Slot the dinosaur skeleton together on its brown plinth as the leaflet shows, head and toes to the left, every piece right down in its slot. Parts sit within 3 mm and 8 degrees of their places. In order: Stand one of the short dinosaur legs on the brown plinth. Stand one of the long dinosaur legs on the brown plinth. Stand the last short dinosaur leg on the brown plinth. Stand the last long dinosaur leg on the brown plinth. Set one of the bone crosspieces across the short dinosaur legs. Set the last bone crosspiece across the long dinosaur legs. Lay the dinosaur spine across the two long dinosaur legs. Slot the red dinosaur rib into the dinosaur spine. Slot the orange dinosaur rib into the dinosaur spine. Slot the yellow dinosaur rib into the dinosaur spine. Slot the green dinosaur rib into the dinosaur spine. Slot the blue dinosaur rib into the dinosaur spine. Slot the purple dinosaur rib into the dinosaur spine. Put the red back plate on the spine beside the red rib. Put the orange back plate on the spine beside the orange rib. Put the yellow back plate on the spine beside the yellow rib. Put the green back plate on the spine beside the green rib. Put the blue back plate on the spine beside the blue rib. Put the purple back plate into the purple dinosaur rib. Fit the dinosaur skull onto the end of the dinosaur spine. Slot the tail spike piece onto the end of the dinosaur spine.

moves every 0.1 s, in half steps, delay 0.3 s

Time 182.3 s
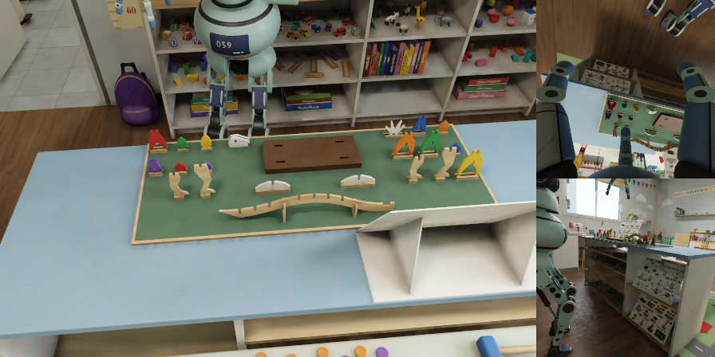C546 R411645557500600500599500485142t500418647i571541647m429541647e453547623

hold
B501501501
B505505503
B510510505
B515515508
B519520511
B523524514
B527528515
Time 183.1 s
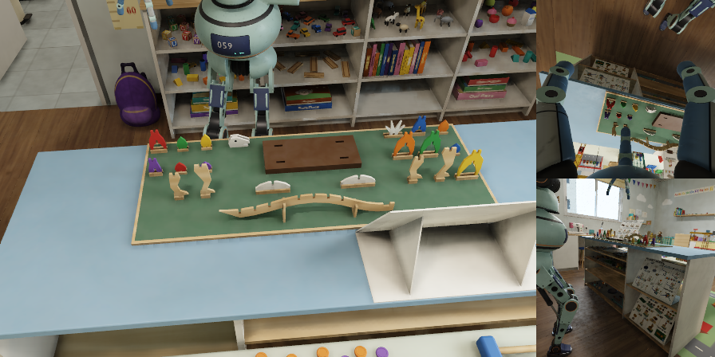C546 R413645554501600500599499486142t500418647i571541647m429541647e455547621

B530531517
B532534519
B533535519
B535536520
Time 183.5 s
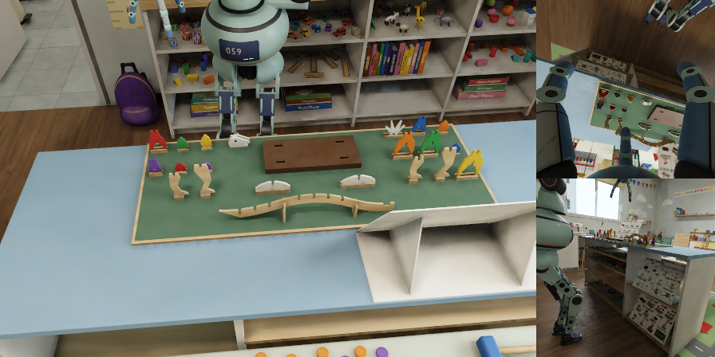C546 R425645541500600500599500490142t500418647i571541647m429541647e464547609

B536538521
B535538521
B535537520
B534535519
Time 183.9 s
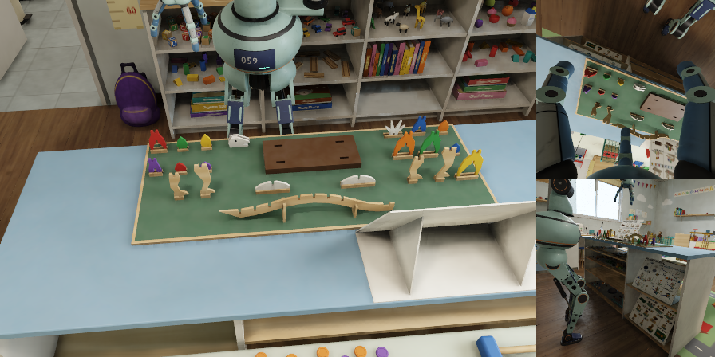C546 R444645522500600500600500496142t500418647i571541647m429541647e479547593

B531532518
B528530517
B525527515
B522523512
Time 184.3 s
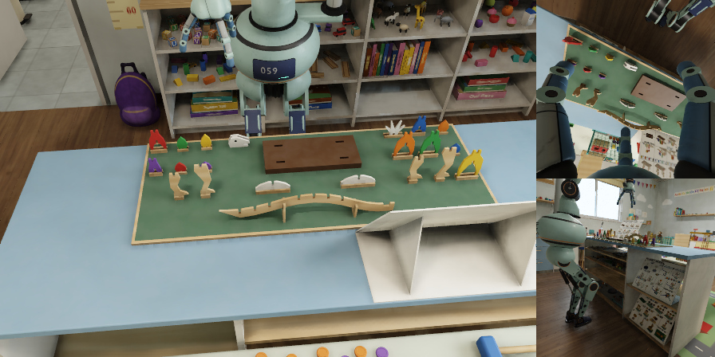C546 R466645504500600500600500502142t500418647i571541647m429541647e496547576

B518518510
B513513508
B508508505
B504504502
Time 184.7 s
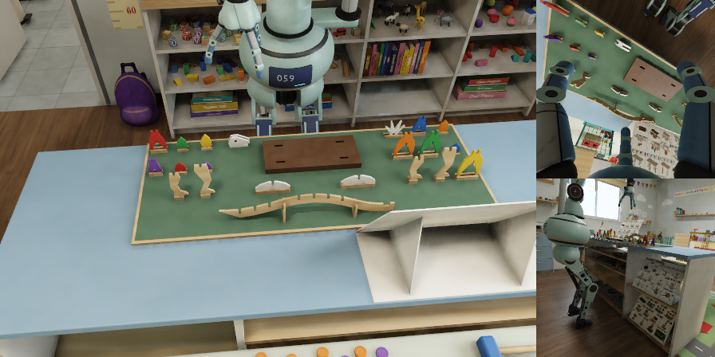C546 R482645491500600500600500506142t500418647i571541647m429541647e509547565

hold
hold
R497494498500502500500t500504500i496498500m504498500
R493490495500506500500t500512500i490494500m510494500
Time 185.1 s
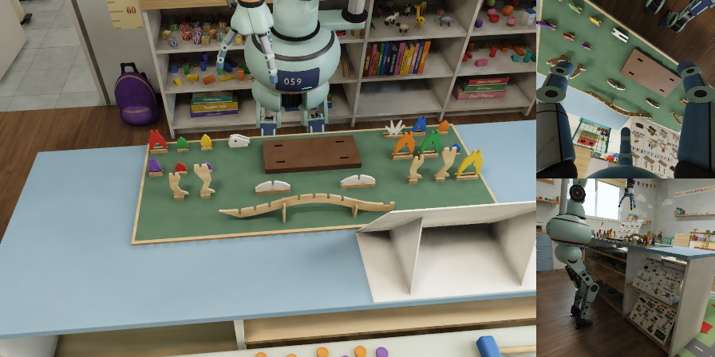C546 R488645487500600500600500508142t500418647i571541647m429541647e514547561

R491492491500512500500i490494500m510494500
R490496490500516500500t500510499i491495499m509495499
R485498490500520500500t500506500i491495500m509495500
R482500487500524500500t500505500i490495500m510495500
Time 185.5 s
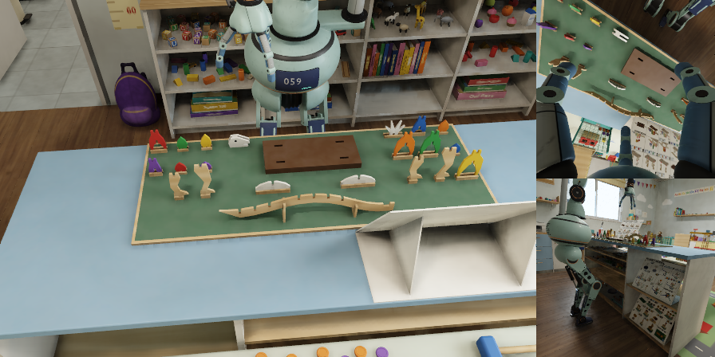C546 R487644486500600500600500506136t500423647i566538647m434538647e514547561

R480506483500526500500t500505500i490494500m510494500
R477510481500526500500t500507500i490494500m510494500
R473514479500526500500t500508500i490494500m510494500
R473516479500526500500t500508500i490494500m510494500
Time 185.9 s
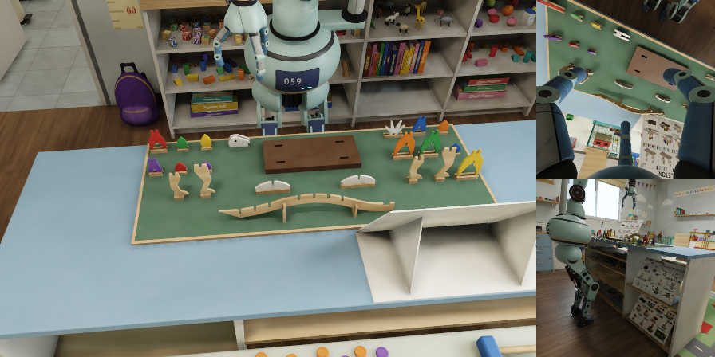C546 R484643484500600500600500491111t500434647i554531647m446531647e512548559

R473518476499526502500t500508500i490494500m510494500
R468520475499524502500t500509500i490494500m510494500
R467524474500526500500t500509500i489494500m511494500
R465526473500526500500t500511500i489494500m511494500
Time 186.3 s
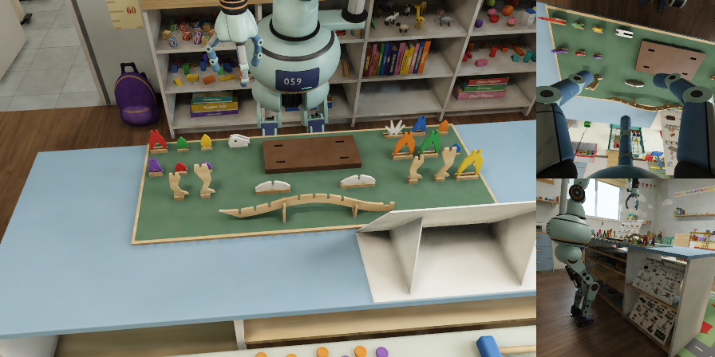C546 R479646480501600500596499471086t500443647i542524647m458524647e509550553

R465528473499526502500t500512500i489494500m511494500
R463530472499526502500t500512500i490494500m510494500
R465530470500526500500t500512500i495497500m505497500
R463532469500526500500t500513500i496498500m504498500
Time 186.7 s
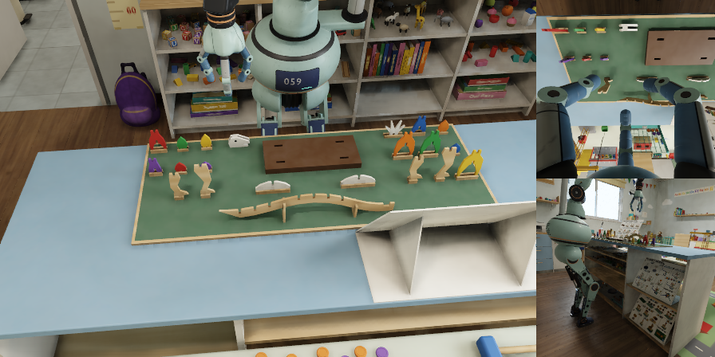C546 R472651474501600500589500454059t500455647i530517647m470517647e505554546

R462534471499526502500t500503499i495497498m505497498
R463534472497526500500t500511496i483490492m517490492
R465536470497526500500t500504499i496497498m504497498
R462536471499526502500t500513496i488493494m512493494
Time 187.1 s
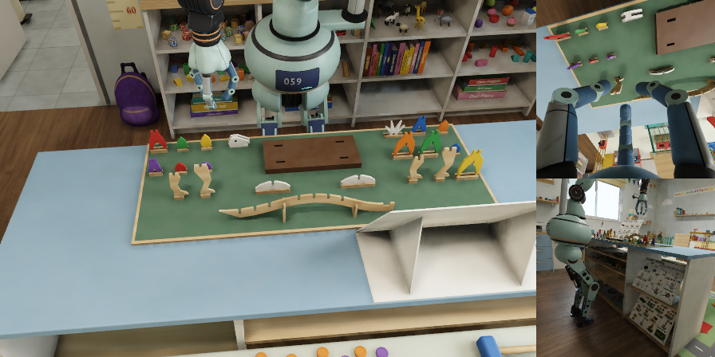C546 R463657467501600501577500437036t500470647i521512647m479512647e499560537

R462538471500526500500t500499502i509505504m491505504
R463538472500526500500t500498502
R465538473499526502500
R468538473499526502500
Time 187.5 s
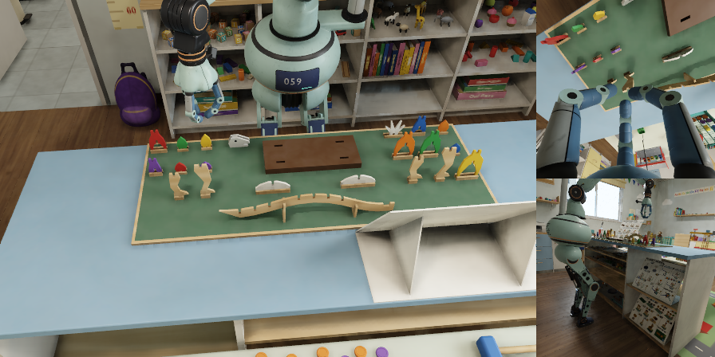C546 R455665461500600500563500423014t500479644i511506643m489506643e493567530

R469538474499526502500
R470538477499526502500
R470536479500526500500
R473536479500526500500
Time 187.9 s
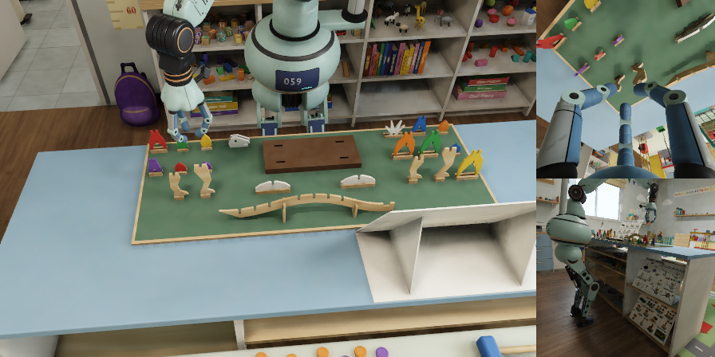C546 R448673455500600500547500412028t500478646i519511646m481511646e487576523

R477536481497528500500
R478534482497526500500
R482532487500520500500
R485534490500516500500
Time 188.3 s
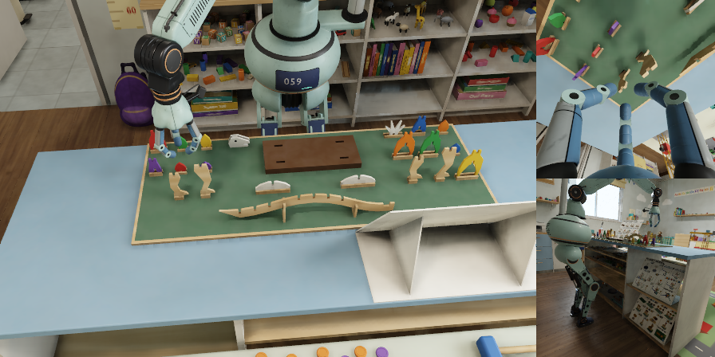C546 R441681450500600501528501404029t500477646i519511646m481511646e482586518

R488530489499512502500
R491524491499508502500
R495520497
R497512498
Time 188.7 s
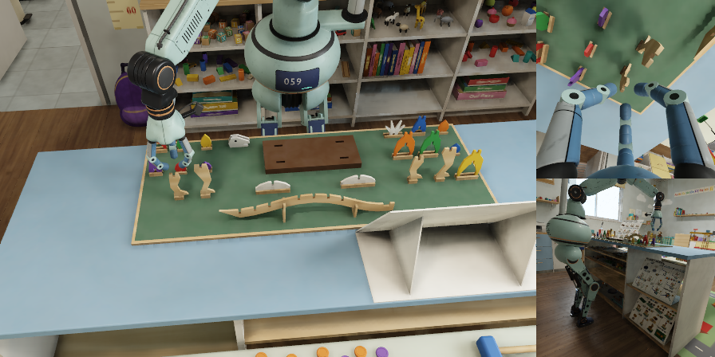C546 R437689447501600500512500401029t500477646i519511646m481511646e479593515

R500508500
hold
R500500500
hold
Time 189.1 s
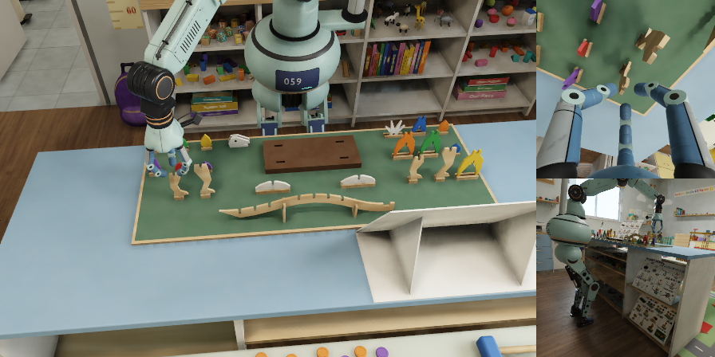C546 R436693446500600500508500400029t500477646i519511646m481511646e478597513

R500502500t500505500i496498500m504498500
R500516500500502500500
R500530500t500505500i496498500m504498500
R500538500t500505500i496498500m504498500
R500538500t500505500i496498500m504498500
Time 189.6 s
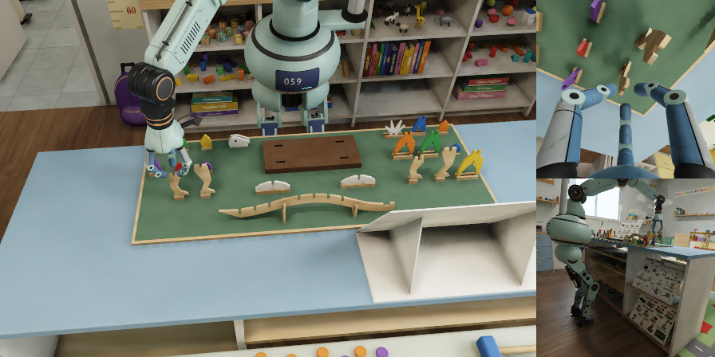C546 R436694446500600500508500400027t500478646i519511647m481511647e478597513

R500530500t500505500i496498500m504498500
R501514498t500505500i496497500m504497500
R500506500t500503500i496497500m504497500
Rt500499500i500499500m505497500
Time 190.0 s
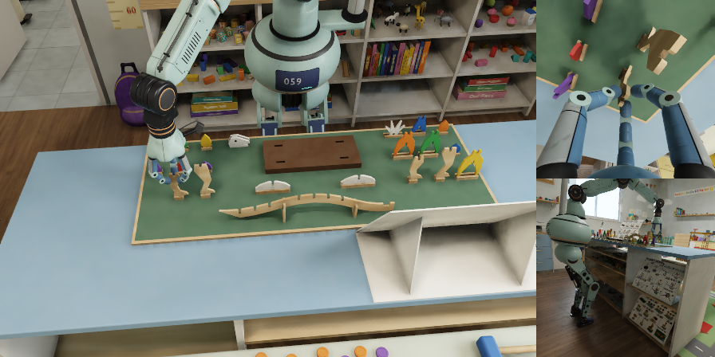C546 R436701446500600500507500400015t500485646i514508647m486508647e477601512

Rt500507497i493495496m507495496
Rt500519489i479487485m520488485
Rt500529481i469481473m529482473
Rt500531477i471480471m529480471
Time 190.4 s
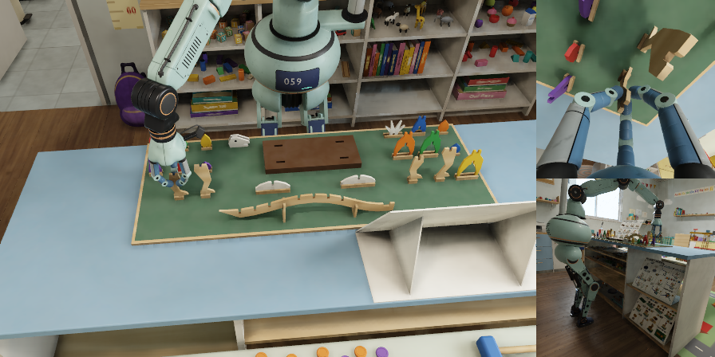C546 R436703446500600500507500400009t500487647i511507647m490506647e477602511

R501490498i472480472m529481470
R501478498t500529480i471481471m529481471
R500462500t500529480
R500450503
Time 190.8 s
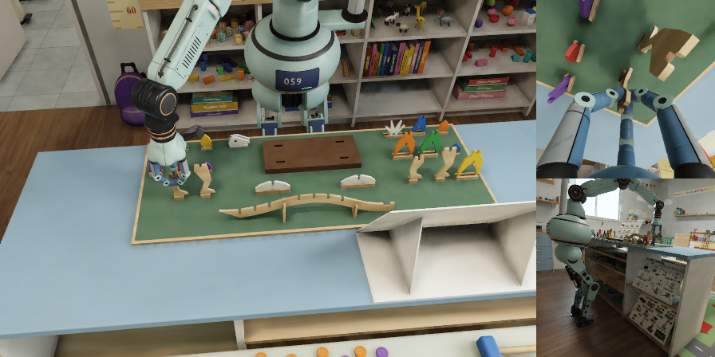C546 R436703446500600500507500400001t500490646i505505644m495505644e477602511

R512452514
R525460527
R543470547
R561474562
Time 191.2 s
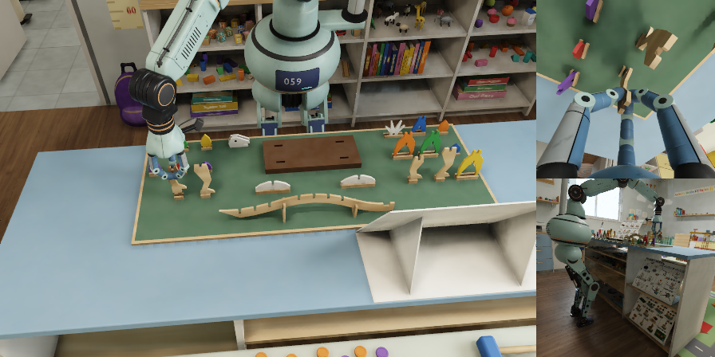C546 R436696446500600500507500400001t500490646i505505644m495506644e478598513

R576478570
R580482570
R585486567
R590490563
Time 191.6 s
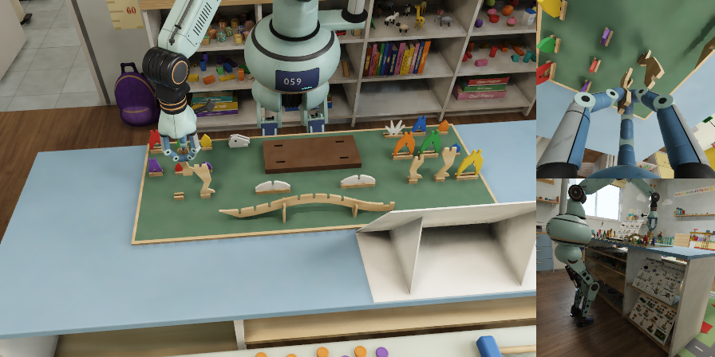C546 R445688455500600499507499400001t500490646i505505644m495506644e484582520

R595492556
R597494550
R601496544
R604498536
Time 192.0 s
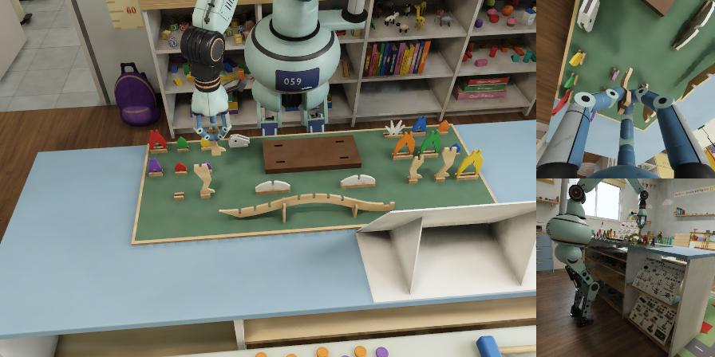C546 R464685470499600499507499400001t500490646i505505644m495506644e495568529

R607500528
R609500522
R609502515
R609506508
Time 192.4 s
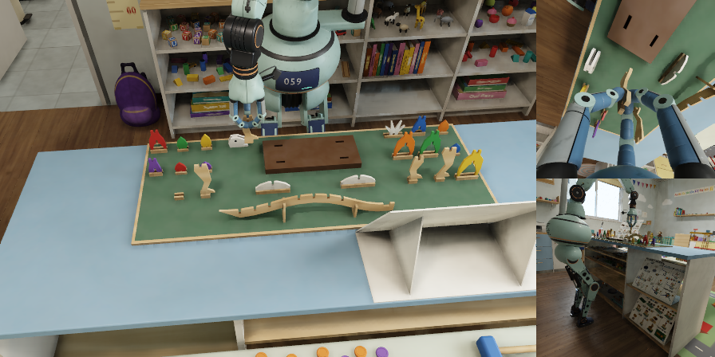C546 R485685480499600500507500400001t500490646i505505644m495506644e506559536

R611508502
R611510495
R610514486500500497500
R609518481
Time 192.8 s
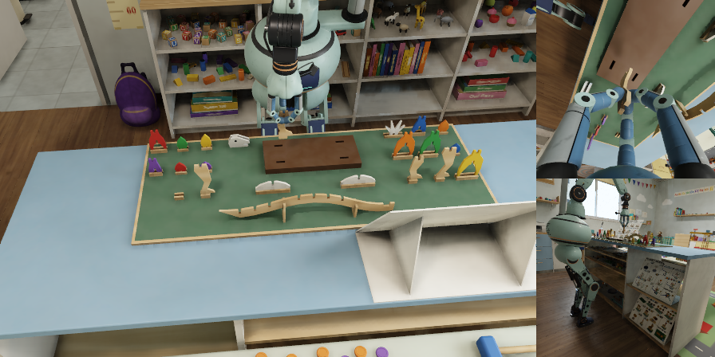C546 R509685484499600500507500400001t500490646i505505644m495506644e516557539

R598520478
R586524477
R568528479
R546528486
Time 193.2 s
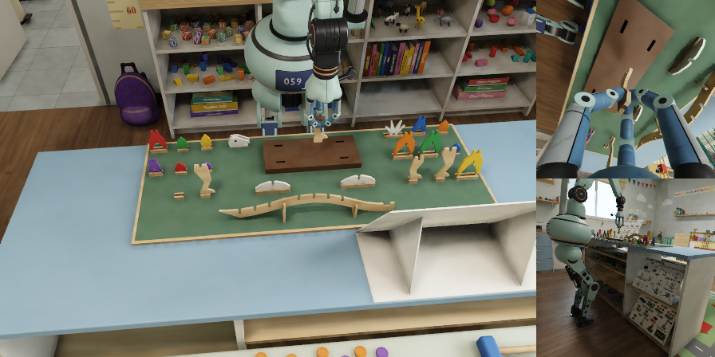C546 R533688481499600500507500400001t500490646i505505644m495506644e525559536

R526524491
R511520495
hold
R500504500
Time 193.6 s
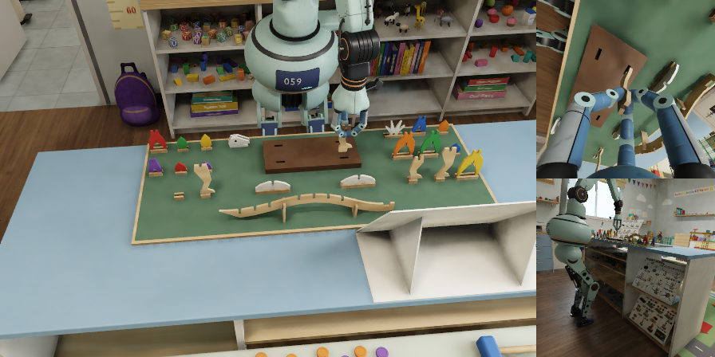C546 R548694477499600500507500400001t500490646i505505644m495506644e532564530

hold
hold
hold
R496502502
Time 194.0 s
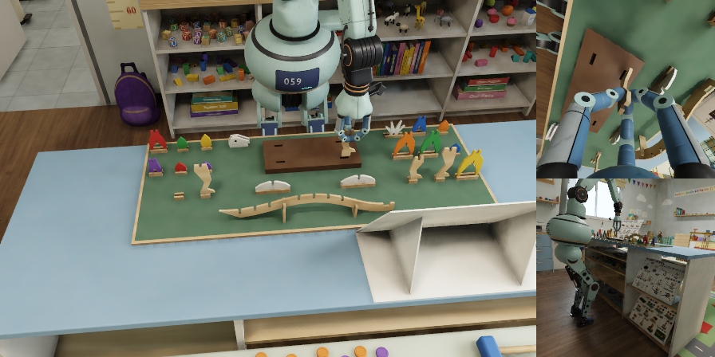C546 R549696477500600500507500400001t500490646i505505644m495506644e533566528

R493506503
R494510501500502500500
R497510500
R500510500
R500510500
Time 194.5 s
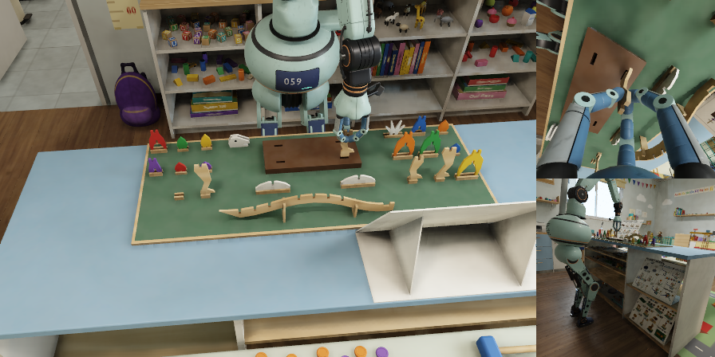C546 R548697477500600500507500400001t500490646i505505644m495506644e533566528

R500510500
R500510500
R500510500
R500510500
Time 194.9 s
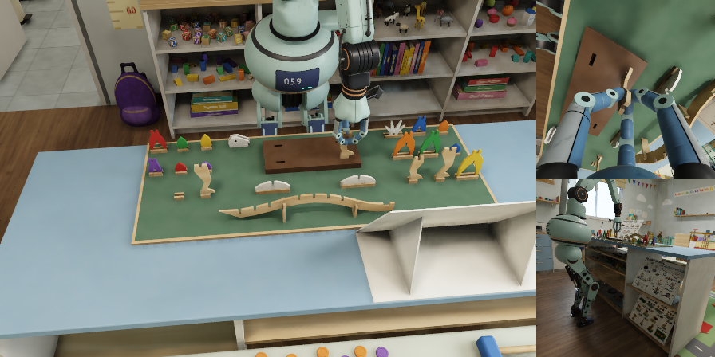C546 R548699477500600500506500400001t500490646i505505644m495506644e533567527

R500508500
R500506500
R500504500
hold
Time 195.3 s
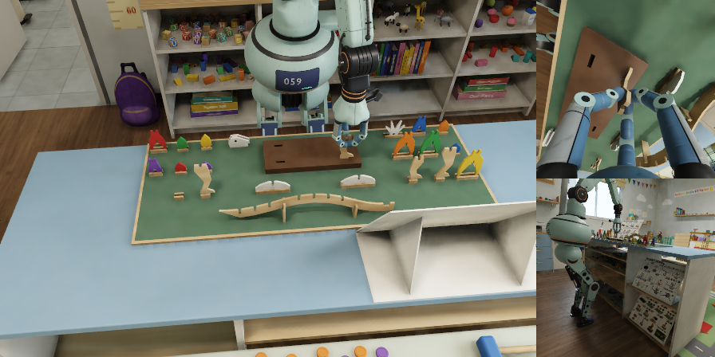C546 R548702477500600500506500400001t500490646i505505644m495506644e534568525

hold
Rt500520488i479486483m521486483
Rt500505498i494496497m505496497
Rt500498500i501501500m499501500
Rt500497500i503502500m497502500
Rt500494500i506503500m494503500
Rt500489500i510504501m490504501
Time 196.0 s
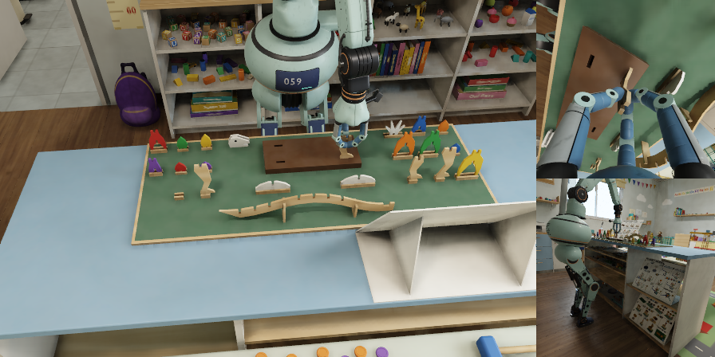C546 R548702477500600500506500400001t500489646i505506644m495506644e534569525

Rt500491500i510504502m490504502
Rt500495500m492502501
Ri504501501m495501501
Ri503500500
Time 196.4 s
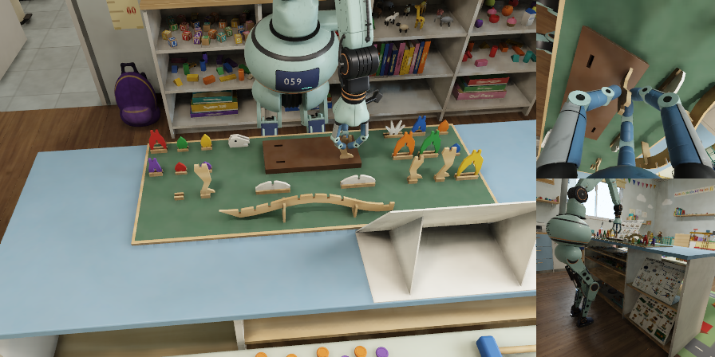C546 R548702477500600500506500400015t500482646i511509645m489509645e534569525

R500496500i502500500
R500488500
R500474500
R500452500
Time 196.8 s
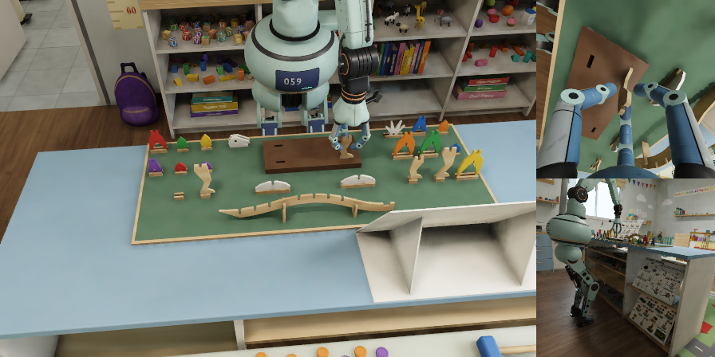C546 R548702477500600500506500400028t500477646i519511646m481511646e534569525

R503438500
R512438496
R528444491
R557456484
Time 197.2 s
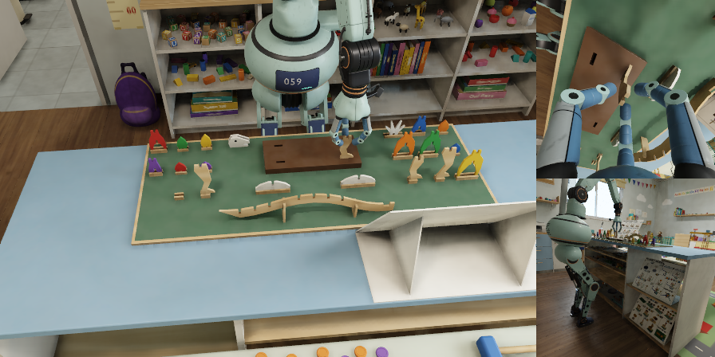C546 R548696477500600500506500400029t500477646i520511646m481511646e533566528

R584466478
R602478473
R608486471501498498500
R608494471
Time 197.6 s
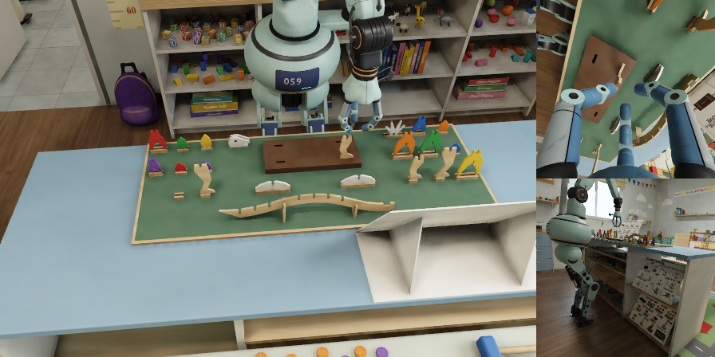C546 R555684475500600500506500400029t500477646i520511646m481511646e534561534

R607500469
R608504471
R604508473
R598514475
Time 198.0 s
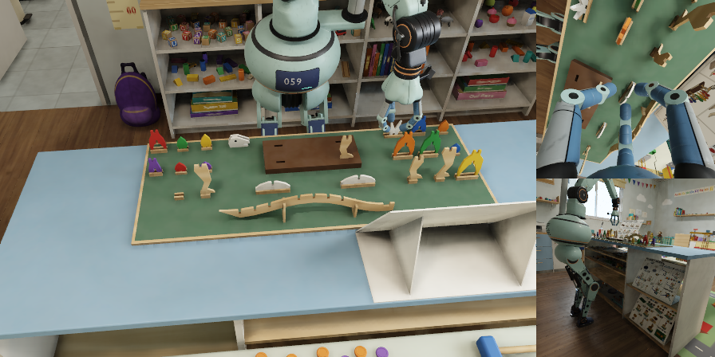C546 R578680469500600500507500400029t500477646i520511646m481511646e544567530

R586520477
R569524482498498499500
R549524485
R527522492
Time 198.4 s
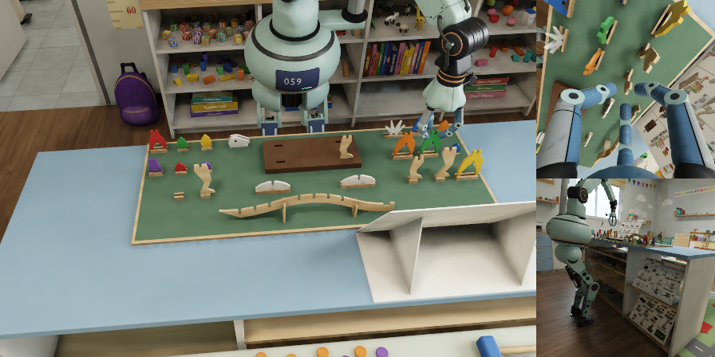C546 R601682463500600501507501400029t500477646i520511646m481511646e556579525

R512516496
hold
R500502500500500500500
hold
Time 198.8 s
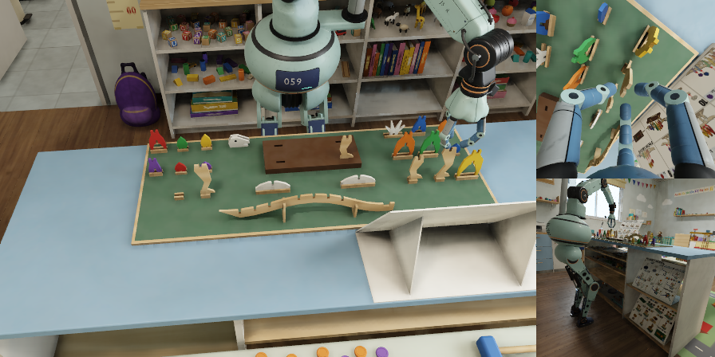C546 R612687460500600500508500400029t500477646i520511646m481511646e563588522

hold
R496516495t500504500i496498500m504498500
R493532493500502500500
R496540495t500504500i496498500m504498500
R500536497t500504500i496498500m504498500
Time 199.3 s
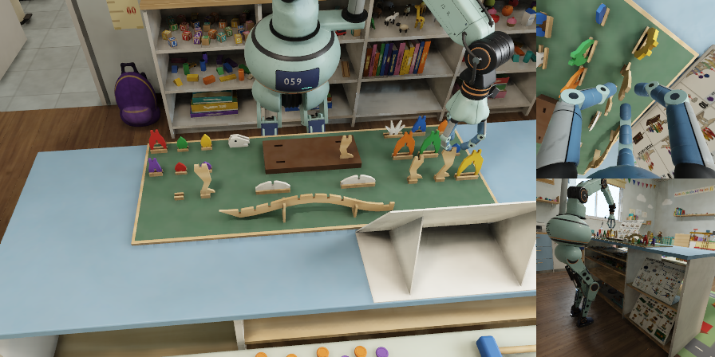C546 R612688460500600500508500400029t500477646i520511646m481511646e564589521

R500528500t500504500i496498500m504498500
R500514500t500504500i496498500m504497500
Rt500504500i496497500m504497500
R500502500t500504500i496497500m504497500
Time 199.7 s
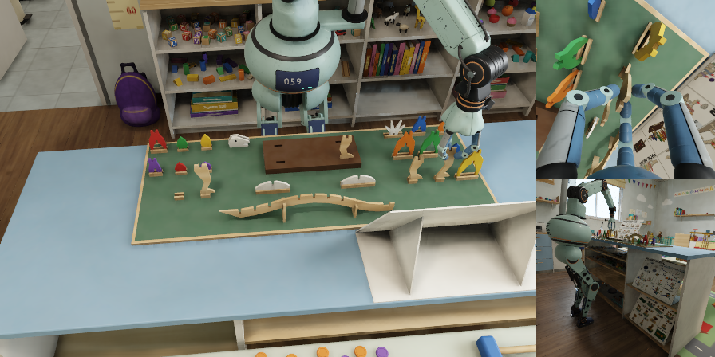C546 R612696459500600501507501400018t500483646i515509646m485509647e565593519

Rt500504500i496497500m505497500
Rt500499500i495497500m501500500
Ri495497500
R500498500i495496499m499500499
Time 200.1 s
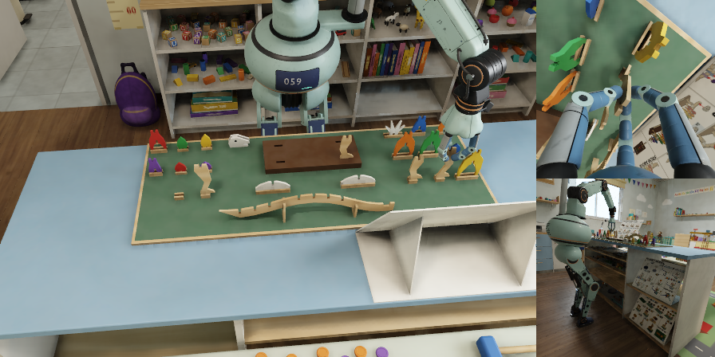C546 R612697459500600500507500400009t500486647i511506647m490506647e565594519

R500490500t500508497i493495495m509494495
R500478500t500521489i480488484m523486484
R500462500t500530481i471482471m533481471
R497450498t500531479i467480466m533480468
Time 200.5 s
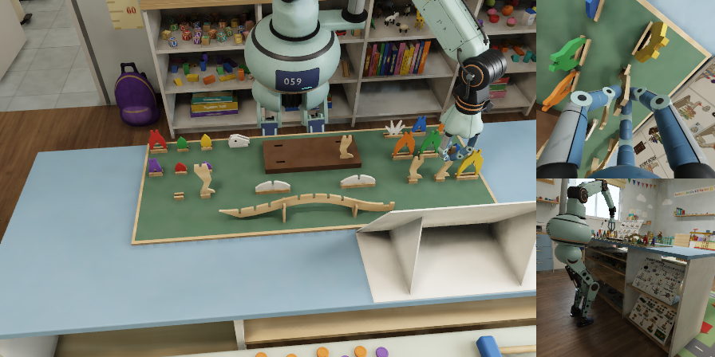C546 R612697459500600500507500400006t500485647i506504647m491506647e565594519

R482452490t500529480
R462460481
R437470471
R416474463
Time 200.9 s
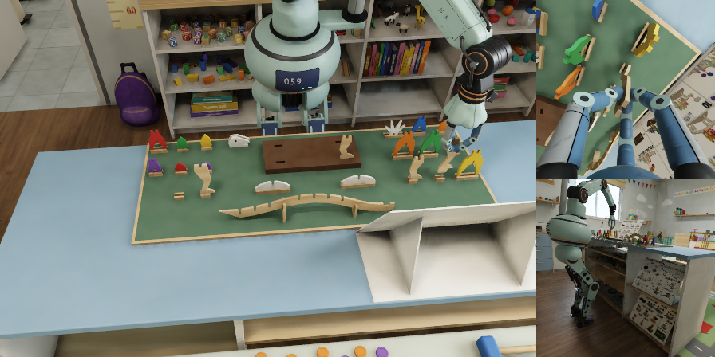C546 R611688458500600500508500400000t500488646i505504646m495504645e564590520

R401482463
R395486466
R393490472499500502500
R391490478
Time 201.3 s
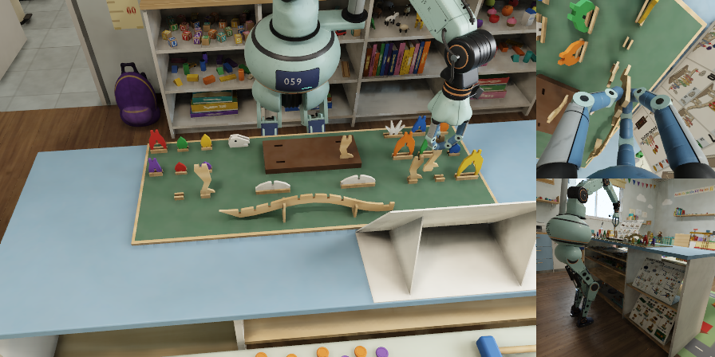C546 R596682452500600500507500400000t500488646i505504646m495504645e556585519

R387494487
R386496496
R389498505
R390500514
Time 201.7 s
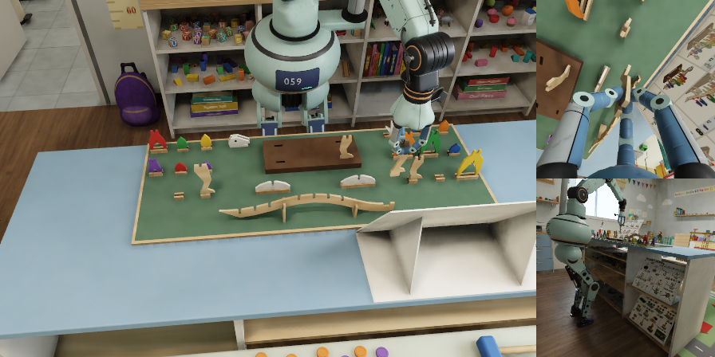C546 R572680446500600500507499400000t500488646i505504646m495504645e544580518

R392502522
R396504530
R394506541502500501500
R399508547
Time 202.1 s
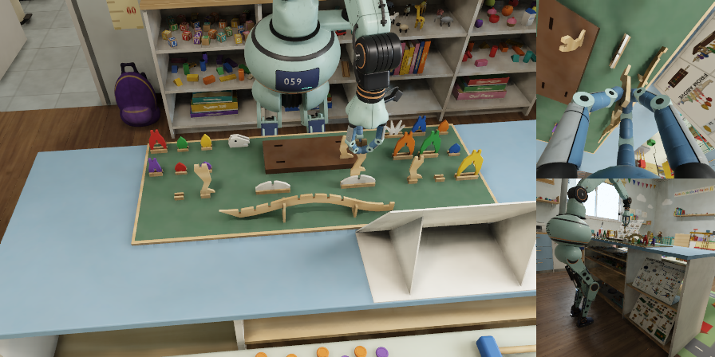C546 R548680448500600499507499400000t500488646i505504646m495504645e533573520

R403512555
R410514559
R416516561
R426520558
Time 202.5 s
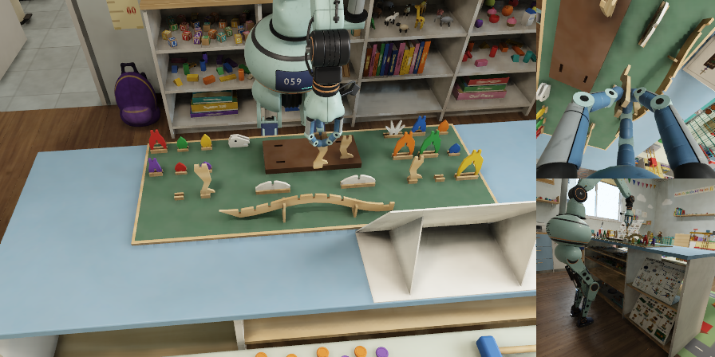C546 R525681457500600500508500400000t500488646i505504646m495504645e523567525

R445524547
R462526534
R478524521
R491518509
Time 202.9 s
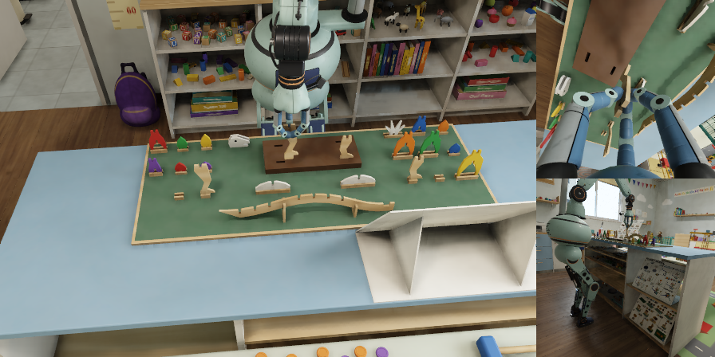C546 R508685470500600500507500400000t500488646i505504646m495504645e515562531

R499510502
hold
hold
R500500500
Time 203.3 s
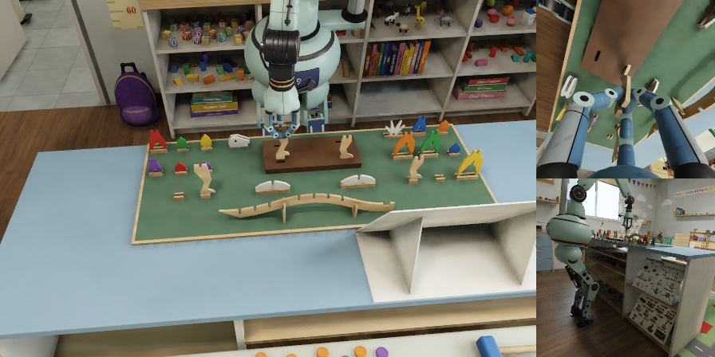C546 R504690474500600500507500400000t500488646i505504646m495504645e513563531

hold
R501504498500502500500
R503510500502504501500
R503512500502504501500
R500510500
R500510500
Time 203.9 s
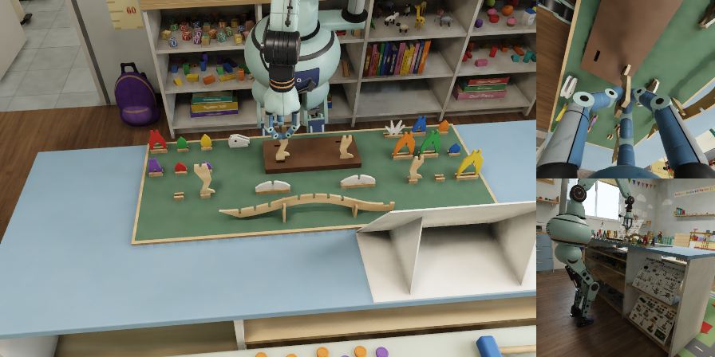C546 R504690474500600500507500400000t500488646i505504646m495504645e513563530

R500510500
R500510500
R500510500
R500510500
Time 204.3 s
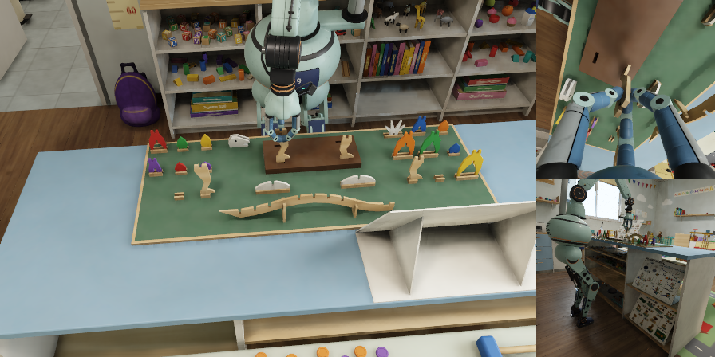C546 R504693474499600501505501400000t500488646i505504646m495504645e513564528

R500510500
R500508500
R500506500
hold
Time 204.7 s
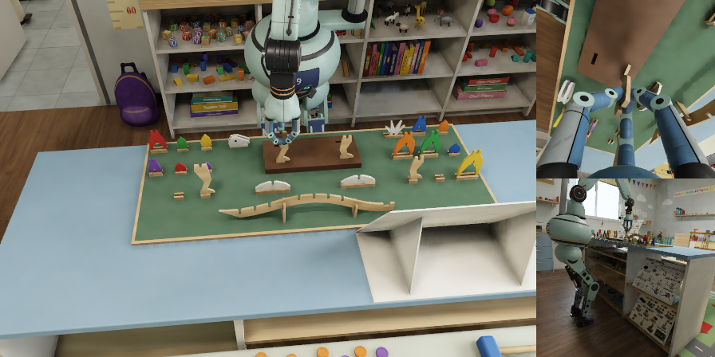C546 R504695474499600501505501400000t500488646i505504646m495504645e513566527

hold
R500500500i468480467
hold
hold
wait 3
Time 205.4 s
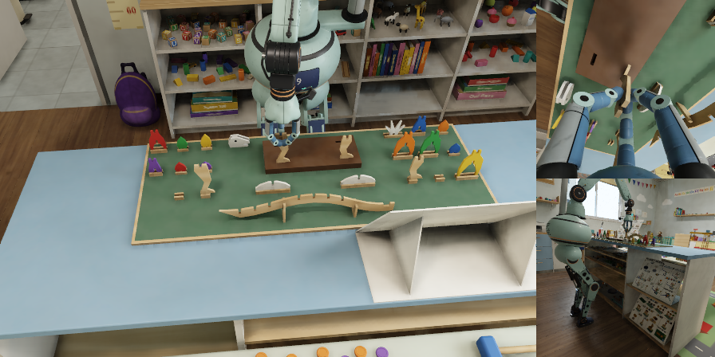C546 R504696474499600501505501400000t500488646i505504646m495504645e513566526

Rt500515492i482489486m518489487
Rt500499500i499500500m501500500
Rt500498500i502501500m498501500
Rt500496500i503502500m497502500
Rt500491500i511506500m490505500
Rt500488500i512506500m489505501
Rt500493500m490504501
Rt500499500
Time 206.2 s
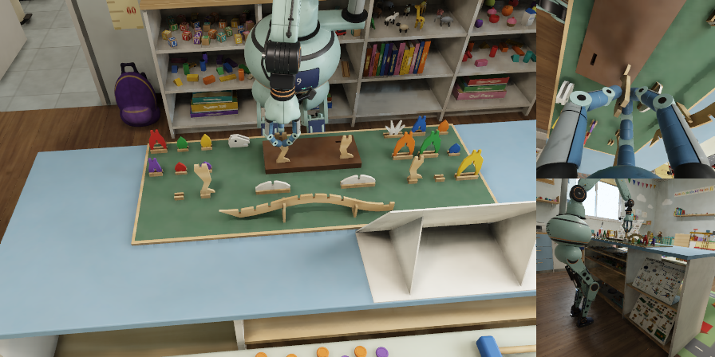C546 R504696474499600501505501400007t500484646i508506646m492506645e513566527

hold
Rm498501500
R500494500
R500484500
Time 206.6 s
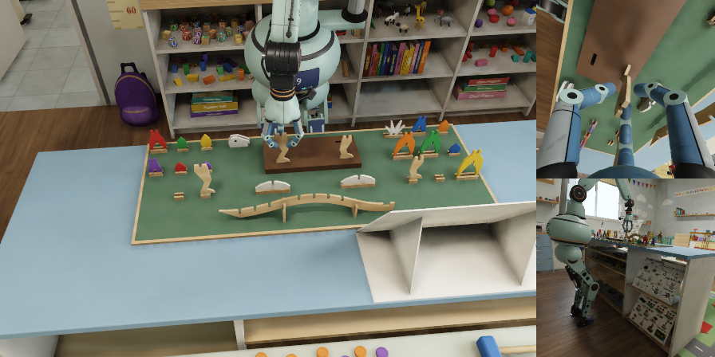C546 R504696474499600501505501400028t500476646i519511646m482511646e513566526

R500466500
R500444500
R507430500
R518428498
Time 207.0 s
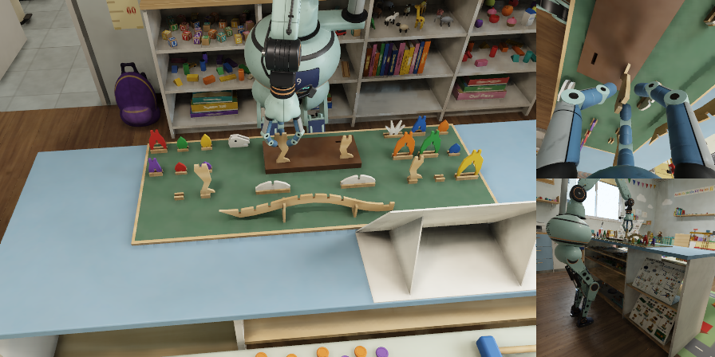C546 R504694474499600501505501400029t500477646i519511646m480512646e513565527

R542440493
R574456485500498500500
R597474483
R609488481
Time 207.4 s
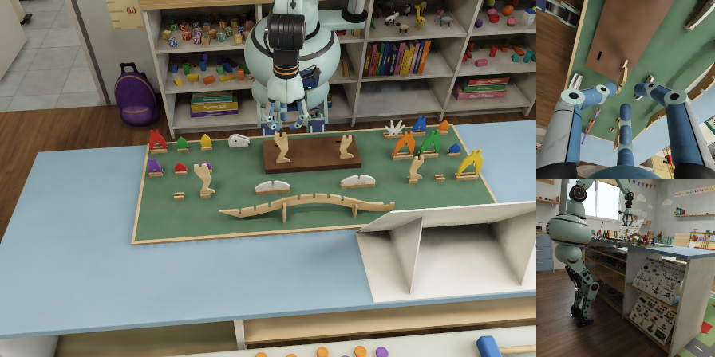C546 R507679473499600500505500400029t500477646i519511646m480512646e514559535

R611500480
R611506480
R610512482500498497500
R613516481
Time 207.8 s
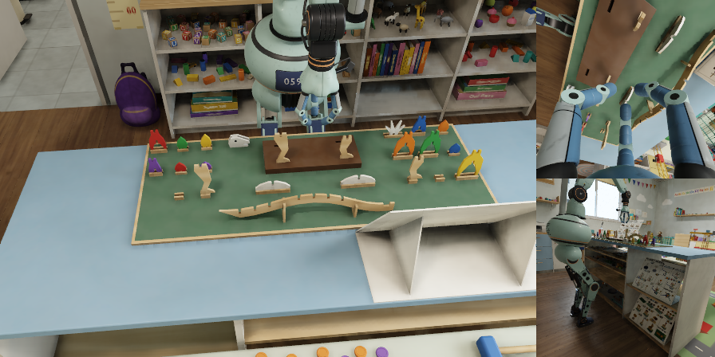C546 R529674470499600500506501400029t500477646i519511646m480512646e522558537

R613520481
R610524482
R607528482
R606530481
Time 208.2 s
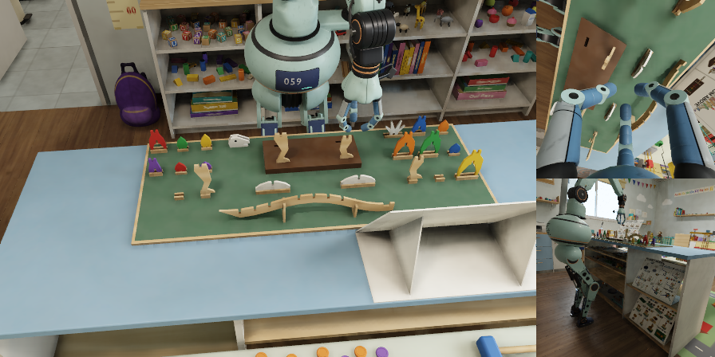C546 R553677465499600501507501400029t500477646i519511646m480512646e531562532

R600534482498498499500
R594538485
R580540487
R560538491
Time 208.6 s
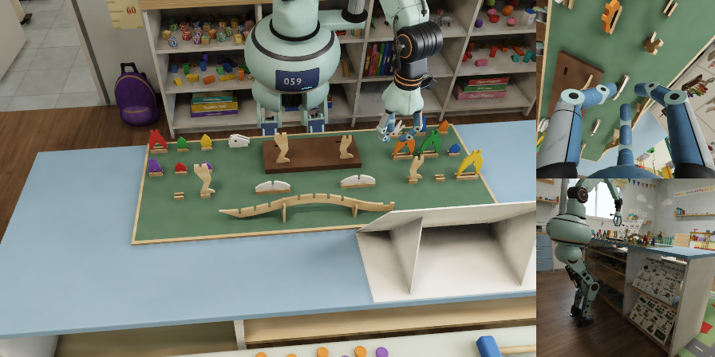C546 R576682461499600501507501400029t500477646i519511646m480512646e543571526

R537532492
R518524495
R506516499
hold
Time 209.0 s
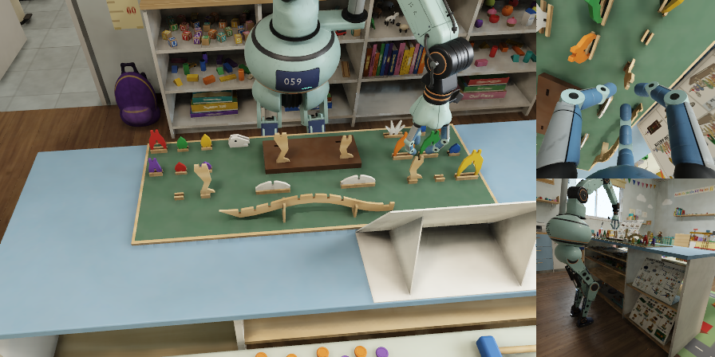C546 R592691459499600500508501400029t500477646i519511646m480512646e553581521

hold
hold
R496516495500498497500t500505500i496498500m504498500
R493534493
R493542495t500505500i496498500
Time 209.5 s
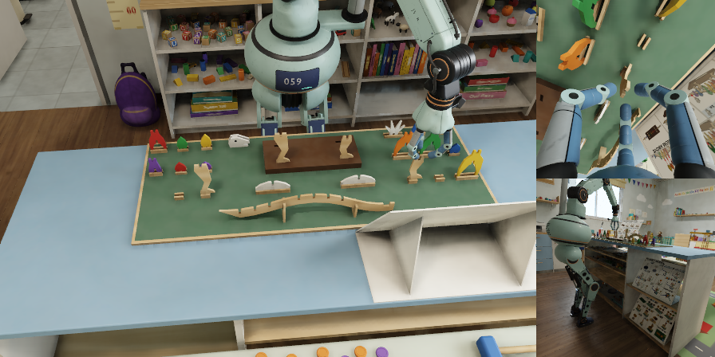C546 R593693458499600500508500400029t500477646i519511646m480512646e555584520

R500538497t500505500i496497500m504498500
R502526501t500505500i496497500m504498500
R502516501t500505500i496497500m504498500
R500506500t500505500i496498500m504497500
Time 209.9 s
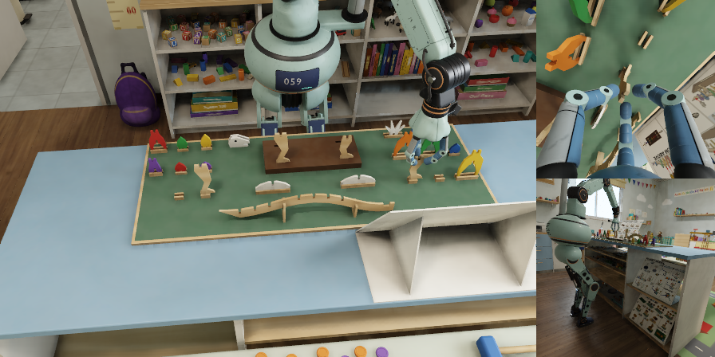C546 R592699457501600500509500400021t500482646i516510646m483510646e555587518

Rt500505500i496498500m504497500
Rt500499500i500499500m504497500
Rt500502499i499498499m501499499
Rt500513493i485490490m514491491
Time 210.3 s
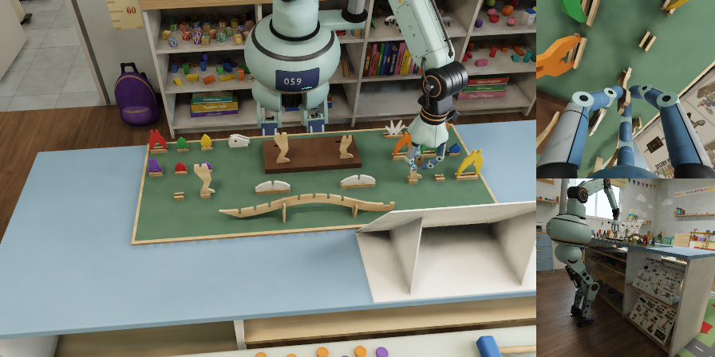C546 R593703457501600500509500400011t500487647i512507647m487508647e556589516

Rt500525485i472484478m525485479
R500492500t500531478i467480469m531480470
R500480500i472480473m528481473
R500464500i471481471m529481472
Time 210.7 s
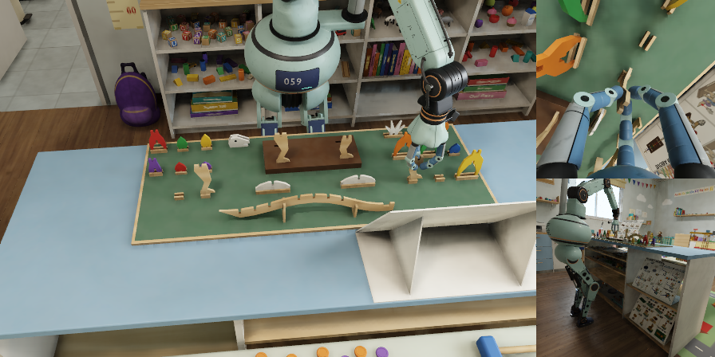C546 R593703457501600500509500400006t500488647i509506646m492506646e556589516

R499452502
R490452508t500529480
R479458517
R458468532
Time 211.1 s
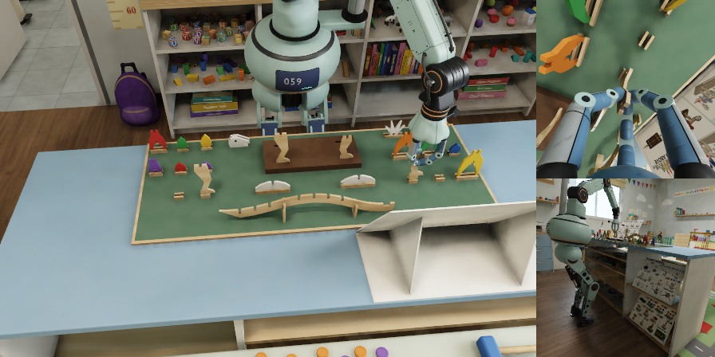C546 R593699457501600500509500400001t500490646i504506644m494506644e555587518

R440476548
R427482559
R422488563
R422496563
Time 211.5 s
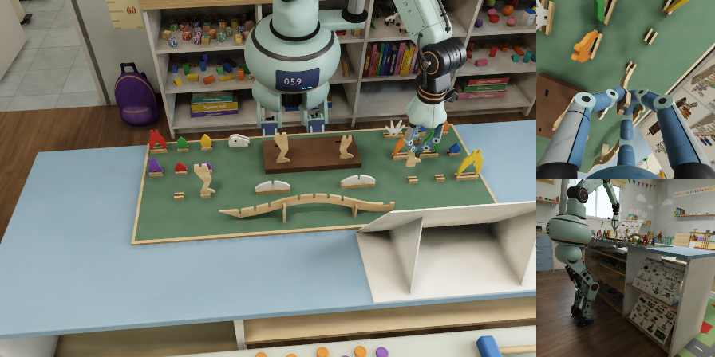C546 R587690461501600499509499400001t500490646i504506644m494506644e551578523

R419502563
R421506564
R422510563
R431516557
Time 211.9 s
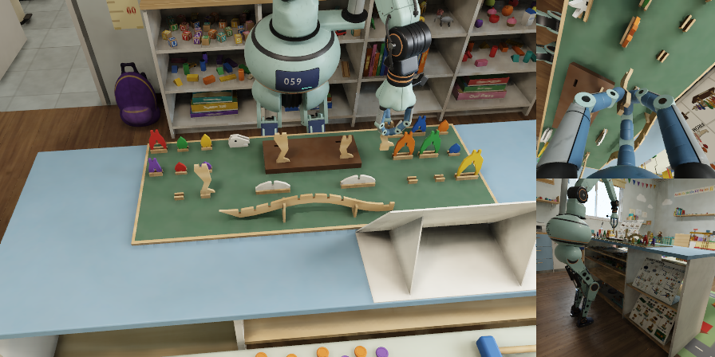C546 R571688475501600499509499400001t500490646i504506644m494506644e542566531

R442520548
R455526537
R468526524
R484524513
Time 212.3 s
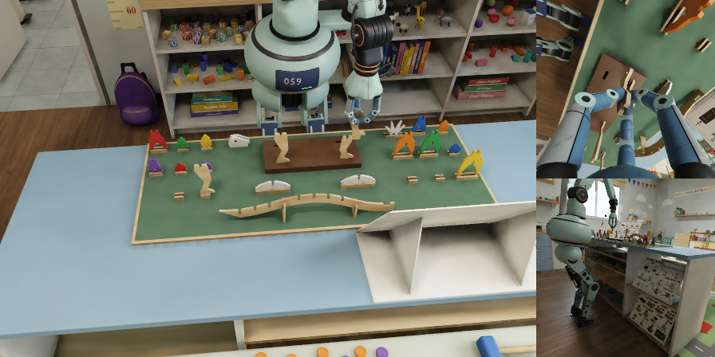C546 R555690488501600499508499400001t500490646i504506644m494506644e534559537

R495516504
R500508500
hold
hold
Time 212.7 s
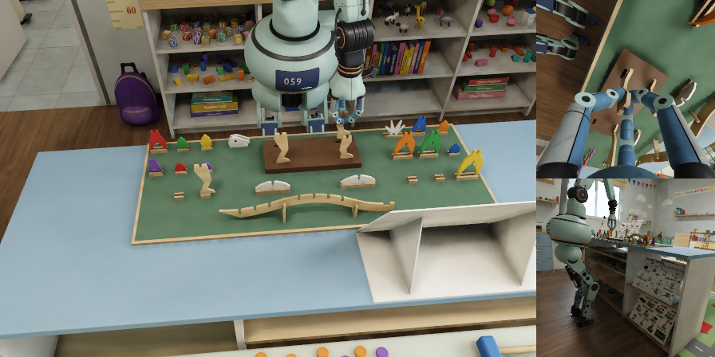C546 R547695494501600500508499400001t500490646i504506644m494506644e532559537

R500502500
R502506501500498503500
R502508501502498504500
R502510501500498503500
R500510500
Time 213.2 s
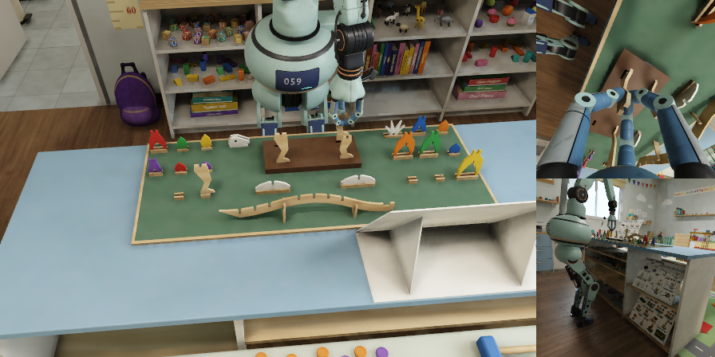C546 R547696494500600500509500400001t500490646i504506644m494506644e532560536

R499510502
R500510500
R500510500
R500510500
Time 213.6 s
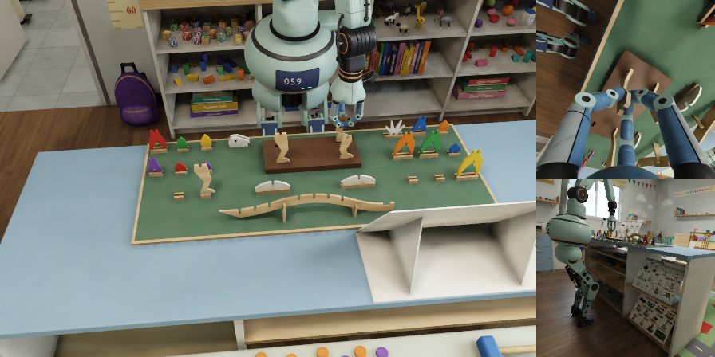C546 R548699494498600500510500400001t500490646i504506644m494506644e533561534

R500510500
R500510500
R500508500
R500506500
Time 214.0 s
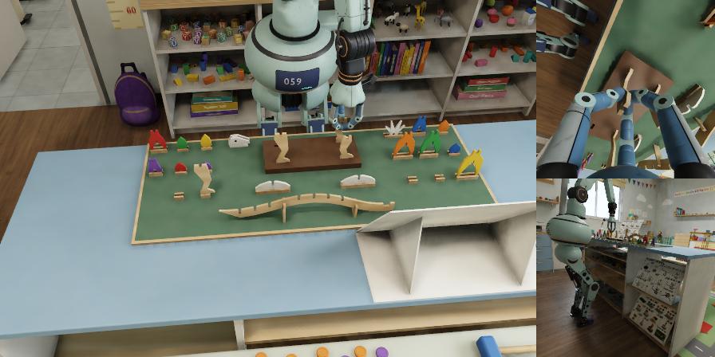C546 R547701494498600500510500400001t500490646i504506644m494506644e534562533

Ri472480472
R500500500
hold
hold
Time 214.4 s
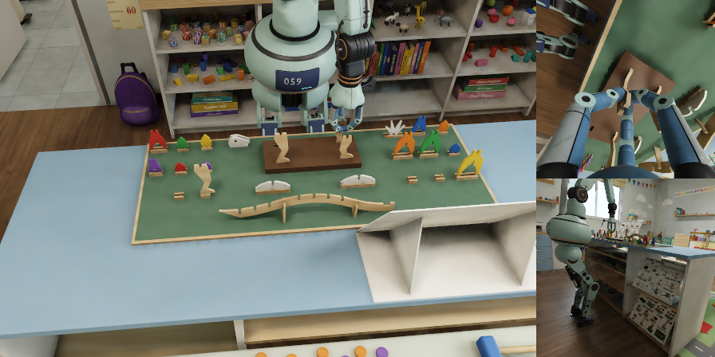C546 R547702494499600500510500400001t500490646i504506644m494506644e534563532

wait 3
Rt500524485i476483479m524484479
Rt500510495i490493493m510493493
Rt500499500i501500500m499500500
Rt500497500i502501500m498501500
Rt500496500i504502500m496502500
Rt500490500i510504501m491504501
Rt500489500i511504502m490504502
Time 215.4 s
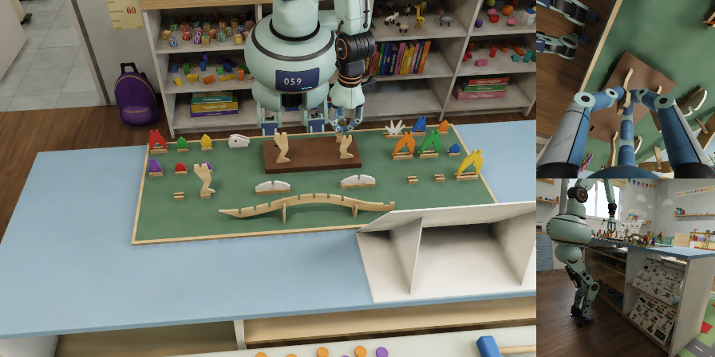C546 R547702494499600500510500400004t500488646i506507644m493507644e534563532

Rt500493500i510503502
Rt500498500m495502501
hold
hold
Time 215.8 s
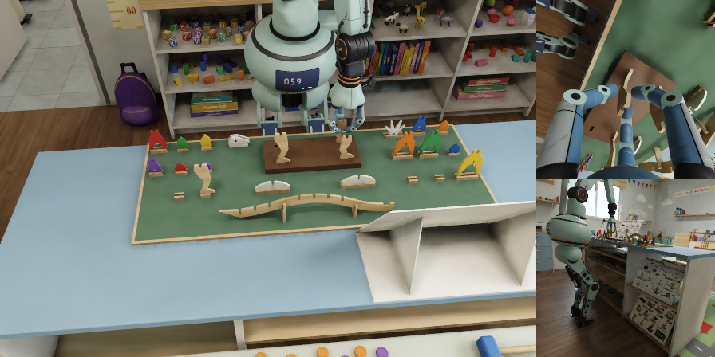C546 R547702494498600500510500400023t500477646i515510645m484510646e534563532

R500490500
R500478500i501500500
R500458500
R498438499
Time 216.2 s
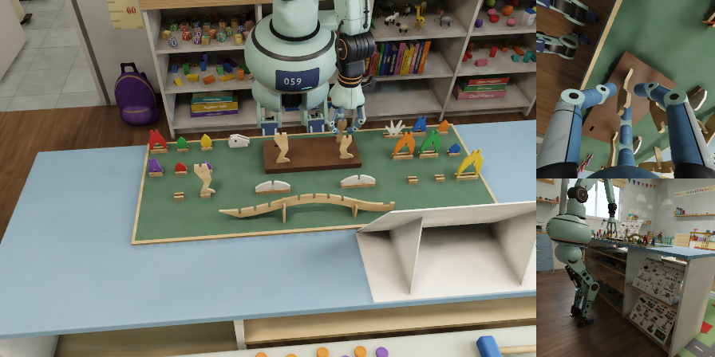C546 R547702494498600500510500400029t500477646i519511646m481512646e534563532

R484426491
R465422483
R440438470
R419452458502502501500
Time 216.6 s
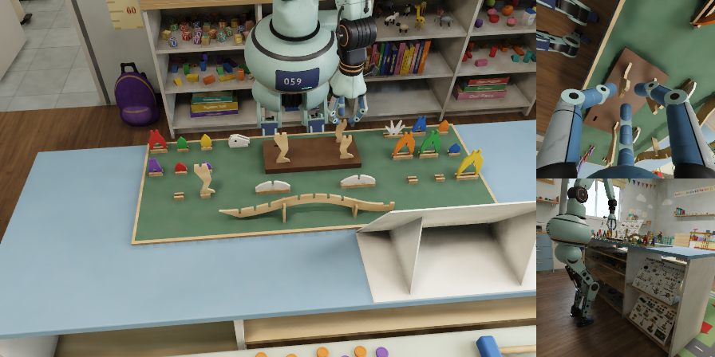C546 R547691494499600500510500400029t500477646i519511646m481512646e532558538

R405466451
R401478450
R399486449500500500500
R401492450
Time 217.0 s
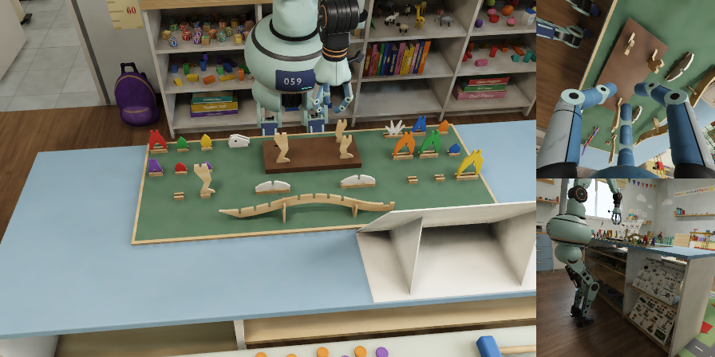C546 R533678487499600500509500400029t500477646i520511646m481512646e525553545

R399496449
R399500449
R401504450499502502500
R401506450
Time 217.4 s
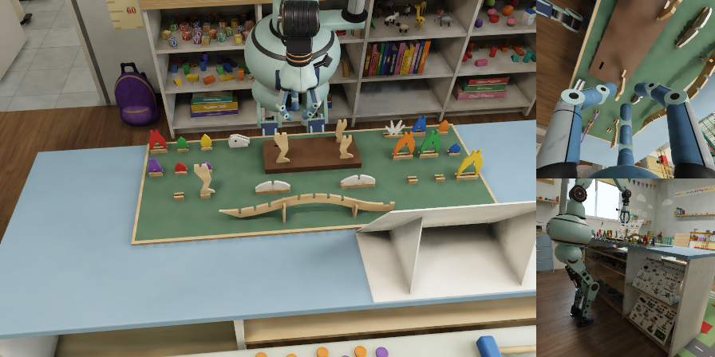C546 R511675476500600500509500400029t500477646i520511646m481512646e517555541

R401510450
R401512450
R402516451
R404520453
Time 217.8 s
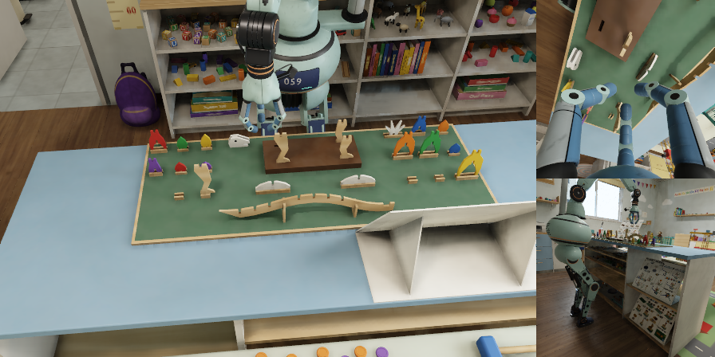C546 R489676465500600500508500400029t500477646i520511646m481512646e509561533

R409524456500502500500
R417528459
R435530467
R454530475
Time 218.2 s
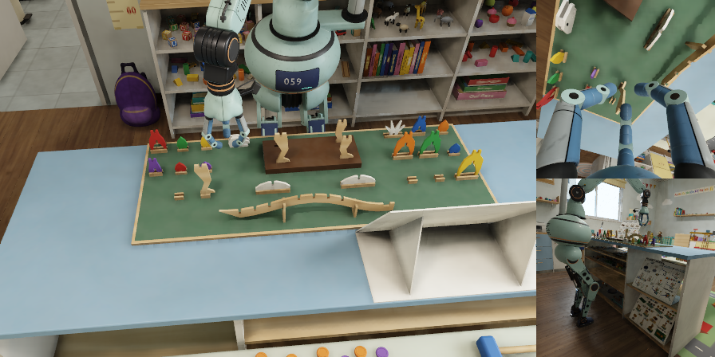C546 R468679455500600501508501400029t500477646i520511646m481512646e498571524

R473524486
R487518494
R497510498
hold
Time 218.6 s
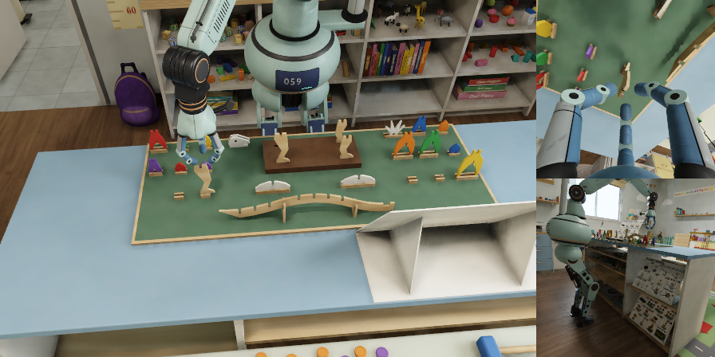C546 R455686448501600501508501400029t500477646i520511646m481512646e489583517

hold
hold
R500516497t500505500i496498500m503497500
R500532497497500500500
R500540497t500505500m503498500
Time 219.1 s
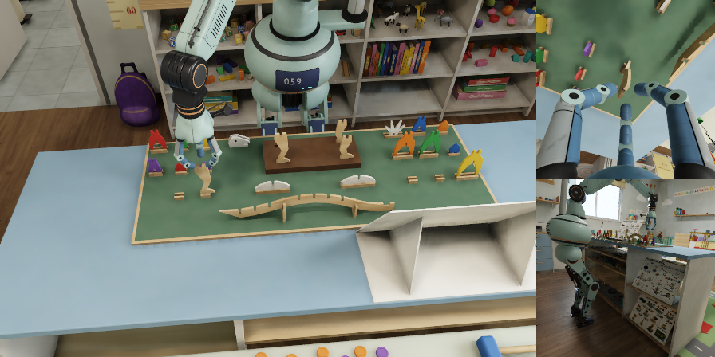C546 R454687447500600501508501400029t500477646i520511646m481512646e488585516

R500538500t500505500i496498500m504498500
R500530500t500505500i496498500m504498500
R500516500t500505500i496498500m504498500
Rt500505500i496498500m504498500
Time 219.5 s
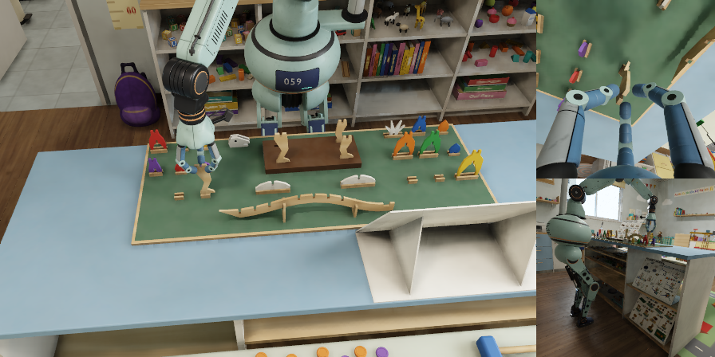C546 R454693447500600499508499400021t500482646i516510646m483509646e487587514

Rt500505500i496497500m504498500
Rt500499500i496497500m500499500
R500502500i498498500m499500500
Rt500513493i487491491m514491491
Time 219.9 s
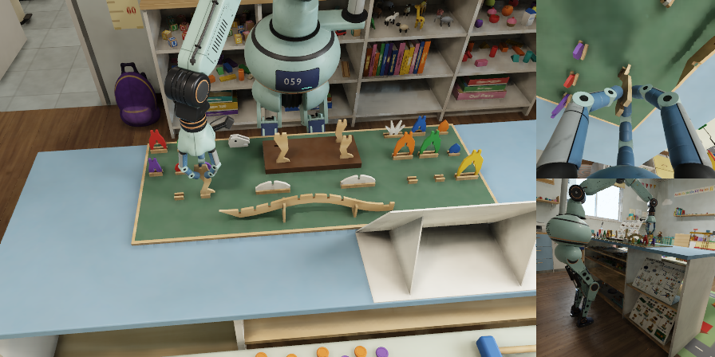C546 R454697447500600499508499400012t500487647i512508647m487508647e487589513

R500500500t500526485i475485480m527484479
R500490500t500532477i469481469m533480469
R500478500t500531478i472480472m528480474
R500460500i473480473m528481472
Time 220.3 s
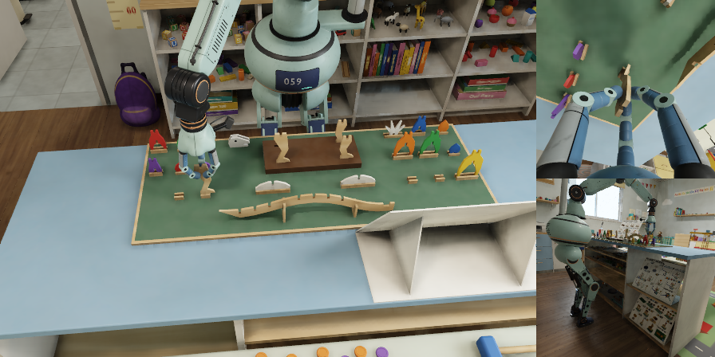C546 R454697447500600499508499400006t500488647i508506646m490506646e487590513

R502450501t500529480i471480472
R514450512
R529460525
R549468542
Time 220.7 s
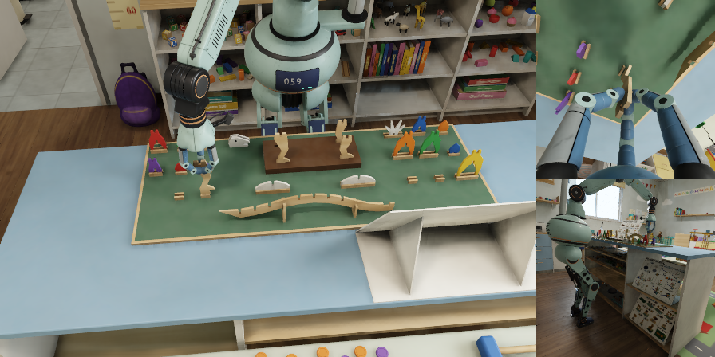C546 R454693447500600499508499400001t500491646i505506644m495506643e488587515

R566478559
R575486567
R580490570
R582496572
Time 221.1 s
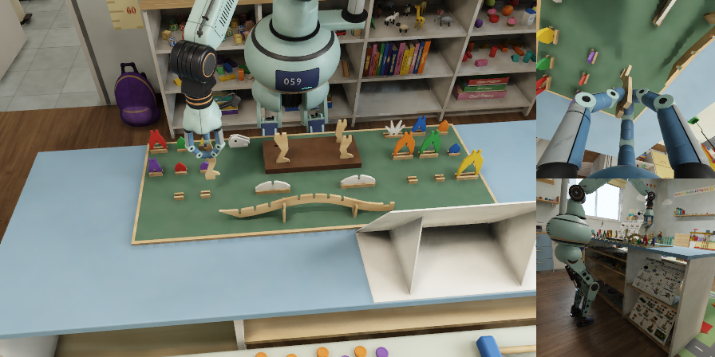C546 R460684452500600499508499400001t500491646i505506644m495506643e492577520

R583502573
R582506572
R580510570
R572514565
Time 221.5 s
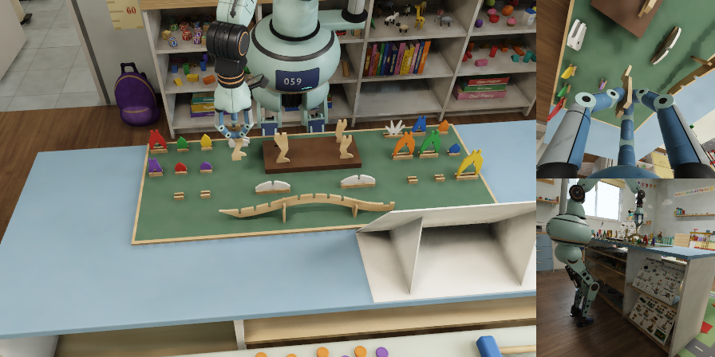C546 R477682468499600499508499400001t500491646i505506644m495506643e502564531

R565518557
R551524545
R534526531
R519524515
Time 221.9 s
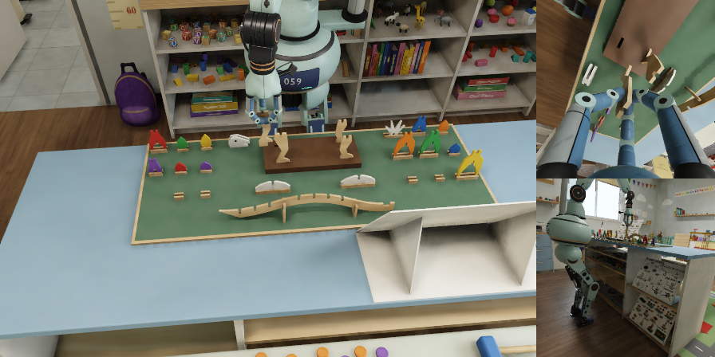C546 R494684483499600499507499400001t500491646i505506644m495506643e510557539

R508518506
R502510501
hold
hold
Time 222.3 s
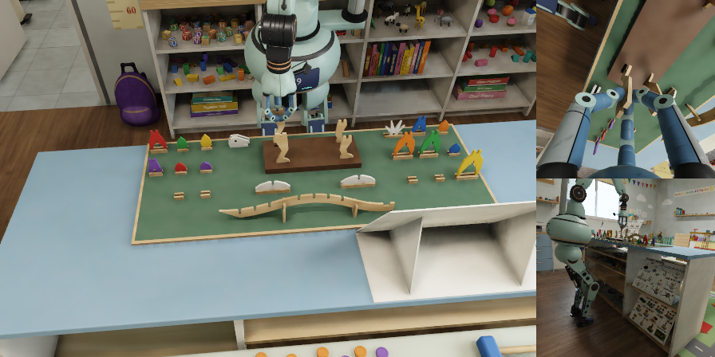C546 R503689490499600499507499400001t500491646i505506644m495506643e513556540

hold
R500502500
R500506503502502501500
R502510504
R502512501
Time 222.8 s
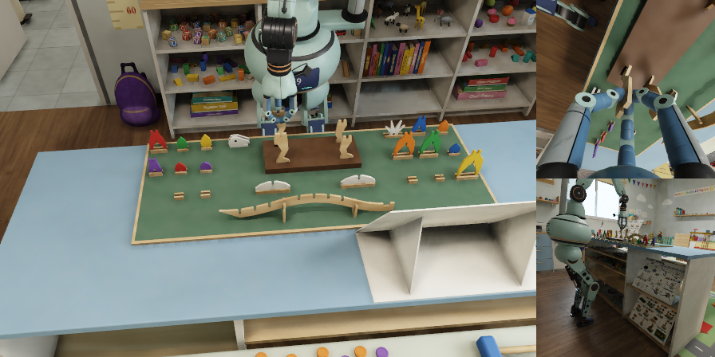C546 R503690491500600499507499400001t500491646i505506644m495506643e513557539

R500510500
R500510500
R499510502
R500510500
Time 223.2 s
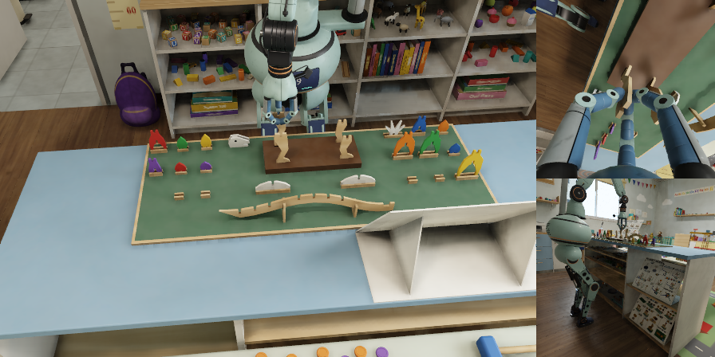C546 R503692491499600500506500400001t500491646i505506644m495506643e513558538

R500510500
R500510500
R500508500
R500508500
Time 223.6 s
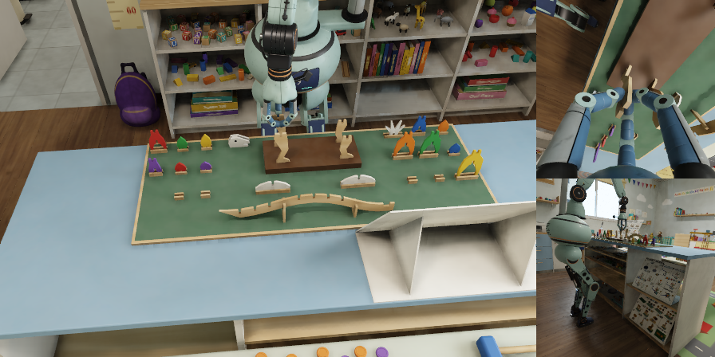C546 R503695491499600500506500400001t500491646i505506644m495506643e512559536

hold
R500500500i471480471m528480473
hold
hold
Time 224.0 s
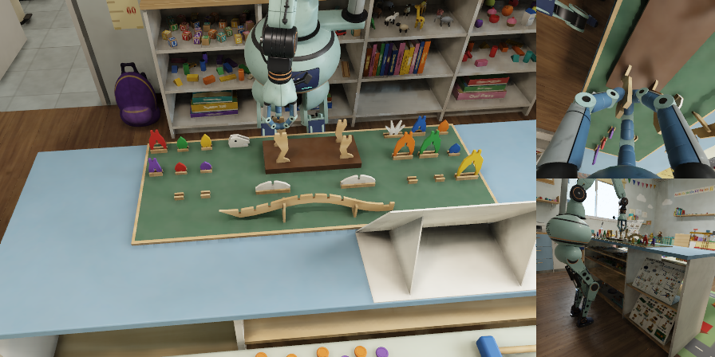C546 R503696491499600500506500400001t500491646i505506644m495506643e512560535

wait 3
Rt500524484i476483478m524483479
Rt500510495i490493493m510493493
Rt500499500i501500500m499500500
Rt500497500i502501500m498501500
Rt500496500i504502500m496502500
Rt500489500i509504501m491504501
Rt500488500i510504501m490503502
Rt500493500i509503501m491502502
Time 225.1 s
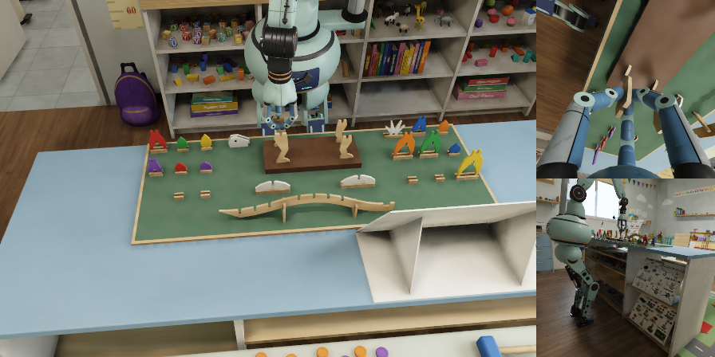C546 R503696491499600500506500400005t500488646i507507645m493507644e512560535

Ri506501501
Rm497501501
Rm498501501
R500492500
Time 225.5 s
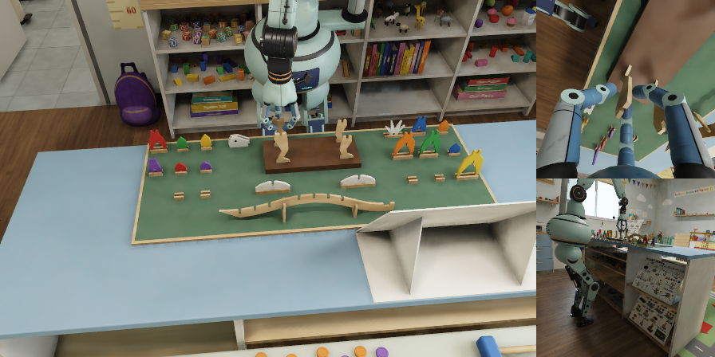C546 R503696491499600500506500400025t500476646i516511645m484510645e512560535

R500480500
R500462500
R500444500
R504438498
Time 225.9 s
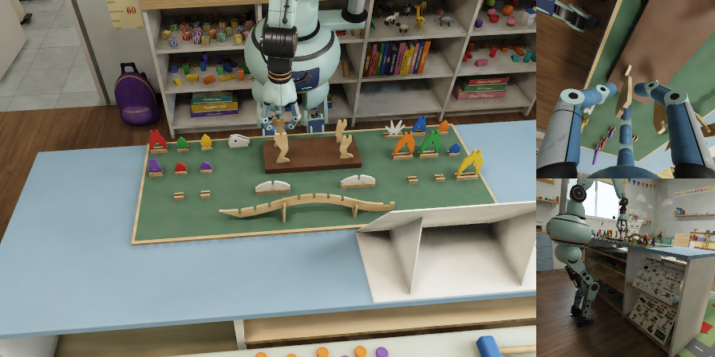C546 R503696491499600500507500400029t500477646i519511646m481511646e512559535

R510442492
R529460479
R551480465
R570502452
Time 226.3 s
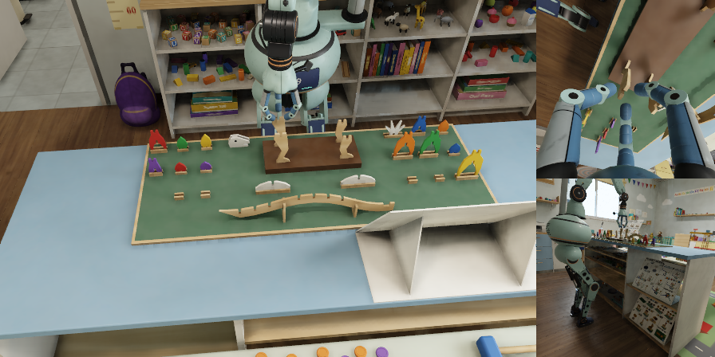C546 R503685491499600500507500400029t500477646i519511646m481511647e514554543

R579518446
R584530442
R582536445
R584542446498498499500
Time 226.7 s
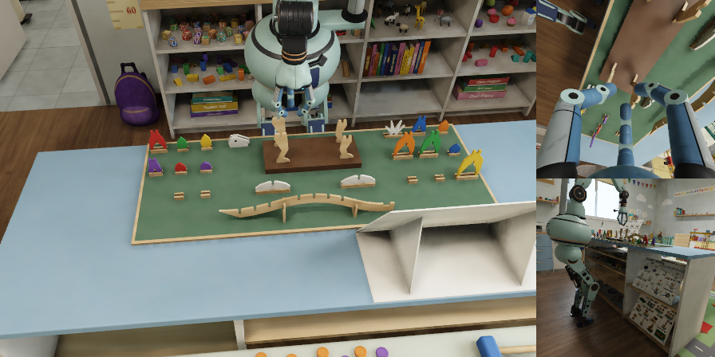C546 R513680484499600500507500400029t500477646i519511646m481511647e518554543

R581544447
R578548447
R577552446
R569552453
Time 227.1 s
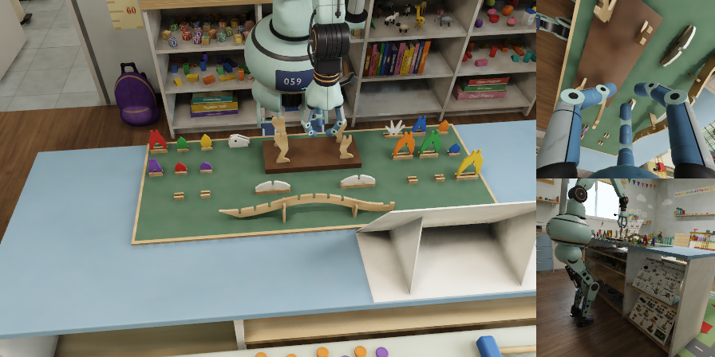C546 R532687472499600501507501400029t500477646i519511646m481511647e525562531

R559550461
R545546470500498497500
R532540478
R519530487
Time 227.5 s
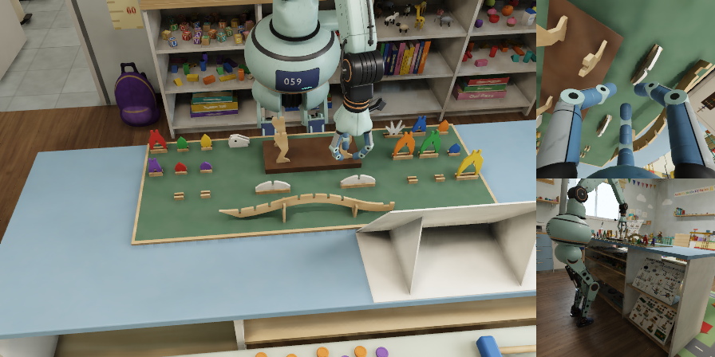C546 R548698461499600501507501400029t500477646i519511646m481511647e533574520

R507520493
R501510498
hold
R500500500
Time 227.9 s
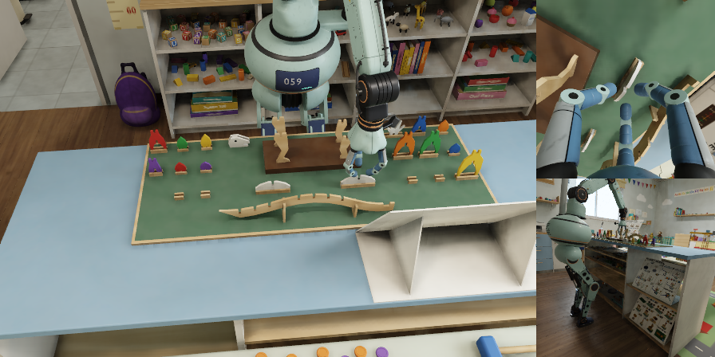C546 R556706455499600501508501400029t500477646i519511646m481511647e538583514

hold
R500502500t500504500i497498500m504497500
R497510498498502499500
R495520497t500504500i496498500m504497500
R497528498t500504500i496498500m505497500
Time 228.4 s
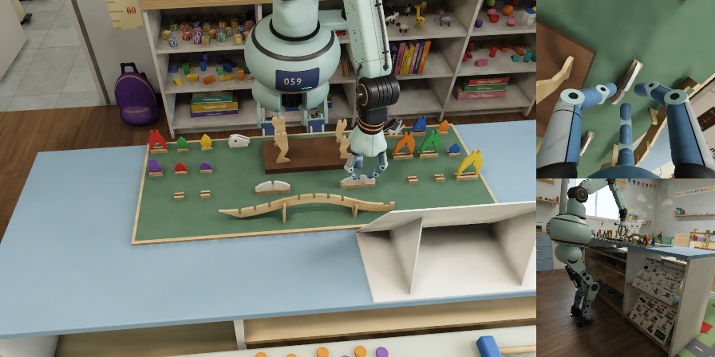C546 R556708455500600501508501400029t500477646i519511646m481511647e538584513

R498530499t500504500i496498500
R501520498t500504500i496498500m505497500
R501512498t500504500i496498500m505497499
Rt500504500i496498500m505497499
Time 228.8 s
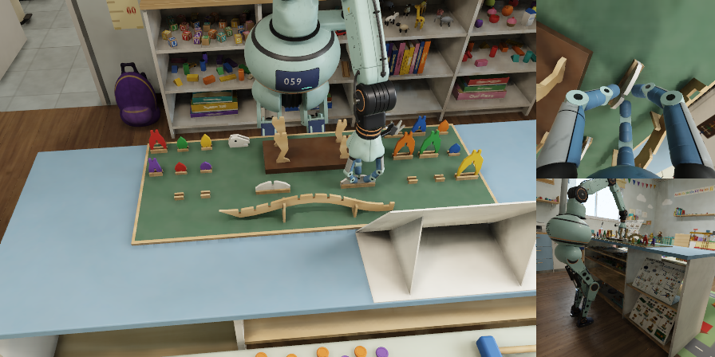C546 R555712455500600500507500400018t500483646i515509646m486508647e538586512

Rt500502500i496498500m501500500
Rt500499500i496497500
Ri496497500m499500500
Ri496497500
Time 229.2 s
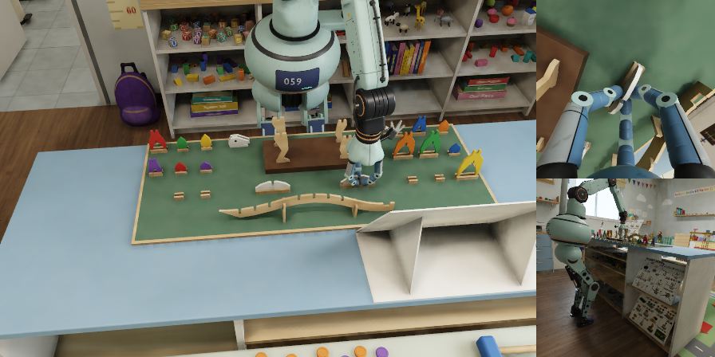C546 R555715454500600500507500400009t500486647i511507647m491506647e538588510

Rt500505498i495496497m506496497
R499490502t500518491i482489486m520488486
R499478502t500528483i471482473m531482474
R500458500t500530479i469481468m532481468
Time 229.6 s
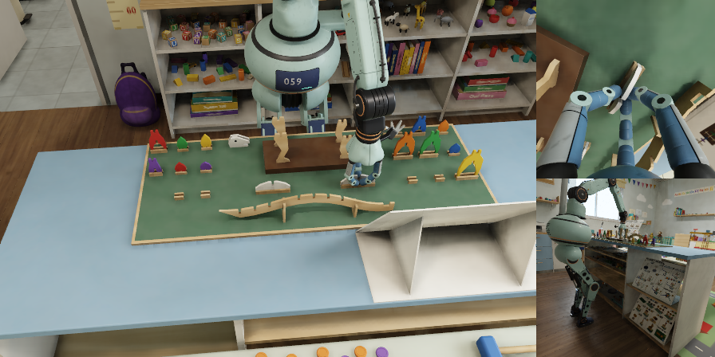C546 R555715454500600500507500400007t500485647i507505647m490506647e538588510

R500442500500498500500t500529480i468480467
R499442504500488500500m531481469
R499452512500476500500
R499462516500466500500
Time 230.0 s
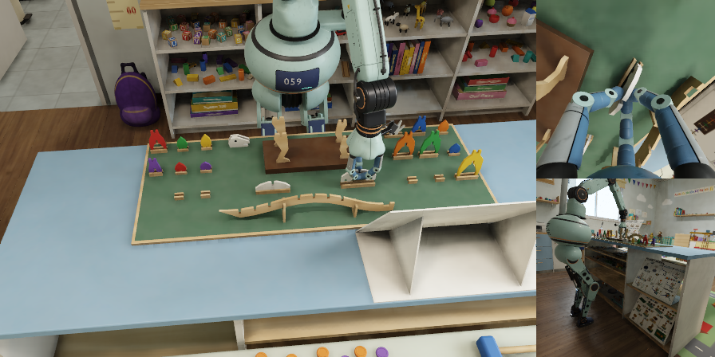C546 R555708455500600500507500400000t500489645i505504645m495504644e538585512

R496468519502464501500
R495470521502462501500
R496470524500460500500
R495474528500462500500
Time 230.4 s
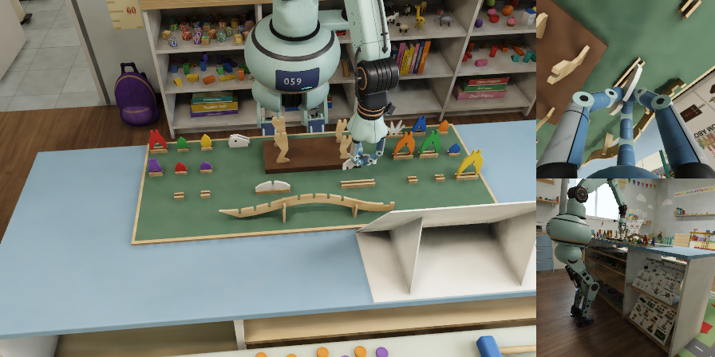C546 R555698457500600499527499404000t500489645i505504645m495504644e536577518

R494476530502464501500
R493476531502462501500
R494476533500462500500
R494478533500462500500
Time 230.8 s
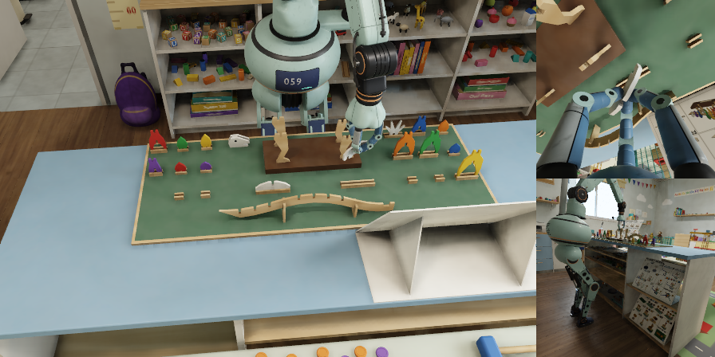C546 R554692463500600499553499415000t500489645i505504645m495504644e535571523

R494482533502462501500
R493484534502462501500
R493486534500462500500
R494488533500462500500
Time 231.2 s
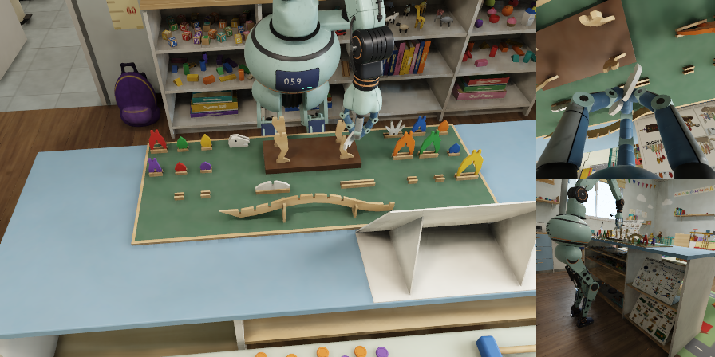C546 R552687470500600499575499434000t500489645i505504645m495504644e534565529

R494490533502460501500
R495492531502460501500
R495496528500460500500
R494498525500462500500
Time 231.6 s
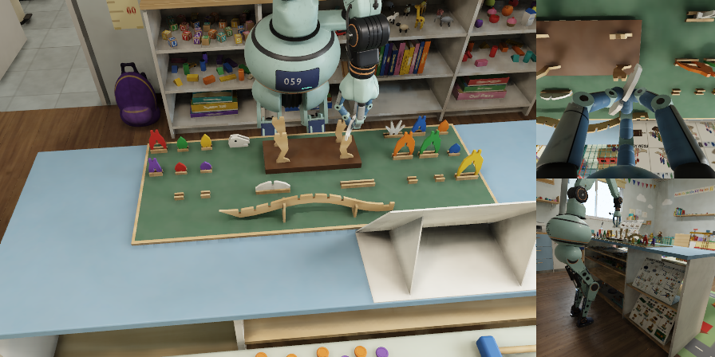C546 R551684478500600499591499459000t500489645i505504645m495504644e532560535

R496502524502462501500
R496508519502464501500
R497514518500468500500
R498516510500480500500
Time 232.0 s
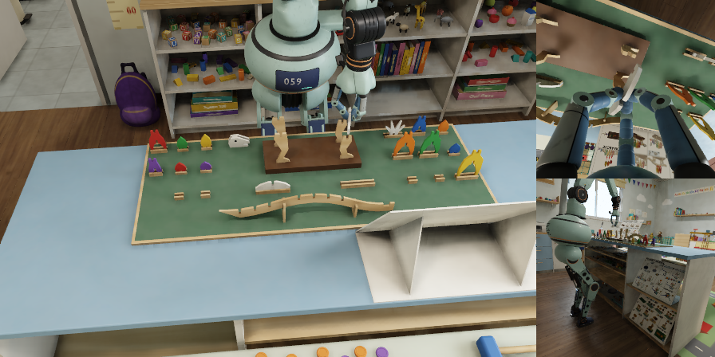C546 R550683484500600499599500488000t500489645i505504645m495504644e531557539

R498516506
R499512502
hold
hold
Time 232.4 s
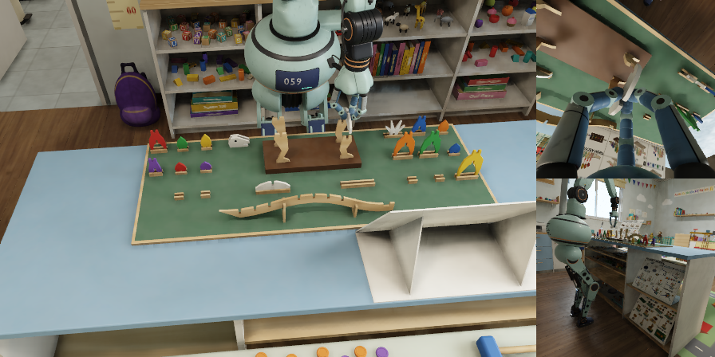C546 R549686487500600500600500507000t500489645i505504645m495504644e531557540

hold
R500502500
R497506498502500501500
R497510498504502501500
R498510499
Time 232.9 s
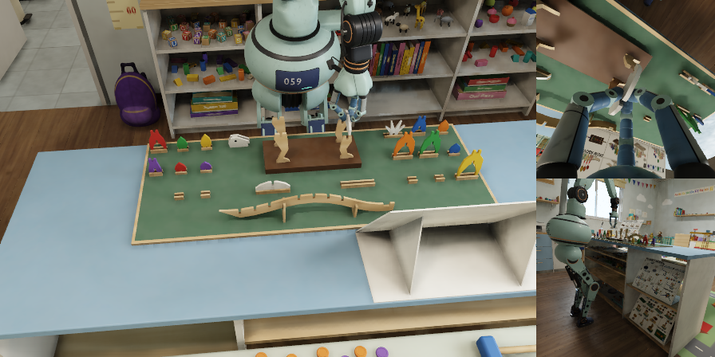C546 R549687487500600500600500507000t500489645i505504645m495504644e531558539

R500510500
R500510500
R500510500
R500510500
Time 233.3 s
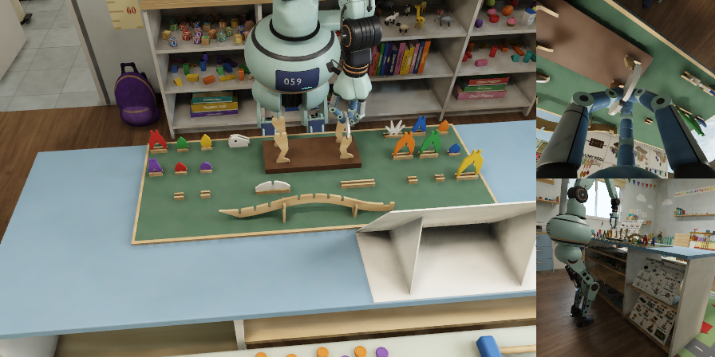C546 R549689487500600502600500506000t500489645i505504645m495504644e532559537

R499510502
R500508500
R500508500
R500510500
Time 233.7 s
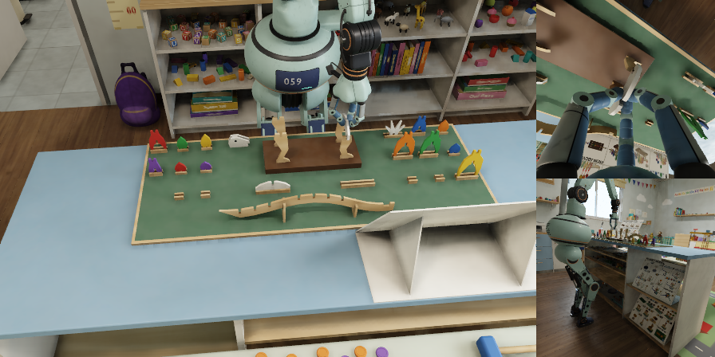C546 R549692487500600502600500506000t500489645i505504645m495504644e532560535

R500510500
R500508500
R500508500
R500506500
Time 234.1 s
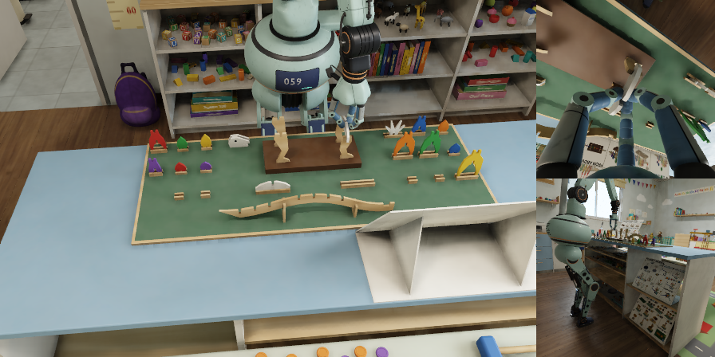C546 R549694487500600502600500506000t500489645i505504645m495504644e532561534

R500504500
hold
hold
Rt500518490i479487483m521487484
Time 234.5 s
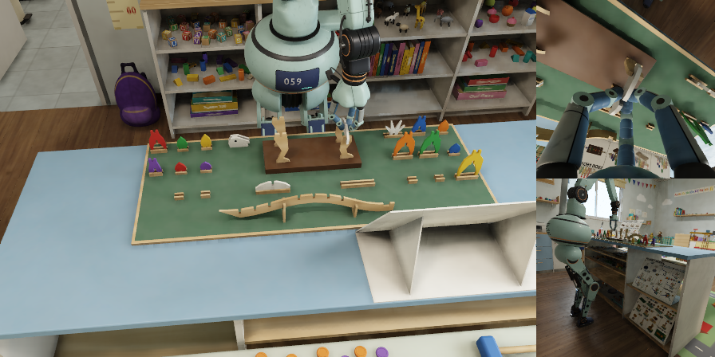C546 R549695487500600502600500506000t500489645i505504645m495504644e533562533

Rt500503499i496497498m504497498
Rt500498500i501501500m499501500
Rt500496500i503502500m497502500
Rt500493500i509505500m492504500
Rt500489500i511505500m489505501
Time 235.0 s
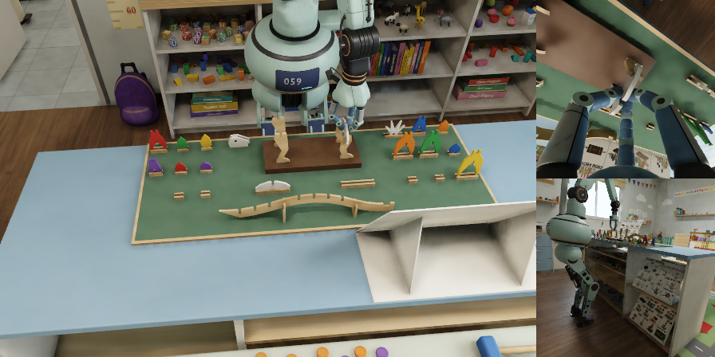C546 R549695487500600501600500506002t500487646i506505646m494505645e533562533

Rt500492500i510505500m490504501
Rt500497500i507503501m493503501
hold
hold
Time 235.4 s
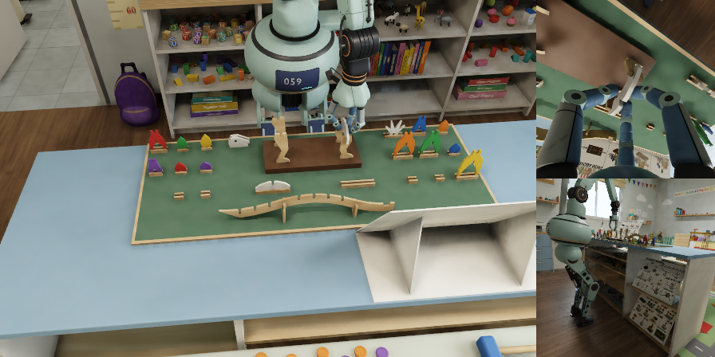C546 R549695487500600502600500506021t500478646i514509646m486509646e533562533

R500496500
R500488500
R500474500
R500458500
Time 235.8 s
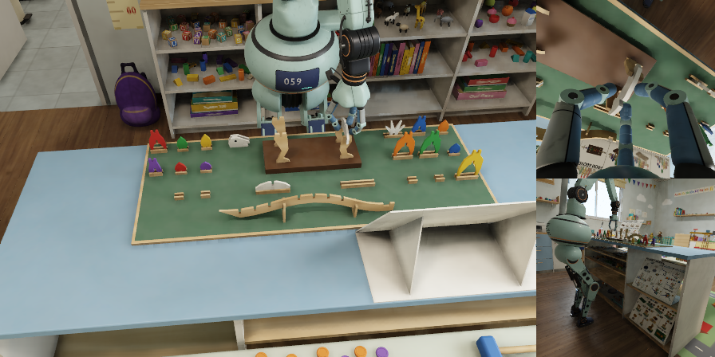C546 R549695487500600502600500506029t500477646i519512647m481511646e533562533

R497450498500504500500
R489458492500514500500
R480470486500526500500
R475482480500532500500
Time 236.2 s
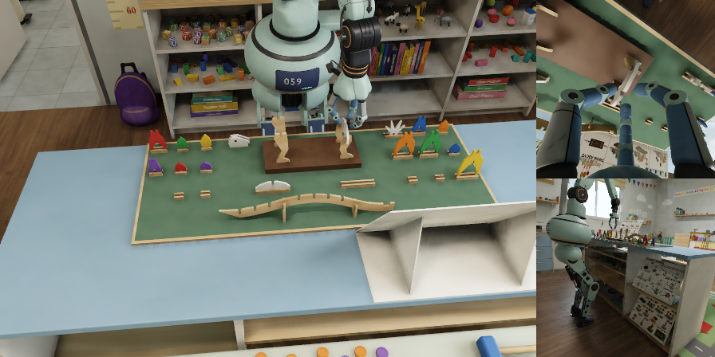C546 R549688487500600501600500506029t500477646i519512647m481511646e532559537

R472490478500536500500
R467496477500536500500
R462498474499536502500
R457500470499536502500
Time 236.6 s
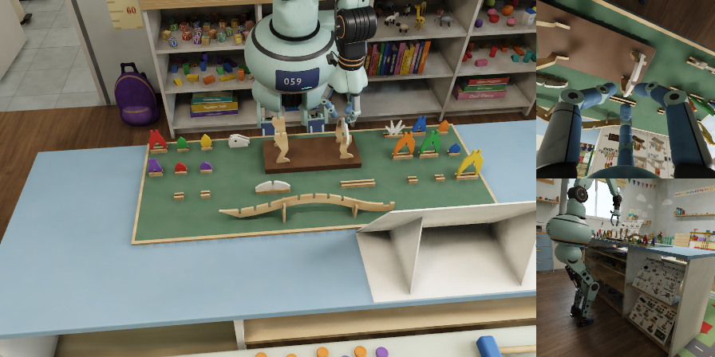C546 R544682483500600501599500486029t500477646i519512647m481511646e529557540

R456504469500536500500
R454508465500536500500
R451510466499536502500
R449512465499536502500
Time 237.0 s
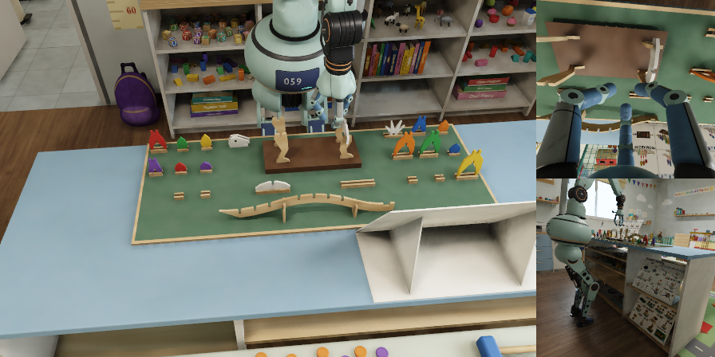C546 R536682477500600501591500460029t500477646i519512647m481511646e526558537

R450516463499536502500
R449518462499536502500
R447520463498538499500
R449524465498538499500
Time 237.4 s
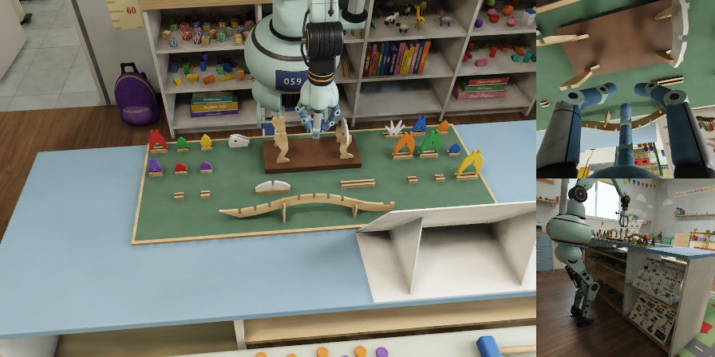C546 R525684470500600501577501436029t500477646i519512647m481511646e522561532

R451526466499536502500
R454526465499536502500
R456528469499536502500
R459532471499536502500
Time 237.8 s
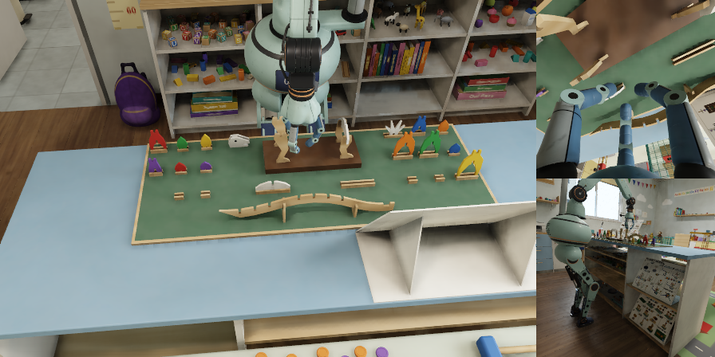C546 R514689462501600501556500417029t500477646i519512647m481511646e517567525

R464534475497536500500
R470536477497538500500
R472536481500534500500
R477540484500524500500
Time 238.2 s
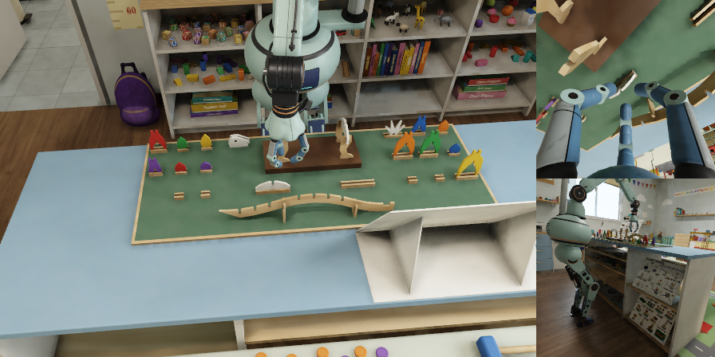C546 R505696455500600500531500405029t500477646i519512647m481511646e513574519

R484540489499514502500
R493530495499506502500
R498518499
hold
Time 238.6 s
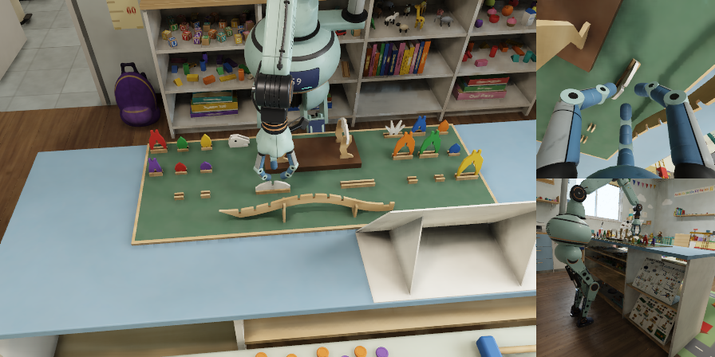C546 R499704451500600501510500401029t500477646i519512647m481511646e509581513

hold
hold
R498512499498502499500t500504500i496497500m503498500
R497524498
R498528499t500504500i496497500m503498500
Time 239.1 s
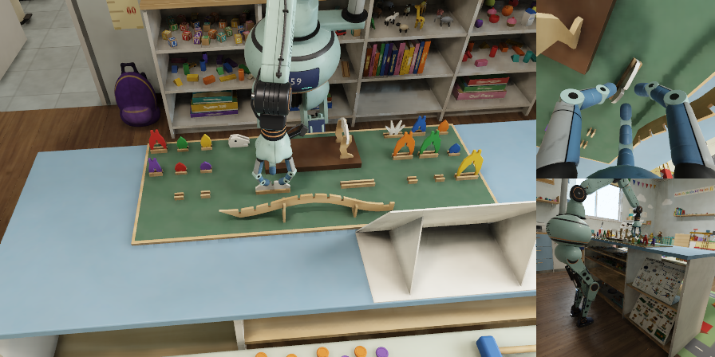C546 R499707451500600500508500400029t500477646i519512647m481511646e509584511

R500528500t500504500i495497500m504498500
R501520498t500504500i495497500m504498500
R500512500t500504501i495497500m504498501
Rt500504500i495497499m504497500
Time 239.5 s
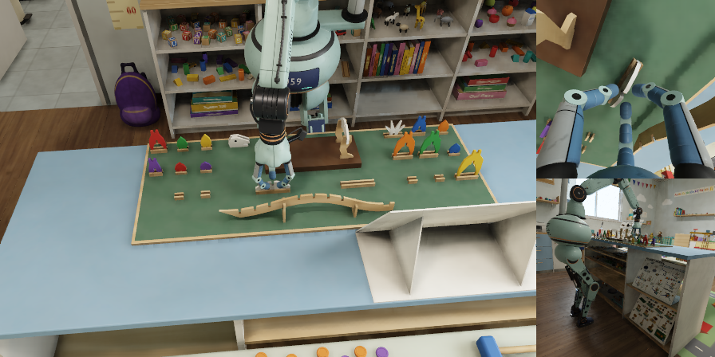C546 R498711450500600500507499400022t500481646i516509647m483510646e508586510

Rt500505500i495497500m504497500
R500500500t500503500i497499500m505497500
Rt500500499i500500499m505497500
Rt500499499i501500499m505497499
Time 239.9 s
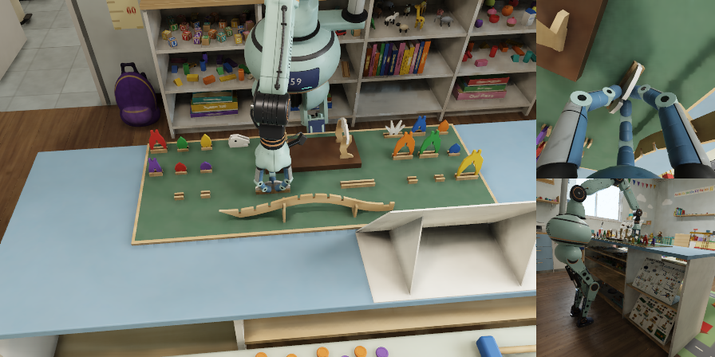C546 R498714450500600499508499400011t500485647i511506647m488508647e508588508

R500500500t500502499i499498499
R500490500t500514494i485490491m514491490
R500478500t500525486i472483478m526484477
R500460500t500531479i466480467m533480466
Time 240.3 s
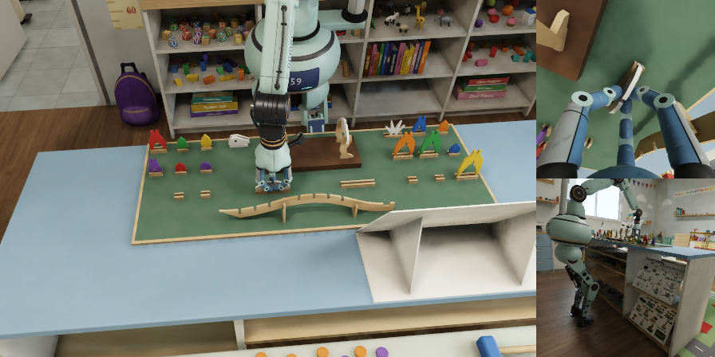C546 R498714450500600499508499400007t500485647i509506646m492505647e508588508

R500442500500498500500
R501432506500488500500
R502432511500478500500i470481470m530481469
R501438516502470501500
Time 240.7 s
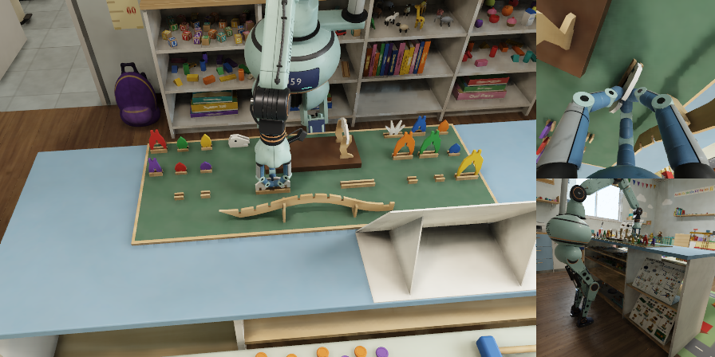C546 R498710450500600499508499400000t500488646i505504645m495504645e508585510

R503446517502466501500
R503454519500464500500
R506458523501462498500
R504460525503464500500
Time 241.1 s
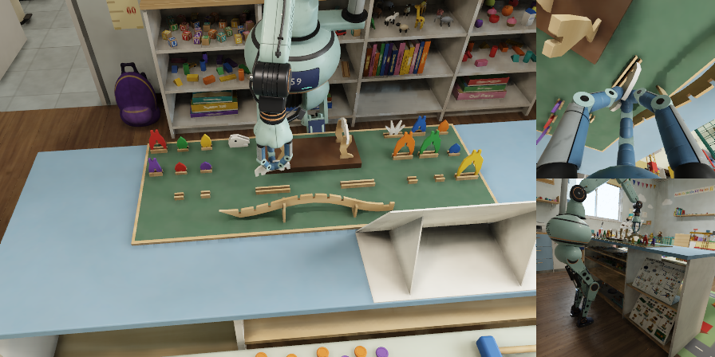C546 R498695452500600499522499402000t500488646i503504644m497504644e509576517

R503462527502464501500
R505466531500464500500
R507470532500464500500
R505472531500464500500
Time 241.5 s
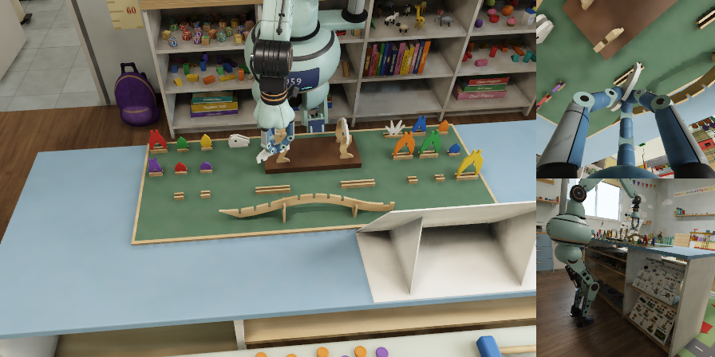C546 R499686457500600499548499412000t500488646i503504644m497504645e511569524

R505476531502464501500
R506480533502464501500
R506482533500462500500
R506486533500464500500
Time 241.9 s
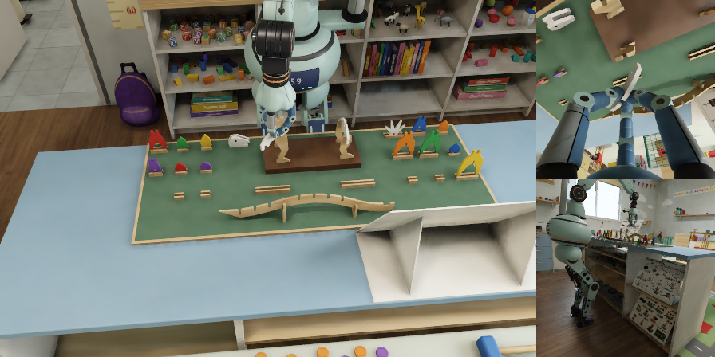C546 R501679464500600499570499429000t500488646i503504644m497504645e512562531

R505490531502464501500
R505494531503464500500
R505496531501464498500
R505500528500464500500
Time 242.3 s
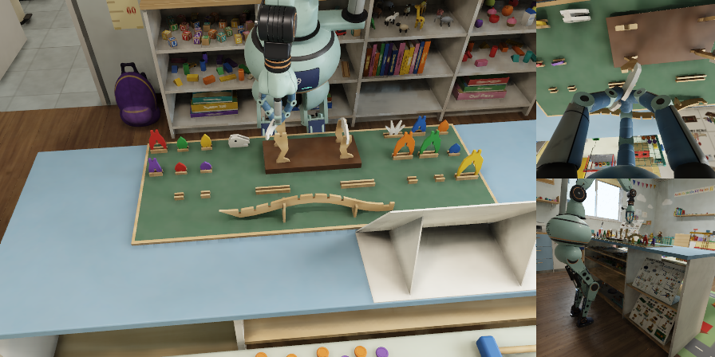C546 R502675471500600499587499451000t500488646i503504644m497504645e513557538

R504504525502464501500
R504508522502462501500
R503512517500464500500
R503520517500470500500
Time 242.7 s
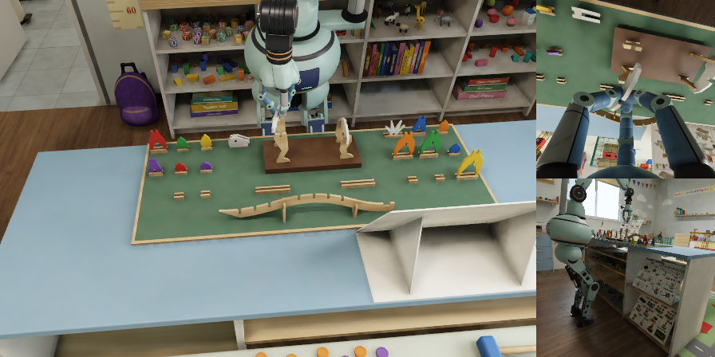C546 R503674478500600499597499476000t500488646i503504644m497504645e514555542

R502526514500480500500
R501526508500490500500
R500518503500496500500
R500510500
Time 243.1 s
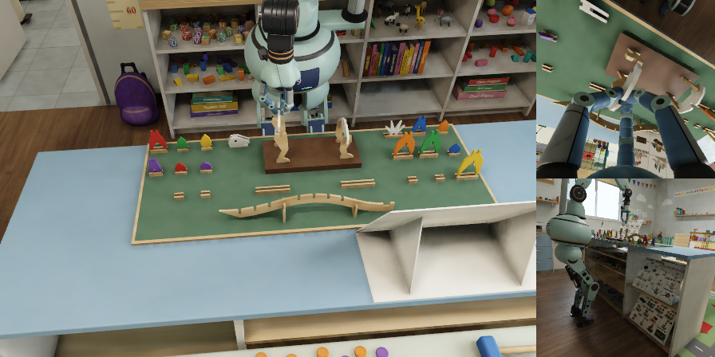C546 R504677482500600499600500502000t500488646i503504644m496504645e514554543

hold
hold
hold
R500490500
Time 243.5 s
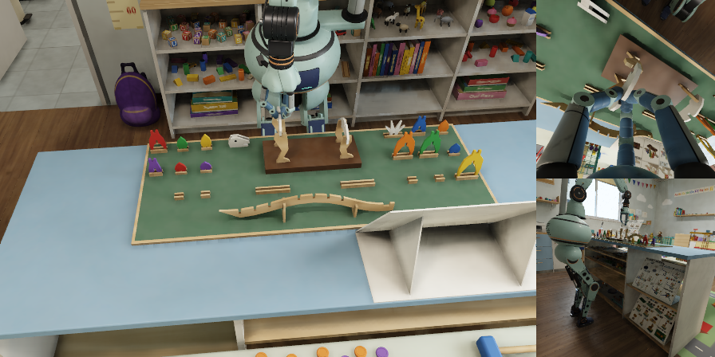C546 R504681483500600500600500508000t500488646i503504644m496504645e514555541

R499480502498500499500
R499474504492500497500
R501476506488500496500
R501498506488498496500
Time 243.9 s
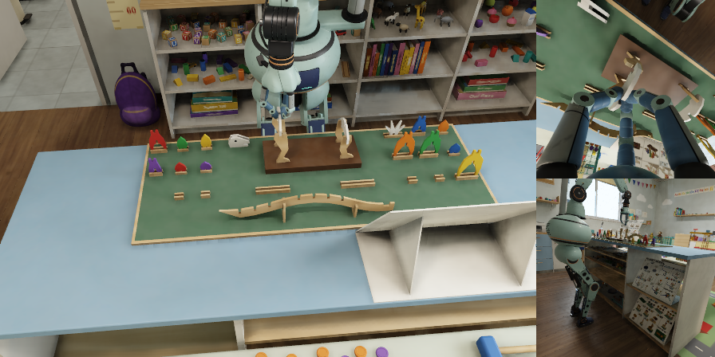C546 R504681483500600500600500507000t500488646i503504644m496503645e514555542

R498520506490498498500
R499526502494500498500
R500520500497500498500
R500510500
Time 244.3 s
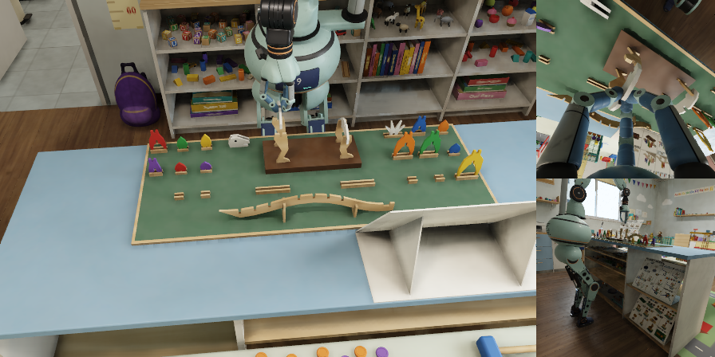C546 R504677484503600492600498508000t500488646i503504644m496503645e514552547

hold
hold
R502502501
R502508501502498501500
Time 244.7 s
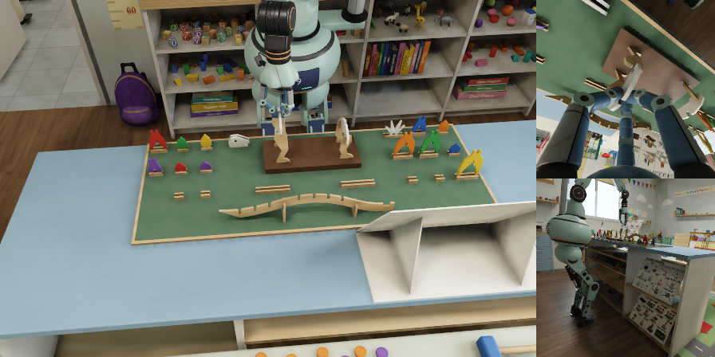C546 R504681484504599489600497509000t500488646i503504644m496503645e513553546

R500510500
R500510500
R500510500
R500510500
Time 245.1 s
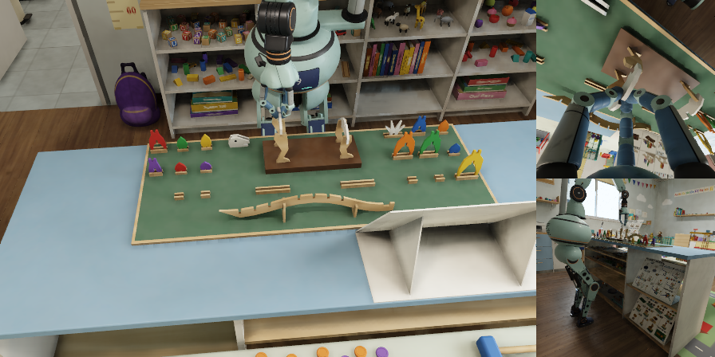C546 R504682484504599489600497509000t500488646i503504644m496503645e513553545

R500508500
R500508500
R500510500
R500510500
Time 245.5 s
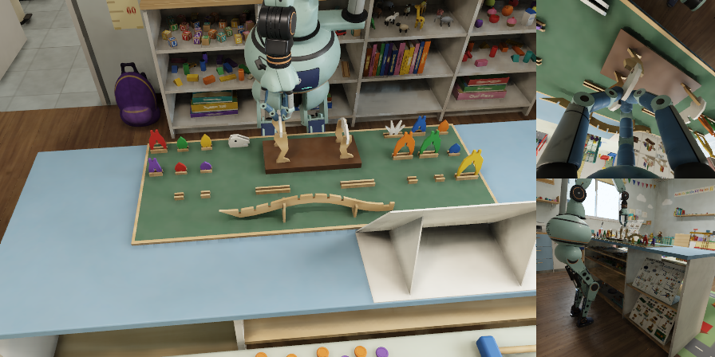C546 R504684484503599490600498509000t500488646i503504644m496503645e513554543

R500510500
R500508500
R500508500
R500506500
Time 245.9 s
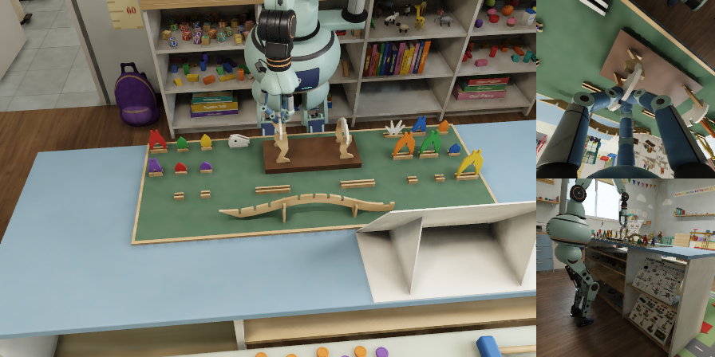C546 R504686484503599490600498510000t500488646i503504644m496503645e513555542

hold
hold
Rt500523486i477485480m525485478
Rt500508496i491494494m509494494
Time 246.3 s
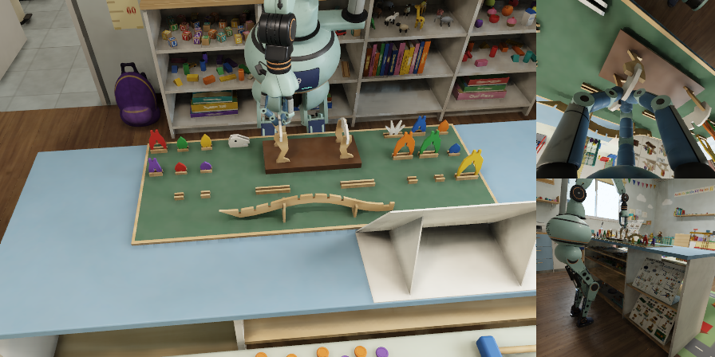C546 R504688484503599490600498509000t500488646i503504644m496503645e513556541

Rt500499500i501500500m499500500
Rt500497500i502501500m498502500
Rt500496500i504502500m496502500
Rt500489499i511505501m488506500
Rt500489500i512505502
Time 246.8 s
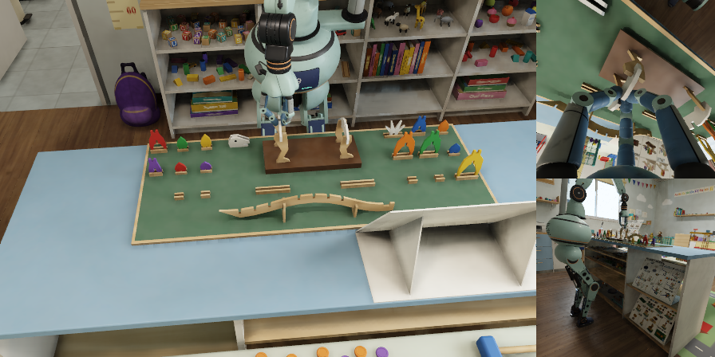C546 R504688484503599490600498509002t500486647i504505645m494504646e513556541

Rt500495500i511504502m490505501
hold
Rt500502500
hold
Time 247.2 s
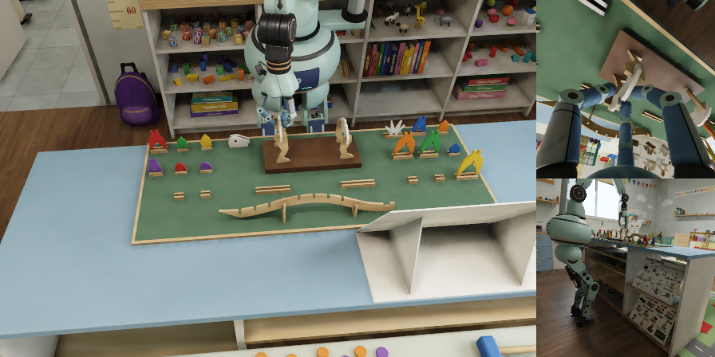C546 R504688484503599490600498509024t500475646i515510646m484509646e513556541

R500490500
R500478500
R500460500
R501448498500502500500
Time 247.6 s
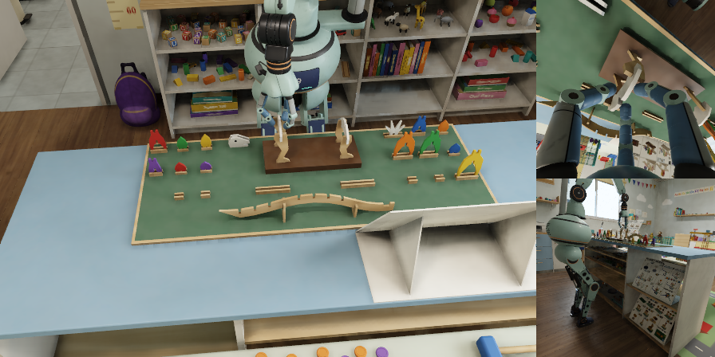C546 R504688484503599490600498509029t500477646i519511647m481511646e513556541

R503452492500510500500
R504464483501520498500
R507480476503528500500
R511488471503532500500
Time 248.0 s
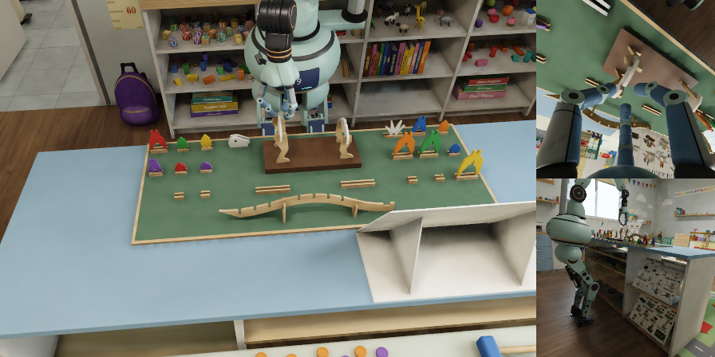C546 R504678484503599489600498508029t500477646i519511647m481511646e514553546

R512494465502536497500
R514498463502536497500
R514502459503536500500
R516504453503536500500
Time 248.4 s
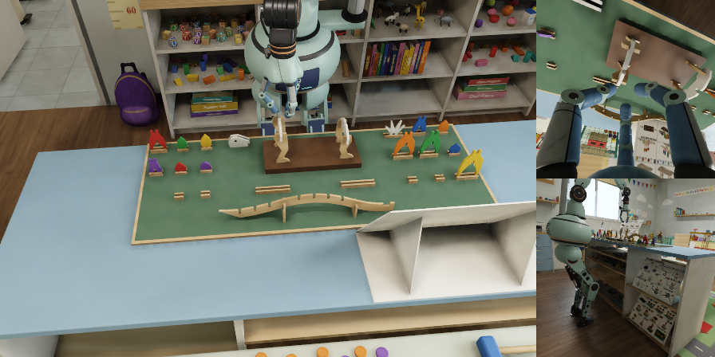C546 R506674479502600490599497486029t500477646i519511647m481511646e515552547

R517508451501536498500
R518510449501536498500
R519512448501536498500
R519514445501536498500
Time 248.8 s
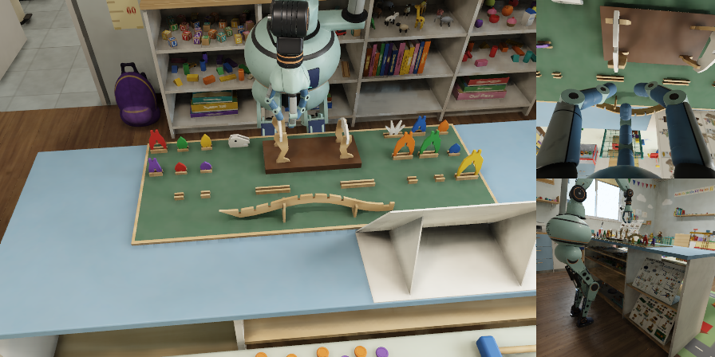C546 R509675469501600492591496459029t500477646i519511647m481511646e516556540

R520518443501536498500
R520520443501536498500
R519520445501536498500
R519522445501536498500
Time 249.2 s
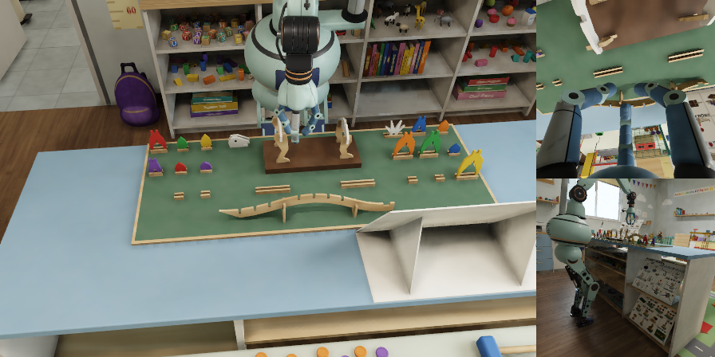C546 R513677457500600494577497436029t500477646i519511647m481511646e517562531

R519522448501536498500
R517524451501538498500
R516526453501538498500
R516526455501536498500
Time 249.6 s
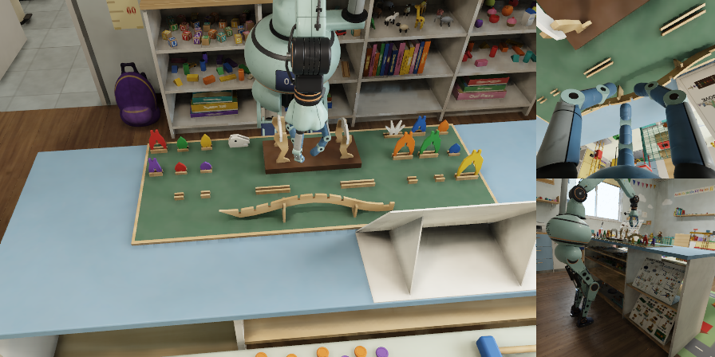C546 R518682445499600496556497417029t500477646i519511647m481511646e518571521

R513526460501536498500
R511528466501536498500
R511532471501532498500
R508532474501526498500
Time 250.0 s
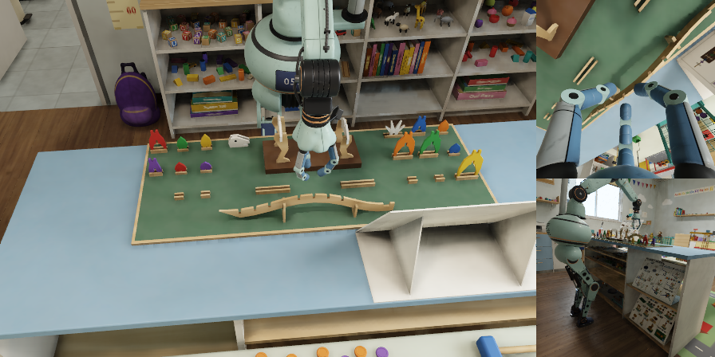C546 R521687435499600499531499405029t500477646i519511647m481511646e520581512

R506526485500516500500
R502518494
R501508498
hold
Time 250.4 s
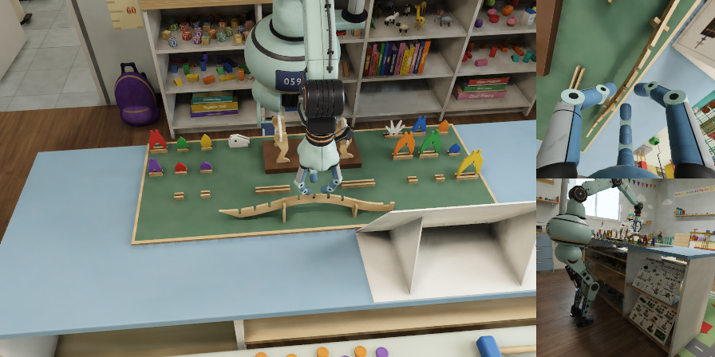C546 R523694429500600500509500400029t500477646i519511647m481511646e521591506

hold
hold
R497514498t500505500i496498500m504498500
R495530497
R497538498t500505500i496498500m504498500
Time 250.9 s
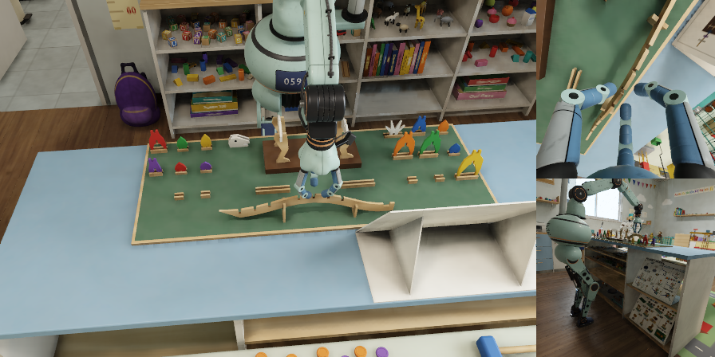C546 R523695429500600500508500400029t500477646i519511647m481511646e521593505

R498534499t500505500i496497500m504497500
R499526502t500505500i496497500m504497500
R500514500t500505500i496497500m504497500
Rt500505500i495498500m504498500
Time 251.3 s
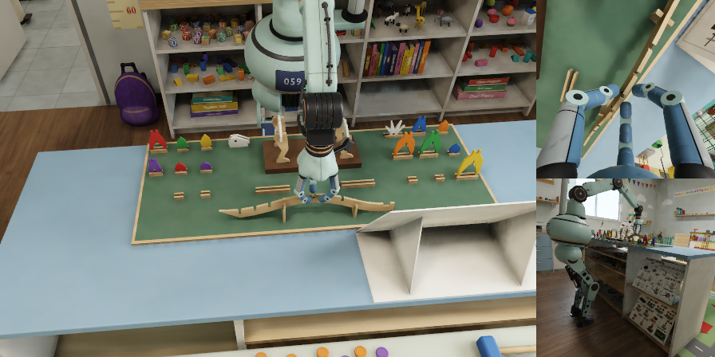C546 R523701428500600500508500400021t500482646i516509647m484510646e521596504

Rt500501500i495497500m504498500
Rt500499500i495497500m501500500
Ri495496499
Rt500502499m501499499
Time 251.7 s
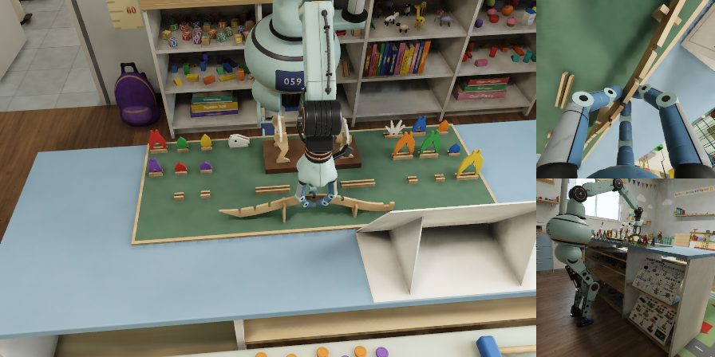C546 R523704428500600500508500400011t500487647i512507647m488507647e521598503

Rt500514493i486491490m515491491
R500492500t500525485i474484477m528484478
R500480500t500531478i468479466m533480469
R500464500t500530479i468480467
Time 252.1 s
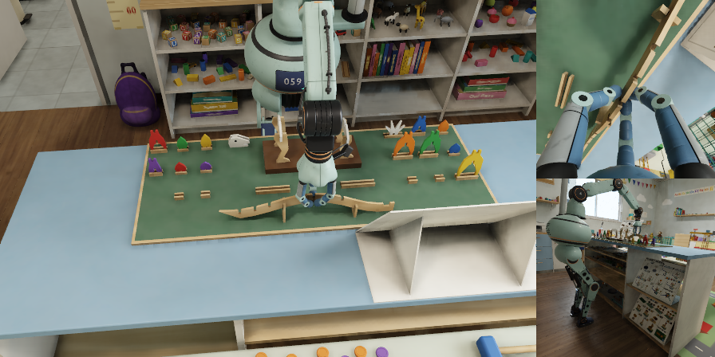C546 R523704428500600500508500400007t500485647i507505647m490506647e521598503

R499452504t500529480
R498446520
R498448538
R499450558
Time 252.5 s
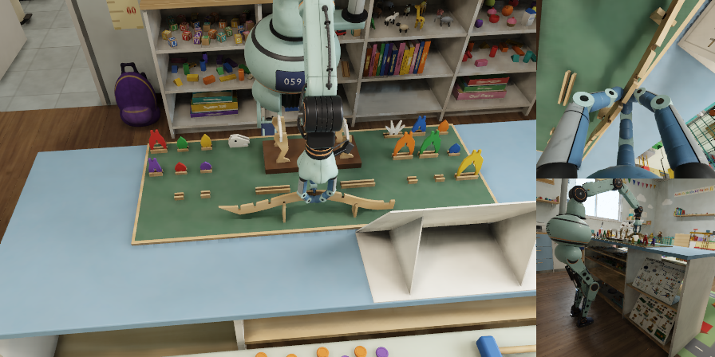C546 R523700428500600500508500400000t500489646i504504645m495504644e521595504

R499454572
R497456581
R497460585
R497464585
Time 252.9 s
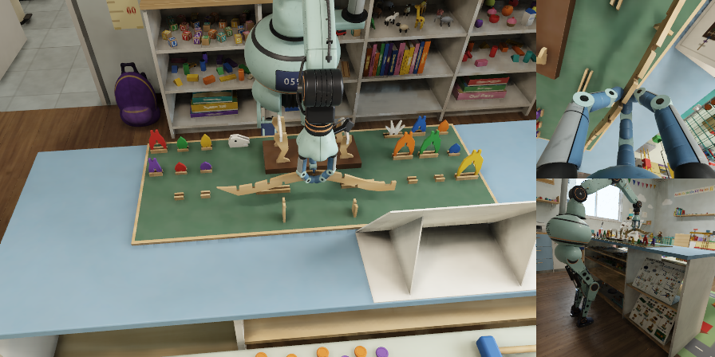C546 R523689436500600499508499400000t500489646i504504645m495504644e521583511

R497468585
R498472587
R498476587
R497482585
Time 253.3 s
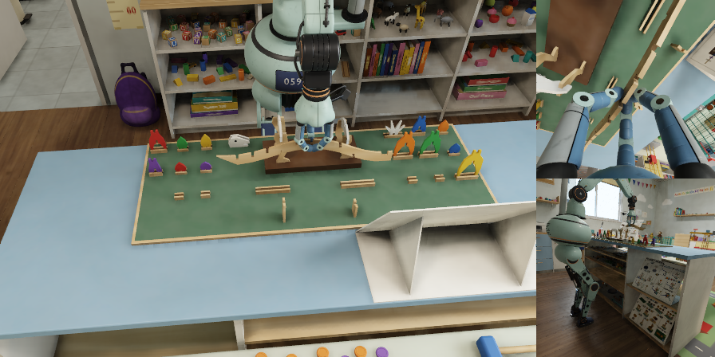C546 R522680454500600499508499400000t500489646i504504645m495504644e520567525

R497490578
R498502562
R500512546
R500514524
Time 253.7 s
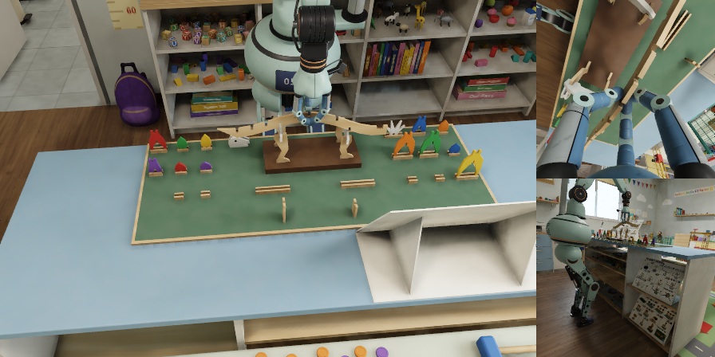C546 R521675473500600499508499400000t500489646i504504645m495504644e520557539

R499514509
R499510502501500498500
hold
hold
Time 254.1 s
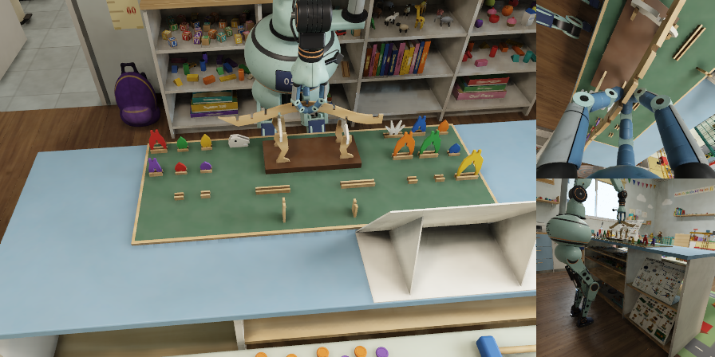C546 R521677483500600499508499400000t500489646i504504645m495504644e520553545

R500500500502500501500
R501504498507500500500
R502508497510500500500
R502510497507500500500
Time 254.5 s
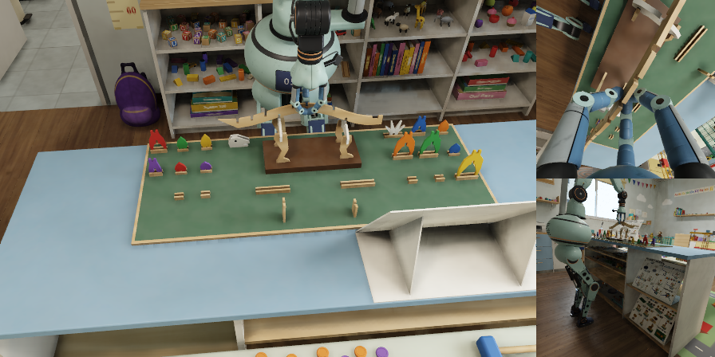C546 R521678484501600500508500400000t500489646i504504645m495504644e520554544

R501510498503500500500
R499510502
R499510502
R500510500
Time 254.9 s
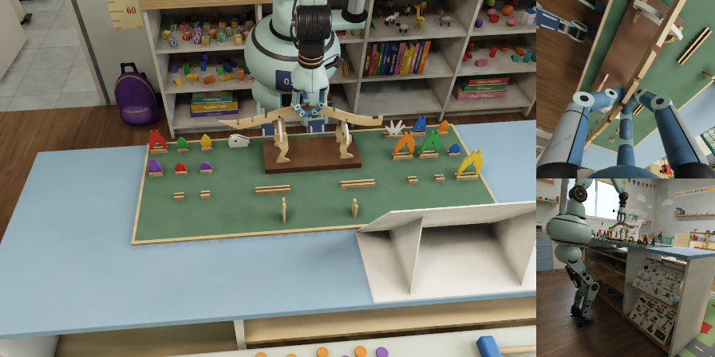C546 R521680483500600505508505400000t500489646i504504645m495504644e520556541

R500510500
R500512500
R500512500
R500510500
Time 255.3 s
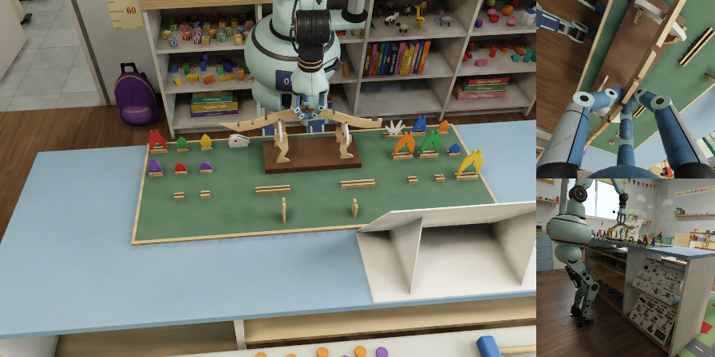C546 R521682483501600505508505400000t500489646i504504645m495504644e520556539

R500510500
R500510500
R500510500
R500508500
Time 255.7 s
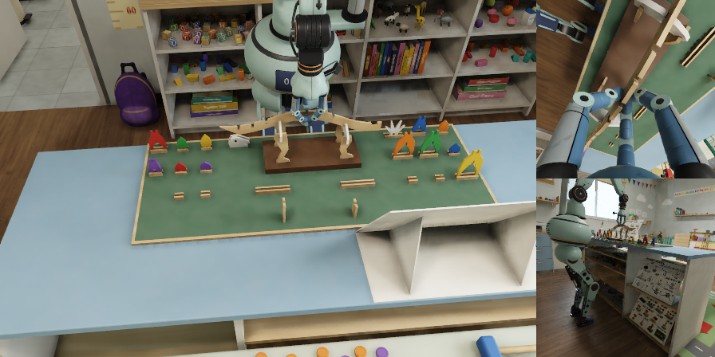C546 R521684483501600505508505400000t500489646i504504645m495504644e520558538

hold
R500502500
hold
hold
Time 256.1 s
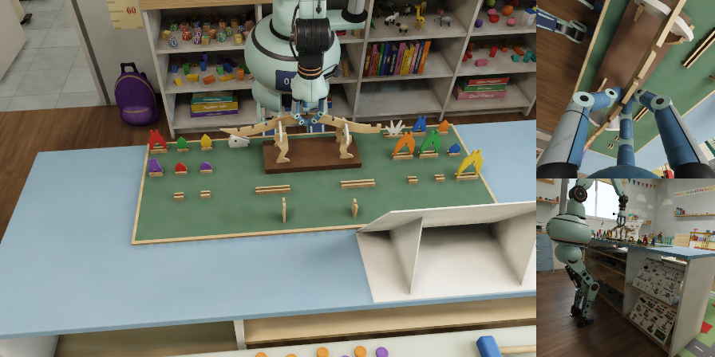C546 R521687483501600505508505400000t500489646i504504645m495504644e520558536

Rt500516491i482489486m517490487
Rt500501500i499500500m501500500
Rt500498500i502501500m498501500
Rt500496500i503502500m497501500
Rt500490499i511506499m491504500
Rt500488500i512505500m490505501
Rt500493500i510504501m491505502
Rt500499500i506502501m494503501
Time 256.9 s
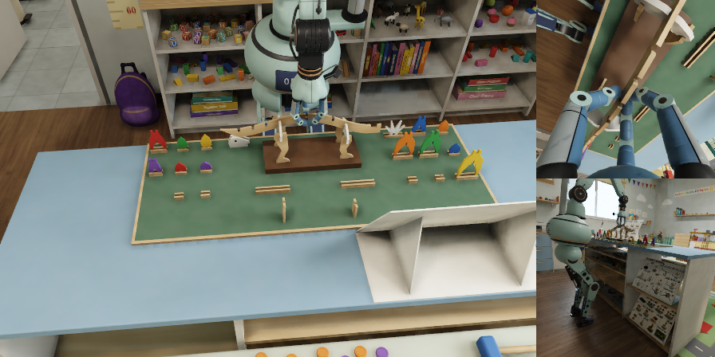C546 R521687483501600505508505400007t500484646i507506646m492506645e520559536

R500494500i503501501m497501501
R500486500t500502501
R500472500
R500454500m499500500
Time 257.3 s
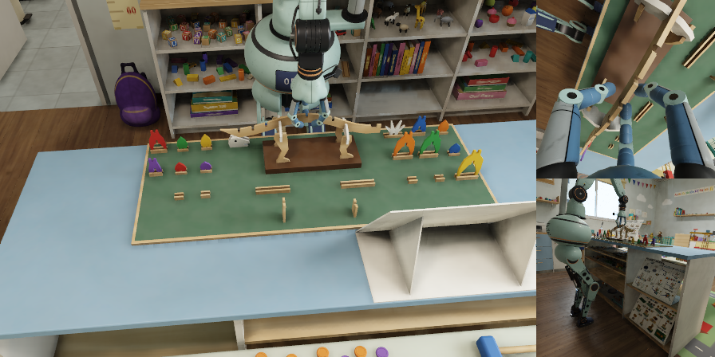C546 R521687483501600505508505400028t500476646i518511646m482511646e520559536

R493448500
R482456502
R462470503
R436480504
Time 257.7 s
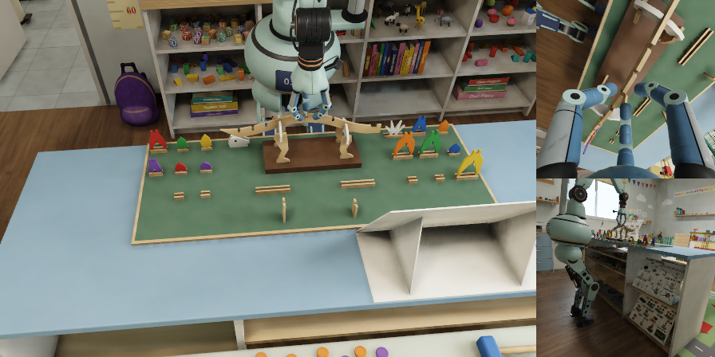C546 R521679483501600505508505400028t500478647i519511647m481511646e520556540

R412492507497500500500
R399498508
R394504509
R394510509
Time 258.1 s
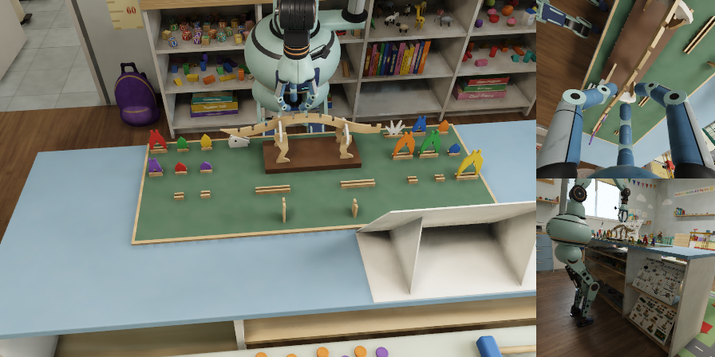C546 R510673484501600505508505400029t500478647i519511647m480511646e517553545

R394514509499500502500
R394516509
R394516509
R395520507498500503500
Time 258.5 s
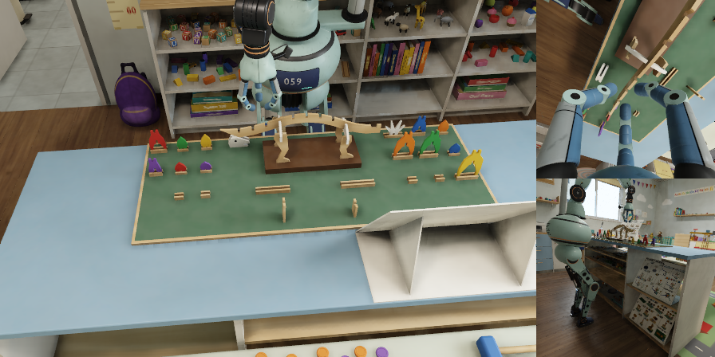C546 R488674486501600503508503400029t500478647i519511647m480511646e510554545

R395522507
R397522508
R394524509
R397528508499500502500
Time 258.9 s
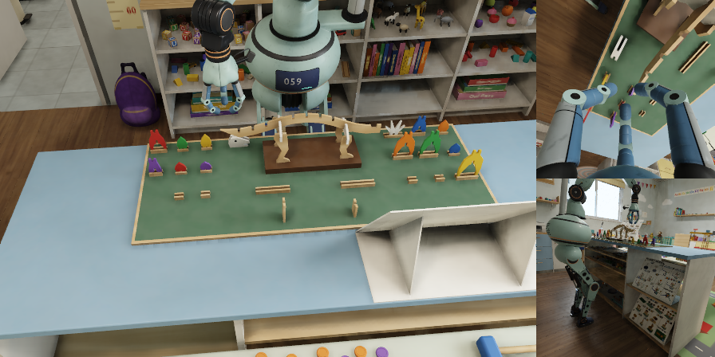C546 R465678488501600502508502400029t500478647i519511647m480511646e500557541

R399530508
R397532508
R405534507498500503500
R415536507
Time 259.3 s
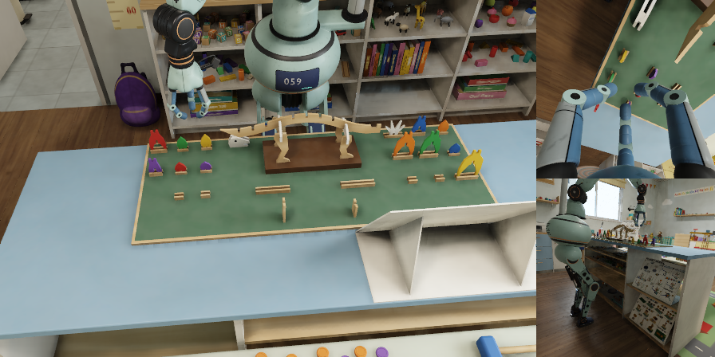C546 R442683490501600502508502400029t500478647i519511647m480511646e487564538

R431534505
R446534504497500500500
R466530503
R483522500
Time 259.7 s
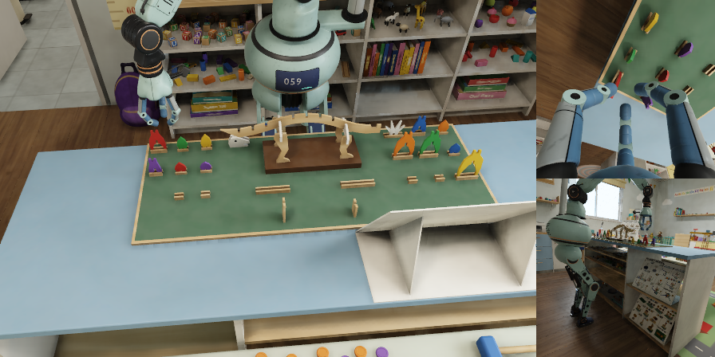C546 R422691491500600501508501400029t500478647i519511647m480511646e474573535

R493512500
hold
hold
hold
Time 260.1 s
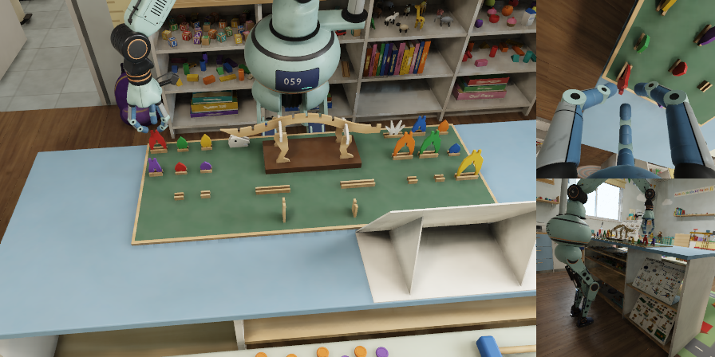C546 R415696492501600500508500400029t500478647i519511647m480511646e468579534

R503510500t500506499i496498500m504498500
R503522500502500501500
R500528500t500506500i496497500m504498500
R500524500t500504500i495497500m504498500
R500518500t500504500m504498500
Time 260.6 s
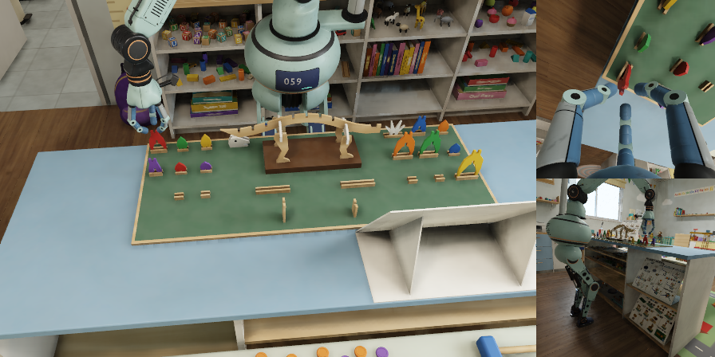C546 R415697492500600500508500400027t500479647i519511647m481511646e467580533

R500510500t500505500i495497500m504498500
Rt500504500i495497500m504498500
Rt500501500i495497500m504497500
Rt500506497i492495495m507496496
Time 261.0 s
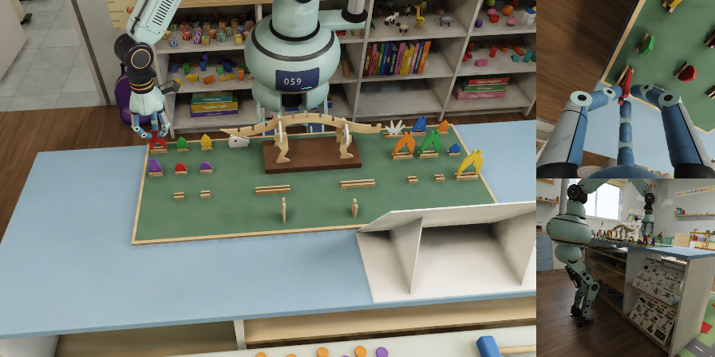C546 R415703492500600500508500400015t500486646i513508647m486508647e466583532

Rt500518489i479487484m520488485
Rt500528481i470481472m529482474
Rt500524484i479484481m523485480
R500490500t500522487i482485485m519487485
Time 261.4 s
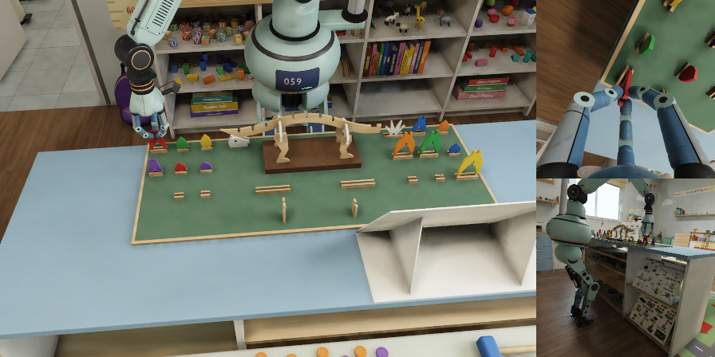C546 R415703492500600500508500400007t500487647i509506647m490507646e466583532

R500478500t500520488i480486483
R500460500
R503448500500502500500
R516442499500510500500
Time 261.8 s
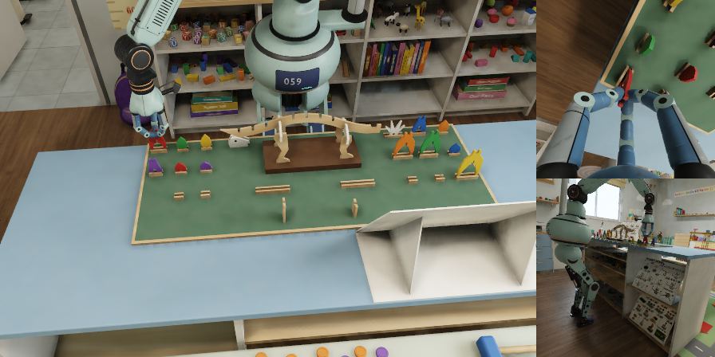C546 R415702492500600500508500400001t500489646i505505644m495506643e466582532

R533448498500518500500
R548452497500526500500
R561454496500532500500
R571454496500536500500
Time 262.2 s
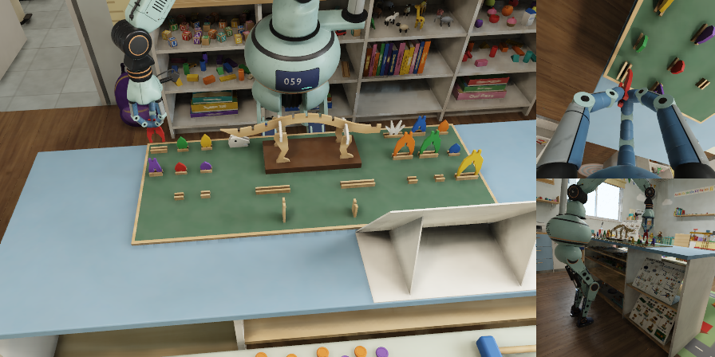C546 R417692492500600500505500400001t500489646i505506644m495506643e470576535

R581454496500536500500t500523485i477484479m522485481
R588456496501534498500t500526483i474482475m525483477
R594458495500534497500t500528480i471481471m528482473
R597458494498534499500
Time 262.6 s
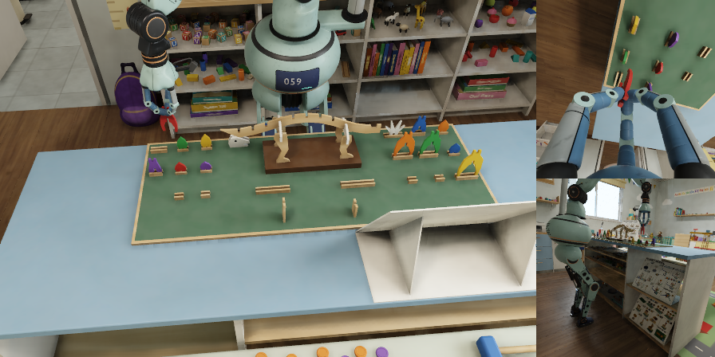C546 R429682491499600500482500402001t500489646i505506644m495506643e480567538

R598458495500532500500
R601462495501530498500
R601466495501530498500
R604468494500530497500
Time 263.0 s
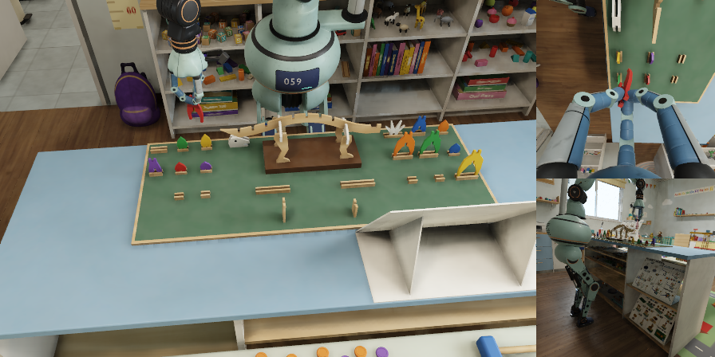C546 R449672490499600499457499410001t500490645i505506644m495506643e494558544

R604468494500530497500
R604472494500530497500
R605476493501530498500
R607478494501532498500
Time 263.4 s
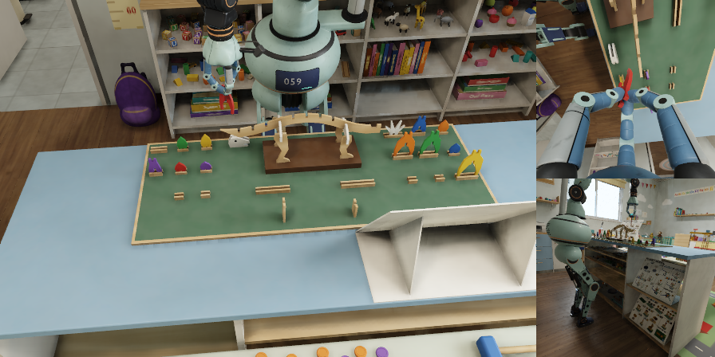C546 R472665489499600500438499422001t500490645i505506644m495506643e506551551

R607480494500532497500
R607486494500534497500
R607492494500534497500
R604498494498536499500
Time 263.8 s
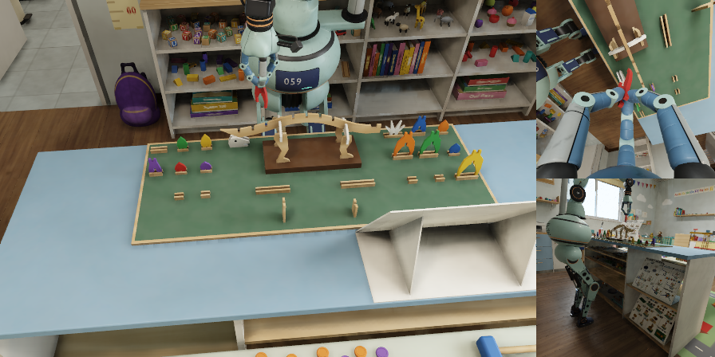C546 R494659488499600500421499439001t500490645i505506644m495506643e514548557

R597506494498538499500
R587516495500538497500
R577524495500536497500
R562538495501530498500
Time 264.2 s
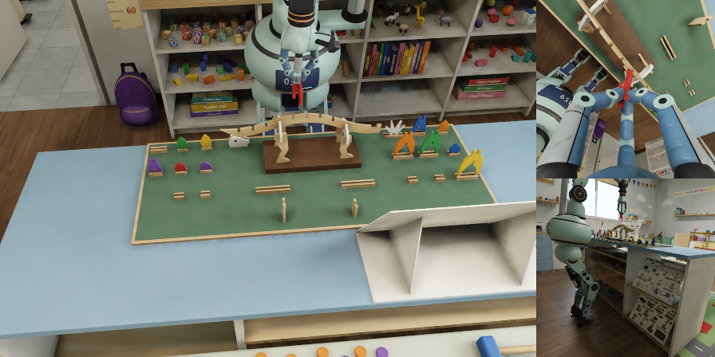C546 R517657487499600500408499461001t500490645i505506644m495506643e519547560

R551550497501524498500
R533554498500514497500
R516550499
R504536501
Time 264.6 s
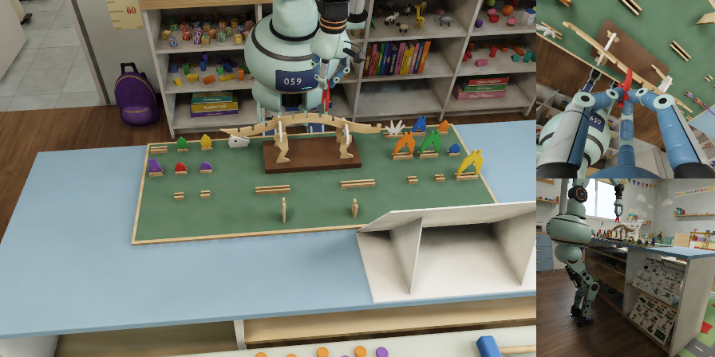C546 R534662486499600500401499487001t500490645i505506644m495506643e523549555

R500522500t500525483i474482475m525483477
R500510500t500520488i479485482m519486484
Ri480485483
hold
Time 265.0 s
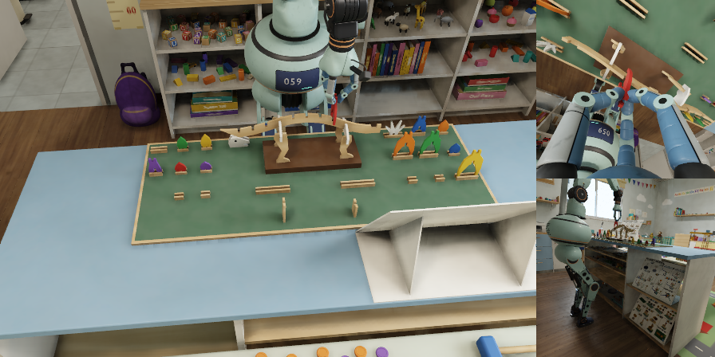C546 R539672486500600500400500493001t500490645i505506644m495506643e525552548

hold
R498502499
R497506498502498497500
R498508496
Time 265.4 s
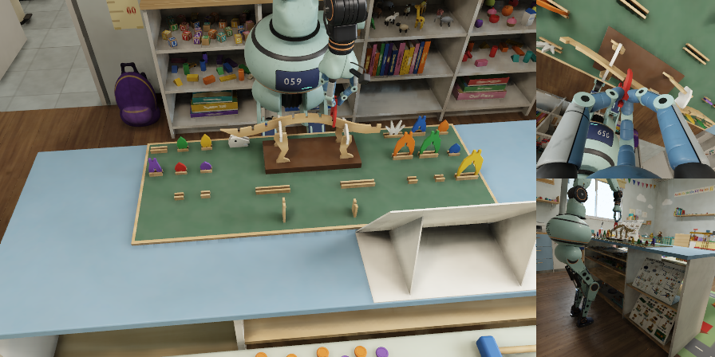C546 R539674486500600500400500493001t500490646i505506644m495506643e525552548

R498508496
R498508499
R500510500
R500510500
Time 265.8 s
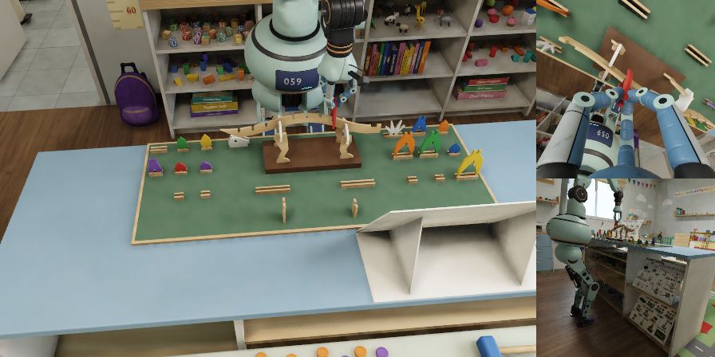C546 R538675485501600501400501492001t500490646i505506644m495506643e525553546

R500510500
R499510502
R499510502
R500510500
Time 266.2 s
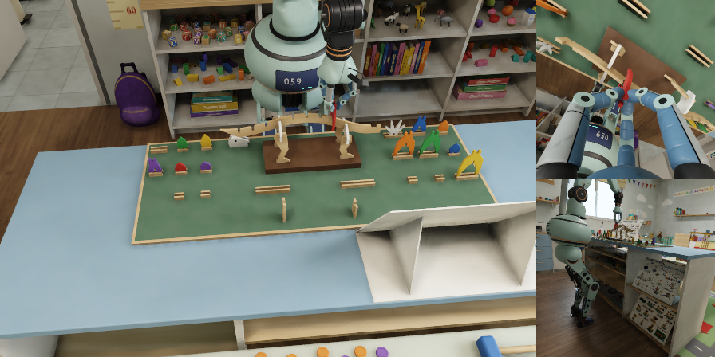C546 R538677485501600501400501492001t500490646i505506644m495506643e525553545

R500510500
R500510500
R500510500
R500510500
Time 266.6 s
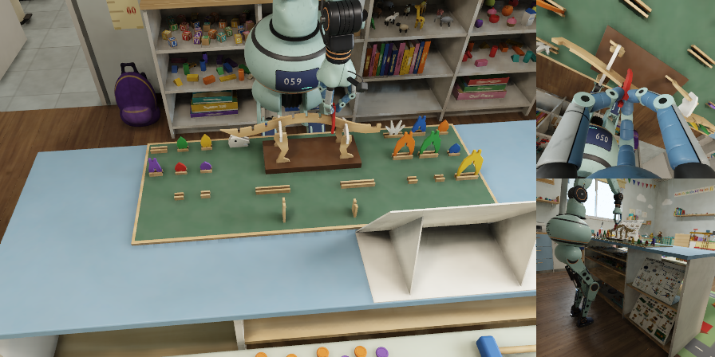C546 R538679485501600501400501492001t500490646i505506644m495506643e525554544

R500510500
R500510500
R500508500
hold
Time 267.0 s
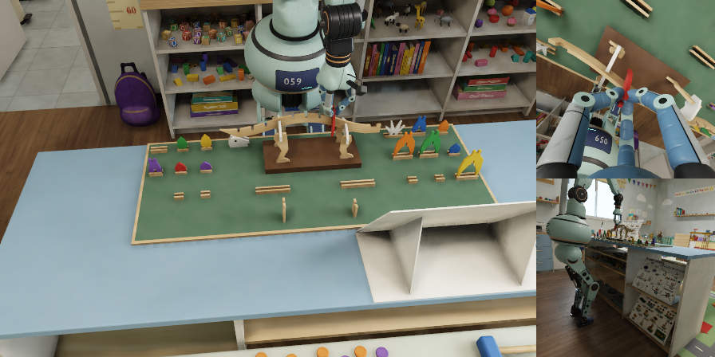C546 R538681485501600501400501492001t500490646i505506644m495506643e526555542

hold
Rt500517491i483488487m516489488
Rt500506497i494496496m506496496
Rt500499500i501500500m499500500
Rt500497500i503502500m497502500
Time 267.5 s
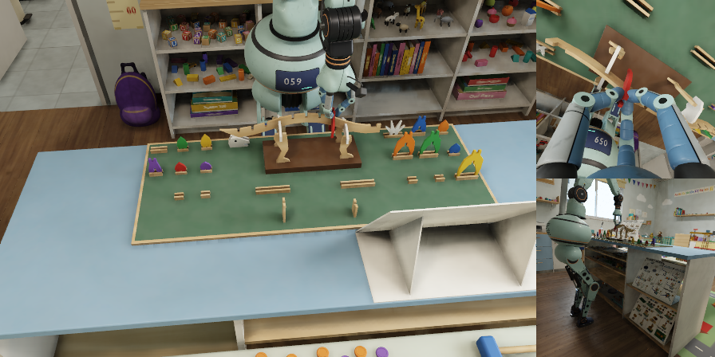C546 R538683485501600501400501492001t500490646i505506644m495506643e526556541

Rt500496499i504502500m496502500
Rt500490499i511505501m491504501
Rt500490500i511504502m490504503
Rt500494501m488505503
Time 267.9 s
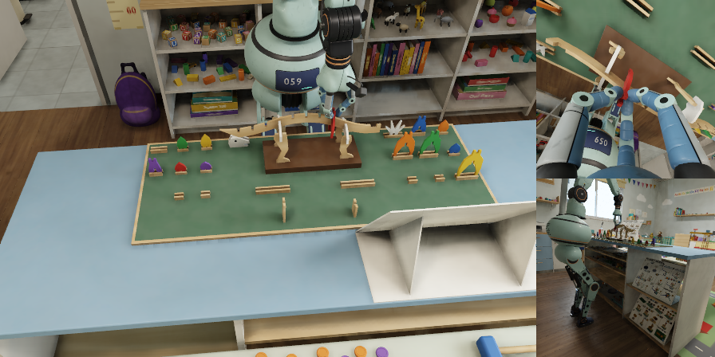C546 R538683485501600501400501492005t500487646i506506644m493507644e526556541

R500500500m489505504
R500492500i503501501m492503503
R500480500m499500501
R500462500
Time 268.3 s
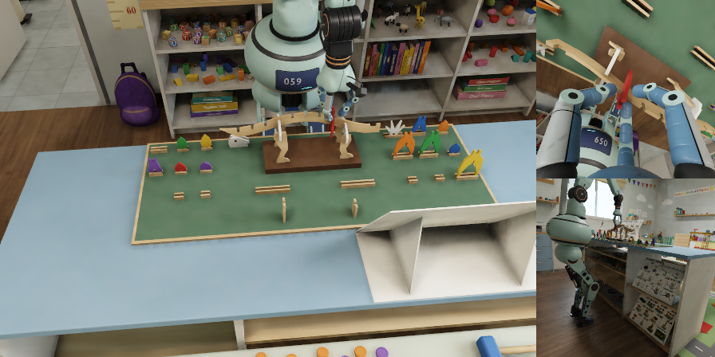C546 R538682485501600501400501492024t500477646i517511646m485509645e526556541

R502448501500498500500m502499499
R507450500500490500500
R516464499500482500500
R522478496500472500500
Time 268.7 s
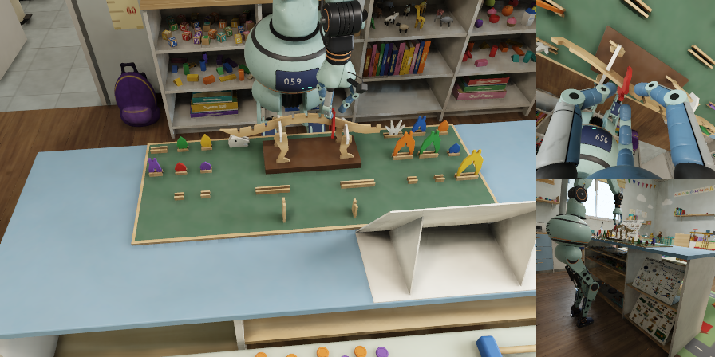C546 R538678485501600501400501492031t500477646i519511647m479512647e525554544

R527488497500466500500
R531496497500464500500
R537500499500464500500
R541504497500466500500
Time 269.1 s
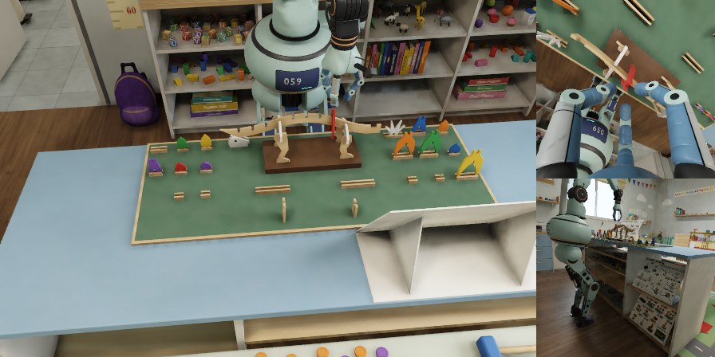C546 R541670485501600501402501479030t500477647i520512647m480511646e525551549

R544506496500464500500
R548510497500464500500
R548512497501464498500
R551514497501464498500
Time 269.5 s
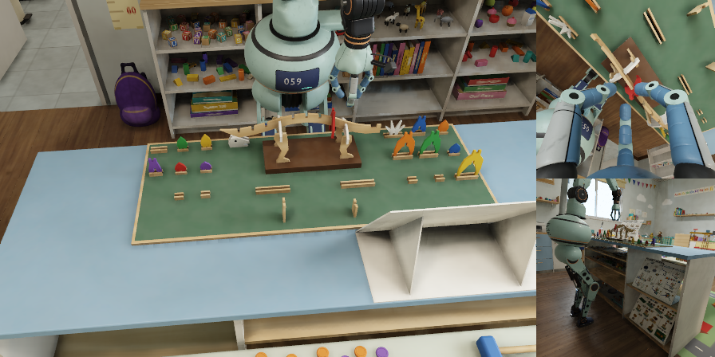C546 R549669485501600501411501454030t500477647i520512647m480511646e528552548

R554516496498464499500
R554520496498464499500
R554522496498464499500
R554522496500464500500
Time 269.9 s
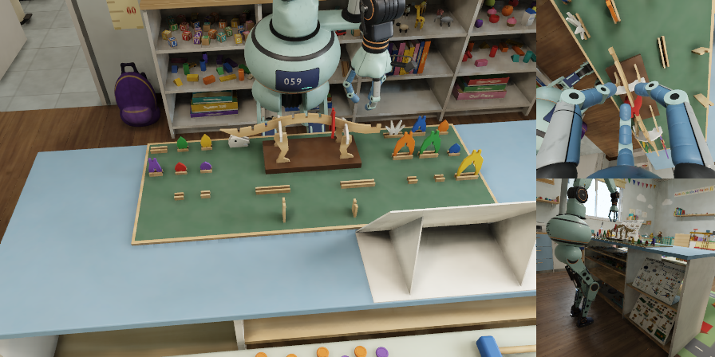C546 R559672484500600502428501431030t500477647i520512647m480511646e533555544

R553524498500464500500
R550526498498464499500
R549526495498464499500
R547526496498464499500
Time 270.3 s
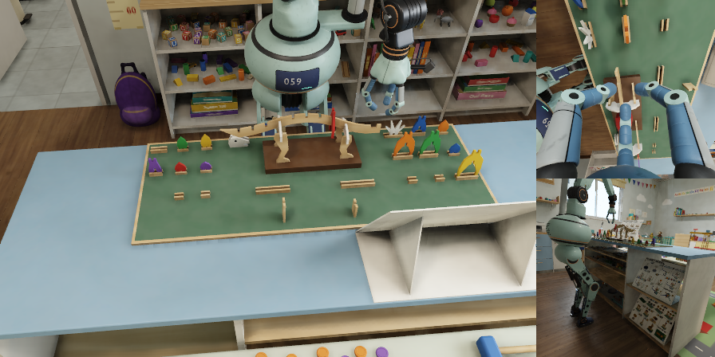C546 R571676483500600501450501414030t500477647i520512647m480511646e539559540

R543528498501462498500
R537528499501462498500
R533528498498464499500
R528532498498470499500
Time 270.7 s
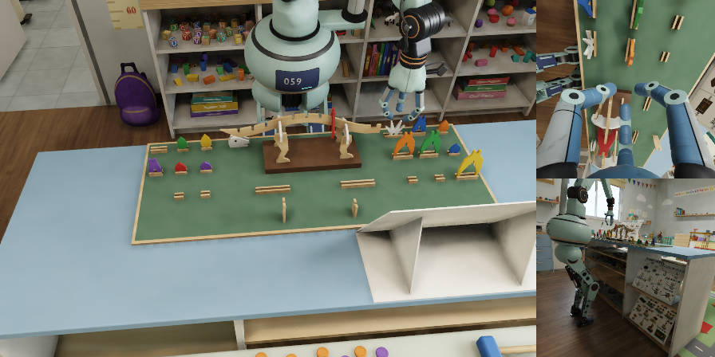C546 R582682482500600500475500403030t500477647i520512647m480511646e545563536

R524532497500476500500
R514526498500486500500
R507520500
R502510501
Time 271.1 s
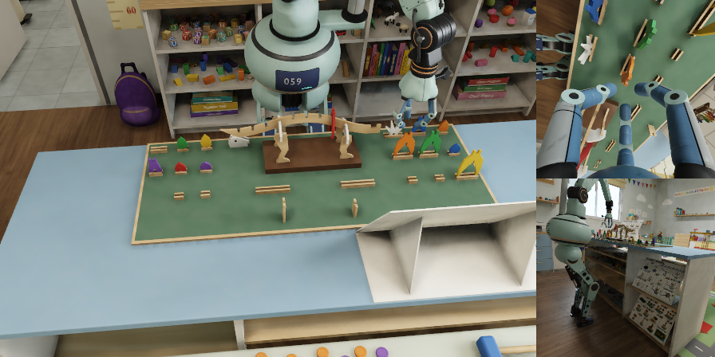C546 R590689482500600500502500400030t500477647i520512647m480511646e551568533

hold
hold
R497510498t500505500i496497500m504498500
R495520497
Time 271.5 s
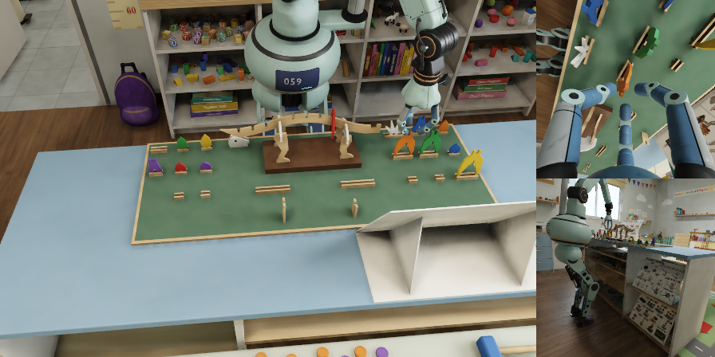C546 R592693482500600500508500400030t500477647i520512647m480511646e553571531

R497526498t500505500i495497500m504498500
R498526499t500505500i495498500m504498500
R500520500t500505500i495498500m504498500
R500510500t500505500i495497500m504498500
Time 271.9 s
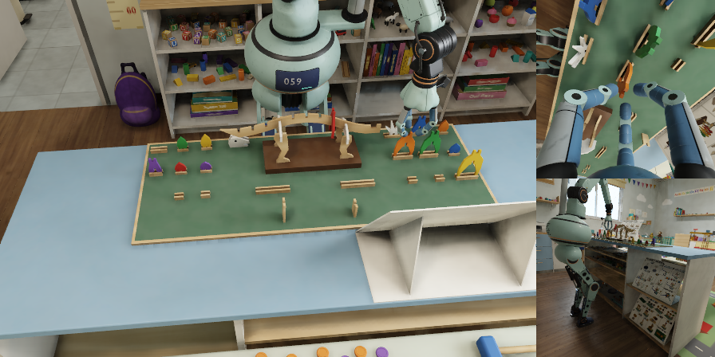C546 R591695481500600500508500400024t500481647i517510647m482510647e553572530

Rt500505500i495497500m504498500
Rt500505500i495497500m504497500
Rt500499500i500499500m502498500
Rt500511493i486490490m514491491
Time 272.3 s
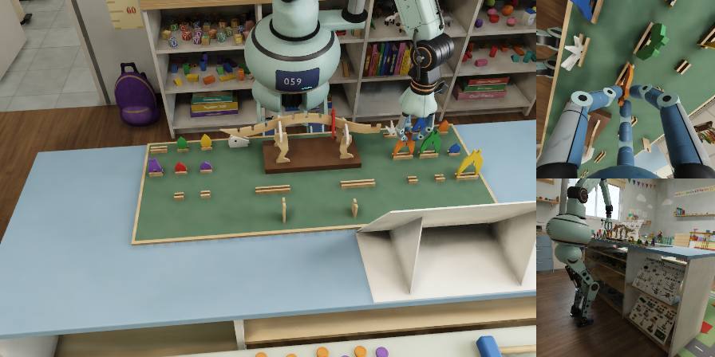C546 R591699481500600500508500400013t500486647i512507647m486508647e554574528

Rt500523485i473483477m526484479
R500498500t500531478i467479468m531481470
R500490500i470480470m529482472
R500480500t500529480
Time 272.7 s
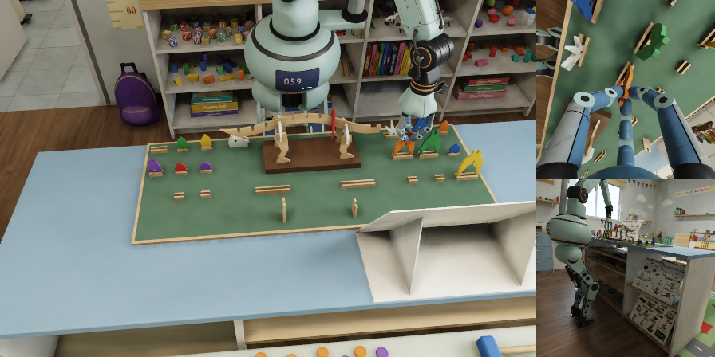C546 R591699481500600500508500400006t500488647i508506646m491506646e554574528

R500460500t500528480
R498446499500498500500
R490442500500488500500
R482446502500478500500
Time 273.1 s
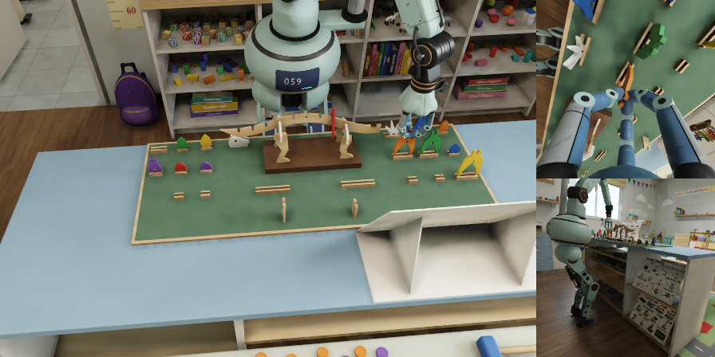C546 R591697481500600500508500400001t500490645i504505644m494505644e554573529

R474452502500470500500
R467458502500466500500
R463458501499466502500
R459456503500464503500
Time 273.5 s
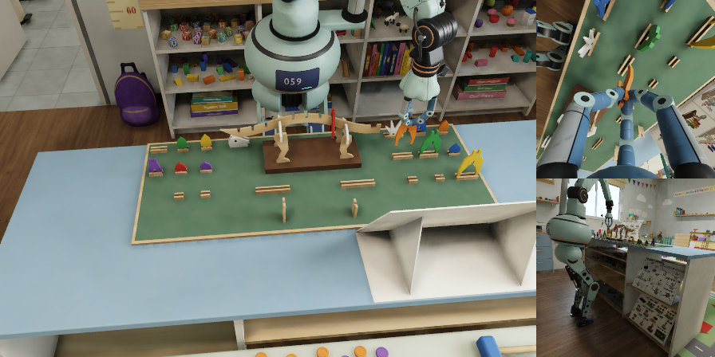C546 R589685481500600500516500401001t500490645i504505644m494505644e549566534

R453454504502464501500
R450454502500464500500
R447456502500464500500
R443456504502464501500
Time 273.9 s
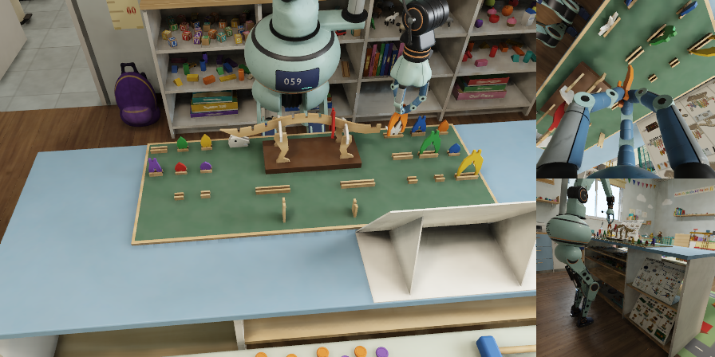C546 R581676482500600499542499409001t500490645i504505644m494505644e543560539

R441458505500464503500
R441460505500464503500
R441462505502464501500
R440466502502464501500
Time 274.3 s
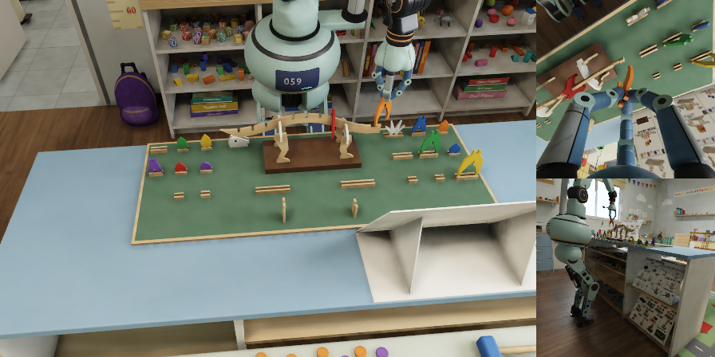C546 R569666483501600499565499424001t500490645i504505644m494505644e535555546

R440470502499462502500
R442478503499464502500
R443484504502464501500
R446488504502464501500
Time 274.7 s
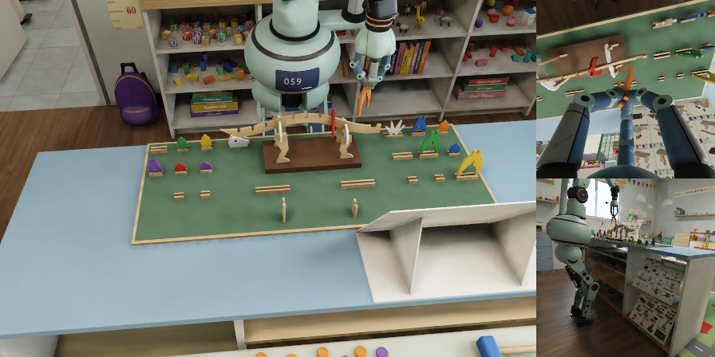C546 R556658484501600500583499444001t500490645i504505644m494505644e529550552

R452496503499464502500
R454504502499462502500
R459514503502464501500
R463522504502464501500
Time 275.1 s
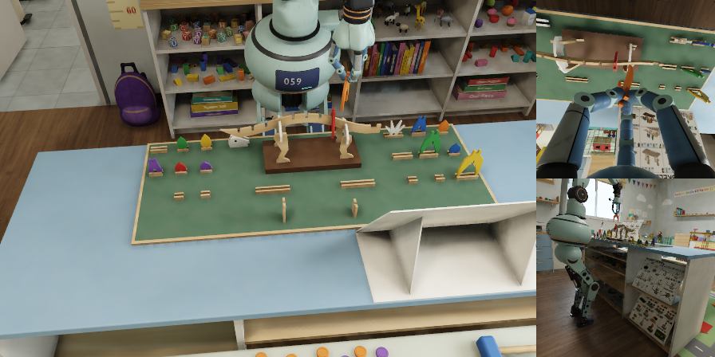C546 R544654484501600500595499469001t500490645i504505644m494505644e524548557

R470536501499470502500
R476548500499476502500
R484552501
R493550500500496500500
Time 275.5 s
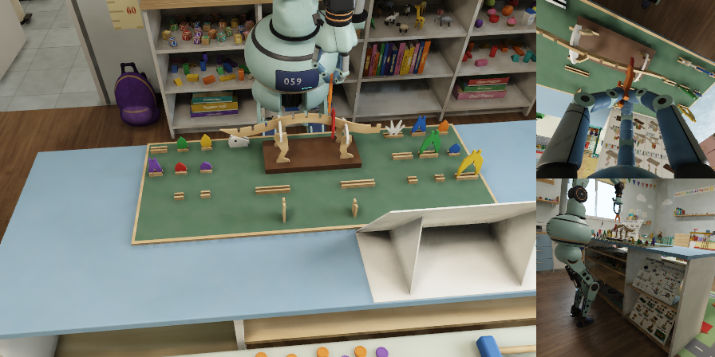C546 R535657485501600500600499497001t500490645i504505644m494505644e522548557

R499536502
R499522502
R500510500
hold
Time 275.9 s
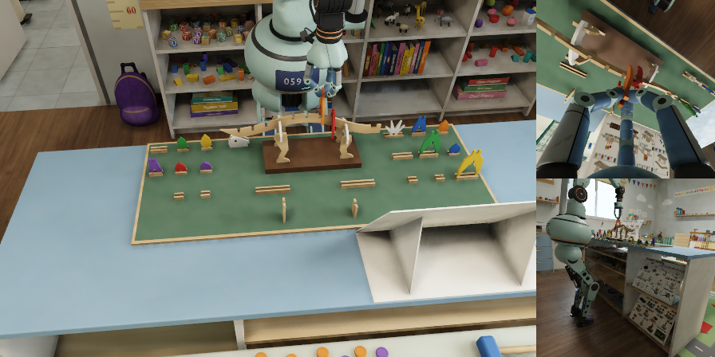C546 R531667485500600500600500508001t500490645i504505644m494505644e522550552

hold
hold
R499504502500498500500
R496508502
R497510500
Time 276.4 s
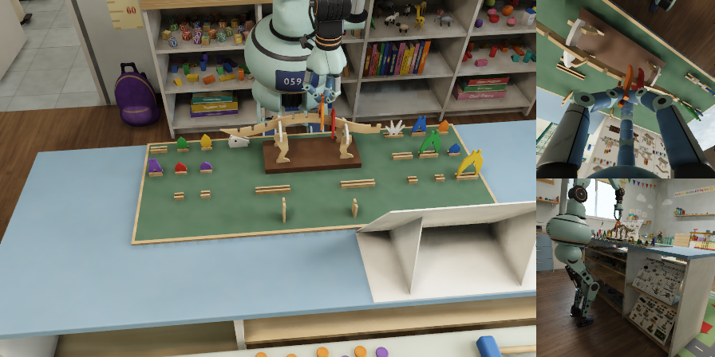C546 R531670485500600500600500508001t500490645i504505644m494505644e523551550

R498510499
R500512500
R499510502
R500510500
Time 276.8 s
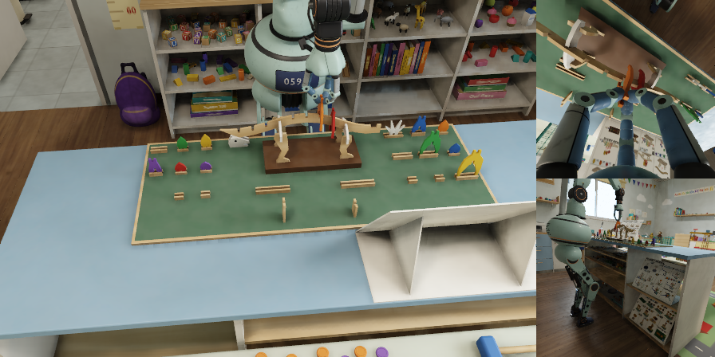C546 R531672485500600500600500509001t500490645i504505644m494505644e522551549

R500510500
R500510500
R500510500
R500510500
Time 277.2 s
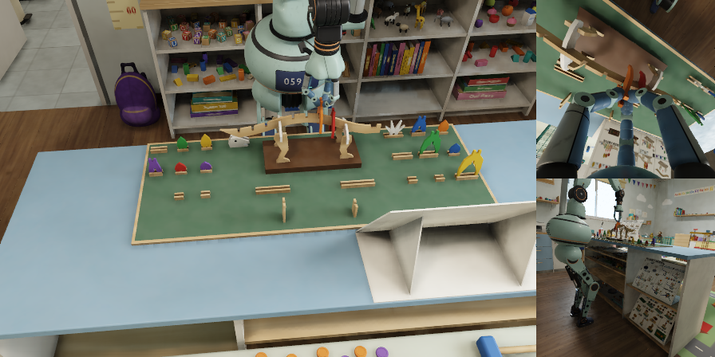C546 R531674486500600500600500509001t500490645i504505644m494505644e523552548

R500510500
R500510500
R500510500
R500510500
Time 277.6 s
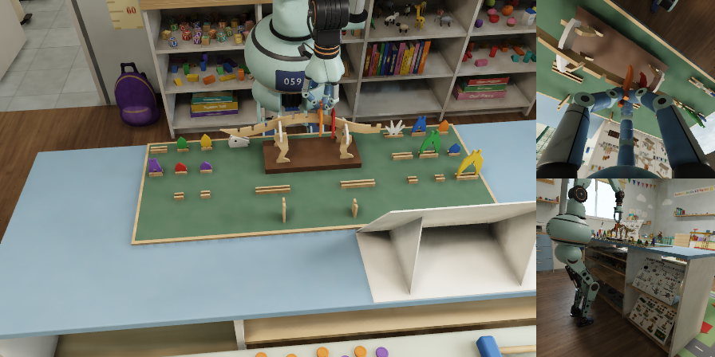C546 R531676486500600500600500509001t500490645i504505644m494505644e523553546

R500510500
R500508500
R500506500
hold
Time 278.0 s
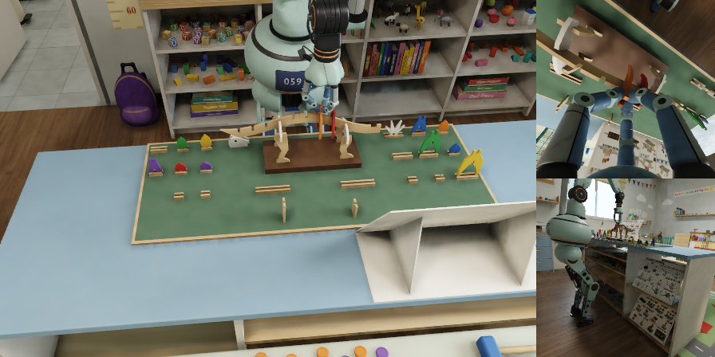C546 R531679485500600500600500509001t500490645i504505644m494505644e523553545

hold
Rt500523485i475483477m524484479
Rt500509495i490493493m510493493
Rt500499500i501500500m499500500
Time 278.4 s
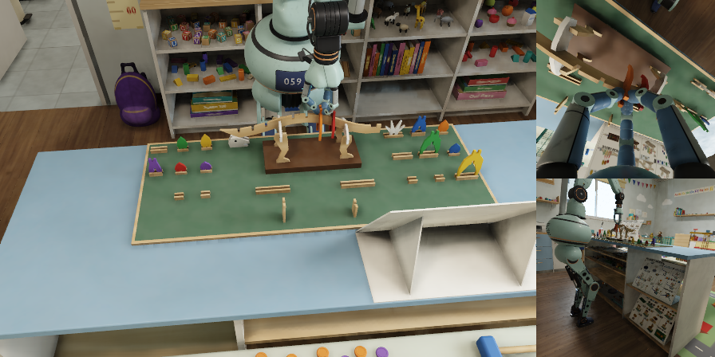C546 R531680485500600500600500509001t500490645i504505644m494505644e523554544

Rt500497500i502501500m498501500
Rt500496500i504502500m496502500
Rt500490500i510505501m491504501
Rt500488501i512505502m490504502
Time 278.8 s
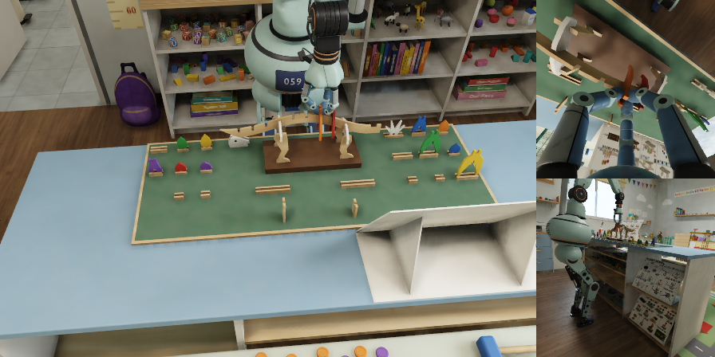C546 R531680485500600500600500509004t500488646i506506645m493506644e523554544

Rt500488501
Rt500490501i506501501m495502501
Rm497501501
Rt500494502
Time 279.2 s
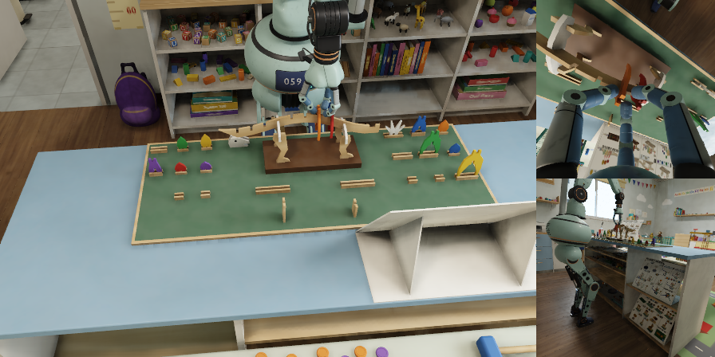C546 R531680485500600500600500509023t500479645i516511646m484510645e523554544

R500492500
R500482500t500496502
R500464500t500502501
R500448500t500506500
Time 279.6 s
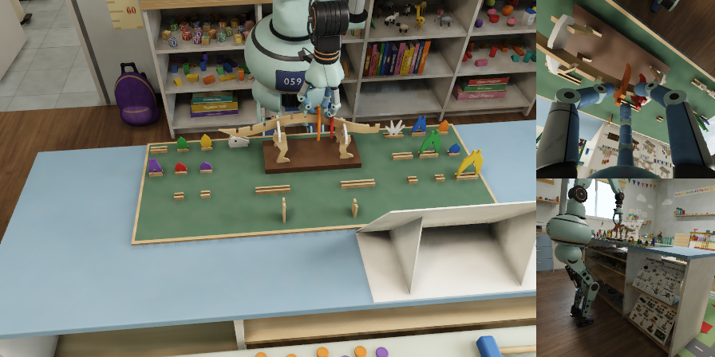C546 R531679485500600500600500509031t500473646i519511647m481511646e523554544

R511448498500506500500
R526458494500516500500
R540474489500526500500
R549486485500534500500
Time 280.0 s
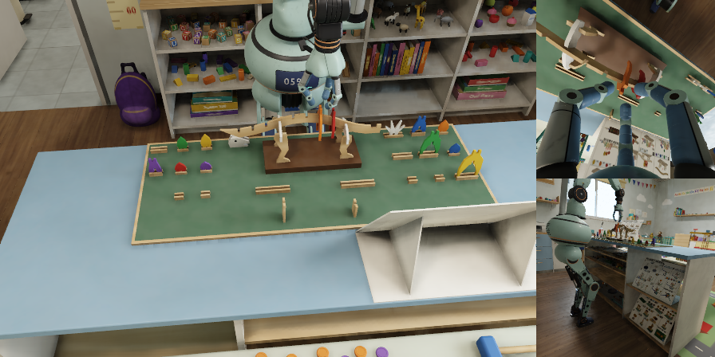C546 R531671485500600499600500508030t500475647i520511647m481511646e523551549

R558494487500536500500
R566498485500536500500
R577502483501536498500
R584506481500536497500
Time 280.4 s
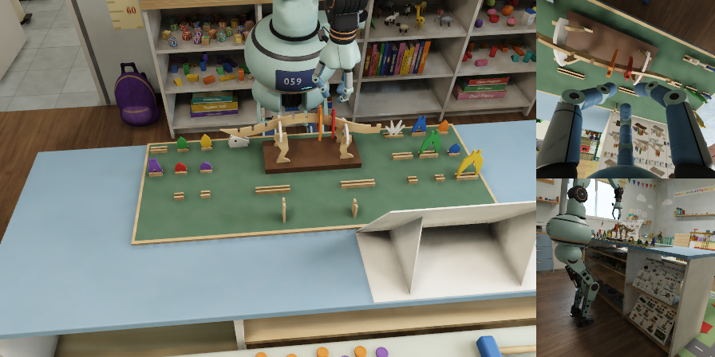C546 R540666483500600499599500487029t500477647i520511647m481511646e524551551

R588512479498536499500
R594514478500538500500
R599516477501538498500
R602520476500538497500
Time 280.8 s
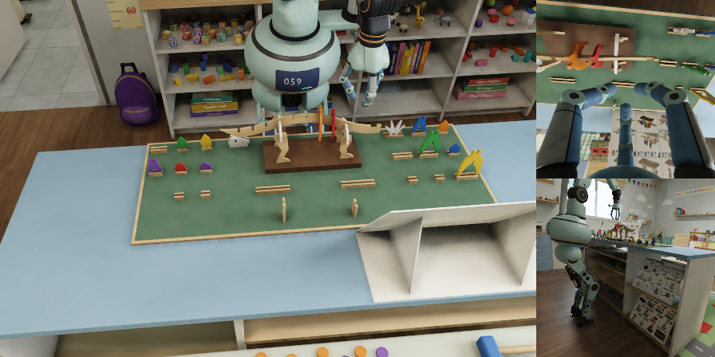C546 R557666479500600499592500460029t500477647i520511647m481511646e530553546

R602524476498538499500
R602524476498536499500
R602526476498536499500
R599528477500538497500
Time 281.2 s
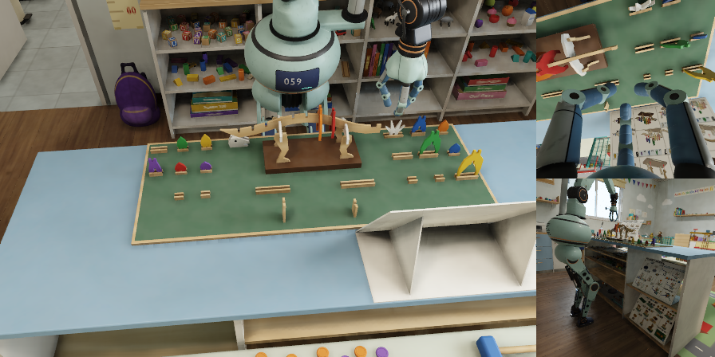C546 R579670474499600500577501436029t500477647i520511647m481511646e540560538

R596530477500538497500
R593530479498538499500
R585532479497536498500
R580532480497538498500
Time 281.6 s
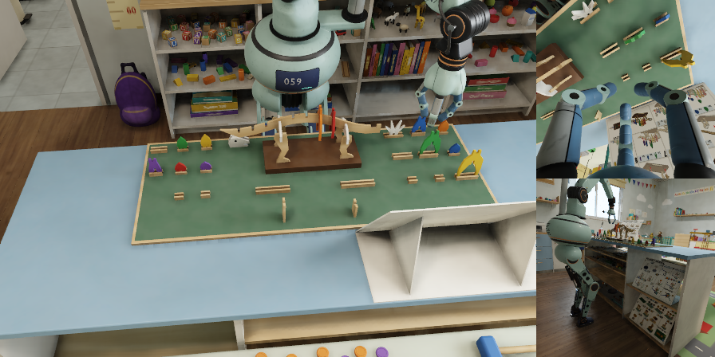C546 R601676469499600500556501417029t500477647i520511647m481511646e553571530

R573532483500538497500
R564532486500536497500
R552534488498532499500
R540534489498524499500
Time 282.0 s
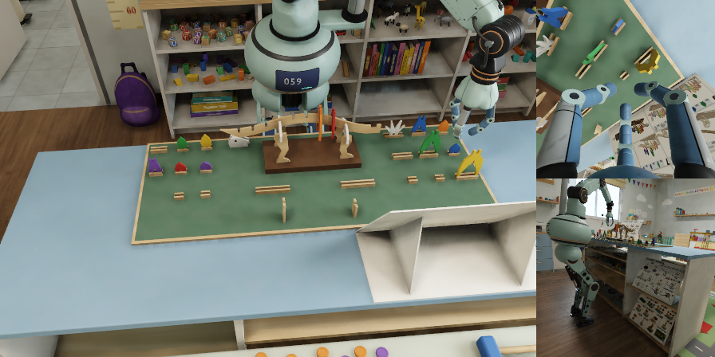C546 R619682465499600500530500405029t500477647i520511647m481511646e565585525

R526528494498514499500
R512518496
R504510498
hold
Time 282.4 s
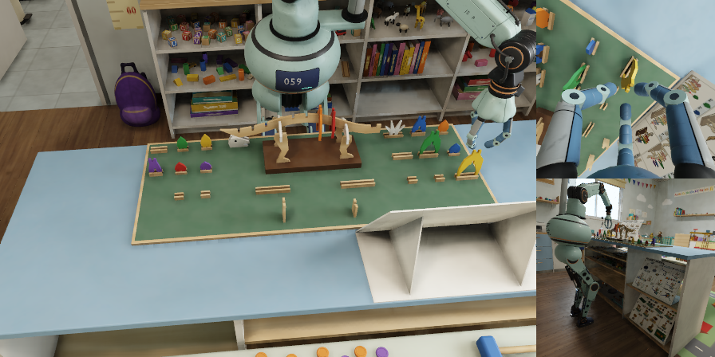C546 R630689462499600500509500400029t500477647i520511647m481511646e573599522

hold
hold
R497510493501500498500t500506500i496498500m504498500
R495520489
R496524492t500506500i496498500m504497500
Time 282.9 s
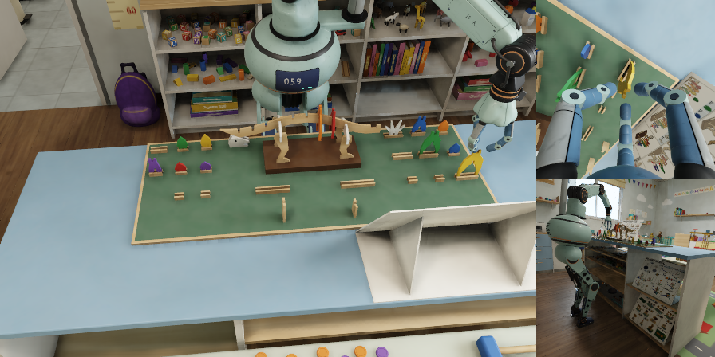C546 R631691462499600499509499400029t500477647i520511647m481511646e574601522

R500522497t500506500i495497500m504497500
R500518500t500506500m504497500
R500512500t500506500i495497500m505498500
Rt500506500i495497500m505498500
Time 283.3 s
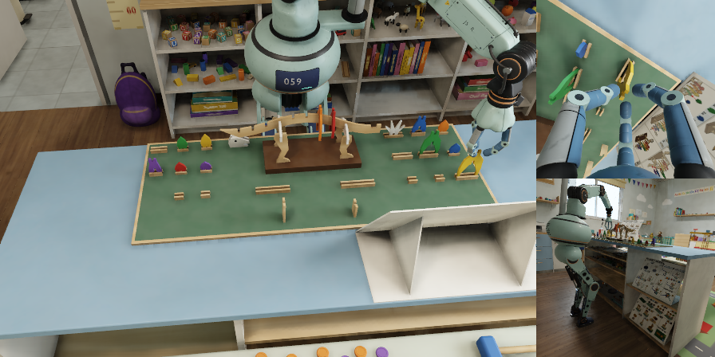C546 R630695460500600500509500400020t500483647i516509647m484509647e574604520

Rt500502499i499499499m501499499
Rt500513492i485491490m514490490
Rt500523484i473483477m526483478
Rt500530478i468479469m532479470
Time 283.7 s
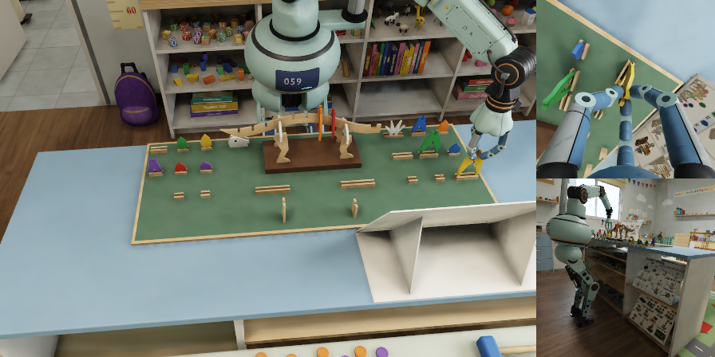C546 R630697460500600500509500400010t500488648i512507647m489508647e575605520

R500498500i474480474m529481472
R501490498i472481473
R501478498t500528480
R500460500
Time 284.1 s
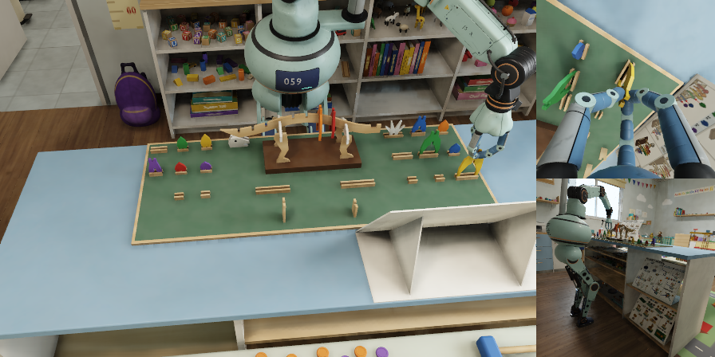C546 R630697460500600500509500400001t500490646i505506643m495506643e575605520

R497446500
R485442504500492500500
R471444507502482501500
R454446510502472501500
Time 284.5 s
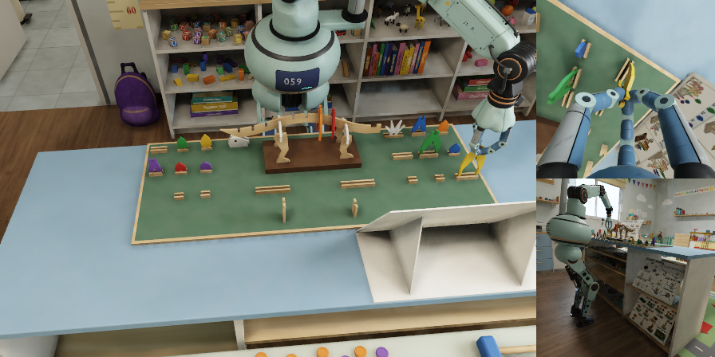C546 R630693460500600500508500400001t500491646i505506643m495506643e574603521

R446452511500466500500
R436452514500464500500
R428452516502466501500
R417448518502464501500
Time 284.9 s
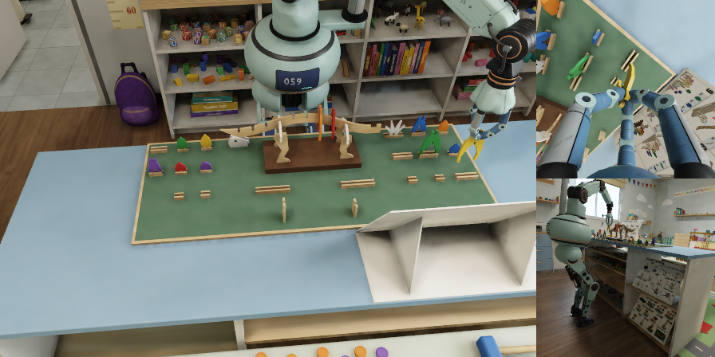C546 R624680461500600500521500402001t500491646i505506643m495506643e569592523

R413450520502464501500
R407450521502466501500
R407454521500466503500
R403456520500466503500
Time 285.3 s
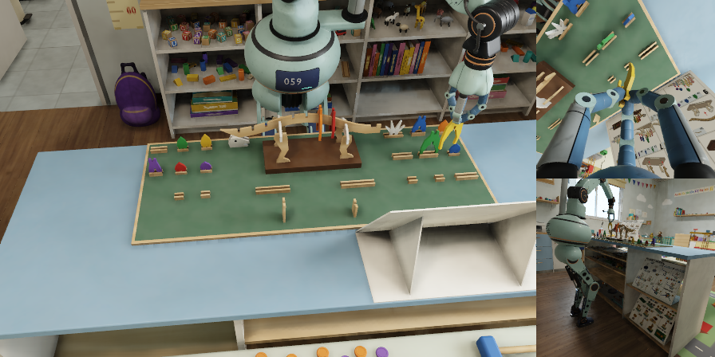C546 R609670465501600500546499411001t500491646i505506643m495506643e558576528

R402458522502466501500
R402460522502468501500
R400462521502468501500
R399466522502466501500
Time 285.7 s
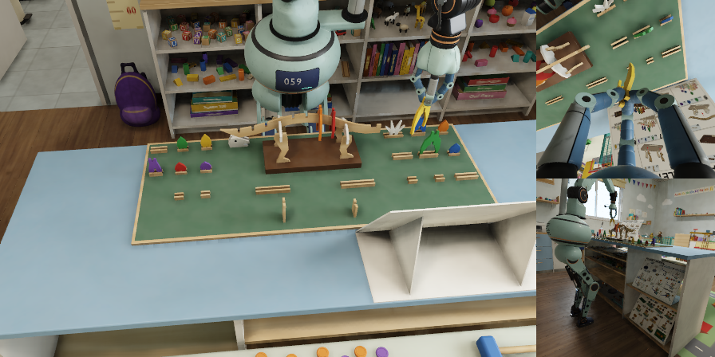C546 R588660470501600499568499426001t500491646i505506643m495506643e545563536

R397470521500466503500
R397476521500466503500
R402480522502464501500
R403486520502464501500
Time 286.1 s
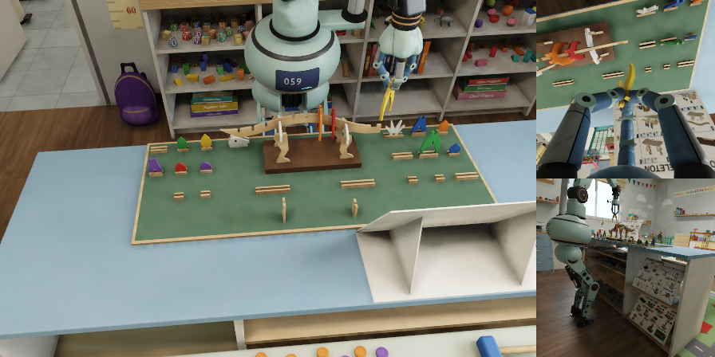C546 R567652475501600500584499446001t500491646i505506643m495506643e533554546

R409494519500464503500
R417504518500464503500
R425512516500464503500
R435524513500464503500
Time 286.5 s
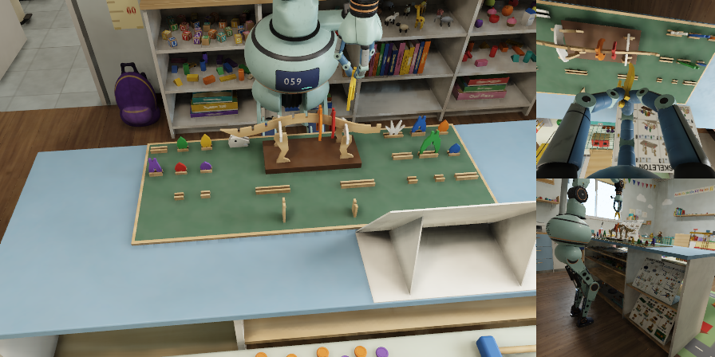C546 R545648479501600500595499470001t500491646i505506643m495506643e525549555

R446536511500468500500
R462554510500478500500
R475568507500490503500
R488566504
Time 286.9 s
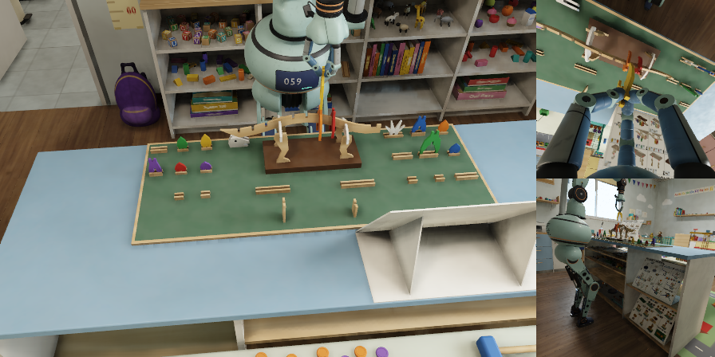C546 R528650483500600500600500497001t500491646i505506643m495506643e521547559

R497554500
R500538500
R500522500
R500508500
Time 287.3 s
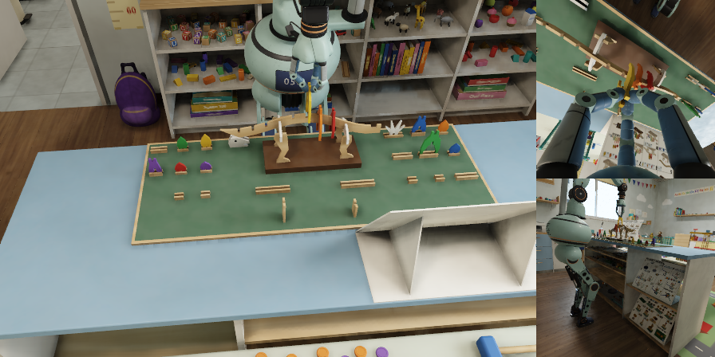C546 R522663485500600501600500508001t500491646i505506643m495506643e520549554

R500502500498500499500
hold
hold
hold
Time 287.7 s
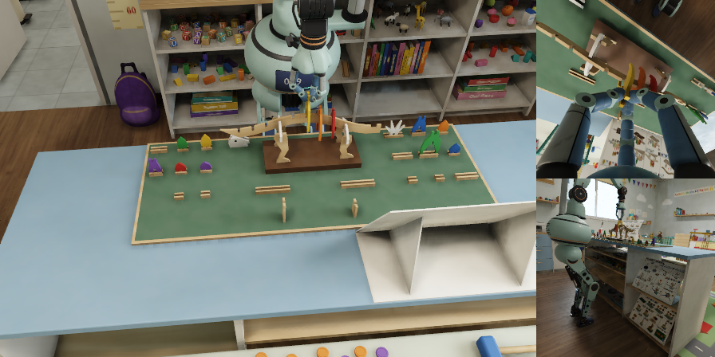C546 R522669485500600501600500507001t500491646i505506643m495506643e520551550

R498504499500498500500
R496508499
R496510499500498500500
R500512500
R500512500
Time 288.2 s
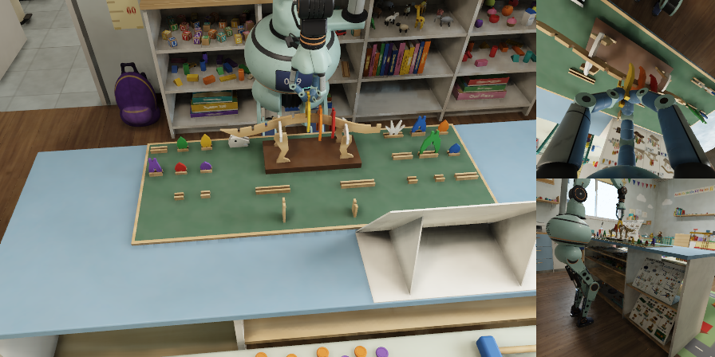C546 R522669485500600500600500508001t500491646i505506643m495506643e520551550

R500510500
R500510500
R500510500
R500510500
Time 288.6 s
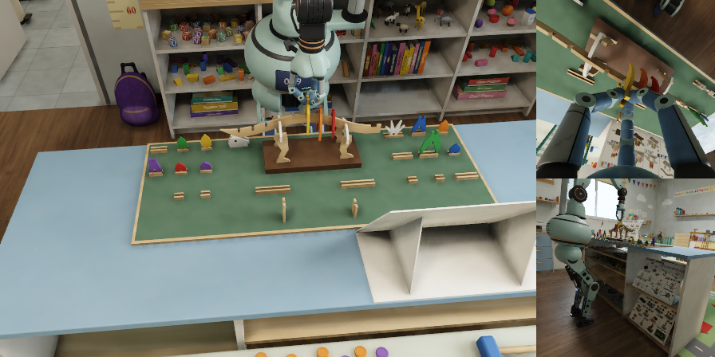C546 R522672484500600500600500509001t500491646i505506643m495506643e520551549

R500510500
R500510500
R500510500
R500510500
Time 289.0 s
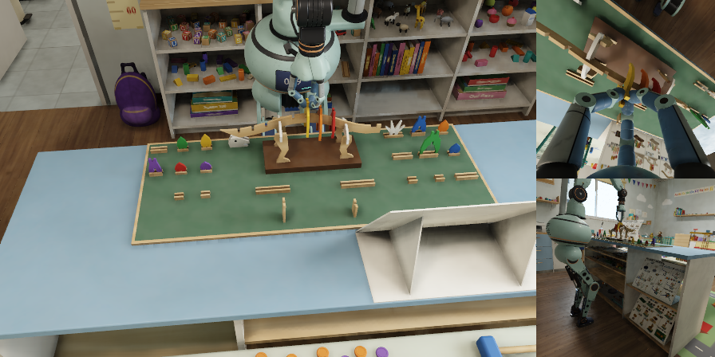C546 R522674484500600500600500509001t500491646i505506643m495506643e520552547

R500510500
R500510500
R500510500
R500508500
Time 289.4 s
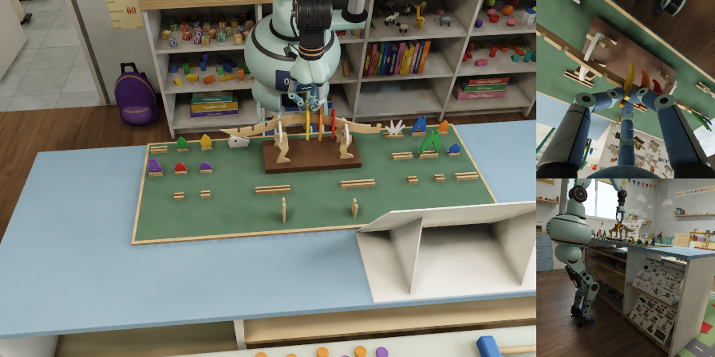C546 R522676485500600500600500509001t500491646i505506643m495506643e520553546

R500506500
hold
hold
Rt500524484i476483478m524483478
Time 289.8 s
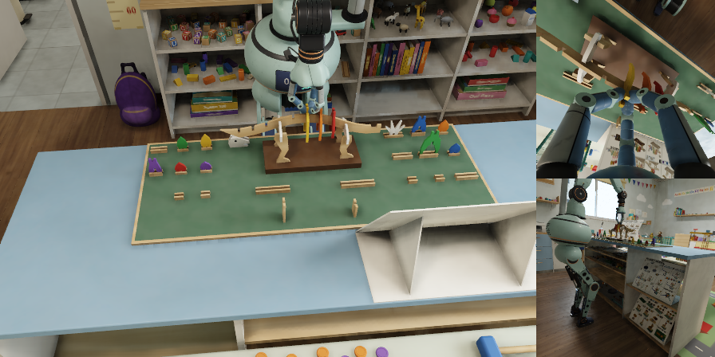C546 R522678484500600500600500509001t500491646i505506643m495506643e520553544

Rt500511494i489492492m511492492
Rt500499500i501500500m499500500
Rt500497500i502501500m498501500
Rt500496500i504502500m496502500
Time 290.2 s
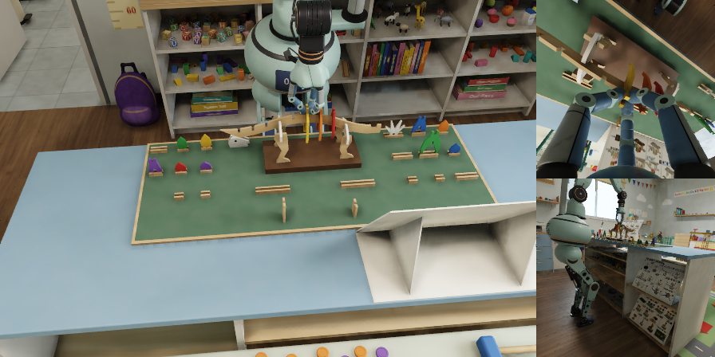C546 R522679484500600500600500509001t500491646i505506643m495506643e520554544

Rt500490500i509504501m492504501
Rt500489500i510503502m490503502
Rt500493500i509502502m491503502
Ri506501502m494501502
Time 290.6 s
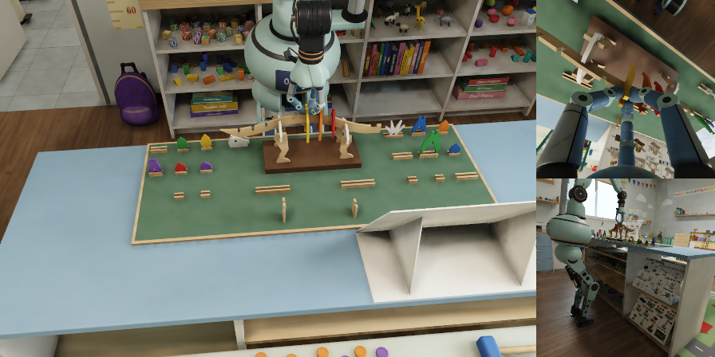C546 R522679484500600500600500509009t500486646i508508644m492508644e520554544

hold
hold
R500492500
R500480500
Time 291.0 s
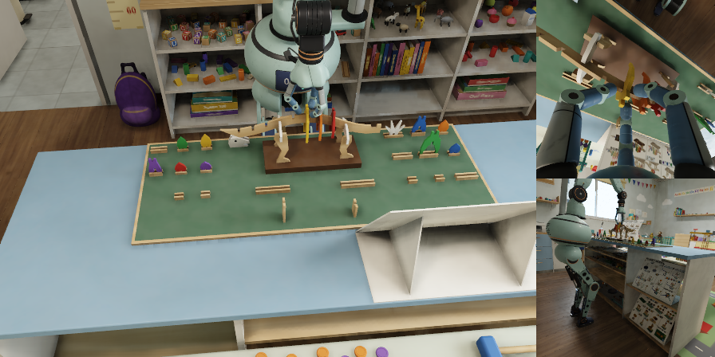C546 R522679484500600500600500509028t500477646i519511646m481511646e520554544

R500464500
R500450500
R509452501500506500500
R520460499500516500500m499500500
R533476498500526500500
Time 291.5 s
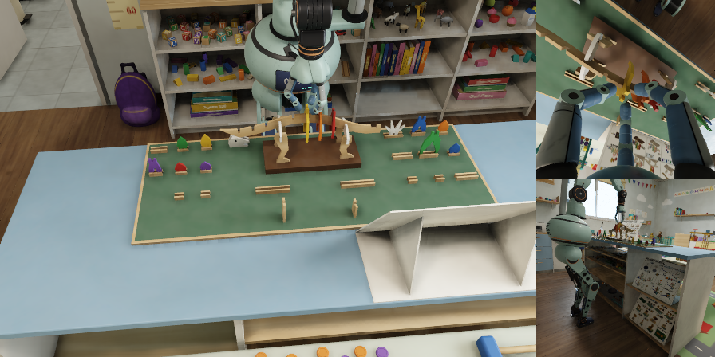C546 R522674484500600500600500509028t500477646i519511646m481511647e520552547

R543490498500532500500
R552498499501536498500
R557502498501536498500
R564506499500536500500
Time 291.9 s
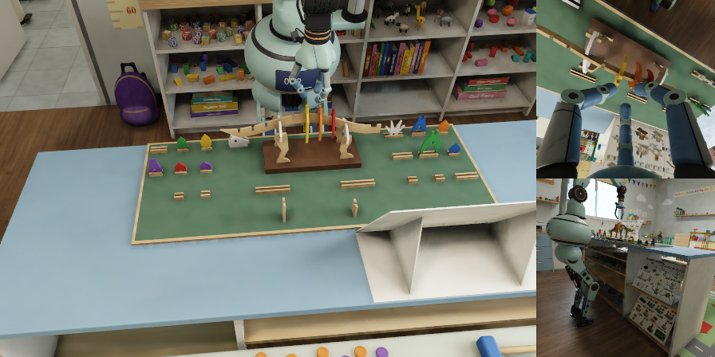C546 R526666485500600499600500498029t500477646i519511647m480511647e521550552

R572508499500536500500
R579512499501538498500
R583516500501538498500
R586520499498536499500
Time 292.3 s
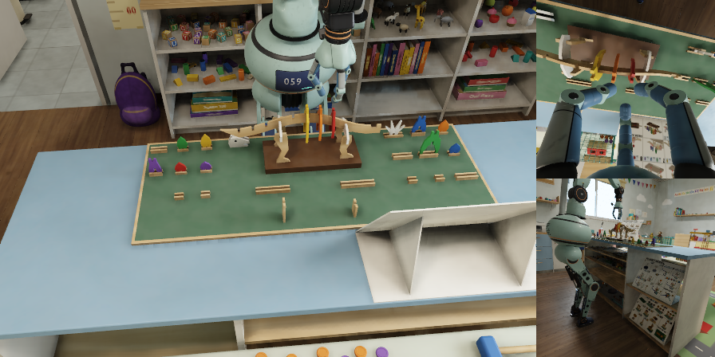C546 R538666484500600500596500471029t500477646i519511647m480511647e524550551

R590522500498536499500
R589522499500536497500
R590526500501538498500
R590528500501538498500
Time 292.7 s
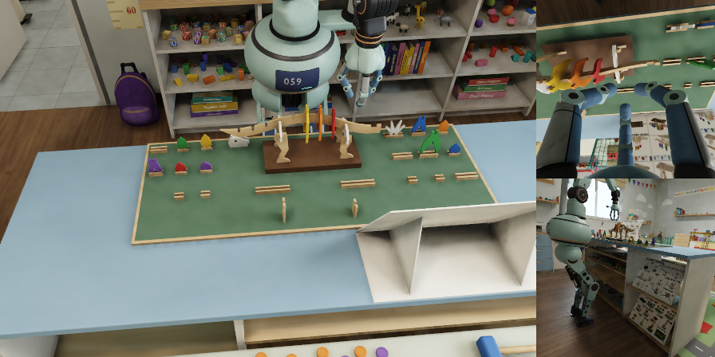C546 R556669484499600500584501445029t500477646i519511647m480511647e531553547

R589530499498538499500
R586530499498538499500
R582530498500538497500
R576532499500538497500
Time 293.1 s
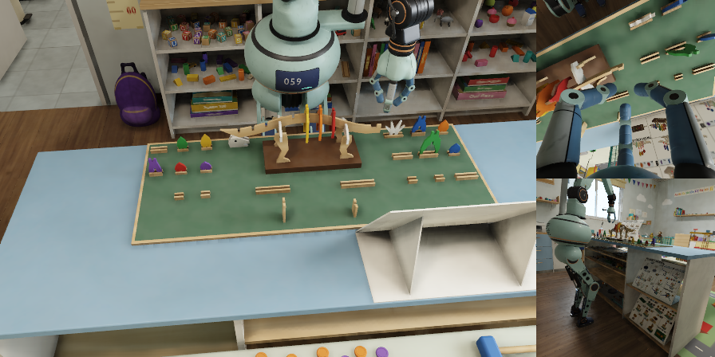C546 R575675484499600501566501424029t500477646i519511647m480511647e540558541

R573534500498538499500
R566534500498538499500
R559532500500538497500
R547532499500532497500
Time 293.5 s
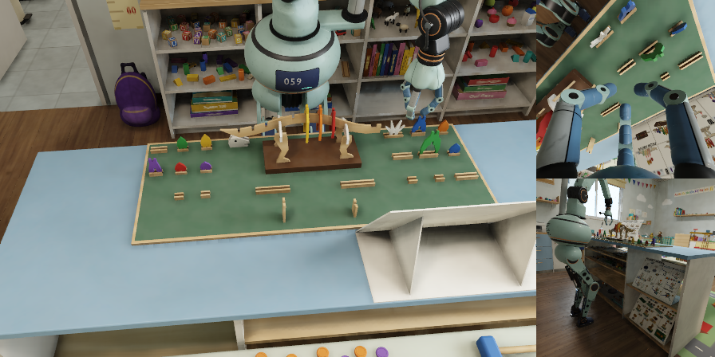C546 R593681484500600500541501409029t500477646i519511647m480511647e551566536

R537534499500526500500
R524528500500516500500
R512520501
R504512501
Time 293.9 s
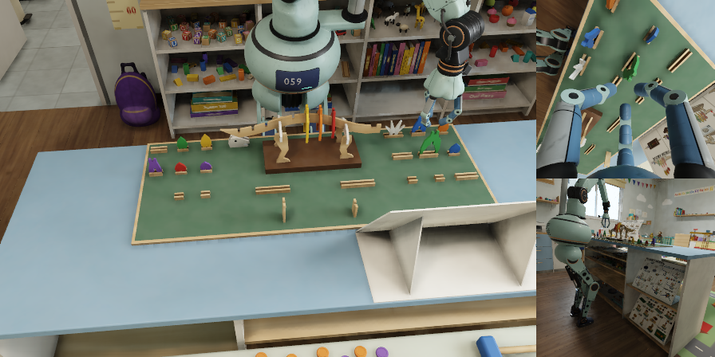C546 R606689483500600500515500401029t500477646i519511647m480511647e559573533

hold
hold
hold
R498510496t500504500i496498500m505498500
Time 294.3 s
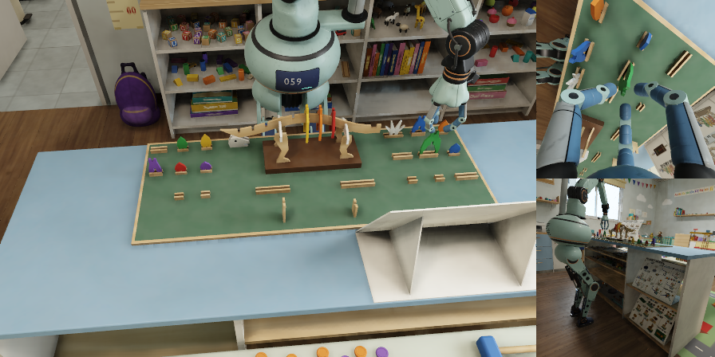C546 R610693483500600500508500400029t500477646i519511647m480511647e563577531

R497520493498498499500
R499526494t500504500i496497500m505498500
R500526497t500504500i496497500m505497500
R500520500t500504500i496497500m504497500
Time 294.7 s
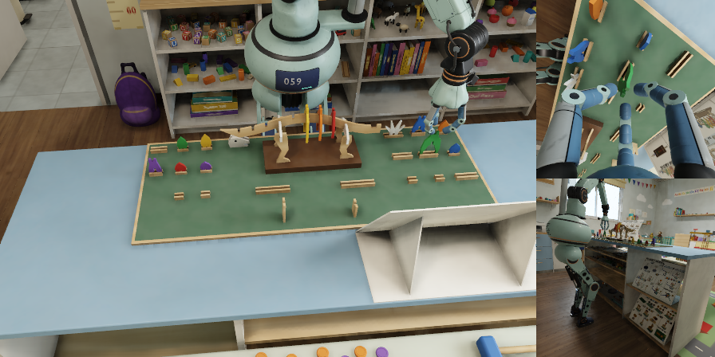C546 R610695483500600500508500400025t500479646i518510647m482510647e563577531

R500510500t500504501i495498500m505497500
R500502500t500504501i495498500m505497500
Rt500505500i495498500m505497500
Rt500502500i495497500m505497500
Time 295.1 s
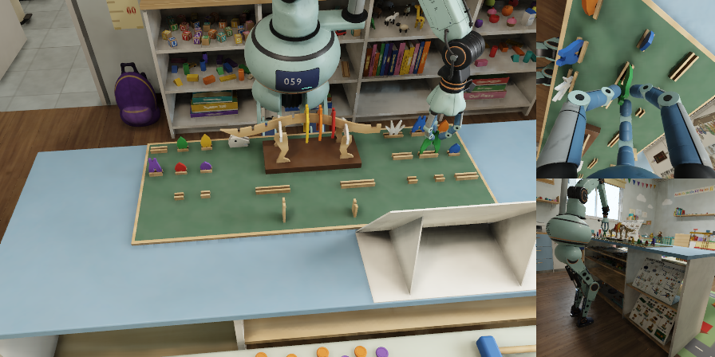C546 R610700482500600500509500400014t500484646i513507647m488507647e564580529

Rt500506497i493495496m507495496
Rt500518490i480487485m520487484
Rt500529481i471482472m530481471
R500490500t500531478i468481468m531480468
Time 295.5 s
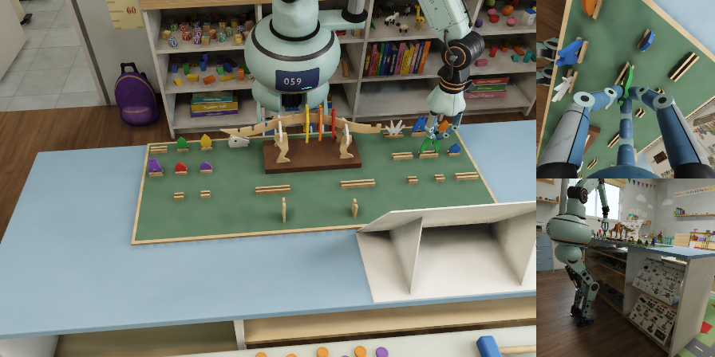C546 R610700482500600499509499400006t500486648i508506647m492505648e564580529

R500478500m532480468
R500458500
R496444499t500529480
R484436499500490500500
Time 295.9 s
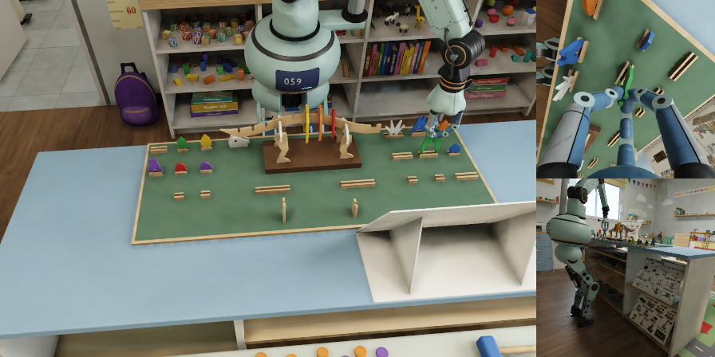C546 R610698482500600499509499400000t500489646i505505645m495504645e564580529

R468438500502478501500
R456440501502470501500
R448442501500464500500
R441444500500464500500
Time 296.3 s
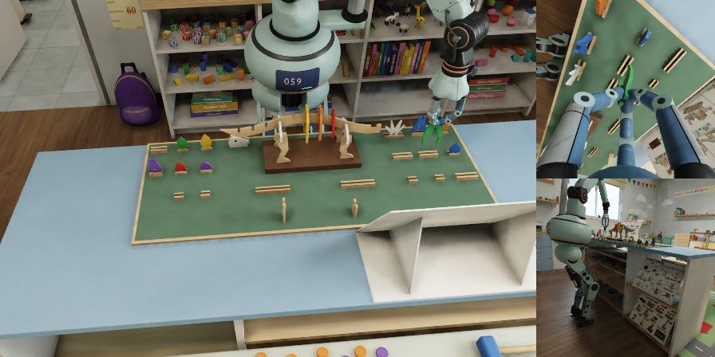C546 R607686482501600499514499401000t500489646i505505645m495504645e560573532

R431442501502464501500
R424442501500464503500
R417442500500462503500
R411442501502462501500
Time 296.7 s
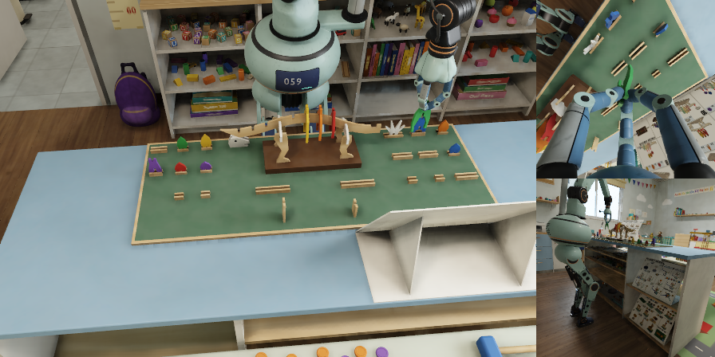C546 R595674483501600499539499408000t500489646i505505645m495504645e550564538

R405442500502464501500
R404446501500464503500
R402450500499464502500
R401454502500464503500
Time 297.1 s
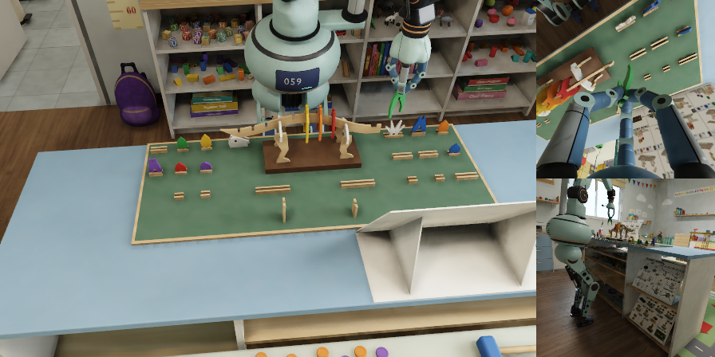C546 R576661483501600500564499423000t500489646i505505645m495504645e538555545

R400460501500464503500
R401466499502462501500
R405476500502462501500
R407486501500462503500
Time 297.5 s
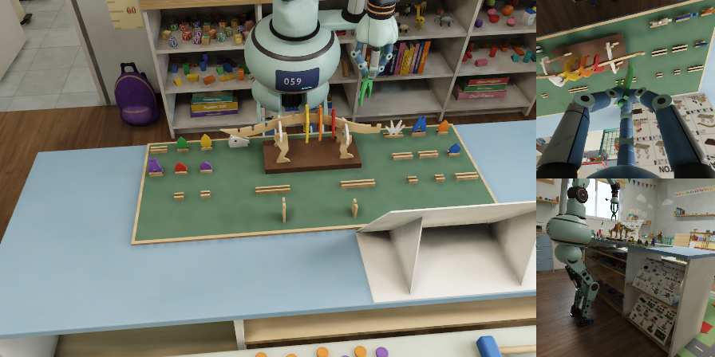C546 R555650483501600499582499443000t500489646i505505645m495504645e528549555

R412494500500462503500
R420506500500462503500
R427518500499462502500
R434532500499462502500
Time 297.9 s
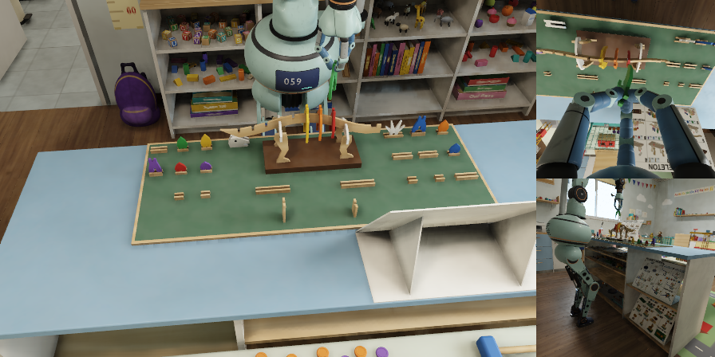C546 R534646484501600500595499469000t500489646i505505645m495504645e522547561

R446546501500466503500
R458564500500474503500
R470572498499484502500
R483568500
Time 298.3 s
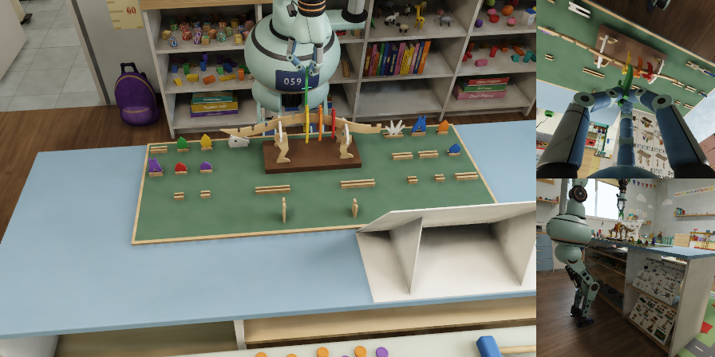C546 R519651484501600500600499497000t500489646i505505645m495504645e519547561

R492558501500498500500
R498540499
R500522500
R502510501
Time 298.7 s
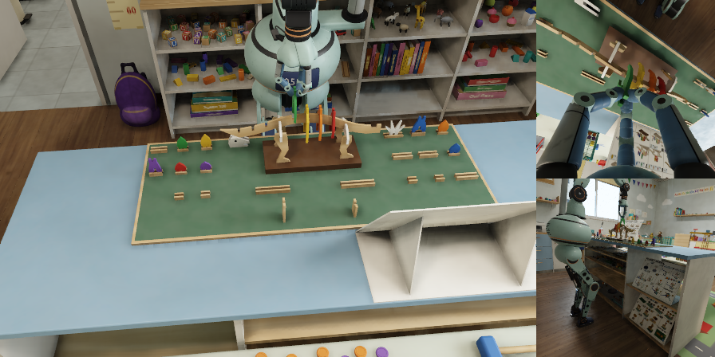C546 R513665484501600500600499508000t500489646i505505645m495504645e518549553

hold
hold
hold
R499502502499500502500
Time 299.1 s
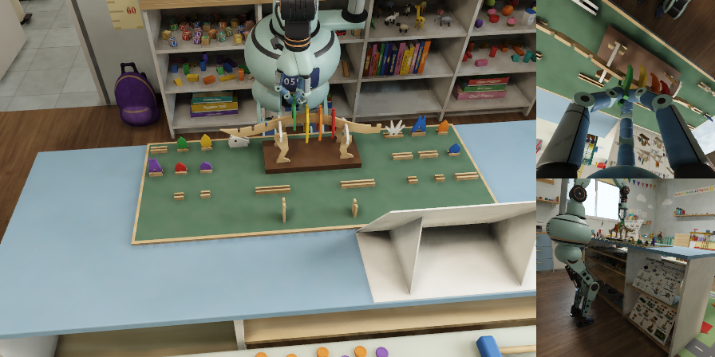C546 R513670484501600500600499508000t500489646i505505645m495504645e517551549

R496506502497498500500
R496508502496498499500
R499508502
R500508500
R501510498
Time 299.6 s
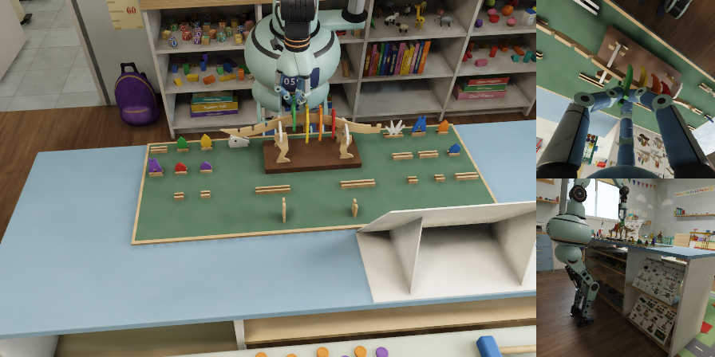C546 R513671484500600498600500509000t500489646i505505645m495504645e518551550

R500510500
R500510500
R500510500
R500510500
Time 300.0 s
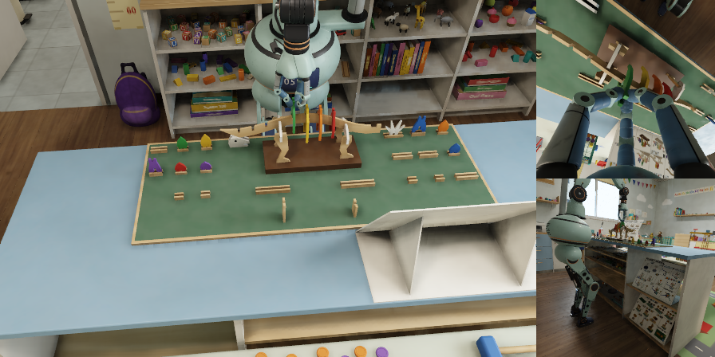C546 R513673484500600498600500509000t500489646i505505645m495504645e517551549

R500510500
R500510500
R500510500
R500510500
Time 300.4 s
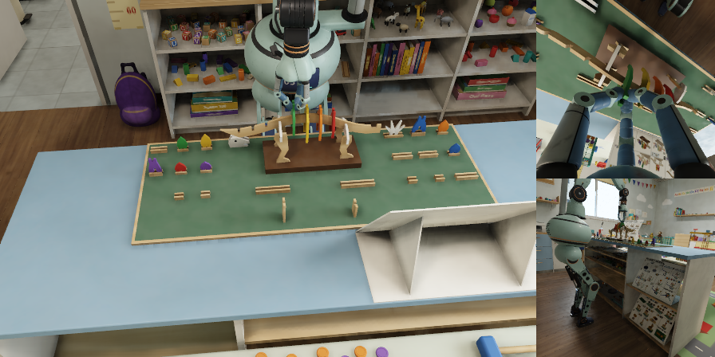C546 R513675484500600498600500509000t500489646i505505645m495504645e517552547

R500510500
R500510500
R500510500
R500506500
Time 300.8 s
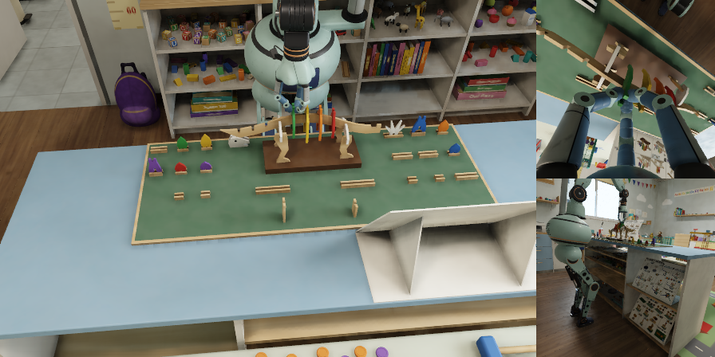C546 R513677484500600498600500509000t500489646i505505645m495504645e517553546

hold
hold
R500502500t500516491i482489487m518489486
Rt500501500i499500500m501500500
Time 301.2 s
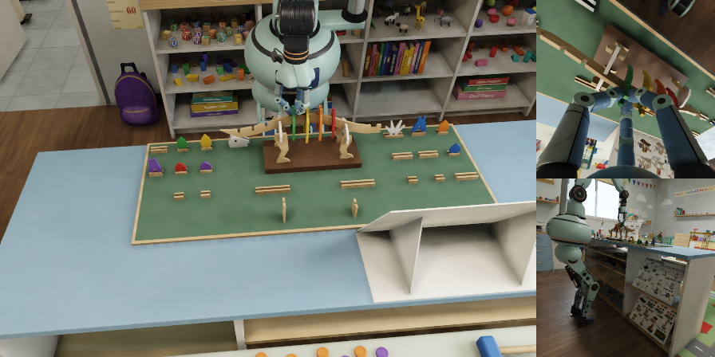C546 R513679484500600498600500509000t500489646i505505645m495504645e517553545

Rt500498500i502501500m498501500
Rt500496500i503502500m497502500
Rt500490500i510504500m490505500
Rt500488500i511505501m489505501
Rt500493500i510504501m490504501
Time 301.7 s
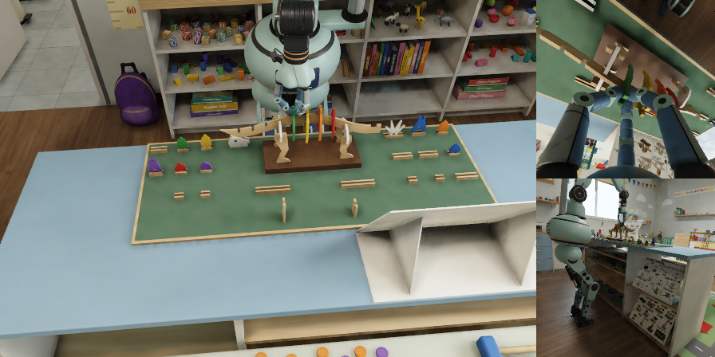C546 R513679484500600498600500509004t500487647i507506646m494506646e517553545

Rt500499500
Rm497501500
hold
R500494500i501500500
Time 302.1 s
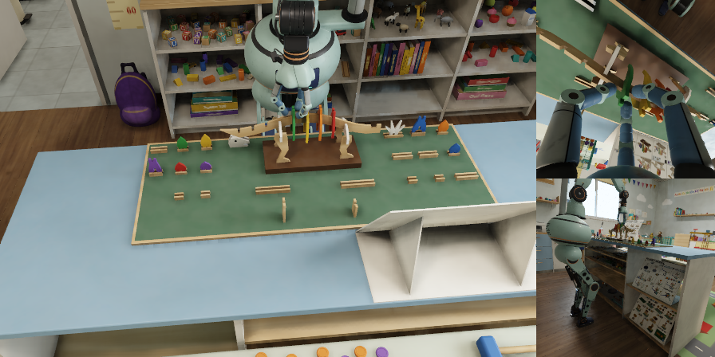C546 R513679484500600498600500509026t500476647i517511646m483511646e517553544

R500484500
R500470500
R500452500
R508448503500504500500
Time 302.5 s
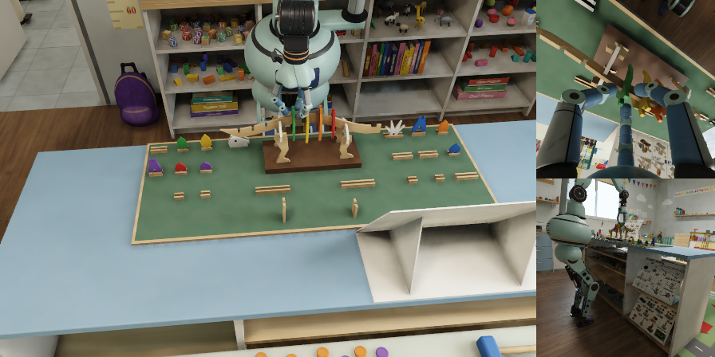C546 R513678484500600498600500509029t500477647i519511646m481512646e517553545

R521458505500514500500
R534472507500524500500
R542486510501532498500
R552496512501534498500
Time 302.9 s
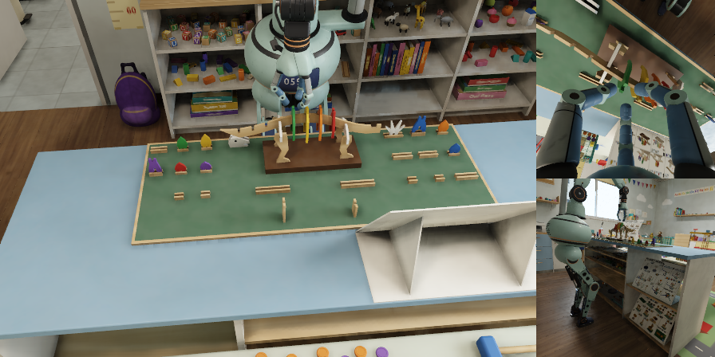C546 R514670484500600497600500507029t500477647i520511646m481512646e518550551

R561502513501536498500
R569508516501536498500
R577514519500536500500
R583518521500538500500
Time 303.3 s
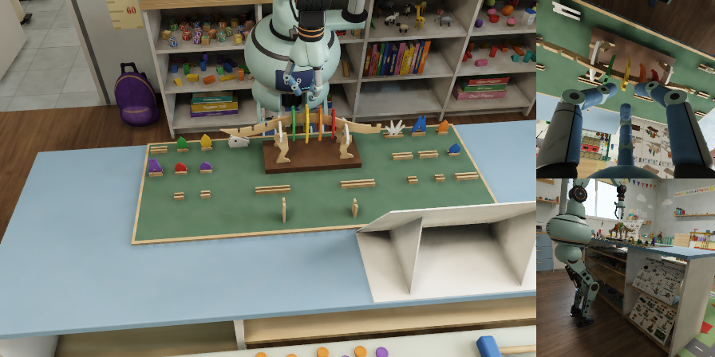C546 R523666486500600498599500486029t500477647i520511646m481512646e520549555

R590520521501538498500
R592522522502536497500
R594526522500536497500
R596530523500538497500
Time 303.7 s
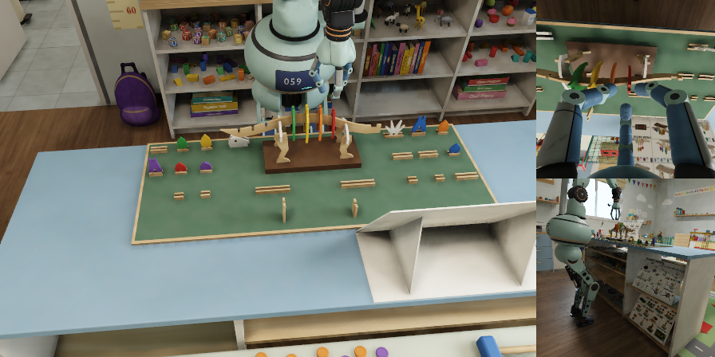C546 R539668490499600498591500459029t500477647i520511646m481512646e524549555

R599532523500538497500
R598536524501536498500
R596538523501536498500
R593538521501538496500
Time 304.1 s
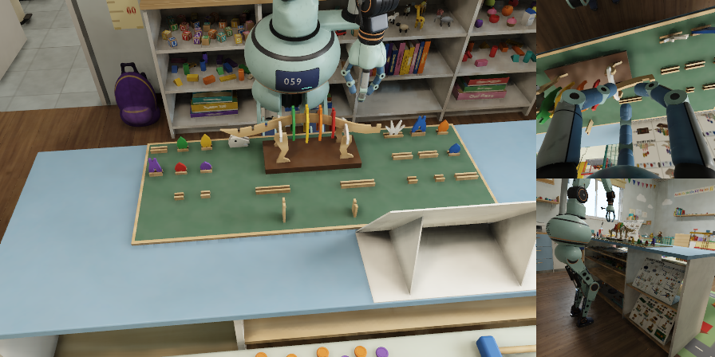C546 R560674495499600498576500435029t500477647i520511646m481512646e531551551

R590538521501538496500
R586538521500538497500
R580540519500538497500
R571540518501538498500
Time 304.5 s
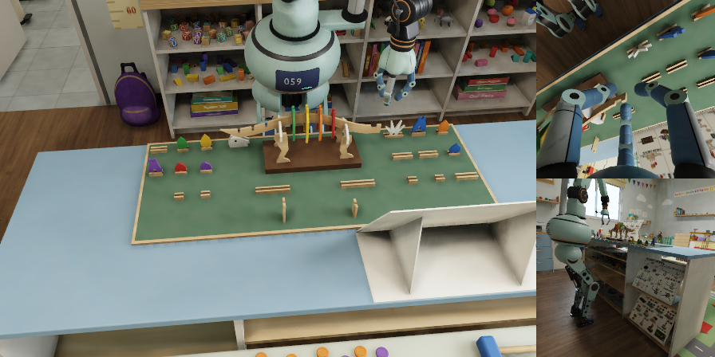C546 R580682500499600499555500416029t500477647i520511646m481512646e543556546

R560538515501538498500
R552536512500534497500
R544536511500526497500
R530532509501518498500
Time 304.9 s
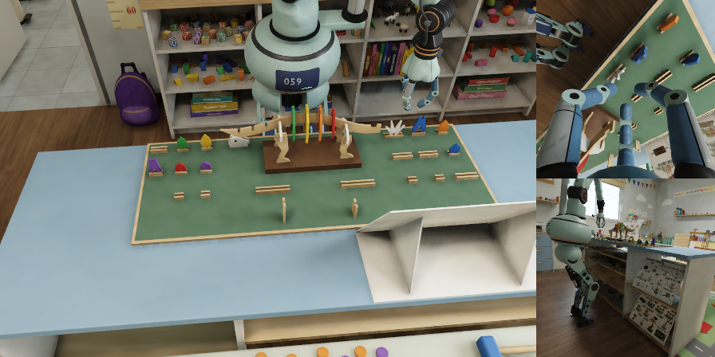C546 R598690505499600500529500404029t500477647i520511646m481512646e555563542

R517524504
R504514501
R501506498
hold
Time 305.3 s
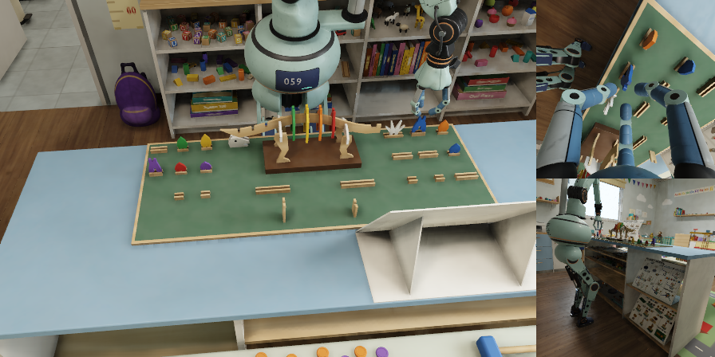C546 R607698507499600500509500400029t500477647i520511646m481512646e563569540

R500500500
hold
R498504499498500499500t500505500i496498500m504497500
R499514494
R499522494t500505500i496498500m504497500
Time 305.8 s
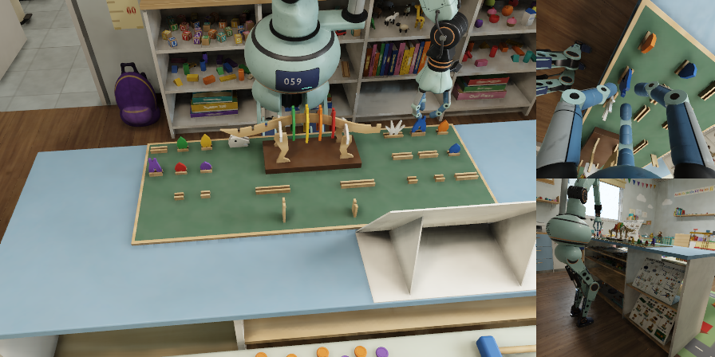C546 R608700507500600500508500400029t500477647i520511646m481512646e564571539

R498526496t500505500i496498500m504497500
R498522499t500505500i496498500m504498500
R500514500t500505500i496497500m504498500
Rt500505500i496497500m505498500
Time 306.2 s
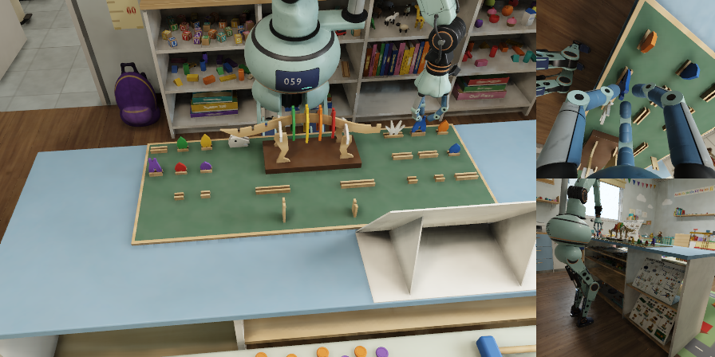C546 R608703506500600500508500400019t500483647i516509646m484509647e565572538

Rt500505500i496497500m505497500
Rt500506497i493496496m507496496
R500502500t500517489i479488485m519487485
Rt500527480i469481472m529481472
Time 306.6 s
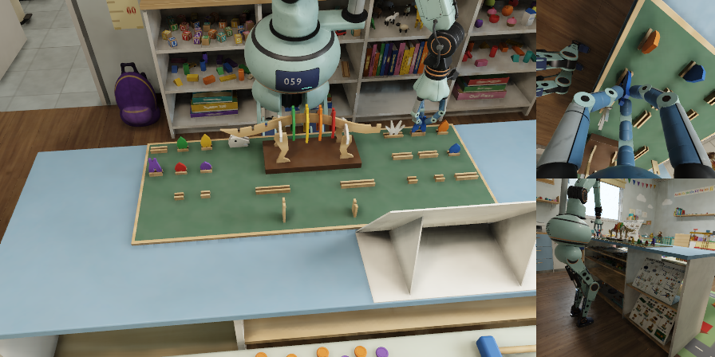C546 R608706506500600500508500400010t500488647i512507647m489507647e566574537

Rt500529478i472480473m528480472
R500494500t500529479i474480475m527480474
R500484500t500528480i472481473m529481472
R500466500
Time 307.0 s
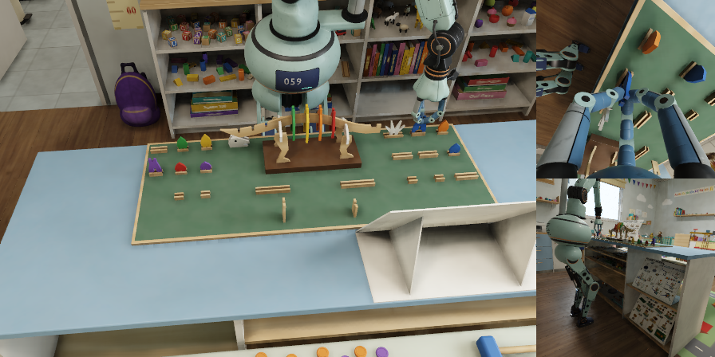C546 R608706506500600500508500400001t500490646i505506643m495506644e566574537

R500446500
R490434498500494500500
R472432495500484500500
R455436491500474500500
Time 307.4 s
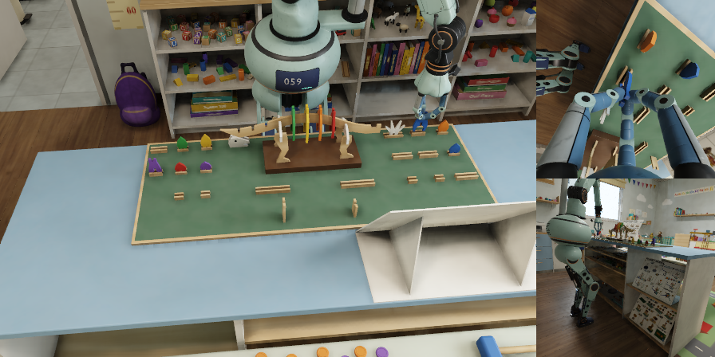C546 R608701506500600499508499400001t500491645i505506643m495506644e565572538

R443442487502466501500
R433444485500464503500
R424444483499462502500
R415446482500464500500
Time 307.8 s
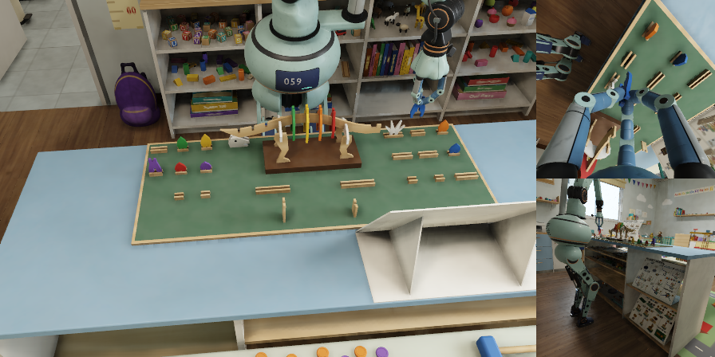C546 R601687505501600499522499403001t500491645i505506643m495506644e556563543

R408448482500464503500
R404450480500464503500
R403454479500466503500
R401458477500468503500
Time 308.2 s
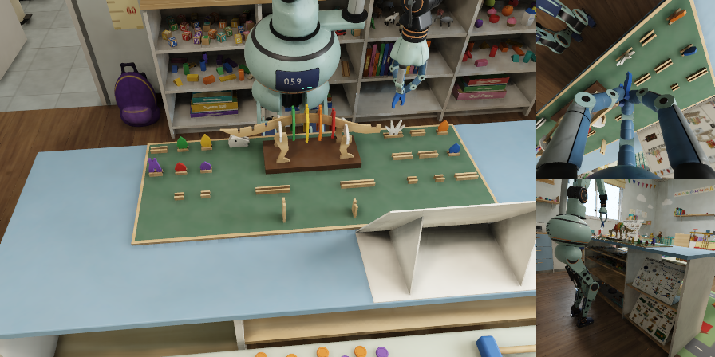C546 R583675501501600499548499413001t500491645i505506643m495506644e542555549

R398460478500468503500
R396464478500468503500
R394466477500466503500
R394470477500466503500
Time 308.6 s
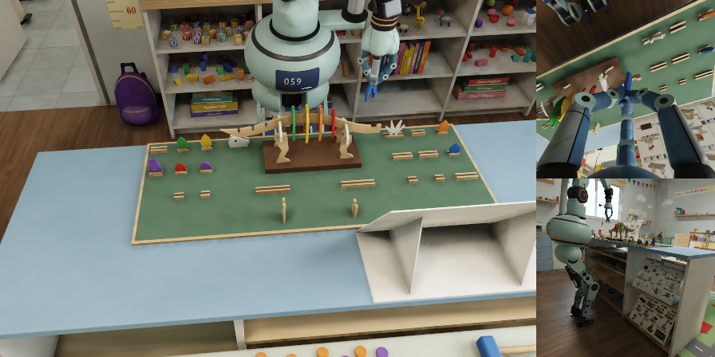C546 R562665497501600499569499428001t500491645i505506643m495506644e530549556

R395476476499466502500
R392482476499464502500
R392486476500464503500
R394494477500462503500
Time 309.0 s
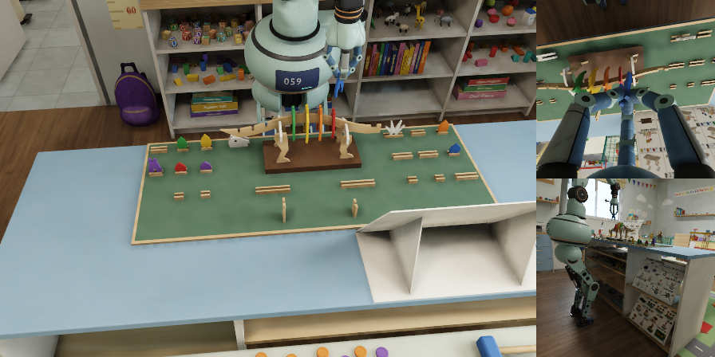C546 R539658492501600500585499448001t500491645i505506643m495506644e523547562

R401504477500462503500
R409514480499462504500
R421526484499464504500
R433538485499466502500
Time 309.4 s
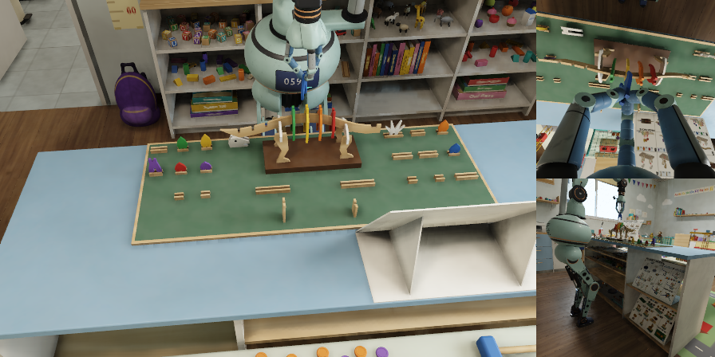C546 R517655488502600500597498474001t500491645i505506643m495506644e519547561

R441554486499468502500
R458560490499478502500
R477558494
R490548498
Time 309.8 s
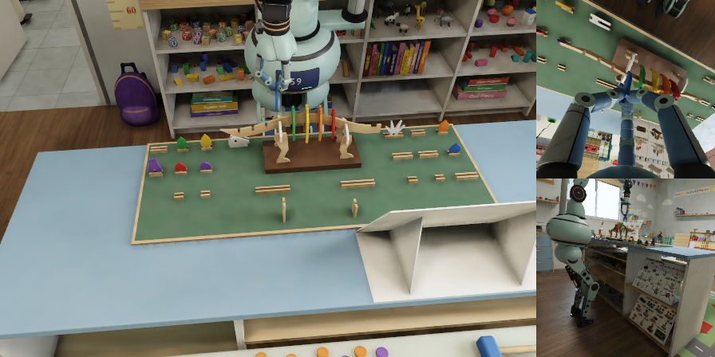C546 R500662484501600499600499501001t500491645i505506643m495506644e515549555

R497532500
R500516500
R500506500
hold
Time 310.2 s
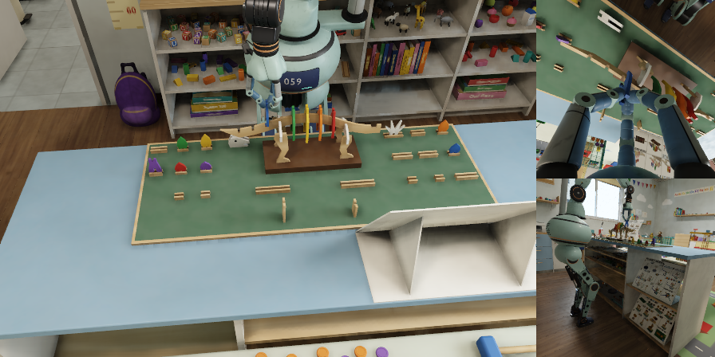C546 R495673483501600500600499507001t500491645i505506643m495506644e512553546

hold
hold
R497504498500498500500
R495506497500496500500
R495508497500496500500
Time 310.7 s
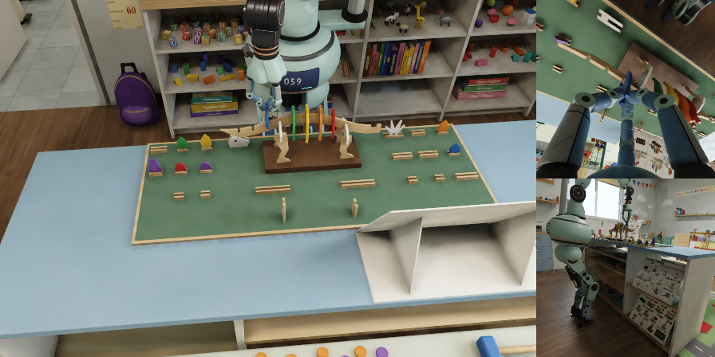C546 R495674483500600499600500507001t500491645i505506643m495506644e512553545

R498508499
R500508500
R501510498
R500510500
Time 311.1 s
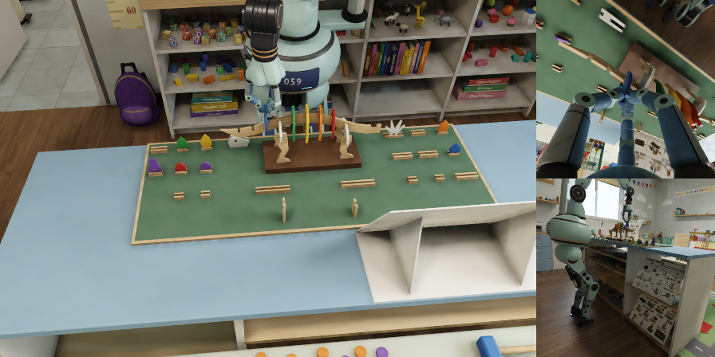C546 R495676482500600499600500509001t500491645i505506643m495506644e511554544

R500510500
R500510500
R500512500
R500510500
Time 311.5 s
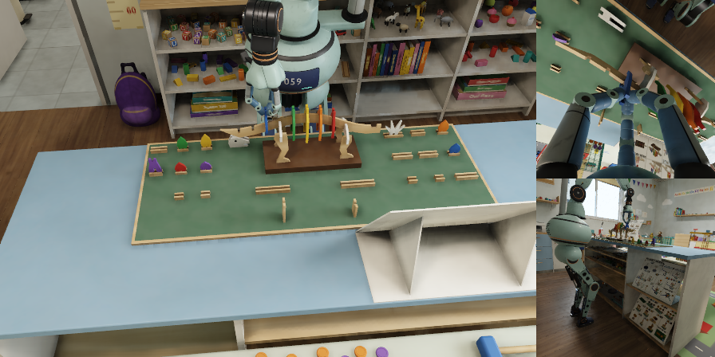C546 R495678482500600499600500510001t500491645i505506643m495506644e511555543

R500510500
R502510501
R502510501
R500510500
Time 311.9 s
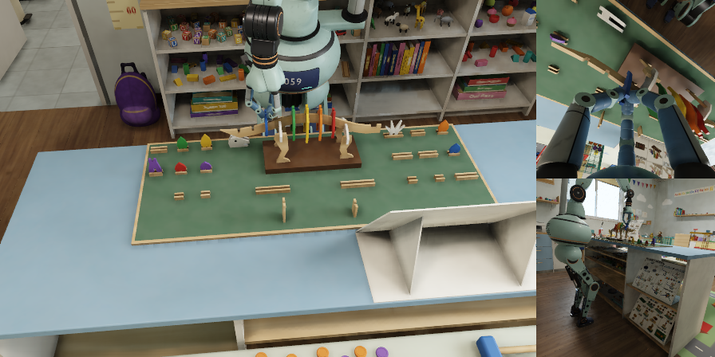C546 R495680482500600499600500509001t500491645i505506643m495506644e510556541

R500510500
R500508500
R500504500
hold
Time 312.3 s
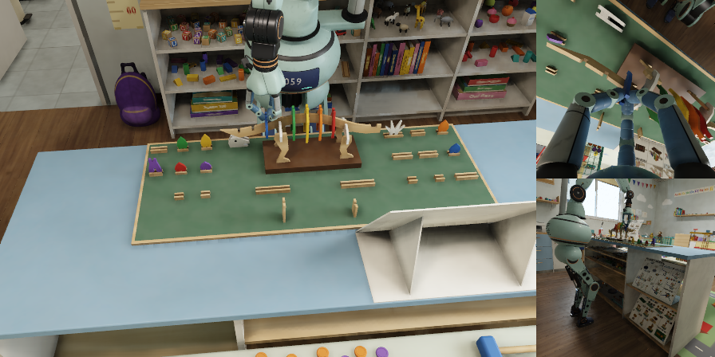C546 R495682482500600499600500509001t500491645i505506643m495506644e510556540

hold
Rt500515491i485489488m516489488
Rt500499500i499500500m501500500
Rt500498500i502501500m498501500
Rt500497500i503502500m497502500
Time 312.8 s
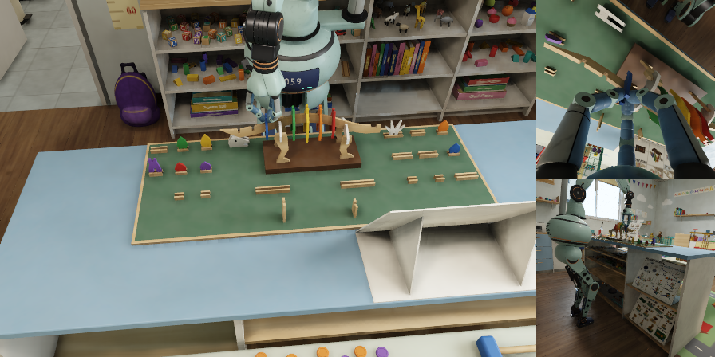C546 R495683482500600499600500509001t500491645i505506643m495506644e510557539

Rt500491500i508504501m492504501
Rt500489500i510503501m490504501
Ri509503502m491503502
Rt500497501i507501502m494501502
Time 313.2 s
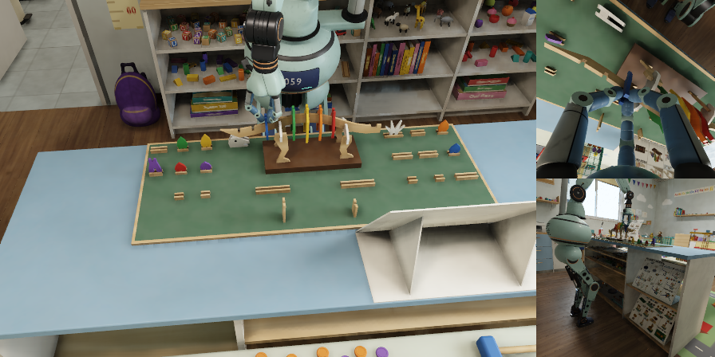C546 R495683482500600499600500509008t500487646i508508644m492508644e510557539

Rm496500501
hold
R500494500
R500486500
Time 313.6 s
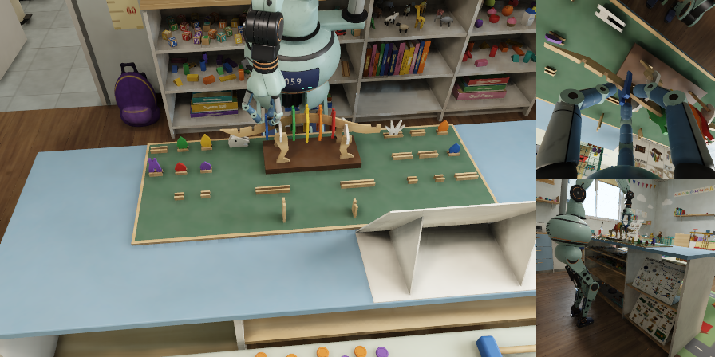C546 R495683482500600499600500509027t500477646i518511646m482511646e510557539

R500472500
R500454500
R494452498500506500500
R482462497500516500500
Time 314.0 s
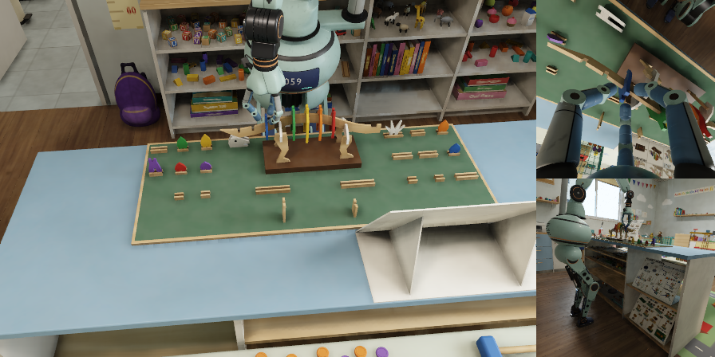C546 R495681482500600499600500509028t500477647i519511647m481511646e510556540

R470476494500524500500
R464490492500532500500
R455498491502536501500
R451504490502536501500
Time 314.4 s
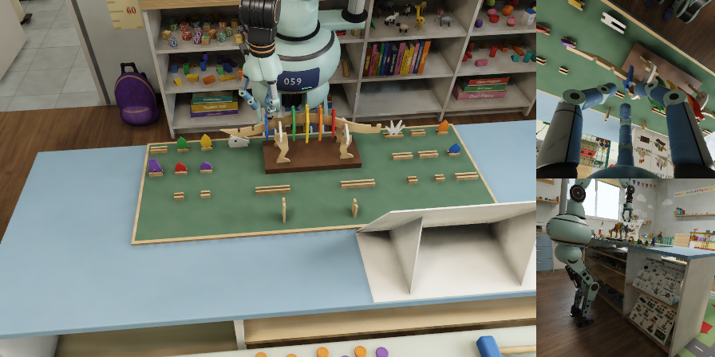C546 R492672482500600499600500502028t500477647i519511647m481511646e511553545

R444508490500536500500
R439510489500536500500
R433514488500536500500
R429518487500536500500
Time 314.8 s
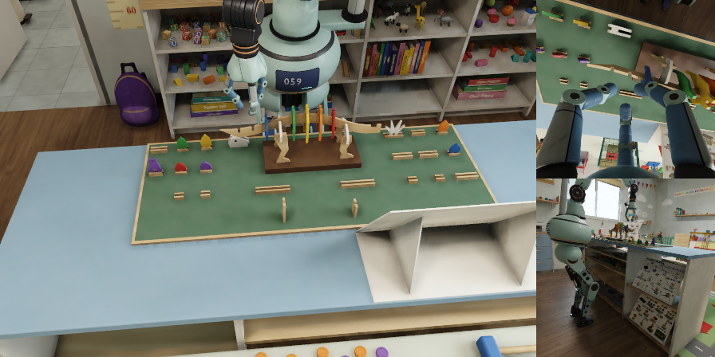C546 R482672480500600499597500475028t500477647i519511647m481511646e508555543

R424520486499536502500
R424522486499536502500
R421526487500536500500
R421528487500538500500
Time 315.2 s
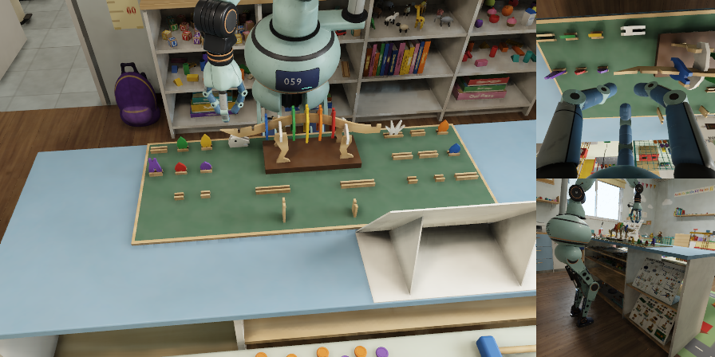C546 R467675477500600500586499450028t500477647i519511647m481511646e500559538

R420530486499538502500
R423532485499536502500
R424532486499538502500
R429532487499538502500
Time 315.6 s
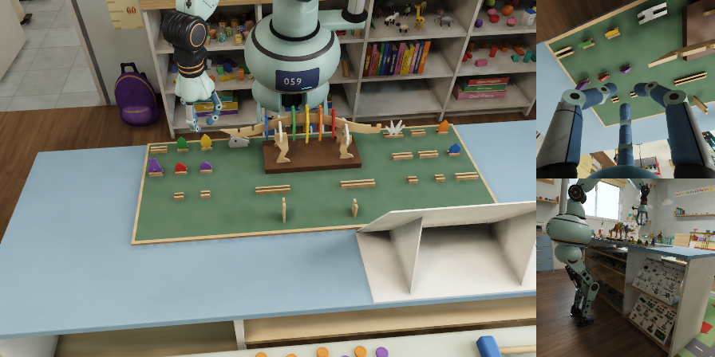C546 R450680474501600500569499428028t500477647i519511647m480511646e491566533

R430534488500538503500
R435534489499536502500
R442534489500536500500
R451534490500538500500
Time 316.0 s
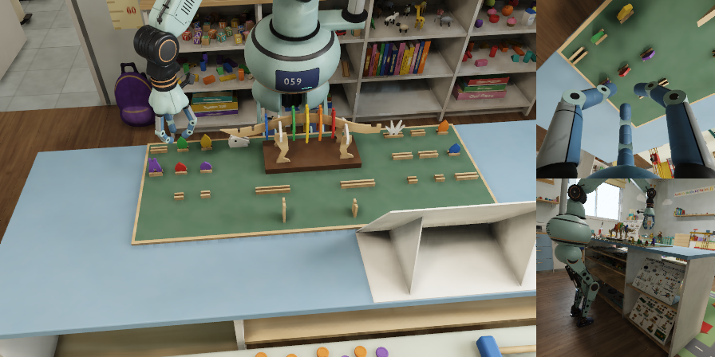C546 R434687471500600500546500411028t500477647i519511647m480511646e480576528

R456534494499534502500
R463534494499528502500
R475532494499518502500
R487524498499508502500
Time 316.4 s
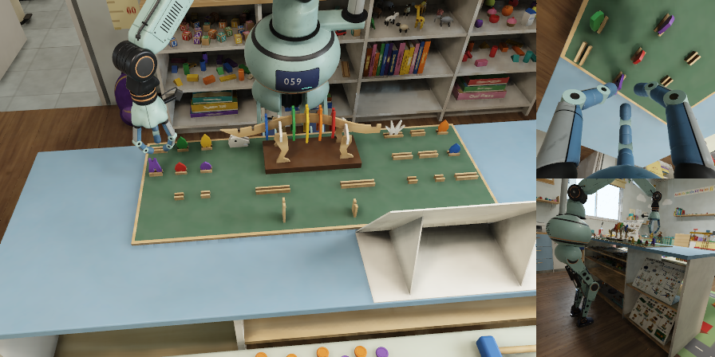C546 R422695469501600500519500402028t500477647i519511647m480511646e472587524

R494514498
hold
hold
hold
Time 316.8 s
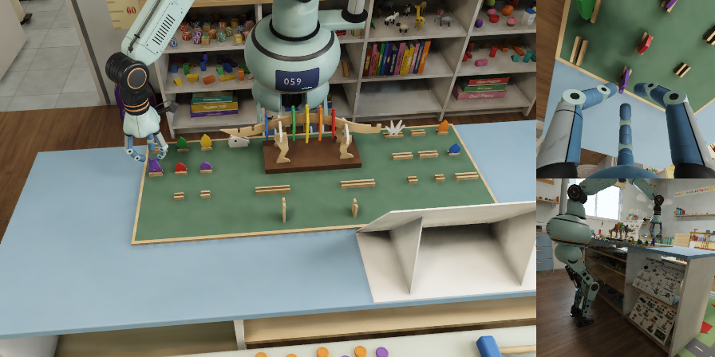C546 R417701468500600500508500400028t500477647i519511647m480511646e467593522

R500510503t500506500i496498500m504498500
R500522503
R500528500t500506500i496498500m504498500
R500528500t500506500i496497500m504498500
R500520500t500506500i496497500m504498500
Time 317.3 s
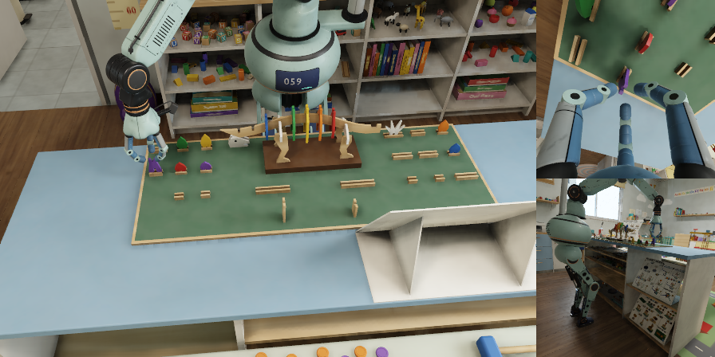C546 R417702468500600500508500400027t500479647i519511647m481511646e467594522

R500510500t500506500i496497500m504498500
R500504500t500506500i495498500m504498500
Rt500502499i498499499m501499499
Rt500513492i485490490m515490490
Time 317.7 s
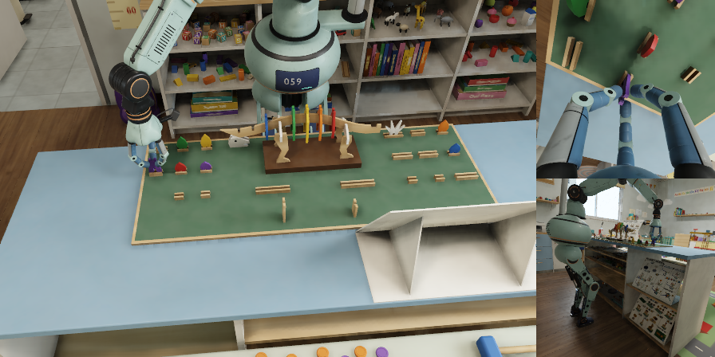C546 R417708468500600500508500400014t500487647i514508647m486508647e466597521

Rt500523484i473482477m527483478
Rt500530478i468479469m532480471
R500498500t500530478i473480474
R501490498t500529479i472481472
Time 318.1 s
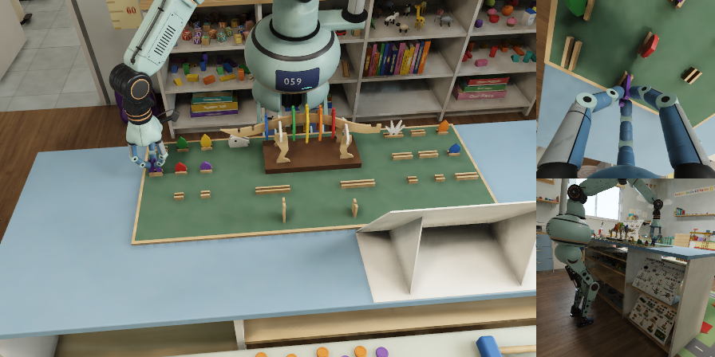C546 R417708468500600500508500400007t500489647i510507646m490507645e466598521

R501478498
R500460500
R500444500500498500500
R510442502500490500500
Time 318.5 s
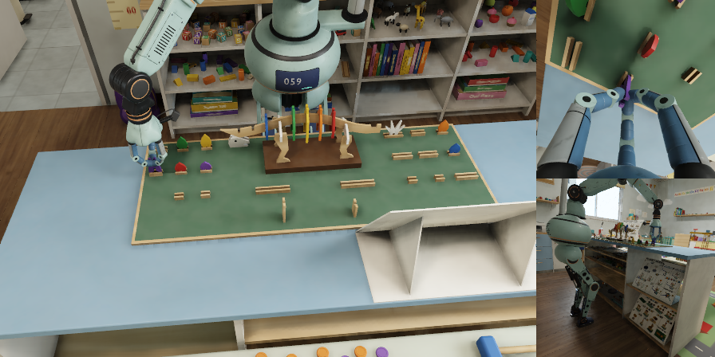C546 R417707468500600500508500400001t500491646i505506644m495506643e466597521

R524448504501478498500
R533456506501470498500
R537464506500466500500
R543468508500464500500
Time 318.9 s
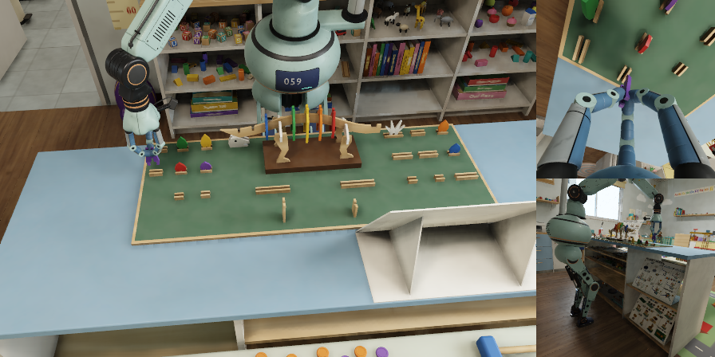C546 R418697468500600500511500401001t500491646i505506644m495506643e469591523

R548468509500464500500
R554468511501464498500
R560468512501464498500
R561468513501464498500
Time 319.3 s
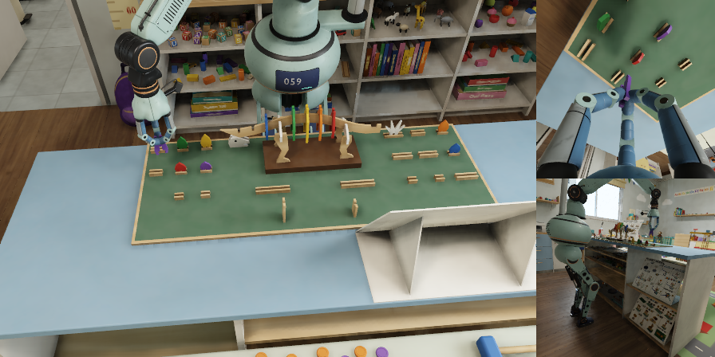C546 R426689470500600499535500406001t500491646i505506644m495506643e475581526

R564470513502464501500
R567472512502464501500
R571472513501464498500
R571474513501464498500
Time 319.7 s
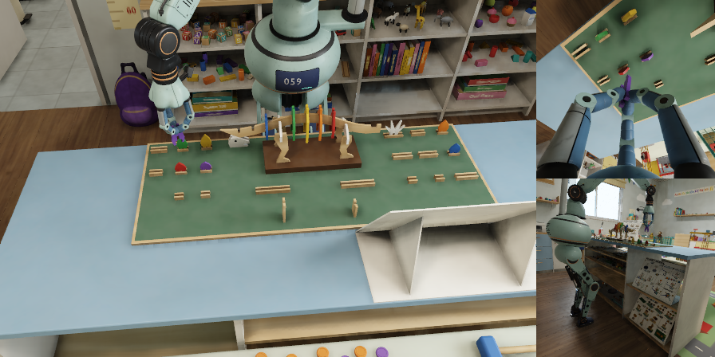C546 R438682473500600499559500420001t500491646i505506644m495506643e483572530

R570478515501464498500
R567482515501464498500
R569484514501462498500
R565486511501464498500
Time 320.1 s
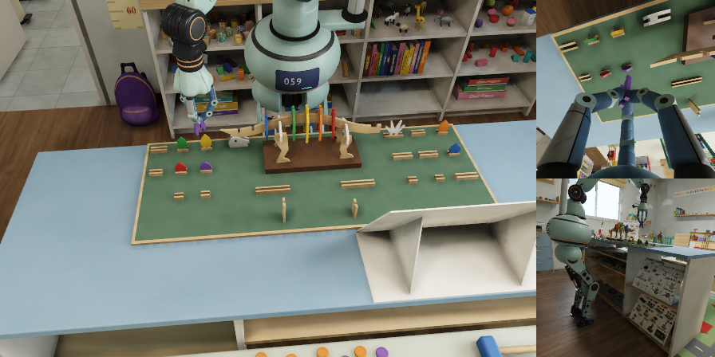C546 R454676475499600500579500439001t500491646i505506644m495506643e493564535

R562488512500464500500
R558492511500464500500
R554498511501464498500
R549502510501462498500
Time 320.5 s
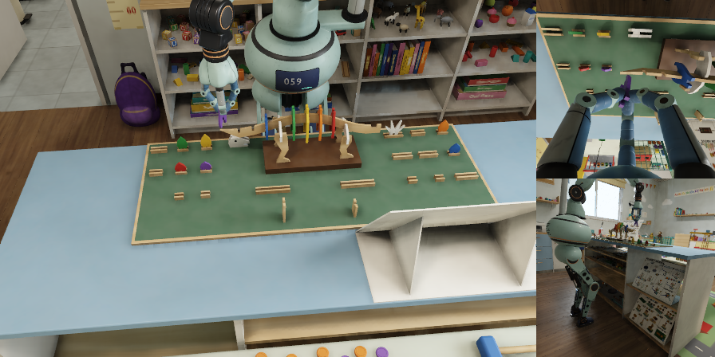C546 R468672479500600500593500463001t500491646i505506644m495506643e501558540

R543506508501464498500
R536516508501470498500
R530524506500476500500
R518522503
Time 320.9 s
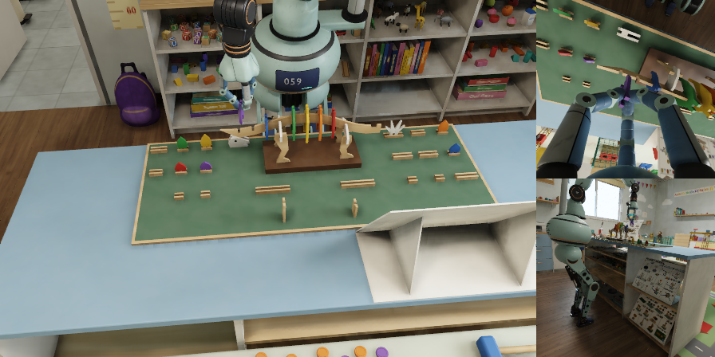C546 R480671481500600500600500490001t500491646i505506644m495506643e506555543

R508518503501496498500
R502510501
hold
hold
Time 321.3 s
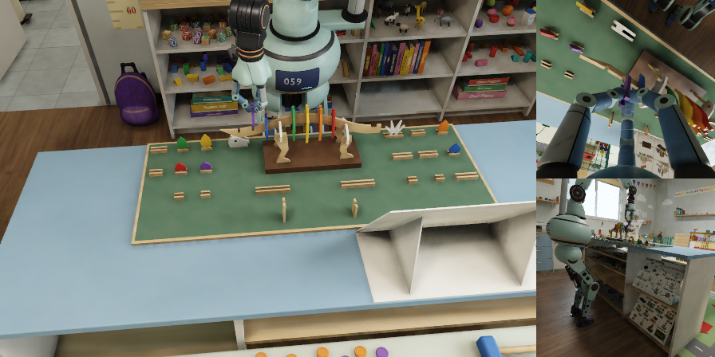C546 R487675482499600500600501508001t500491646i505506644m495506643e508555543

hold
R497502498497500500500
R494504498497502500500
R494506498497502500500
R497508498
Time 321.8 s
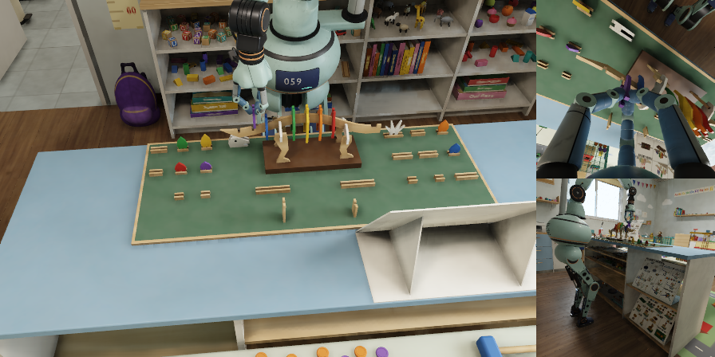C546 R487677482500600500600500508001t500491646i505506644m495506643e508556542

R498508499
R500508500
R500510500
R500510500
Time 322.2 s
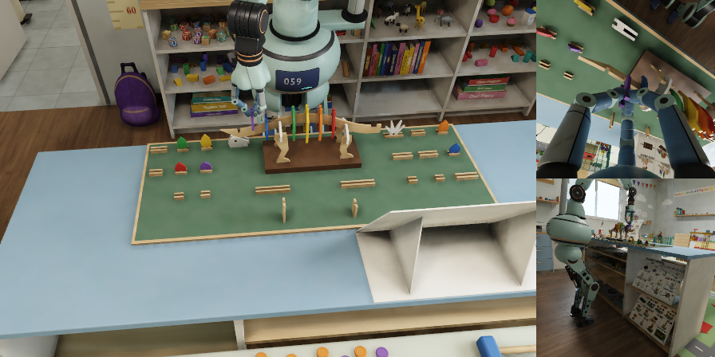C546 R486678482500600498600500507001t500491646i505506644m495506643e507556541

R500510500
R500510500
R500510500
R500510500
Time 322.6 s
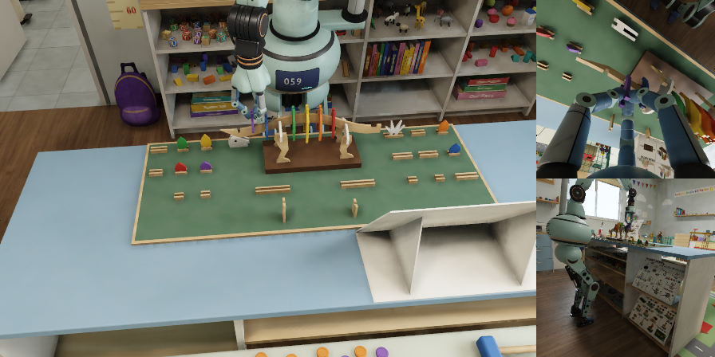C546 R486680482500600499600500507001t500491646i505506644m495506643e507557540

R500510500
R500510500
R500510500
R500510500
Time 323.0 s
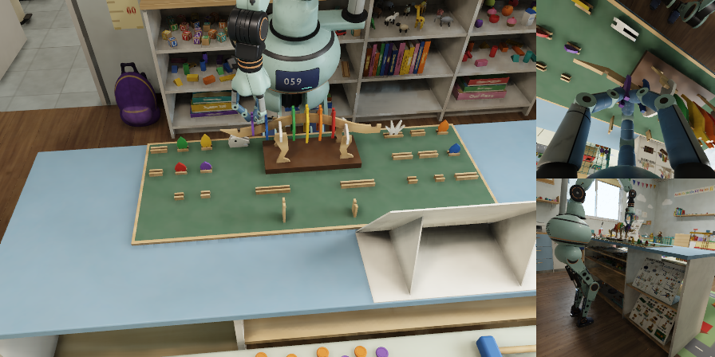C546 R486682482500600499600500507001t500491646i505506644m495506643e506557539

R500510500
R500510500
R500508500
R500506500
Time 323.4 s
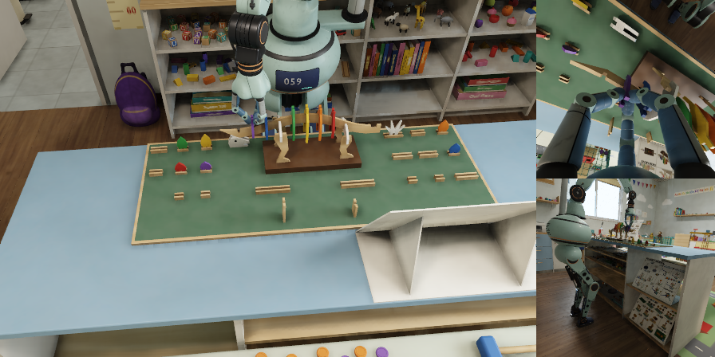C546 R486685482500600499600500507001t500491646i505506644m495506643e506558538

hold
hold
Rt500526482i474482476m524482477
Rt500513493i487491491m512491491
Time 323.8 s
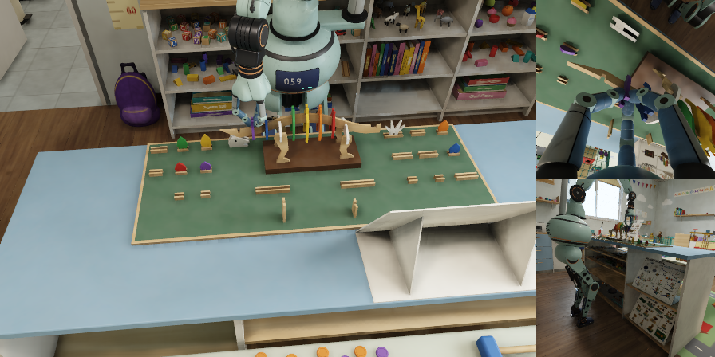C546 R486686482500600499600500507001t500491646i505506644m495506643e506559537

Rt500499500i501500500m500500501
Rt500497500i502501500m498501500
Rt500496500i503502500m496502500
Rt500490500i508504501m491504501
Rt500489500i509503502m490503502
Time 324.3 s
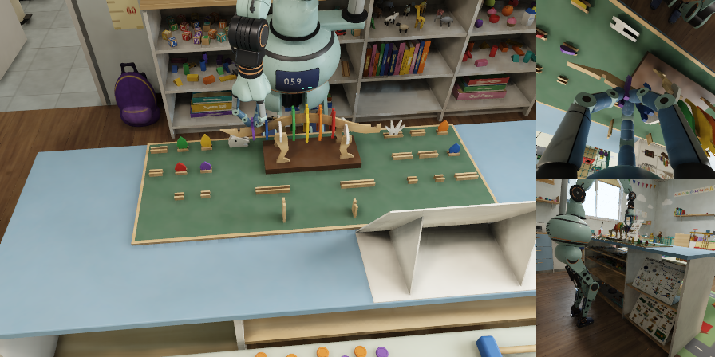C546 R486686482500600499600500507003t500489646i506507644m495507643e506559537

Rt500493500i509503502m491502503
Ri506501501m494501502
hold
hold
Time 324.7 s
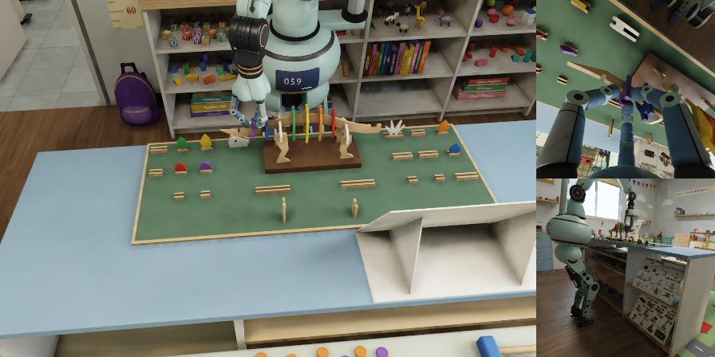C546 R486686482500600499600500507019t500480647i513510645m487510644e506559537

R500494500m498501500
R500484500
R500468500m499500500
R500454500
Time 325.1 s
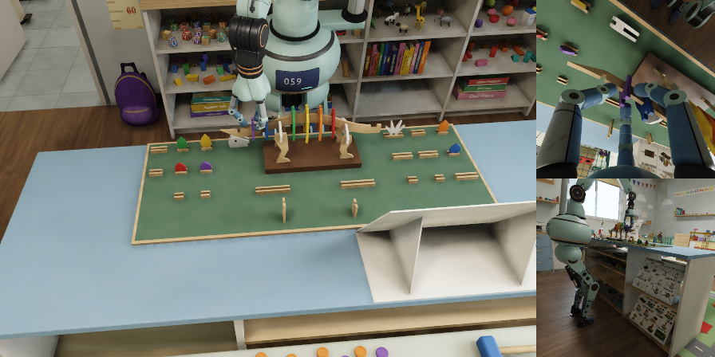C546 R486686482500600498600500507028t500477647i519511646m482511646e506559537

R493458500500510500500
R483470496500522500500
R476484493502530501500
R471494492500534500500
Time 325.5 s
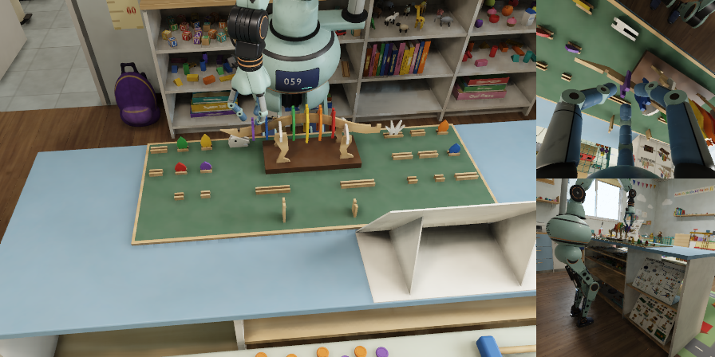C546 R486680482500600498600500507029t500477647i519511646m480511646e507556540

R470500494501536498500
R467504492500534500500
R461510490500534500500
R456512489500536500500
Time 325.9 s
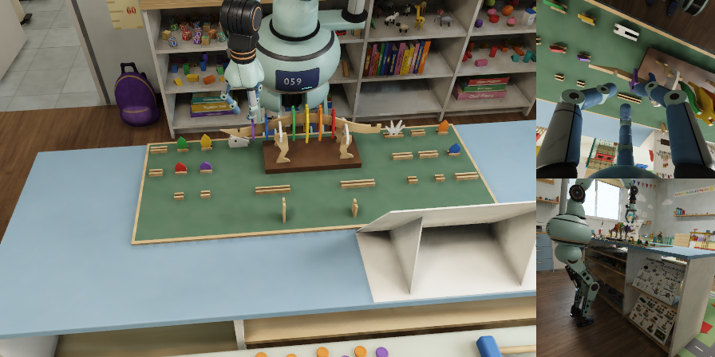C546 R481676481499600499599500486029t500477647i519511646m480511646e506556542

R454516490500536500500
R452518488500536500500
R449522489500536500500
R449524489500536500500
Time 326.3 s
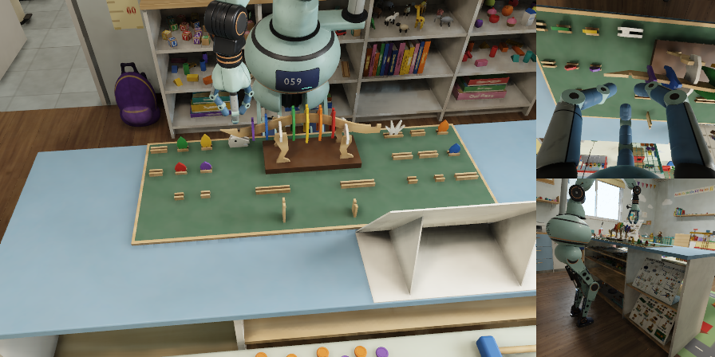C546 R473677479500600499592500461029t500477647i519511646m480511646e502559538

R450526487499536502500
R450528487499536502500
R449530489500536500500
R449530489500536500500
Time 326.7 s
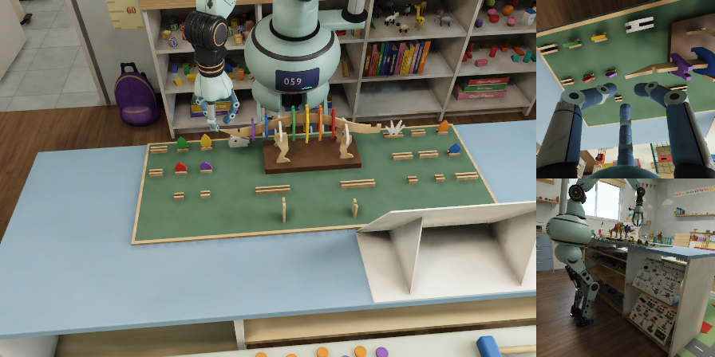C546 R462682476500600500578500437029t500477647i519511646m480511646e495564534

R452532488499536502500
R452534488499536502500
R456534489500536500500
R461536490500536500500
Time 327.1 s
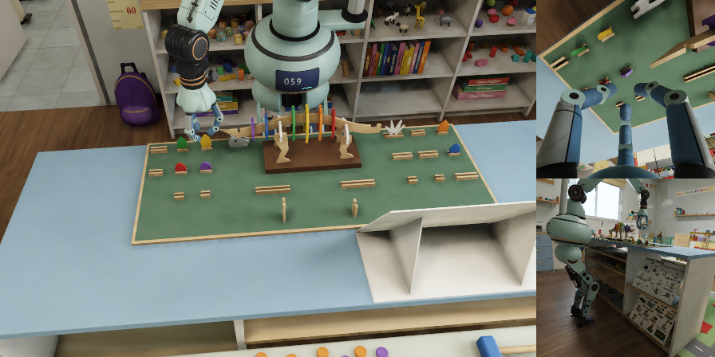C546 R451688473500600500558500418029t500477647i519511646m480511646e488570529

R466536493499536502500
R470534494499536502500
R473536493500530500500
R477538494500522500500
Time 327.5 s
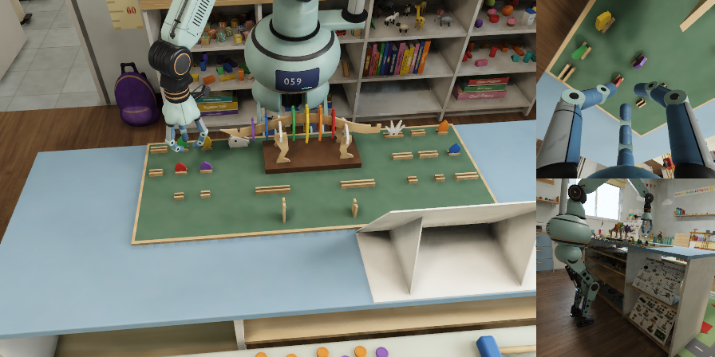C546 R441696471500600500533500405029t500477647i519511646m480511646e481579524

R485534497499514502500
R493524500499506502500
R497512500
R500504500
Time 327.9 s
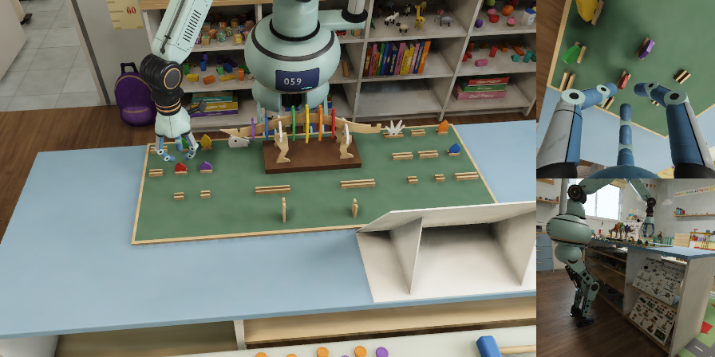C546 R435704470500600500511500401029t500477647i519511646m480511646e476586521

hold
hold
R503510500t500502500i499499500m502499500
R503520500t500505500i497498500m504498500
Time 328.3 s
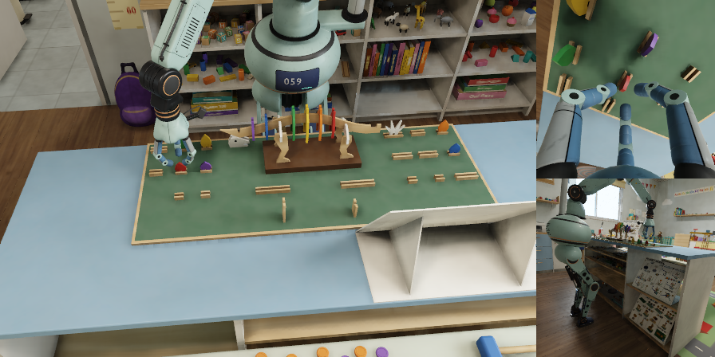C546 R434707469499600500508500400029t500477647i519511646m480511646e475588520

R502524501
R500524500t500505500i496498500m504498500
R500518500t500505500i496498500m504498500
R500510500t500505500m504498500
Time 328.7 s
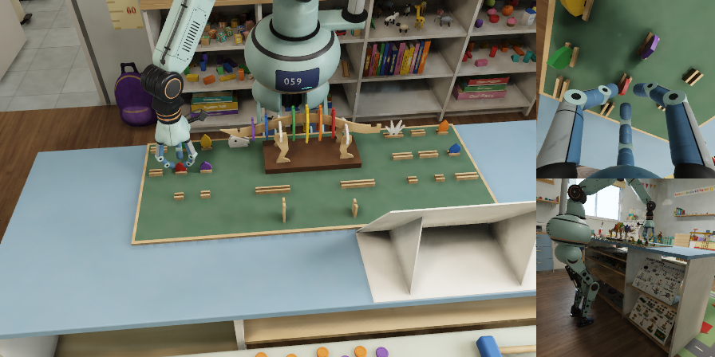C546 R434710469499600500508500400024t500480647i518510646m482510646e475589520

Rt500505500i496498500m504498500
Rt500505500i496498500m504497500
R500500500t500505500i496498500m504497500
Rt500505498i494496497m506496497
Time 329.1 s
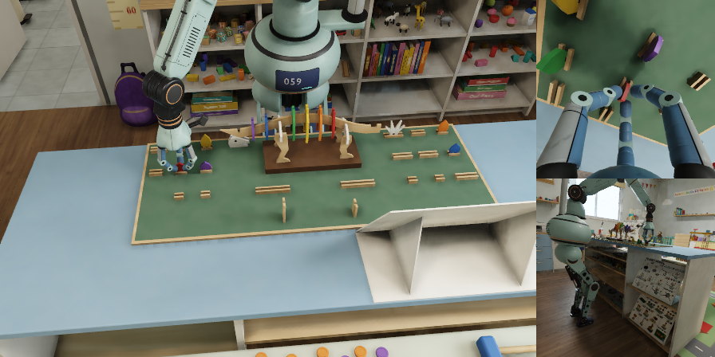C546 R434713469499600500508500400014t500486647i514508646m487508646e474591519

Rt500516490i481488486m520488486
R500500500t500527481i470481473m530482473
R500490500t500530478i472480473m528480472
R498478499t500530478m527480474
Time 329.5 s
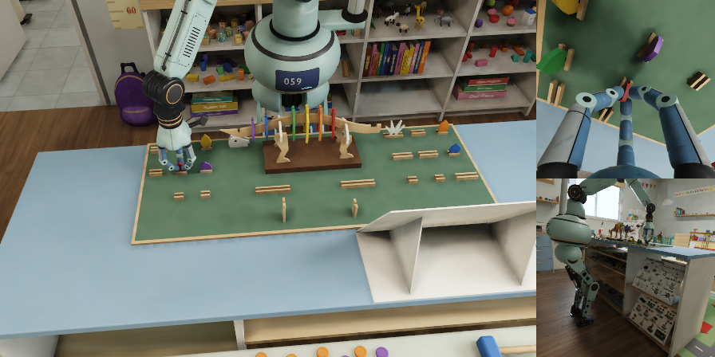C546 R434713469499600500508500400007t500489647i510507646m491507646e474591519

R500458500t500529479i472481473m528481472
R506440499
R525424503
R547418506501500498500
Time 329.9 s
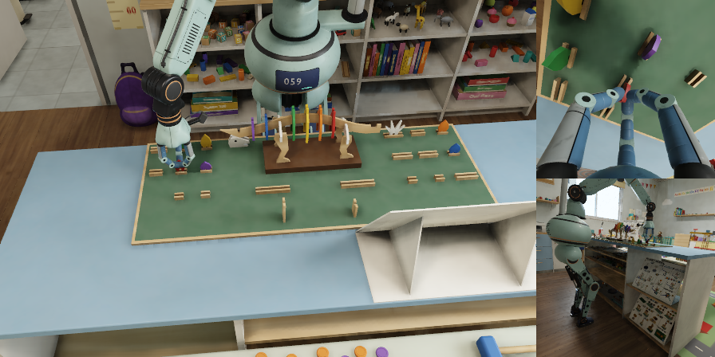C546 R434710469499600500508500400001t500490646i505506643m495506643e475590519

R566422510
R580432512
R589440513
R591446512
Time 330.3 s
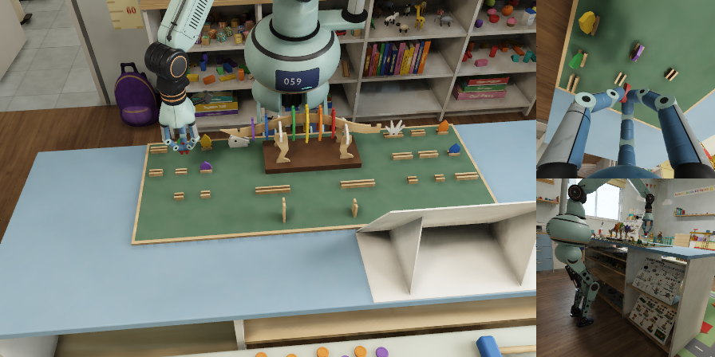C546 R441693470500600500508500400001t500490646i505506643m495506643e481579524

R593452514
R596456513
R598458513
R600460514
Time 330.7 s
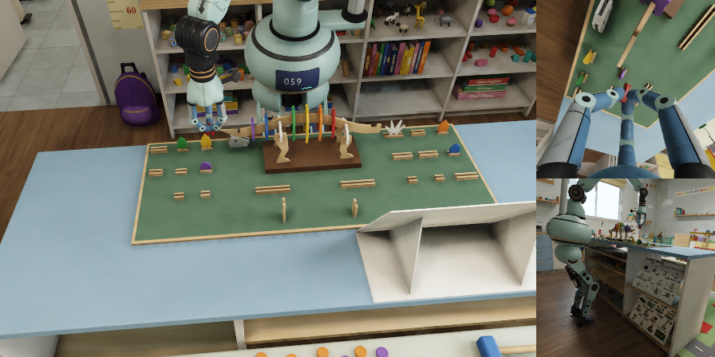C546 R461681473499600500508500400001t500490646i505506643m495506643e493566531

R600464514
R602466515
R602470515
R602474515
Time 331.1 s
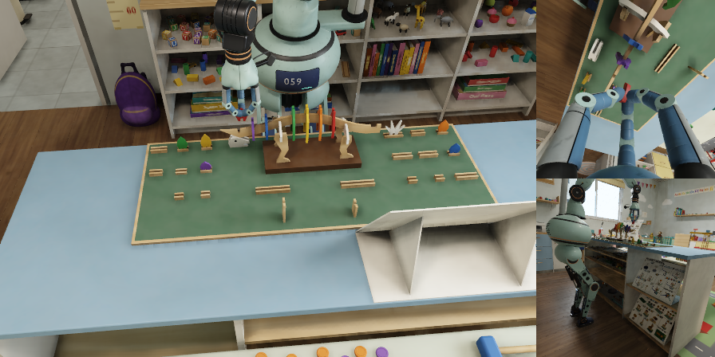C546 R482672476499600500508500400001t500490646i505506643m495506643e505557540

R603478513
R605480514
R605486514
R605490514
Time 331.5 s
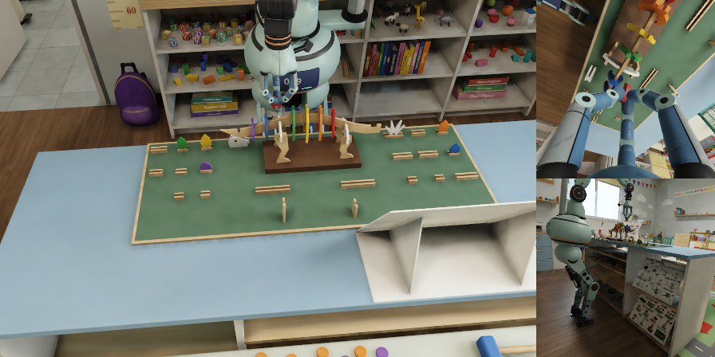C546 R505665480499600500508500400001t500490646i505506643m495506643e514552548

R597500514
R584512512500500497500
R563524507
R543530505
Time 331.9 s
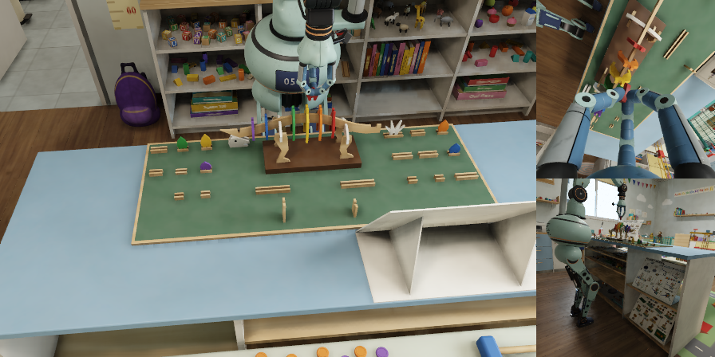C546 R527662483499600500508500400001t500490646i505506643m495506643e521550553

R520528502
R507520500
R502510501
hold
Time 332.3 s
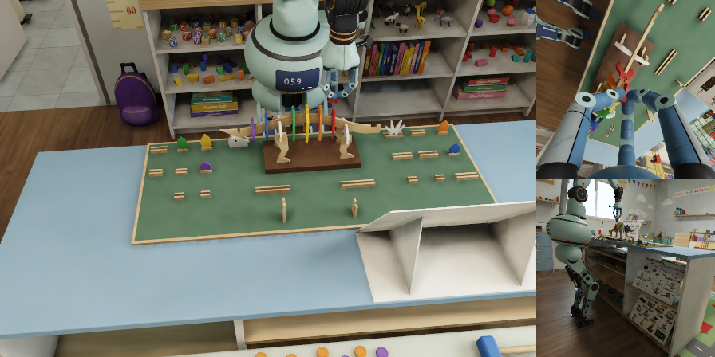C546 R539668485500600500508500400001t500490646i505506643m495506643e524551551

hold
hold
R498502499500502500500
R497506500
R496508502
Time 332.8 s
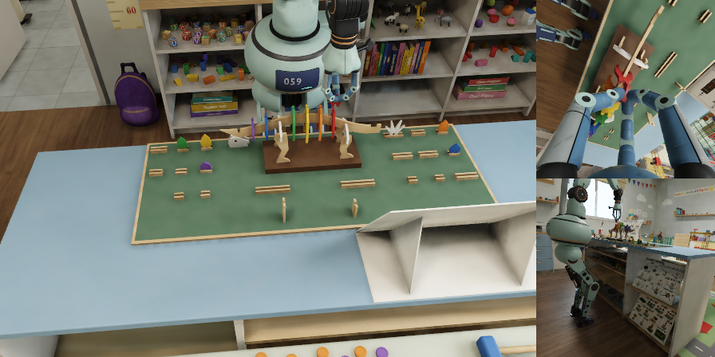C546 R540669485500600500508500400001t500490646i505506643m495506643e525551549

R499508502
R500508500
R500508500
R500508500
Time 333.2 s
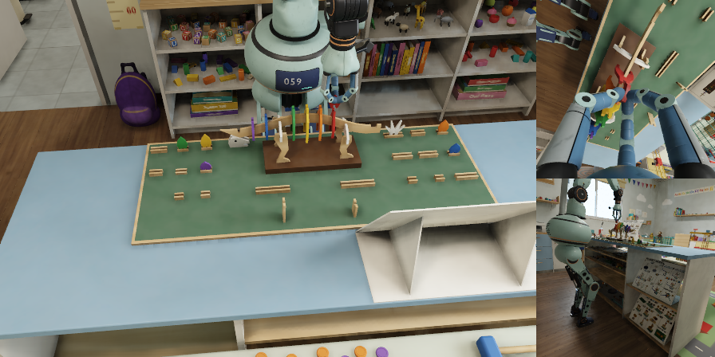C546 R539671485500600500507500400001t500490646i505506643m495506643e525551549

R500510500
R500510500
R500510500
R500512500
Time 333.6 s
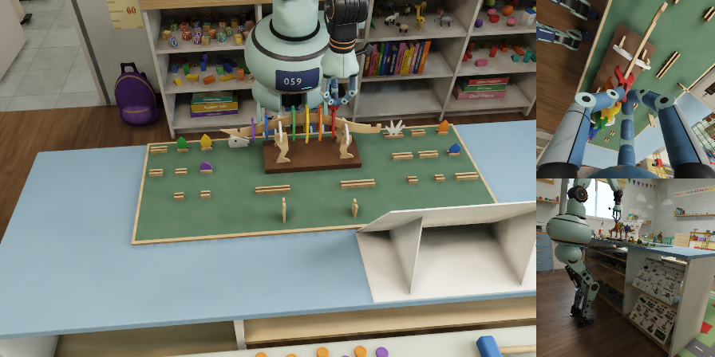C546 R539673485500600500507500400001t500490646i505506643m495506643e525552548

R500512500
R500510500
R500510500
R500508500
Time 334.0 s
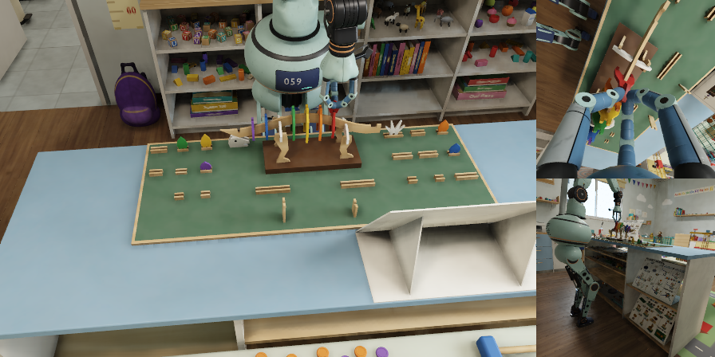C546 R539675485500600500507500400001t500490646i505506643m495506643e525553546

R500506500
hold
hold
Rt500522486i478485481m522484481
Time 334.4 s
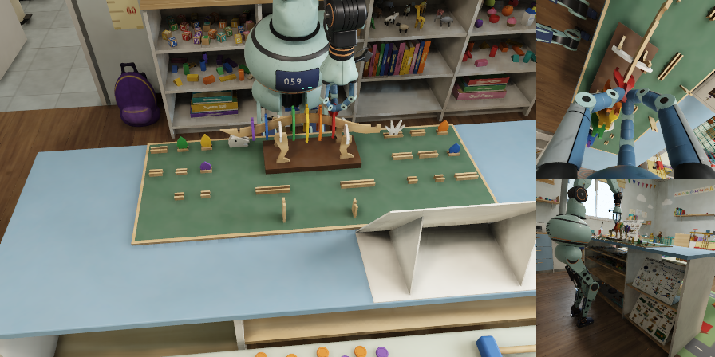C546 R539677485500600500507500400001t500490646i505506643m495506643e526553545

Rt500508496i492494495m508494495
Rt500499500i501500500m499500500
R500502500t500497500i503502500m498502500
Rt500496500i504502500m496502500
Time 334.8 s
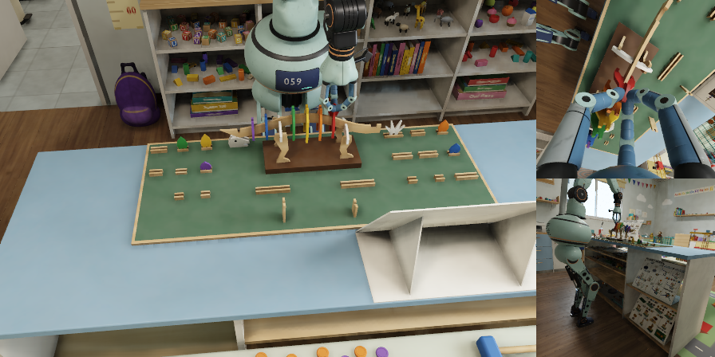C546 R539677485500600500507500400001t500490646i505506643m495506644e526554545

Rt500489499i508504501m490504501
Rt500489500i509503502m490503502
Rt500493500i508502502m491503502
Ri506501502
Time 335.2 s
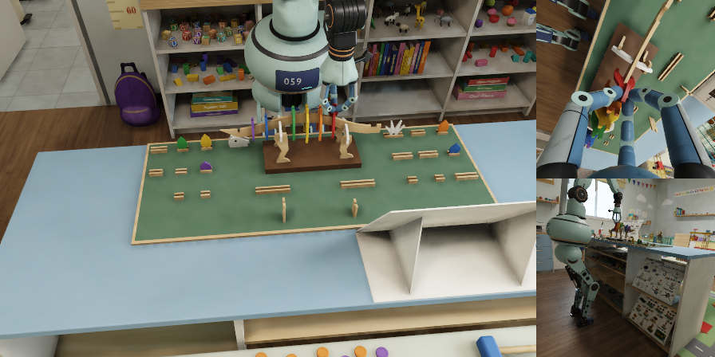C546 R539677485500600500507500400009t500486646i509508644m492508644e526554545

Rm497501501
R500498500m498500501
R500490500
R500480500
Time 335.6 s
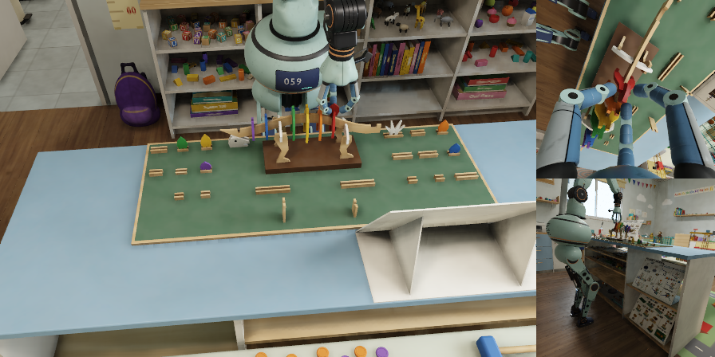C546 R539677485500600500507500400028t500477646i518511646m482511646e526554545

R500466500
R504458501
R521464505
R541478511
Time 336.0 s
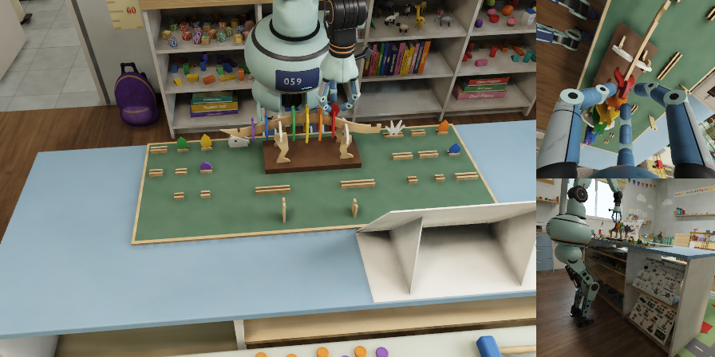C546 R539674485500600500507500400029t500477646i519511646m481511647e526553546

R565494516
R583508521
R593518524
R597524526
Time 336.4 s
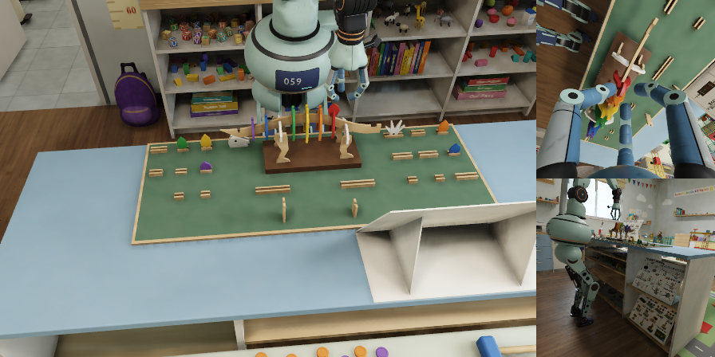C546 R545668487500600500507500400029t500477646i519511646m481511647e526551551

R597528526
R597532526
R599536525
R597536526
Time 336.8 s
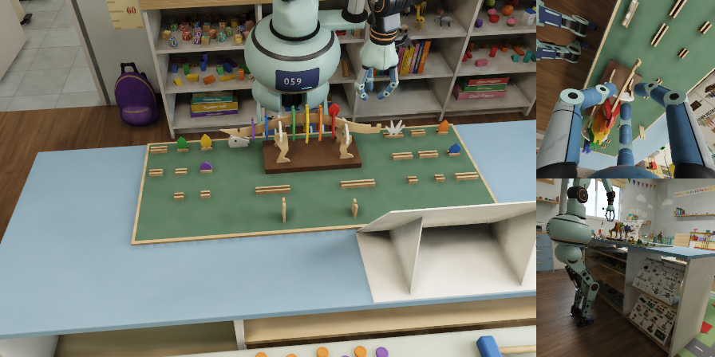C546 R566672492499600500507500400029t500477646i519511646m481511647e533552549

R595538525
R595540525
R593542524
R590544524
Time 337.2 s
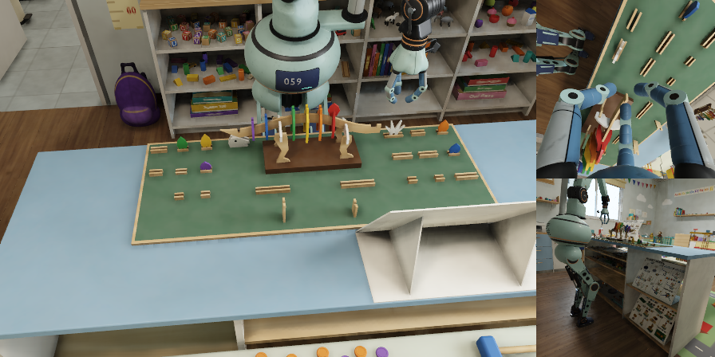C546 R587679498499600500507500400029t500477646i519511646m481511647e544557545

R590548524
R589550523
R578548520
R568548518
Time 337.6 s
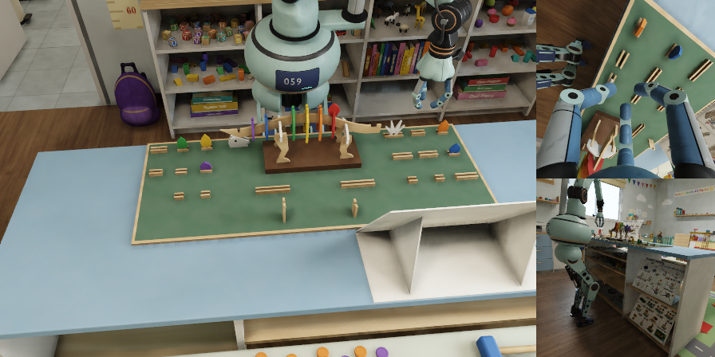C546 R607689503499600500507500400029t500477646i519511646m481511647e557565542

R551542514
R535536510
R518528505
R508520503
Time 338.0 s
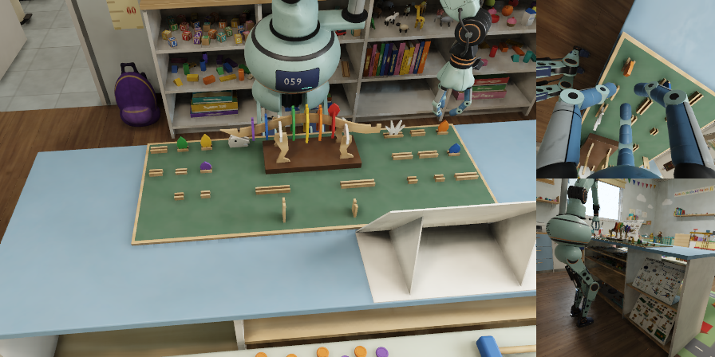C546 R623699507499600500507500400029t500477646i519511646m481511647e571575540

hold
hold
hold
R496514495500498500500t500504501i496498500m505497500
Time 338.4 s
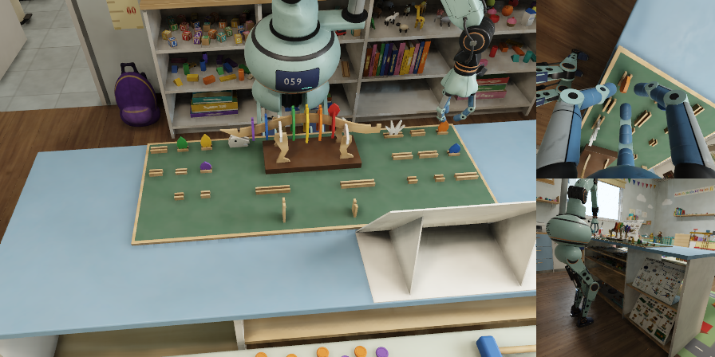C546 R627705508500600500507500400029t500477646i519511646m481511647e575580539

R496530492
R496536495t500504500i496498500m505497500
R498532499t500506500i496497500m505497500
R500524500t500506500i496497500m505497500
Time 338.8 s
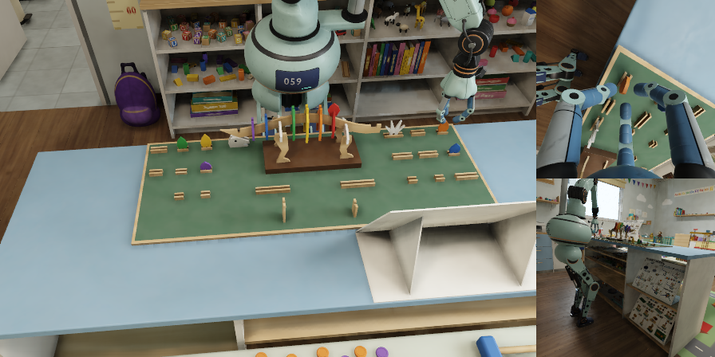C546 R627707508500600500508500400025t500479647i518510647m483510647e576581539

R500514500t500505500i496497500m505497500
Rt500506500i495498500m505497500
Rt500504500i495498500m505497500
Rt500500499i495497499m501499499
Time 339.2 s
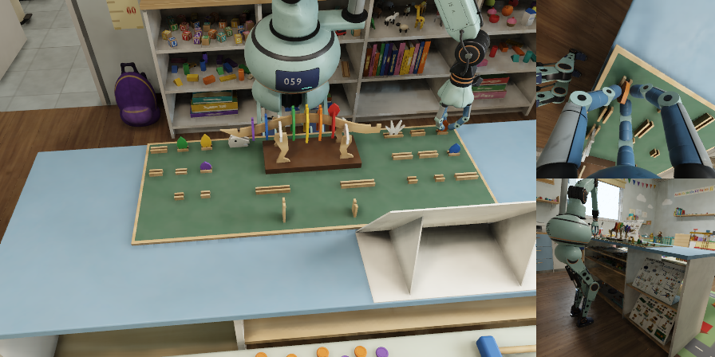C546 R627713507500600500508500400013t500485647i513507647m488507647e578585537

Ri495496500
Rt500500499i495496500
Rt500503499i499499499m502498499
R500490500t500514493i486491489m516490490
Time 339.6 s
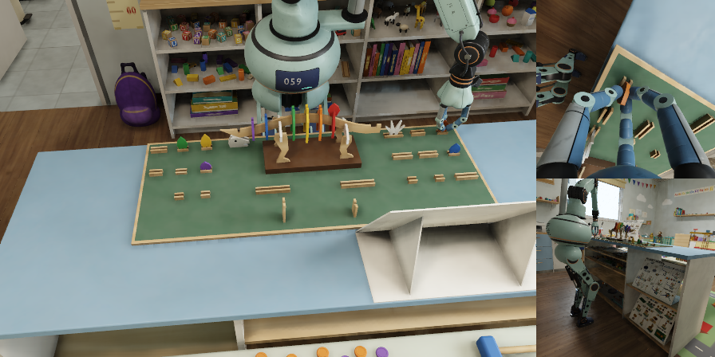C546 R626713507500600500508500400007t500486647i508506647m492506647e578585537

R500478500t500525485i474484476m529483477
R500462500t500531478i467480466m534480466
R496448499t500530480m533480467
R477442494t500529480
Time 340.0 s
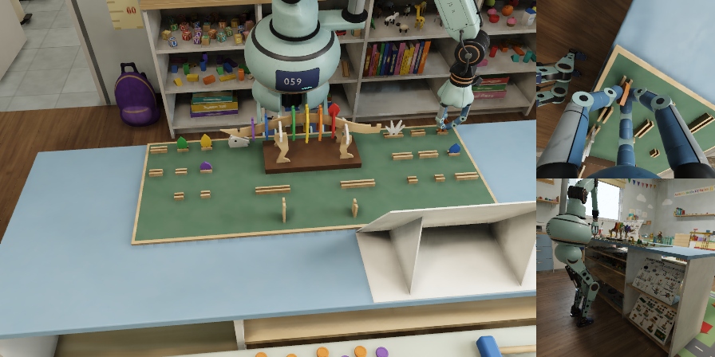C546 R627712507500600500508500400002t500487646i505504646m494504646e578585537

R454440490500500500500m532480468
R431442484
R416440478
R410444476
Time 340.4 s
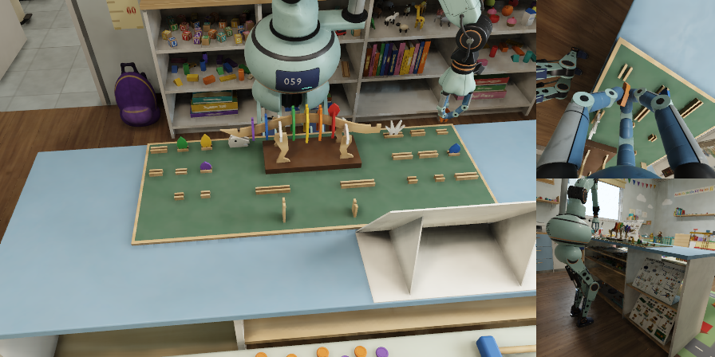C546 R623701506500600500508500400000t500489646i505504645m495504645e573578539

R405446475
R402448476
R404452477
R402456476
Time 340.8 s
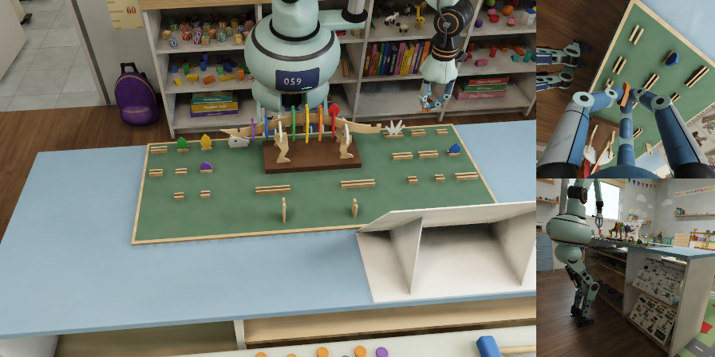C546 R605688502501600500508500400000t500489646i505504645m495504645e559566541

R401456475
R401458475
R399460473
R398462475
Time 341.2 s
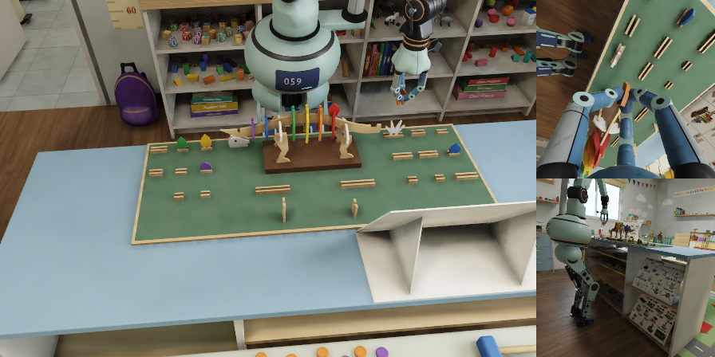C546 R584678497501600500508500400000t500489646i505504645m495504645e544557545

R398464475
R396468474
R399472473
R402478476
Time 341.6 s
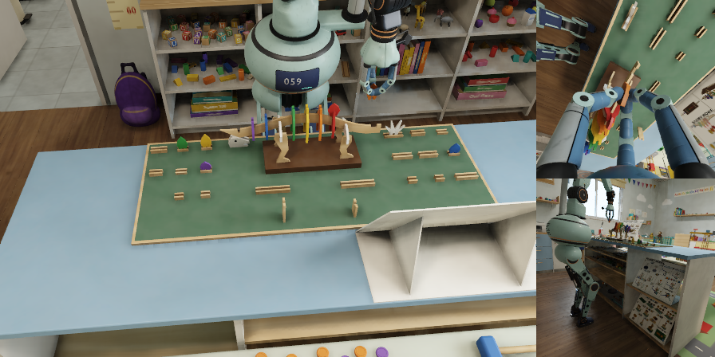C546 R561669492501600500508500400000t500489646i505504645m495504645e532552550

R411488477
R428502481
R447514485
R471518492
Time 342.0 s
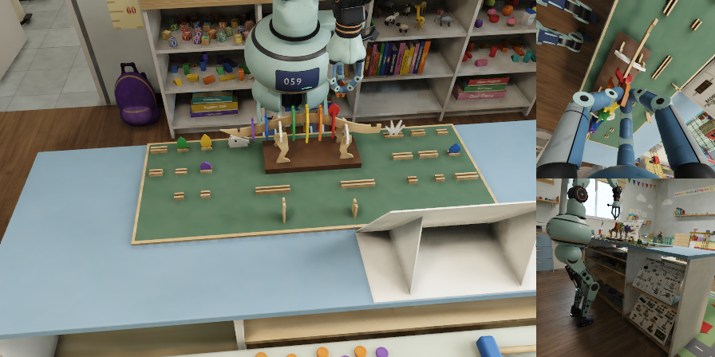C546 R540664487501600500508500400000t500489646i505504645m495504645e525549554

R490518498
hold
R500504500
hold
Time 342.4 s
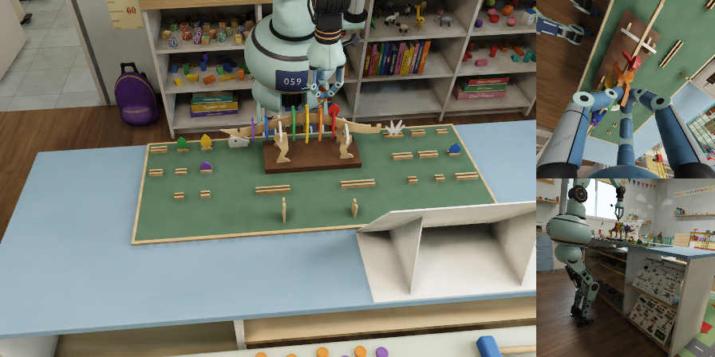C546 R530666484501600500508500400000t500489646i505504645m495504645e522550552

R500500500
hold
R500504500502500501500
R502508501
R500510500500500503500
R500510500
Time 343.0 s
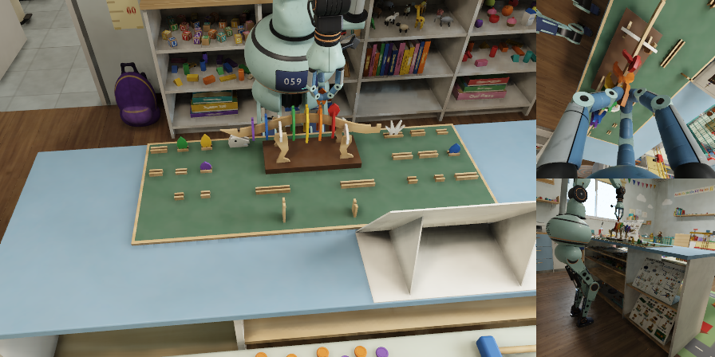C546 R530667484500600500508500400000t500489646i505504645m495504645e522550551

R500510500
R500510500
R500510500
R500510500
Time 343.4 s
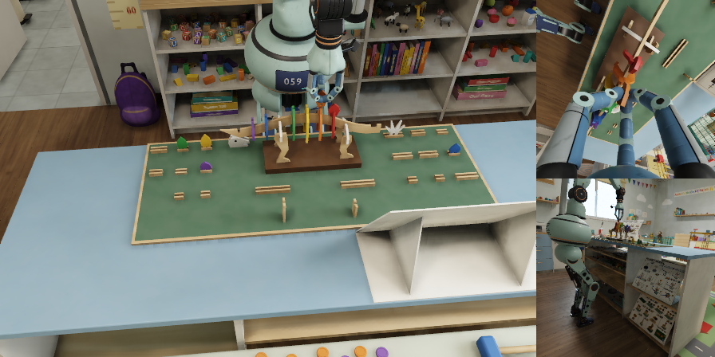C546 R530669484499600501508501400000t500489646i505504645m495504645e523551549

R500510500
R500510500
R500510500
R500510500
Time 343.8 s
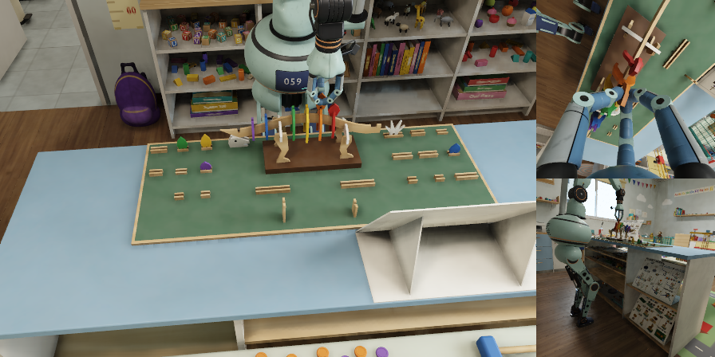C546 R530671484499600501508501400000t500489646i505504645m495504645e523552548

R500508500
R500506500
hold
hold
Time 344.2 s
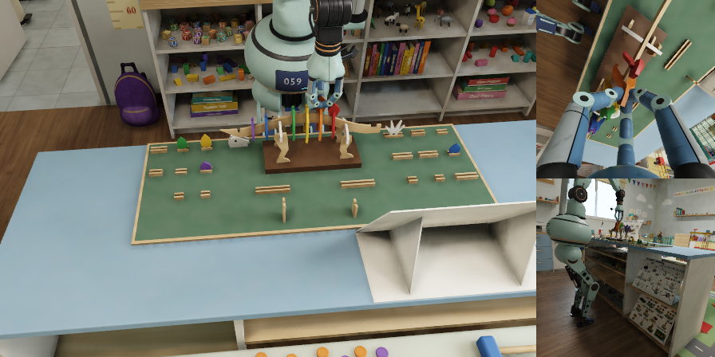C546 R530673484499600501508501400000t500489646i505504645m495504645e523552547

hold
Rt500515491i482489486m518489486
Rt500501500i499500500m501500500
Rt500498500i502501500m498501500
Rt500496500i503502500m497502500
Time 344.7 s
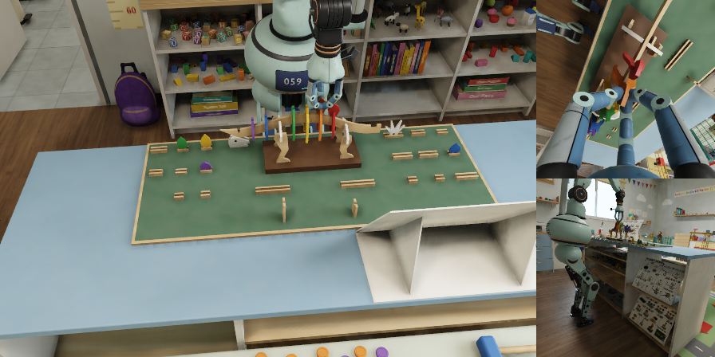C546 R530674484499600501508501400000t500489646i505504645m495504645e523553546

Rt500490500i511505500m490505500
Rt500488499i511505500m489505500
Rt500493500i510504501m490504501
Rt500499501
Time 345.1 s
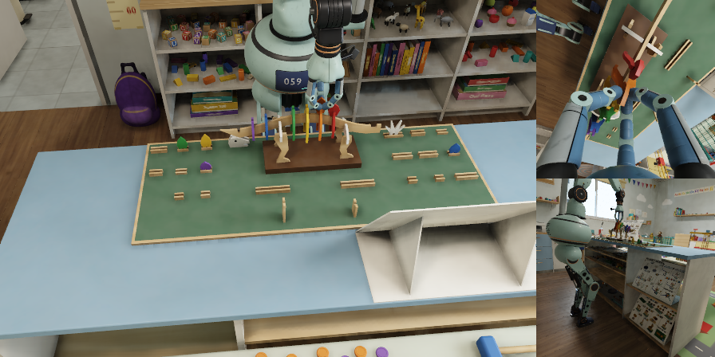C546 R530674484499600500508501400006t500485646i507506646m493506646e523553546

R500494500t500502501
R500484500i502501500
R500468500
R500452500
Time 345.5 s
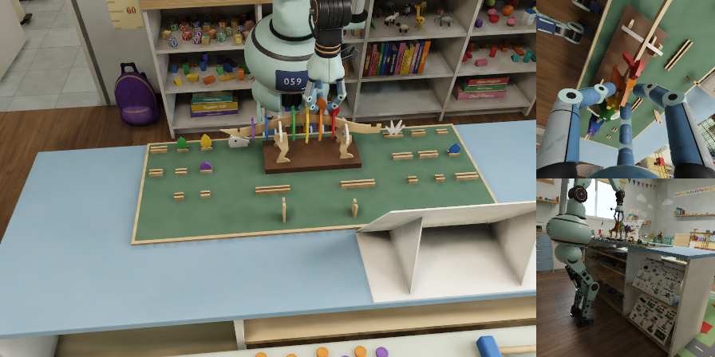C546 R530674484499600501508501400028t500476646i518511647m482511646e523553546

R490446500
R473458503
R448476508
R422494511
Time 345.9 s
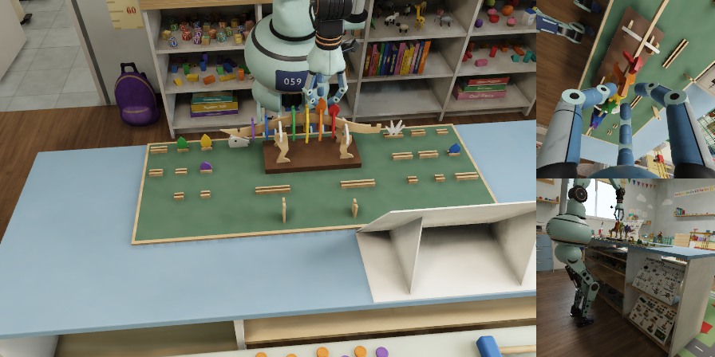C546 R530668484499600500508500400029t500477647i520511647m481511646e522551551

R400510513
R393522513
R390530514500500500500
R392534515
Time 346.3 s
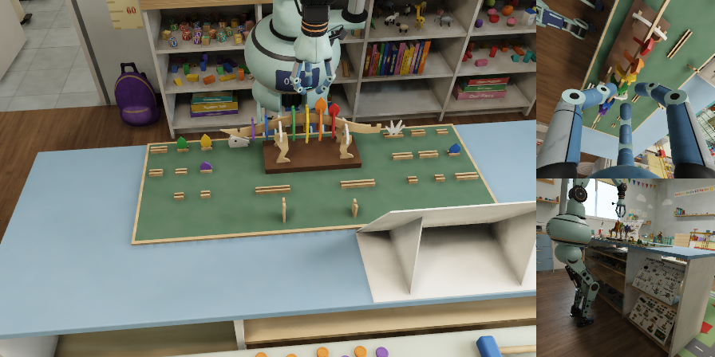C546 R520662486499600500508500400029t500477647i520512647m481511646e519548555

R392540515
R395544514
R399548512
R400552513
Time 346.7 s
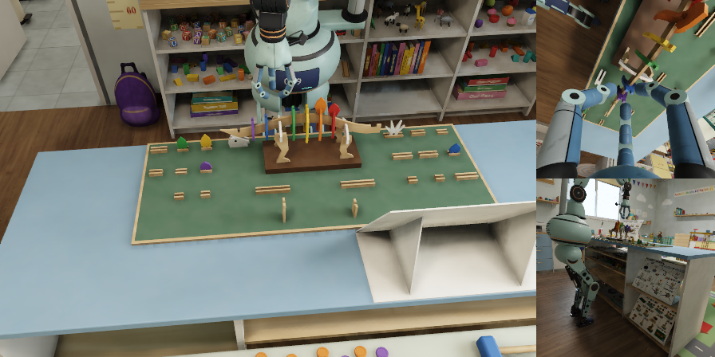C546 R496667489500600500508500400029t500477647i520512647m481511646e513550553

R403558513
R404564511500502500500
R414568511
R426572512499500502500
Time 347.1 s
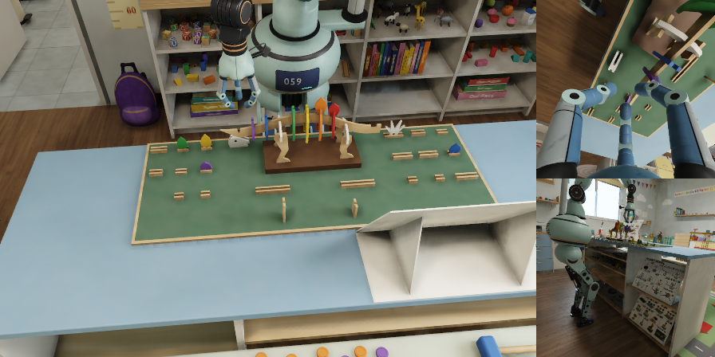C546 R474677492500600500508500400029t500477647i520512647m481511646e504554545

R445570508
R465562505
R480548501
R492532501
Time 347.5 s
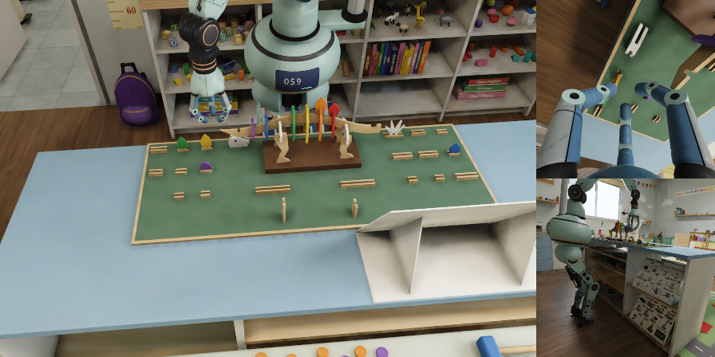C546 R456692494501600500507500400029t500477647i520512647m481511646e490563537

R497518500
R500508500
hold
hold
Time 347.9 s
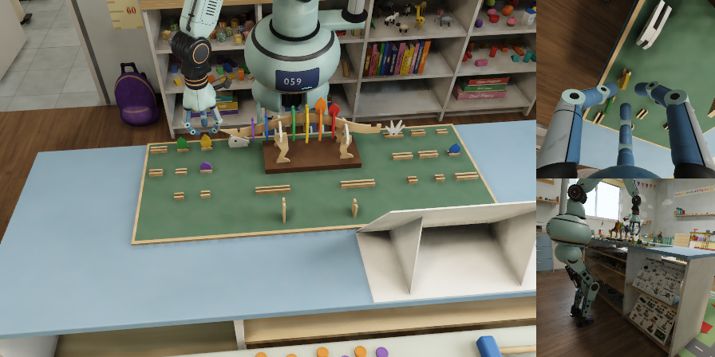C546 R450702495501600500508500400029t500477647i520512647m481511646e484570532

hold
R500514500t500505500i496497500m504498500
R500532500
R501540498t500505500i496498500m504498500
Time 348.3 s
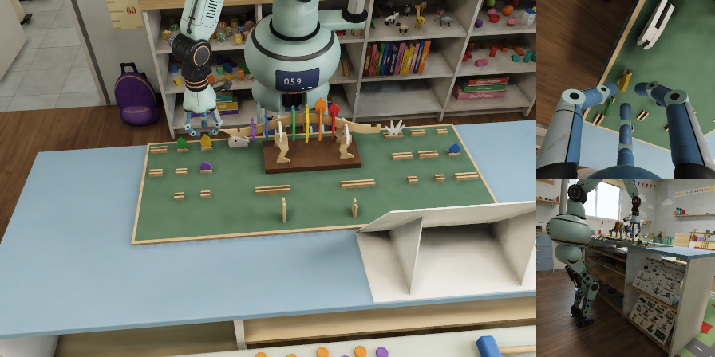C546 R450703495500600500508500400029t500477647i520512647m481511646e484570531

R501538498t500505500i495498500m504497500
R500526500t500505500i496498500m504497500
R500516500t500505500i496497500m504497500
Rt500505500i495497500m505498500
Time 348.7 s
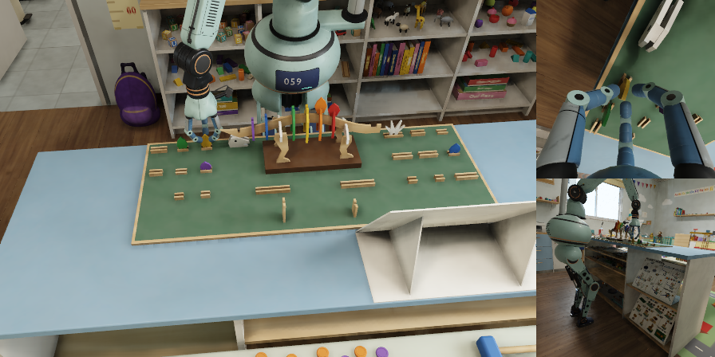C546 R450710494500600500508500400020t500483647i516509647m485509647e482574529

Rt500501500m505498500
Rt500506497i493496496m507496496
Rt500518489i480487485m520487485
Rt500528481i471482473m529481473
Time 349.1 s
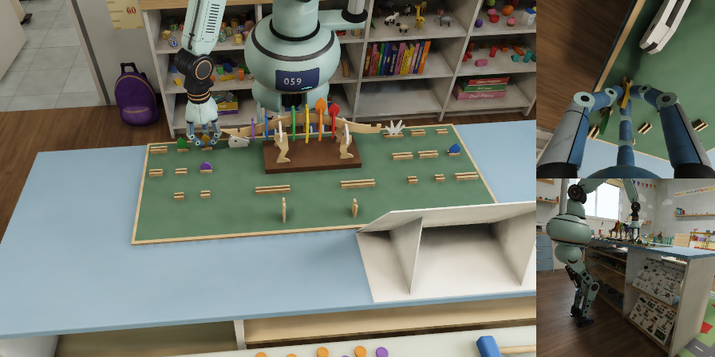C546 R450713494500600500508500400010t500487647i511507647m489507647e480576527

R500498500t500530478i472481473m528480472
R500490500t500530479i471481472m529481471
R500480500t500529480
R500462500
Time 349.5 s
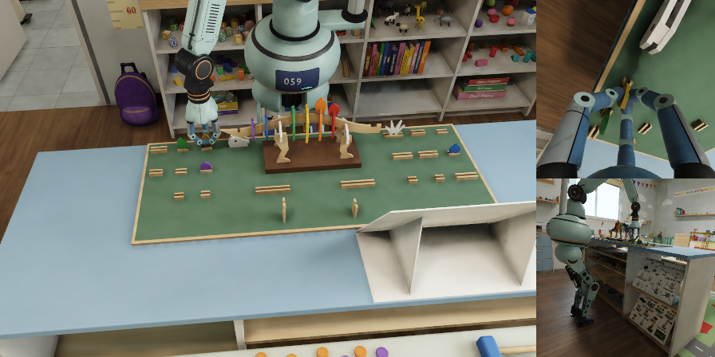C546 R450713494500600500508500400001t500489646i505505644m495505644e480576527

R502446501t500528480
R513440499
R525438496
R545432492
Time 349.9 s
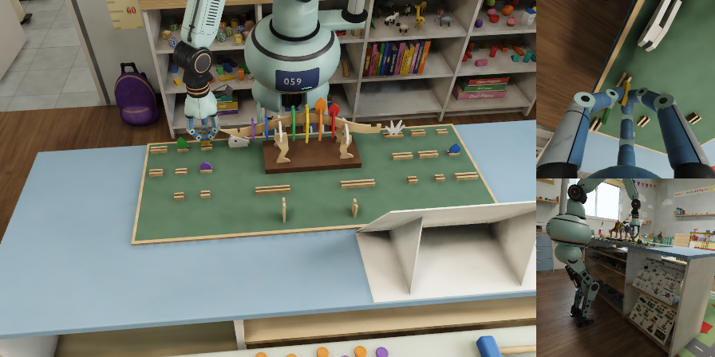C546 R450707494500600500508500400001t500490645i505506643m495506644e482573529

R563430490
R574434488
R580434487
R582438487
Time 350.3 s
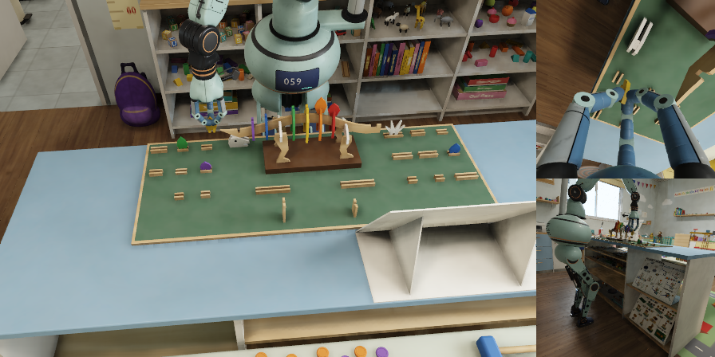C546 R458692493500600500508500400001t500490645i505506643m495505644e490564536

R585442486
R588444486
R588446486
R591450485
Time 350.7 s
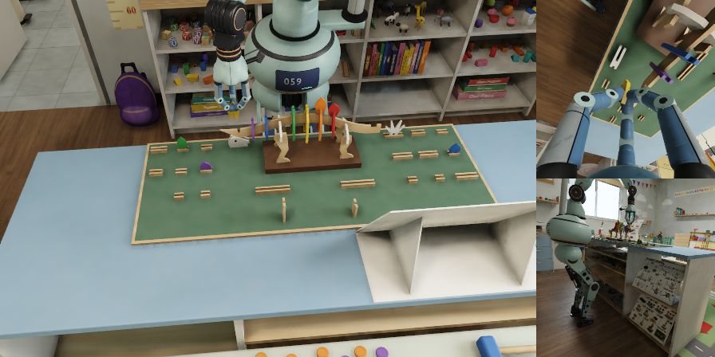C546 R475678491500600500508500400001t500490645i505506643m495505644e502555544

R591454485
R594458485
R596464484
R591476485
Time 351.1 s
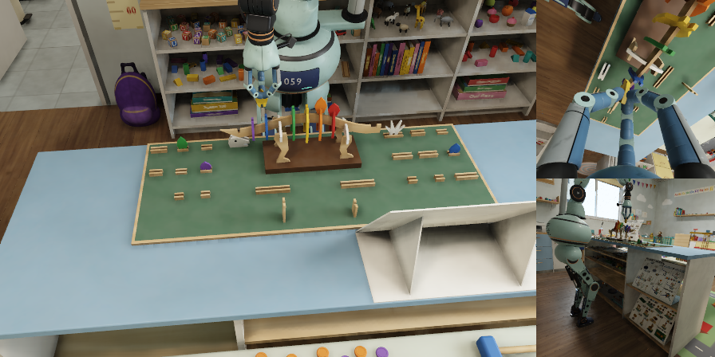C546 R495667488499600500508500400001t500490645i505506643m495505644e512550552

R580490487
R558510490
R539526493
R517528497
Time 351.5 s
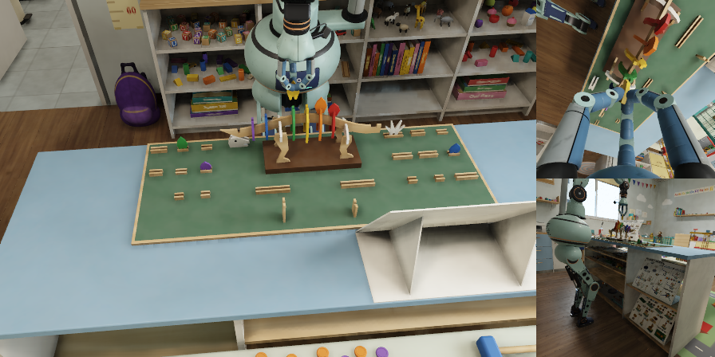C546 R514660485499600500508500400000t500490645i505506643m495505644e518548556

R506520499
hold
R500504500
hold
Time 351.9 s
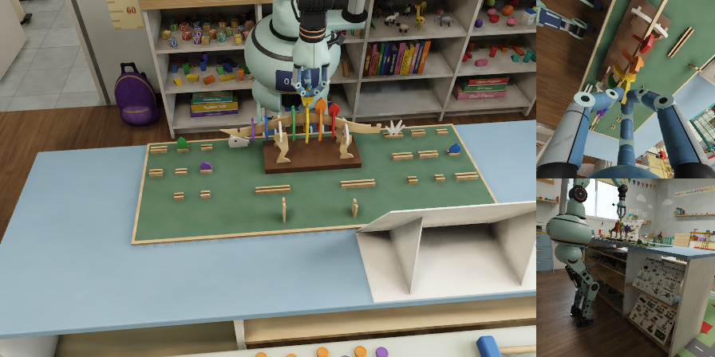C546 R521665484500600500508500400000t500490645i505506643m495505644e520550553

hold
hold
R500498500500500503500
hold
R501504498500500503500
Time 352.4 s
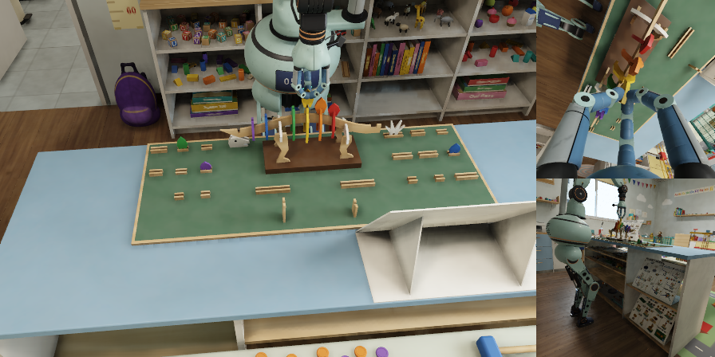C546 R522666484500600500508500400000t500490645i505506643m495505644e520550552

R501508498
R500510500
R500510500
R500510500
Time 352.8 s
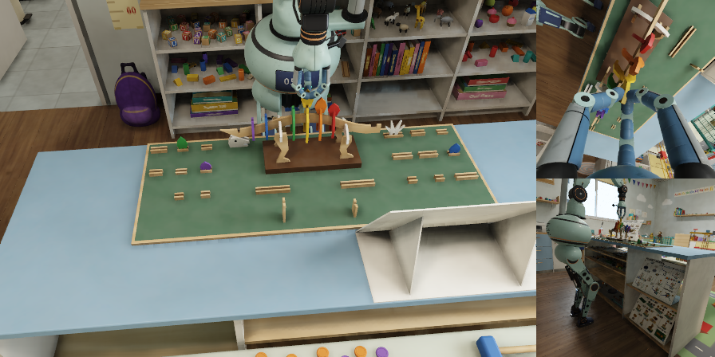C546 R522666484498600501508501400000t500490645i505506643m495505644e520550551

R502510501
R502510501
R500510500
hold
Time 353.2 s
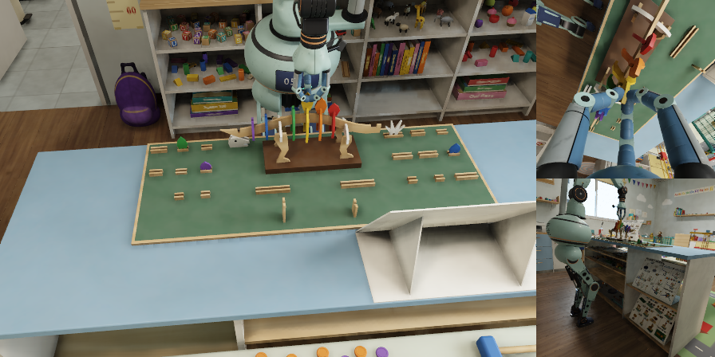C546 R522668484498600500508501400000t500490645i505506643m495505644e520551550

R500504500
hold
hold
Rt500522486i478485481m523485480
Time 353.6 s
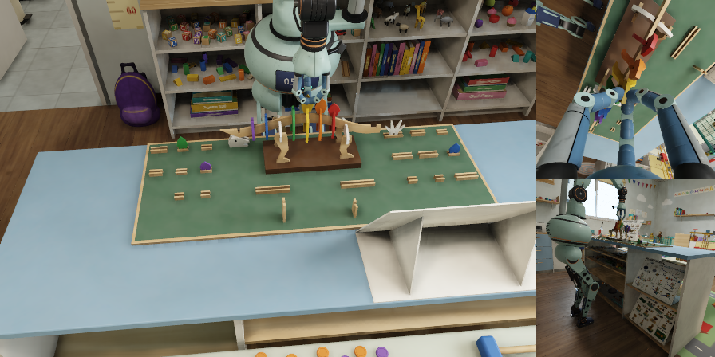C546 R522670484498600501508501400000t500490645i505506643m495505644e520551549

Rt500508496i492494495m509494495
Rt500499500i501500500m499500500
Rt500497500i502501500m497501500
Rt500496500i504502500m496502500
Rt500490500i509504501m490504501
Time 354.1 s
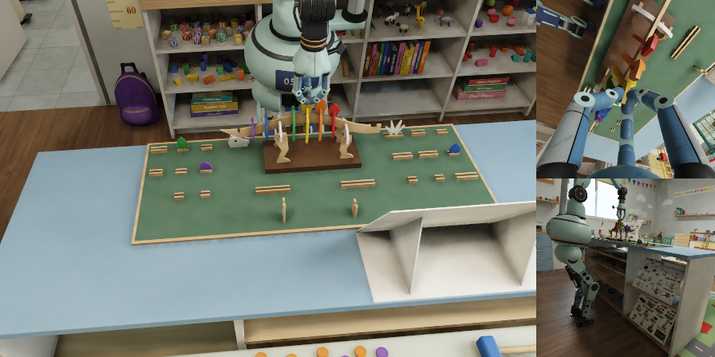C546 R522670484498600500508501400001t500489646i505506644m495506644e520551549

Rt500489500i510504502m490504502
Rt500494501i509503502m491503502
hold
Ri503501501m497501501
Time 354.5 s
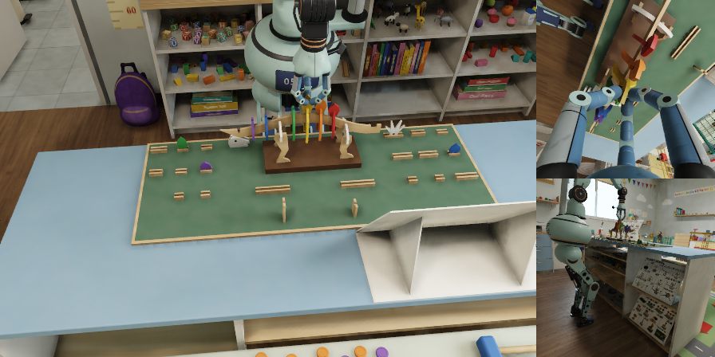C546 R522670484498600501508501400012t500483646i510508644m490508645e520551549

hold
R500490500
R500480500m499500500
R500464500i501500500
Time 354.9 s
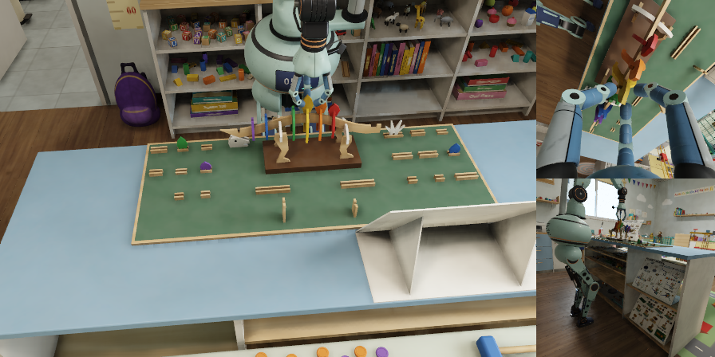C546 R522670484498600500508501400027t500477647i518511646m482511647e520551549

R497454500
R482462502
R462476503
R438496505
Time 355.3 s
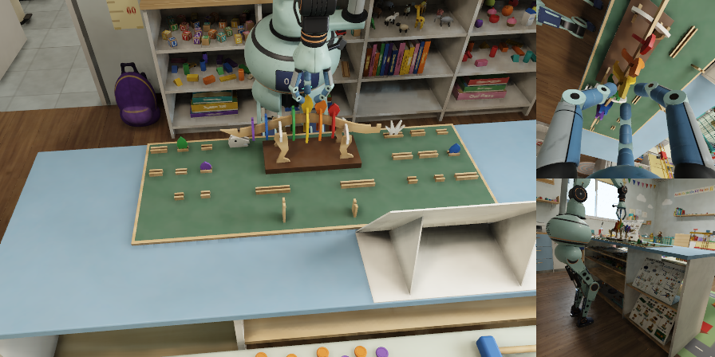C546 R522666484498600500508501400029t500477647i519511647m481511647e520550552

R418512509
R405526510
R398532510500500500500
R397538511
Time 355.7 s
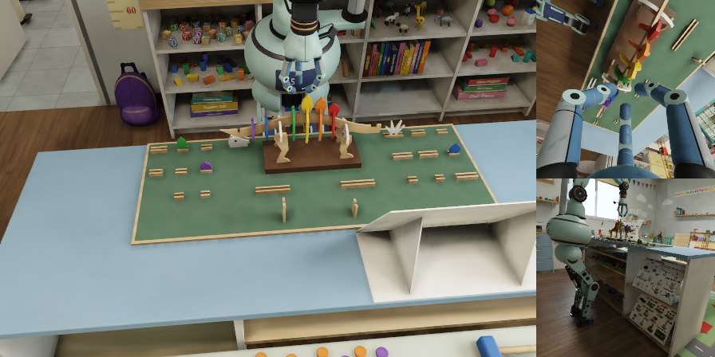C546 R514660484499600500508500400029t500477647i520511647m480511647e518549555

R402540512
R403542510
R403546510
R403548510
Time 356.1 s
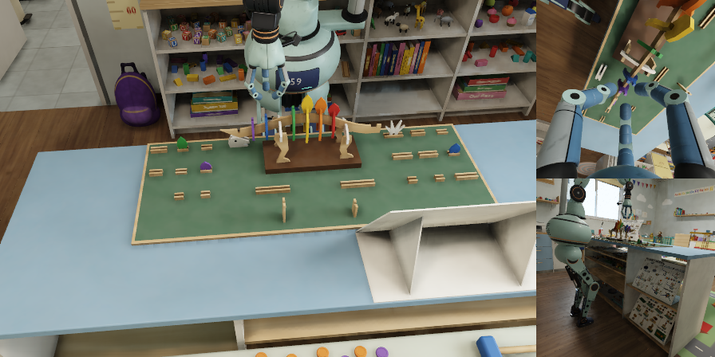C546 R492667487500600500508500400029t500477647i520511647m480511647e512550551

R405548510
R407550511500500500500
R405554510
R405556510
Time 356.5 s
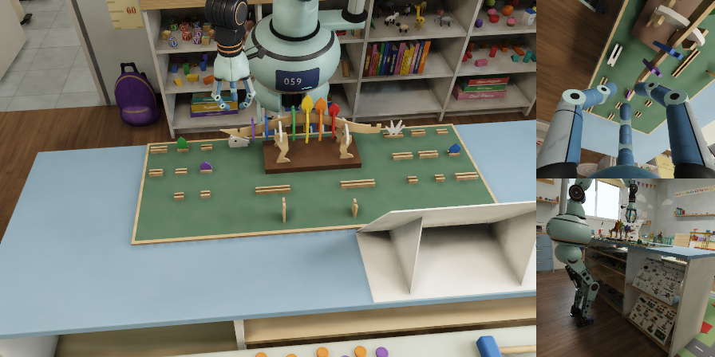C546 R471677489500600500508500400029t500477647i520511647m480511647e502555544

R408558509
R419556507
R431554508
R447548507
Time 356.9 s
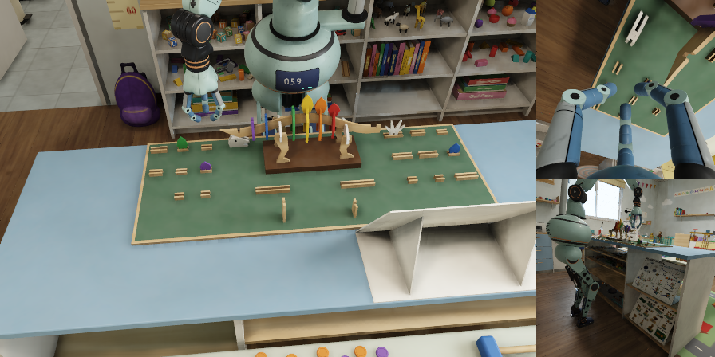C546 R451688491500600500508500400029t500477647i520511647m480511647e489563537

R462540505
R479530502
R492520501
hold
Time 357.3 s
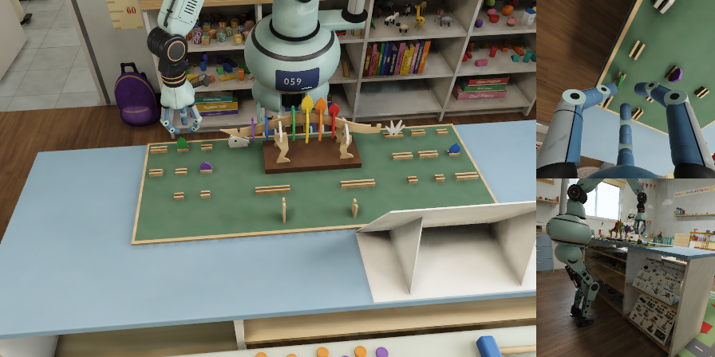C546 R435699493500600500508500400029t500477647i520511647m480511647e477573533

R500502500
hold
hold
R500516500t500506500i496498500m505497500
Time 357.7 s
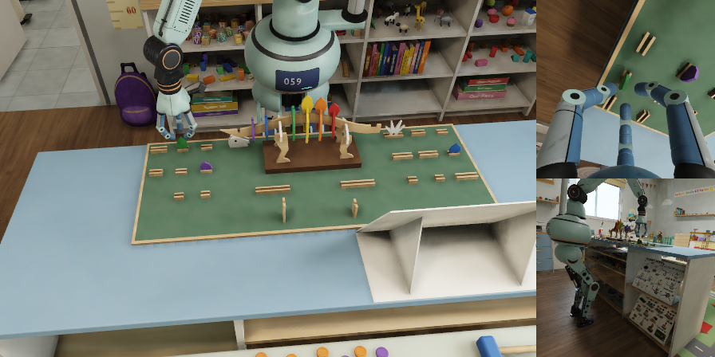C546 R432704493500600500508500400029t500477647i520511647m480511647e474576531

R500530500
R501538498t500506500i496498500m505497500
R501536498498498499500t500506500i496498500m505497500
R502526501t500506500i496498500m505497500
R500516503500500500500t500506500i496497500m505497500
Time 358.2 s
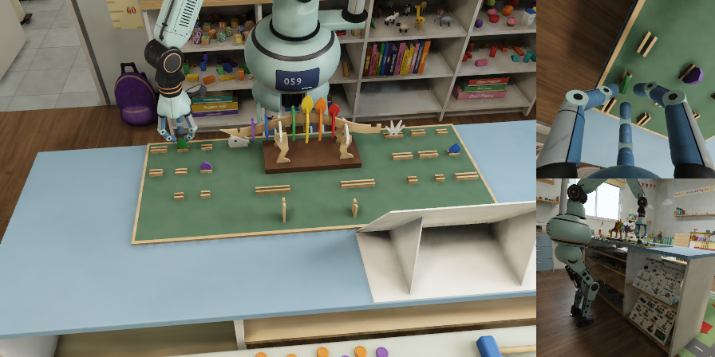C546 R432707493500600500508500400022t500482647i517510647m483509647e473578530

Ri496497500m505497500
Rt500503499i499499500m502498499
Rt500514492i485491491m515490490
Rt500525483i473484478m527483476
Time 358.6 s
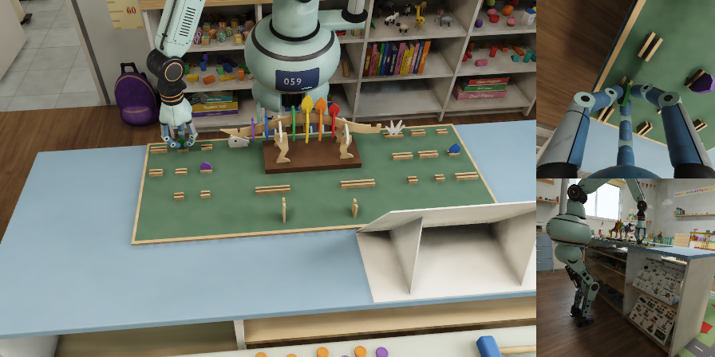C546 R433713493500600500508500400011t500488648i513508647m489507647e472582528

Rt500531477i468480469m532479467
Ri473481474m528479472
R500490497i472481473m527479473
R500478497t500529479m529480471
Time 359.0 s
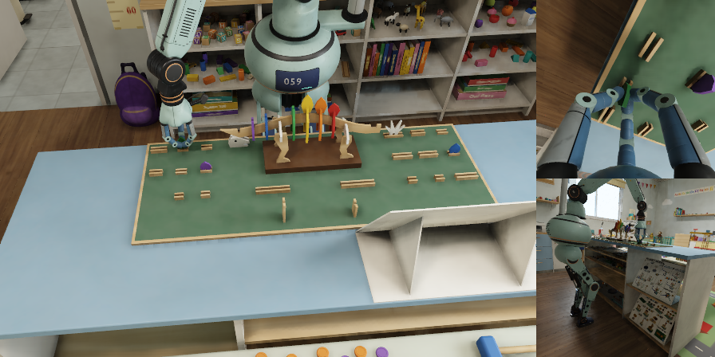C546 R433713493500600500508500400002t500490647i506506644m495506645e471582528

R501460498
R506448499
R521440498
R539436496
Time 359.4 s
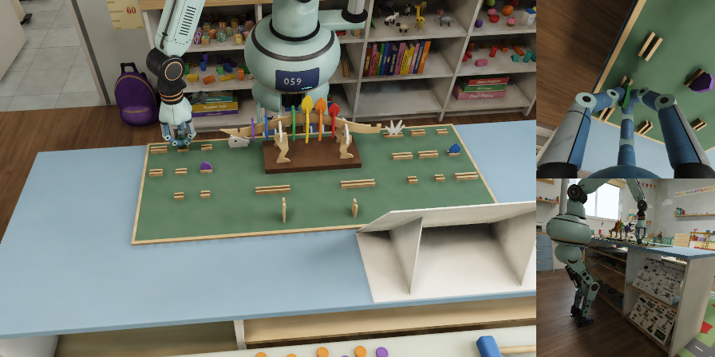C546 R432711493500600500508500400001t500491646i506506643m496506644e472581529

R561436493
R576436489
R586438489
R588440489
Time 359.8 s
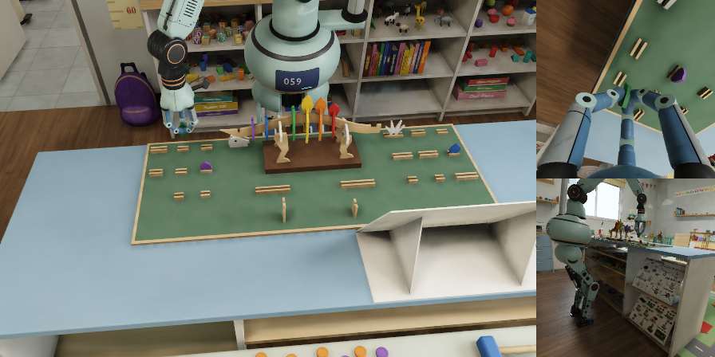C546 R437699492500600500508500400001t500491646i506506643m496506644e479572533

R591444488
R591446488
R594448488
R594452488
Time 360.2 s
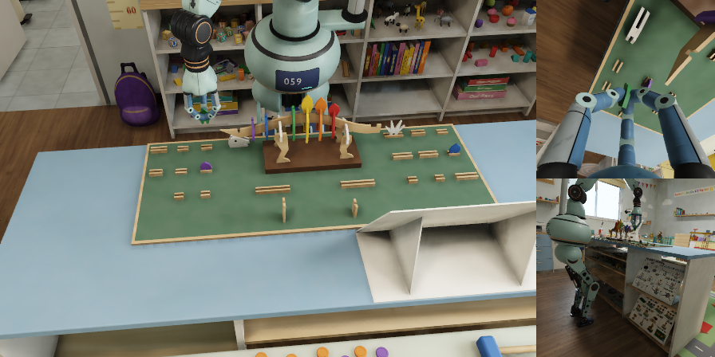C546 R455685490499600500508500400001t500491646i506506643m496506644e493561539

R597454487
R596456489
R597460487
R597464487
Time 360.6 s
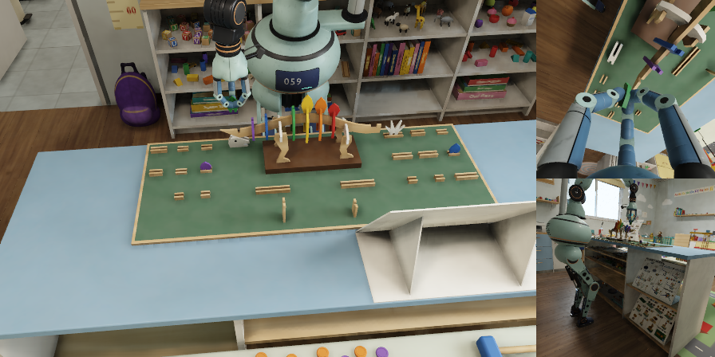C546 R475674488499600500508500400001t500491646i506506643m496506644e505554546

R591472488
R584482488
R568500489
R548512494
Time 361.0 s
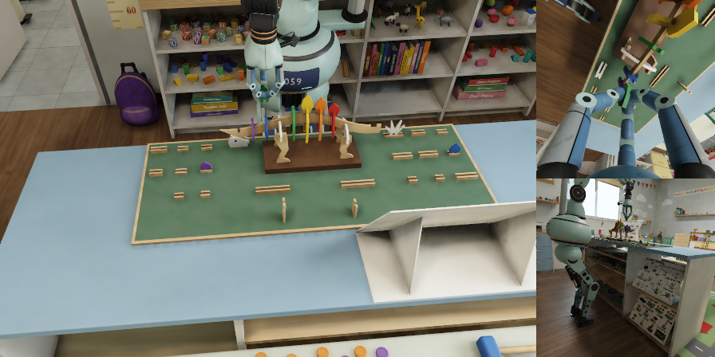C546 R496665485499600500508500400001t500491646i506506643m496506644e514550552

R525518496
R508518499
hold
R500502500
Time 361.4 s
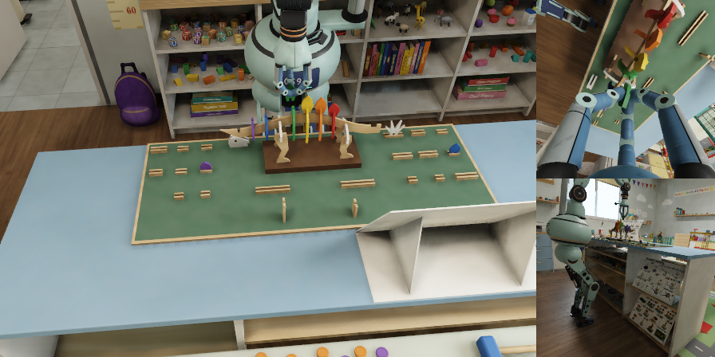C546 R511664484499600500508500400001t500491646i506506643m496506644e517550553

hold
hold
R500502500500502500500
R500508500
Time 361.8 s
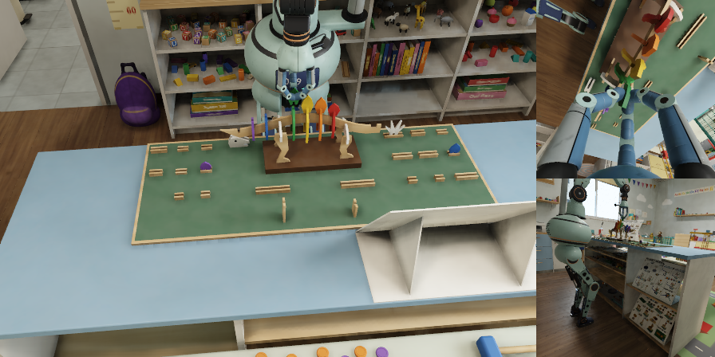C546 R513666483500600500508500400001t500491646i506506643m496506644e517550551

R501510498500502500500
R501510498
R500510500
R499512502
R499512502
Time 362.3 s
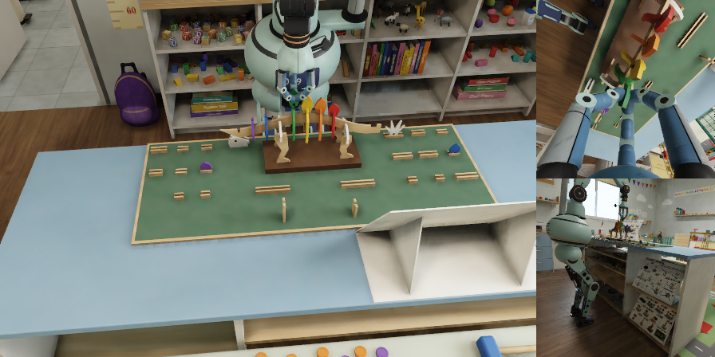C546 R513667483500600500507500400001t500491646i506506643m496506644e517551550

R500510500
R500510500
R500510500
R500510500
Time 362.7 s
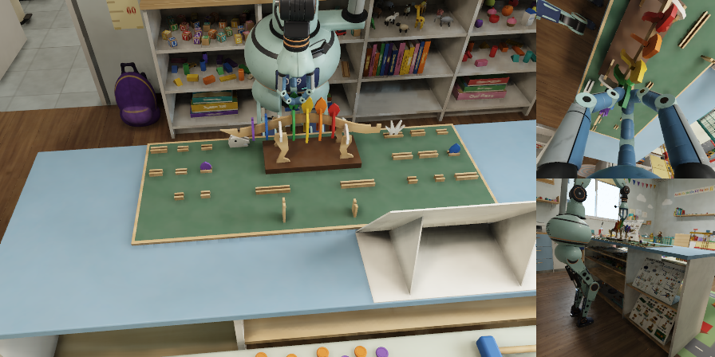C546 R513670483500600500507500400001t500491646i506506643m496506644e517551549

R500510500
R500510500
hold
R500504500
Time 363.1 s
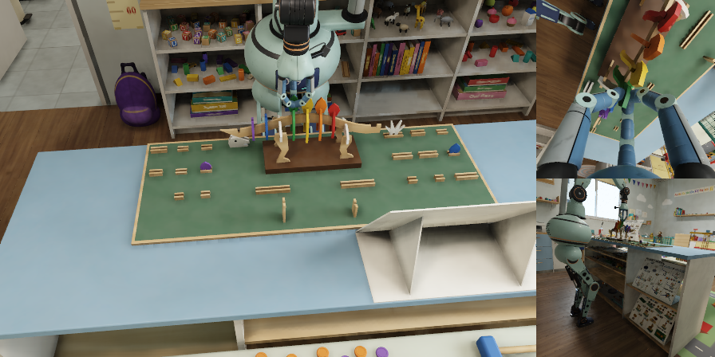C546 R513672483500600500507500400001t500491646i506506643m496506644e517552547

hold
hold
hold
Rt500522486i478485482m523484480
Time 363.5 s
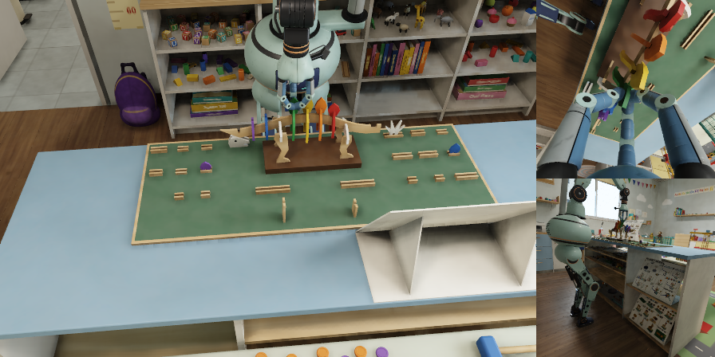C546 R513674483500600500507500400001t500491646i506506643m496506644e517552547

Rt500508496i492494495m509494495
Rt500499500i501500500m499500500
Rt500497500i502501500m498501500
Rt500496500i504502500m496502500
Rt500489499i509504501m490504501
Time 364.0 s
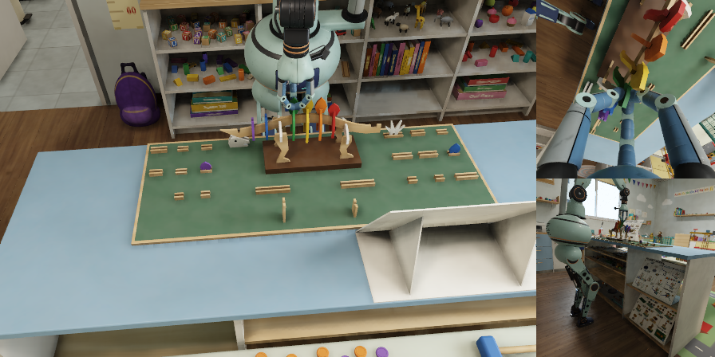C546 R513674483500600500507500400001t500490646i506506644m496506644e517552547

Rt500488500i509503502m489504502
Rt500493500i508503502m490503501
Rm494501501
Ri503501501
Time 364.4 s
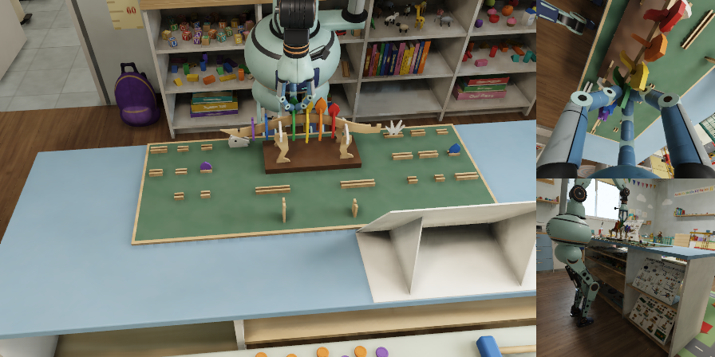C546 R513674483500600500507500400012t500484646i511509644m491509645e517552546

R500498500
R500490500
R500476500
R500458500i501500500
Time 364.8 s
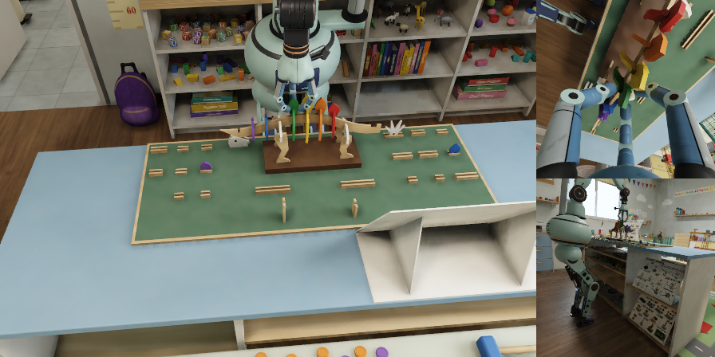C546 R513674483500600500507500400028t500477646i518512646m481511646e517552546

R503444500
R514444500
R534454500
R563474500
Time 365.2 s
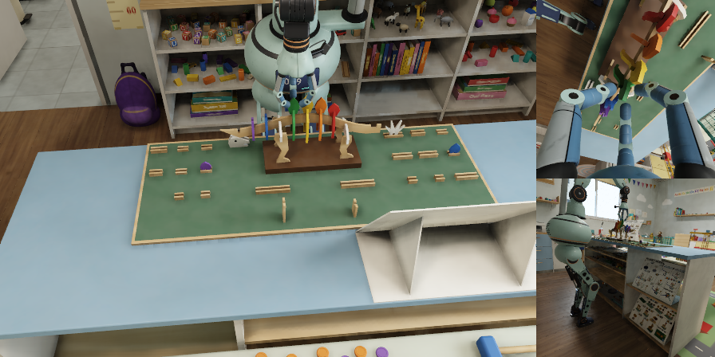C546 R513669483500600500507500400029t500477646i519512647m481511646e517551550

R588496500
R602512500
R608520499
R607526501
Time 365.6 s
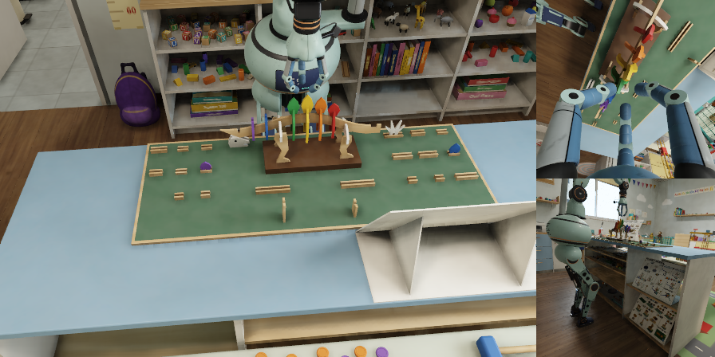C546 R520659483500600500507500400029t500477646i520512646m481511646e519549555

R607532501
R607536501
R607538501
R604538502
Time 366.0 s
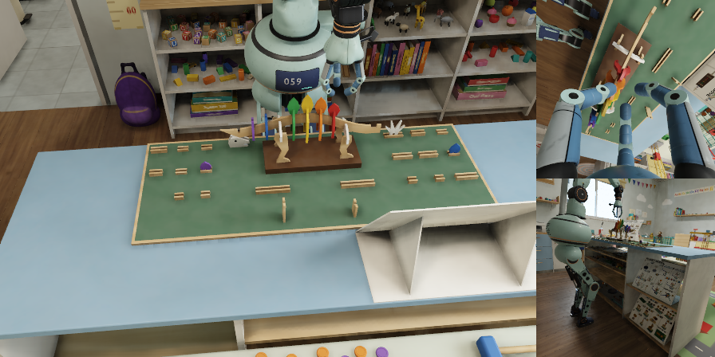C546 R543663484499600500507500400029t500477646i520512647m481511646e525550552

R602540500
R601542502
R604546502
R602546500
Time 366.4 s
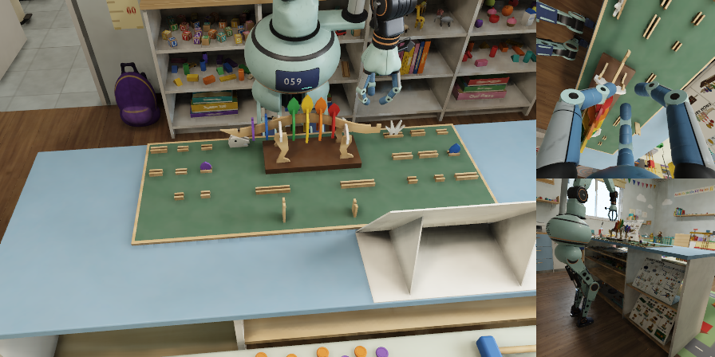C546 R566670484499600500507501400029t500477646i520512647m481511646e535555544

R599548501
R597550501500498497500
R598550500
R598552500
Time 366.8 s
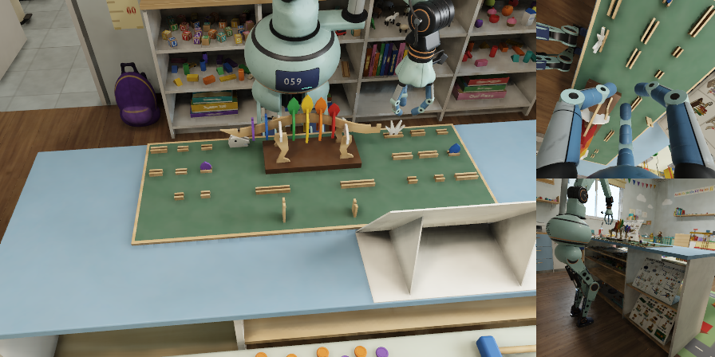C546 R588680484499600501507501400029t500477646i520512647m481511646e548563537

R594554502
R584554502
R575552501
R557548498
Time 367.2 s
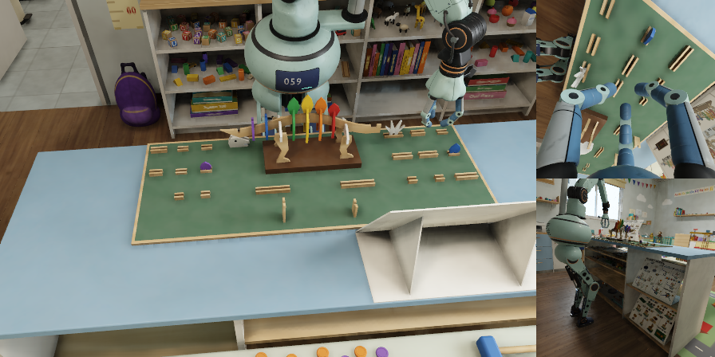C546 R609691484499600501507501400029t500477646i520512647m481511646e562575532

R542542500
R524530500
R510520500
R503510500
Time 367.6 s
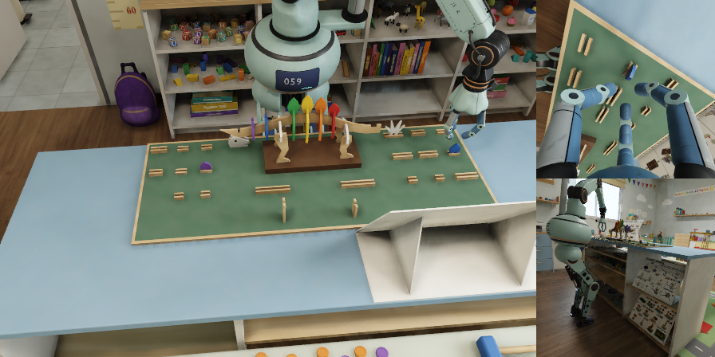C546 R626702485499600501508501400029t500477646i520512647m481511646e573588529

hold
hold
hold
R495510497t500505500i496497500m504498500
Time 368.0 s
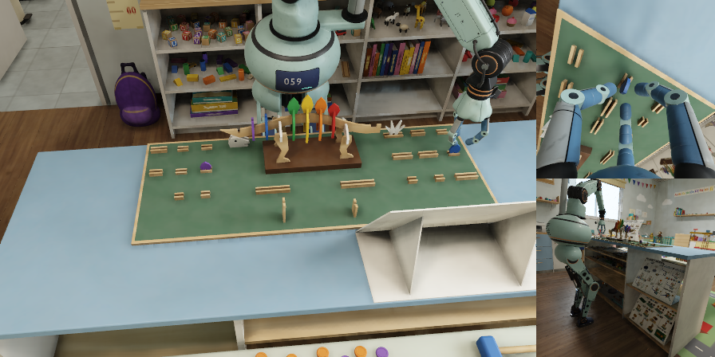C546 R629706485500600501508501400029t500477646i520512647m481511646e576592529

R491522491498498499500
R493530493t500505500i496498500m504497500
R497530498t500505500i496498500m504497500
R500520500t500505500i496498500m504497500
R500510500t500505500i496497500m505498500
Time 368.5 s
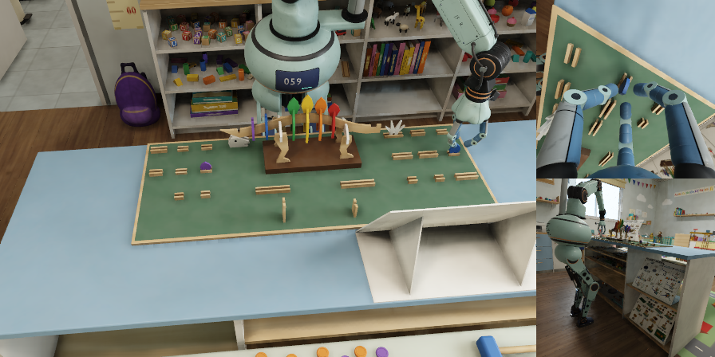C546 R628709484500600500508500400023t500480646i517510647m483510647e576593528

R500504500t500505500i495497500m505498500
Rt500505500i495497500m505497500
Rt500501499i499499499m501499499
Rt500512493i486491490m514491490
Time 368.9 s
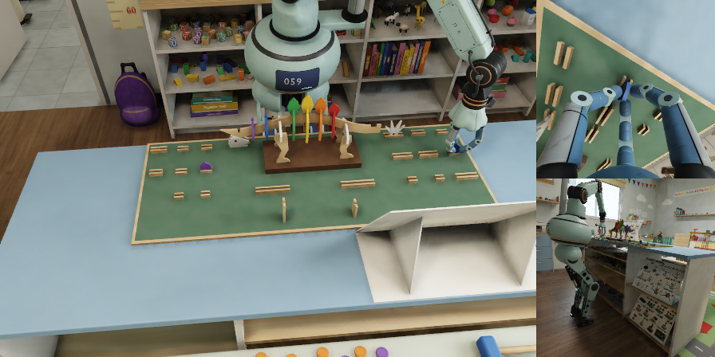C546 R628713483500600500508500400013t500486647i513508647m488507647e577596527

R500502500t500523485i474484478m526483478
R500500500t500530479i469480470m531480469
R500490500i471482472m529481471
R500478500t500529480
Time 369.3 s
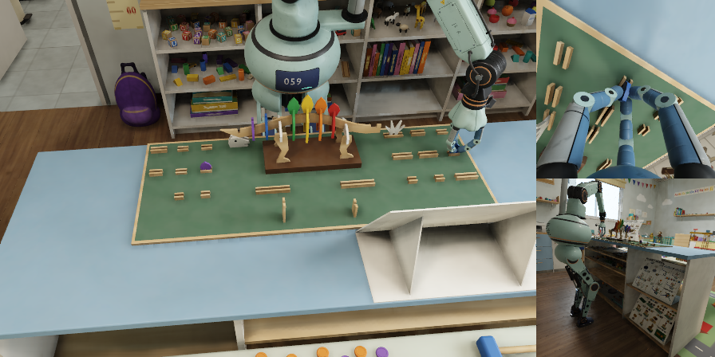C546 R628713483501600500508500400005t500488646i509506646m492506646e577596527

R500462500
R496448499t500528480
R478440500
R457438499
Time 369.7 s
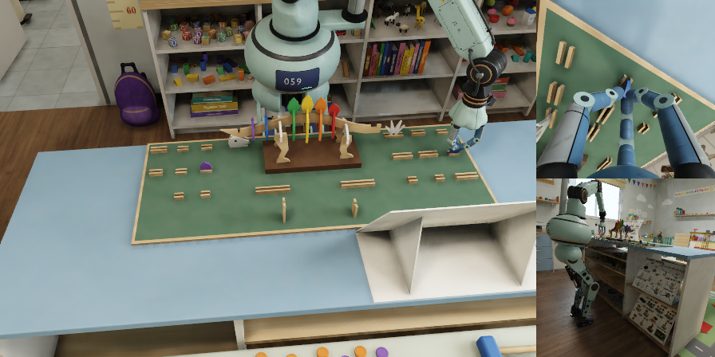C546 R628711483501600500508500400000t500489646i505505643m496505643e576595527

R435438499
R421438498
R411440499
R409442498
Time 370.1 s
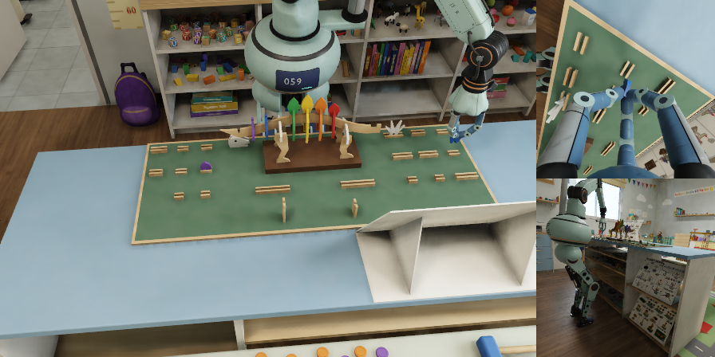C546 R623699483501600499508499400000t500489646i505505643m496505643e571585530

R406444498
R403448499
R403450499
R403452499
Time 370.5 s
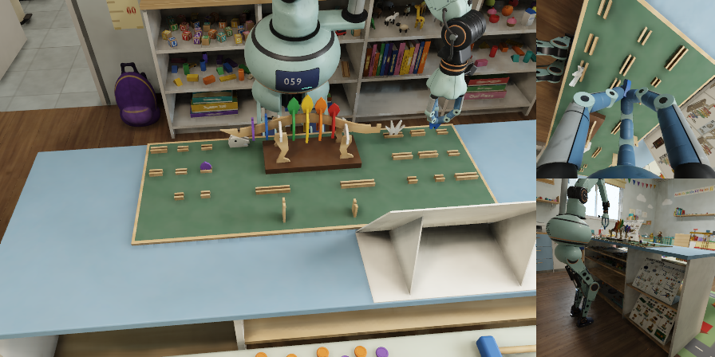C546 R605686483501600499508499400000t500489646i505505643m496505643e557571534

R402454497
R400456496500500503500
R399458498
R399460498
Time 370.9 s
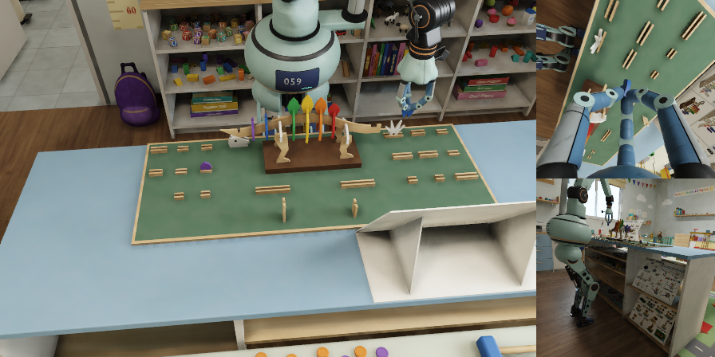C546 R584675483501600499508499400000t500489646i505505643m496505643e543560540

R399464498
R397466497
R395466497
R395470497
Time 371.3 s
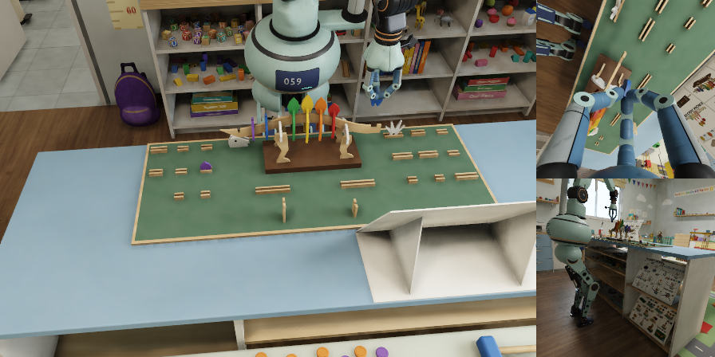C546 R562666483501600499508499400000t500489646i505505643m496505643e532553547

R395474497
R395478497
R392486498500502503500
R392494498
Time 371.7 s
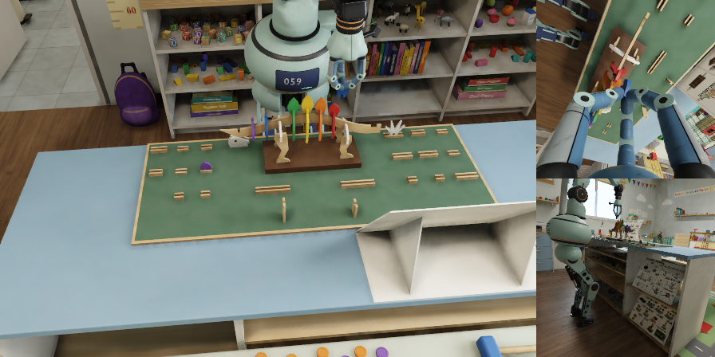C546 R539658482501600499508499400000t500489645i505505643m496505643e524549554

R393506496
R396518496
R412538497
R433554498
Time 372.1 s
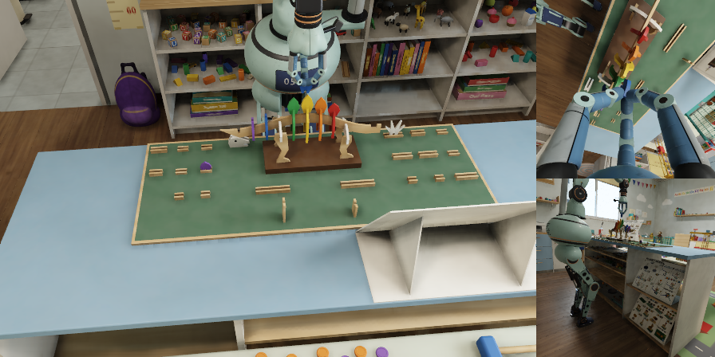C546 R516655482501600499508499400000t500489645i505505643m496505643e518548557

R460556499
R480552498
R493538500
R498522499
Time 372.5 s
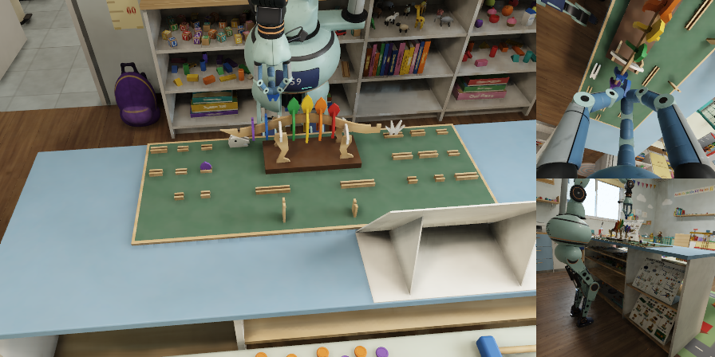C546 R497662482501600500508499400000t500489645i505505643m496505643e513550551

R500510500
hold
hold
hold
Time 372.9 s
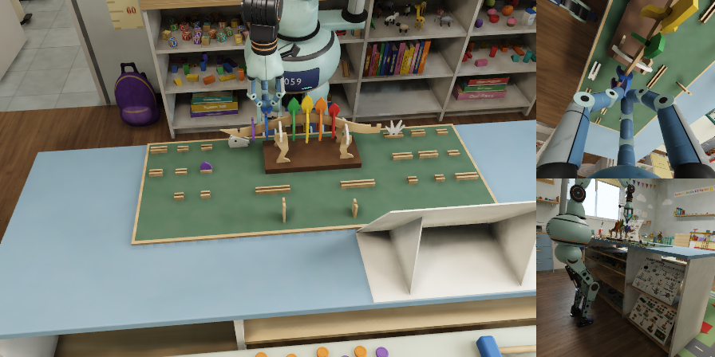C546 R494671482500600500508500400000t500489645i505505643m496505643e512553546

R498500499499500494500
R493502500498500486500
R493506500498502486500
R496508499
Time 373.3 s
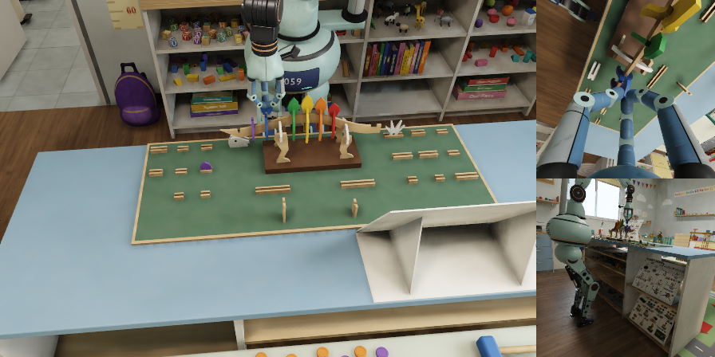C546 R494671482500600499508499400000t500489645i505505643m496505643e512553546

R500510500
R500510500
R500510500
R500510500
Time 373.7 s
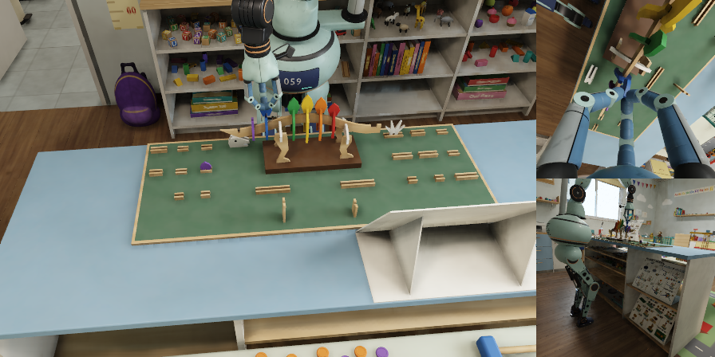C546 R494673481508600498507497400000t500489645i505505643m496505643e509554545

R500510500
R500510500
R500510500
hold
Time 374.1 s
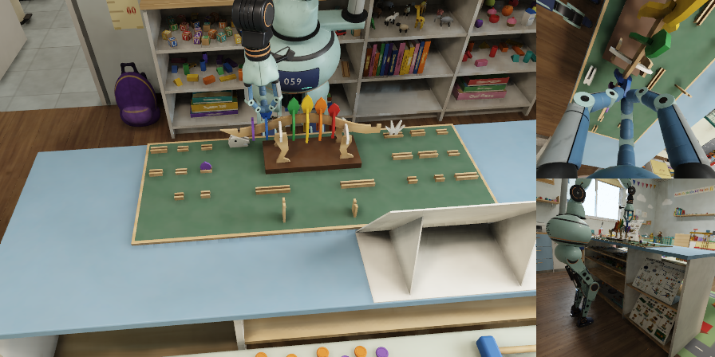C546 R494675481508600498507497400000t500489645i505505643m496505643e509554544

hold
R502502501
hold
R500500500
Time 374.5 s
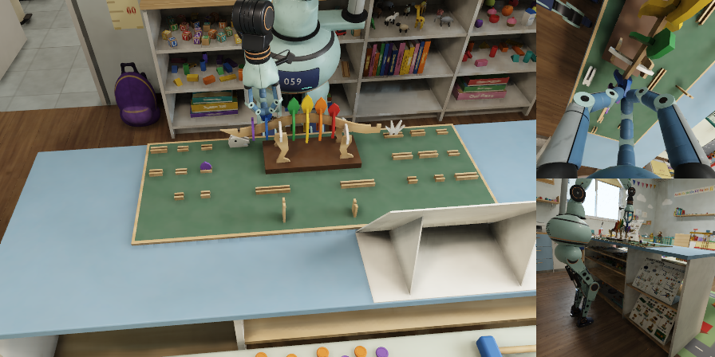C546 R494676481508600498507497400000t500489645i505505643m496505643e509555543

hold
Rt500515491i484490488m516489488
Rt500499500i499500500m501500500
Rt500498500i502501500m498501500
Rt500497500i503502500m497502500
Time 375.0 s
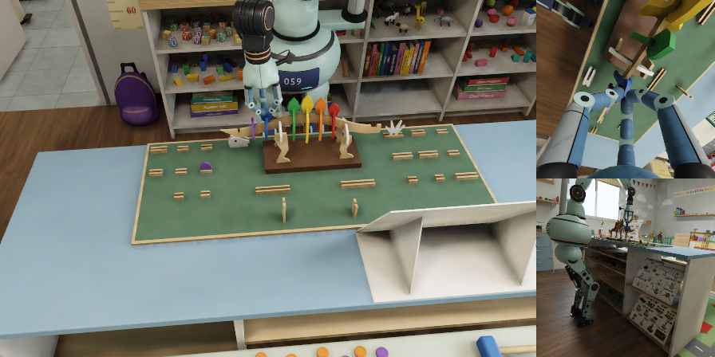C546 R494676482508600498507497400000t500489645i505505643m496505643e509555543

Rt500492499i508504500m491505500
Rt500490500i509504502m490505502
Rt500493500i509504502m490504502
Rt500497501i506502502
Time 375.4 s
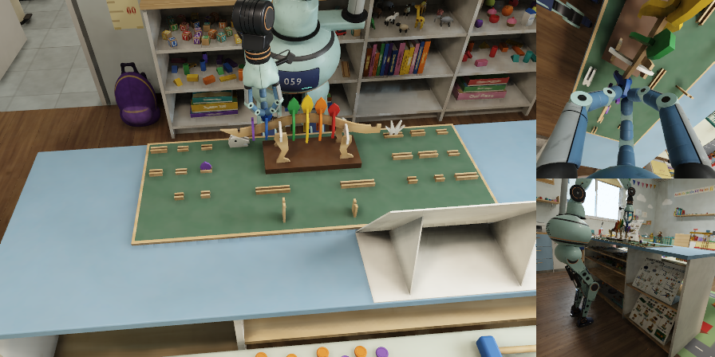C546 R494676482508600498507497400007t500485646i508507644m493506644e509555543

R500494500m496501501
R500486500i502501501
R500472500
R500458500
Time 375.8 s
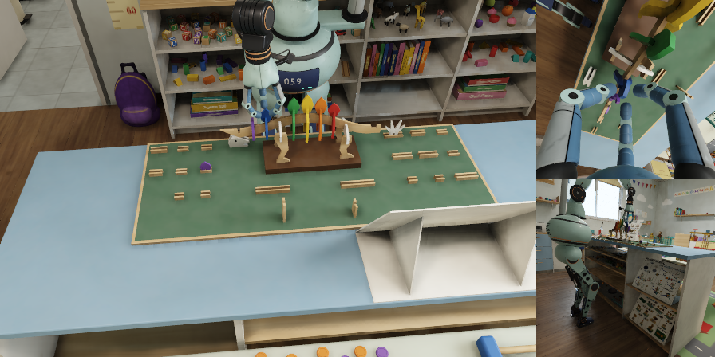C546 R494676482508600498507497400027t500477646i518511646m482511646e509555543

R490454498i501500500
R473466493501500498500
R449484486502498497500
R424504479502498497500
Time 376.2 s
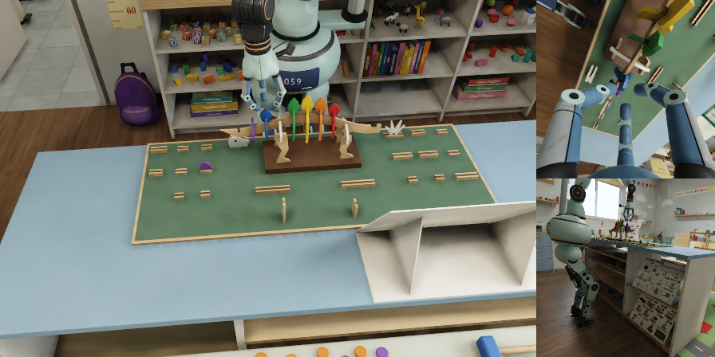C546 R494669482508600498507497400029t500477647i519511646m481511646e510553546

R412520475502500497500
R405536475502500497500
R408552478502500497500
R417564479
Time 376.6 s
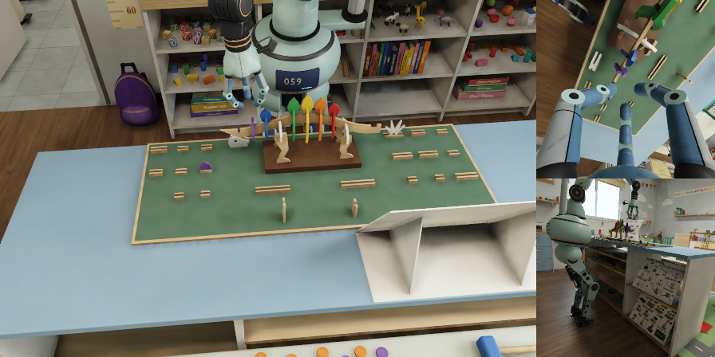C546 R481667478510600499508498400029t500477647i520511646m481511646e506555544

R426576480501500498500
R438586484
R455590488498498499500
R469590493
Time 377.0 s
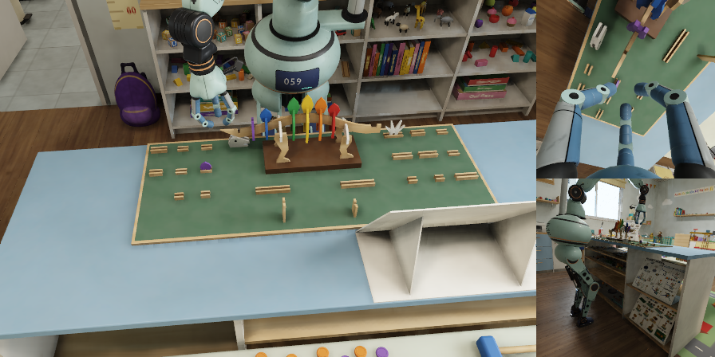C546 R462679473513599501508500400029t500477647i520511646m481511646e493565533

R481580496500500500500
R492564497
R498546499
R500530500
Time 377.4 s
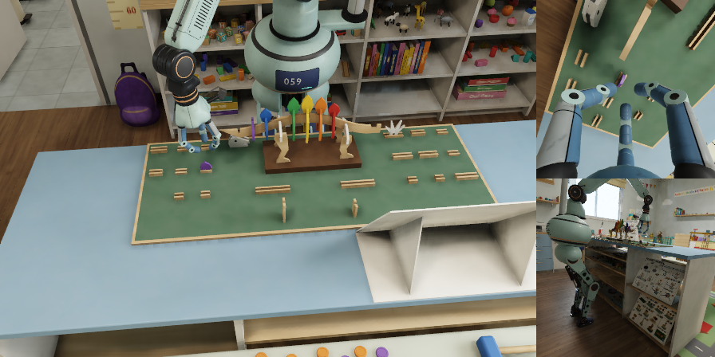C546 R452698471515599502508500400029t500477647i520511646m481511646e483578524

R500518500
hold
hold
hold
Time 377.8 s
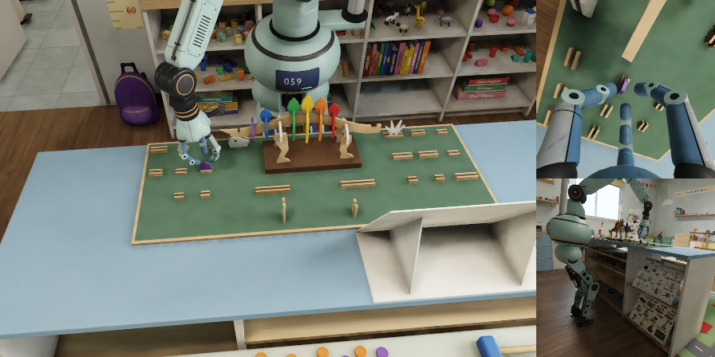C546 R452707471515599502508501400029t500477647i520511646m481511646e480585520

R500510500499500502500t500505500i496498500m504498500
R498520499
R498526499t500505500i496498500m504498500
R500526500t500505500i496498500m504497500
R500518500t500505500i496498500m504498500
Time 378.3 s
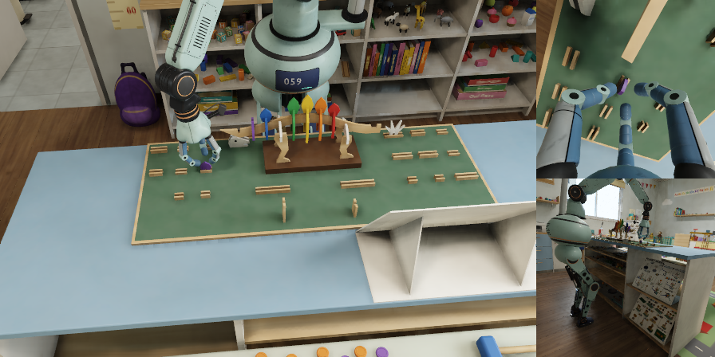C546 R452708471514599501508500400027t500478647i519511646m481511646e479586519

R500510500t500505500i496498500m504497500
Rt500505500i496497500m504498500
Rt500505500i496497500m504497500
Rt500501499i499499499m501499499
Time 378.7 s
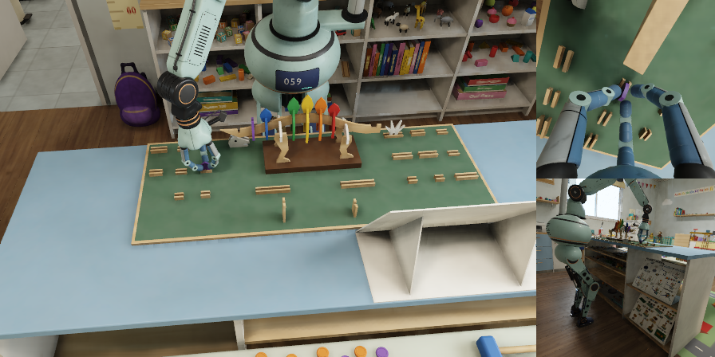C546 R451713470514599501508500400015t500485647i514508647m486508646e478589518

Rt500512493i485491490m514491491
Rt500523485i473484478m526484479
R500498500t500530478i468480470m532480470
R500490500i473481474m527481473
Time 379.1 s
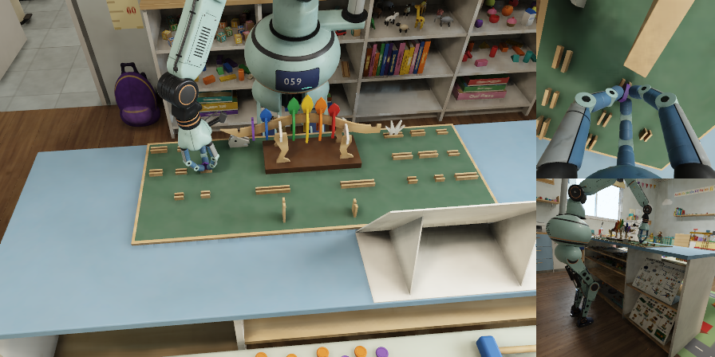C546 R451714470514599501508500400009t500488647i511507647m489507647e478589518

R500476500t500529480i472481473m529481472
R500454500t500528480
R502434501
R512412504
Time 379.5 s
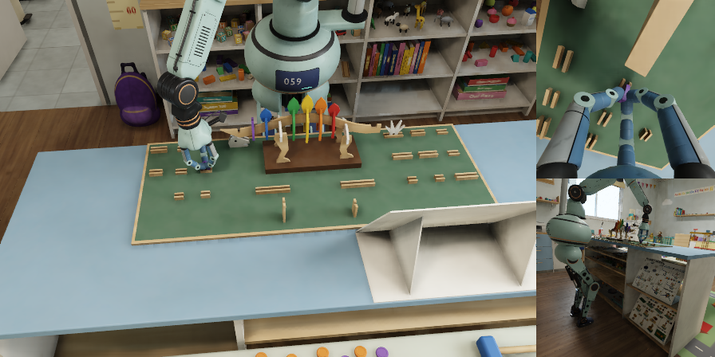C546 R451713471514599501508500400001t500490645i505505643m495505644e478589518

R524400507
R542400513500500500500
R556410517
R573418521
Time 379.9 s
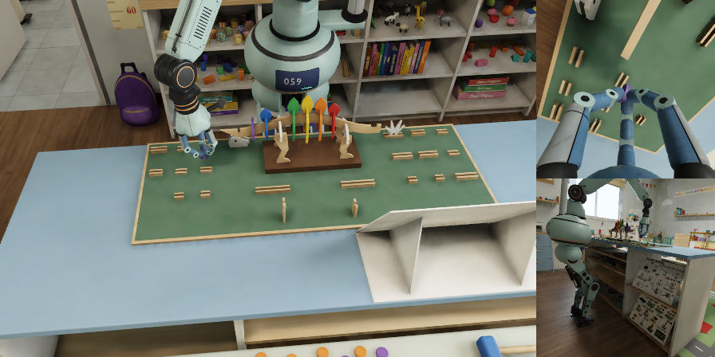C546 R452699471514599501508500400001t500490645i505505643m495505644e482580523

R582432526
R585448525
R580466524
R571486520
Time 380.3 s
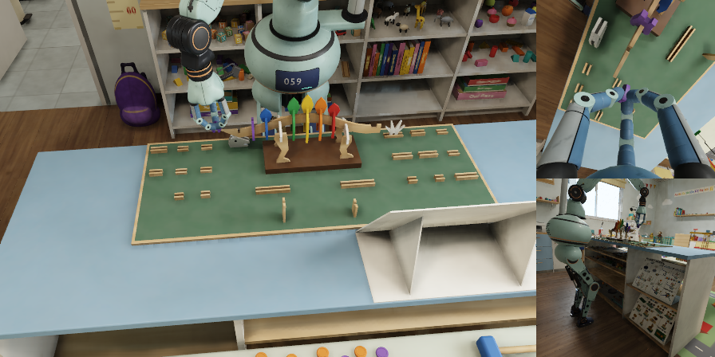C546 R464679475513599500508499400001t500490645i505505643m495505644e493565533

R555504516
R530512509
R512514504
R502512501
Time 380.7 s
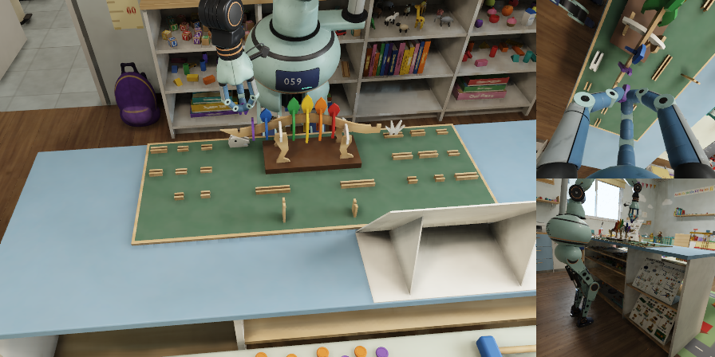C546 R482671480513599501508499400001t500490645i505505643m495505644e503557541

hold
R500500500
hold
R500500500
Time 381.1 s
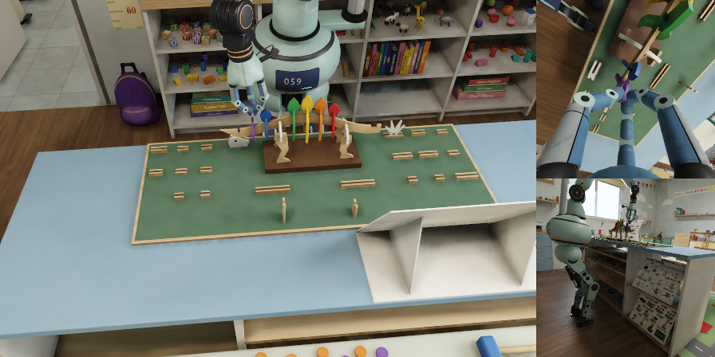C546 R486674481513599501508500400001t500490645i505505643m495505644e504556541

R498504499498502499500
R500510497500502497500
R500512497
R498510499
R500508500
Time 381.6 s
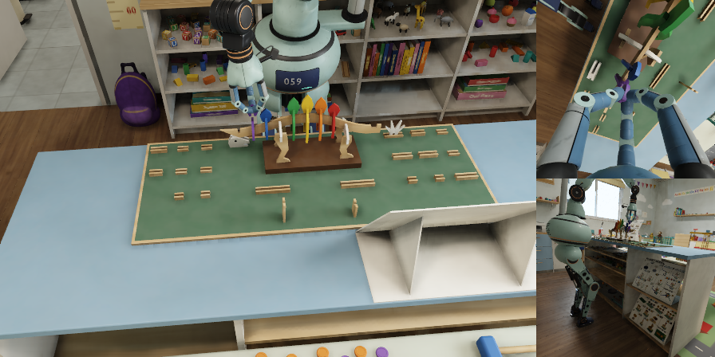C546 R486674481514599500507499400001t500490645i505505643m495505644e504557541

R502510501
R500510500
R500510500
R500508500
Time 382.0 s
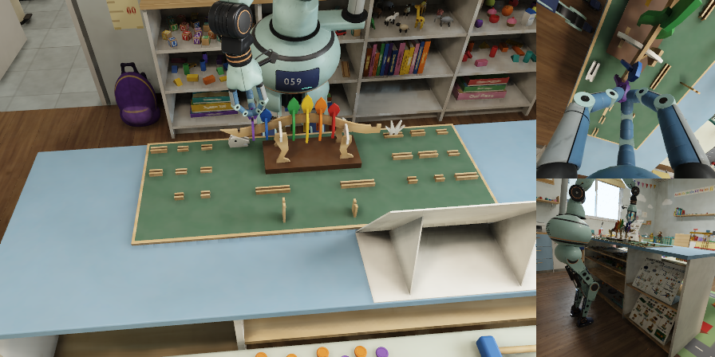C546 R486677481515599501507500400001t500490645i505505643m495505644e503558539

R500508500
R500508500
R500510500
hold
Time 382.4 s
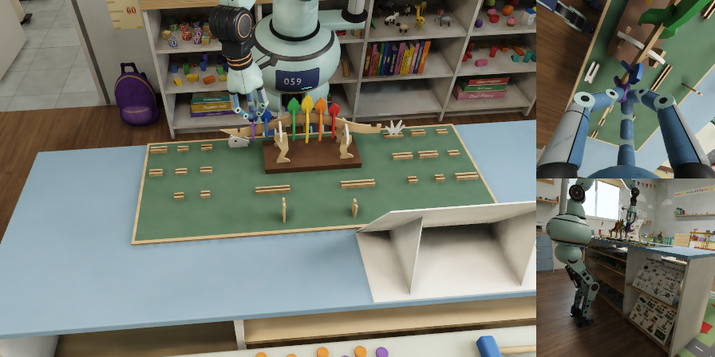C546 R486679481515599501507500400001t500490645i505505643m495505644e503558538

R500504500
hold
hold
hold
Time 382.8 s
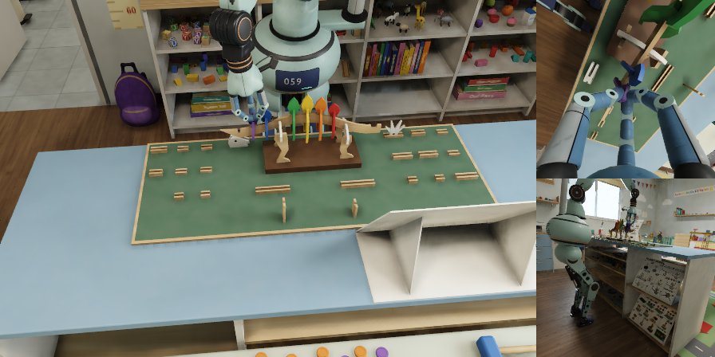C546 R486680481515599501507500400001t500490645i505505643m495505644e503559537

Rt500515491i484489488m516489488
Rt500499500i499500500m501500500
Rt500498500i502501500m498501500
Rt500497500i503502500m497502500
Rt500491499i509505500m490505500
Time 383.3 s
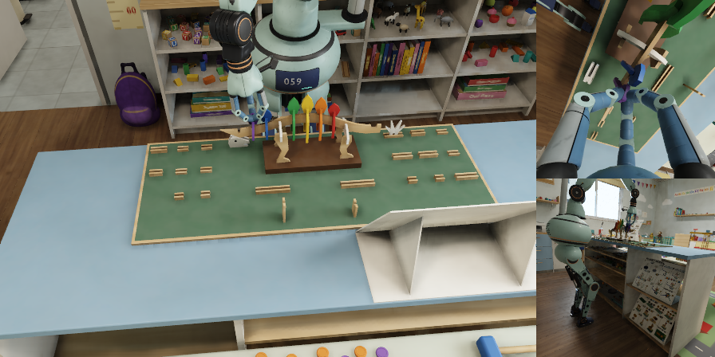C546 R486681481515599501507500400001t500489646i505505643m495505644e503559537

Rt500483500i515507502m485507502
Rt500486500i514506502m486506502
Rt500493501i510504502m490504502
Ri505502501
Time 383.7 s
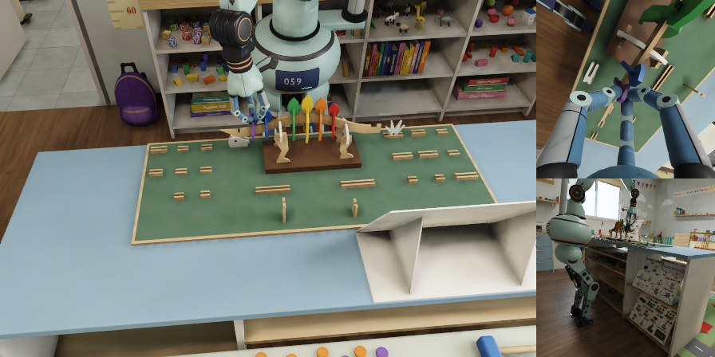C546 R486681481515599501507500400010t500484646i509508644m491508644e503559537

Ri503501501
R500496500
R500486500
R500472500
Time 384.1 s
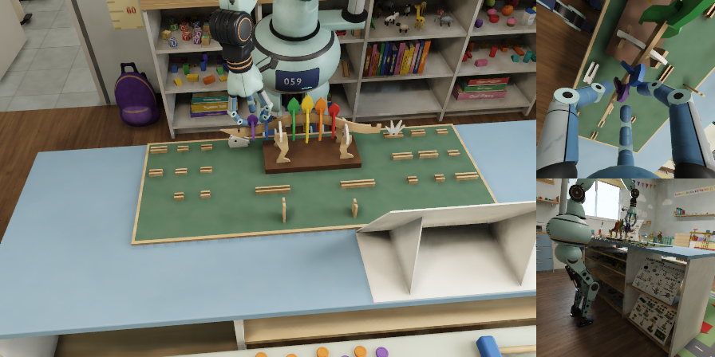C546 R486681481515599501507500400039t500471646i523514646m477514647e503559537

R500458500
R495452507499500502500
R487456515499500504500
R475474532500500510500
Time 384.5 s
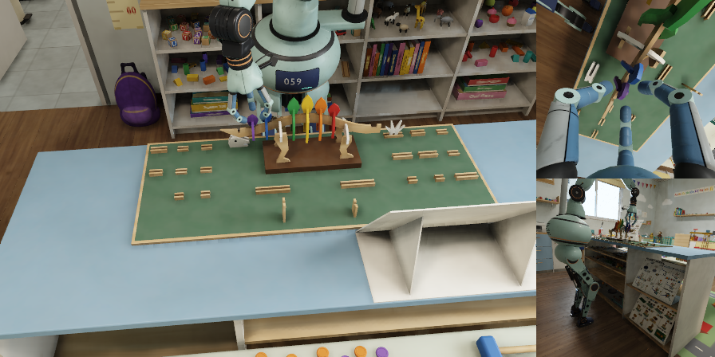C546 R486678481515599501507500400040t500471647i524514647m476514647e503558539

R462498547501498513500
R459530552501498513500
R462564547499500512500
R472586537500500510500
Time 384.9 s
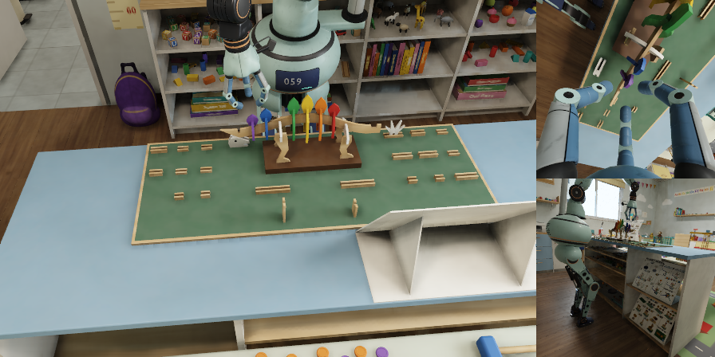C546 R483669485511599500507499400040t500471647i524514647m476514647e505554546

R480598525500500507500
R489598516501500506500
R494588508499500504500
R498574503
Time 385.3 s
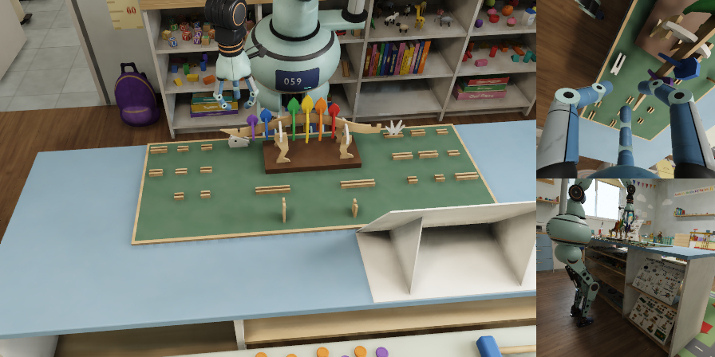C546 R475681495503600500508500400040t500471647i524514647m476514647e502555545

R500560503
R500546503
R500528500
R500514500
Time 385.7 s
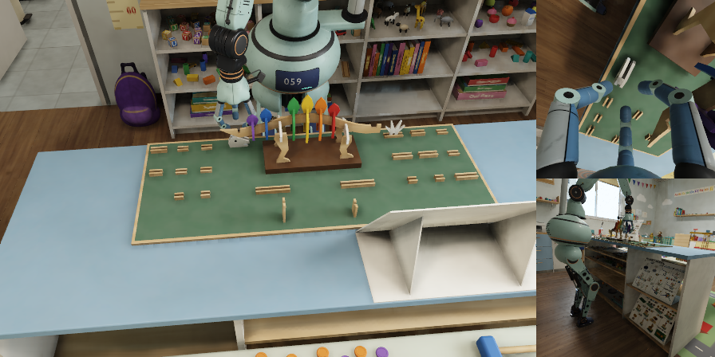C546 R473700497500600500508500400040t500471647i524514647m476514647e496563534

hold
hold
R500500500
hold
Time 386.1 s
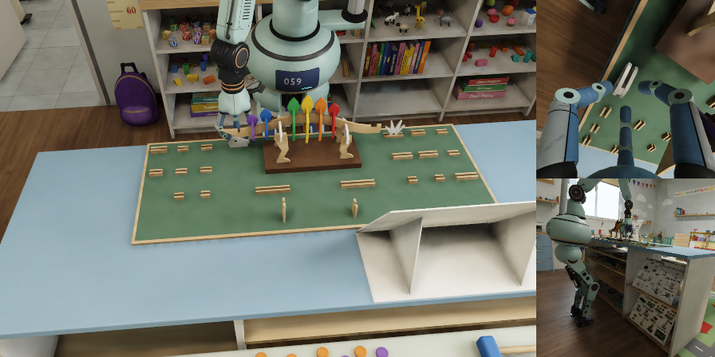C546 R473708497500600500508500400040t500471647i524514647m476514647e494568529

R500508500t500505500i495497500m505497500
R500522500
R500532500t500505500
R500536500t500505500i495497500m505497500
R500530500t500505500i495497500m505497500
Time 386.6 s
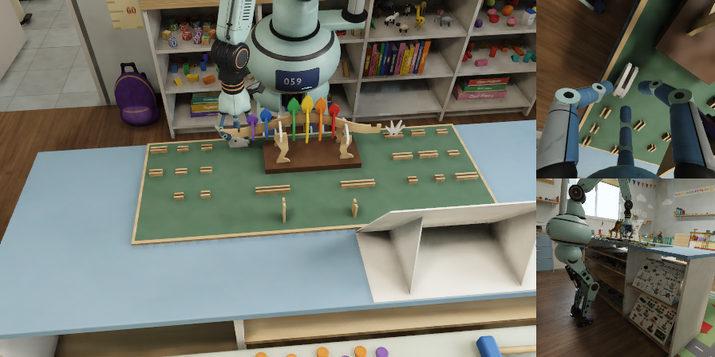C546 R473708497500600500508500400039t500472647i524514647m477514647e494568529

R500518500t500505500i495497500m505497500
R500510500t500500499i495497500m500500499
Rt500499499i495496499
Ri495496499
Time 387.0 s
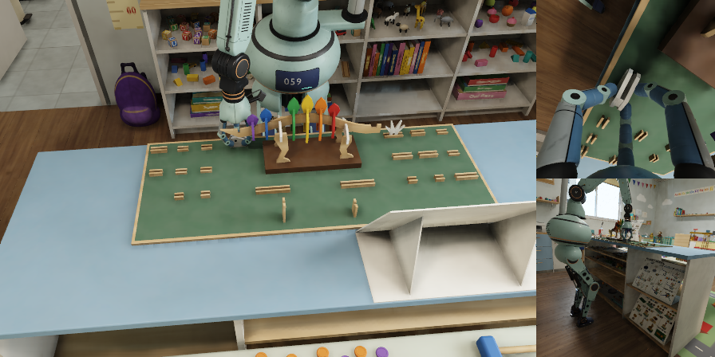C546 R473715497500600500508500400025t500478647i518511647m483510647e492573525

Rt500507498i493495496m506495497
Rt500520491i481488487m521487488
Rt500530483i471481475m532481476
R500494500t500531481i471479471m530481474
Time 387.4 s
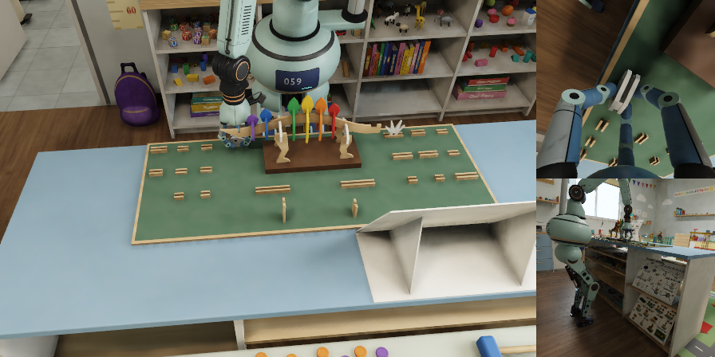C546 R473716497500600500508500400023t500477647i513509647m483511646e491574524

R500484500t500531481i474480474m526481476
R503466502t500530482m525481477
R509446504
R523426506
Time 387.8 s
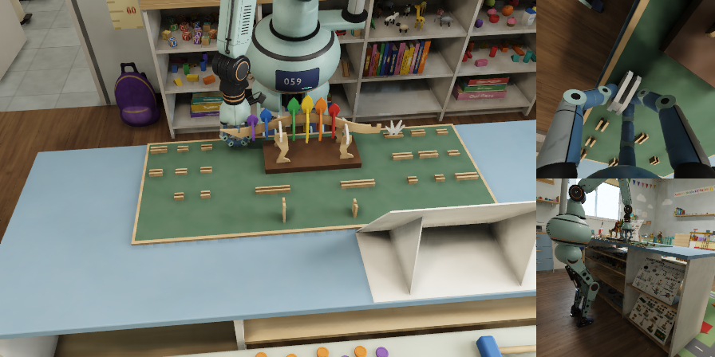C546 R473716497500600500508500400010t500480646i504508643m494508642e491573524

R540414509
R559412514
R575420515
R587430515
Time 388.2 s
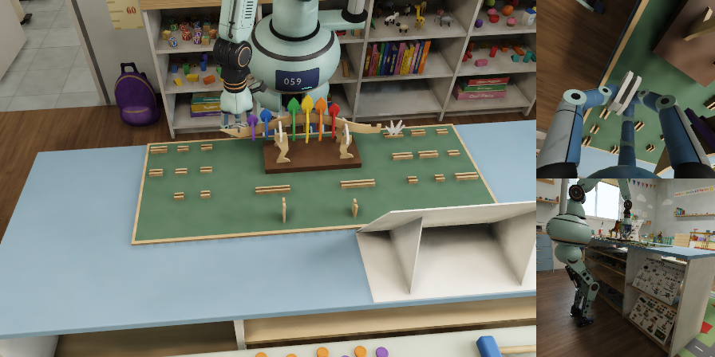C546 R475705498500600499508499400010t500480646i504508643m494508642e496565531

R596438513
R598448510
R603456506
R609464501
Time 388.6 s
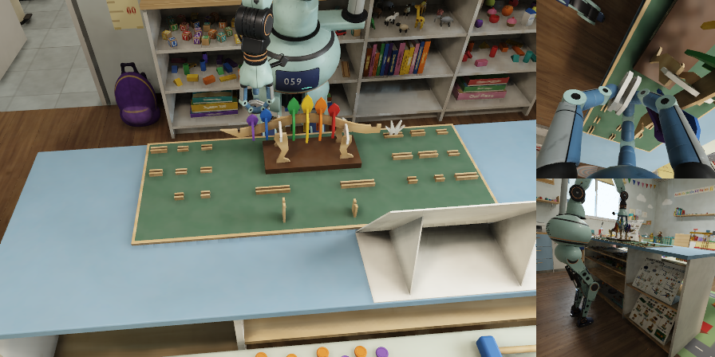C546 R491687501499600499508499400010t500480646i504508643m494508642e509553546

R613470496
R612478490
R611484485
R613490478
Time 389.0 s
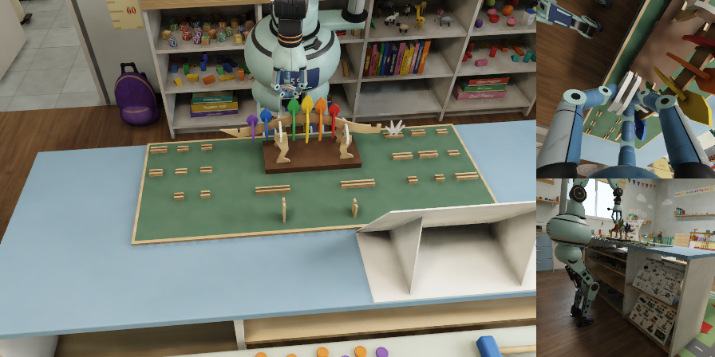C546 R512677502499600499508499400010t500480646i504508643m494508642e518548557

R613498474
R609506469
R608514463
R600526462
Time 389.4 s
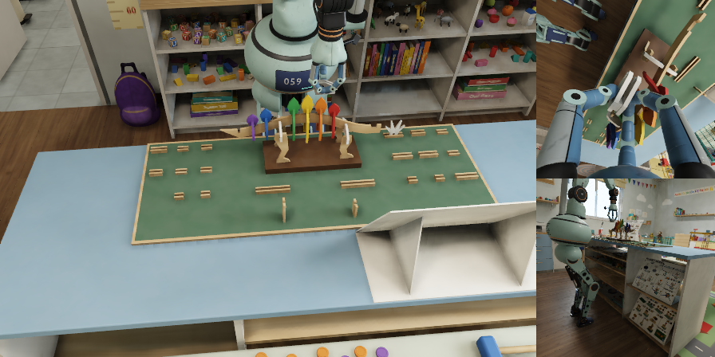C546 R537673499499600499508500400010t500480646i504508643m494508642e523548558

R587538463
R568546469
R546550479
R525544488
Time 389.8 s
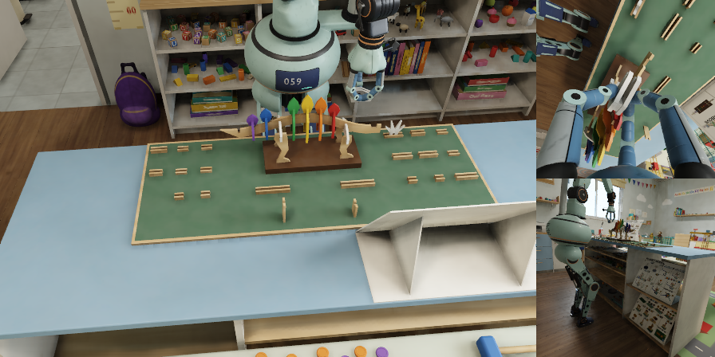C546 R559676492499600500508500400010t500480646i504508643m494508642e532553548

R511532495
R503518500
R501508498
hold
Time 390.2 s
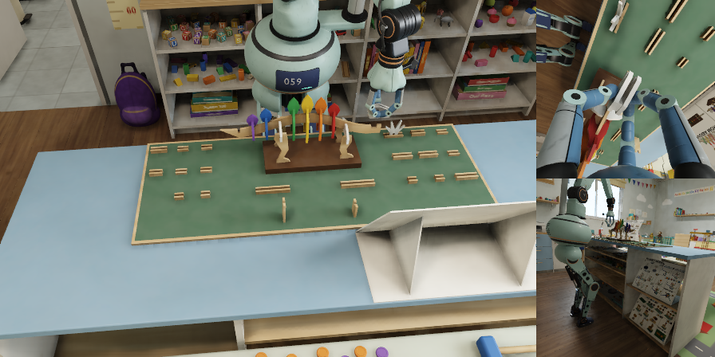C546 R570685487499600500508500400010t500480646i504508643m494508642e540560539

hold
hold
R498502499503498500500
R498506496508496503500
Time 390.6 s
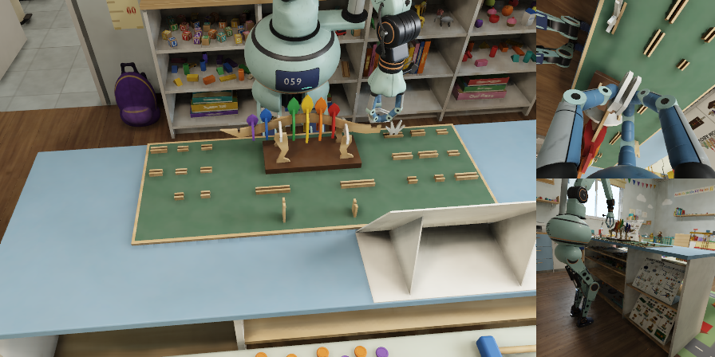C546 R570688487500600500508500400010t500480646i504508643m494508642e541561537

R498510496509496504500
R498510496
R500510497502500501500
R500510500
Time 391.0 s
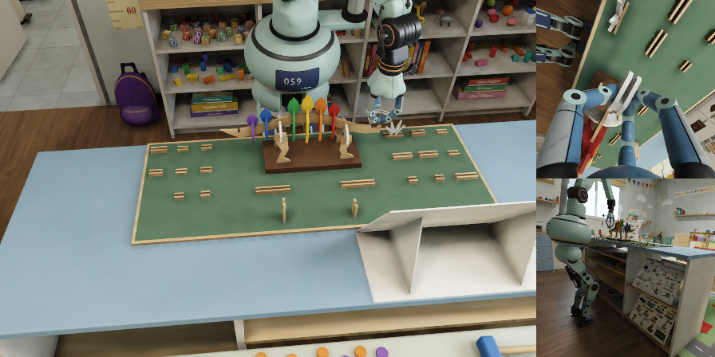C546 R570689487499600503510504401010t500480646i504508643m494508642e541562536

R500510500
R500510500
R500510500
R500510500
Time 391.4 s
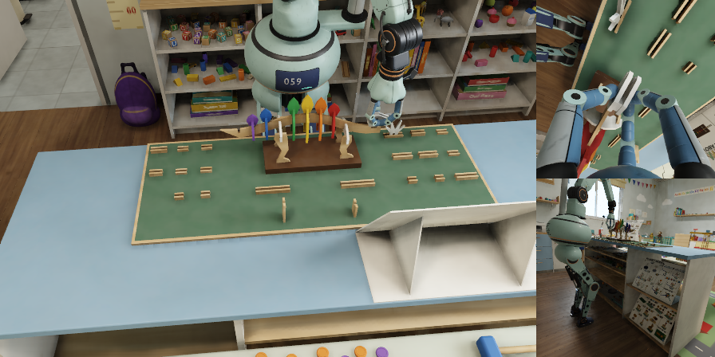C546 R570691486498600505510505401010t500480646i504508643m494508642e542564533

R500510500
R500510500
R499510502
R500510500
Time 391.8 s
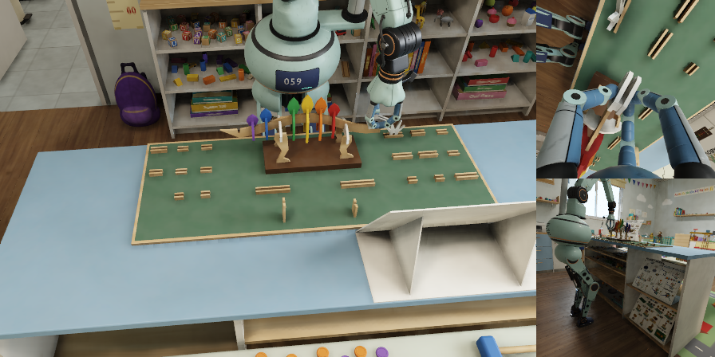C546 R570693486498600505510505401010t500480646i504508643m494508642e543565532

R500510500
R500508500
hold
hold
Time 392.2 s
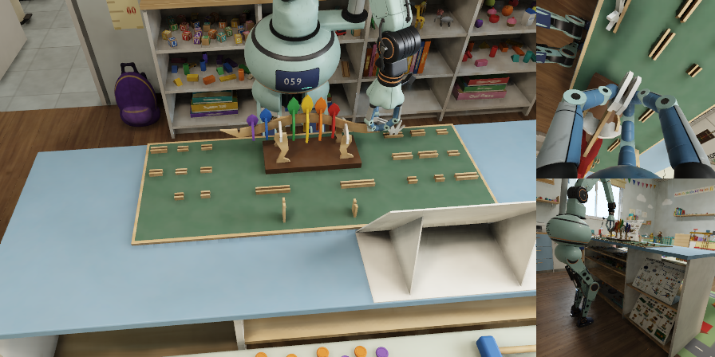C546 R570695486498600505510505401010t500480646i504508643m494508642e543566531

hold
Rt500516493i486488489m514489490
Rt500499500i499500500m501500500
Rt500498500i502501500m498501500
Rt500496500i503502500m497502500
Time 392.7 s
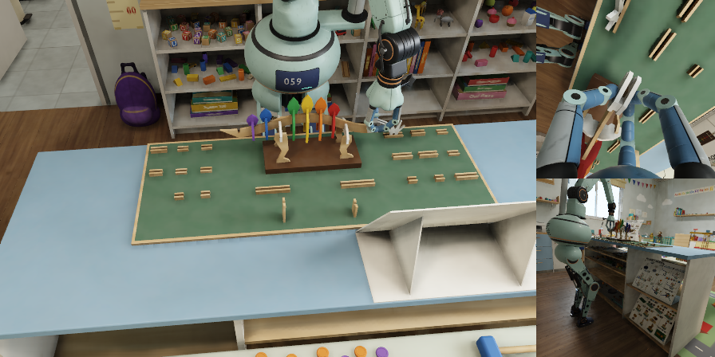C546 R570696486498600505510505401010t500480646i504508643m494508642e544567531

Rt500492500i512505501m490505501
Rt500491500i514505502m488504503
Rt500496500i513503502m488503503
Rt500501500i509501502m491502502
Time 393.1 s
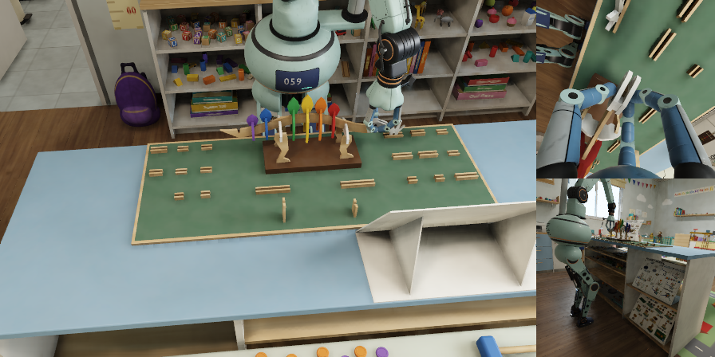C546 R570696486498600505510505401017t500476646i507510643m491510643e544567531

R500496500t500503500
R500486500
R500470500
R500454500i501500500
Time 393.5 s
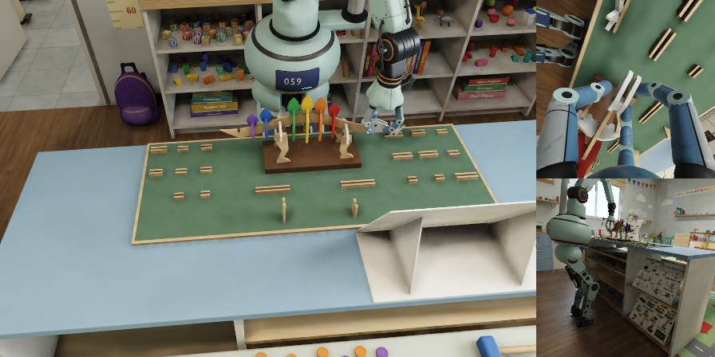C546 R570696487498600505510505401038t500471646i522514646m478514646e544567531

R505444503
R514446512
R528462527497502500500
R545486544496502499500
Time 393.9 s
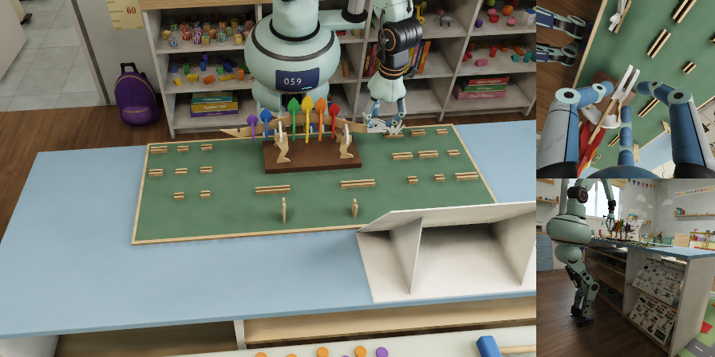C546 R570688487498600505510505401039t500472646i523514646m477514646e542564534

R559514556497502498500
R563538561497502498500
R555554553
R542560541497500498500
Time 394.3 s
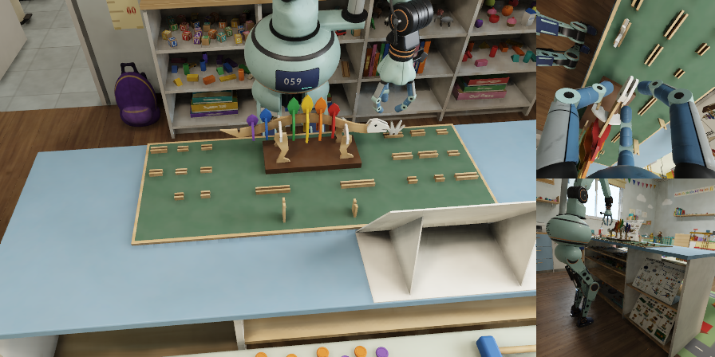C546 R577682494498600502509503400039t500472646i524514646m477514646e542559541

R528560529
R517554517
R507542507
R502528501
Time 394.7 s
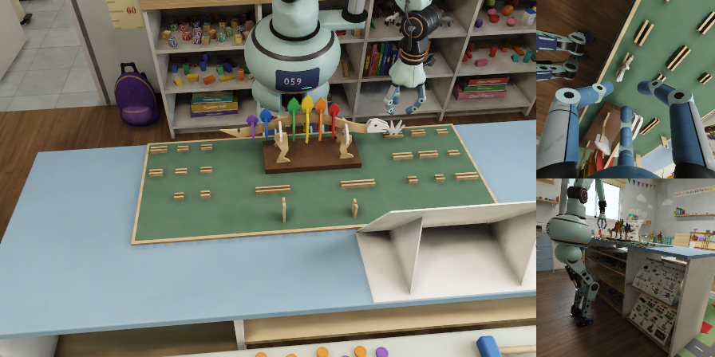C546 R588694504499600500508500400039t500472646i524514646m477514646e550562541

R500514500
hold
hold
hold
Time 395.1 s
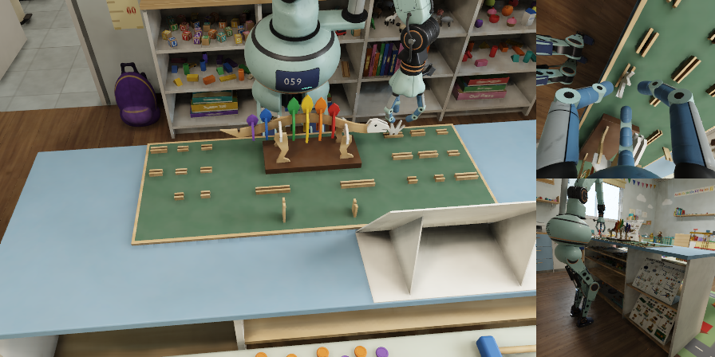C546 R590702505499600500508500400039t500472646i524514646m477514646e555567538

R497516498501502498500t500504500i496498500m503498500
R493532495
R496540495t500504500i496498500
R498540499498500499500t500504500i496498500m503498500
R500528500t500504500i496498500m503498500
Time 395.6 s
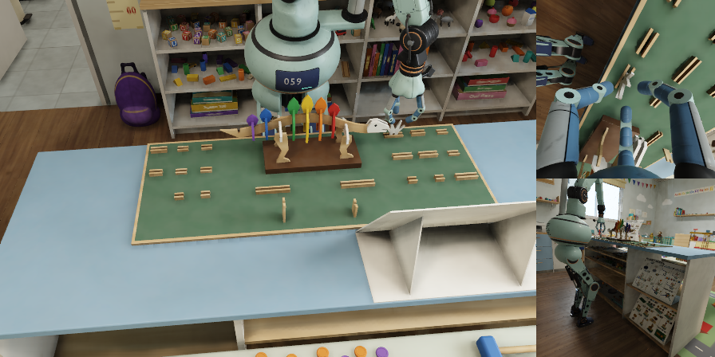C546 R590703505500600500508500400038t500473646i523513646m477514646e556568536

R500516500t500504500i496498500
Rt500504500i496498500m503498500
Rt500504500i496497500m503498500
Rt500504500i496497500
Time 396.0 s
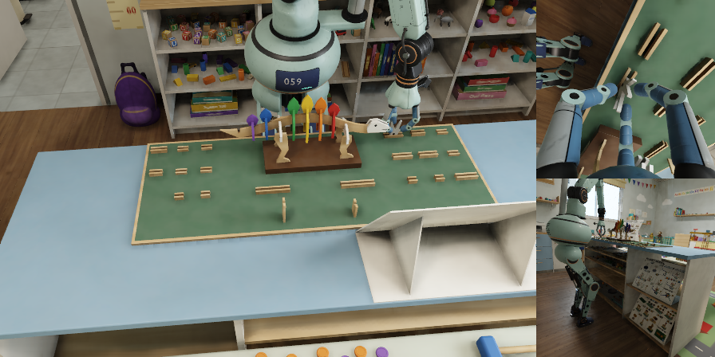C546 R589711505500600500507500400027t500478646i518511647m481512646e558573532

Rt500504500i496497500m503498500
Rt500504500i496498500m503498500
Rt500504500i495498500
Rt500504501i495498500m503498501
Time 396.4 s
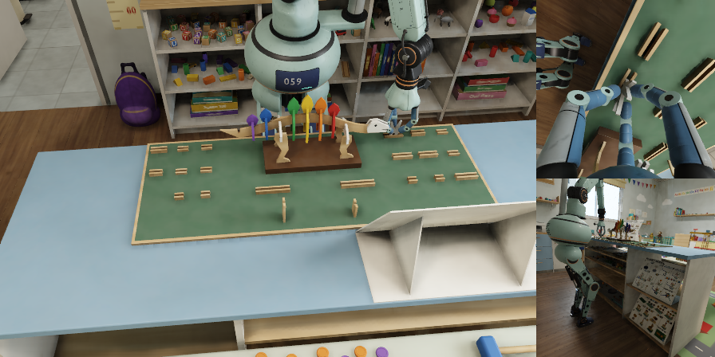C546 R589712505500600500507500400018t500483646i514508647m484510646e559573532

Rt500499500i500500499m503498500
Rm504497500
R500500500m505497499
R500490500m504497500
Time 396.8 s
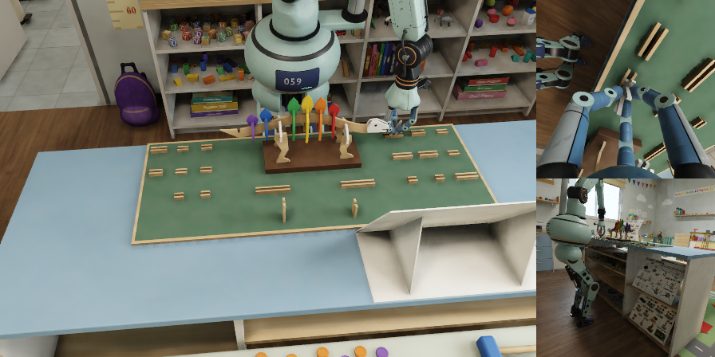C546 R589712505500600500507500400010t500487647i509506647m487508646e559573532

R500476500i501500501m504497500
R500458500t500506497i495496497m506496496
R497444500t500517491i480488487m519489485
R483440503500492500500t500526483i470482474m528483473
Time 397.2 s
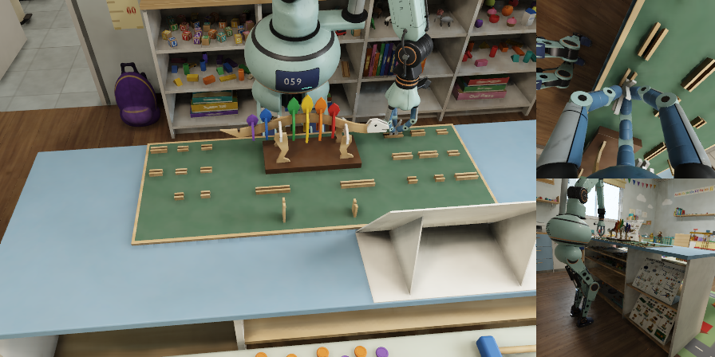C546 R589711505500600500507500400009t500485647i510507646m491505647e558572533

R468442504502482501500
R452448506502472501500t500524484i472484475m527483474
R439452504500466500500t500519488i476487480m525487479
R427452503499462502500t500494503i501502503m495504503
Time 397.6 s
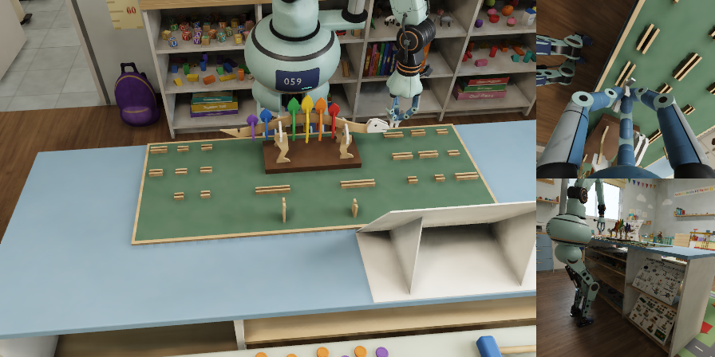C546 R588700505501600499510499400000t500489645i506504644m496503644e553565538

R417452503500462503500
R406450502502462501500i500501503
R399450498502464501500t500497501i497499501
R396454496500466503500t500506498i493496496m507497497
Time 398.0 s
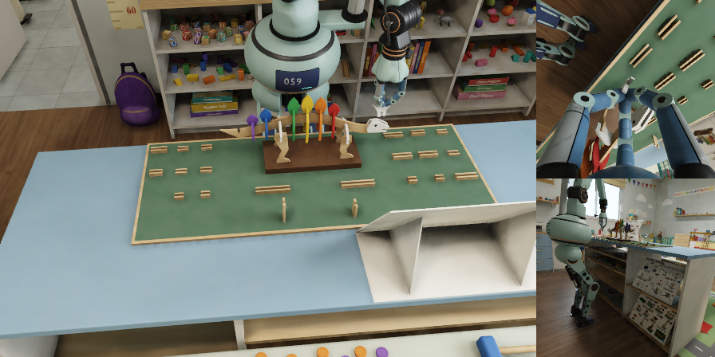C546 R575689506501600499533499406000t500491644i506502644m495502644e542556545

R416464495500472503500t500501500i499500500m500500501
R461484497t500504501i499500501m503499501
R490496498500496503500t500503501i498500501m503499501
R501500498t500505500i498499500m505498500
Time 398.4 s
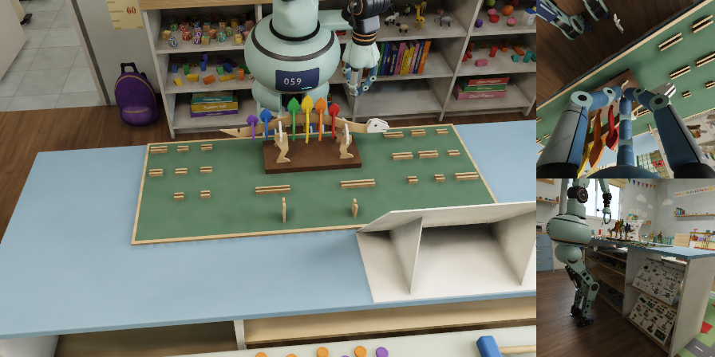C546 R553679506501600500558499419003t500487646i505502646m491505646e529549555

Rt500506500
Rt500508496i489494493m511494493
Rt500505497i493496496m507496496
R500500500t500505497m507496496
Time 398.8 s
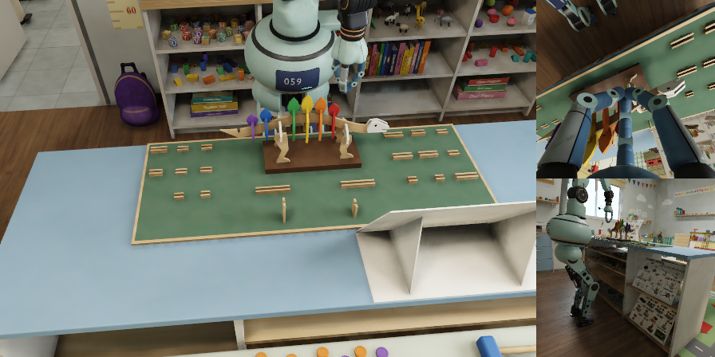C546 R548676506500600500563500422001t500490647i506503648m492504648e526548558

Rt500505498
hold
R502500501i494497496
R508498506503500500500
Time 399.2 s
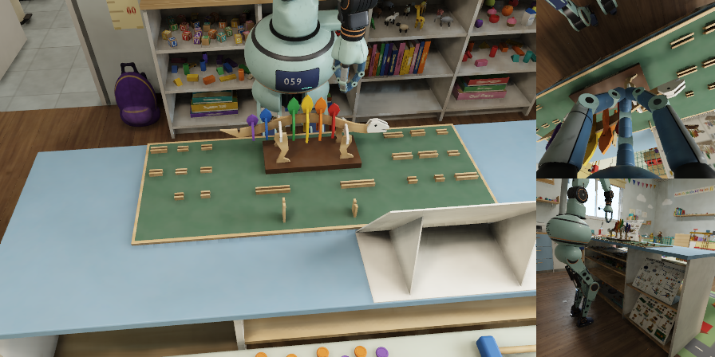C546 R548676506500600500563500422000t500492647i506503648m493503647e526548558

R518496513504500498500t500504497
R531494519507500497500m506496496
R541492529511500495500t500504498
R555490536513500495500
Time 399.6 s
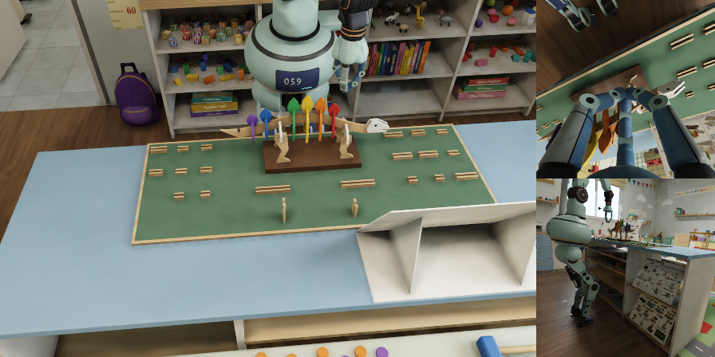C546 R549676506500600501563501422000t500492647i506503648m494504648e527548558

R563488542516500494500i494497497
R572486548517500493500i495497497
R577486551518500491500
R578484552520500492500
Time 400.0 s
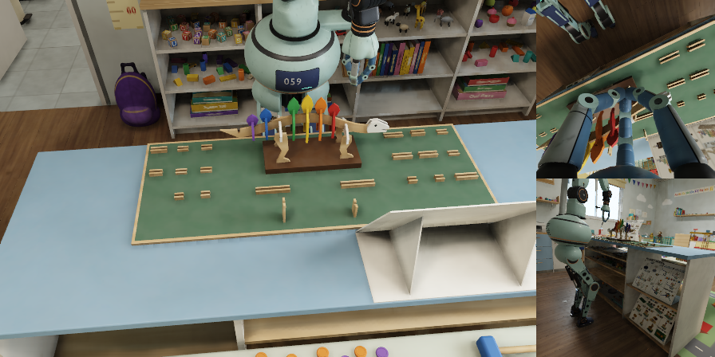C546 R558674512503600508563504422000t500492647i506503647m493503647e528548558

R578486552520500492500m505496497
R573488549518500491500t500504498
R565488543516500491500
R552490534515500493500
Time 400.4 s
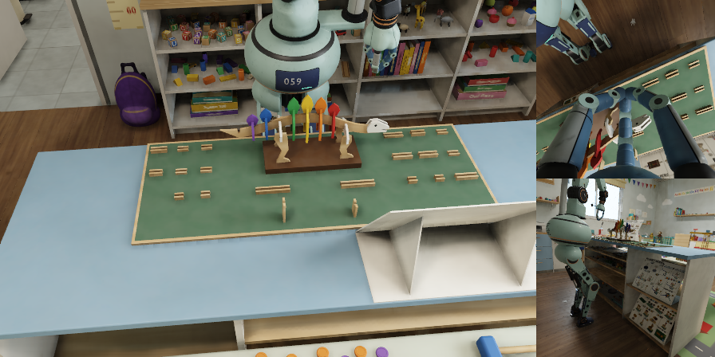C546 R574671523507598520563511423000t500492647i506503647m493503647e532548558

R538492526511500495500
R527494517508500496500m505497497
R518496510
hold
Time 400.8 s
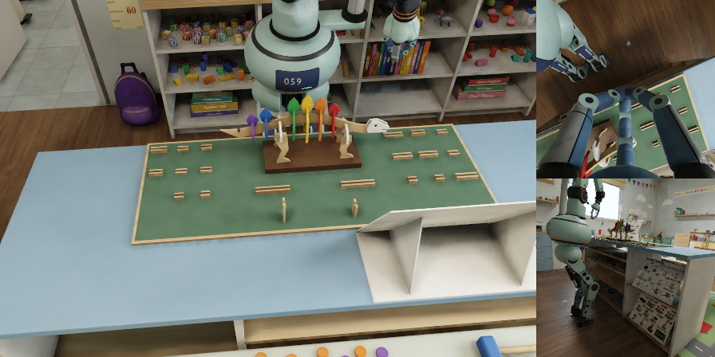C546 R588668533512594531564517425000t500492647i506503647m493503647e537550557

hold
hold
Rt500501499i497498498m503498498
Rt500486504i511506504m489506504
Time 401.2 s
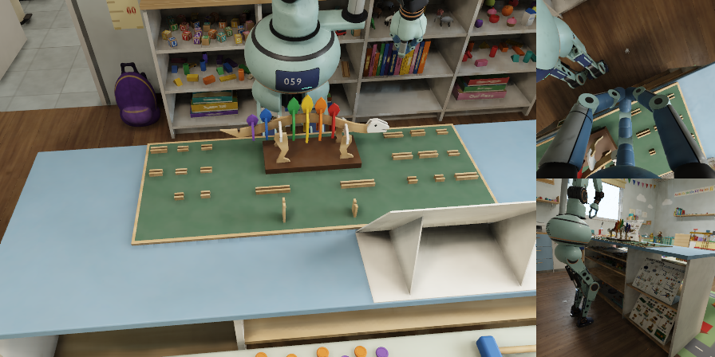C546 R592667536513593535565518426000t500492647i506503647m493503647e538550557

Rt500460507i533519507m465520507
Rt500441503i555532502m451528504
Rt500444496i554531496m450529498
Rt500465493i537522492
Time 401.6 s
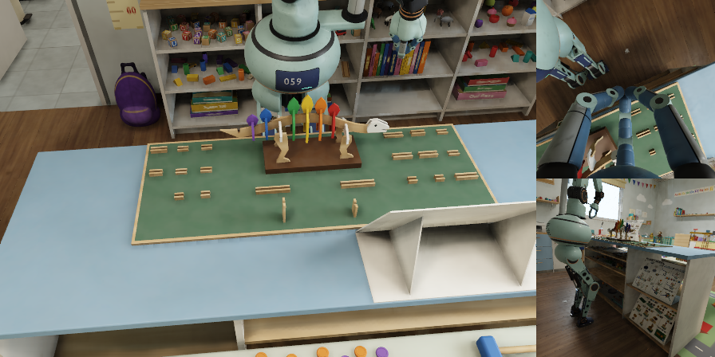C546 R592667536514593535565518426011t500484649i511505649m488506649e538550557

Rm479512493
Rt500493497
hold
Rm498502499
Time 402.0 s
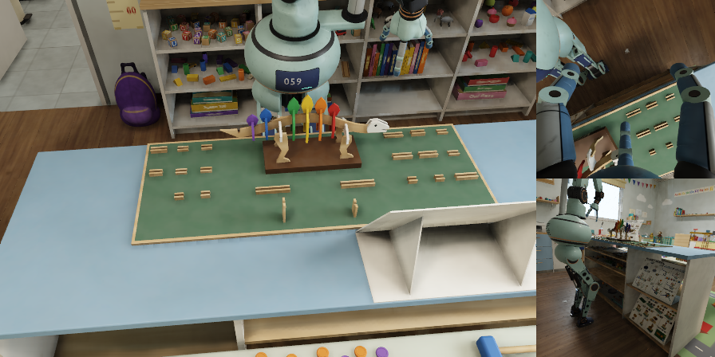C546 R592667536514593535565518426137t500422648i567538648m435536651e538550557

Rm500501499
Rt500511501i491495500m509496500
R498500499500496500500t500514501i489494500m511494500
R498500499498492499500t500512500i490495500m510495500
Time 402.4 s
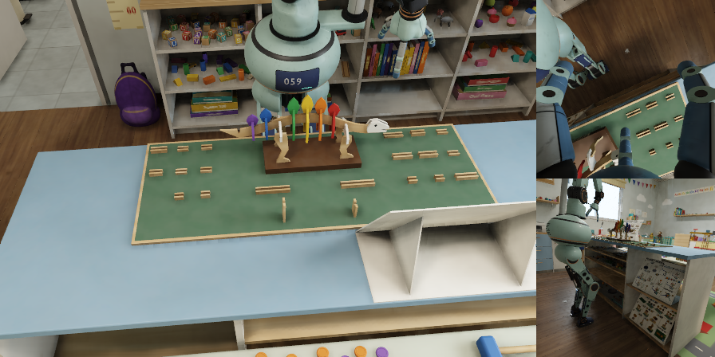C546 R592667536514593535565518426142t500417646i571541647m428541647e538550557

R498500496497486498500t500507499i491495499m509495499
R497500493496480499500t500505500i490494500m509495500
R496500492494476498500t500505500i490494500m509494500
R495500489492470497500t500506500i489494500m510494500
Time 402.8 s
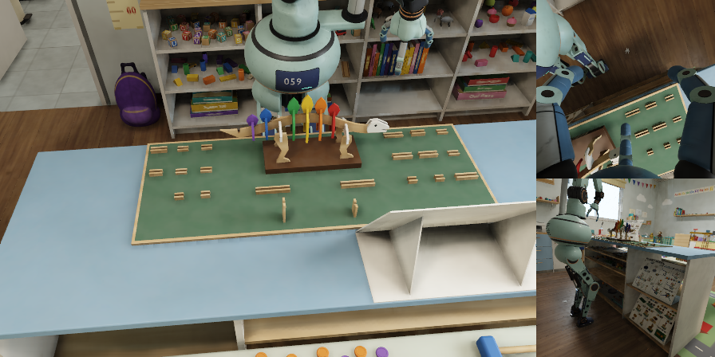C546 R592667535513593534568517429122t500431647i560535647m440535647e538550557

R495500489491466496500t500507500i490494500m510494500
R495500489491464496500t500508500i490494500m510494500
R495500489491464496500t500508500i490494496m510494498
R494500488491464496500t500509500i490494493m510494494
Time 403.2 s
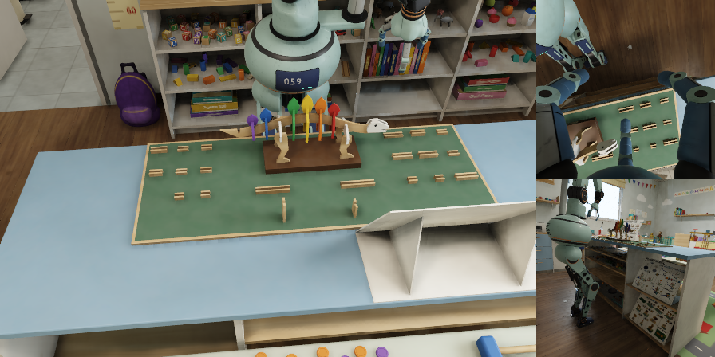C546 R591667533508594532581513443099t500438647i547527647m452528647e539550557

R492500490491464496500t500509500i488493487m510494490
R492500490491464496500t500508500i495497494m510494488
R494500488491464496500t500511493i496498494m504498494
R494500488491464496500t500512490i498499497m503498496
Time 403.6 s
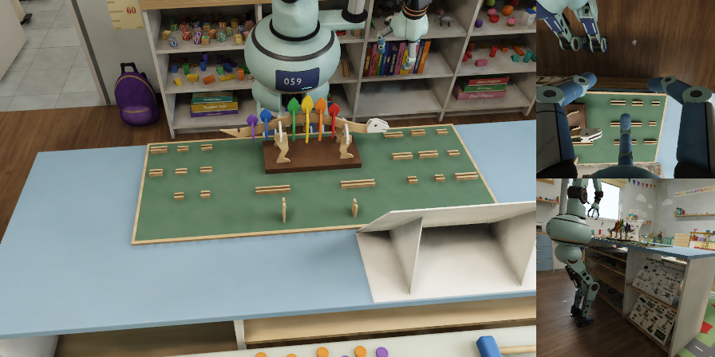C546 R589668531503596527594506467071t500449647i534520641m465520643e539550557

R492500490491464496500t500512488
R494500491490464498500t500511494i495497497m506497496
R495500489490464498500t500499501i500500499m501500499
R494500488491464496500t500499499
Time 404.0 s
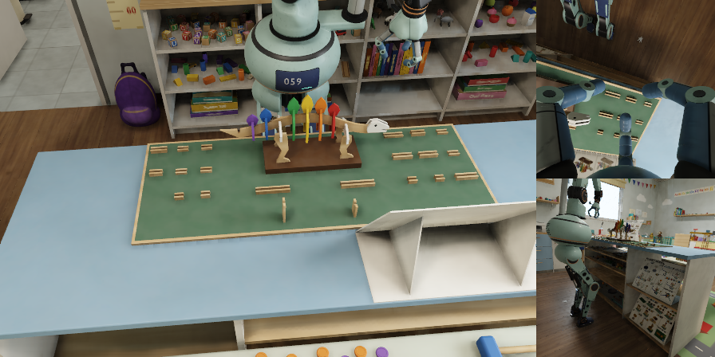C546 R588668528500598520600502493051t500463639i528516634m472516634e538550558

R492498490491464496500t500503498i496497498m504498498
R492498490491464496500t500511495i486492493m513492493
R492500490491464496500t500500499i501501501m498501501
R494500488491464496500t500499499i504503503m496502503
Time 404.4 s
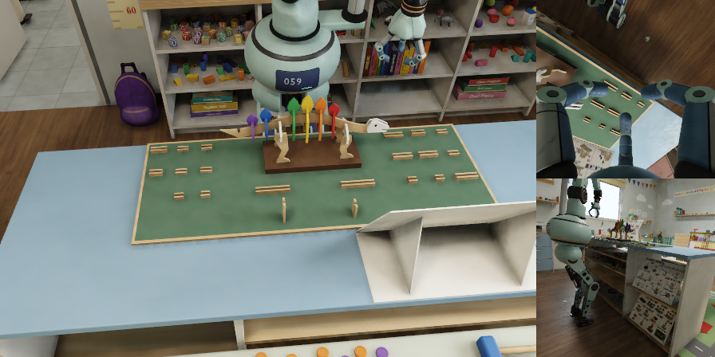C546 R586668525498599512598499521047t500467636i527515632m474515632e537549559

R492500490492466497500t500495500i508505504m492505504
R494500491492472497500
R495500494494478498500i502501500
R496500495496482499500
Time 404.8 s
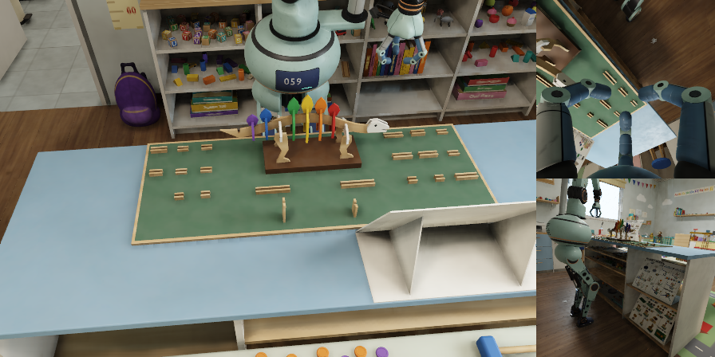C546 R585668523499600505589499546041t500470633i524514632m476514632e536548561

R498500496496488499500
R500500497498494499500
hold
hold
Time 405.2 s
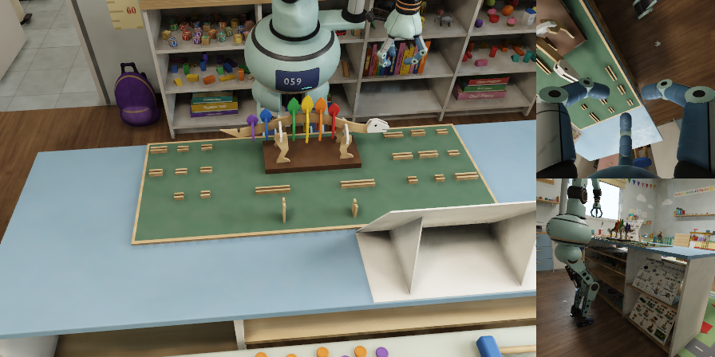C546 R583668521500600501580500560046t500468633i527516633m473516633e534548562

hold
B497503506
B490508518
B482514533
B475520547
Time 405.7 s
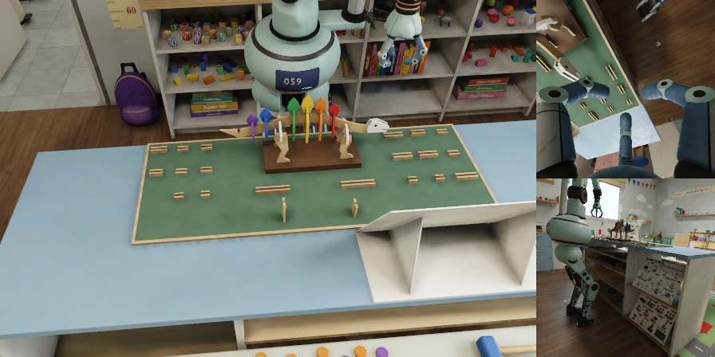C546 R583668521500600501579500562046t500468633i527516632m473516633e534548562

B469524558
B464526566
B461528571
B462528571
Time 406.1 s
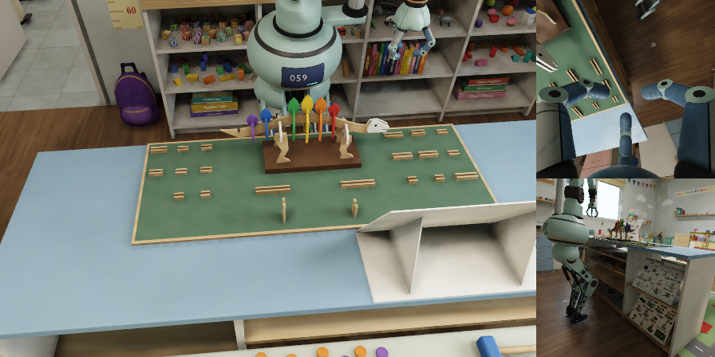C546 R594668534500600501573499568046t500468633i527516632m473516633e541548571

B463527569
B467525562
B472521552
B478517542
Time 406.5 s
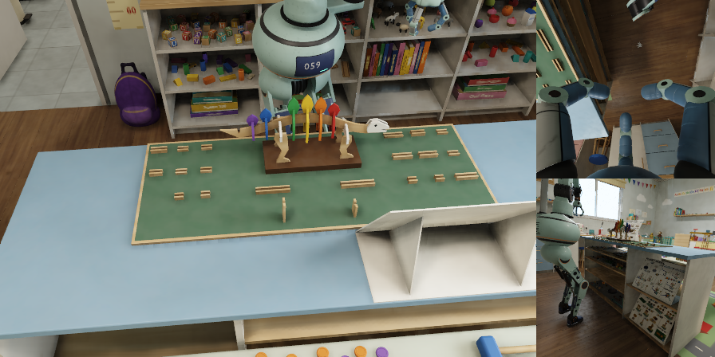C546 R612668569500600500557500582046t500468633i527516632m473516633e553548594

B485512528
B493506513
hold
hold
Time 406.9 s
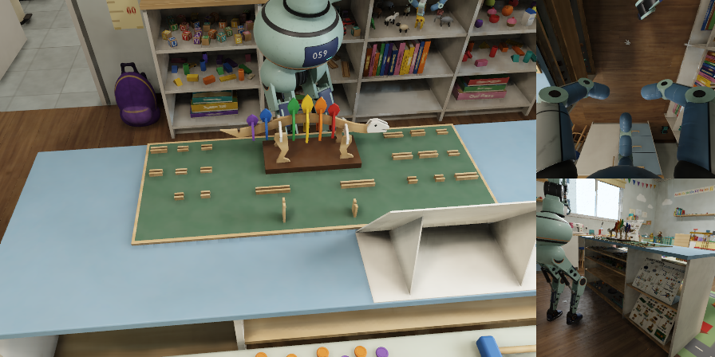C546 R621668598499600500543500590046t500468633i527516632m473516633e559548613

hold
hold
hold
hold
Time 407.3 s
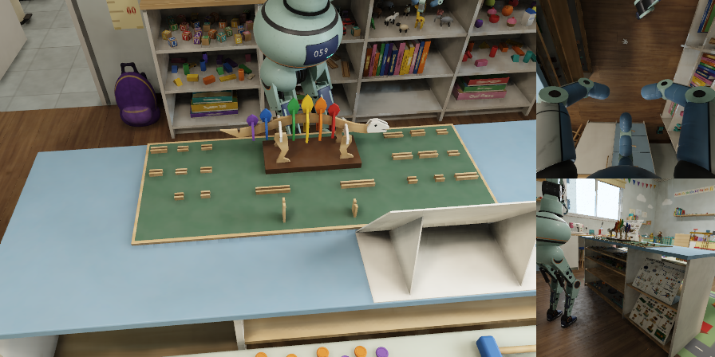C546 R622668602500600501541500591046t500468633i527516632m473516633e559548615

hold
R500502500
R499508502e500508500
R499518502e498518499
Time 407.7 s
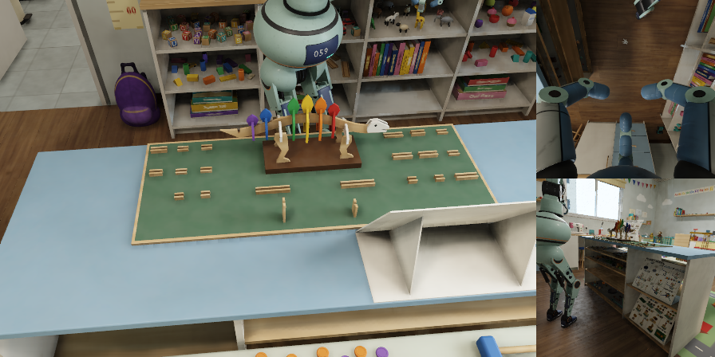C546 R622668602500600501541500591046t500468633i527516632m473516633e559548615

R499526502e496530499
R499530502500500500500e493538500
R499538502e496546499
R500546500e498548499
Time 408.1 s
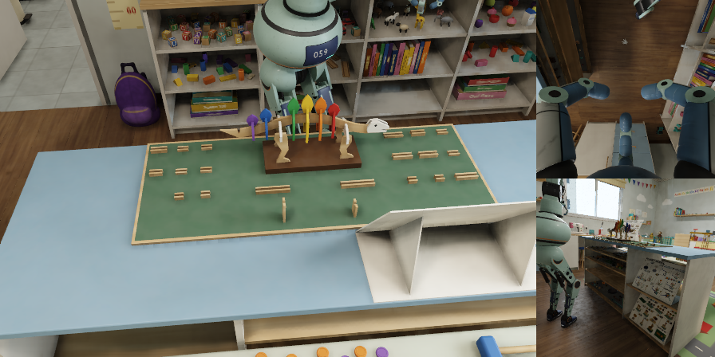C546 R622670602499600501541500591046t500468633i527516632m473516633e560549615

R501554498e504548498
R501548498e502546497
R501538498e497540500
R500538500e498540499
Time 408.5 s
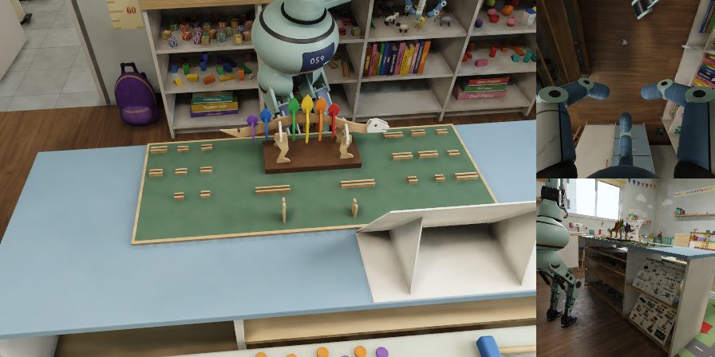C546 R622678603499600501541499591046t500468633i527516632m473516633e559559615

R500540500e500540497
R501538498e498540499
R501538498e500540497
R500540500e500540497
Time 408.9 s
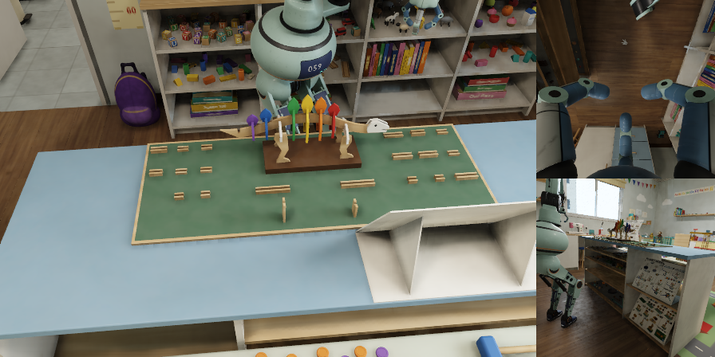C546 R622688602499600501541499591046t500468633i527516632m473516633e559568615

R500542500e501540496
R500542500e501542496
R501542498e501540496
R501542498e501542496
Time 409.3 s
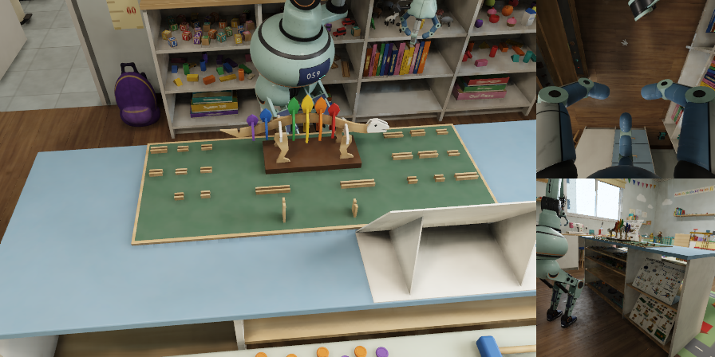C546 R622697602499600501541500591046t500468633i527516632m473516633e559577614

R500542500e499542494
R500544500e500544493
R500542500e497542493
R501540498e497542493
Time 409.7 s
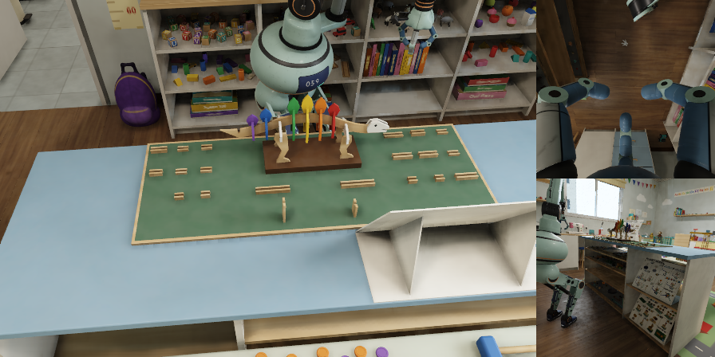C546 R622706602499600501541500591046t500468633i527516632m473516633e559586613

R501540498e499542492
R500542500e499542492
R500540500e496542492
R500538500e496542492
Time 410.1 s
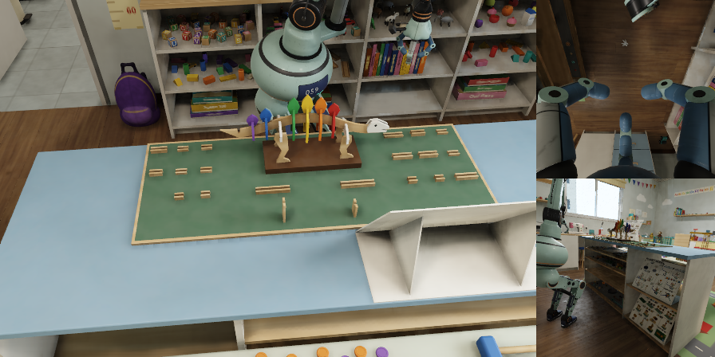C546 R622715602500600501541500591046t500468633i527516632m473516633e559595612

R500538500e496542492
R500536500e496540492
R500538500e497540491
R500536500e497538493
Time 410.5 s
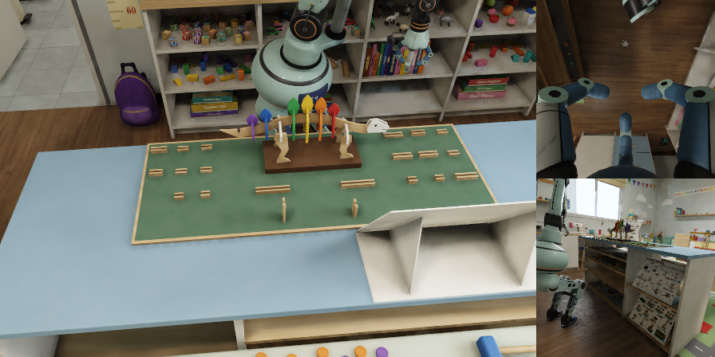C546 R622724602499600501541500591046t500468633i527516632m473516633e559605610

R499532502e495534494
R499524502e495526497
R499516502e498516499
hold
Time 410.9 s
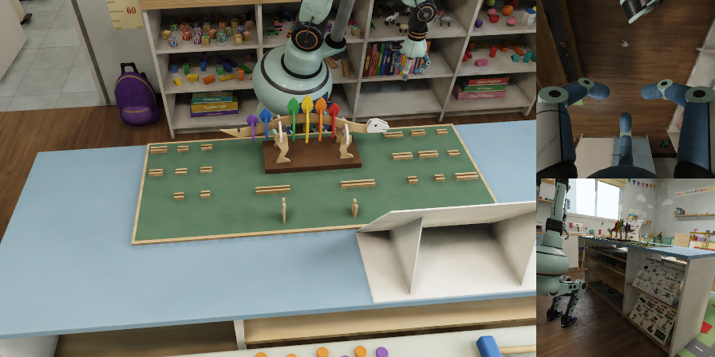C546 R622732602499600501541500591046t500468633i527516632m473516633e558613608

hold
R500502500
hold
hold
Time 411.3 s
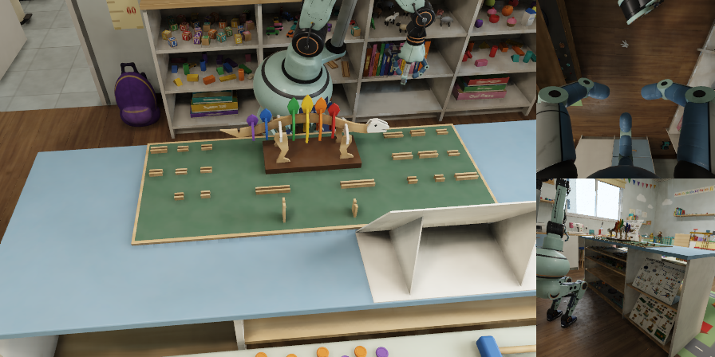C546 R622736602499600501541500591046t500468633i527516632m473516633e557617607

R500510500
R500520500
R500536500
R500548500
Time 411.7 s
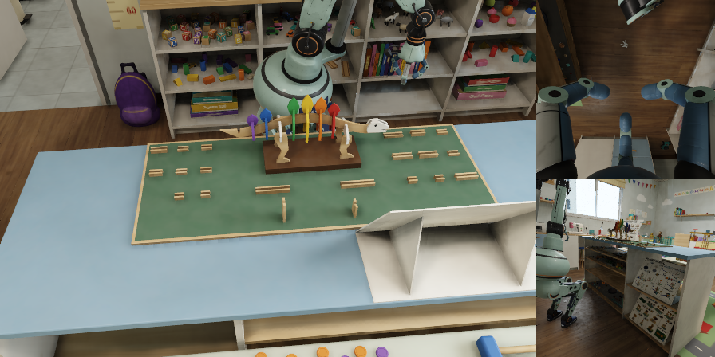C546 R622736602499600501541500591046t500468633i527516632m473516633e557617607

R500564500
R500578500
R500592500
R498600499
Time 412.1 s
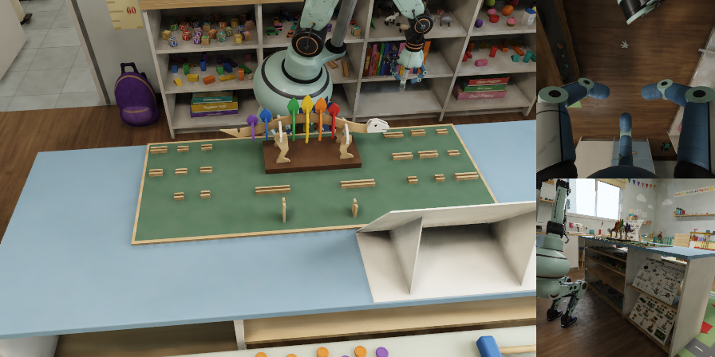C546 R622743602499600501541500591046t500468633i527516632m473516633e562619606

R498604499
R498608499
R500608500
R500606500
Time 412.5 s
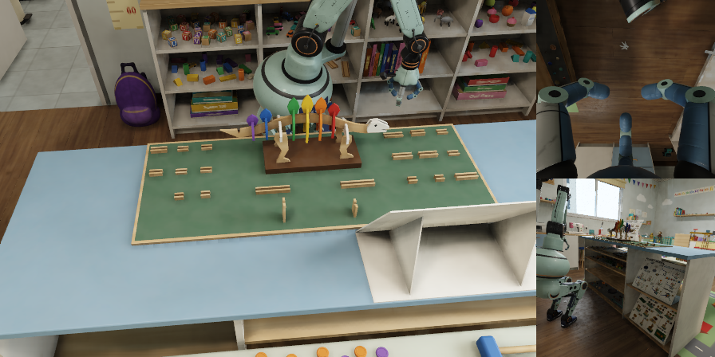C546 R622763602499600501541500591046t500468633i527516632m473516633e578627602

R500608500
R500608500500500497500
R500608500
R500604500
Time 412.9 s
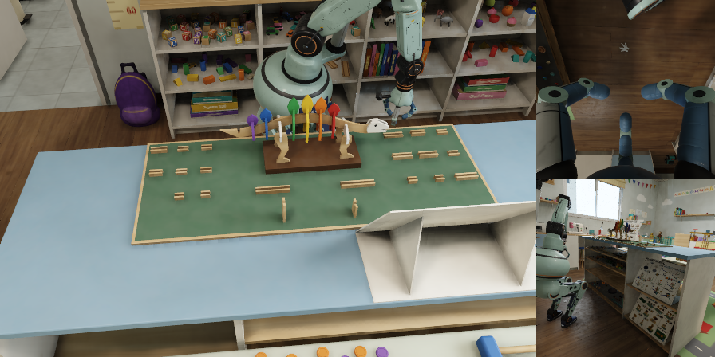C546 R622786602499600501541500591046t500468633i527516632m473516633e596642597

R501606498
R504604498498500499500
R502606497
R502606497
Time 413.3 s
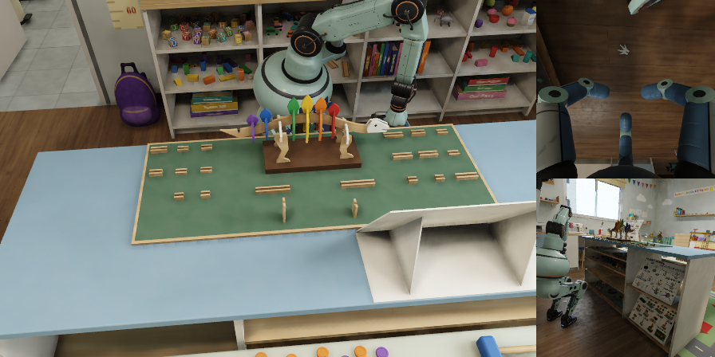C546 R622810602499600501541500591046t500468633i527516632m473516633e610663593

R503608500
R503606500
R502604497
R502606497
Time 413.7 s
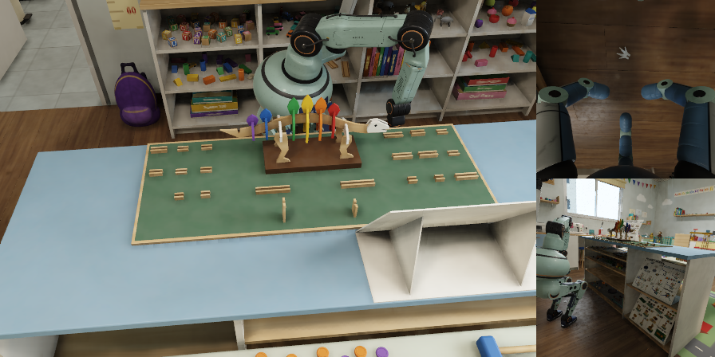C546 R622834602499600500541500591046t500468633i527516632m473516633e618686590

R501606498
R501608498
R501606498
R503602500
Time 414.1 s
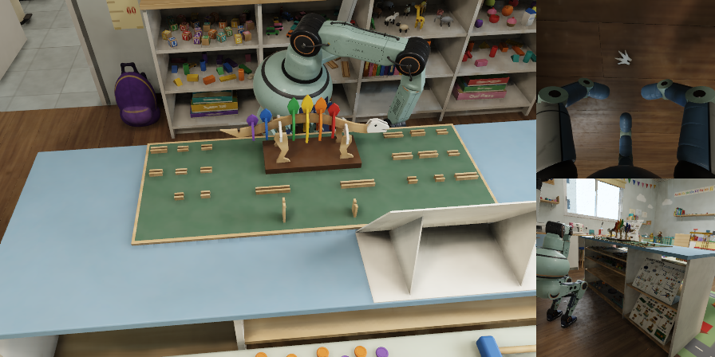C546 R622857602499600500541500591046t500468633i527516632m473516633e620709590

R503594500
R503582500
R504568498
R504554498
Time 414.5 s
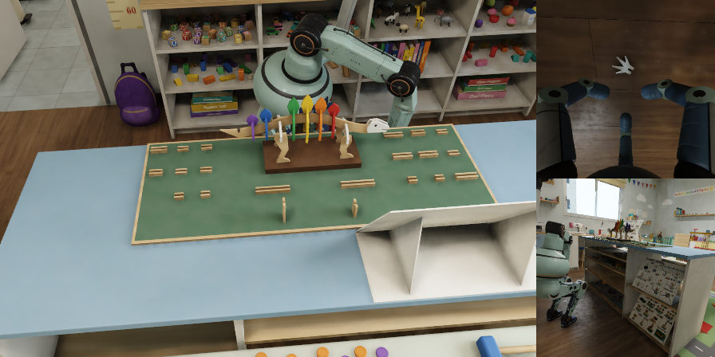C546 R622881602499600500541500591046t500468633i527516632m473516633e617733592

R504540498
R504524498
R503512500
hold
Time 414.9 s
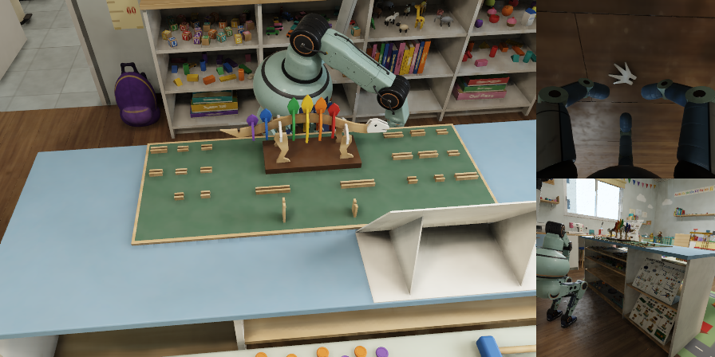C546 R622896602499600500541500591046t500468633i527516632m473516633e611748595

hold
hold
hold
hold
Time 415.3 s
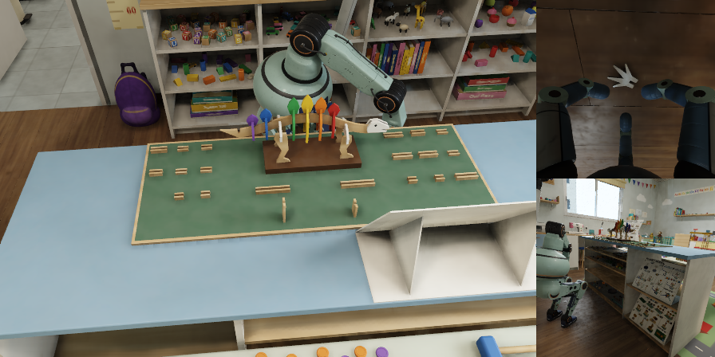C546 R622899601500600500541500591046t500468633i527516632m473516633e610751596

hold
R501500498
hold
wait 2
B503502500
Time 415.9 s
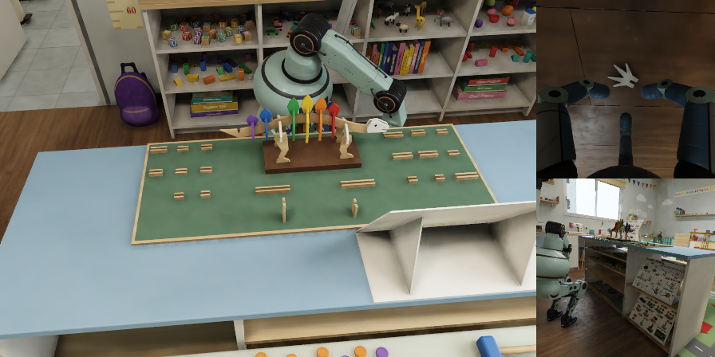C546 R622899601500600500541500591046t500468633i527516632m473516633e610751596

B509508500
B514513500
B515514500
B510509500
hold
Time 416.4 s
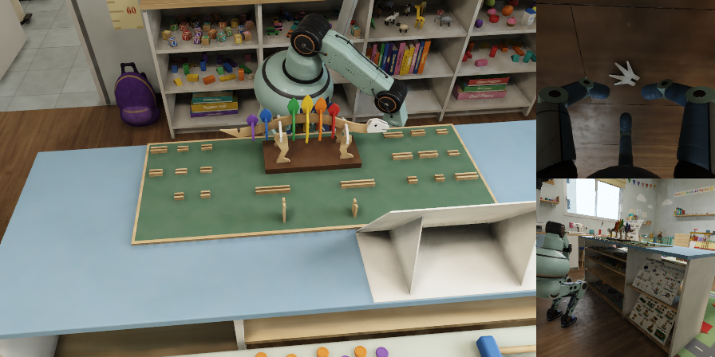C546 R624899601500600500541500591046t500468633i527516632m473516633e612751595

hold
hold
hold
hold
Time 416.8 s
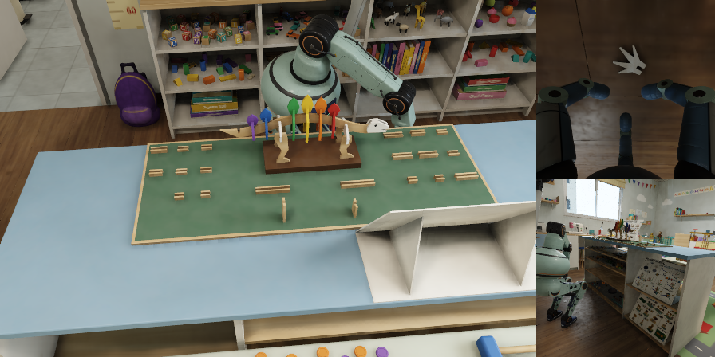C546 R630900599500600500541500591046t500468633i527516632m473516633e618751593

R497494500
R493492503
R483506503
R472524505500498500500
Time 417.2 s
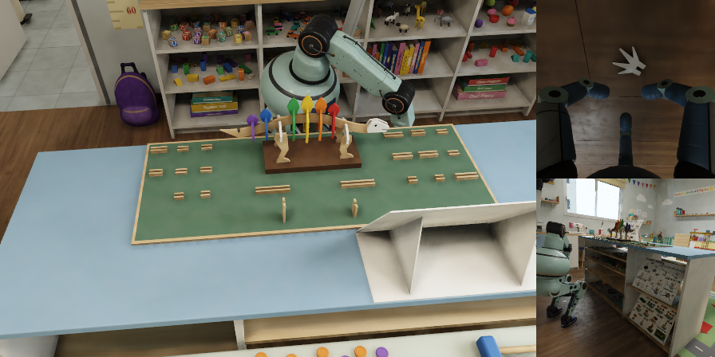C546 R630899599500600500541500591046t500468633i527516632m473516633e617751593

R472540505
R476550503
R484548501
R492542501
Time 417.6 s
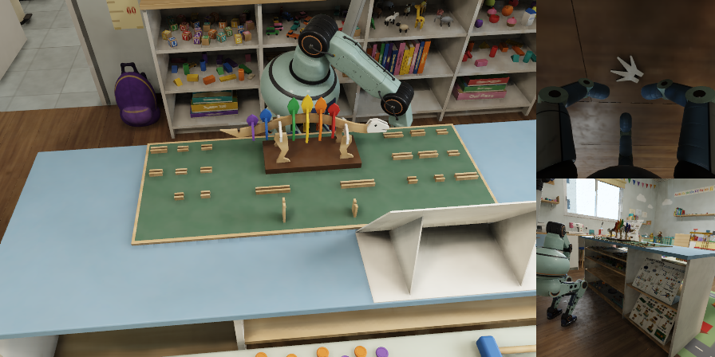C546 R625902600500600500540500592046t500468633i527516632m473516633e616753593

R499528502
R500518500
hold
hold
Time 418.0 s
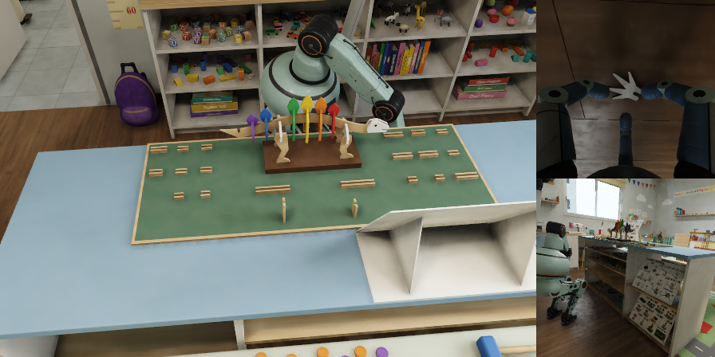C546 R622912600500600500540500592046t500468633i527516632m473516633e610763595

hold
R502510501498498499500
R502518501
R501518498
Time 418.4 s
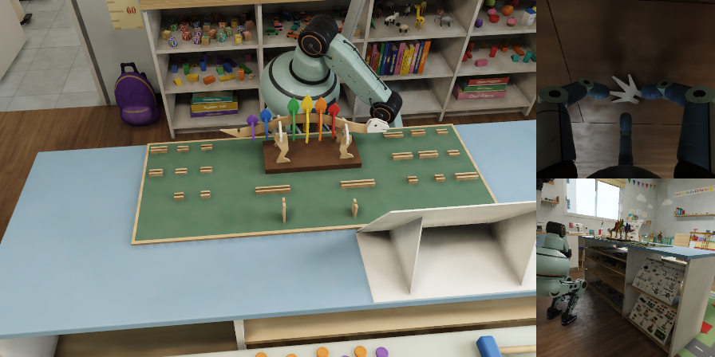C546 R622913600500600500540500592046t500468633i527516632m473516633e609765596

R501516498
R503514500
R502512501
R500508500
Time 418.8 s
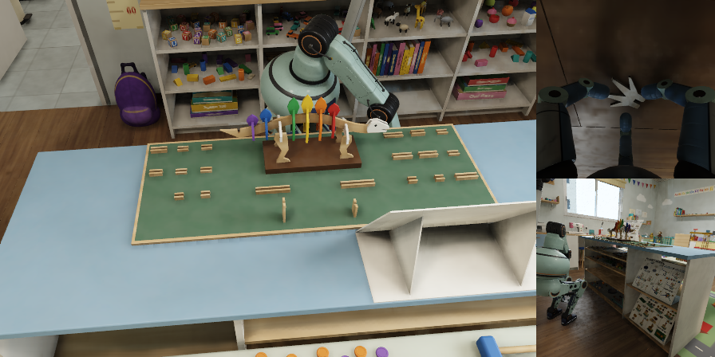C546 R622916600500600499539501592046t500468633i527516632m473516633e607768598

R501506498
hold
hold
hold
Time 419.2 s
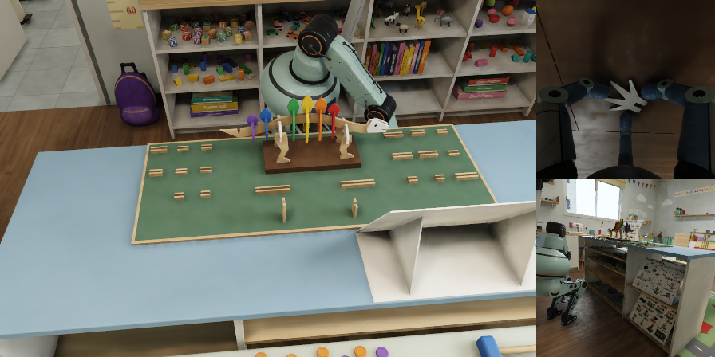C546 R623918600500600499539500592046t500468633i527516632m473516633e604771600

Rt500504500i496498500m504497500
hold
Ri496497500m504497500
Rt500506500i496497500m505498500
Ri496497500m505498500
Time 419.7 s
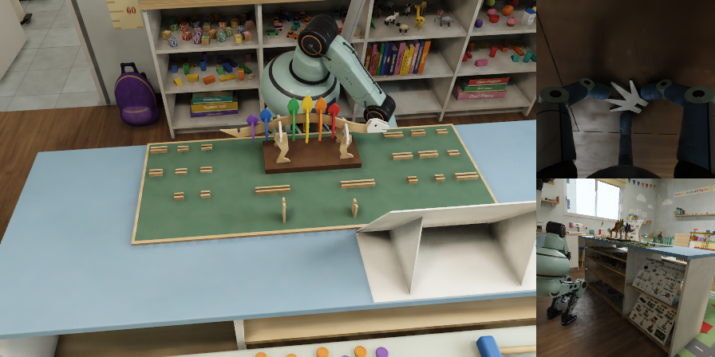C546 R623919600500600499539500592042t500470633i525515632m475514633e604771600

Ri496498500m505498500
Rt500503500i500501500m500499500
Rt500503500i501501500m499500500
Rt500503500
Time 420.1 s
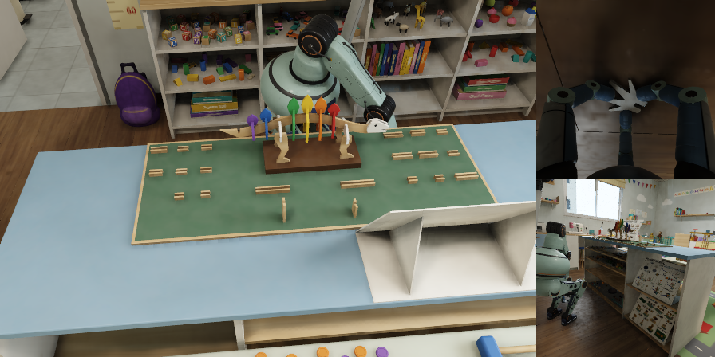C546 R623919600500600499539500592031t500476633i521512633m480512633e604771600

Rt500504500
Rt500504500
Rt500504500
Rt500504500
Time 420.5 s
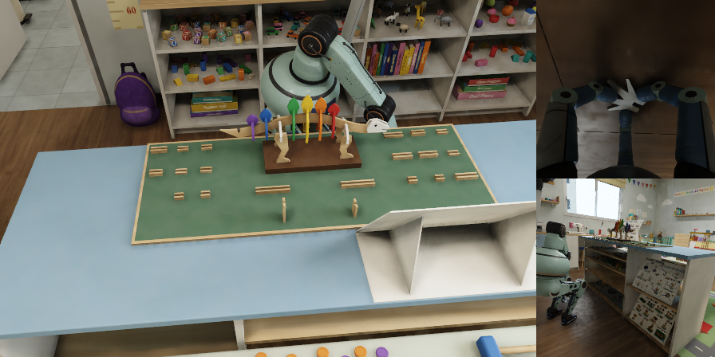C546 R623919600500600499539500592029t500480633i521512633m480511633e604771600

R499502502
Rt500504500
Rt500504499
hold
Rt500504499
Rt500504499
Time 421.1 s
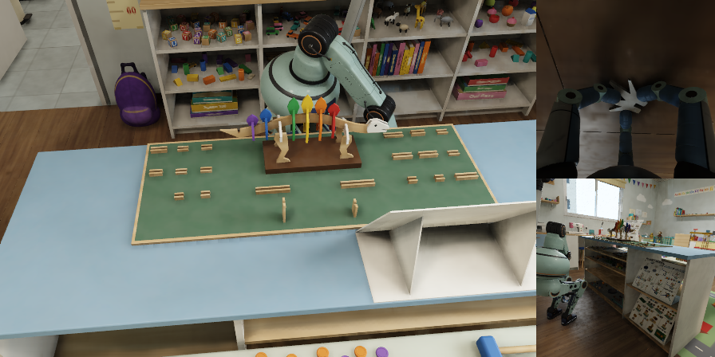C546 R623919600500600499539501592026t500485633i521512633m480512633e604772600

hold
Rt500504499
hold
R499500502t500504499
Rt500500498
Rt500502497i496497498m504497497
Rt500503497i495497498m506496497
R500502500i495497498
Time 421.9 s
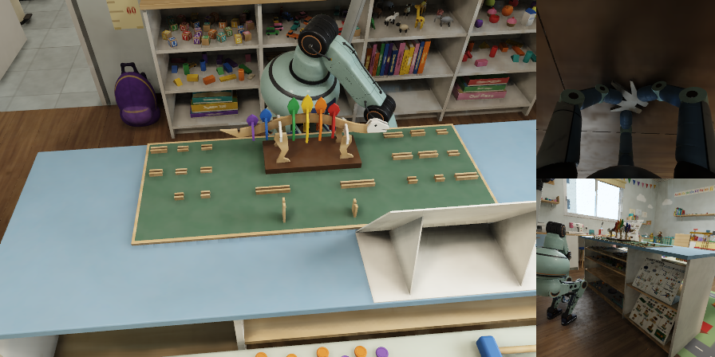C546 R623919600500600499539501592026t500486634i521513633m479513633e604771600

hold
hold
hold
R500500500
hold
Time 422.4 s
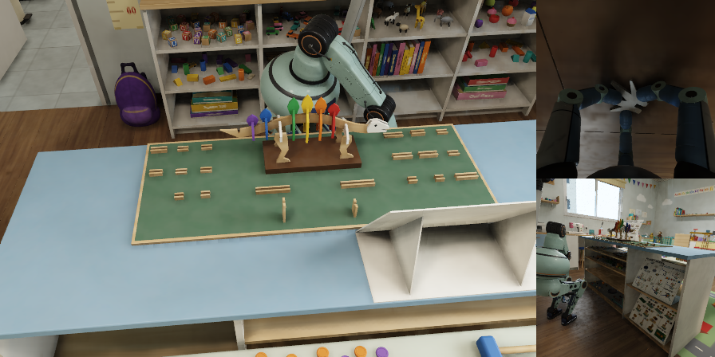C546 R623919600500600499539500592026t500486633i521512632m479512632e604771600

hold
hold
R500502500
hold
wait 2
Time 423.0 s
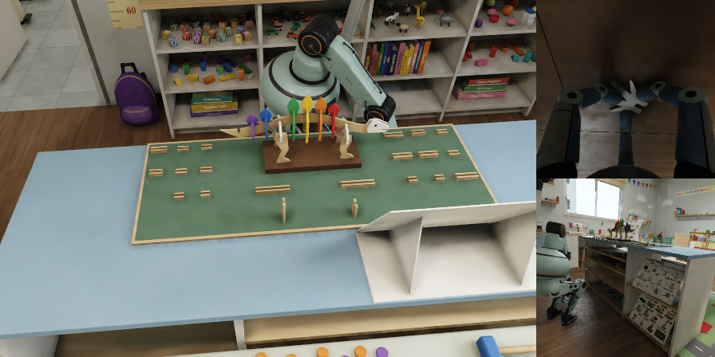C546 R623919600500600499539500592025t500486633i521512632m479512633e604771600

R500496500
R500492500
R499486502
R500478500t500504497i495497497m506496497
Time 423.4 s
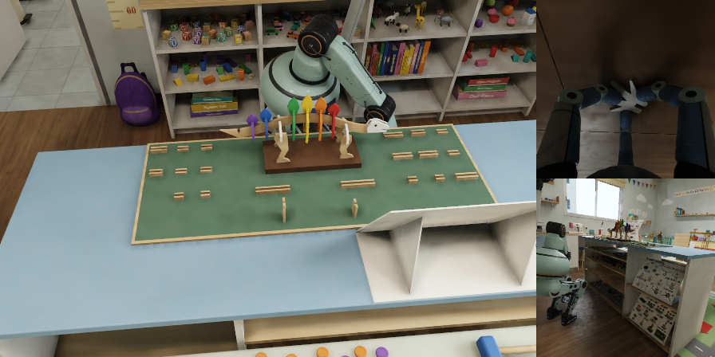C546 R623919600500600499539500592025t500486633i521512632m479512633e604771600

R506460499
R511440498
R514424498
R515416496
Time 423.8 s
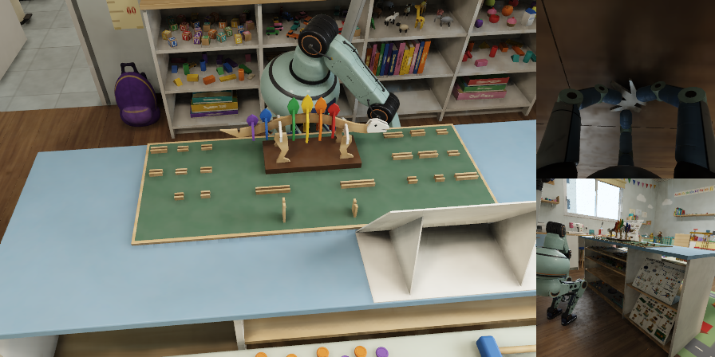C546 R623915600500600499539500592025t500486633i521512633m480512633e607768598

R517410497
R517404497
R517398497
R511398498
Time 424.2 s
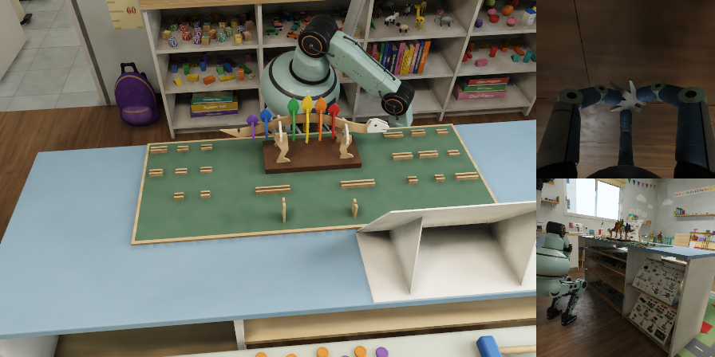C546 R627898599501600499539501592025t500486633i521512633m480512633e617752593

R506396499
R501396498
R500396500
R498398499
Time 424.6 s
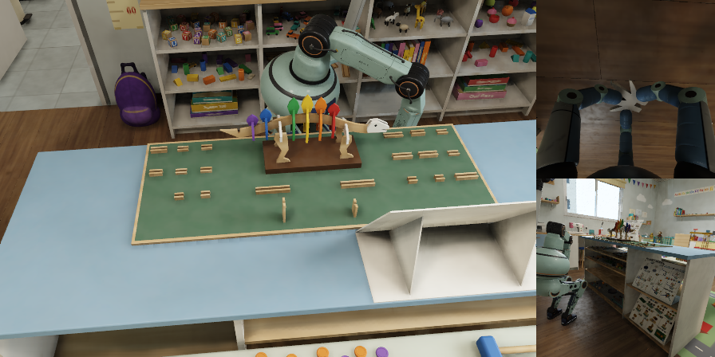C546 R630876599501600499539500592025t500486633i521512633m480512633e625731589

R498398499
R497398500
R499398502
R500400500
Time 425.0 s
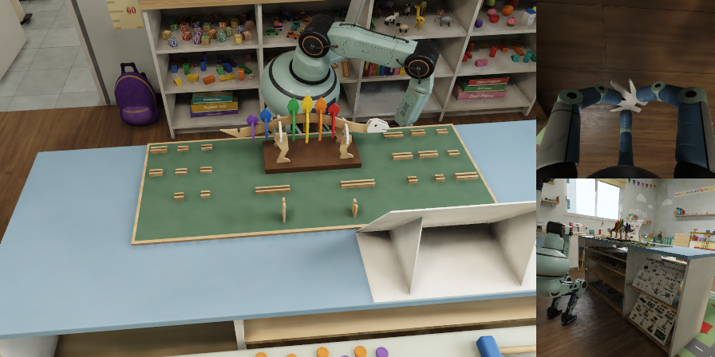C546 R630853599501600499539500592025t500486633i521512633m480512633e627708587

R498400499
R498398499
R500396500
R500396500
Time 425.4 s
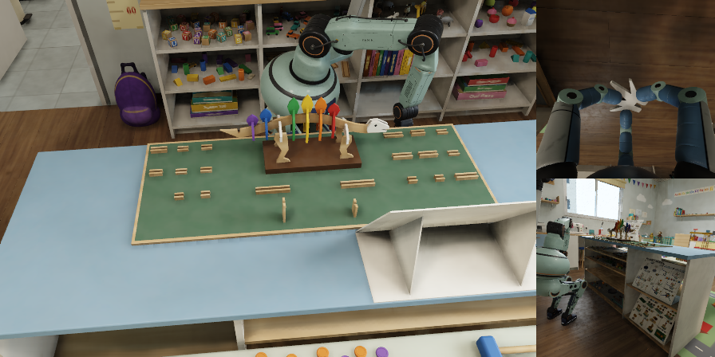C546 R630831599501600499539500592025t500486633i521512633m480512633e625686588

R498398499
R498398499500500500500
R500398500
R500400500
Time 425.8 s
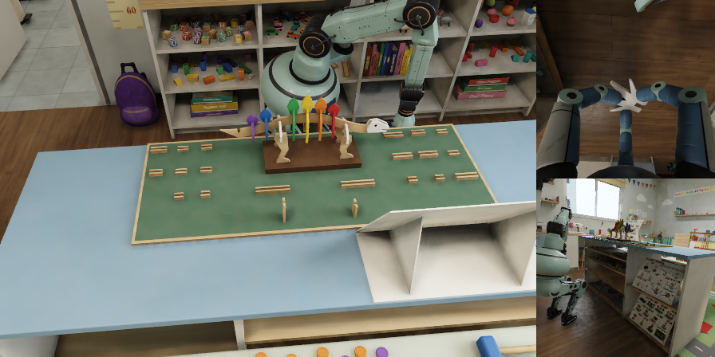C546 R630808599501600499539501592025t500486633i521512633m480512633e618663590

R500400500
R500398503
R500398503
R500394500
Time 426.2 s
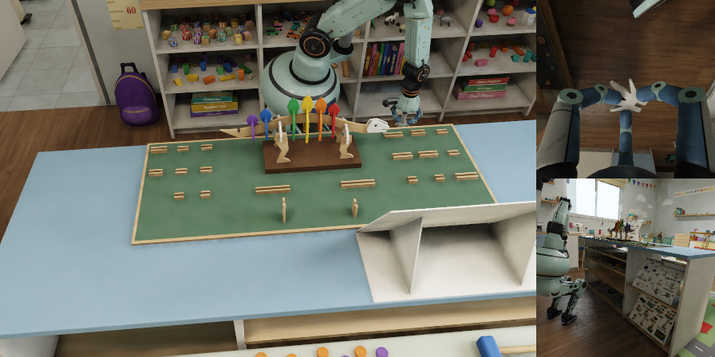C546 R630786599501600499539501592025t500486633i521512633m480512633e604643594

R500396500
R503398500
R503408500
R503418500
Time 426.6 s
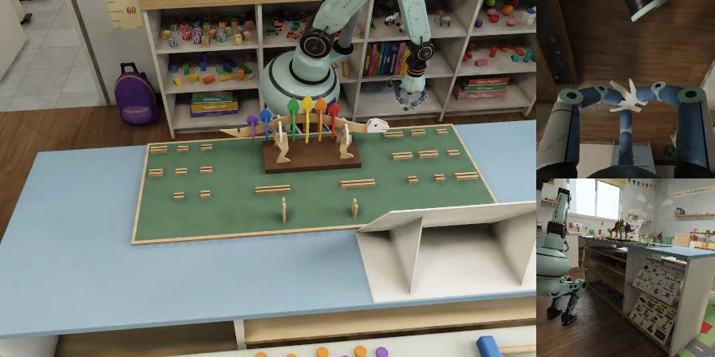C546 R629763599501600499539500592025t500486633i521512633m480512633e587628600

R502430501
R500444500
R501462498
R503478500
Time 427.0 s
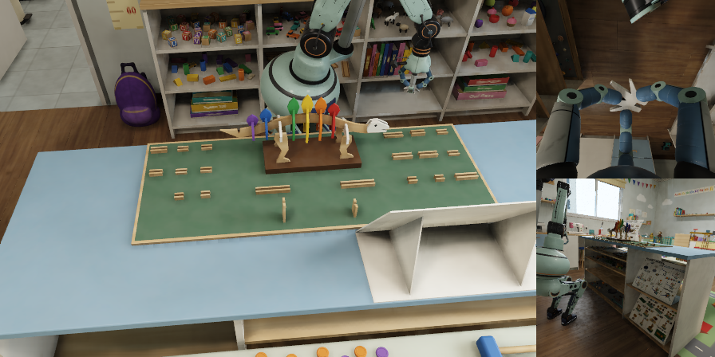C546 R629744599501600499539500592025t500486633i521512633m480512633e570619604

R502490501
R500496500
hold
hold
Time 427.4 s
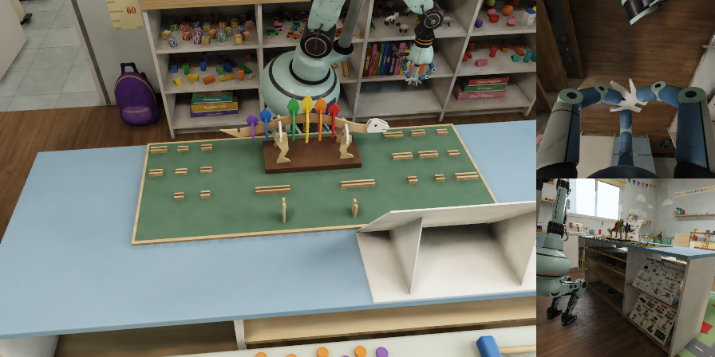C546 R629736599501600500539500592025t500486633i521512633m480512633e564617605

hold
R500496500
R500488500e499490502
R500480500e500482503
R500472500e499474504
R499462502e497466508
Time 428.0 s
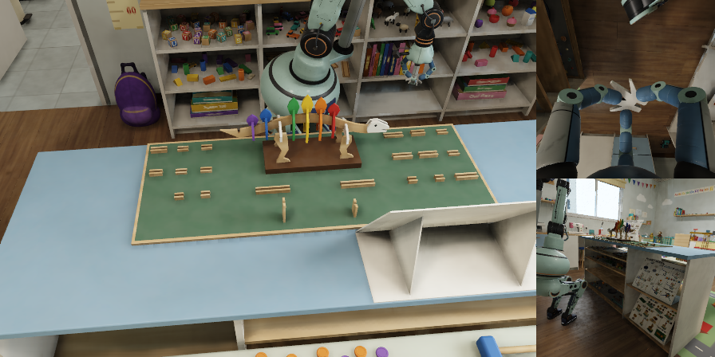C546 R629736599501600500539500592025t500486633i521512633m480512633e564617605

R499452502e495458511
R500446500e494456513
R500448500e495456511
R500456500e500458510
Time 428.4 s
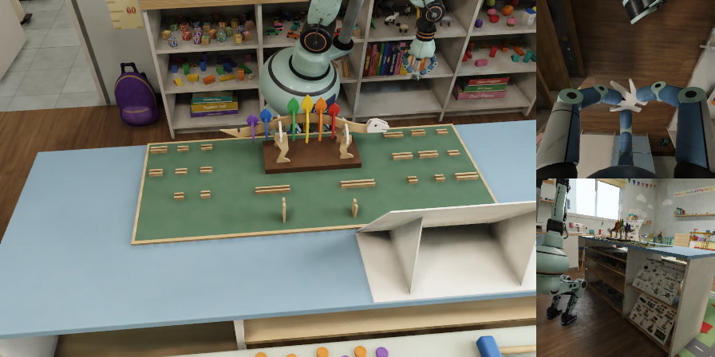C546 R629729599501600500539500592025t500486633i521512633m480512633e563611607

R500460500e503458509
R500460500e503458509
R500462500498500499500e504458508
R500462500e504458508
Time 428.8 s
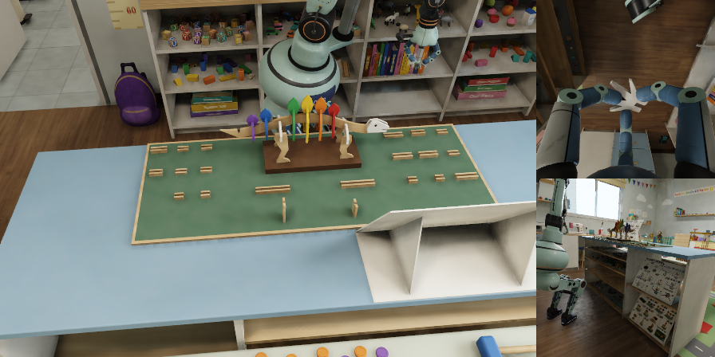C546 R629718599501600500539500592025t500486633i521512633m480512633e562602609

R500462500e505458506
R501458498e505456506
R501458498e504456505
R501456498e501458506
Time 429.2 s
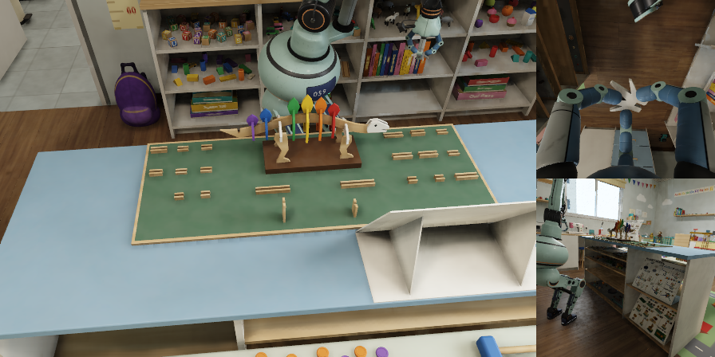C546 R629710599501600499539501592025t500486633i521512633m480512633e562592611

R500460500e502460504
R500458500e502460504
R501462498e503462502
R501460498e502460501
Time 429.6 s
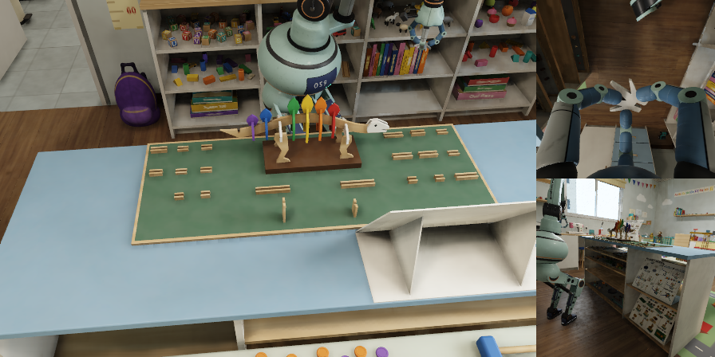C546 R629700599501600499539500592025t500486633i521512633m480512633e563583612

R500458500e502460501
R500456500e502458501
R501456498e502458501
R501458498e503458500
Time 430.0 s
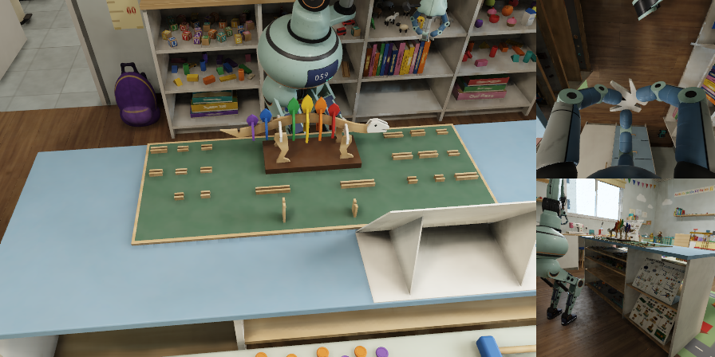C546 R629692599501600499539501592025t500486633i521512633m480512633e563574613

R500458500e502458501
R500458500e502458501
R500460500e504458501
R500458500e504456501
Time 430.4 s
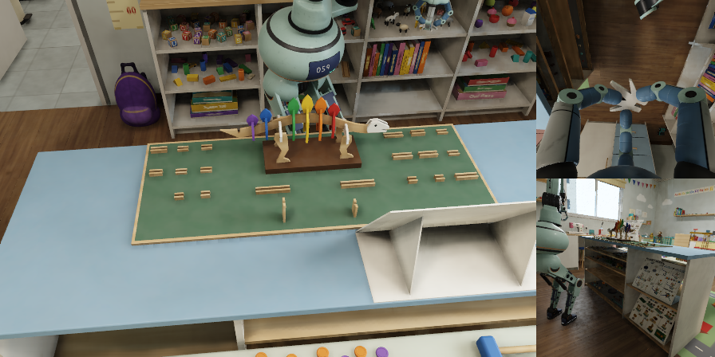C546 R630682599501600499539500592025t500486633i521512633m480512633e563565613

R500460500e507454500
R500468500e514454498
R500478500502500501500e514464498
R500488500e508480499
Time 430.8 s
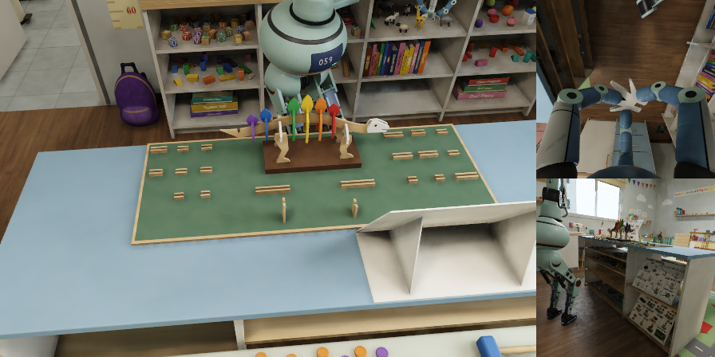C546 R630673599501600499539501592025t500486633i521512633m480512633e564555614

R498498503
hold
hold
hold
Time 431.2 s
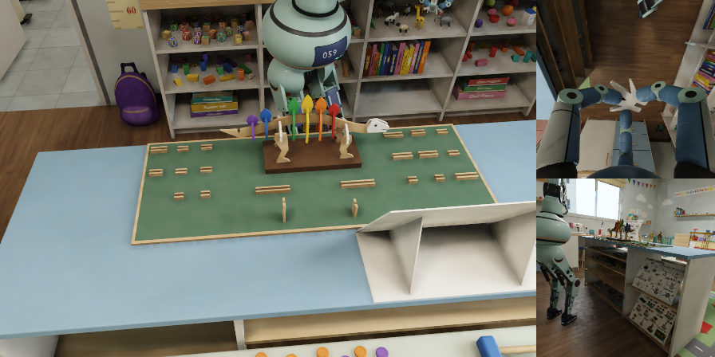C546 R630668599501600500539500592025t500486633i521512633m480512633e566547613

hold
B501499499
B503496493
B507490482
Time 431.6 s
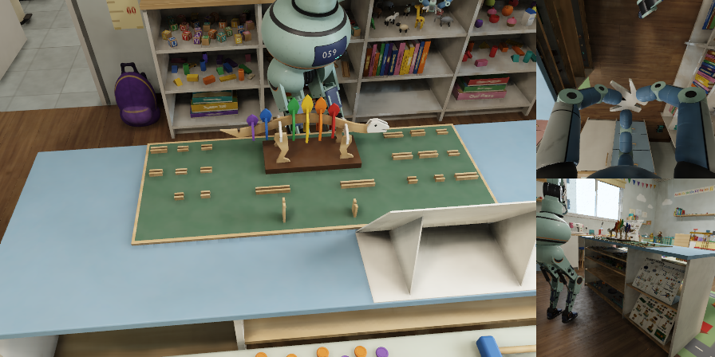C546 R629668599501600500539500592025t500486633i521512633m480512633e566547613

B513483469
B517477459
B520472450
B523468444
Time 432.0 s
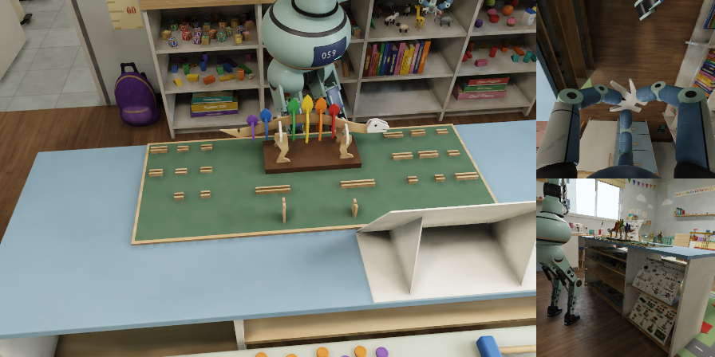C546 R628668595501600499541500591025t500486633i521512633m480512633e565547611

B525465438
B525465437
B525465438
B524466439
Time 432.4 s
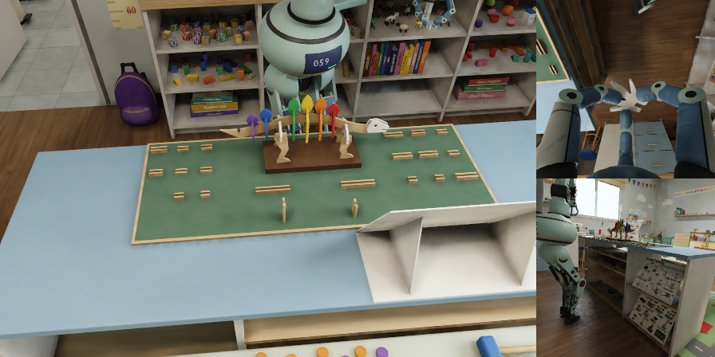C546 R617668570501600499554500584025t500486633i521512633m480512633e557547594

B521470446
B518475454
B515479463
B511486473
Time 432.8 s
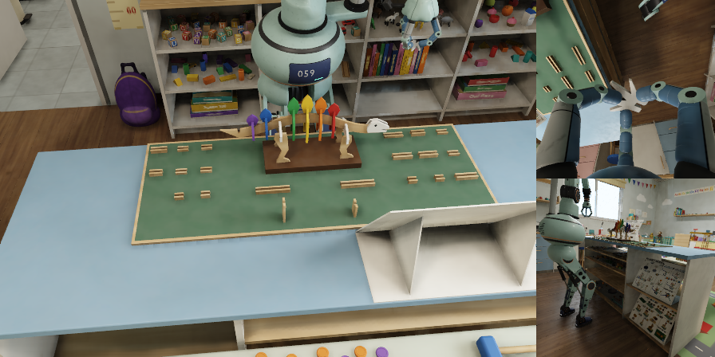C546 R597668539501600499569500572025t500486633i521512633m480512633e543547575

B506493486
R503500502499500502500
hold
hold
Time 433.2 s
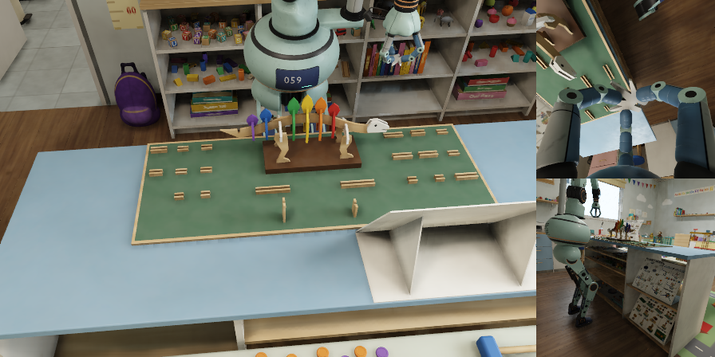C546 R582668523501600499577500564025t500486633i521512633m480512633e533547565

hold
hold
R500492500
R500480500
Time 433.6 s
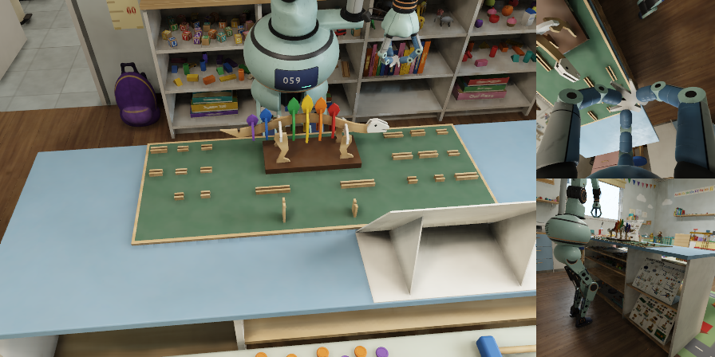C546 R582668522500600499578501563025t500486633i521512633m480512633e533548564

R500466500
R501456498500498500500
R508462496500490500500
R513478492503480500500
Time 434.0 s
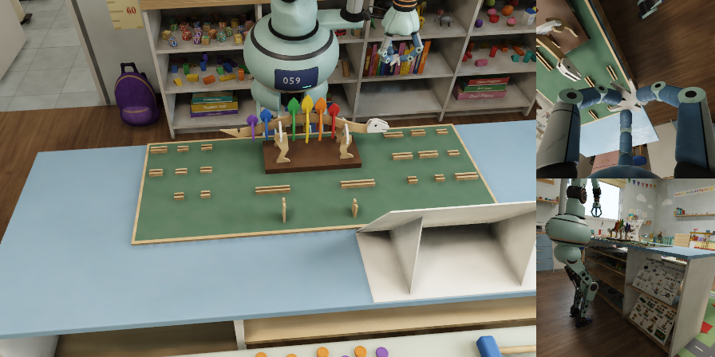C546 R582666522500600499578501563025t500486633i521512633m480512633e532547565

R520494485503472500500
R524510483503466500500
R531524480503466500500
R535532478503466500500
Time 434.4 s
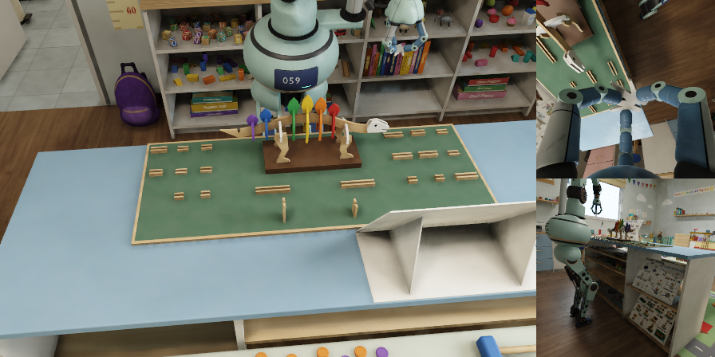C546 R583658521501600500572500569025t500486633i521512633m480512633e529546568

R537540475503466500500
R538546473501464498500
R540554474501466498500
R540558474501466498500
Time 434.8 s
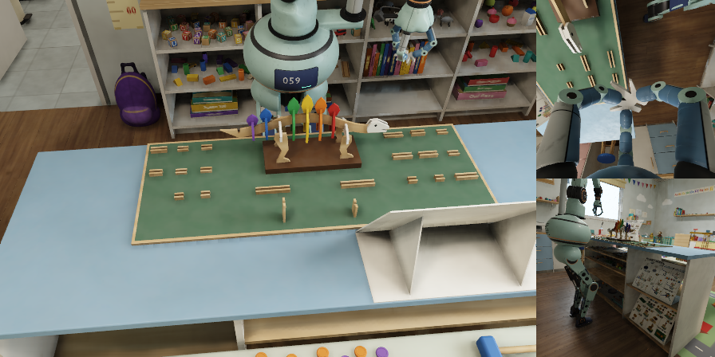C546 R590662517500600502553498585025t500486633i521512633m480512633e536549561

R537560475501466498500
R536560476501464498500
R532560478501464498500
R526556484501468498500
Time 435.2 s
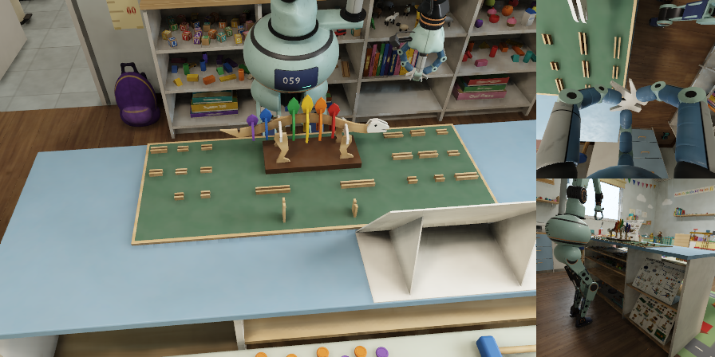C546 R598674511500600504528496596025t500486633i521512633m480512633e547556552

R514538490497480498500
R505518496491492499500
R501510498486498500500
R501514498481500499500
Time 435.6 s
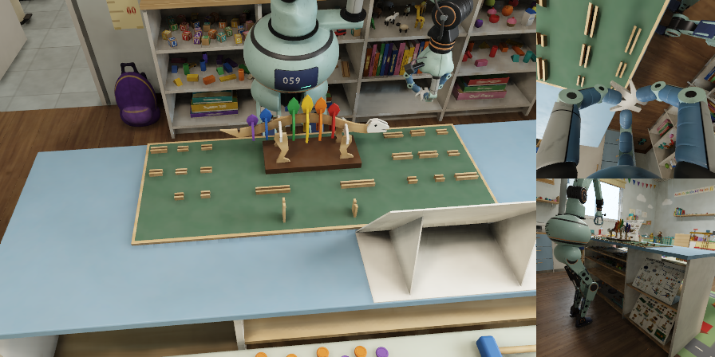C546 R605687507499600506503494600025t500486633i521512633m480512633e557565543

R501520498474500499500
R502524497470498498500
R502526497467496499500
R503528500465496498500
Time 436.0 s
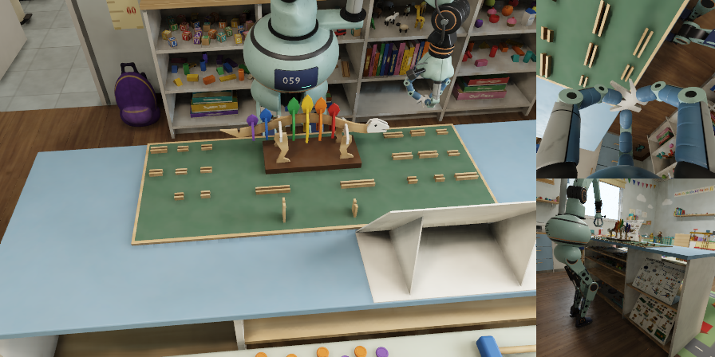C546 R606691506500600496499504600025t500486633i521512633m480512633e559566544

R503530500463498496500
R504530498464498499500
R504528498464496499500
R502528497463496496500
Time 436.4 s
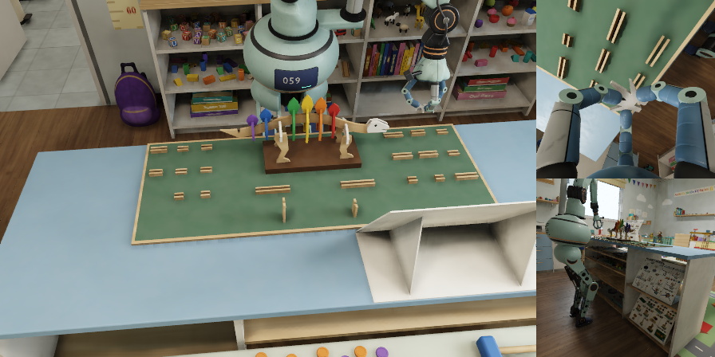C546 R606696504501596472497528596025t500486633i521512633m480512633e562566547

R502528497463498496500
R504524498462498498500
R502520504461498497500
R501518508462500495500
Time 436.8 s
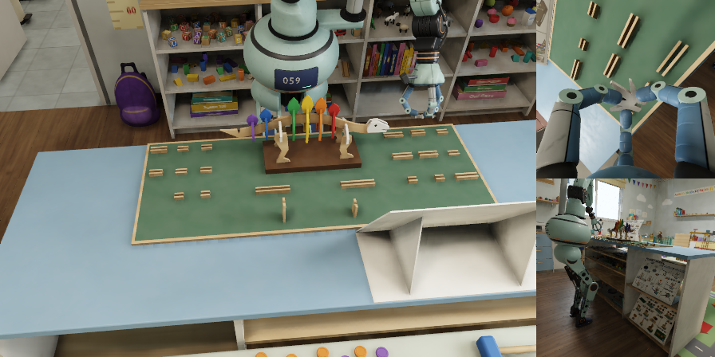C546 R607702503503585448495552585025t500486633i521512632m480512633e570571548

R500516510463500496500
R500514510463500496500
R499512509465500498500
R499512509465500498500
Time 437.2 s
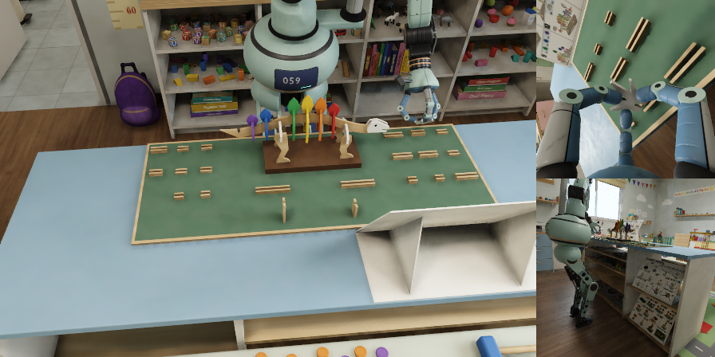C546 R608707503505568427496573568025t500486633i521512632m480512633e582581550

R500510507471500497500
R500510507477500498500
R498506503486500500500
R499504502491500499500
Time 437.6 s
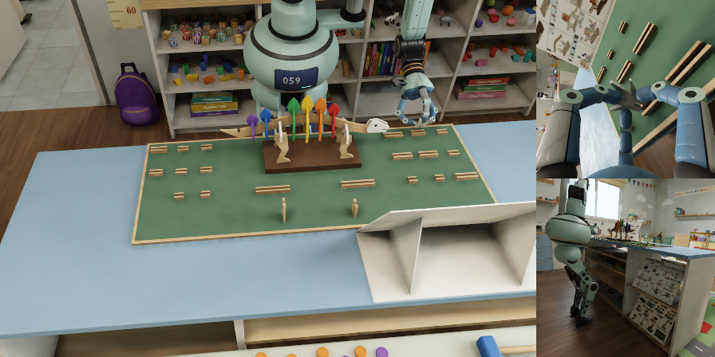C546 R608709504506547412497588547025t500486633i521512632m480512633e593594554

hold
R500502500497500500500
R500500500
hold
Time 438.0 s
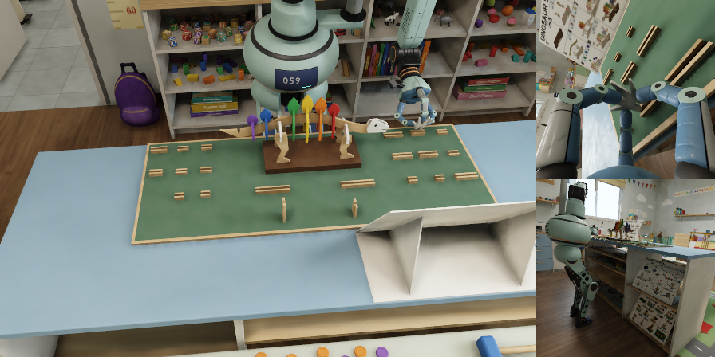C546 R608710505507535407498594535025t500486633i521512632m480512633e597602555

hold
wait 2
R500500503
hold
hold
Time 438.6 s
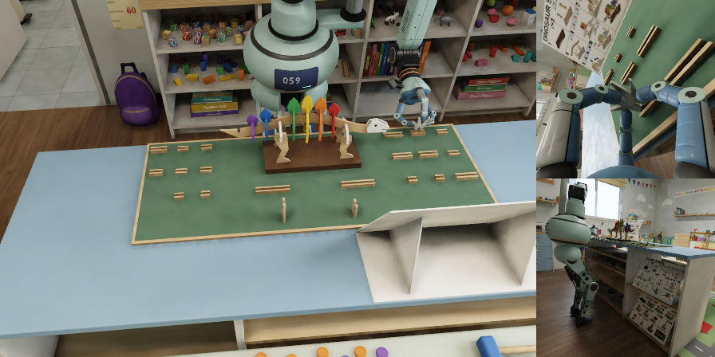C546 R608710505507534406498594534025t500486633i521512632m480512633e598603555

hold
R500502497503500500500
R500502493506502499500
R500504493
R500506497
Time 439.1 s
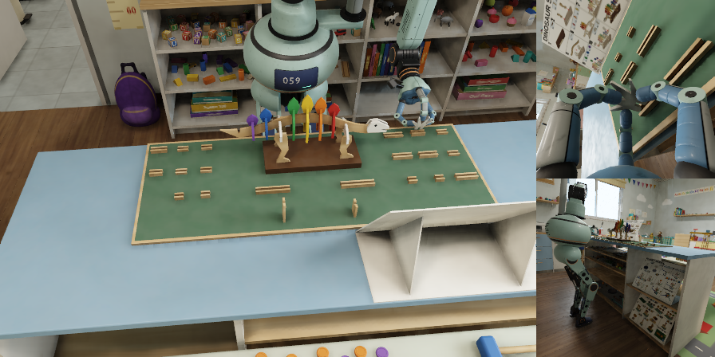C546 R608710506507535406498594534025t500486633i521512632m480512633e598603556

R500508500501500498500
R500506500
R501504498
R501502496
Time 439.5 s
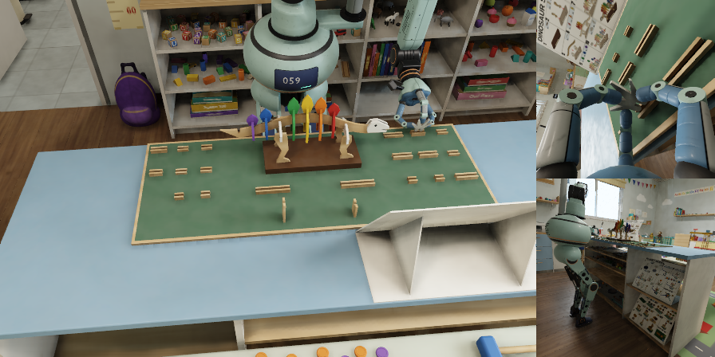C546 R607711504506537407499593537025t500486633i521512632m480512633e597602555

R501502498494500501500
R499504504483500500500
R500506507475500497500
R499506509472500498500
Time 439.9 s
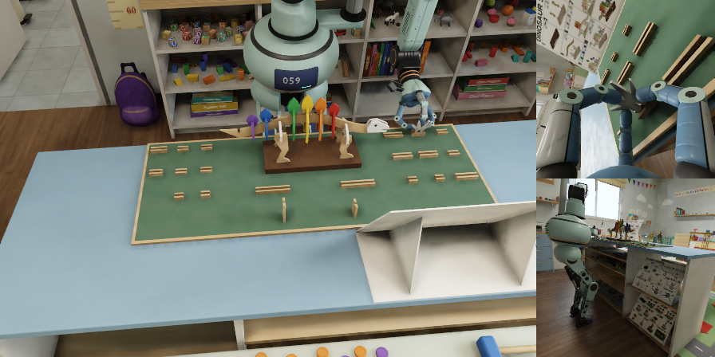C546 R608712504506536407500593536025t500486633i521512632m480512633e597603554

R498504506477500498500
R499504504486500500500
hold
hold
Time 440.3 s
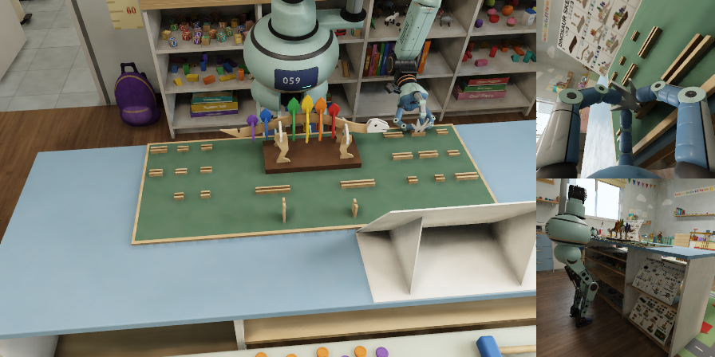C546 R607712505507520402500598520025t500485633i521512632m480512633e602613556

R500500500498500499500
hold
hold
hold
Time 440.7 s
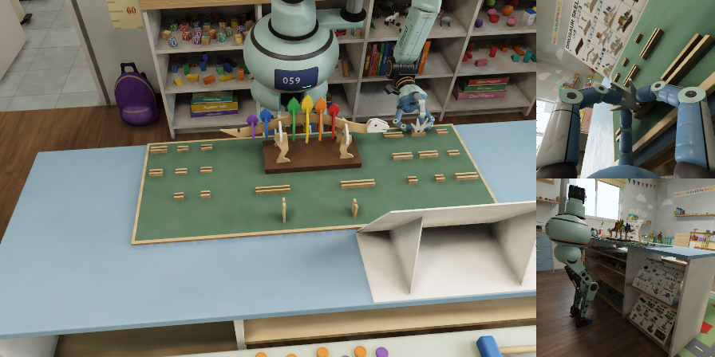C546 R607712506507515401501599516025t500485633i521512632m480512633e603617557

Rt500499498i497499498m503498497
Rt500490500i502502500m497501499
Rt500485500i506504500m494503500
Rt500485501m493504501
Rt500492501
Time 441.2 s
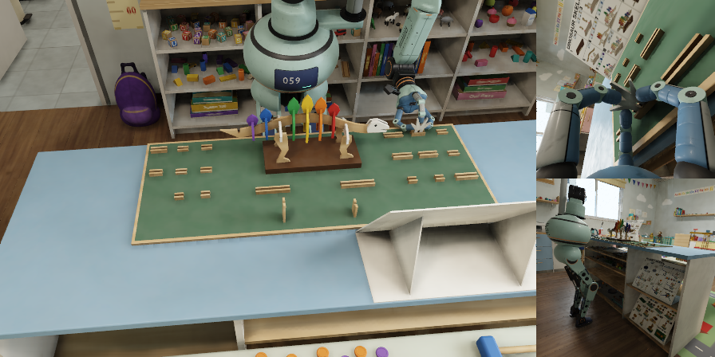C546 R608712506507515401501599515025t500484632i520512632m480512632e603617557

Rt500497500
hold
R499500502
R500498507
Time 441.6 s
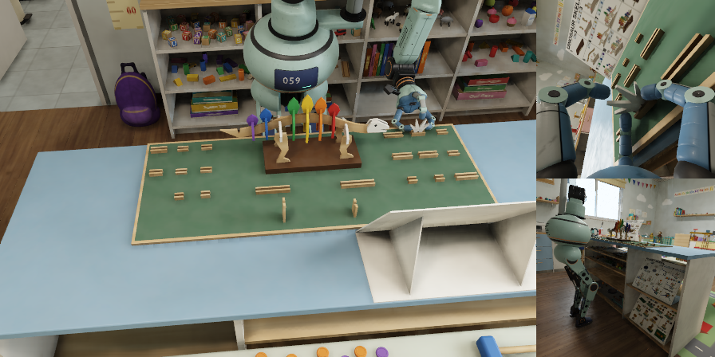C546 R608712506507515401501599515045t500469633i526515632m474515633e603617557

R499494516
R499486526
R497478532
R497460525
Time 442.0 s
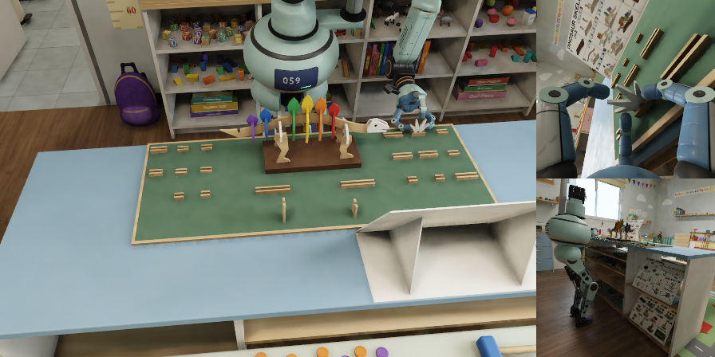C546 R607712507507515401501599515046t500469633i527516632m473516633e604617558

R499444516502500501500
R500444507507500500500
R502452501514500500500
R502470497523500502500
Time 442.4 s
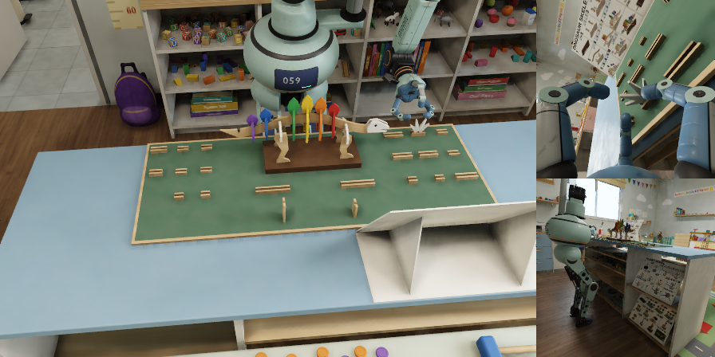C546 R607705513507515401501599515046t500469633i527516632m473516633e604612563

R501484496531500505500
R500490497535500505500
R500492497537500504500
R501492498535500502500
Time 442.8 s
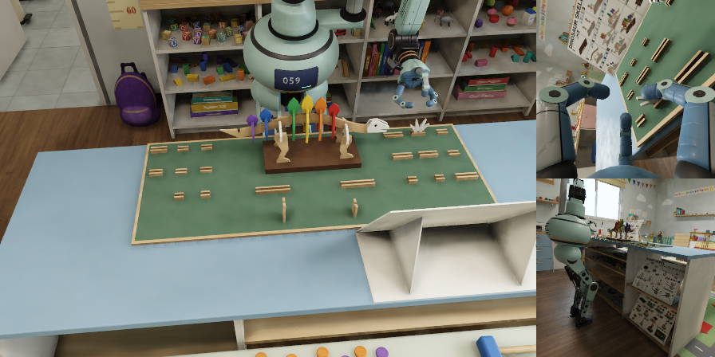C546 R607697513507529404500596529046t500469633i527516632m473516633e598596564

R502492497535500502500
R501492496537500504500
R501492496537500504500
R501492496535500502500
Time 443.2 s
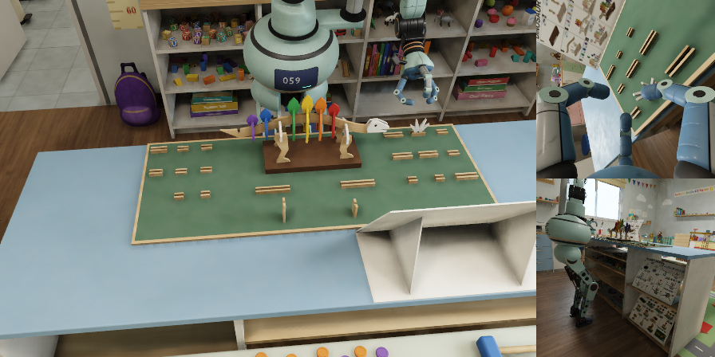C546 R607696513506553415497585553046t500469633i527516632m473516633e587580562

R499492494535502502500
R498494496535500502500
R501494496537500504500
R501494496537500504500
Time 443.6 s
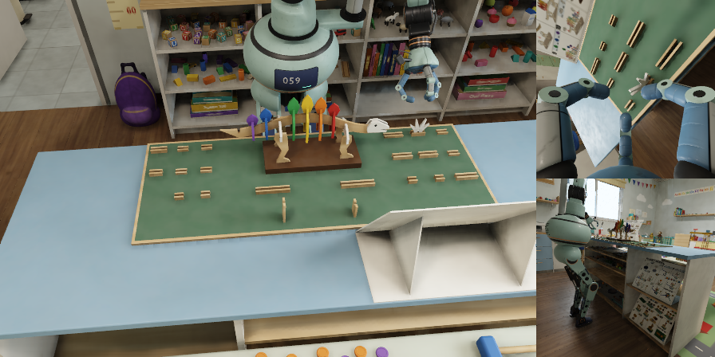C546 R607695513505573432496568573046t500469633i527516632m473516633e575569558

R501492496535500502500
R499494494535500502500
R500494493535500502500
R500496493535500502500
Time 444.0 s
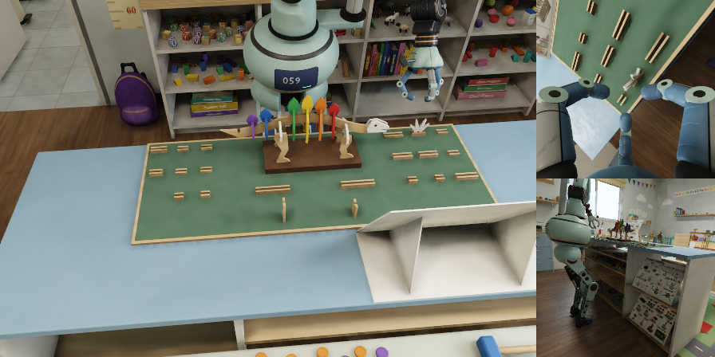C546 R607694512503589454495546589046t500469633i527516632m473516633e566564555

R501496496535498502500
R500496497534498504500
R500498497532500503500
R501498498528500502500
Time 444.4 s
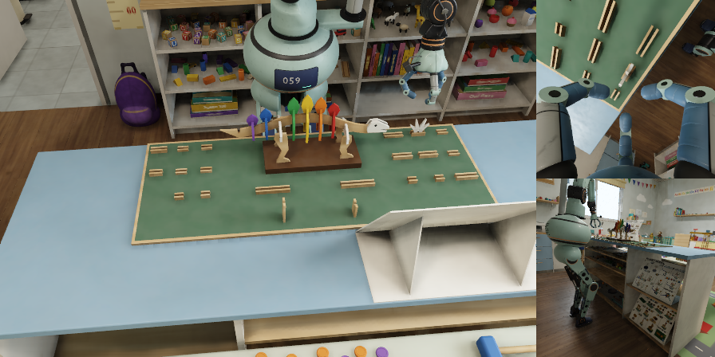C546 R607693512502598478495522597046t500469633i527516632m473516633e561563551

R501498498522500500500
R500498500514500500500
R500500500509498501500
hold
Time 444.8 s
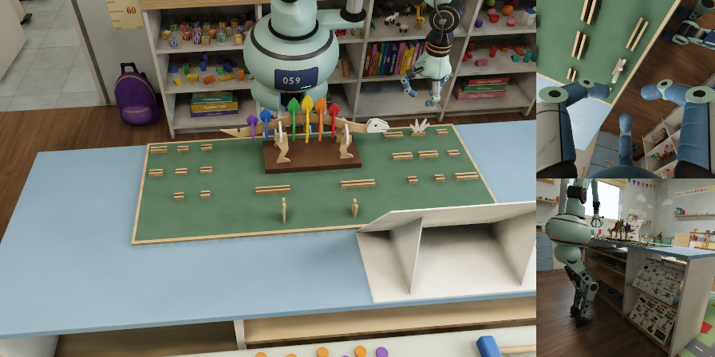C546 R607693512500600500494500600046t500469633i527516632m473516633e560565546

R500500500503500500500
hold
hold
hold
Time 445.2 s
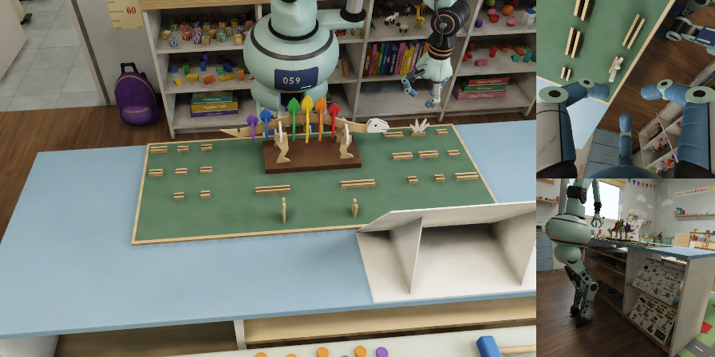C546 R607693512500600506493494600046t500469633i527516632m473516633e560567544

Rt500495506i505503506m495503506
Rt500479514i519511514m481511514
Rt500466514i530517514m470517514
Rt500458507i534519508m466519508
Rt500471501
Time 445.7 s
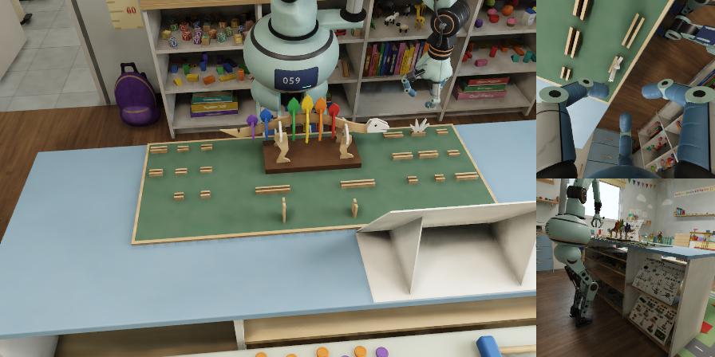C546 R607692512500600506493494600053t500465636i530517636m470517636e560567543

Rt500483498i516509498m485509498
Ri507504499
hold
Ri501501500m498501500
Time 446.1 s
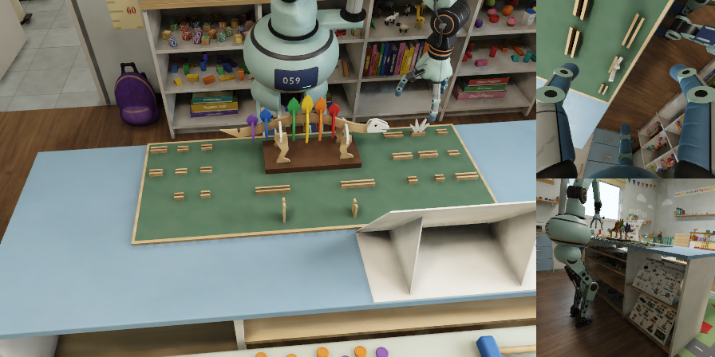C546 R607692512500600506493494600137t500422648i565538648m434538648e560567543

R498498499t500506500i495497500m505497500
R498492499499506502500t500514500i490494500m511494500
R501486498499512502500i490494500m510494500
R501488498500516500500t500509500i491495500m509495500
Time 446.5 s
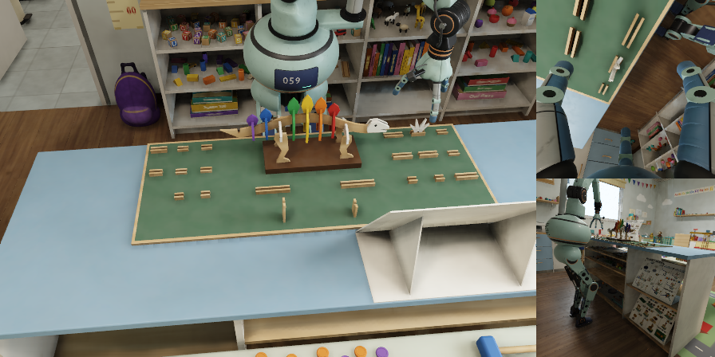C546 R607692512500600506493494600142t500418646i571541647m429541647e560567543

R500494500500518500500t500506500i491495500m509494500
R498496499500520500500t500505500i491495500m510494500
R501496498500522500500t500505500i491495500m509495500
R501496498500528500500t500506500i491495500m510495500
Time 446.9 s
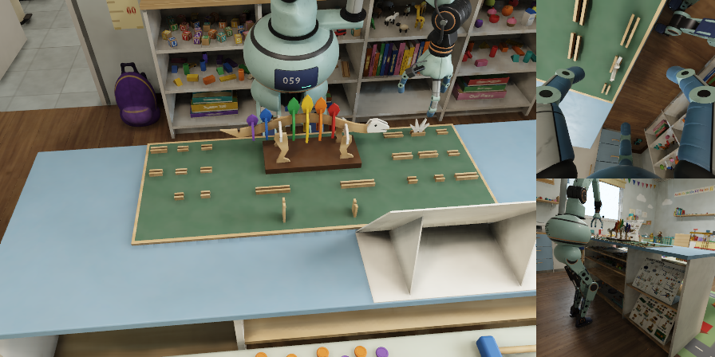C546 R607690512500600506503494600118t500433647i558534647m442534647e559566544

R500494500499534502500t500507500i491495500m510494500
R498494499500538503500t500508500i490494500m510494500
R500496497502538501500t500509500i490494500m510494500
R500496497500538500500t500509500i490494500m510494500
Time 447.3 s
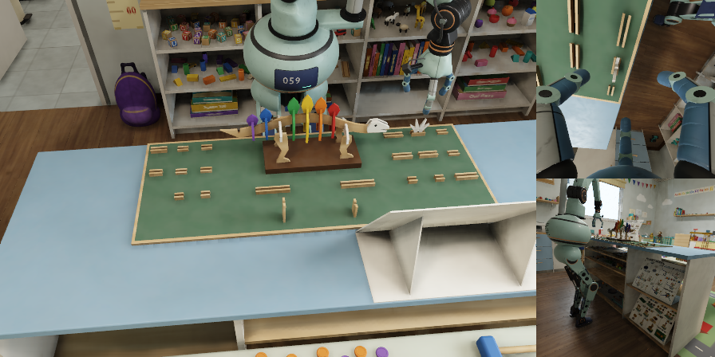C546 R607689511501600506522494597096t500440647i547527647m454527647e558565544

R501496498499538502500t500508500i489494500m511494500
R501498498499538502500t500511500i489494500m511494500
R501498498500538500500t500512500i489494500m511494500
R500498497500538500500t500512500i489494500m510494500
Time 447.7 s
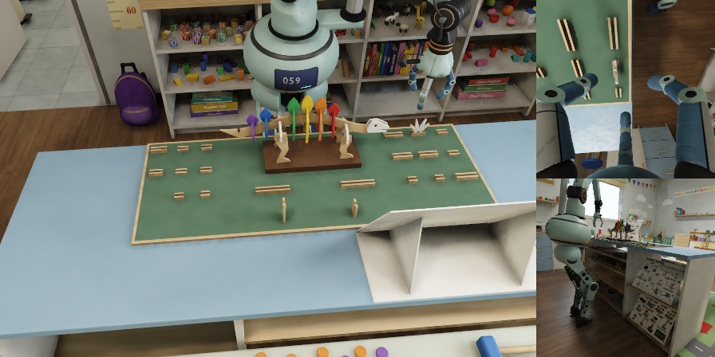C546 R607688511501600506549495587070t500451647i536521647m466520647e558565545

R500498497500538500500t500512500i495497500m505497500
R500500497499538502500t500513499i495497499m503498499
R500500497500538503500t500503499i495497498m505497498
R501502498502536501500t500511496i482489492m517490492
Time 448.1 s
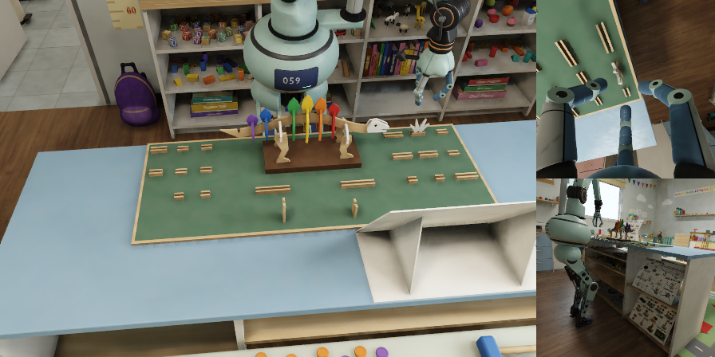C546 R607688511502600505572495569042t500465647i523513647m478513647e557564545

R501502498500534500500t500503500i496498499m504498499
R500502497499536502500t500513496i488493494m512493494
R500502497499536502500t500499502i509505504m491505504
R500502497500536500500t500498502
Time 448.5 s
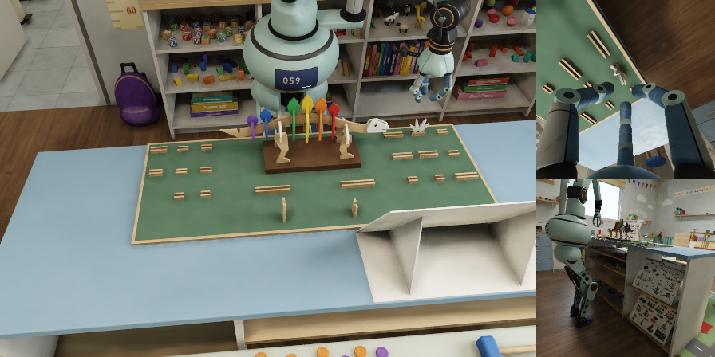C546 R607688510502600504589496546018t500476645i512507643m488507643e557565545

R500502497500536500500
R501504496500536500500
R502504497499536502500
R501504498499536502500
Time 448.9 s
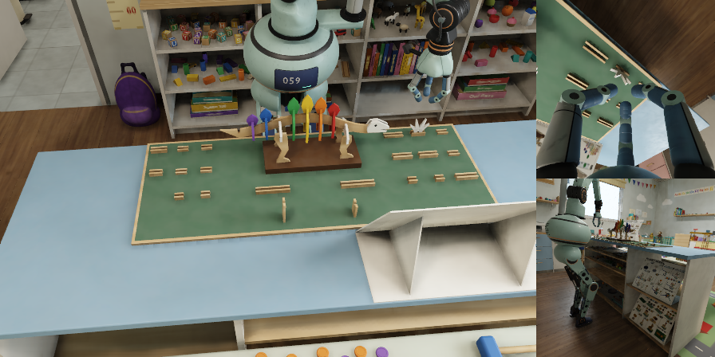C546 R607688509503600503598497520025t500478646i517510646m483510646e557565545

R500504497500536500500
R500506497500534500500
R500506497500536500500
R500506497499536502500
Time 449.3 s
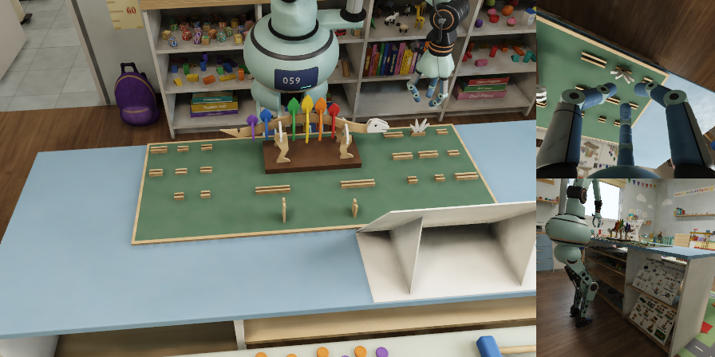C546 R607689509503600502600497493029t500477647i519511647m481511647e558565544

R500506497500536503500
R501508498502536501500
R501508496500538500500
R501508496499536502500
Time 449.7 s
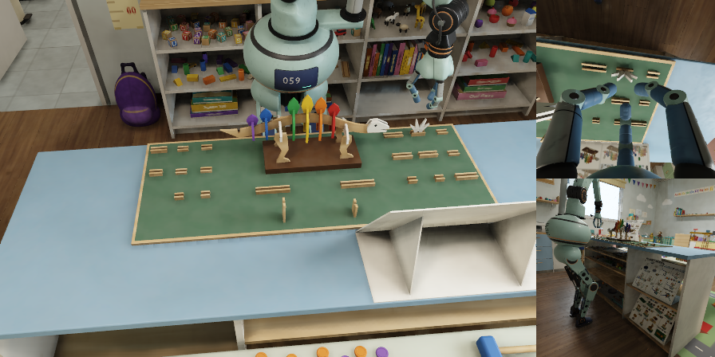C546 R607690508502600501594498466029t500477647i519511647m481511647e558566544

R500508497499536502500
R501508498500536500500
R501508498500536500500
R500508497500536500500
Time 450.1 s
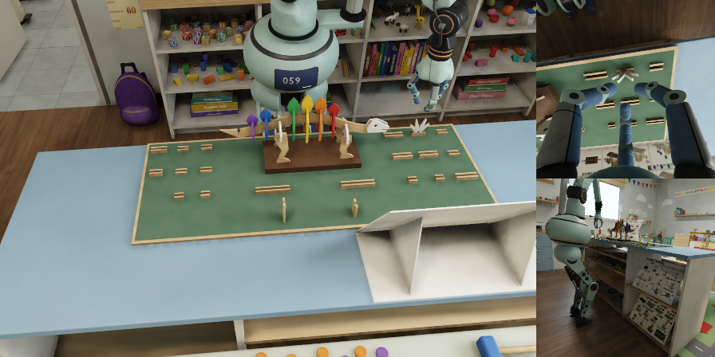C546 R607692507502600501581499442029t500477647i519511647m481511647e559567543

R500510497499536502500
R500510500499536502500
R500510500500536500500
R500510497500536500500
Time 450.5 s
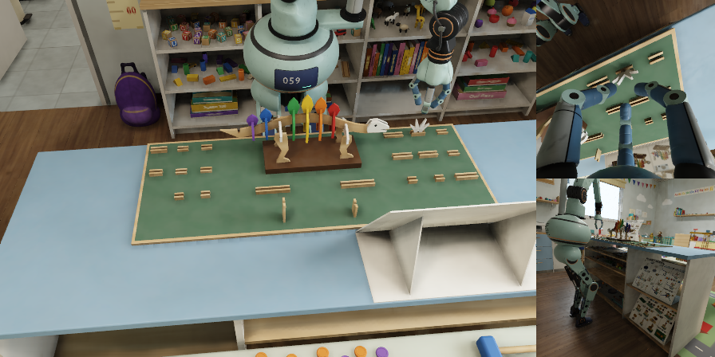C546 R607694507502600500562499421029t500477647i519511647m481511647e560568542

R500510497499538502500
R501510498499536502500
R501512498500536500500
R500516500500534500500
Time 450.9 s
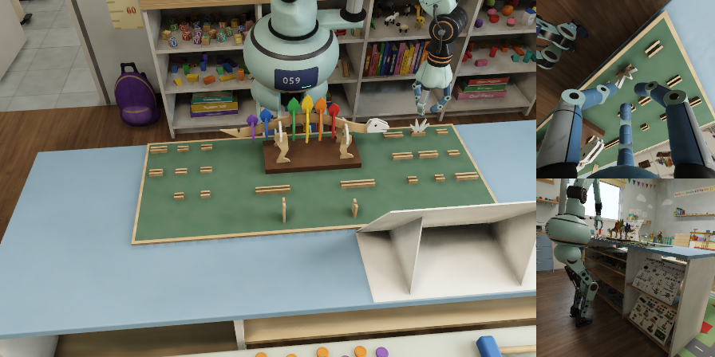C546 R607696506501600500538500407029t500477647i519511647m481511647e561569541

R500518500500528500500
R500520500500516500500
R498518499
hold
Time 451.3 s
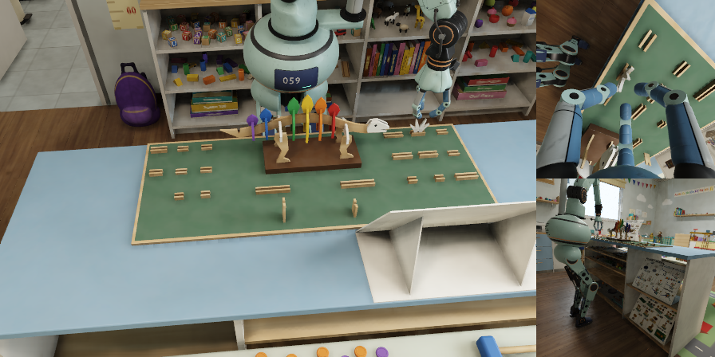C546 R607699506500600500512500401029t500477647i519511647m481511647e562571540

R500502500500500500500
hold
hold
R503518500500498500500t500505500i495497500m504498500
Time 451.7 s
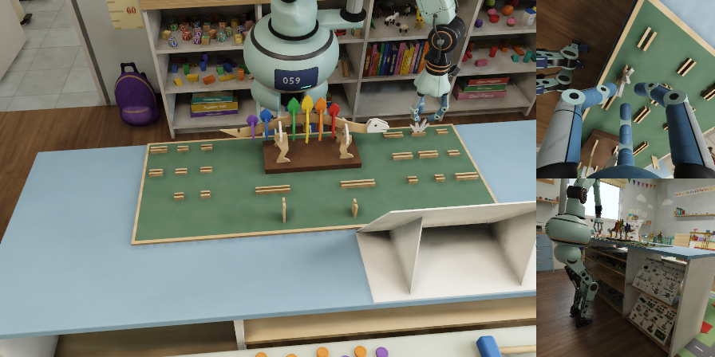C546 R607702506500600500507500400029t500477647i519511647m481511647e564573539

R503534500
R502544501t500505500i495497500m504497500
R500542500t500505500i495497500m504497500
R500530500t500505500i495497500m504497500
R500516500t500505500i495497500m505498500
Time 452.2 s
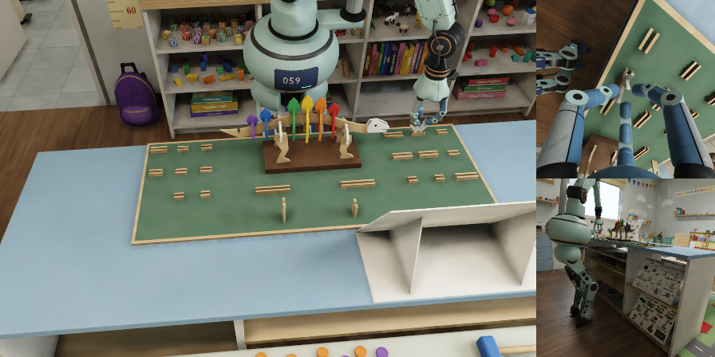C546 R608707506500600500508500400021t500481647i516509647m484510647e565575538

Rt500505500i495497500m505498500
Rt500501500m505497500
Rt500500499i500499499m505497499
Rm505496499
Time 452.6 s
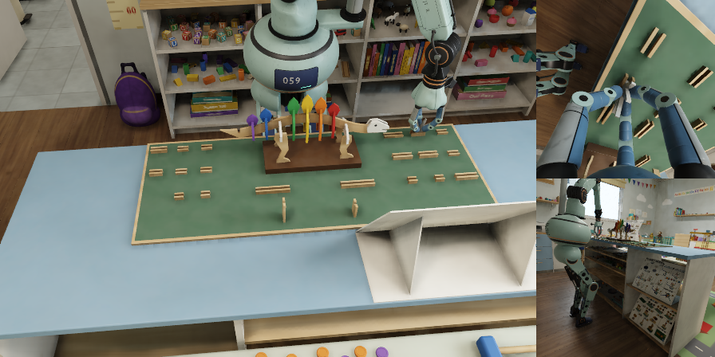C546 R608713506500600500508500400010t500487647i511506647m488507647e568579535

hold
Rt500508497i490494496m507495496
R500490500t500515493i482490490m514491490
R500476500t500520490i478487485m519488485
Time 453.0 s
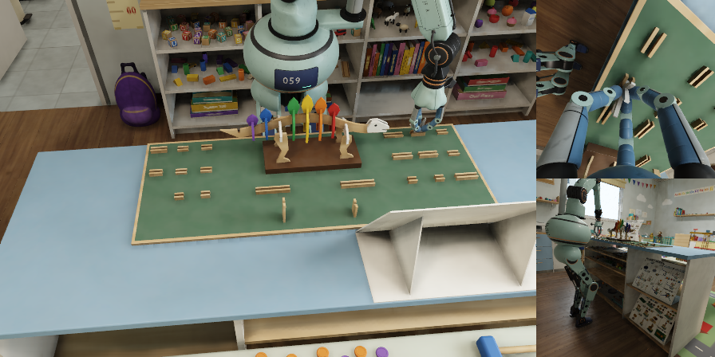C546 R608713506500600500508500400007t500486647i510506647m493505647e568579535

R500458500t500518490m519488485
R497446500500498500500m519488485
R479440502500490500500
R459444503500480500500
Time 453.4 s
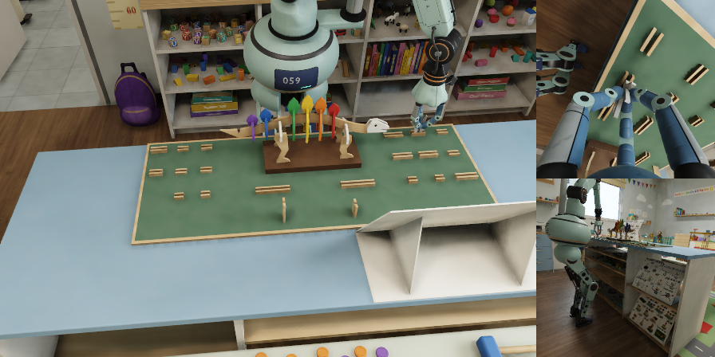C546 R608709506500600500508500400001t500488646i505505646m495504646e567578536

R442448503502470501500
R427450503502464501500
R416452502502464501500
R406450502500464503500
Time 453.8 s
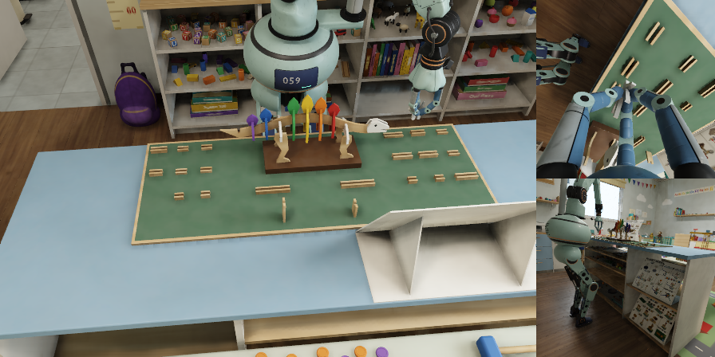C546 R602697507500600499519499402001t500488646i505505646m495504646e560569541

R400452501499466502500
R399454498500468500500
R397456494502468501500
R395458490500470503500
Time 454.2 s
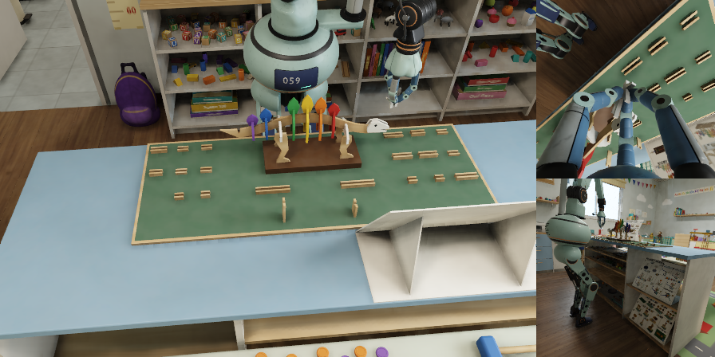C546 R582686507500600500545499411001t500488646i505505646m495504646e546558547

R393460489500470503500
R394464487500472503500
R392464483500472503500
R393466479500472503500
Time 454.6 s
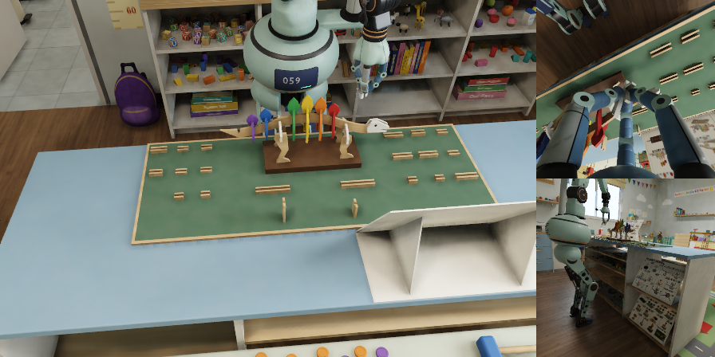C546 R560677506501600500565499424001t500488646i505505646m495504646e531550555

R390470477500470503500
R392472473500470503500
R391474471500470503500
R392478469500470503500
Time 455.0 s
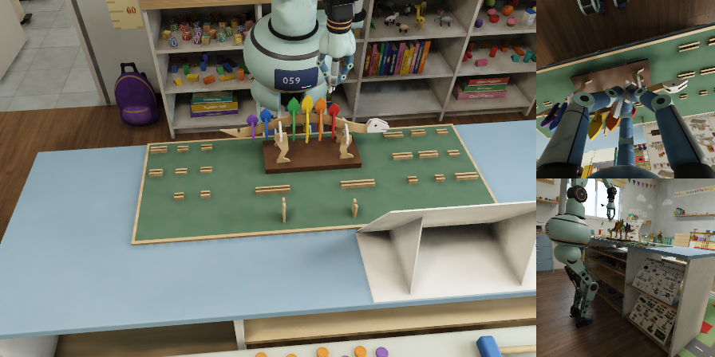C546 R537669503501600500580499439001t500488646i505505646m495504646e522547563

R390482465499468504500
R393488462499466504500
R393494457500464503500
R396502457500464503500
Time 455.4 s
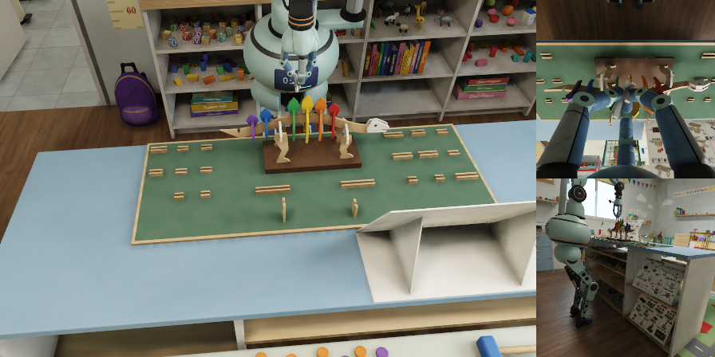C546 R514664497501600500591499459001t500488646i505505646m495504646e518546564

R405512458499462502500
R417524462499462502500
R431542466500468503500
R445556471500476503500
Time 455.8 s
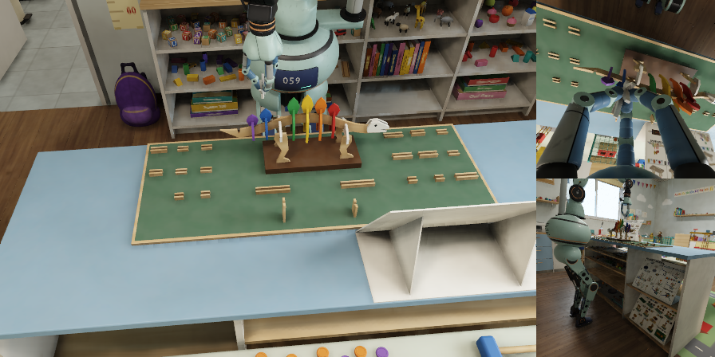C546 R491663488501600500599499486001t500488646i505505646m495504646e512549556

R467560482499486502500
R486556492
R497542498
R500526500
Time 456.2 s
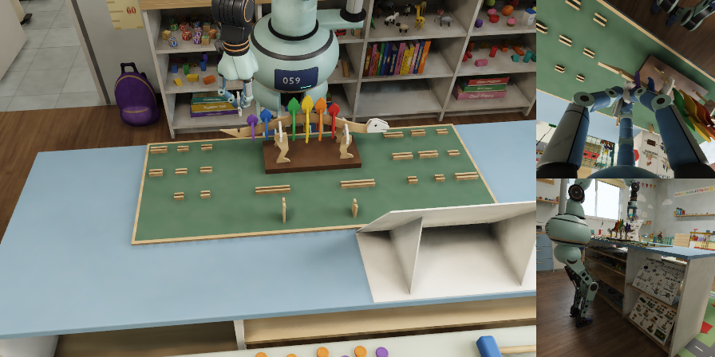C546 R478672481500600500600500507001t500488646i505505646m495504646e505555545

R500512500
hold
hold
hold
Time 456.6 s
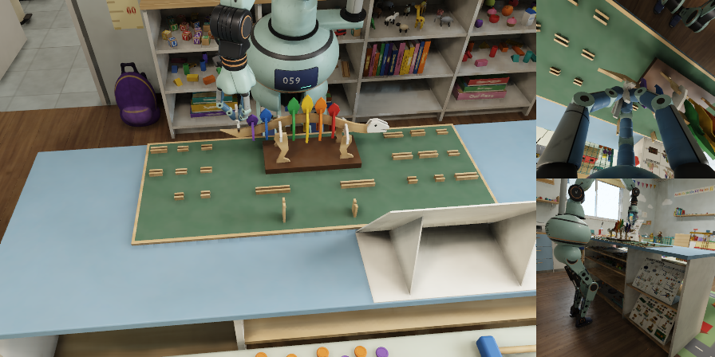C546 R477680481500600500600500508001t500488646i505505646m495504646e502559539

R503504500499500504500
R504508501499500509500
R504510501
R502512501
R500512500499500502500
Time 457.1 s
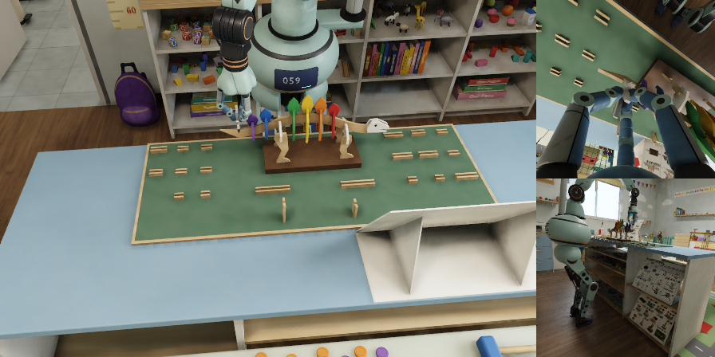C546 R477681481498600500600502508001t500488646i505505646m495504646e503559539

R500510500
R500510500
R500512500
R500512500
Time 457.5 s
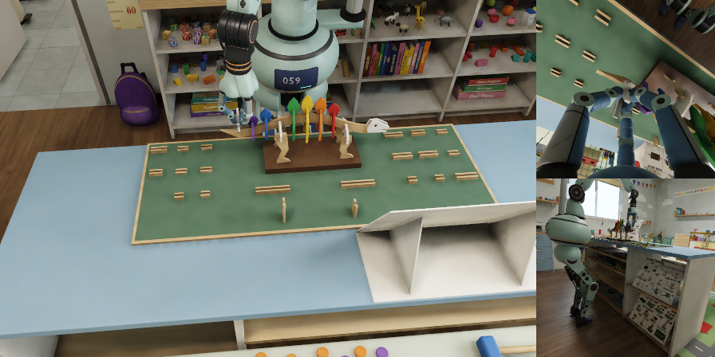C546 R477683481495600499600505508001t500488646i505505646m495504646e503559538

R500512500
R500510500
R500510500
R500508500
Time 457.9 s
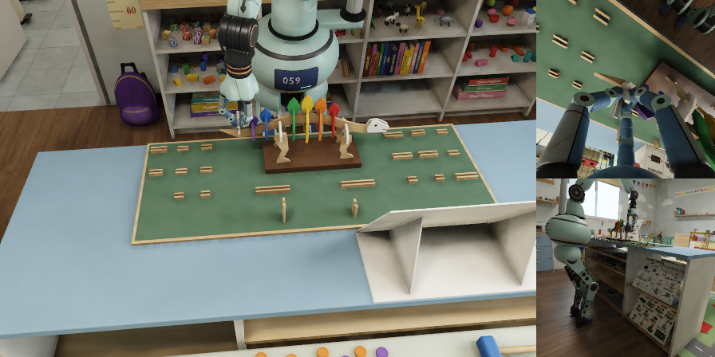C546 R477686481495600499600505508001t500488646i505505646m495504646e503560537

R500506500
hold
hold
Rt500515492i483489488m516489488
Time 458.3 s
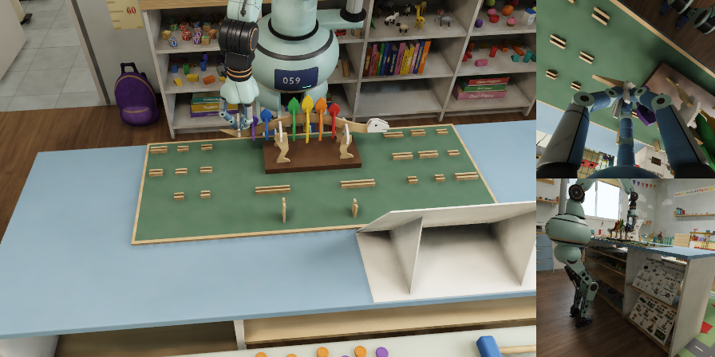C546 R477688481495600499600505508001t500488646i505505646m495504646e502561536

Rt500506497i493495495m507495495
Rt500499500i501500500m499500500
Rt500497500i502501500m498501500
Rt500496500i504502500m496502500
Rt500487499i513507500m486508500
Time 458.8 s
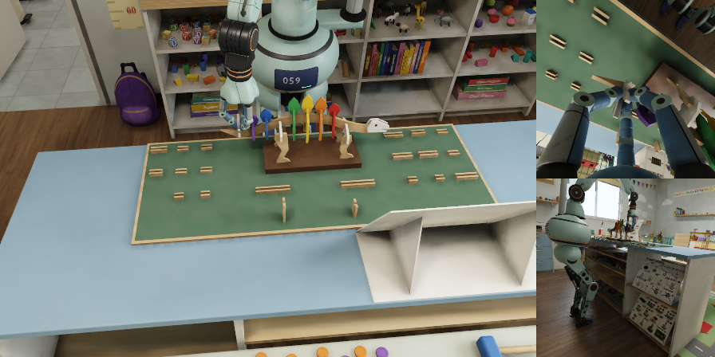C546 R477688481495600499600505508002t500488647i505505646m494504646e502561536

Rt500484499i515508500m481510500
Rt500491500i513506501m480511500
Rm491505501
Rt500502501m499500501
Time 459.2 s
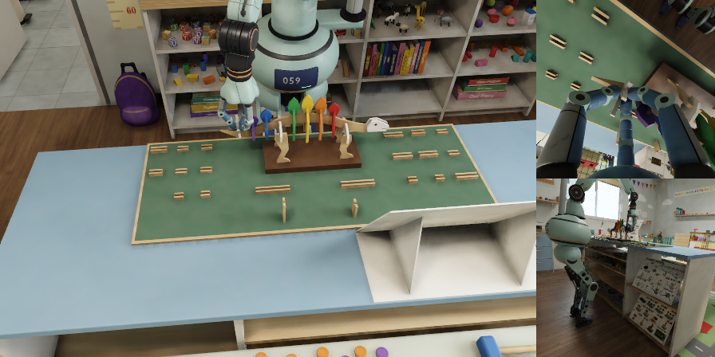C546 R477688481495600499600505508013t500481647i510507646m490507646e502561536

hold
R500492500t500501500
R500482500
R500466500
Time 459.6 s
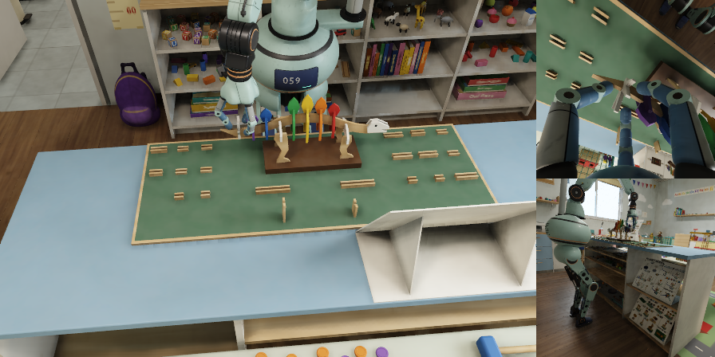C546 R477688481495600499600505508040t500472647i523513647m474515647e502561536

R500448500
R500428500
R500412500
R508406510501500498500
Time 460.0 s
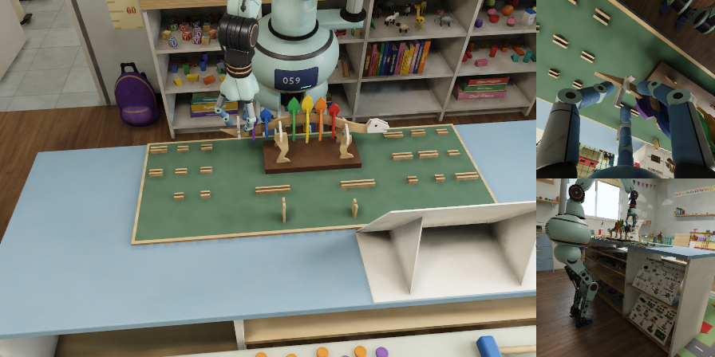C546 R477684481495600499600505508038t500473647i523513647m476514647e503560538

R518406520502500497500
R527418528503500495500
R532432535
R532454535501500496500
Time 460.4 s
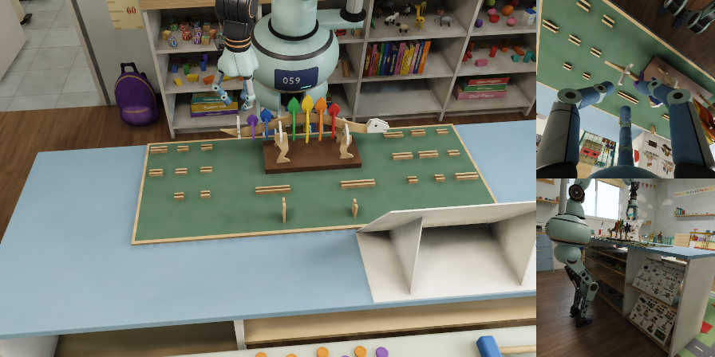C546 R478666482496600498600505508038t500473647i523513647m476514647e507553548

R530468531502500494500
R520488521
R510502510
R505506503
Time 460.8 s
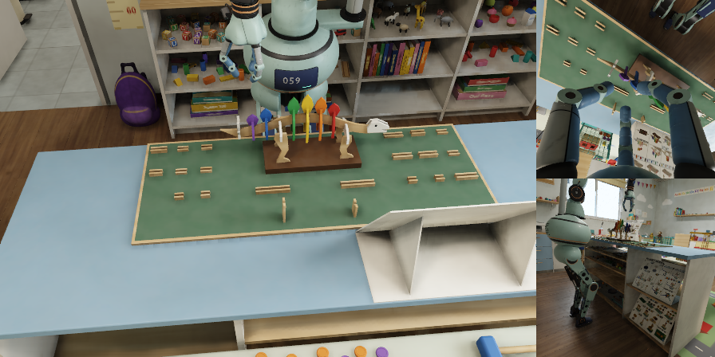C546 R484651489498600499600502508038t500473647i523513647m476514647e512547561

hold
hold
hold
hold
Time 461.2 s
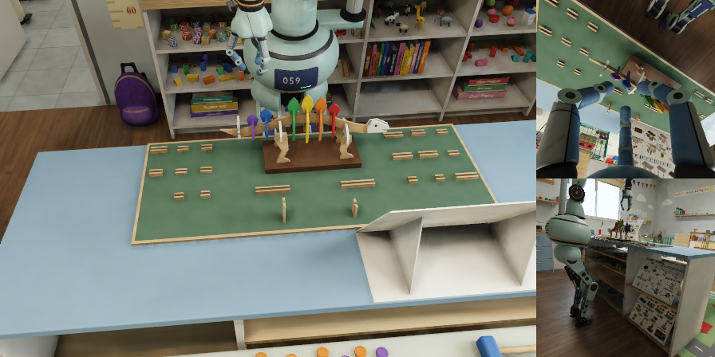C546 R487650492500600500600500508038t500473647i523513647m476514647e513546564

hold
hold
hold
hold
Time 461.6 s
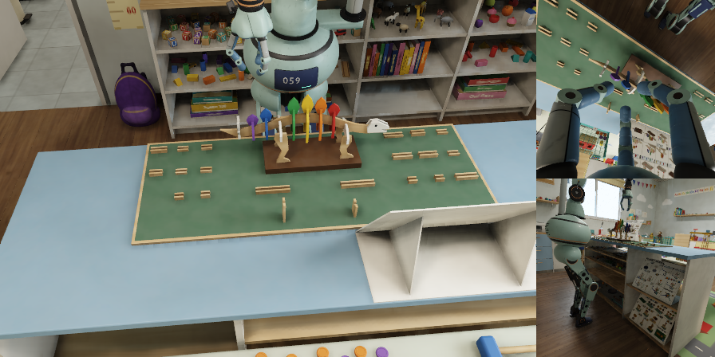C546 R487650492500600500600500508038t500473647i523513647m476514647e513547564

hold
hold
hold
hold
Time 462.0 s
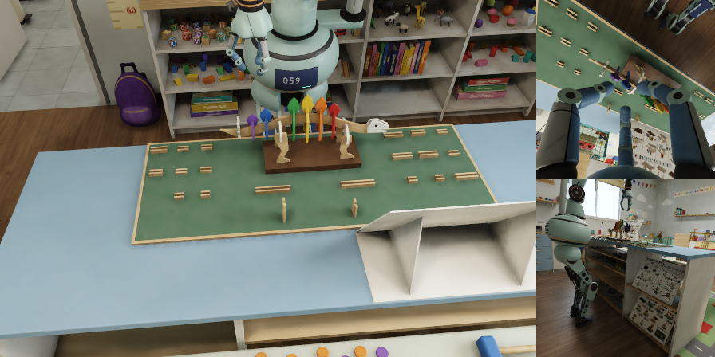C546 R487650492500600500600500508038t500473647i523513647m476514647e513547564

done
